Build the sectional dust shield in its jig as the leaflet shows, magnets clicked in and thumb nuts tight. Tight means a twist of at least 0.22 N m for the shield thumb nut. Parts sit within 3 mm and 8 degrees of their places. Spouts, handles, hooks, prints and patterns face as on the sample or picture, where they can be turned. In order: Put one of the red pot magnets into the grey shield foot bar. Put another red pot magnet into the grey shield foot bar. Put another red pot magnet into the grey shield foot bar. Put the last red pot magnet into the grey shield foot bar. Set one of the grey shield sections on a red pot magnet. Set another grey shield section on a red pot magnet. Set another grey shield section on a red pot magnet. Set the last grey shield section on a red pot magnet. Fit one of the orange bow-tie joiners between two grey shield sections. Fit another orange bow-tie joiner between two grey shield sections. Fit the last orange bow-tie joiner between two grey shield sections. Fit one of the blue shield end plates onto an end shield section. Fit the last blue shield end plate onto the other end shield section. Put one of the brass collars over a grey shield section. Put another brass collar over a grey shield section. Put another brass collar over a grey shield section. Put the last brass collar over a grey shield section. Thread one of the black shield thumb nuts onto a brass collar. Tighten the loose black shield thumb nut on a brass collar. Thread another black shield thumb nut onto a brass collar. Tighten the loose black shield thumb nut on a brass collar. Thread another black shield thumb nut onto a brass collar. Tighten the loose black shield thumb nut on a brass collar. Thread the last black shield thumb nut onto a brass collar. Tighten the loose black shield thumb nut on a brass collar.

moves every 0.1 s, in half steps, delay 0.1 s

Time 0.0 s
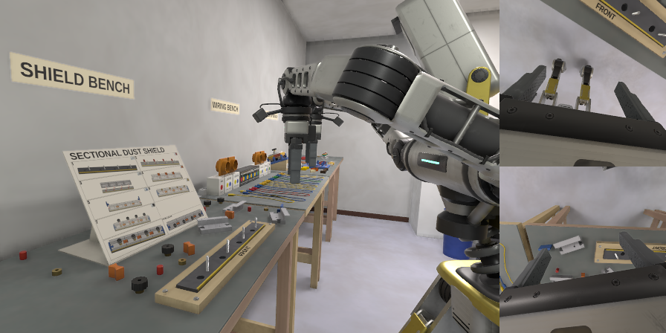C507 R548527495500600500492500400110e612479529 L524527420500600500508500600110e539484350

hold
R500496500 L500496500
R500482500e500484500 L500484500e500484500
R500466500e500466500 L500468500e500466500
R500454500e500456500 L500454500e500456500
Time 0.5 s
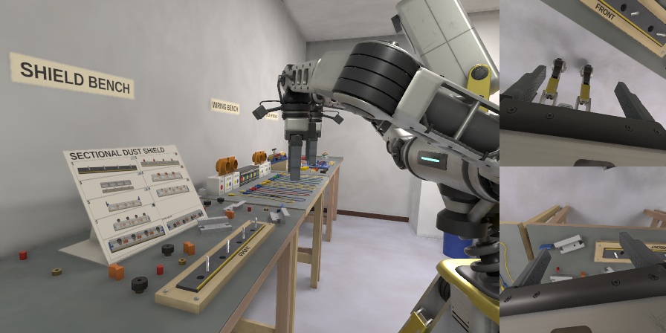C507 R548523495500600500492500400110e612475528 L524523420500600500508500600110e539480350

R500448500e501454498 L500446500e501454502
R500454500e501456498 L500452500e502456501
R500460500e500458500 L500460500e500460500
R500460500e500458500 L500460500e500458500
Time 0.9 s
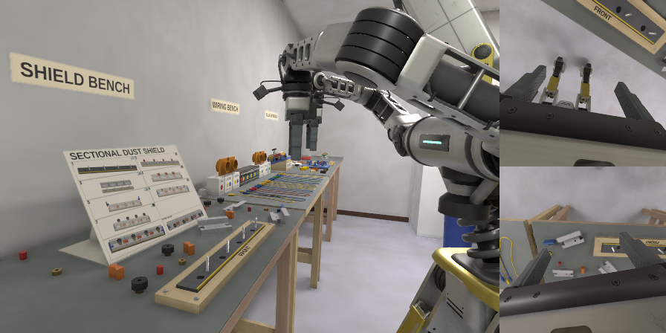C507 R548513495500600500492500400110e612465528 L524513420500600500508500600110e539470350

R500460500e500458500 L500460500e500458500
R500462500e500460500 L500462500e500460500
R500470500e499464502 L500470500e498464499
R500484500e499476504 L500484500e497476497
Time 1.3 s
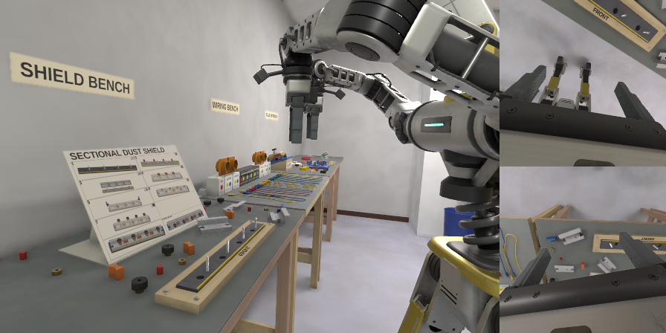C507 R548504495500600500492500400110e612457528 L524504420500600500508500600110e539462350

L500496500
hold
hold
hold
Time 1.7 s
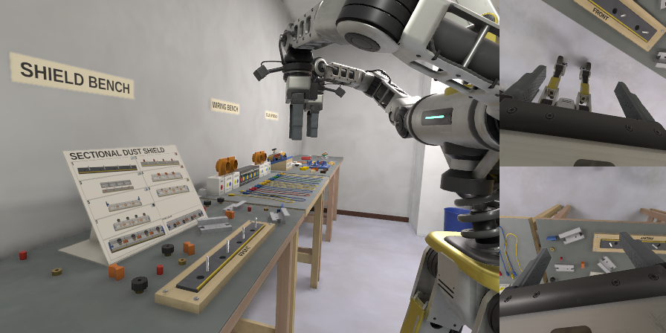C507 R548504495500600500492500400110e612456529 L524504420500600500508500600110e539460350

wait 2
R501500502500504500500
R503500505500508500500
R505500510500512500500
R508500515502518501500e515502500
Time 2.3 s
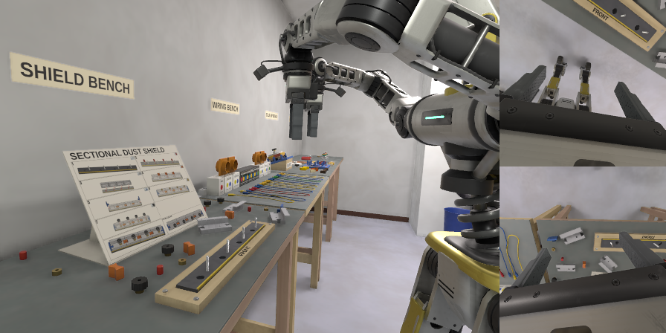C507 R548504496500600500488500401110e612456529 L524504420500600500508500600110e539460350

R509500517502522501500e519500500
R511500518501526502500e520504502
R513502521499530502500e524510505
R516504524499534502500e524510503
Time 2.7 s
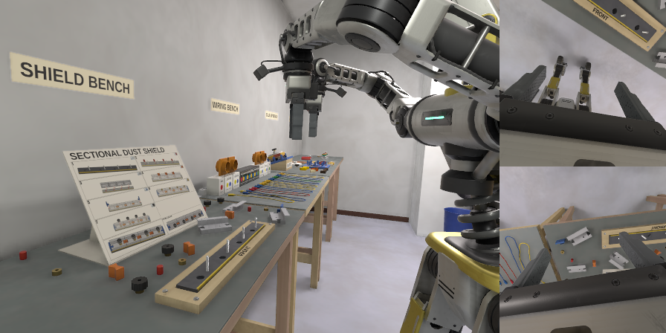C507 R551504500499600501470501405110e617458530 L524504420500600500508500600110e539460350

R518506524500538500500e526512504
R518506522500542500500e526512504
R520508525498546501500e528518504
R520510525498548501500
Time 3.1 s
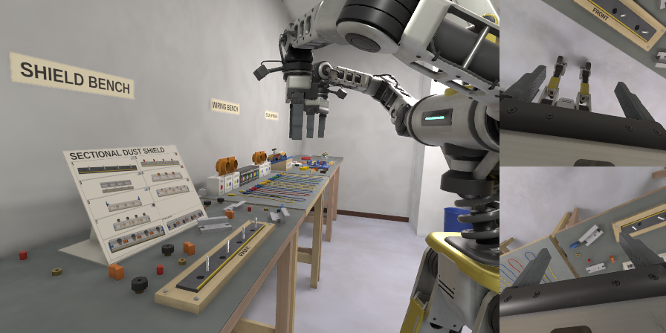C507 R554505505498600501443499418110e623461531 L524504420500600500508500600110e539461350

R521512521498548501500
R519514519496550501500
R520518517494550500500e523532507
R519520514494552498500e519534508
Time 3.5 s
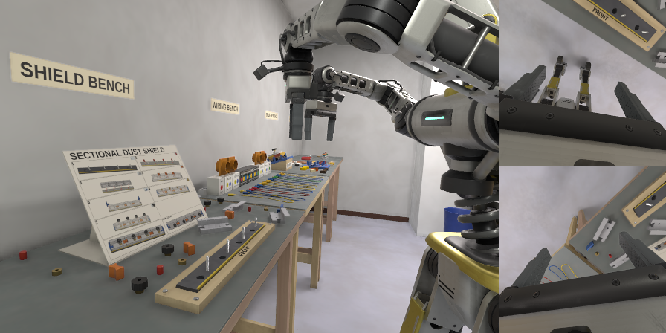C507 R559508510497600498417496445110e629467532 L524504420500600500508500600110e539461350

R516522509494552498500e515534507
R513522506494552498500e513534506
R512522502493552496500e510534507
R509524499493550496500e504536507
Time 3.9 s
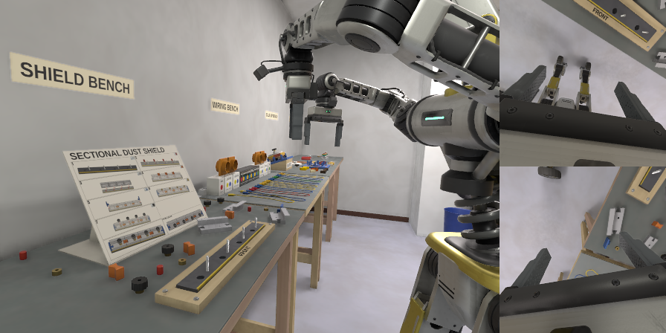C507 R562513511497600494402496482110e632474534 L524504420500600500508500600110e539461350

R506524495495548496500e502536507
R502522492495548496500e496538507
R500522492495548494500e494532506
R497520489495544494500e489532507
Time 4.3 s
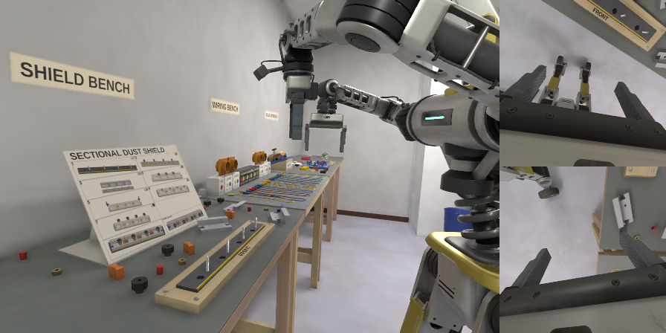C507 R563518510497600491402499519110e631482535 L524504420500600500508500600110e539461350

R496518486495542494500e488530507
R496516486497542495500e486526506
R496516486500540494500e484520505
R494512486502538494500e483516507
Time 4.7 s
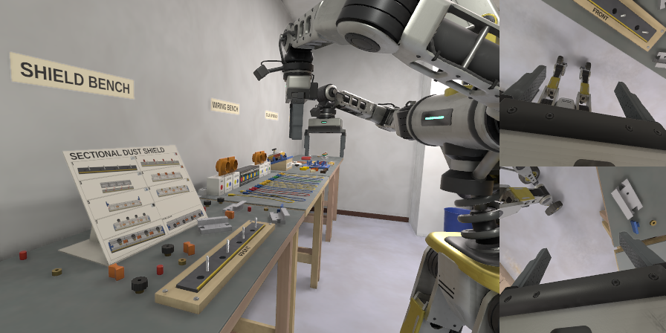C507 R562522507498599489413504549110e628488536 L524504420500600500508500600110e539461350

R491510487502536494500e481512507
R493508489501534496500e482508505
R493508489503532497500e482508505
R495506490505530497500e482506505
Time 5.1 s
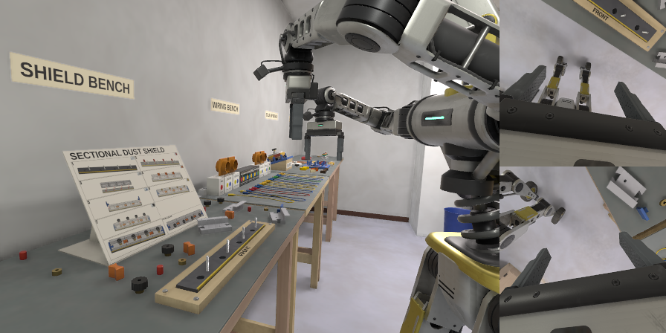C507 R561525505499600491430506571110e624490537 L524504420500600500508500600110e539461350

R495504490505528497500e482504503
R494502492505526497500e484500504
R495502494505524497500e487498502
R497500497504522499500
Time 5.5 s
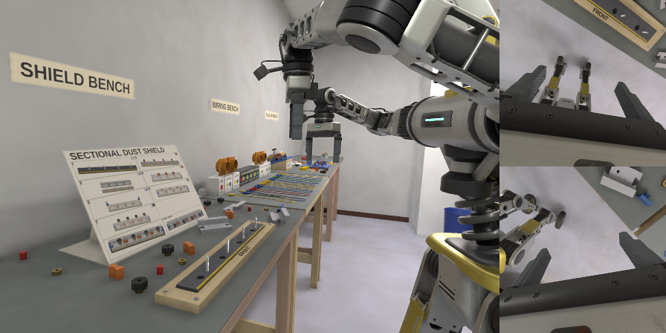C507 R559525503500600495446504584110e621490537 L524504420500600500508500600110e539461350

R497500497504518499500
R497500497504516499500
R499500498504514499500
R498500499502510499500
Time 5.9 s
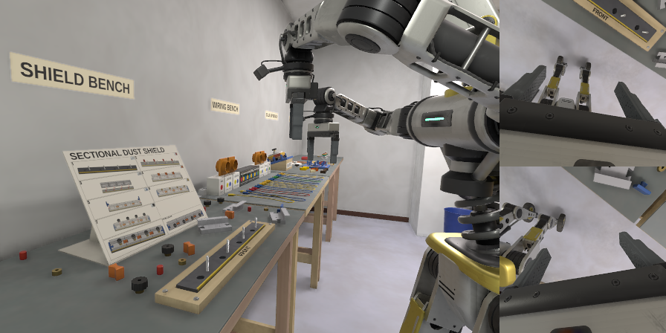C507 R559525502500600499459501591110e619490537 L524504420500600500508500600110e539461350

R498500499502506501500
R498500499502504501500
hold
hold
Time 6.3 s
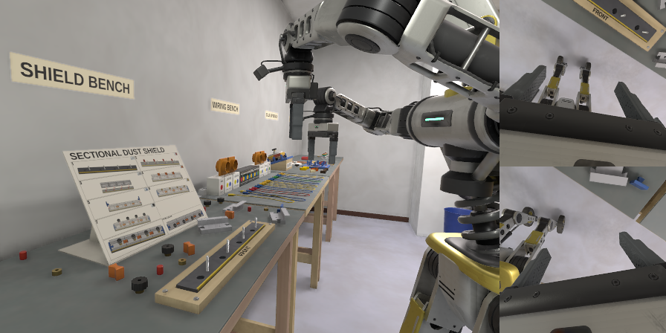C507 R559525502500600500463500593110e618490537 L524504420500600500508500600110e539461350

hold
B504500496
B514500485
B528499470
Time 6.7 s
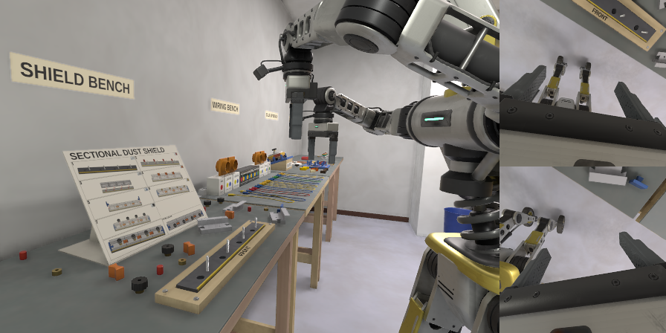C507 R558525503500600500464499593110e618490538 L522503421500600500510500600110e535461352

R497502503 L495502503 B541498457
B551498446
R499502502498502499500 B557497439
L499500502 B560497435
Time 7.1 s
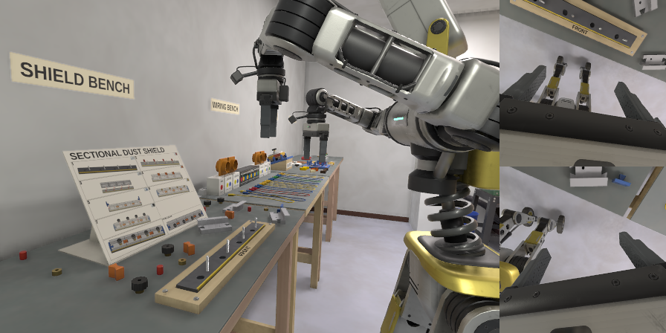C507 R553525516500600500480500598110e619490540 L505504440500600500525500597110e507461370

B560496436
R502500501 B557497440
B550497447
L502500499 B539498457
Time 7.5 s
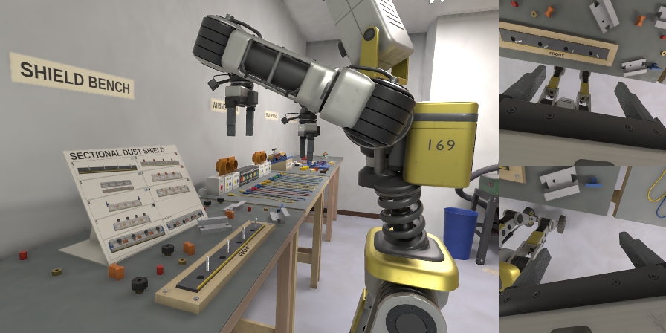C507 R550526531500600500499500600110e619490543 L488504467500600500542500591110e478461396

R501498498 B527499470
B513500485
R499498498 L502498494 B503500500
B500500514
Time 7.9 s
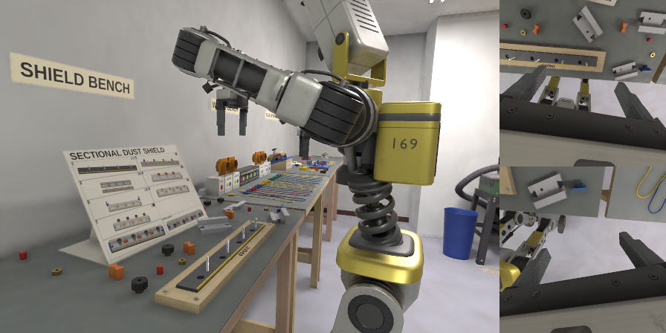C507 R549525536500600500504500600110e618490544 L484504475500600500547500588110e470461405

B502500528
R498502501500498500500 L496502501 B504500540
R496502499 B505500551
L499500498 B506500560
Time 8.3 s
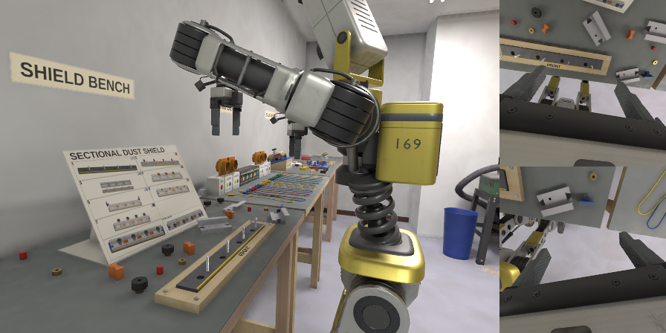C507 R535526533500600500492500600110e603490549 L478504465500600500537500593110e472461394

B506500568
B507501572
B507501574
B507500573
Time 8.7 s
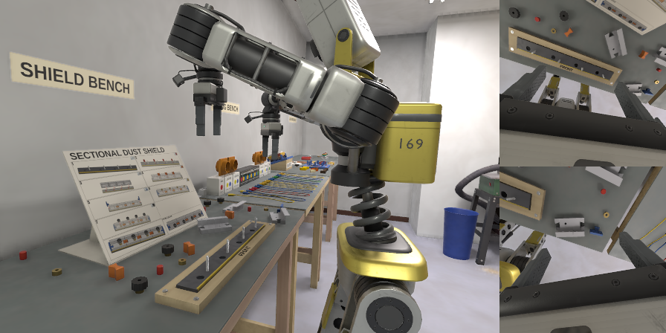C507 R509526524500600500470500596110e572490554 L468504445500600500516500599110e477461374

B506500570
B505501564
B505501555
B504500545
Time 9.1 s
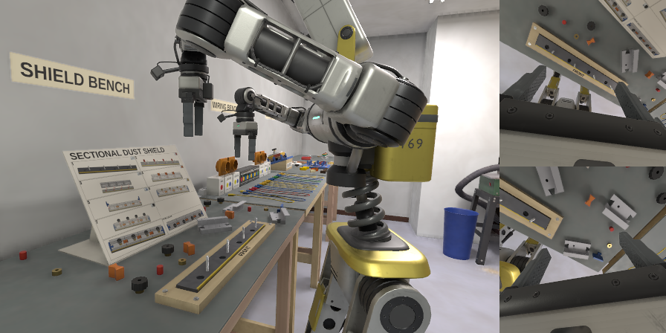C507 R488525511500600500452500588110e543490553 L463504425500600500496500600110e486461357

B503500534
R501500502 B502500521
L501500502
R501500502
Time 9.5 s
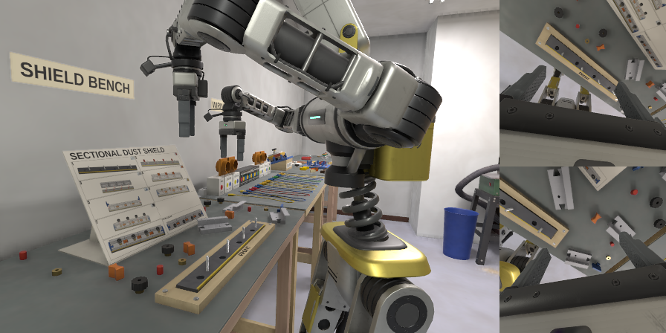C507 R481525505500600500446500584110e533490551 L462504418500600500489500599110e490461352

hold
hold
hold
R494502486500500500460 L505504485500498500460
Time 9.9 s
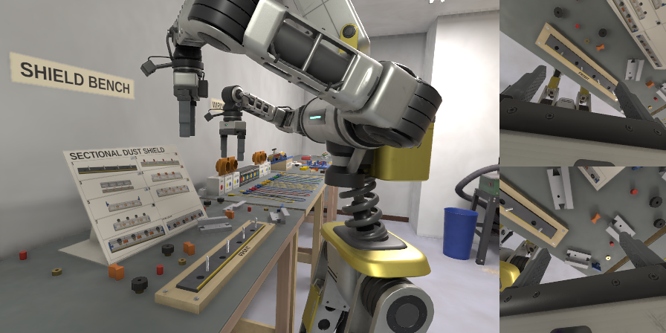C507 R482525506500600500446500584110e534490551 L462504418500600500489500599110e490461353

R487506467500500500460 L514508469500496500460
R478512437500498500460 L523514440500494500460
R468518413500496500464 L530520417500490500470
R464522399 L536524402500486500500
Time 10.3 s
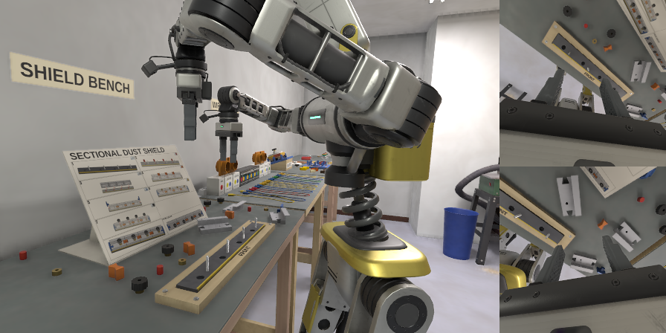C507 R477528493500600499445500584035e521489548 L467507406500600500484500599040e493463340

R461526394500498500500 L540526397500484500500e548514400
R462530392500496500500 L541524395501482498500
R464532393500494500500e399502433 L541524393499480498500
R461534394e408502426 L541526393498480499500
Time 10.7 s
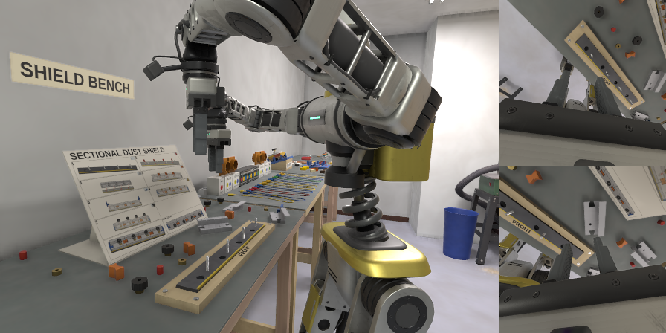C507 R470534469501600500443500582035e497490535 L477512384500600500471500596040e506467318

R461534396499496502500 L541524395500480500500
R463534395498494501500 L541524395501480498500
R463532395498494501500 L541522395499482498500
R461530394500496500500 L541522395498482499500
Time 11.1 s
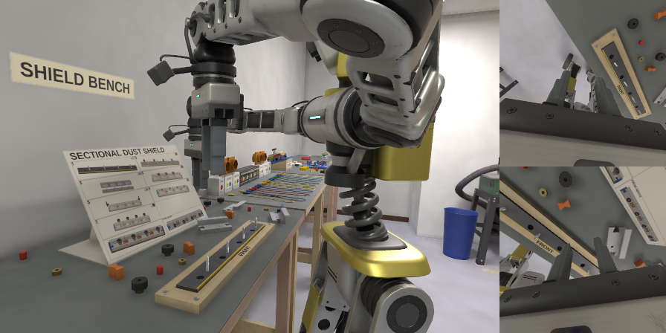C507 R462542446500600499440501580035e481493515 L486518361500600501457499590040e525476301

R460528391500496500500 L543520394498482499500
R460526391499494502500 L541520393500482500500
R461526394 L540520397500484500500
R465540403498496501500 L536518411498488499500
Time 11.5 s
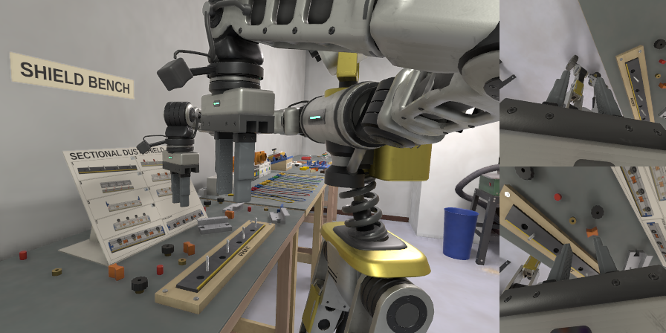C507 R454548422500600500437500578035e472496492 L496522338499600501446499584040e550486293

R468556415498496501500 L528518429498490499500
R476566442500496500500 L516518455
R487570469 L508516475498496499500
R493556488 L503510490
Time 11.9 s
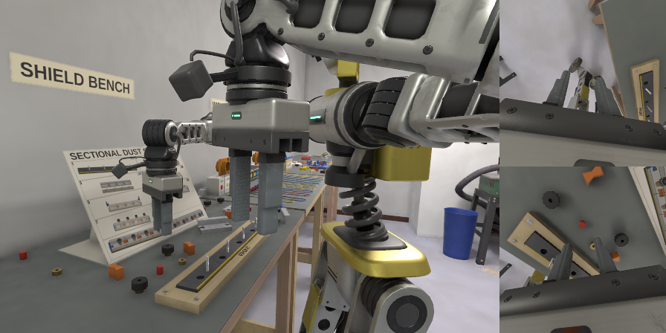C507 R450562408501600500435500576035e471502477 L500526327500600500442500581040e561490293

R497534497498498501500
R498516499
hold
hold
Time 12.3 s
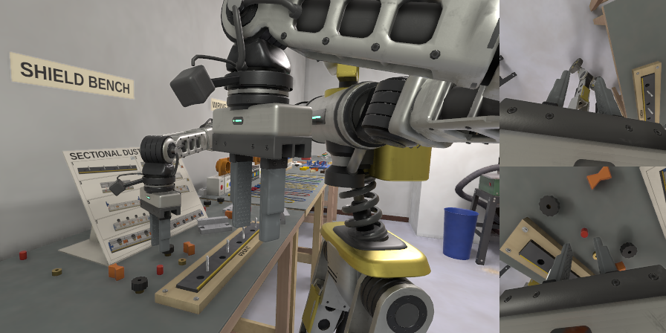C507 R449566407500600499435501576035e472505476 L501527326500600500441500581040e561490293

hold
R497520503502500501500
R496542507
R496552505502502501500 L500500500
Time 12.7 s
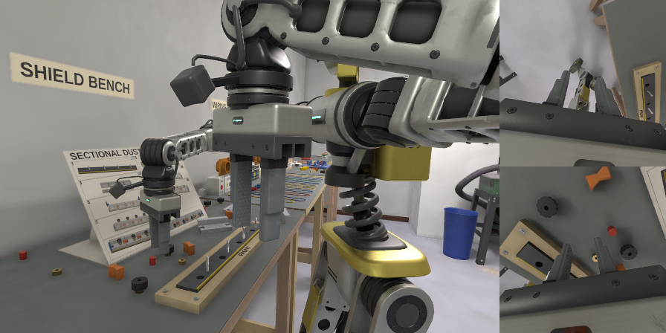C507 R449571408500600500435500576035e472507476 L501527326500600499441500581040e561490293

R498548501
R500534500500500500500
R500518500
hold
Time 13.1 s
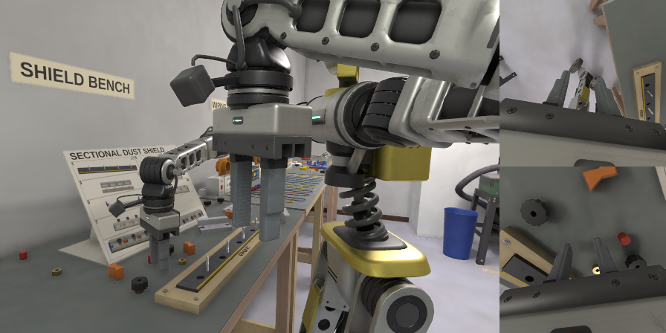C507 R448579408500600500435500576035e473510475 L501527326500600499441500581040e561490293

hold
R500500500
hold
R500498500
R500486500
R500470500
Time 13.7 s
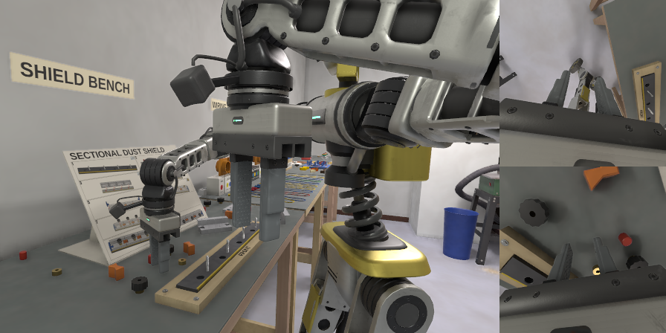C507 R449578408500600500435500576035e473510475 L501527326500600500441500581040e561490293

R499452502
R497442503
R491452514
R484472526
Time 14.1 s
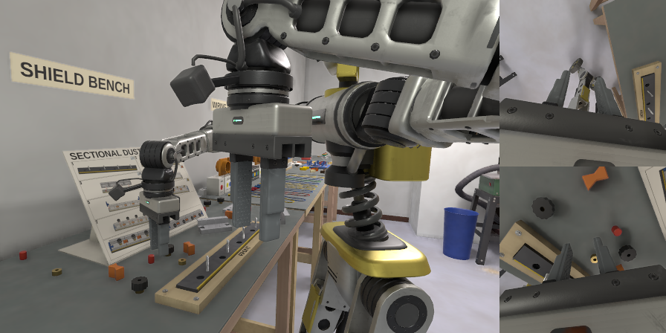C507 R448567410500600500435499576035e472505477 L501527326500600500441500581040e561490293

R471486541
R463490551
R466492548
R477494535
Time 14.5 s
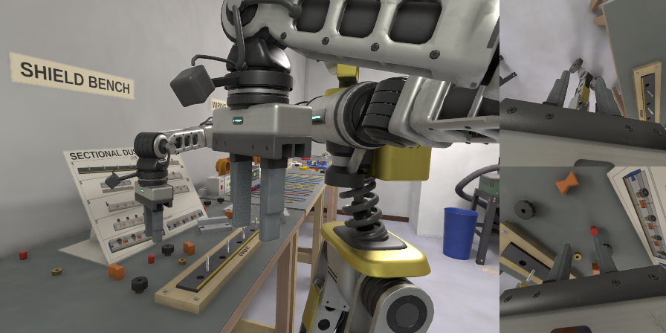C507 R441564419500600500435500576035e471503484 L501527327500600500441500581040e561490293

R488506519
R496516507
R499514502
hold
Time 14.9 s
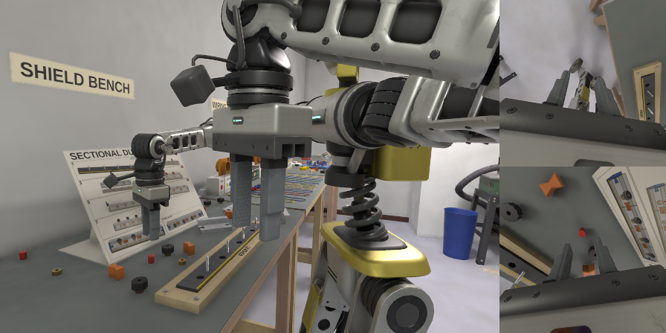C507 R439566422500600500435500576035e472504485 L501527326500600500441500581040e561490293

hold
R500522500
R501546498
R501554498
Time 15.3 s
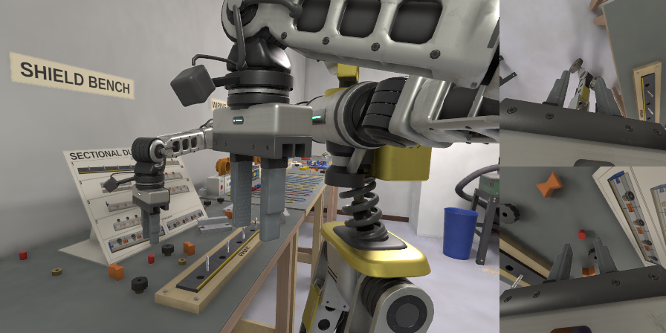C507 R439571422500600501435500576035e472506485 L501527326500600499441500581040e561490293

R498550499
R500536500
R500518500
R500506500
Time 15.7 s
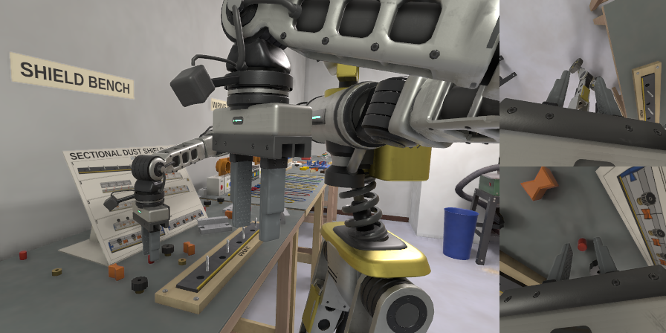C507 R439579422500600500435500576035e473510483 L501527326500600499441500581040e561490293

hold
hold
R500500500498500499465
hold
hold
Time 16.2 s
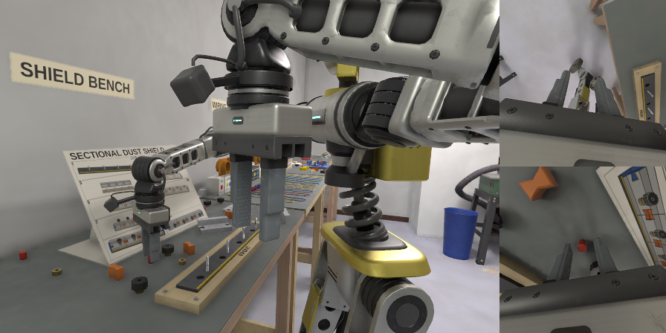C507 R439579422500600500435500576017e473510484 L501527326500600500441500581040e561490293

hold
R500496500
R500482500
R500460500
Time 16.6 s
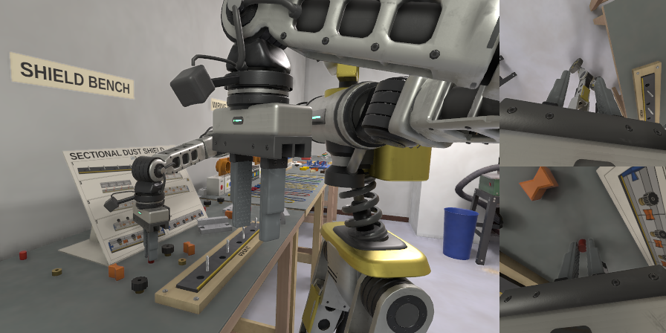C507 R439579422500600500435500576013e473509484 L501527326500600500441500581040e561490293

R502430499500494500500
R508406494500488500500
R522410482500482500500
R542434467502478501500
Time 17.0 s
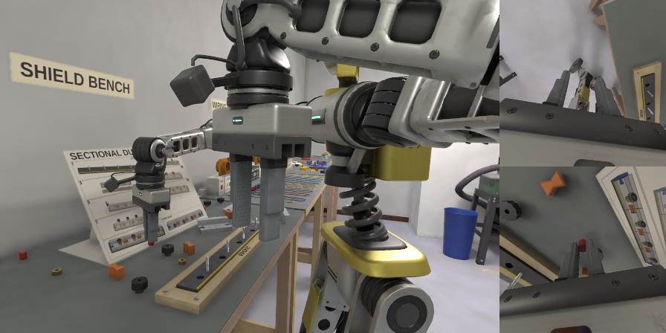C507 R440562420500600499431500572013e471501486 L501527326500600500441500581040e561490293

R565464445502472499500
R584488430501468498500
R593498422500466500500
R593502422500466500500
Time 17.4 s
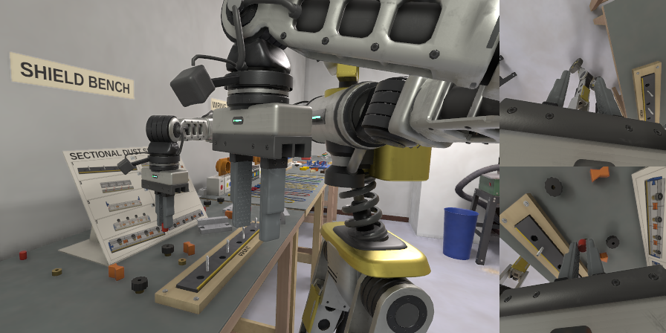C507 R456555408500600500417500555013e471499477 L501527326500600500441500581040e561490293

R582510431500470500500
R567524445498478499500
R542546467498486499500
R519562485500490500500
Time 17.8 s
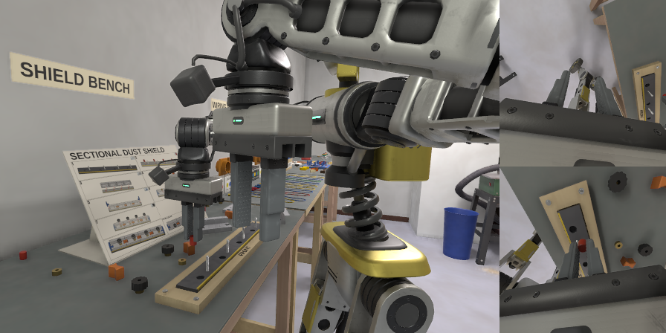C507 R473559395500600500407500537013e472502467 L501527326500600499441500581040e561490293

R506554495
R501536498
R500518500
hold
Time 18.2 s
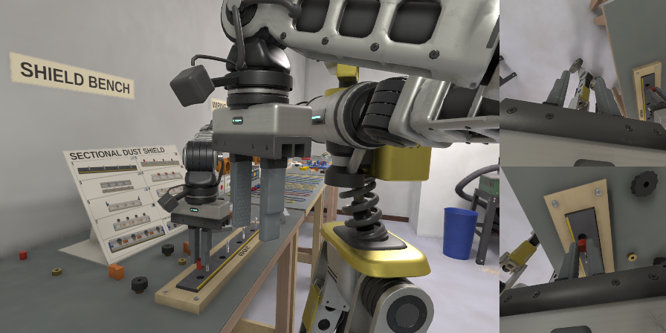C507 R474569394500600500406500534013e473507465 L501527326500600499441500581040e561490293

hold
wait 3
R500504500501500498500
R500508500
R500512500
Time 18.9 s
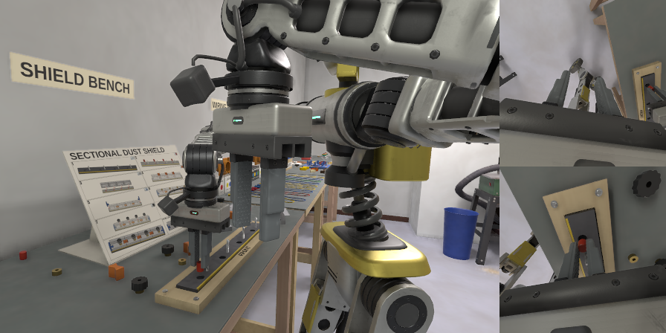C507 R474570394500600500406500534013e473507465 L501527326500600500441500581040e561490293

R500512500
R500512500
R500512500
R500512500
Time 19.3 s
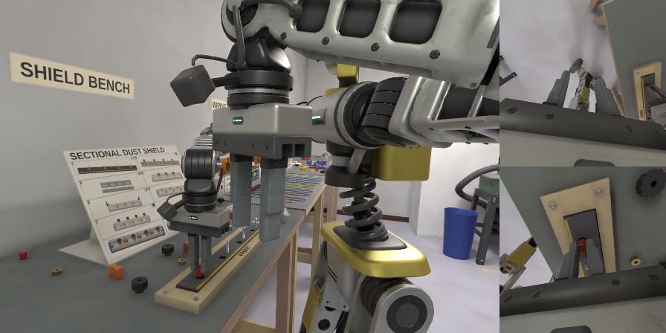C507 R474573394500600500406500534013e473508465 L501527326500600500441500581040e561490293

R500510500
R500510500
R500510500
R500512500
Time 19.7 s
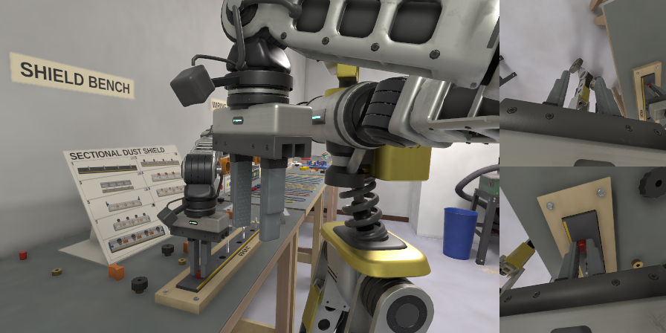C507 R474575394500600500406500534013e474509465 L501527326500600500441500581040e561490293

R500514500
R500518500
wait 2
R500508500
R500500500501500498510
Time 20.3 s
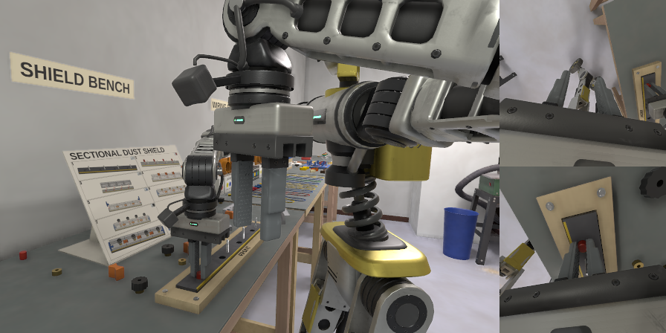C507 R474575394500600500406500534013e474509465 L501527327500600499441500581040e561490293

R500500500501500498509
R500498500
hold
R500498500
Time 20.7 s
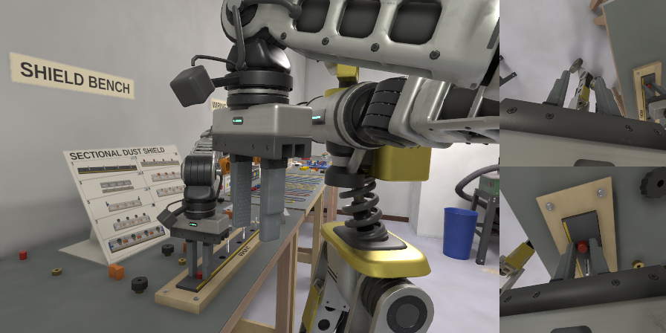C507 R474575394501600501406500534022e474509465 L501527326500600500441500581040e561490293

R500492500
R500482500
R499456504500498500500
R500434515500494500500
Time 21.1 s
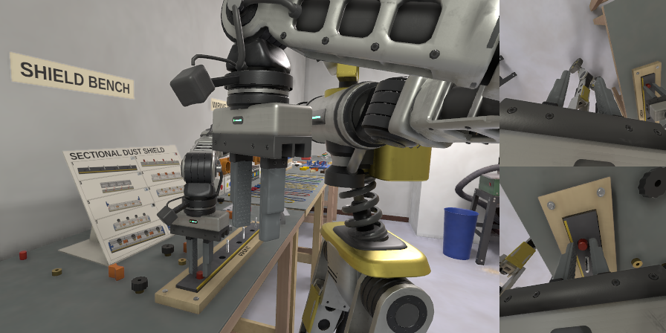C507 R474572394501600501406501534022e473507465 L501527326500600500441500581040e561490293

R501432544500486500500
R503442578500478500513
R504456602500474500500
R507468613500472500500
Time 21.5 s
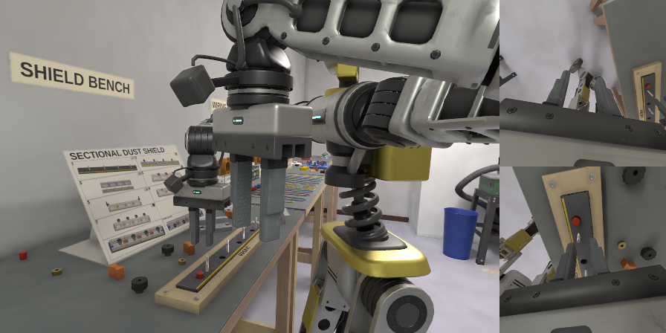C507 R474558406500600500403500522035e471500481 L501527326500600500441500581040e561490293

R510478616501468498500
R512484619501466498500e529480616
R513490621500464500500e542480615
R514492619502462501500
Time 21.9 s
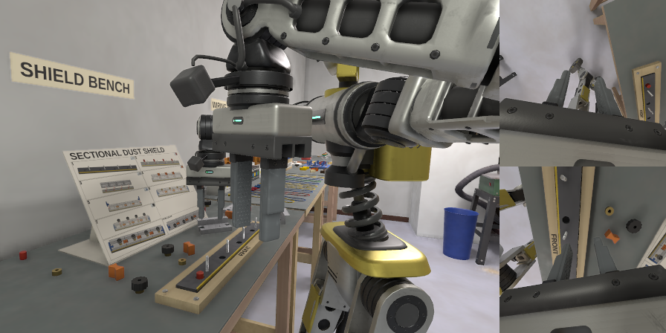C507 R476553432500600500400500498035e477496507 L501527326500600500441500581040e561491293

R515494620502460499500
R517496620501460498500
R518498619501460498500
R520500619501460498500
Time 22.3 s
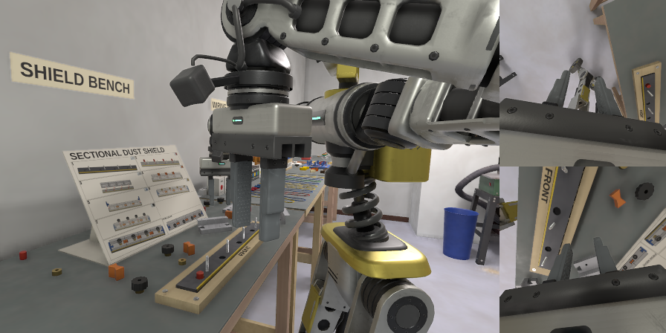C507 R479552458500600500405500469035e494494532 L501527326500600500441500581040e561491293

R520500619500460500500
R520502617502458501500
R522504618502458499500
R524506618501460498500
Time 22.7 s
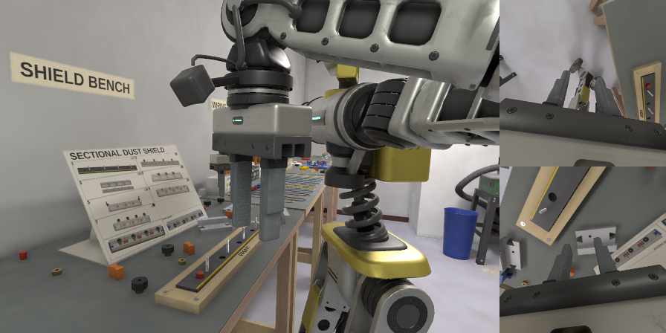C507 R482552484500600500419500441035e521493548 L501527327500600500441500581040e561491293

R525508616500462500500
R525510616502462501500
R527516617502464501500
R530520614500466500500e596492494
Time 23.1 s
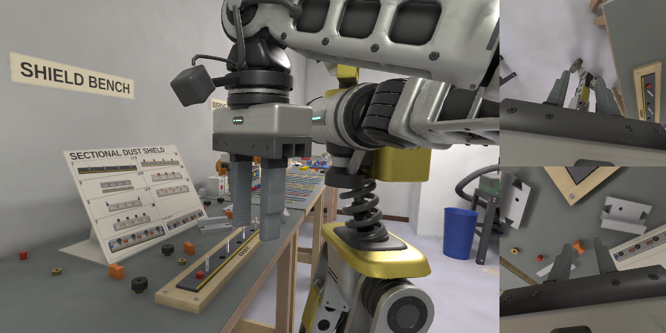C507 R487554509500600500439500421035e548490552 L501527326500600500441500581040e561491293

R533526611501466498500e585496490
R534532607500470500500e565496486
R533538592502476501500e548494487
R528538571502480501500
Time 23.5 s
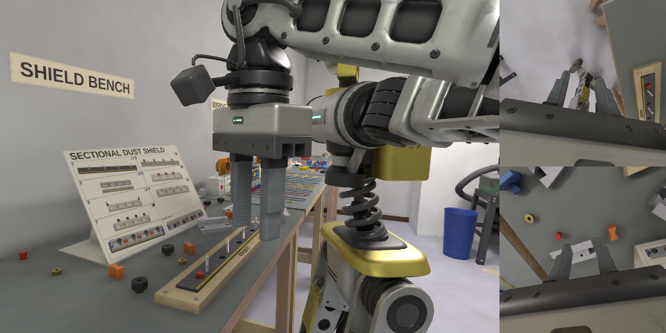C507 R494560534500600499458499409035e564489550 L501527326500600500441500581040e562490293

R520530544502486501500
R512522522500492500500
R505512510
hold
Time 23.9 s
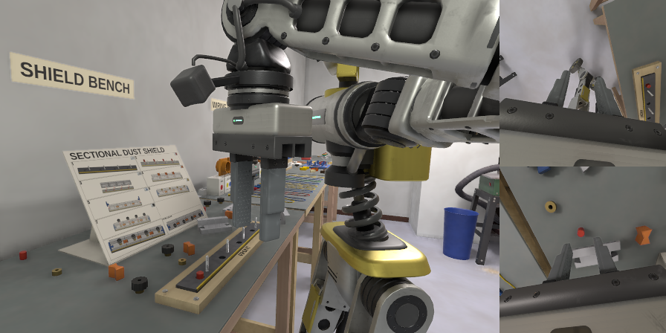C507 R498566542500600499467499406035e566489549 L501527326500600500441500581040e561490293

hold
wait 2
R499522498502500501500
R499544498
R500554500
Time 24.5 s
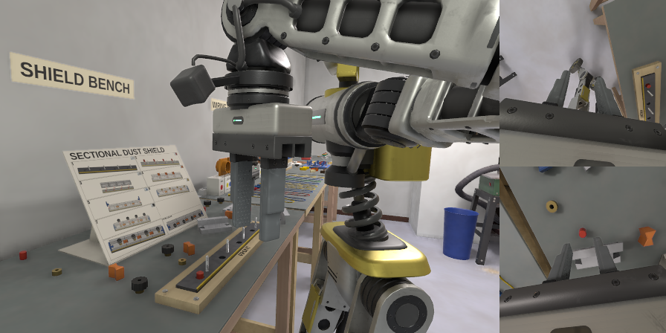C507 R498570542500600500467500406035e564488550 L501527326500600500441500581040e561490293

R500550500
R500534500e486508504
R500518500
R500506500
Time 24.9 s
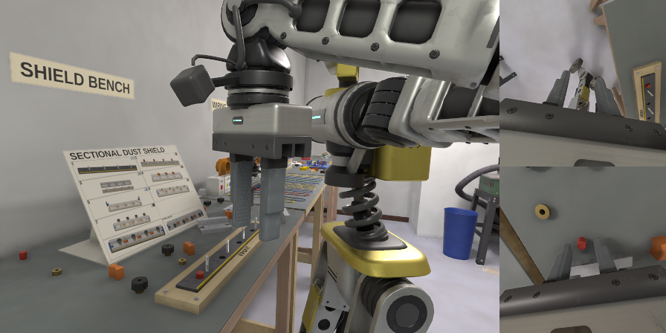C507 R498579542500600500467500406035e560490550 L501527326500600500441500581040e561490293

hold
hold
R500500500500500500465
hold
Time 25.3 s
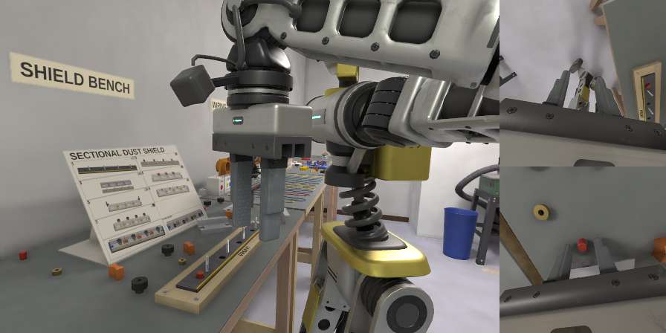C507 R498579542500600500467500406032e560489550 L501527326500600500441500581040e561490293

hold
hold
R500490500
R500474500
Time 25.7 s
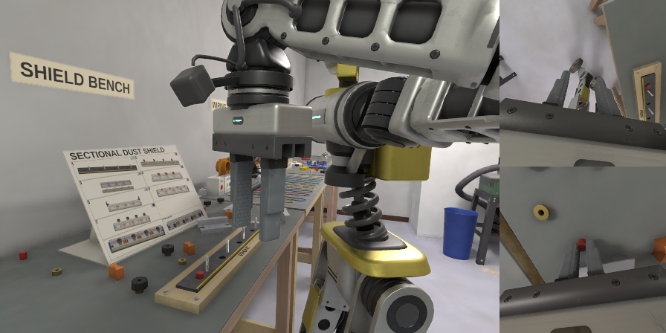C507 R498579542500600500467500406012e561489550 L501527326500600500441500581040e561490293

R501458498
R497450497500498500500
R485446481500496500500
R470442455501492498500e482508505
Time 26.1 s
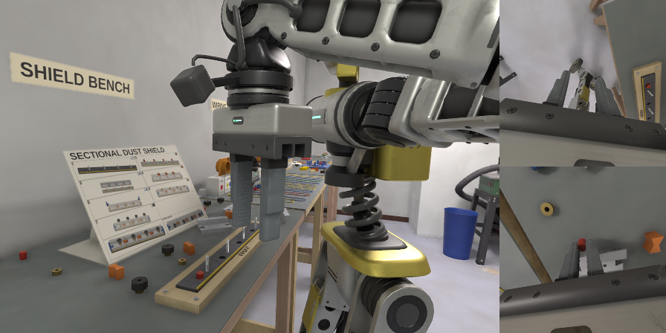C507 R497570541500600500467500405012e564488550 L501527326500600499441500581040e561490293

R460446427501486498500e459512510
R456452405500484500500e442512511
R460462391500482500500
R466470385498480499500
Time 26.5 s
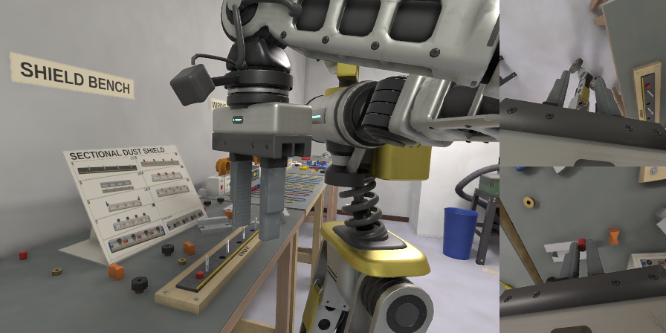C507 R489558524500600501477501403012e552491552 L501527326500600499441500581040e561490293

R472478380498478499500
R476484380500476500500
R481486379500476500500
R483490378498476499500
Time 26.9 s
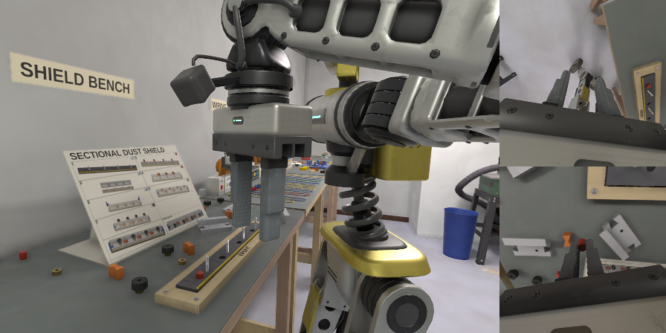C507 R484554498500600501494501400012e527492550 L501527326500600499441500581040e561490293

R486494376498476499500
R486496376498476499500e368504439
R488498375500476500500e370498425
R488500375499476502500
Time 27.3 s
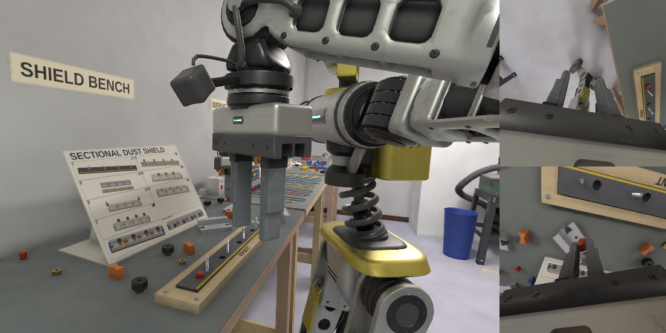C507 R481552470501600501512501401012e499493536 L501527327500600499441500581040e561491293

R492502376498476499500
R495506375498478499500
R496514375498478499500
R500520377498480501500
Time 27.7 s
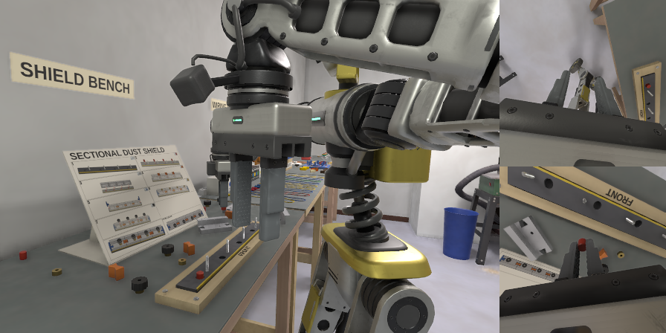C507 R480553443501600501529501404012e478496511 L501527327500600499441500581040e561491293

R505530389498482501500
R510540407498486499500
R509546436500490500500
R507550469499494502500
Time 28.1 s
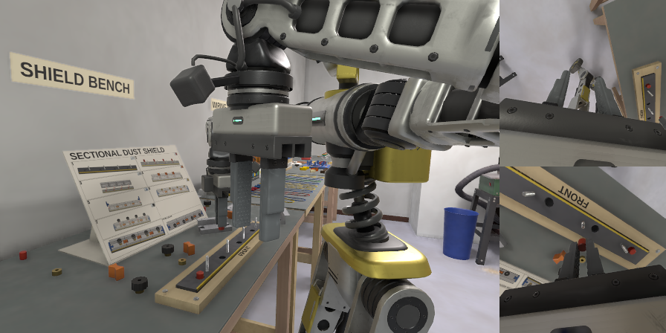C507 R482561421501600501541501409012e472501490 L501527326500600499441500581040e561491293

R504546489
R501538498
R500524500
R499510502
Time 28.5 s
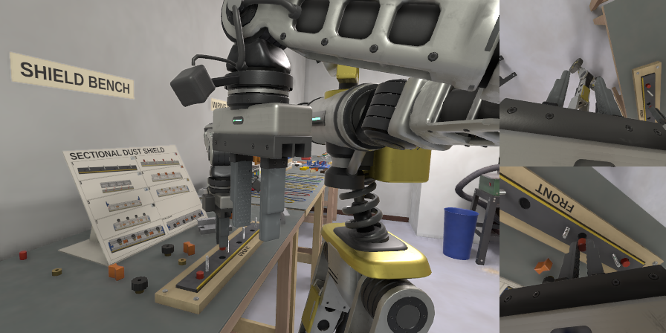C507 R483570418500600501542501409012e472505488 L501527326500600499441500581040e561491293

hold
R500500500
hold
R500502500
R500506500498500499500
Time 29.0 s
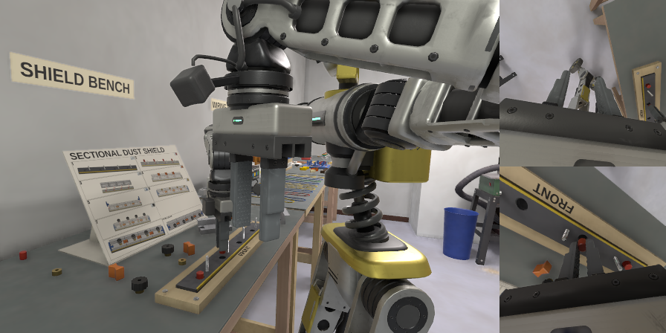C507 R483571418500600501542501409012e472506489 L501527326500600500441500581040e561491293

R500510500
R500512500
R500512500
R500512500
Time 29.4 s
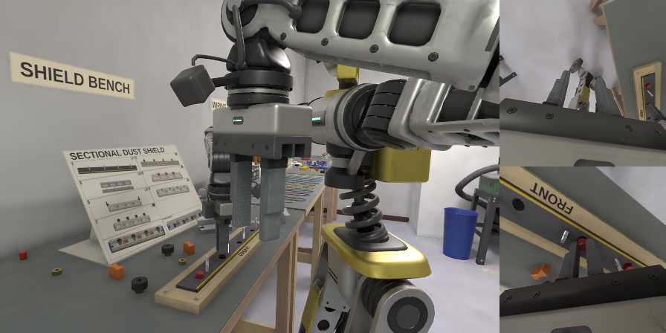C507 R483573418500600500542500409012e473507489 L501527326500600500441500581040e561491293

R499512502
R499510502
R500510500
R500512500
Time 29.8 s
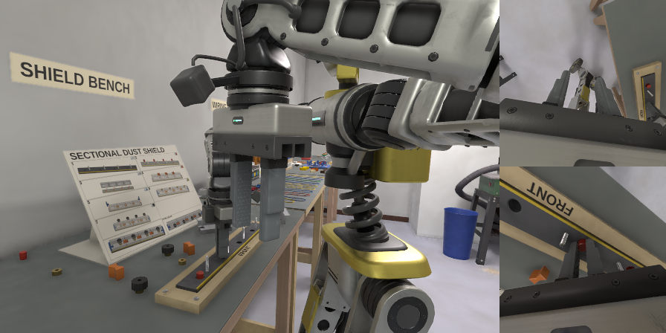C507 R483575418500600500542500409012e473508489 L501527326500600500441500581040e561491293

R500514500
R500518500
R500520500500500500500
hold
hold
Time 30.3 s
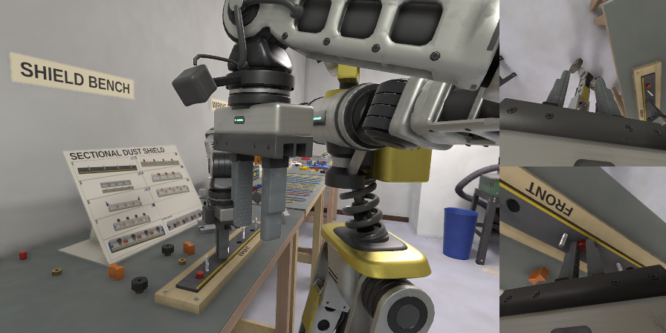C507 R483575418500600500543500410012e473508489 L501527327500600499441500581040e561491293

R500510500
R500502500500500500510
R500500500
hold
hold
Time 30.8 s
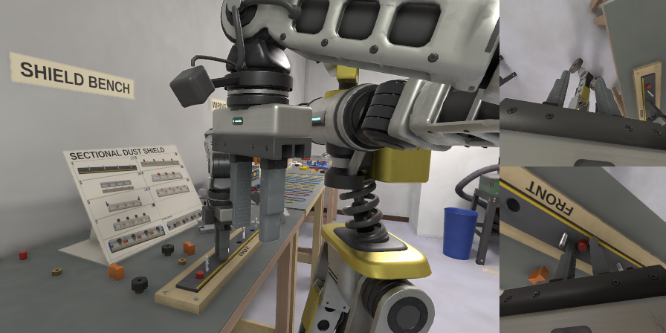C507 R483575418500600500543500410022e473508489 L501527326500600500441500581040e561491293

hold
R501492498
R500480500500504500500
R500450506500516500500
R499422516500530500512
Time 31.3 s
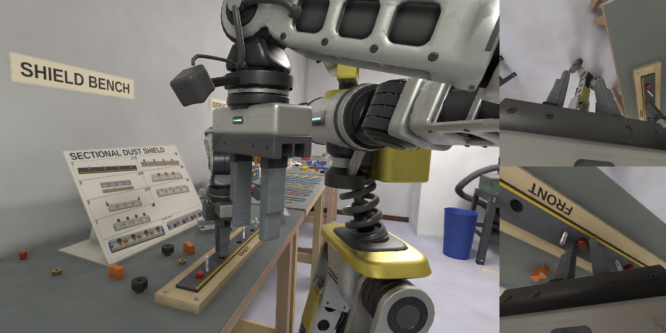C507 R483570419500600500538500407022e473506490 L501527326500600500441500581040e561491293

R499422537500552500500
R500436561500570500500
R500452573501576498500e521472574
R500464575501578498500e528478573
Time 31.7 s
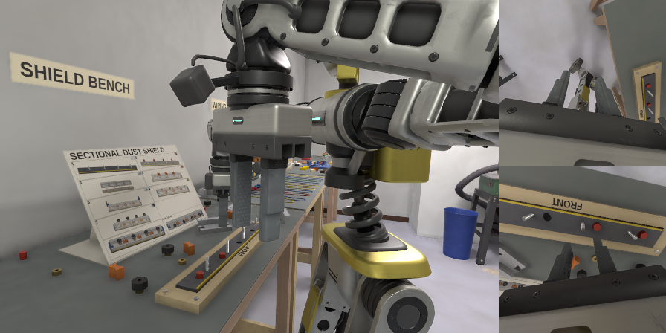C507 R482555430500600500491500400034e475498502 L501527326500600500441500581040e561491293

R500474573500578500500e533484575
R501480571500578500500
R500484569501578498500
R500486567502578499500
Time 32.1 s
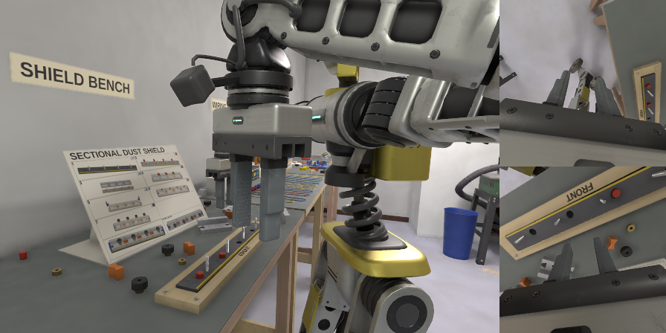C507 R482550446500600499437500422034e483496519 L501527326500600500441500581040e561490293

R501488565502578501500
R501490565500578500500
R501492565500578500500
R500492563501576498500
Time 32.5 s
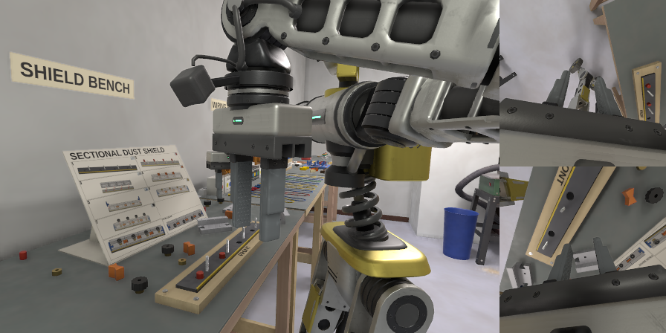C507 R482548461500600500404500471034e494495532 L501527326500600500441500581040e561490293

R500492561501576498500
R500494561502578501500
R500496561502578501500
R500496561500578500500
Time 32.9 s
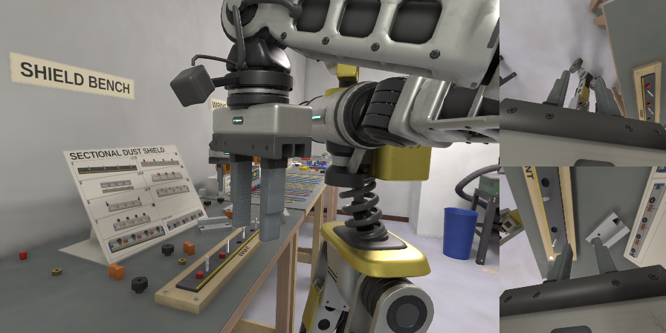C507 R482546474500600500404500530034e507494542 L501527326500600500441500581040e561490293

R499496558500578500500
R499496558500576500500
R498498560501576498500
R498498560501578498500
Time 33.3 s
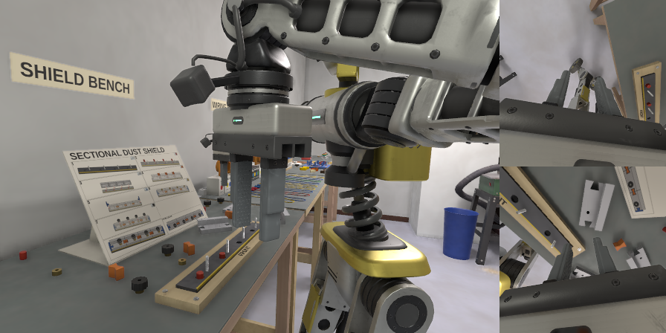C507 R481546487501600499437501578034e520493548 L501527326500600500441500581040e561490293

R496498560502578501500
R496500560502578501500
R496500560502576501500
R494500559500576500500
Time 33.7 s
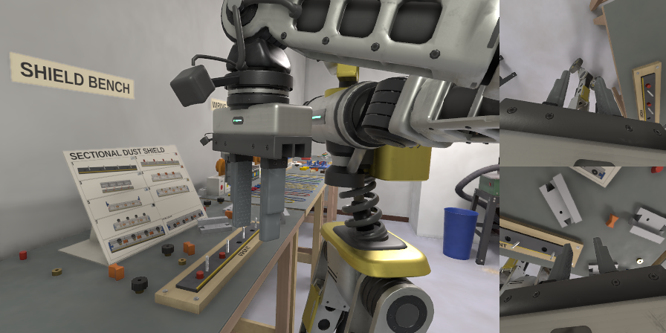C507 R480545500500600500492500600034e532491551 L501527326500600500441500581040e561490293

R494502561500578500500
R491502562500578500500
R489502562502578501500
R489504562502576499500e521504500 Le501500498
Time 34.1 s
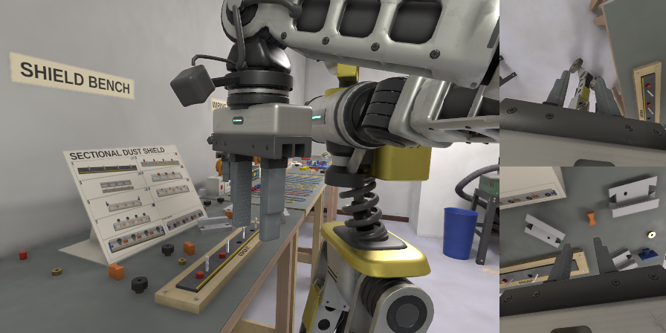C507 R478546514500600499549500587034e539490552 L501527326500600500441500581040e561490293

R485508562501576498500e515506500
R481510563500578500500e508504500
R475514561502578501500
R467516559502578501500
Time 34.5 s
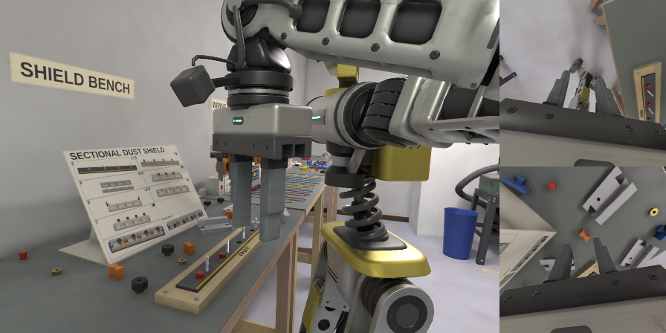C507 R474548528501600500589500545034e541491552 L501527326500600500441500581040e561491293

R455522551500576500500
R447530542500576500500
R439540529502578501500
R436546518502576501500
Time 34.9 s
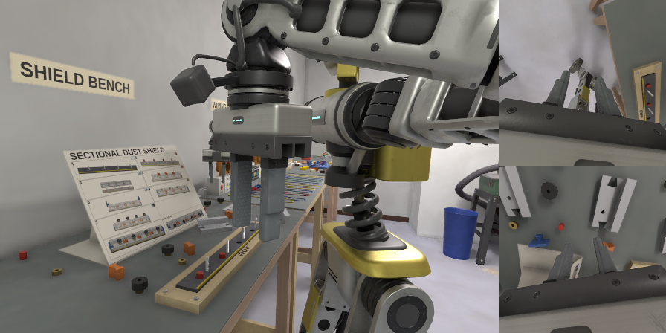C507 R462554537500600499599499487034e532492551 L501527326500600500441500581040e561491293

R442552505500568500500
R454552499500556500500
R472542496502540501500
R489530496502524501500
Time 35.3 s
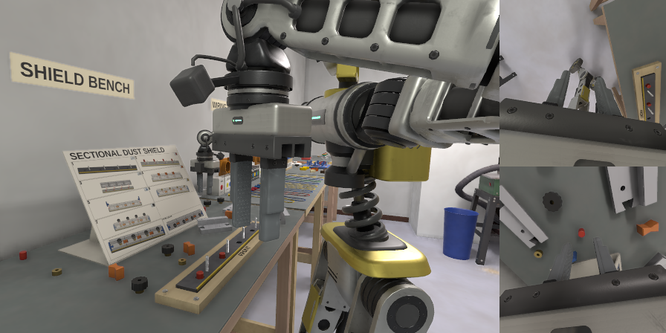C507 R452565537501600500585499447034e522495548 L501527326500600499441500581040e561491293

R496514499
R500504500500502500500
R500500500
hold
R500504500
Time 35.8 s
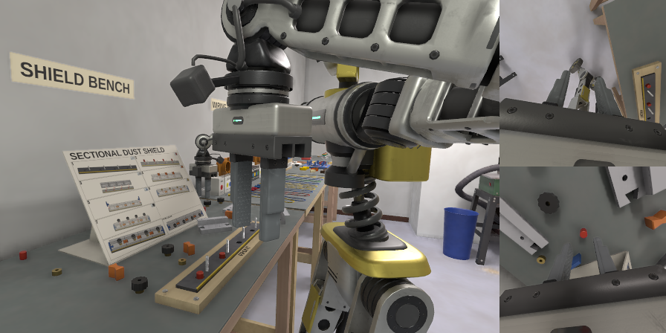C507 R452567537501600500582499443034e521496548 L501527326500600500441500581040e561491293

R502520499499500502500
R504540499e500500500
R502548499e490502497
R498546499
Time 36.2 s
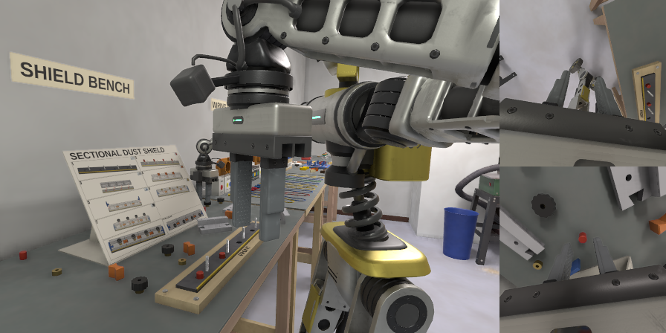C507 R452574537500600500582500443034e520496548 L501527326500600499441500581040e561490293

R500532500
R500518500
hold
R500502500
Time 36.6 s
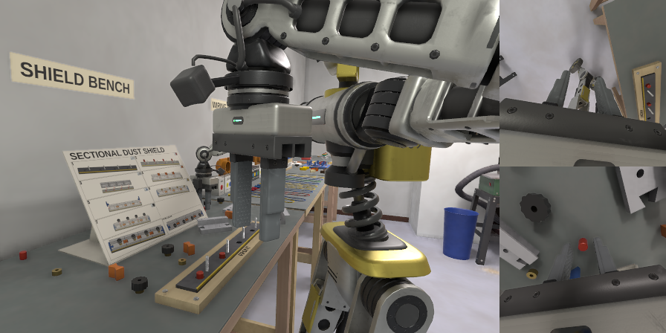C507 R452579536500600499582500443034e518497547 L501527326500600500441500581040e561490293

hold
hold
R500500500502500501466
hold
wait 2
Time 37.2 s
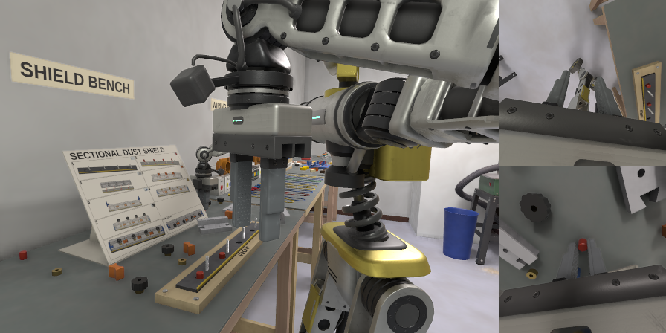C507 R452579536500600500582501443013e518497547 L501527326500600500441500581040e561490293

R502490501
R502476501
R502458501
R502444499498498499500
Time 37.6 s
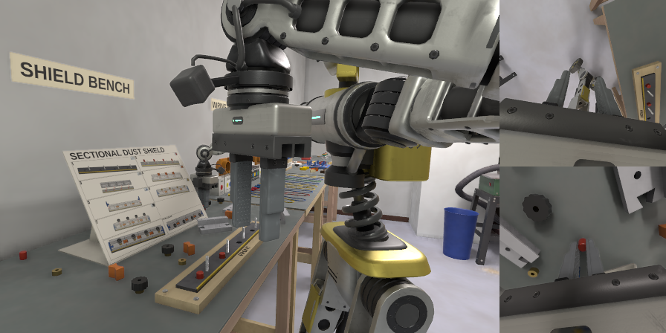C507 R452576537500600500582501443012e520496548 L501527326500600499441500581040e561490293

R521436492498490499500
R551434482500482500500
R569438465500474500500
R573444441500468500500
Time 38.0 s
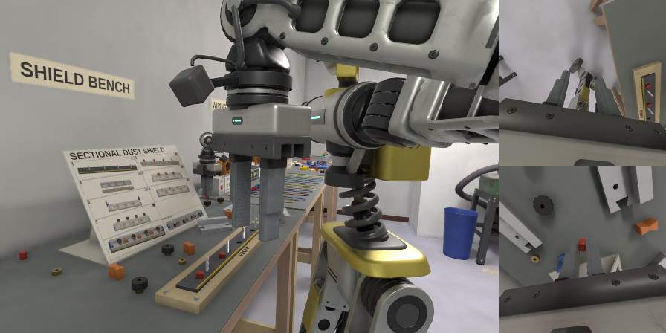C507 R460562534499600500587501451012e531493551 L501527326500600499441500581040e561490293

R561456416501464498500
R546466399501460498500
R532474390499458498500
R523480386498456499500
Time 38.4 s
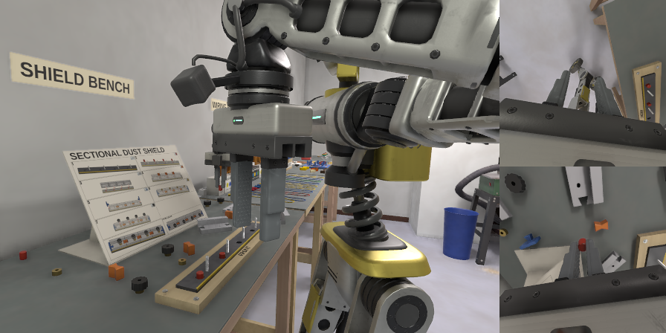C507 R472552515499600501598501478012e534492551 L501527326500600499441500581040e561490293

R517486382498456499500
R517492382500456500500
R517496384500456500500e410502474
R517500384500456500500
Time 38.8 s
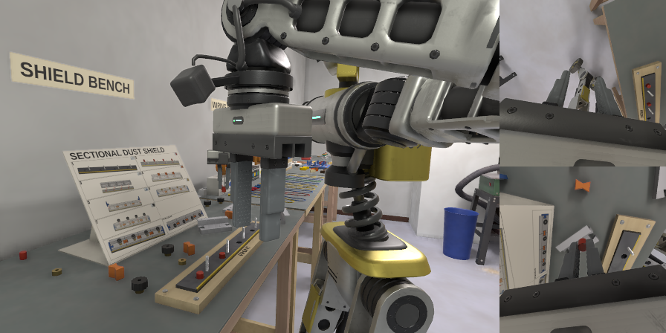C507 R477550490499600500599501511012e518493547 L501527326500600499441500581040e561490293

R521504385498458499500
R527512385498458499500
R532520389500460500500
R537528392500464500500
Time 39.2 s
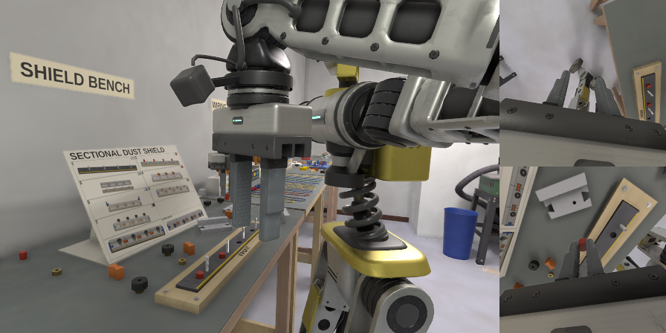C507 R483551465499600500590501543012e495496533 L501527327500600499441500581040e561490293

R537534400498468499500
R534540416498474499500e439528420
R526548441500482500500e459526437
R513554471500490500500
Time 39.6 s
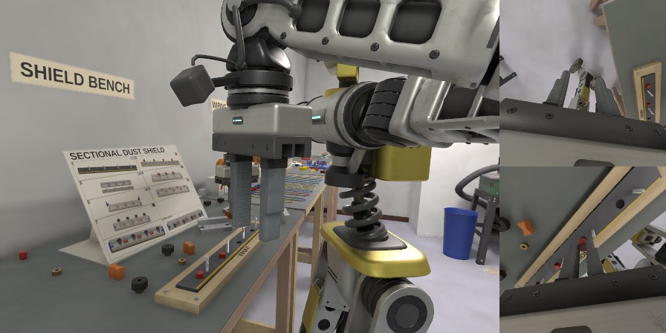C507 R491559445499600500579500562012e481502515 L501527326500600499441500581040e561490293

R505548491
R501536498498498499500
R500522500
R499510502
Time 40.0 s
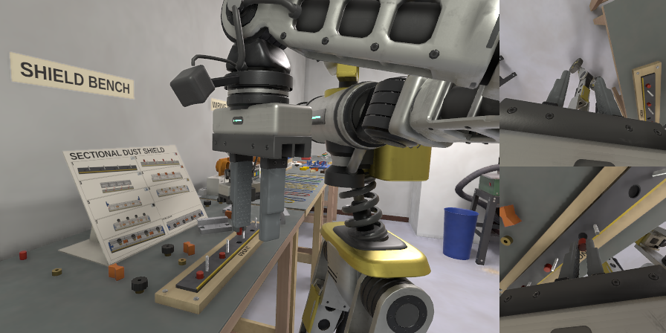C507 R492569443500600500577500564012e482507514 L501527327500600499441500581040e561490293

hold
hold
hold
R500504500
R500508500
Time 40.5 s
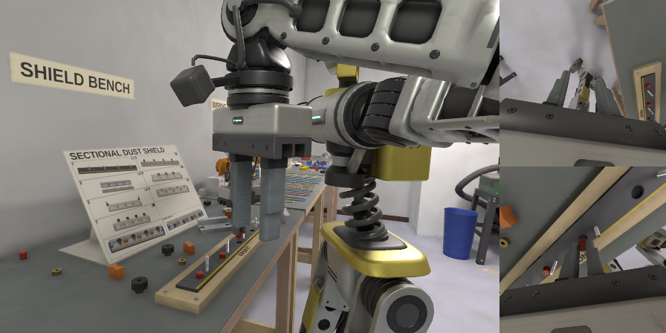C507 R492570443500600500577500564012e482507514 L501527326500600500441500581040e561490293

R500512500
R500512500
R500510500
R500510500
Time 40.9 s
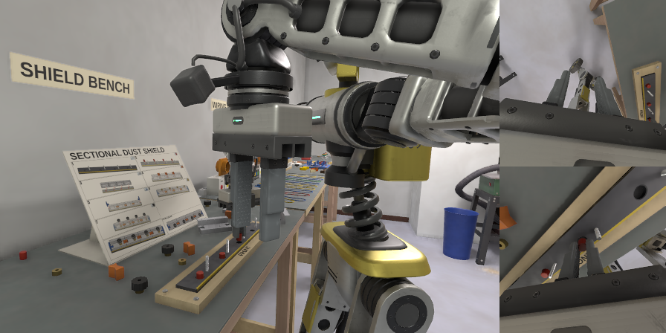C507 R492572443500600500577500564012e482509514 L501527326500600500441500581040e561490293

R500512500
R500512500
R500512500
R500510500
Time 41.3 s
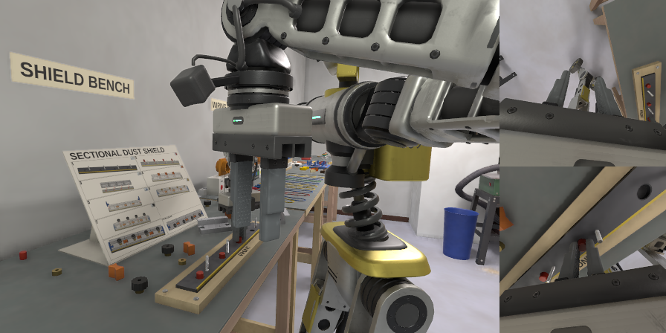C507 R492575443500600500577500564012e483510514 L501527326500600500441500581040e561490293

R500510500
R500514500
R500518500
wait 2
R500510500
R500502500500500500510
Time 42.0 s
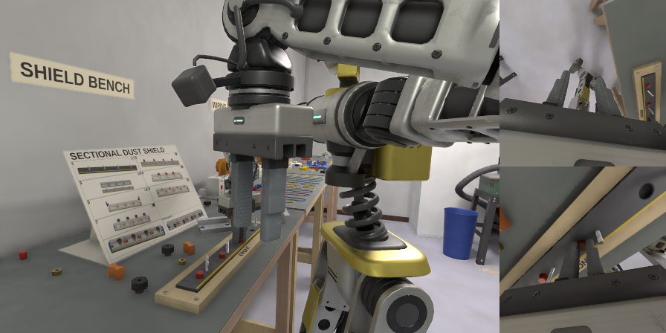C507 R492575443500600500577500564012e483510514 L501527326500600500441500581040e562490293

R500500500
hold
R500498500
L498500501500502500500
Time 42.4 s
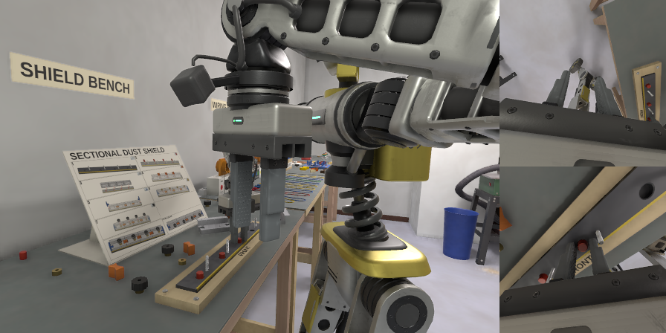C507 R492575443500600500577500564022e482511514 L501527326500600500441500581040e561490293

R500492500 L486500510500512500500
R499482502 L475498521499524502500
R499462504500496500500 L458498535498544506500
R495440509500490500500e495460509 L444498546497564510500e439476502
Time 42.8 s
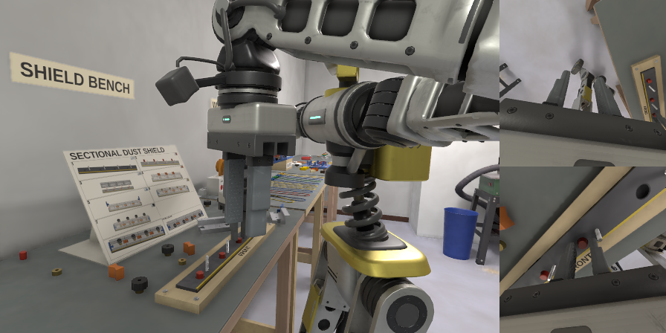C507 R492571443499600500576501565022e482508514 L495526331498600499458500591040e555488293

R482428532501474498500 L441498549498574512500
R472426558501458498518 L442496547498576512500
R468428578500444500500 L446496546501578511500
R469430587500432500500 L448498547503578511500
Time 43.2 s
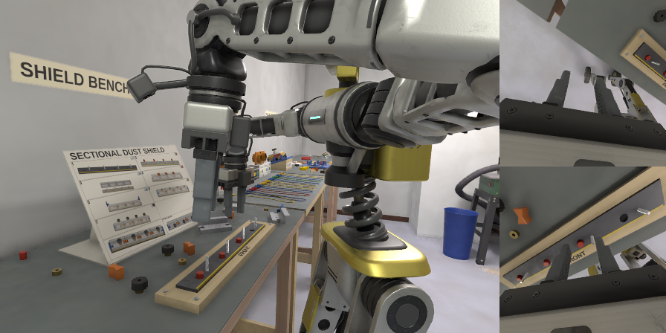C507 R486555454500600500554500584040e489496526 L482526341490599502514500599040e542484294

R476434591500426500500 L450498545505578512500
R483436595502424501500 L450498545505578510500e460486513
R492440600502424501500 L452496546508578509500e457488516
R498444602501424498500 L450496545508580509500
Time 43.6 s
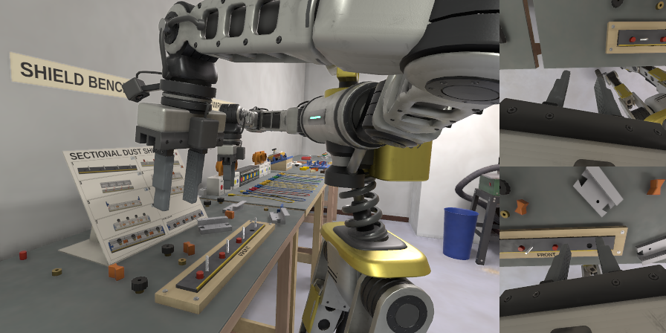C507 R482540475499600500501500600040e508490542 L471525351487598513567499574040e532482297

R501448605501426498500 L449498549508580509500
R502452603502430501500 L449496551510576507500
R503460593502444501500 L451496550509568505500
R503466578502458501500 L455498545508558502500
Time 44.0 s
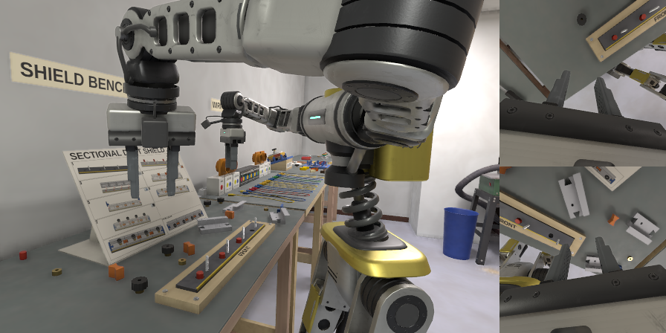C507 R482530497499600500454500589040e529490550 L460524362493596526596500526040e519482303

R502476555501472498500 L465500533506542502500
R501486532501484498500 L477500520504526501500e473494521
R500494515 L489498509
L497498503
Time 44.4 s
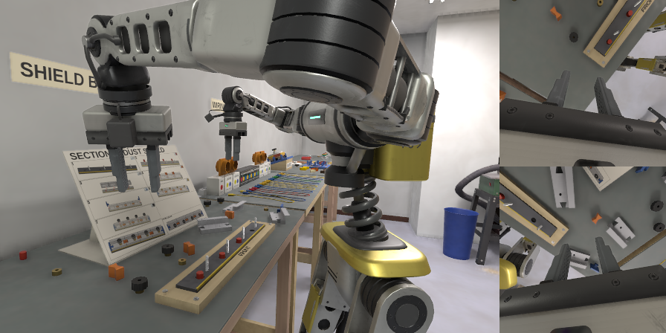C507 R482526505500600500441500581040e535490551 L454524367499595530600499504040e512482308

hold
hold
hold
B500500495
L500500500500502500500 B500500488
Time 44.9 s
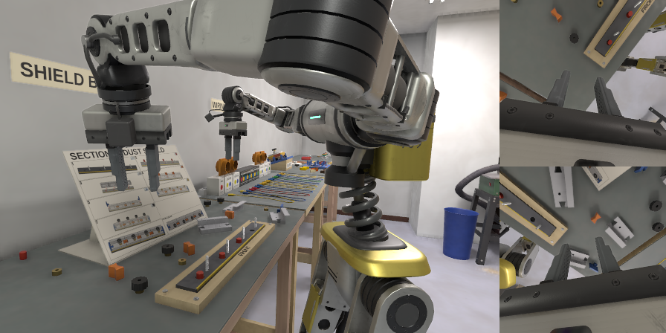C507 R482526506500600500442500581040e535490551 L454524367499595530600500505040e512482308

B500500479
B500500470
R502500501 B500500462
L499500502 B500500455
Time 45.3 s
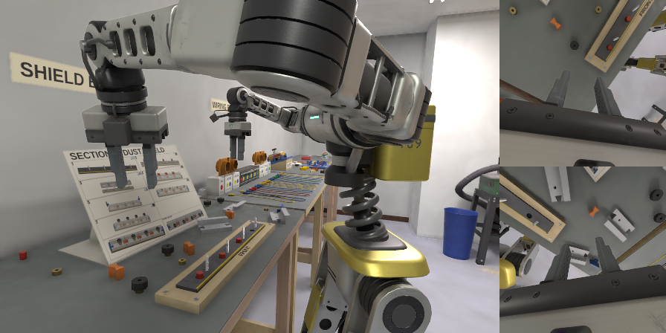C507 R488526511500600500448500585040e546490553 L450524375501595530600500496040e502482313

B500500448
B500500441
B500500436
R502500501 B500500431
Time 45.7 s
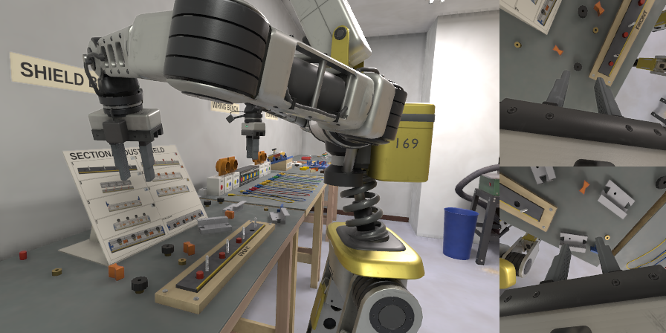C507 R504526522500600500463500593040e569490554 L443524395506595529598500480040e483482326

B500500426
B500500423
L501500502 B500500421
B500500419
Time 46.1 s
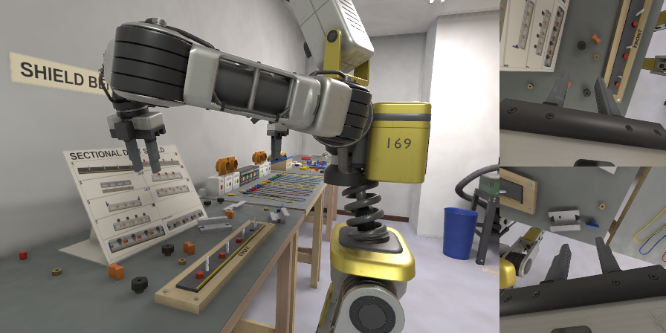C507 R528526533500600500485500599040e600490549 L440524423513595527591500458040e463482347

L500500500 B500500419
B500500419
B500500421
B500500423
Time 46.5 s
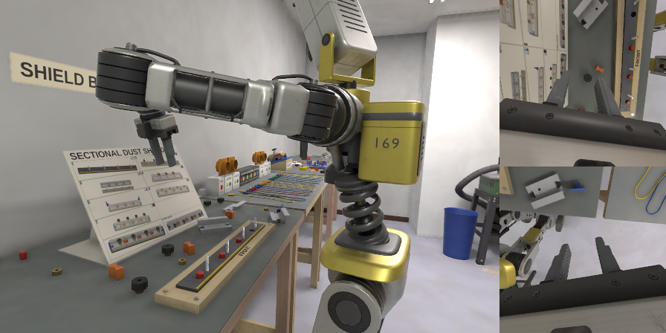C507 R557526538500600500510500600040e630490536 L444524453519595523578500437040e447482375

B500500426
B500500430
B500500435
B500500441
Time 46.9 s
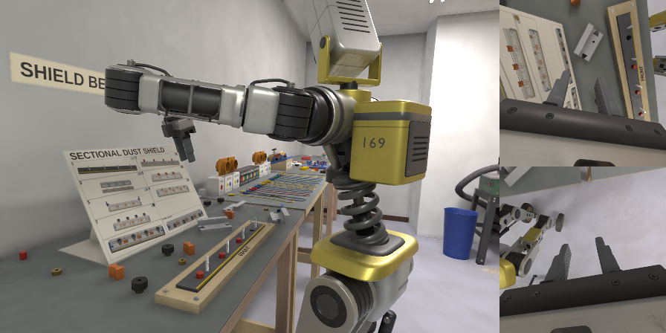C507 R582526537500600500532500595040e652490519 L453524479524595518562500421040e439482401

B500500448
B500500455
R499500502 L499500498 B500500462
B500500470
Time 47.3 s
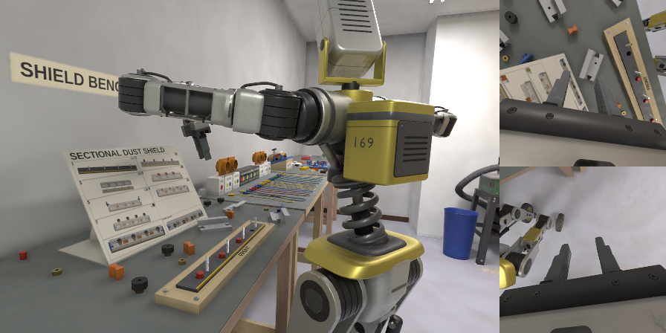C507 R599526533500600500546500589040e665490506 L463524495526595514549500413040e437482419

R498500499 B500500478
R498500499 B500500487
R498500501 L498500499
hold
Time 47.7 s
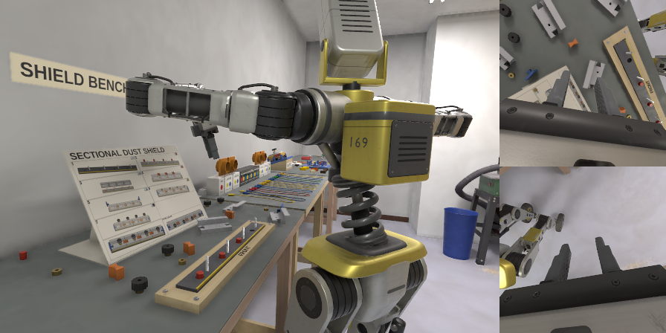C507 R606526531500600500551500586040e669490501 L467524501527595513544500410040e437482424

hold
hold
L499500498500500500494
L491502487500496500500
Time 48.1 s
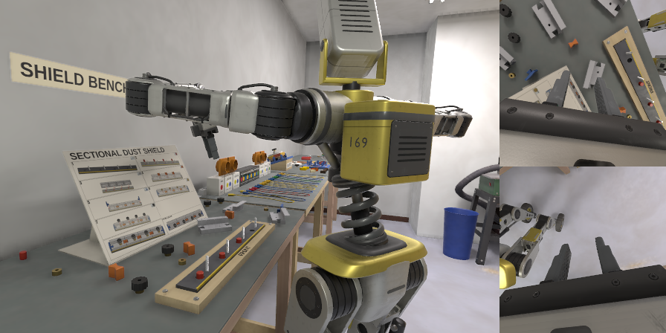C507 R605526531500600500551500586040e668490502 L467524500527595513544500410040e437482423

L482502469500492500500
L465504443500484500500
L449506421500476500500
L440508408500470500500
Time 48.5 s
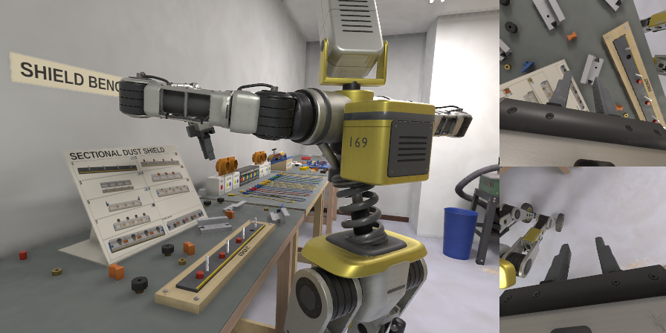C507 R605526531500600500551500586040e668490502 L461525491525595515552500415034e435484410

L438508403500466500500
L436510403500462500500
L433510404501460498500
L431510405501458498500
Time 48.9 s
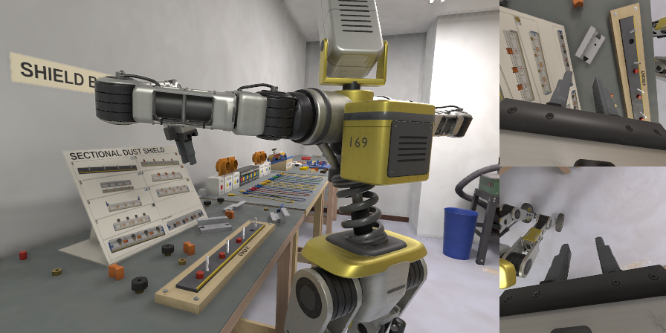C507 R605526531500600500551500586040e668490502 L448527470521595522573500432034e438488384

L431512405498456499500
L430512407498454499500
L428512409500454500500e547520420
L424514408500452500500e548522433
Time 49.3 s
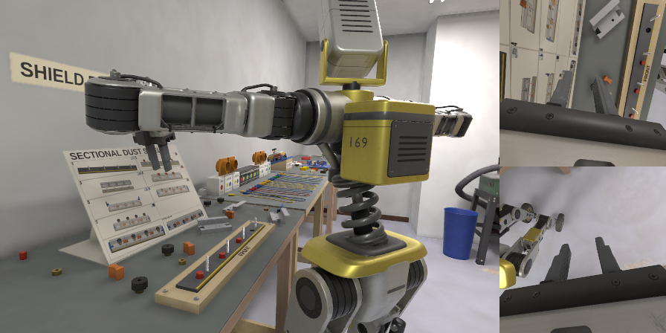C507 R605526531500600500551500586040e668490502 L433529449513595529592500460034e448492364

L423514409500452500500e544518445
L420516413499452502500e539510455
L417518416499450502500e534510464
L414520419500450500500
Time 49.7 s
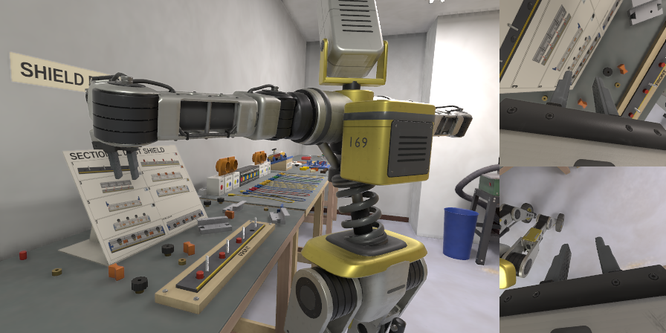C507 R605526531500600500551500586040e668490502 L416533429501595531600500496034e457496353

L408522424500452500500
L404526433500452500500
L399528442499452502500
L394534457499454502500e475498526
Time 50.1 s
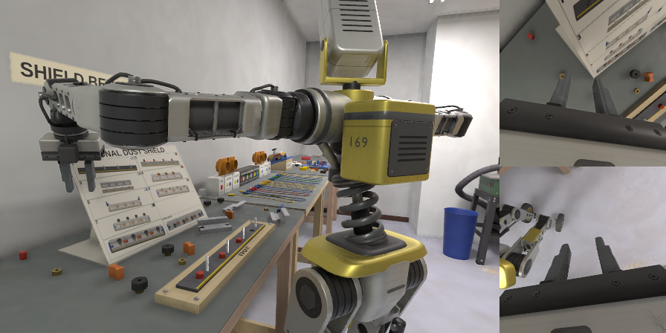C507 R605526531500600500551500586040e668490502 L396538412490595530594499533034e458495353

L392540471499456502500e462498541
L391546494499458502500
L395554514499460502500
L409562537499464502500
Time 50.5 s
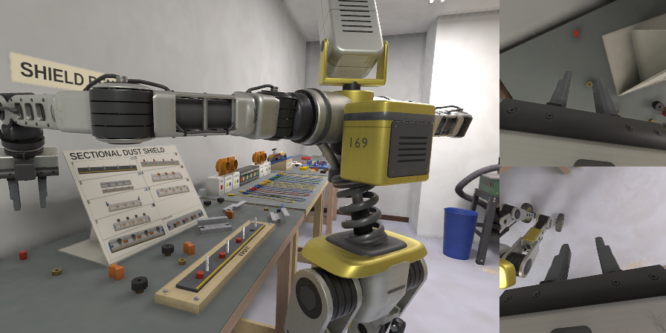C507 R605526531500600500551500586040e668490502 L373547406481595525578499562034e447493365

L427566555499466502500
L453564563501472502500
L479556562501478502500
L494540546499486502500
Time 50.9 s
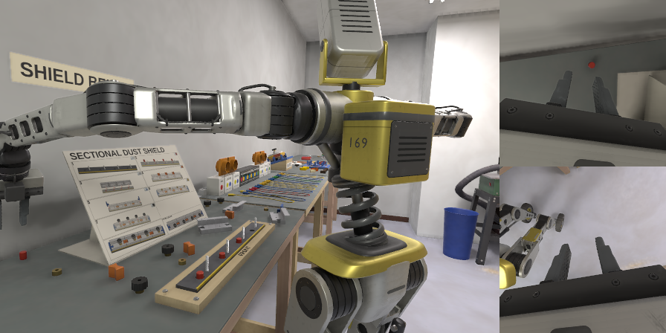C507 R605526531500600500551500586040e668490502 L359561417475595520562500579034e438493382

L502526528500492500500
L502512513
hold
L501500502
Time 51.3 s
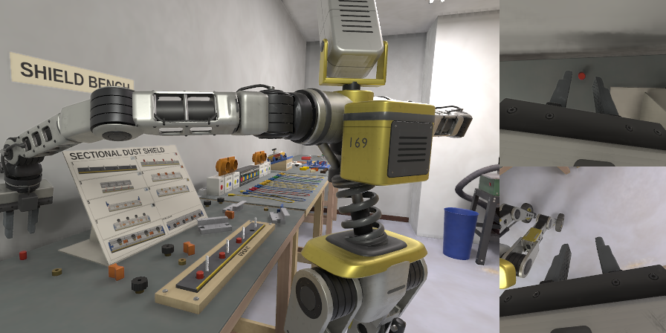C507 R605526531500600500551500586040e668490502 L359566422474595519557500582034e437494385

hold
L500504500
L500522500
L502542501500498500500
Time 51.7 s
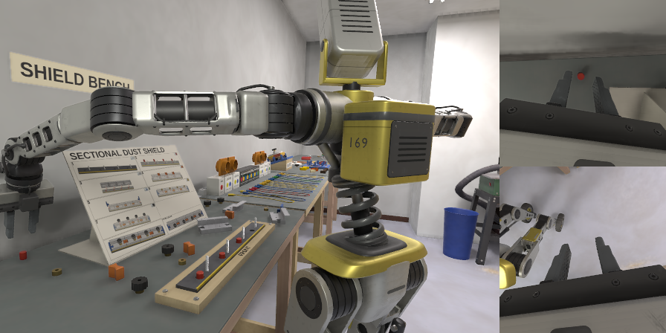C507 R605526531500600500551500586040e668490502 L359567422473595519557500582034e437494386

L502552501
L500550500
L500536500
L500518500
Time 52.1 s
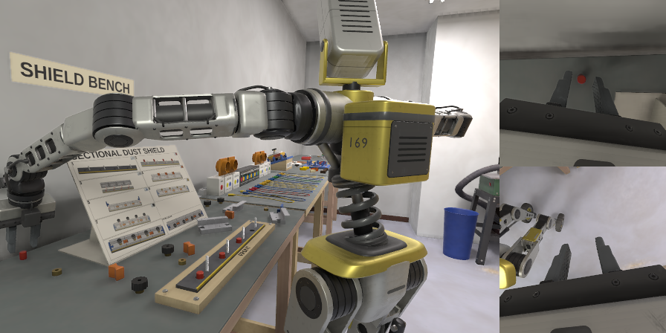C507 R605526531500600500551500586040e668490502 L359577422473595518557500582034e437498390

hold
hold
hold
L500500500500500500466
hold
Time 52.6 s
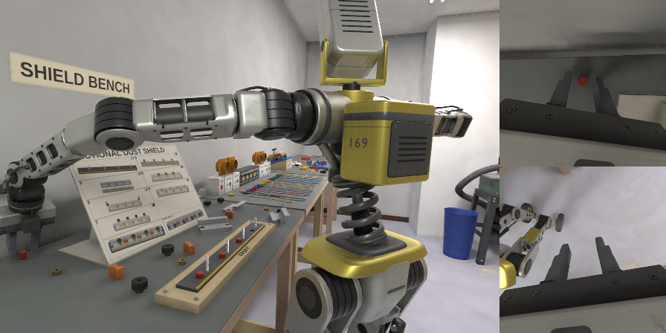C507 R605526531500600500551500586040e668490502 L359578422473595518557500582034e437498390

hold
hold
L500492500
L500474500
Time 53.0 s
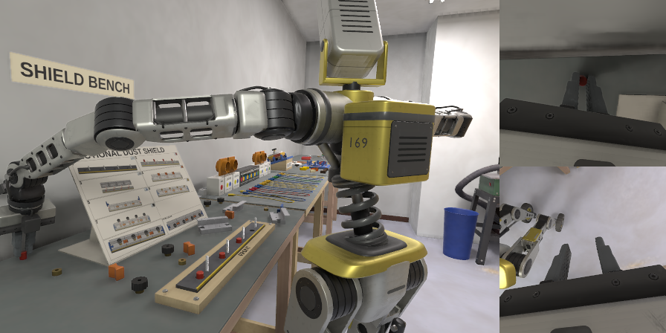C507 R605526531500600500551500586040e668490502 L359578422473595518557500582012e437498389

L504452487500506500500
L510436461500514500500
L521432433500522500500
L535438412500528500500
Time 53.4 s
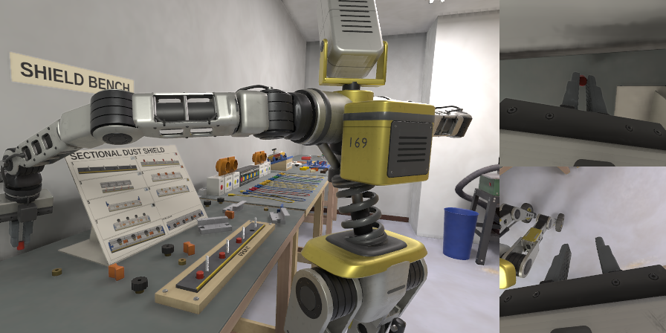C507 R605526531500600500551500586040e668490502 L361567416474595520562500578012e440494378

L553444410500532500500
Re500498500 L571448417501536498500e562506400
L589454444501538498500
L604460482501540498500
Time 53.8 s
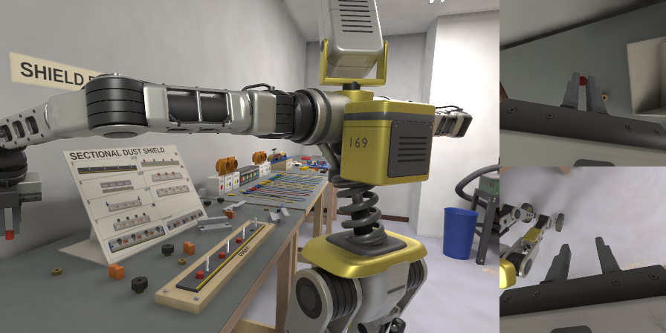C507 R605526531500600500551500586040e668490502 L374555398480594526580500560012e454494356

L612462516498542499500
L615468542500544500500
L611476561501544498500
L605482572501544496500e516504488
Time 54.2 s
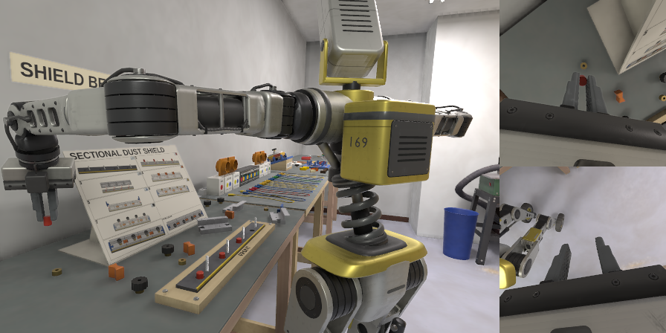C507 R605526531500600500551500586040e668490502 L398547403488594531595501532012e465493346

L601486581499544498500e503504497
L597490586501544498500e489498507
L593498591501542498500e475498520
L588504596501540498500e460496534
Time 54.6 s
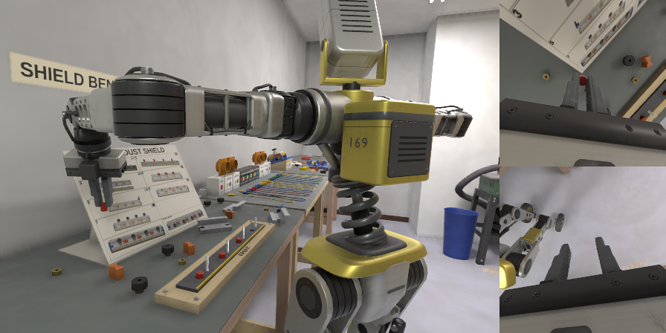C507 R605526531500600500551500586040e668490502 L419544421499595532600501500012e464494347

L580510600501538498500e451496544
L573518602501534498500e439494561
L562524597500530500500e440492567
L549528586500524500500e445494569
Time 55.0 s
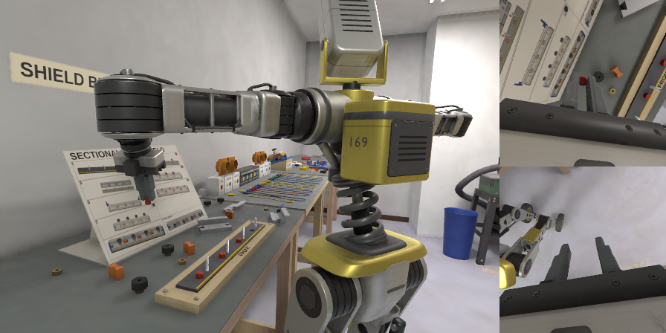C507 R605526531500600500551500586040e668490502 L436547443508595531596500473013e451492359

L534522567501518498500e459498559
L520516544501510498500
L509510524502504501500
L503504509502502501500
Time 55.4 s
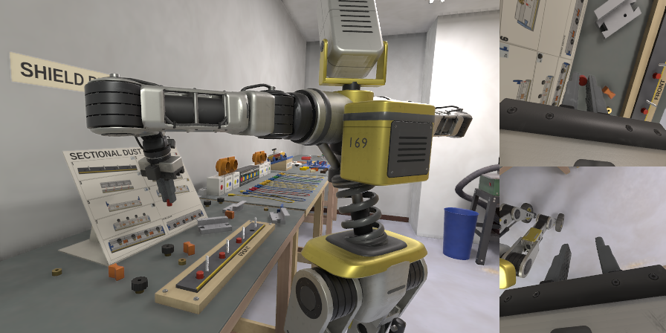C507 R605526531500600500551500586040e668490502 L442552456512595530592500462013e445492369

L500500500
hold
hold
hold
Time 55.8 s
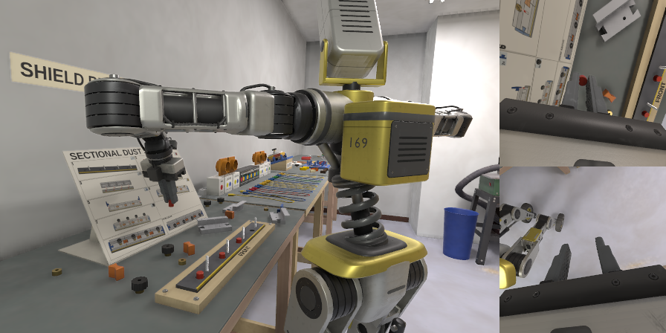C507 R605526531500600500551500586040e668490502 L442552456512595530592500461013e445492369

B500500501
B500500509
B500500523
R498500499 B500500539
L499500498 B500500553
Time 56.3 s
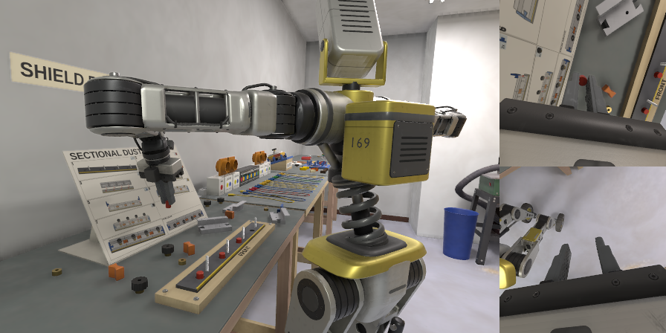C507 R598526533500600500545500589040e663490508 L440552448510595531595500468013e448492361

R498500501 B500500562
B500500567
B500500567
B500500563
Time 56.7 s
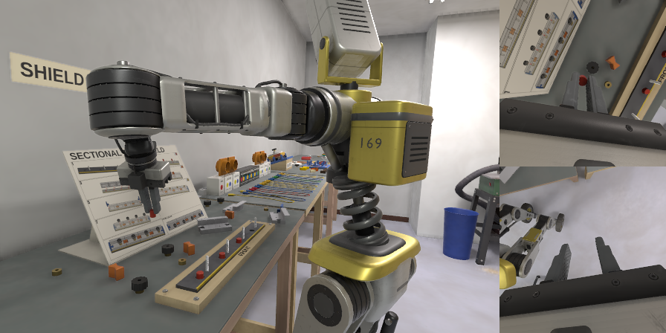C507 R575526538500600500526500596040e644490527 L438552423504595532599500487013e463492339

B500500555
B500500542
B500500527
R502500501 B500500511
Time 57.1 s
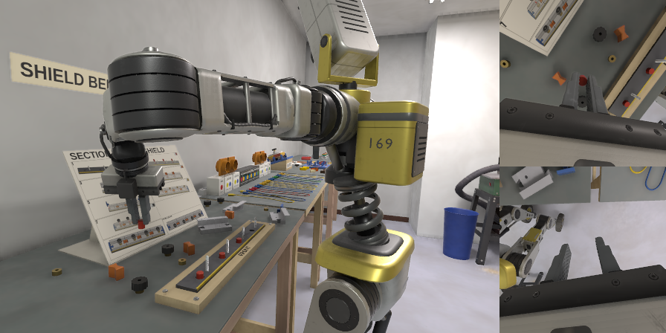C507 R560526539500600500513500599040e629490537 L439552407500594533600500500013e475492327

R504500499 L499500502
hold
R500500500
L500500500
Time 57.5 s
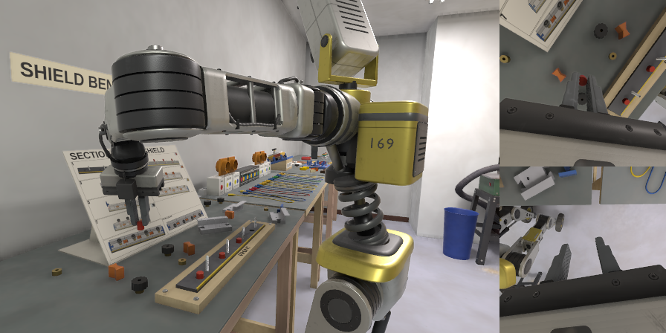C507 R560526539500600500513500599040e630490536 L439552407500595533600500500013e475492327

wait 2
L510494509500502500500
L523490522500504500500
L545488543500510500500
L567492562500516500500
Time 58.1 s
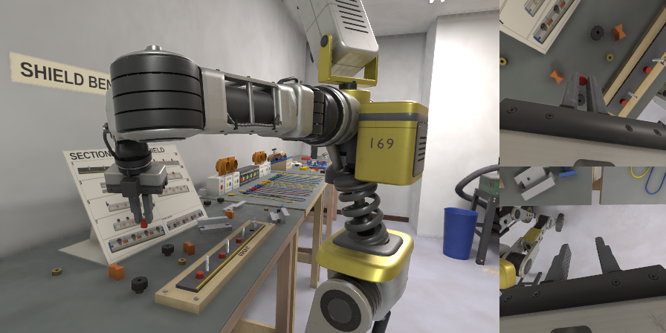C507 R560526539500600500513500599040e630490536 L442550410500595533600500498013e473492328

L578496574500520500500
L582500580500522500500
L584504580501524498500
L585506578501524498500e440502580
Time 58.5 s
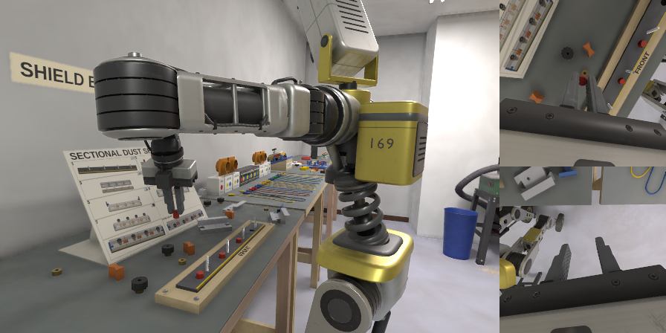C507 R560526539500600500513500599040e630490536 L459550427505595532598500483013e462493340

L585508578500526500500e440500593
L585508578500526500500e444500606
L585508578501526498500e453506613
L585508578502526499500e464508623
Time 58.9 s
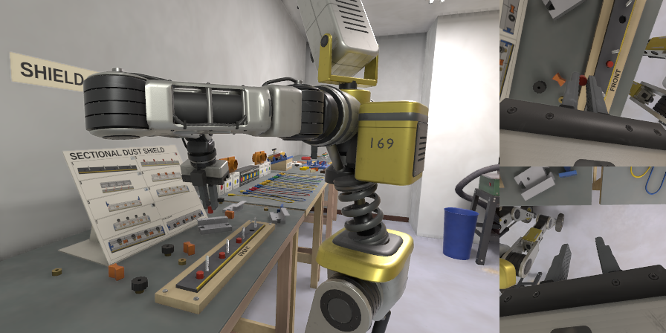C507 R560526539500600500513500599040e630490536 L477552445512595530593500464013e449493363

L585508578502524501500e475506630
L581512577500522500500
L569524567500518500500
L557538553500514500500
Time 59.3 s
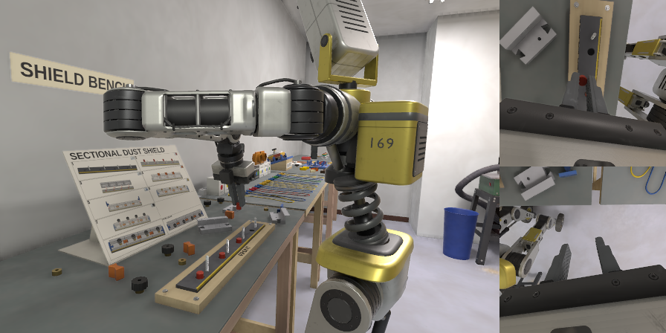C507 R560526539500600500513500599040e630490536 L495554462517595527585500448013e445496390

L535552530501510498500
L513560512502506499500
L501550502
L501532498
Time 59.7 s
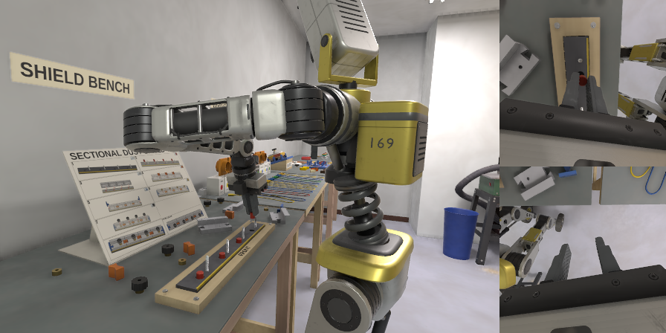C507 R560526539500600500513500599040e630490536 L501566468519595527582500443013e447503397

L501514498
L500504500
hold
hold
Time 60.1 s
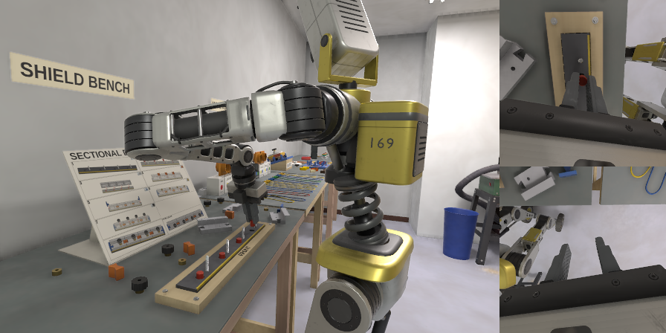C507 R560526539500600500513500599040e630490536 L501569468519594527582500443013e447504397

hold
L498504499
L498510501498500501500
L498512501
L498510499
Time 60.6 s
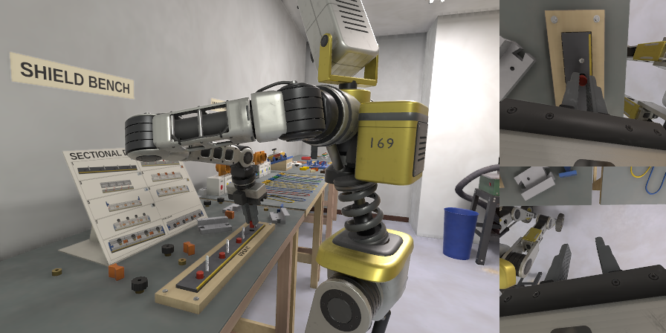C507 R560526539500600500513500599040e630490536 L501570468518595526582500443013e447505398

L498510499
L498512499
L500512500
L500512500
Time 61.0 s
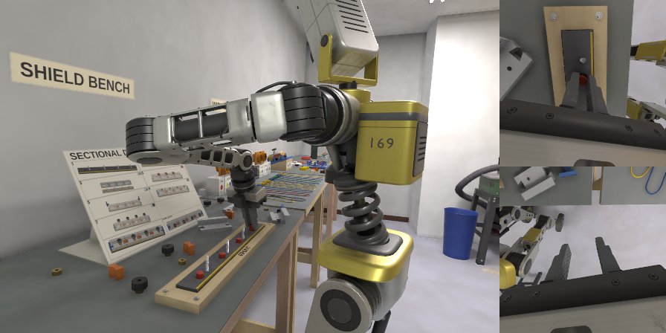C507 R560526539500600500513500599040e630490536 L501573468518595526582500443013e447506398

L500512500
L500512500
L500510500
L498514499
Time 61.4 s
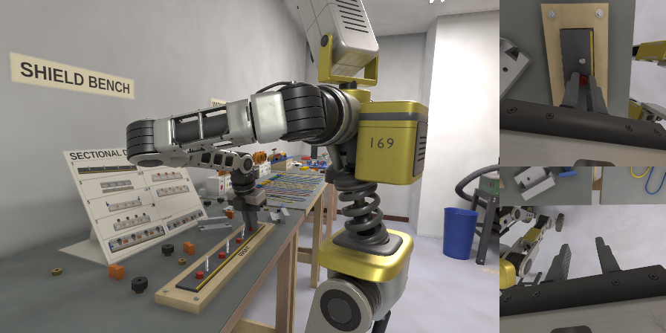C507 R560526539500600500513500599040e630490536 L501574468519595526582500442013e448507398

L498518499
hold
L498520499
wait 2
L498510499e500496506
L498502499498500501510
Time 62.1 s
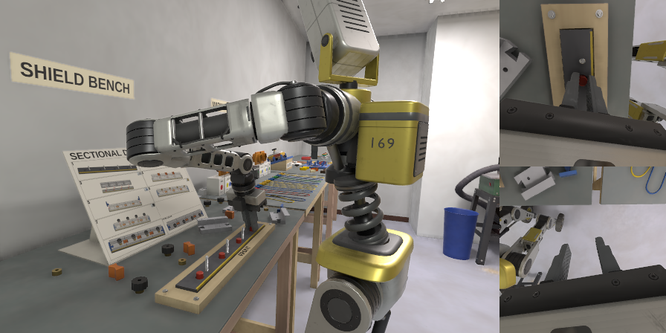C507 R560526539500600500513500599040e630490536 L501574468519595527582500442013e448507398

L498500499499500502509
hold
L502498501500500500500
hold
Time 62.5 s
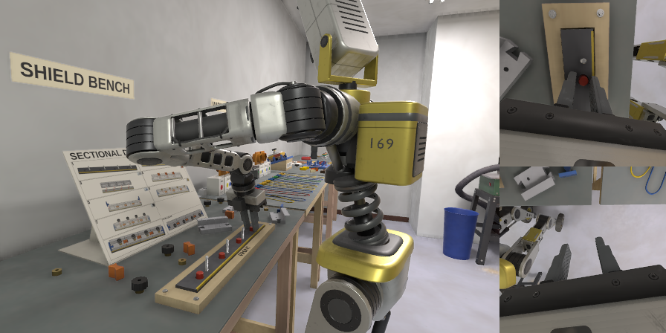C507 R560526539500600500513500599040e630490536 L501574468518595526582500442022e447506398

L500494500
L498484499
L498454501498504501500
L493428504495508503500
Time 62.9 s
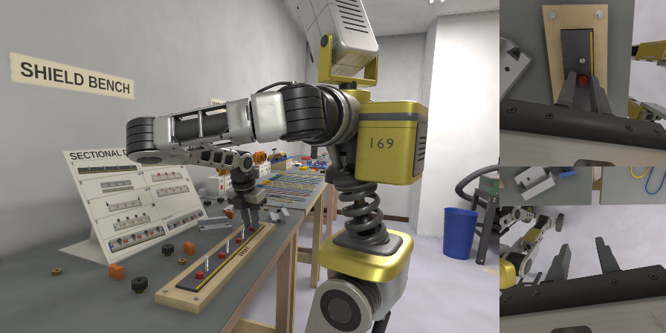C507 R560526539500600500513500599040e630490536 L501572468518595526582500442022e447504398

L476434516492514506500
L457456531491522510517
L433478548488532513500
L413494557485538516500
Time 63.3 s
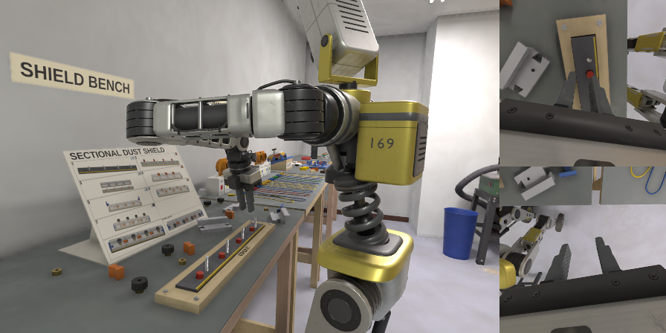C507 R560526539500600500513500599040e630490536 L493559472516597517573500432039e447495404

L407502564483540520500
L410504562485540521500
L424514550490534518500e521492553
L442524539494524513500
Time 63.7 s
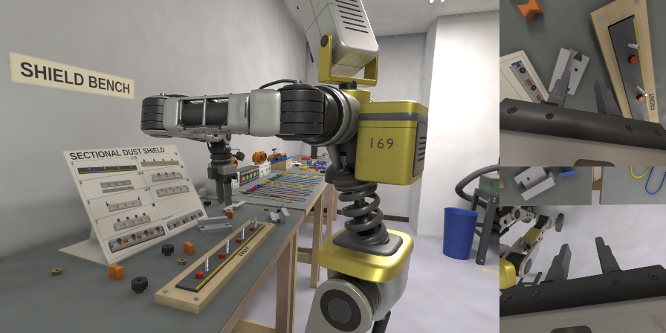C507 R560526539500600500513500599040e630490536 L474560485506600502550499413039e451493417

L466528521497514510500
L485526508500508506500
L496516501
L500506500
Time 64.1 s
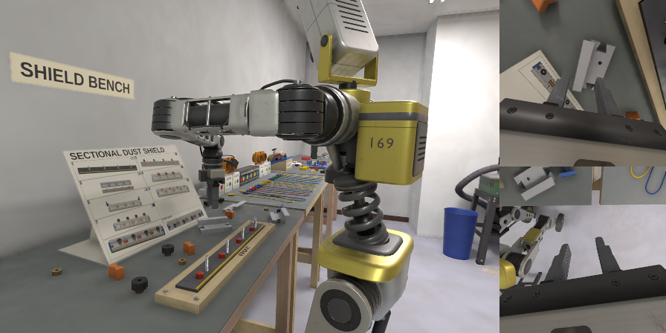C507 R560526539500600500513500599040e630490536 L467565489500600500541500409039e453495420

hold
hold
L498522499
L498544499
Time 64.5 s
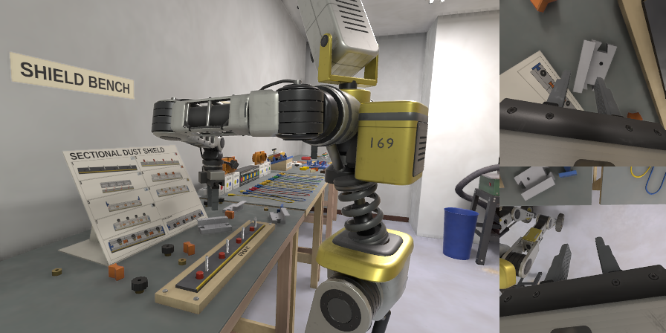C507 R560526539500600500513500599040e630490536 L467567489500600500541500409039e453496420

L498554499
L500548500
L500534500
L500518500
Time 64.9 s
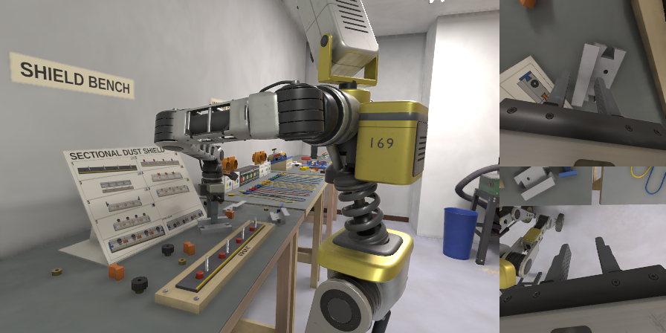C507 R560526539500600500513500599040e630490536 L467577489500600500541500409039e454502421

L500508500
hold
hold
L500498500500500500461
hold
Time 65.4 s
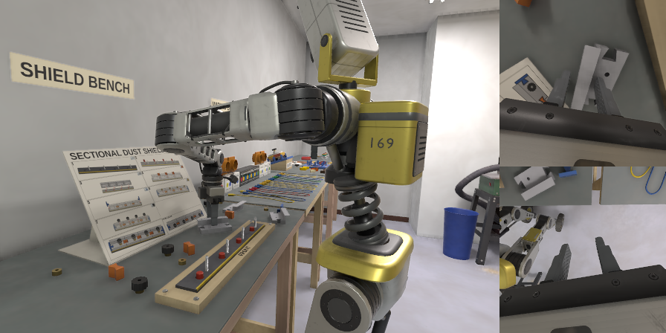C507 R560526539500600500513500599040e630490536 L467578489500600500541500409039e454502421

hold
hold
L500498500
L500484500
L500464500500498500500e496472501
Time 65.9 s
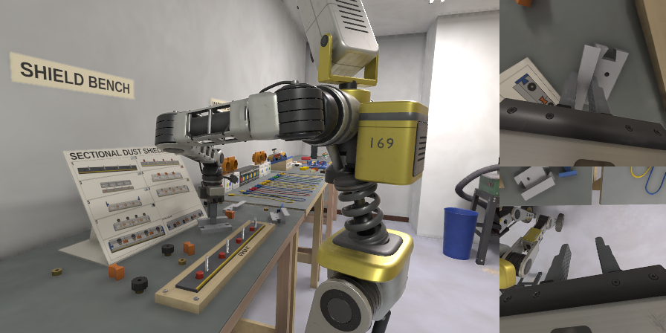C507 R560526539500600500513500599040e630490536 L467577489500600500541500409018e454502421

L502436501500490500500
L505412497500480500500
L516414490498470499500
L529432482498460499500
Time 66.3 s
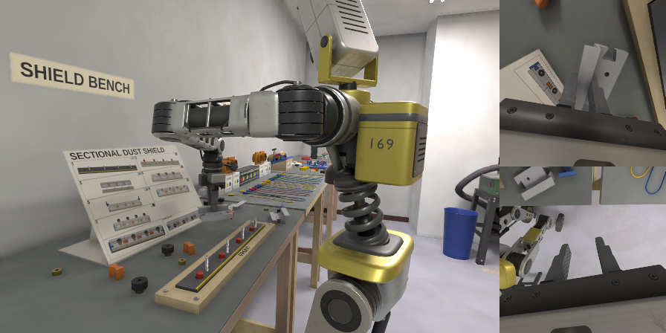C507 R560526539500600500513500599040e629490537 L468562489500600500551501414018e452492419

L554460468500450500500
L574484456500444500500e494480486
L584496451500442500500
L582500452498444499500
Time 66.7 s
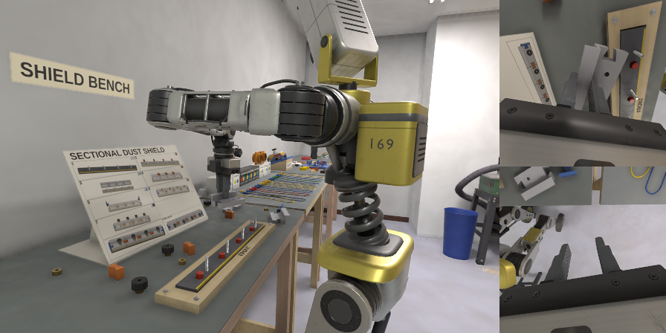C507 R560526539500600500513500599040e629491537 L481555481499600500579501439018e451488416

L564512461498456499500
L544524474501470498500
L523530486501484498500
L506526495500492500500
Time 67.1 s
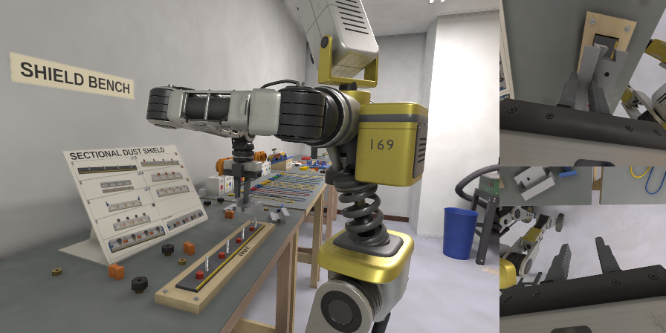C507 R560526539500600500513500599040e629491537 L494558474500600500593500464018e452490417

L502516501
hold
hold
hold
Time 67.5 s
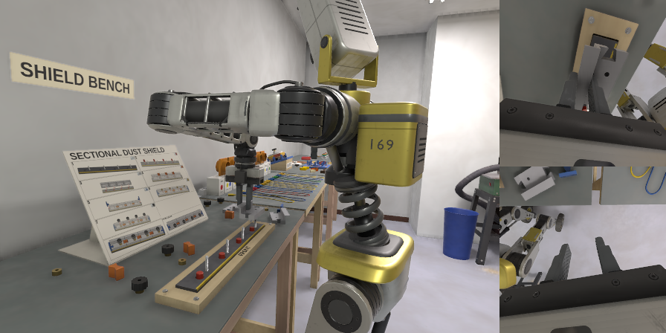C507 R560526539500600500513500599040e629491537 L494561474499600500594500466018e452491418

L498500499498502499500
L496504499499502498500
L498508499
L498510499
L500512500498500499500
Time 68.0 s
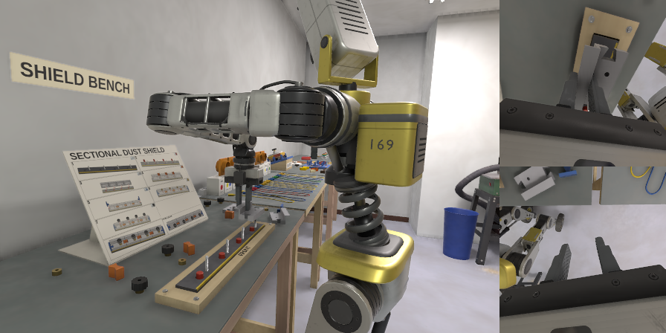C507 R560526539500600500513500599040e629491537 L494562474501600499594499465018e452492417

L500512500
L500512500
L500512500
L500512500
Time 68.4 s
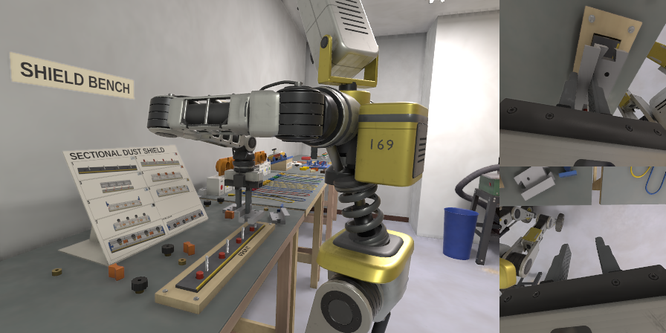C507 R560526539500600500513500599040e629491537 L494565474501600498594498465018e452494418

L500510500
L500510500
L500510500
L500512500
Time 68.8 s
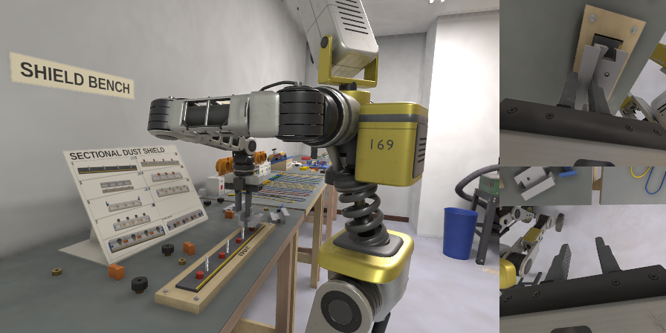C507 R560526539500600500513500599040e629491537 L494567474501600499594499465018e452495418

L500512500
L500512500
L500510500
L500510500
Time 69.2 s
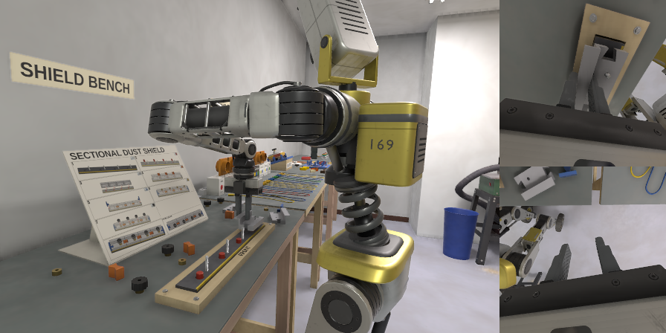C507 R560526539500600500513500599040e629491537 L494570474501600499594499465018e452497418

L499510502
L499512502
L500508500
hold
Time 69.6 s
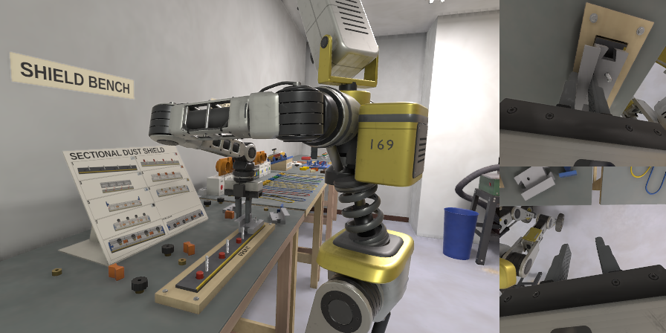C507 R560526539500600500513500599040e629490537 L494572474501600499594499465018e452498418

hold
L500500500
L500500500500500500510
L500500500500500500508
hold
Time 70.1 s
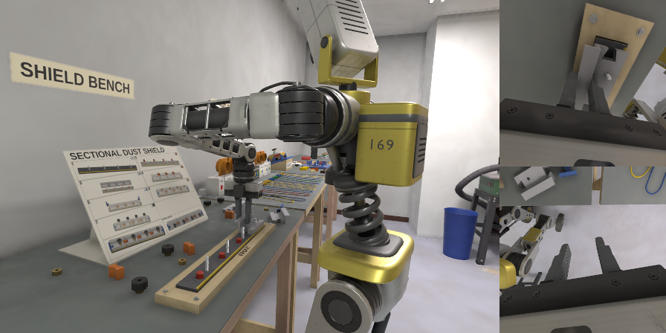C507 R560526539500600500513500599040e629491537 L494572474501600499594499465028e452498418

L500498500
R498502499500502500500 L500496500
R490510493500508500500 L500484500e501486502
R480522483500518500500 L498466499e497472497
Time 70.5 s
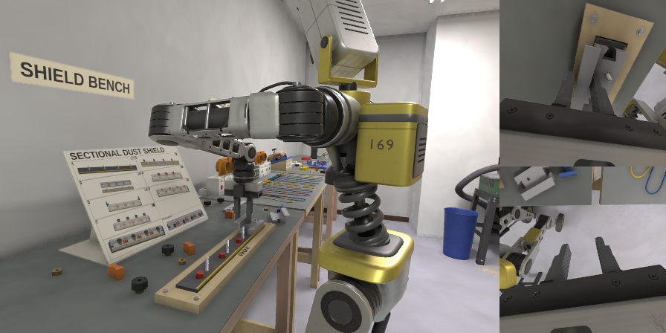C507 R560526539500600500515500599040e629490537 L494571474501600499594499465026e452497418

R463542472500538500500 L495434494500494500500
R449558461500556500500 L490408484500490500514
R444564458502568501500 L475408459500484500500
R446564458502574501500 L462428434500480500500
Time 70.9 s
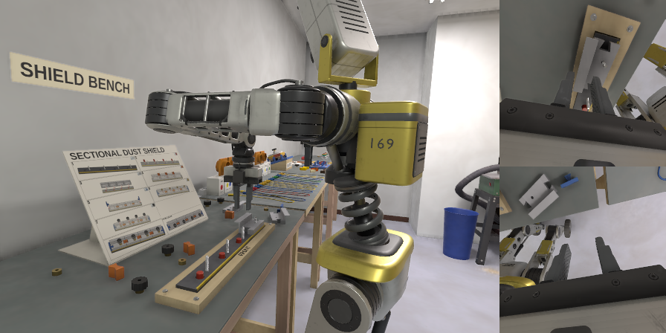C507 R551537532500600500545500589040e620491542 L492555471501600500596499470040e449487411

R444558458500576500500 L449450413500476500500
R444554458499576502500 L443466401498472499500e479478376
R442550457499576502500 L440470396498470499500e491482367
R446550458500572500500 L440470396499470502500e503488361
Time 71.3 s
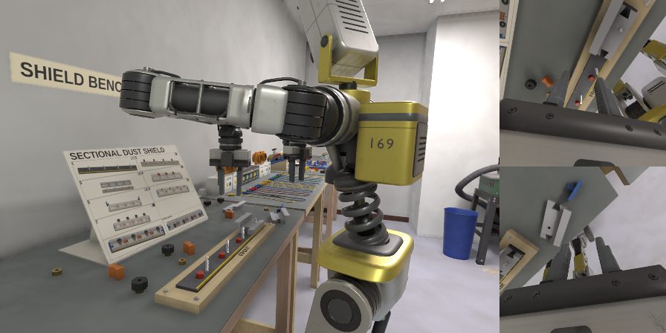C507 R539549522500600500586500551040e604495548 L481545452501600500599499489040e446482385

R459560469500562500500 L440466396499470502500
R476566482502550501500e463520505 L441462398498470499500
R492552493502534501500e483514501 L441460398498470499500
R496532499499520502500 L439462398498470501500
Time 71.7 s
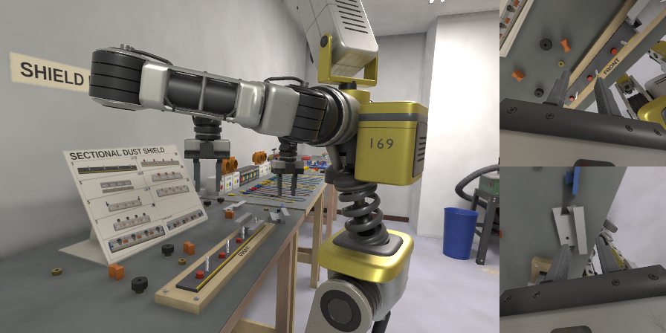C507 R532563516501600500599499511040e595500549 L469537429501600500599499512040e453482355

R500514500 L439466398498472501500
R502504501500502500500 L441470398498474499500
R500500500 L445474408498480499500
L453480421498484501500
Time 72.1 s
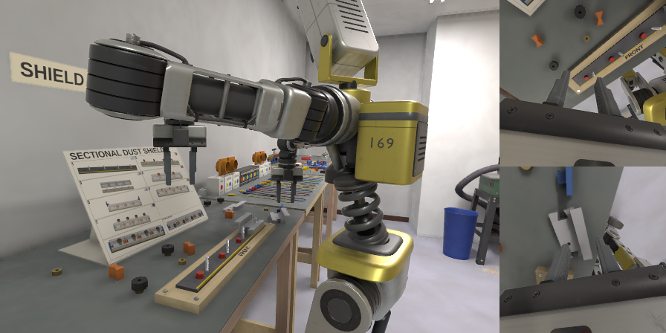C507 R531565516500600500600500504040e595501549 L457529407501600500595499532040e467488335

L467488444498490501500
L479494466499494502500
L488498484
hold
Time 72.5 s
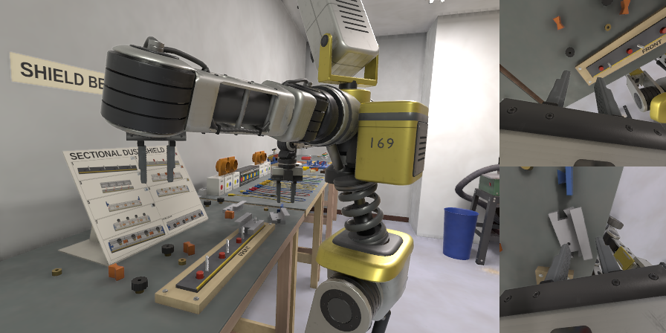C507 R531565516500600500600500505040e595501549 L451527396500600500592500538040e472490329

hold
hold
hold
R501522498
R501542498
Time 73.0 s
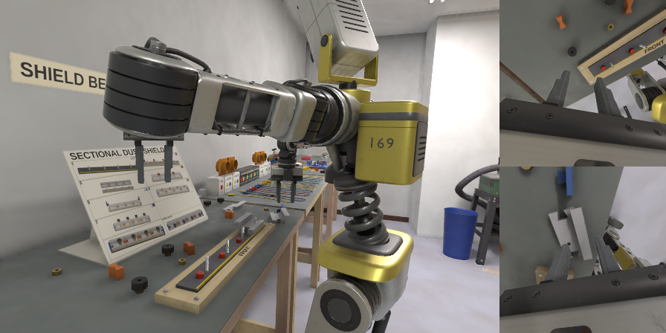C507 R531566516500600500600500505040e595502549 L451527396500600500592500538040e472490329

R501550498
R498548499
R500534500
R500518500
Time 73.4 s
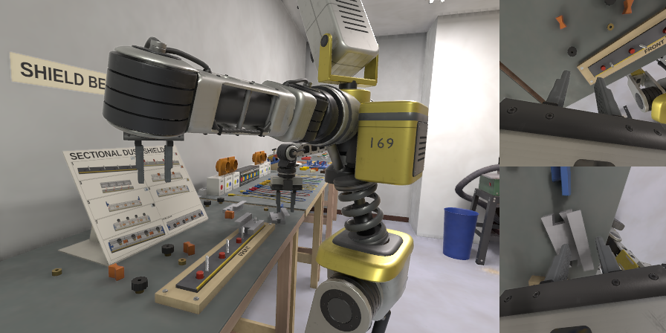C507 R531576515500600500600500505040e593506548 L451527396500600500592500538040e472490330

hold
hold
hold
R500500500500500500460
hold
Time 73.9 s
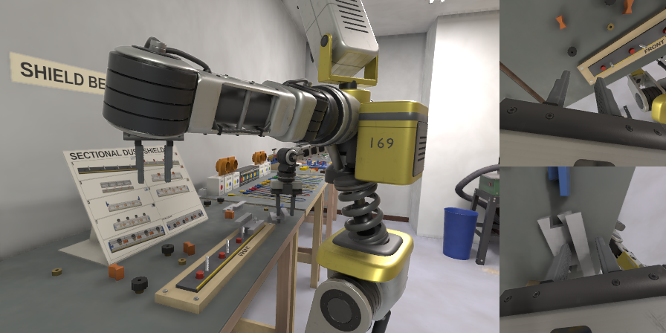C507 R531578515500600500600500505040e593506548 L451527396500600500592500538040e472490330

hold
hold
R500490500
R500474500
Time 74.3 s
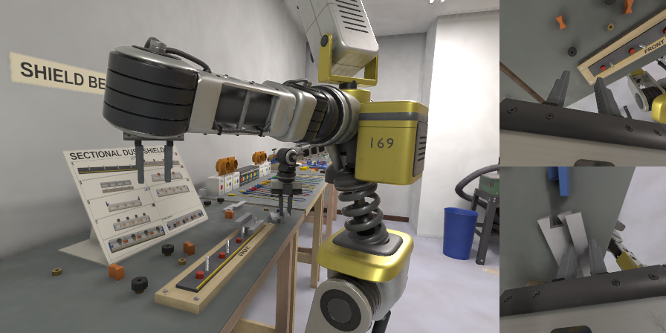C507 R531577515500600500600500505018e593506548 L451527396500600500592500538040e472490330

R498446499500490500500
R495414494500474500500
R485404481500454500500
R471420460500436500500e446470506
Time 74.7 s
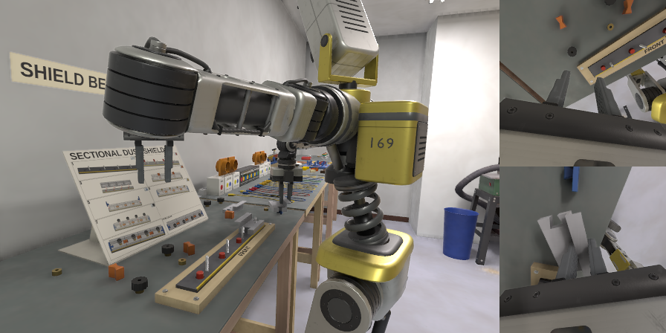C507 R530561514500600500597500524018e593500549 L451527396500600500592500538040e472490330

R457446443501426498500e420478507
R452472433501422498500e408490501
R450490432500422500500
R451498435500422500500
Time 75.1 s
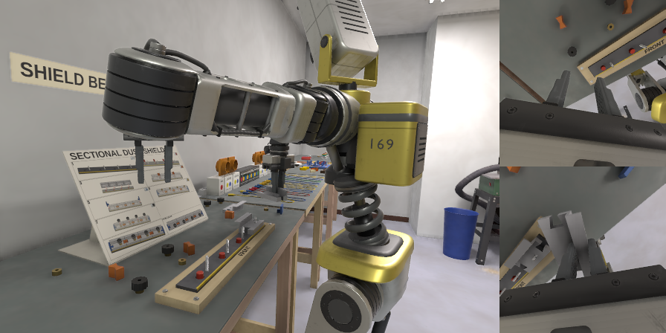C507 R520553500500600501568499573018e573497548 L451527396500600500592500538040e472491330

R451498435498422501500
R453500435498422501500
R454500438500422500500
R454500438500422500500
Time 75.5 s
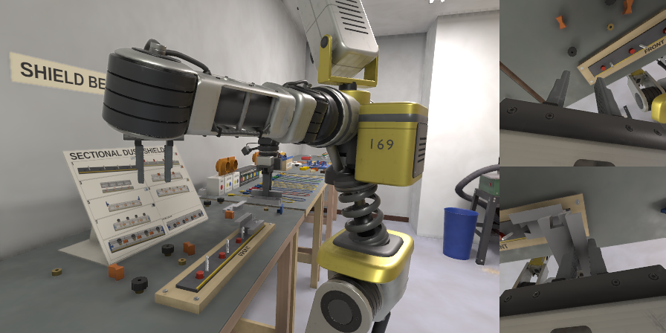C507 R510553485501600500515499599018e554498542 L451527396500600500592500538040e472491330

R454500438499422502500
R454500438499422502500e433492459
R453500435500420500500
R450500432498420499500
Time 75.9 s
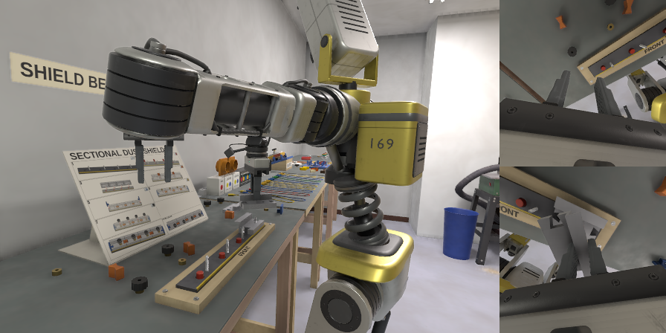C507 R500553471500600501456499590018e538497532 L451527396500600500592500538040e472490330

R448502430498422499500
R445502427499424502500
R446510429499430502500
R454522438500442500500
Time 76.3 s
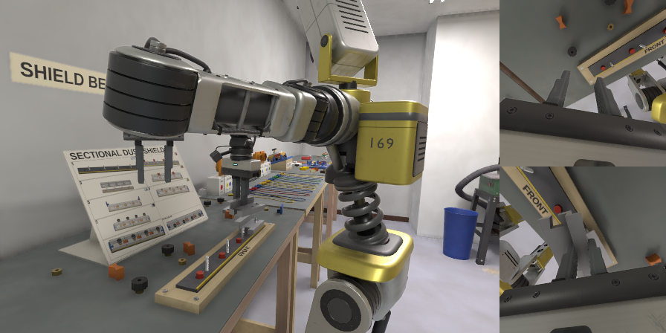C507 R489554455500600500415500552018e525497517 L451527396500600500592500538040e472490330

R469530457500460500500
R487530481499478502500
R497522497
hold
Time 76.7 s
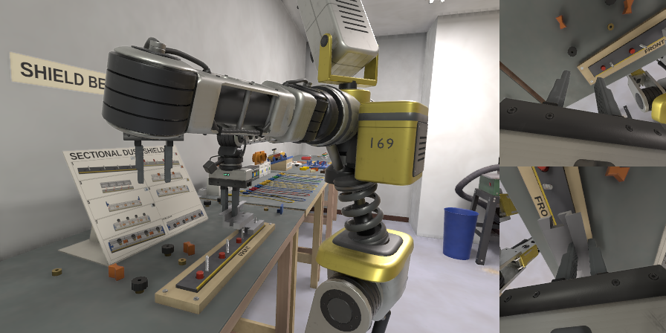C507 R485560449500600500406500534018e522500511 L451527396500600500592500538040e472490330

R500502500500500500500
L500500500
hold
R502502501
R502506499499498498500
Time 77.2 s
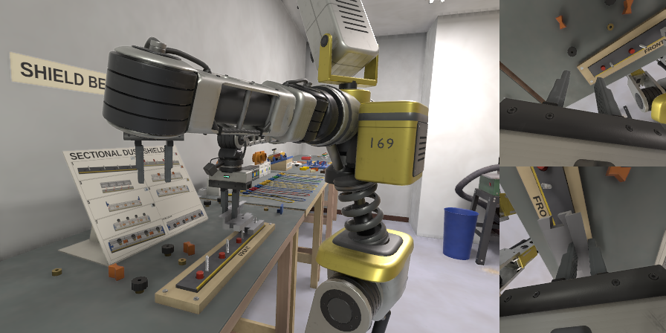C507 R485560449500600500406500534018e522500511 L451527396500600500592500538040e472490330

R501510498
R501512498500500500500
R500512500
R500510500
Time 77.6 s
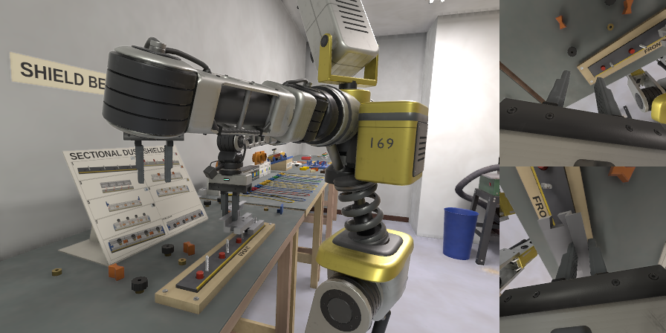C507 R485563449500600500406500533018e522502511 L451527396500600500592500538040e472490330

R499510502
R500512500
R500512500
R500510500
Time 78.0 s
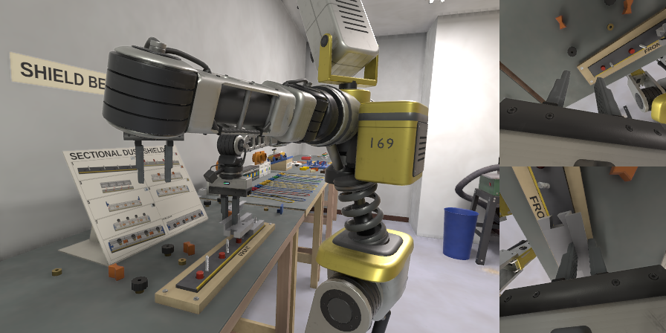C507 R485565449500600500406500534018e522503511 L451527396500600500592500538040e472490330

R500510500
R500512500
R500512500
R500512500
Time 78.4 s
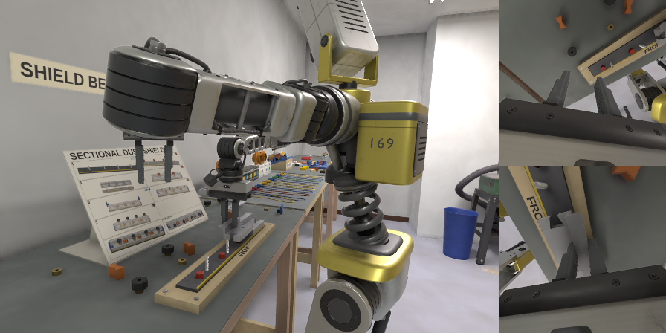C507 R485568449500600500406500534018e522504510 L451527396500600500592500538040e472490330

R500510500
R500510500
R500510500
R500512500
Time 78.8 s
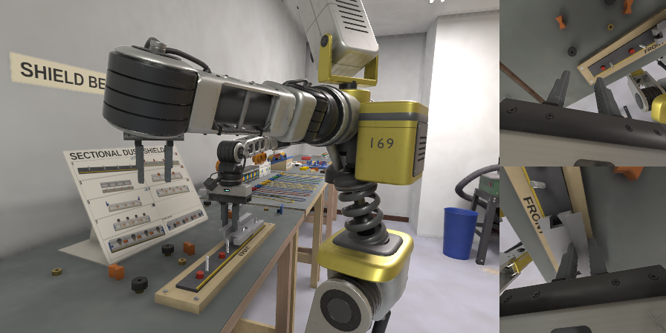C507 R485570449500600500406500533018e522505510 L451527396500600500592500538040e472490330

R502512501
R502508501
hold
hold
R500500500500500500500
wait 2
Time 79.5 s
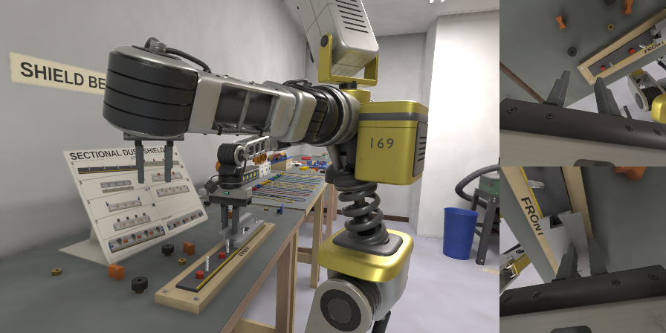C507 R485572449500600500406500533018e522506510 L451527396500600500592500538040e472490330

hold
R500500500500500500510
R500500500500500500508
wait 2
R500498500
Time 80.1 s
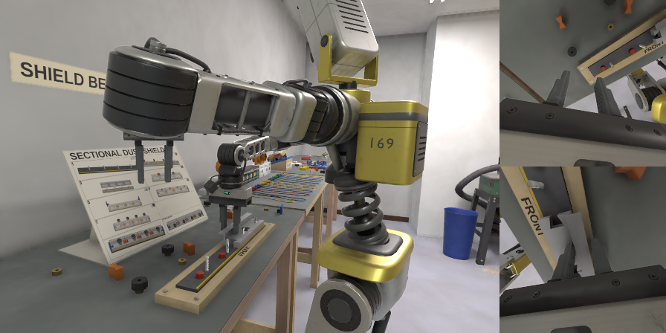C507 R485572449500600500406500533026e522506510 L451527396500600500592500538040e472490330

R499484502
R501468504501500498500
R501452509
R500444521
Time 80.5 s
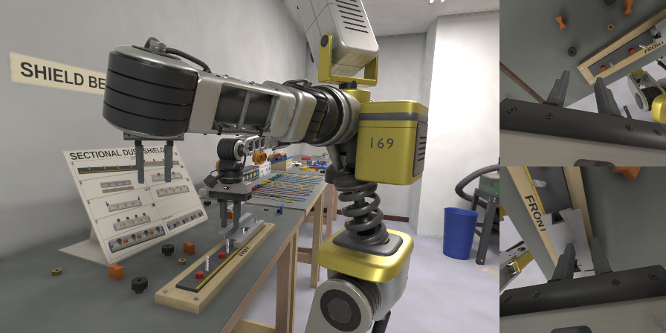C507 R485565450501600500406501533026e522502511 L451527396500600500592500538040e472490330

R504454556
R505470592500500500513
R505486612
R507496619
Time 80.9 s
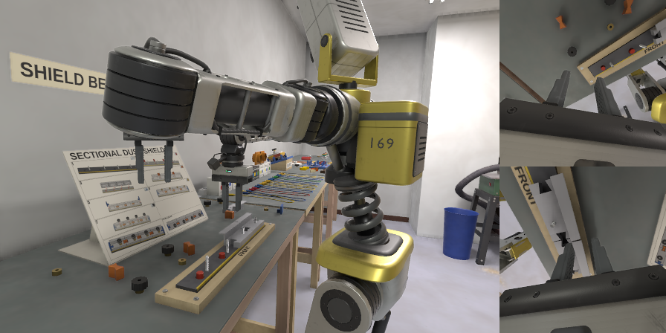C507 R486558468500600500406500534039e530498524 L451527396500600500592500538040e472490330

R507500621500502500500
R506502623
R506504623
R506502623
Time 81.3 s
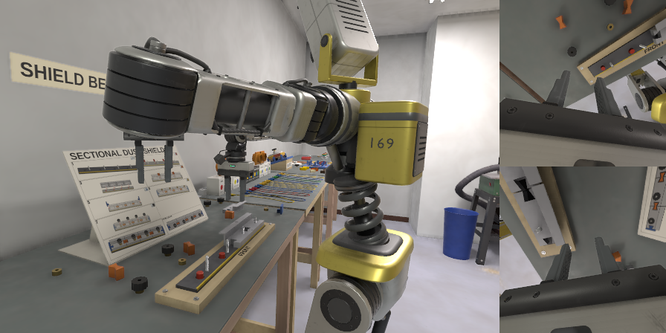C507 R487558495500600500406500534039e545497537 L451527396500600500592500538040e472490330

R507502621
R507502621
R507504621
R507506619
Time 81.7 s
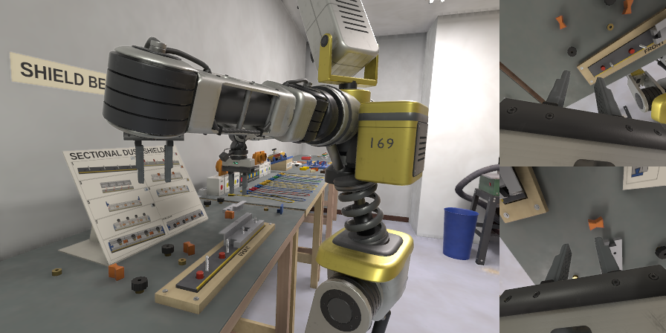C507 R487559522500600500406500534039e556497543 L451527396500600500592500538040e472490330

R506516604500502500500
R506524583
R504528549
R502526521
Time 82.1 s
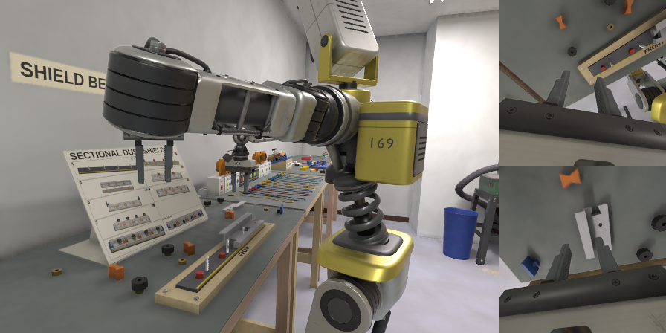C507 R488563540501600499406501535039e559499544 L451527396500600500592500538040e472490330

R498516506
hold
hold
hold
R501522498
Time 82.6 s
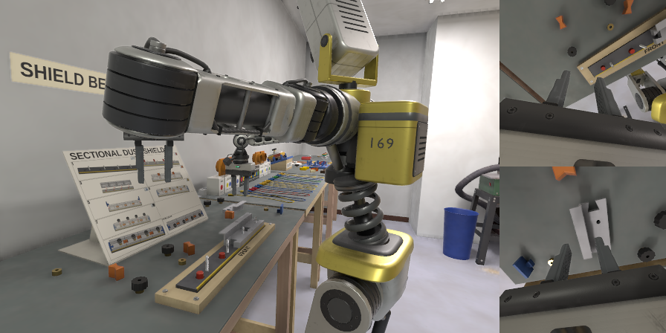C507 R488565541500600500406500535039e559499544 L451527396500600500592500538040e472490330

R501542498
R500552500
R500548500
R500534500
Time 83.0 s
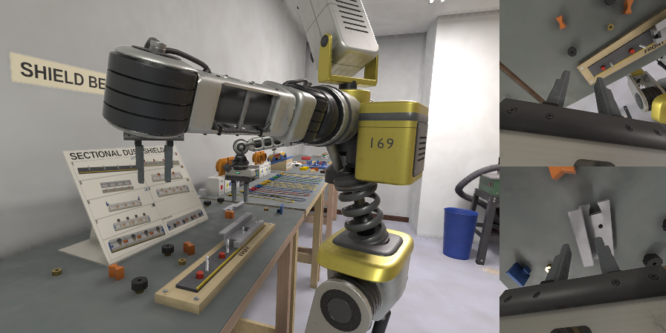C507 R488574541501600500406501535039e558504543 L451527396500600500592500538040e472490330

R500518500
hold
hold
hold
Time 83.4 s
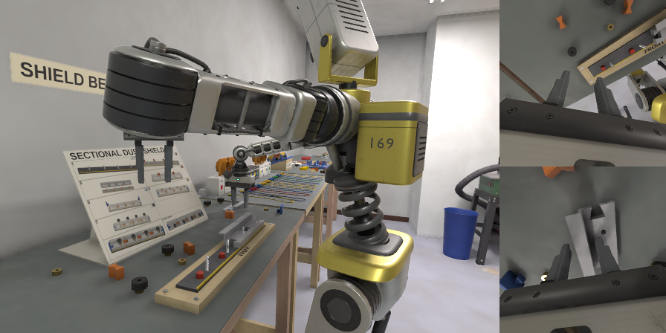C507 R488578541500600500406500535039e558505543 L451527396500600500592500538040e472490330

R500500500499498502461
hold
R500500500500500500500
hold
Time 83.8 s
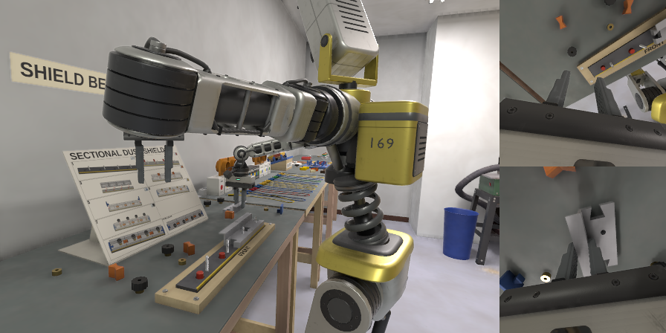C507 R488578540500600500406500534018e558505543 L451527396500600500592500538040e472490330

R500490500
R500472500
R501448498500490500500
R505426491500472500500
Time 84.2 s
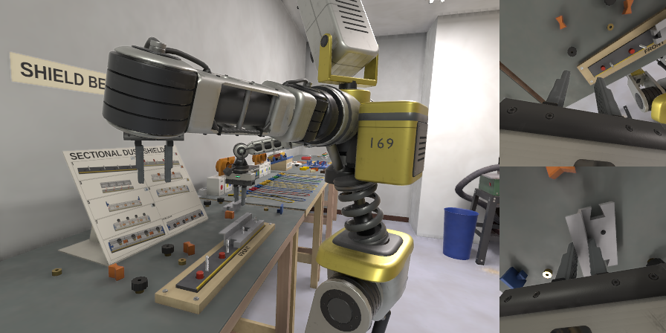C507 R488572540500600500405500532018e559502544 L451527396500600500592500538040e472490330

R512426474500452500500
R520448454500436500500
R526470443500424500500
R526480441500420500500e511480505
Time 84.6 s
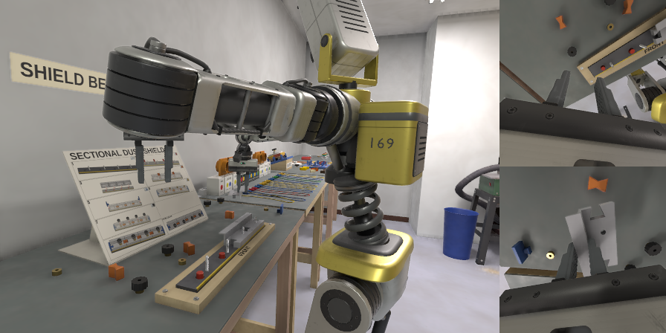C507 R492560532499600500401499486018e563497546 L451527396500600500592500538040e472490330

R524482442501420498500e510486503
R523480444501420498500e506490502 Le500496500
R526482443498420499500e504490501
R526480441498422499500e502492501
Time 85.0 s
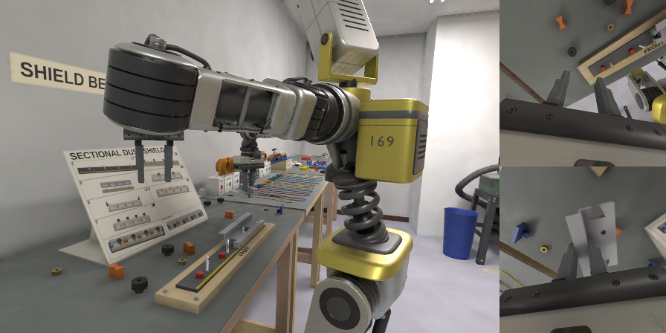C507 R498556519500600500427500432018e565494547 L451527396500600500592500538040e472490329

R525478441500426500500e499486502
R524482442500434500500
R521486452500448500500
R515490465498466499500
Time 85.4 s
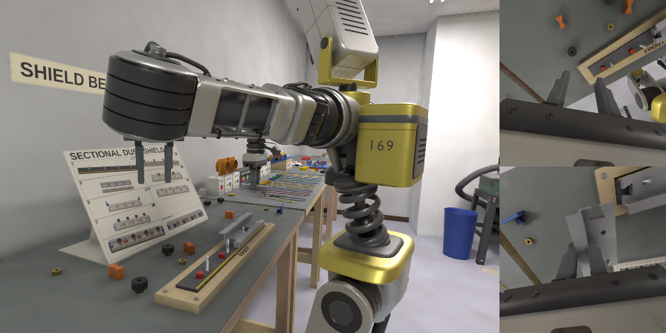C507 R504551507499600500468500405018e564492547 L450527396500600500592500539040e472491330

R510496480499482498500
R502498492
R499500498500500500500
R500500500
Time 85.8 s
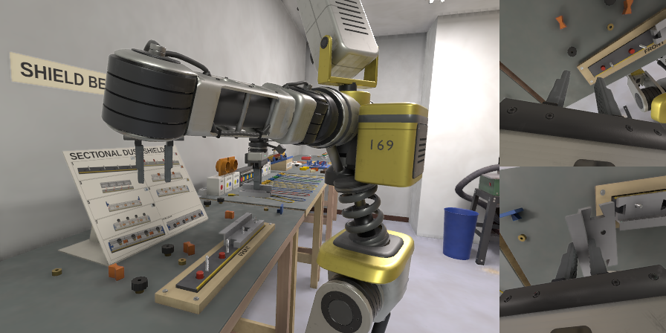C507 R505551505500600500476500403018e564492546 L450527396500600500592500538040e472491330

hold
B500500502
B500500509
B500500520
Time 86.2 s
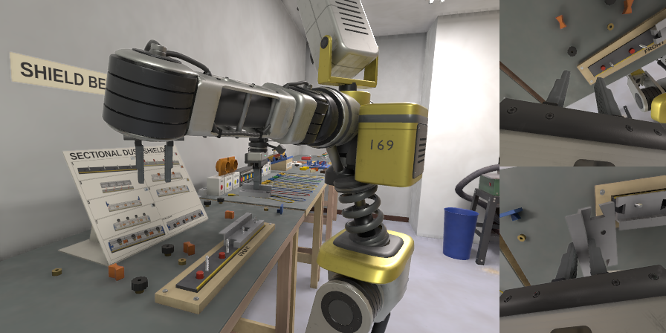C507 R504551504500600500477500403018e562492546 L451527395500600500592500539040e473491329

L501500498 B500500531
R498500499 B500500540
B500500549
B500500557
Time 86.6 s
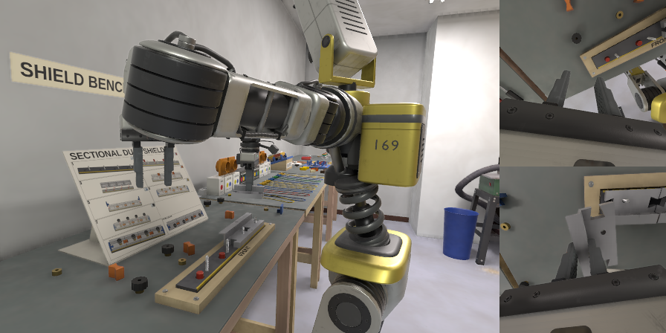C507 R495551497500600500488500401018e548492545 L455527382500600500587500550040e485491319

L501500498 B500500563
R499498498 B500500569
B500500574
B500500577
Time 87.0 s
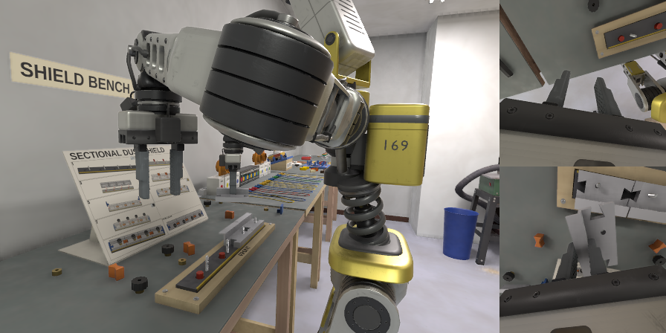C507 R481551480500600500509500400018e523492539 L466527360500600500574500567040e508491305

R500500500 B500500578
R500500500499498502500 B500500578
B500500577
R502500501500500500500 B500500575
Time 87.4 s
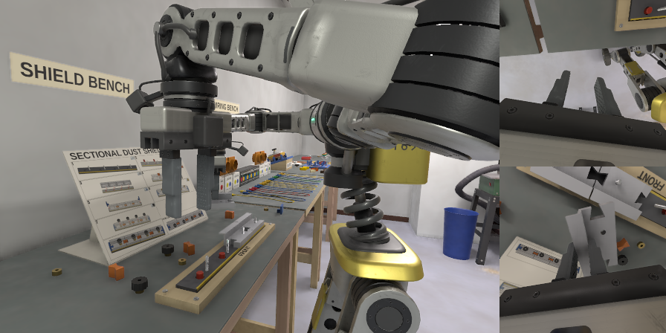C507 R470551459500600500533500406018e496492526 L484527339500600500556500583040e538491295

B500500571
B500500566
B500500559
B500500551
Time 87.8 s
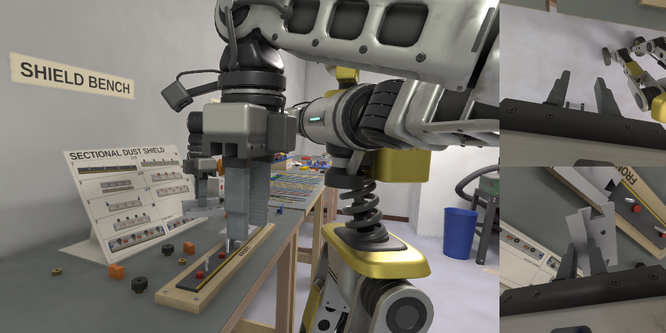C507 R465551440500600500552500414018e477492511 L503527324500600500538500592040e565491293

B500500543
R499500502 B500500534
B500500524
L498500501 B500500513
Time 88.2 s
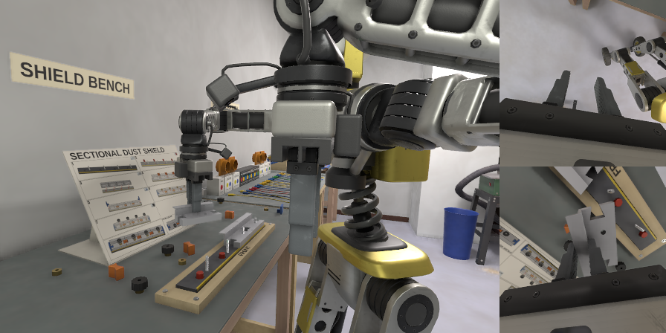C507 R464551429500600500561500420018e468492501 L514527318500600500528500596040e579491294

R499500502
hold
hold
hold
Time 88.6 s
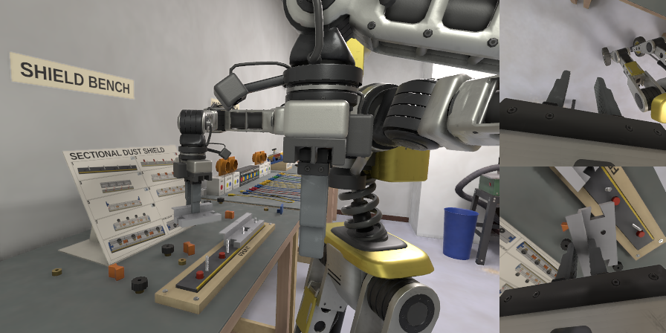C507 R463551429500600500561500421018e468492501 L515527318500600500527500596040e580491294

R512504495500488500500
R525510493500474500500
R539516489500456500500
R548518486500442500500
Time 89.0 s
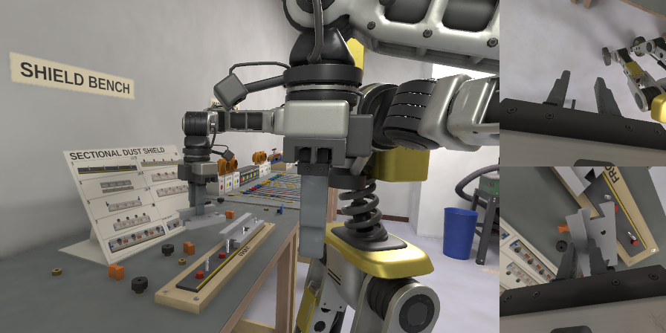C507 R468553427500600500575500434018e467493499 L515527318500600500527500596040e580491294

R544522486500442500500
R535524490500452500500
R521528494500470500500
R507526498500486500500
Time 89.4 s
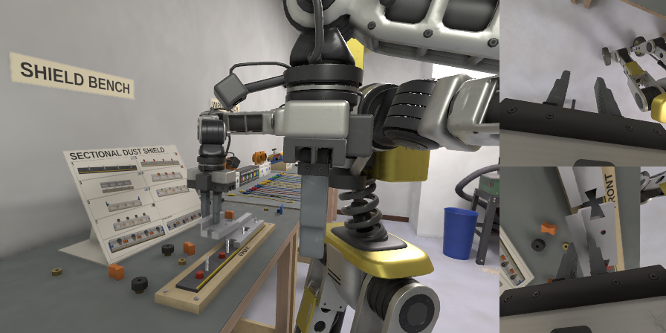C507 R476558425500600500593500464018e466496496 L515527318500600500527500596040e580491294

R500516500
hold
R500500500500500500500
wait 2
R501504498
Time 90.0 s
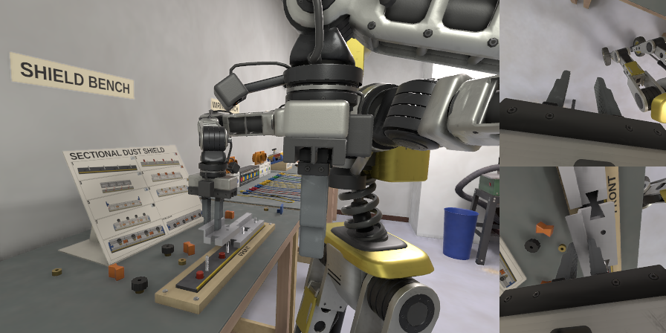C507 R476560425500600500594500466018e466497496 L515527318500600500527500596040e580491294

R501508496501498498500
R501510498
R501510498
R500512500
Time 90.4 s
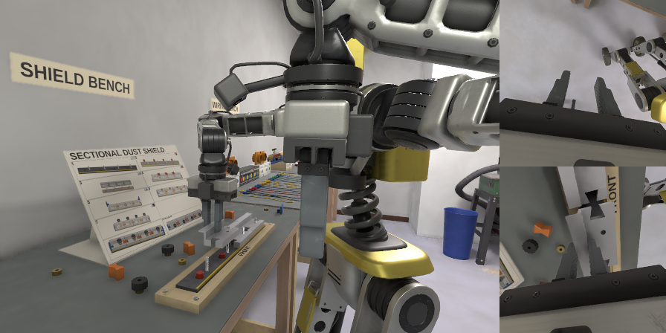C507 R476562425501600500594499467018e466498495 L515527318500600500527500596040e580491294

R500512500
R500510500
R500510500
R500512500
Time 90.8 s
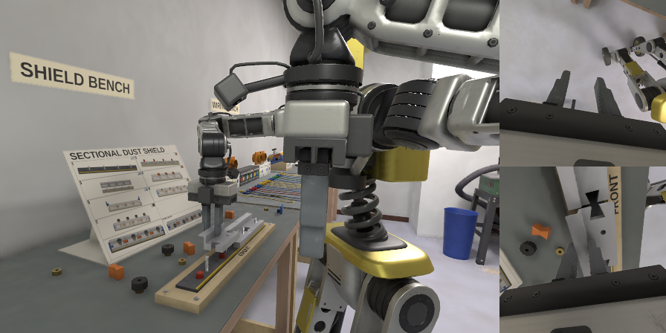C507 R476565425501600500594499467018e466499495 L515527318500600500527500596040e580491294

R500512500
R500510500
R500510500
R500512500
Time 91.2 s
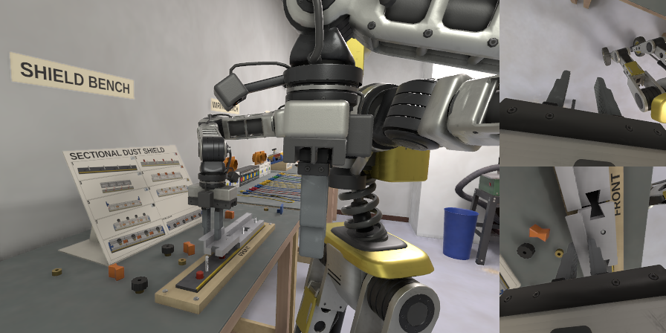C507 R476567425501600500594500467018e466501495 L515527318500600500527500596040e580491294

R500512500
R500510500
R500510500
R500510500
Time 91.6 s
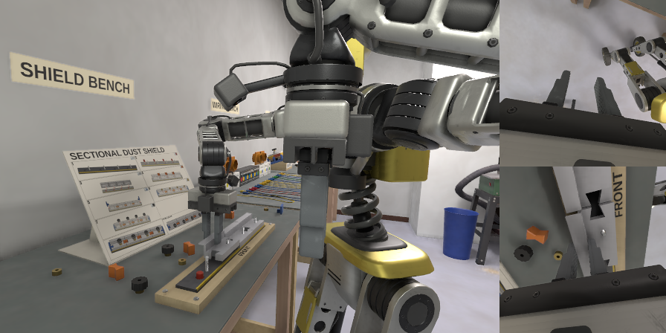C507 R476570425501600500594499467018e466502495 L515527318500600500527500596040e580491294

R502512501
R501510502
hold
hold
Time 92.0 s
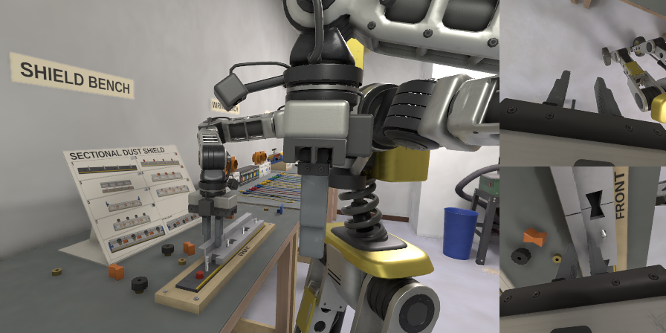C507 R476572425501600500594499467018e466503495 L515527318500600500527500596040e580491294

R500502500
R500500500500500500510
R500500500500500500508
hold
hold
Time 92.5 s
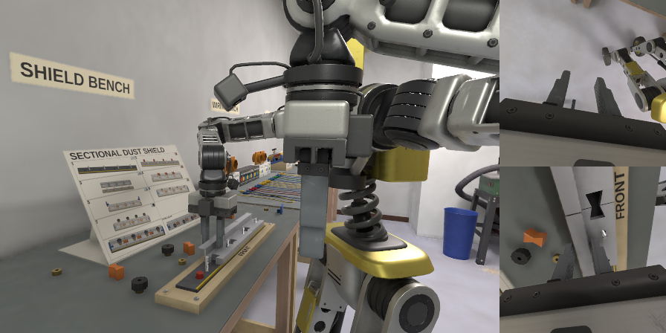C507 R476572425501600500594499467026e466503495 L515527318500600500527500596040e580491294

R500496500
R500486500
R499470502500502500500
R498454508500506500500
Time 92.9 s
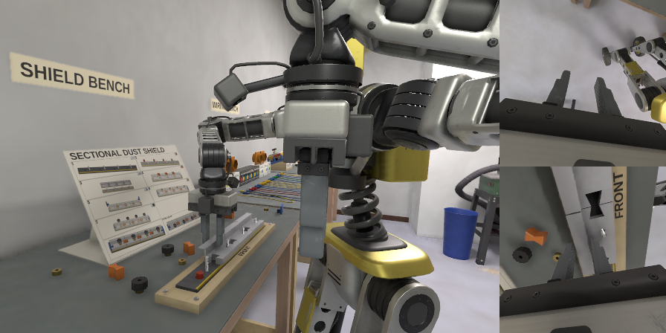C507 R476568425501600500594499467026e466501495 L515527318500600500527500596040e580491294

R497442518500512500500
R494442548500526500500e518464551
R488446580500538500513e535464582
R485456602500548500500
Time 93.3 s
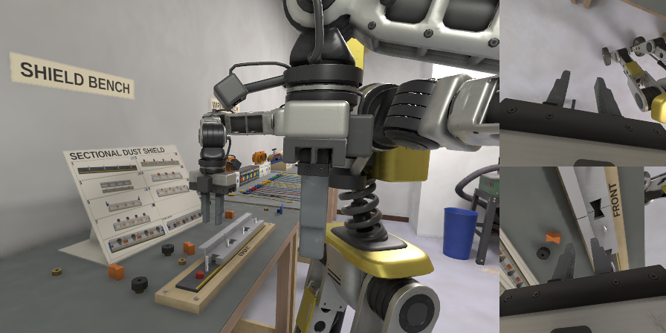C507 R474556435500600500587500450039e470494507 L515527318500600500527500596040e580491294

R489466612500556500500
R490474614501562498500
R492480615501564498500
R493486617502566501500
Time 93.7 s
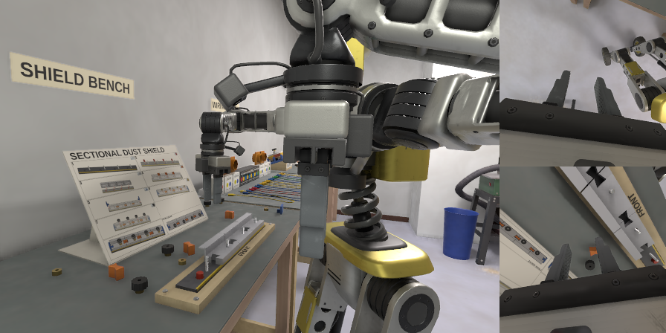C507 R472550460501600499556499417039e488492530 L515527318500600500527500596040e580491294

R493490619502570501500
R493492617500572500500
R493496617500574500500
R493498617502576499500
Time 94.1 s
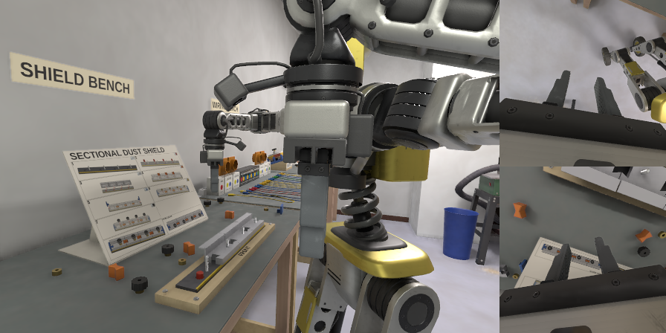C507 R470548486500600499504499400039e512492545 L515527318500600500527500596040e580491294

R493500617502576499500
R491502617500574500500e577506515
R489502616500574500500e564510509 Le498504499
R488504615502574501500e549506503
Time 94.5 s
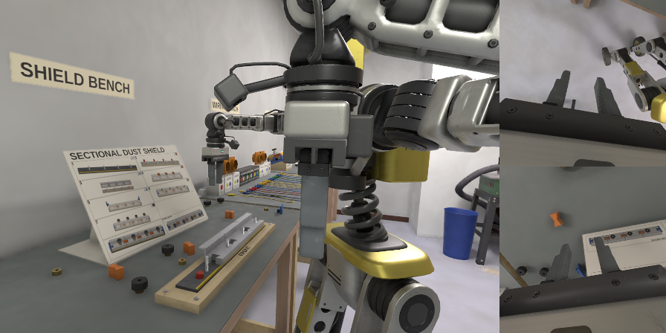C507 R467548511500600499449499414039e529493548 L515527318500600500527500596040e580492294

R485508617502574501500e534506500
R481512616502572501500
R475514614502568499500
R466520611501566498500
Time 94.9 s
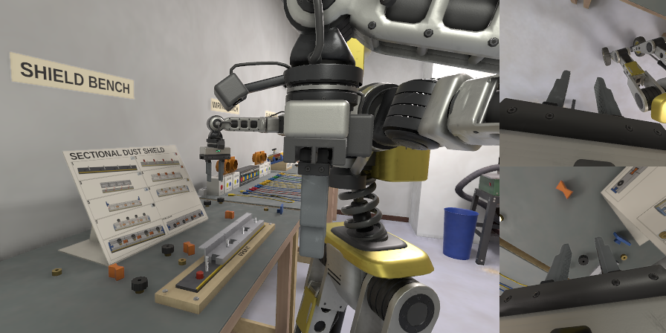C507 R463550537500600499411500454039e533494549 L515527318500600500527500596040e580491294

R456526604500562500500
R439534590502558501500
R425540573502552501500
R423544547502542501500
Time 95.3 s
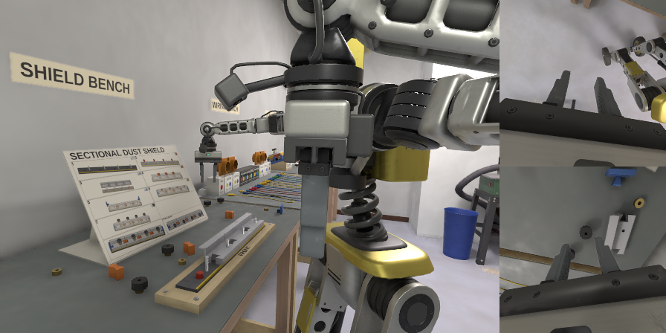C507 R450557557501600499400501497039e520493547 L515527318500600500527500596040e580491294

R432542525502534501500
R451532508502522501500
R471524499501510502500
R486514498501504502500
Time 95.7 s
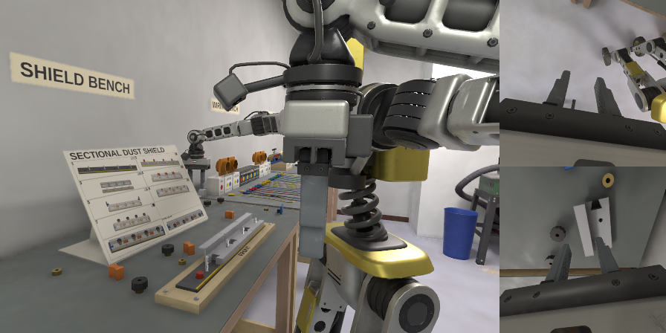C507 R439565560500600499401500516039e507494543 L515527318500600500527500596040e580491294

hold
hold
hold
R501522498
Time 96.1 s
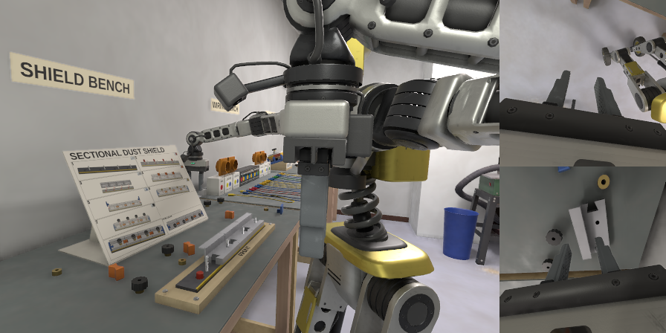C507 R439565560500600500401500517039e507494542 L515527318500600500527500596040e580491294

R502544499501498498500
R502552501
R500548500
R501534498
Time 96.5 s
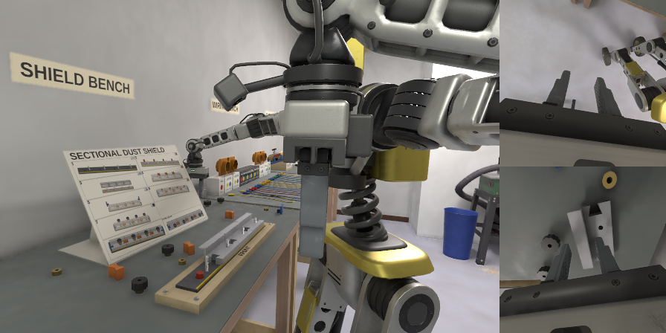C507 R439575560501600500401501516039e504496541 L515527318500600500527500596040e580491294

R500518500
R500506500
hold
hold
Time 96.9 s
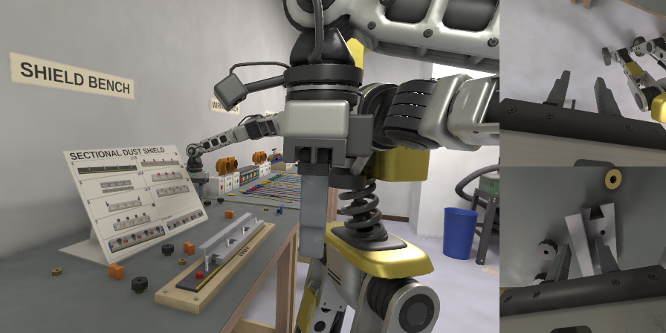C507 R439578560501600500401501516039e503497541 L515527318500600500527500596040e580491294

hold
R500500500500500500461
hold
hold
hold
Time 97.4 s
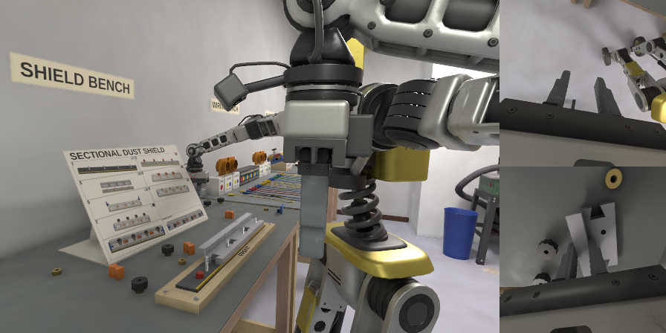C507 R439578560501600500401501516018e504497541 L515527318500600500527500596040e580491294

R500496500
R500482500
R500464500
R502452499499498502500
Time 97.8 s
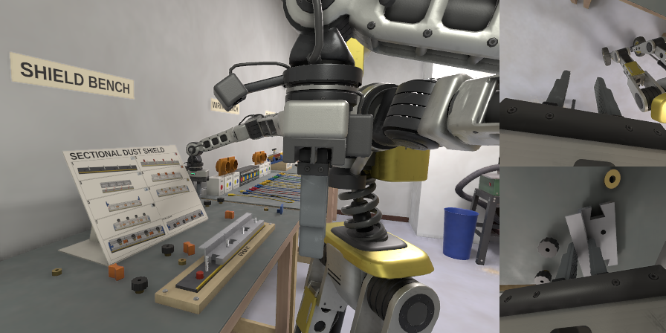C507 R439574560501600500401501516018e505496541 L515527318500600500527500596040e580491294

R511446499500494500500
R535440496500484500500
R562436490500474500500
R582436473500464500500e599494524
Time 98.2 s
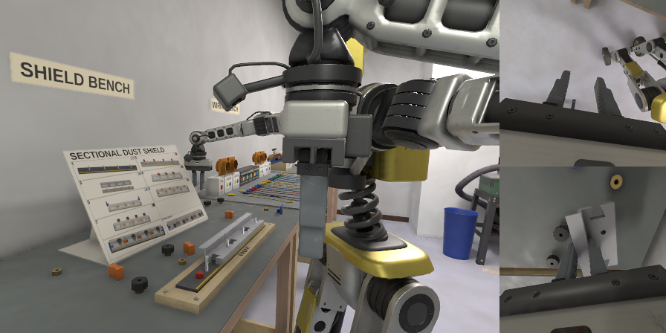C507 R447561559500600500400500504018e517493546 L515527318500600500527500596040e580491294

R586438451500456500500e601504518 Le498502499
R577446425498450499500e587508508
R566458407499446498500e566506504
R552470392499442498500e542502500
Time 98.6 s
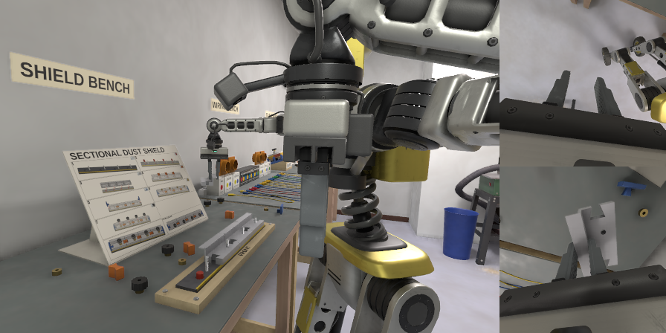C507 R464549545499600501405500468018e536494549 L515527318500600500527500596040e580491294

R540478383499440498500e519502500
R527486379499438498500e496498501
R521492377499436498500e477496501
R516496373498434499500e460496500
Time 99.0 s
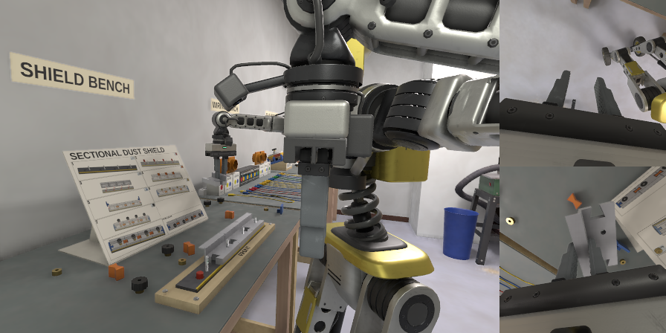C507 R471545519500600501430501429018e537494549 L515527318500600500527500596040e580491294

R510498371498434499500e439498496
R506498372499432498500
R505500374499432498500
R503504373498432499500
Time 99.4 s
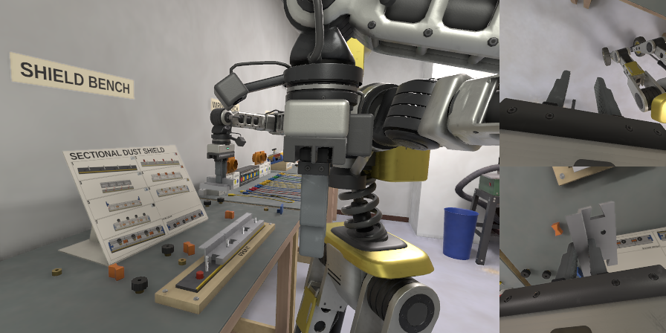C507 R474545492500600501473501404018e520492547 L515527318500600500527500596040e580491294

R501504375498432499500
R497506374498432499500
R495506373498434499500e373490423
R495506375498436499500e381490411
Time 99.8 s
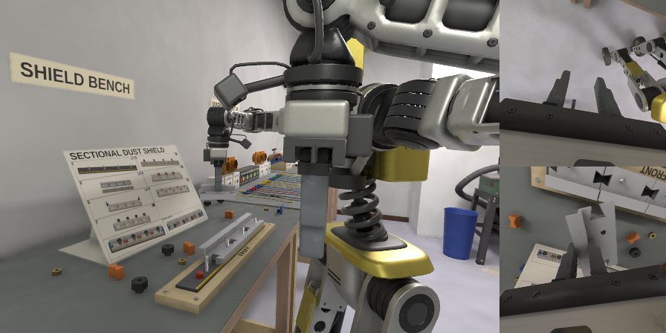C507 R474546464500600501524501403018e492491534 L515527318500600500527500596040e580491294

R492506376498438499500e393494400
R492510376498440499500e405500387
R490512376498442499500e419504381
R486512376498444499500e435506378
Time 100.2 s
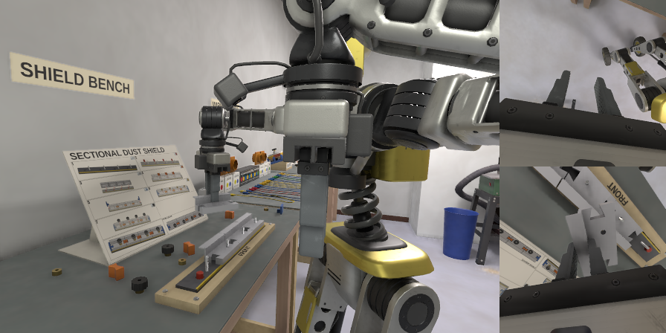C507 R473548437501600501565500424018e471490509 L515527318500600500527500596040e580491294

R483514378499446502500e449508380
R483520380499450502500e463510382
R481524383498456499500e478512389
R482532402498464499500
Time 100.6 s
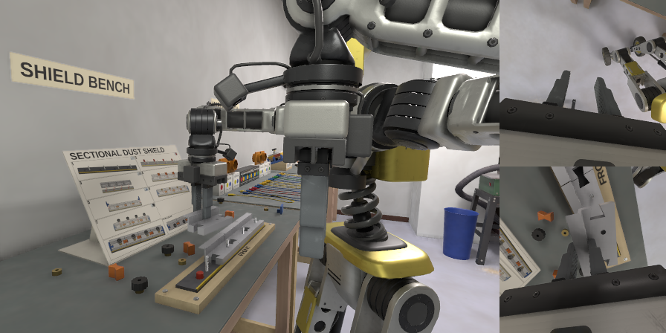C507 R470552410501600501589500454018e463492482 L515527318500600500527500596040e580491294

R483538426498472501500
R488536459499484502500
R494530486500494500500
R498516499
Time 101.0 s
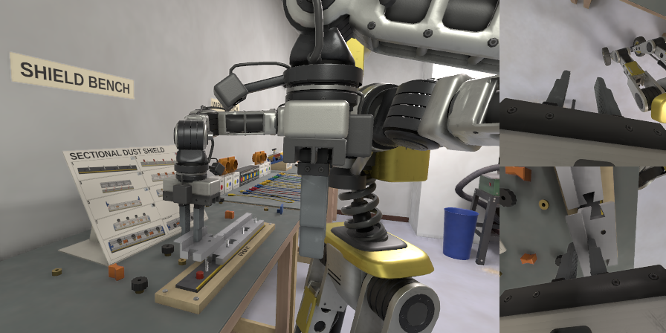C507 R468560400500600501594500467018e463496471 L515527318500600500527500596040e580491294

hold
R499500502
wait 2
R498504501
R494508500
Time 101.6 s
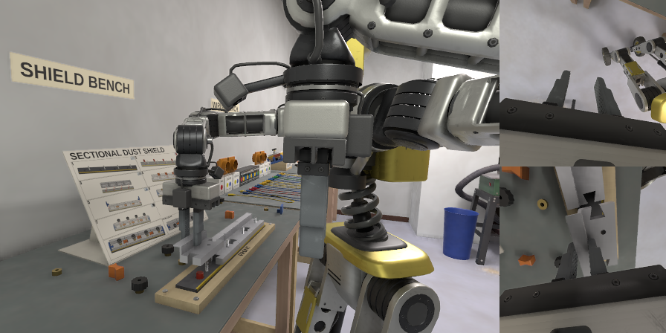C507 R468560400500600500594500467018e463497471 L515527318500600500527500596040e580491294

R496510499
R498510499
R500512500
R500512500
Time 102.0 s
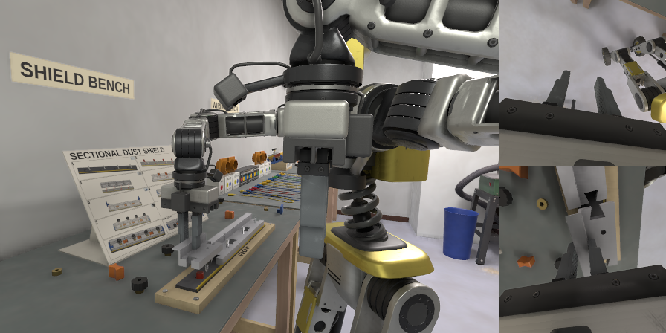C507 R468563400500600500594500467018e463498471 L515527318500600500527500596040e580491294

R500510500
R500510500
R500512500
R500512500
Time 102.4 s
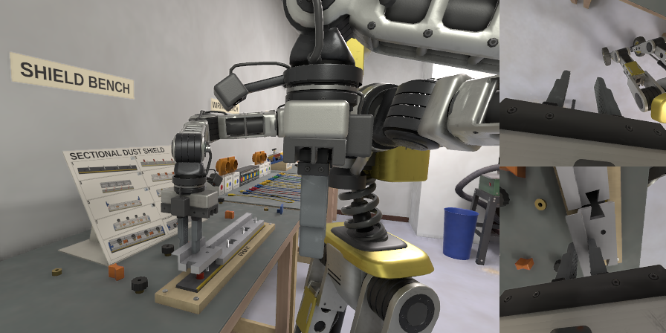C507 R468565400500600500594500467018e463500471 L515527318500600500527500596040e580491294

R500512500
R500510500
R500510500
R500510500
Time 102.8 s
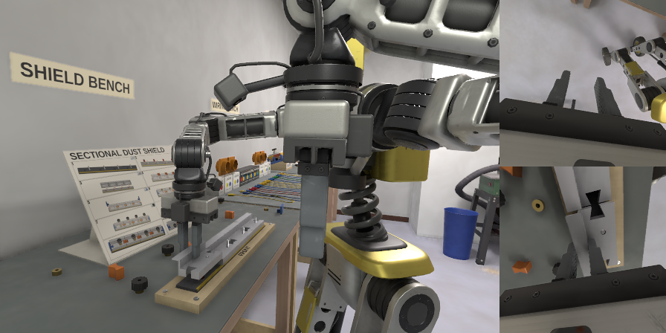C507 R468568400500600500594500467018e463501471 L515527318500600500527500596040e580491294

R500512500
R500512500
R500510500
R500510500
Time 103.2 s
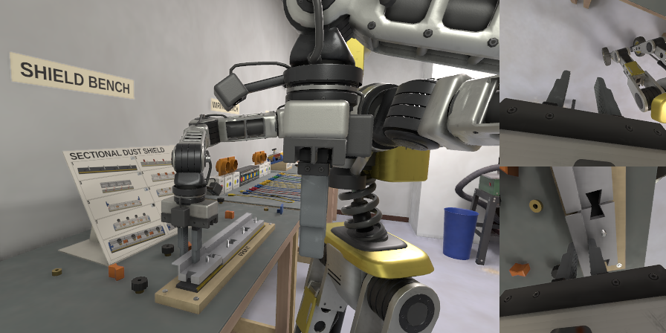C507 R468570400500600500594500467018e464502471 L515527318500600500527500596040e580491294

R501510502
R501506502
hold
R500504500
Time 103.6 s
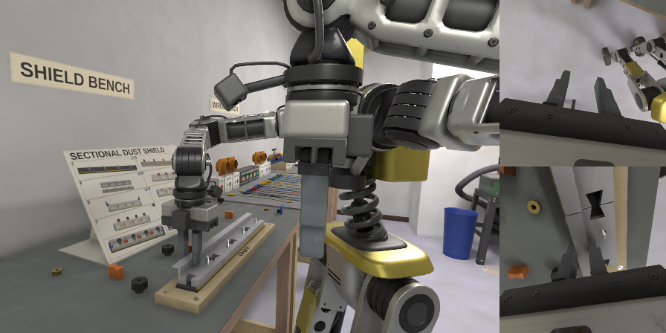C507 R468572400500600500594500467018e464503471 L515527318500600500527500596040e580491294

hold
R500500500500500500500
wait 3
R500500500500500500510
R500500500500500500508
hold
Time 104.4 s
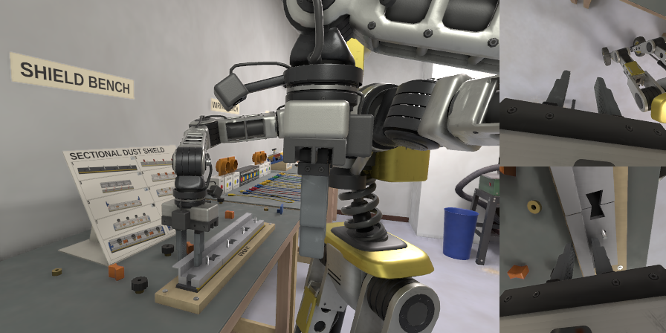C507 R468572400500600500594500467028e464503471 L515527318500600500527500596040e580491294

R500486500
R499470502
R498454508500504500500
R497444518500510500524
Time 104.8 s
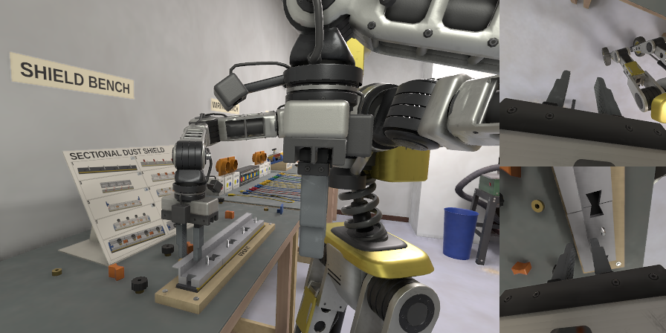C507 R467566401500600500594500466026e463500472 L515527318500600500527500596040e580491294

R489454551500522500500
R481476588500536500500
R477494610500544500500
R474500618500550500500
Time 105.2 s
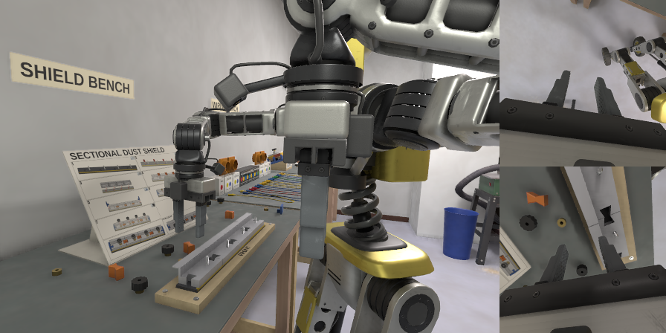C507 R463559418500600500583500444050e464496489 L515527318500600500527500596040e580491294

R478510606500544500500
R482520585501534498500
R490528551502524499500
R495530522502514501500
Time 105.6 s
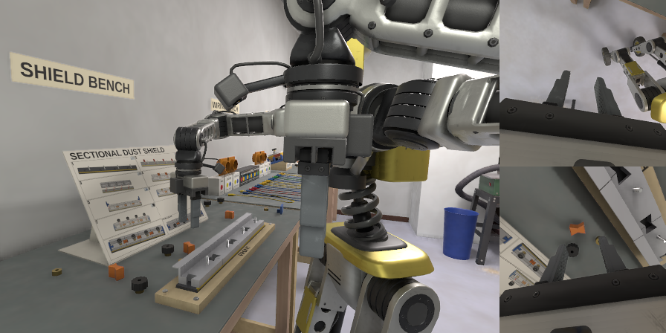C507 R459563436500600500565500424050e470497506 L515527318500600500527500596040e580491294

R498520506
hold
hold
hold
R501522498 Le504490501
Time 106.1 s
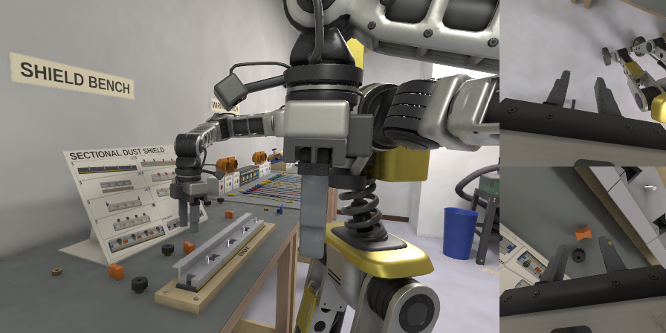C507 R459566437500600500563500422050e471498507 L515527318500600500527500596040e580491294

R501544498
R501552498
R500548500
R500532500
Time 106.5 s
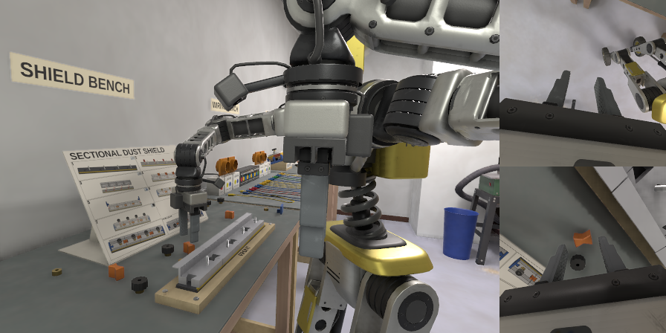C507 R459574436500600500563500422050e470502505 L515527318500600500527500596040e580490294

R500516500
R500506500
hold
hold
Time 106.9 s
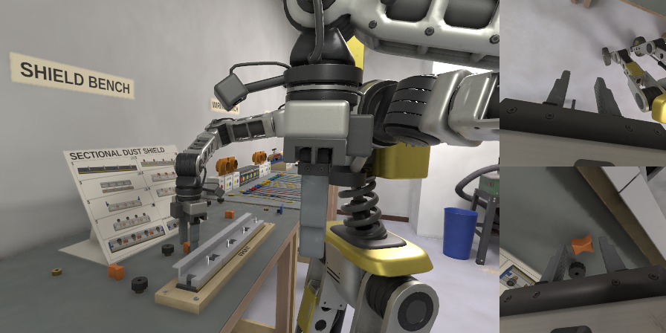C507 R459578436500600500563500422050e471503505 L515527318500600500527500596040e580490294

R500500500500500500460
R500500500500500500460
R500500500500500500460
hold
R500500500500500500460
R500500500500500500490
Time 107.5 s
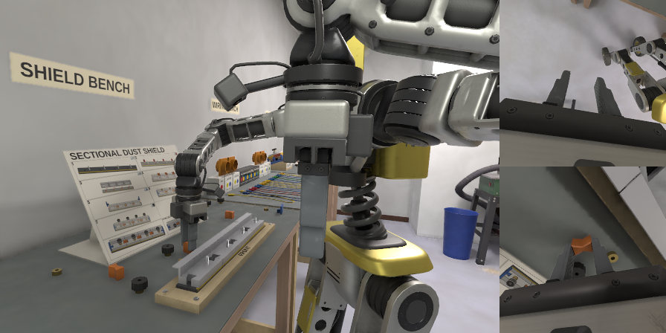C507 R459578436500600500563500422028e471503505 L515527318500600500527500596040e580490294

R500498500500500500490
R500486500500500500490
R500468500
R501438498500508500500
R501416496500520500500
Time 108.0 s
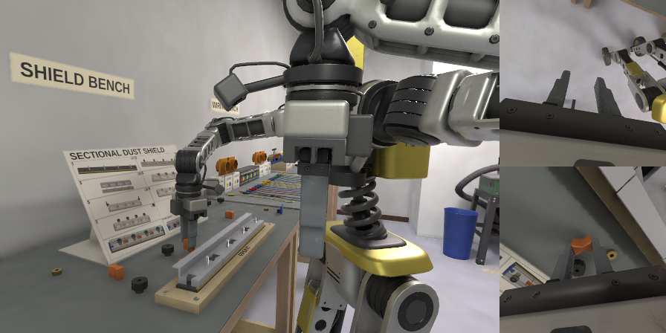C507 R459573436500600500562500422028e471500506 L515527318500600500527500596040e580490294

R508414488501532498500
R518428476501544498500
R530454457500552500500
R542480440500558500500
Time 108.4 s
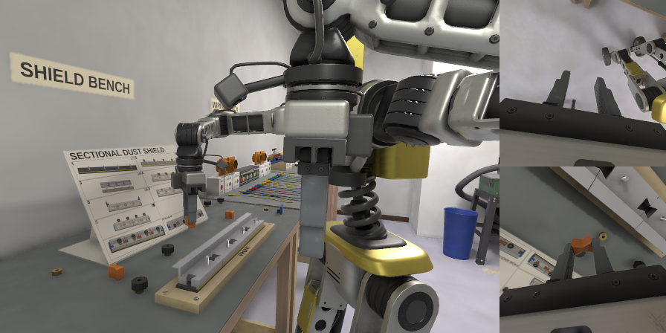C507 R462556433500600500538500408028e469495503 L515527318500600500527500596040e580490294

R551494428500564500500e474498427
R555500423500566500500
R551508428500560500500
R542516440498552499500
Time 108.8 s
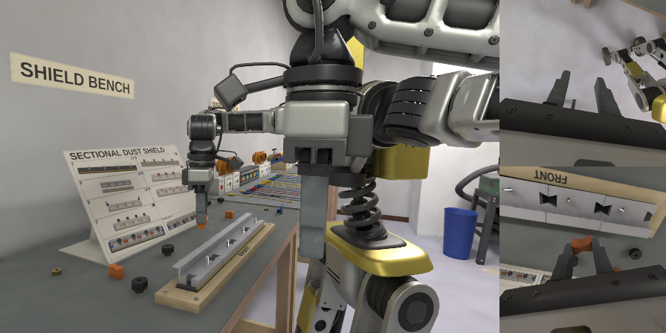C507 R473555417500600501493501400028e464495486 L515527318500600500527500596040e580490294

R527534460498538499500
R515548479500526500500
R506544494500514500500
R501528498
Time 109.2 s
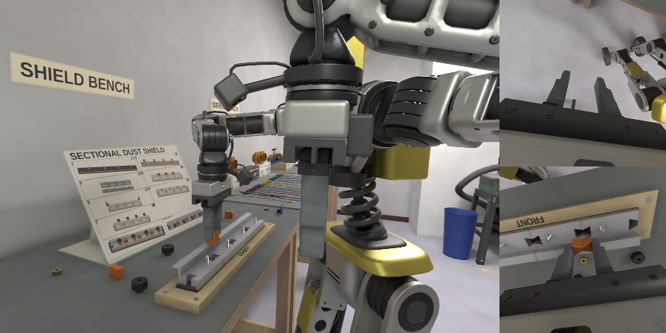C507 R479563410500600501467501405028e464501480 L515527318500600500527500596040e580490294

R499514502
hold
R500500500
hold
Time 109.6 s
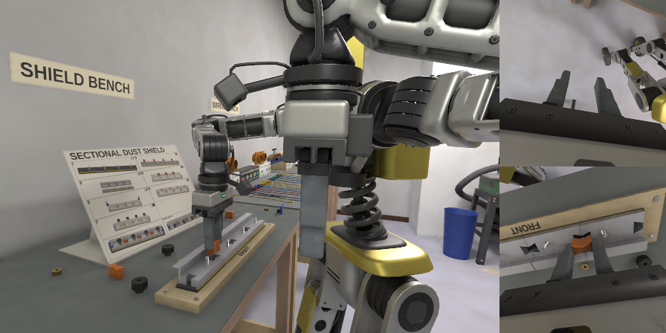C507 R479565410500600500467500406028e464502480 L515527318500600500527500596040e580490294

R500500500
R500504500499500502500
R500510500499500504500
R500512500
R500512500
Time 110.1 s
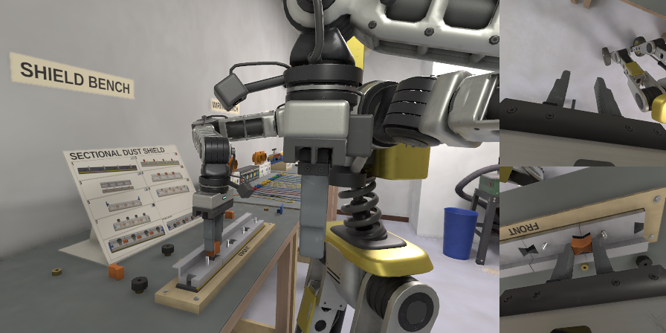C507 R479567410498600500467499406028e464503480 L515527318500600500527500596040e580490294

R500510500
R500510500
R500512500
R500512500
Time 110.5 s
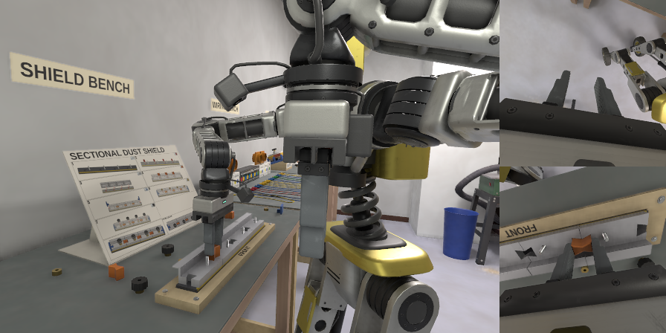C507 R479569410499600500467499406028e464504480 L515527318500600500527500596040e580490294

R500512500
R500512500
R500514500
R500512500
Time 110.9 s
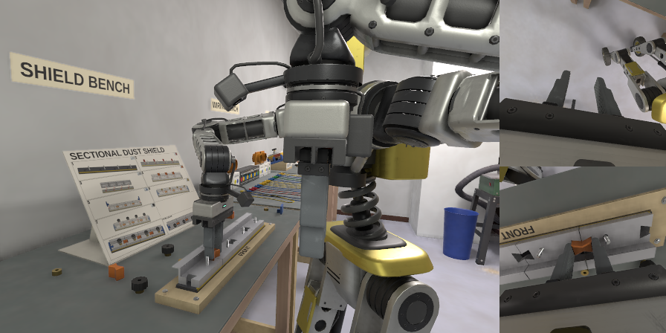C507 R479572410499600500467499406028e464505480 L515527318500600500527500596040e580490294

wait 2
R500504500
R500500500500500500510
R500500500500500500509
R500498500
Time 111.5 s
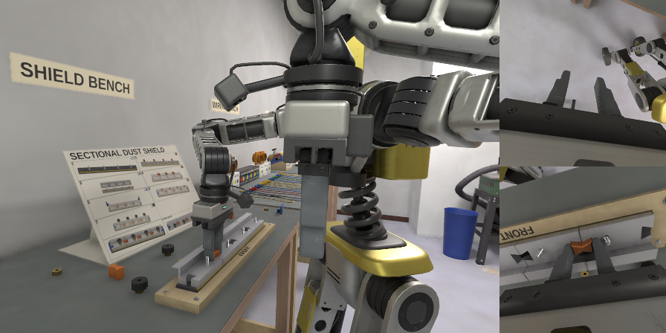C507 R479572410499600500467500406038e464505479 L515527318500600500527500596040e580490294

R500484500
R498468499500502500500
R492452500500512500500
R480442498500526500500
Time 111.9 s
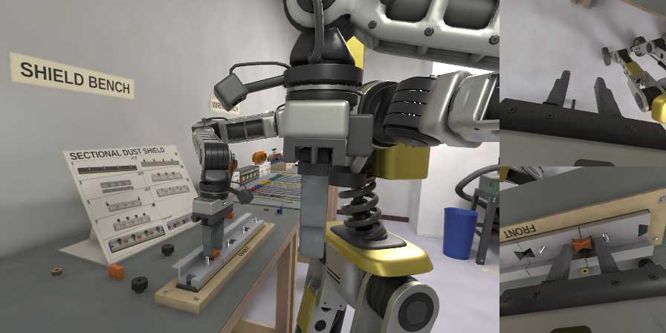C507 R478567410499600500465499406037e464502480 L515527318500600500527500596040e580490294

R456456495500546500500
R431476491500562500513
R421492490501572498500
R422498489500578500500
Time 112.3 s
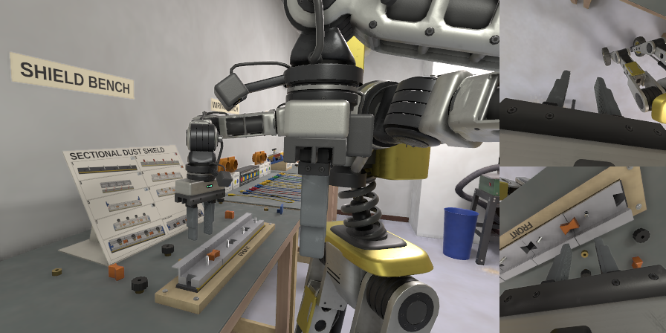C507 R467559408499600500433500426050e463499479 L515527318500600500527500596040e580490294

R426502490500578500500
R428502490498578499500
R427504492498578501500
R427504492499578502500
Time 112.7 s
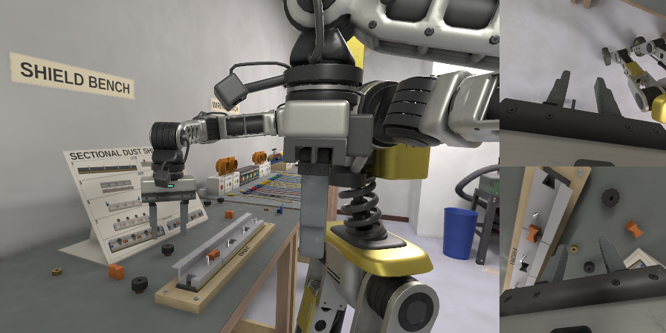C507 R451559406500600500403500477050e463500476 L515527318500600500527500596040e580490294

R424502489499578502500
R422504489499576502500
R426512490500568500500
R435518493500558500500
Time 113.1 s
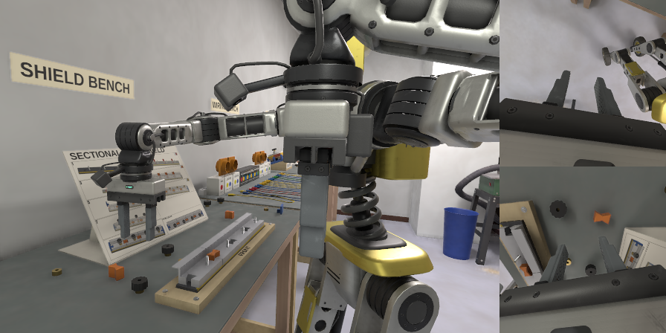C507 R434560403500600500406500535050e464501467 L515527318500600500527500596040e580490294

R458522495499540502500
R480524496499522502500
R494516498499510502500
R498506499
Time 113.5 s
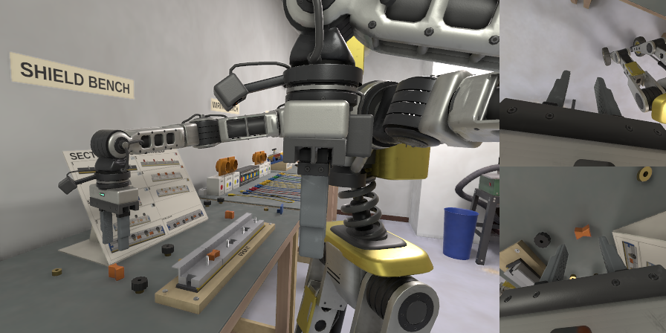C507 R426565402500600500419500558050e465503462 L515527318500600500527500596040e580490294

hold
hold
R502522501500498500500
R504544501500496500500
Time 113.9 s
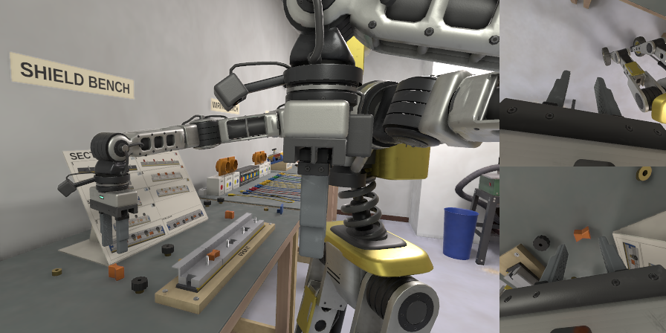C507 R426567402500600500419500559050e465504463 L515527318500600500527500596040e580490294

R504554501
R500548500
R500534500
R500518500
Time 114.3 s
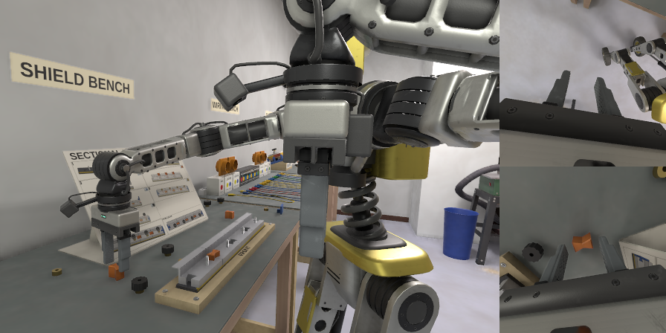C507 R427577402500600500418500557050e466509461 L515527318500600500527500596040e580490294

R500506500
R500502500
hold
hold
R500500500500500500460
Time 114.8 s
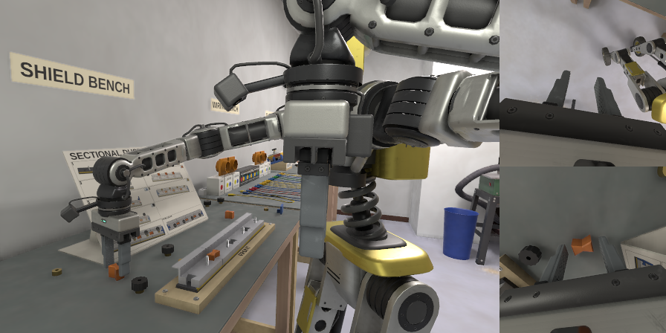C507 R427578402500600500418500557050e466509461 L515527318500600500527500596040e580490294

R500500500500500500460
R500500500500500500460
R500500500500500500490
R500498500500500500490
R500482500500500500490
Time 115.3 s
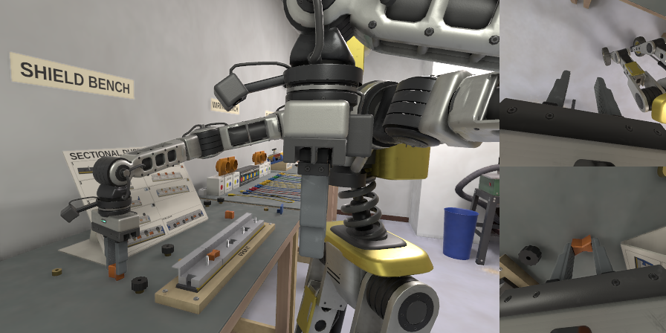C507 R427578402500600500418500557028e466509461 L515527318500600500527500596040e580490294

R500462500500496500500
R504434499500482500500
R515416498500464500500
R536428492501444498500
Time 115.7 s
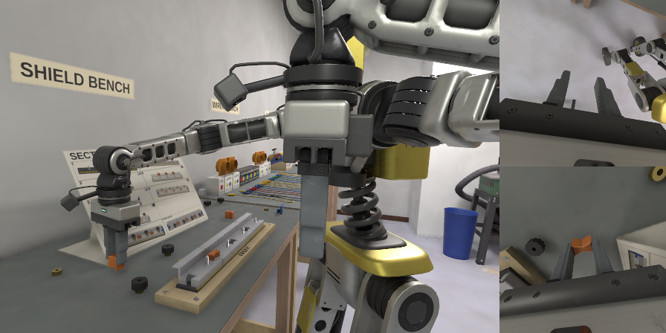C507 R427567402499600500413500549028e464503464 L515527318500600500527500596040e580490294

R555454490501432498500
R567474487500426500500
R569480488500422500500
R569480486501422498500
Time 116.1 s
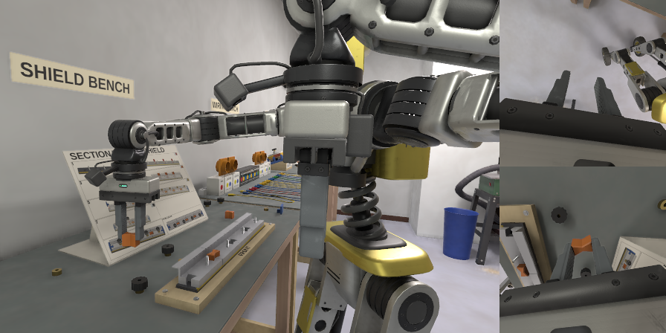C507 R440558400499600499400499499028e463499469 L515527318500600500527500596040e580490294

R569478486501424498500
R567478487500430500500
R562480488500442500500
R549486490501460498500
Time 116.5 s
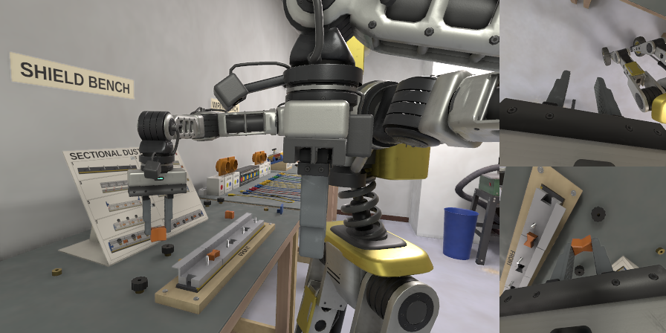C507 R455553397499600500415499447028e463497469 L515527318500600500527500596040e580490294

R531490493501476498500
R516496496500488500500
hold
hold
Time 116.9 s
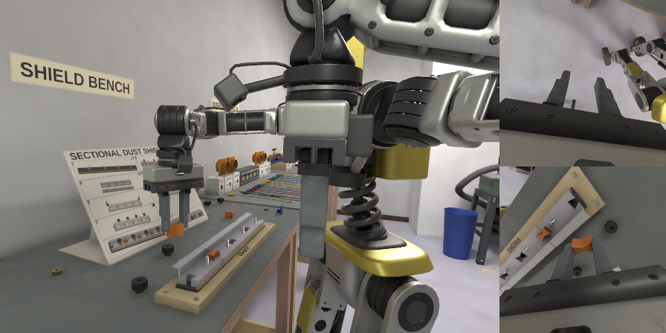C507 R461551396500600500426500433028e463496468 L515527318500600500527500596040e580490294

hold
B500500497
B500500488
B500500474
R499500504 L498500501 B500500460
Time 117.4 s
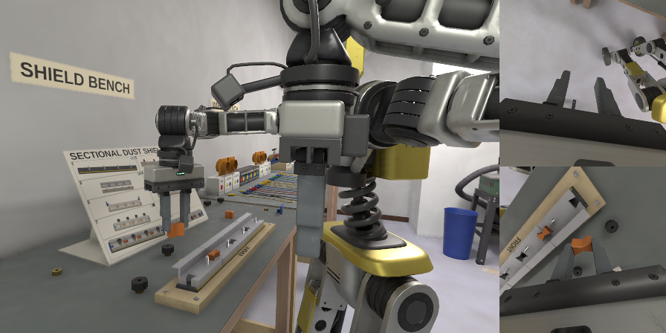C507 R460551399500600500424500435028e465496472 L512527319500600500530500595040e575490293

R499500504500502500500 B500500449
B500500440
B500500433
L499500502 B500500428
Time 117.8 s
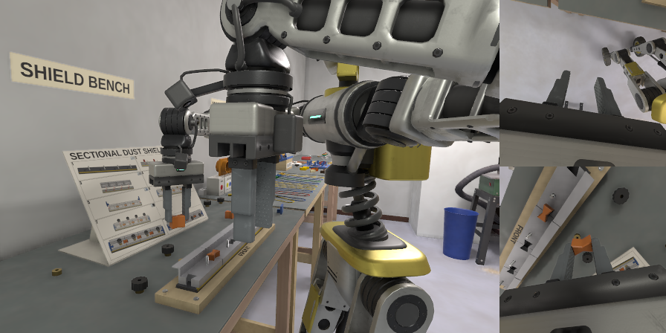C507 R457551416500600500414500449028e475496489 L496527329500600500545500589040e551490293

R499500502 B500500427
B500500428
B500500431
B500500437
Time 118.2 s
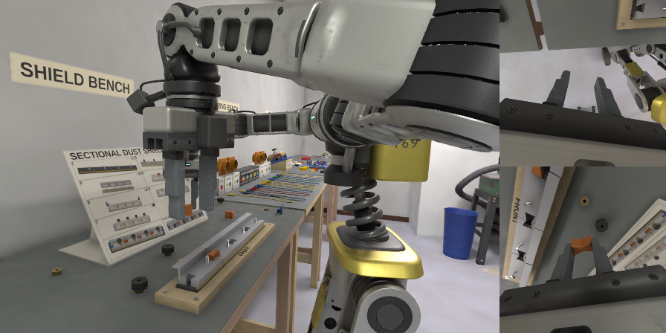C507 R458551440500600500405500470028e492496507 L476527347500600500564500577040e523490299

B500500446
R501500498 L501500498 B500500456
B500500468
R499500498 B500500482
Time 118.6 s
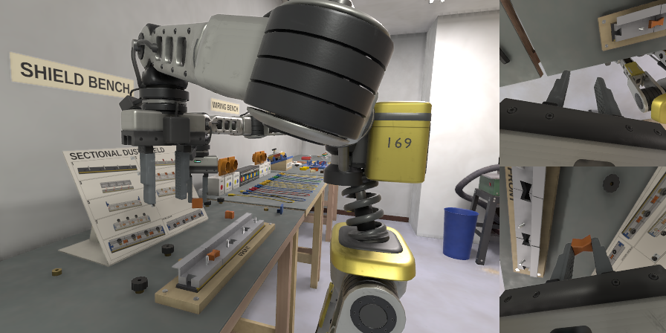C507 R462551456500600500401500485028e504496516 L465527361500600500575500566040e506490306

L501500498
hold
L501500498
R500500500
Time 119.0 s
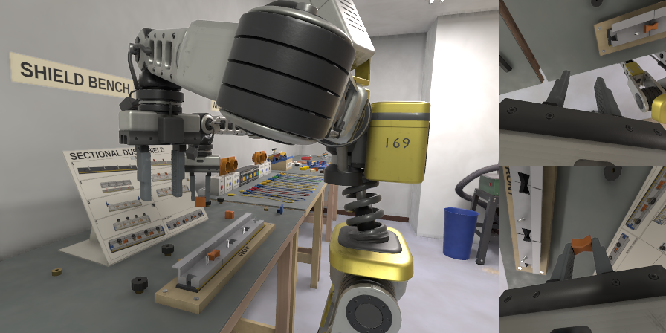C507 R463551458500600500401500487028e505496516 L464527363500600500576500565040e505490306

hold
hold
R512500489500490500500
R527502475500476500500
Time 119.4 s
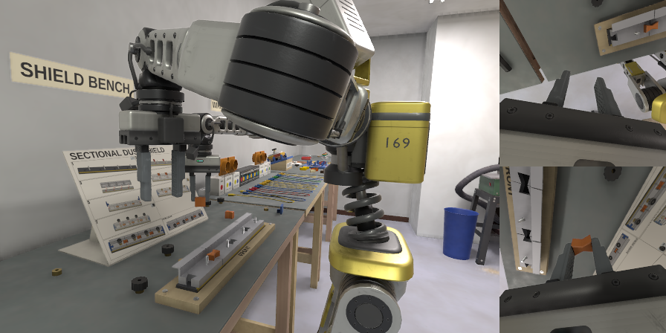C507 R464551457500600500401500484028e505496516 L464527363500600500576500565040e505490306

R543506457500456500500
R554510446500438500500
R558512440500426500500
R557512442501424498500
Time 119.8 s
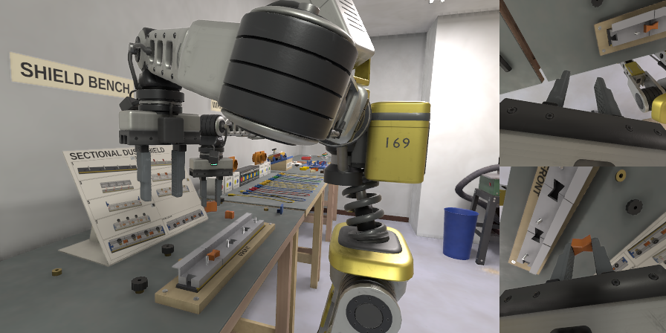C507 R475553446499600500417499444028e503497513 L464527363500600500576500565040e505490306

R557512444501426498500
R553516449501430498500
R539534462498442499500
R522550477498458499500
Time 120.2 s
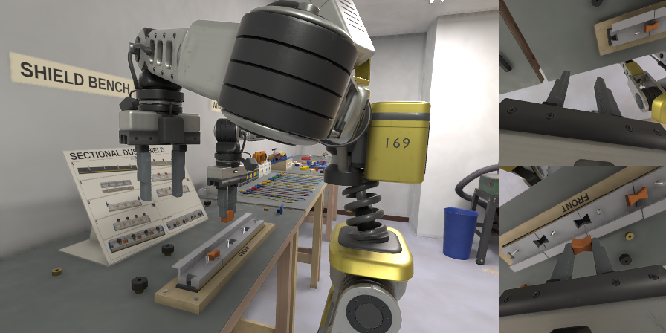C507 R486558436500600500456500410028e500499506 L464527363500600500576500565040e505490306

R509546490500478500500
R503534497
R500518500500500500500
hold
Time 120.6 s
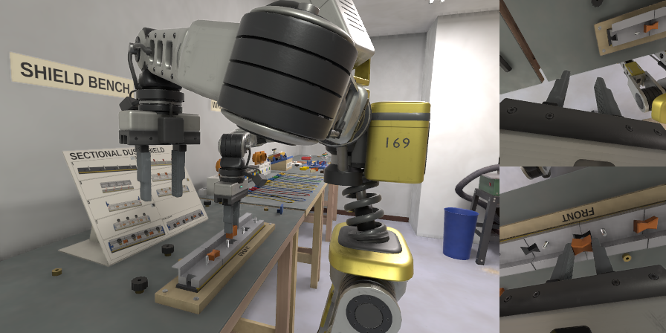C507 R487565434500600500466500406028e500503505 L464527363500600500576500565040e505490306

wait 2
R500502500
R502504501499498502500
R502508501
R502510501
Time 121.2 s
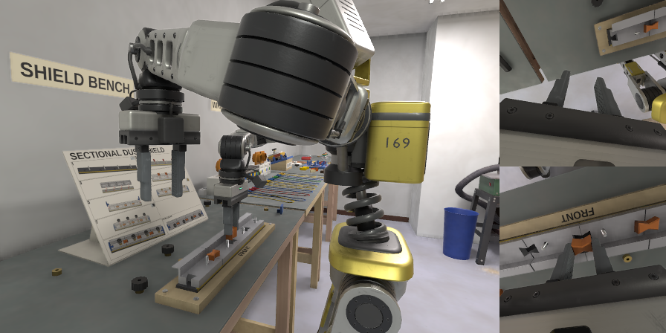C507 R487566434499600500466500406028e501504505 L464527363500600500576500565040e505490306

R500512500
R500512500
R500510500
R500510500
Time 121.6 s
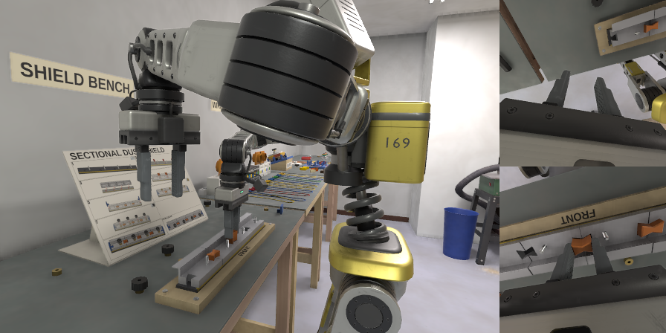C507 R488569434499600500466500406028e501505505 L464527363500600500576500565040e505490306

R500512500
R500514500
R500514500
R500512500
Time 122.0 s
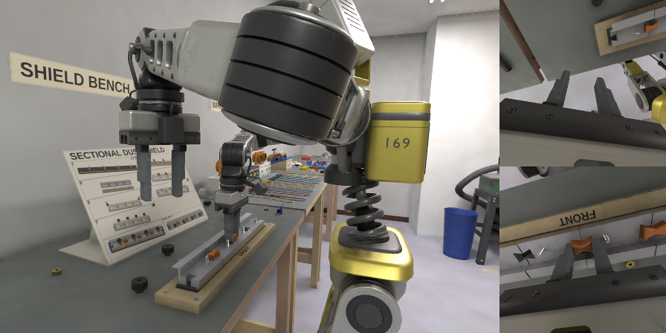C507 R488571434499600500466500406028e501506505 L464527363500600500576500565040e505490306

R500508500
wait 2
R500502500
R500500500500500500510
R500500500500500500508
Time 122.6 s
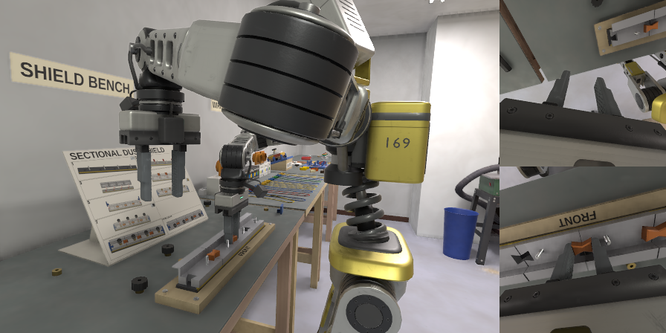C507 R488572434499600500466500406028e501506505 L464527363500600500576500565040e505490306

hold
R500498500
R500496500
R500486500
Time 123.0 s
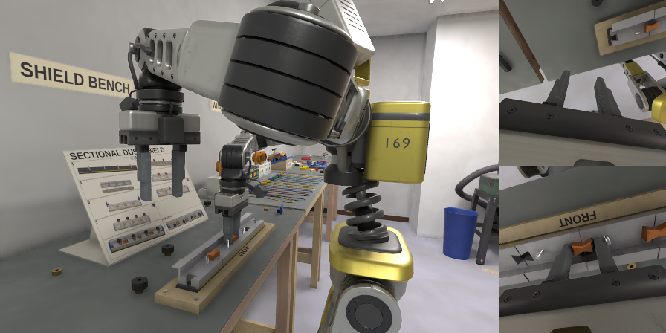C507 R488572434499600500466500406036e501506505 L464527363500600500576500565040e505490306

R499474502
R500456506500504500500
R499444516500512500500
R497450545500524500500
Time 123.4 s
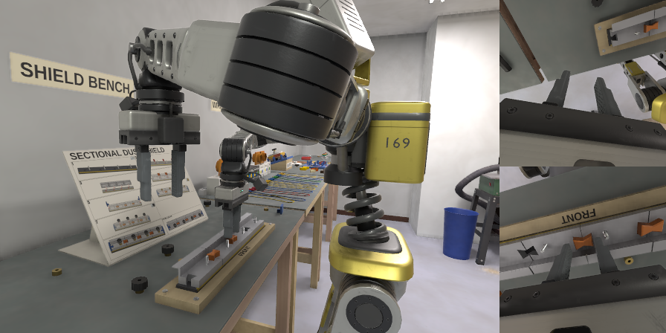C507 R487564435499600500464500407036e501502507 L464527363500600500576500565040e505490306

R493466577500536500513
R492484600500548500500
R493494611500558500500
R492498615500564500500
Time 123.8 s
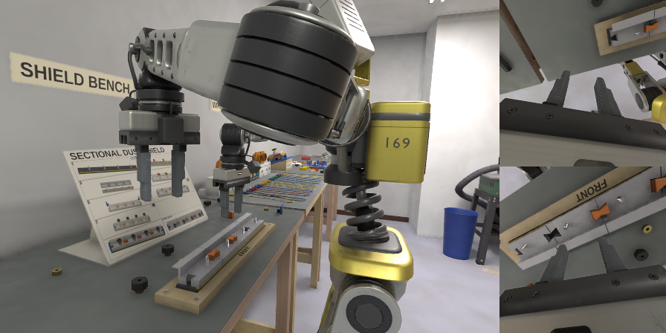C507 R486558453499600500437499422049e510499524 L464527363500600500576500565040e505490306

R492500615501566498500
R492502615501568498500
R492502615500568500500
R492500615500568500500
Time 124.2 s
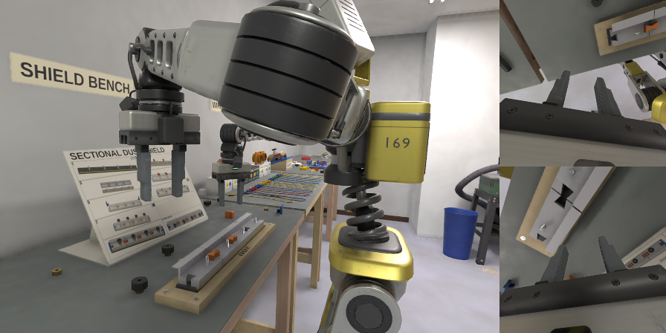C507 R483558478500600500407500463049e526498540 L464527363500600500576500565040e505490306

R492500615500566500500
R493504613501562498500
R492508608501556498500
R493520592502546501500
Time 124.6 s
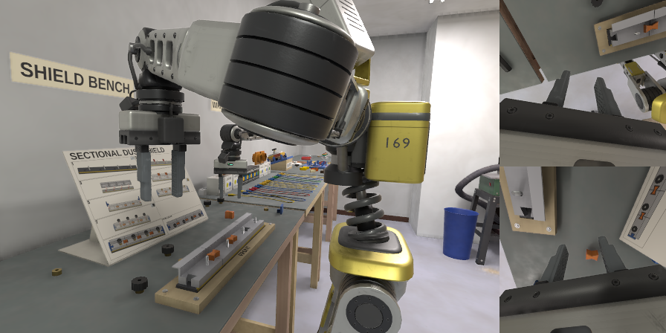C507 R481558503500600499401501511049e539498548 L464527363500600500576500565040e505490306

R495530570502534501500
R498530541500522500500
R499526516500512500500
R499514504
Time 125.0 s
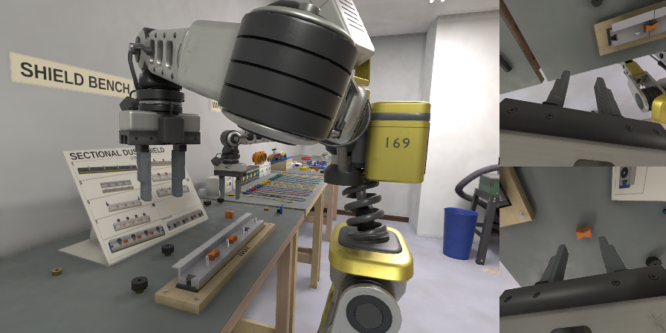C507 R480564516500600499406500534049e543500549 L464527363500600500576500565040e505490306

hold
hold
R500522500502502501500
R500544500
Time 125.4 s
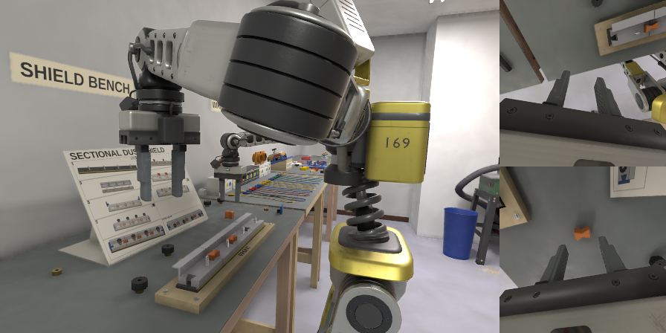C507 R480566517500600500406500535049e543501549 L464527363500600500576500565040e505490306

R501554498500502500500
R498550499e495512496
R498534499
R500516500
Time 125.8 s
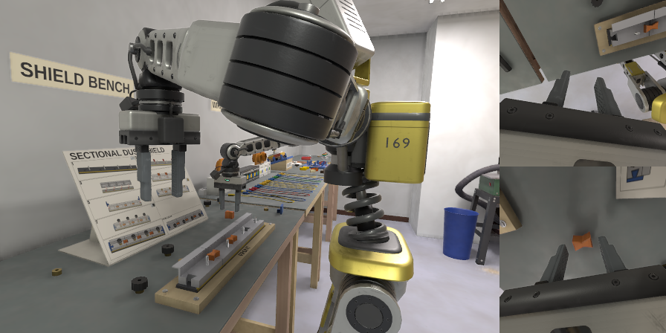C507 R480577516500600500407500536049e542504548 L464527363500600500576500565040e505490306

R502506501
R500502500
hold
hold
R500500500500500500460
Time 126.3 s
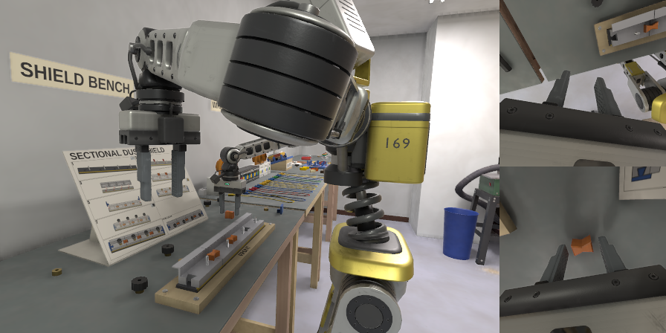C507 R480578516500600500407500536049e542504548 L464527363500600500576500565040e505490306

R500500500500500500460
R500500500500500500462
hold
R500496500
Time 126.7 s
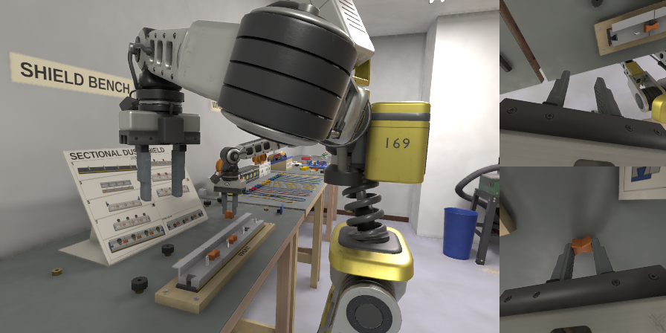C507 R480578516500600500407500536028e542504548 L464527363500600500576500565040e505490306

R500482500
R500464500500496500500
R502434494500478500500
R505408485500460500500
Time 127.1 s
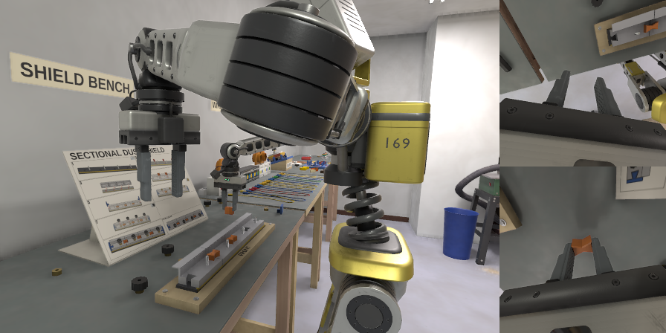C507 R480570516500600500404500529028e543501549 L464527363500600500576500565040e505490306

R509410465500448500500
R515430444501442498500
R521460419501436498500
R526484401500428500500
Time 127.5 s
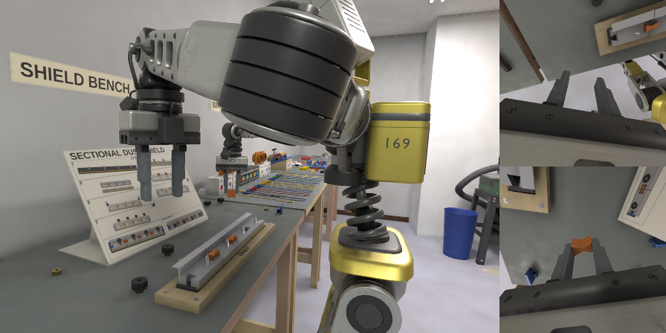C507 R483554504500600501401500486028e540496548 L464527363500600500576500565040e505490306

R528496396500424500500
R528500394499424498500e442498470
R529502392499424498500e435498461
R530504390500426500500e431504454
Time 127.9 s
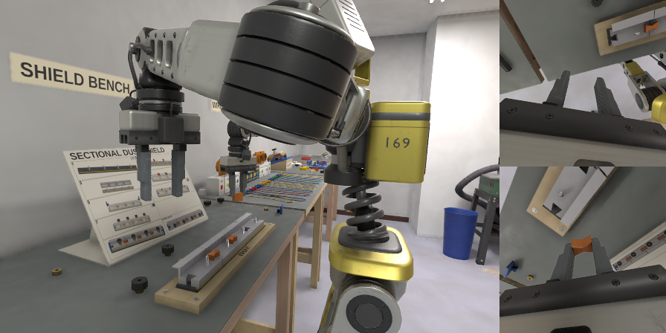C507 R490554481500600501425500434028e528496542 L464527363500600500576500565040e505490306

R528508394500434500500e430510447
R526516403498442499500e437514445
R517536432498458499500e457518457
R510550461498472499500e477526472
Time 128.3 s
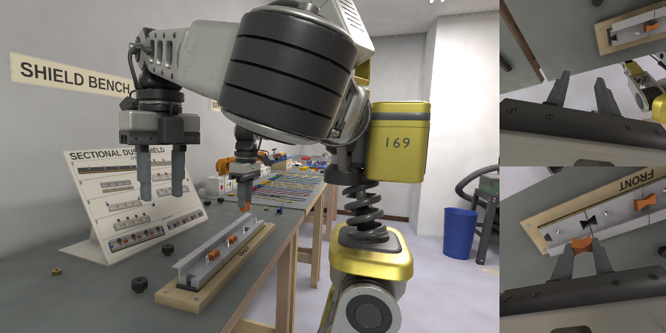C507 R496558461500600500460500408028e515499530 L464527363500600500576500565040e505490306

R505546485500486500500
R501532498
R499516502
hold
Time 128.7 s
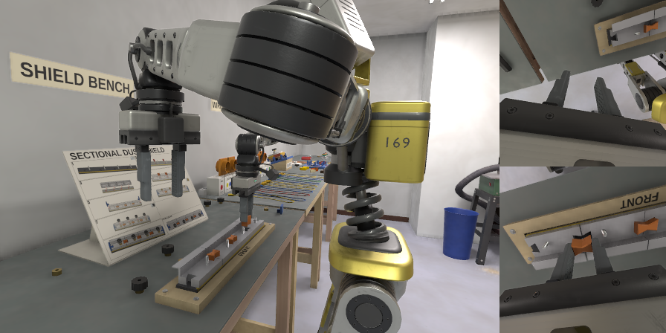C507 R496566459500600501466500406028e514503528 L464527363500600500576500565040e505490306

R500500500
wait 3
R500502500
R498504499499500502500
R498508499
R500510500499500502500
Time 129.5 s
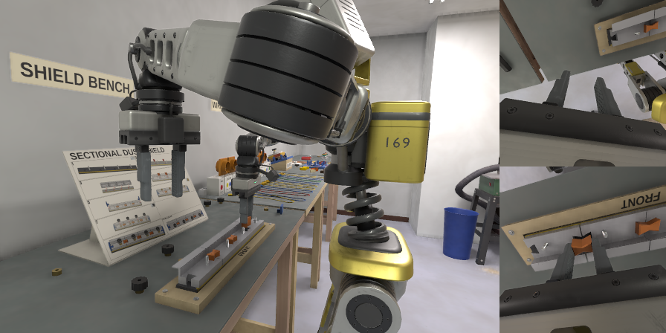C507 R496566459499600500466500406028e514503528 L464527363500600500576500565040e505490306

R500512500
R500512500
R500512500
R500512500
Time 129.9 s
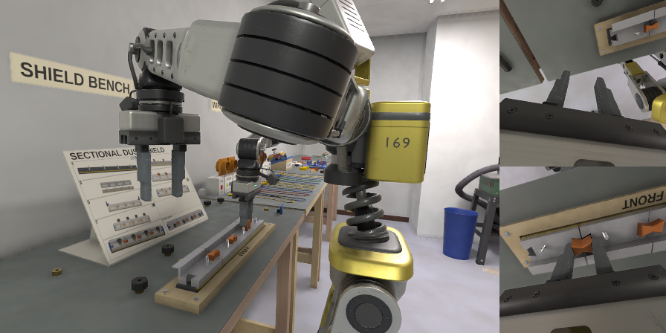C507 R496569459498600500466499406028e515505528 L464527363500600500576500565040e505490306

R500512500
R500512500
R500512500
R500512500
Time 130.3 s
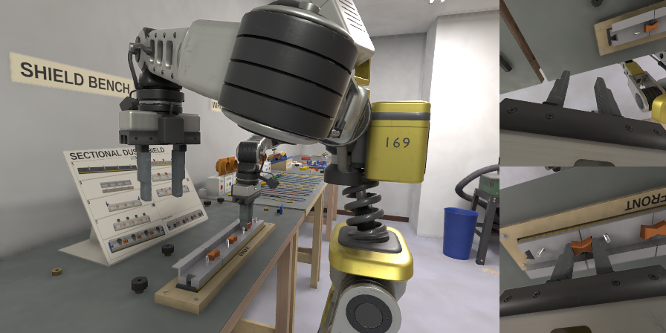C507 R496571459498600500466499406028e515506528 L464527363500600500576500565040e505490306

R500508500
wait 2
R500502500
R500500500500500500510
R500498500500500500509
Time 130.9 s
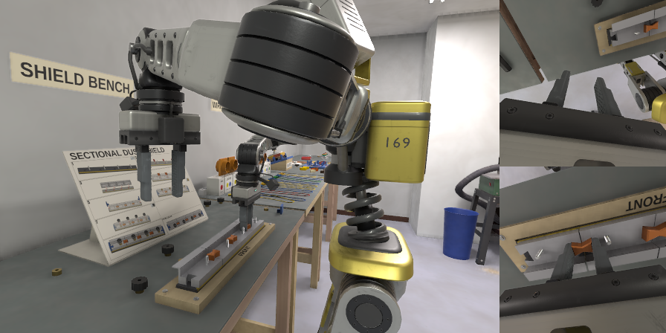C507 R496572459498600500466500406028e515506528 L464527363500600500576500565040e505490306

hold
hold
hold
R500486500
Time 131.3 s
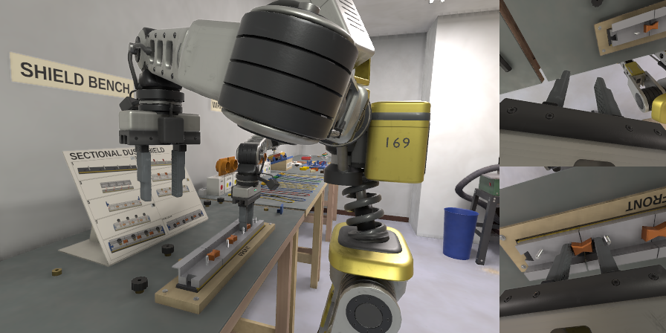C507 R496572459498600500466500406037e515506528 L464527363500600500576500565040e505490306

R499472502
R500460506500502500500
R502454515500506500500
R507452546500520500500
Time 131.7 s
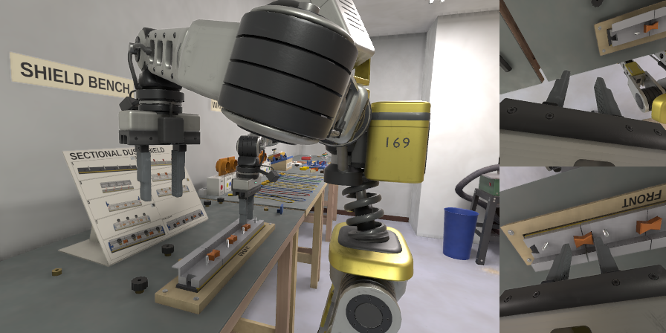C507 R496564461498600500464499407037e515502530 L464527363500600500576500565040e505490306

R516458578500532500490
R526466600500542500500
R534476609499550498500
R541486611499556498500
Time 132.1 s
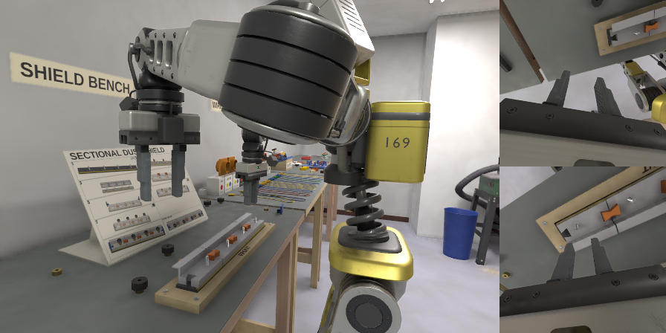C507 R501556481499600500438499422027e534497545 L464527363500600500576500565040e505490306

R548494611501560498500
R552500610501562498500
R555506607500564500500
R558510606500562500500
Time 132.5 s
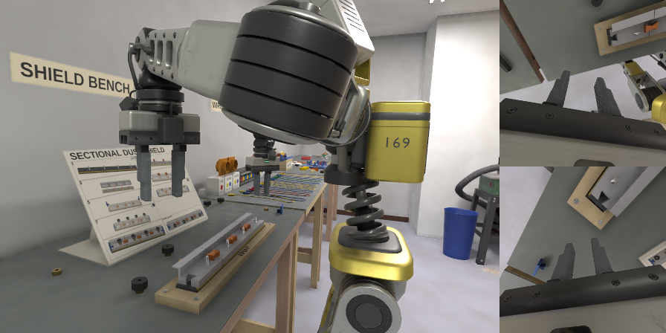C507 R512555505499600500409499459027e564495554 L464527363500600500576500565040e505490306

R560514604501560498500
R560518604501556498500
R559522600501552498500
R553526587500542500500
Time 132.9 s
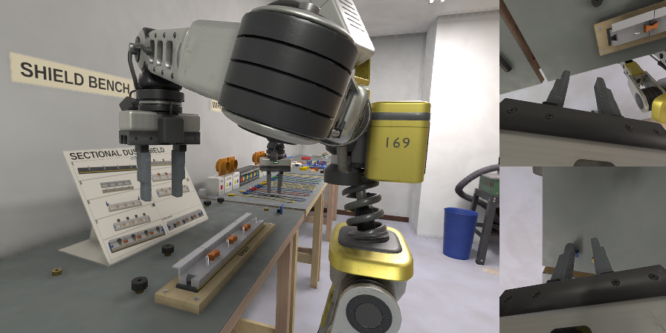C507 R524559528500600499400500501027e591492552 L464527363500600500576500565040e505490306

R541530569500532500500
R528528546502520499500
R515522526502512499500
R505512510
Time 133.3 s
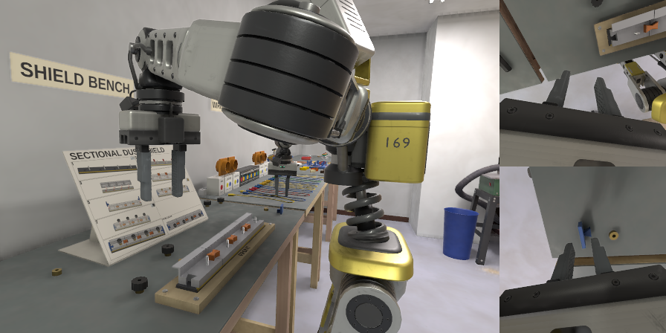C507 R531565539500600500402500518027e599490549 L464527363500600500576500565040e505490306

hold
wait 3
R498500499
hold
R498500499
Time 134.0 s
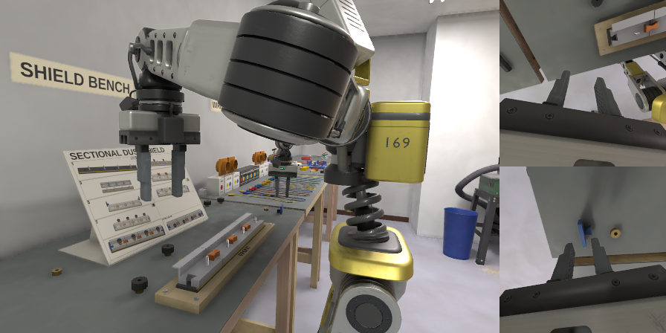C507 R530566539500600500402500519027e599490549 L464527363500600500576500565040e505490306

hold
hold
R502520501499504502500
R502542501499506502500
R502552499
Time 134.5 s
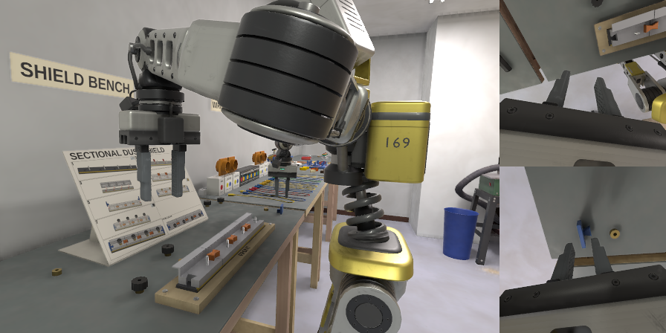C507 R531569539499600500402499521027e598490549 L464527363500600500576500565040e505490306

R501548498
R500534500
R500518500
hold
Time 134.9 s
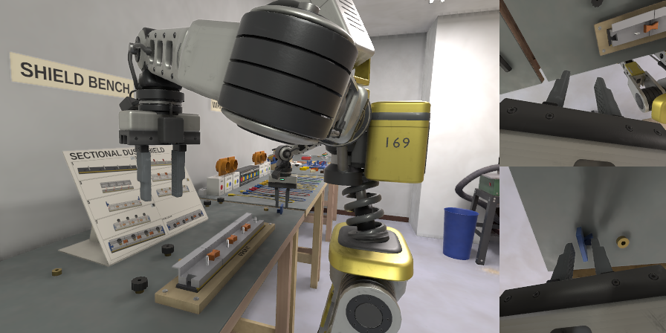C507 R531577539499600500402500521027e595491550 L464527363500600500576500565040e505490306

hold
hold
R500500500500500500473
hold
hold
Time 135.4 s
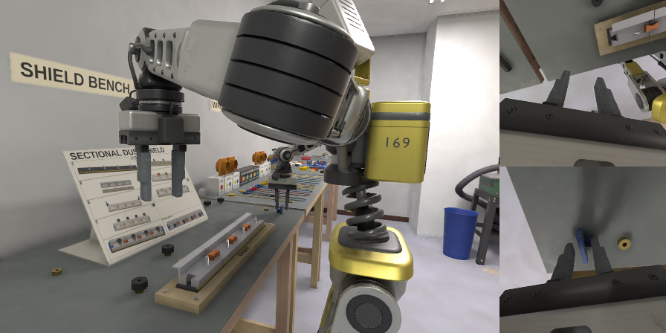C507 R531578539499600500402499521006e595491550 L464527363500600500576500565040e505490306

hold
R500492500
R500476500
R500460500
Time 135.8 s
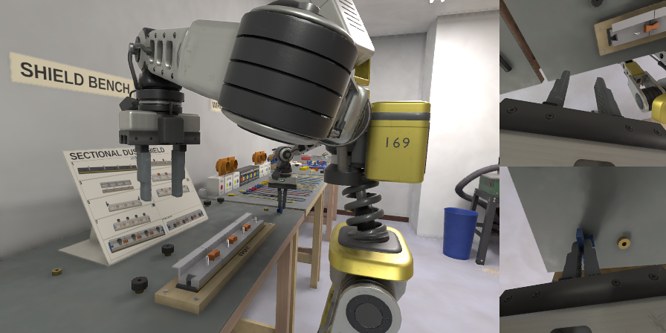C507 R531575539499600500402499521006e596491550 L464527363500600500576500565040e505490306

R501452498500498500500e516498495
R490446486498488499500e507502498
R477440466498470499500e488504507
R463440443500452500500e464506514
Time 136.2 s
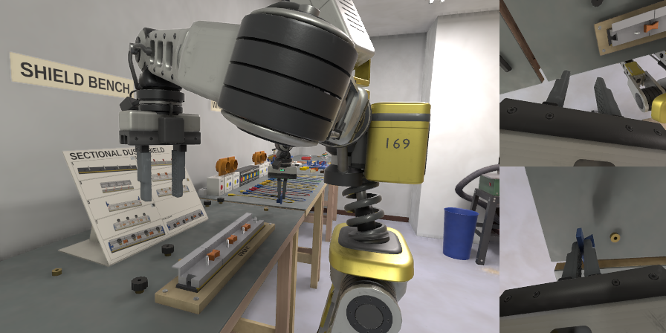C507 R528564536499600499401499510006e597491549 L464527363500600500576500565040e505490306

R455444423500438500500
R450452411500430500500
R449462409500426500500
R449472409500424500500e388502518
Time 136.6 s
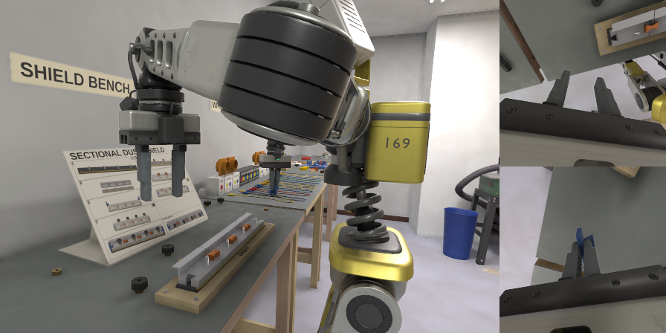C507 R518553517500600500408499460006e580493554 L464527363500600500576500565040e505490306

R452480406500424500500e377496506
R453492402500426500500e371500496
R458512399500430500500e369508483
R466528408499440502500
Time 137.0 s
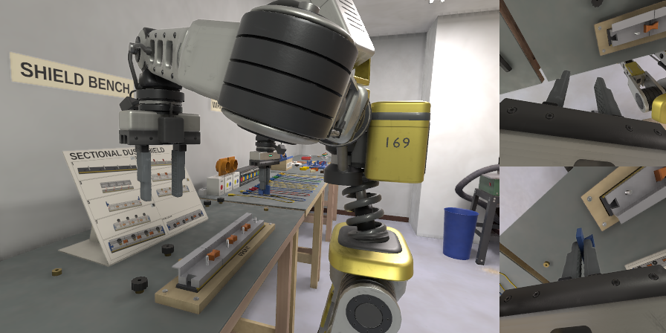C507 R509551496500600500444500417006e552493553 L464527363500600500576500565040e505490306

R478538428498454501500
R488538457498472499500
R495532482500488500500
R499522496
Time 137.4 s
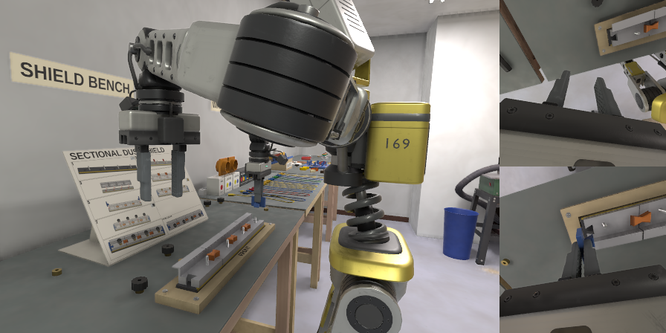C507 R506559485500600500465500406006e540498548 L464527363500600500576500565040e505490306

R500510500499500502500
R500502500
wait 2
R500502500
R499506502
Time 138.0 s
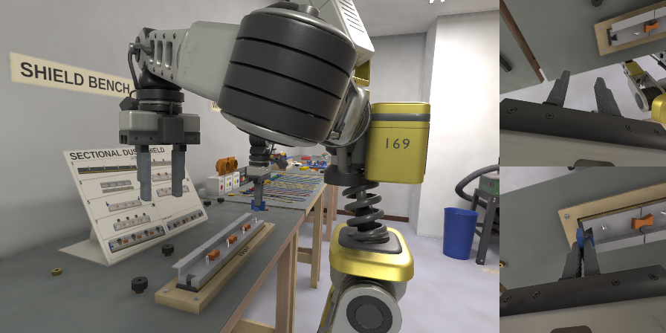C507 R505560485499600500466499406006e540499548 L464527363500600500576500565040e505490306

R501510502501498498500
R501510502
R500510500
R500512500
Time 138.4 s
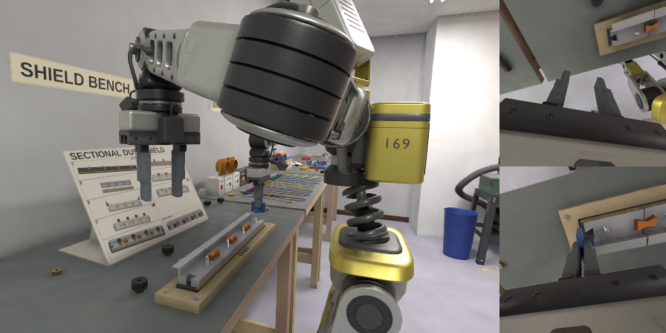C507 R506562485500600500466500406006e540500548 L464527363500600500576500565040e505490306

R500512500
R500512500
R499510498
R499510496
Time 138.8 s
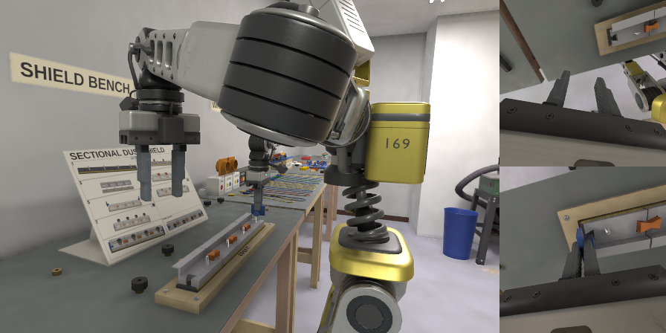C507 R506565485500600500466500406006e540501548 L464527363500600500576500565040e505490306

R499510498
R500512500
R500512500
R500512500
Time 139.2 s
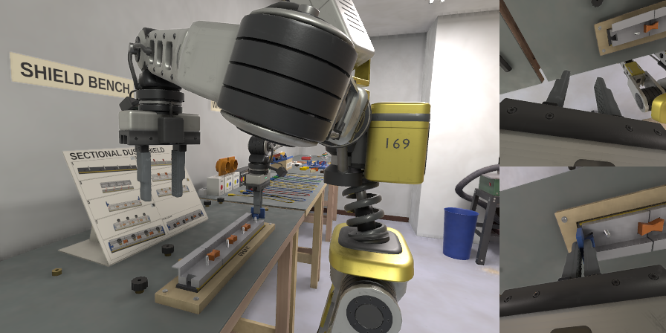C507 R505568485500600500466500406006e539502547 L464527363500600500576500565040e505490306

R500510500
R500510500
R500510500
R500512500
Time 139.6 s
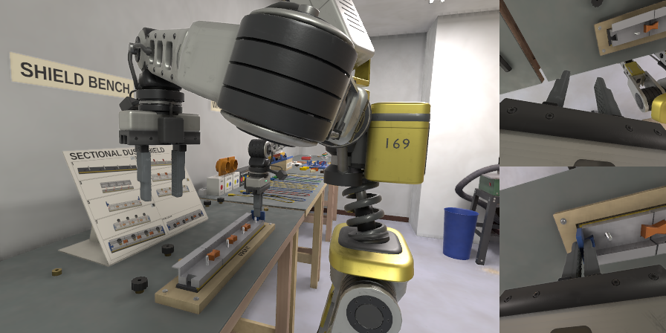C507 R505570485500600500466500406006e539503547 L464527363500600500576500565040e505490306

R502512501
R500508500
R500504500
hold
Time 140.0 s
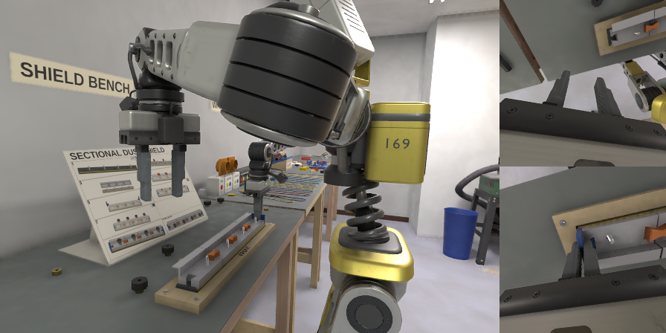C507 R506572485500600500466500406006e539504547 L464527363500600500576500565040e505490306

hold
R500500500
R500500500500502500510
R500498500500500500508
R500496500
R500486500
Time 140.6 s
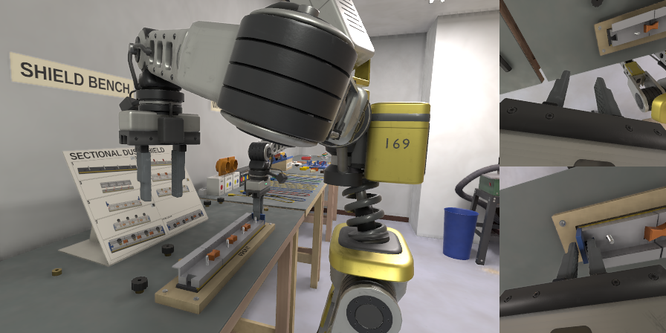C507 R506572485500600500466500406014e539504547 L464527363500600500576500565040e505490306

R499472502500504500500
R500452506500518500500
R502442515500534500500
R503454530500552500500
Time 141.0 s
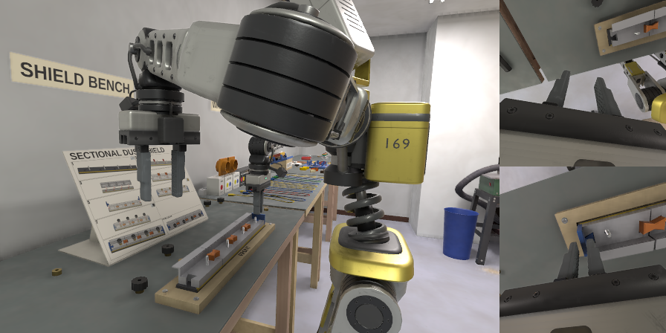C507 R505564486500600500458500409014e541500549 L464527363500600500576500565040e505490306

R504476543500566500540
R506488550500572500540
R506492550501574498540e545488512
R504494547501574498500e543486511
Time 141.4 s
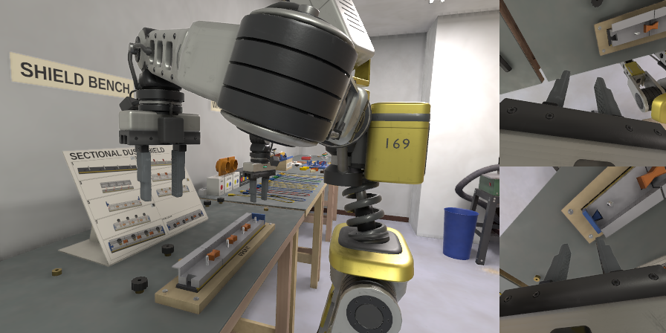C507 R506558495500600500419500441065e552497552 L464527363500600500576500565040e505490306

R505492545500574500500
R506492548500574500500
R506494550502572501500
R504494547502564501500
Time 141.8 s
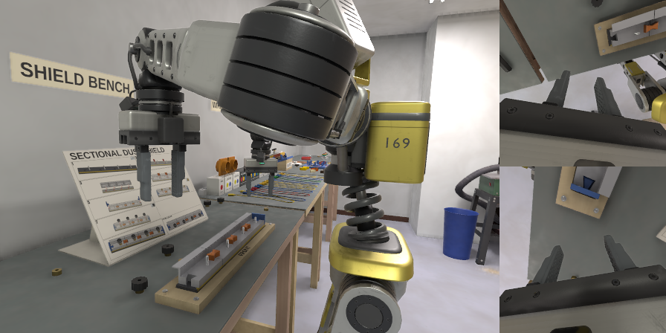C507 R507557506500600500400500493066e561496554 L464527363500600500576500565040e505490306

R504496543500552500500
R503498532500536500500
R502498521500522500500
R501498511
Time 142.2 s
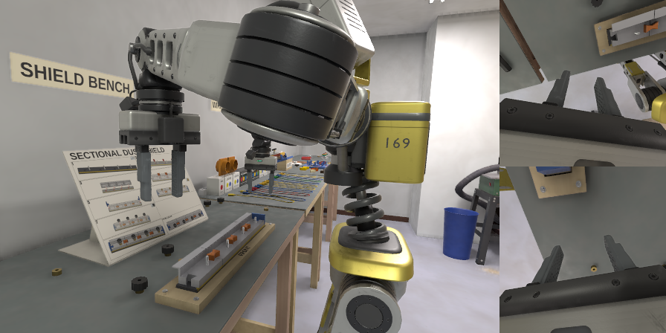C507 R508556514500600500404500528066e567495555 L464527363500600500576500565040e505490306

hold
hold
B500500501
B500500507
B500500519
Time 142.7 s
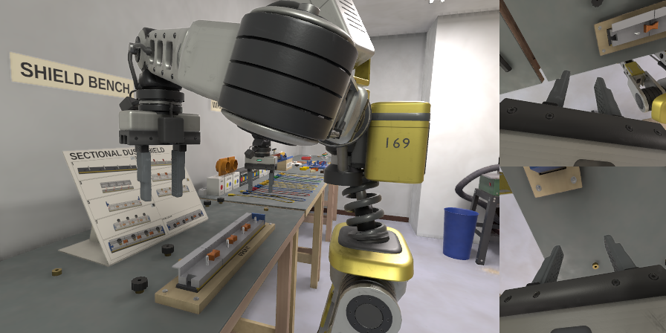C507 R507556514500600500404500530066e567495555 L465527362500600500576500565040e506490306

L501500498 B500500533
R499500498 B500500546
L501500498 B500500557
B500500565
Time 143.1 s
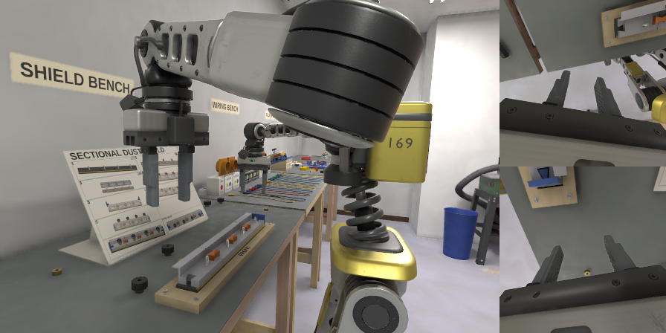C507 R498556507500600500402500519066e549495554 L472527352500600500568500573040e522490299

B500500570
B500500573
B500500573
R498500499 B500500570
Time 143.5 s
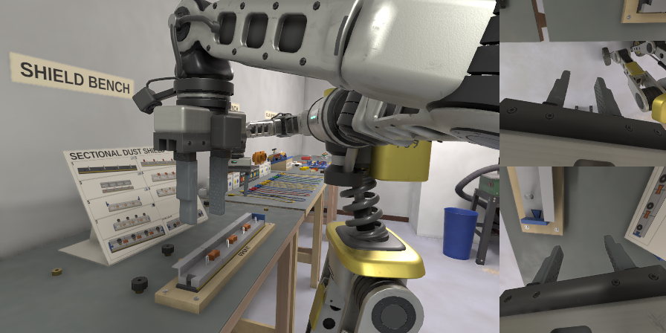C507 R481556491500600500400500497066e521495548 L490527334500600500551500586040e551490293

B500500565
R500500500 B500500558
B500500548
B500500535
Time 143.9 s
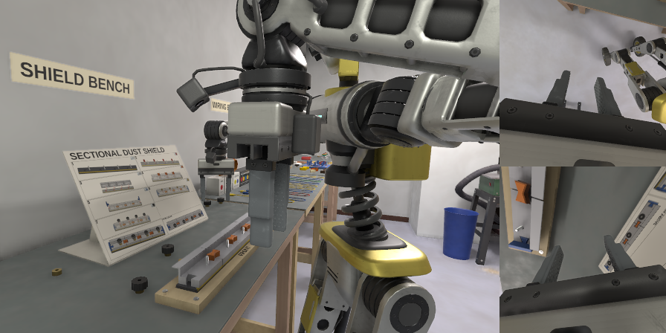C507 R469556474500600500402500478066e499495538 L508527321500600500533500594040e574490293

R501500502 B500500522
B500500509
L498500501
hold
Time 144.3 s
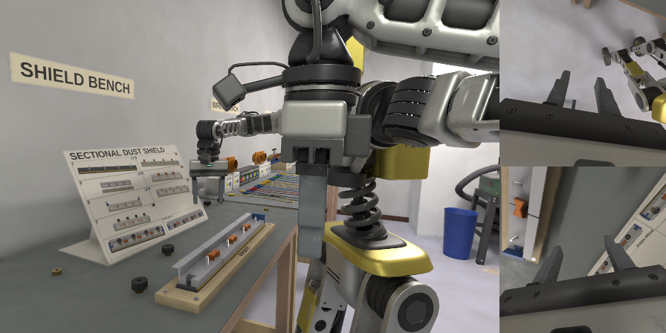C507 R467556469500600500404500472066e495495535 L514527318500600500528500596040e579490294

hold
hold
R505498516502510501500
R509494538504522501500
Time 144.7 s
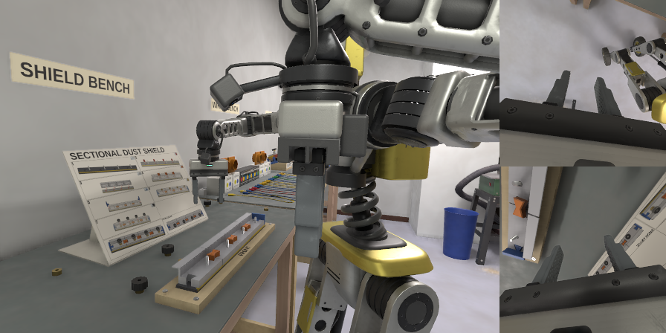C507 R467556470500600500404500473066e496495536 L514527318500600500528500596040e579490294

R515490565506542500500
R521488588508560500500
R523488597509572499500
R521488594511576497500
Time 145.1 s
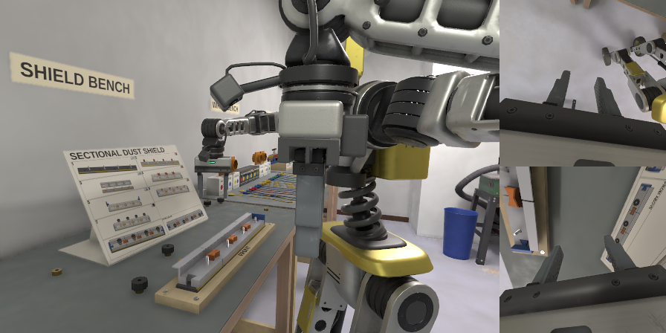C507 R470553485501600505400500510066e511492544 L514527318500600500528500596040e579490294

R519490589511576497500
R516490584510576495500
R513490579509576492500
R512490577509576492500
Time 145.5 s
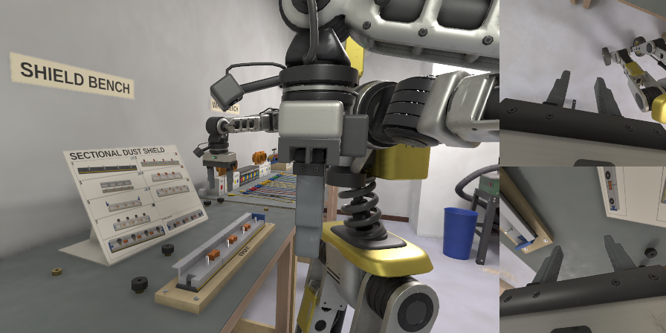C507 R474551505509599510423500563066e524490548 L514527318500600500528500596040e579490294

R511492574507576492500
R507492573505576491500e524502505
R501494571504576489500
R494494567504576489500
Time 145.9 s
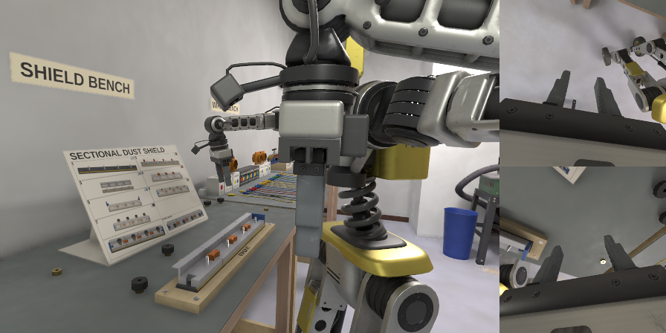C507 R475549521520598506471500596066e529490549 L514527318500600500528500596040e579490294

R486496565501576490500
R479498562499576489500
R466500556499576489500
R451504550497574491500
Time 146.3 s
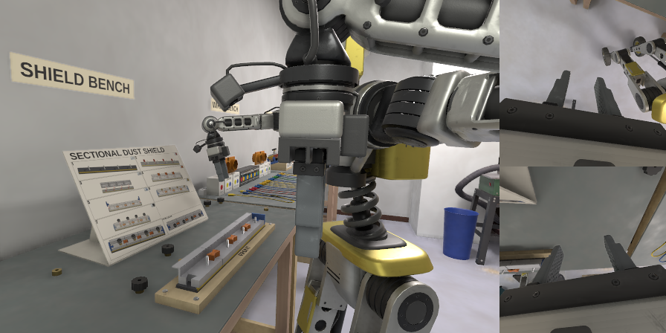C507 R471548535528595491529501596066e526490548 L514527318500600500528500596040e579490294

R440510538494574492500
R430514524494576492500
R422520508494576492500
R417526491492576493500
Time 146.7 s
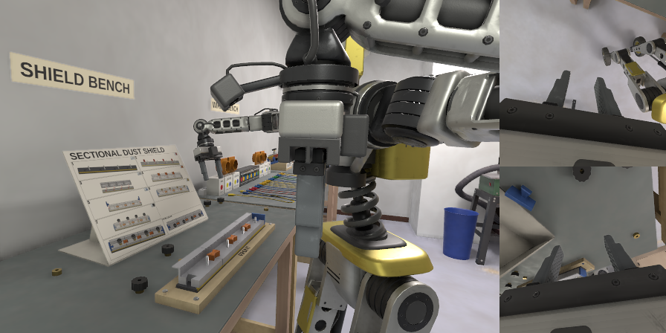C507 R457551542524593471577500564066e513492545 L514527319500600500528500596040e579490294

R416534472490576497500
R423542458492576498500
R436546451492568500500
R450546451494556500500
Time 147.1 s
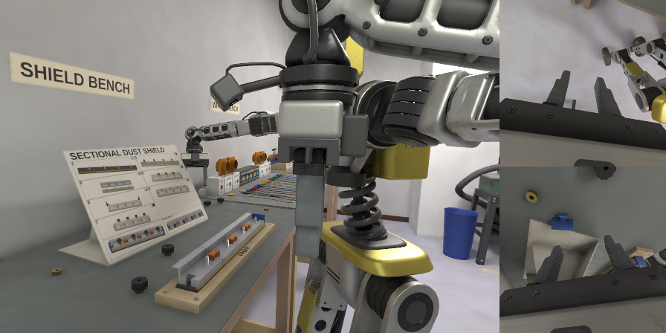C507 R440559535506589456599500513066e505495542 L514527318500600500528500596040e579490294

R469538465496538501500
R485526481498522501500
R495514494
hold
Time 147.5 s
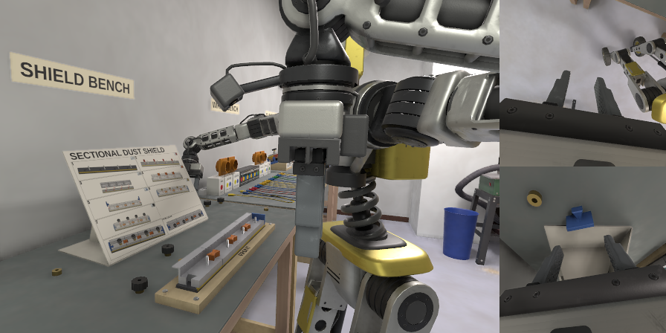C507 R434566528494588453599500487066e506497542 L514527318500600500528500596040e579490294

R500500500
hold
hold
hold
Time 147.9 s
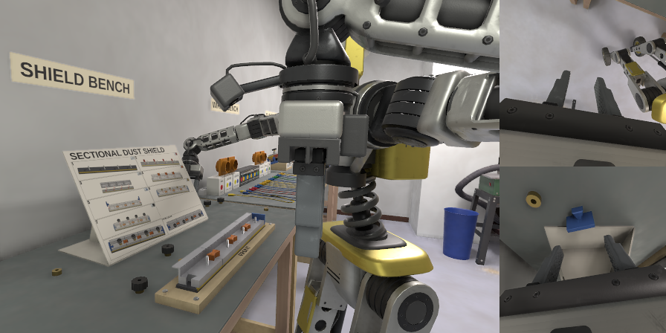C507 R434566528494588453599500487066e506497542 L514527318500600500528500596040e579490294

R501500502
hold
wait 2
R502522501498502499500
R502544501498504499500
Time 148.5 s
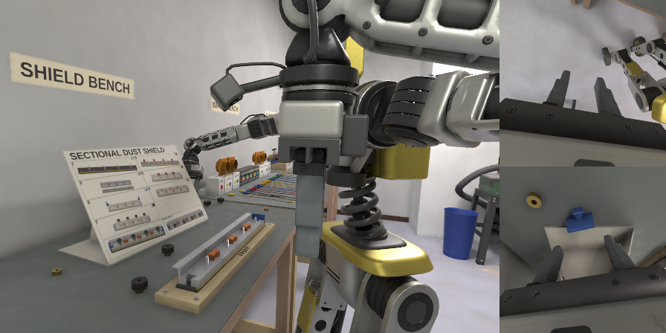C507 R435567528494588453599500487066e505497541 L514527318500600500528500596040e579490294

R500554500
R500550500e484510491
R500536500
R498516499
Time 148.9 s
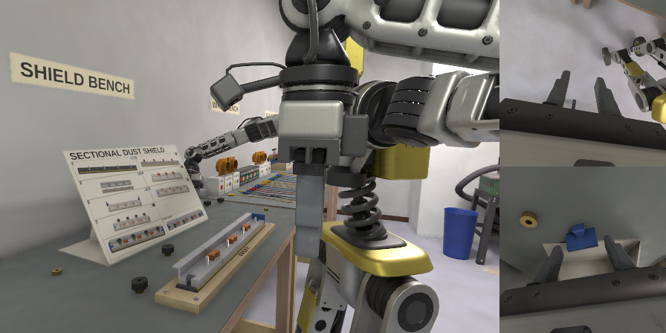C507 R435578528494588452599500486066e502500539 L514527318500600500528500596040e579490294

R502506501
R502502501
hold
hold
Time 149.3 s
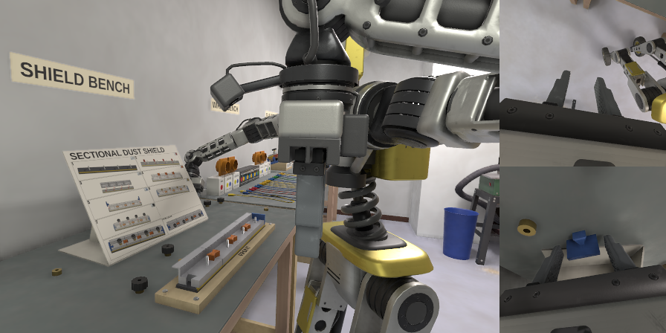C507 R435579529493588452599500486066e502500539 L514527318500600500528500596040e579490294

R500500500500500500460
R500500500500500500460
R500500500500500500460
R500500500500500500490
R500492500500500500490
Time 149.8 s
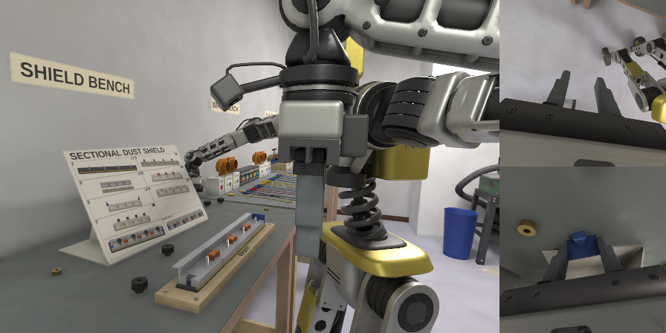C507 R435579529493588452599500486045e502500539 L514527318500600500528500596040e579490294

R500478500500500500490
R506464502
R514454509
R533442514500496500500
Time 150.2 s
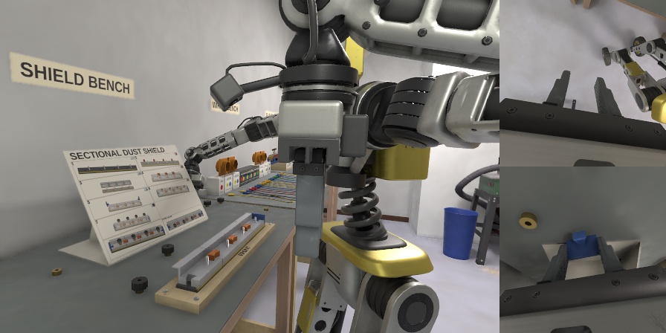C507 R436574529493588453599500486045e506497542 L514527318500600500528500596040e579490294

R556428521500494500500
R573422514498492499500
R584422499498490499500
R584434473498490499500
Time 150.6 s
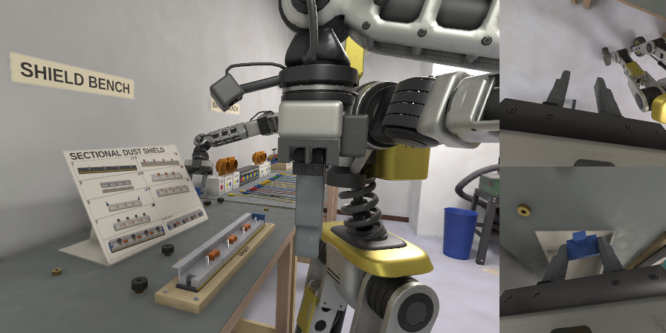C507 R449558532495588452600500490045e523490548 L514527319500600500528500596040e579490294

R580454443500490500500
R568474414500488500500
R551492396498488499500
R533508387499488498500e510500501
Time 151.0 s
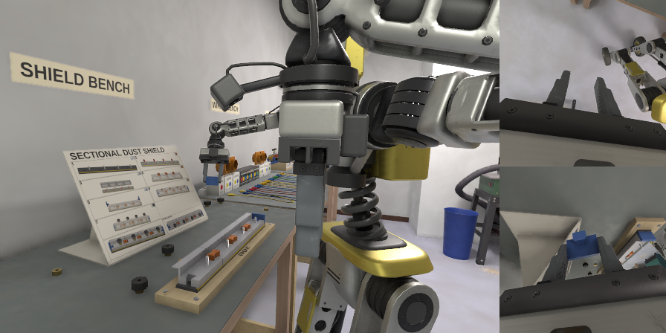C507 R465549519498588452600501498045e537486549 L514527318500600500528500596040e579490294

R521518383499488498500e485510502
R511522382498488499500
R506526385500490500500
R504532386500490500500
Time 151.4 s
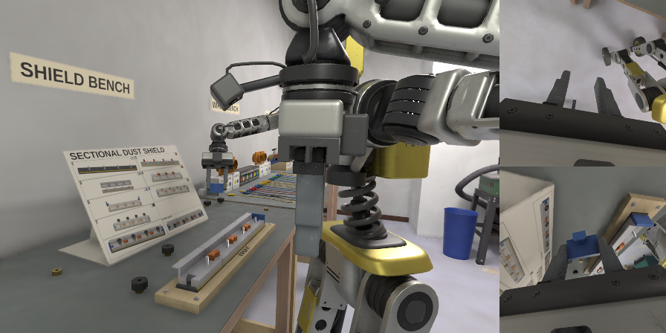C507 R470553494504588452600500507045e530488549 L514527319500600500528500596040e579490294

R499536387498490501500
R498542391498492499500
R498550399500492500500
R496560419500494500500
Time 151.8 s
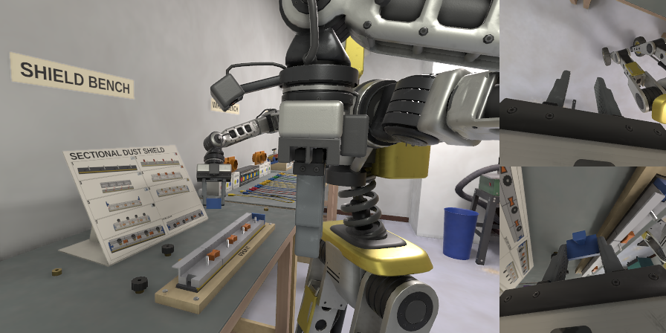C507 R470562469507588452599500514045e512494544 L514527319500600500528500596040e579490294

R497566449499496502500
R499558477499498502500
R500540494
R500522500
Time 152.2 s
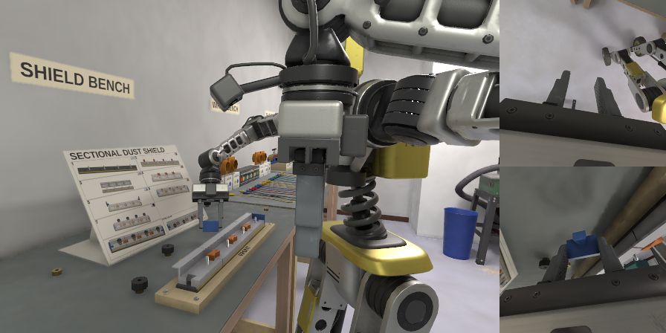C507 R470575459508587452599500517045e503499540 L514527318500600500528500596040e579490294

R499510502
R499502502
hold
hold
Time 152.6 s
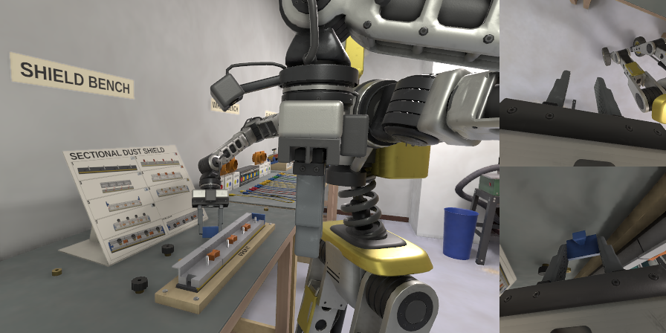C507 R470577459508587452599500517045e503499540 L514527318500600500528500596040e579490294

R500502500
R500508500
R500512500
R499512502502498501500
R500510500
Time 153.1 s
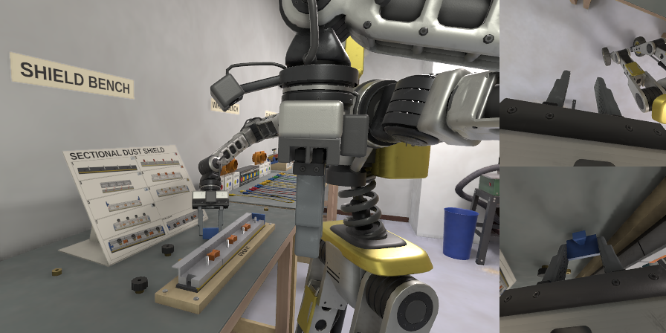C507 R470578459508588452599500517045e503500540 L514527318500600500528500596040e579490294

R500508500
R500506500501500498500
hold
R500500500500500500500
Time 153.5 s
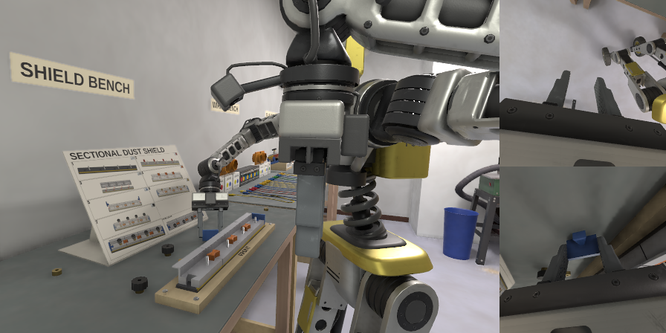C507 R470579459509588453598500518045e502500539 L514527318500600500528500596040e579490294

hold
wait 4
R500500500500500500511
hold
hold
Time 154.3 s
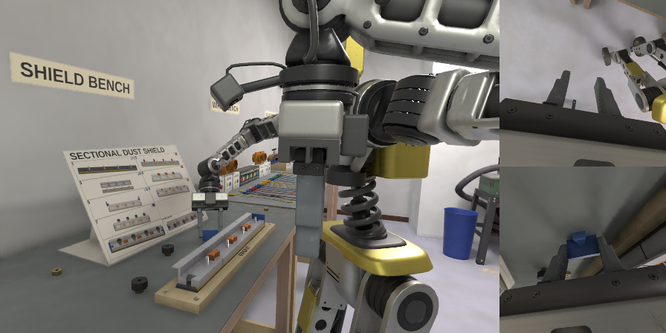C507 R470579459509588453598500518056e502500539 L514527318500600500528500596040e579490294

hold
hold
R500488500
R500472500
R501462502506486502500
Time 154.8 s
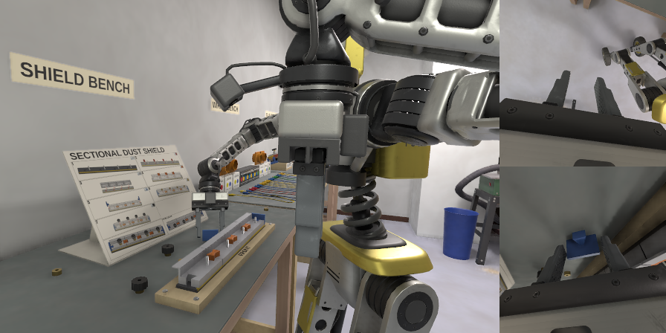C507 R470577459509588453598500518056e503500540 L514527318500600500528500596040e579490294

R505460504511464504500
R505470504515446505500
R505484504519434508500
R503490503521428513500
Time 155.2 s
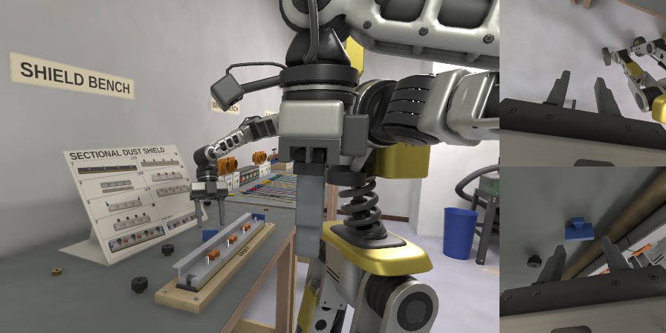C507 R471570460518592465589500547056e498500537 L514527318500600500528500596040e579490294

R501492502521426515500
R499492502516426517500
R499492504513428519471e471494479
R497492503511428520500e476490482
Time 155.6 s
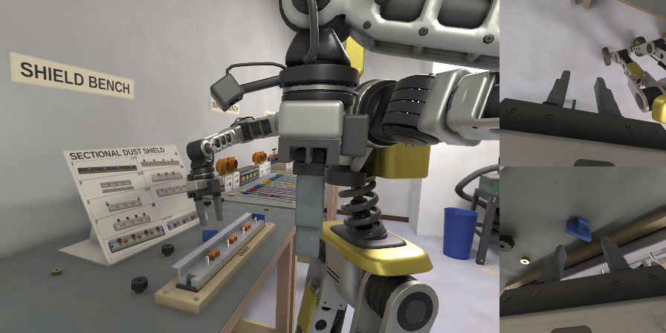C507 R471568461519598489550500587056e490500531 L514527318500600500528500596040e579490294

R496490501508428523500
R496490499504434520500
R496490499501444517500
R497494497500458513500
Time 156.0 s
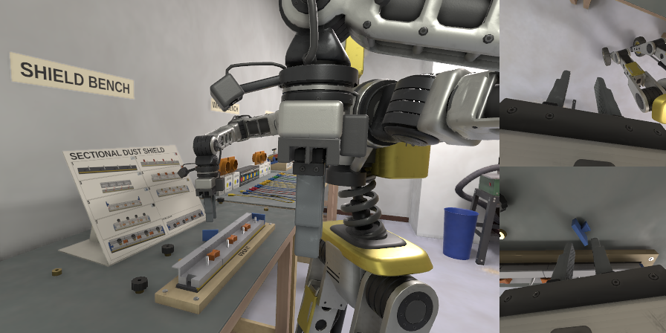C507 R470566461506600500500500600027e488499529 L514527318500600500528500596040e579490294

R499498498500474508500
R501500498499488504500
R500500500499496502500
hold
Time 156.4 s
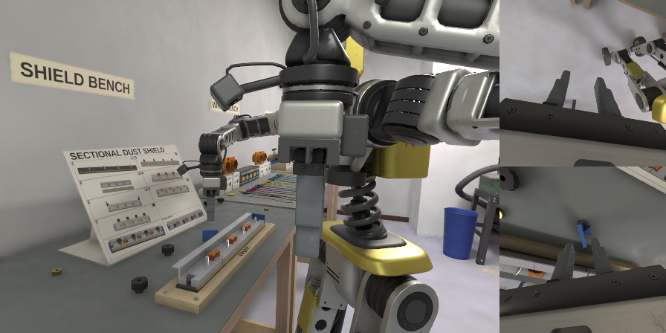C507 R470565460500600500483500599027e488499529 L514527318500600500528500596040e579490294

hold
R500522500
R500544500498498499500
R500552500
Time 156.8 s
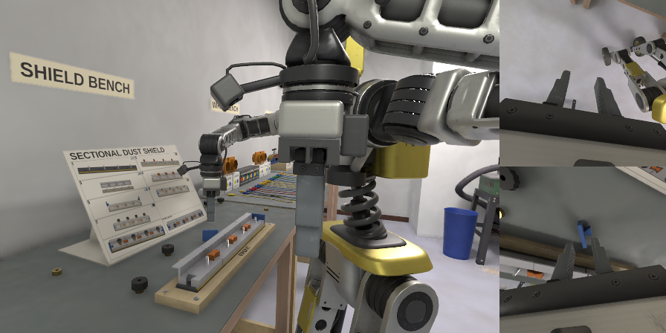C507 R470569460500600500482500598027e488501529 L514527318500600500528500596040e579490294

R500548500500500500500
R500534500
R500518500
hold
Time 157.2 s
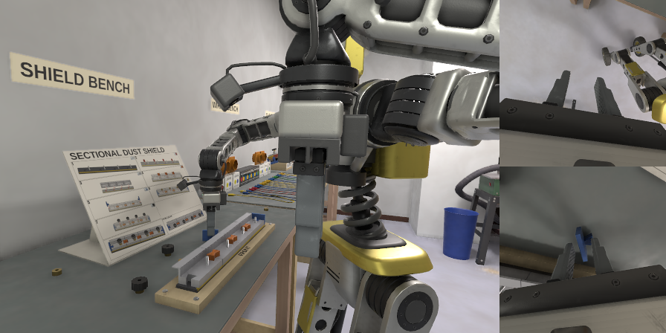C507 R470577460500600500482500598027e487504528 L514527318500600500528500596040e579490294

hold
hold
R500500500500500500473
hold
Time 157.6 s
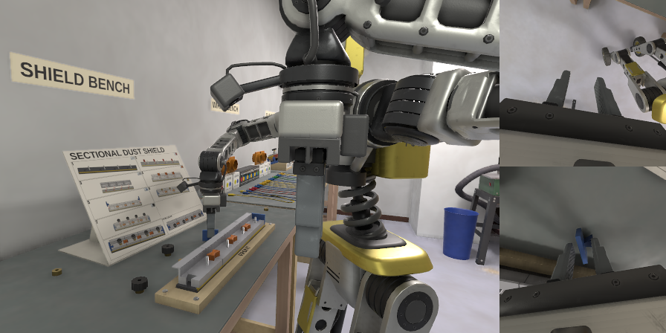C507 R470578460500600500482500598012e487504528 L514527318500600500528500596040e579490294

hold
hold
R500492500
R500478500
R499452496500502500500
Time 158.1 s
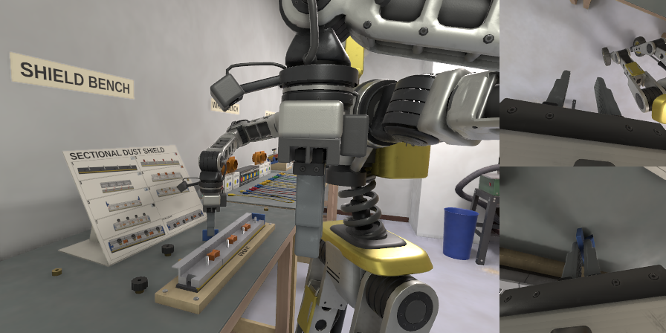C507 R470577460500600500482500598006e488503528 L514527318500600500528500596040e579490294

R500422492500508500500e497470503
R499410477500512500500e483466488
R499418456501514498500
R499440429501516498500
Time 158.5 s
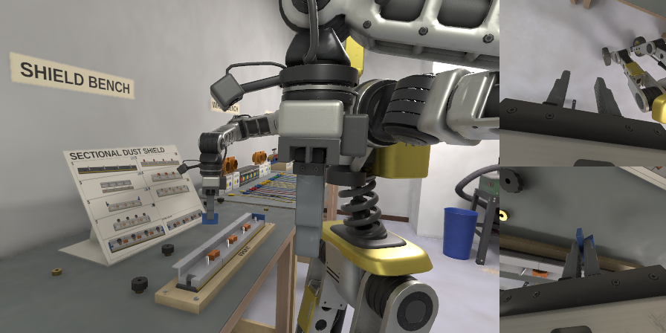C507 R470560457500600500489500599006e484497526 L514527319500600500528500596040e579489294

R496466405500520500500
R496484392500522500500
R495494386500522500500
R495500386500522500500e449502388
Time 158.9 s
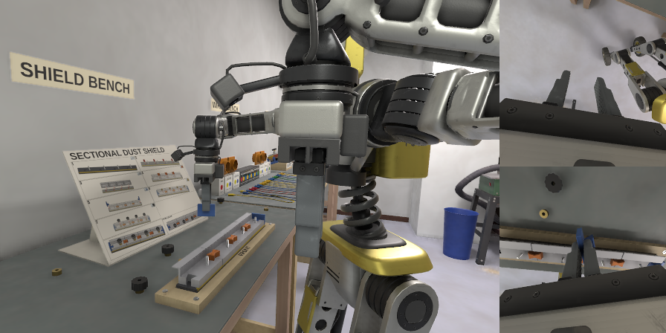C507 R470553436500600500504500600006e470498504 L514527318500600500528500596040e579489294

R495502386500522500500
R497500386498522501500
R497498386498520501500
R497502388498520499500
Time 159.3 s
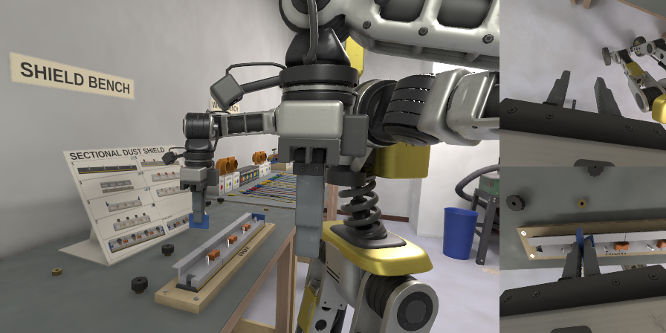C507 R469553411500600500520500598006e464498479 L514527318500600500528500596040e579489294

R497506388500518500500
R496514403499514502500
R497524428498510501500
R496530457498506501500
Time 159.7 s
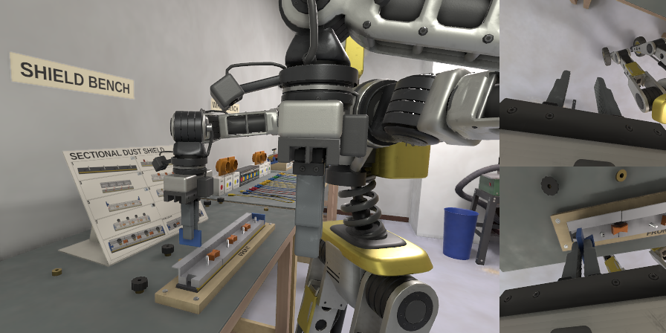C507 R469555388500600501532499595006e466500459 L514527318500600500528500596040e579489294

R497530482
R499522498500502500500
hold
hold
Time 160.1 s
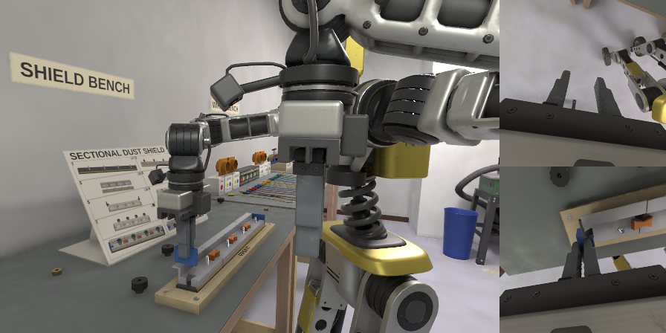C507 R469561384500600500535500594006e466502456 L514527318500600500528500596040e579489294

hold
R500502500500498500500
R501506496
R501510496499496502500
R501510498
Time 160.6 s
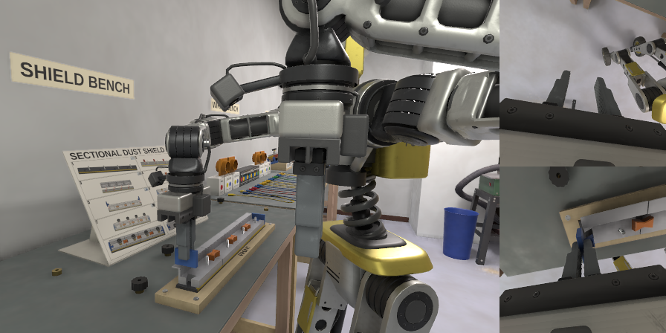C507 R469562384500600500534500594006e467503456 L514527318500600500528500596040e579489294

R500510500
R500512500
R500512500
R500512500
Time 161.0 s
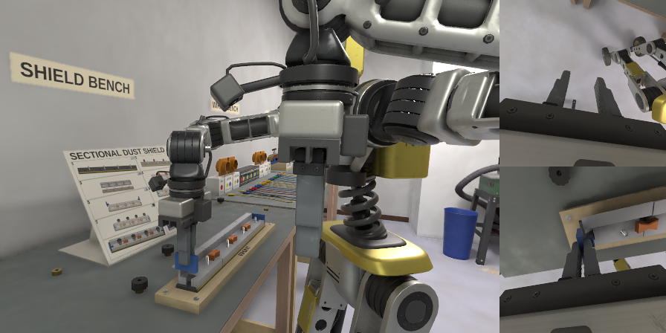C507 R469564384500600500533500595006e467504456 L514527318500600500528500596040e579489294

R501510502
R501510502
R501512502
R500512500
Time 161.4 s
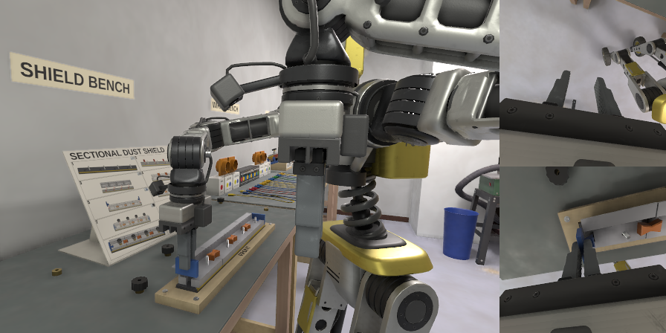C507 R470566384500600500533500595006e467505456 L514527318500600500528500596040e579489294

R500510500
R500510500
R500512500
R500512500
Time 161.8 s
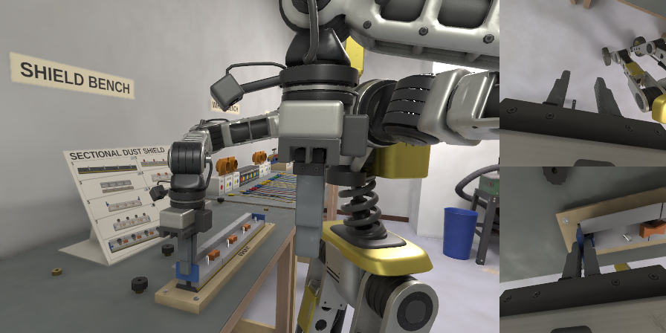C507 R470569384500600500533500595006e467507456 L514527318500600500528500596040e579489294

R500510500
R500510500
R500512500
R500508500
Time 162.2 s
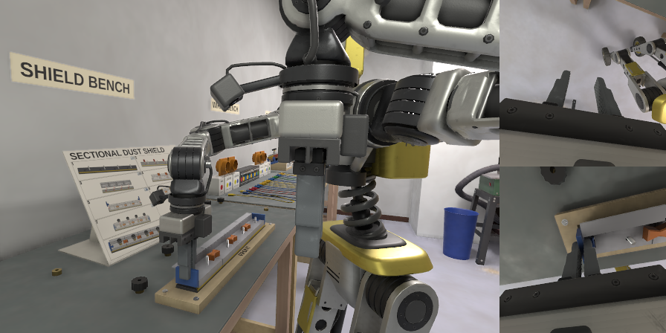C507 R470571384500600500533500595006e468508456 L514527318500600500528500596040e579489294

R500504500
hold
hold
R500500500
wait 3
R500500500500500500510
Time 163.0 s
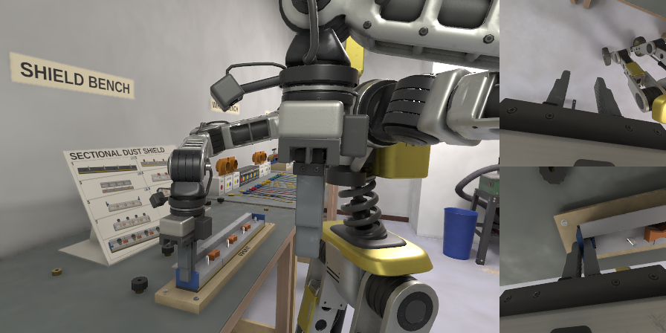C507 R470572384500600500533500595006e468508456 L514527318500600500528500596040e579490294

R500500500500500500508
hold
R500488500
R500472500
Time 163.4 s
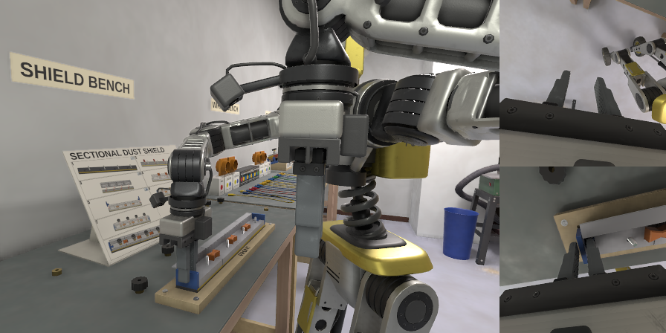C507 R470572384500600500533500595014e468507456 L514527318500600500528500596040e579490294

R498452506500496500500
R496442513500490500500
R488454540500478500500
R479474569501464498525
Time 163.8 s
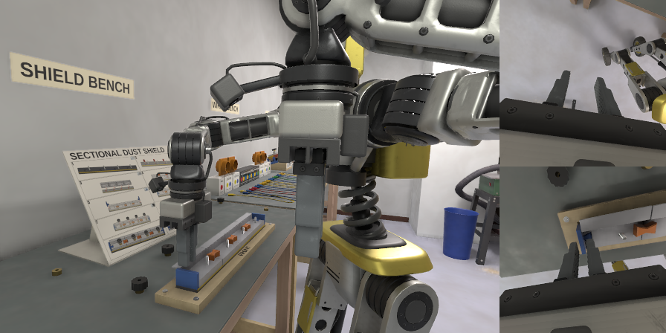C507 R469561386499600499527501596014e465502461 L514527318500600500528500596040e579489294

R473490594501450498500
R470498606500442500500
R470504606500442500500
R473510594502446501500
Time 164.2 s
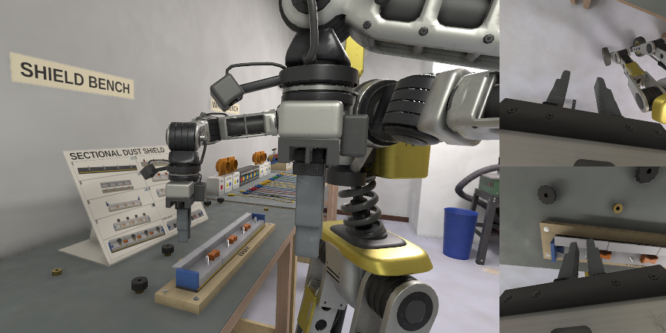C507 R462559407500600499489501599014e464500482 L514527319500600500528500596040e579490294

R481526569502456501500
R486544544500468500500
R494544521500478500500
R498532508502488501500
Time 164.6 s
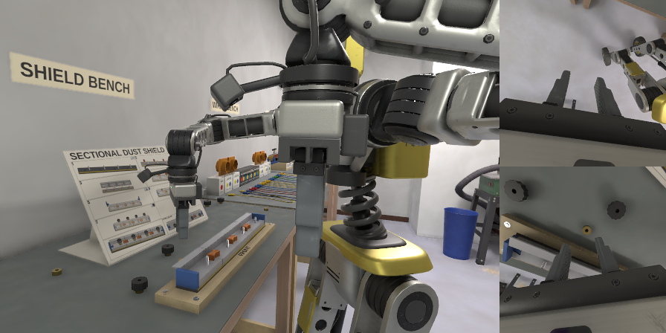C507 R458566421500600499460500592039e466502492 L514527318500600500528500596040e579490294

R499518502500494500500
R500506500500498500500
R500500500
hold
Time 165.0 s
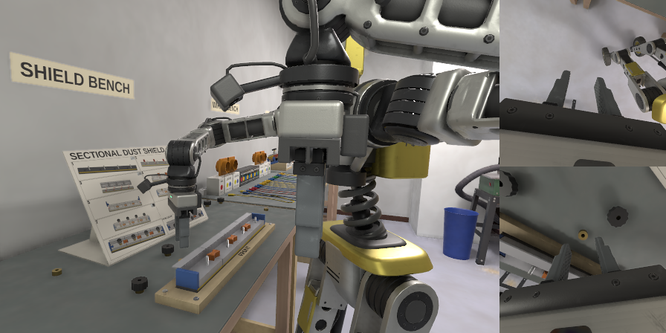C507 R458569421500600500456500590039e466503492 L514527318500600500528500596040e579489294

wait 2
R500522500
R502544501501502498500
R502552501
R500548500
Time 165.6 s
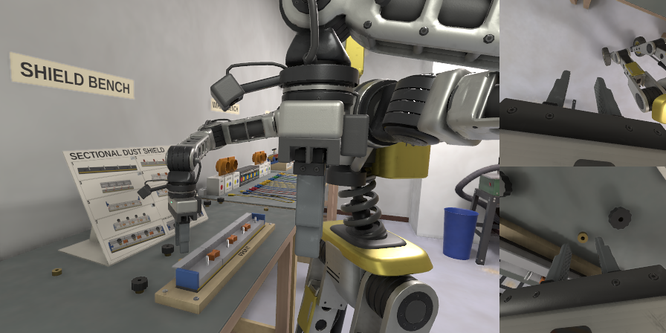C507 R458575421501600500457500590039e467507491 L514527318500600500528500596040e579489294

R500534500
R500518500
R500506500
hold
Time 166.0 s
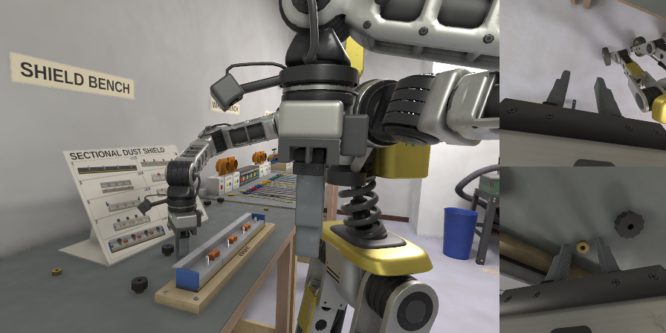C507 R458581421500600500457500590039e467510491 L514527318500600500528500596040e579489294

hold
R500500500500500500461
hold
hold
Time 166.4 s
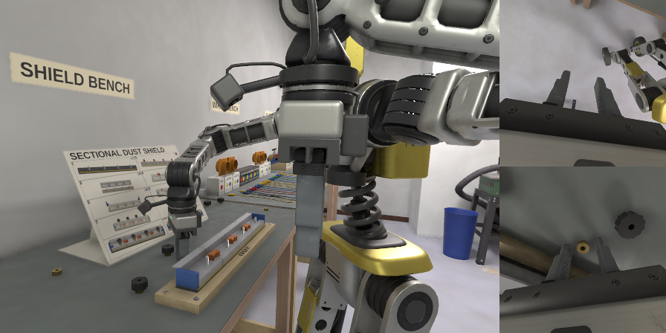C507 R458582421500600500457500590017e467510491 L514527318500600500528500596040e579489294

hold
R500492500
R500476500
R500450500500494500500
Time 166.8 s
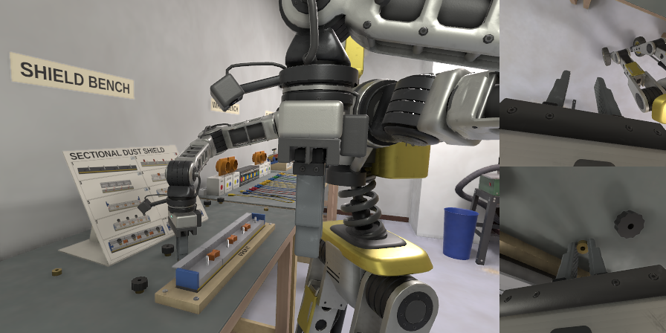C507 R458579421500600500457500590017e467509491 L514527318500600500528500596040e579489294

R501422498500486500500
R506412494500476500500e491450501
R513420485500464500500
R526444468500454500500
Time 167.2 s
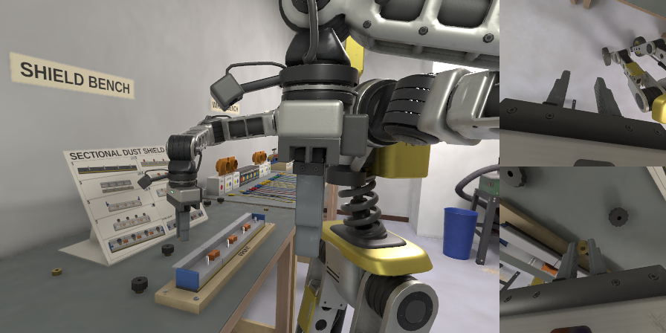C507 R460562420500600500442500581017e466499491 L514527319500600500528500596040e579489294

R543472448500448500500
R555490435500444500500
R562496429500444500500
R553504437500452500500
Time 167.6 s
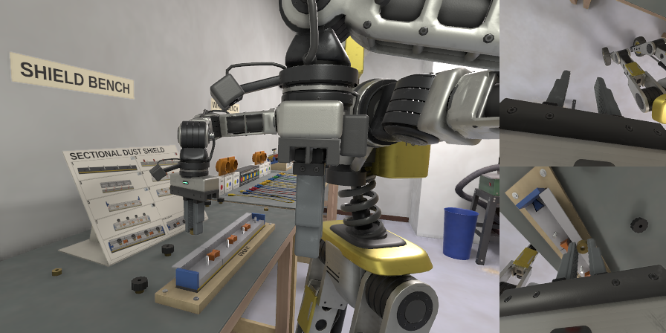C507 R471558407500600500414500551017e464498478 L514527318500600500528500596040e579489294

R537518455500464500500
R522528475499478498500
R509528492498490499500
R501520498500496500500
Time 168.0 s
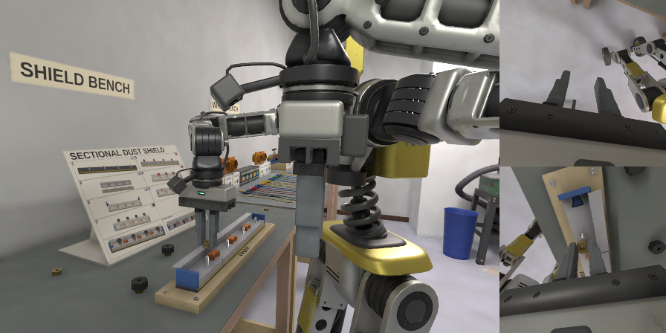C507 R477563400500600500406500533017e464501471 L514527318500600500528500596040e579489294

R500510500
hold
hold
hold
R500502500
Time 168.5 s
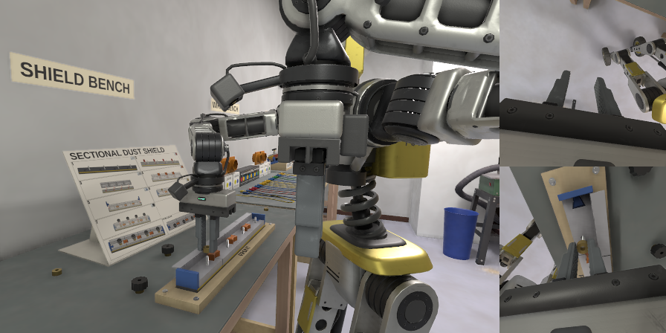C507 R477564400500600500406500533017e464501471 L514527318500600500528500596040e579489294

R500506500499500502500
R500510500
R500512500
R500512500
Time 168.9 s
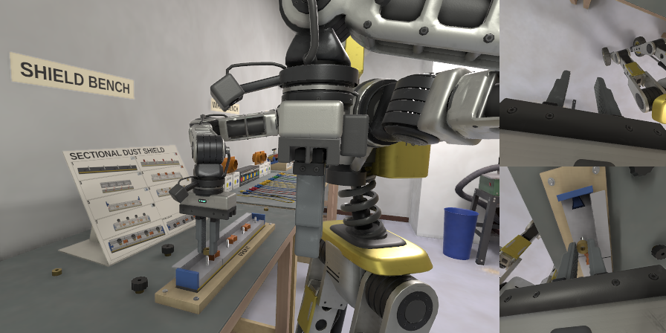C507 R477566400500600500406500533017e464502471 L514527318500600500528500596040e579489294

R500510500
R500510500
R500512500
R500512500
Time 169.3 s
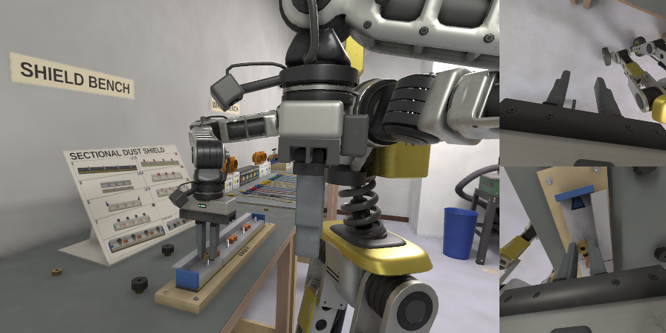C507 R477569401500600500406500533017e464504471 L514527318500600500528500596040e579489294

R500510500
R500510500
R500512500
R500512500
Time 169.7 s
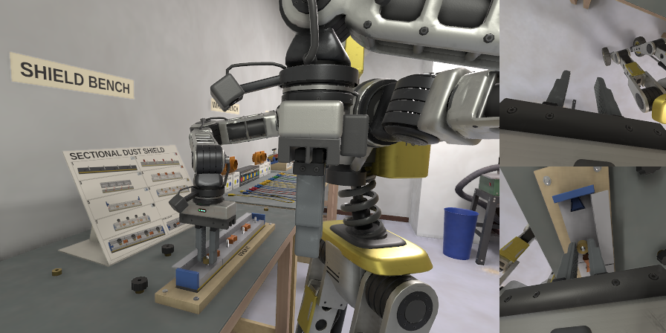C507 R477571401500600500406500533017e465505471 L514527318500600500528500596040e579489294

R500508500
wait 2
R500500500
R500500500500500500510
R500500500500500500506
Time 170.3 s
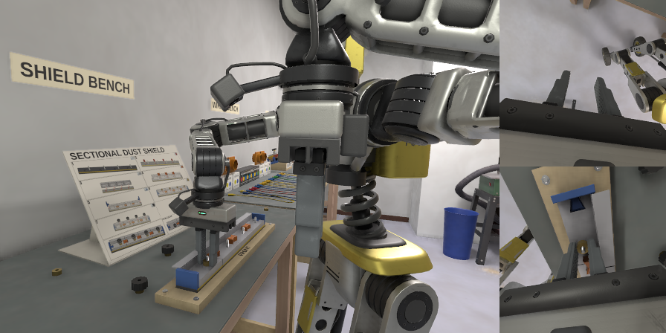C507 R477572401500600500406500533019e465505471 L514527318500600500528500596040e579489294

R500496500
R500484500
R500470500
R499458504500502500500
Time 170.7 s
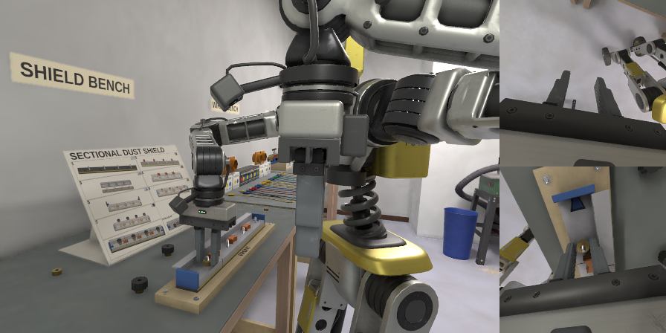C507 R477569400500600500406500533023e464503471 L514527318500600500528500596040e579489294

R495448515
R488444545498504499500
R483448576498506501516
R482454599498508501500
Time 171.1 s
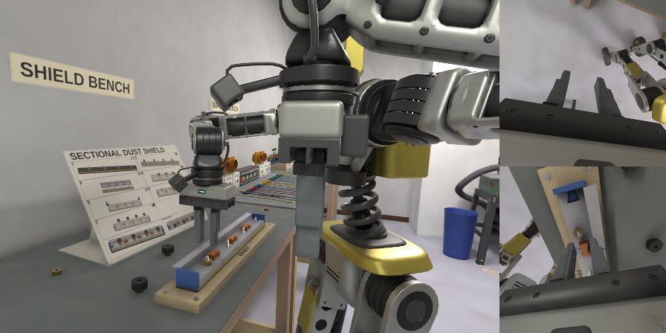C507 R475558407499600499406500535023e464497482 L514527318500600500528500596040e579489294

R485460609496510501500
R490468614496510501500
R494474615498510501500e552476623
R498478616498510501500
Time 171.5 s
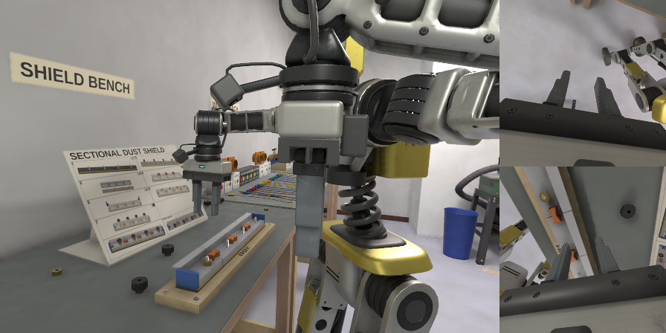C507 R472550431498600495409500542039e472493509 L514527318500600500528500596040e579490294

R502482618498510501500
R505484619498512501500
R505484619498514501500
R503484618497514503500
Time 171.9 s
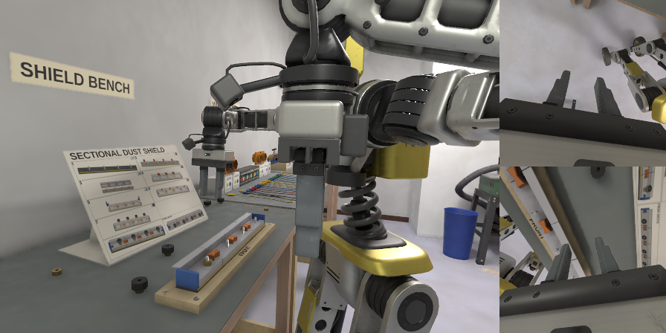C507 R472546457496600493413500549039e493491534 L514527319500600500528500596040e579490294

R503484618497512503500
R503482618497512503500
R502478618495514503500
R496474616495514503500
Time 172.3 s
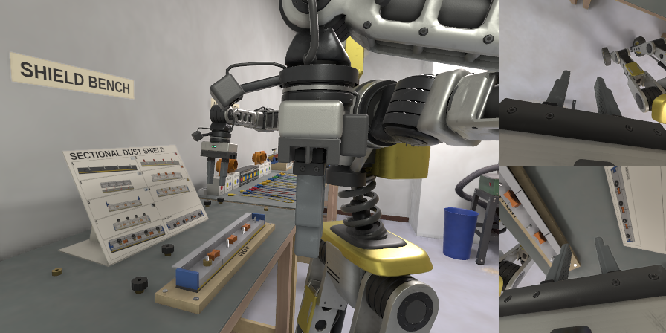C507 R472542483493599490418500558039e522490547 L514527318500600500528500596040e579490294

R492472615497514503500
R486466613497514503500e570508503 Le500498500
R480458611497514503500e546514500
R470450604497514503500
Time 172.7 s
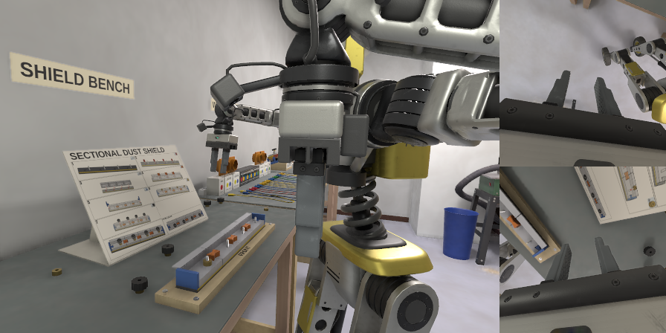C507 R469534508489599487425500566039e538491549 L514527318500600500528500596040e579489294

R462444597497514503500
R453434586497514503500
R442428574499514504500
R430428564499514504500
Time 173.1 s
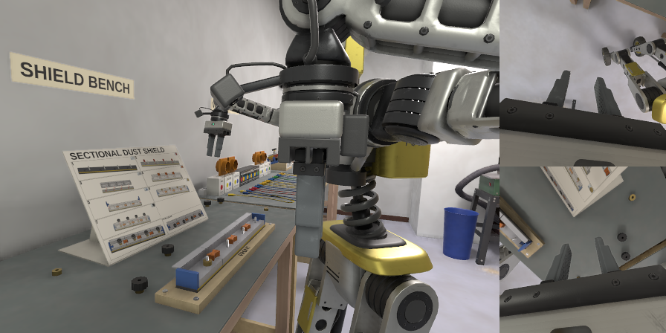C507 R460521528485598485432501574039e533490549 L514527319500600500528500596040e579489294

R420434557498514506500
R413454546498512506500
R409482537499512504500
R415526526499512504500
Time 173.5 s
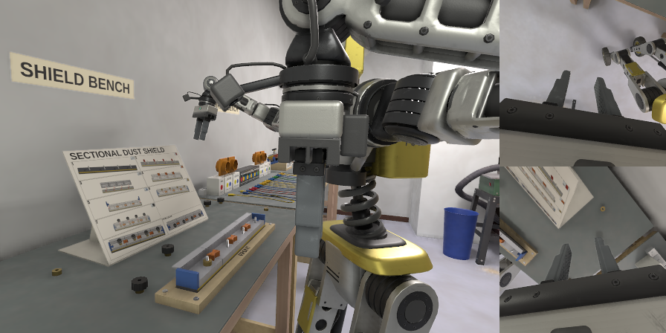C507 R442509540480597484440501580039e515488546 L514527318500600500528500596040e579489294

R423566518501512504500
R442596511501512504500
R456612505499512504500
R470620503498512506500
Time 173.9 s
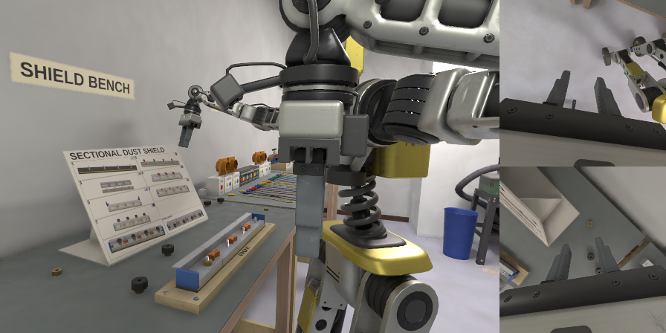C507 R428524544477596485447501585039e510489544 L514527318500600500528500596040e579489294

R477622499498510506500
R486622498499510504500
R490618497499510504500
R494602498499508504500
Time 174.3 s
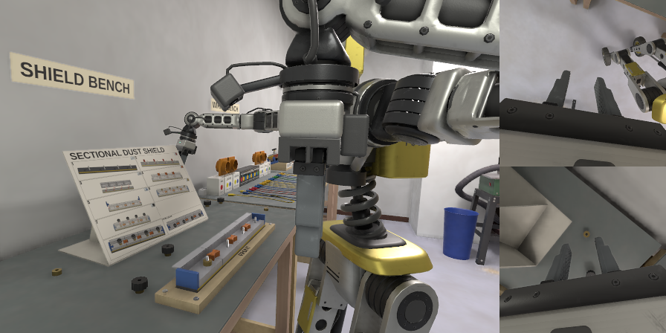C507 R423550544473595485454501589039e510492544 L514527318500600500528500596040e579489294

R496582499
R498560499499502502500
R500542500499504502500
R500522500
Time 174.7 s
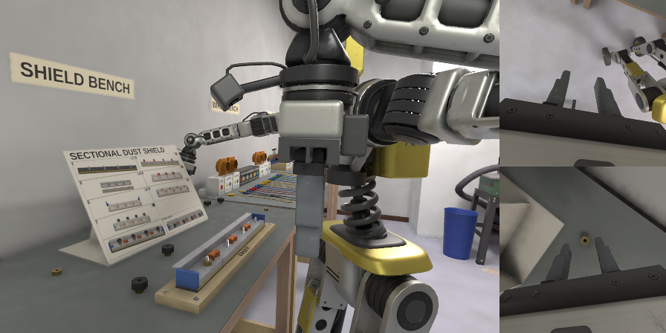C507 R423567544471595485457501590039e508495543 L514527318500600500528500596040e579489294

hold
hold
hold
hold
R498520499502498501500
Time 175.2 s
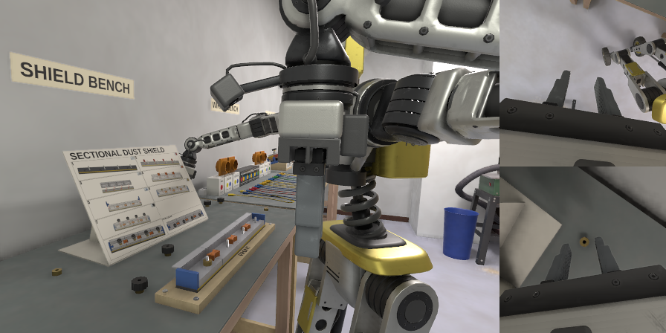C507 R423569544470594486458500591039e507495542 L514527318500600500528500596040e579489294

R497542497502498499500
R499552498
R500548500e486510491
R501532502e487504494
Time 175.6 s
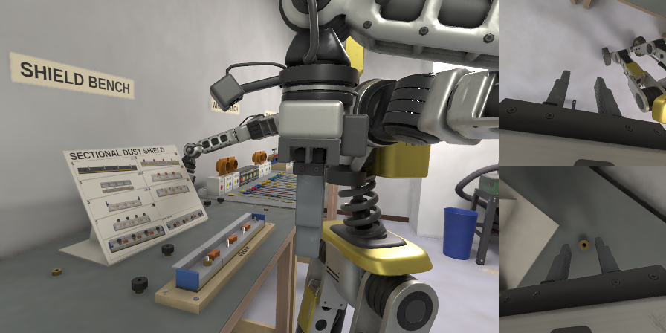C507 R422577543471595486457500590039e504498541 L514527318500600500528500596040e579489294

R498516501
hold
hold
hold
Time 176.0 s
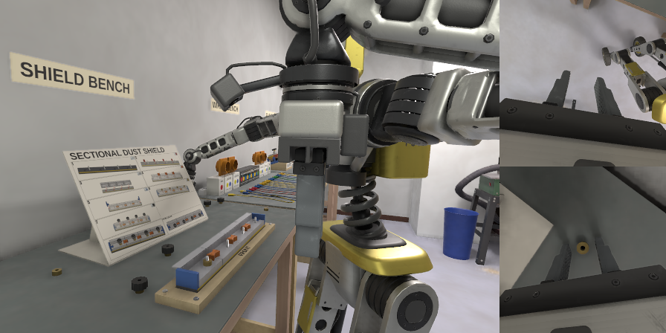C507 R422581543471595486457500590039e503499540 L514527318500600500528500596040e579489294

R502500501500500500461
hold
R500500500
hold
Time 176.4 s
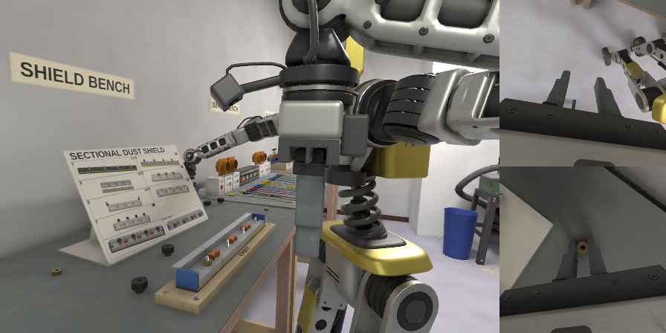C507 R422581544471595486457500590017e503499540 L514527318500600500528500596040e579489294

R500496500
R500484500
R504468501
R522448505500492500500
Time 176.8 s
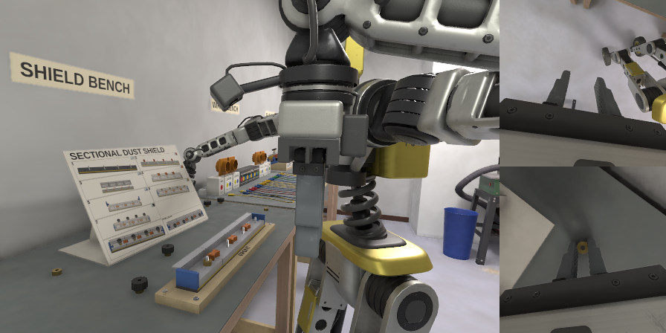C507 R423577544471595486457500590017e504497541 L514527318500600500528500596040e579489294

R543430509500484500500
R569426509500478500500
R585430501498474499500
R593436483498470499500
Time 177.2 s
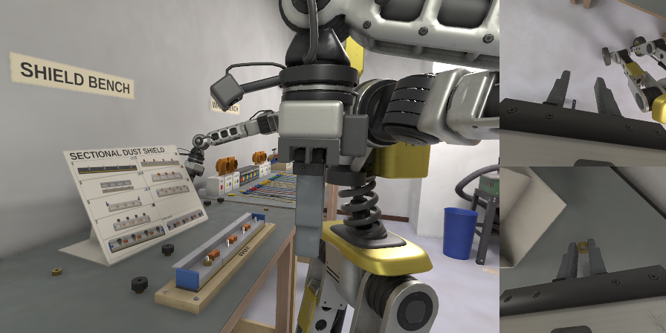C507 R436562545473595482443499582017e520490547 L514527318500600500528500596040e579489294

R592444459498468499500
R580456430500466500500e574484506
R564466409501464498500
R549476394499464498500
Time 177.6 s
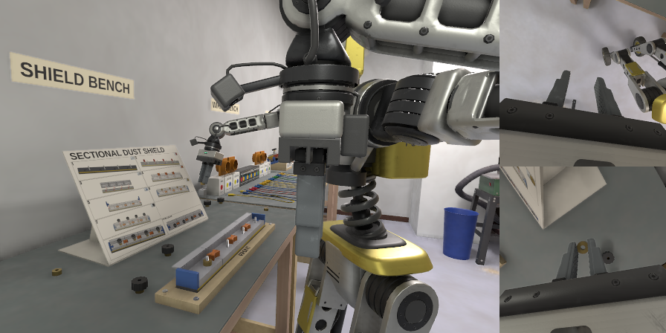C507 R454551532478595477425499566017e537485549 L514527318500600500528500596040e579489294

R541484387499462498500
R532490382498460499500
R528494383498460499500
R526498382498460499500
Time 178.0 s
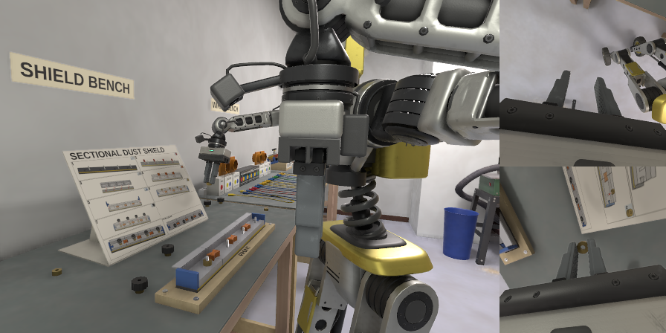C507 R462549507486595471409499541017e536485549 L514527318500600500528500596040e579489294

R524500382498460499500
R526502382499462498500
R525504384500462500500
R525506384500462500500
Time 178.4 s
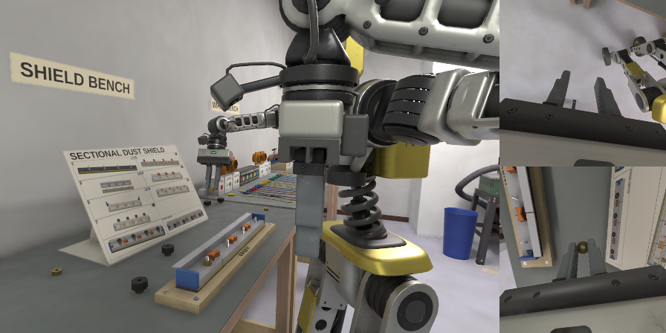C507 R468549482496595469401500513017e523488548 L514527318500600500528500596040e579489294

R527508385500462500500
R528510387498464499500
R530512388498466499500e399530454
R532514389500468500500e394524442
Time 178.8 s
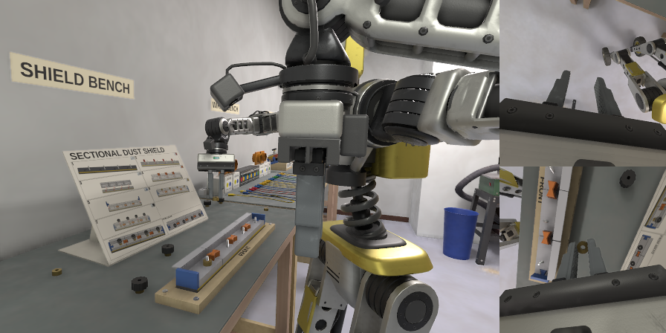C507 R475551457505595468401500485017e502495540 L514527319500600500528500596040e579489294

R532516389500468500500e396528430
R533522391500470500500
R532528397498474499500
R526532416498480499500
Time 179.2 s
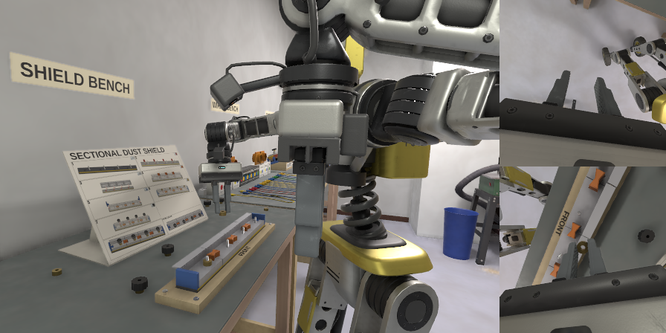C507 R483556433512595471407500463017e481503521 L514527318500600500528500596040e579489294

R521534438500486500500
R512532466499492502500
R503526490
R500514500
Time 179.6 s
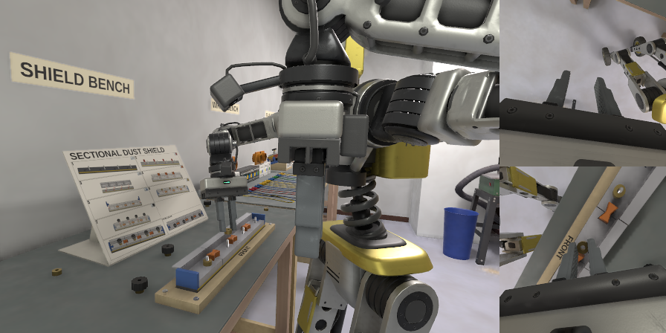C507 R486563425514595471410500457017e476508512 L514527318500600500528500596040e579489294

hold
hold
hold
R499502502
R499506502499500498500
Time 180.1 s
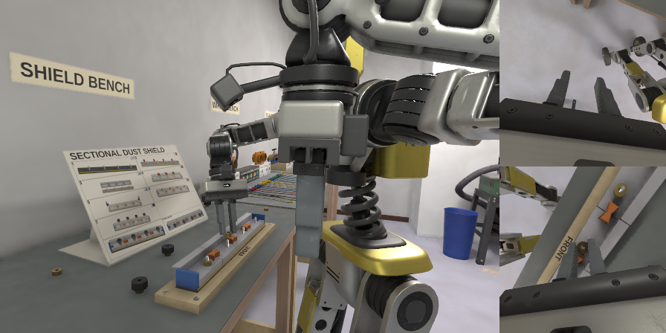C507 R486564425514595471410500457017e476508513 L514527318500600500528500596040e579489294

R500510500
R498510499
R498510499
R500512500
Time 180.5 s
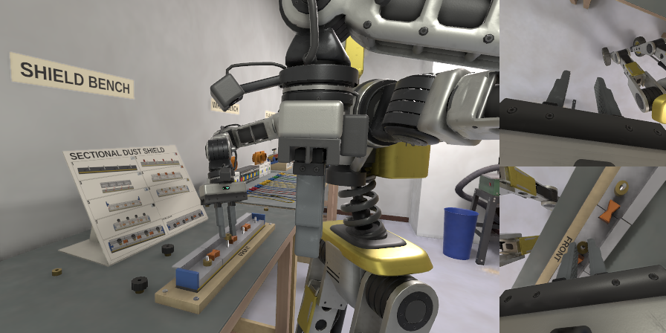C507 R486566425515594471410501457017e477509513 L514527318500600500528500596040e579489294

R502512501
R502512501
R500510500
R500510500
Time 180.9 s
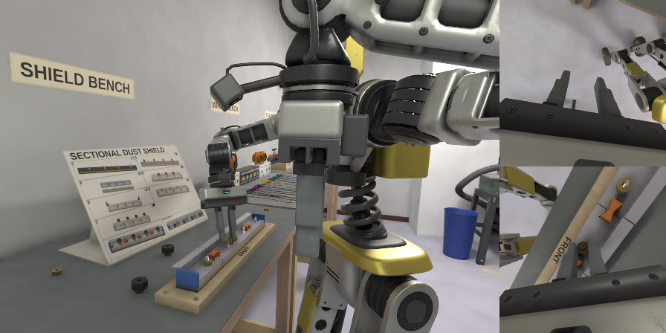C507 R486568425515594471410501457017e477511513 L514527318500600500528500596040e579489294

R500512500
R500512500
R500510500
R500508500
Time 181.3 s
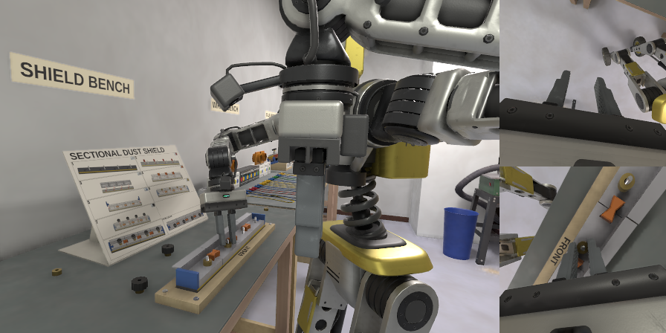C507 R486571425515594471410501457017e477512513 L514527318500600500528500596040e579489294

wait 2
R500502500
R500500500500500500510
R500500500500500500506
hold
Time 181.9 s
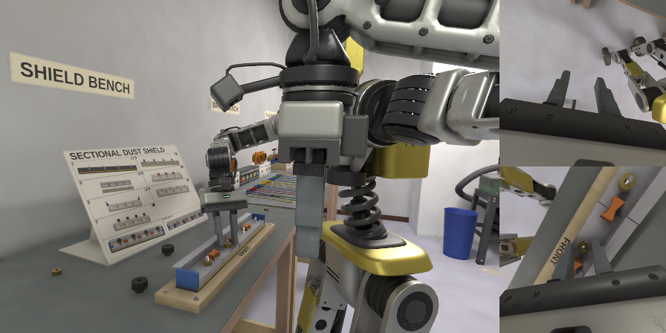C507 R486571425515594471410500457023e477512513 L514527318500600500528500596040e579490294

hold
R500498500
R500488500
R498474499
R496456501500502500500
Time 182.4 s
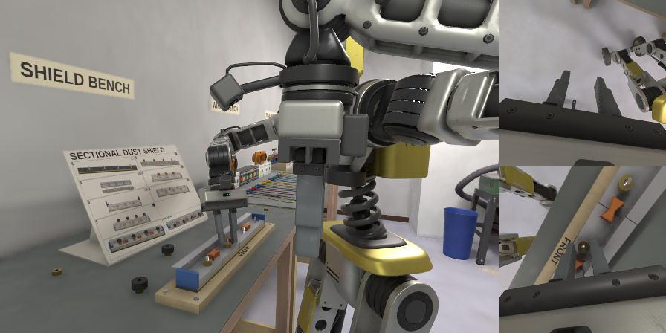C507 R486568425515594471410500457023e477511513 L514527318500600500528500596040e579489294

R492446506500508500500
R475456521500516500500
R453472538500526500516
R432480552500536500500e531468549
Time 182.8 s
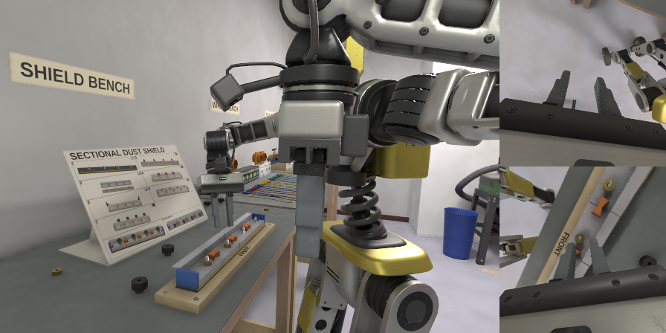C507 R480559429511594469405500468035e479505518 L514527318500600500528500596040e579489294

R421482559500542500500e535470549
R426486557500538500500
R442492547500530500500
R460498534500518500500
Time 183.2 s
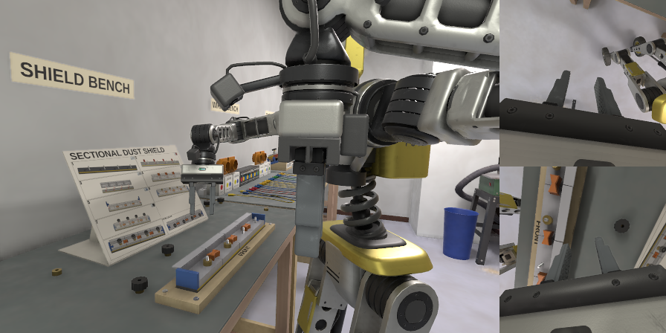C507 R464556441502594467400500495039e486501527 L514527319500600500528500596040e579489294

R475500520500508500500
R489500509502504501500
hold
hold
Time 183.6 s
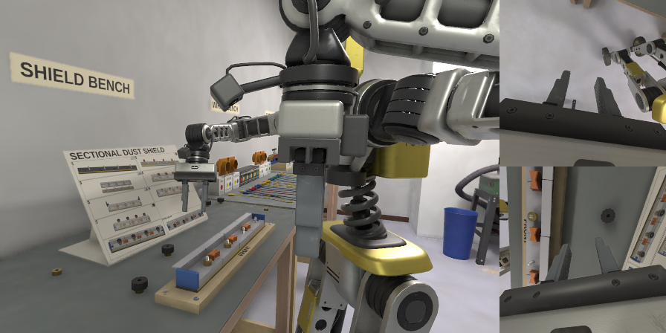C507 R461556443500595468400500500039e487500528 L514527318500600500528500596040e579489294

R501500498
hold
B500500495
B500500485
B500500474
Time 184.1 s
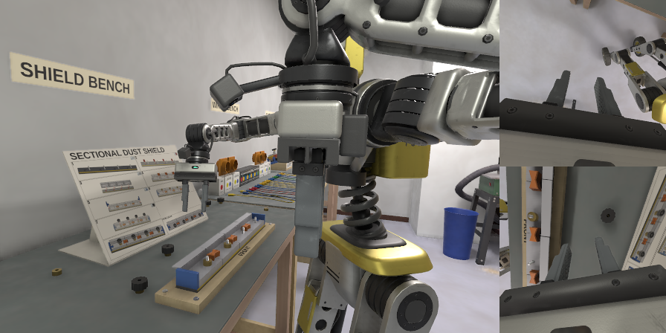C507 R461556444500595468400500500039e489500530 L513527319500600500529500596040e577489293

R499500502 B500500464
L498500501 B500500455
B500500447
B500500440
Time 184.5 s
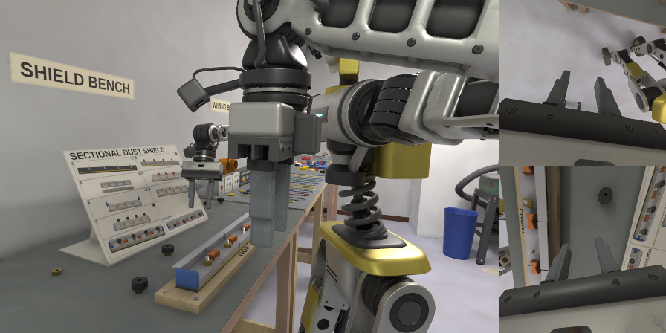C507 R464555456496595468401500512039e504500539 L500527326500600500540500592040e559489293

R501500502 B500500433
B500500428
B500500424
L499500502 B500500422
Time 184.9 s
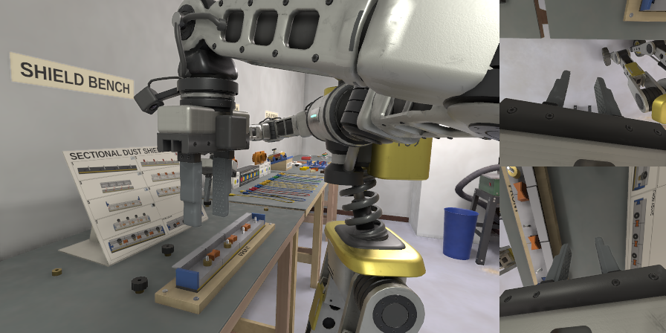C507 R474555477490595469406500533039e530500549 L481527341500600500558500581040e531489297

B500500422
B500500422
B500500424
B500500428
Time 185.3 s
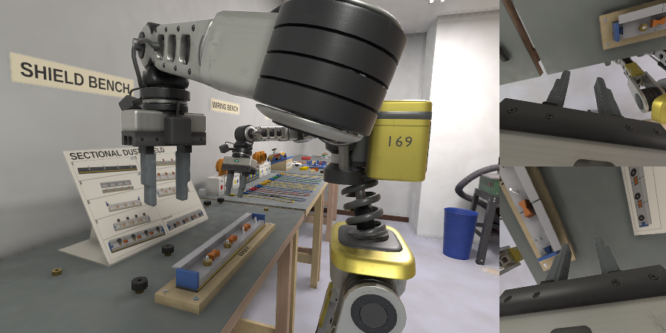C507 R489555496483595473416500554039e561500553 L464527363500600500576500565040e501489308

B500500433
L501500498 B500500439
B500500446
B500500455
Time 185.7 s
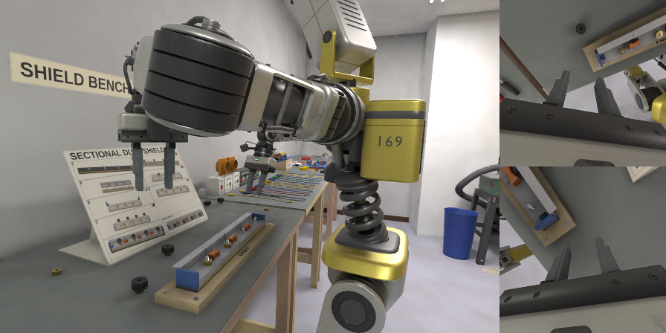C507 R505556510478595477429500570039e586500551 L454527384500600500588500548040e481489322

R498500499 B500500464
B500500474
L501500498 B500500484
R499500498
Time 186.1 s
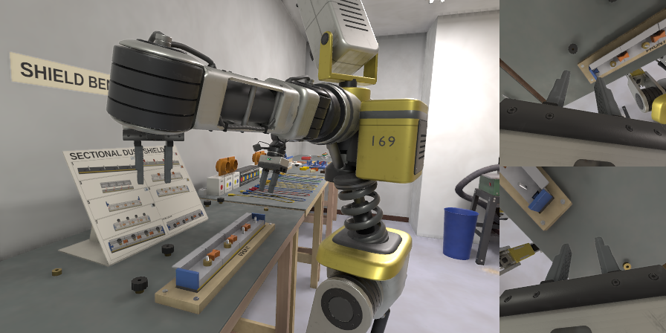C507 R514556515475595479436500577039e596500549 L451527395500600500592500539040e472489329

hold
hold
hold
R501500502
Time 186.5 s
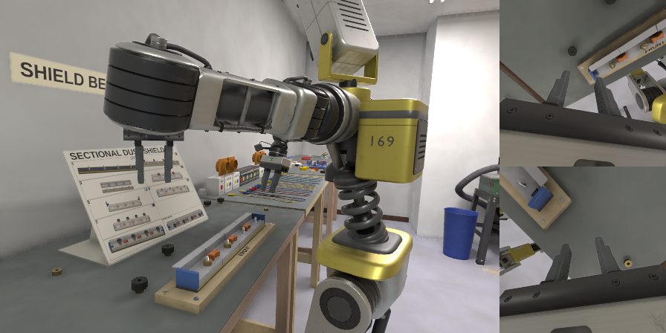C507 R514556515475595479436500577039e596500549 L451527395500600500592500539040e473489329

R500502515501500498500
R501508532504500495500
R503518559510500488500
R506526583516498482500
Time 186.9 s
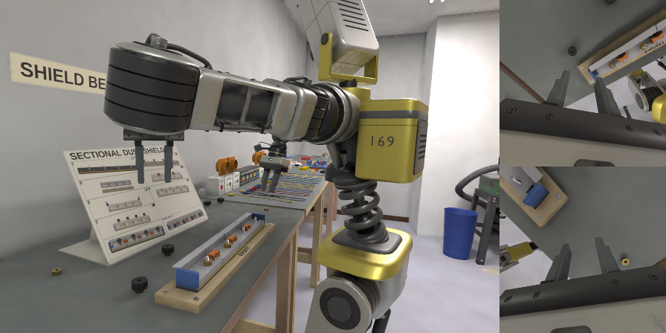C507 R514557520478596481436500577039e595500549 L451527395500600500592500539040e473489329

R506528596519498479500
R507530599520498477500
R506530583517498480500
R505530560513500485500
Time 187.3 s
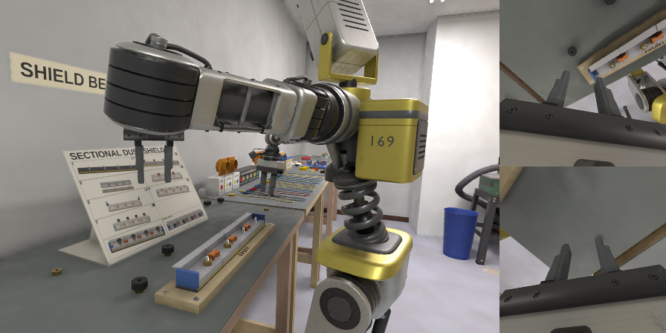C507 R515563541494600494435500576039e589501549 L451527395500600500592500539040e473489329

R503528532509500490500
R500524513
R501514502502500499500
hold
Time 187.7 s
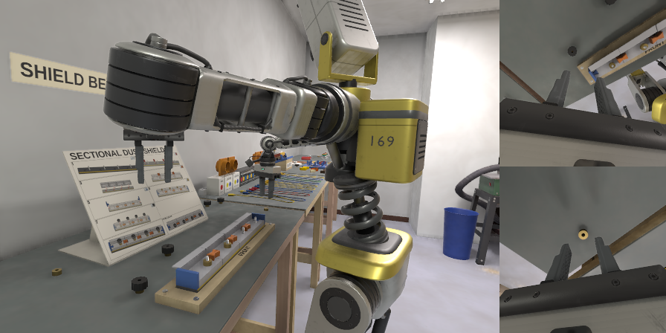C507 R515569547500600500435500576039e587502549 L451527395500600500592500539040e473489329

hold
hold
hold
R499522502
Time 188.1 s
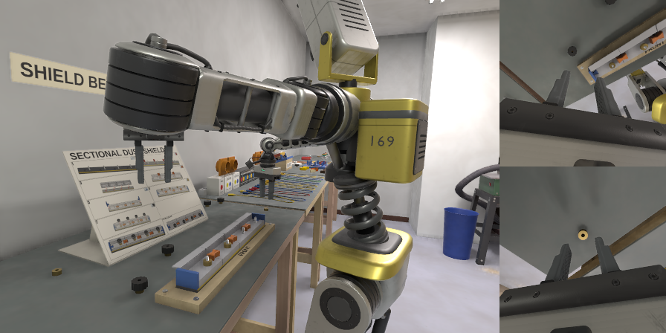C507 R515569547500600500435500576039e587502549 L451527395500600500592500539040e473489329

R499544502
R500552500498500499500
R499548502
R499534502
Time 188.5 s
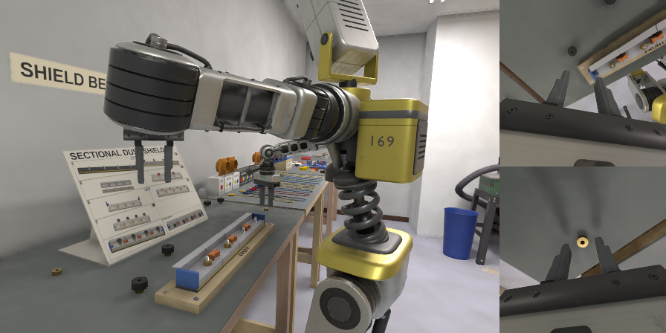C507 R515579547500600500435500576039e585506548 L451527395500600500592500539040e473489329

R500518500
hold
hold
hold
R500500500500500500461
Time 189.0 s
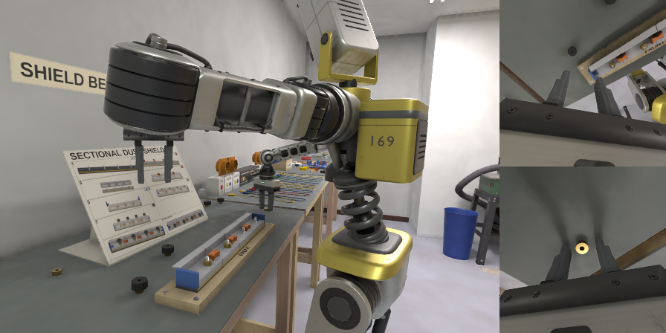C507 R515581547500600500435500576039e585507548 L451527395500600500592500539040e473489329

hold
hold
hold
R500490500
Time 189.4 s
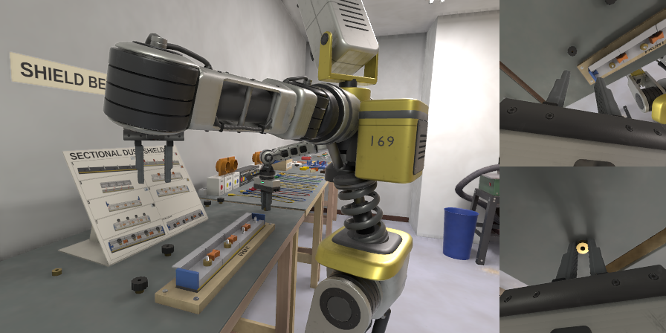C507 R515581547500600500435500576017e585507548 L451527395500600500592500539040e473489329

R500474500
R499446496500498500500
R498416487500494500500e508464507
R492406466500490500500e502460507
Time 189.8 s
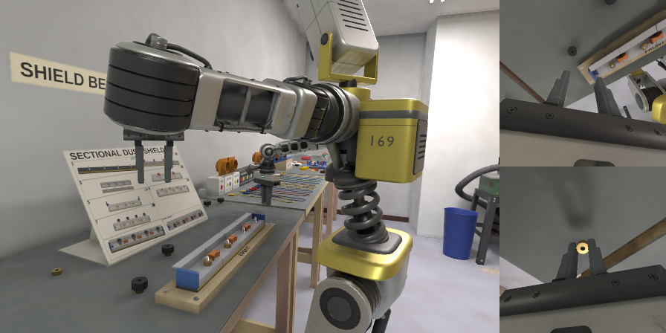C507 R515570546500600500433500575017e586503549 L451527395500600500592500539040e473489329

R486418437500488500500
R479442412500486500500
R474468394501484498500
R471486384499482498500
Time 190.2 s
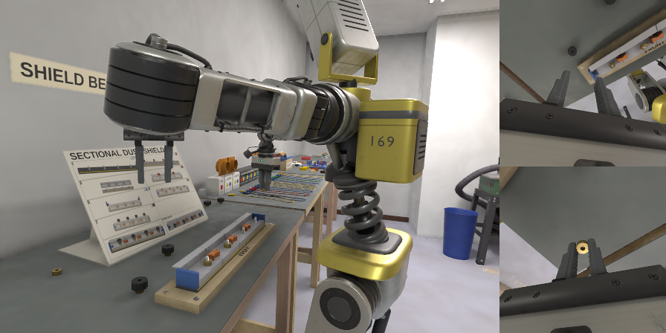C507 R511557528500600500426500567017e580499549 L451527395500600500592500539040e472489329

R469496382498482499500
R471500382499482502500
R471500382500480500500
R471500382498480499500
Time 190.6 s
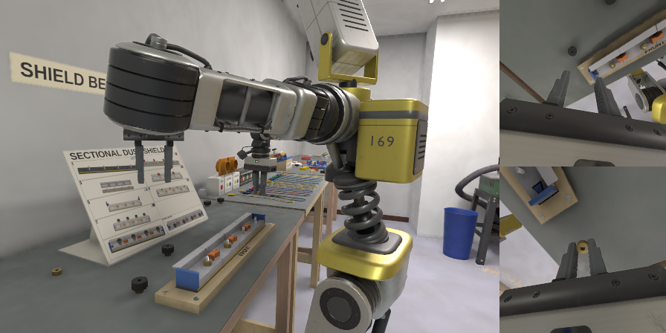C507 R505556502500600500417500556017e563501545 L451527395500600500592500539040e472489329

R471500382498482499500e407504461
R471502382500482500500
R471500382499482502500
R471502382499484502500
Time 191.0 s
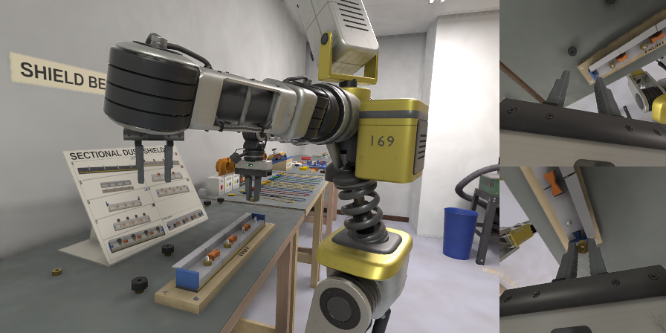C507 R500556476500600500410500543017e542503534 L451527395500600500592500539040e472489329

R471504384500486500500
R475512396500488500500
R480524416498490501500
R487532446498494501500
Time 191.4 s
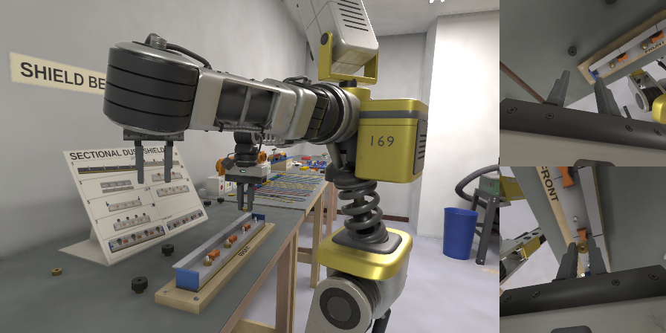C507 R495559453500600500406500535017e527505518 L451527395500600500592500539040e472489329

R494530477
R499522496500498500500
R500510500
hold
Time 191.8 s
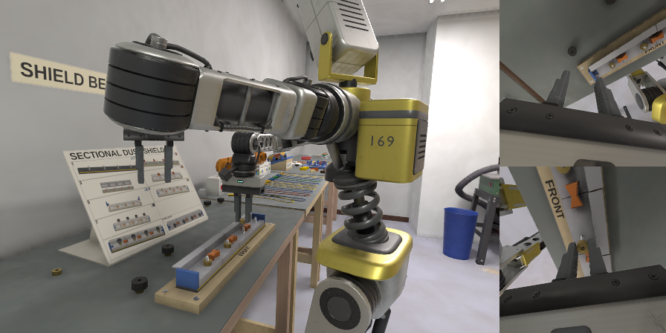C507 R494564450500600500406500533017e526508515 L451527395500600500592500539040e472489329

hold
hold
R500504500
R502508499
R502512499
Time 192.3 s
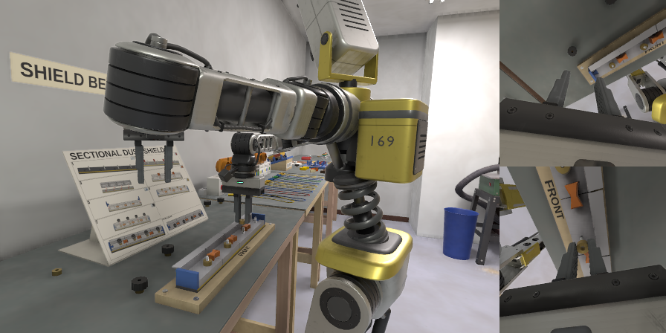C507 R494565450500600500406500533017e526508515 L451527395500600500592500539040e473489329

R502512499
R500512500
R500510500
R500510500
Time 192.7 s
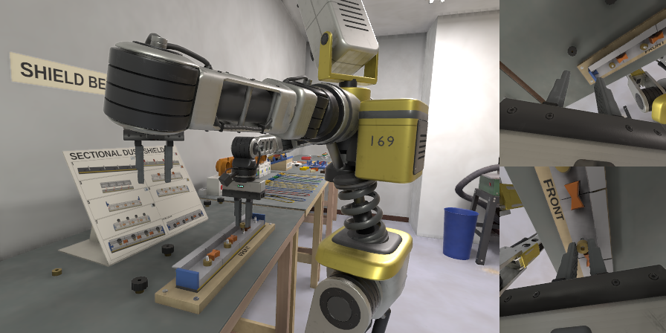C507 R494567450500600500406500533017e526509515 L451527395500600500592500539040e473489329

R500512500
R500512500
R500510500
R500510500
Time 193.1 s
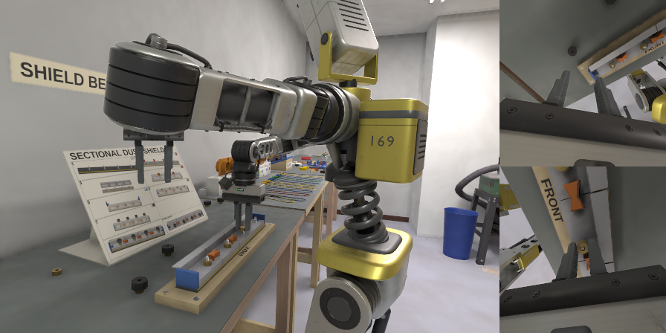C507 R494570450500600500406500533017e526511514 L451527395500600500592500539040e473489329

R500512500
R500512500
hold
R500504500
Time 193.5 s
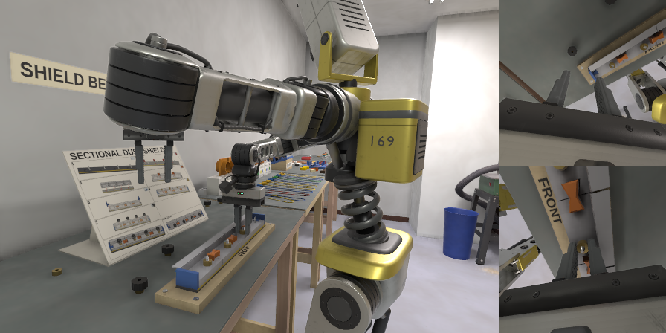C507 R494572450500600500406500533017e526511514 L451527395500600500592500539040e473489329

hold
hold
R500502500
R500500500500500500510
R500500500500500500505
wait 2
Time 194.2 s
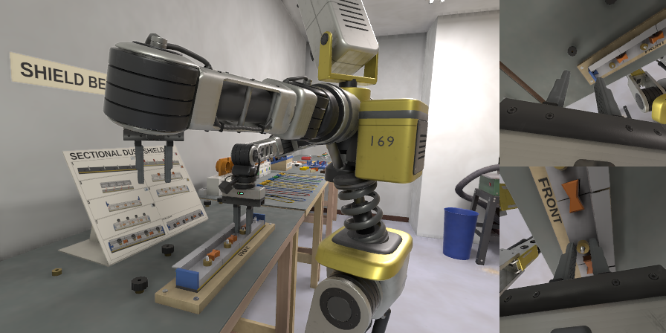C507 R494572450500600500406500533022e526511514 L451527395500600500592500539040e473489329

R500496500 L498500499
R500484500 L487508500500502500500
R500470500 L472516502500506500500
R501460504500502500500 L448530505500514500500
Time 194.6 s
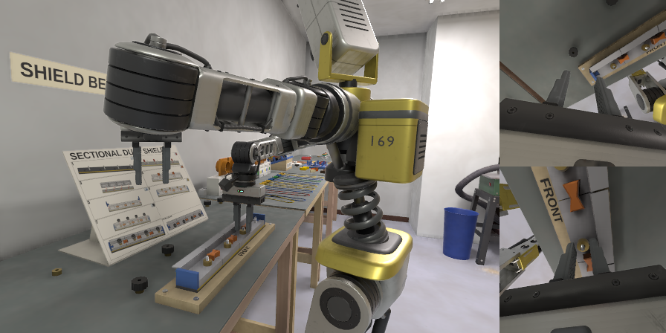C507 R494568450500600500406500533022e526510515 L448528395500600500593500537040e472489330

R502452513500506500500 L425544506500522500500
R514444536500514500500 L411552510500530500500
R527440563500522500518 L407556511500534500500
R544444582500530500500 L405556515499536502500
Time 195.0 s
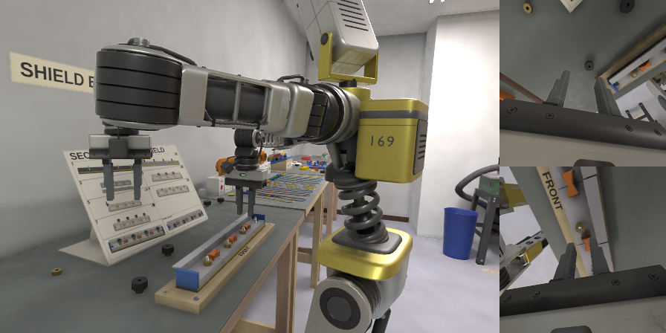C507 R497556458500600500409500542039e530504522 L429539397501600500598499517040e466489335

R554448590500536500500 L405558517501538502500
R561456594501538498500 L405560517502538501500
R565462595501542498500 L407560517499538502500
R569466595501544498500 L410562520499536502500e459506567
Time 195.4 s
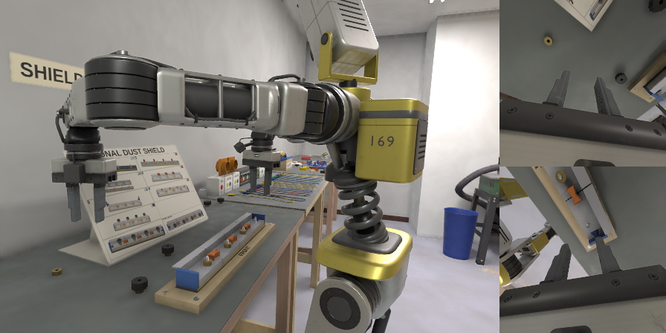C507 R510546478499600500425500567040e548499539 L409552400501600500599499489040e457490347

R569468595500546500500 L416564522501532502500e463512572
R571470595500548500500 L431562521501526502500e471516566
R574472594501548498500 L449556516499520502500
R574472592501546498500 L469538511499512502500
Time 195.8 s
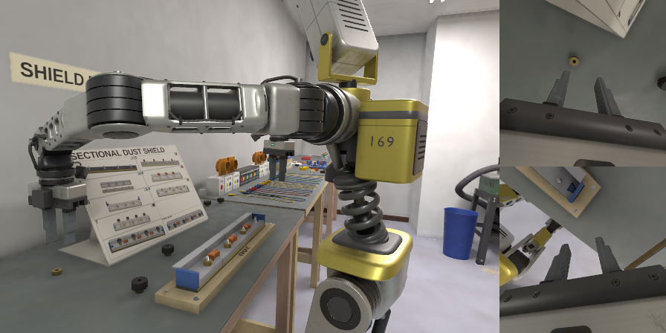C507 R525539499499600500453500588040e576495549 L394566403500600499595499469040e450493362

R575472590501546498500 L486526506502506501500
R577472591501544498500 L495514503
R577470589501542498500
R578470587500540500500
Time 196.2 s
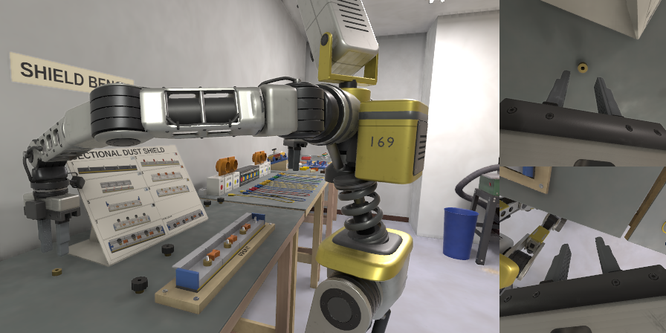C507 R541533519500600500485500599040e606492547 L392569404500600500594500467040e449495364

R579470585500536500500
R571472574501530498500
R559476560501522498500
R541484542501514498500
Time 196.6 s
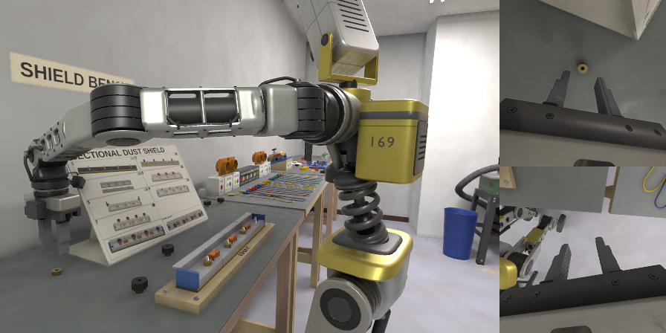C507 R556527536500600500508500600040e626489539 L392569404500600500594500467040e449495364

R526490525500508500500
R512494510
R503498503
hold
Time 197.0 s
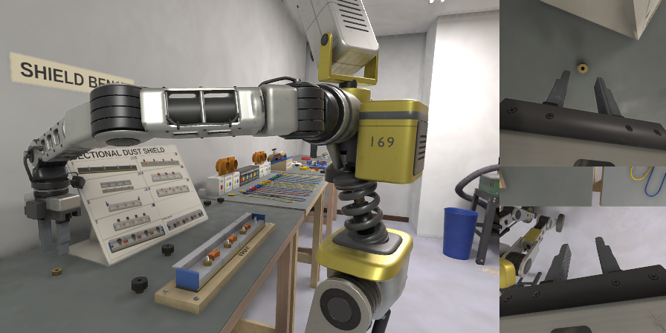C507 R560525539499600500512500599040e630489536 L392569404500600500594500467040e449495364

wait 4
R498500499
hold
hold
hold
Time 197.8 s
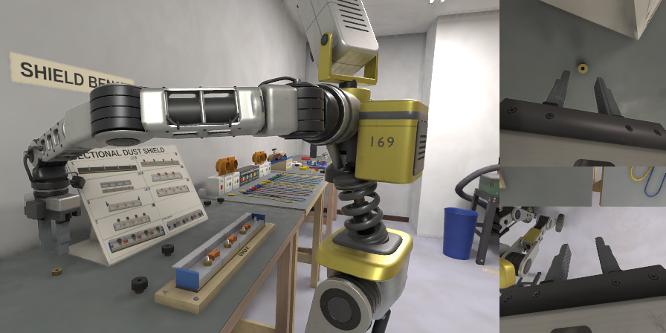C507 R559525539500600500512500599040e629489537 L392569404500600500594500467040e449495364

L500520500
L500542500500502500500
L500552500
L500548500
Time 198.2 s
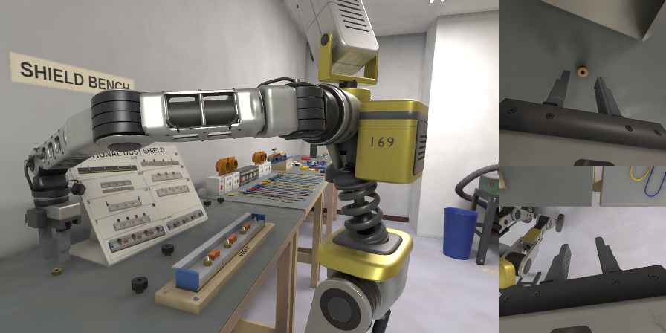C507 R559525539500600500512500599040e629489537 L392577404500600500594500466040e449498366

L500534500
L500518500
L500506500
hold
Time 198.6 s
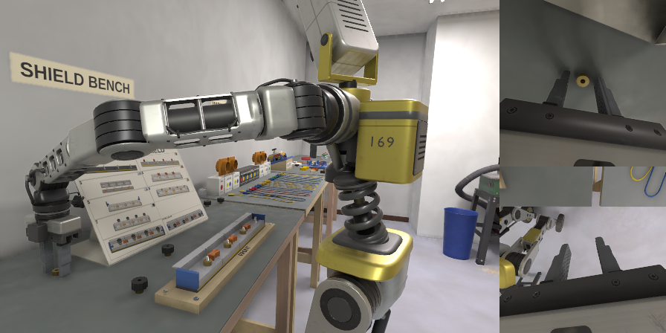C507 R559525539500600500512500599040e629489537 L392581404500600500594500466040e448501368

hold
L500500500500500500460
hold
hold
hold
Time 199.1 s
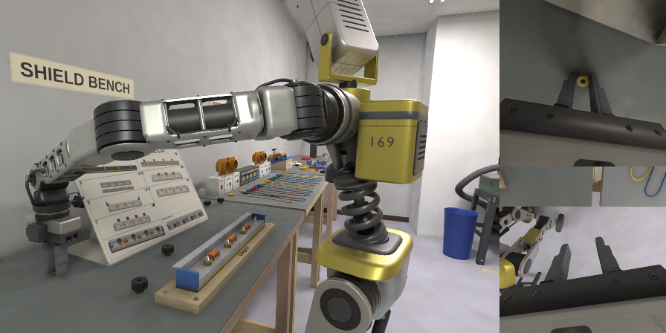C507 R559525539500600500512500599040e629489537 L392581404500600500594500466017e448501368

L500498500
L500484500
L503466497
L517448484
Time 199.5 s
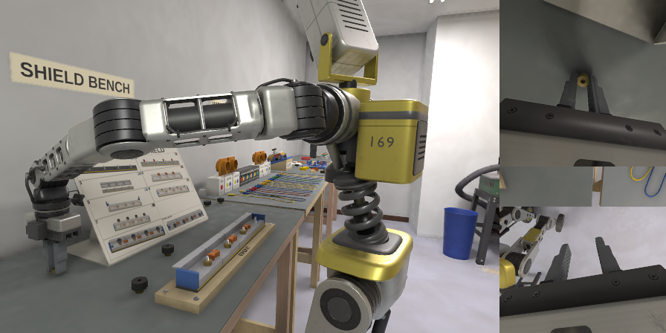C507 R559525539500600500512500599040e629489537 L392578404500600500594500466017e449499366

L536436471
R501500498 L564432469
L588438479e536468417
L602450502
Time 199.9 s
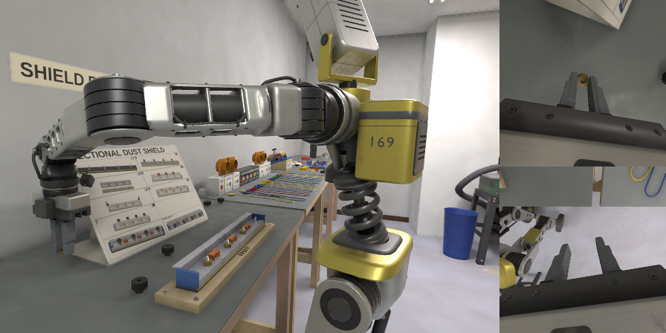C507 R559525539500600500512500599040e629489537 L405564399499600500594501466017e455492349

L607460527
L607468546
L604474557
L601480567
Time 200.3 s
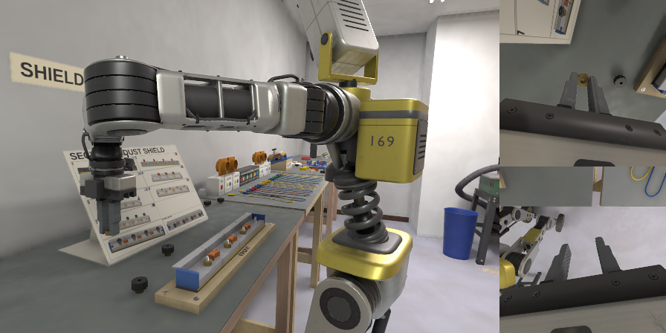C507 R559525539500600500512500599040e629489537 L428556408499600500594501466017e459491343

L597482572e479494535
L596486576e473490548
Re498504501 L594490577e469490561
L594494577
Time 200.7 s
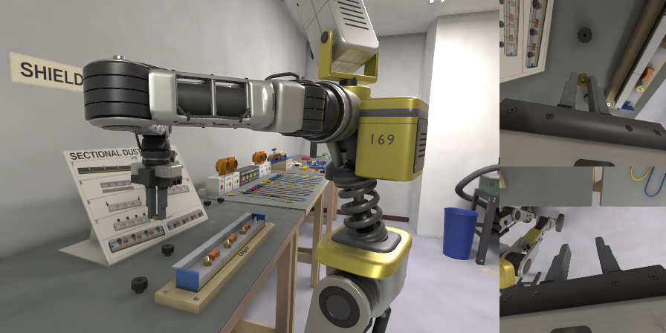C507 R559525539500600500512500599040e629488537 L449553424500600500594500466017e453489353

L591494578
L591496578500500500500
L591500578
L590502580e484496614
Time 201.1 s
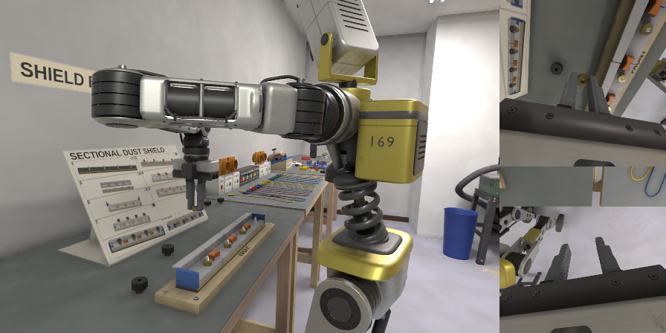C507 R559525539500600500512500599040e629489537 L468552442499600499594500466017e446489374

L590506580e494498622
L589510578e506506623
L589516578e517512622
L587522577e528516620
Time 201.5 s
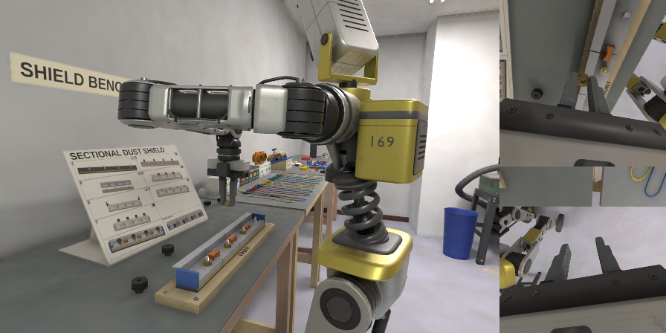C507 R559525539500600500512500599040e629489537 L488555459499600499594500466017e447490402

L585526572
L568530557
L550532542
L526530523
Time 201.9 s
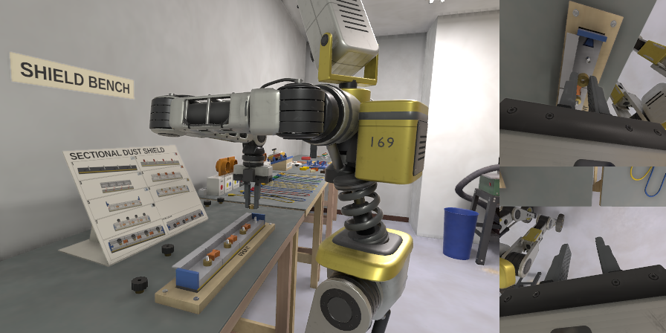C507 R559525539500600500512500599040e629489537 L502561473500600499594500466017e454494421

L508524507
L500514500
hold
hold
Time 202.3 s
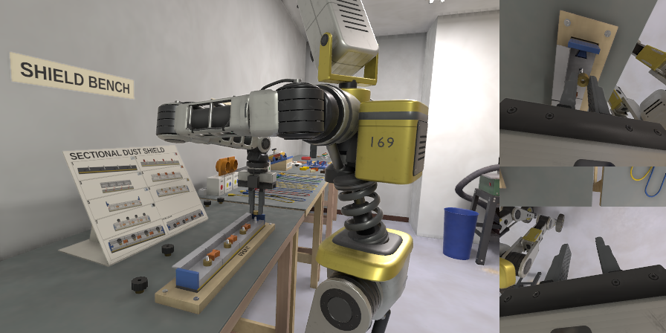C507 R559525539500600500512500599040e629489537 L504564474500600500594500466017e455497423

hold
L498502501
L497506503
L497508503
L498510501
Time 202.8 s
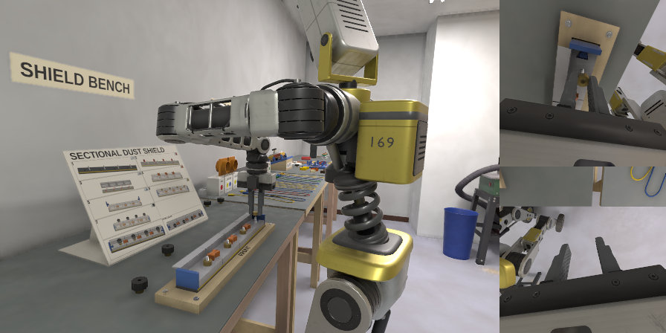C507 R559525539500600500512500599040e629489537 L503565474500600500594500466017e455497423

L500512500
L500512500
L500510500
L500510500
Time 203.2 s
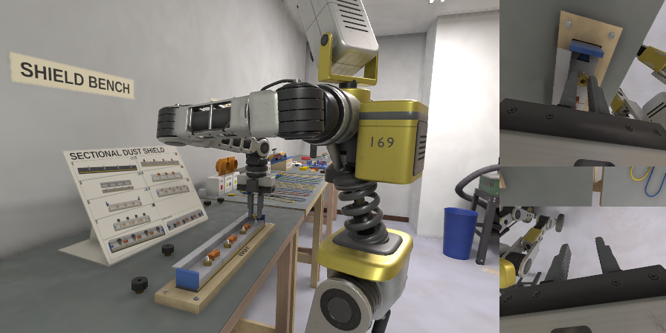C507 R559525539500600500512500599040e629489537 L503568474500600500594500466017e455499423

L500512500
L500512500
L500512500
L500510500
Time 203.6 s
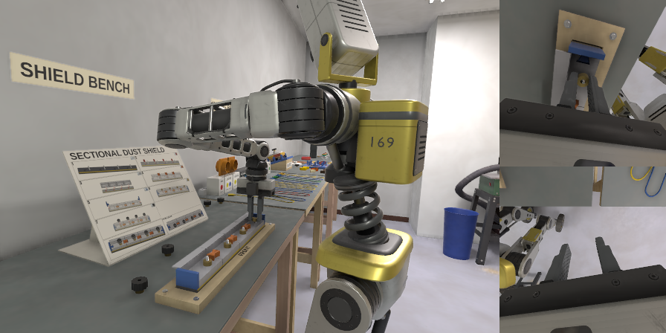C507 R559525539500600500512500599040e629489537 L503571474500600500594500466017e455500423

L500510500
L500508500
hold
hold
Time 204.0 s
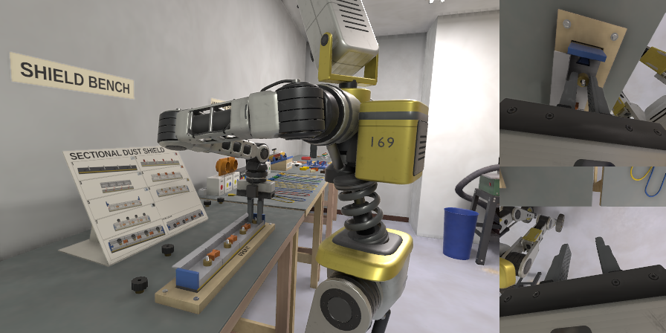C507 R559525539500600500512500599040e629489537 L503572474500600500594500466017e455501423

L500502500
L500500500500500500510
L500500500500500500505
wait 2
L500496500
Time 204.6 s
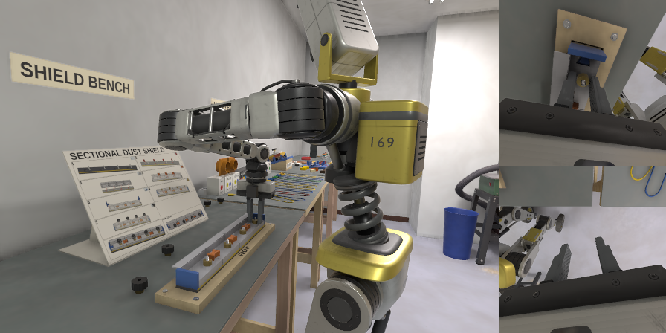C507 R559525539500600500512500599040e629489537 L503572474500600500594500466022e455501423

L500484500
L500470500
L495454496500494500500
L485444489500486500500e488464484
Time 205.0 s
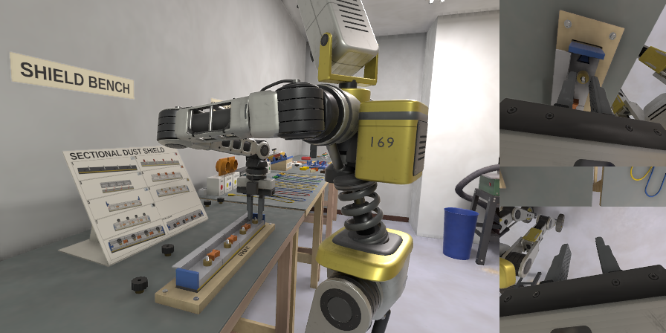C507 R559525539500600500512500599040e629489537 L503567474500600500594500467022e454498422

L459454471498470499500e474468454
L431472454500454500529e463482422
L411488441500440500500e462488400
L407496436500430500500
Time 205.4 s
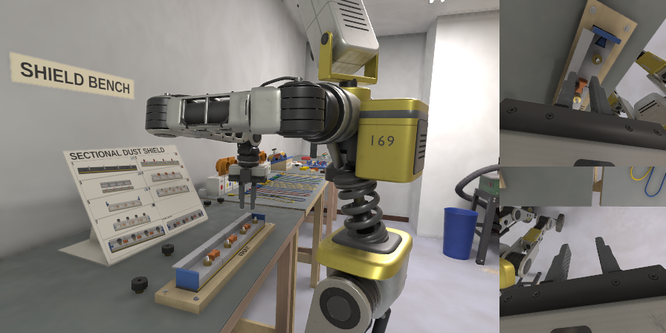C507 R559525539500600500512500599040e629488537 L492558466500600500600500493043e448493407

L407500436500426500500
L409500436500424500500
L408500438498424499500
L408502438498424499500
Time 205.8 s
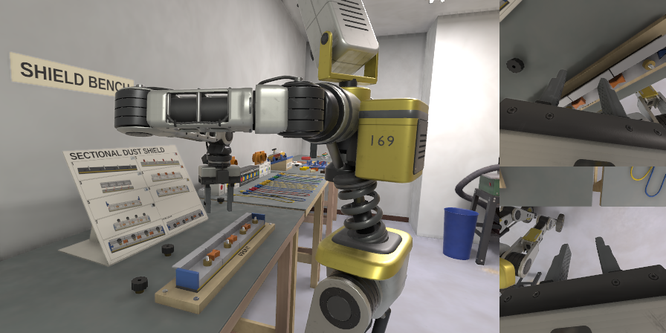C507 R559525539500600500512500599040e629488537 L472558452500600500588500548051e445492383

L407504436499426502500e509492411
L409506436499432502500
L422520447500444500500
L441534461500458500500
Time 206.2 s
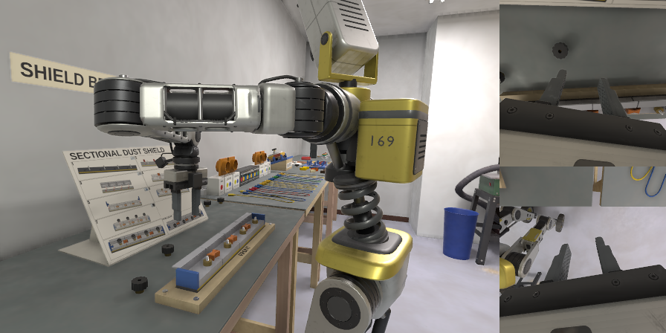C507 R559525539500600500512500599040e629489537 L452559438500600500550500586051e448492365

L465536477499474502500
L486528491499486502500
L499516498
L500504500500498500500
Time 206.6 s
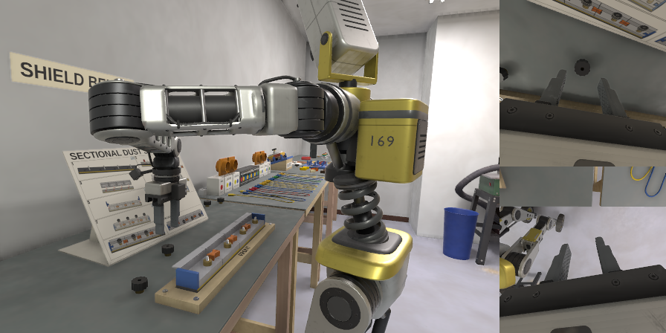C507 R559525539500600500512500599040e629489537 L446566433500600500534500594051e449495363

hold
hold
L502522501
L502544501
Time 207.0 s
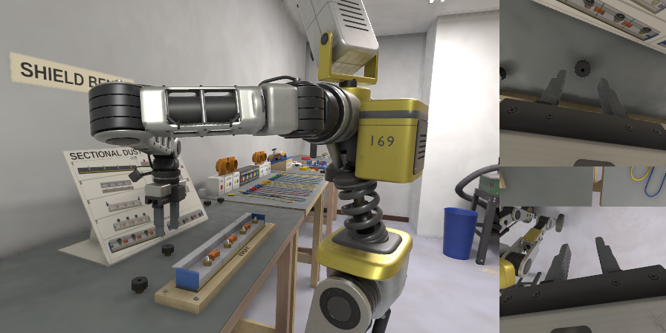C507 R559525539500600500512500599040e629489537 L446568433500600500533500594051e449495363

L500552500
L500546500
L502532501
L500518500
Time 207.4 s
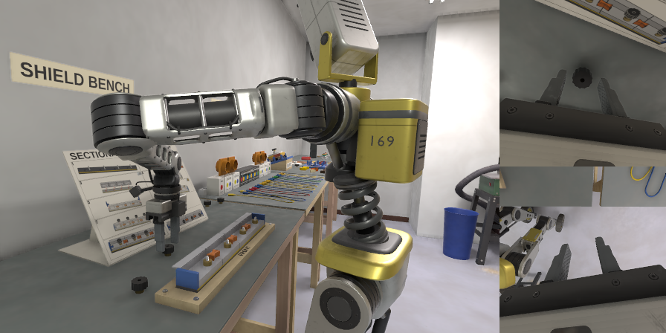C507 R559525539500600500512500599040e629489537 L446578433500600500533500594051e449499365

L500508500
hold
hold
L500500500500500500460
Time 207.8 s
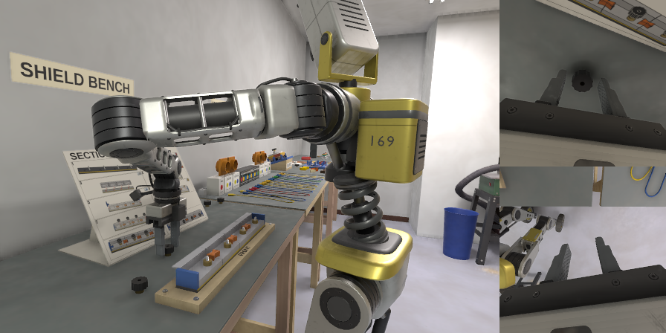C507 R559525539500600500512500599040e629489537 L446579433500600500533500594051e449500365

L500500500500500500460
L500500500500500500469
hold
L500496500
L500482500
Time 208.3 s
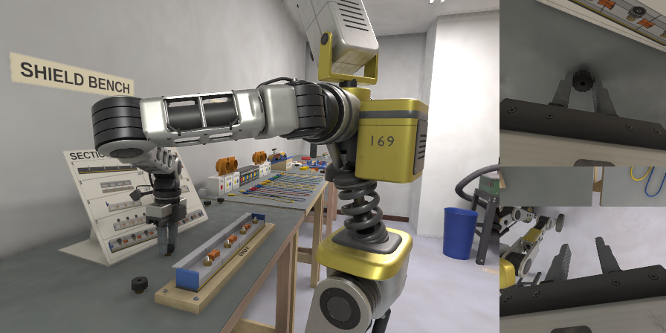C507 R559525539500600500512500599040e629489537 L446579433500600500533500594031e449500365

L500464500500498500500e499480496
L505432504500490500500e499466491
L514408510500482500500
L533410523500478500500
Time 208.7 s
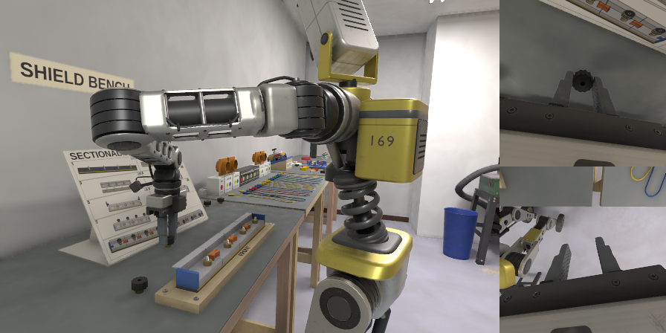C507 R559525539500600500512500599040e629489537 L447568434500600500528500596031e449494364

L552430535498474499500
L574458552498468499500
L589482565500466500500
L598496568500464500500
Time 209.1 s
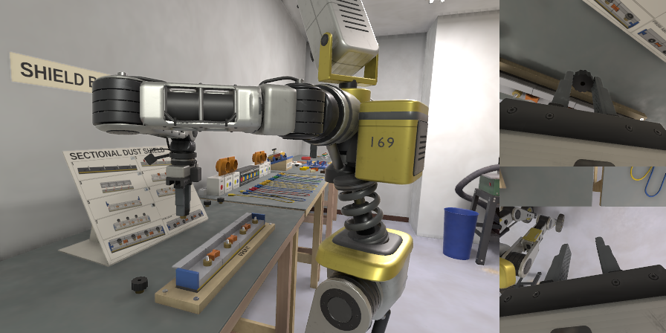C507 R559525539500600500512500599040e629489537 L460555443500600500507500600031e446491376

L598500568500462500500e495500603
L598500568502462499500e505502606
L598500568502462499500e515506609
L596500567501466498500e524506612
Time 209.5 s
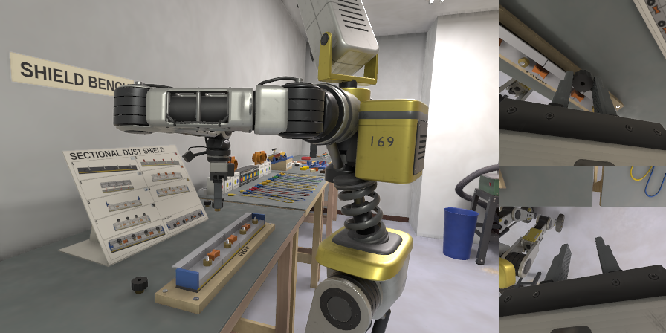C507 R559525539500600500512500599040e629488537 L481554459500600500480500598031e446492399

L591504564500470500500
L576514553502476501500
L555524538502484499500
L528528519501490498500
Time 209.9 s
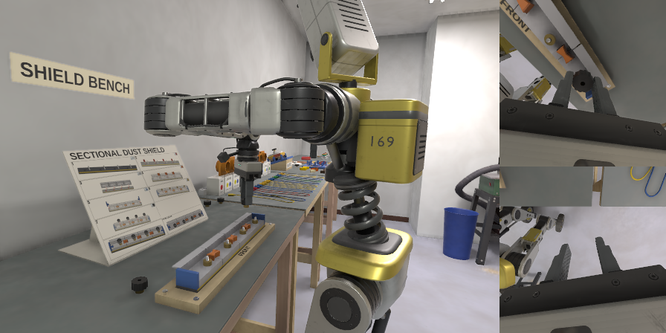C507 R559525539500600500512500599040e629489537 L499556472500600500460500592031e453495419

L509526505
L500516500
hold
hold
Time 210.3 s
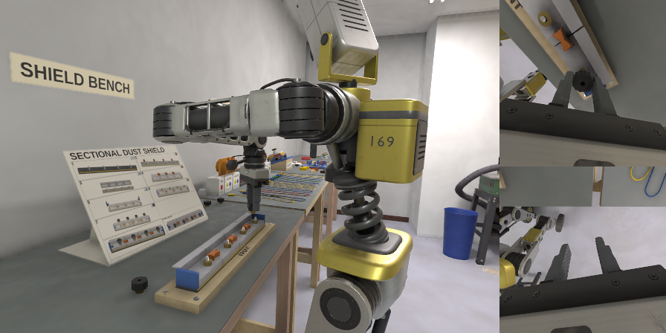C507 R559525539500600500512500599040e629489537 L501561473500600500457500590031e453497420

hold
L502500501
L505502504
L508506507501500502500
L509506505
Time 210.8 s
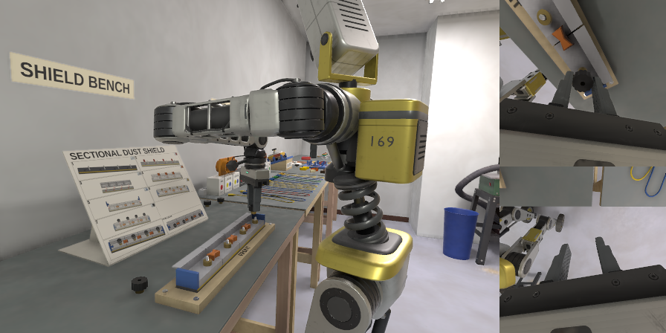C507 R559525539500600500512500599040e629489537 L502562474500600500458500591031e454498421

L507504504
L503506503
L501508502
L500508500
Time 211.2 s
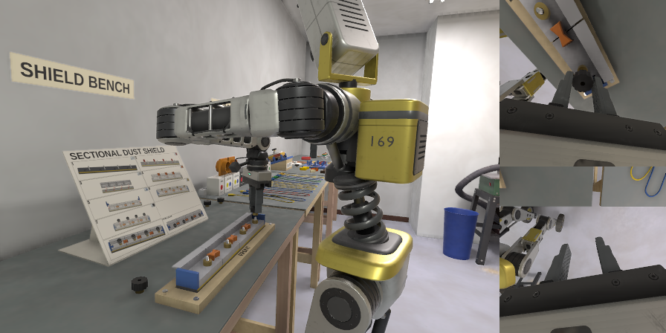C507 R559525539500600500512500599040e629489537 L503563475499600500458499591031e455498422

L500510500
L500512500
L500512500
L500512500
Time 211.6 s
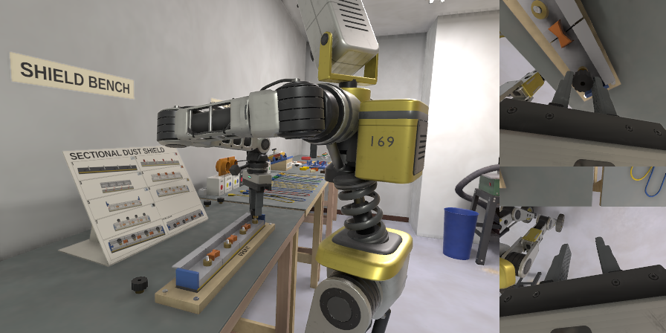C507 R559525539500600500512500599040e629489537 L503565474499600500458500591031e455500422

hold
L500500500500500500500
hold
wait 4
L500500500500548500500
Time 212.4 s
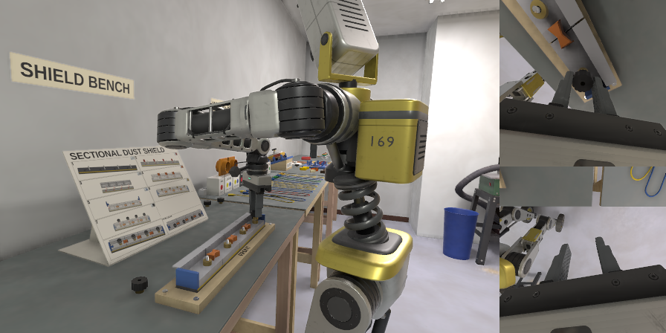C507 R559525539500600500512500599040e629489537 L503566475500600500458500591031e455500422

L500500500500598500500
L498500501499616502500
L498500501500616500500e501482504
L498500501500616500500
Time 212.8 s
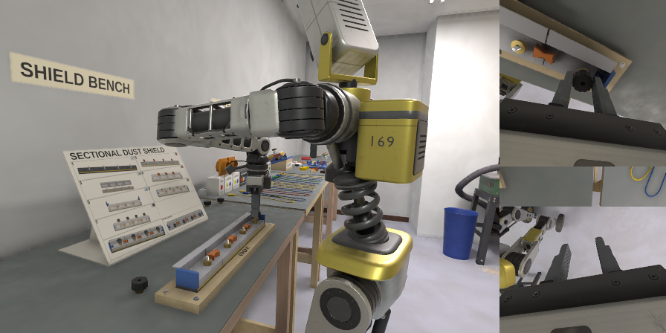C507 R559525539500600500512500599040e629489537 L503566475500600500535500594031e455498423

L498500501499618502500
L498500501499618502500e499488502
L498500501500616500500
L498500501500616500500e499482502
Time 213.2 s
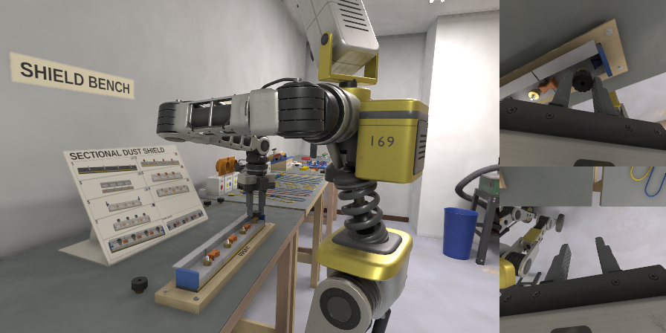C507 R559525539500600500512500599040e629489537 L503566475500600500595500532031e455495423

L498500501499618502500
L498500501499618502500
L498500501500618500500
L498500501500618500500e501490502
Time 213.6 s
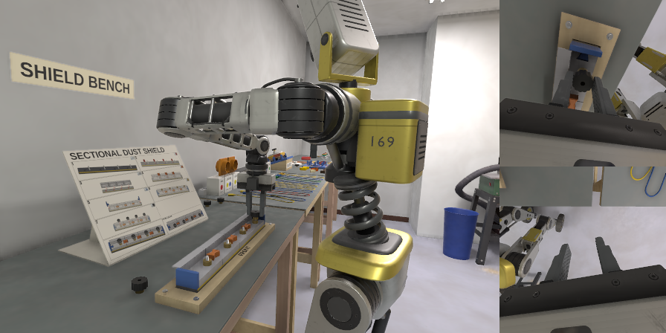C507 R559525539500600500512500599040e629489537 L503566475501600500585499447031e455493424

L499500502499616502500
L499500502501616502500
L499500502500618500500e502488507
L498500501500618500500
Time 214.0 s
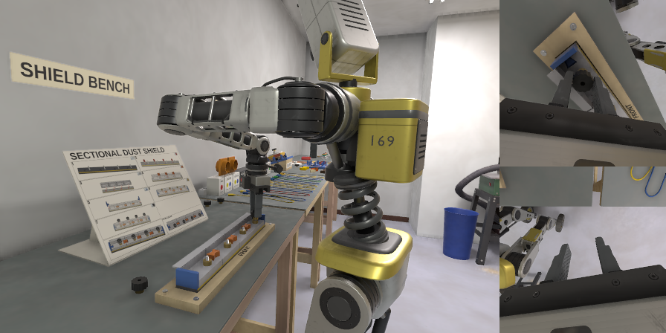C507 R559525539500600500512500599040e629489537 L503566475501600500513500401031e456491424

L499500502499618502500
L499500502499618502500
L498500499500616500500e505490506
L498500499499616502500
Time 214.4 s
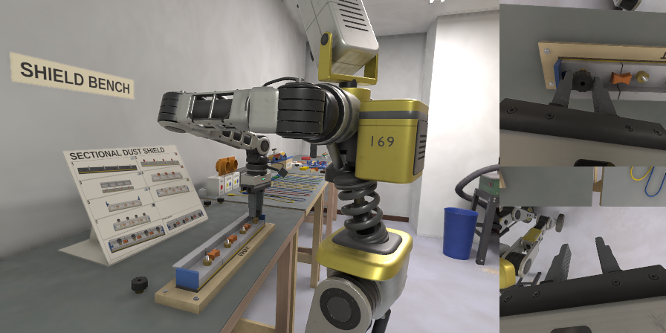C507 R559525539500600500512500599040e629488537 L503566475500600500432500427031e456489425

L498500499499618502500
L498500499500618500500
L498500499499618502500
L498500499499618502500e505490506
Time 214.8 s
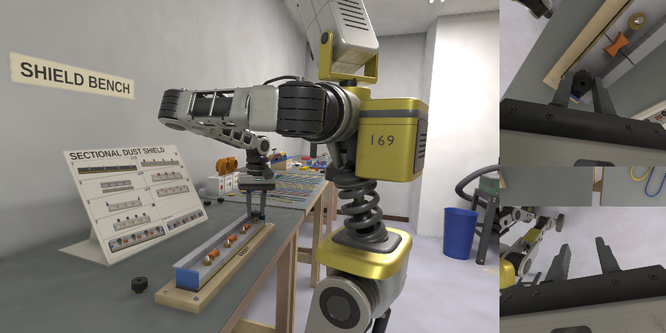C507 R559525539500600500512500599040e629488537 L503566475500600500400500507031e456489425

L498500499499608502500
L498500499499568502500
hold
L498500499499504502500
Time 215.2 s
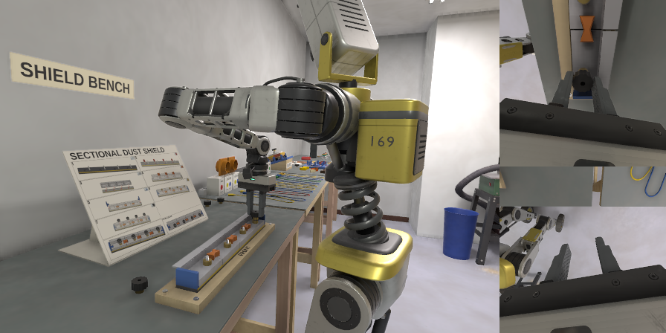C507 R559525539500600500512500599040e629489537 L503566475500600500417500556031e456488425

hold
hold
L498500499500500500510
L498500499500500500507
hold
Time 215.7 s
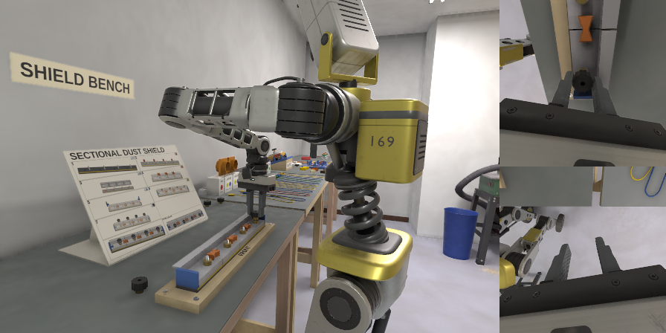C507 R559525539500600500512500599040e629489537 L503566475500600500417500556039e456488425

hold
L502500501499490502500
L502500501499450502500
L500500500500406500500e500500500
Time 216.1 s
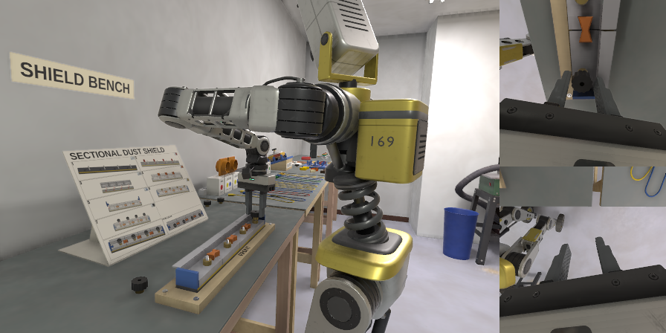C507 R559525539500600500512500599040e629489537 L503566475499600500413499550038e456488426

L500500500501386498500
L500498500500382500500
L500500500500382500500
L500500500500382500500e499504498
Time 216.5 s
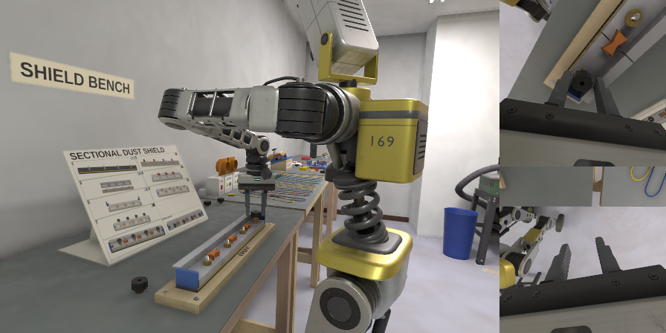C507 R559525539500600500512500599040e629489537 L503566475500600499405500468038e456489425

L500500500500382500500
L500500500499382502500
L501500498500382500500e500504500
L500500500502382501500
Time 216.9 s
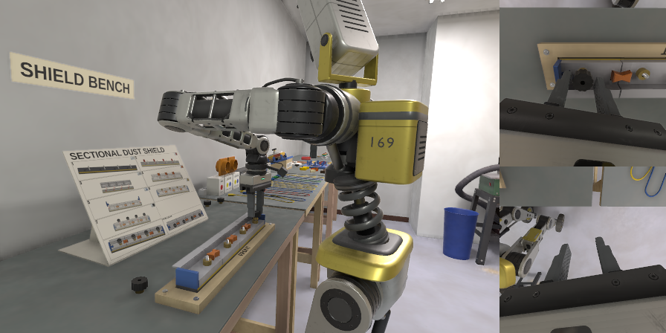C507 R559525539500600500512500599040e629489537 L503566475500600499465499406038e456490425

L500500500500382500500
L500500500500382500500e500506500
L500500500500380500500
L500500500500382500500
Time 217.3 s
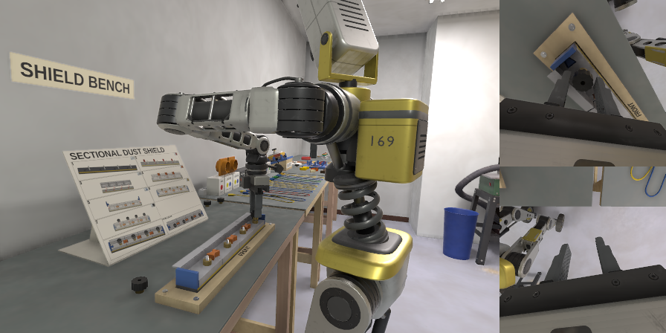C507 R559525539500600500512500599040e629489537 L503566475500600500551500414038e455492424

L500500500500382500500
L500500500500382500500e499506498
L500500500500382500500
L500502500500382500500
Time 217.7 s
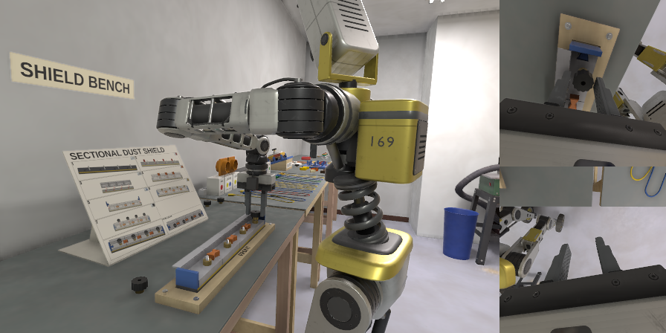C507 R559525539500600500512500599040e629488537 L503566475500600500599500486038e455494424

L500502500500382500500e499510498
L500500500502382501500
L500498500500382500500
L500500500500382500500e499508498
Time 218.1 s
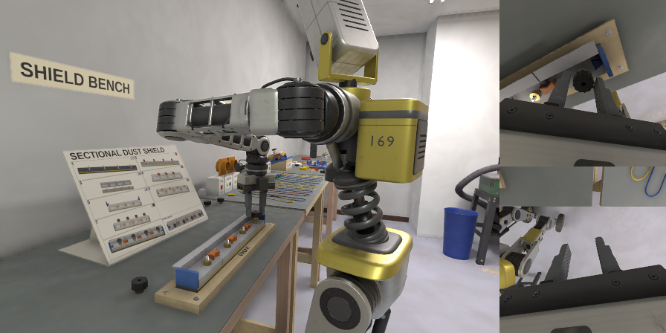C507 R559525539500600500512500599040e629489537 L503566475499600501573500568038e455497423

L500500500500382500500
L500500500500382500500
L500500500500380500500
L500500500502390501462e501510498
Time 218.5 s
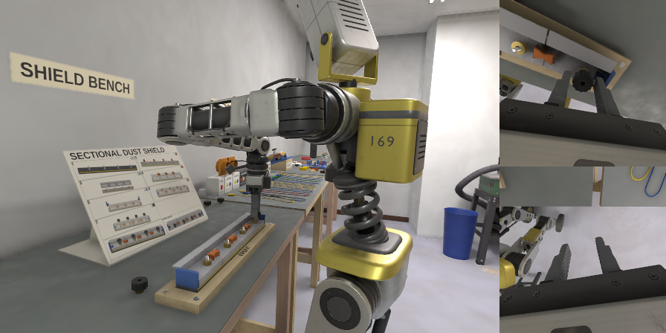C507 R559525539500600500512500599040e629489537 L503566475500600500493500600038e455500422

L500500500502432501500
L500500500500476500500
hold
L500500500500508500500
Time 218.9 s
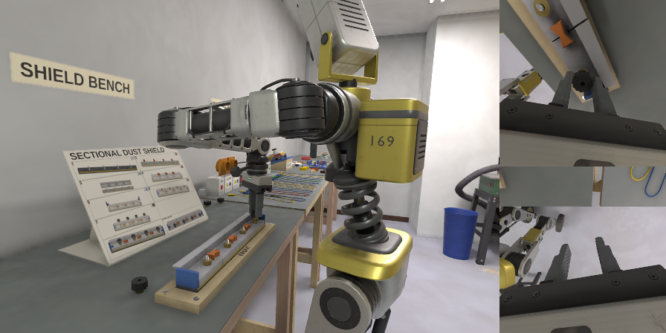C507 R559525539500600500512500599040e629489537 L503566475499600500453500588031e455500422

L500500500500550500500
L500500500500594500500
L500500500500614500500e501484504
L500500500500618500500
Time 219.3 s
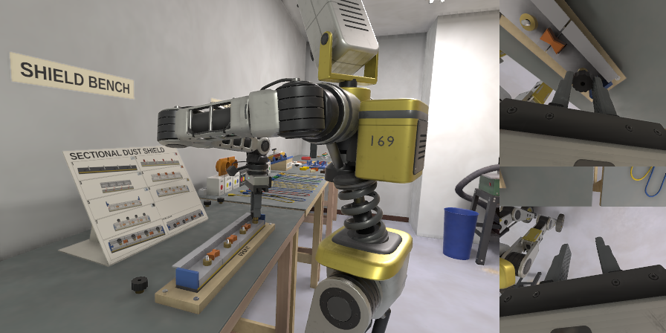C507 R559525539500600500512500599040e629489537 L503566475499600500498500600031e455498423

L500500500500618500500
L500500500500618500500e499484502
L500500500500618500500
L501500498500618500500
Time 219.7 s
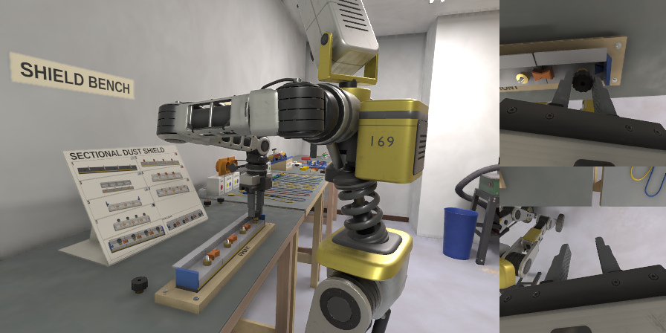C507 R559525539500600500512500599040e629489537 L503566475500600501576500565031e455495423

L501500498500618500500
L498500499500614500500e501488502
L498500499500586500500
L500500500500556500500
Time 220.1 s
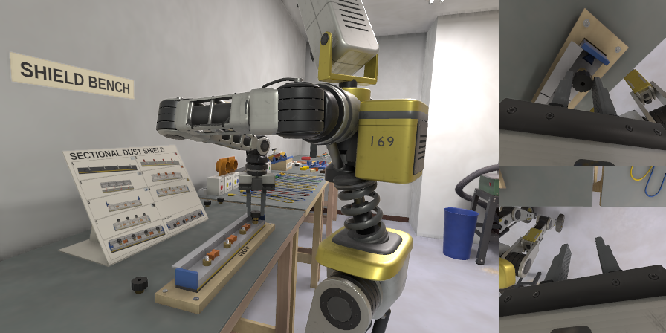C507 R559525539500600500512500599040e629488537 L503566475500600501599500485031e455493423

L500500500499542502500
L498500499499540502500
L498500499500538500500
L498500499499544502500
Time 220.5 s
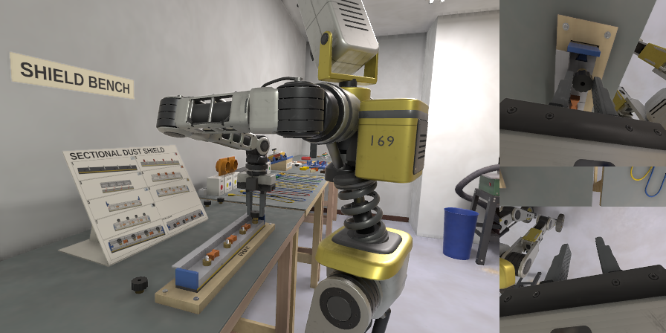C507 R559525539500600500512500599040e629488537 L503566475501600501589500454031e455493423

L498502499499572502500e503492505
L498502499499602502500
L498502499499614502500
L498502501499618502500e502488507
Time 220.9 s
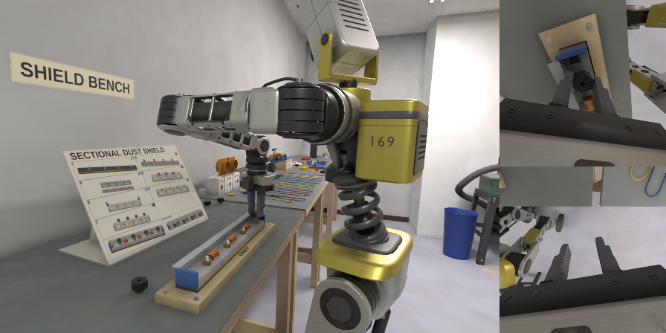C507 R559525539500600500512500599040e629489537 L503566475501600500547500412031e455492424

L498502501499618502500
L498502501499618502500
L498502501499618502500
L498502501500618500500e505490506
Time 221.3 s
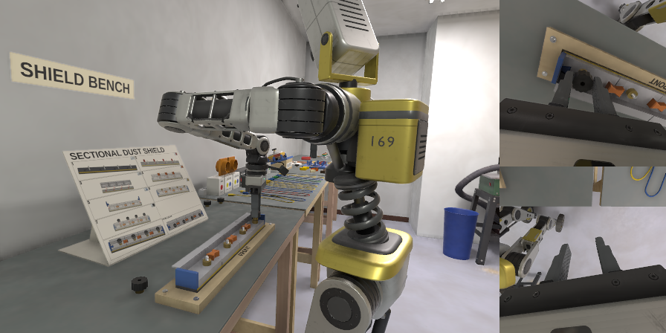C507 R559525539500600500512500599040e629489537 L503566474501600500461500408031e456490425

L498502501500618500500
L497502503499620502500
L499502504500620500500e501492502
L499502504500612500500
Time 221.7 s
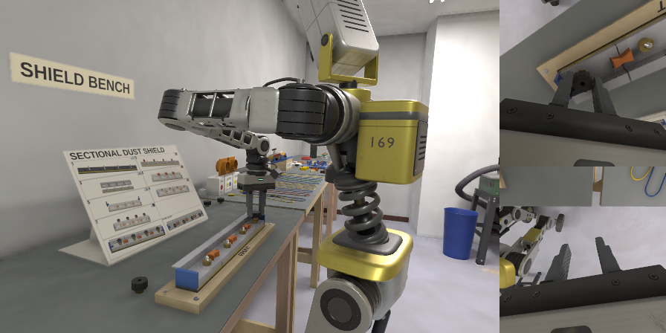C507 R559525539500600500512500599040e629489537 L503566474500600499404500473031e456488425

L499502504502584501500
L499502504500556500500
L499502502500542500500
L499502502500540500500
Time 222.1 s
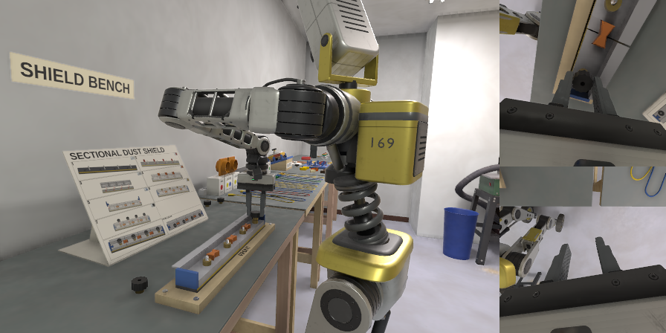C507 R559525539500600500512500599040e629489537 L503566474500600499405500530031e456488425

L499502502500540500500e501496502
L499502502500536500500
L499502502500522500500
hold
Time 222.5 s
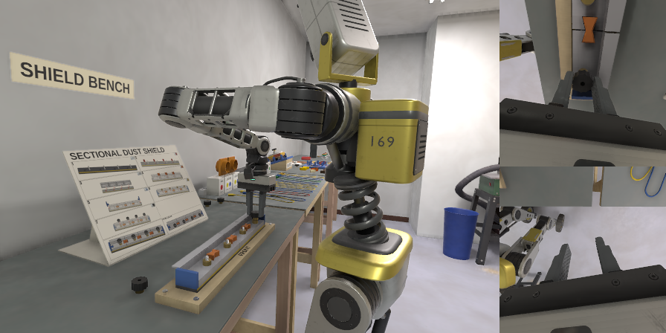C507 R559525539500600500512500599040e629489537 L503566474500600500416500555031e456487426

hold
L500500500500500500500
hold
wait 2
L500500500500500500510
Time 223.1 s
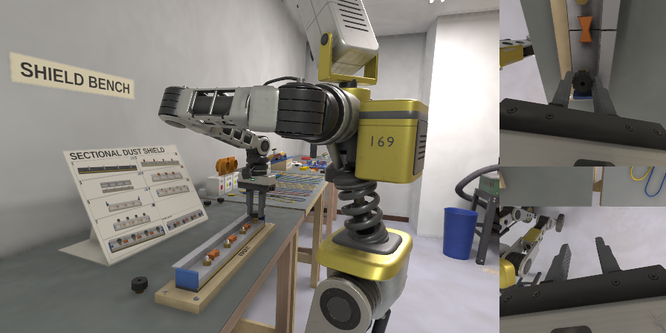C507 R559525539500600500512500599040e629489537 L503566474500600500417500556031e456487425

L500500500500500500507
L500500500500496500500
L499500502500458500500
L499500502500412500500
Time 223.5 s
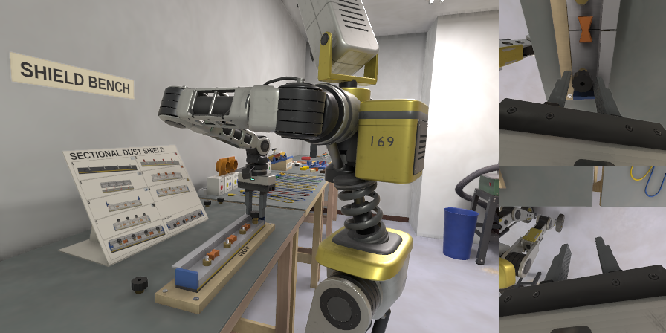C507 R559525539500600500512500599040e629489537 L503566474499600500415500552038e456488425

L502498501502388501500
L502498501502382501500e500498500
L500500500500382500500
L500502500500382500500
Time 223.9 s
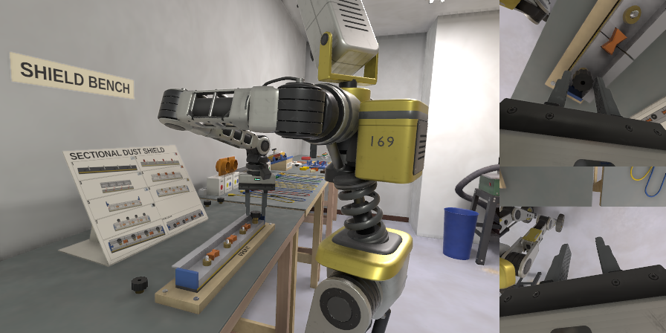C507 R559525539500600500512500599040e629488537 L503566475500600500404500472038e456488425

L500502500500382500500
L500500500500382500500e499504498
L500498500500382500500
L500500500500382500500
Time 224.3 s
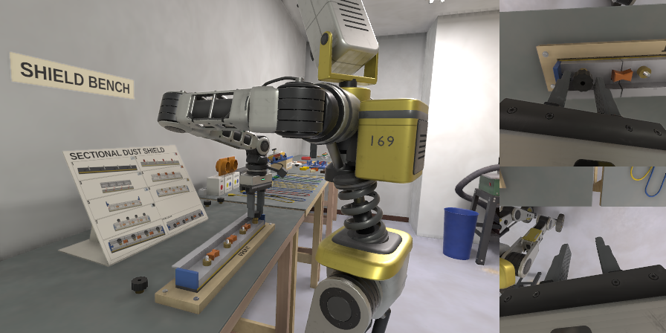C507 R559525539500600500512500599040e629489537 L503566475500600500461500408038e456490425

L500500500500382500500e500506500
L500500500500382500500
L500500500500382500500
L500500500500382500500
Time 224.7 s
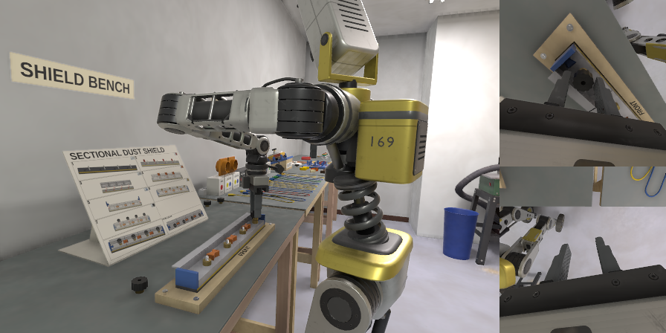C507 R559525539500600500512500599040e629489537 L503566475500600500547500412038e455492424

L500500500500382500500e499508498
L500500500500382500500
L500500500500382500500
L500500500500382500500e499508498
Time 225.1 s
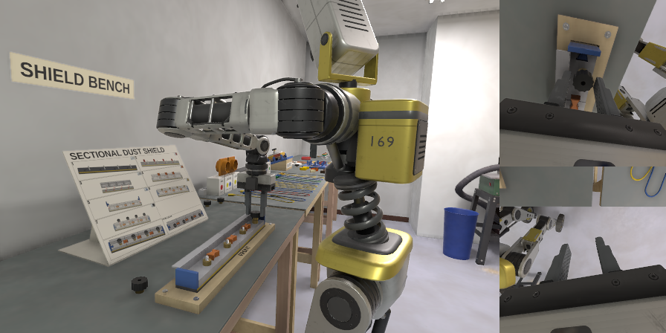C507 R559525539500600500512500599040e629489537 L503566475500600500598500482038e455495423

L500500500500382500500
L500500500500382500500
L500500500502382501500e502508501
L500502500502382501500
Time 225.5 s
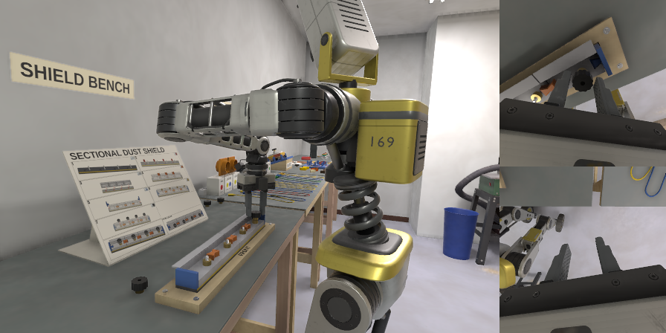C507 R559525539500600500512500599040e629489537 L503566475500600500576500565038e455497423

L500500500500382500500
L500500500500380500500e501514498
L500500500500380500500
L500500500500386500462
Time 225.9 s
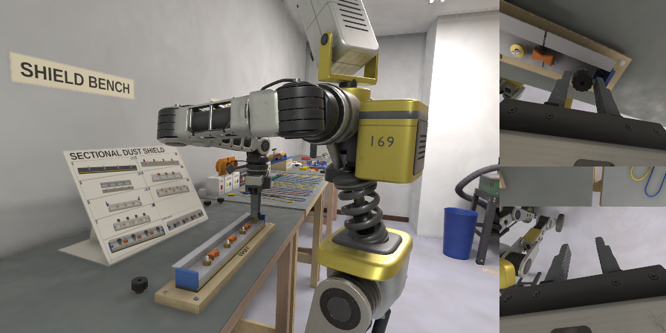C507 R559525539500600500512500599040e629489537 L503566475499600500497500600038e455500423

L498500499500422500500e499504498
L499500502502468501500
hold
L499500502500504500500
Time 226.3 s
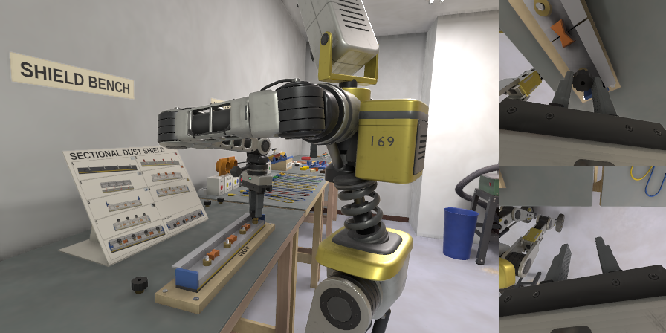C507 R559525539500600500512500599040e629489537 L503566475499600500452500588030e455500422

L499500502500540500500
L499500502500588500500
L499500502500614500500
L499500502500620500500e501484504
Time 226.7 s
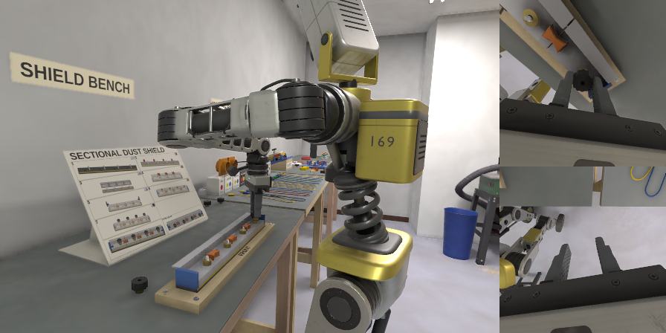C507 R559525539500600500512500599040e629489537 L503566475499600500493500600030e455499423

L499500502500620500500
L500500500500620500500
L500500500500620500500e499482502
L500500500500620500500
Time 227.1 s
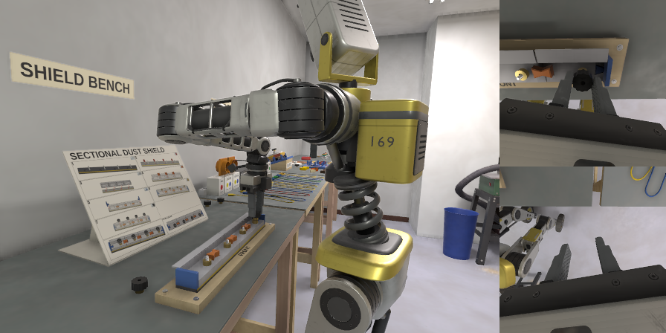C507 R559525539500600500512500599040e629489537 L503566475499600501573500568030e455496423

L500502500500620500500
L500502500498618499500
L500502500498618499500e503490505
L500502500500618500500
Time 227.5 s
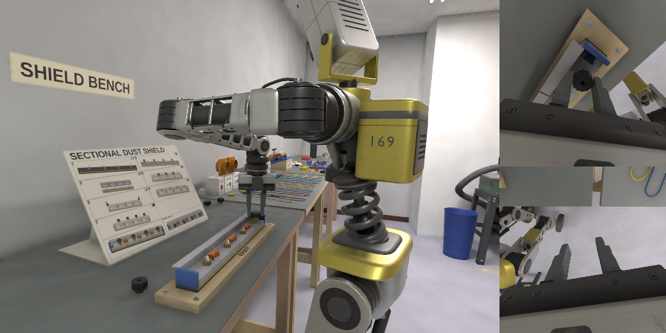C507 R559525539500600500512500599040e629489537 L503566475500600501599500486030e455494423

L500502500499618502500
L498502499499618502500e503488505
L498502499499620502500
L498502499499620502500
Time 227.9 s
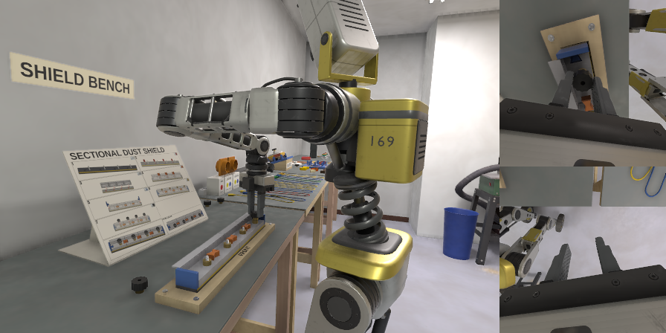C507 R559525539500600500512500599040e629489537 L503566475501600500551500414030e455492424

L498502499499618502500
L498502499499618502500e505488506
L498502499499618502500
L498502499499618502500
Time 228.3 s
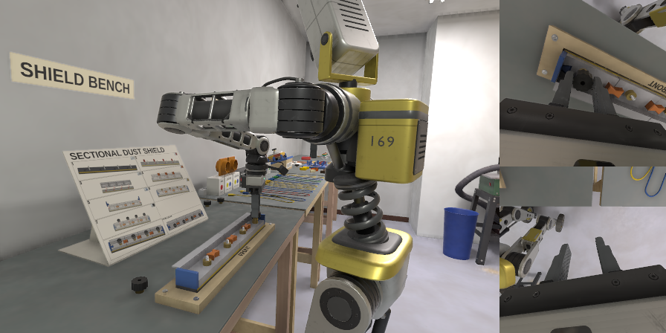C507 R559525539499600500512500599040e629488537 L503566475501600500465500406030e456490425

L498502499499618502500
L498502501499618502500e501490502
L498502501499618502500
L498502501499618502500
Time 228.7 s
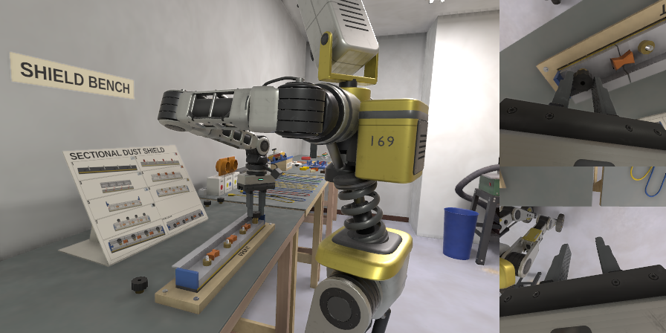C507 R559525539500600500512500599040e629489537 L503566475500600499405500468030e456489425

L498502501502620501500e505490506
L498502501502616501500
L498502501500578500500
L499502502500532500500
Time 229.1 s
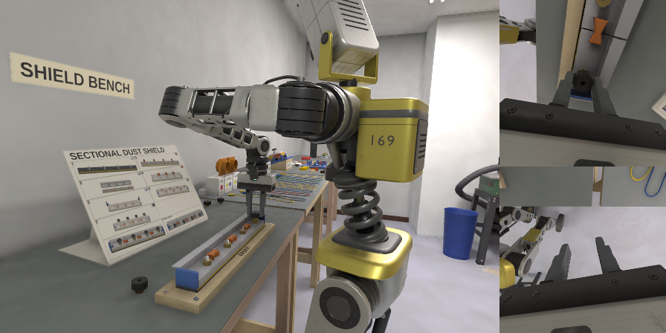C507 R559525539500600500512500599040e629488537 L503566475500600499414500550030e456487426

hold
hold
L500500500500500500500
hold
hold
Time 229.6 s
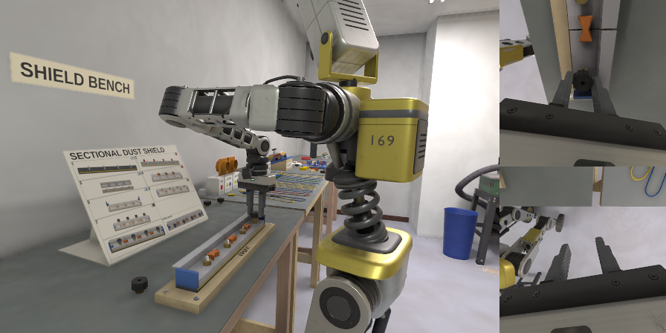C507 R559525539500600500512500599040e629488537 L503566475500600499418500557030e456487426

hold
L500500500500500500510
L500500500500500500508
hold
L500500500500468500500
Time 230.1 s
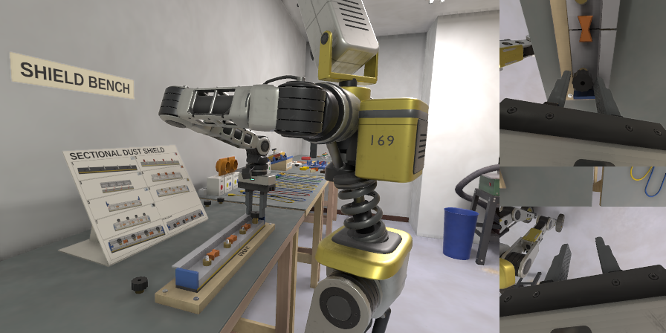C507 R559525539500600500512500599040e629488537 L503566475500600499418500557038e456487426

L499500502502418501500
L499498502502390501500
L500498500500384500500e500500500
L500500500500382500500
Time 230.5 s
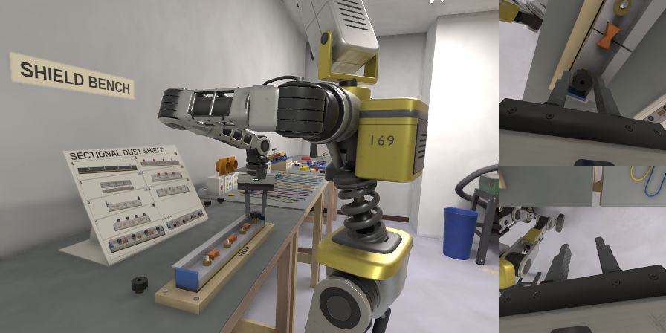C507 R559525539500600500512500599040e629488536 L503566475500600500401500488038e456488425

L500502500500382500500
L500502500500382500500
L500500500500382500500e497506497
L500498500500380500500
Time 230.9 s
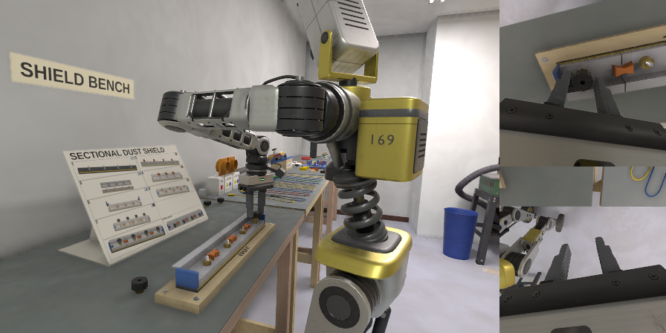C507 R559525539500600500512500599040e629488536 L503566475500600500447500415038e456490425

L500498500500382500500
L500500500500402500500e500502500
L500502500500434500500
L500500500500454500500
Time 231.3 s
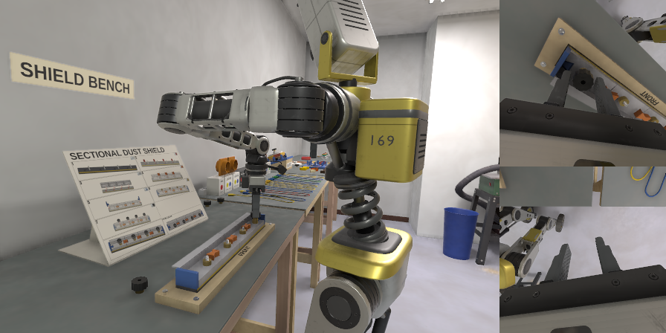C507 R559525539500600500512500599040e629488537 L503566475500600500516500401038e455491424

L500500500500460500500
L500500500500462500500
L500500500500462500500
L500500500500442500500
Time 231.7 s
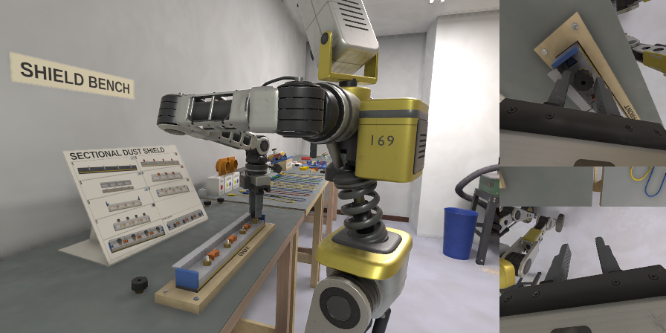C507 R559525539500600500512500599040e629488537 L503566475500600500544500410038e455492424

L500500500500410500500e500502500
L500500500500388500500
L500500500500382500500
L500500500500382500500
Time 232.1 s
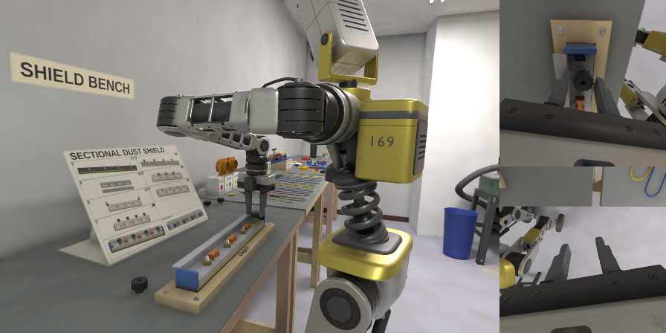C507 R559525539500600500512500599040e629489537 L503566475500600500594500467038e455494423

L500500500500382500500
L500500500500382500500e502508501
L500500500500382500500
L500502500500382500500
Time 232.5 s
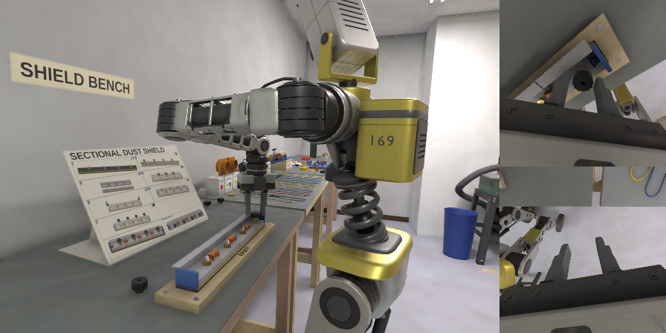C507 R559525539500600500512500599040e629488537 L503566475500600500585500552038e455496423

L500502500500382500500
L500500500500382500500e502510501
L500500500502382501500
L500500500502382501500
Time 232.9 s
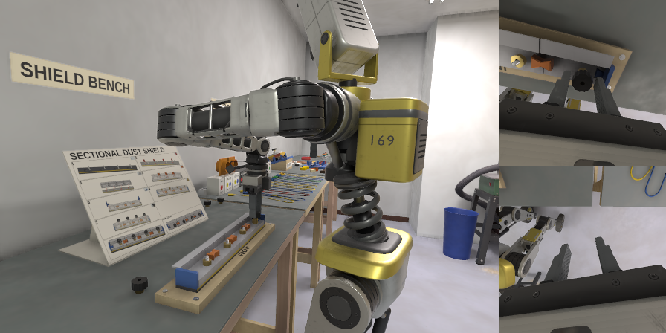C507 R559525539500600500512500599040e629488537 L503566475499600500513500599038e455499422

L501500498500382500462e499514496
L500500500500412500500
L499500502500460500500
hold
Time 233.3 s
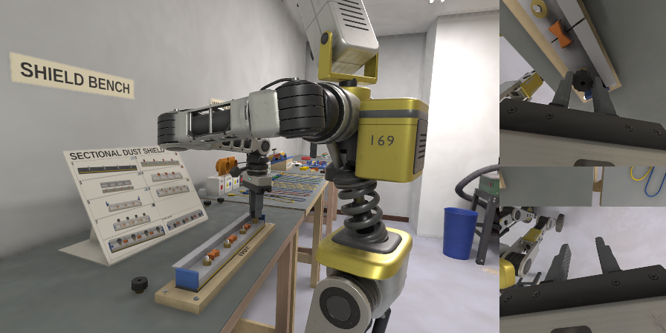C507 R559525539500600500512500599040e629488537 L503566475499600500453500588030e455502422

hold
L500500500500510500500
L500500500500526500500
L500500500500538500500
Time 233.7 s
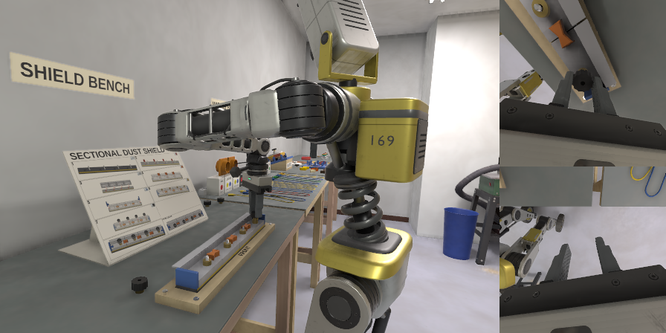C507 R559525539500600500512500599040e629488537 L503566475499600500460500592030e455501422

L500500500500540500500
L500500500500540500500
L500500500500540500500
L500500500500540500500
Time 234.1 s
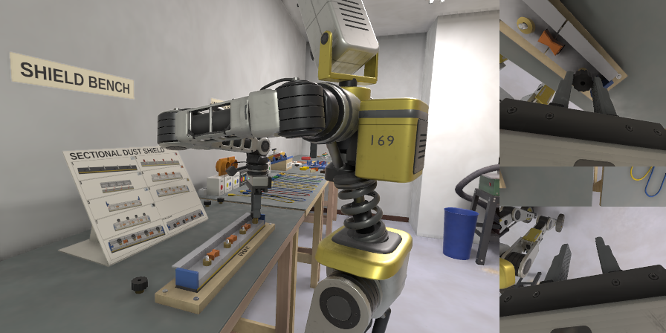C507 R559525539500600500512500599040e629488537 L503566475499600500490500599030e455501422

L500500500500538500500e499488502
L500500500500538500500
L500500500500538500500
L500500500500540500500
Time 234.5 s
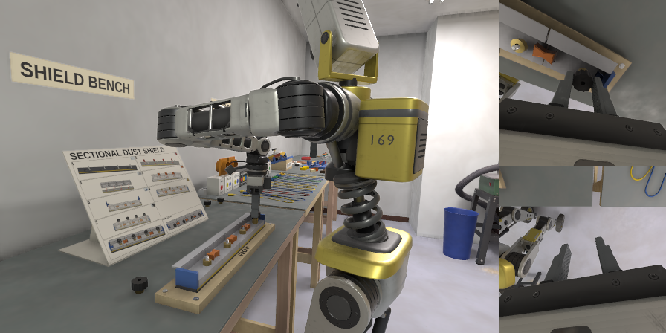C507 R559525539500600500512500599040e629488536 L503566475499600500519500598030e455499422

L500500500500540500500
L500500500500560500500
L500500500500590500500
L500500500500610500500e501482504
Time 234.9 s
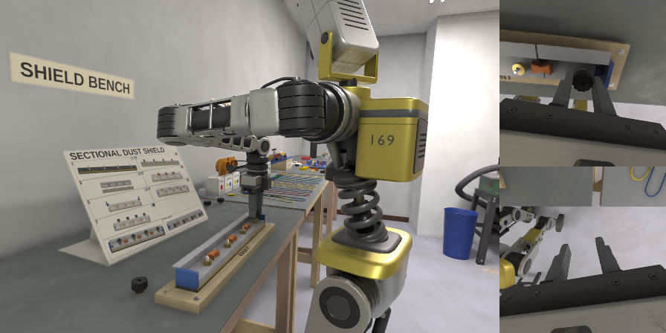C507 R559525539500600500512500599040e629488536 L503566475500600501562500578030e455498423

L500500500500618500500
L500500500500598500500
L500500500500566500500
L500500500500546500500
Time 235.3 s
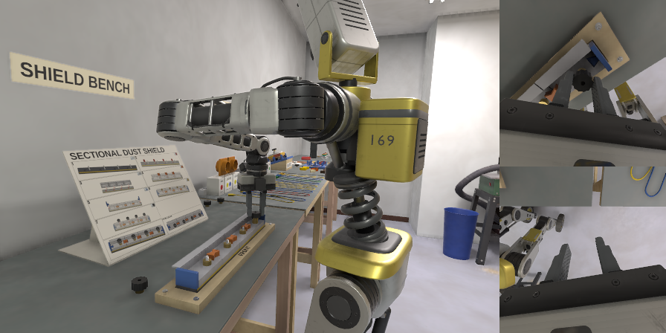C507 R559525539500600500512500599040e629488536 L503566475500600501598500519030e455495423

L498500499500540500500
L498500499499538502500
L498500499499538502500
L498500499500560500500e503486505
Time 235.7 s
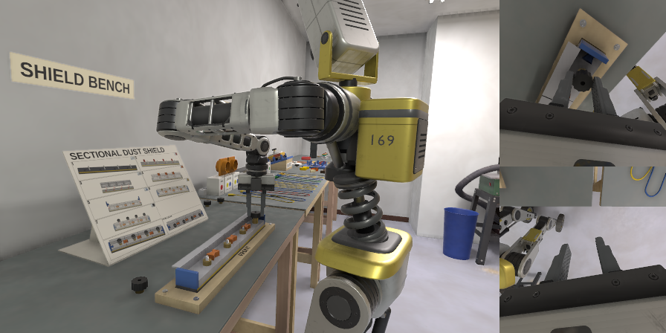C507 R559525539500600500512500599040e629488536 L503566475500600501599500489030e455495423

L498500499499592502500
L498500499499612502500
L498500499499618502500
L498500499499618502500
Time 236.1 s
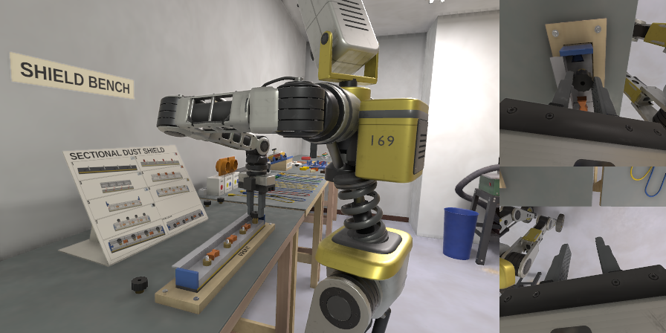C507 R559525539500600500512500599040e629488537 L503566475501600500563500423030e455493424

L498500499499618502500e503488505
L498500499499618502500
L498500499499618502500
L498500499500618500500e501490504
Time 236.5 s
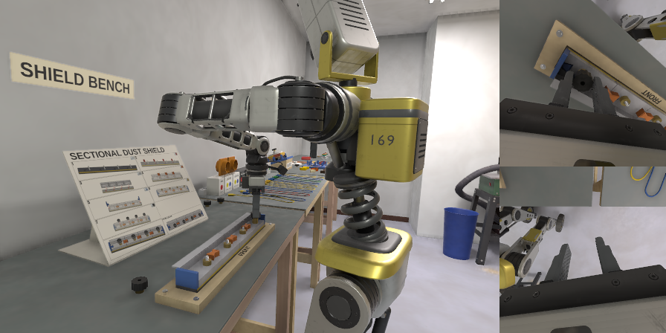C507 R559525539500600500512500599040e629488536 L503566475500600500480500402030e456491424

L498500501500618500500
L498500501499600502500
L500500500500456500500
hold
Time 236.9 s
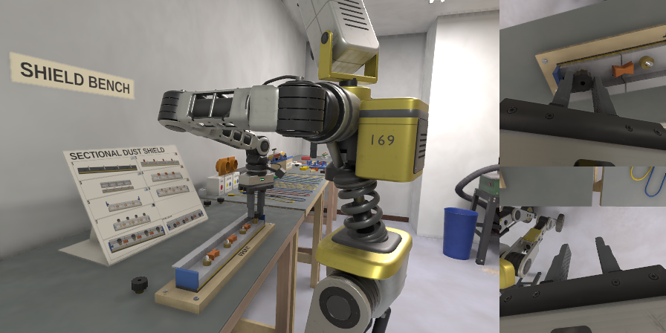C507 R559525539500600500512500599040e629488536 L503566475500600499440500420030e456490425

hold
hold
hold
L500500500500516500500
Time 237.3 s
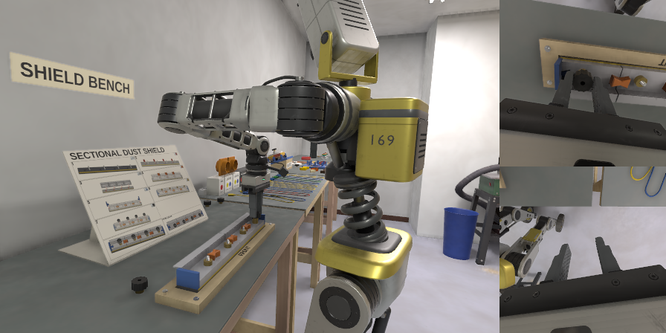C507 R559525539500600500512500599040e629488536 L503566475501600499456500410030e456491425

L500500500500530500500
L500500500500526500500
hold
hold
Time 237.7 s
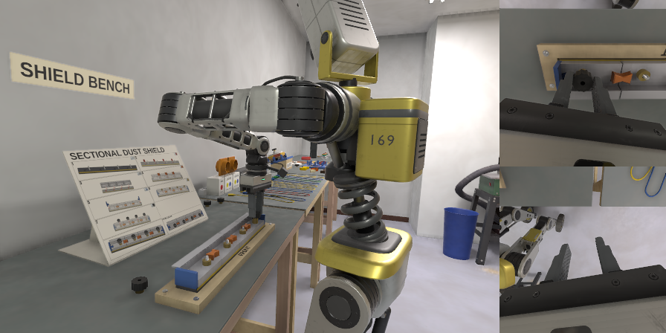C507 R559525539500600500512500599040e629488536 L503566475500600499445500417030e456491425

L500500500500504500510
L500500500500504500508
L500498500
L500482500e502482501
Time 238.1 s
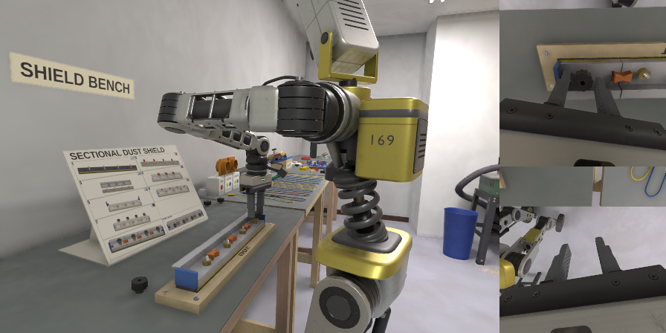C507 R559525539500600500512500599040e629488536 L503566475500600499444500417038e456491425

L498464499500498500500
L492450500500482500500
L482446499500462500500
L465462500500440500500
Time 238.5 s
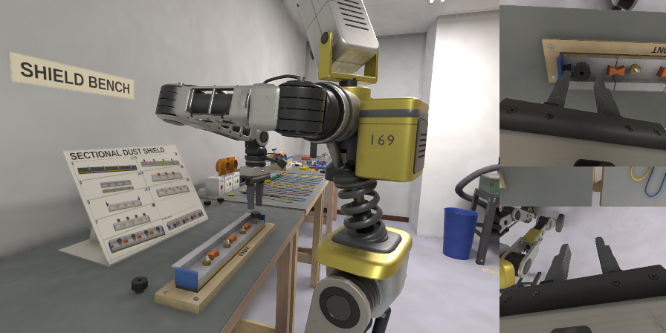C507 R559525539500600500512500599040e629488536 L501556474500600500456500410038e454484422

L451482497500426500513
L448494499500422500500e485492468
L451498497500422500500e489492474
L455500497498422499500e489494474
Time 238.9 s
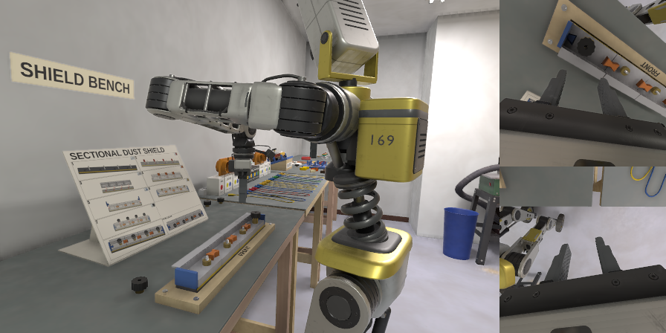C507 R559525539500600500512500599040e629488536 L491554474501600500512500401051e451483415

L454498499500422500500
L456498499500420500500
L459500498500420500500
L459500498500422500500
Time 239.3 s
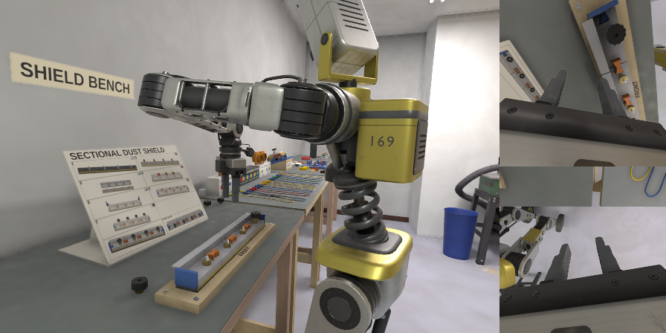C507 R559525539500600500512500599040e629489537 L481553473501600501566500425051e449483410

L459500498500422500500e496494486
L459500498500422500500
L457500497500422500500
L457500497500420500500
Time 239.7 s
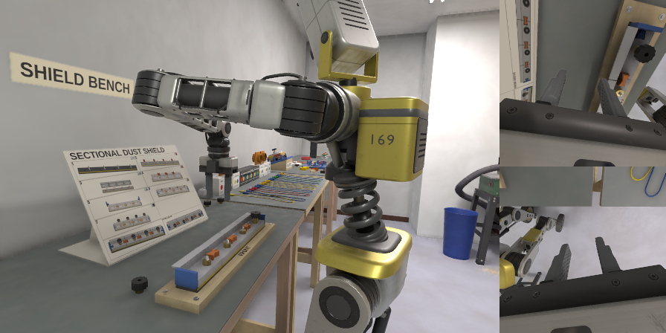C507 R559525539500600500512500599040e629488536 L472553472501600501597500475051e448482406

L458500500500420500500
L456500499500422500500e499494491
L454500499498422499500
L451502497500422500500
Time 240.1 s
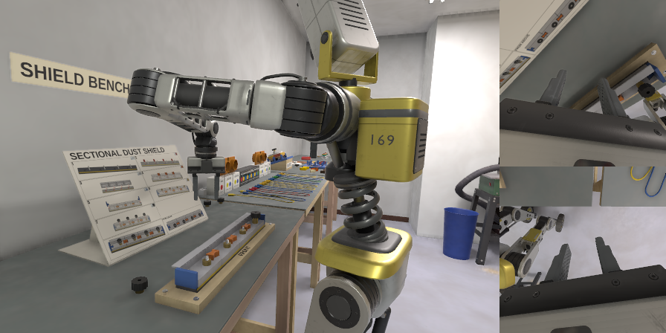C507 R559525539500600500512500599040e629488536 L462553472500600501594499535051e448482403

L451504497500422500500
L451506497499430502500
L457508497499442502500e499500496
L469510499500460500500e500498500
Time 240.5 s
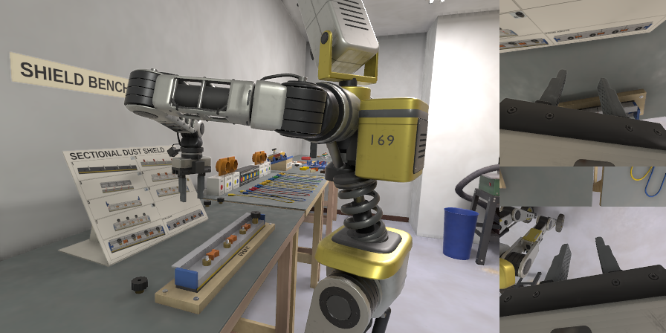C507 R559525539500600500512500599040e629488536 L452555471500600500563500577051e447483401

L481508500500476500500
L492506500500488500500
hold
hold
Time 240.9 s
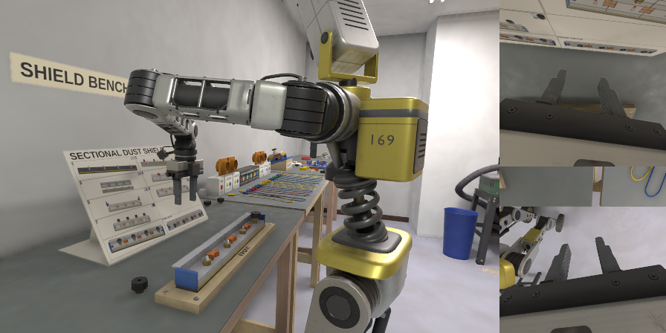C507 R559525539500600500512500599040e629488536 L449556471500600500554500584051e447483401

hold
B500500503
B500500512
B500500526
R498500499 L499500498 B500500539
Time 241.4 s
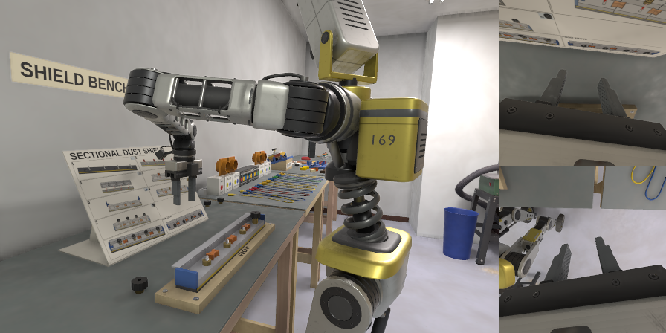C507 R555525539499600500508500600040e625488539 L447556467500600500551500586051e448483396

B500500550
R498500499 B500500559
R498500499 L501500498 B500500567
B500500572
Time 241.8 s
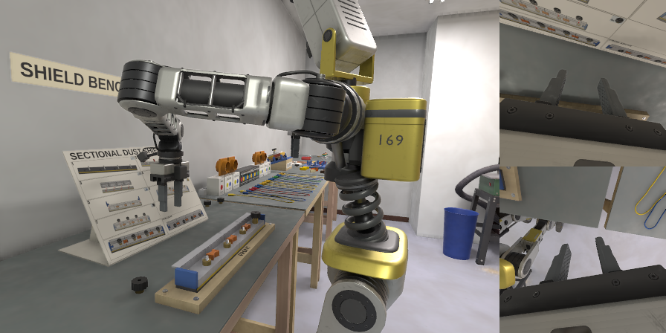C507 R535525535500600500490500600040e604488548 L442556445500600500535500594051e454483376

B500500574
B500500573
L500500500 B500500570
B500500564
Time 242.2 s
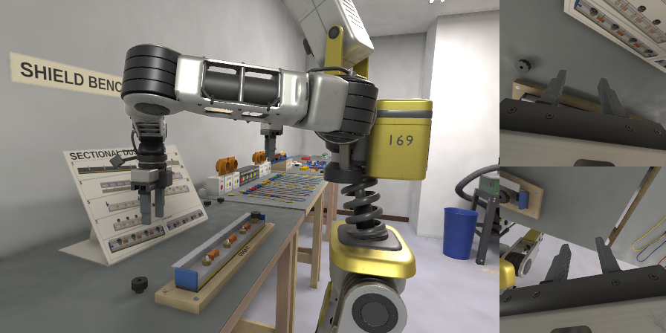C507 R510525526500600500469500595040e575488554 L440556418500600500513500599051e468483353

B500500556
B500500546
L499500502 B500500535
B500500522
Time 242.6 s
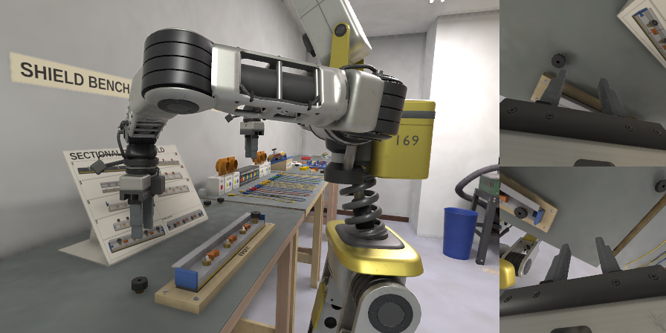C507 R496525517500600500455500589040e556488554 L442556400500600500499500600051e479483340

R501500502 B500500509
L501500502
R502500501
hold
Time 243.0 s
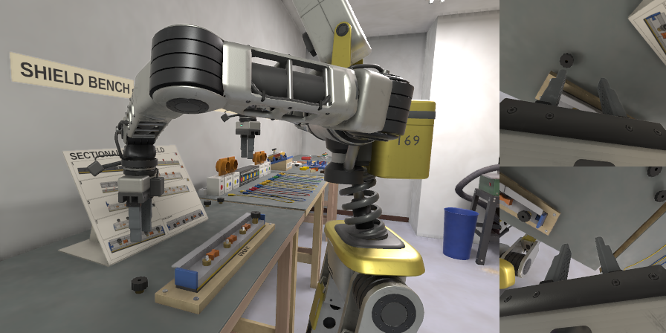C507 R495525517500600499454500589040e554488554 L442556398500600500497500600051e480483339

hold
hold
hold
L503508490500492500500
L504514480500484500500
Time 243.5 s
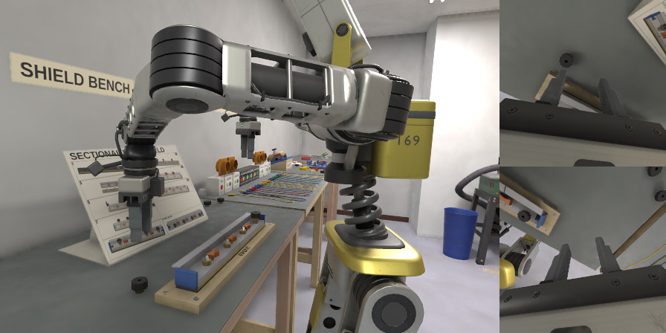C507 R495525517500600499454500589040e554488554 L443557397500600500495500600051e480483338

L506520468500470500500
L505522462500460500500
L506528466500460500500
L505530476500466500500
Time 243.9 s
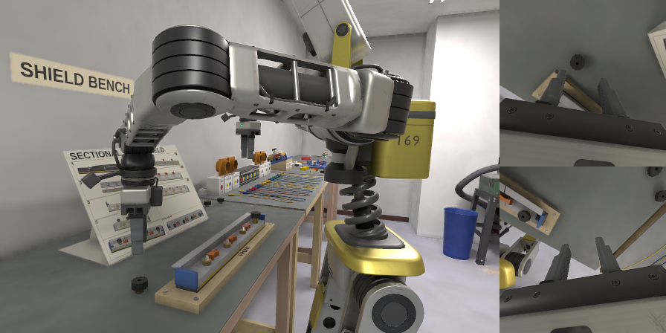C507 R495525516500600499454500589040e554488554 L444562390500600500469500595051e483485333

L504528489500476500500
L501522496500486500500
hold
L500504500500498500500
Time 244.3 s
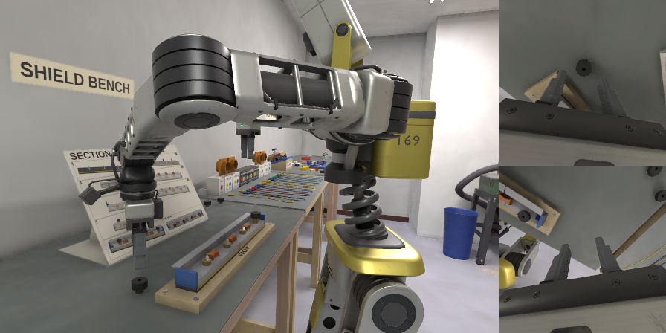C507 R495525517500600499454500589040e554488554 L445566389500600500458500591051e483488332

hold
hold
L497520503
L497542503501500498500e491516516
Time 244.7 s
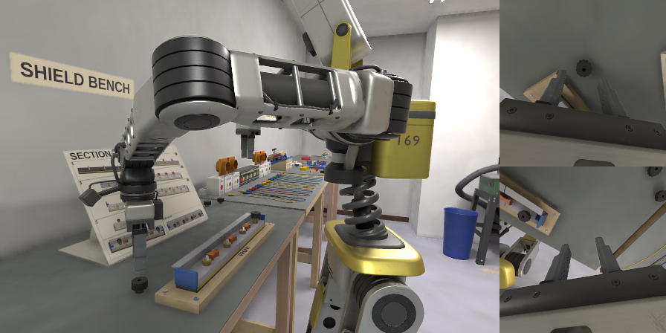C507 R495525517500600499454500589040e554488554 L444568389500600500457500590051e483489333

L498552501
L499548502
L500534500
L500518500
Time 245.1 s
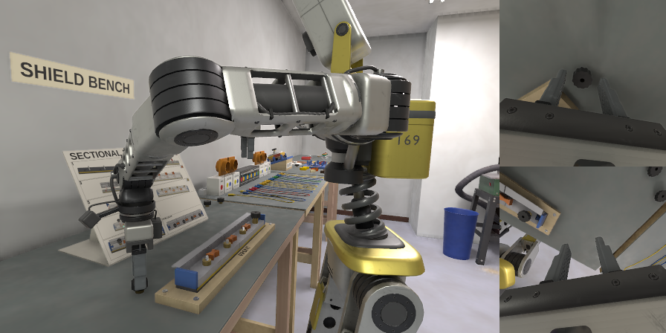C507 R495525516500600500454500589040e554488554 L444578389501600500457500590051e482493335

hold
L500502500
L500500500
hold
L500500500500500500460
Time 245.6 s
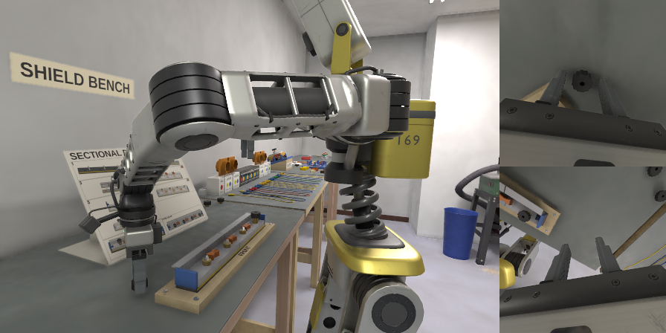C507 R495525517500600499454500589040e554488554 L444579389501600500457500590051e482494336

L500500500500500500460
L500500500500500500467
hold
L500496500
L500480500500498500500
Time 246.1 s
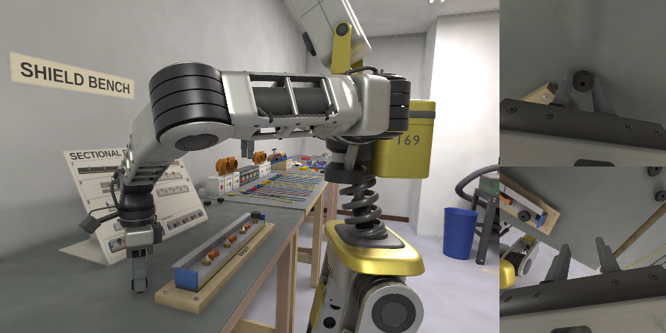C507 R495525517500600499454500589040e554488554 L444579389501600500457500590030e482494335

L500458500500494500500
L504426501500482500500
L508400502500468500500e509448484
L520398504498462499500e510442486
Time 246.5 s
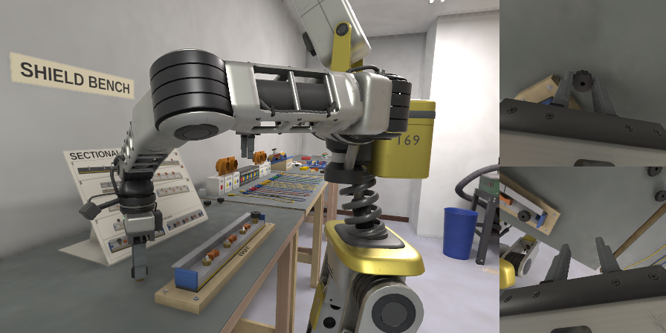C507 R495525517500600499454500589040e554488554 L445567389500600500449500586030e483486332

L535416509498460499500e512452487
L560450516500456500500e513468485
L587480523501452498500e510484488
L601496525501452498500e507490492
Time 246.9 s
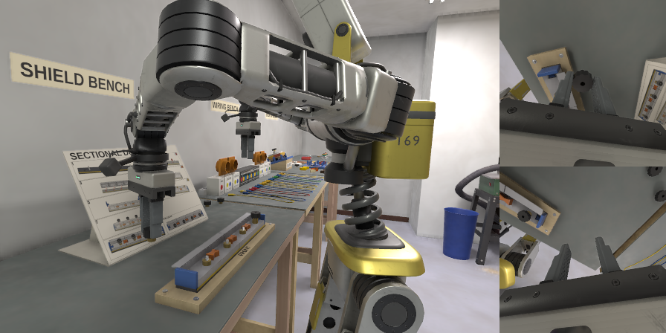C507 R495525517500600499454500589040e554488554 L455551392500600500424500565030e486478329

L601504527500454500500e502490501
L579524522500462500500
L552542514501472498500
L525544506501484498500
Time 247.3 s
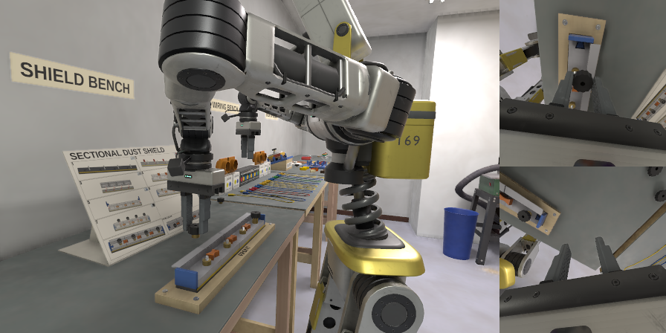C507 R495525517500600499454500589040e554488554 L474554398500600500408500539030e485479330

L508534502500492500500
L500518500
L498506499
hold
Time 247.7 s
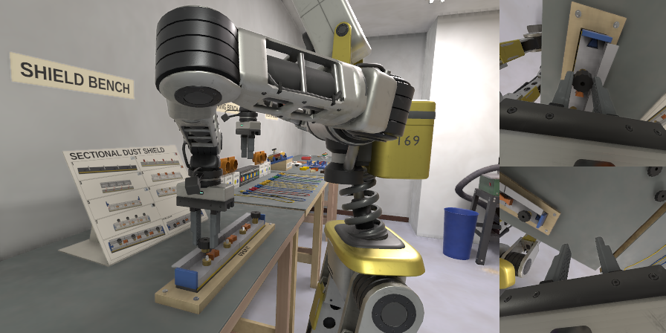C507 R495525517500600499454500589040e554488554 L476561398500600500406500534030e484482331

hold
hold
L501502504
L501504509
L503504511
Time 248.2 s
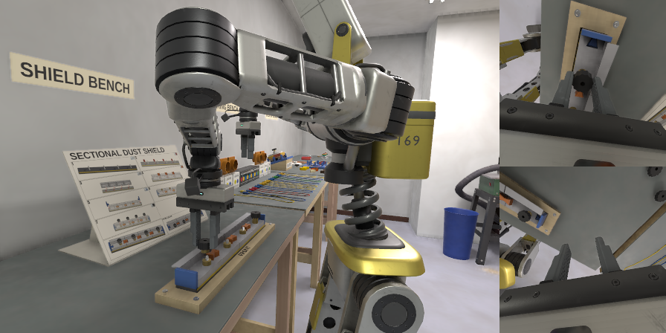C507 R495525516500600500454500589040e554488554 L476561399500600500406500534030e484482332

L503504511
L501506509
L501506504
L501506502
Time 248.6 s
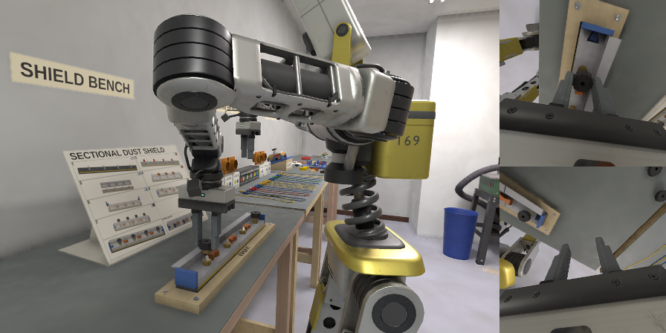C507 R495525517500600499454500589040e554488554 L476562401500600500406500534030e483483334

L500508500
L500512500
L500512500
L500512500
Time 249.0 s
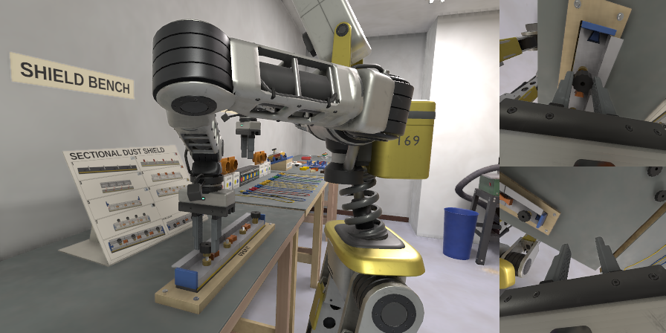C507 R495525517500600499454500589040e554488554 L476565401500600500406500534030e482484334

L500510500
L500508500
L498504499500500500500
hold
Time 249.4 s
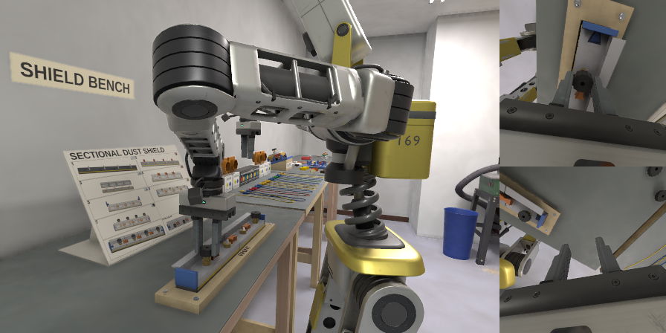C507 R495525517500600499454500589040e554488554 L476566401500600500406500534030e482485334

hold
L498504499500548500500e499494504
L498504499500598500500
L498504499500616500500
L498504499500616500500e498492506
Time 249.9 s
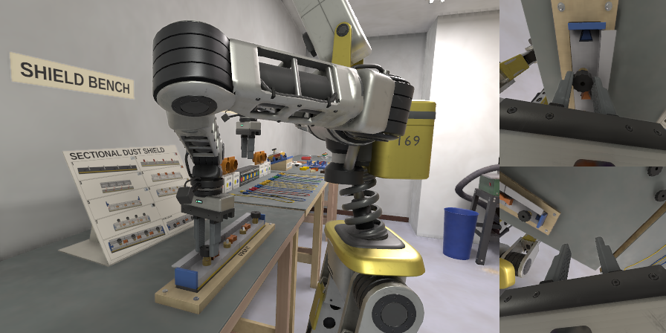C507 R495525517500600499454500589040e554488554 L476566401500600500431500572030e482484334

L498504499500616500500
L496504499500618500500
L497504497500618500500e499492502
L497504497500616500500
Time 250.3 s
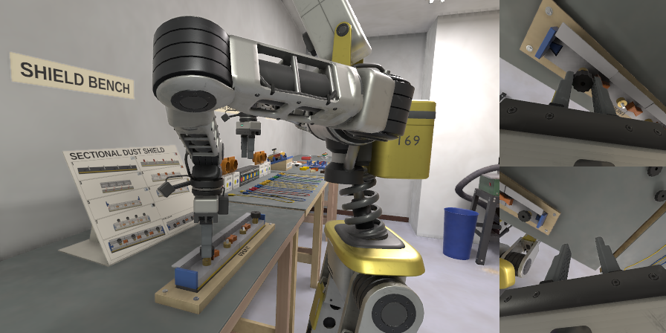C507 R495525517500600499454500589040e554488554 L476566401500600500511500599030e482482335

L496504499500616500500
L496504499500618500500e499496504
L496504499500618500500
L496504499500618500500
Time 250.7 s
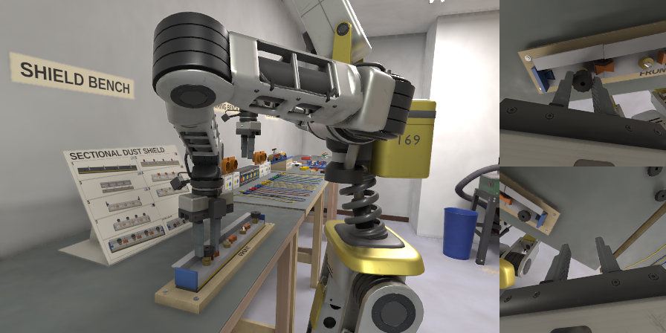C507 R495525517500600499454500589040e554488554 L476566401500600500583500555030e482481336

L496504499500618500500e499494504
L496504499500616500500
L496504501500616500500
L496504501502618501500e499498502
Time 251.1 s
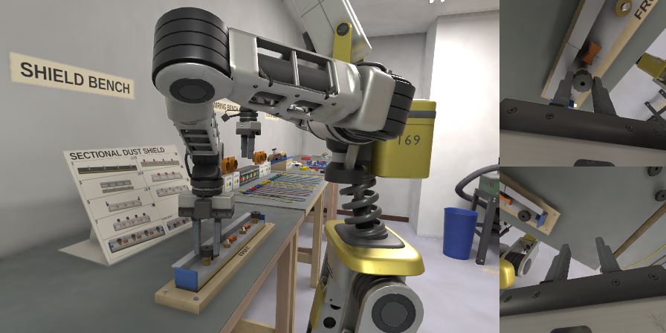C507 R495525517500600499454500589040e554488554 L476566401500600500596499472030e482480336

L496504501502618501500
L496504501502618501500e500494506
L496504501502618501500
L496506501502618501500
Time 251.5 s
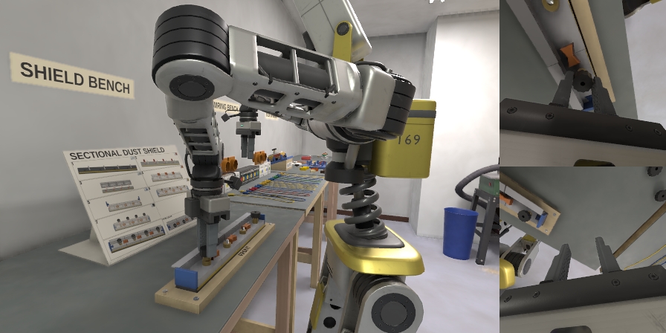C507 R495525516500600500454500589040e554488554 L477566401501600500539500408030e482478337

L496506501502616501500e499498504
L496506501502616501500
L498506501502618501500
L498506501502618501500e499498502
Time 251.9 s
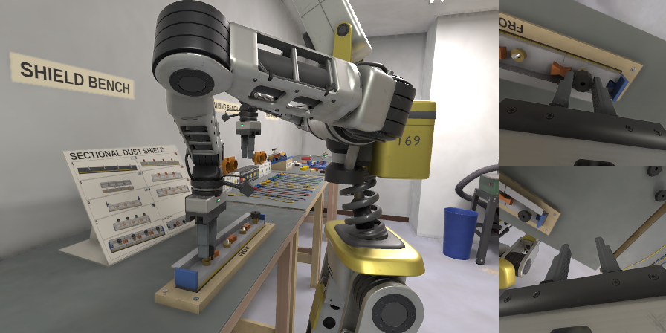C507 R495525517500600499454500589040e554488554 L477566401500600500455500411030e482478337

L498504501500618500500
L498504501500610500500
L498504501500568500500
L498504501500524500500
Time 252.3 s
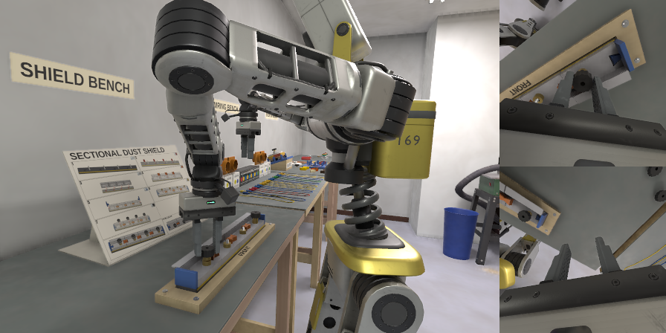C507 R495525516500600500454500589040e554488554 L477566401500600500404500471030e482477337

hold
hold
L500500500
hold
hold
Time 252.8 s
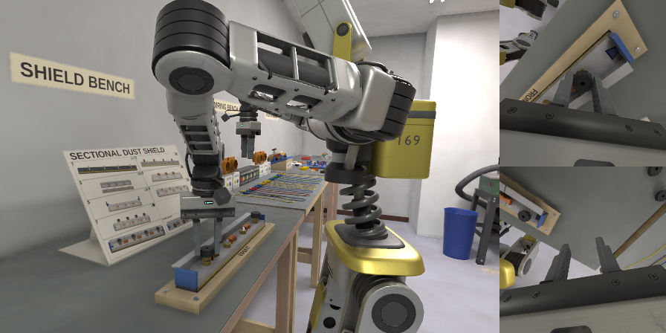C507 R495525517500600499454500589040e554488554 L476566401500600500403500475030e482477337

hold
L500500500500500500510
L500500500500500500508
hold
hold
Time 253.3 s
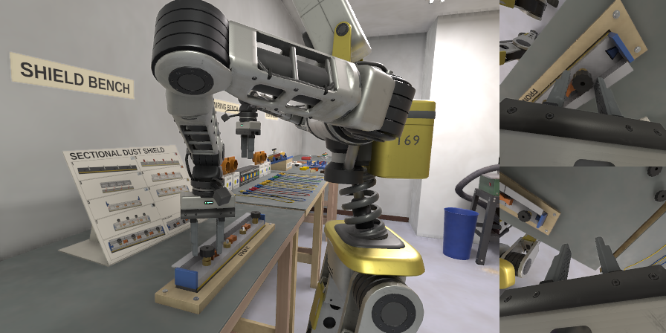C507 R495525517500600499454500589040e554488554 L476566401500600500403500475040e482477337

L500500500500498500500
L498500501500462500500
L498500501501414498500
L500500500501388498500e501502498
L500500500500382500500
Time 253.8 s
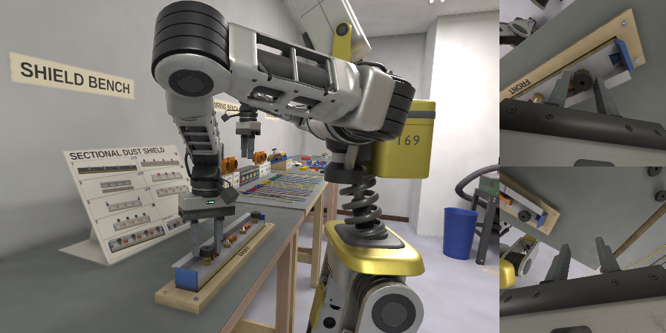C507 R495525517500600499454500589040e554488554 L476566401501600500422501437038e482478337

L499500502499382502500
L500500500500382500500e500504500
L500500500500382500500
L500500500498382499500
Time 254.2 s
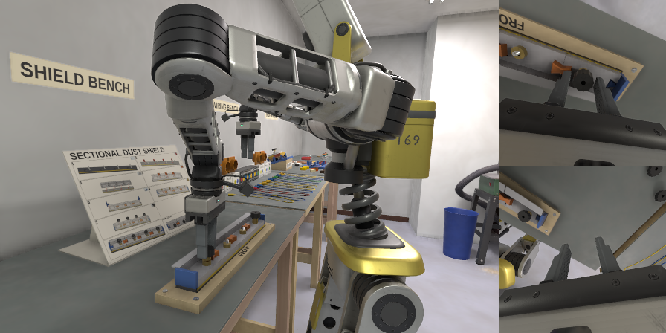C507 R495525517500600499454500589040e554488554 L476566401500600500500500400038e482479337

L500500500498382499500e499504502
L500500500500380500500
L500500500500382500500e501502498
L500500500500382500500
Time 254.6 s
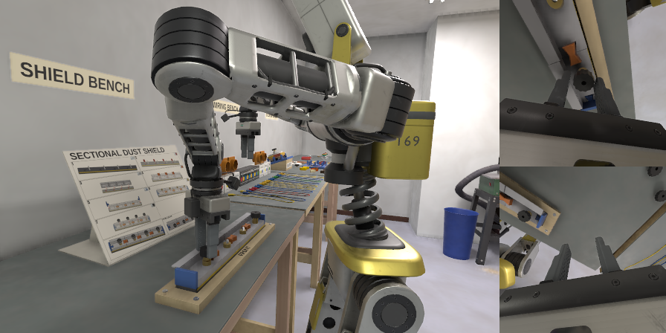C507 R495525517500600499454500589040e554488554 L476566401500600500578500437038e482480336

L500500500500382500500
L500500500500382500500e500504500
L500500500500382500500
L500500500500382500500
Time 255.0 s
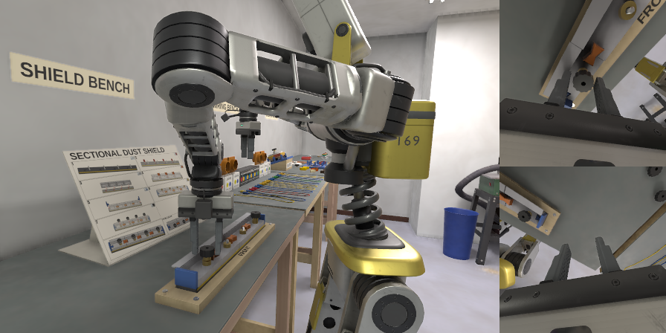C507 R495525516500600499454500589040e554488554 L476566401500600500598500521038e482481336

L501500498500382500500e501504496
L500500500500382500500
L499500502500382500500
L500500500500380500500e501504498
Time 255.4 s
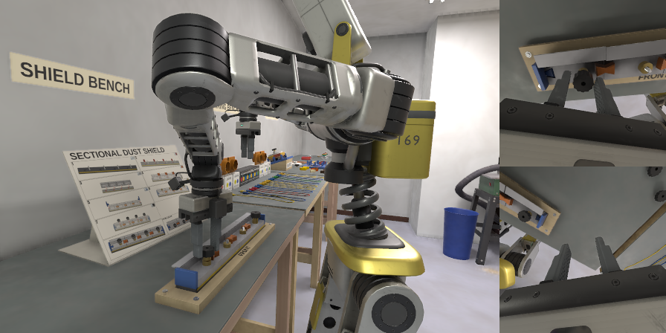C507 R495525517500600499454500589040e554488554 L476566401500600500545500589038e482483335

L500500500500380500500
L500500500501382498500
L500500500501382498500e501506496
L500500500500382500500
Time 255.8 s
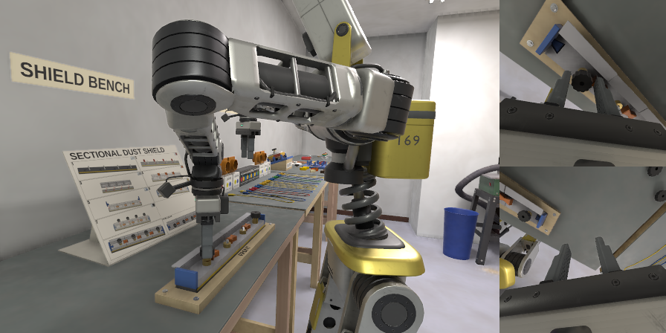C507 R495525517500600499454500589040e554488554 L476566401501600500458500591038e482484334

L500500500500382500500
L500502500500386500462e501504498
L500500500500422500500
L500500500500468500500
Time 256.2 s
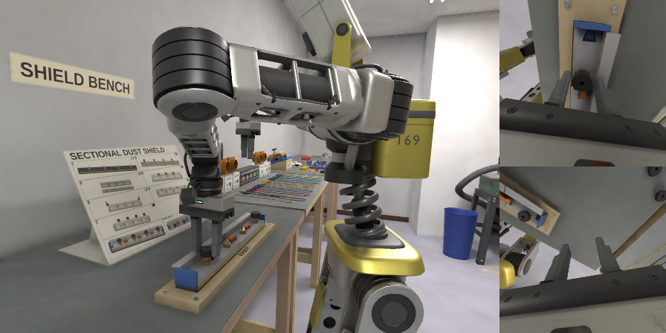C507 R495525516500600500454500589040e554488554 L476566401501600500405500530030e482485334

hold
L498500501500504500500
L498500501500542500500
L498500501500588500500
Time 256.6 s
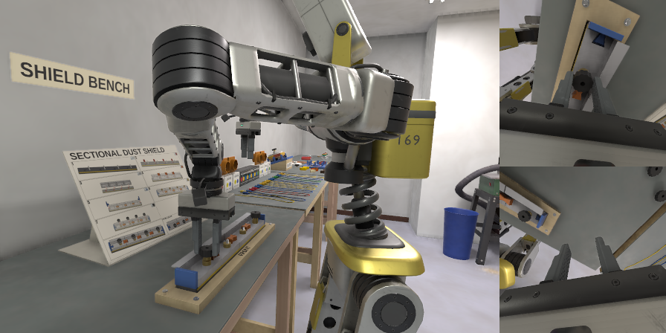C507 R495525516500600500454500589040e554488554 L476566401501600500404501527030e482485334

L499500502499614502500e498494506
L499500502501620502500
L498500501500620500500e498490508
L498500501500620500500
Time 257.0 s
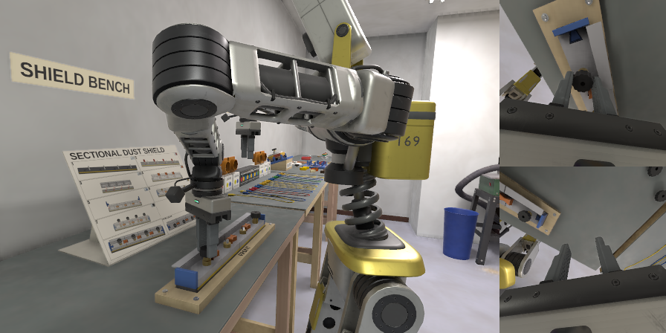C507 R495525516500600500454500589040e554488554 L476566401501600500455500589030e482484335

L498500501502620501500e499490502
L498500499502620501500
L498500499502618501500
L498500499502618501500e501492504
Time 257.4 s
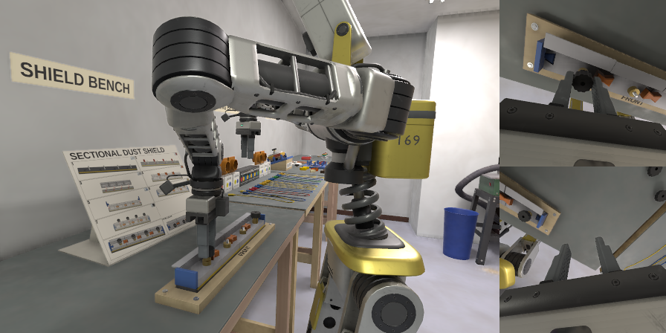C507 R495525517500600499454500589040e554488554 L476566401501600500542500591030e482483335

L498500499502620501500
L498500499502620501500
L498500499502618501500e500494500
L498500499502618501500
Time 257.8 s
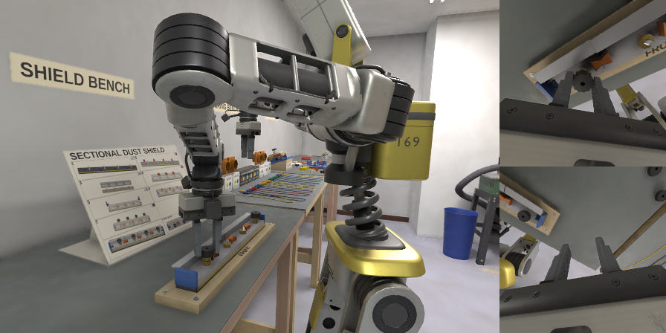C507 R495525517500600499454500589040e554488554 L476566401500600500597500525030e482481336

L498500499501618498500
L498500499501618498500e500494500
L498500499502618501500
L498500499502618501500
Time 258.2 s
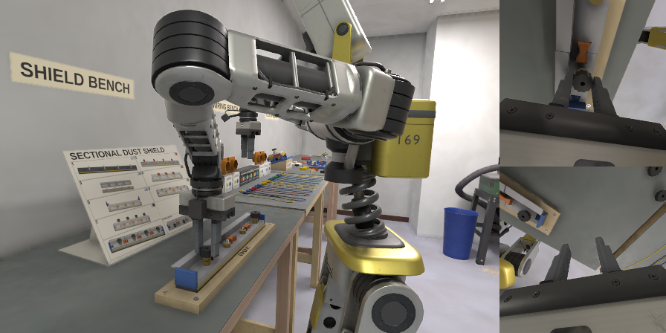C507 R495525517500600499454500589040e554487554 L476566401501600499580499440030e482480336

L498500499502618501500e501492502
L498500501502620501500
L498500501502620501500
L498500501502618501500e500494500
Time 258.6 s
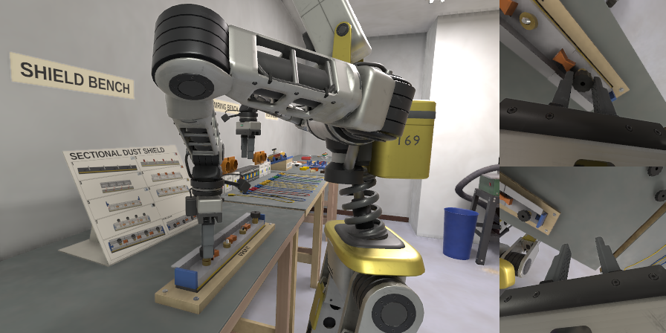C507 R495525517500600500454500589040e554488554 L476566401500600500503500400030e482479337

L498500501502618501500
L498500501502618501500
L498500501502618501500e501496504
L498500501500616500500
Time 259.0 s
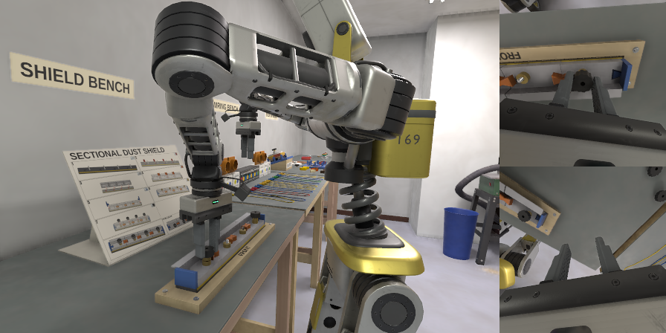C507 R495525516500600500454500589040e554488554 L476566401500600500425500434030e482478337

L498500501500578500500
L498500501500532500500
hold
hold
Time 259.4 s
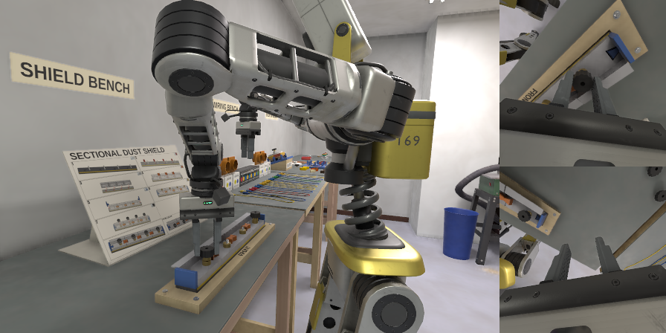C507 R495525516500600500454500589040e554488554 L476566401501600500403501476030e482478337

L499500502501498502510
L499500502501498502508
hold
hold
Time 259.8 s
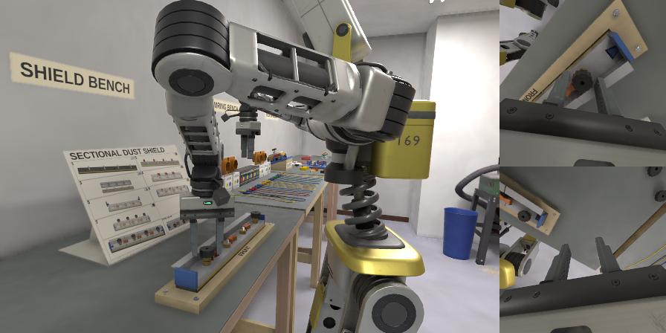C507 R495525517500600499454500589040e554488554 L476566401500600501403500475038e482478337

hold
L500500500500486500500
L500500500500470500500
L500500500498462499500
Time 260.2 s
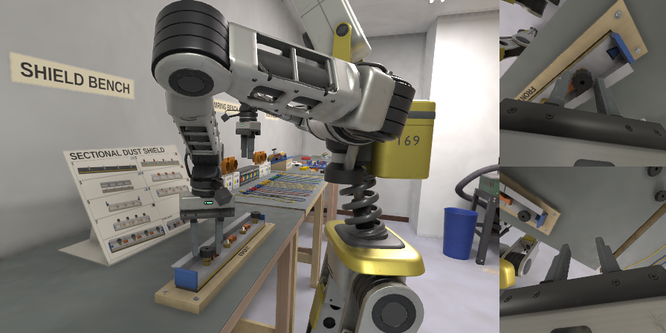C507 R495525517500600499454500589040e554488554 L476566401500600501406500465038e482478337

L500500500500462500500e499496502
L500500500500462500500
L500498500500460500500
L500500500500434500500
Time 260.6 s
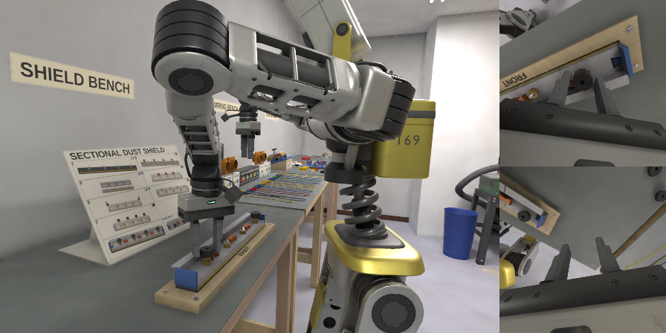C507 R495525517500600499454500589040e554488554 L476566401500600500421500439038e482478337

L500500500500404500500e501502498
L500500500500414500500
L500500500500440500500
L500500500500456500500
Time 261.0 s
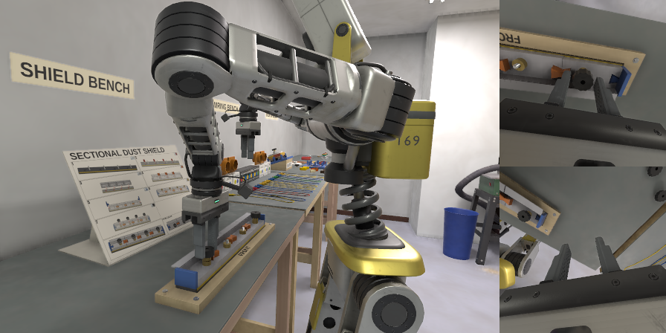C507 R495525517500600499454500589040e554488554 L476566401500600500468500405038e482478337

L500500500500462500500
L500500500500462500500
L500500500500458500500e499496502
L500500500500434500500
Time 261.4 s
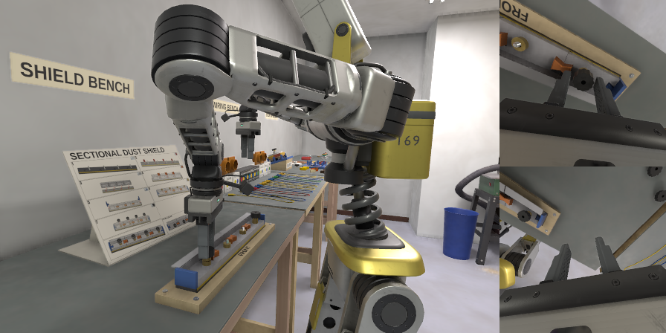C507 R495525516500600499454500589040e554488554 L476566401500600500499500400038e482479337

L500500500500406500500
L500500500500414500500
L500500500500440500500e500498500
L500500500500456500500
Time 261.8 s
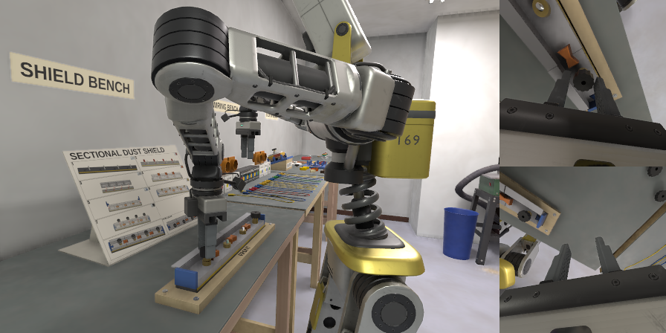C507 R495525516500600500454500589040e554488554 L476566401500600500554500416038e482479336

L500500500500462500500
L500500500501462498500
L500500500501458498500
L500500500500434500500e500500500
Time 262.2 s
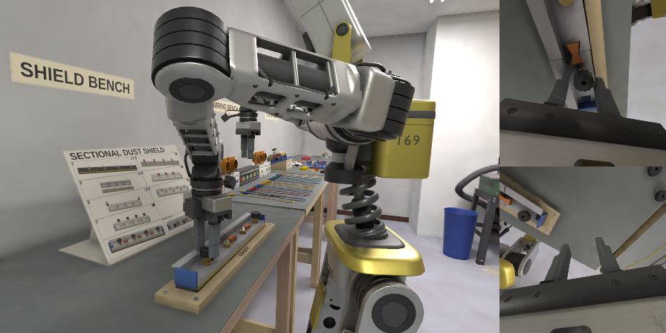C507 R495525517500600499454500589040e554488554 L476566401501600500577500436038e482480336

L500500500498406499500
L500500500498414499500
L500500500500440500500
L500500500500456500500
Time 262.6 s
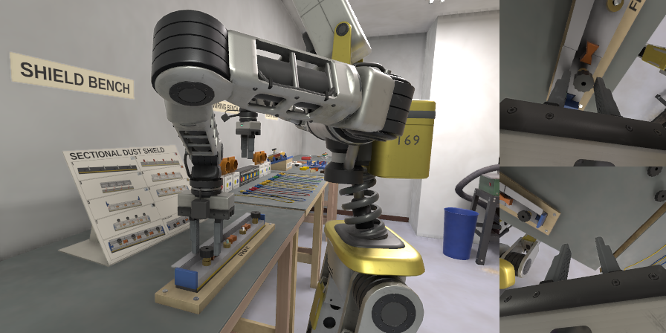C507 R495525517500600499454500589040e554488554 L476566401500600500599500489038e482481336

L500500500500462500500e500496500
L500500500500462500500
L500500500500460500500
L500500500500434500500
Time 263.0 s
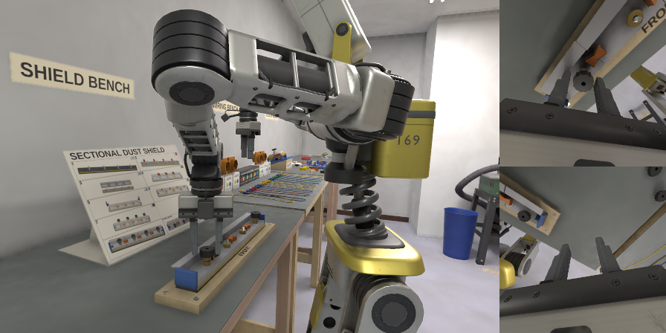C507 R495525517500600499454500589040e554488554 L476566401500600500598499520038e482481336

L500500500500404500500e501502498
L500500500500386500500
L500500500498384499500
L500500500500408500500e500504500
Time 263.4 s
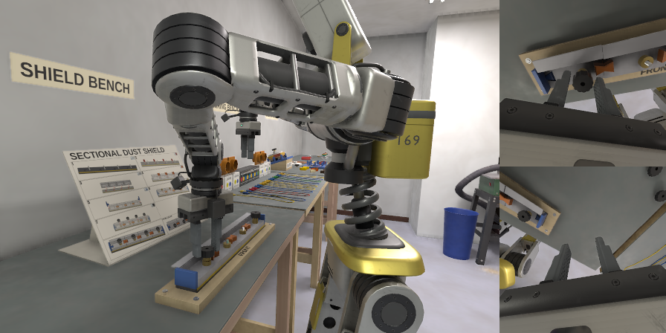C507 R495525517500600499454500589040e554488554 L476566401500600500555500584038e482482335

L500500500500440500500
L502500501500458500500
L500500500500460500500
L500500500500460500500
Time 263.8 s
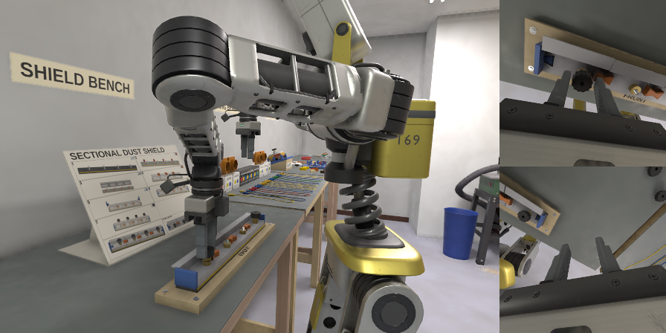C507 R495525517500600499454500589040e554488554 L476566401500600500519500598038e482483335

L500500500500460500500
L500500500500436500500e501500498
L500500500500404500500
L500500500500386500500e501504498
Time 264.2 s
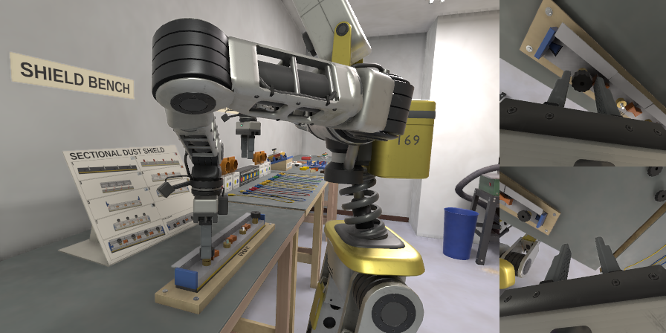C507 R495525517500600499454500589040e554488554 L476566401500600500469500595038e482483335

L500500500500384500500
L500500500500408500500
L500500500500440500500
L500500500500456500500e500498500
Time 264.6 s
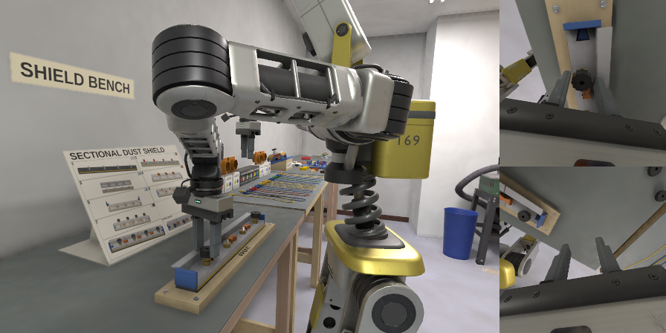C507 R495525517500600499454500589040e554488554 L476566401500600500416500554038e482485334

L500500500500460500500
L500500500500462500500
L500500500500464500462
L500500500500476500500
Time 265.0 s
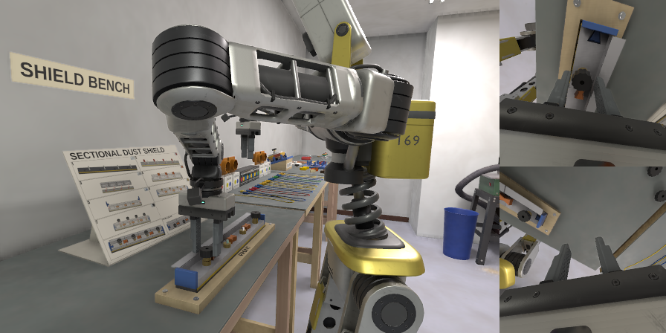C507 R495525517500600499454500589040e554488554 L476566401501600500404501527031e482485334

L498500501500490500500
L498500501500498500500
L498500499500504500500
L498500499502540501500
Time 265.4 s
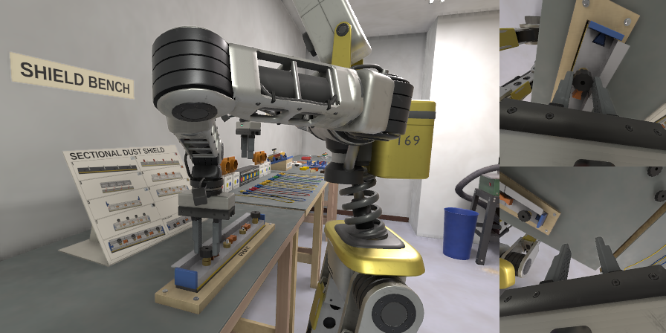C507 R495525516500600500454500589040e554488554 L476566401501600500403501524030e482485334

L498500499502586501500e500490506
Re500500500 L498500501500586500500
L498500501500562500500
L498500501502546501500
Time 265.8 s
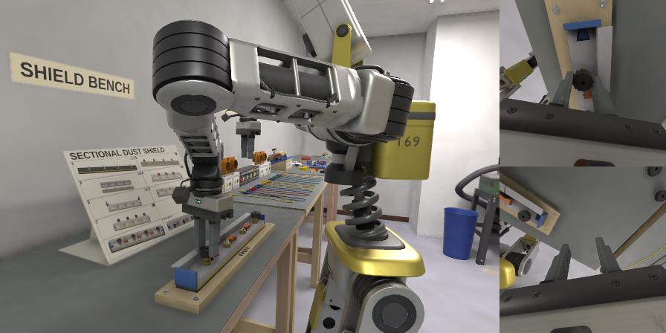C507 R495525516500600499454500589040e554488554 L476566401501600500429501570030e482483335

L498500501501540502500
L498500501502540501500
L498500501500544500500
L498500501500568500500
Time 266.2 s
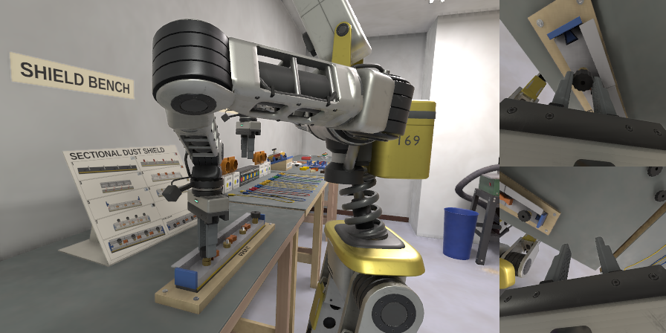C507 R495525517500600499454500589040e554488554 L476566401501600500453500588030e482483335

L498500501502598501500
L498502501502614501500e499492502
L498502501502620501500
L498502501502620501500
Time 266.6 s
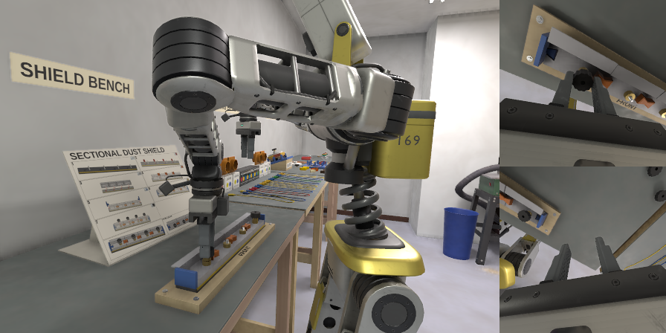C507 R495525516500600499454500589040e554488554 L477566401501600500530500595030e482482335

L498502501502620501500e499492502
L498502501502620501500
L498502501502618501500
L498500501502594501500
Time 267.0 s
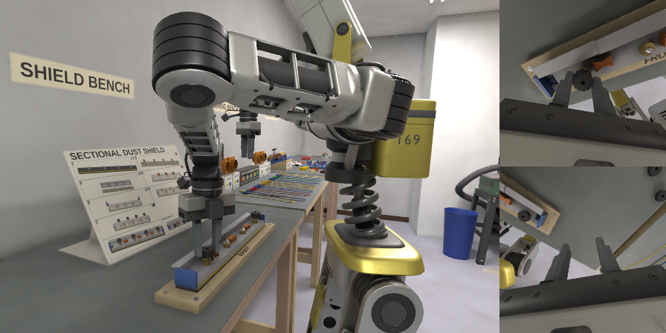C507 R495525517500600499454500589040e554488554 L476566401500600500593500537030e482481336

L498500501502562501500e500494506
L498500501500546500500
L498500501500542500500
L499502502502540501500
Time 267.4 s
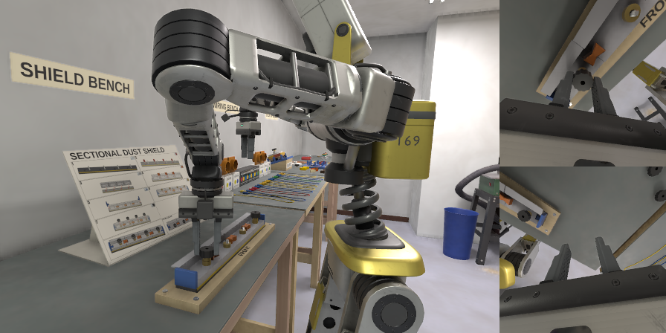C507 R495525517500600500454500589040e554488554 L476566401500600500600500498030e482480336

L499502502502542501500
L498500501500566500500
L498500501501596498500e499494504
L499502502500588500500
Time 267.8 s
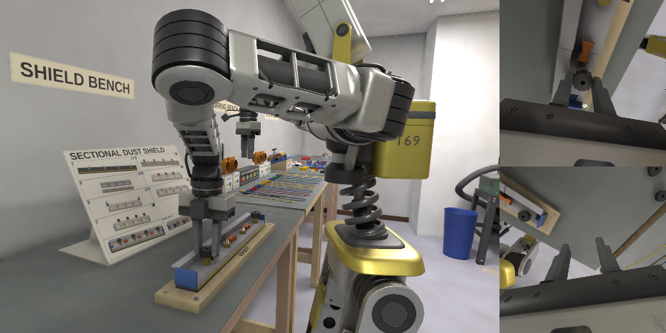C507 R495525516500600499454500589040e554488554 L476566401501600500587499450030e482480336

L499502502502562501500
L499502502502544501500
L499500502500540500500
L499500502500540500500
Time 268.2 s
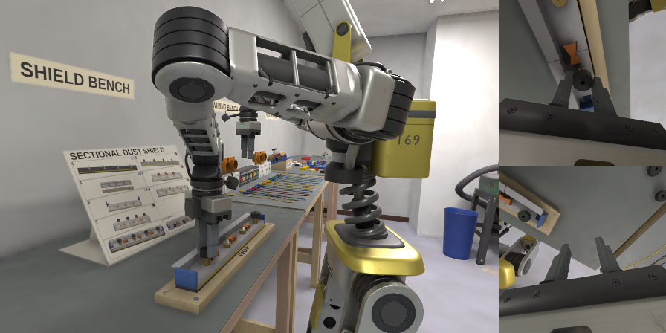C507 R495525516500600500454500589040e554488554 L476566401500600500561500421030e482480336

L499502502500540500500e499494504
L499502502500564500500
L499502502500598500500
L499502502500614500500e499496502
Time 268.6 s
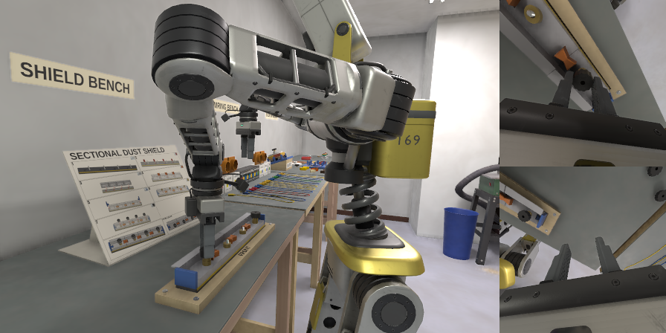C507 R495525516500600500454500589040e554488554 L476566401500600500515500401030e482479337

L499502502500616500500
L499502502500592500500
L499502502500560500500
L498502501500544500500e499494504
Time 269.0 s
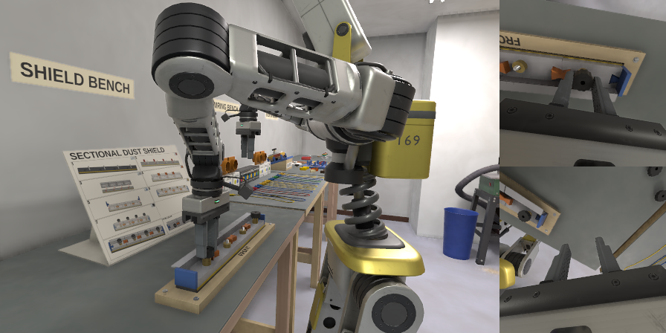C507 R495525516500600500454500589040e554488554 L476566401500600500450500414030e482479337

L498500501500540500500
L498502499500538500500
L498502499500540500500
L498502499500566500500
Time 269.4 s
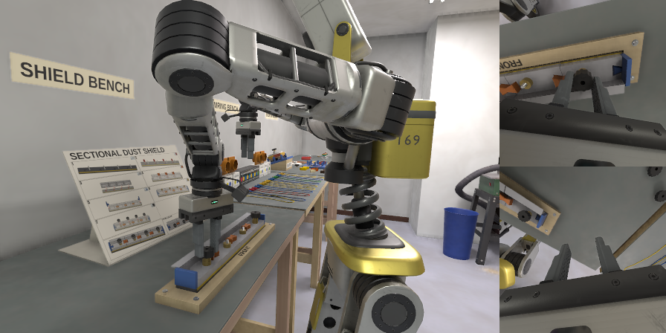C507 R495525517500600499454500589040e554488554 L476566401500600500426500433030e482478337

L498502501500594500500e499496504
L498502499500574500500
L498502499500532500500
hold
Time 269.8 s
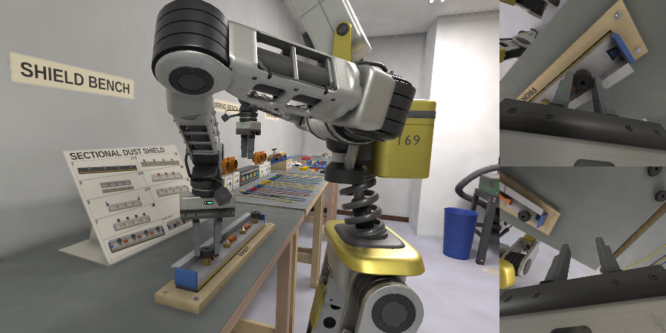C507 R495525517500600499454500589040e554488554 L476566401500600500403500475030e482477338

hold
L498502499500498500510
L498502499500498500508
L500500500500496500500
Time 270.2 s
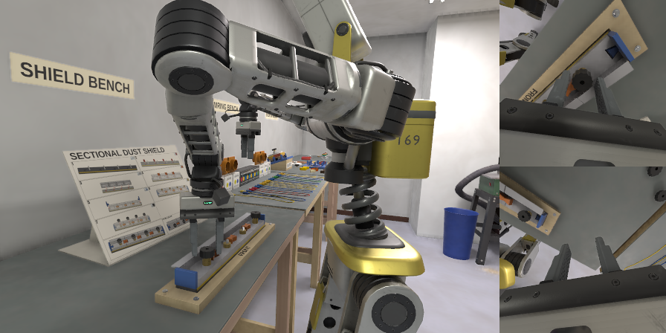C507 R495525517500600499454500589040e554488554 L476566401500600500403500475038e482477337

L502498501500460500500
L500498500500416500500
L500500500500392500500e500500500
L500500500500386500500
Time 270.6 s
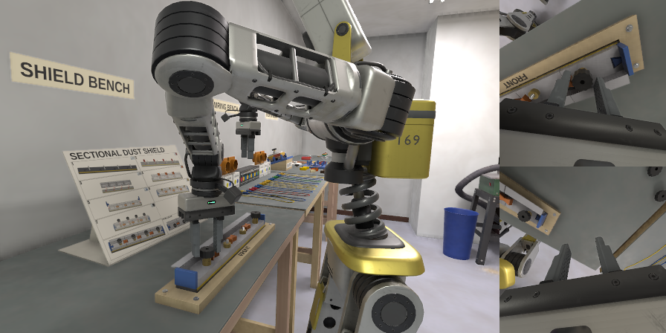C507 R495525516500600500454500589040e554488554 L476566401500600500429500430038e482478337

L500500500500384500500
L500500500500384500500e500502500
L500500500500386500500
L500500500500386500500
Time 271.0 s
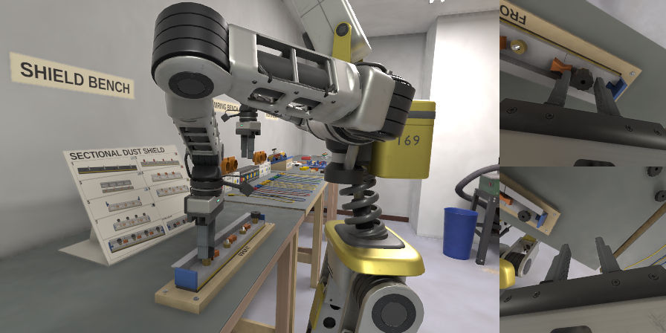C507 R495525517500600500454500589040e554488554 L476566401500600500507500400038e482479337

L500500500501384498500e500502500
L500500500501384498500
L500500500498386499500
L501500498498386499500
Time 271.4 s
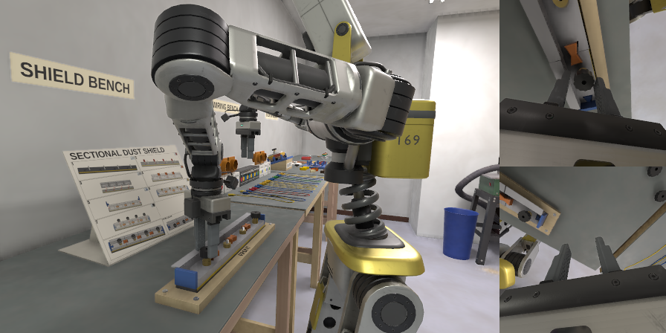C507 R495525517500600499454500589040e554488554 L476566401500600500581500441038e482480336

L500500500500386500500e501502498
L500500500500386500500
L500500500500386500500
L500500500500384500500e501504498
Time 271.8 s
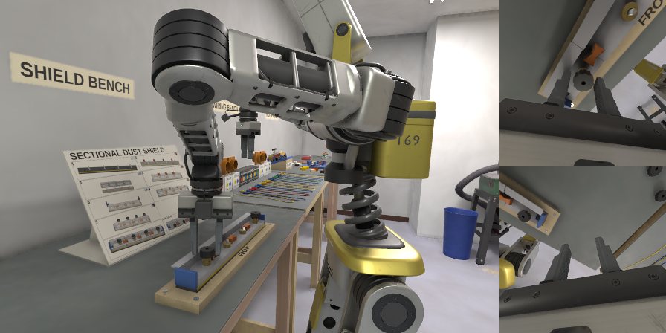C507 R495525517500600499454500589040e554488554 L476566401500600500597500523038e482481336

L500500500500384500500
L500500500500386500500
L500500500500386500500e500504500
L502500501500386500500
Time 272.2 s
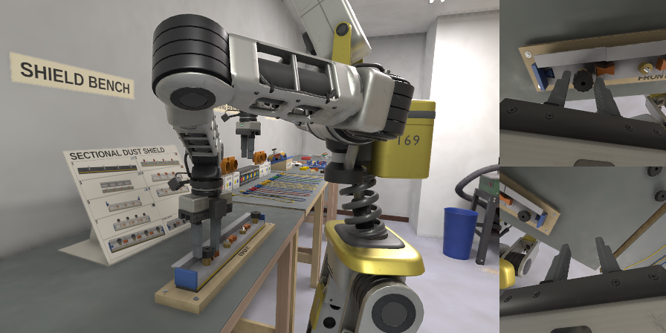C507 R495525516500600499454500589040e554488554 L476566401500600500545500589038e482482335

L502500501501384498500
L500500500501384498500e501502496
L498500499498386499500
L499500502498388499462
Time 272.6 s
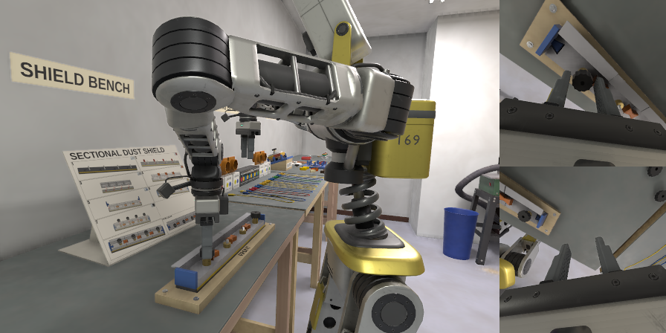C507 R495525516500600500454500589040e554488554 L476566401501600500461500592038e482483335

L500500500500424500500
L499500502502470501500
hold
L499500502502502501500
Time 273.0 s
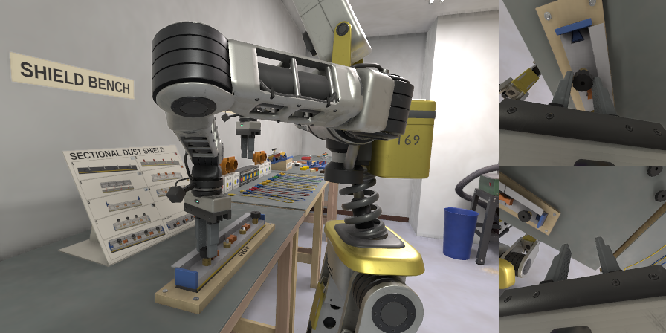C507 R495525516500600500454500589040e554488554 L476566401501600500432501574031e482484334

L499500502502540501500
L499500502502586501500e499488502
L499500502502610501500
L499500502502614501500
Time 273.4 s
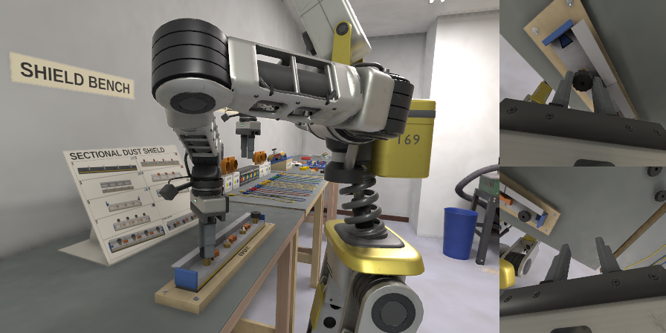C507 R495525517500600499454500589040e554487554 L476566401500600500479501598031e482482335

L499500502502614499500
L500500500502614499500e501492502
L500500500502616499500
L500500500502616499500
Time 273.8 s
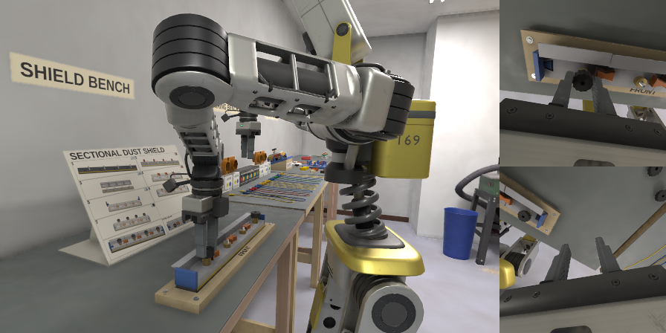C507 R495525517500600499454500589040e554488554 L476566401500600499561500579031e482481336

L500502500502614499500e501496498
L500502500502614499500
L498502499501614498500
L498502499501614498500e500494500
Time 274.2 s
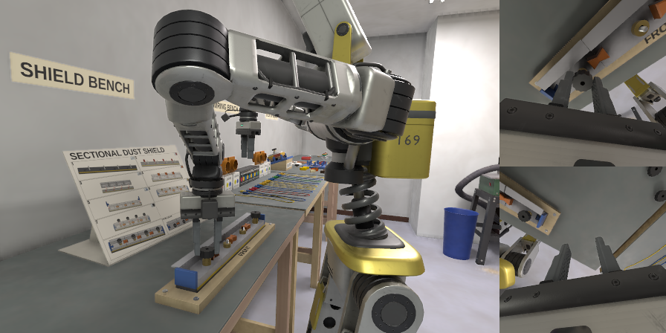C507 R495525517500600499454500589040e554488554 L476566401500600500600500505031e482481336

L499502498502616501500
L499502498502616501500
L498502499500614500500e499494502
L498502499500614500500
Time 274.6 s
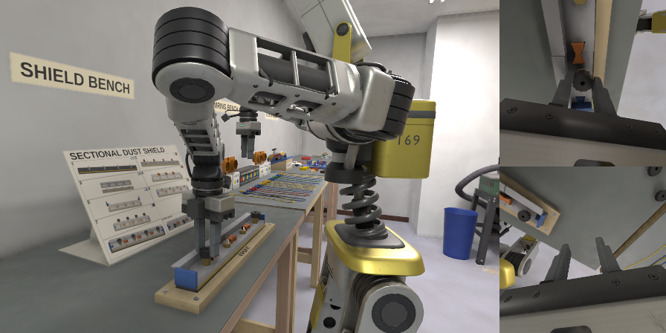C507 R495525516500600499454500589040e554488554 L477566401500600500569500427031e482479337

L496502499500616500500
L496502499500616500500e499494502
L496502499500614500500
L496502501499614502500
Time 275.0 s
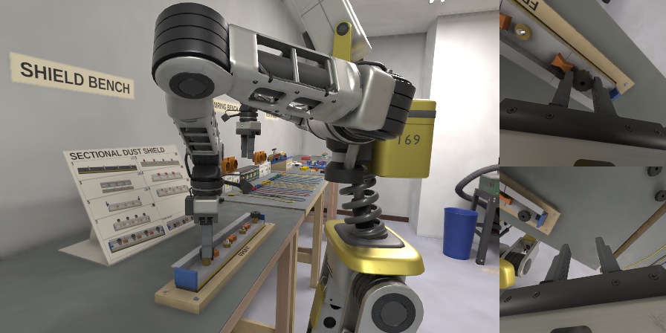C507 R495525517500600499454500589040e554487554 L477566401501600500490500401031e482478337

L498502501499616502500e499494504
L500500500500482500500
hold
hold
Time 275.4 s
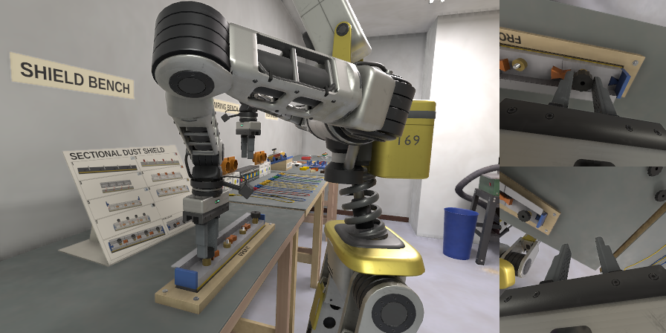C507 R495525517500600499454500589040e554488554 L477566401501600500474501403031e482479337

hold
hold
L498500499500514500500
L498500499500530500500
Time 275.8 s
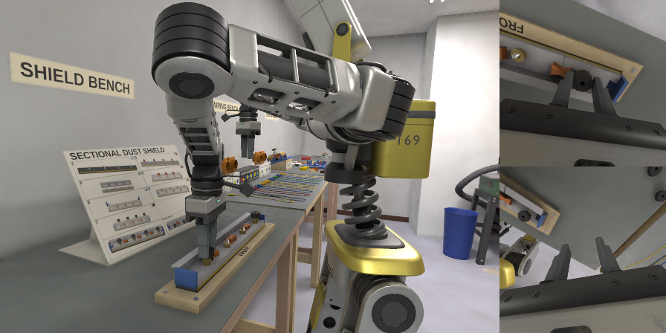C507 R495525517500600499454500589040e554488554 L477566401501600500473501404031e482479337

L498500499500526500500
hold
hold
L500500500500500500500
hold
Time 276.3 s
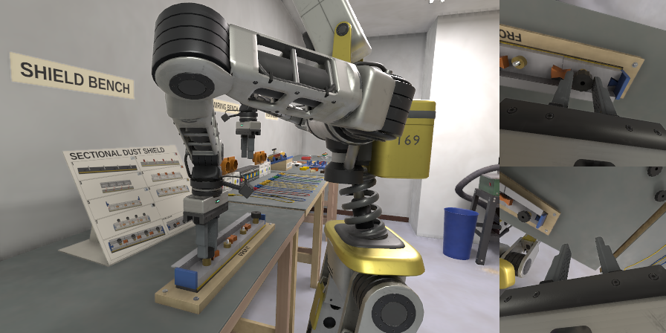C507 R495525516500600499454500589040e554488554 L477566401501600500465501406031e482479336

hold
hold
L500500500500500500510
L500500500500500500507
R500500500500500500510
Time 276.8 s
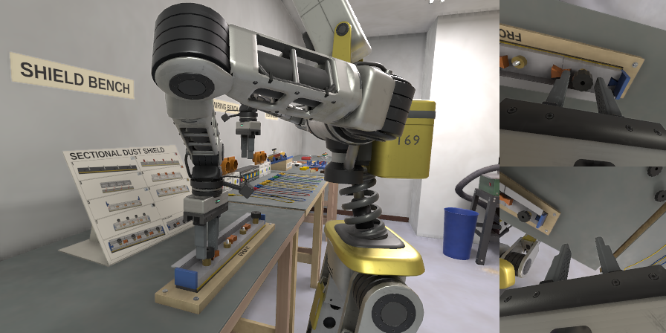C507 R495525517500600499454500589040e554488554 L477566401501600500465501406038e482479336

R491506508500496500500 L500488500500504500500
R481512519500490500500 L498472499500506500500
R464526535500478500500 L499458498500500500500
R446540553500466500500 L500448494500494500500
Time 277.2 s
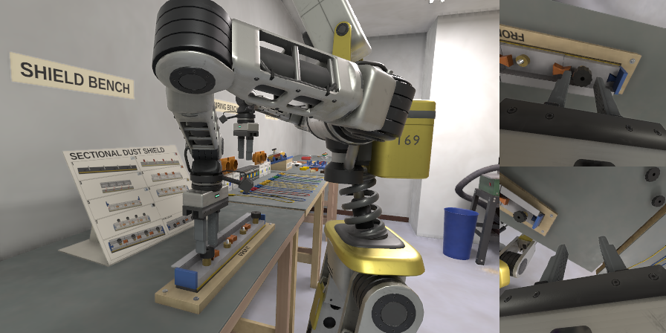C507 R490528521500600499446500584050e553488554 L476561401501600500463501407038e483476335

R434550564500452500500 L502438473500480500500
R431556567500444500500 L505430449500464500503e545462443
R431558567501438502500 L510434426498450499500e561468425
R428556570501434502500 L514442408499440498500e577484413
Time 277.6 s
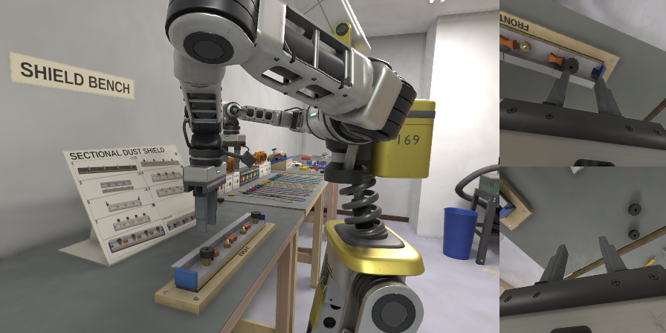C507 R475540535500600499417501556050e545491554 L478546391500600500487500401041e493469323

R428552572502434501500 L517452398501432498500e593498407
R426548571502434501500 L518460395498428499500
R429548568501438502500 L518464393498428499500
R435552562501446502500 L519464391498428499500
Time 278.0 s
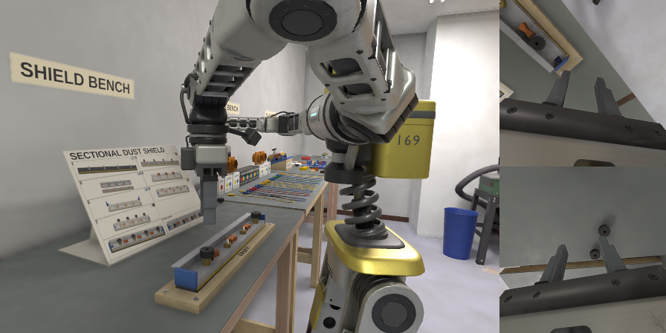C507 R460551550501600500401501511050e531495551 L482536368500600501539501408041e515472304

R453560544501456502500 L517464390498430499500
R473566525501466502500 L516462394498434499500
R488554513502476501500 L514464406498446499500
R496536505500486500500 L512470420496460499500
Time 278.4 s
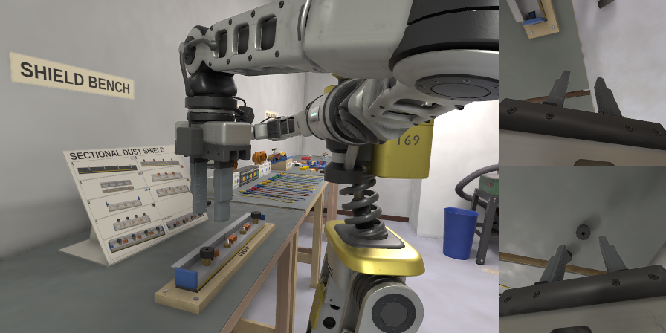C507 R453564556500600500401500484050e523500547 L486528346499600501577501436041e537485295

R498518499499494502500 L507478442497472497500
L505486464499484498500
L501492482498494499500
L500498492
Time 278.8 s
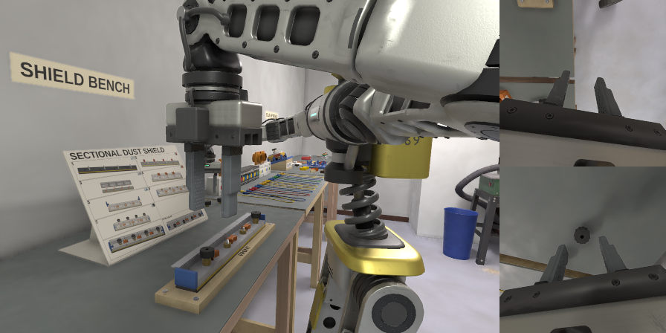C507 R453567556500600500402500482050e523501547 L488525337500600501585500447041e542490294

hold
hold
R501522502
R501544502
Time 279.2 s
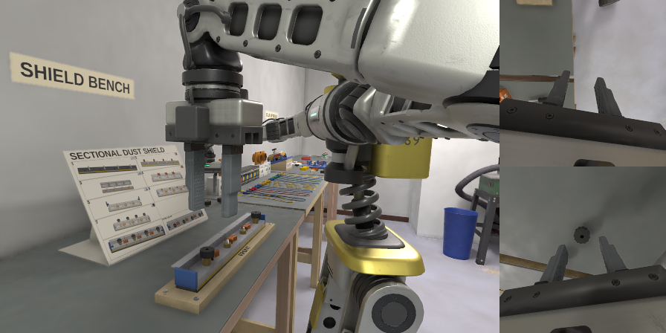C507 R453568556499600500402499482050e523501547 L488525337500600500585500447041e542490294

R502552501501500498500
R500548500
R500534500
R502518501
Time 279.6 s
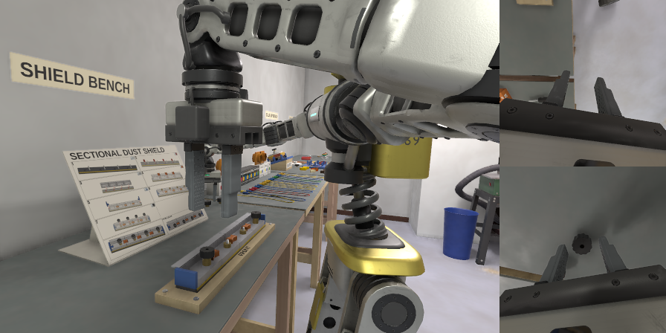C507 R453578556500600500402500482050e521505545 L488525337500600500585500447041e542490294

hold
hold
hold
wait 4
R499498502500500500460
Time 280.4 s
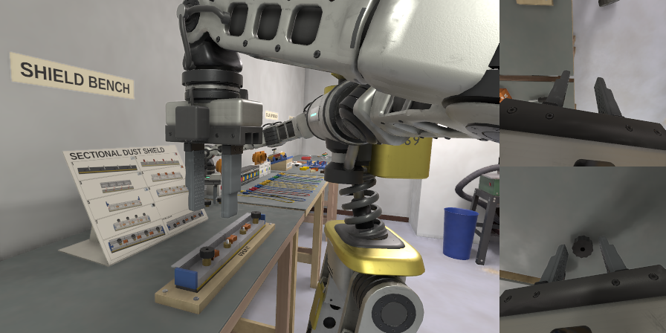C507 R453579556500600500402500482050e521505545 L488525337500600500585500447041e542490294

R499500502500500500460
R500500500500500500460
R501500498500500500490
R500492500500500500490
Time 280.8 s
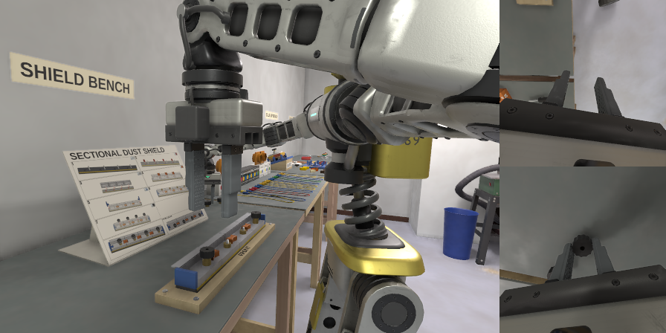C507 R453579557500600500402500482030e521505545 L488525337500600500585500447041e542490294

R500474500500500500490
R501454498500498500500
R504436493500492500500
R511426472500480500500
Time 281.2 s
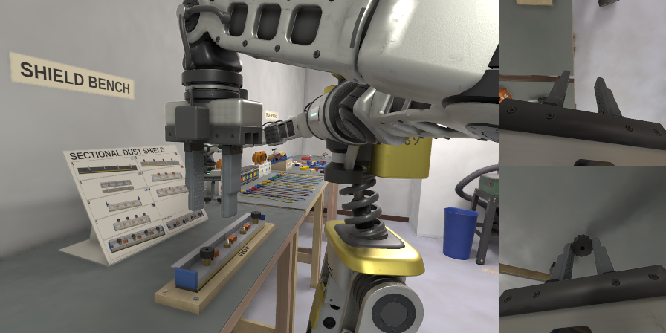C507 R453571556500600500402500480030e524501547 L488525337500600500585500447041e542490294

R523426440500466500500
R533432414500456500500
R535442400498448499500
R533454391499442498500e515480507
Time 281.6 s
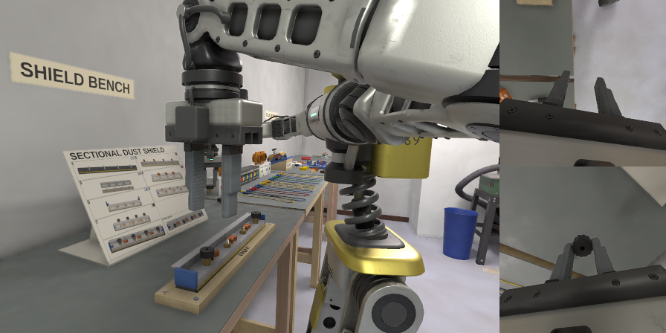C507 R459556542499600501411500455030e531496551 L488525337500600500585500447041e542490294

R531464386499436498500
R530470382498432499500
R529476379498430499500
R525482378499428498500
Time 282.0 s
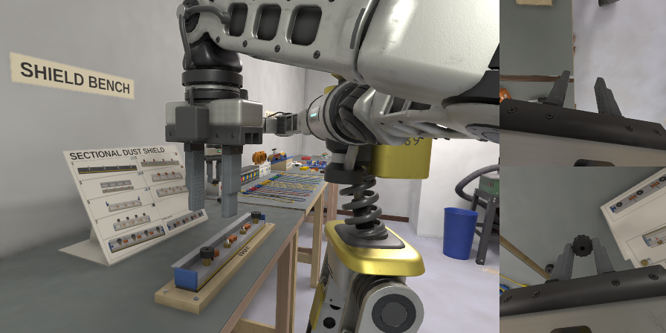C507 R466548517499600500443500418030e530495550 L488525337501600500585499447041e542490294

R523486377499426498500
R523490377498426499500
R522494379500426500500
R522496379500426500500
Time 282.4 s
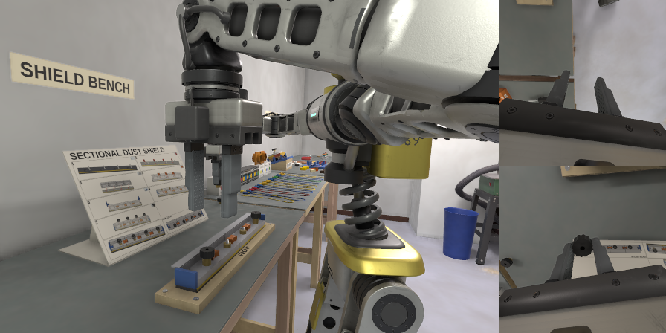C507 R472545491500600500495500400030e516497544 L488525337500600500585500447041e542490294

R521498379498428499500e418506446
R519502378498430499500e416504434
R519504378500432500500
R521510379500434500500
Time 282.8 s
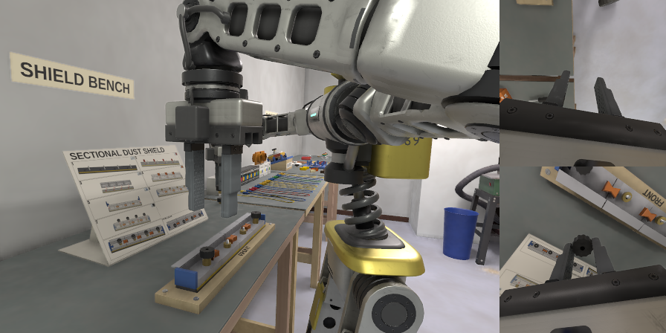C507 R477545464500600500548500412030e498498529 L488525337500600500585500447041e542490294

R518514380498436499500
R517522382498442499500
R517532384498446499500
R515542398500454500500
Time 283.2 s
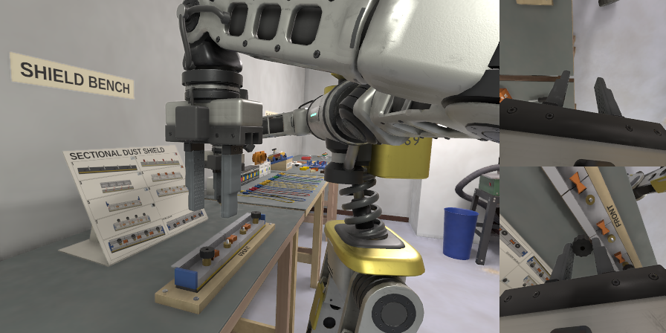C507 R482549438500600500583500444030e485502507 L488525337500600500585499447041e542490294

R511548422500464500500
R506546452498476499500
R502536480
R501522496498498501500
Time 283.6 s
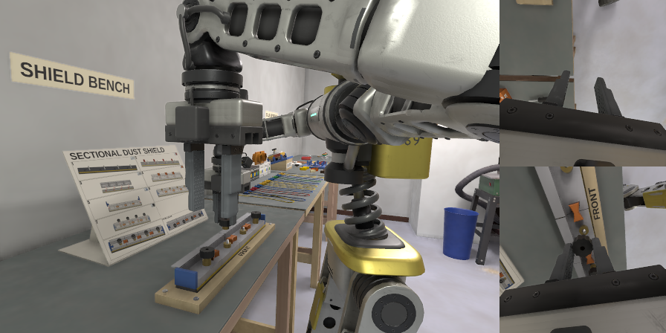C507 R484559423501600501594500465030e482507495 L488525337500600500585500447041e542490294

R500510500
R500502500500500500500
hold
hold
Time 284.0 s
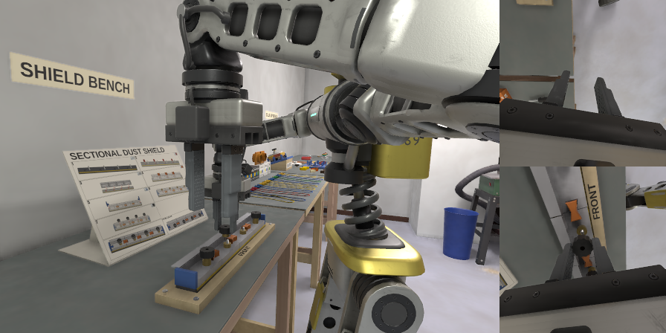C507 R484561423500600500594500466030e482507495 L488525337500600500585500447041e542490294

R499500504
R502502507
R506504508
R506506508
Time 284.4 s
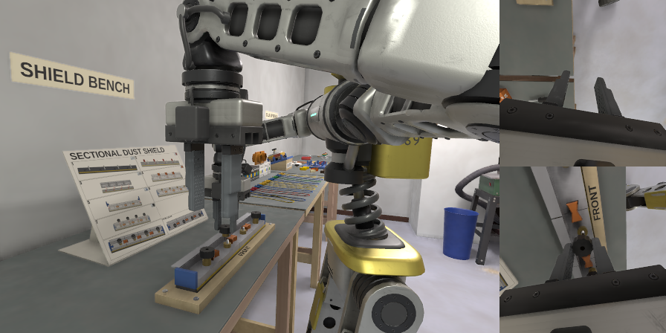C507 R485561424500600500594500465030e483508496 L488525337500600500585500447041e542490294

R503506505
R501506502
R501508502
R501510502
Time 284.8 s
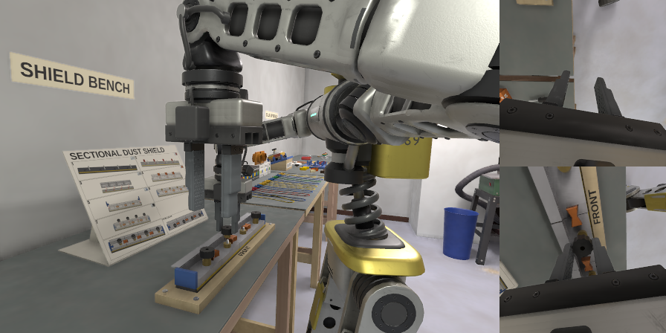C507 R485563425500600500594500465030e483508497 L488525337500600500585500447041e542490294

R500510500
R498510499
R500512500
R500512500
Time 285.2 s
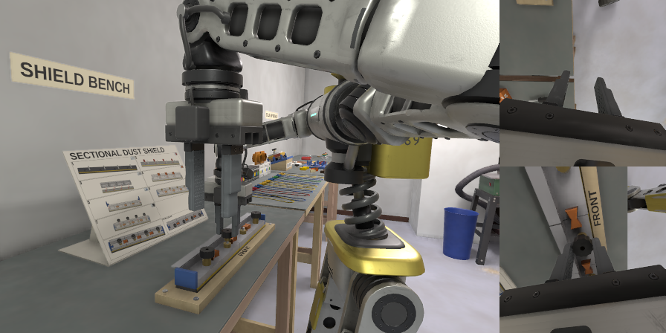C507 R485565425500600500594500466030e483509497 L488525337500600500585500447041e542490294

R499506502502500501500
hold
hold
R498506501500544500500
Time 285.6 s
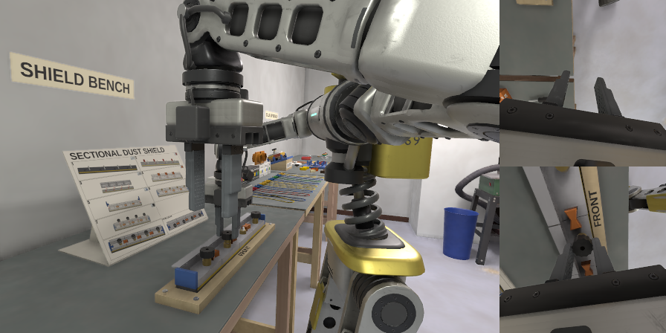C507 R486565425500600500594500466030e483509497 L488525337500600500585500447041e542490294

R498506501500588500500
R497506503500604500500
R497506503500604500500
R499506504500606500500
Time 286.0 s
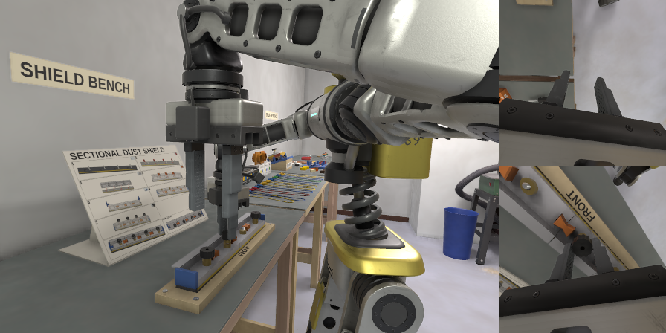C507 R485565425500600500550500413030e485513497 L488525337500600500585500447041e542490294

R499506504500606500500e512530502
R499506504500606500500
R499506504500606500500
R499506504502606501500
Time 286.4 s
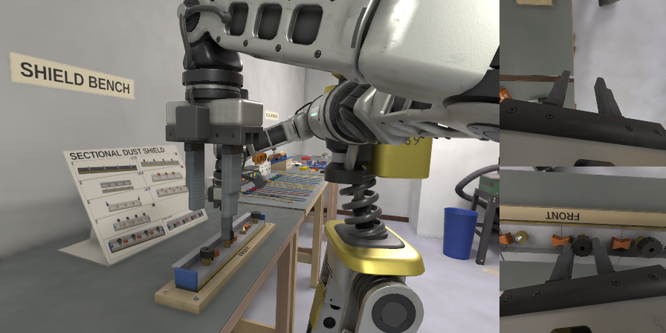C507 R485565426500600500473500404030e487518497 L488525337500600500585500447041e542490294

R499506504502606501500e506512502
R501506504500606500500
R501506502502606501500e501502502
R501506502502606501500e499498504
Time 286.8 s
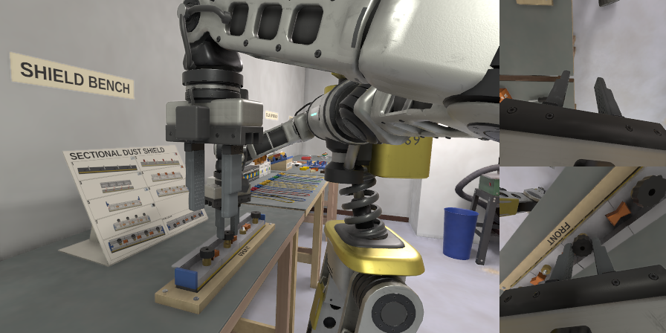C507 R485565426500600500413500451030e488520497 L488525337500600500585500447041e542490294

R501506502500606500500
R501506502502606501500e501502502
R501506502502600501500
R501506502500564500500
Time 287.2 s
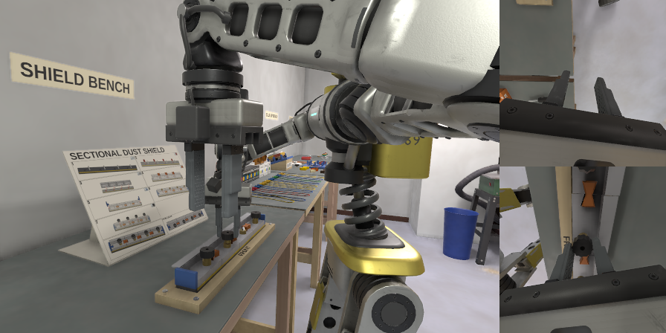C507 R486565426500600500403500525030e488521498 L488525337500600500585500447041e542490294

R499506502
R499506502502504501500
hold
R500500500500500500500
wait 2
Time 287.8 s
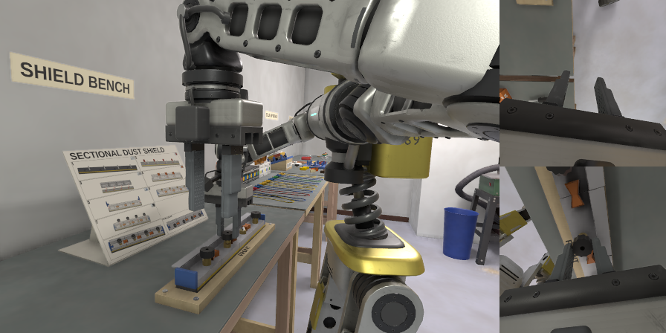C507 R486565426500600500406500535030e488522497 L488525337500600500585500447041e542490294

hold
R500500500500500500510
R500500500500500500508
hold
hold
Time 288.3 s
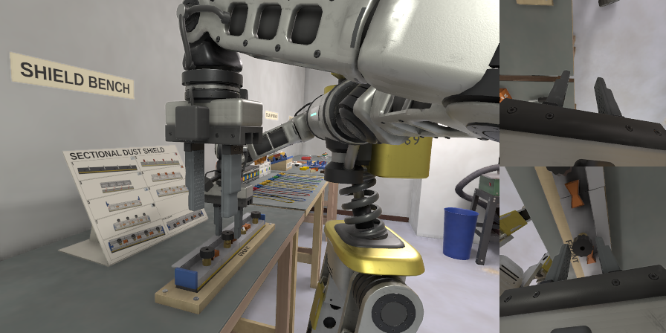C507 R486565426500600500406500535038e488522497 L488525337500600500585500447041e542490294

R500500500500496500500
R498500499500462500500
R498502499500418500500
R498500499500396500500
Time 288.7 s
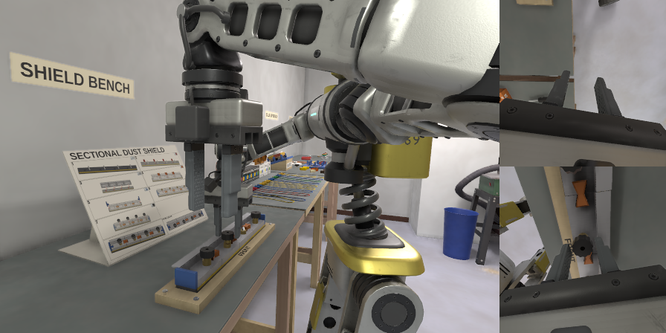C507 R486566426500600500400500505038e487519498 L488525337500600500585500447041e542490294

R500500500500390500500
R500500500500388500500
R500500500500388500500
R500500500500388500500
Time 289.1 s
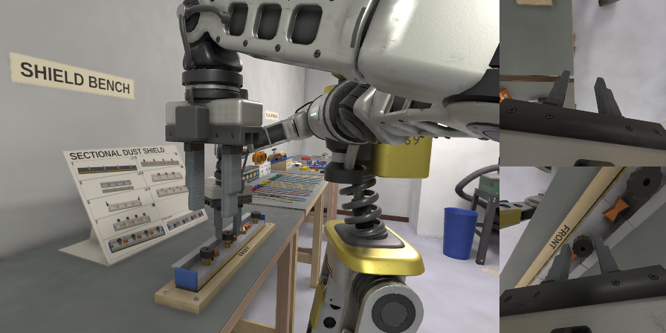C507 R486566426500600500429500429038e485513498 L488525337500600500585500447041e542490294

R500500500500388500500
R501500498501388498500
R500500500501388498500
R500500500500388500500
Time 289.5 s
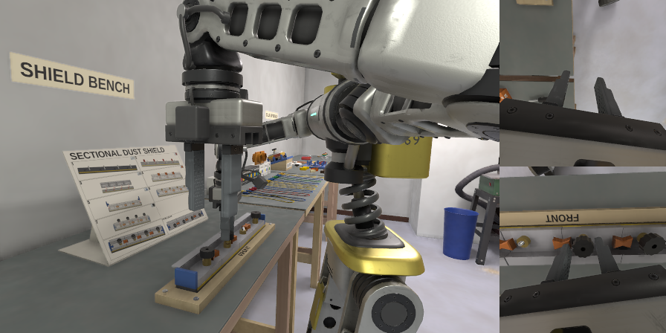C507 R486566426501600500506500400038e483508498 L488525337500600500585500447041e542490294

R498500499500388500500
R500500500500388500500
R500500500500388500500
R500500500500388500500
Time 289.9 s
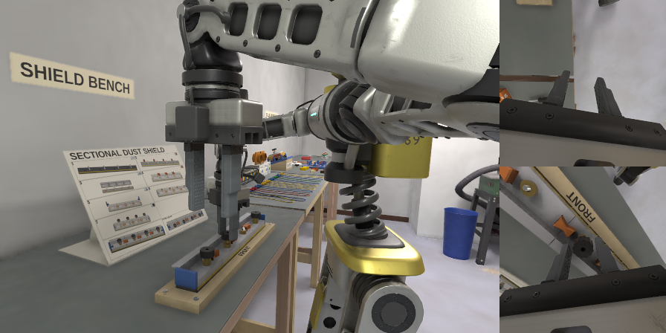C507 R486566426500600500579500439038e482503497 L488525337500600500585500447041e542490294

R500500500501392498462
R500500500500426500500
R500500500500470500500
hold
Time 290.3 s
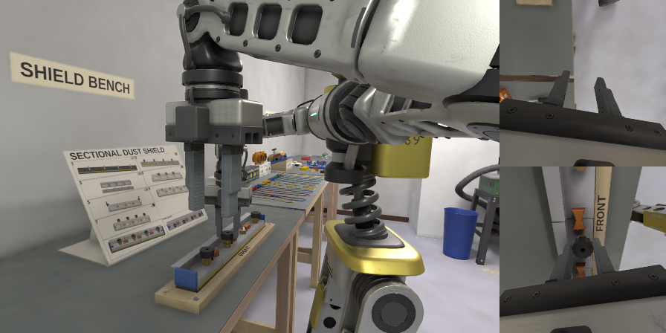C507 R486566426500600500599500489030e481501497 L488525337500600500585500447041e542490294

R500500500500504500500
R500500500500538500500e503514503
R500500500500582500500
R500500500500606500500
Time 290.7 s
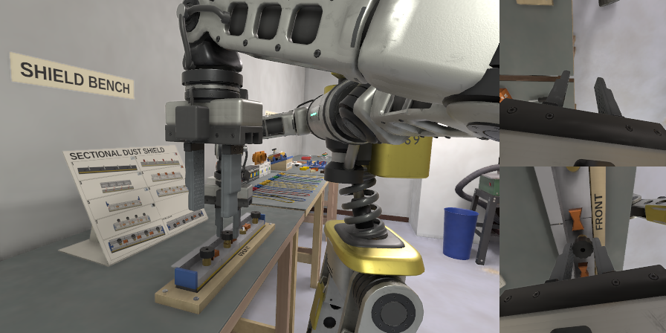C507 R486566426500600500591500460030e482503497 L488525337500600500585500447041e542489294

R498500499500612500500
R498500499500612500500
R498500499500612500500
R498500499499612502500
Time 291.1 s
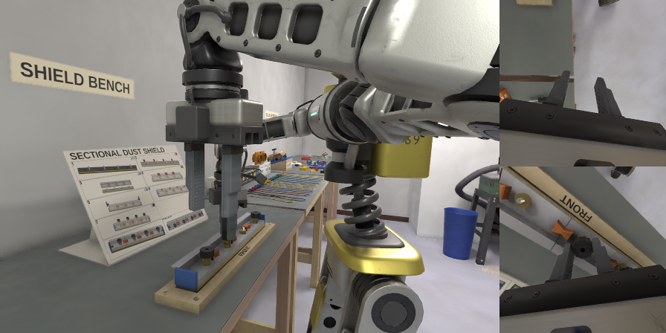C507 R486566426501600500531500405030e483507497 L488525337500600500585500447041e542489294

R498500501499612502500
R498500501500612500500
R498500501502612501500
R498500501501612502500
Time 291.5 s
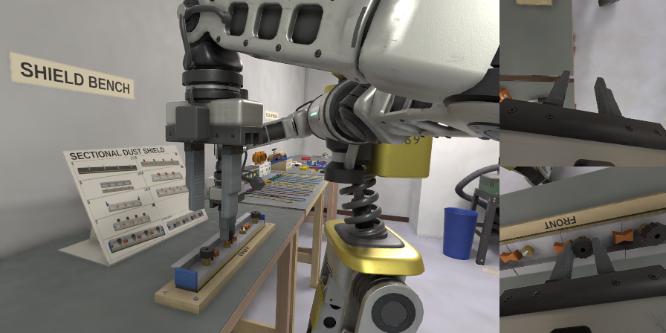C507 R486566425501600500449500414030e484511498 L488525337500600500585500447041e542489294

R499500502501612502500e509528499
R499500502502614501500
R499500502502612501500
R499500502502612501500
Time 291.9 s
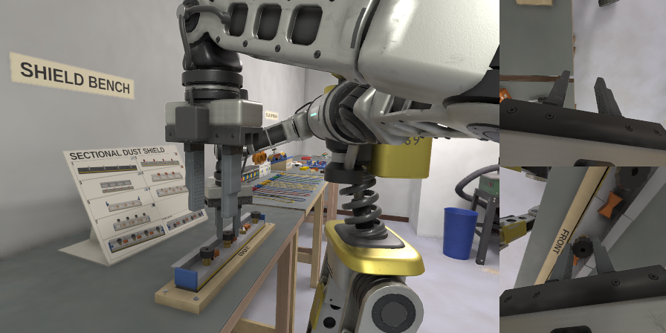C507 R486566425500600499402500481030e486517498 L488525337500600500585500447041e542490294

R499500502502612501500
R499500502502612501500e502508499
R499500502502612501500
R499500502502612501500e498496499
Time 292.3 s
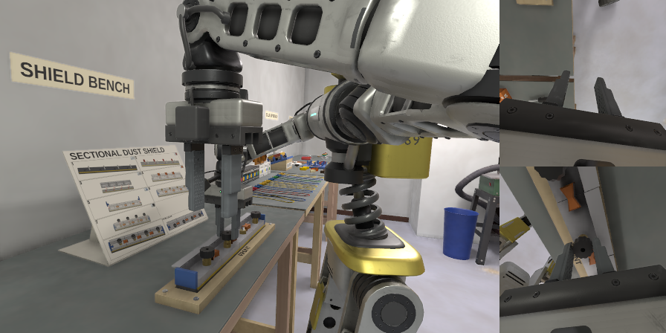C507 R485566425500600499421500561030e488521497 L488525337500600500585500447041e542490294

R499500502502612501500
R499500502502612501500e499498498
R500500500502610501500e496494499
R500500500502574501500
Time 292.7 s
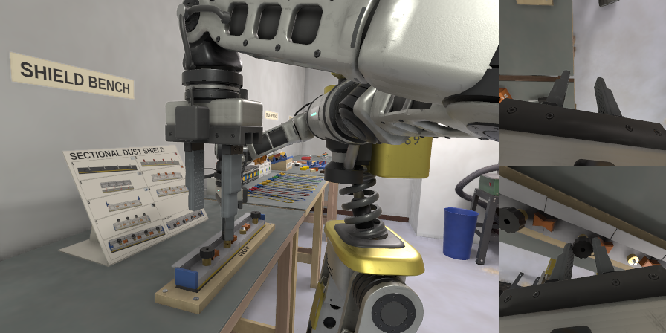C507 R485566426500600500492500600030e488520497 L488525337500600500585500447041e542490294

R500500500500530500500
hold
hold
R500500500501498498510
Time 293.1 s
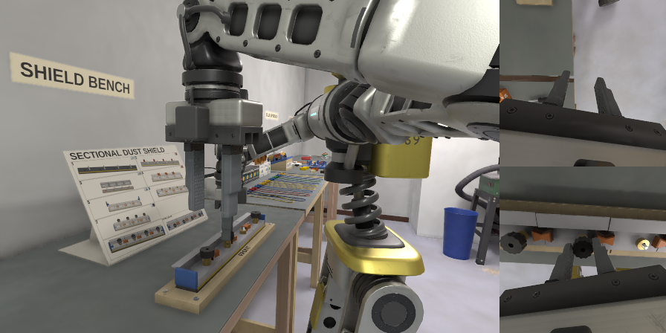C507 R485566426500600500506500600030e488521497 L488525337500600500585500447041e542490294

R500500500501498498507
R500500500500500500500
hold
R500500500500482500500
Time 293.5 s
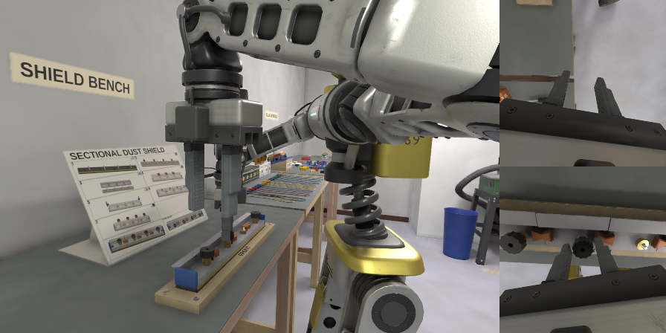C507 R485566426500600500505500600037e488521497 L488525337500600500585500447041e542490294

R500500500500438500500
R500498500500404500500
R500498500500390500500
R500500500500388500500
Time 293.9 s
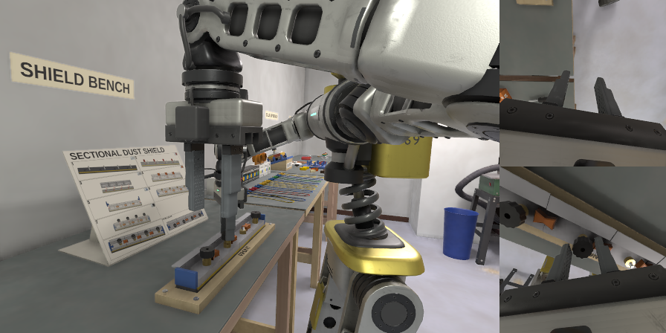C507 R485566426500600500446500584037e486516498 L488525337500600500585500447041e542490294

R500500500500388500500
R500500500500388500500
R500500500500388500500
R500500500500388500500
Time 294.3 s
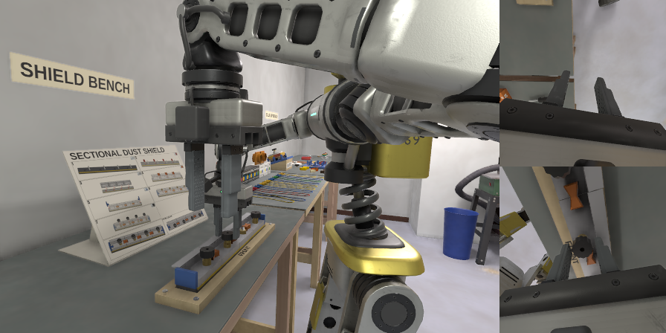C507 R485566426500600500401500516037e484511498 L488525337500600500585500447041e542490294

R500500500500388500500
R500500500501388498500
R500498500501388498500
R500500500500388500500
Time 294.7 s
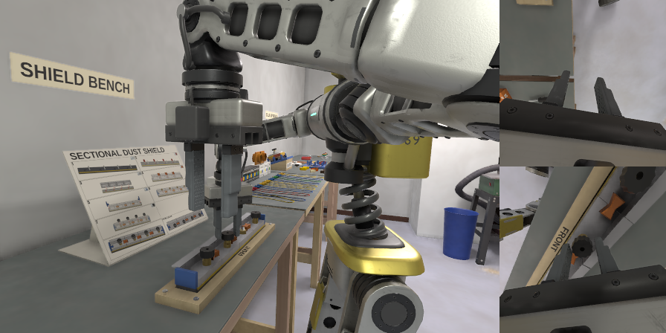C507 R485566426500600500423500436037e483506498 L488525337500600500585500447041e542490294

R500500500500388500500
R500500500501386498500
R500500500501386498500
R500500500500388500500
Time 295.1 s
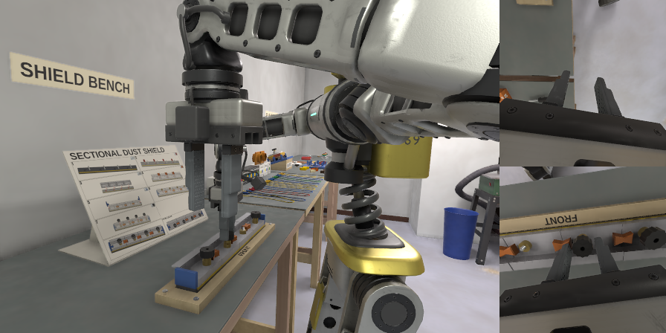C507 R485566426500600500497500400037e482502497 L488525337500600500585500447041e542490294

R500498500500388500500
R501500498500388500500
R500500500500388500500
R500500500501388498500
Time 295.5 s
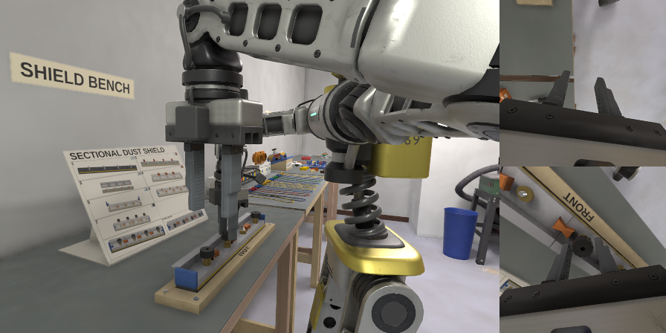C507 R485566426500600500573500432037e481498496 L488525337500600500585500447041e542490294

R500500500501388498500
R500500500500406500463
R500500500500448500500
hold
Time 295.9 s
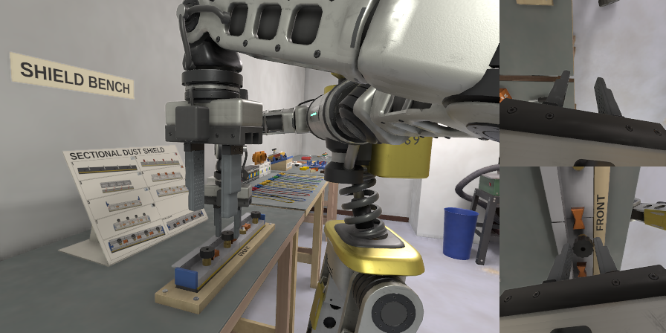C507 R486566426500600500599500490030e481496496 L488525337500600500585500447041e542490294

hold
R500500500500520500500
R500500500500564500500
R500500500500602500500
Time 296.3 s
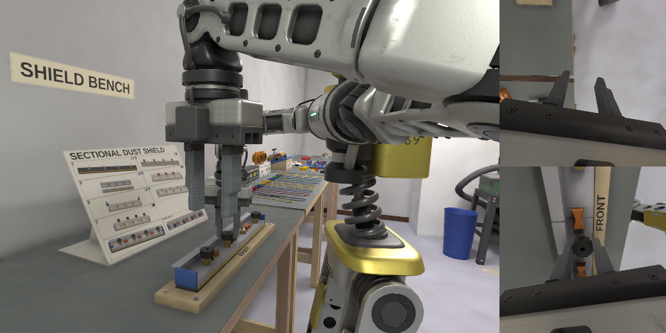C507 R486566426500600501595500469030e481497496 L488525337500600500585500447041e542490294

R500500500500616500500
R500500500500618500500
R500500500500618500500
R500500500499618502500
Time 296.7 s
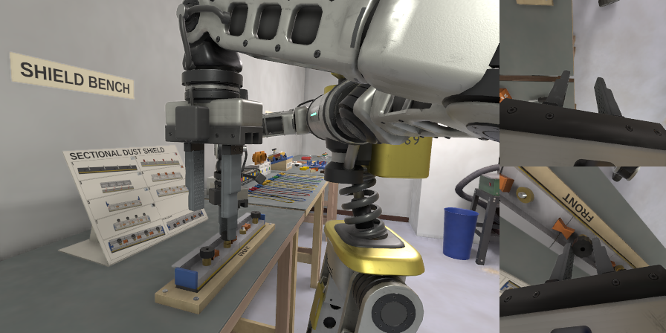C507 R486566426501600500537500407030e481500497 L488525337500600500585500447041e542490294

R500500500499618502500
R500500500500620500500
R500500500500620500500
R500500500500618500500
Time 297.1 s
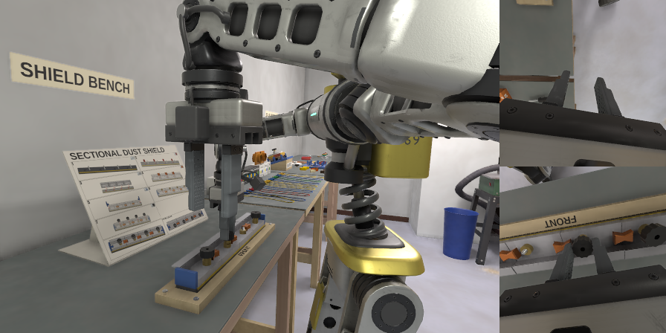C507 R486566426501600500450500413030e482504498 L488525337500600500585500447041e542490294

R500500500502618501500
R500500500502618501500
R500500500502618501500
R500500500502618501500
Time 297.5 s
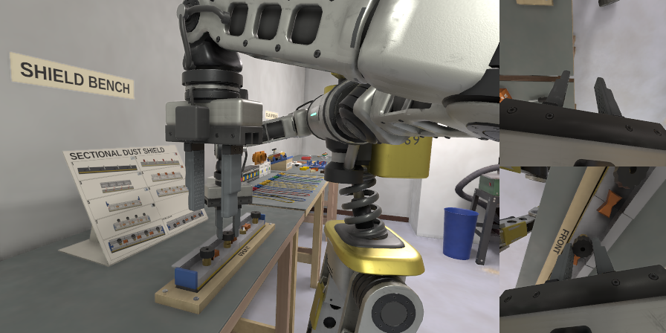C507 R486566426500600499401500484030e484509498 L488525337500600500585500447041e542490294

R500500500502618501500
R500500500502618501500
R500500500502618501500
R500500500502618501500
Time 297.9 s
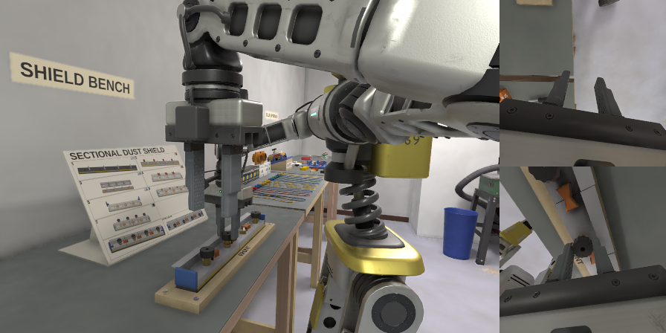C507 R486566426500600499426500567030e485514498 L488525337500600500585500447041e542490294

R500500500502618501500
R500500500502618501500
R500500500502618501500
R499500502500620500500e504510499
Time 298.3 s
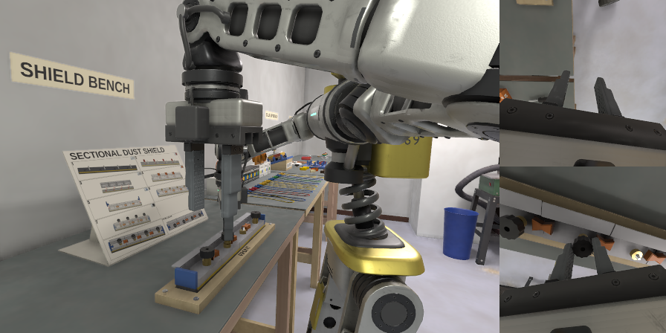C507 R486566426500600500505500600030e487520497 L488525337500600500585500447041e542490294

R499500502500620500500
R499500502500618500500e506514494
R500500500500618500500
R500500500500600500500
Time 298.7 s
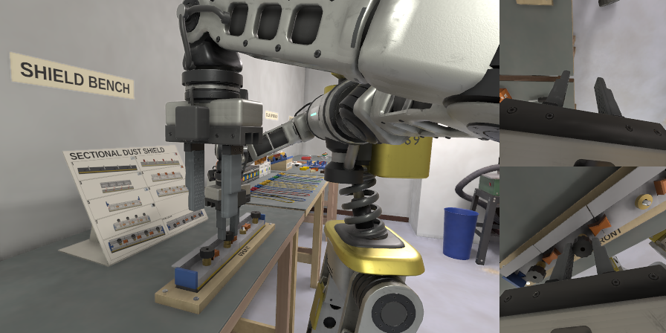C507 R486566426500600500581500558030e489523497 L488525337500600500585500447041e542490294

R500500500500554500500
hold
R499500502500502500500
hold
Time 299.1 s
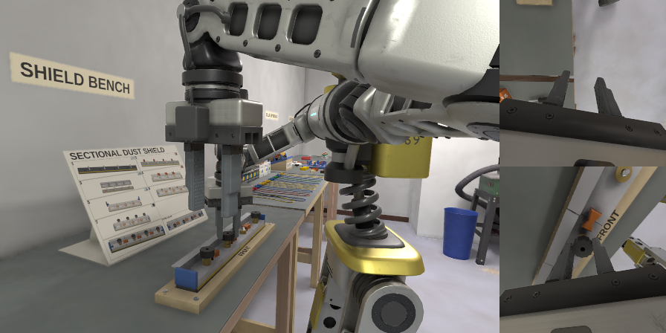C507 R486566426500600500593500537030e490525496 L488525337500600500585500447041e542490294

R500500500500500500510
R500500500500500500508
hold
R500500500
R500500500500480500500
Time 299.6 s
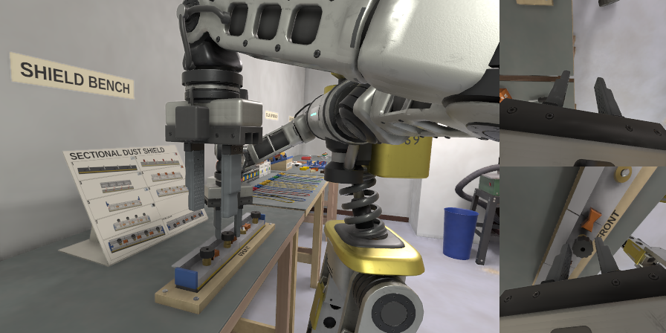C507 R486566426500600500593500537038e490525496 L488525337500600500585500447041e542490294

R500500500500436500500
R500498500501398498500
R500498500501384498500
R500500500500382500500
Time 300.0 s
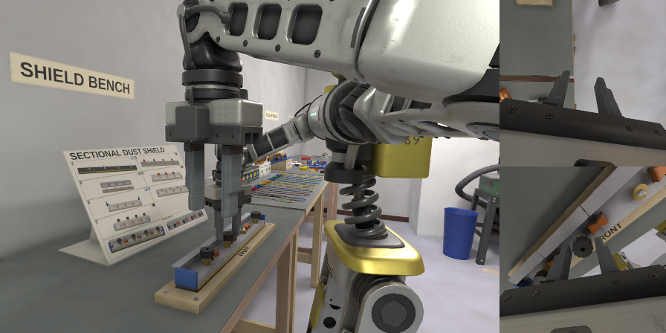C507 R486566426500600500560500580038e487520497 L488525337500600500585500447041e542490294

R500500500500382500500
R500500500500382500500
R498500499500382500500
R500500500500382500500
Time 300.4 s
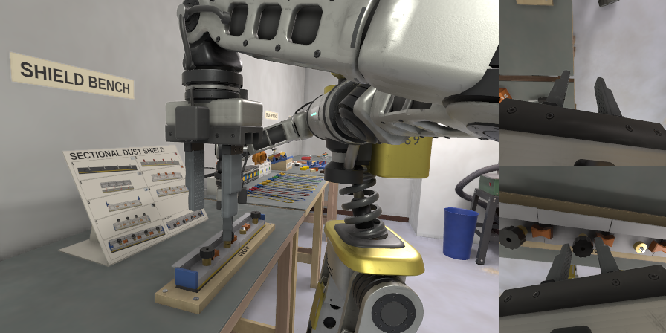C507 R486566426500600500476500597038e485514497 L488525337500600500585500447041e542490294

R500500500500382500500
R500500500501382498500
R500500500501382498500
R500498500498382499500
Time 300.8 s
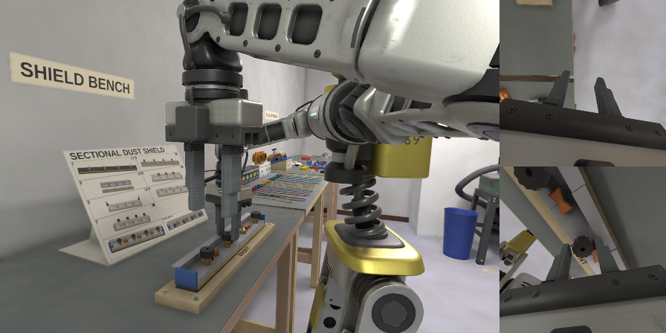C507 R485566426500600500409500542038e483509497 L488525337500600500585500447041e542490294

R500498500500382500500
R500500500500382500500
R500500500501382498500
R500500500501382498500
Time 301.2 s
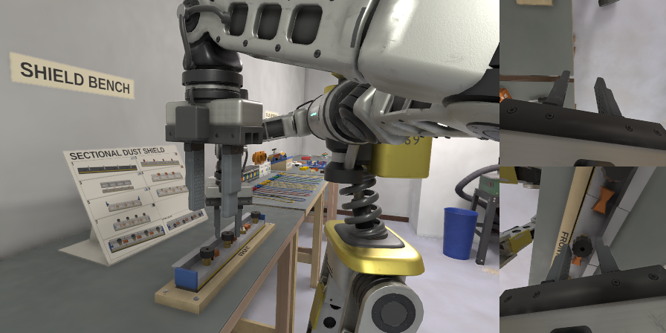C507 R486566426500600500410500456038e482504497 L488525337500600500585500447041e542490294

R500500500500382500500
R500500500500382500500
R500500500500382500500
R500500500501382498500
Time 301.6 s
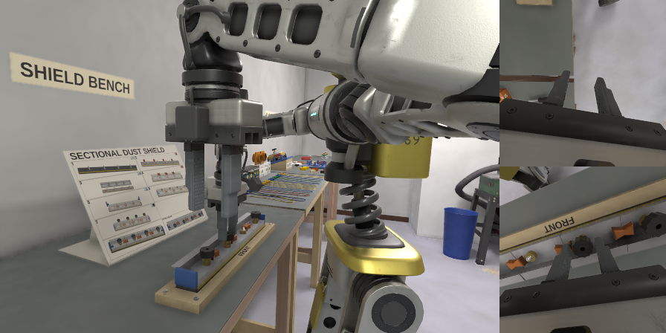C507 R485566426500600500478500402038e481500497 L488525337500600500585500447041e542490294

R500500500501380498500
R500500500500380500500
R500500500500382500500
R500500500500382500500
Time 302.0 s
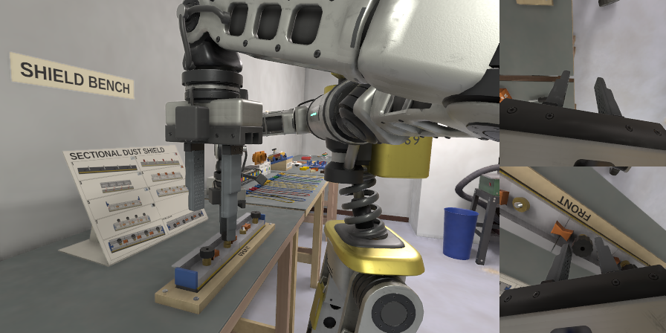C507 R486566426500600500563500422038e481497496 L488525337500600500585500447041e542490294

R500500500500382500500
R500500500500400500462
R500500500501446498500
hold
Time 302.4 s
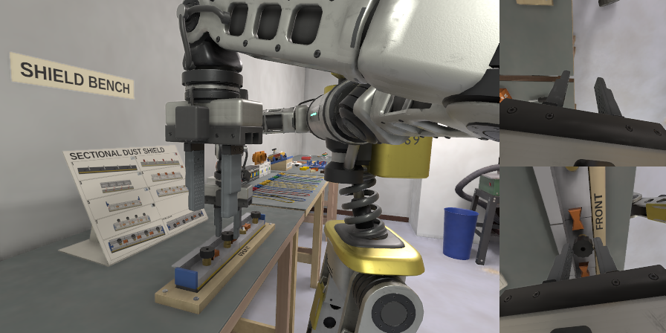C507 R486566426500600500599500488030e480495496 L488525337500600500585500447041e542490294

hold
R500500500500518500500
R500500500500564500500
R500500500500602500500
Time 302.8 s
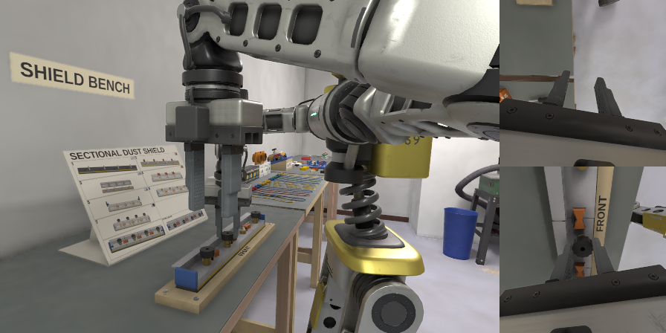C507 R486566426500600500598500479030e481495496 L488525337500600500585500447041e542490294

R500500500500616500500
R500500500500618500500
R500500500500620500500
R500500500500620500500
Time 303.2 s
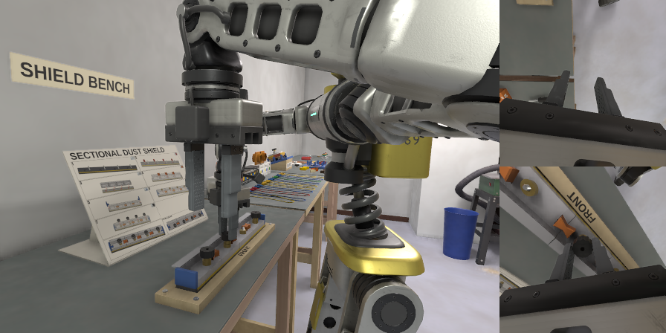C507 R486566426500600501547501412030e481499496 L488525337500600500585500447041e542490294

R500500500500618500500
R500500500499618502500
R500500500499618502500
R498500499499618502500
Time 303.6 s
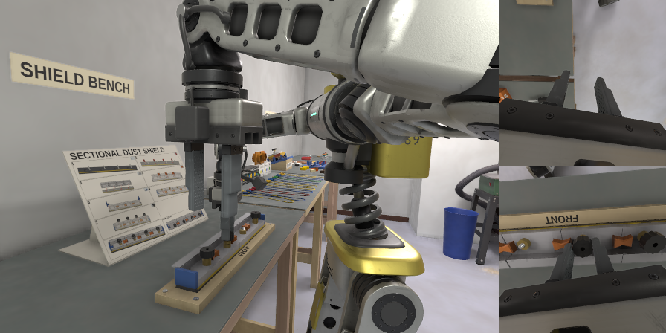C507 R486566426500600500460501408030e482502497 L488525337500600500585500447041e542490294

R498500499499618502500
R498500499499618502500
R498500499499618502500e503512503
R498500499501618502500
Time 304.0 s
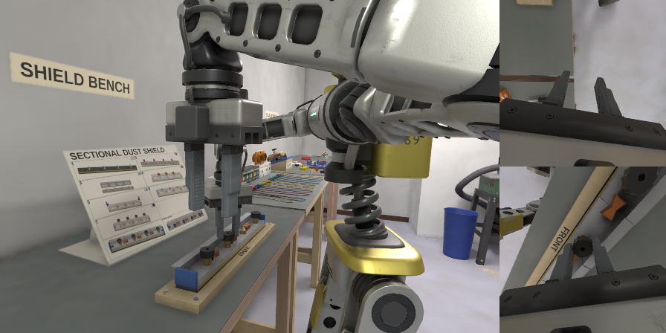C507 R486566426501600500404500473030e483506498 L488525337500600500585500447041e542490294

R498500499502618501500
R500500500502620501500
R499500502502620501500
R499500502502618501500
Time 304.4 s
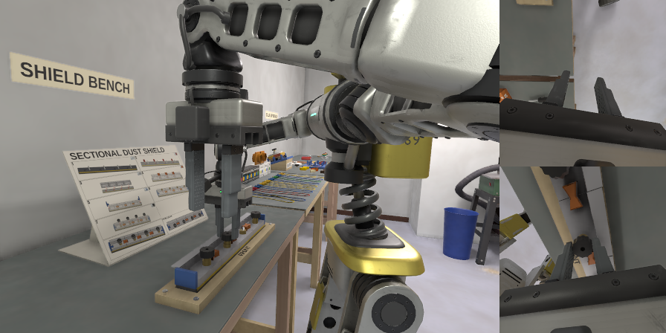C507 R486566426500600499419501559030e484511498 L488525337500600500585500447041e542490294

R499500502502618501500
R499500502502618501500
R499500502502618501500
R499500502502618501500
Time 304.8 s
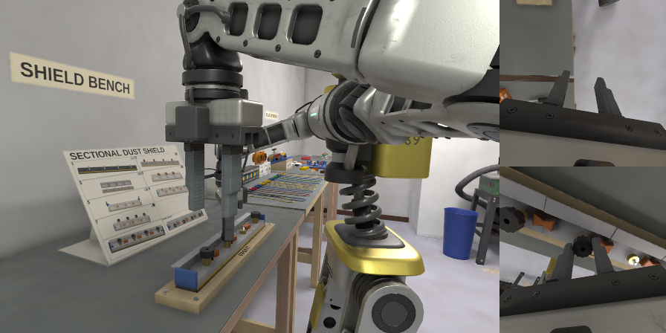C507 R486566426500600499494501600030e486517498 L488525337500600500585500447041e542490294

R499500502502618499500
R499500502502618499500
R499500502502618499500
R499500502502600501500
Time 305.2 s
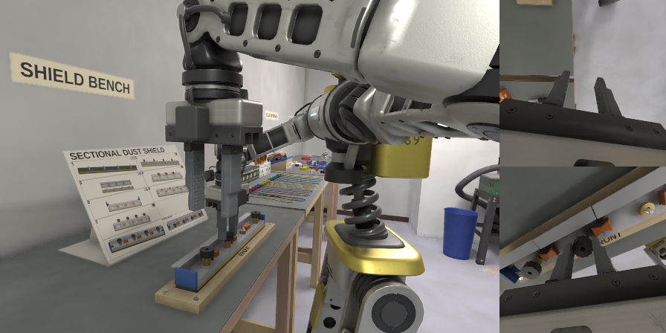C507 R486566426500600499574501567030e489523497 L488525337500600500585500447041e542490294

R499500502502554501500
R499500502502516499500
hold
hold
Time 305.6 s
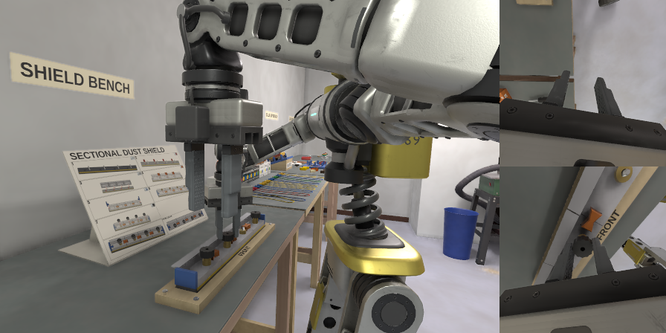C507 R485566426500600500593500537030e490525496 L488525337500600500585500447041e542490294

R499500502502500501510
R499500502502500501508
hold
R502500499501498498500
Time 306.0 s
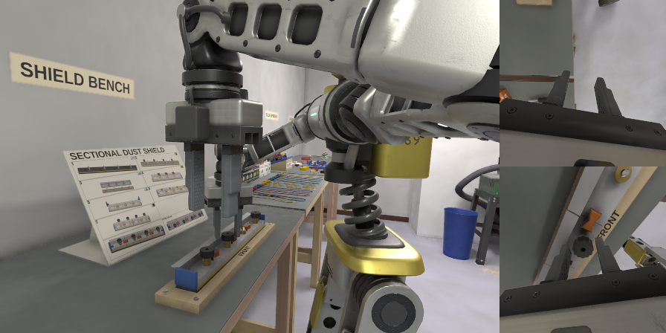C507 R485566426499600500593500536038e490525496 L488525337500600500585500447041e542490294

R501500498501480498500
R501500498500438500500
R500498500500404500500
R500498500500392500500
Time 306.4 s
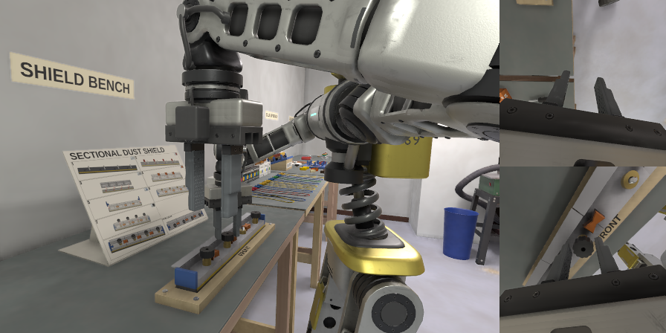C507 R486566426500600501577500563038e488522497 L488525337500600500585500447041e542490294

R500500500500390500500
R500500500500388500500
R500500500501388498500
R500500500501388498500
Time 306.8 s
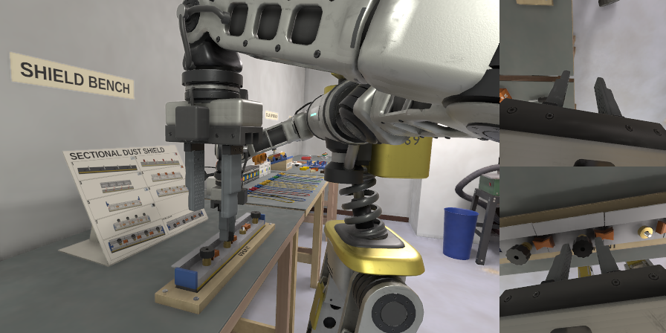C507 R485566426499600500505500600038e485516497 L488525337500600500585500447041e542490294

R500500500498388499500
R500500500498390499500
R500500500500390500500
R500500500500388500500
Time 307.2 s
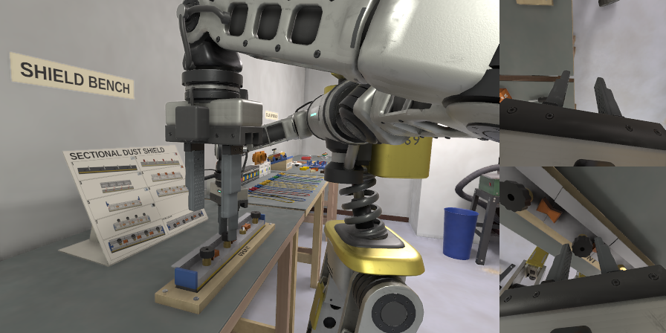C507 R485566426500600500429500570038e484510498 L488525337500600500585500447041e542490294

R500498500500388500500
R500500500500390500500
R500500500500406500462
R500500500500448500500
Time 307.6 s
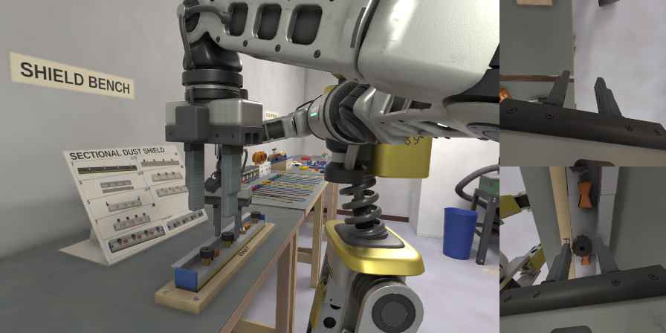C507 R485566426500600500400500496038e483506498 L488525337500600500585500447041e542490294

hold
hold
R500500500500520500500
R500500500500564500500
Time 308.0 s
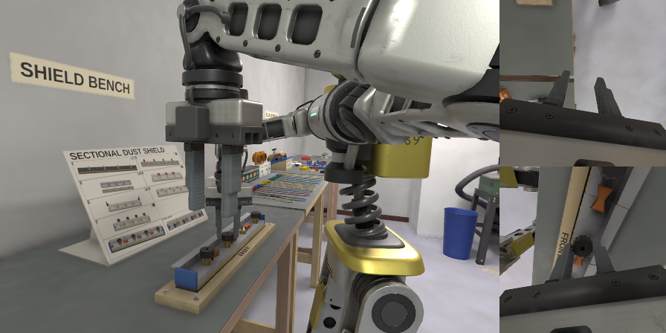C507 R486566426500600500401500483030e483506498 L488525337500600500585500447041e542490294

R500500500500600500500
R500500500500614500500
R498500499500616500500
R498500499500616500500
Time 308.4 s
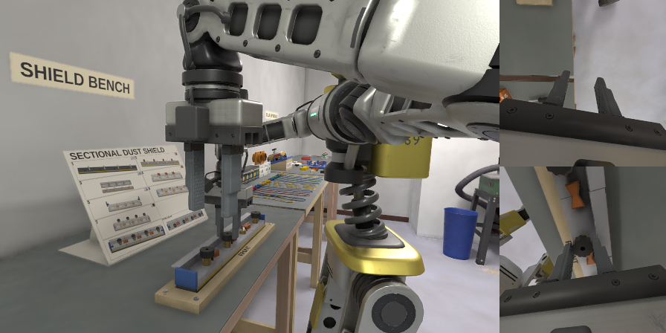C507 R486566426500600500416500554030e484511498 L488525337500600500585500447041e542490294

R498500499500616500500
R498500499500618500500
R498500499499618502500
R498500501499616502500
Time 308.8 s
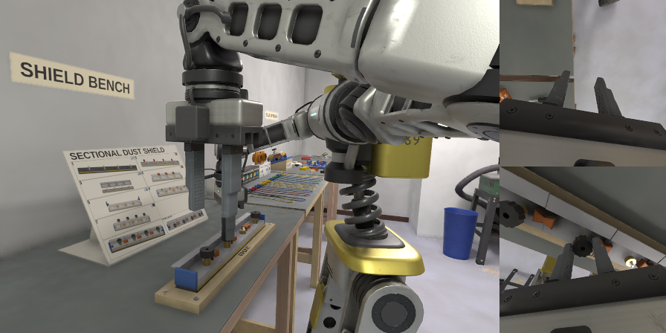C507 R486566426500600500488500599030e486516497 L488525337500600500585500447041e542490294

R498500501500616500500
R498500501499618502500
R500500500500486500500
hold
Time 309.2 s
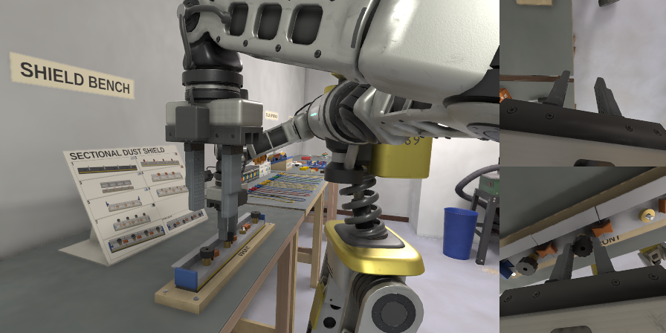C507 R486566425500600500558500581030e487520497 L488525337500600500585500447041e542490294

hold
hold
hold
R500500500500512500500
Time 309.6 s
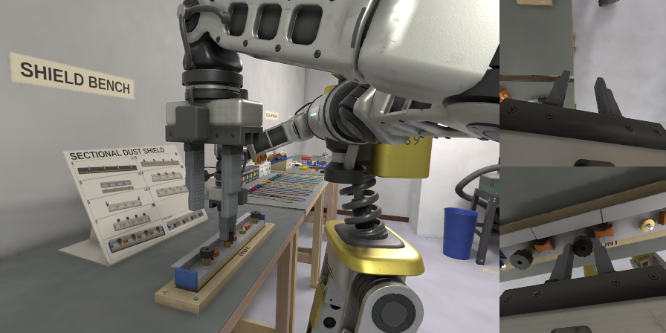C507 R486566426500600500536500593030e487519497 L488525337500600500585500447041e542490294

R500500500500528500500
R499500502500526500500
hold
hold
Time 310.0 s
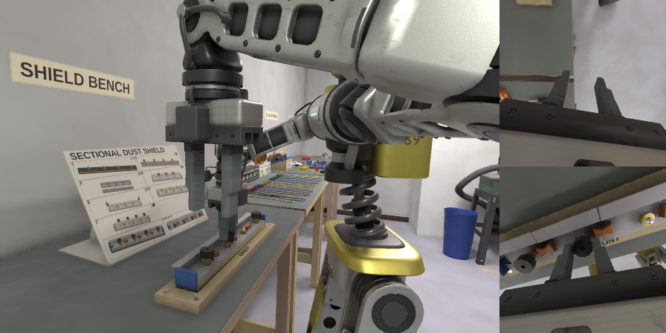C507 R486566425500600500546500589030e487520497 L488525337500600500585500447041e542490294

R498500501500506500510
R498500501500506500507
hold
hold
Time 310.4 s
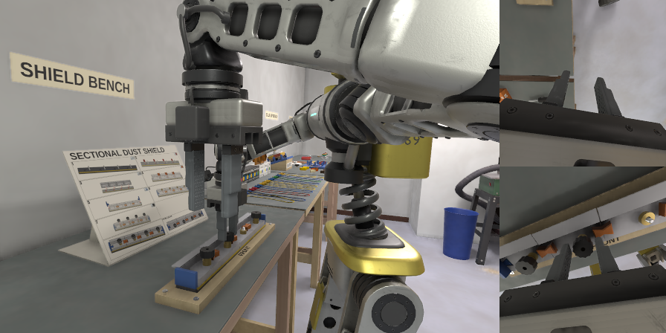C507 R485566426500600500548500588037e487520497 L488525337500600500585500447041e542490294

R502498499
R502484501
R500468500e489474503
R499458504500498500500e483456501
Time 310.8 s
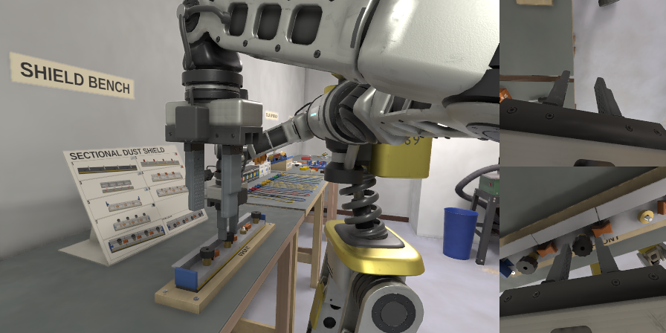C507 R486564426500600500548500588037e486517497 L488525337500600500585500447041e542490294

R498454512500494500500e488458511
R495462542500484500500
R489474576500474500513
R484484600500466500500
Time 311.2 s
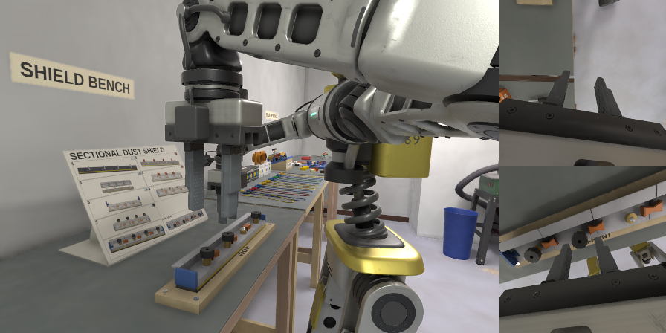C507 R485555432500600500540500591037e487510506 L488525337500600500585500447041e542489294

R485492610501460498500
R486498615501454498500
R483502616500450500500
R483502616500448500500
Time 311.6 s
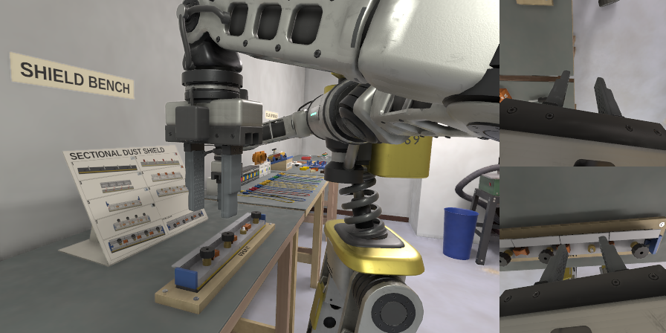C507 R481553456500600500510500599050e499506529 L488525337500600500585500447041e542489294

R483502616500446500500
R484504614500442500500
R483506616502440501500
R485506617502440501500
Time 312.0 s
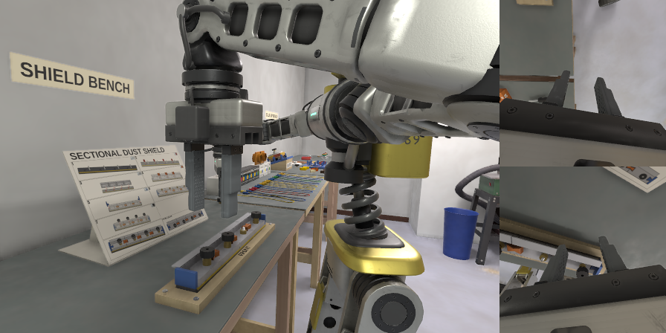C507 R476554482500600500469501595050e517501544 L488525337500600500585500447041e542489294

R483504616500440500500
R484504614500438500500
R484506614500438500500
R484506614500440500500
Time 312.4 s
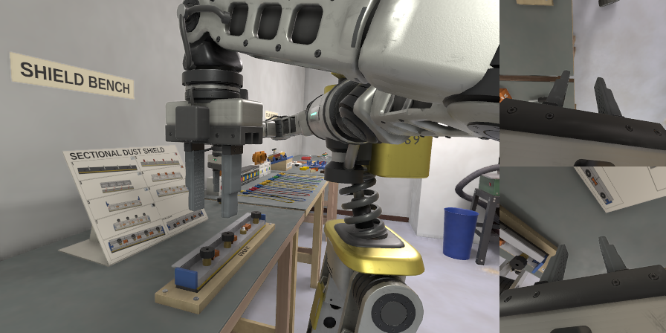C507 R472555507500600500430500572050e531497551 L488525337500600500585500447041e542489294

R483504616502440501500
R483504616502442501500
R483504616500444500500
R484504614500446500500
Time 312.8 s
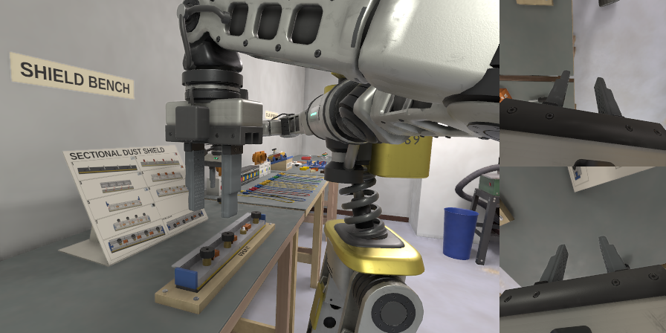C507 R468556533501600500407501536050e537495552 L488525337500600500585500447041e542489294

R484506614501448502500
R484510614501452502500
R485518610500456500500
R487530590500462500500e469506493
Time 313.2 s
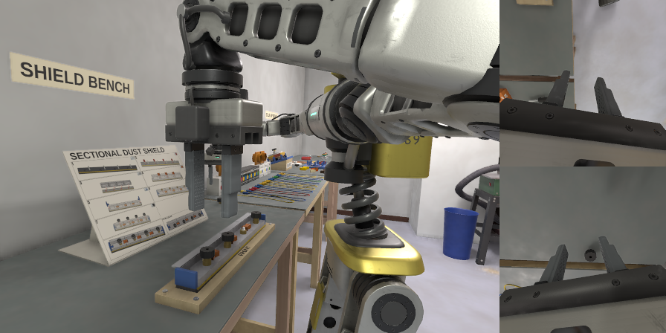C507 R464558558500600499400500500050e535496552 L488525337500600500585500447041e542489294

R490538568502472501500
R492534539502482501500
R496528513502488501500
R497514503
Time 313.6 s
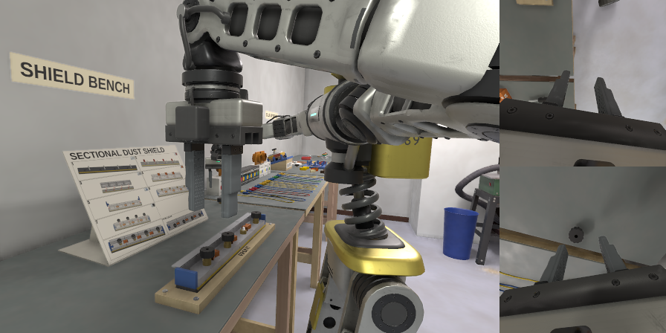C507 R462565571500600499402500481050e530498550 L488525337500600500585500447041e542490294

R500504500
hold
hold
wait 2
R504506499
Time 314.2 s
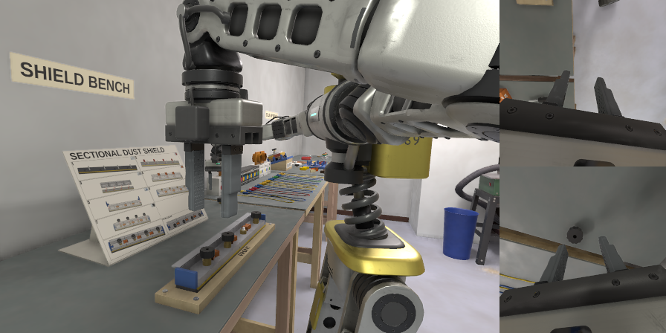C507 R462566571500600500402500480050e530498550 L488525337500600500585500447041e542490294

R511512499500502500500
R515518500
R515524500499504498500
R512532502
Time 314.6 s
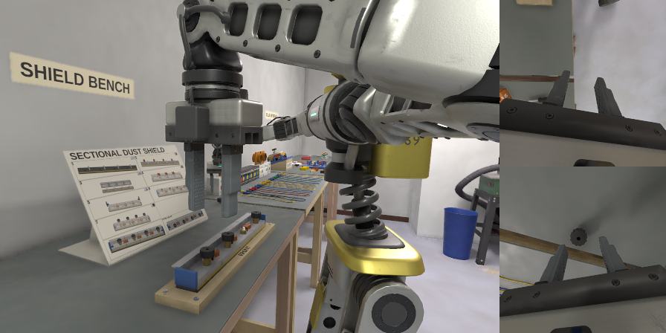C507 R465570571500600500402500481050e532499550 L488525337500600500585500447041e542490294

R506536500
R504534501
R500528500
R498520499
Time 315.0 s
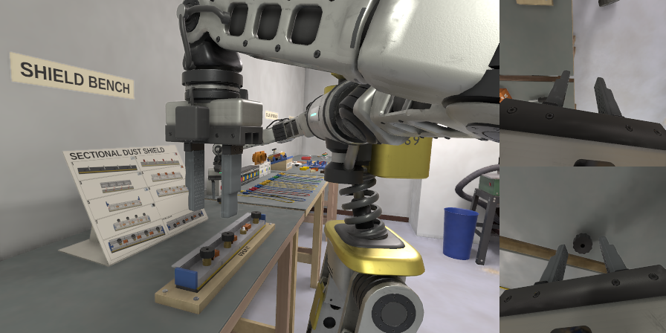C507 R466577571501600499402501482050e531501550 L488525337500600500585500447041e542490294

R500510500
R500504500
hold
R500500500
hold
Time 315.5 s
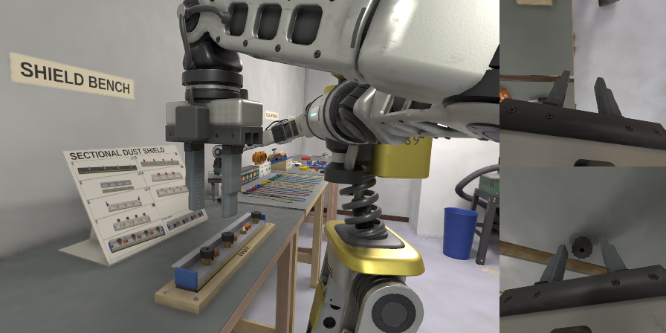C507 R465579571501600500402501482050e530502550 L488525337500600500585500447041e542490294

R500500500500500500460
R500500500500500500460
R500500500500500500461
hold
R500496500
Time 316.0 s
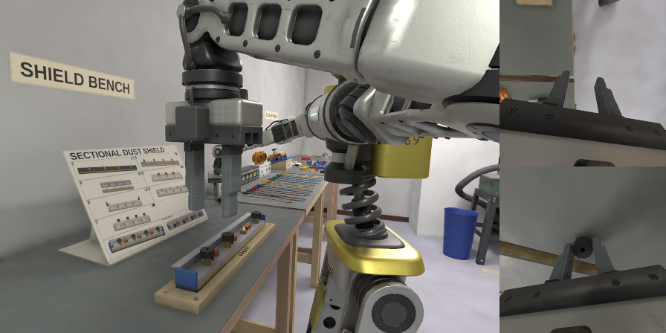C507 R465579571501600500402501482030e530502550 L488525337500600500585500447041e542490294

R500482500
R501464498501496502500
R502438486500484500500
R506420468500468500500
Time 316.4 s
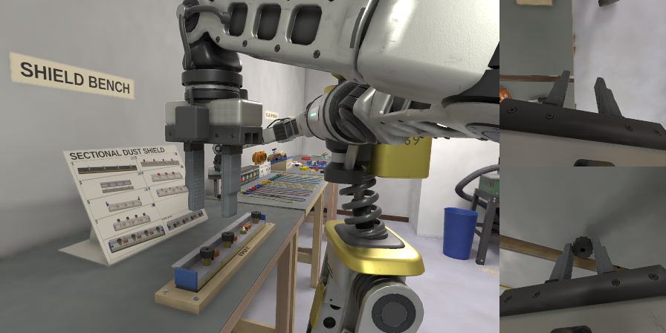C507 R466571570500600500403500477030e533499551 L488525337500600500585500447041e542490294

R513426437500456500500
R519444410498448499500
R523464392498440499500
R523480384498436499500
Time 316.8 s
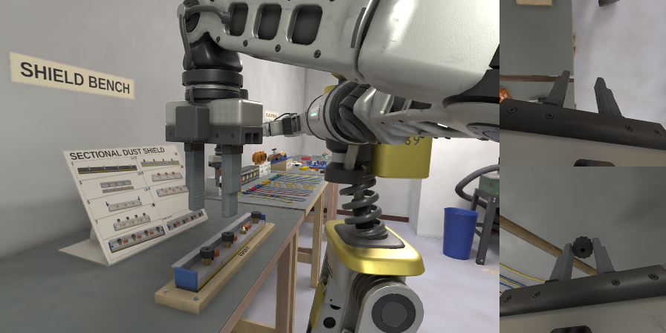C507 R470558552500600500419500442030e541494553 L488525337500600500585500447041e542490294

R524488382499432498500
R524490382498428499500
R524492380498426499500
R524490380498424499500
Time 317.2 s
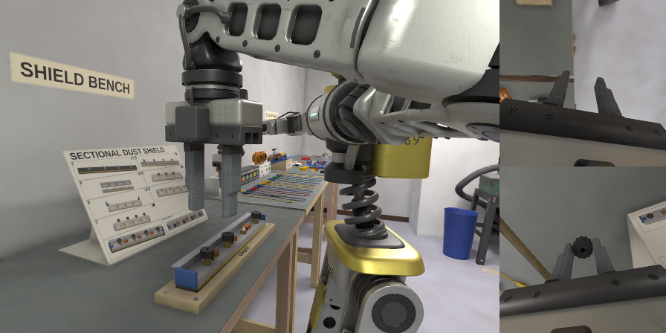C507 R476555526500600500460500408030e542494553 L488525337500600500585499447041e542490294

R522488379498422499500
R524488382498424499500e453508490
R523488384500424500500e443508487
R523488384500424500500e429514478
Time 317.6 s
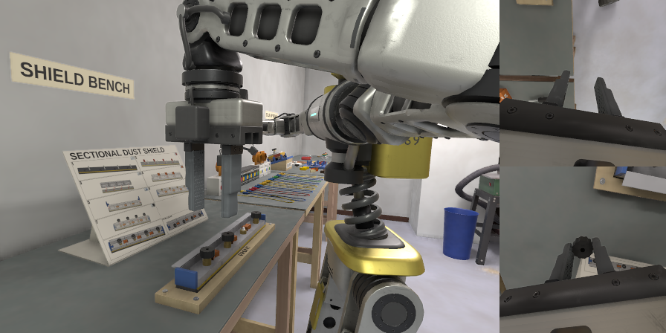C507 R481552501500600500518500402030e533496551 L488525337500600500585500447041e542490294

R524490382499426498500e417516470
R524490382499428498500
R524492382500432500500
R523496384500436500500
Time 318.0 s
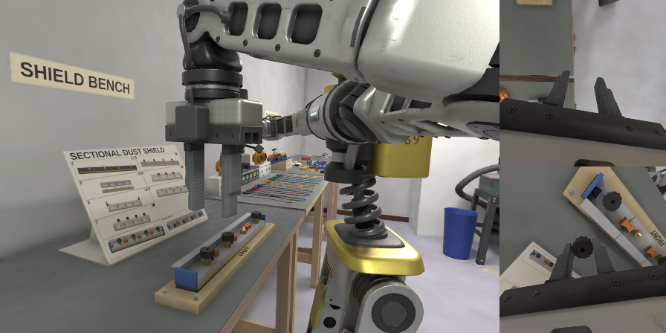C507 R487550475500600500567500425030e513500542 L488525337500600500585500447041e542489294

R523504384498442499500
R521514389498448499500
R517532411498456499500
R512544439498468499500
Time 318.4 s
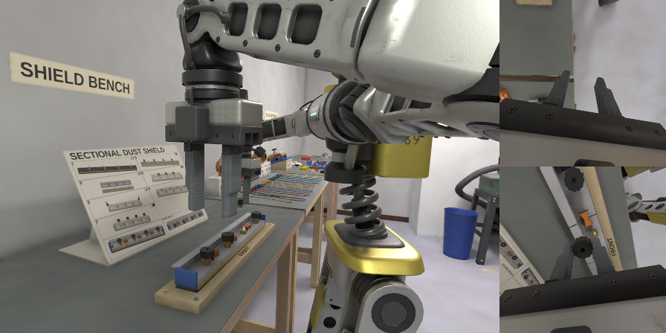C507 R492554452501600500591500458030e495505523 L488525337500600500585500447041e542489294

R507542469498482501500
R503532490499492502500
R501516498500498500500
R500504500
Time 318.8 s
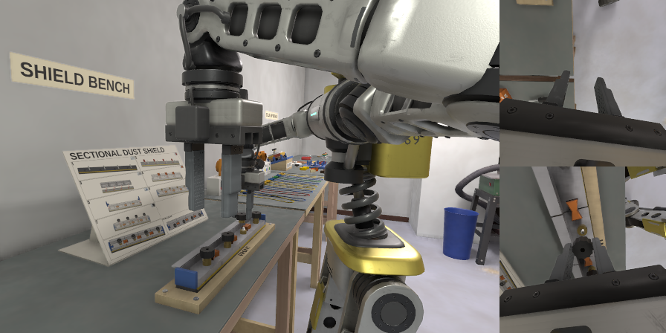C507 R494561448500600500594500466030e494509520 L488525337500600500585500447041e542489294

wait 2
R500500500
R501502502
R504504507
R505506510
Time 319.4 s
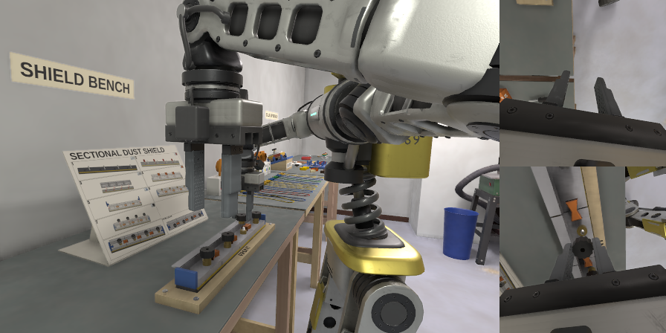C507 R494561448500600500594500466030e494509521 L488525337500600500585500447041e542489294

R505506510
R504504507
R503504505
R501508502
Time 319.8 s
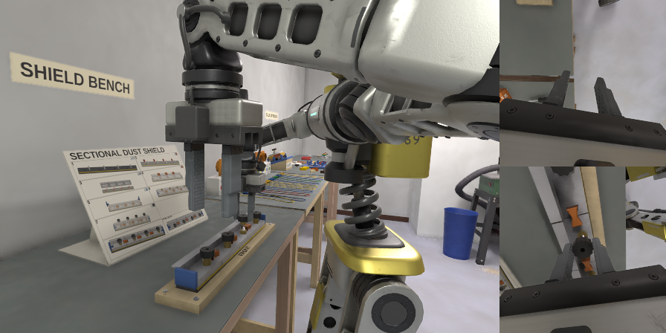C507 R495562450500600500594500466030e495510522 L488525337500600500585500447041e542489294

R502510501
R500510500
R500510500
R500512500
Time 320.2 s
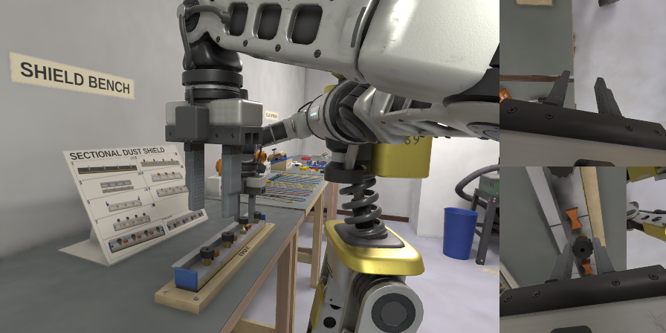C507 R495564450500600500594500466030e496511522 L488525337500600500585500447041e542489294

R500512500
R500508500
hold
hold
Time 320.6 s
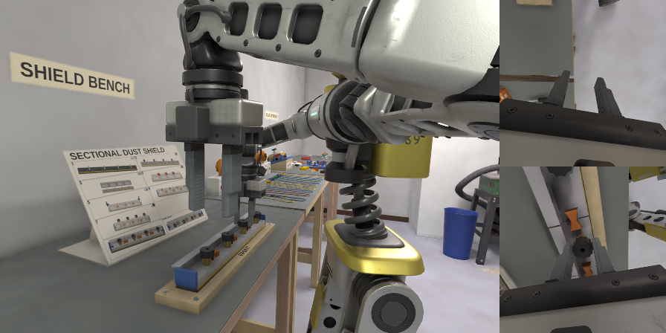C507 R495566450500600500594501466030e496511522 L488525337500600500585500447041e542489294

R500506500500542500500
R500506500500586500500
R500506500499604498500
R500506500498606499500
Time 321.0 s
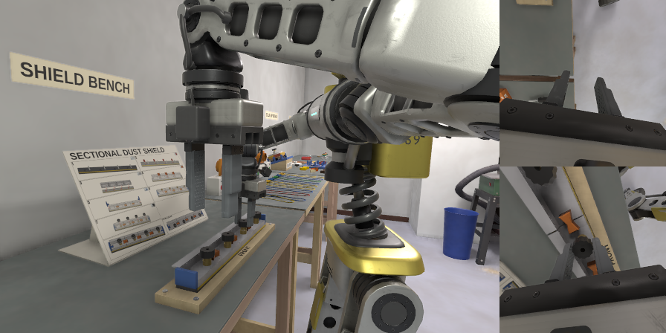C507 R495566450499600501573501431030e497514522 L488525337500600500585500447041e542489294

R500506500498606499500
R498506501498606499500
R498506501498606499500
R498506501498606501500
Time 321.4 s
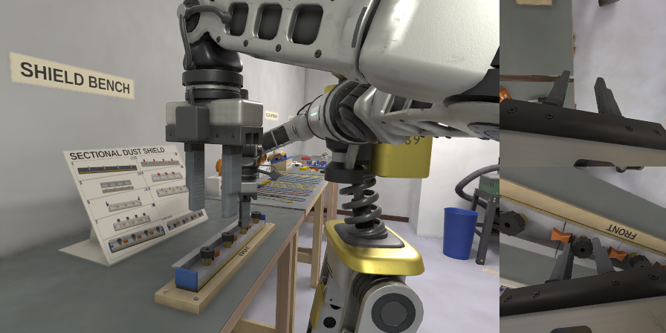C507 R495566450500600501503501400030e499519521 L488525337500600500585500447041e542489294

R499506502498606501500
R499506502498602501500
R498506501498576501500
R498506501499550502500e503500505
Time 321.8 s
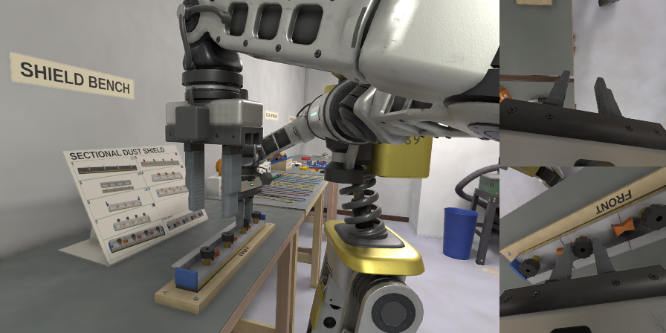C507 R495566450501600500434501425030e501523521 L488525337500600500585500447041e542489294

R498506501499538502500e496488507
R499506502499536502500
R499506502499536502500
R499506502499542502500
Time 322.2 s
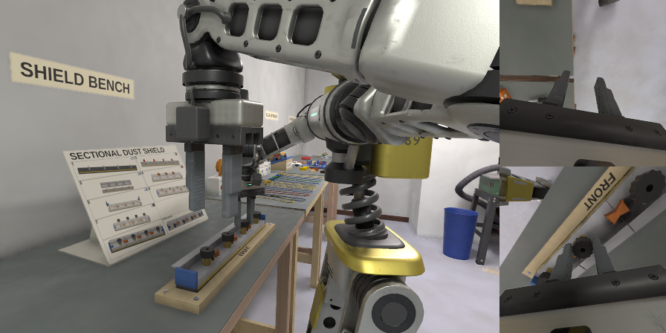C507 R495566450501600500415501447030e500522521 L488525337500600500585500447041e542490294

R499506502499566502500e503500503
R499506502499590502500e503496505
R499506502501602502500e504502501
R499506502501598502500e501498502
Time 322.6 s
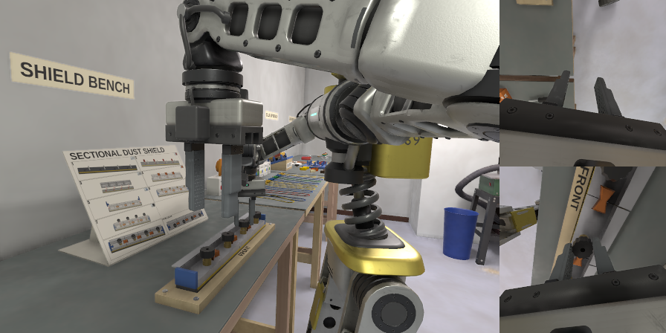C507 R495566450501600500400501498030e501522521 L488525337500600500585500447041e542489294

R499506502501562502500
R499506502501524502500
hold
hold
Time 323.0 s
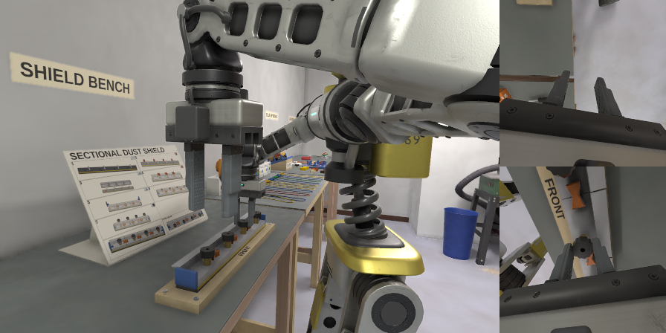C507 R495566450501600499406501535030e501522521 L488525337500600500585500447041e542489294

R500500500500500500500
hold
hold
hold
R500500500500500500510
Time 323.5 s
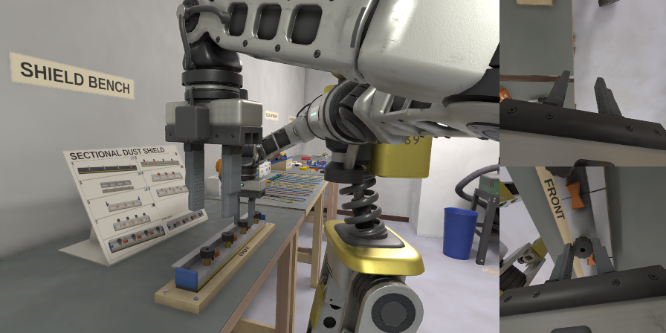C507 R495566450501600499406501535030e501522521 L488525337500600500585500447041e542489294

R500500500500500500507
R500500500499498502500
R500500500501462502500
R499500502502418501500
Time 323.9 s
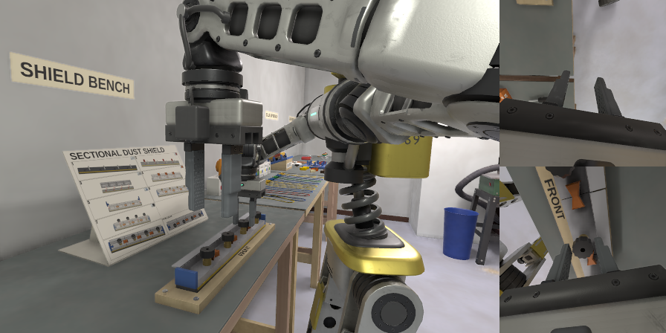C507 R495566450500600499405501531037e500521521 L488525337500600500585500447041e542489294

R498500499500396500500
R498500499500390500500
R500500500500390500500
R500500500500390500500
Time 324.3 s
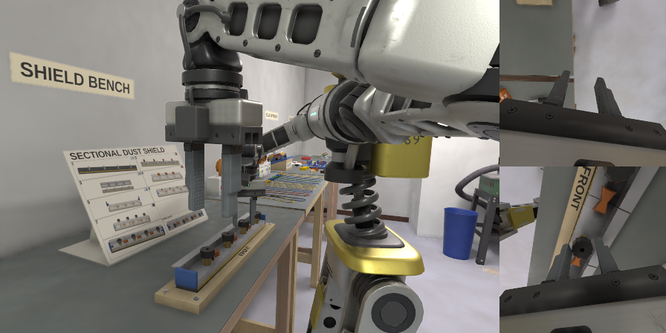C507 R495566450500600500411500455037e498516522 L488525337500600500585500447041e542489294

R500500500500390500500
R500500500500388500500
R500500500500388500500
R500500500500390500500
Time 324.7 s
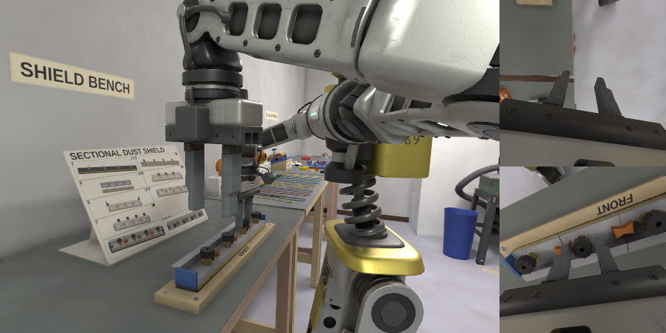C507 R495566450500600500474500404037e496511522 L488525337500600500585500447041e542489294

R500498500501390498500
R500498500501390498500
R500500500500390500500
R500500500500390500500
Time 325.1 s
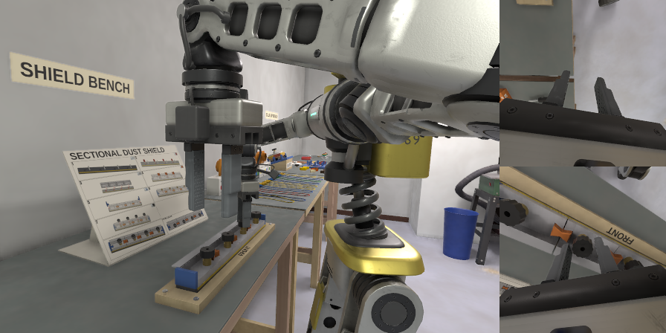C507 R495566450500600500553500415037e494507522 L488525337500600500585500447041e542489294

R500500500500390500500
R500500500500392500462
R500500500500426500500
R500500500500470500500
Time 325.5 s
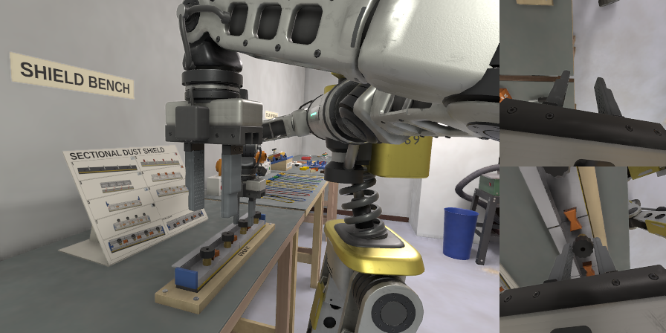C507 R495566450500600500598500479030e493503522 L488525337500600500585500447041e542489294

hold
R500500500500504500500
R500500500500540500500
R500500500500586500500
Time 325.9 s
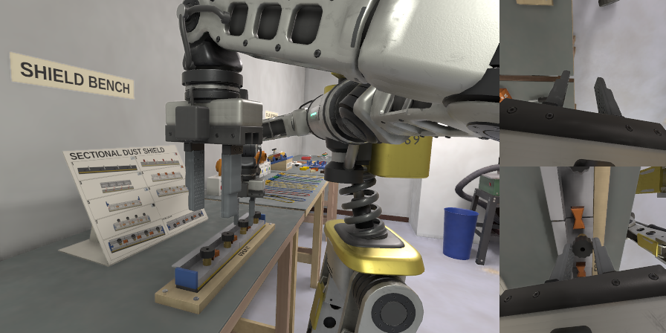C507 R495566450500600500598500480030e493504522 L488525337500600500585500447041e542489294

R500500500500610500500
R500500500500614500500
R500500500500616500500
R500500500500616500500
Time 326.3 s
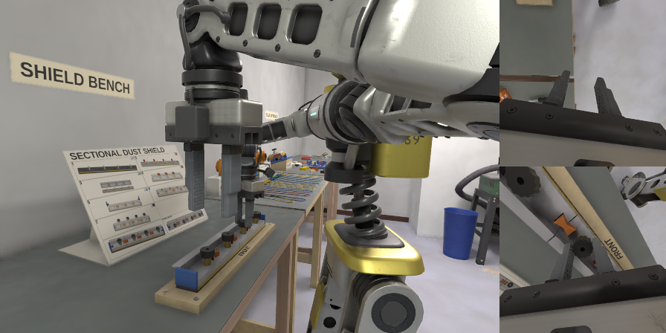C507 R495566450500600500553500415030e495508522 L488525337500600500585500447041e542489294

R502500501500616500500
R502500501500616500500
R500500500500616500500
R500500500500616500500
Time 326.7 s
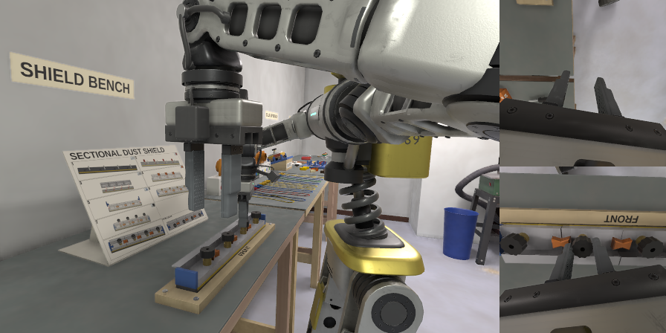C507 R495566450500600500469500405030e497513522 L488525337500600500585500447041e542489294

R500500500500614500500
R500500500500614500500
R501500498500616500500
R501500498500616500500
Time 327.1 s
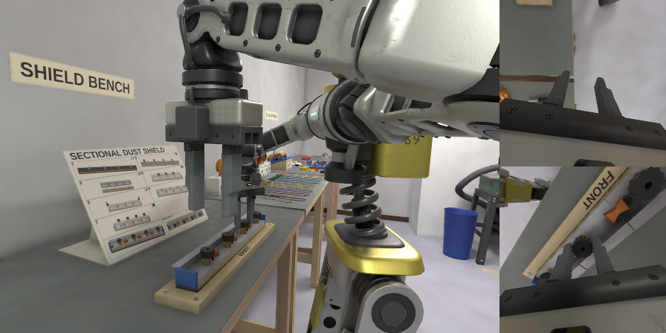C507 R495566450500600500407500462030e499519522 L488525337500600500585500447041e542489294

R500502500500616500500
R500502500500616500500
R500502500500616500500e501502498
R498502499500616500500
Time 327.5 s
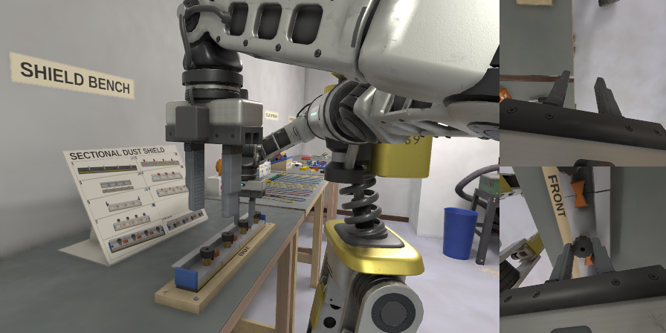C507 R495566450500600500412500547030e501522521 L488525337500600500585500447041e542489294

R498502499500616500500e498494501
R500502500500616500500
R500502500500616500500e500500500
R500502500500612500500e496494499
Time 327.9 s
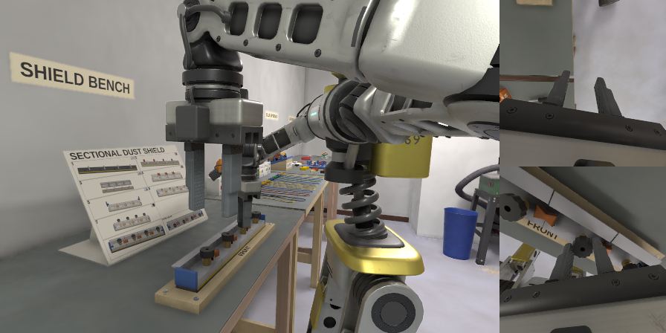C507 R495566450500600500479500598030e501522521 L488525337500600500585500447041e542489294

R500502500500576500500
R500502500500530500500
R499502502500506500500
hold
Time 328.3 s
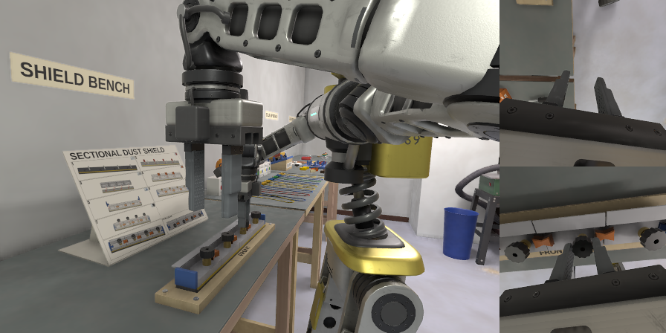C507 R495566450500600500524500597030e501522521 L488525337500600500585500447041e542489294

R499502502500500500510
R500502500500500500507
hold
R500500500
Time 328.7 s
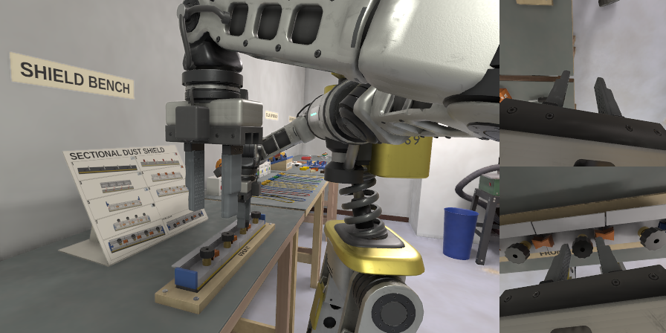C507 R495566450500600500524500597037e501522521 L488525337500600500585500447041e542490294

R500498500500496500500
R500498500500460500500
R500498500500414500500
R500498500500390500500
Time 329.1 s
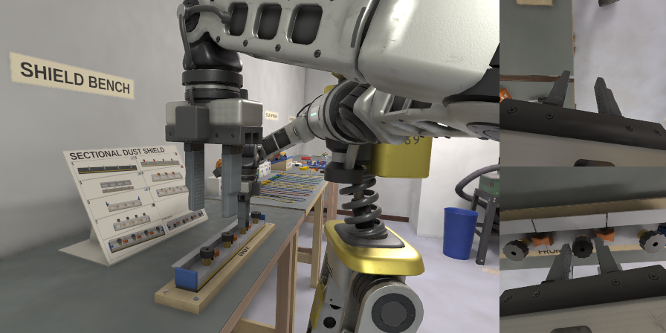C507 R495566450500600500503500600037e500520522 L488525337500600500585500447041e542489294

R500500500500384500500
R500500500500384500500
R500500500500384500500
R500500500500384500500
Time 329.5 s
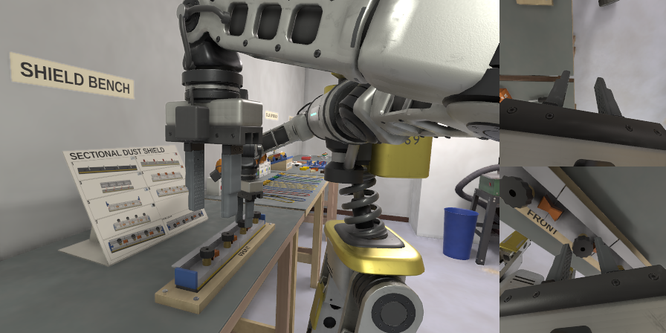C507 R495566450500600500426500567037e498515522 L488525337500600500585500447041e542489294

R500500500500384500500
R500500500500384500500
R500500500500382500500e489470501
R500500500500382500500
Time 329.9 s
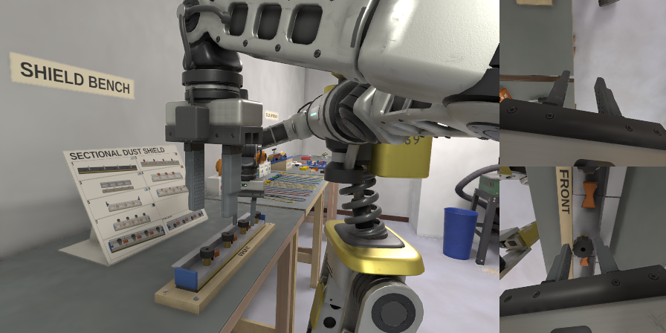C507 R495566450500600500401500485037e495510522 L488525337500600500585500447041e542489294

R500500500500384500500
R500500500501384498500
R500500500501384498500
R500500500500384500500
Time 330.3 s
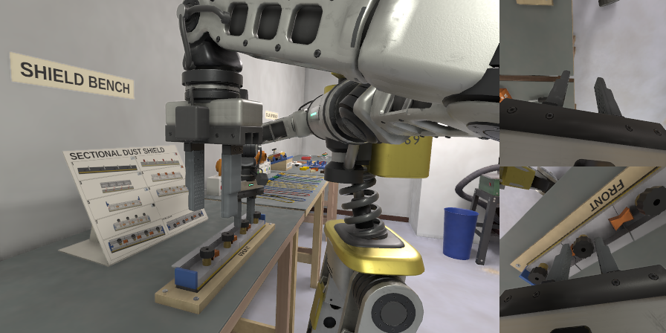C507 R495566450500600500448500414037e494505522 L488525337500600500585500447041e542489294

R500500500500384500500
R500498500500384500500
R500498500500384500500
R500500500500384500500
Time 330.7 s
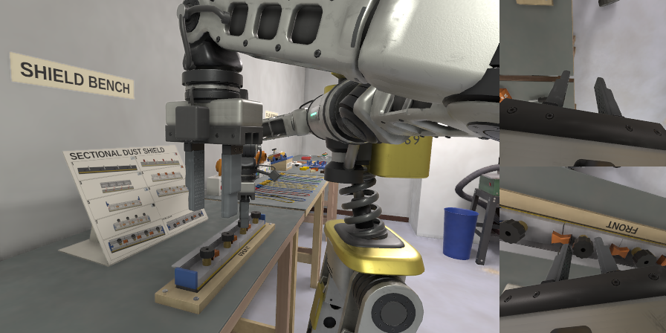C507 R495566450500600500533500406037e493501522 L488525337500600500585500447041e542489294

R498500499500384500500e493476496
R500500500500384500500
R500500500500386500462
R500500500500422500500
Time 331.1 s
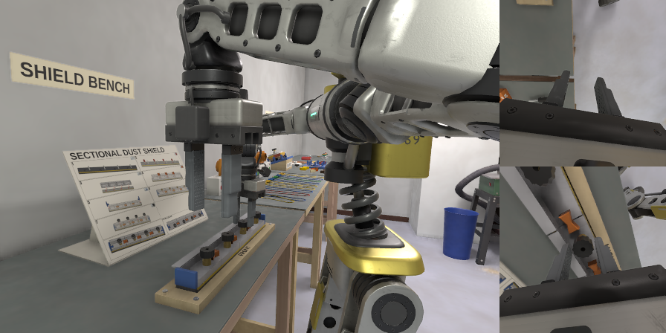C507 R495566450500600500594500465037e491496521 L488525337500600500585500447041e542489294

R500500500500470500500
hold
R500500500500502500500
R500500500500540500500
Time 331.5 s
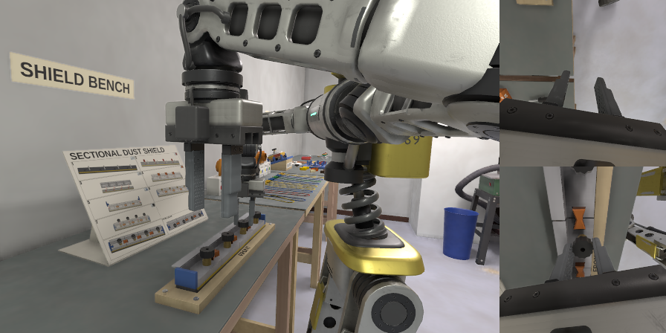C507 R495566450500600500599500488030e491496521 L488525337500600500585500447041e542489294

R500500500500586500500
R500500500500586500500
R500500500500560500500
R500500500500544500500
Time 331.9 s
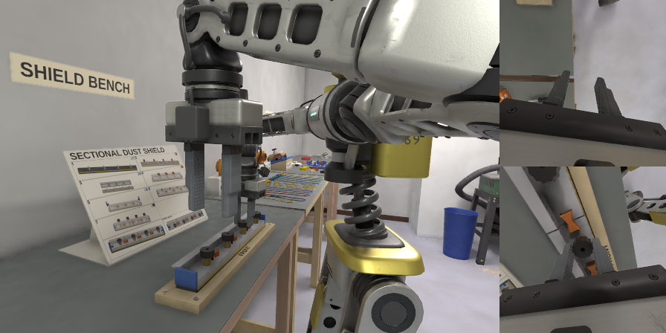C507 R495566450500600500581500441030e492499521 L488525337500600500585500447041e542489294

R500500500500540500500
R500500500500538500500
R500500500500540500500
R500500500500566500500e501504498
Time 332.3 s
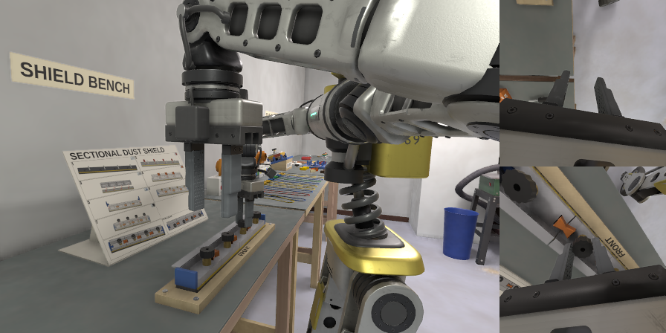C507 R495566450500600500559500419030e492501522 L488525337500600500585500447041e542489294

R500500500500596500500
R500500500500612500500
R500500500500618500500
R500500500500620500500
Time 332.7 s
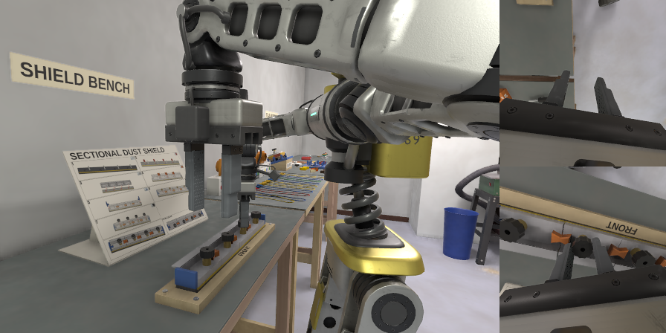C507 R495566450500600500491500400030e493504522 L488525337500600500585500447041e542489294

R500500500500618500500
R500500500500618500500
R500500500500618500500
R500500500500618500500
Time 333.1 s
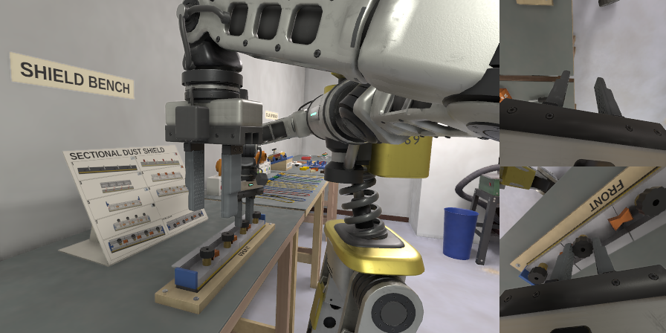C507 R495566450500600500417500445030e495509522 L488525337500600500585500447041e542489294

R500500500500618500500e508518502
R500500500500618500500
R500500500500618500500
R500500500500620500500
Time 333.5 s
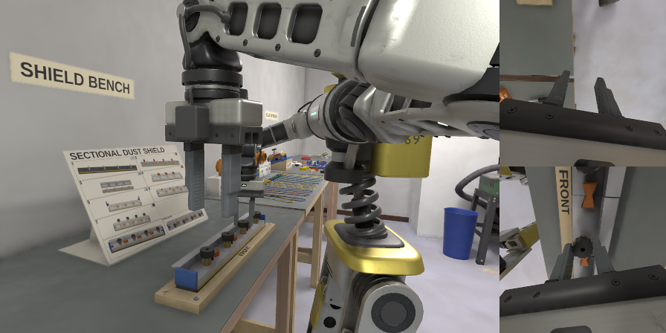C507 R495566450500600500405500530030e497514522 L488525337500600500585500447041e542489294

R500502500500620500500
R502502501500618500500
R502502501500618500500
R502502501500618500500
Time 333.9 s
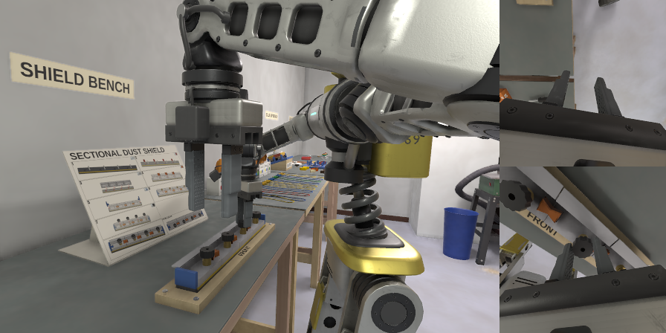C507 R495566450500600500464500593030e500520522 L488525337500600500585500447041e542489294

R500502500500618500500e508522494
R500502500500618500500e501504498
R500502500500618500500e501502498
R500502500500618500500
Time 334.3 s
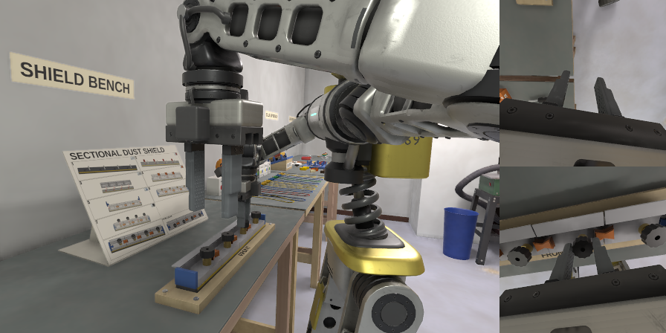C507 R495566450500600500550500587030e501522521 L488525337501600500585500447041e542490294

R500502500500616500500
R500502500500578500500
R500502500500530500500
hold
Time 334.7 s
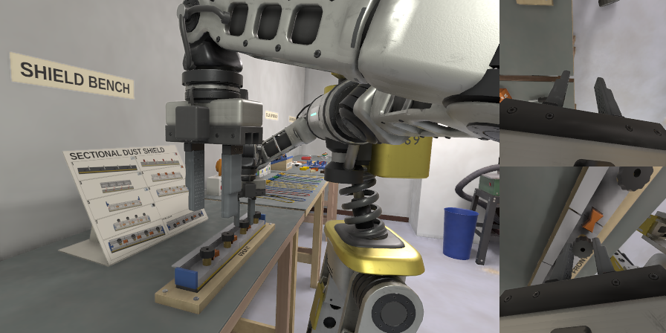C507 R495566450500600500593500536030e503526521 L488525337500600500585500447041e542490294

hold
R500502500500500500510
R500502500500500500507
hold
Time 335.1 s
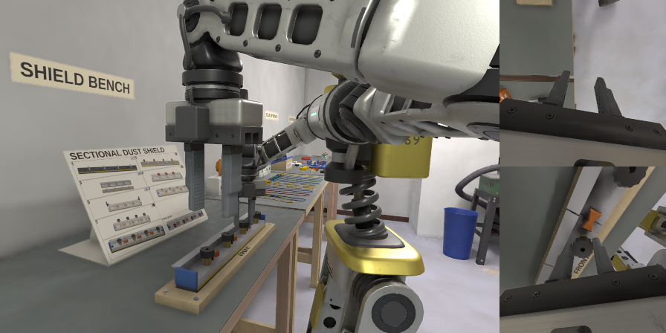C507 R495566450500600500594500535039e503526520 L488525337500600500585500447041e542490294

hold
R500498500500480500500
R500498500500436500500
R500498500500398500500
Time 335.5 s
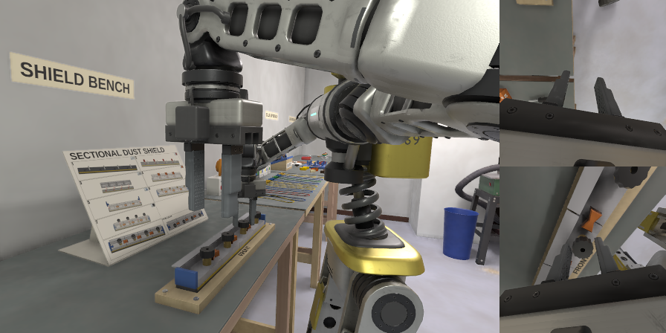C507 R495566450500600500589500547037e502525521 L488525337500600500585500447041e542490294

R500498500500384500500
R501498498500382500500e484466505
R501500498500382500500
R500500500500382500500
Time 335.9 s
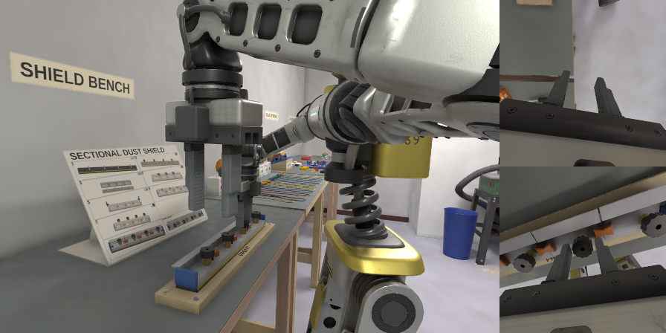C507 R495566450500600500522500598037e499518522 L488525337500600500585500447041e542489294

R500500500500382500500
R500500500500382500500
R500500500500382500500
R500500500500382500500
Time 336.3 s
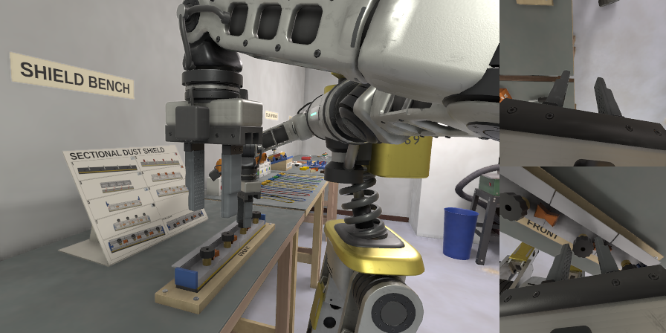C507 R495566450500600500438500578037e497513522 L488525337500600500585500447041e542489294

R500500500500382500500
R500500500500382500500e491474501
R500500500500382500500
R500500500501382498500
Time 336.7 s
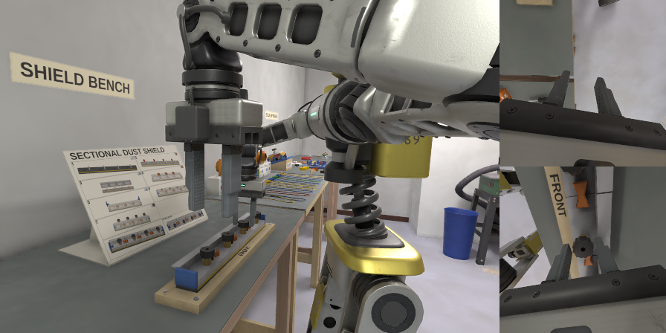C507 R495566450500600500400500501037e495508522 L488525337500600500585500447041e542489294

R500500500501382498500
R498500499500382500500
R500500500500382500500
R500498500500382500500e492474498
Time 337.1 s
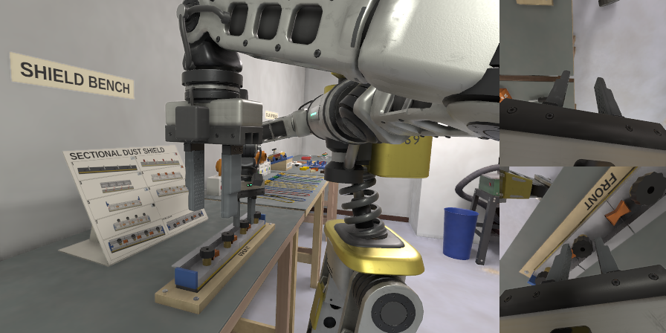C507 R495566450500600500436500423037e493504522 L488525337500600500585500447041e542489294

R500498500500382500500
R500500500501380498500
R500500500501380498500
R500500500500382500500
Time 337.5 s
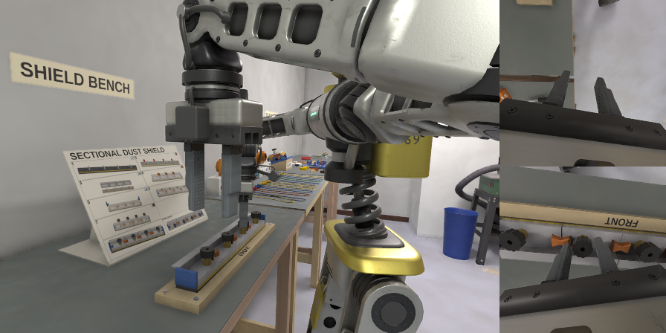C507 R495566450500600500521500402037e492499521 L488525337500600500585500447041e542489294

R500500500500382500500
R500500500500382500500e494476494
R500500500500382500500
R500500500500400500462
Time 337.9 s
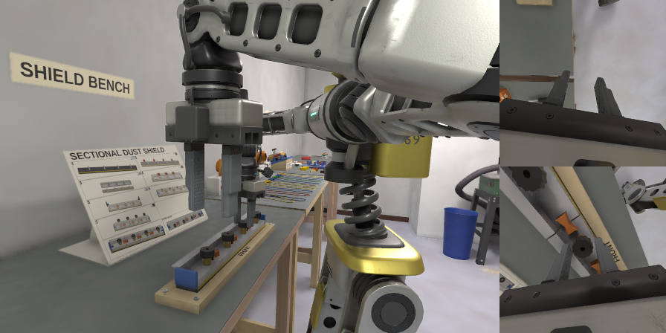C507 R495566450500600500589500455037e491494520 L488525337500600500585500447041e542489294

R500500500500446500500
hold
hold
R500500500500520500500
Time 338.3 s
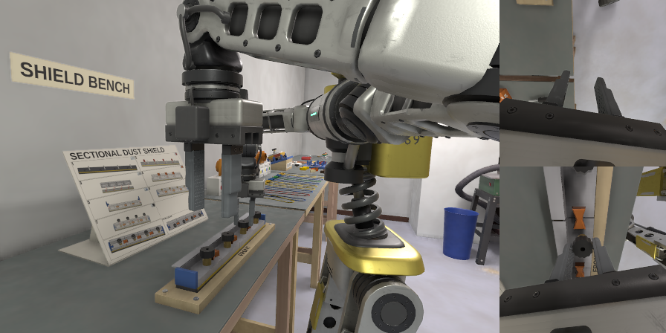C507 R495566450500600500599500488030e491493520 L488525337500600500585500447041e542489294

R500500500500564500500
R500500500500602500500
R500500500500616500500
R500500500500618500500e503512503
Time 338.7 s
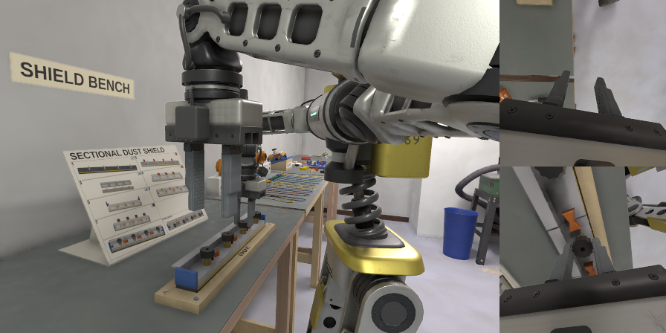C507 R495566450500600500579500439030e491497521 L488525337500600500585500447041e542489294

R500500500500618500500
R500500500500618500500
R500500500500618500500
R500500500500620500500
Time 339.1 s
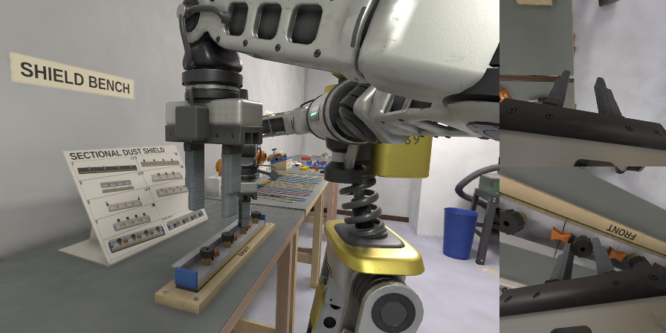C507 R495566450500600500502500400030e492501522 L488525337500600500585500447041e542489294

R500500500500620500500
R500500500500618500500
R500500500500618500500
R500500500500618500500
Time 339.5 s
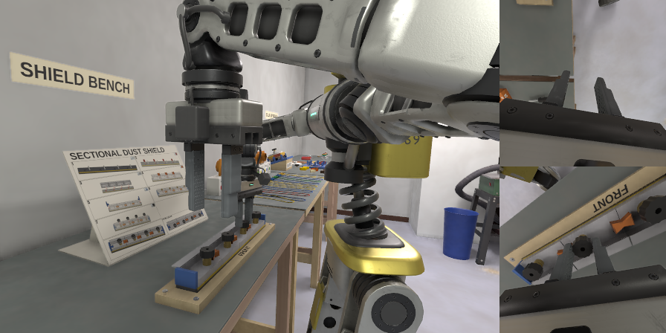C507 R495566450500600500423500436030e494506522 L488525337500600500585500447041e542489294

R500500500500618500500
R500500500500618500500e506516500
R500500500500618500500
R500500500500618500500
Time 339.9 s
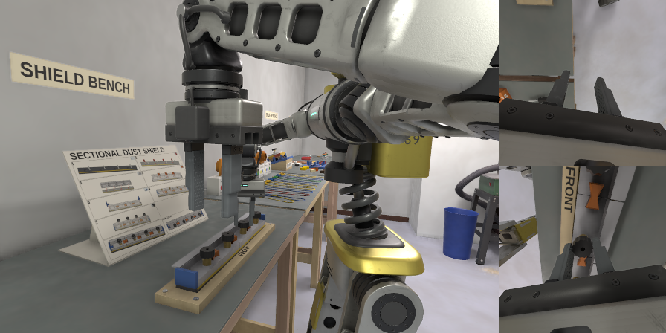C507 R495566450500600500402500519030e496510523 L488525337500600500585500447041e542489294

R500500500500618500500
R500500500500618500500
R500500500500618500500
R500500500500618500500
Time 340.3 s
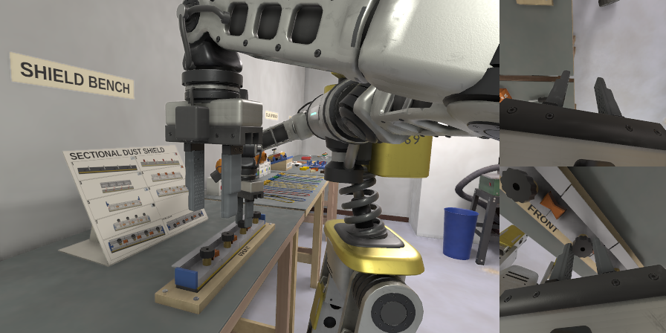C507 R495566450500600500453500588030e498516522 L488525337500600500585500447041e542489294

R500500500500620500500
R500500500500608500500e506518495
R500500500500576500500
R500500500500550500500
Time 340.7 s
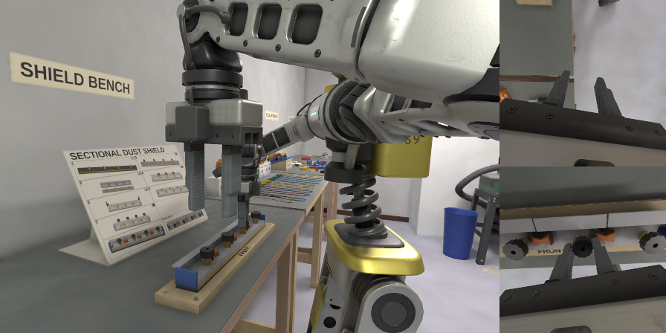C507 R495566450500600500533500594030e500520522 L488525337501600500585500447041e542490294

R500500500500540500500
R500500500500538500500
R500500500500538500500
R500500500500552500500
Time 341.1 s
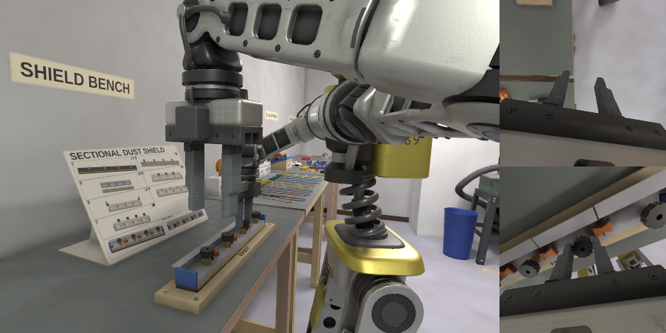C507 R495566450500600500560500580030e501522521 L488525337500600500585500447041e542490294

R500500500500582500500
R500500500500588500500
R500500500500552500500
hold
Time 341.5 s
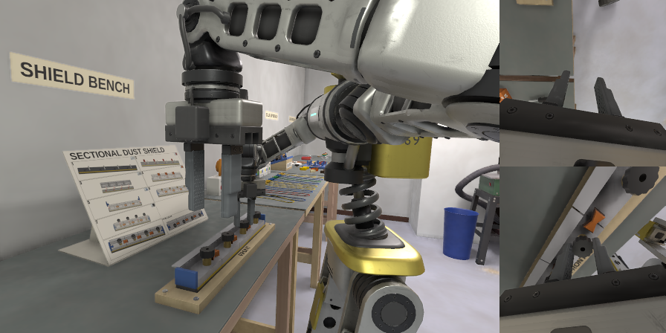C507 R495566450500600500593500538030e503526520 L488525337500600500585500447041e542490294

hold
R500500500500500500510
R500500500500500500507
hold
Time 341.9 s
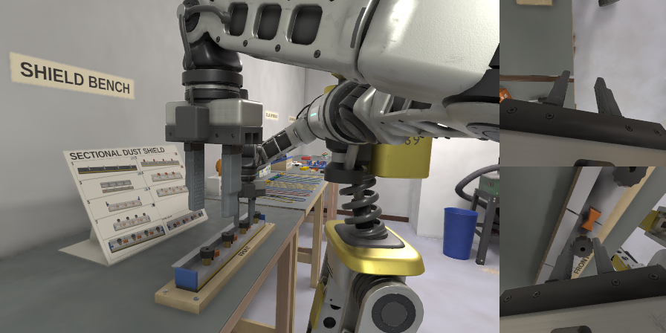C507 R495566450500600500594500535040e503526520 L488525337500600500585500447041e542490294

hold
R500500500500496500500
R500500500500464500500
R500498500500424500500
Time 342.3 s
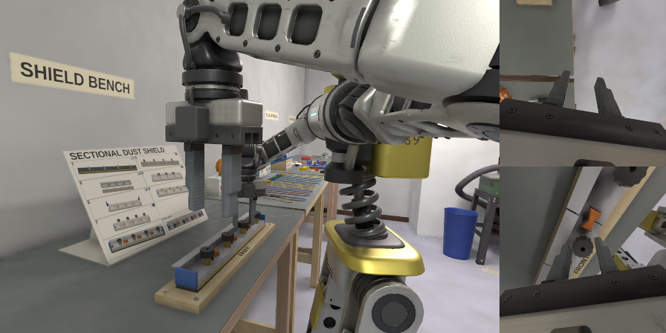C507 R495566450500600500592500540037e502526521 L488525337500600500585500447041e542490294

R500498500500402500500
R500500500500396500500e488470507
R500500500500396500500
R500500500500396500500
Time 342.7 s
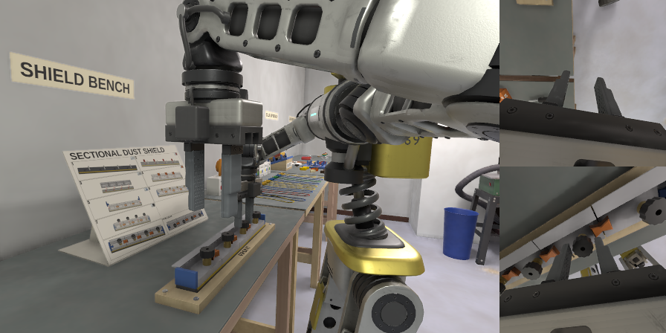C507 R495566450500600500542500591037e500520522 L488525337500600500585500447041e542489294

R500500500500396500500
R500500500500396500500
R500500500500396500500
R500500500500396500500
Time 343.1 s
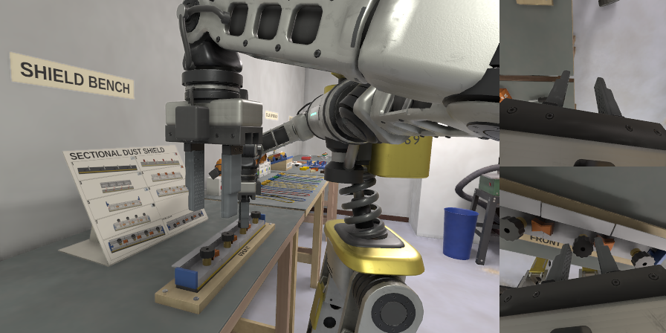C507 R495566450500600500465500594037e498515522 L488525337500600500585500447041e542489294

R500500500500396500500
R500500500500396500500e489472501
R500500500500396500500
R500498500500398500462
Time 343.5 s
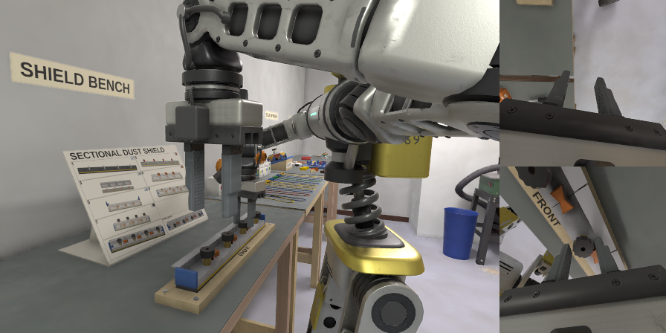C507 R495566450500600500409500542037e496510522 L488525337500600500585500447041e542489294

R500498500500430500500
R500500500500472500500
hold
R500500500500504500500
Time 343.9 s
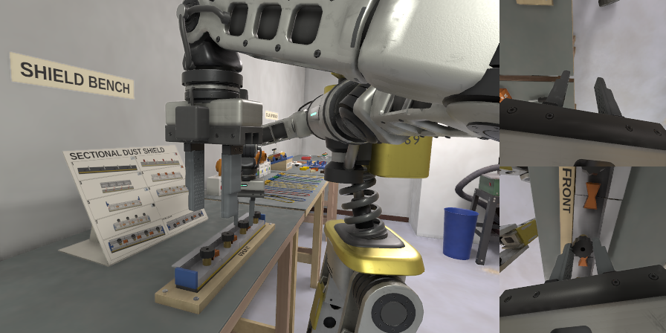C507 R495566450500600500400500502030e495509522 L488525337500600500585500447041e542489294

R500500500500538500500
R500500500500582500500
R500500500500606500500
R500500500500610500500
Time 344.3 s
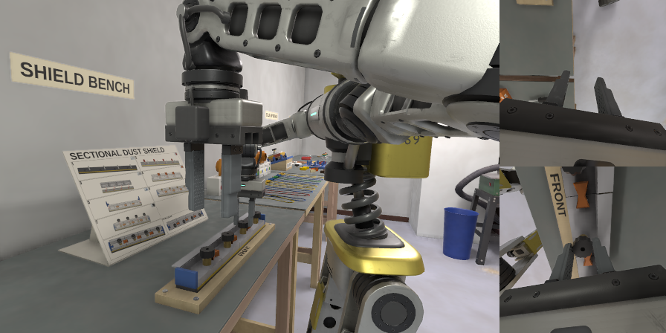C507 R495566450500600500409500541030e496512522 L488525337500600500585500447041e542489294

R500500500500610500500
R500500500500610500500
R500500500500610500500e507518498
R500500500500612500500
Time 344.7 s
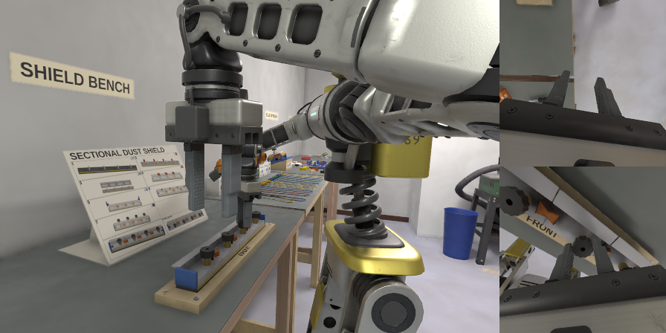C507 R495566450500600500469500595030e498517522 L488525337500600500585500447041e542489294

R501500498500612500500
R501500498500608500500
R500500500500586500500
R500500500500558500500
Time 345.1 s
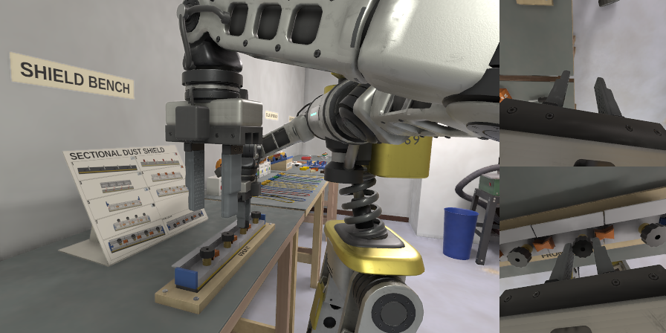C507 R495566450500600500546500589030e500522521 L488525337500600500585500447041e542489294

R500500500500480500500
R500500500500462500500
hold
hold
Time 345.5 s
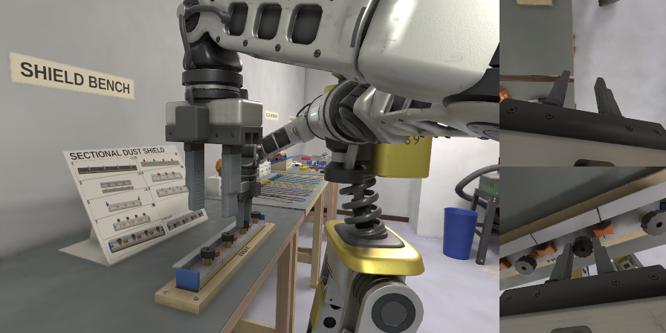C507 R495566450500600500545500589030e500521521 L488525337500600500585500447041e542489294

hold
R500500500500516500500
R500500500500530500500
R500500500500526500500
hold
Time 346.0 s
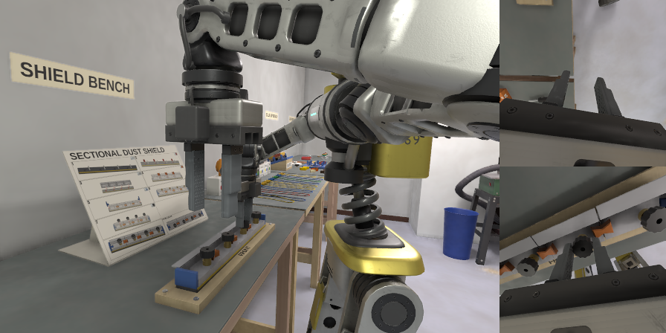C507 R495566450500600500555500584030e501522521 L488525337500600500585500447041e542489294

hold
R500500500500504500510
R500500500500504500507
R500498500
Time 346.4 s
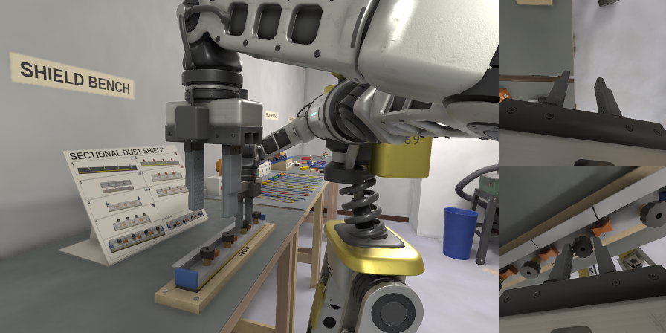C507 R495566450500600500557500582040e501522521 L488525337500600500585500447041e542489294

R500484500
R499466502e485472502
R499458504500498500500e479452506
R496458513500494500500e485442516
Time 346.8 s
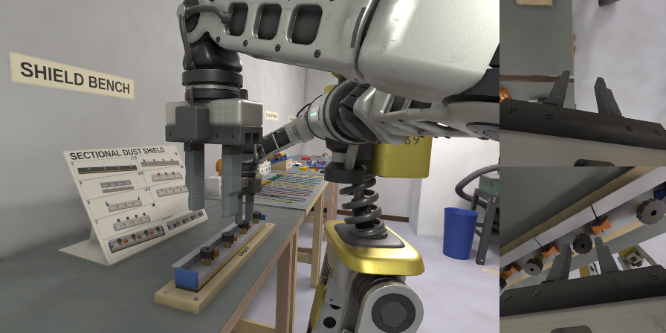C507 R495561450500600500557500582037e498517522 L488525337500600500585500447041e542489294

R489468543500484500500e512442543
R483478574500474500503
R482478599500462500500
R482472612500452500500
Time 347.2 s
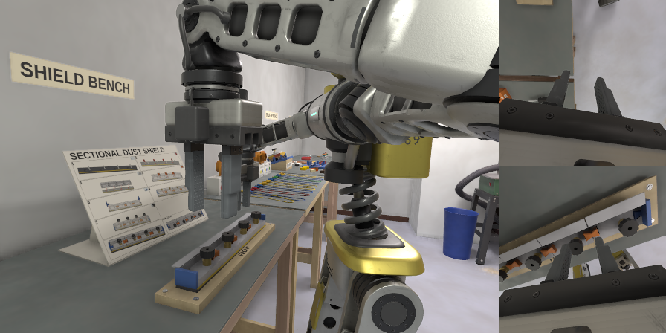C507 R492555462500600500544500590040e506506535 L488525337500600500585500447041e542489294

R486462613501446498500
R489456612501442498500
R494450609500440500500
R501444607500440500500
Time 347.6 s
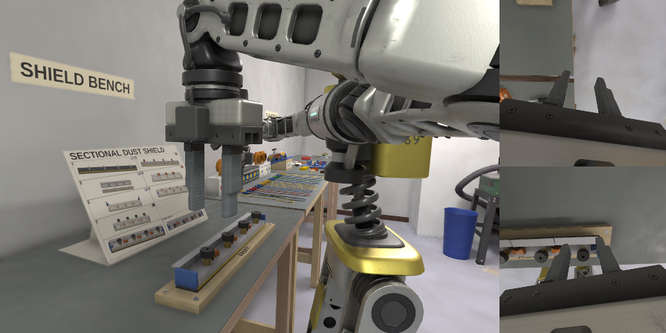C507 R488546487500600500505500600040e528496550 L488525337500600500585500447041e542490294

R510438604502444501500
R517436595502448501500
R521438580500458500500
R524446564500468500500
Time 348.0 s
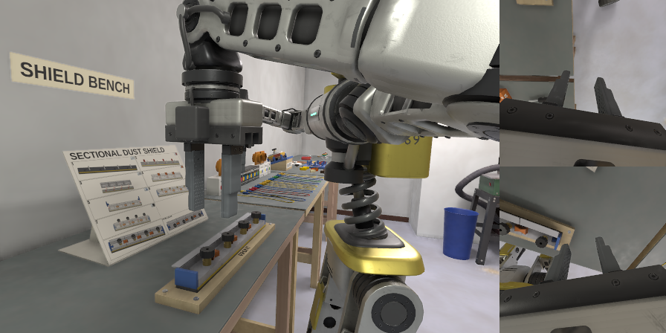C507 R490532508500600500466500594040e547489554 L488525337500600500585500447041e542489294

R520462544501478498500
R514476523502488499500
R505490510
R501498502500498500500
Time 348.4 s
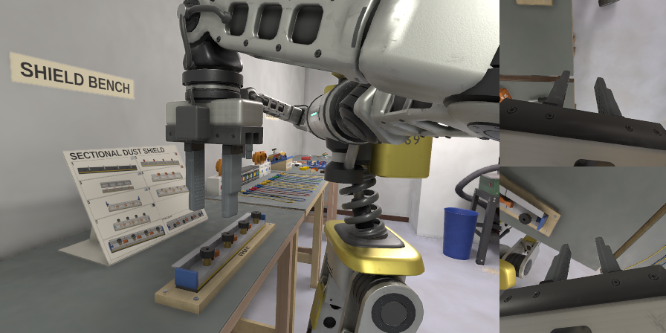C507 R494525516500600500453500588040e553488554 L488525337500600500585500447041e542489294

hold
R500500500
hold
hold
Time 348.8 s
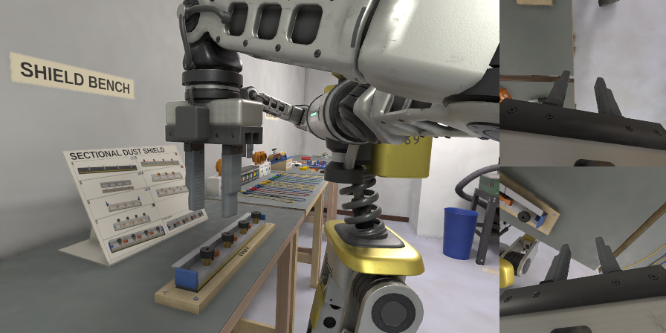C507 R494525517500600500453500588040e553488554 L488525337500600500585500447041e542489294

hold
hold
hold
hold
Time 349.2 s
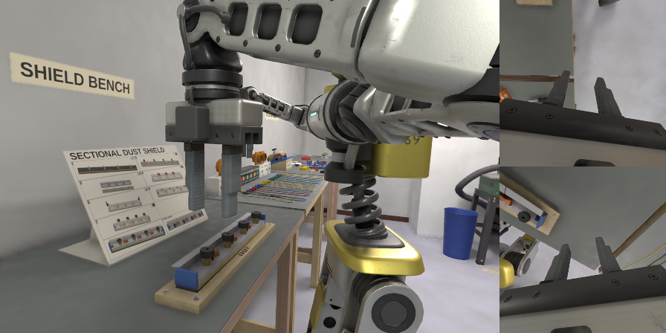C507 R494525517500600500453500588040e553488554 L488525337500600500585500447041e542489294

hold
hold
hold
hold
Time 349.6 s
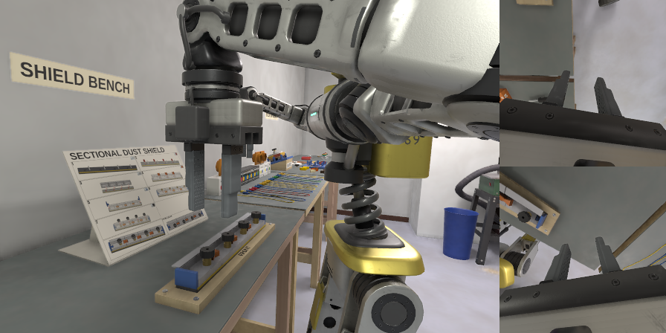C507 R494525517500600500453500588040e553488554 L488525337500600500585500447041e542489294

done
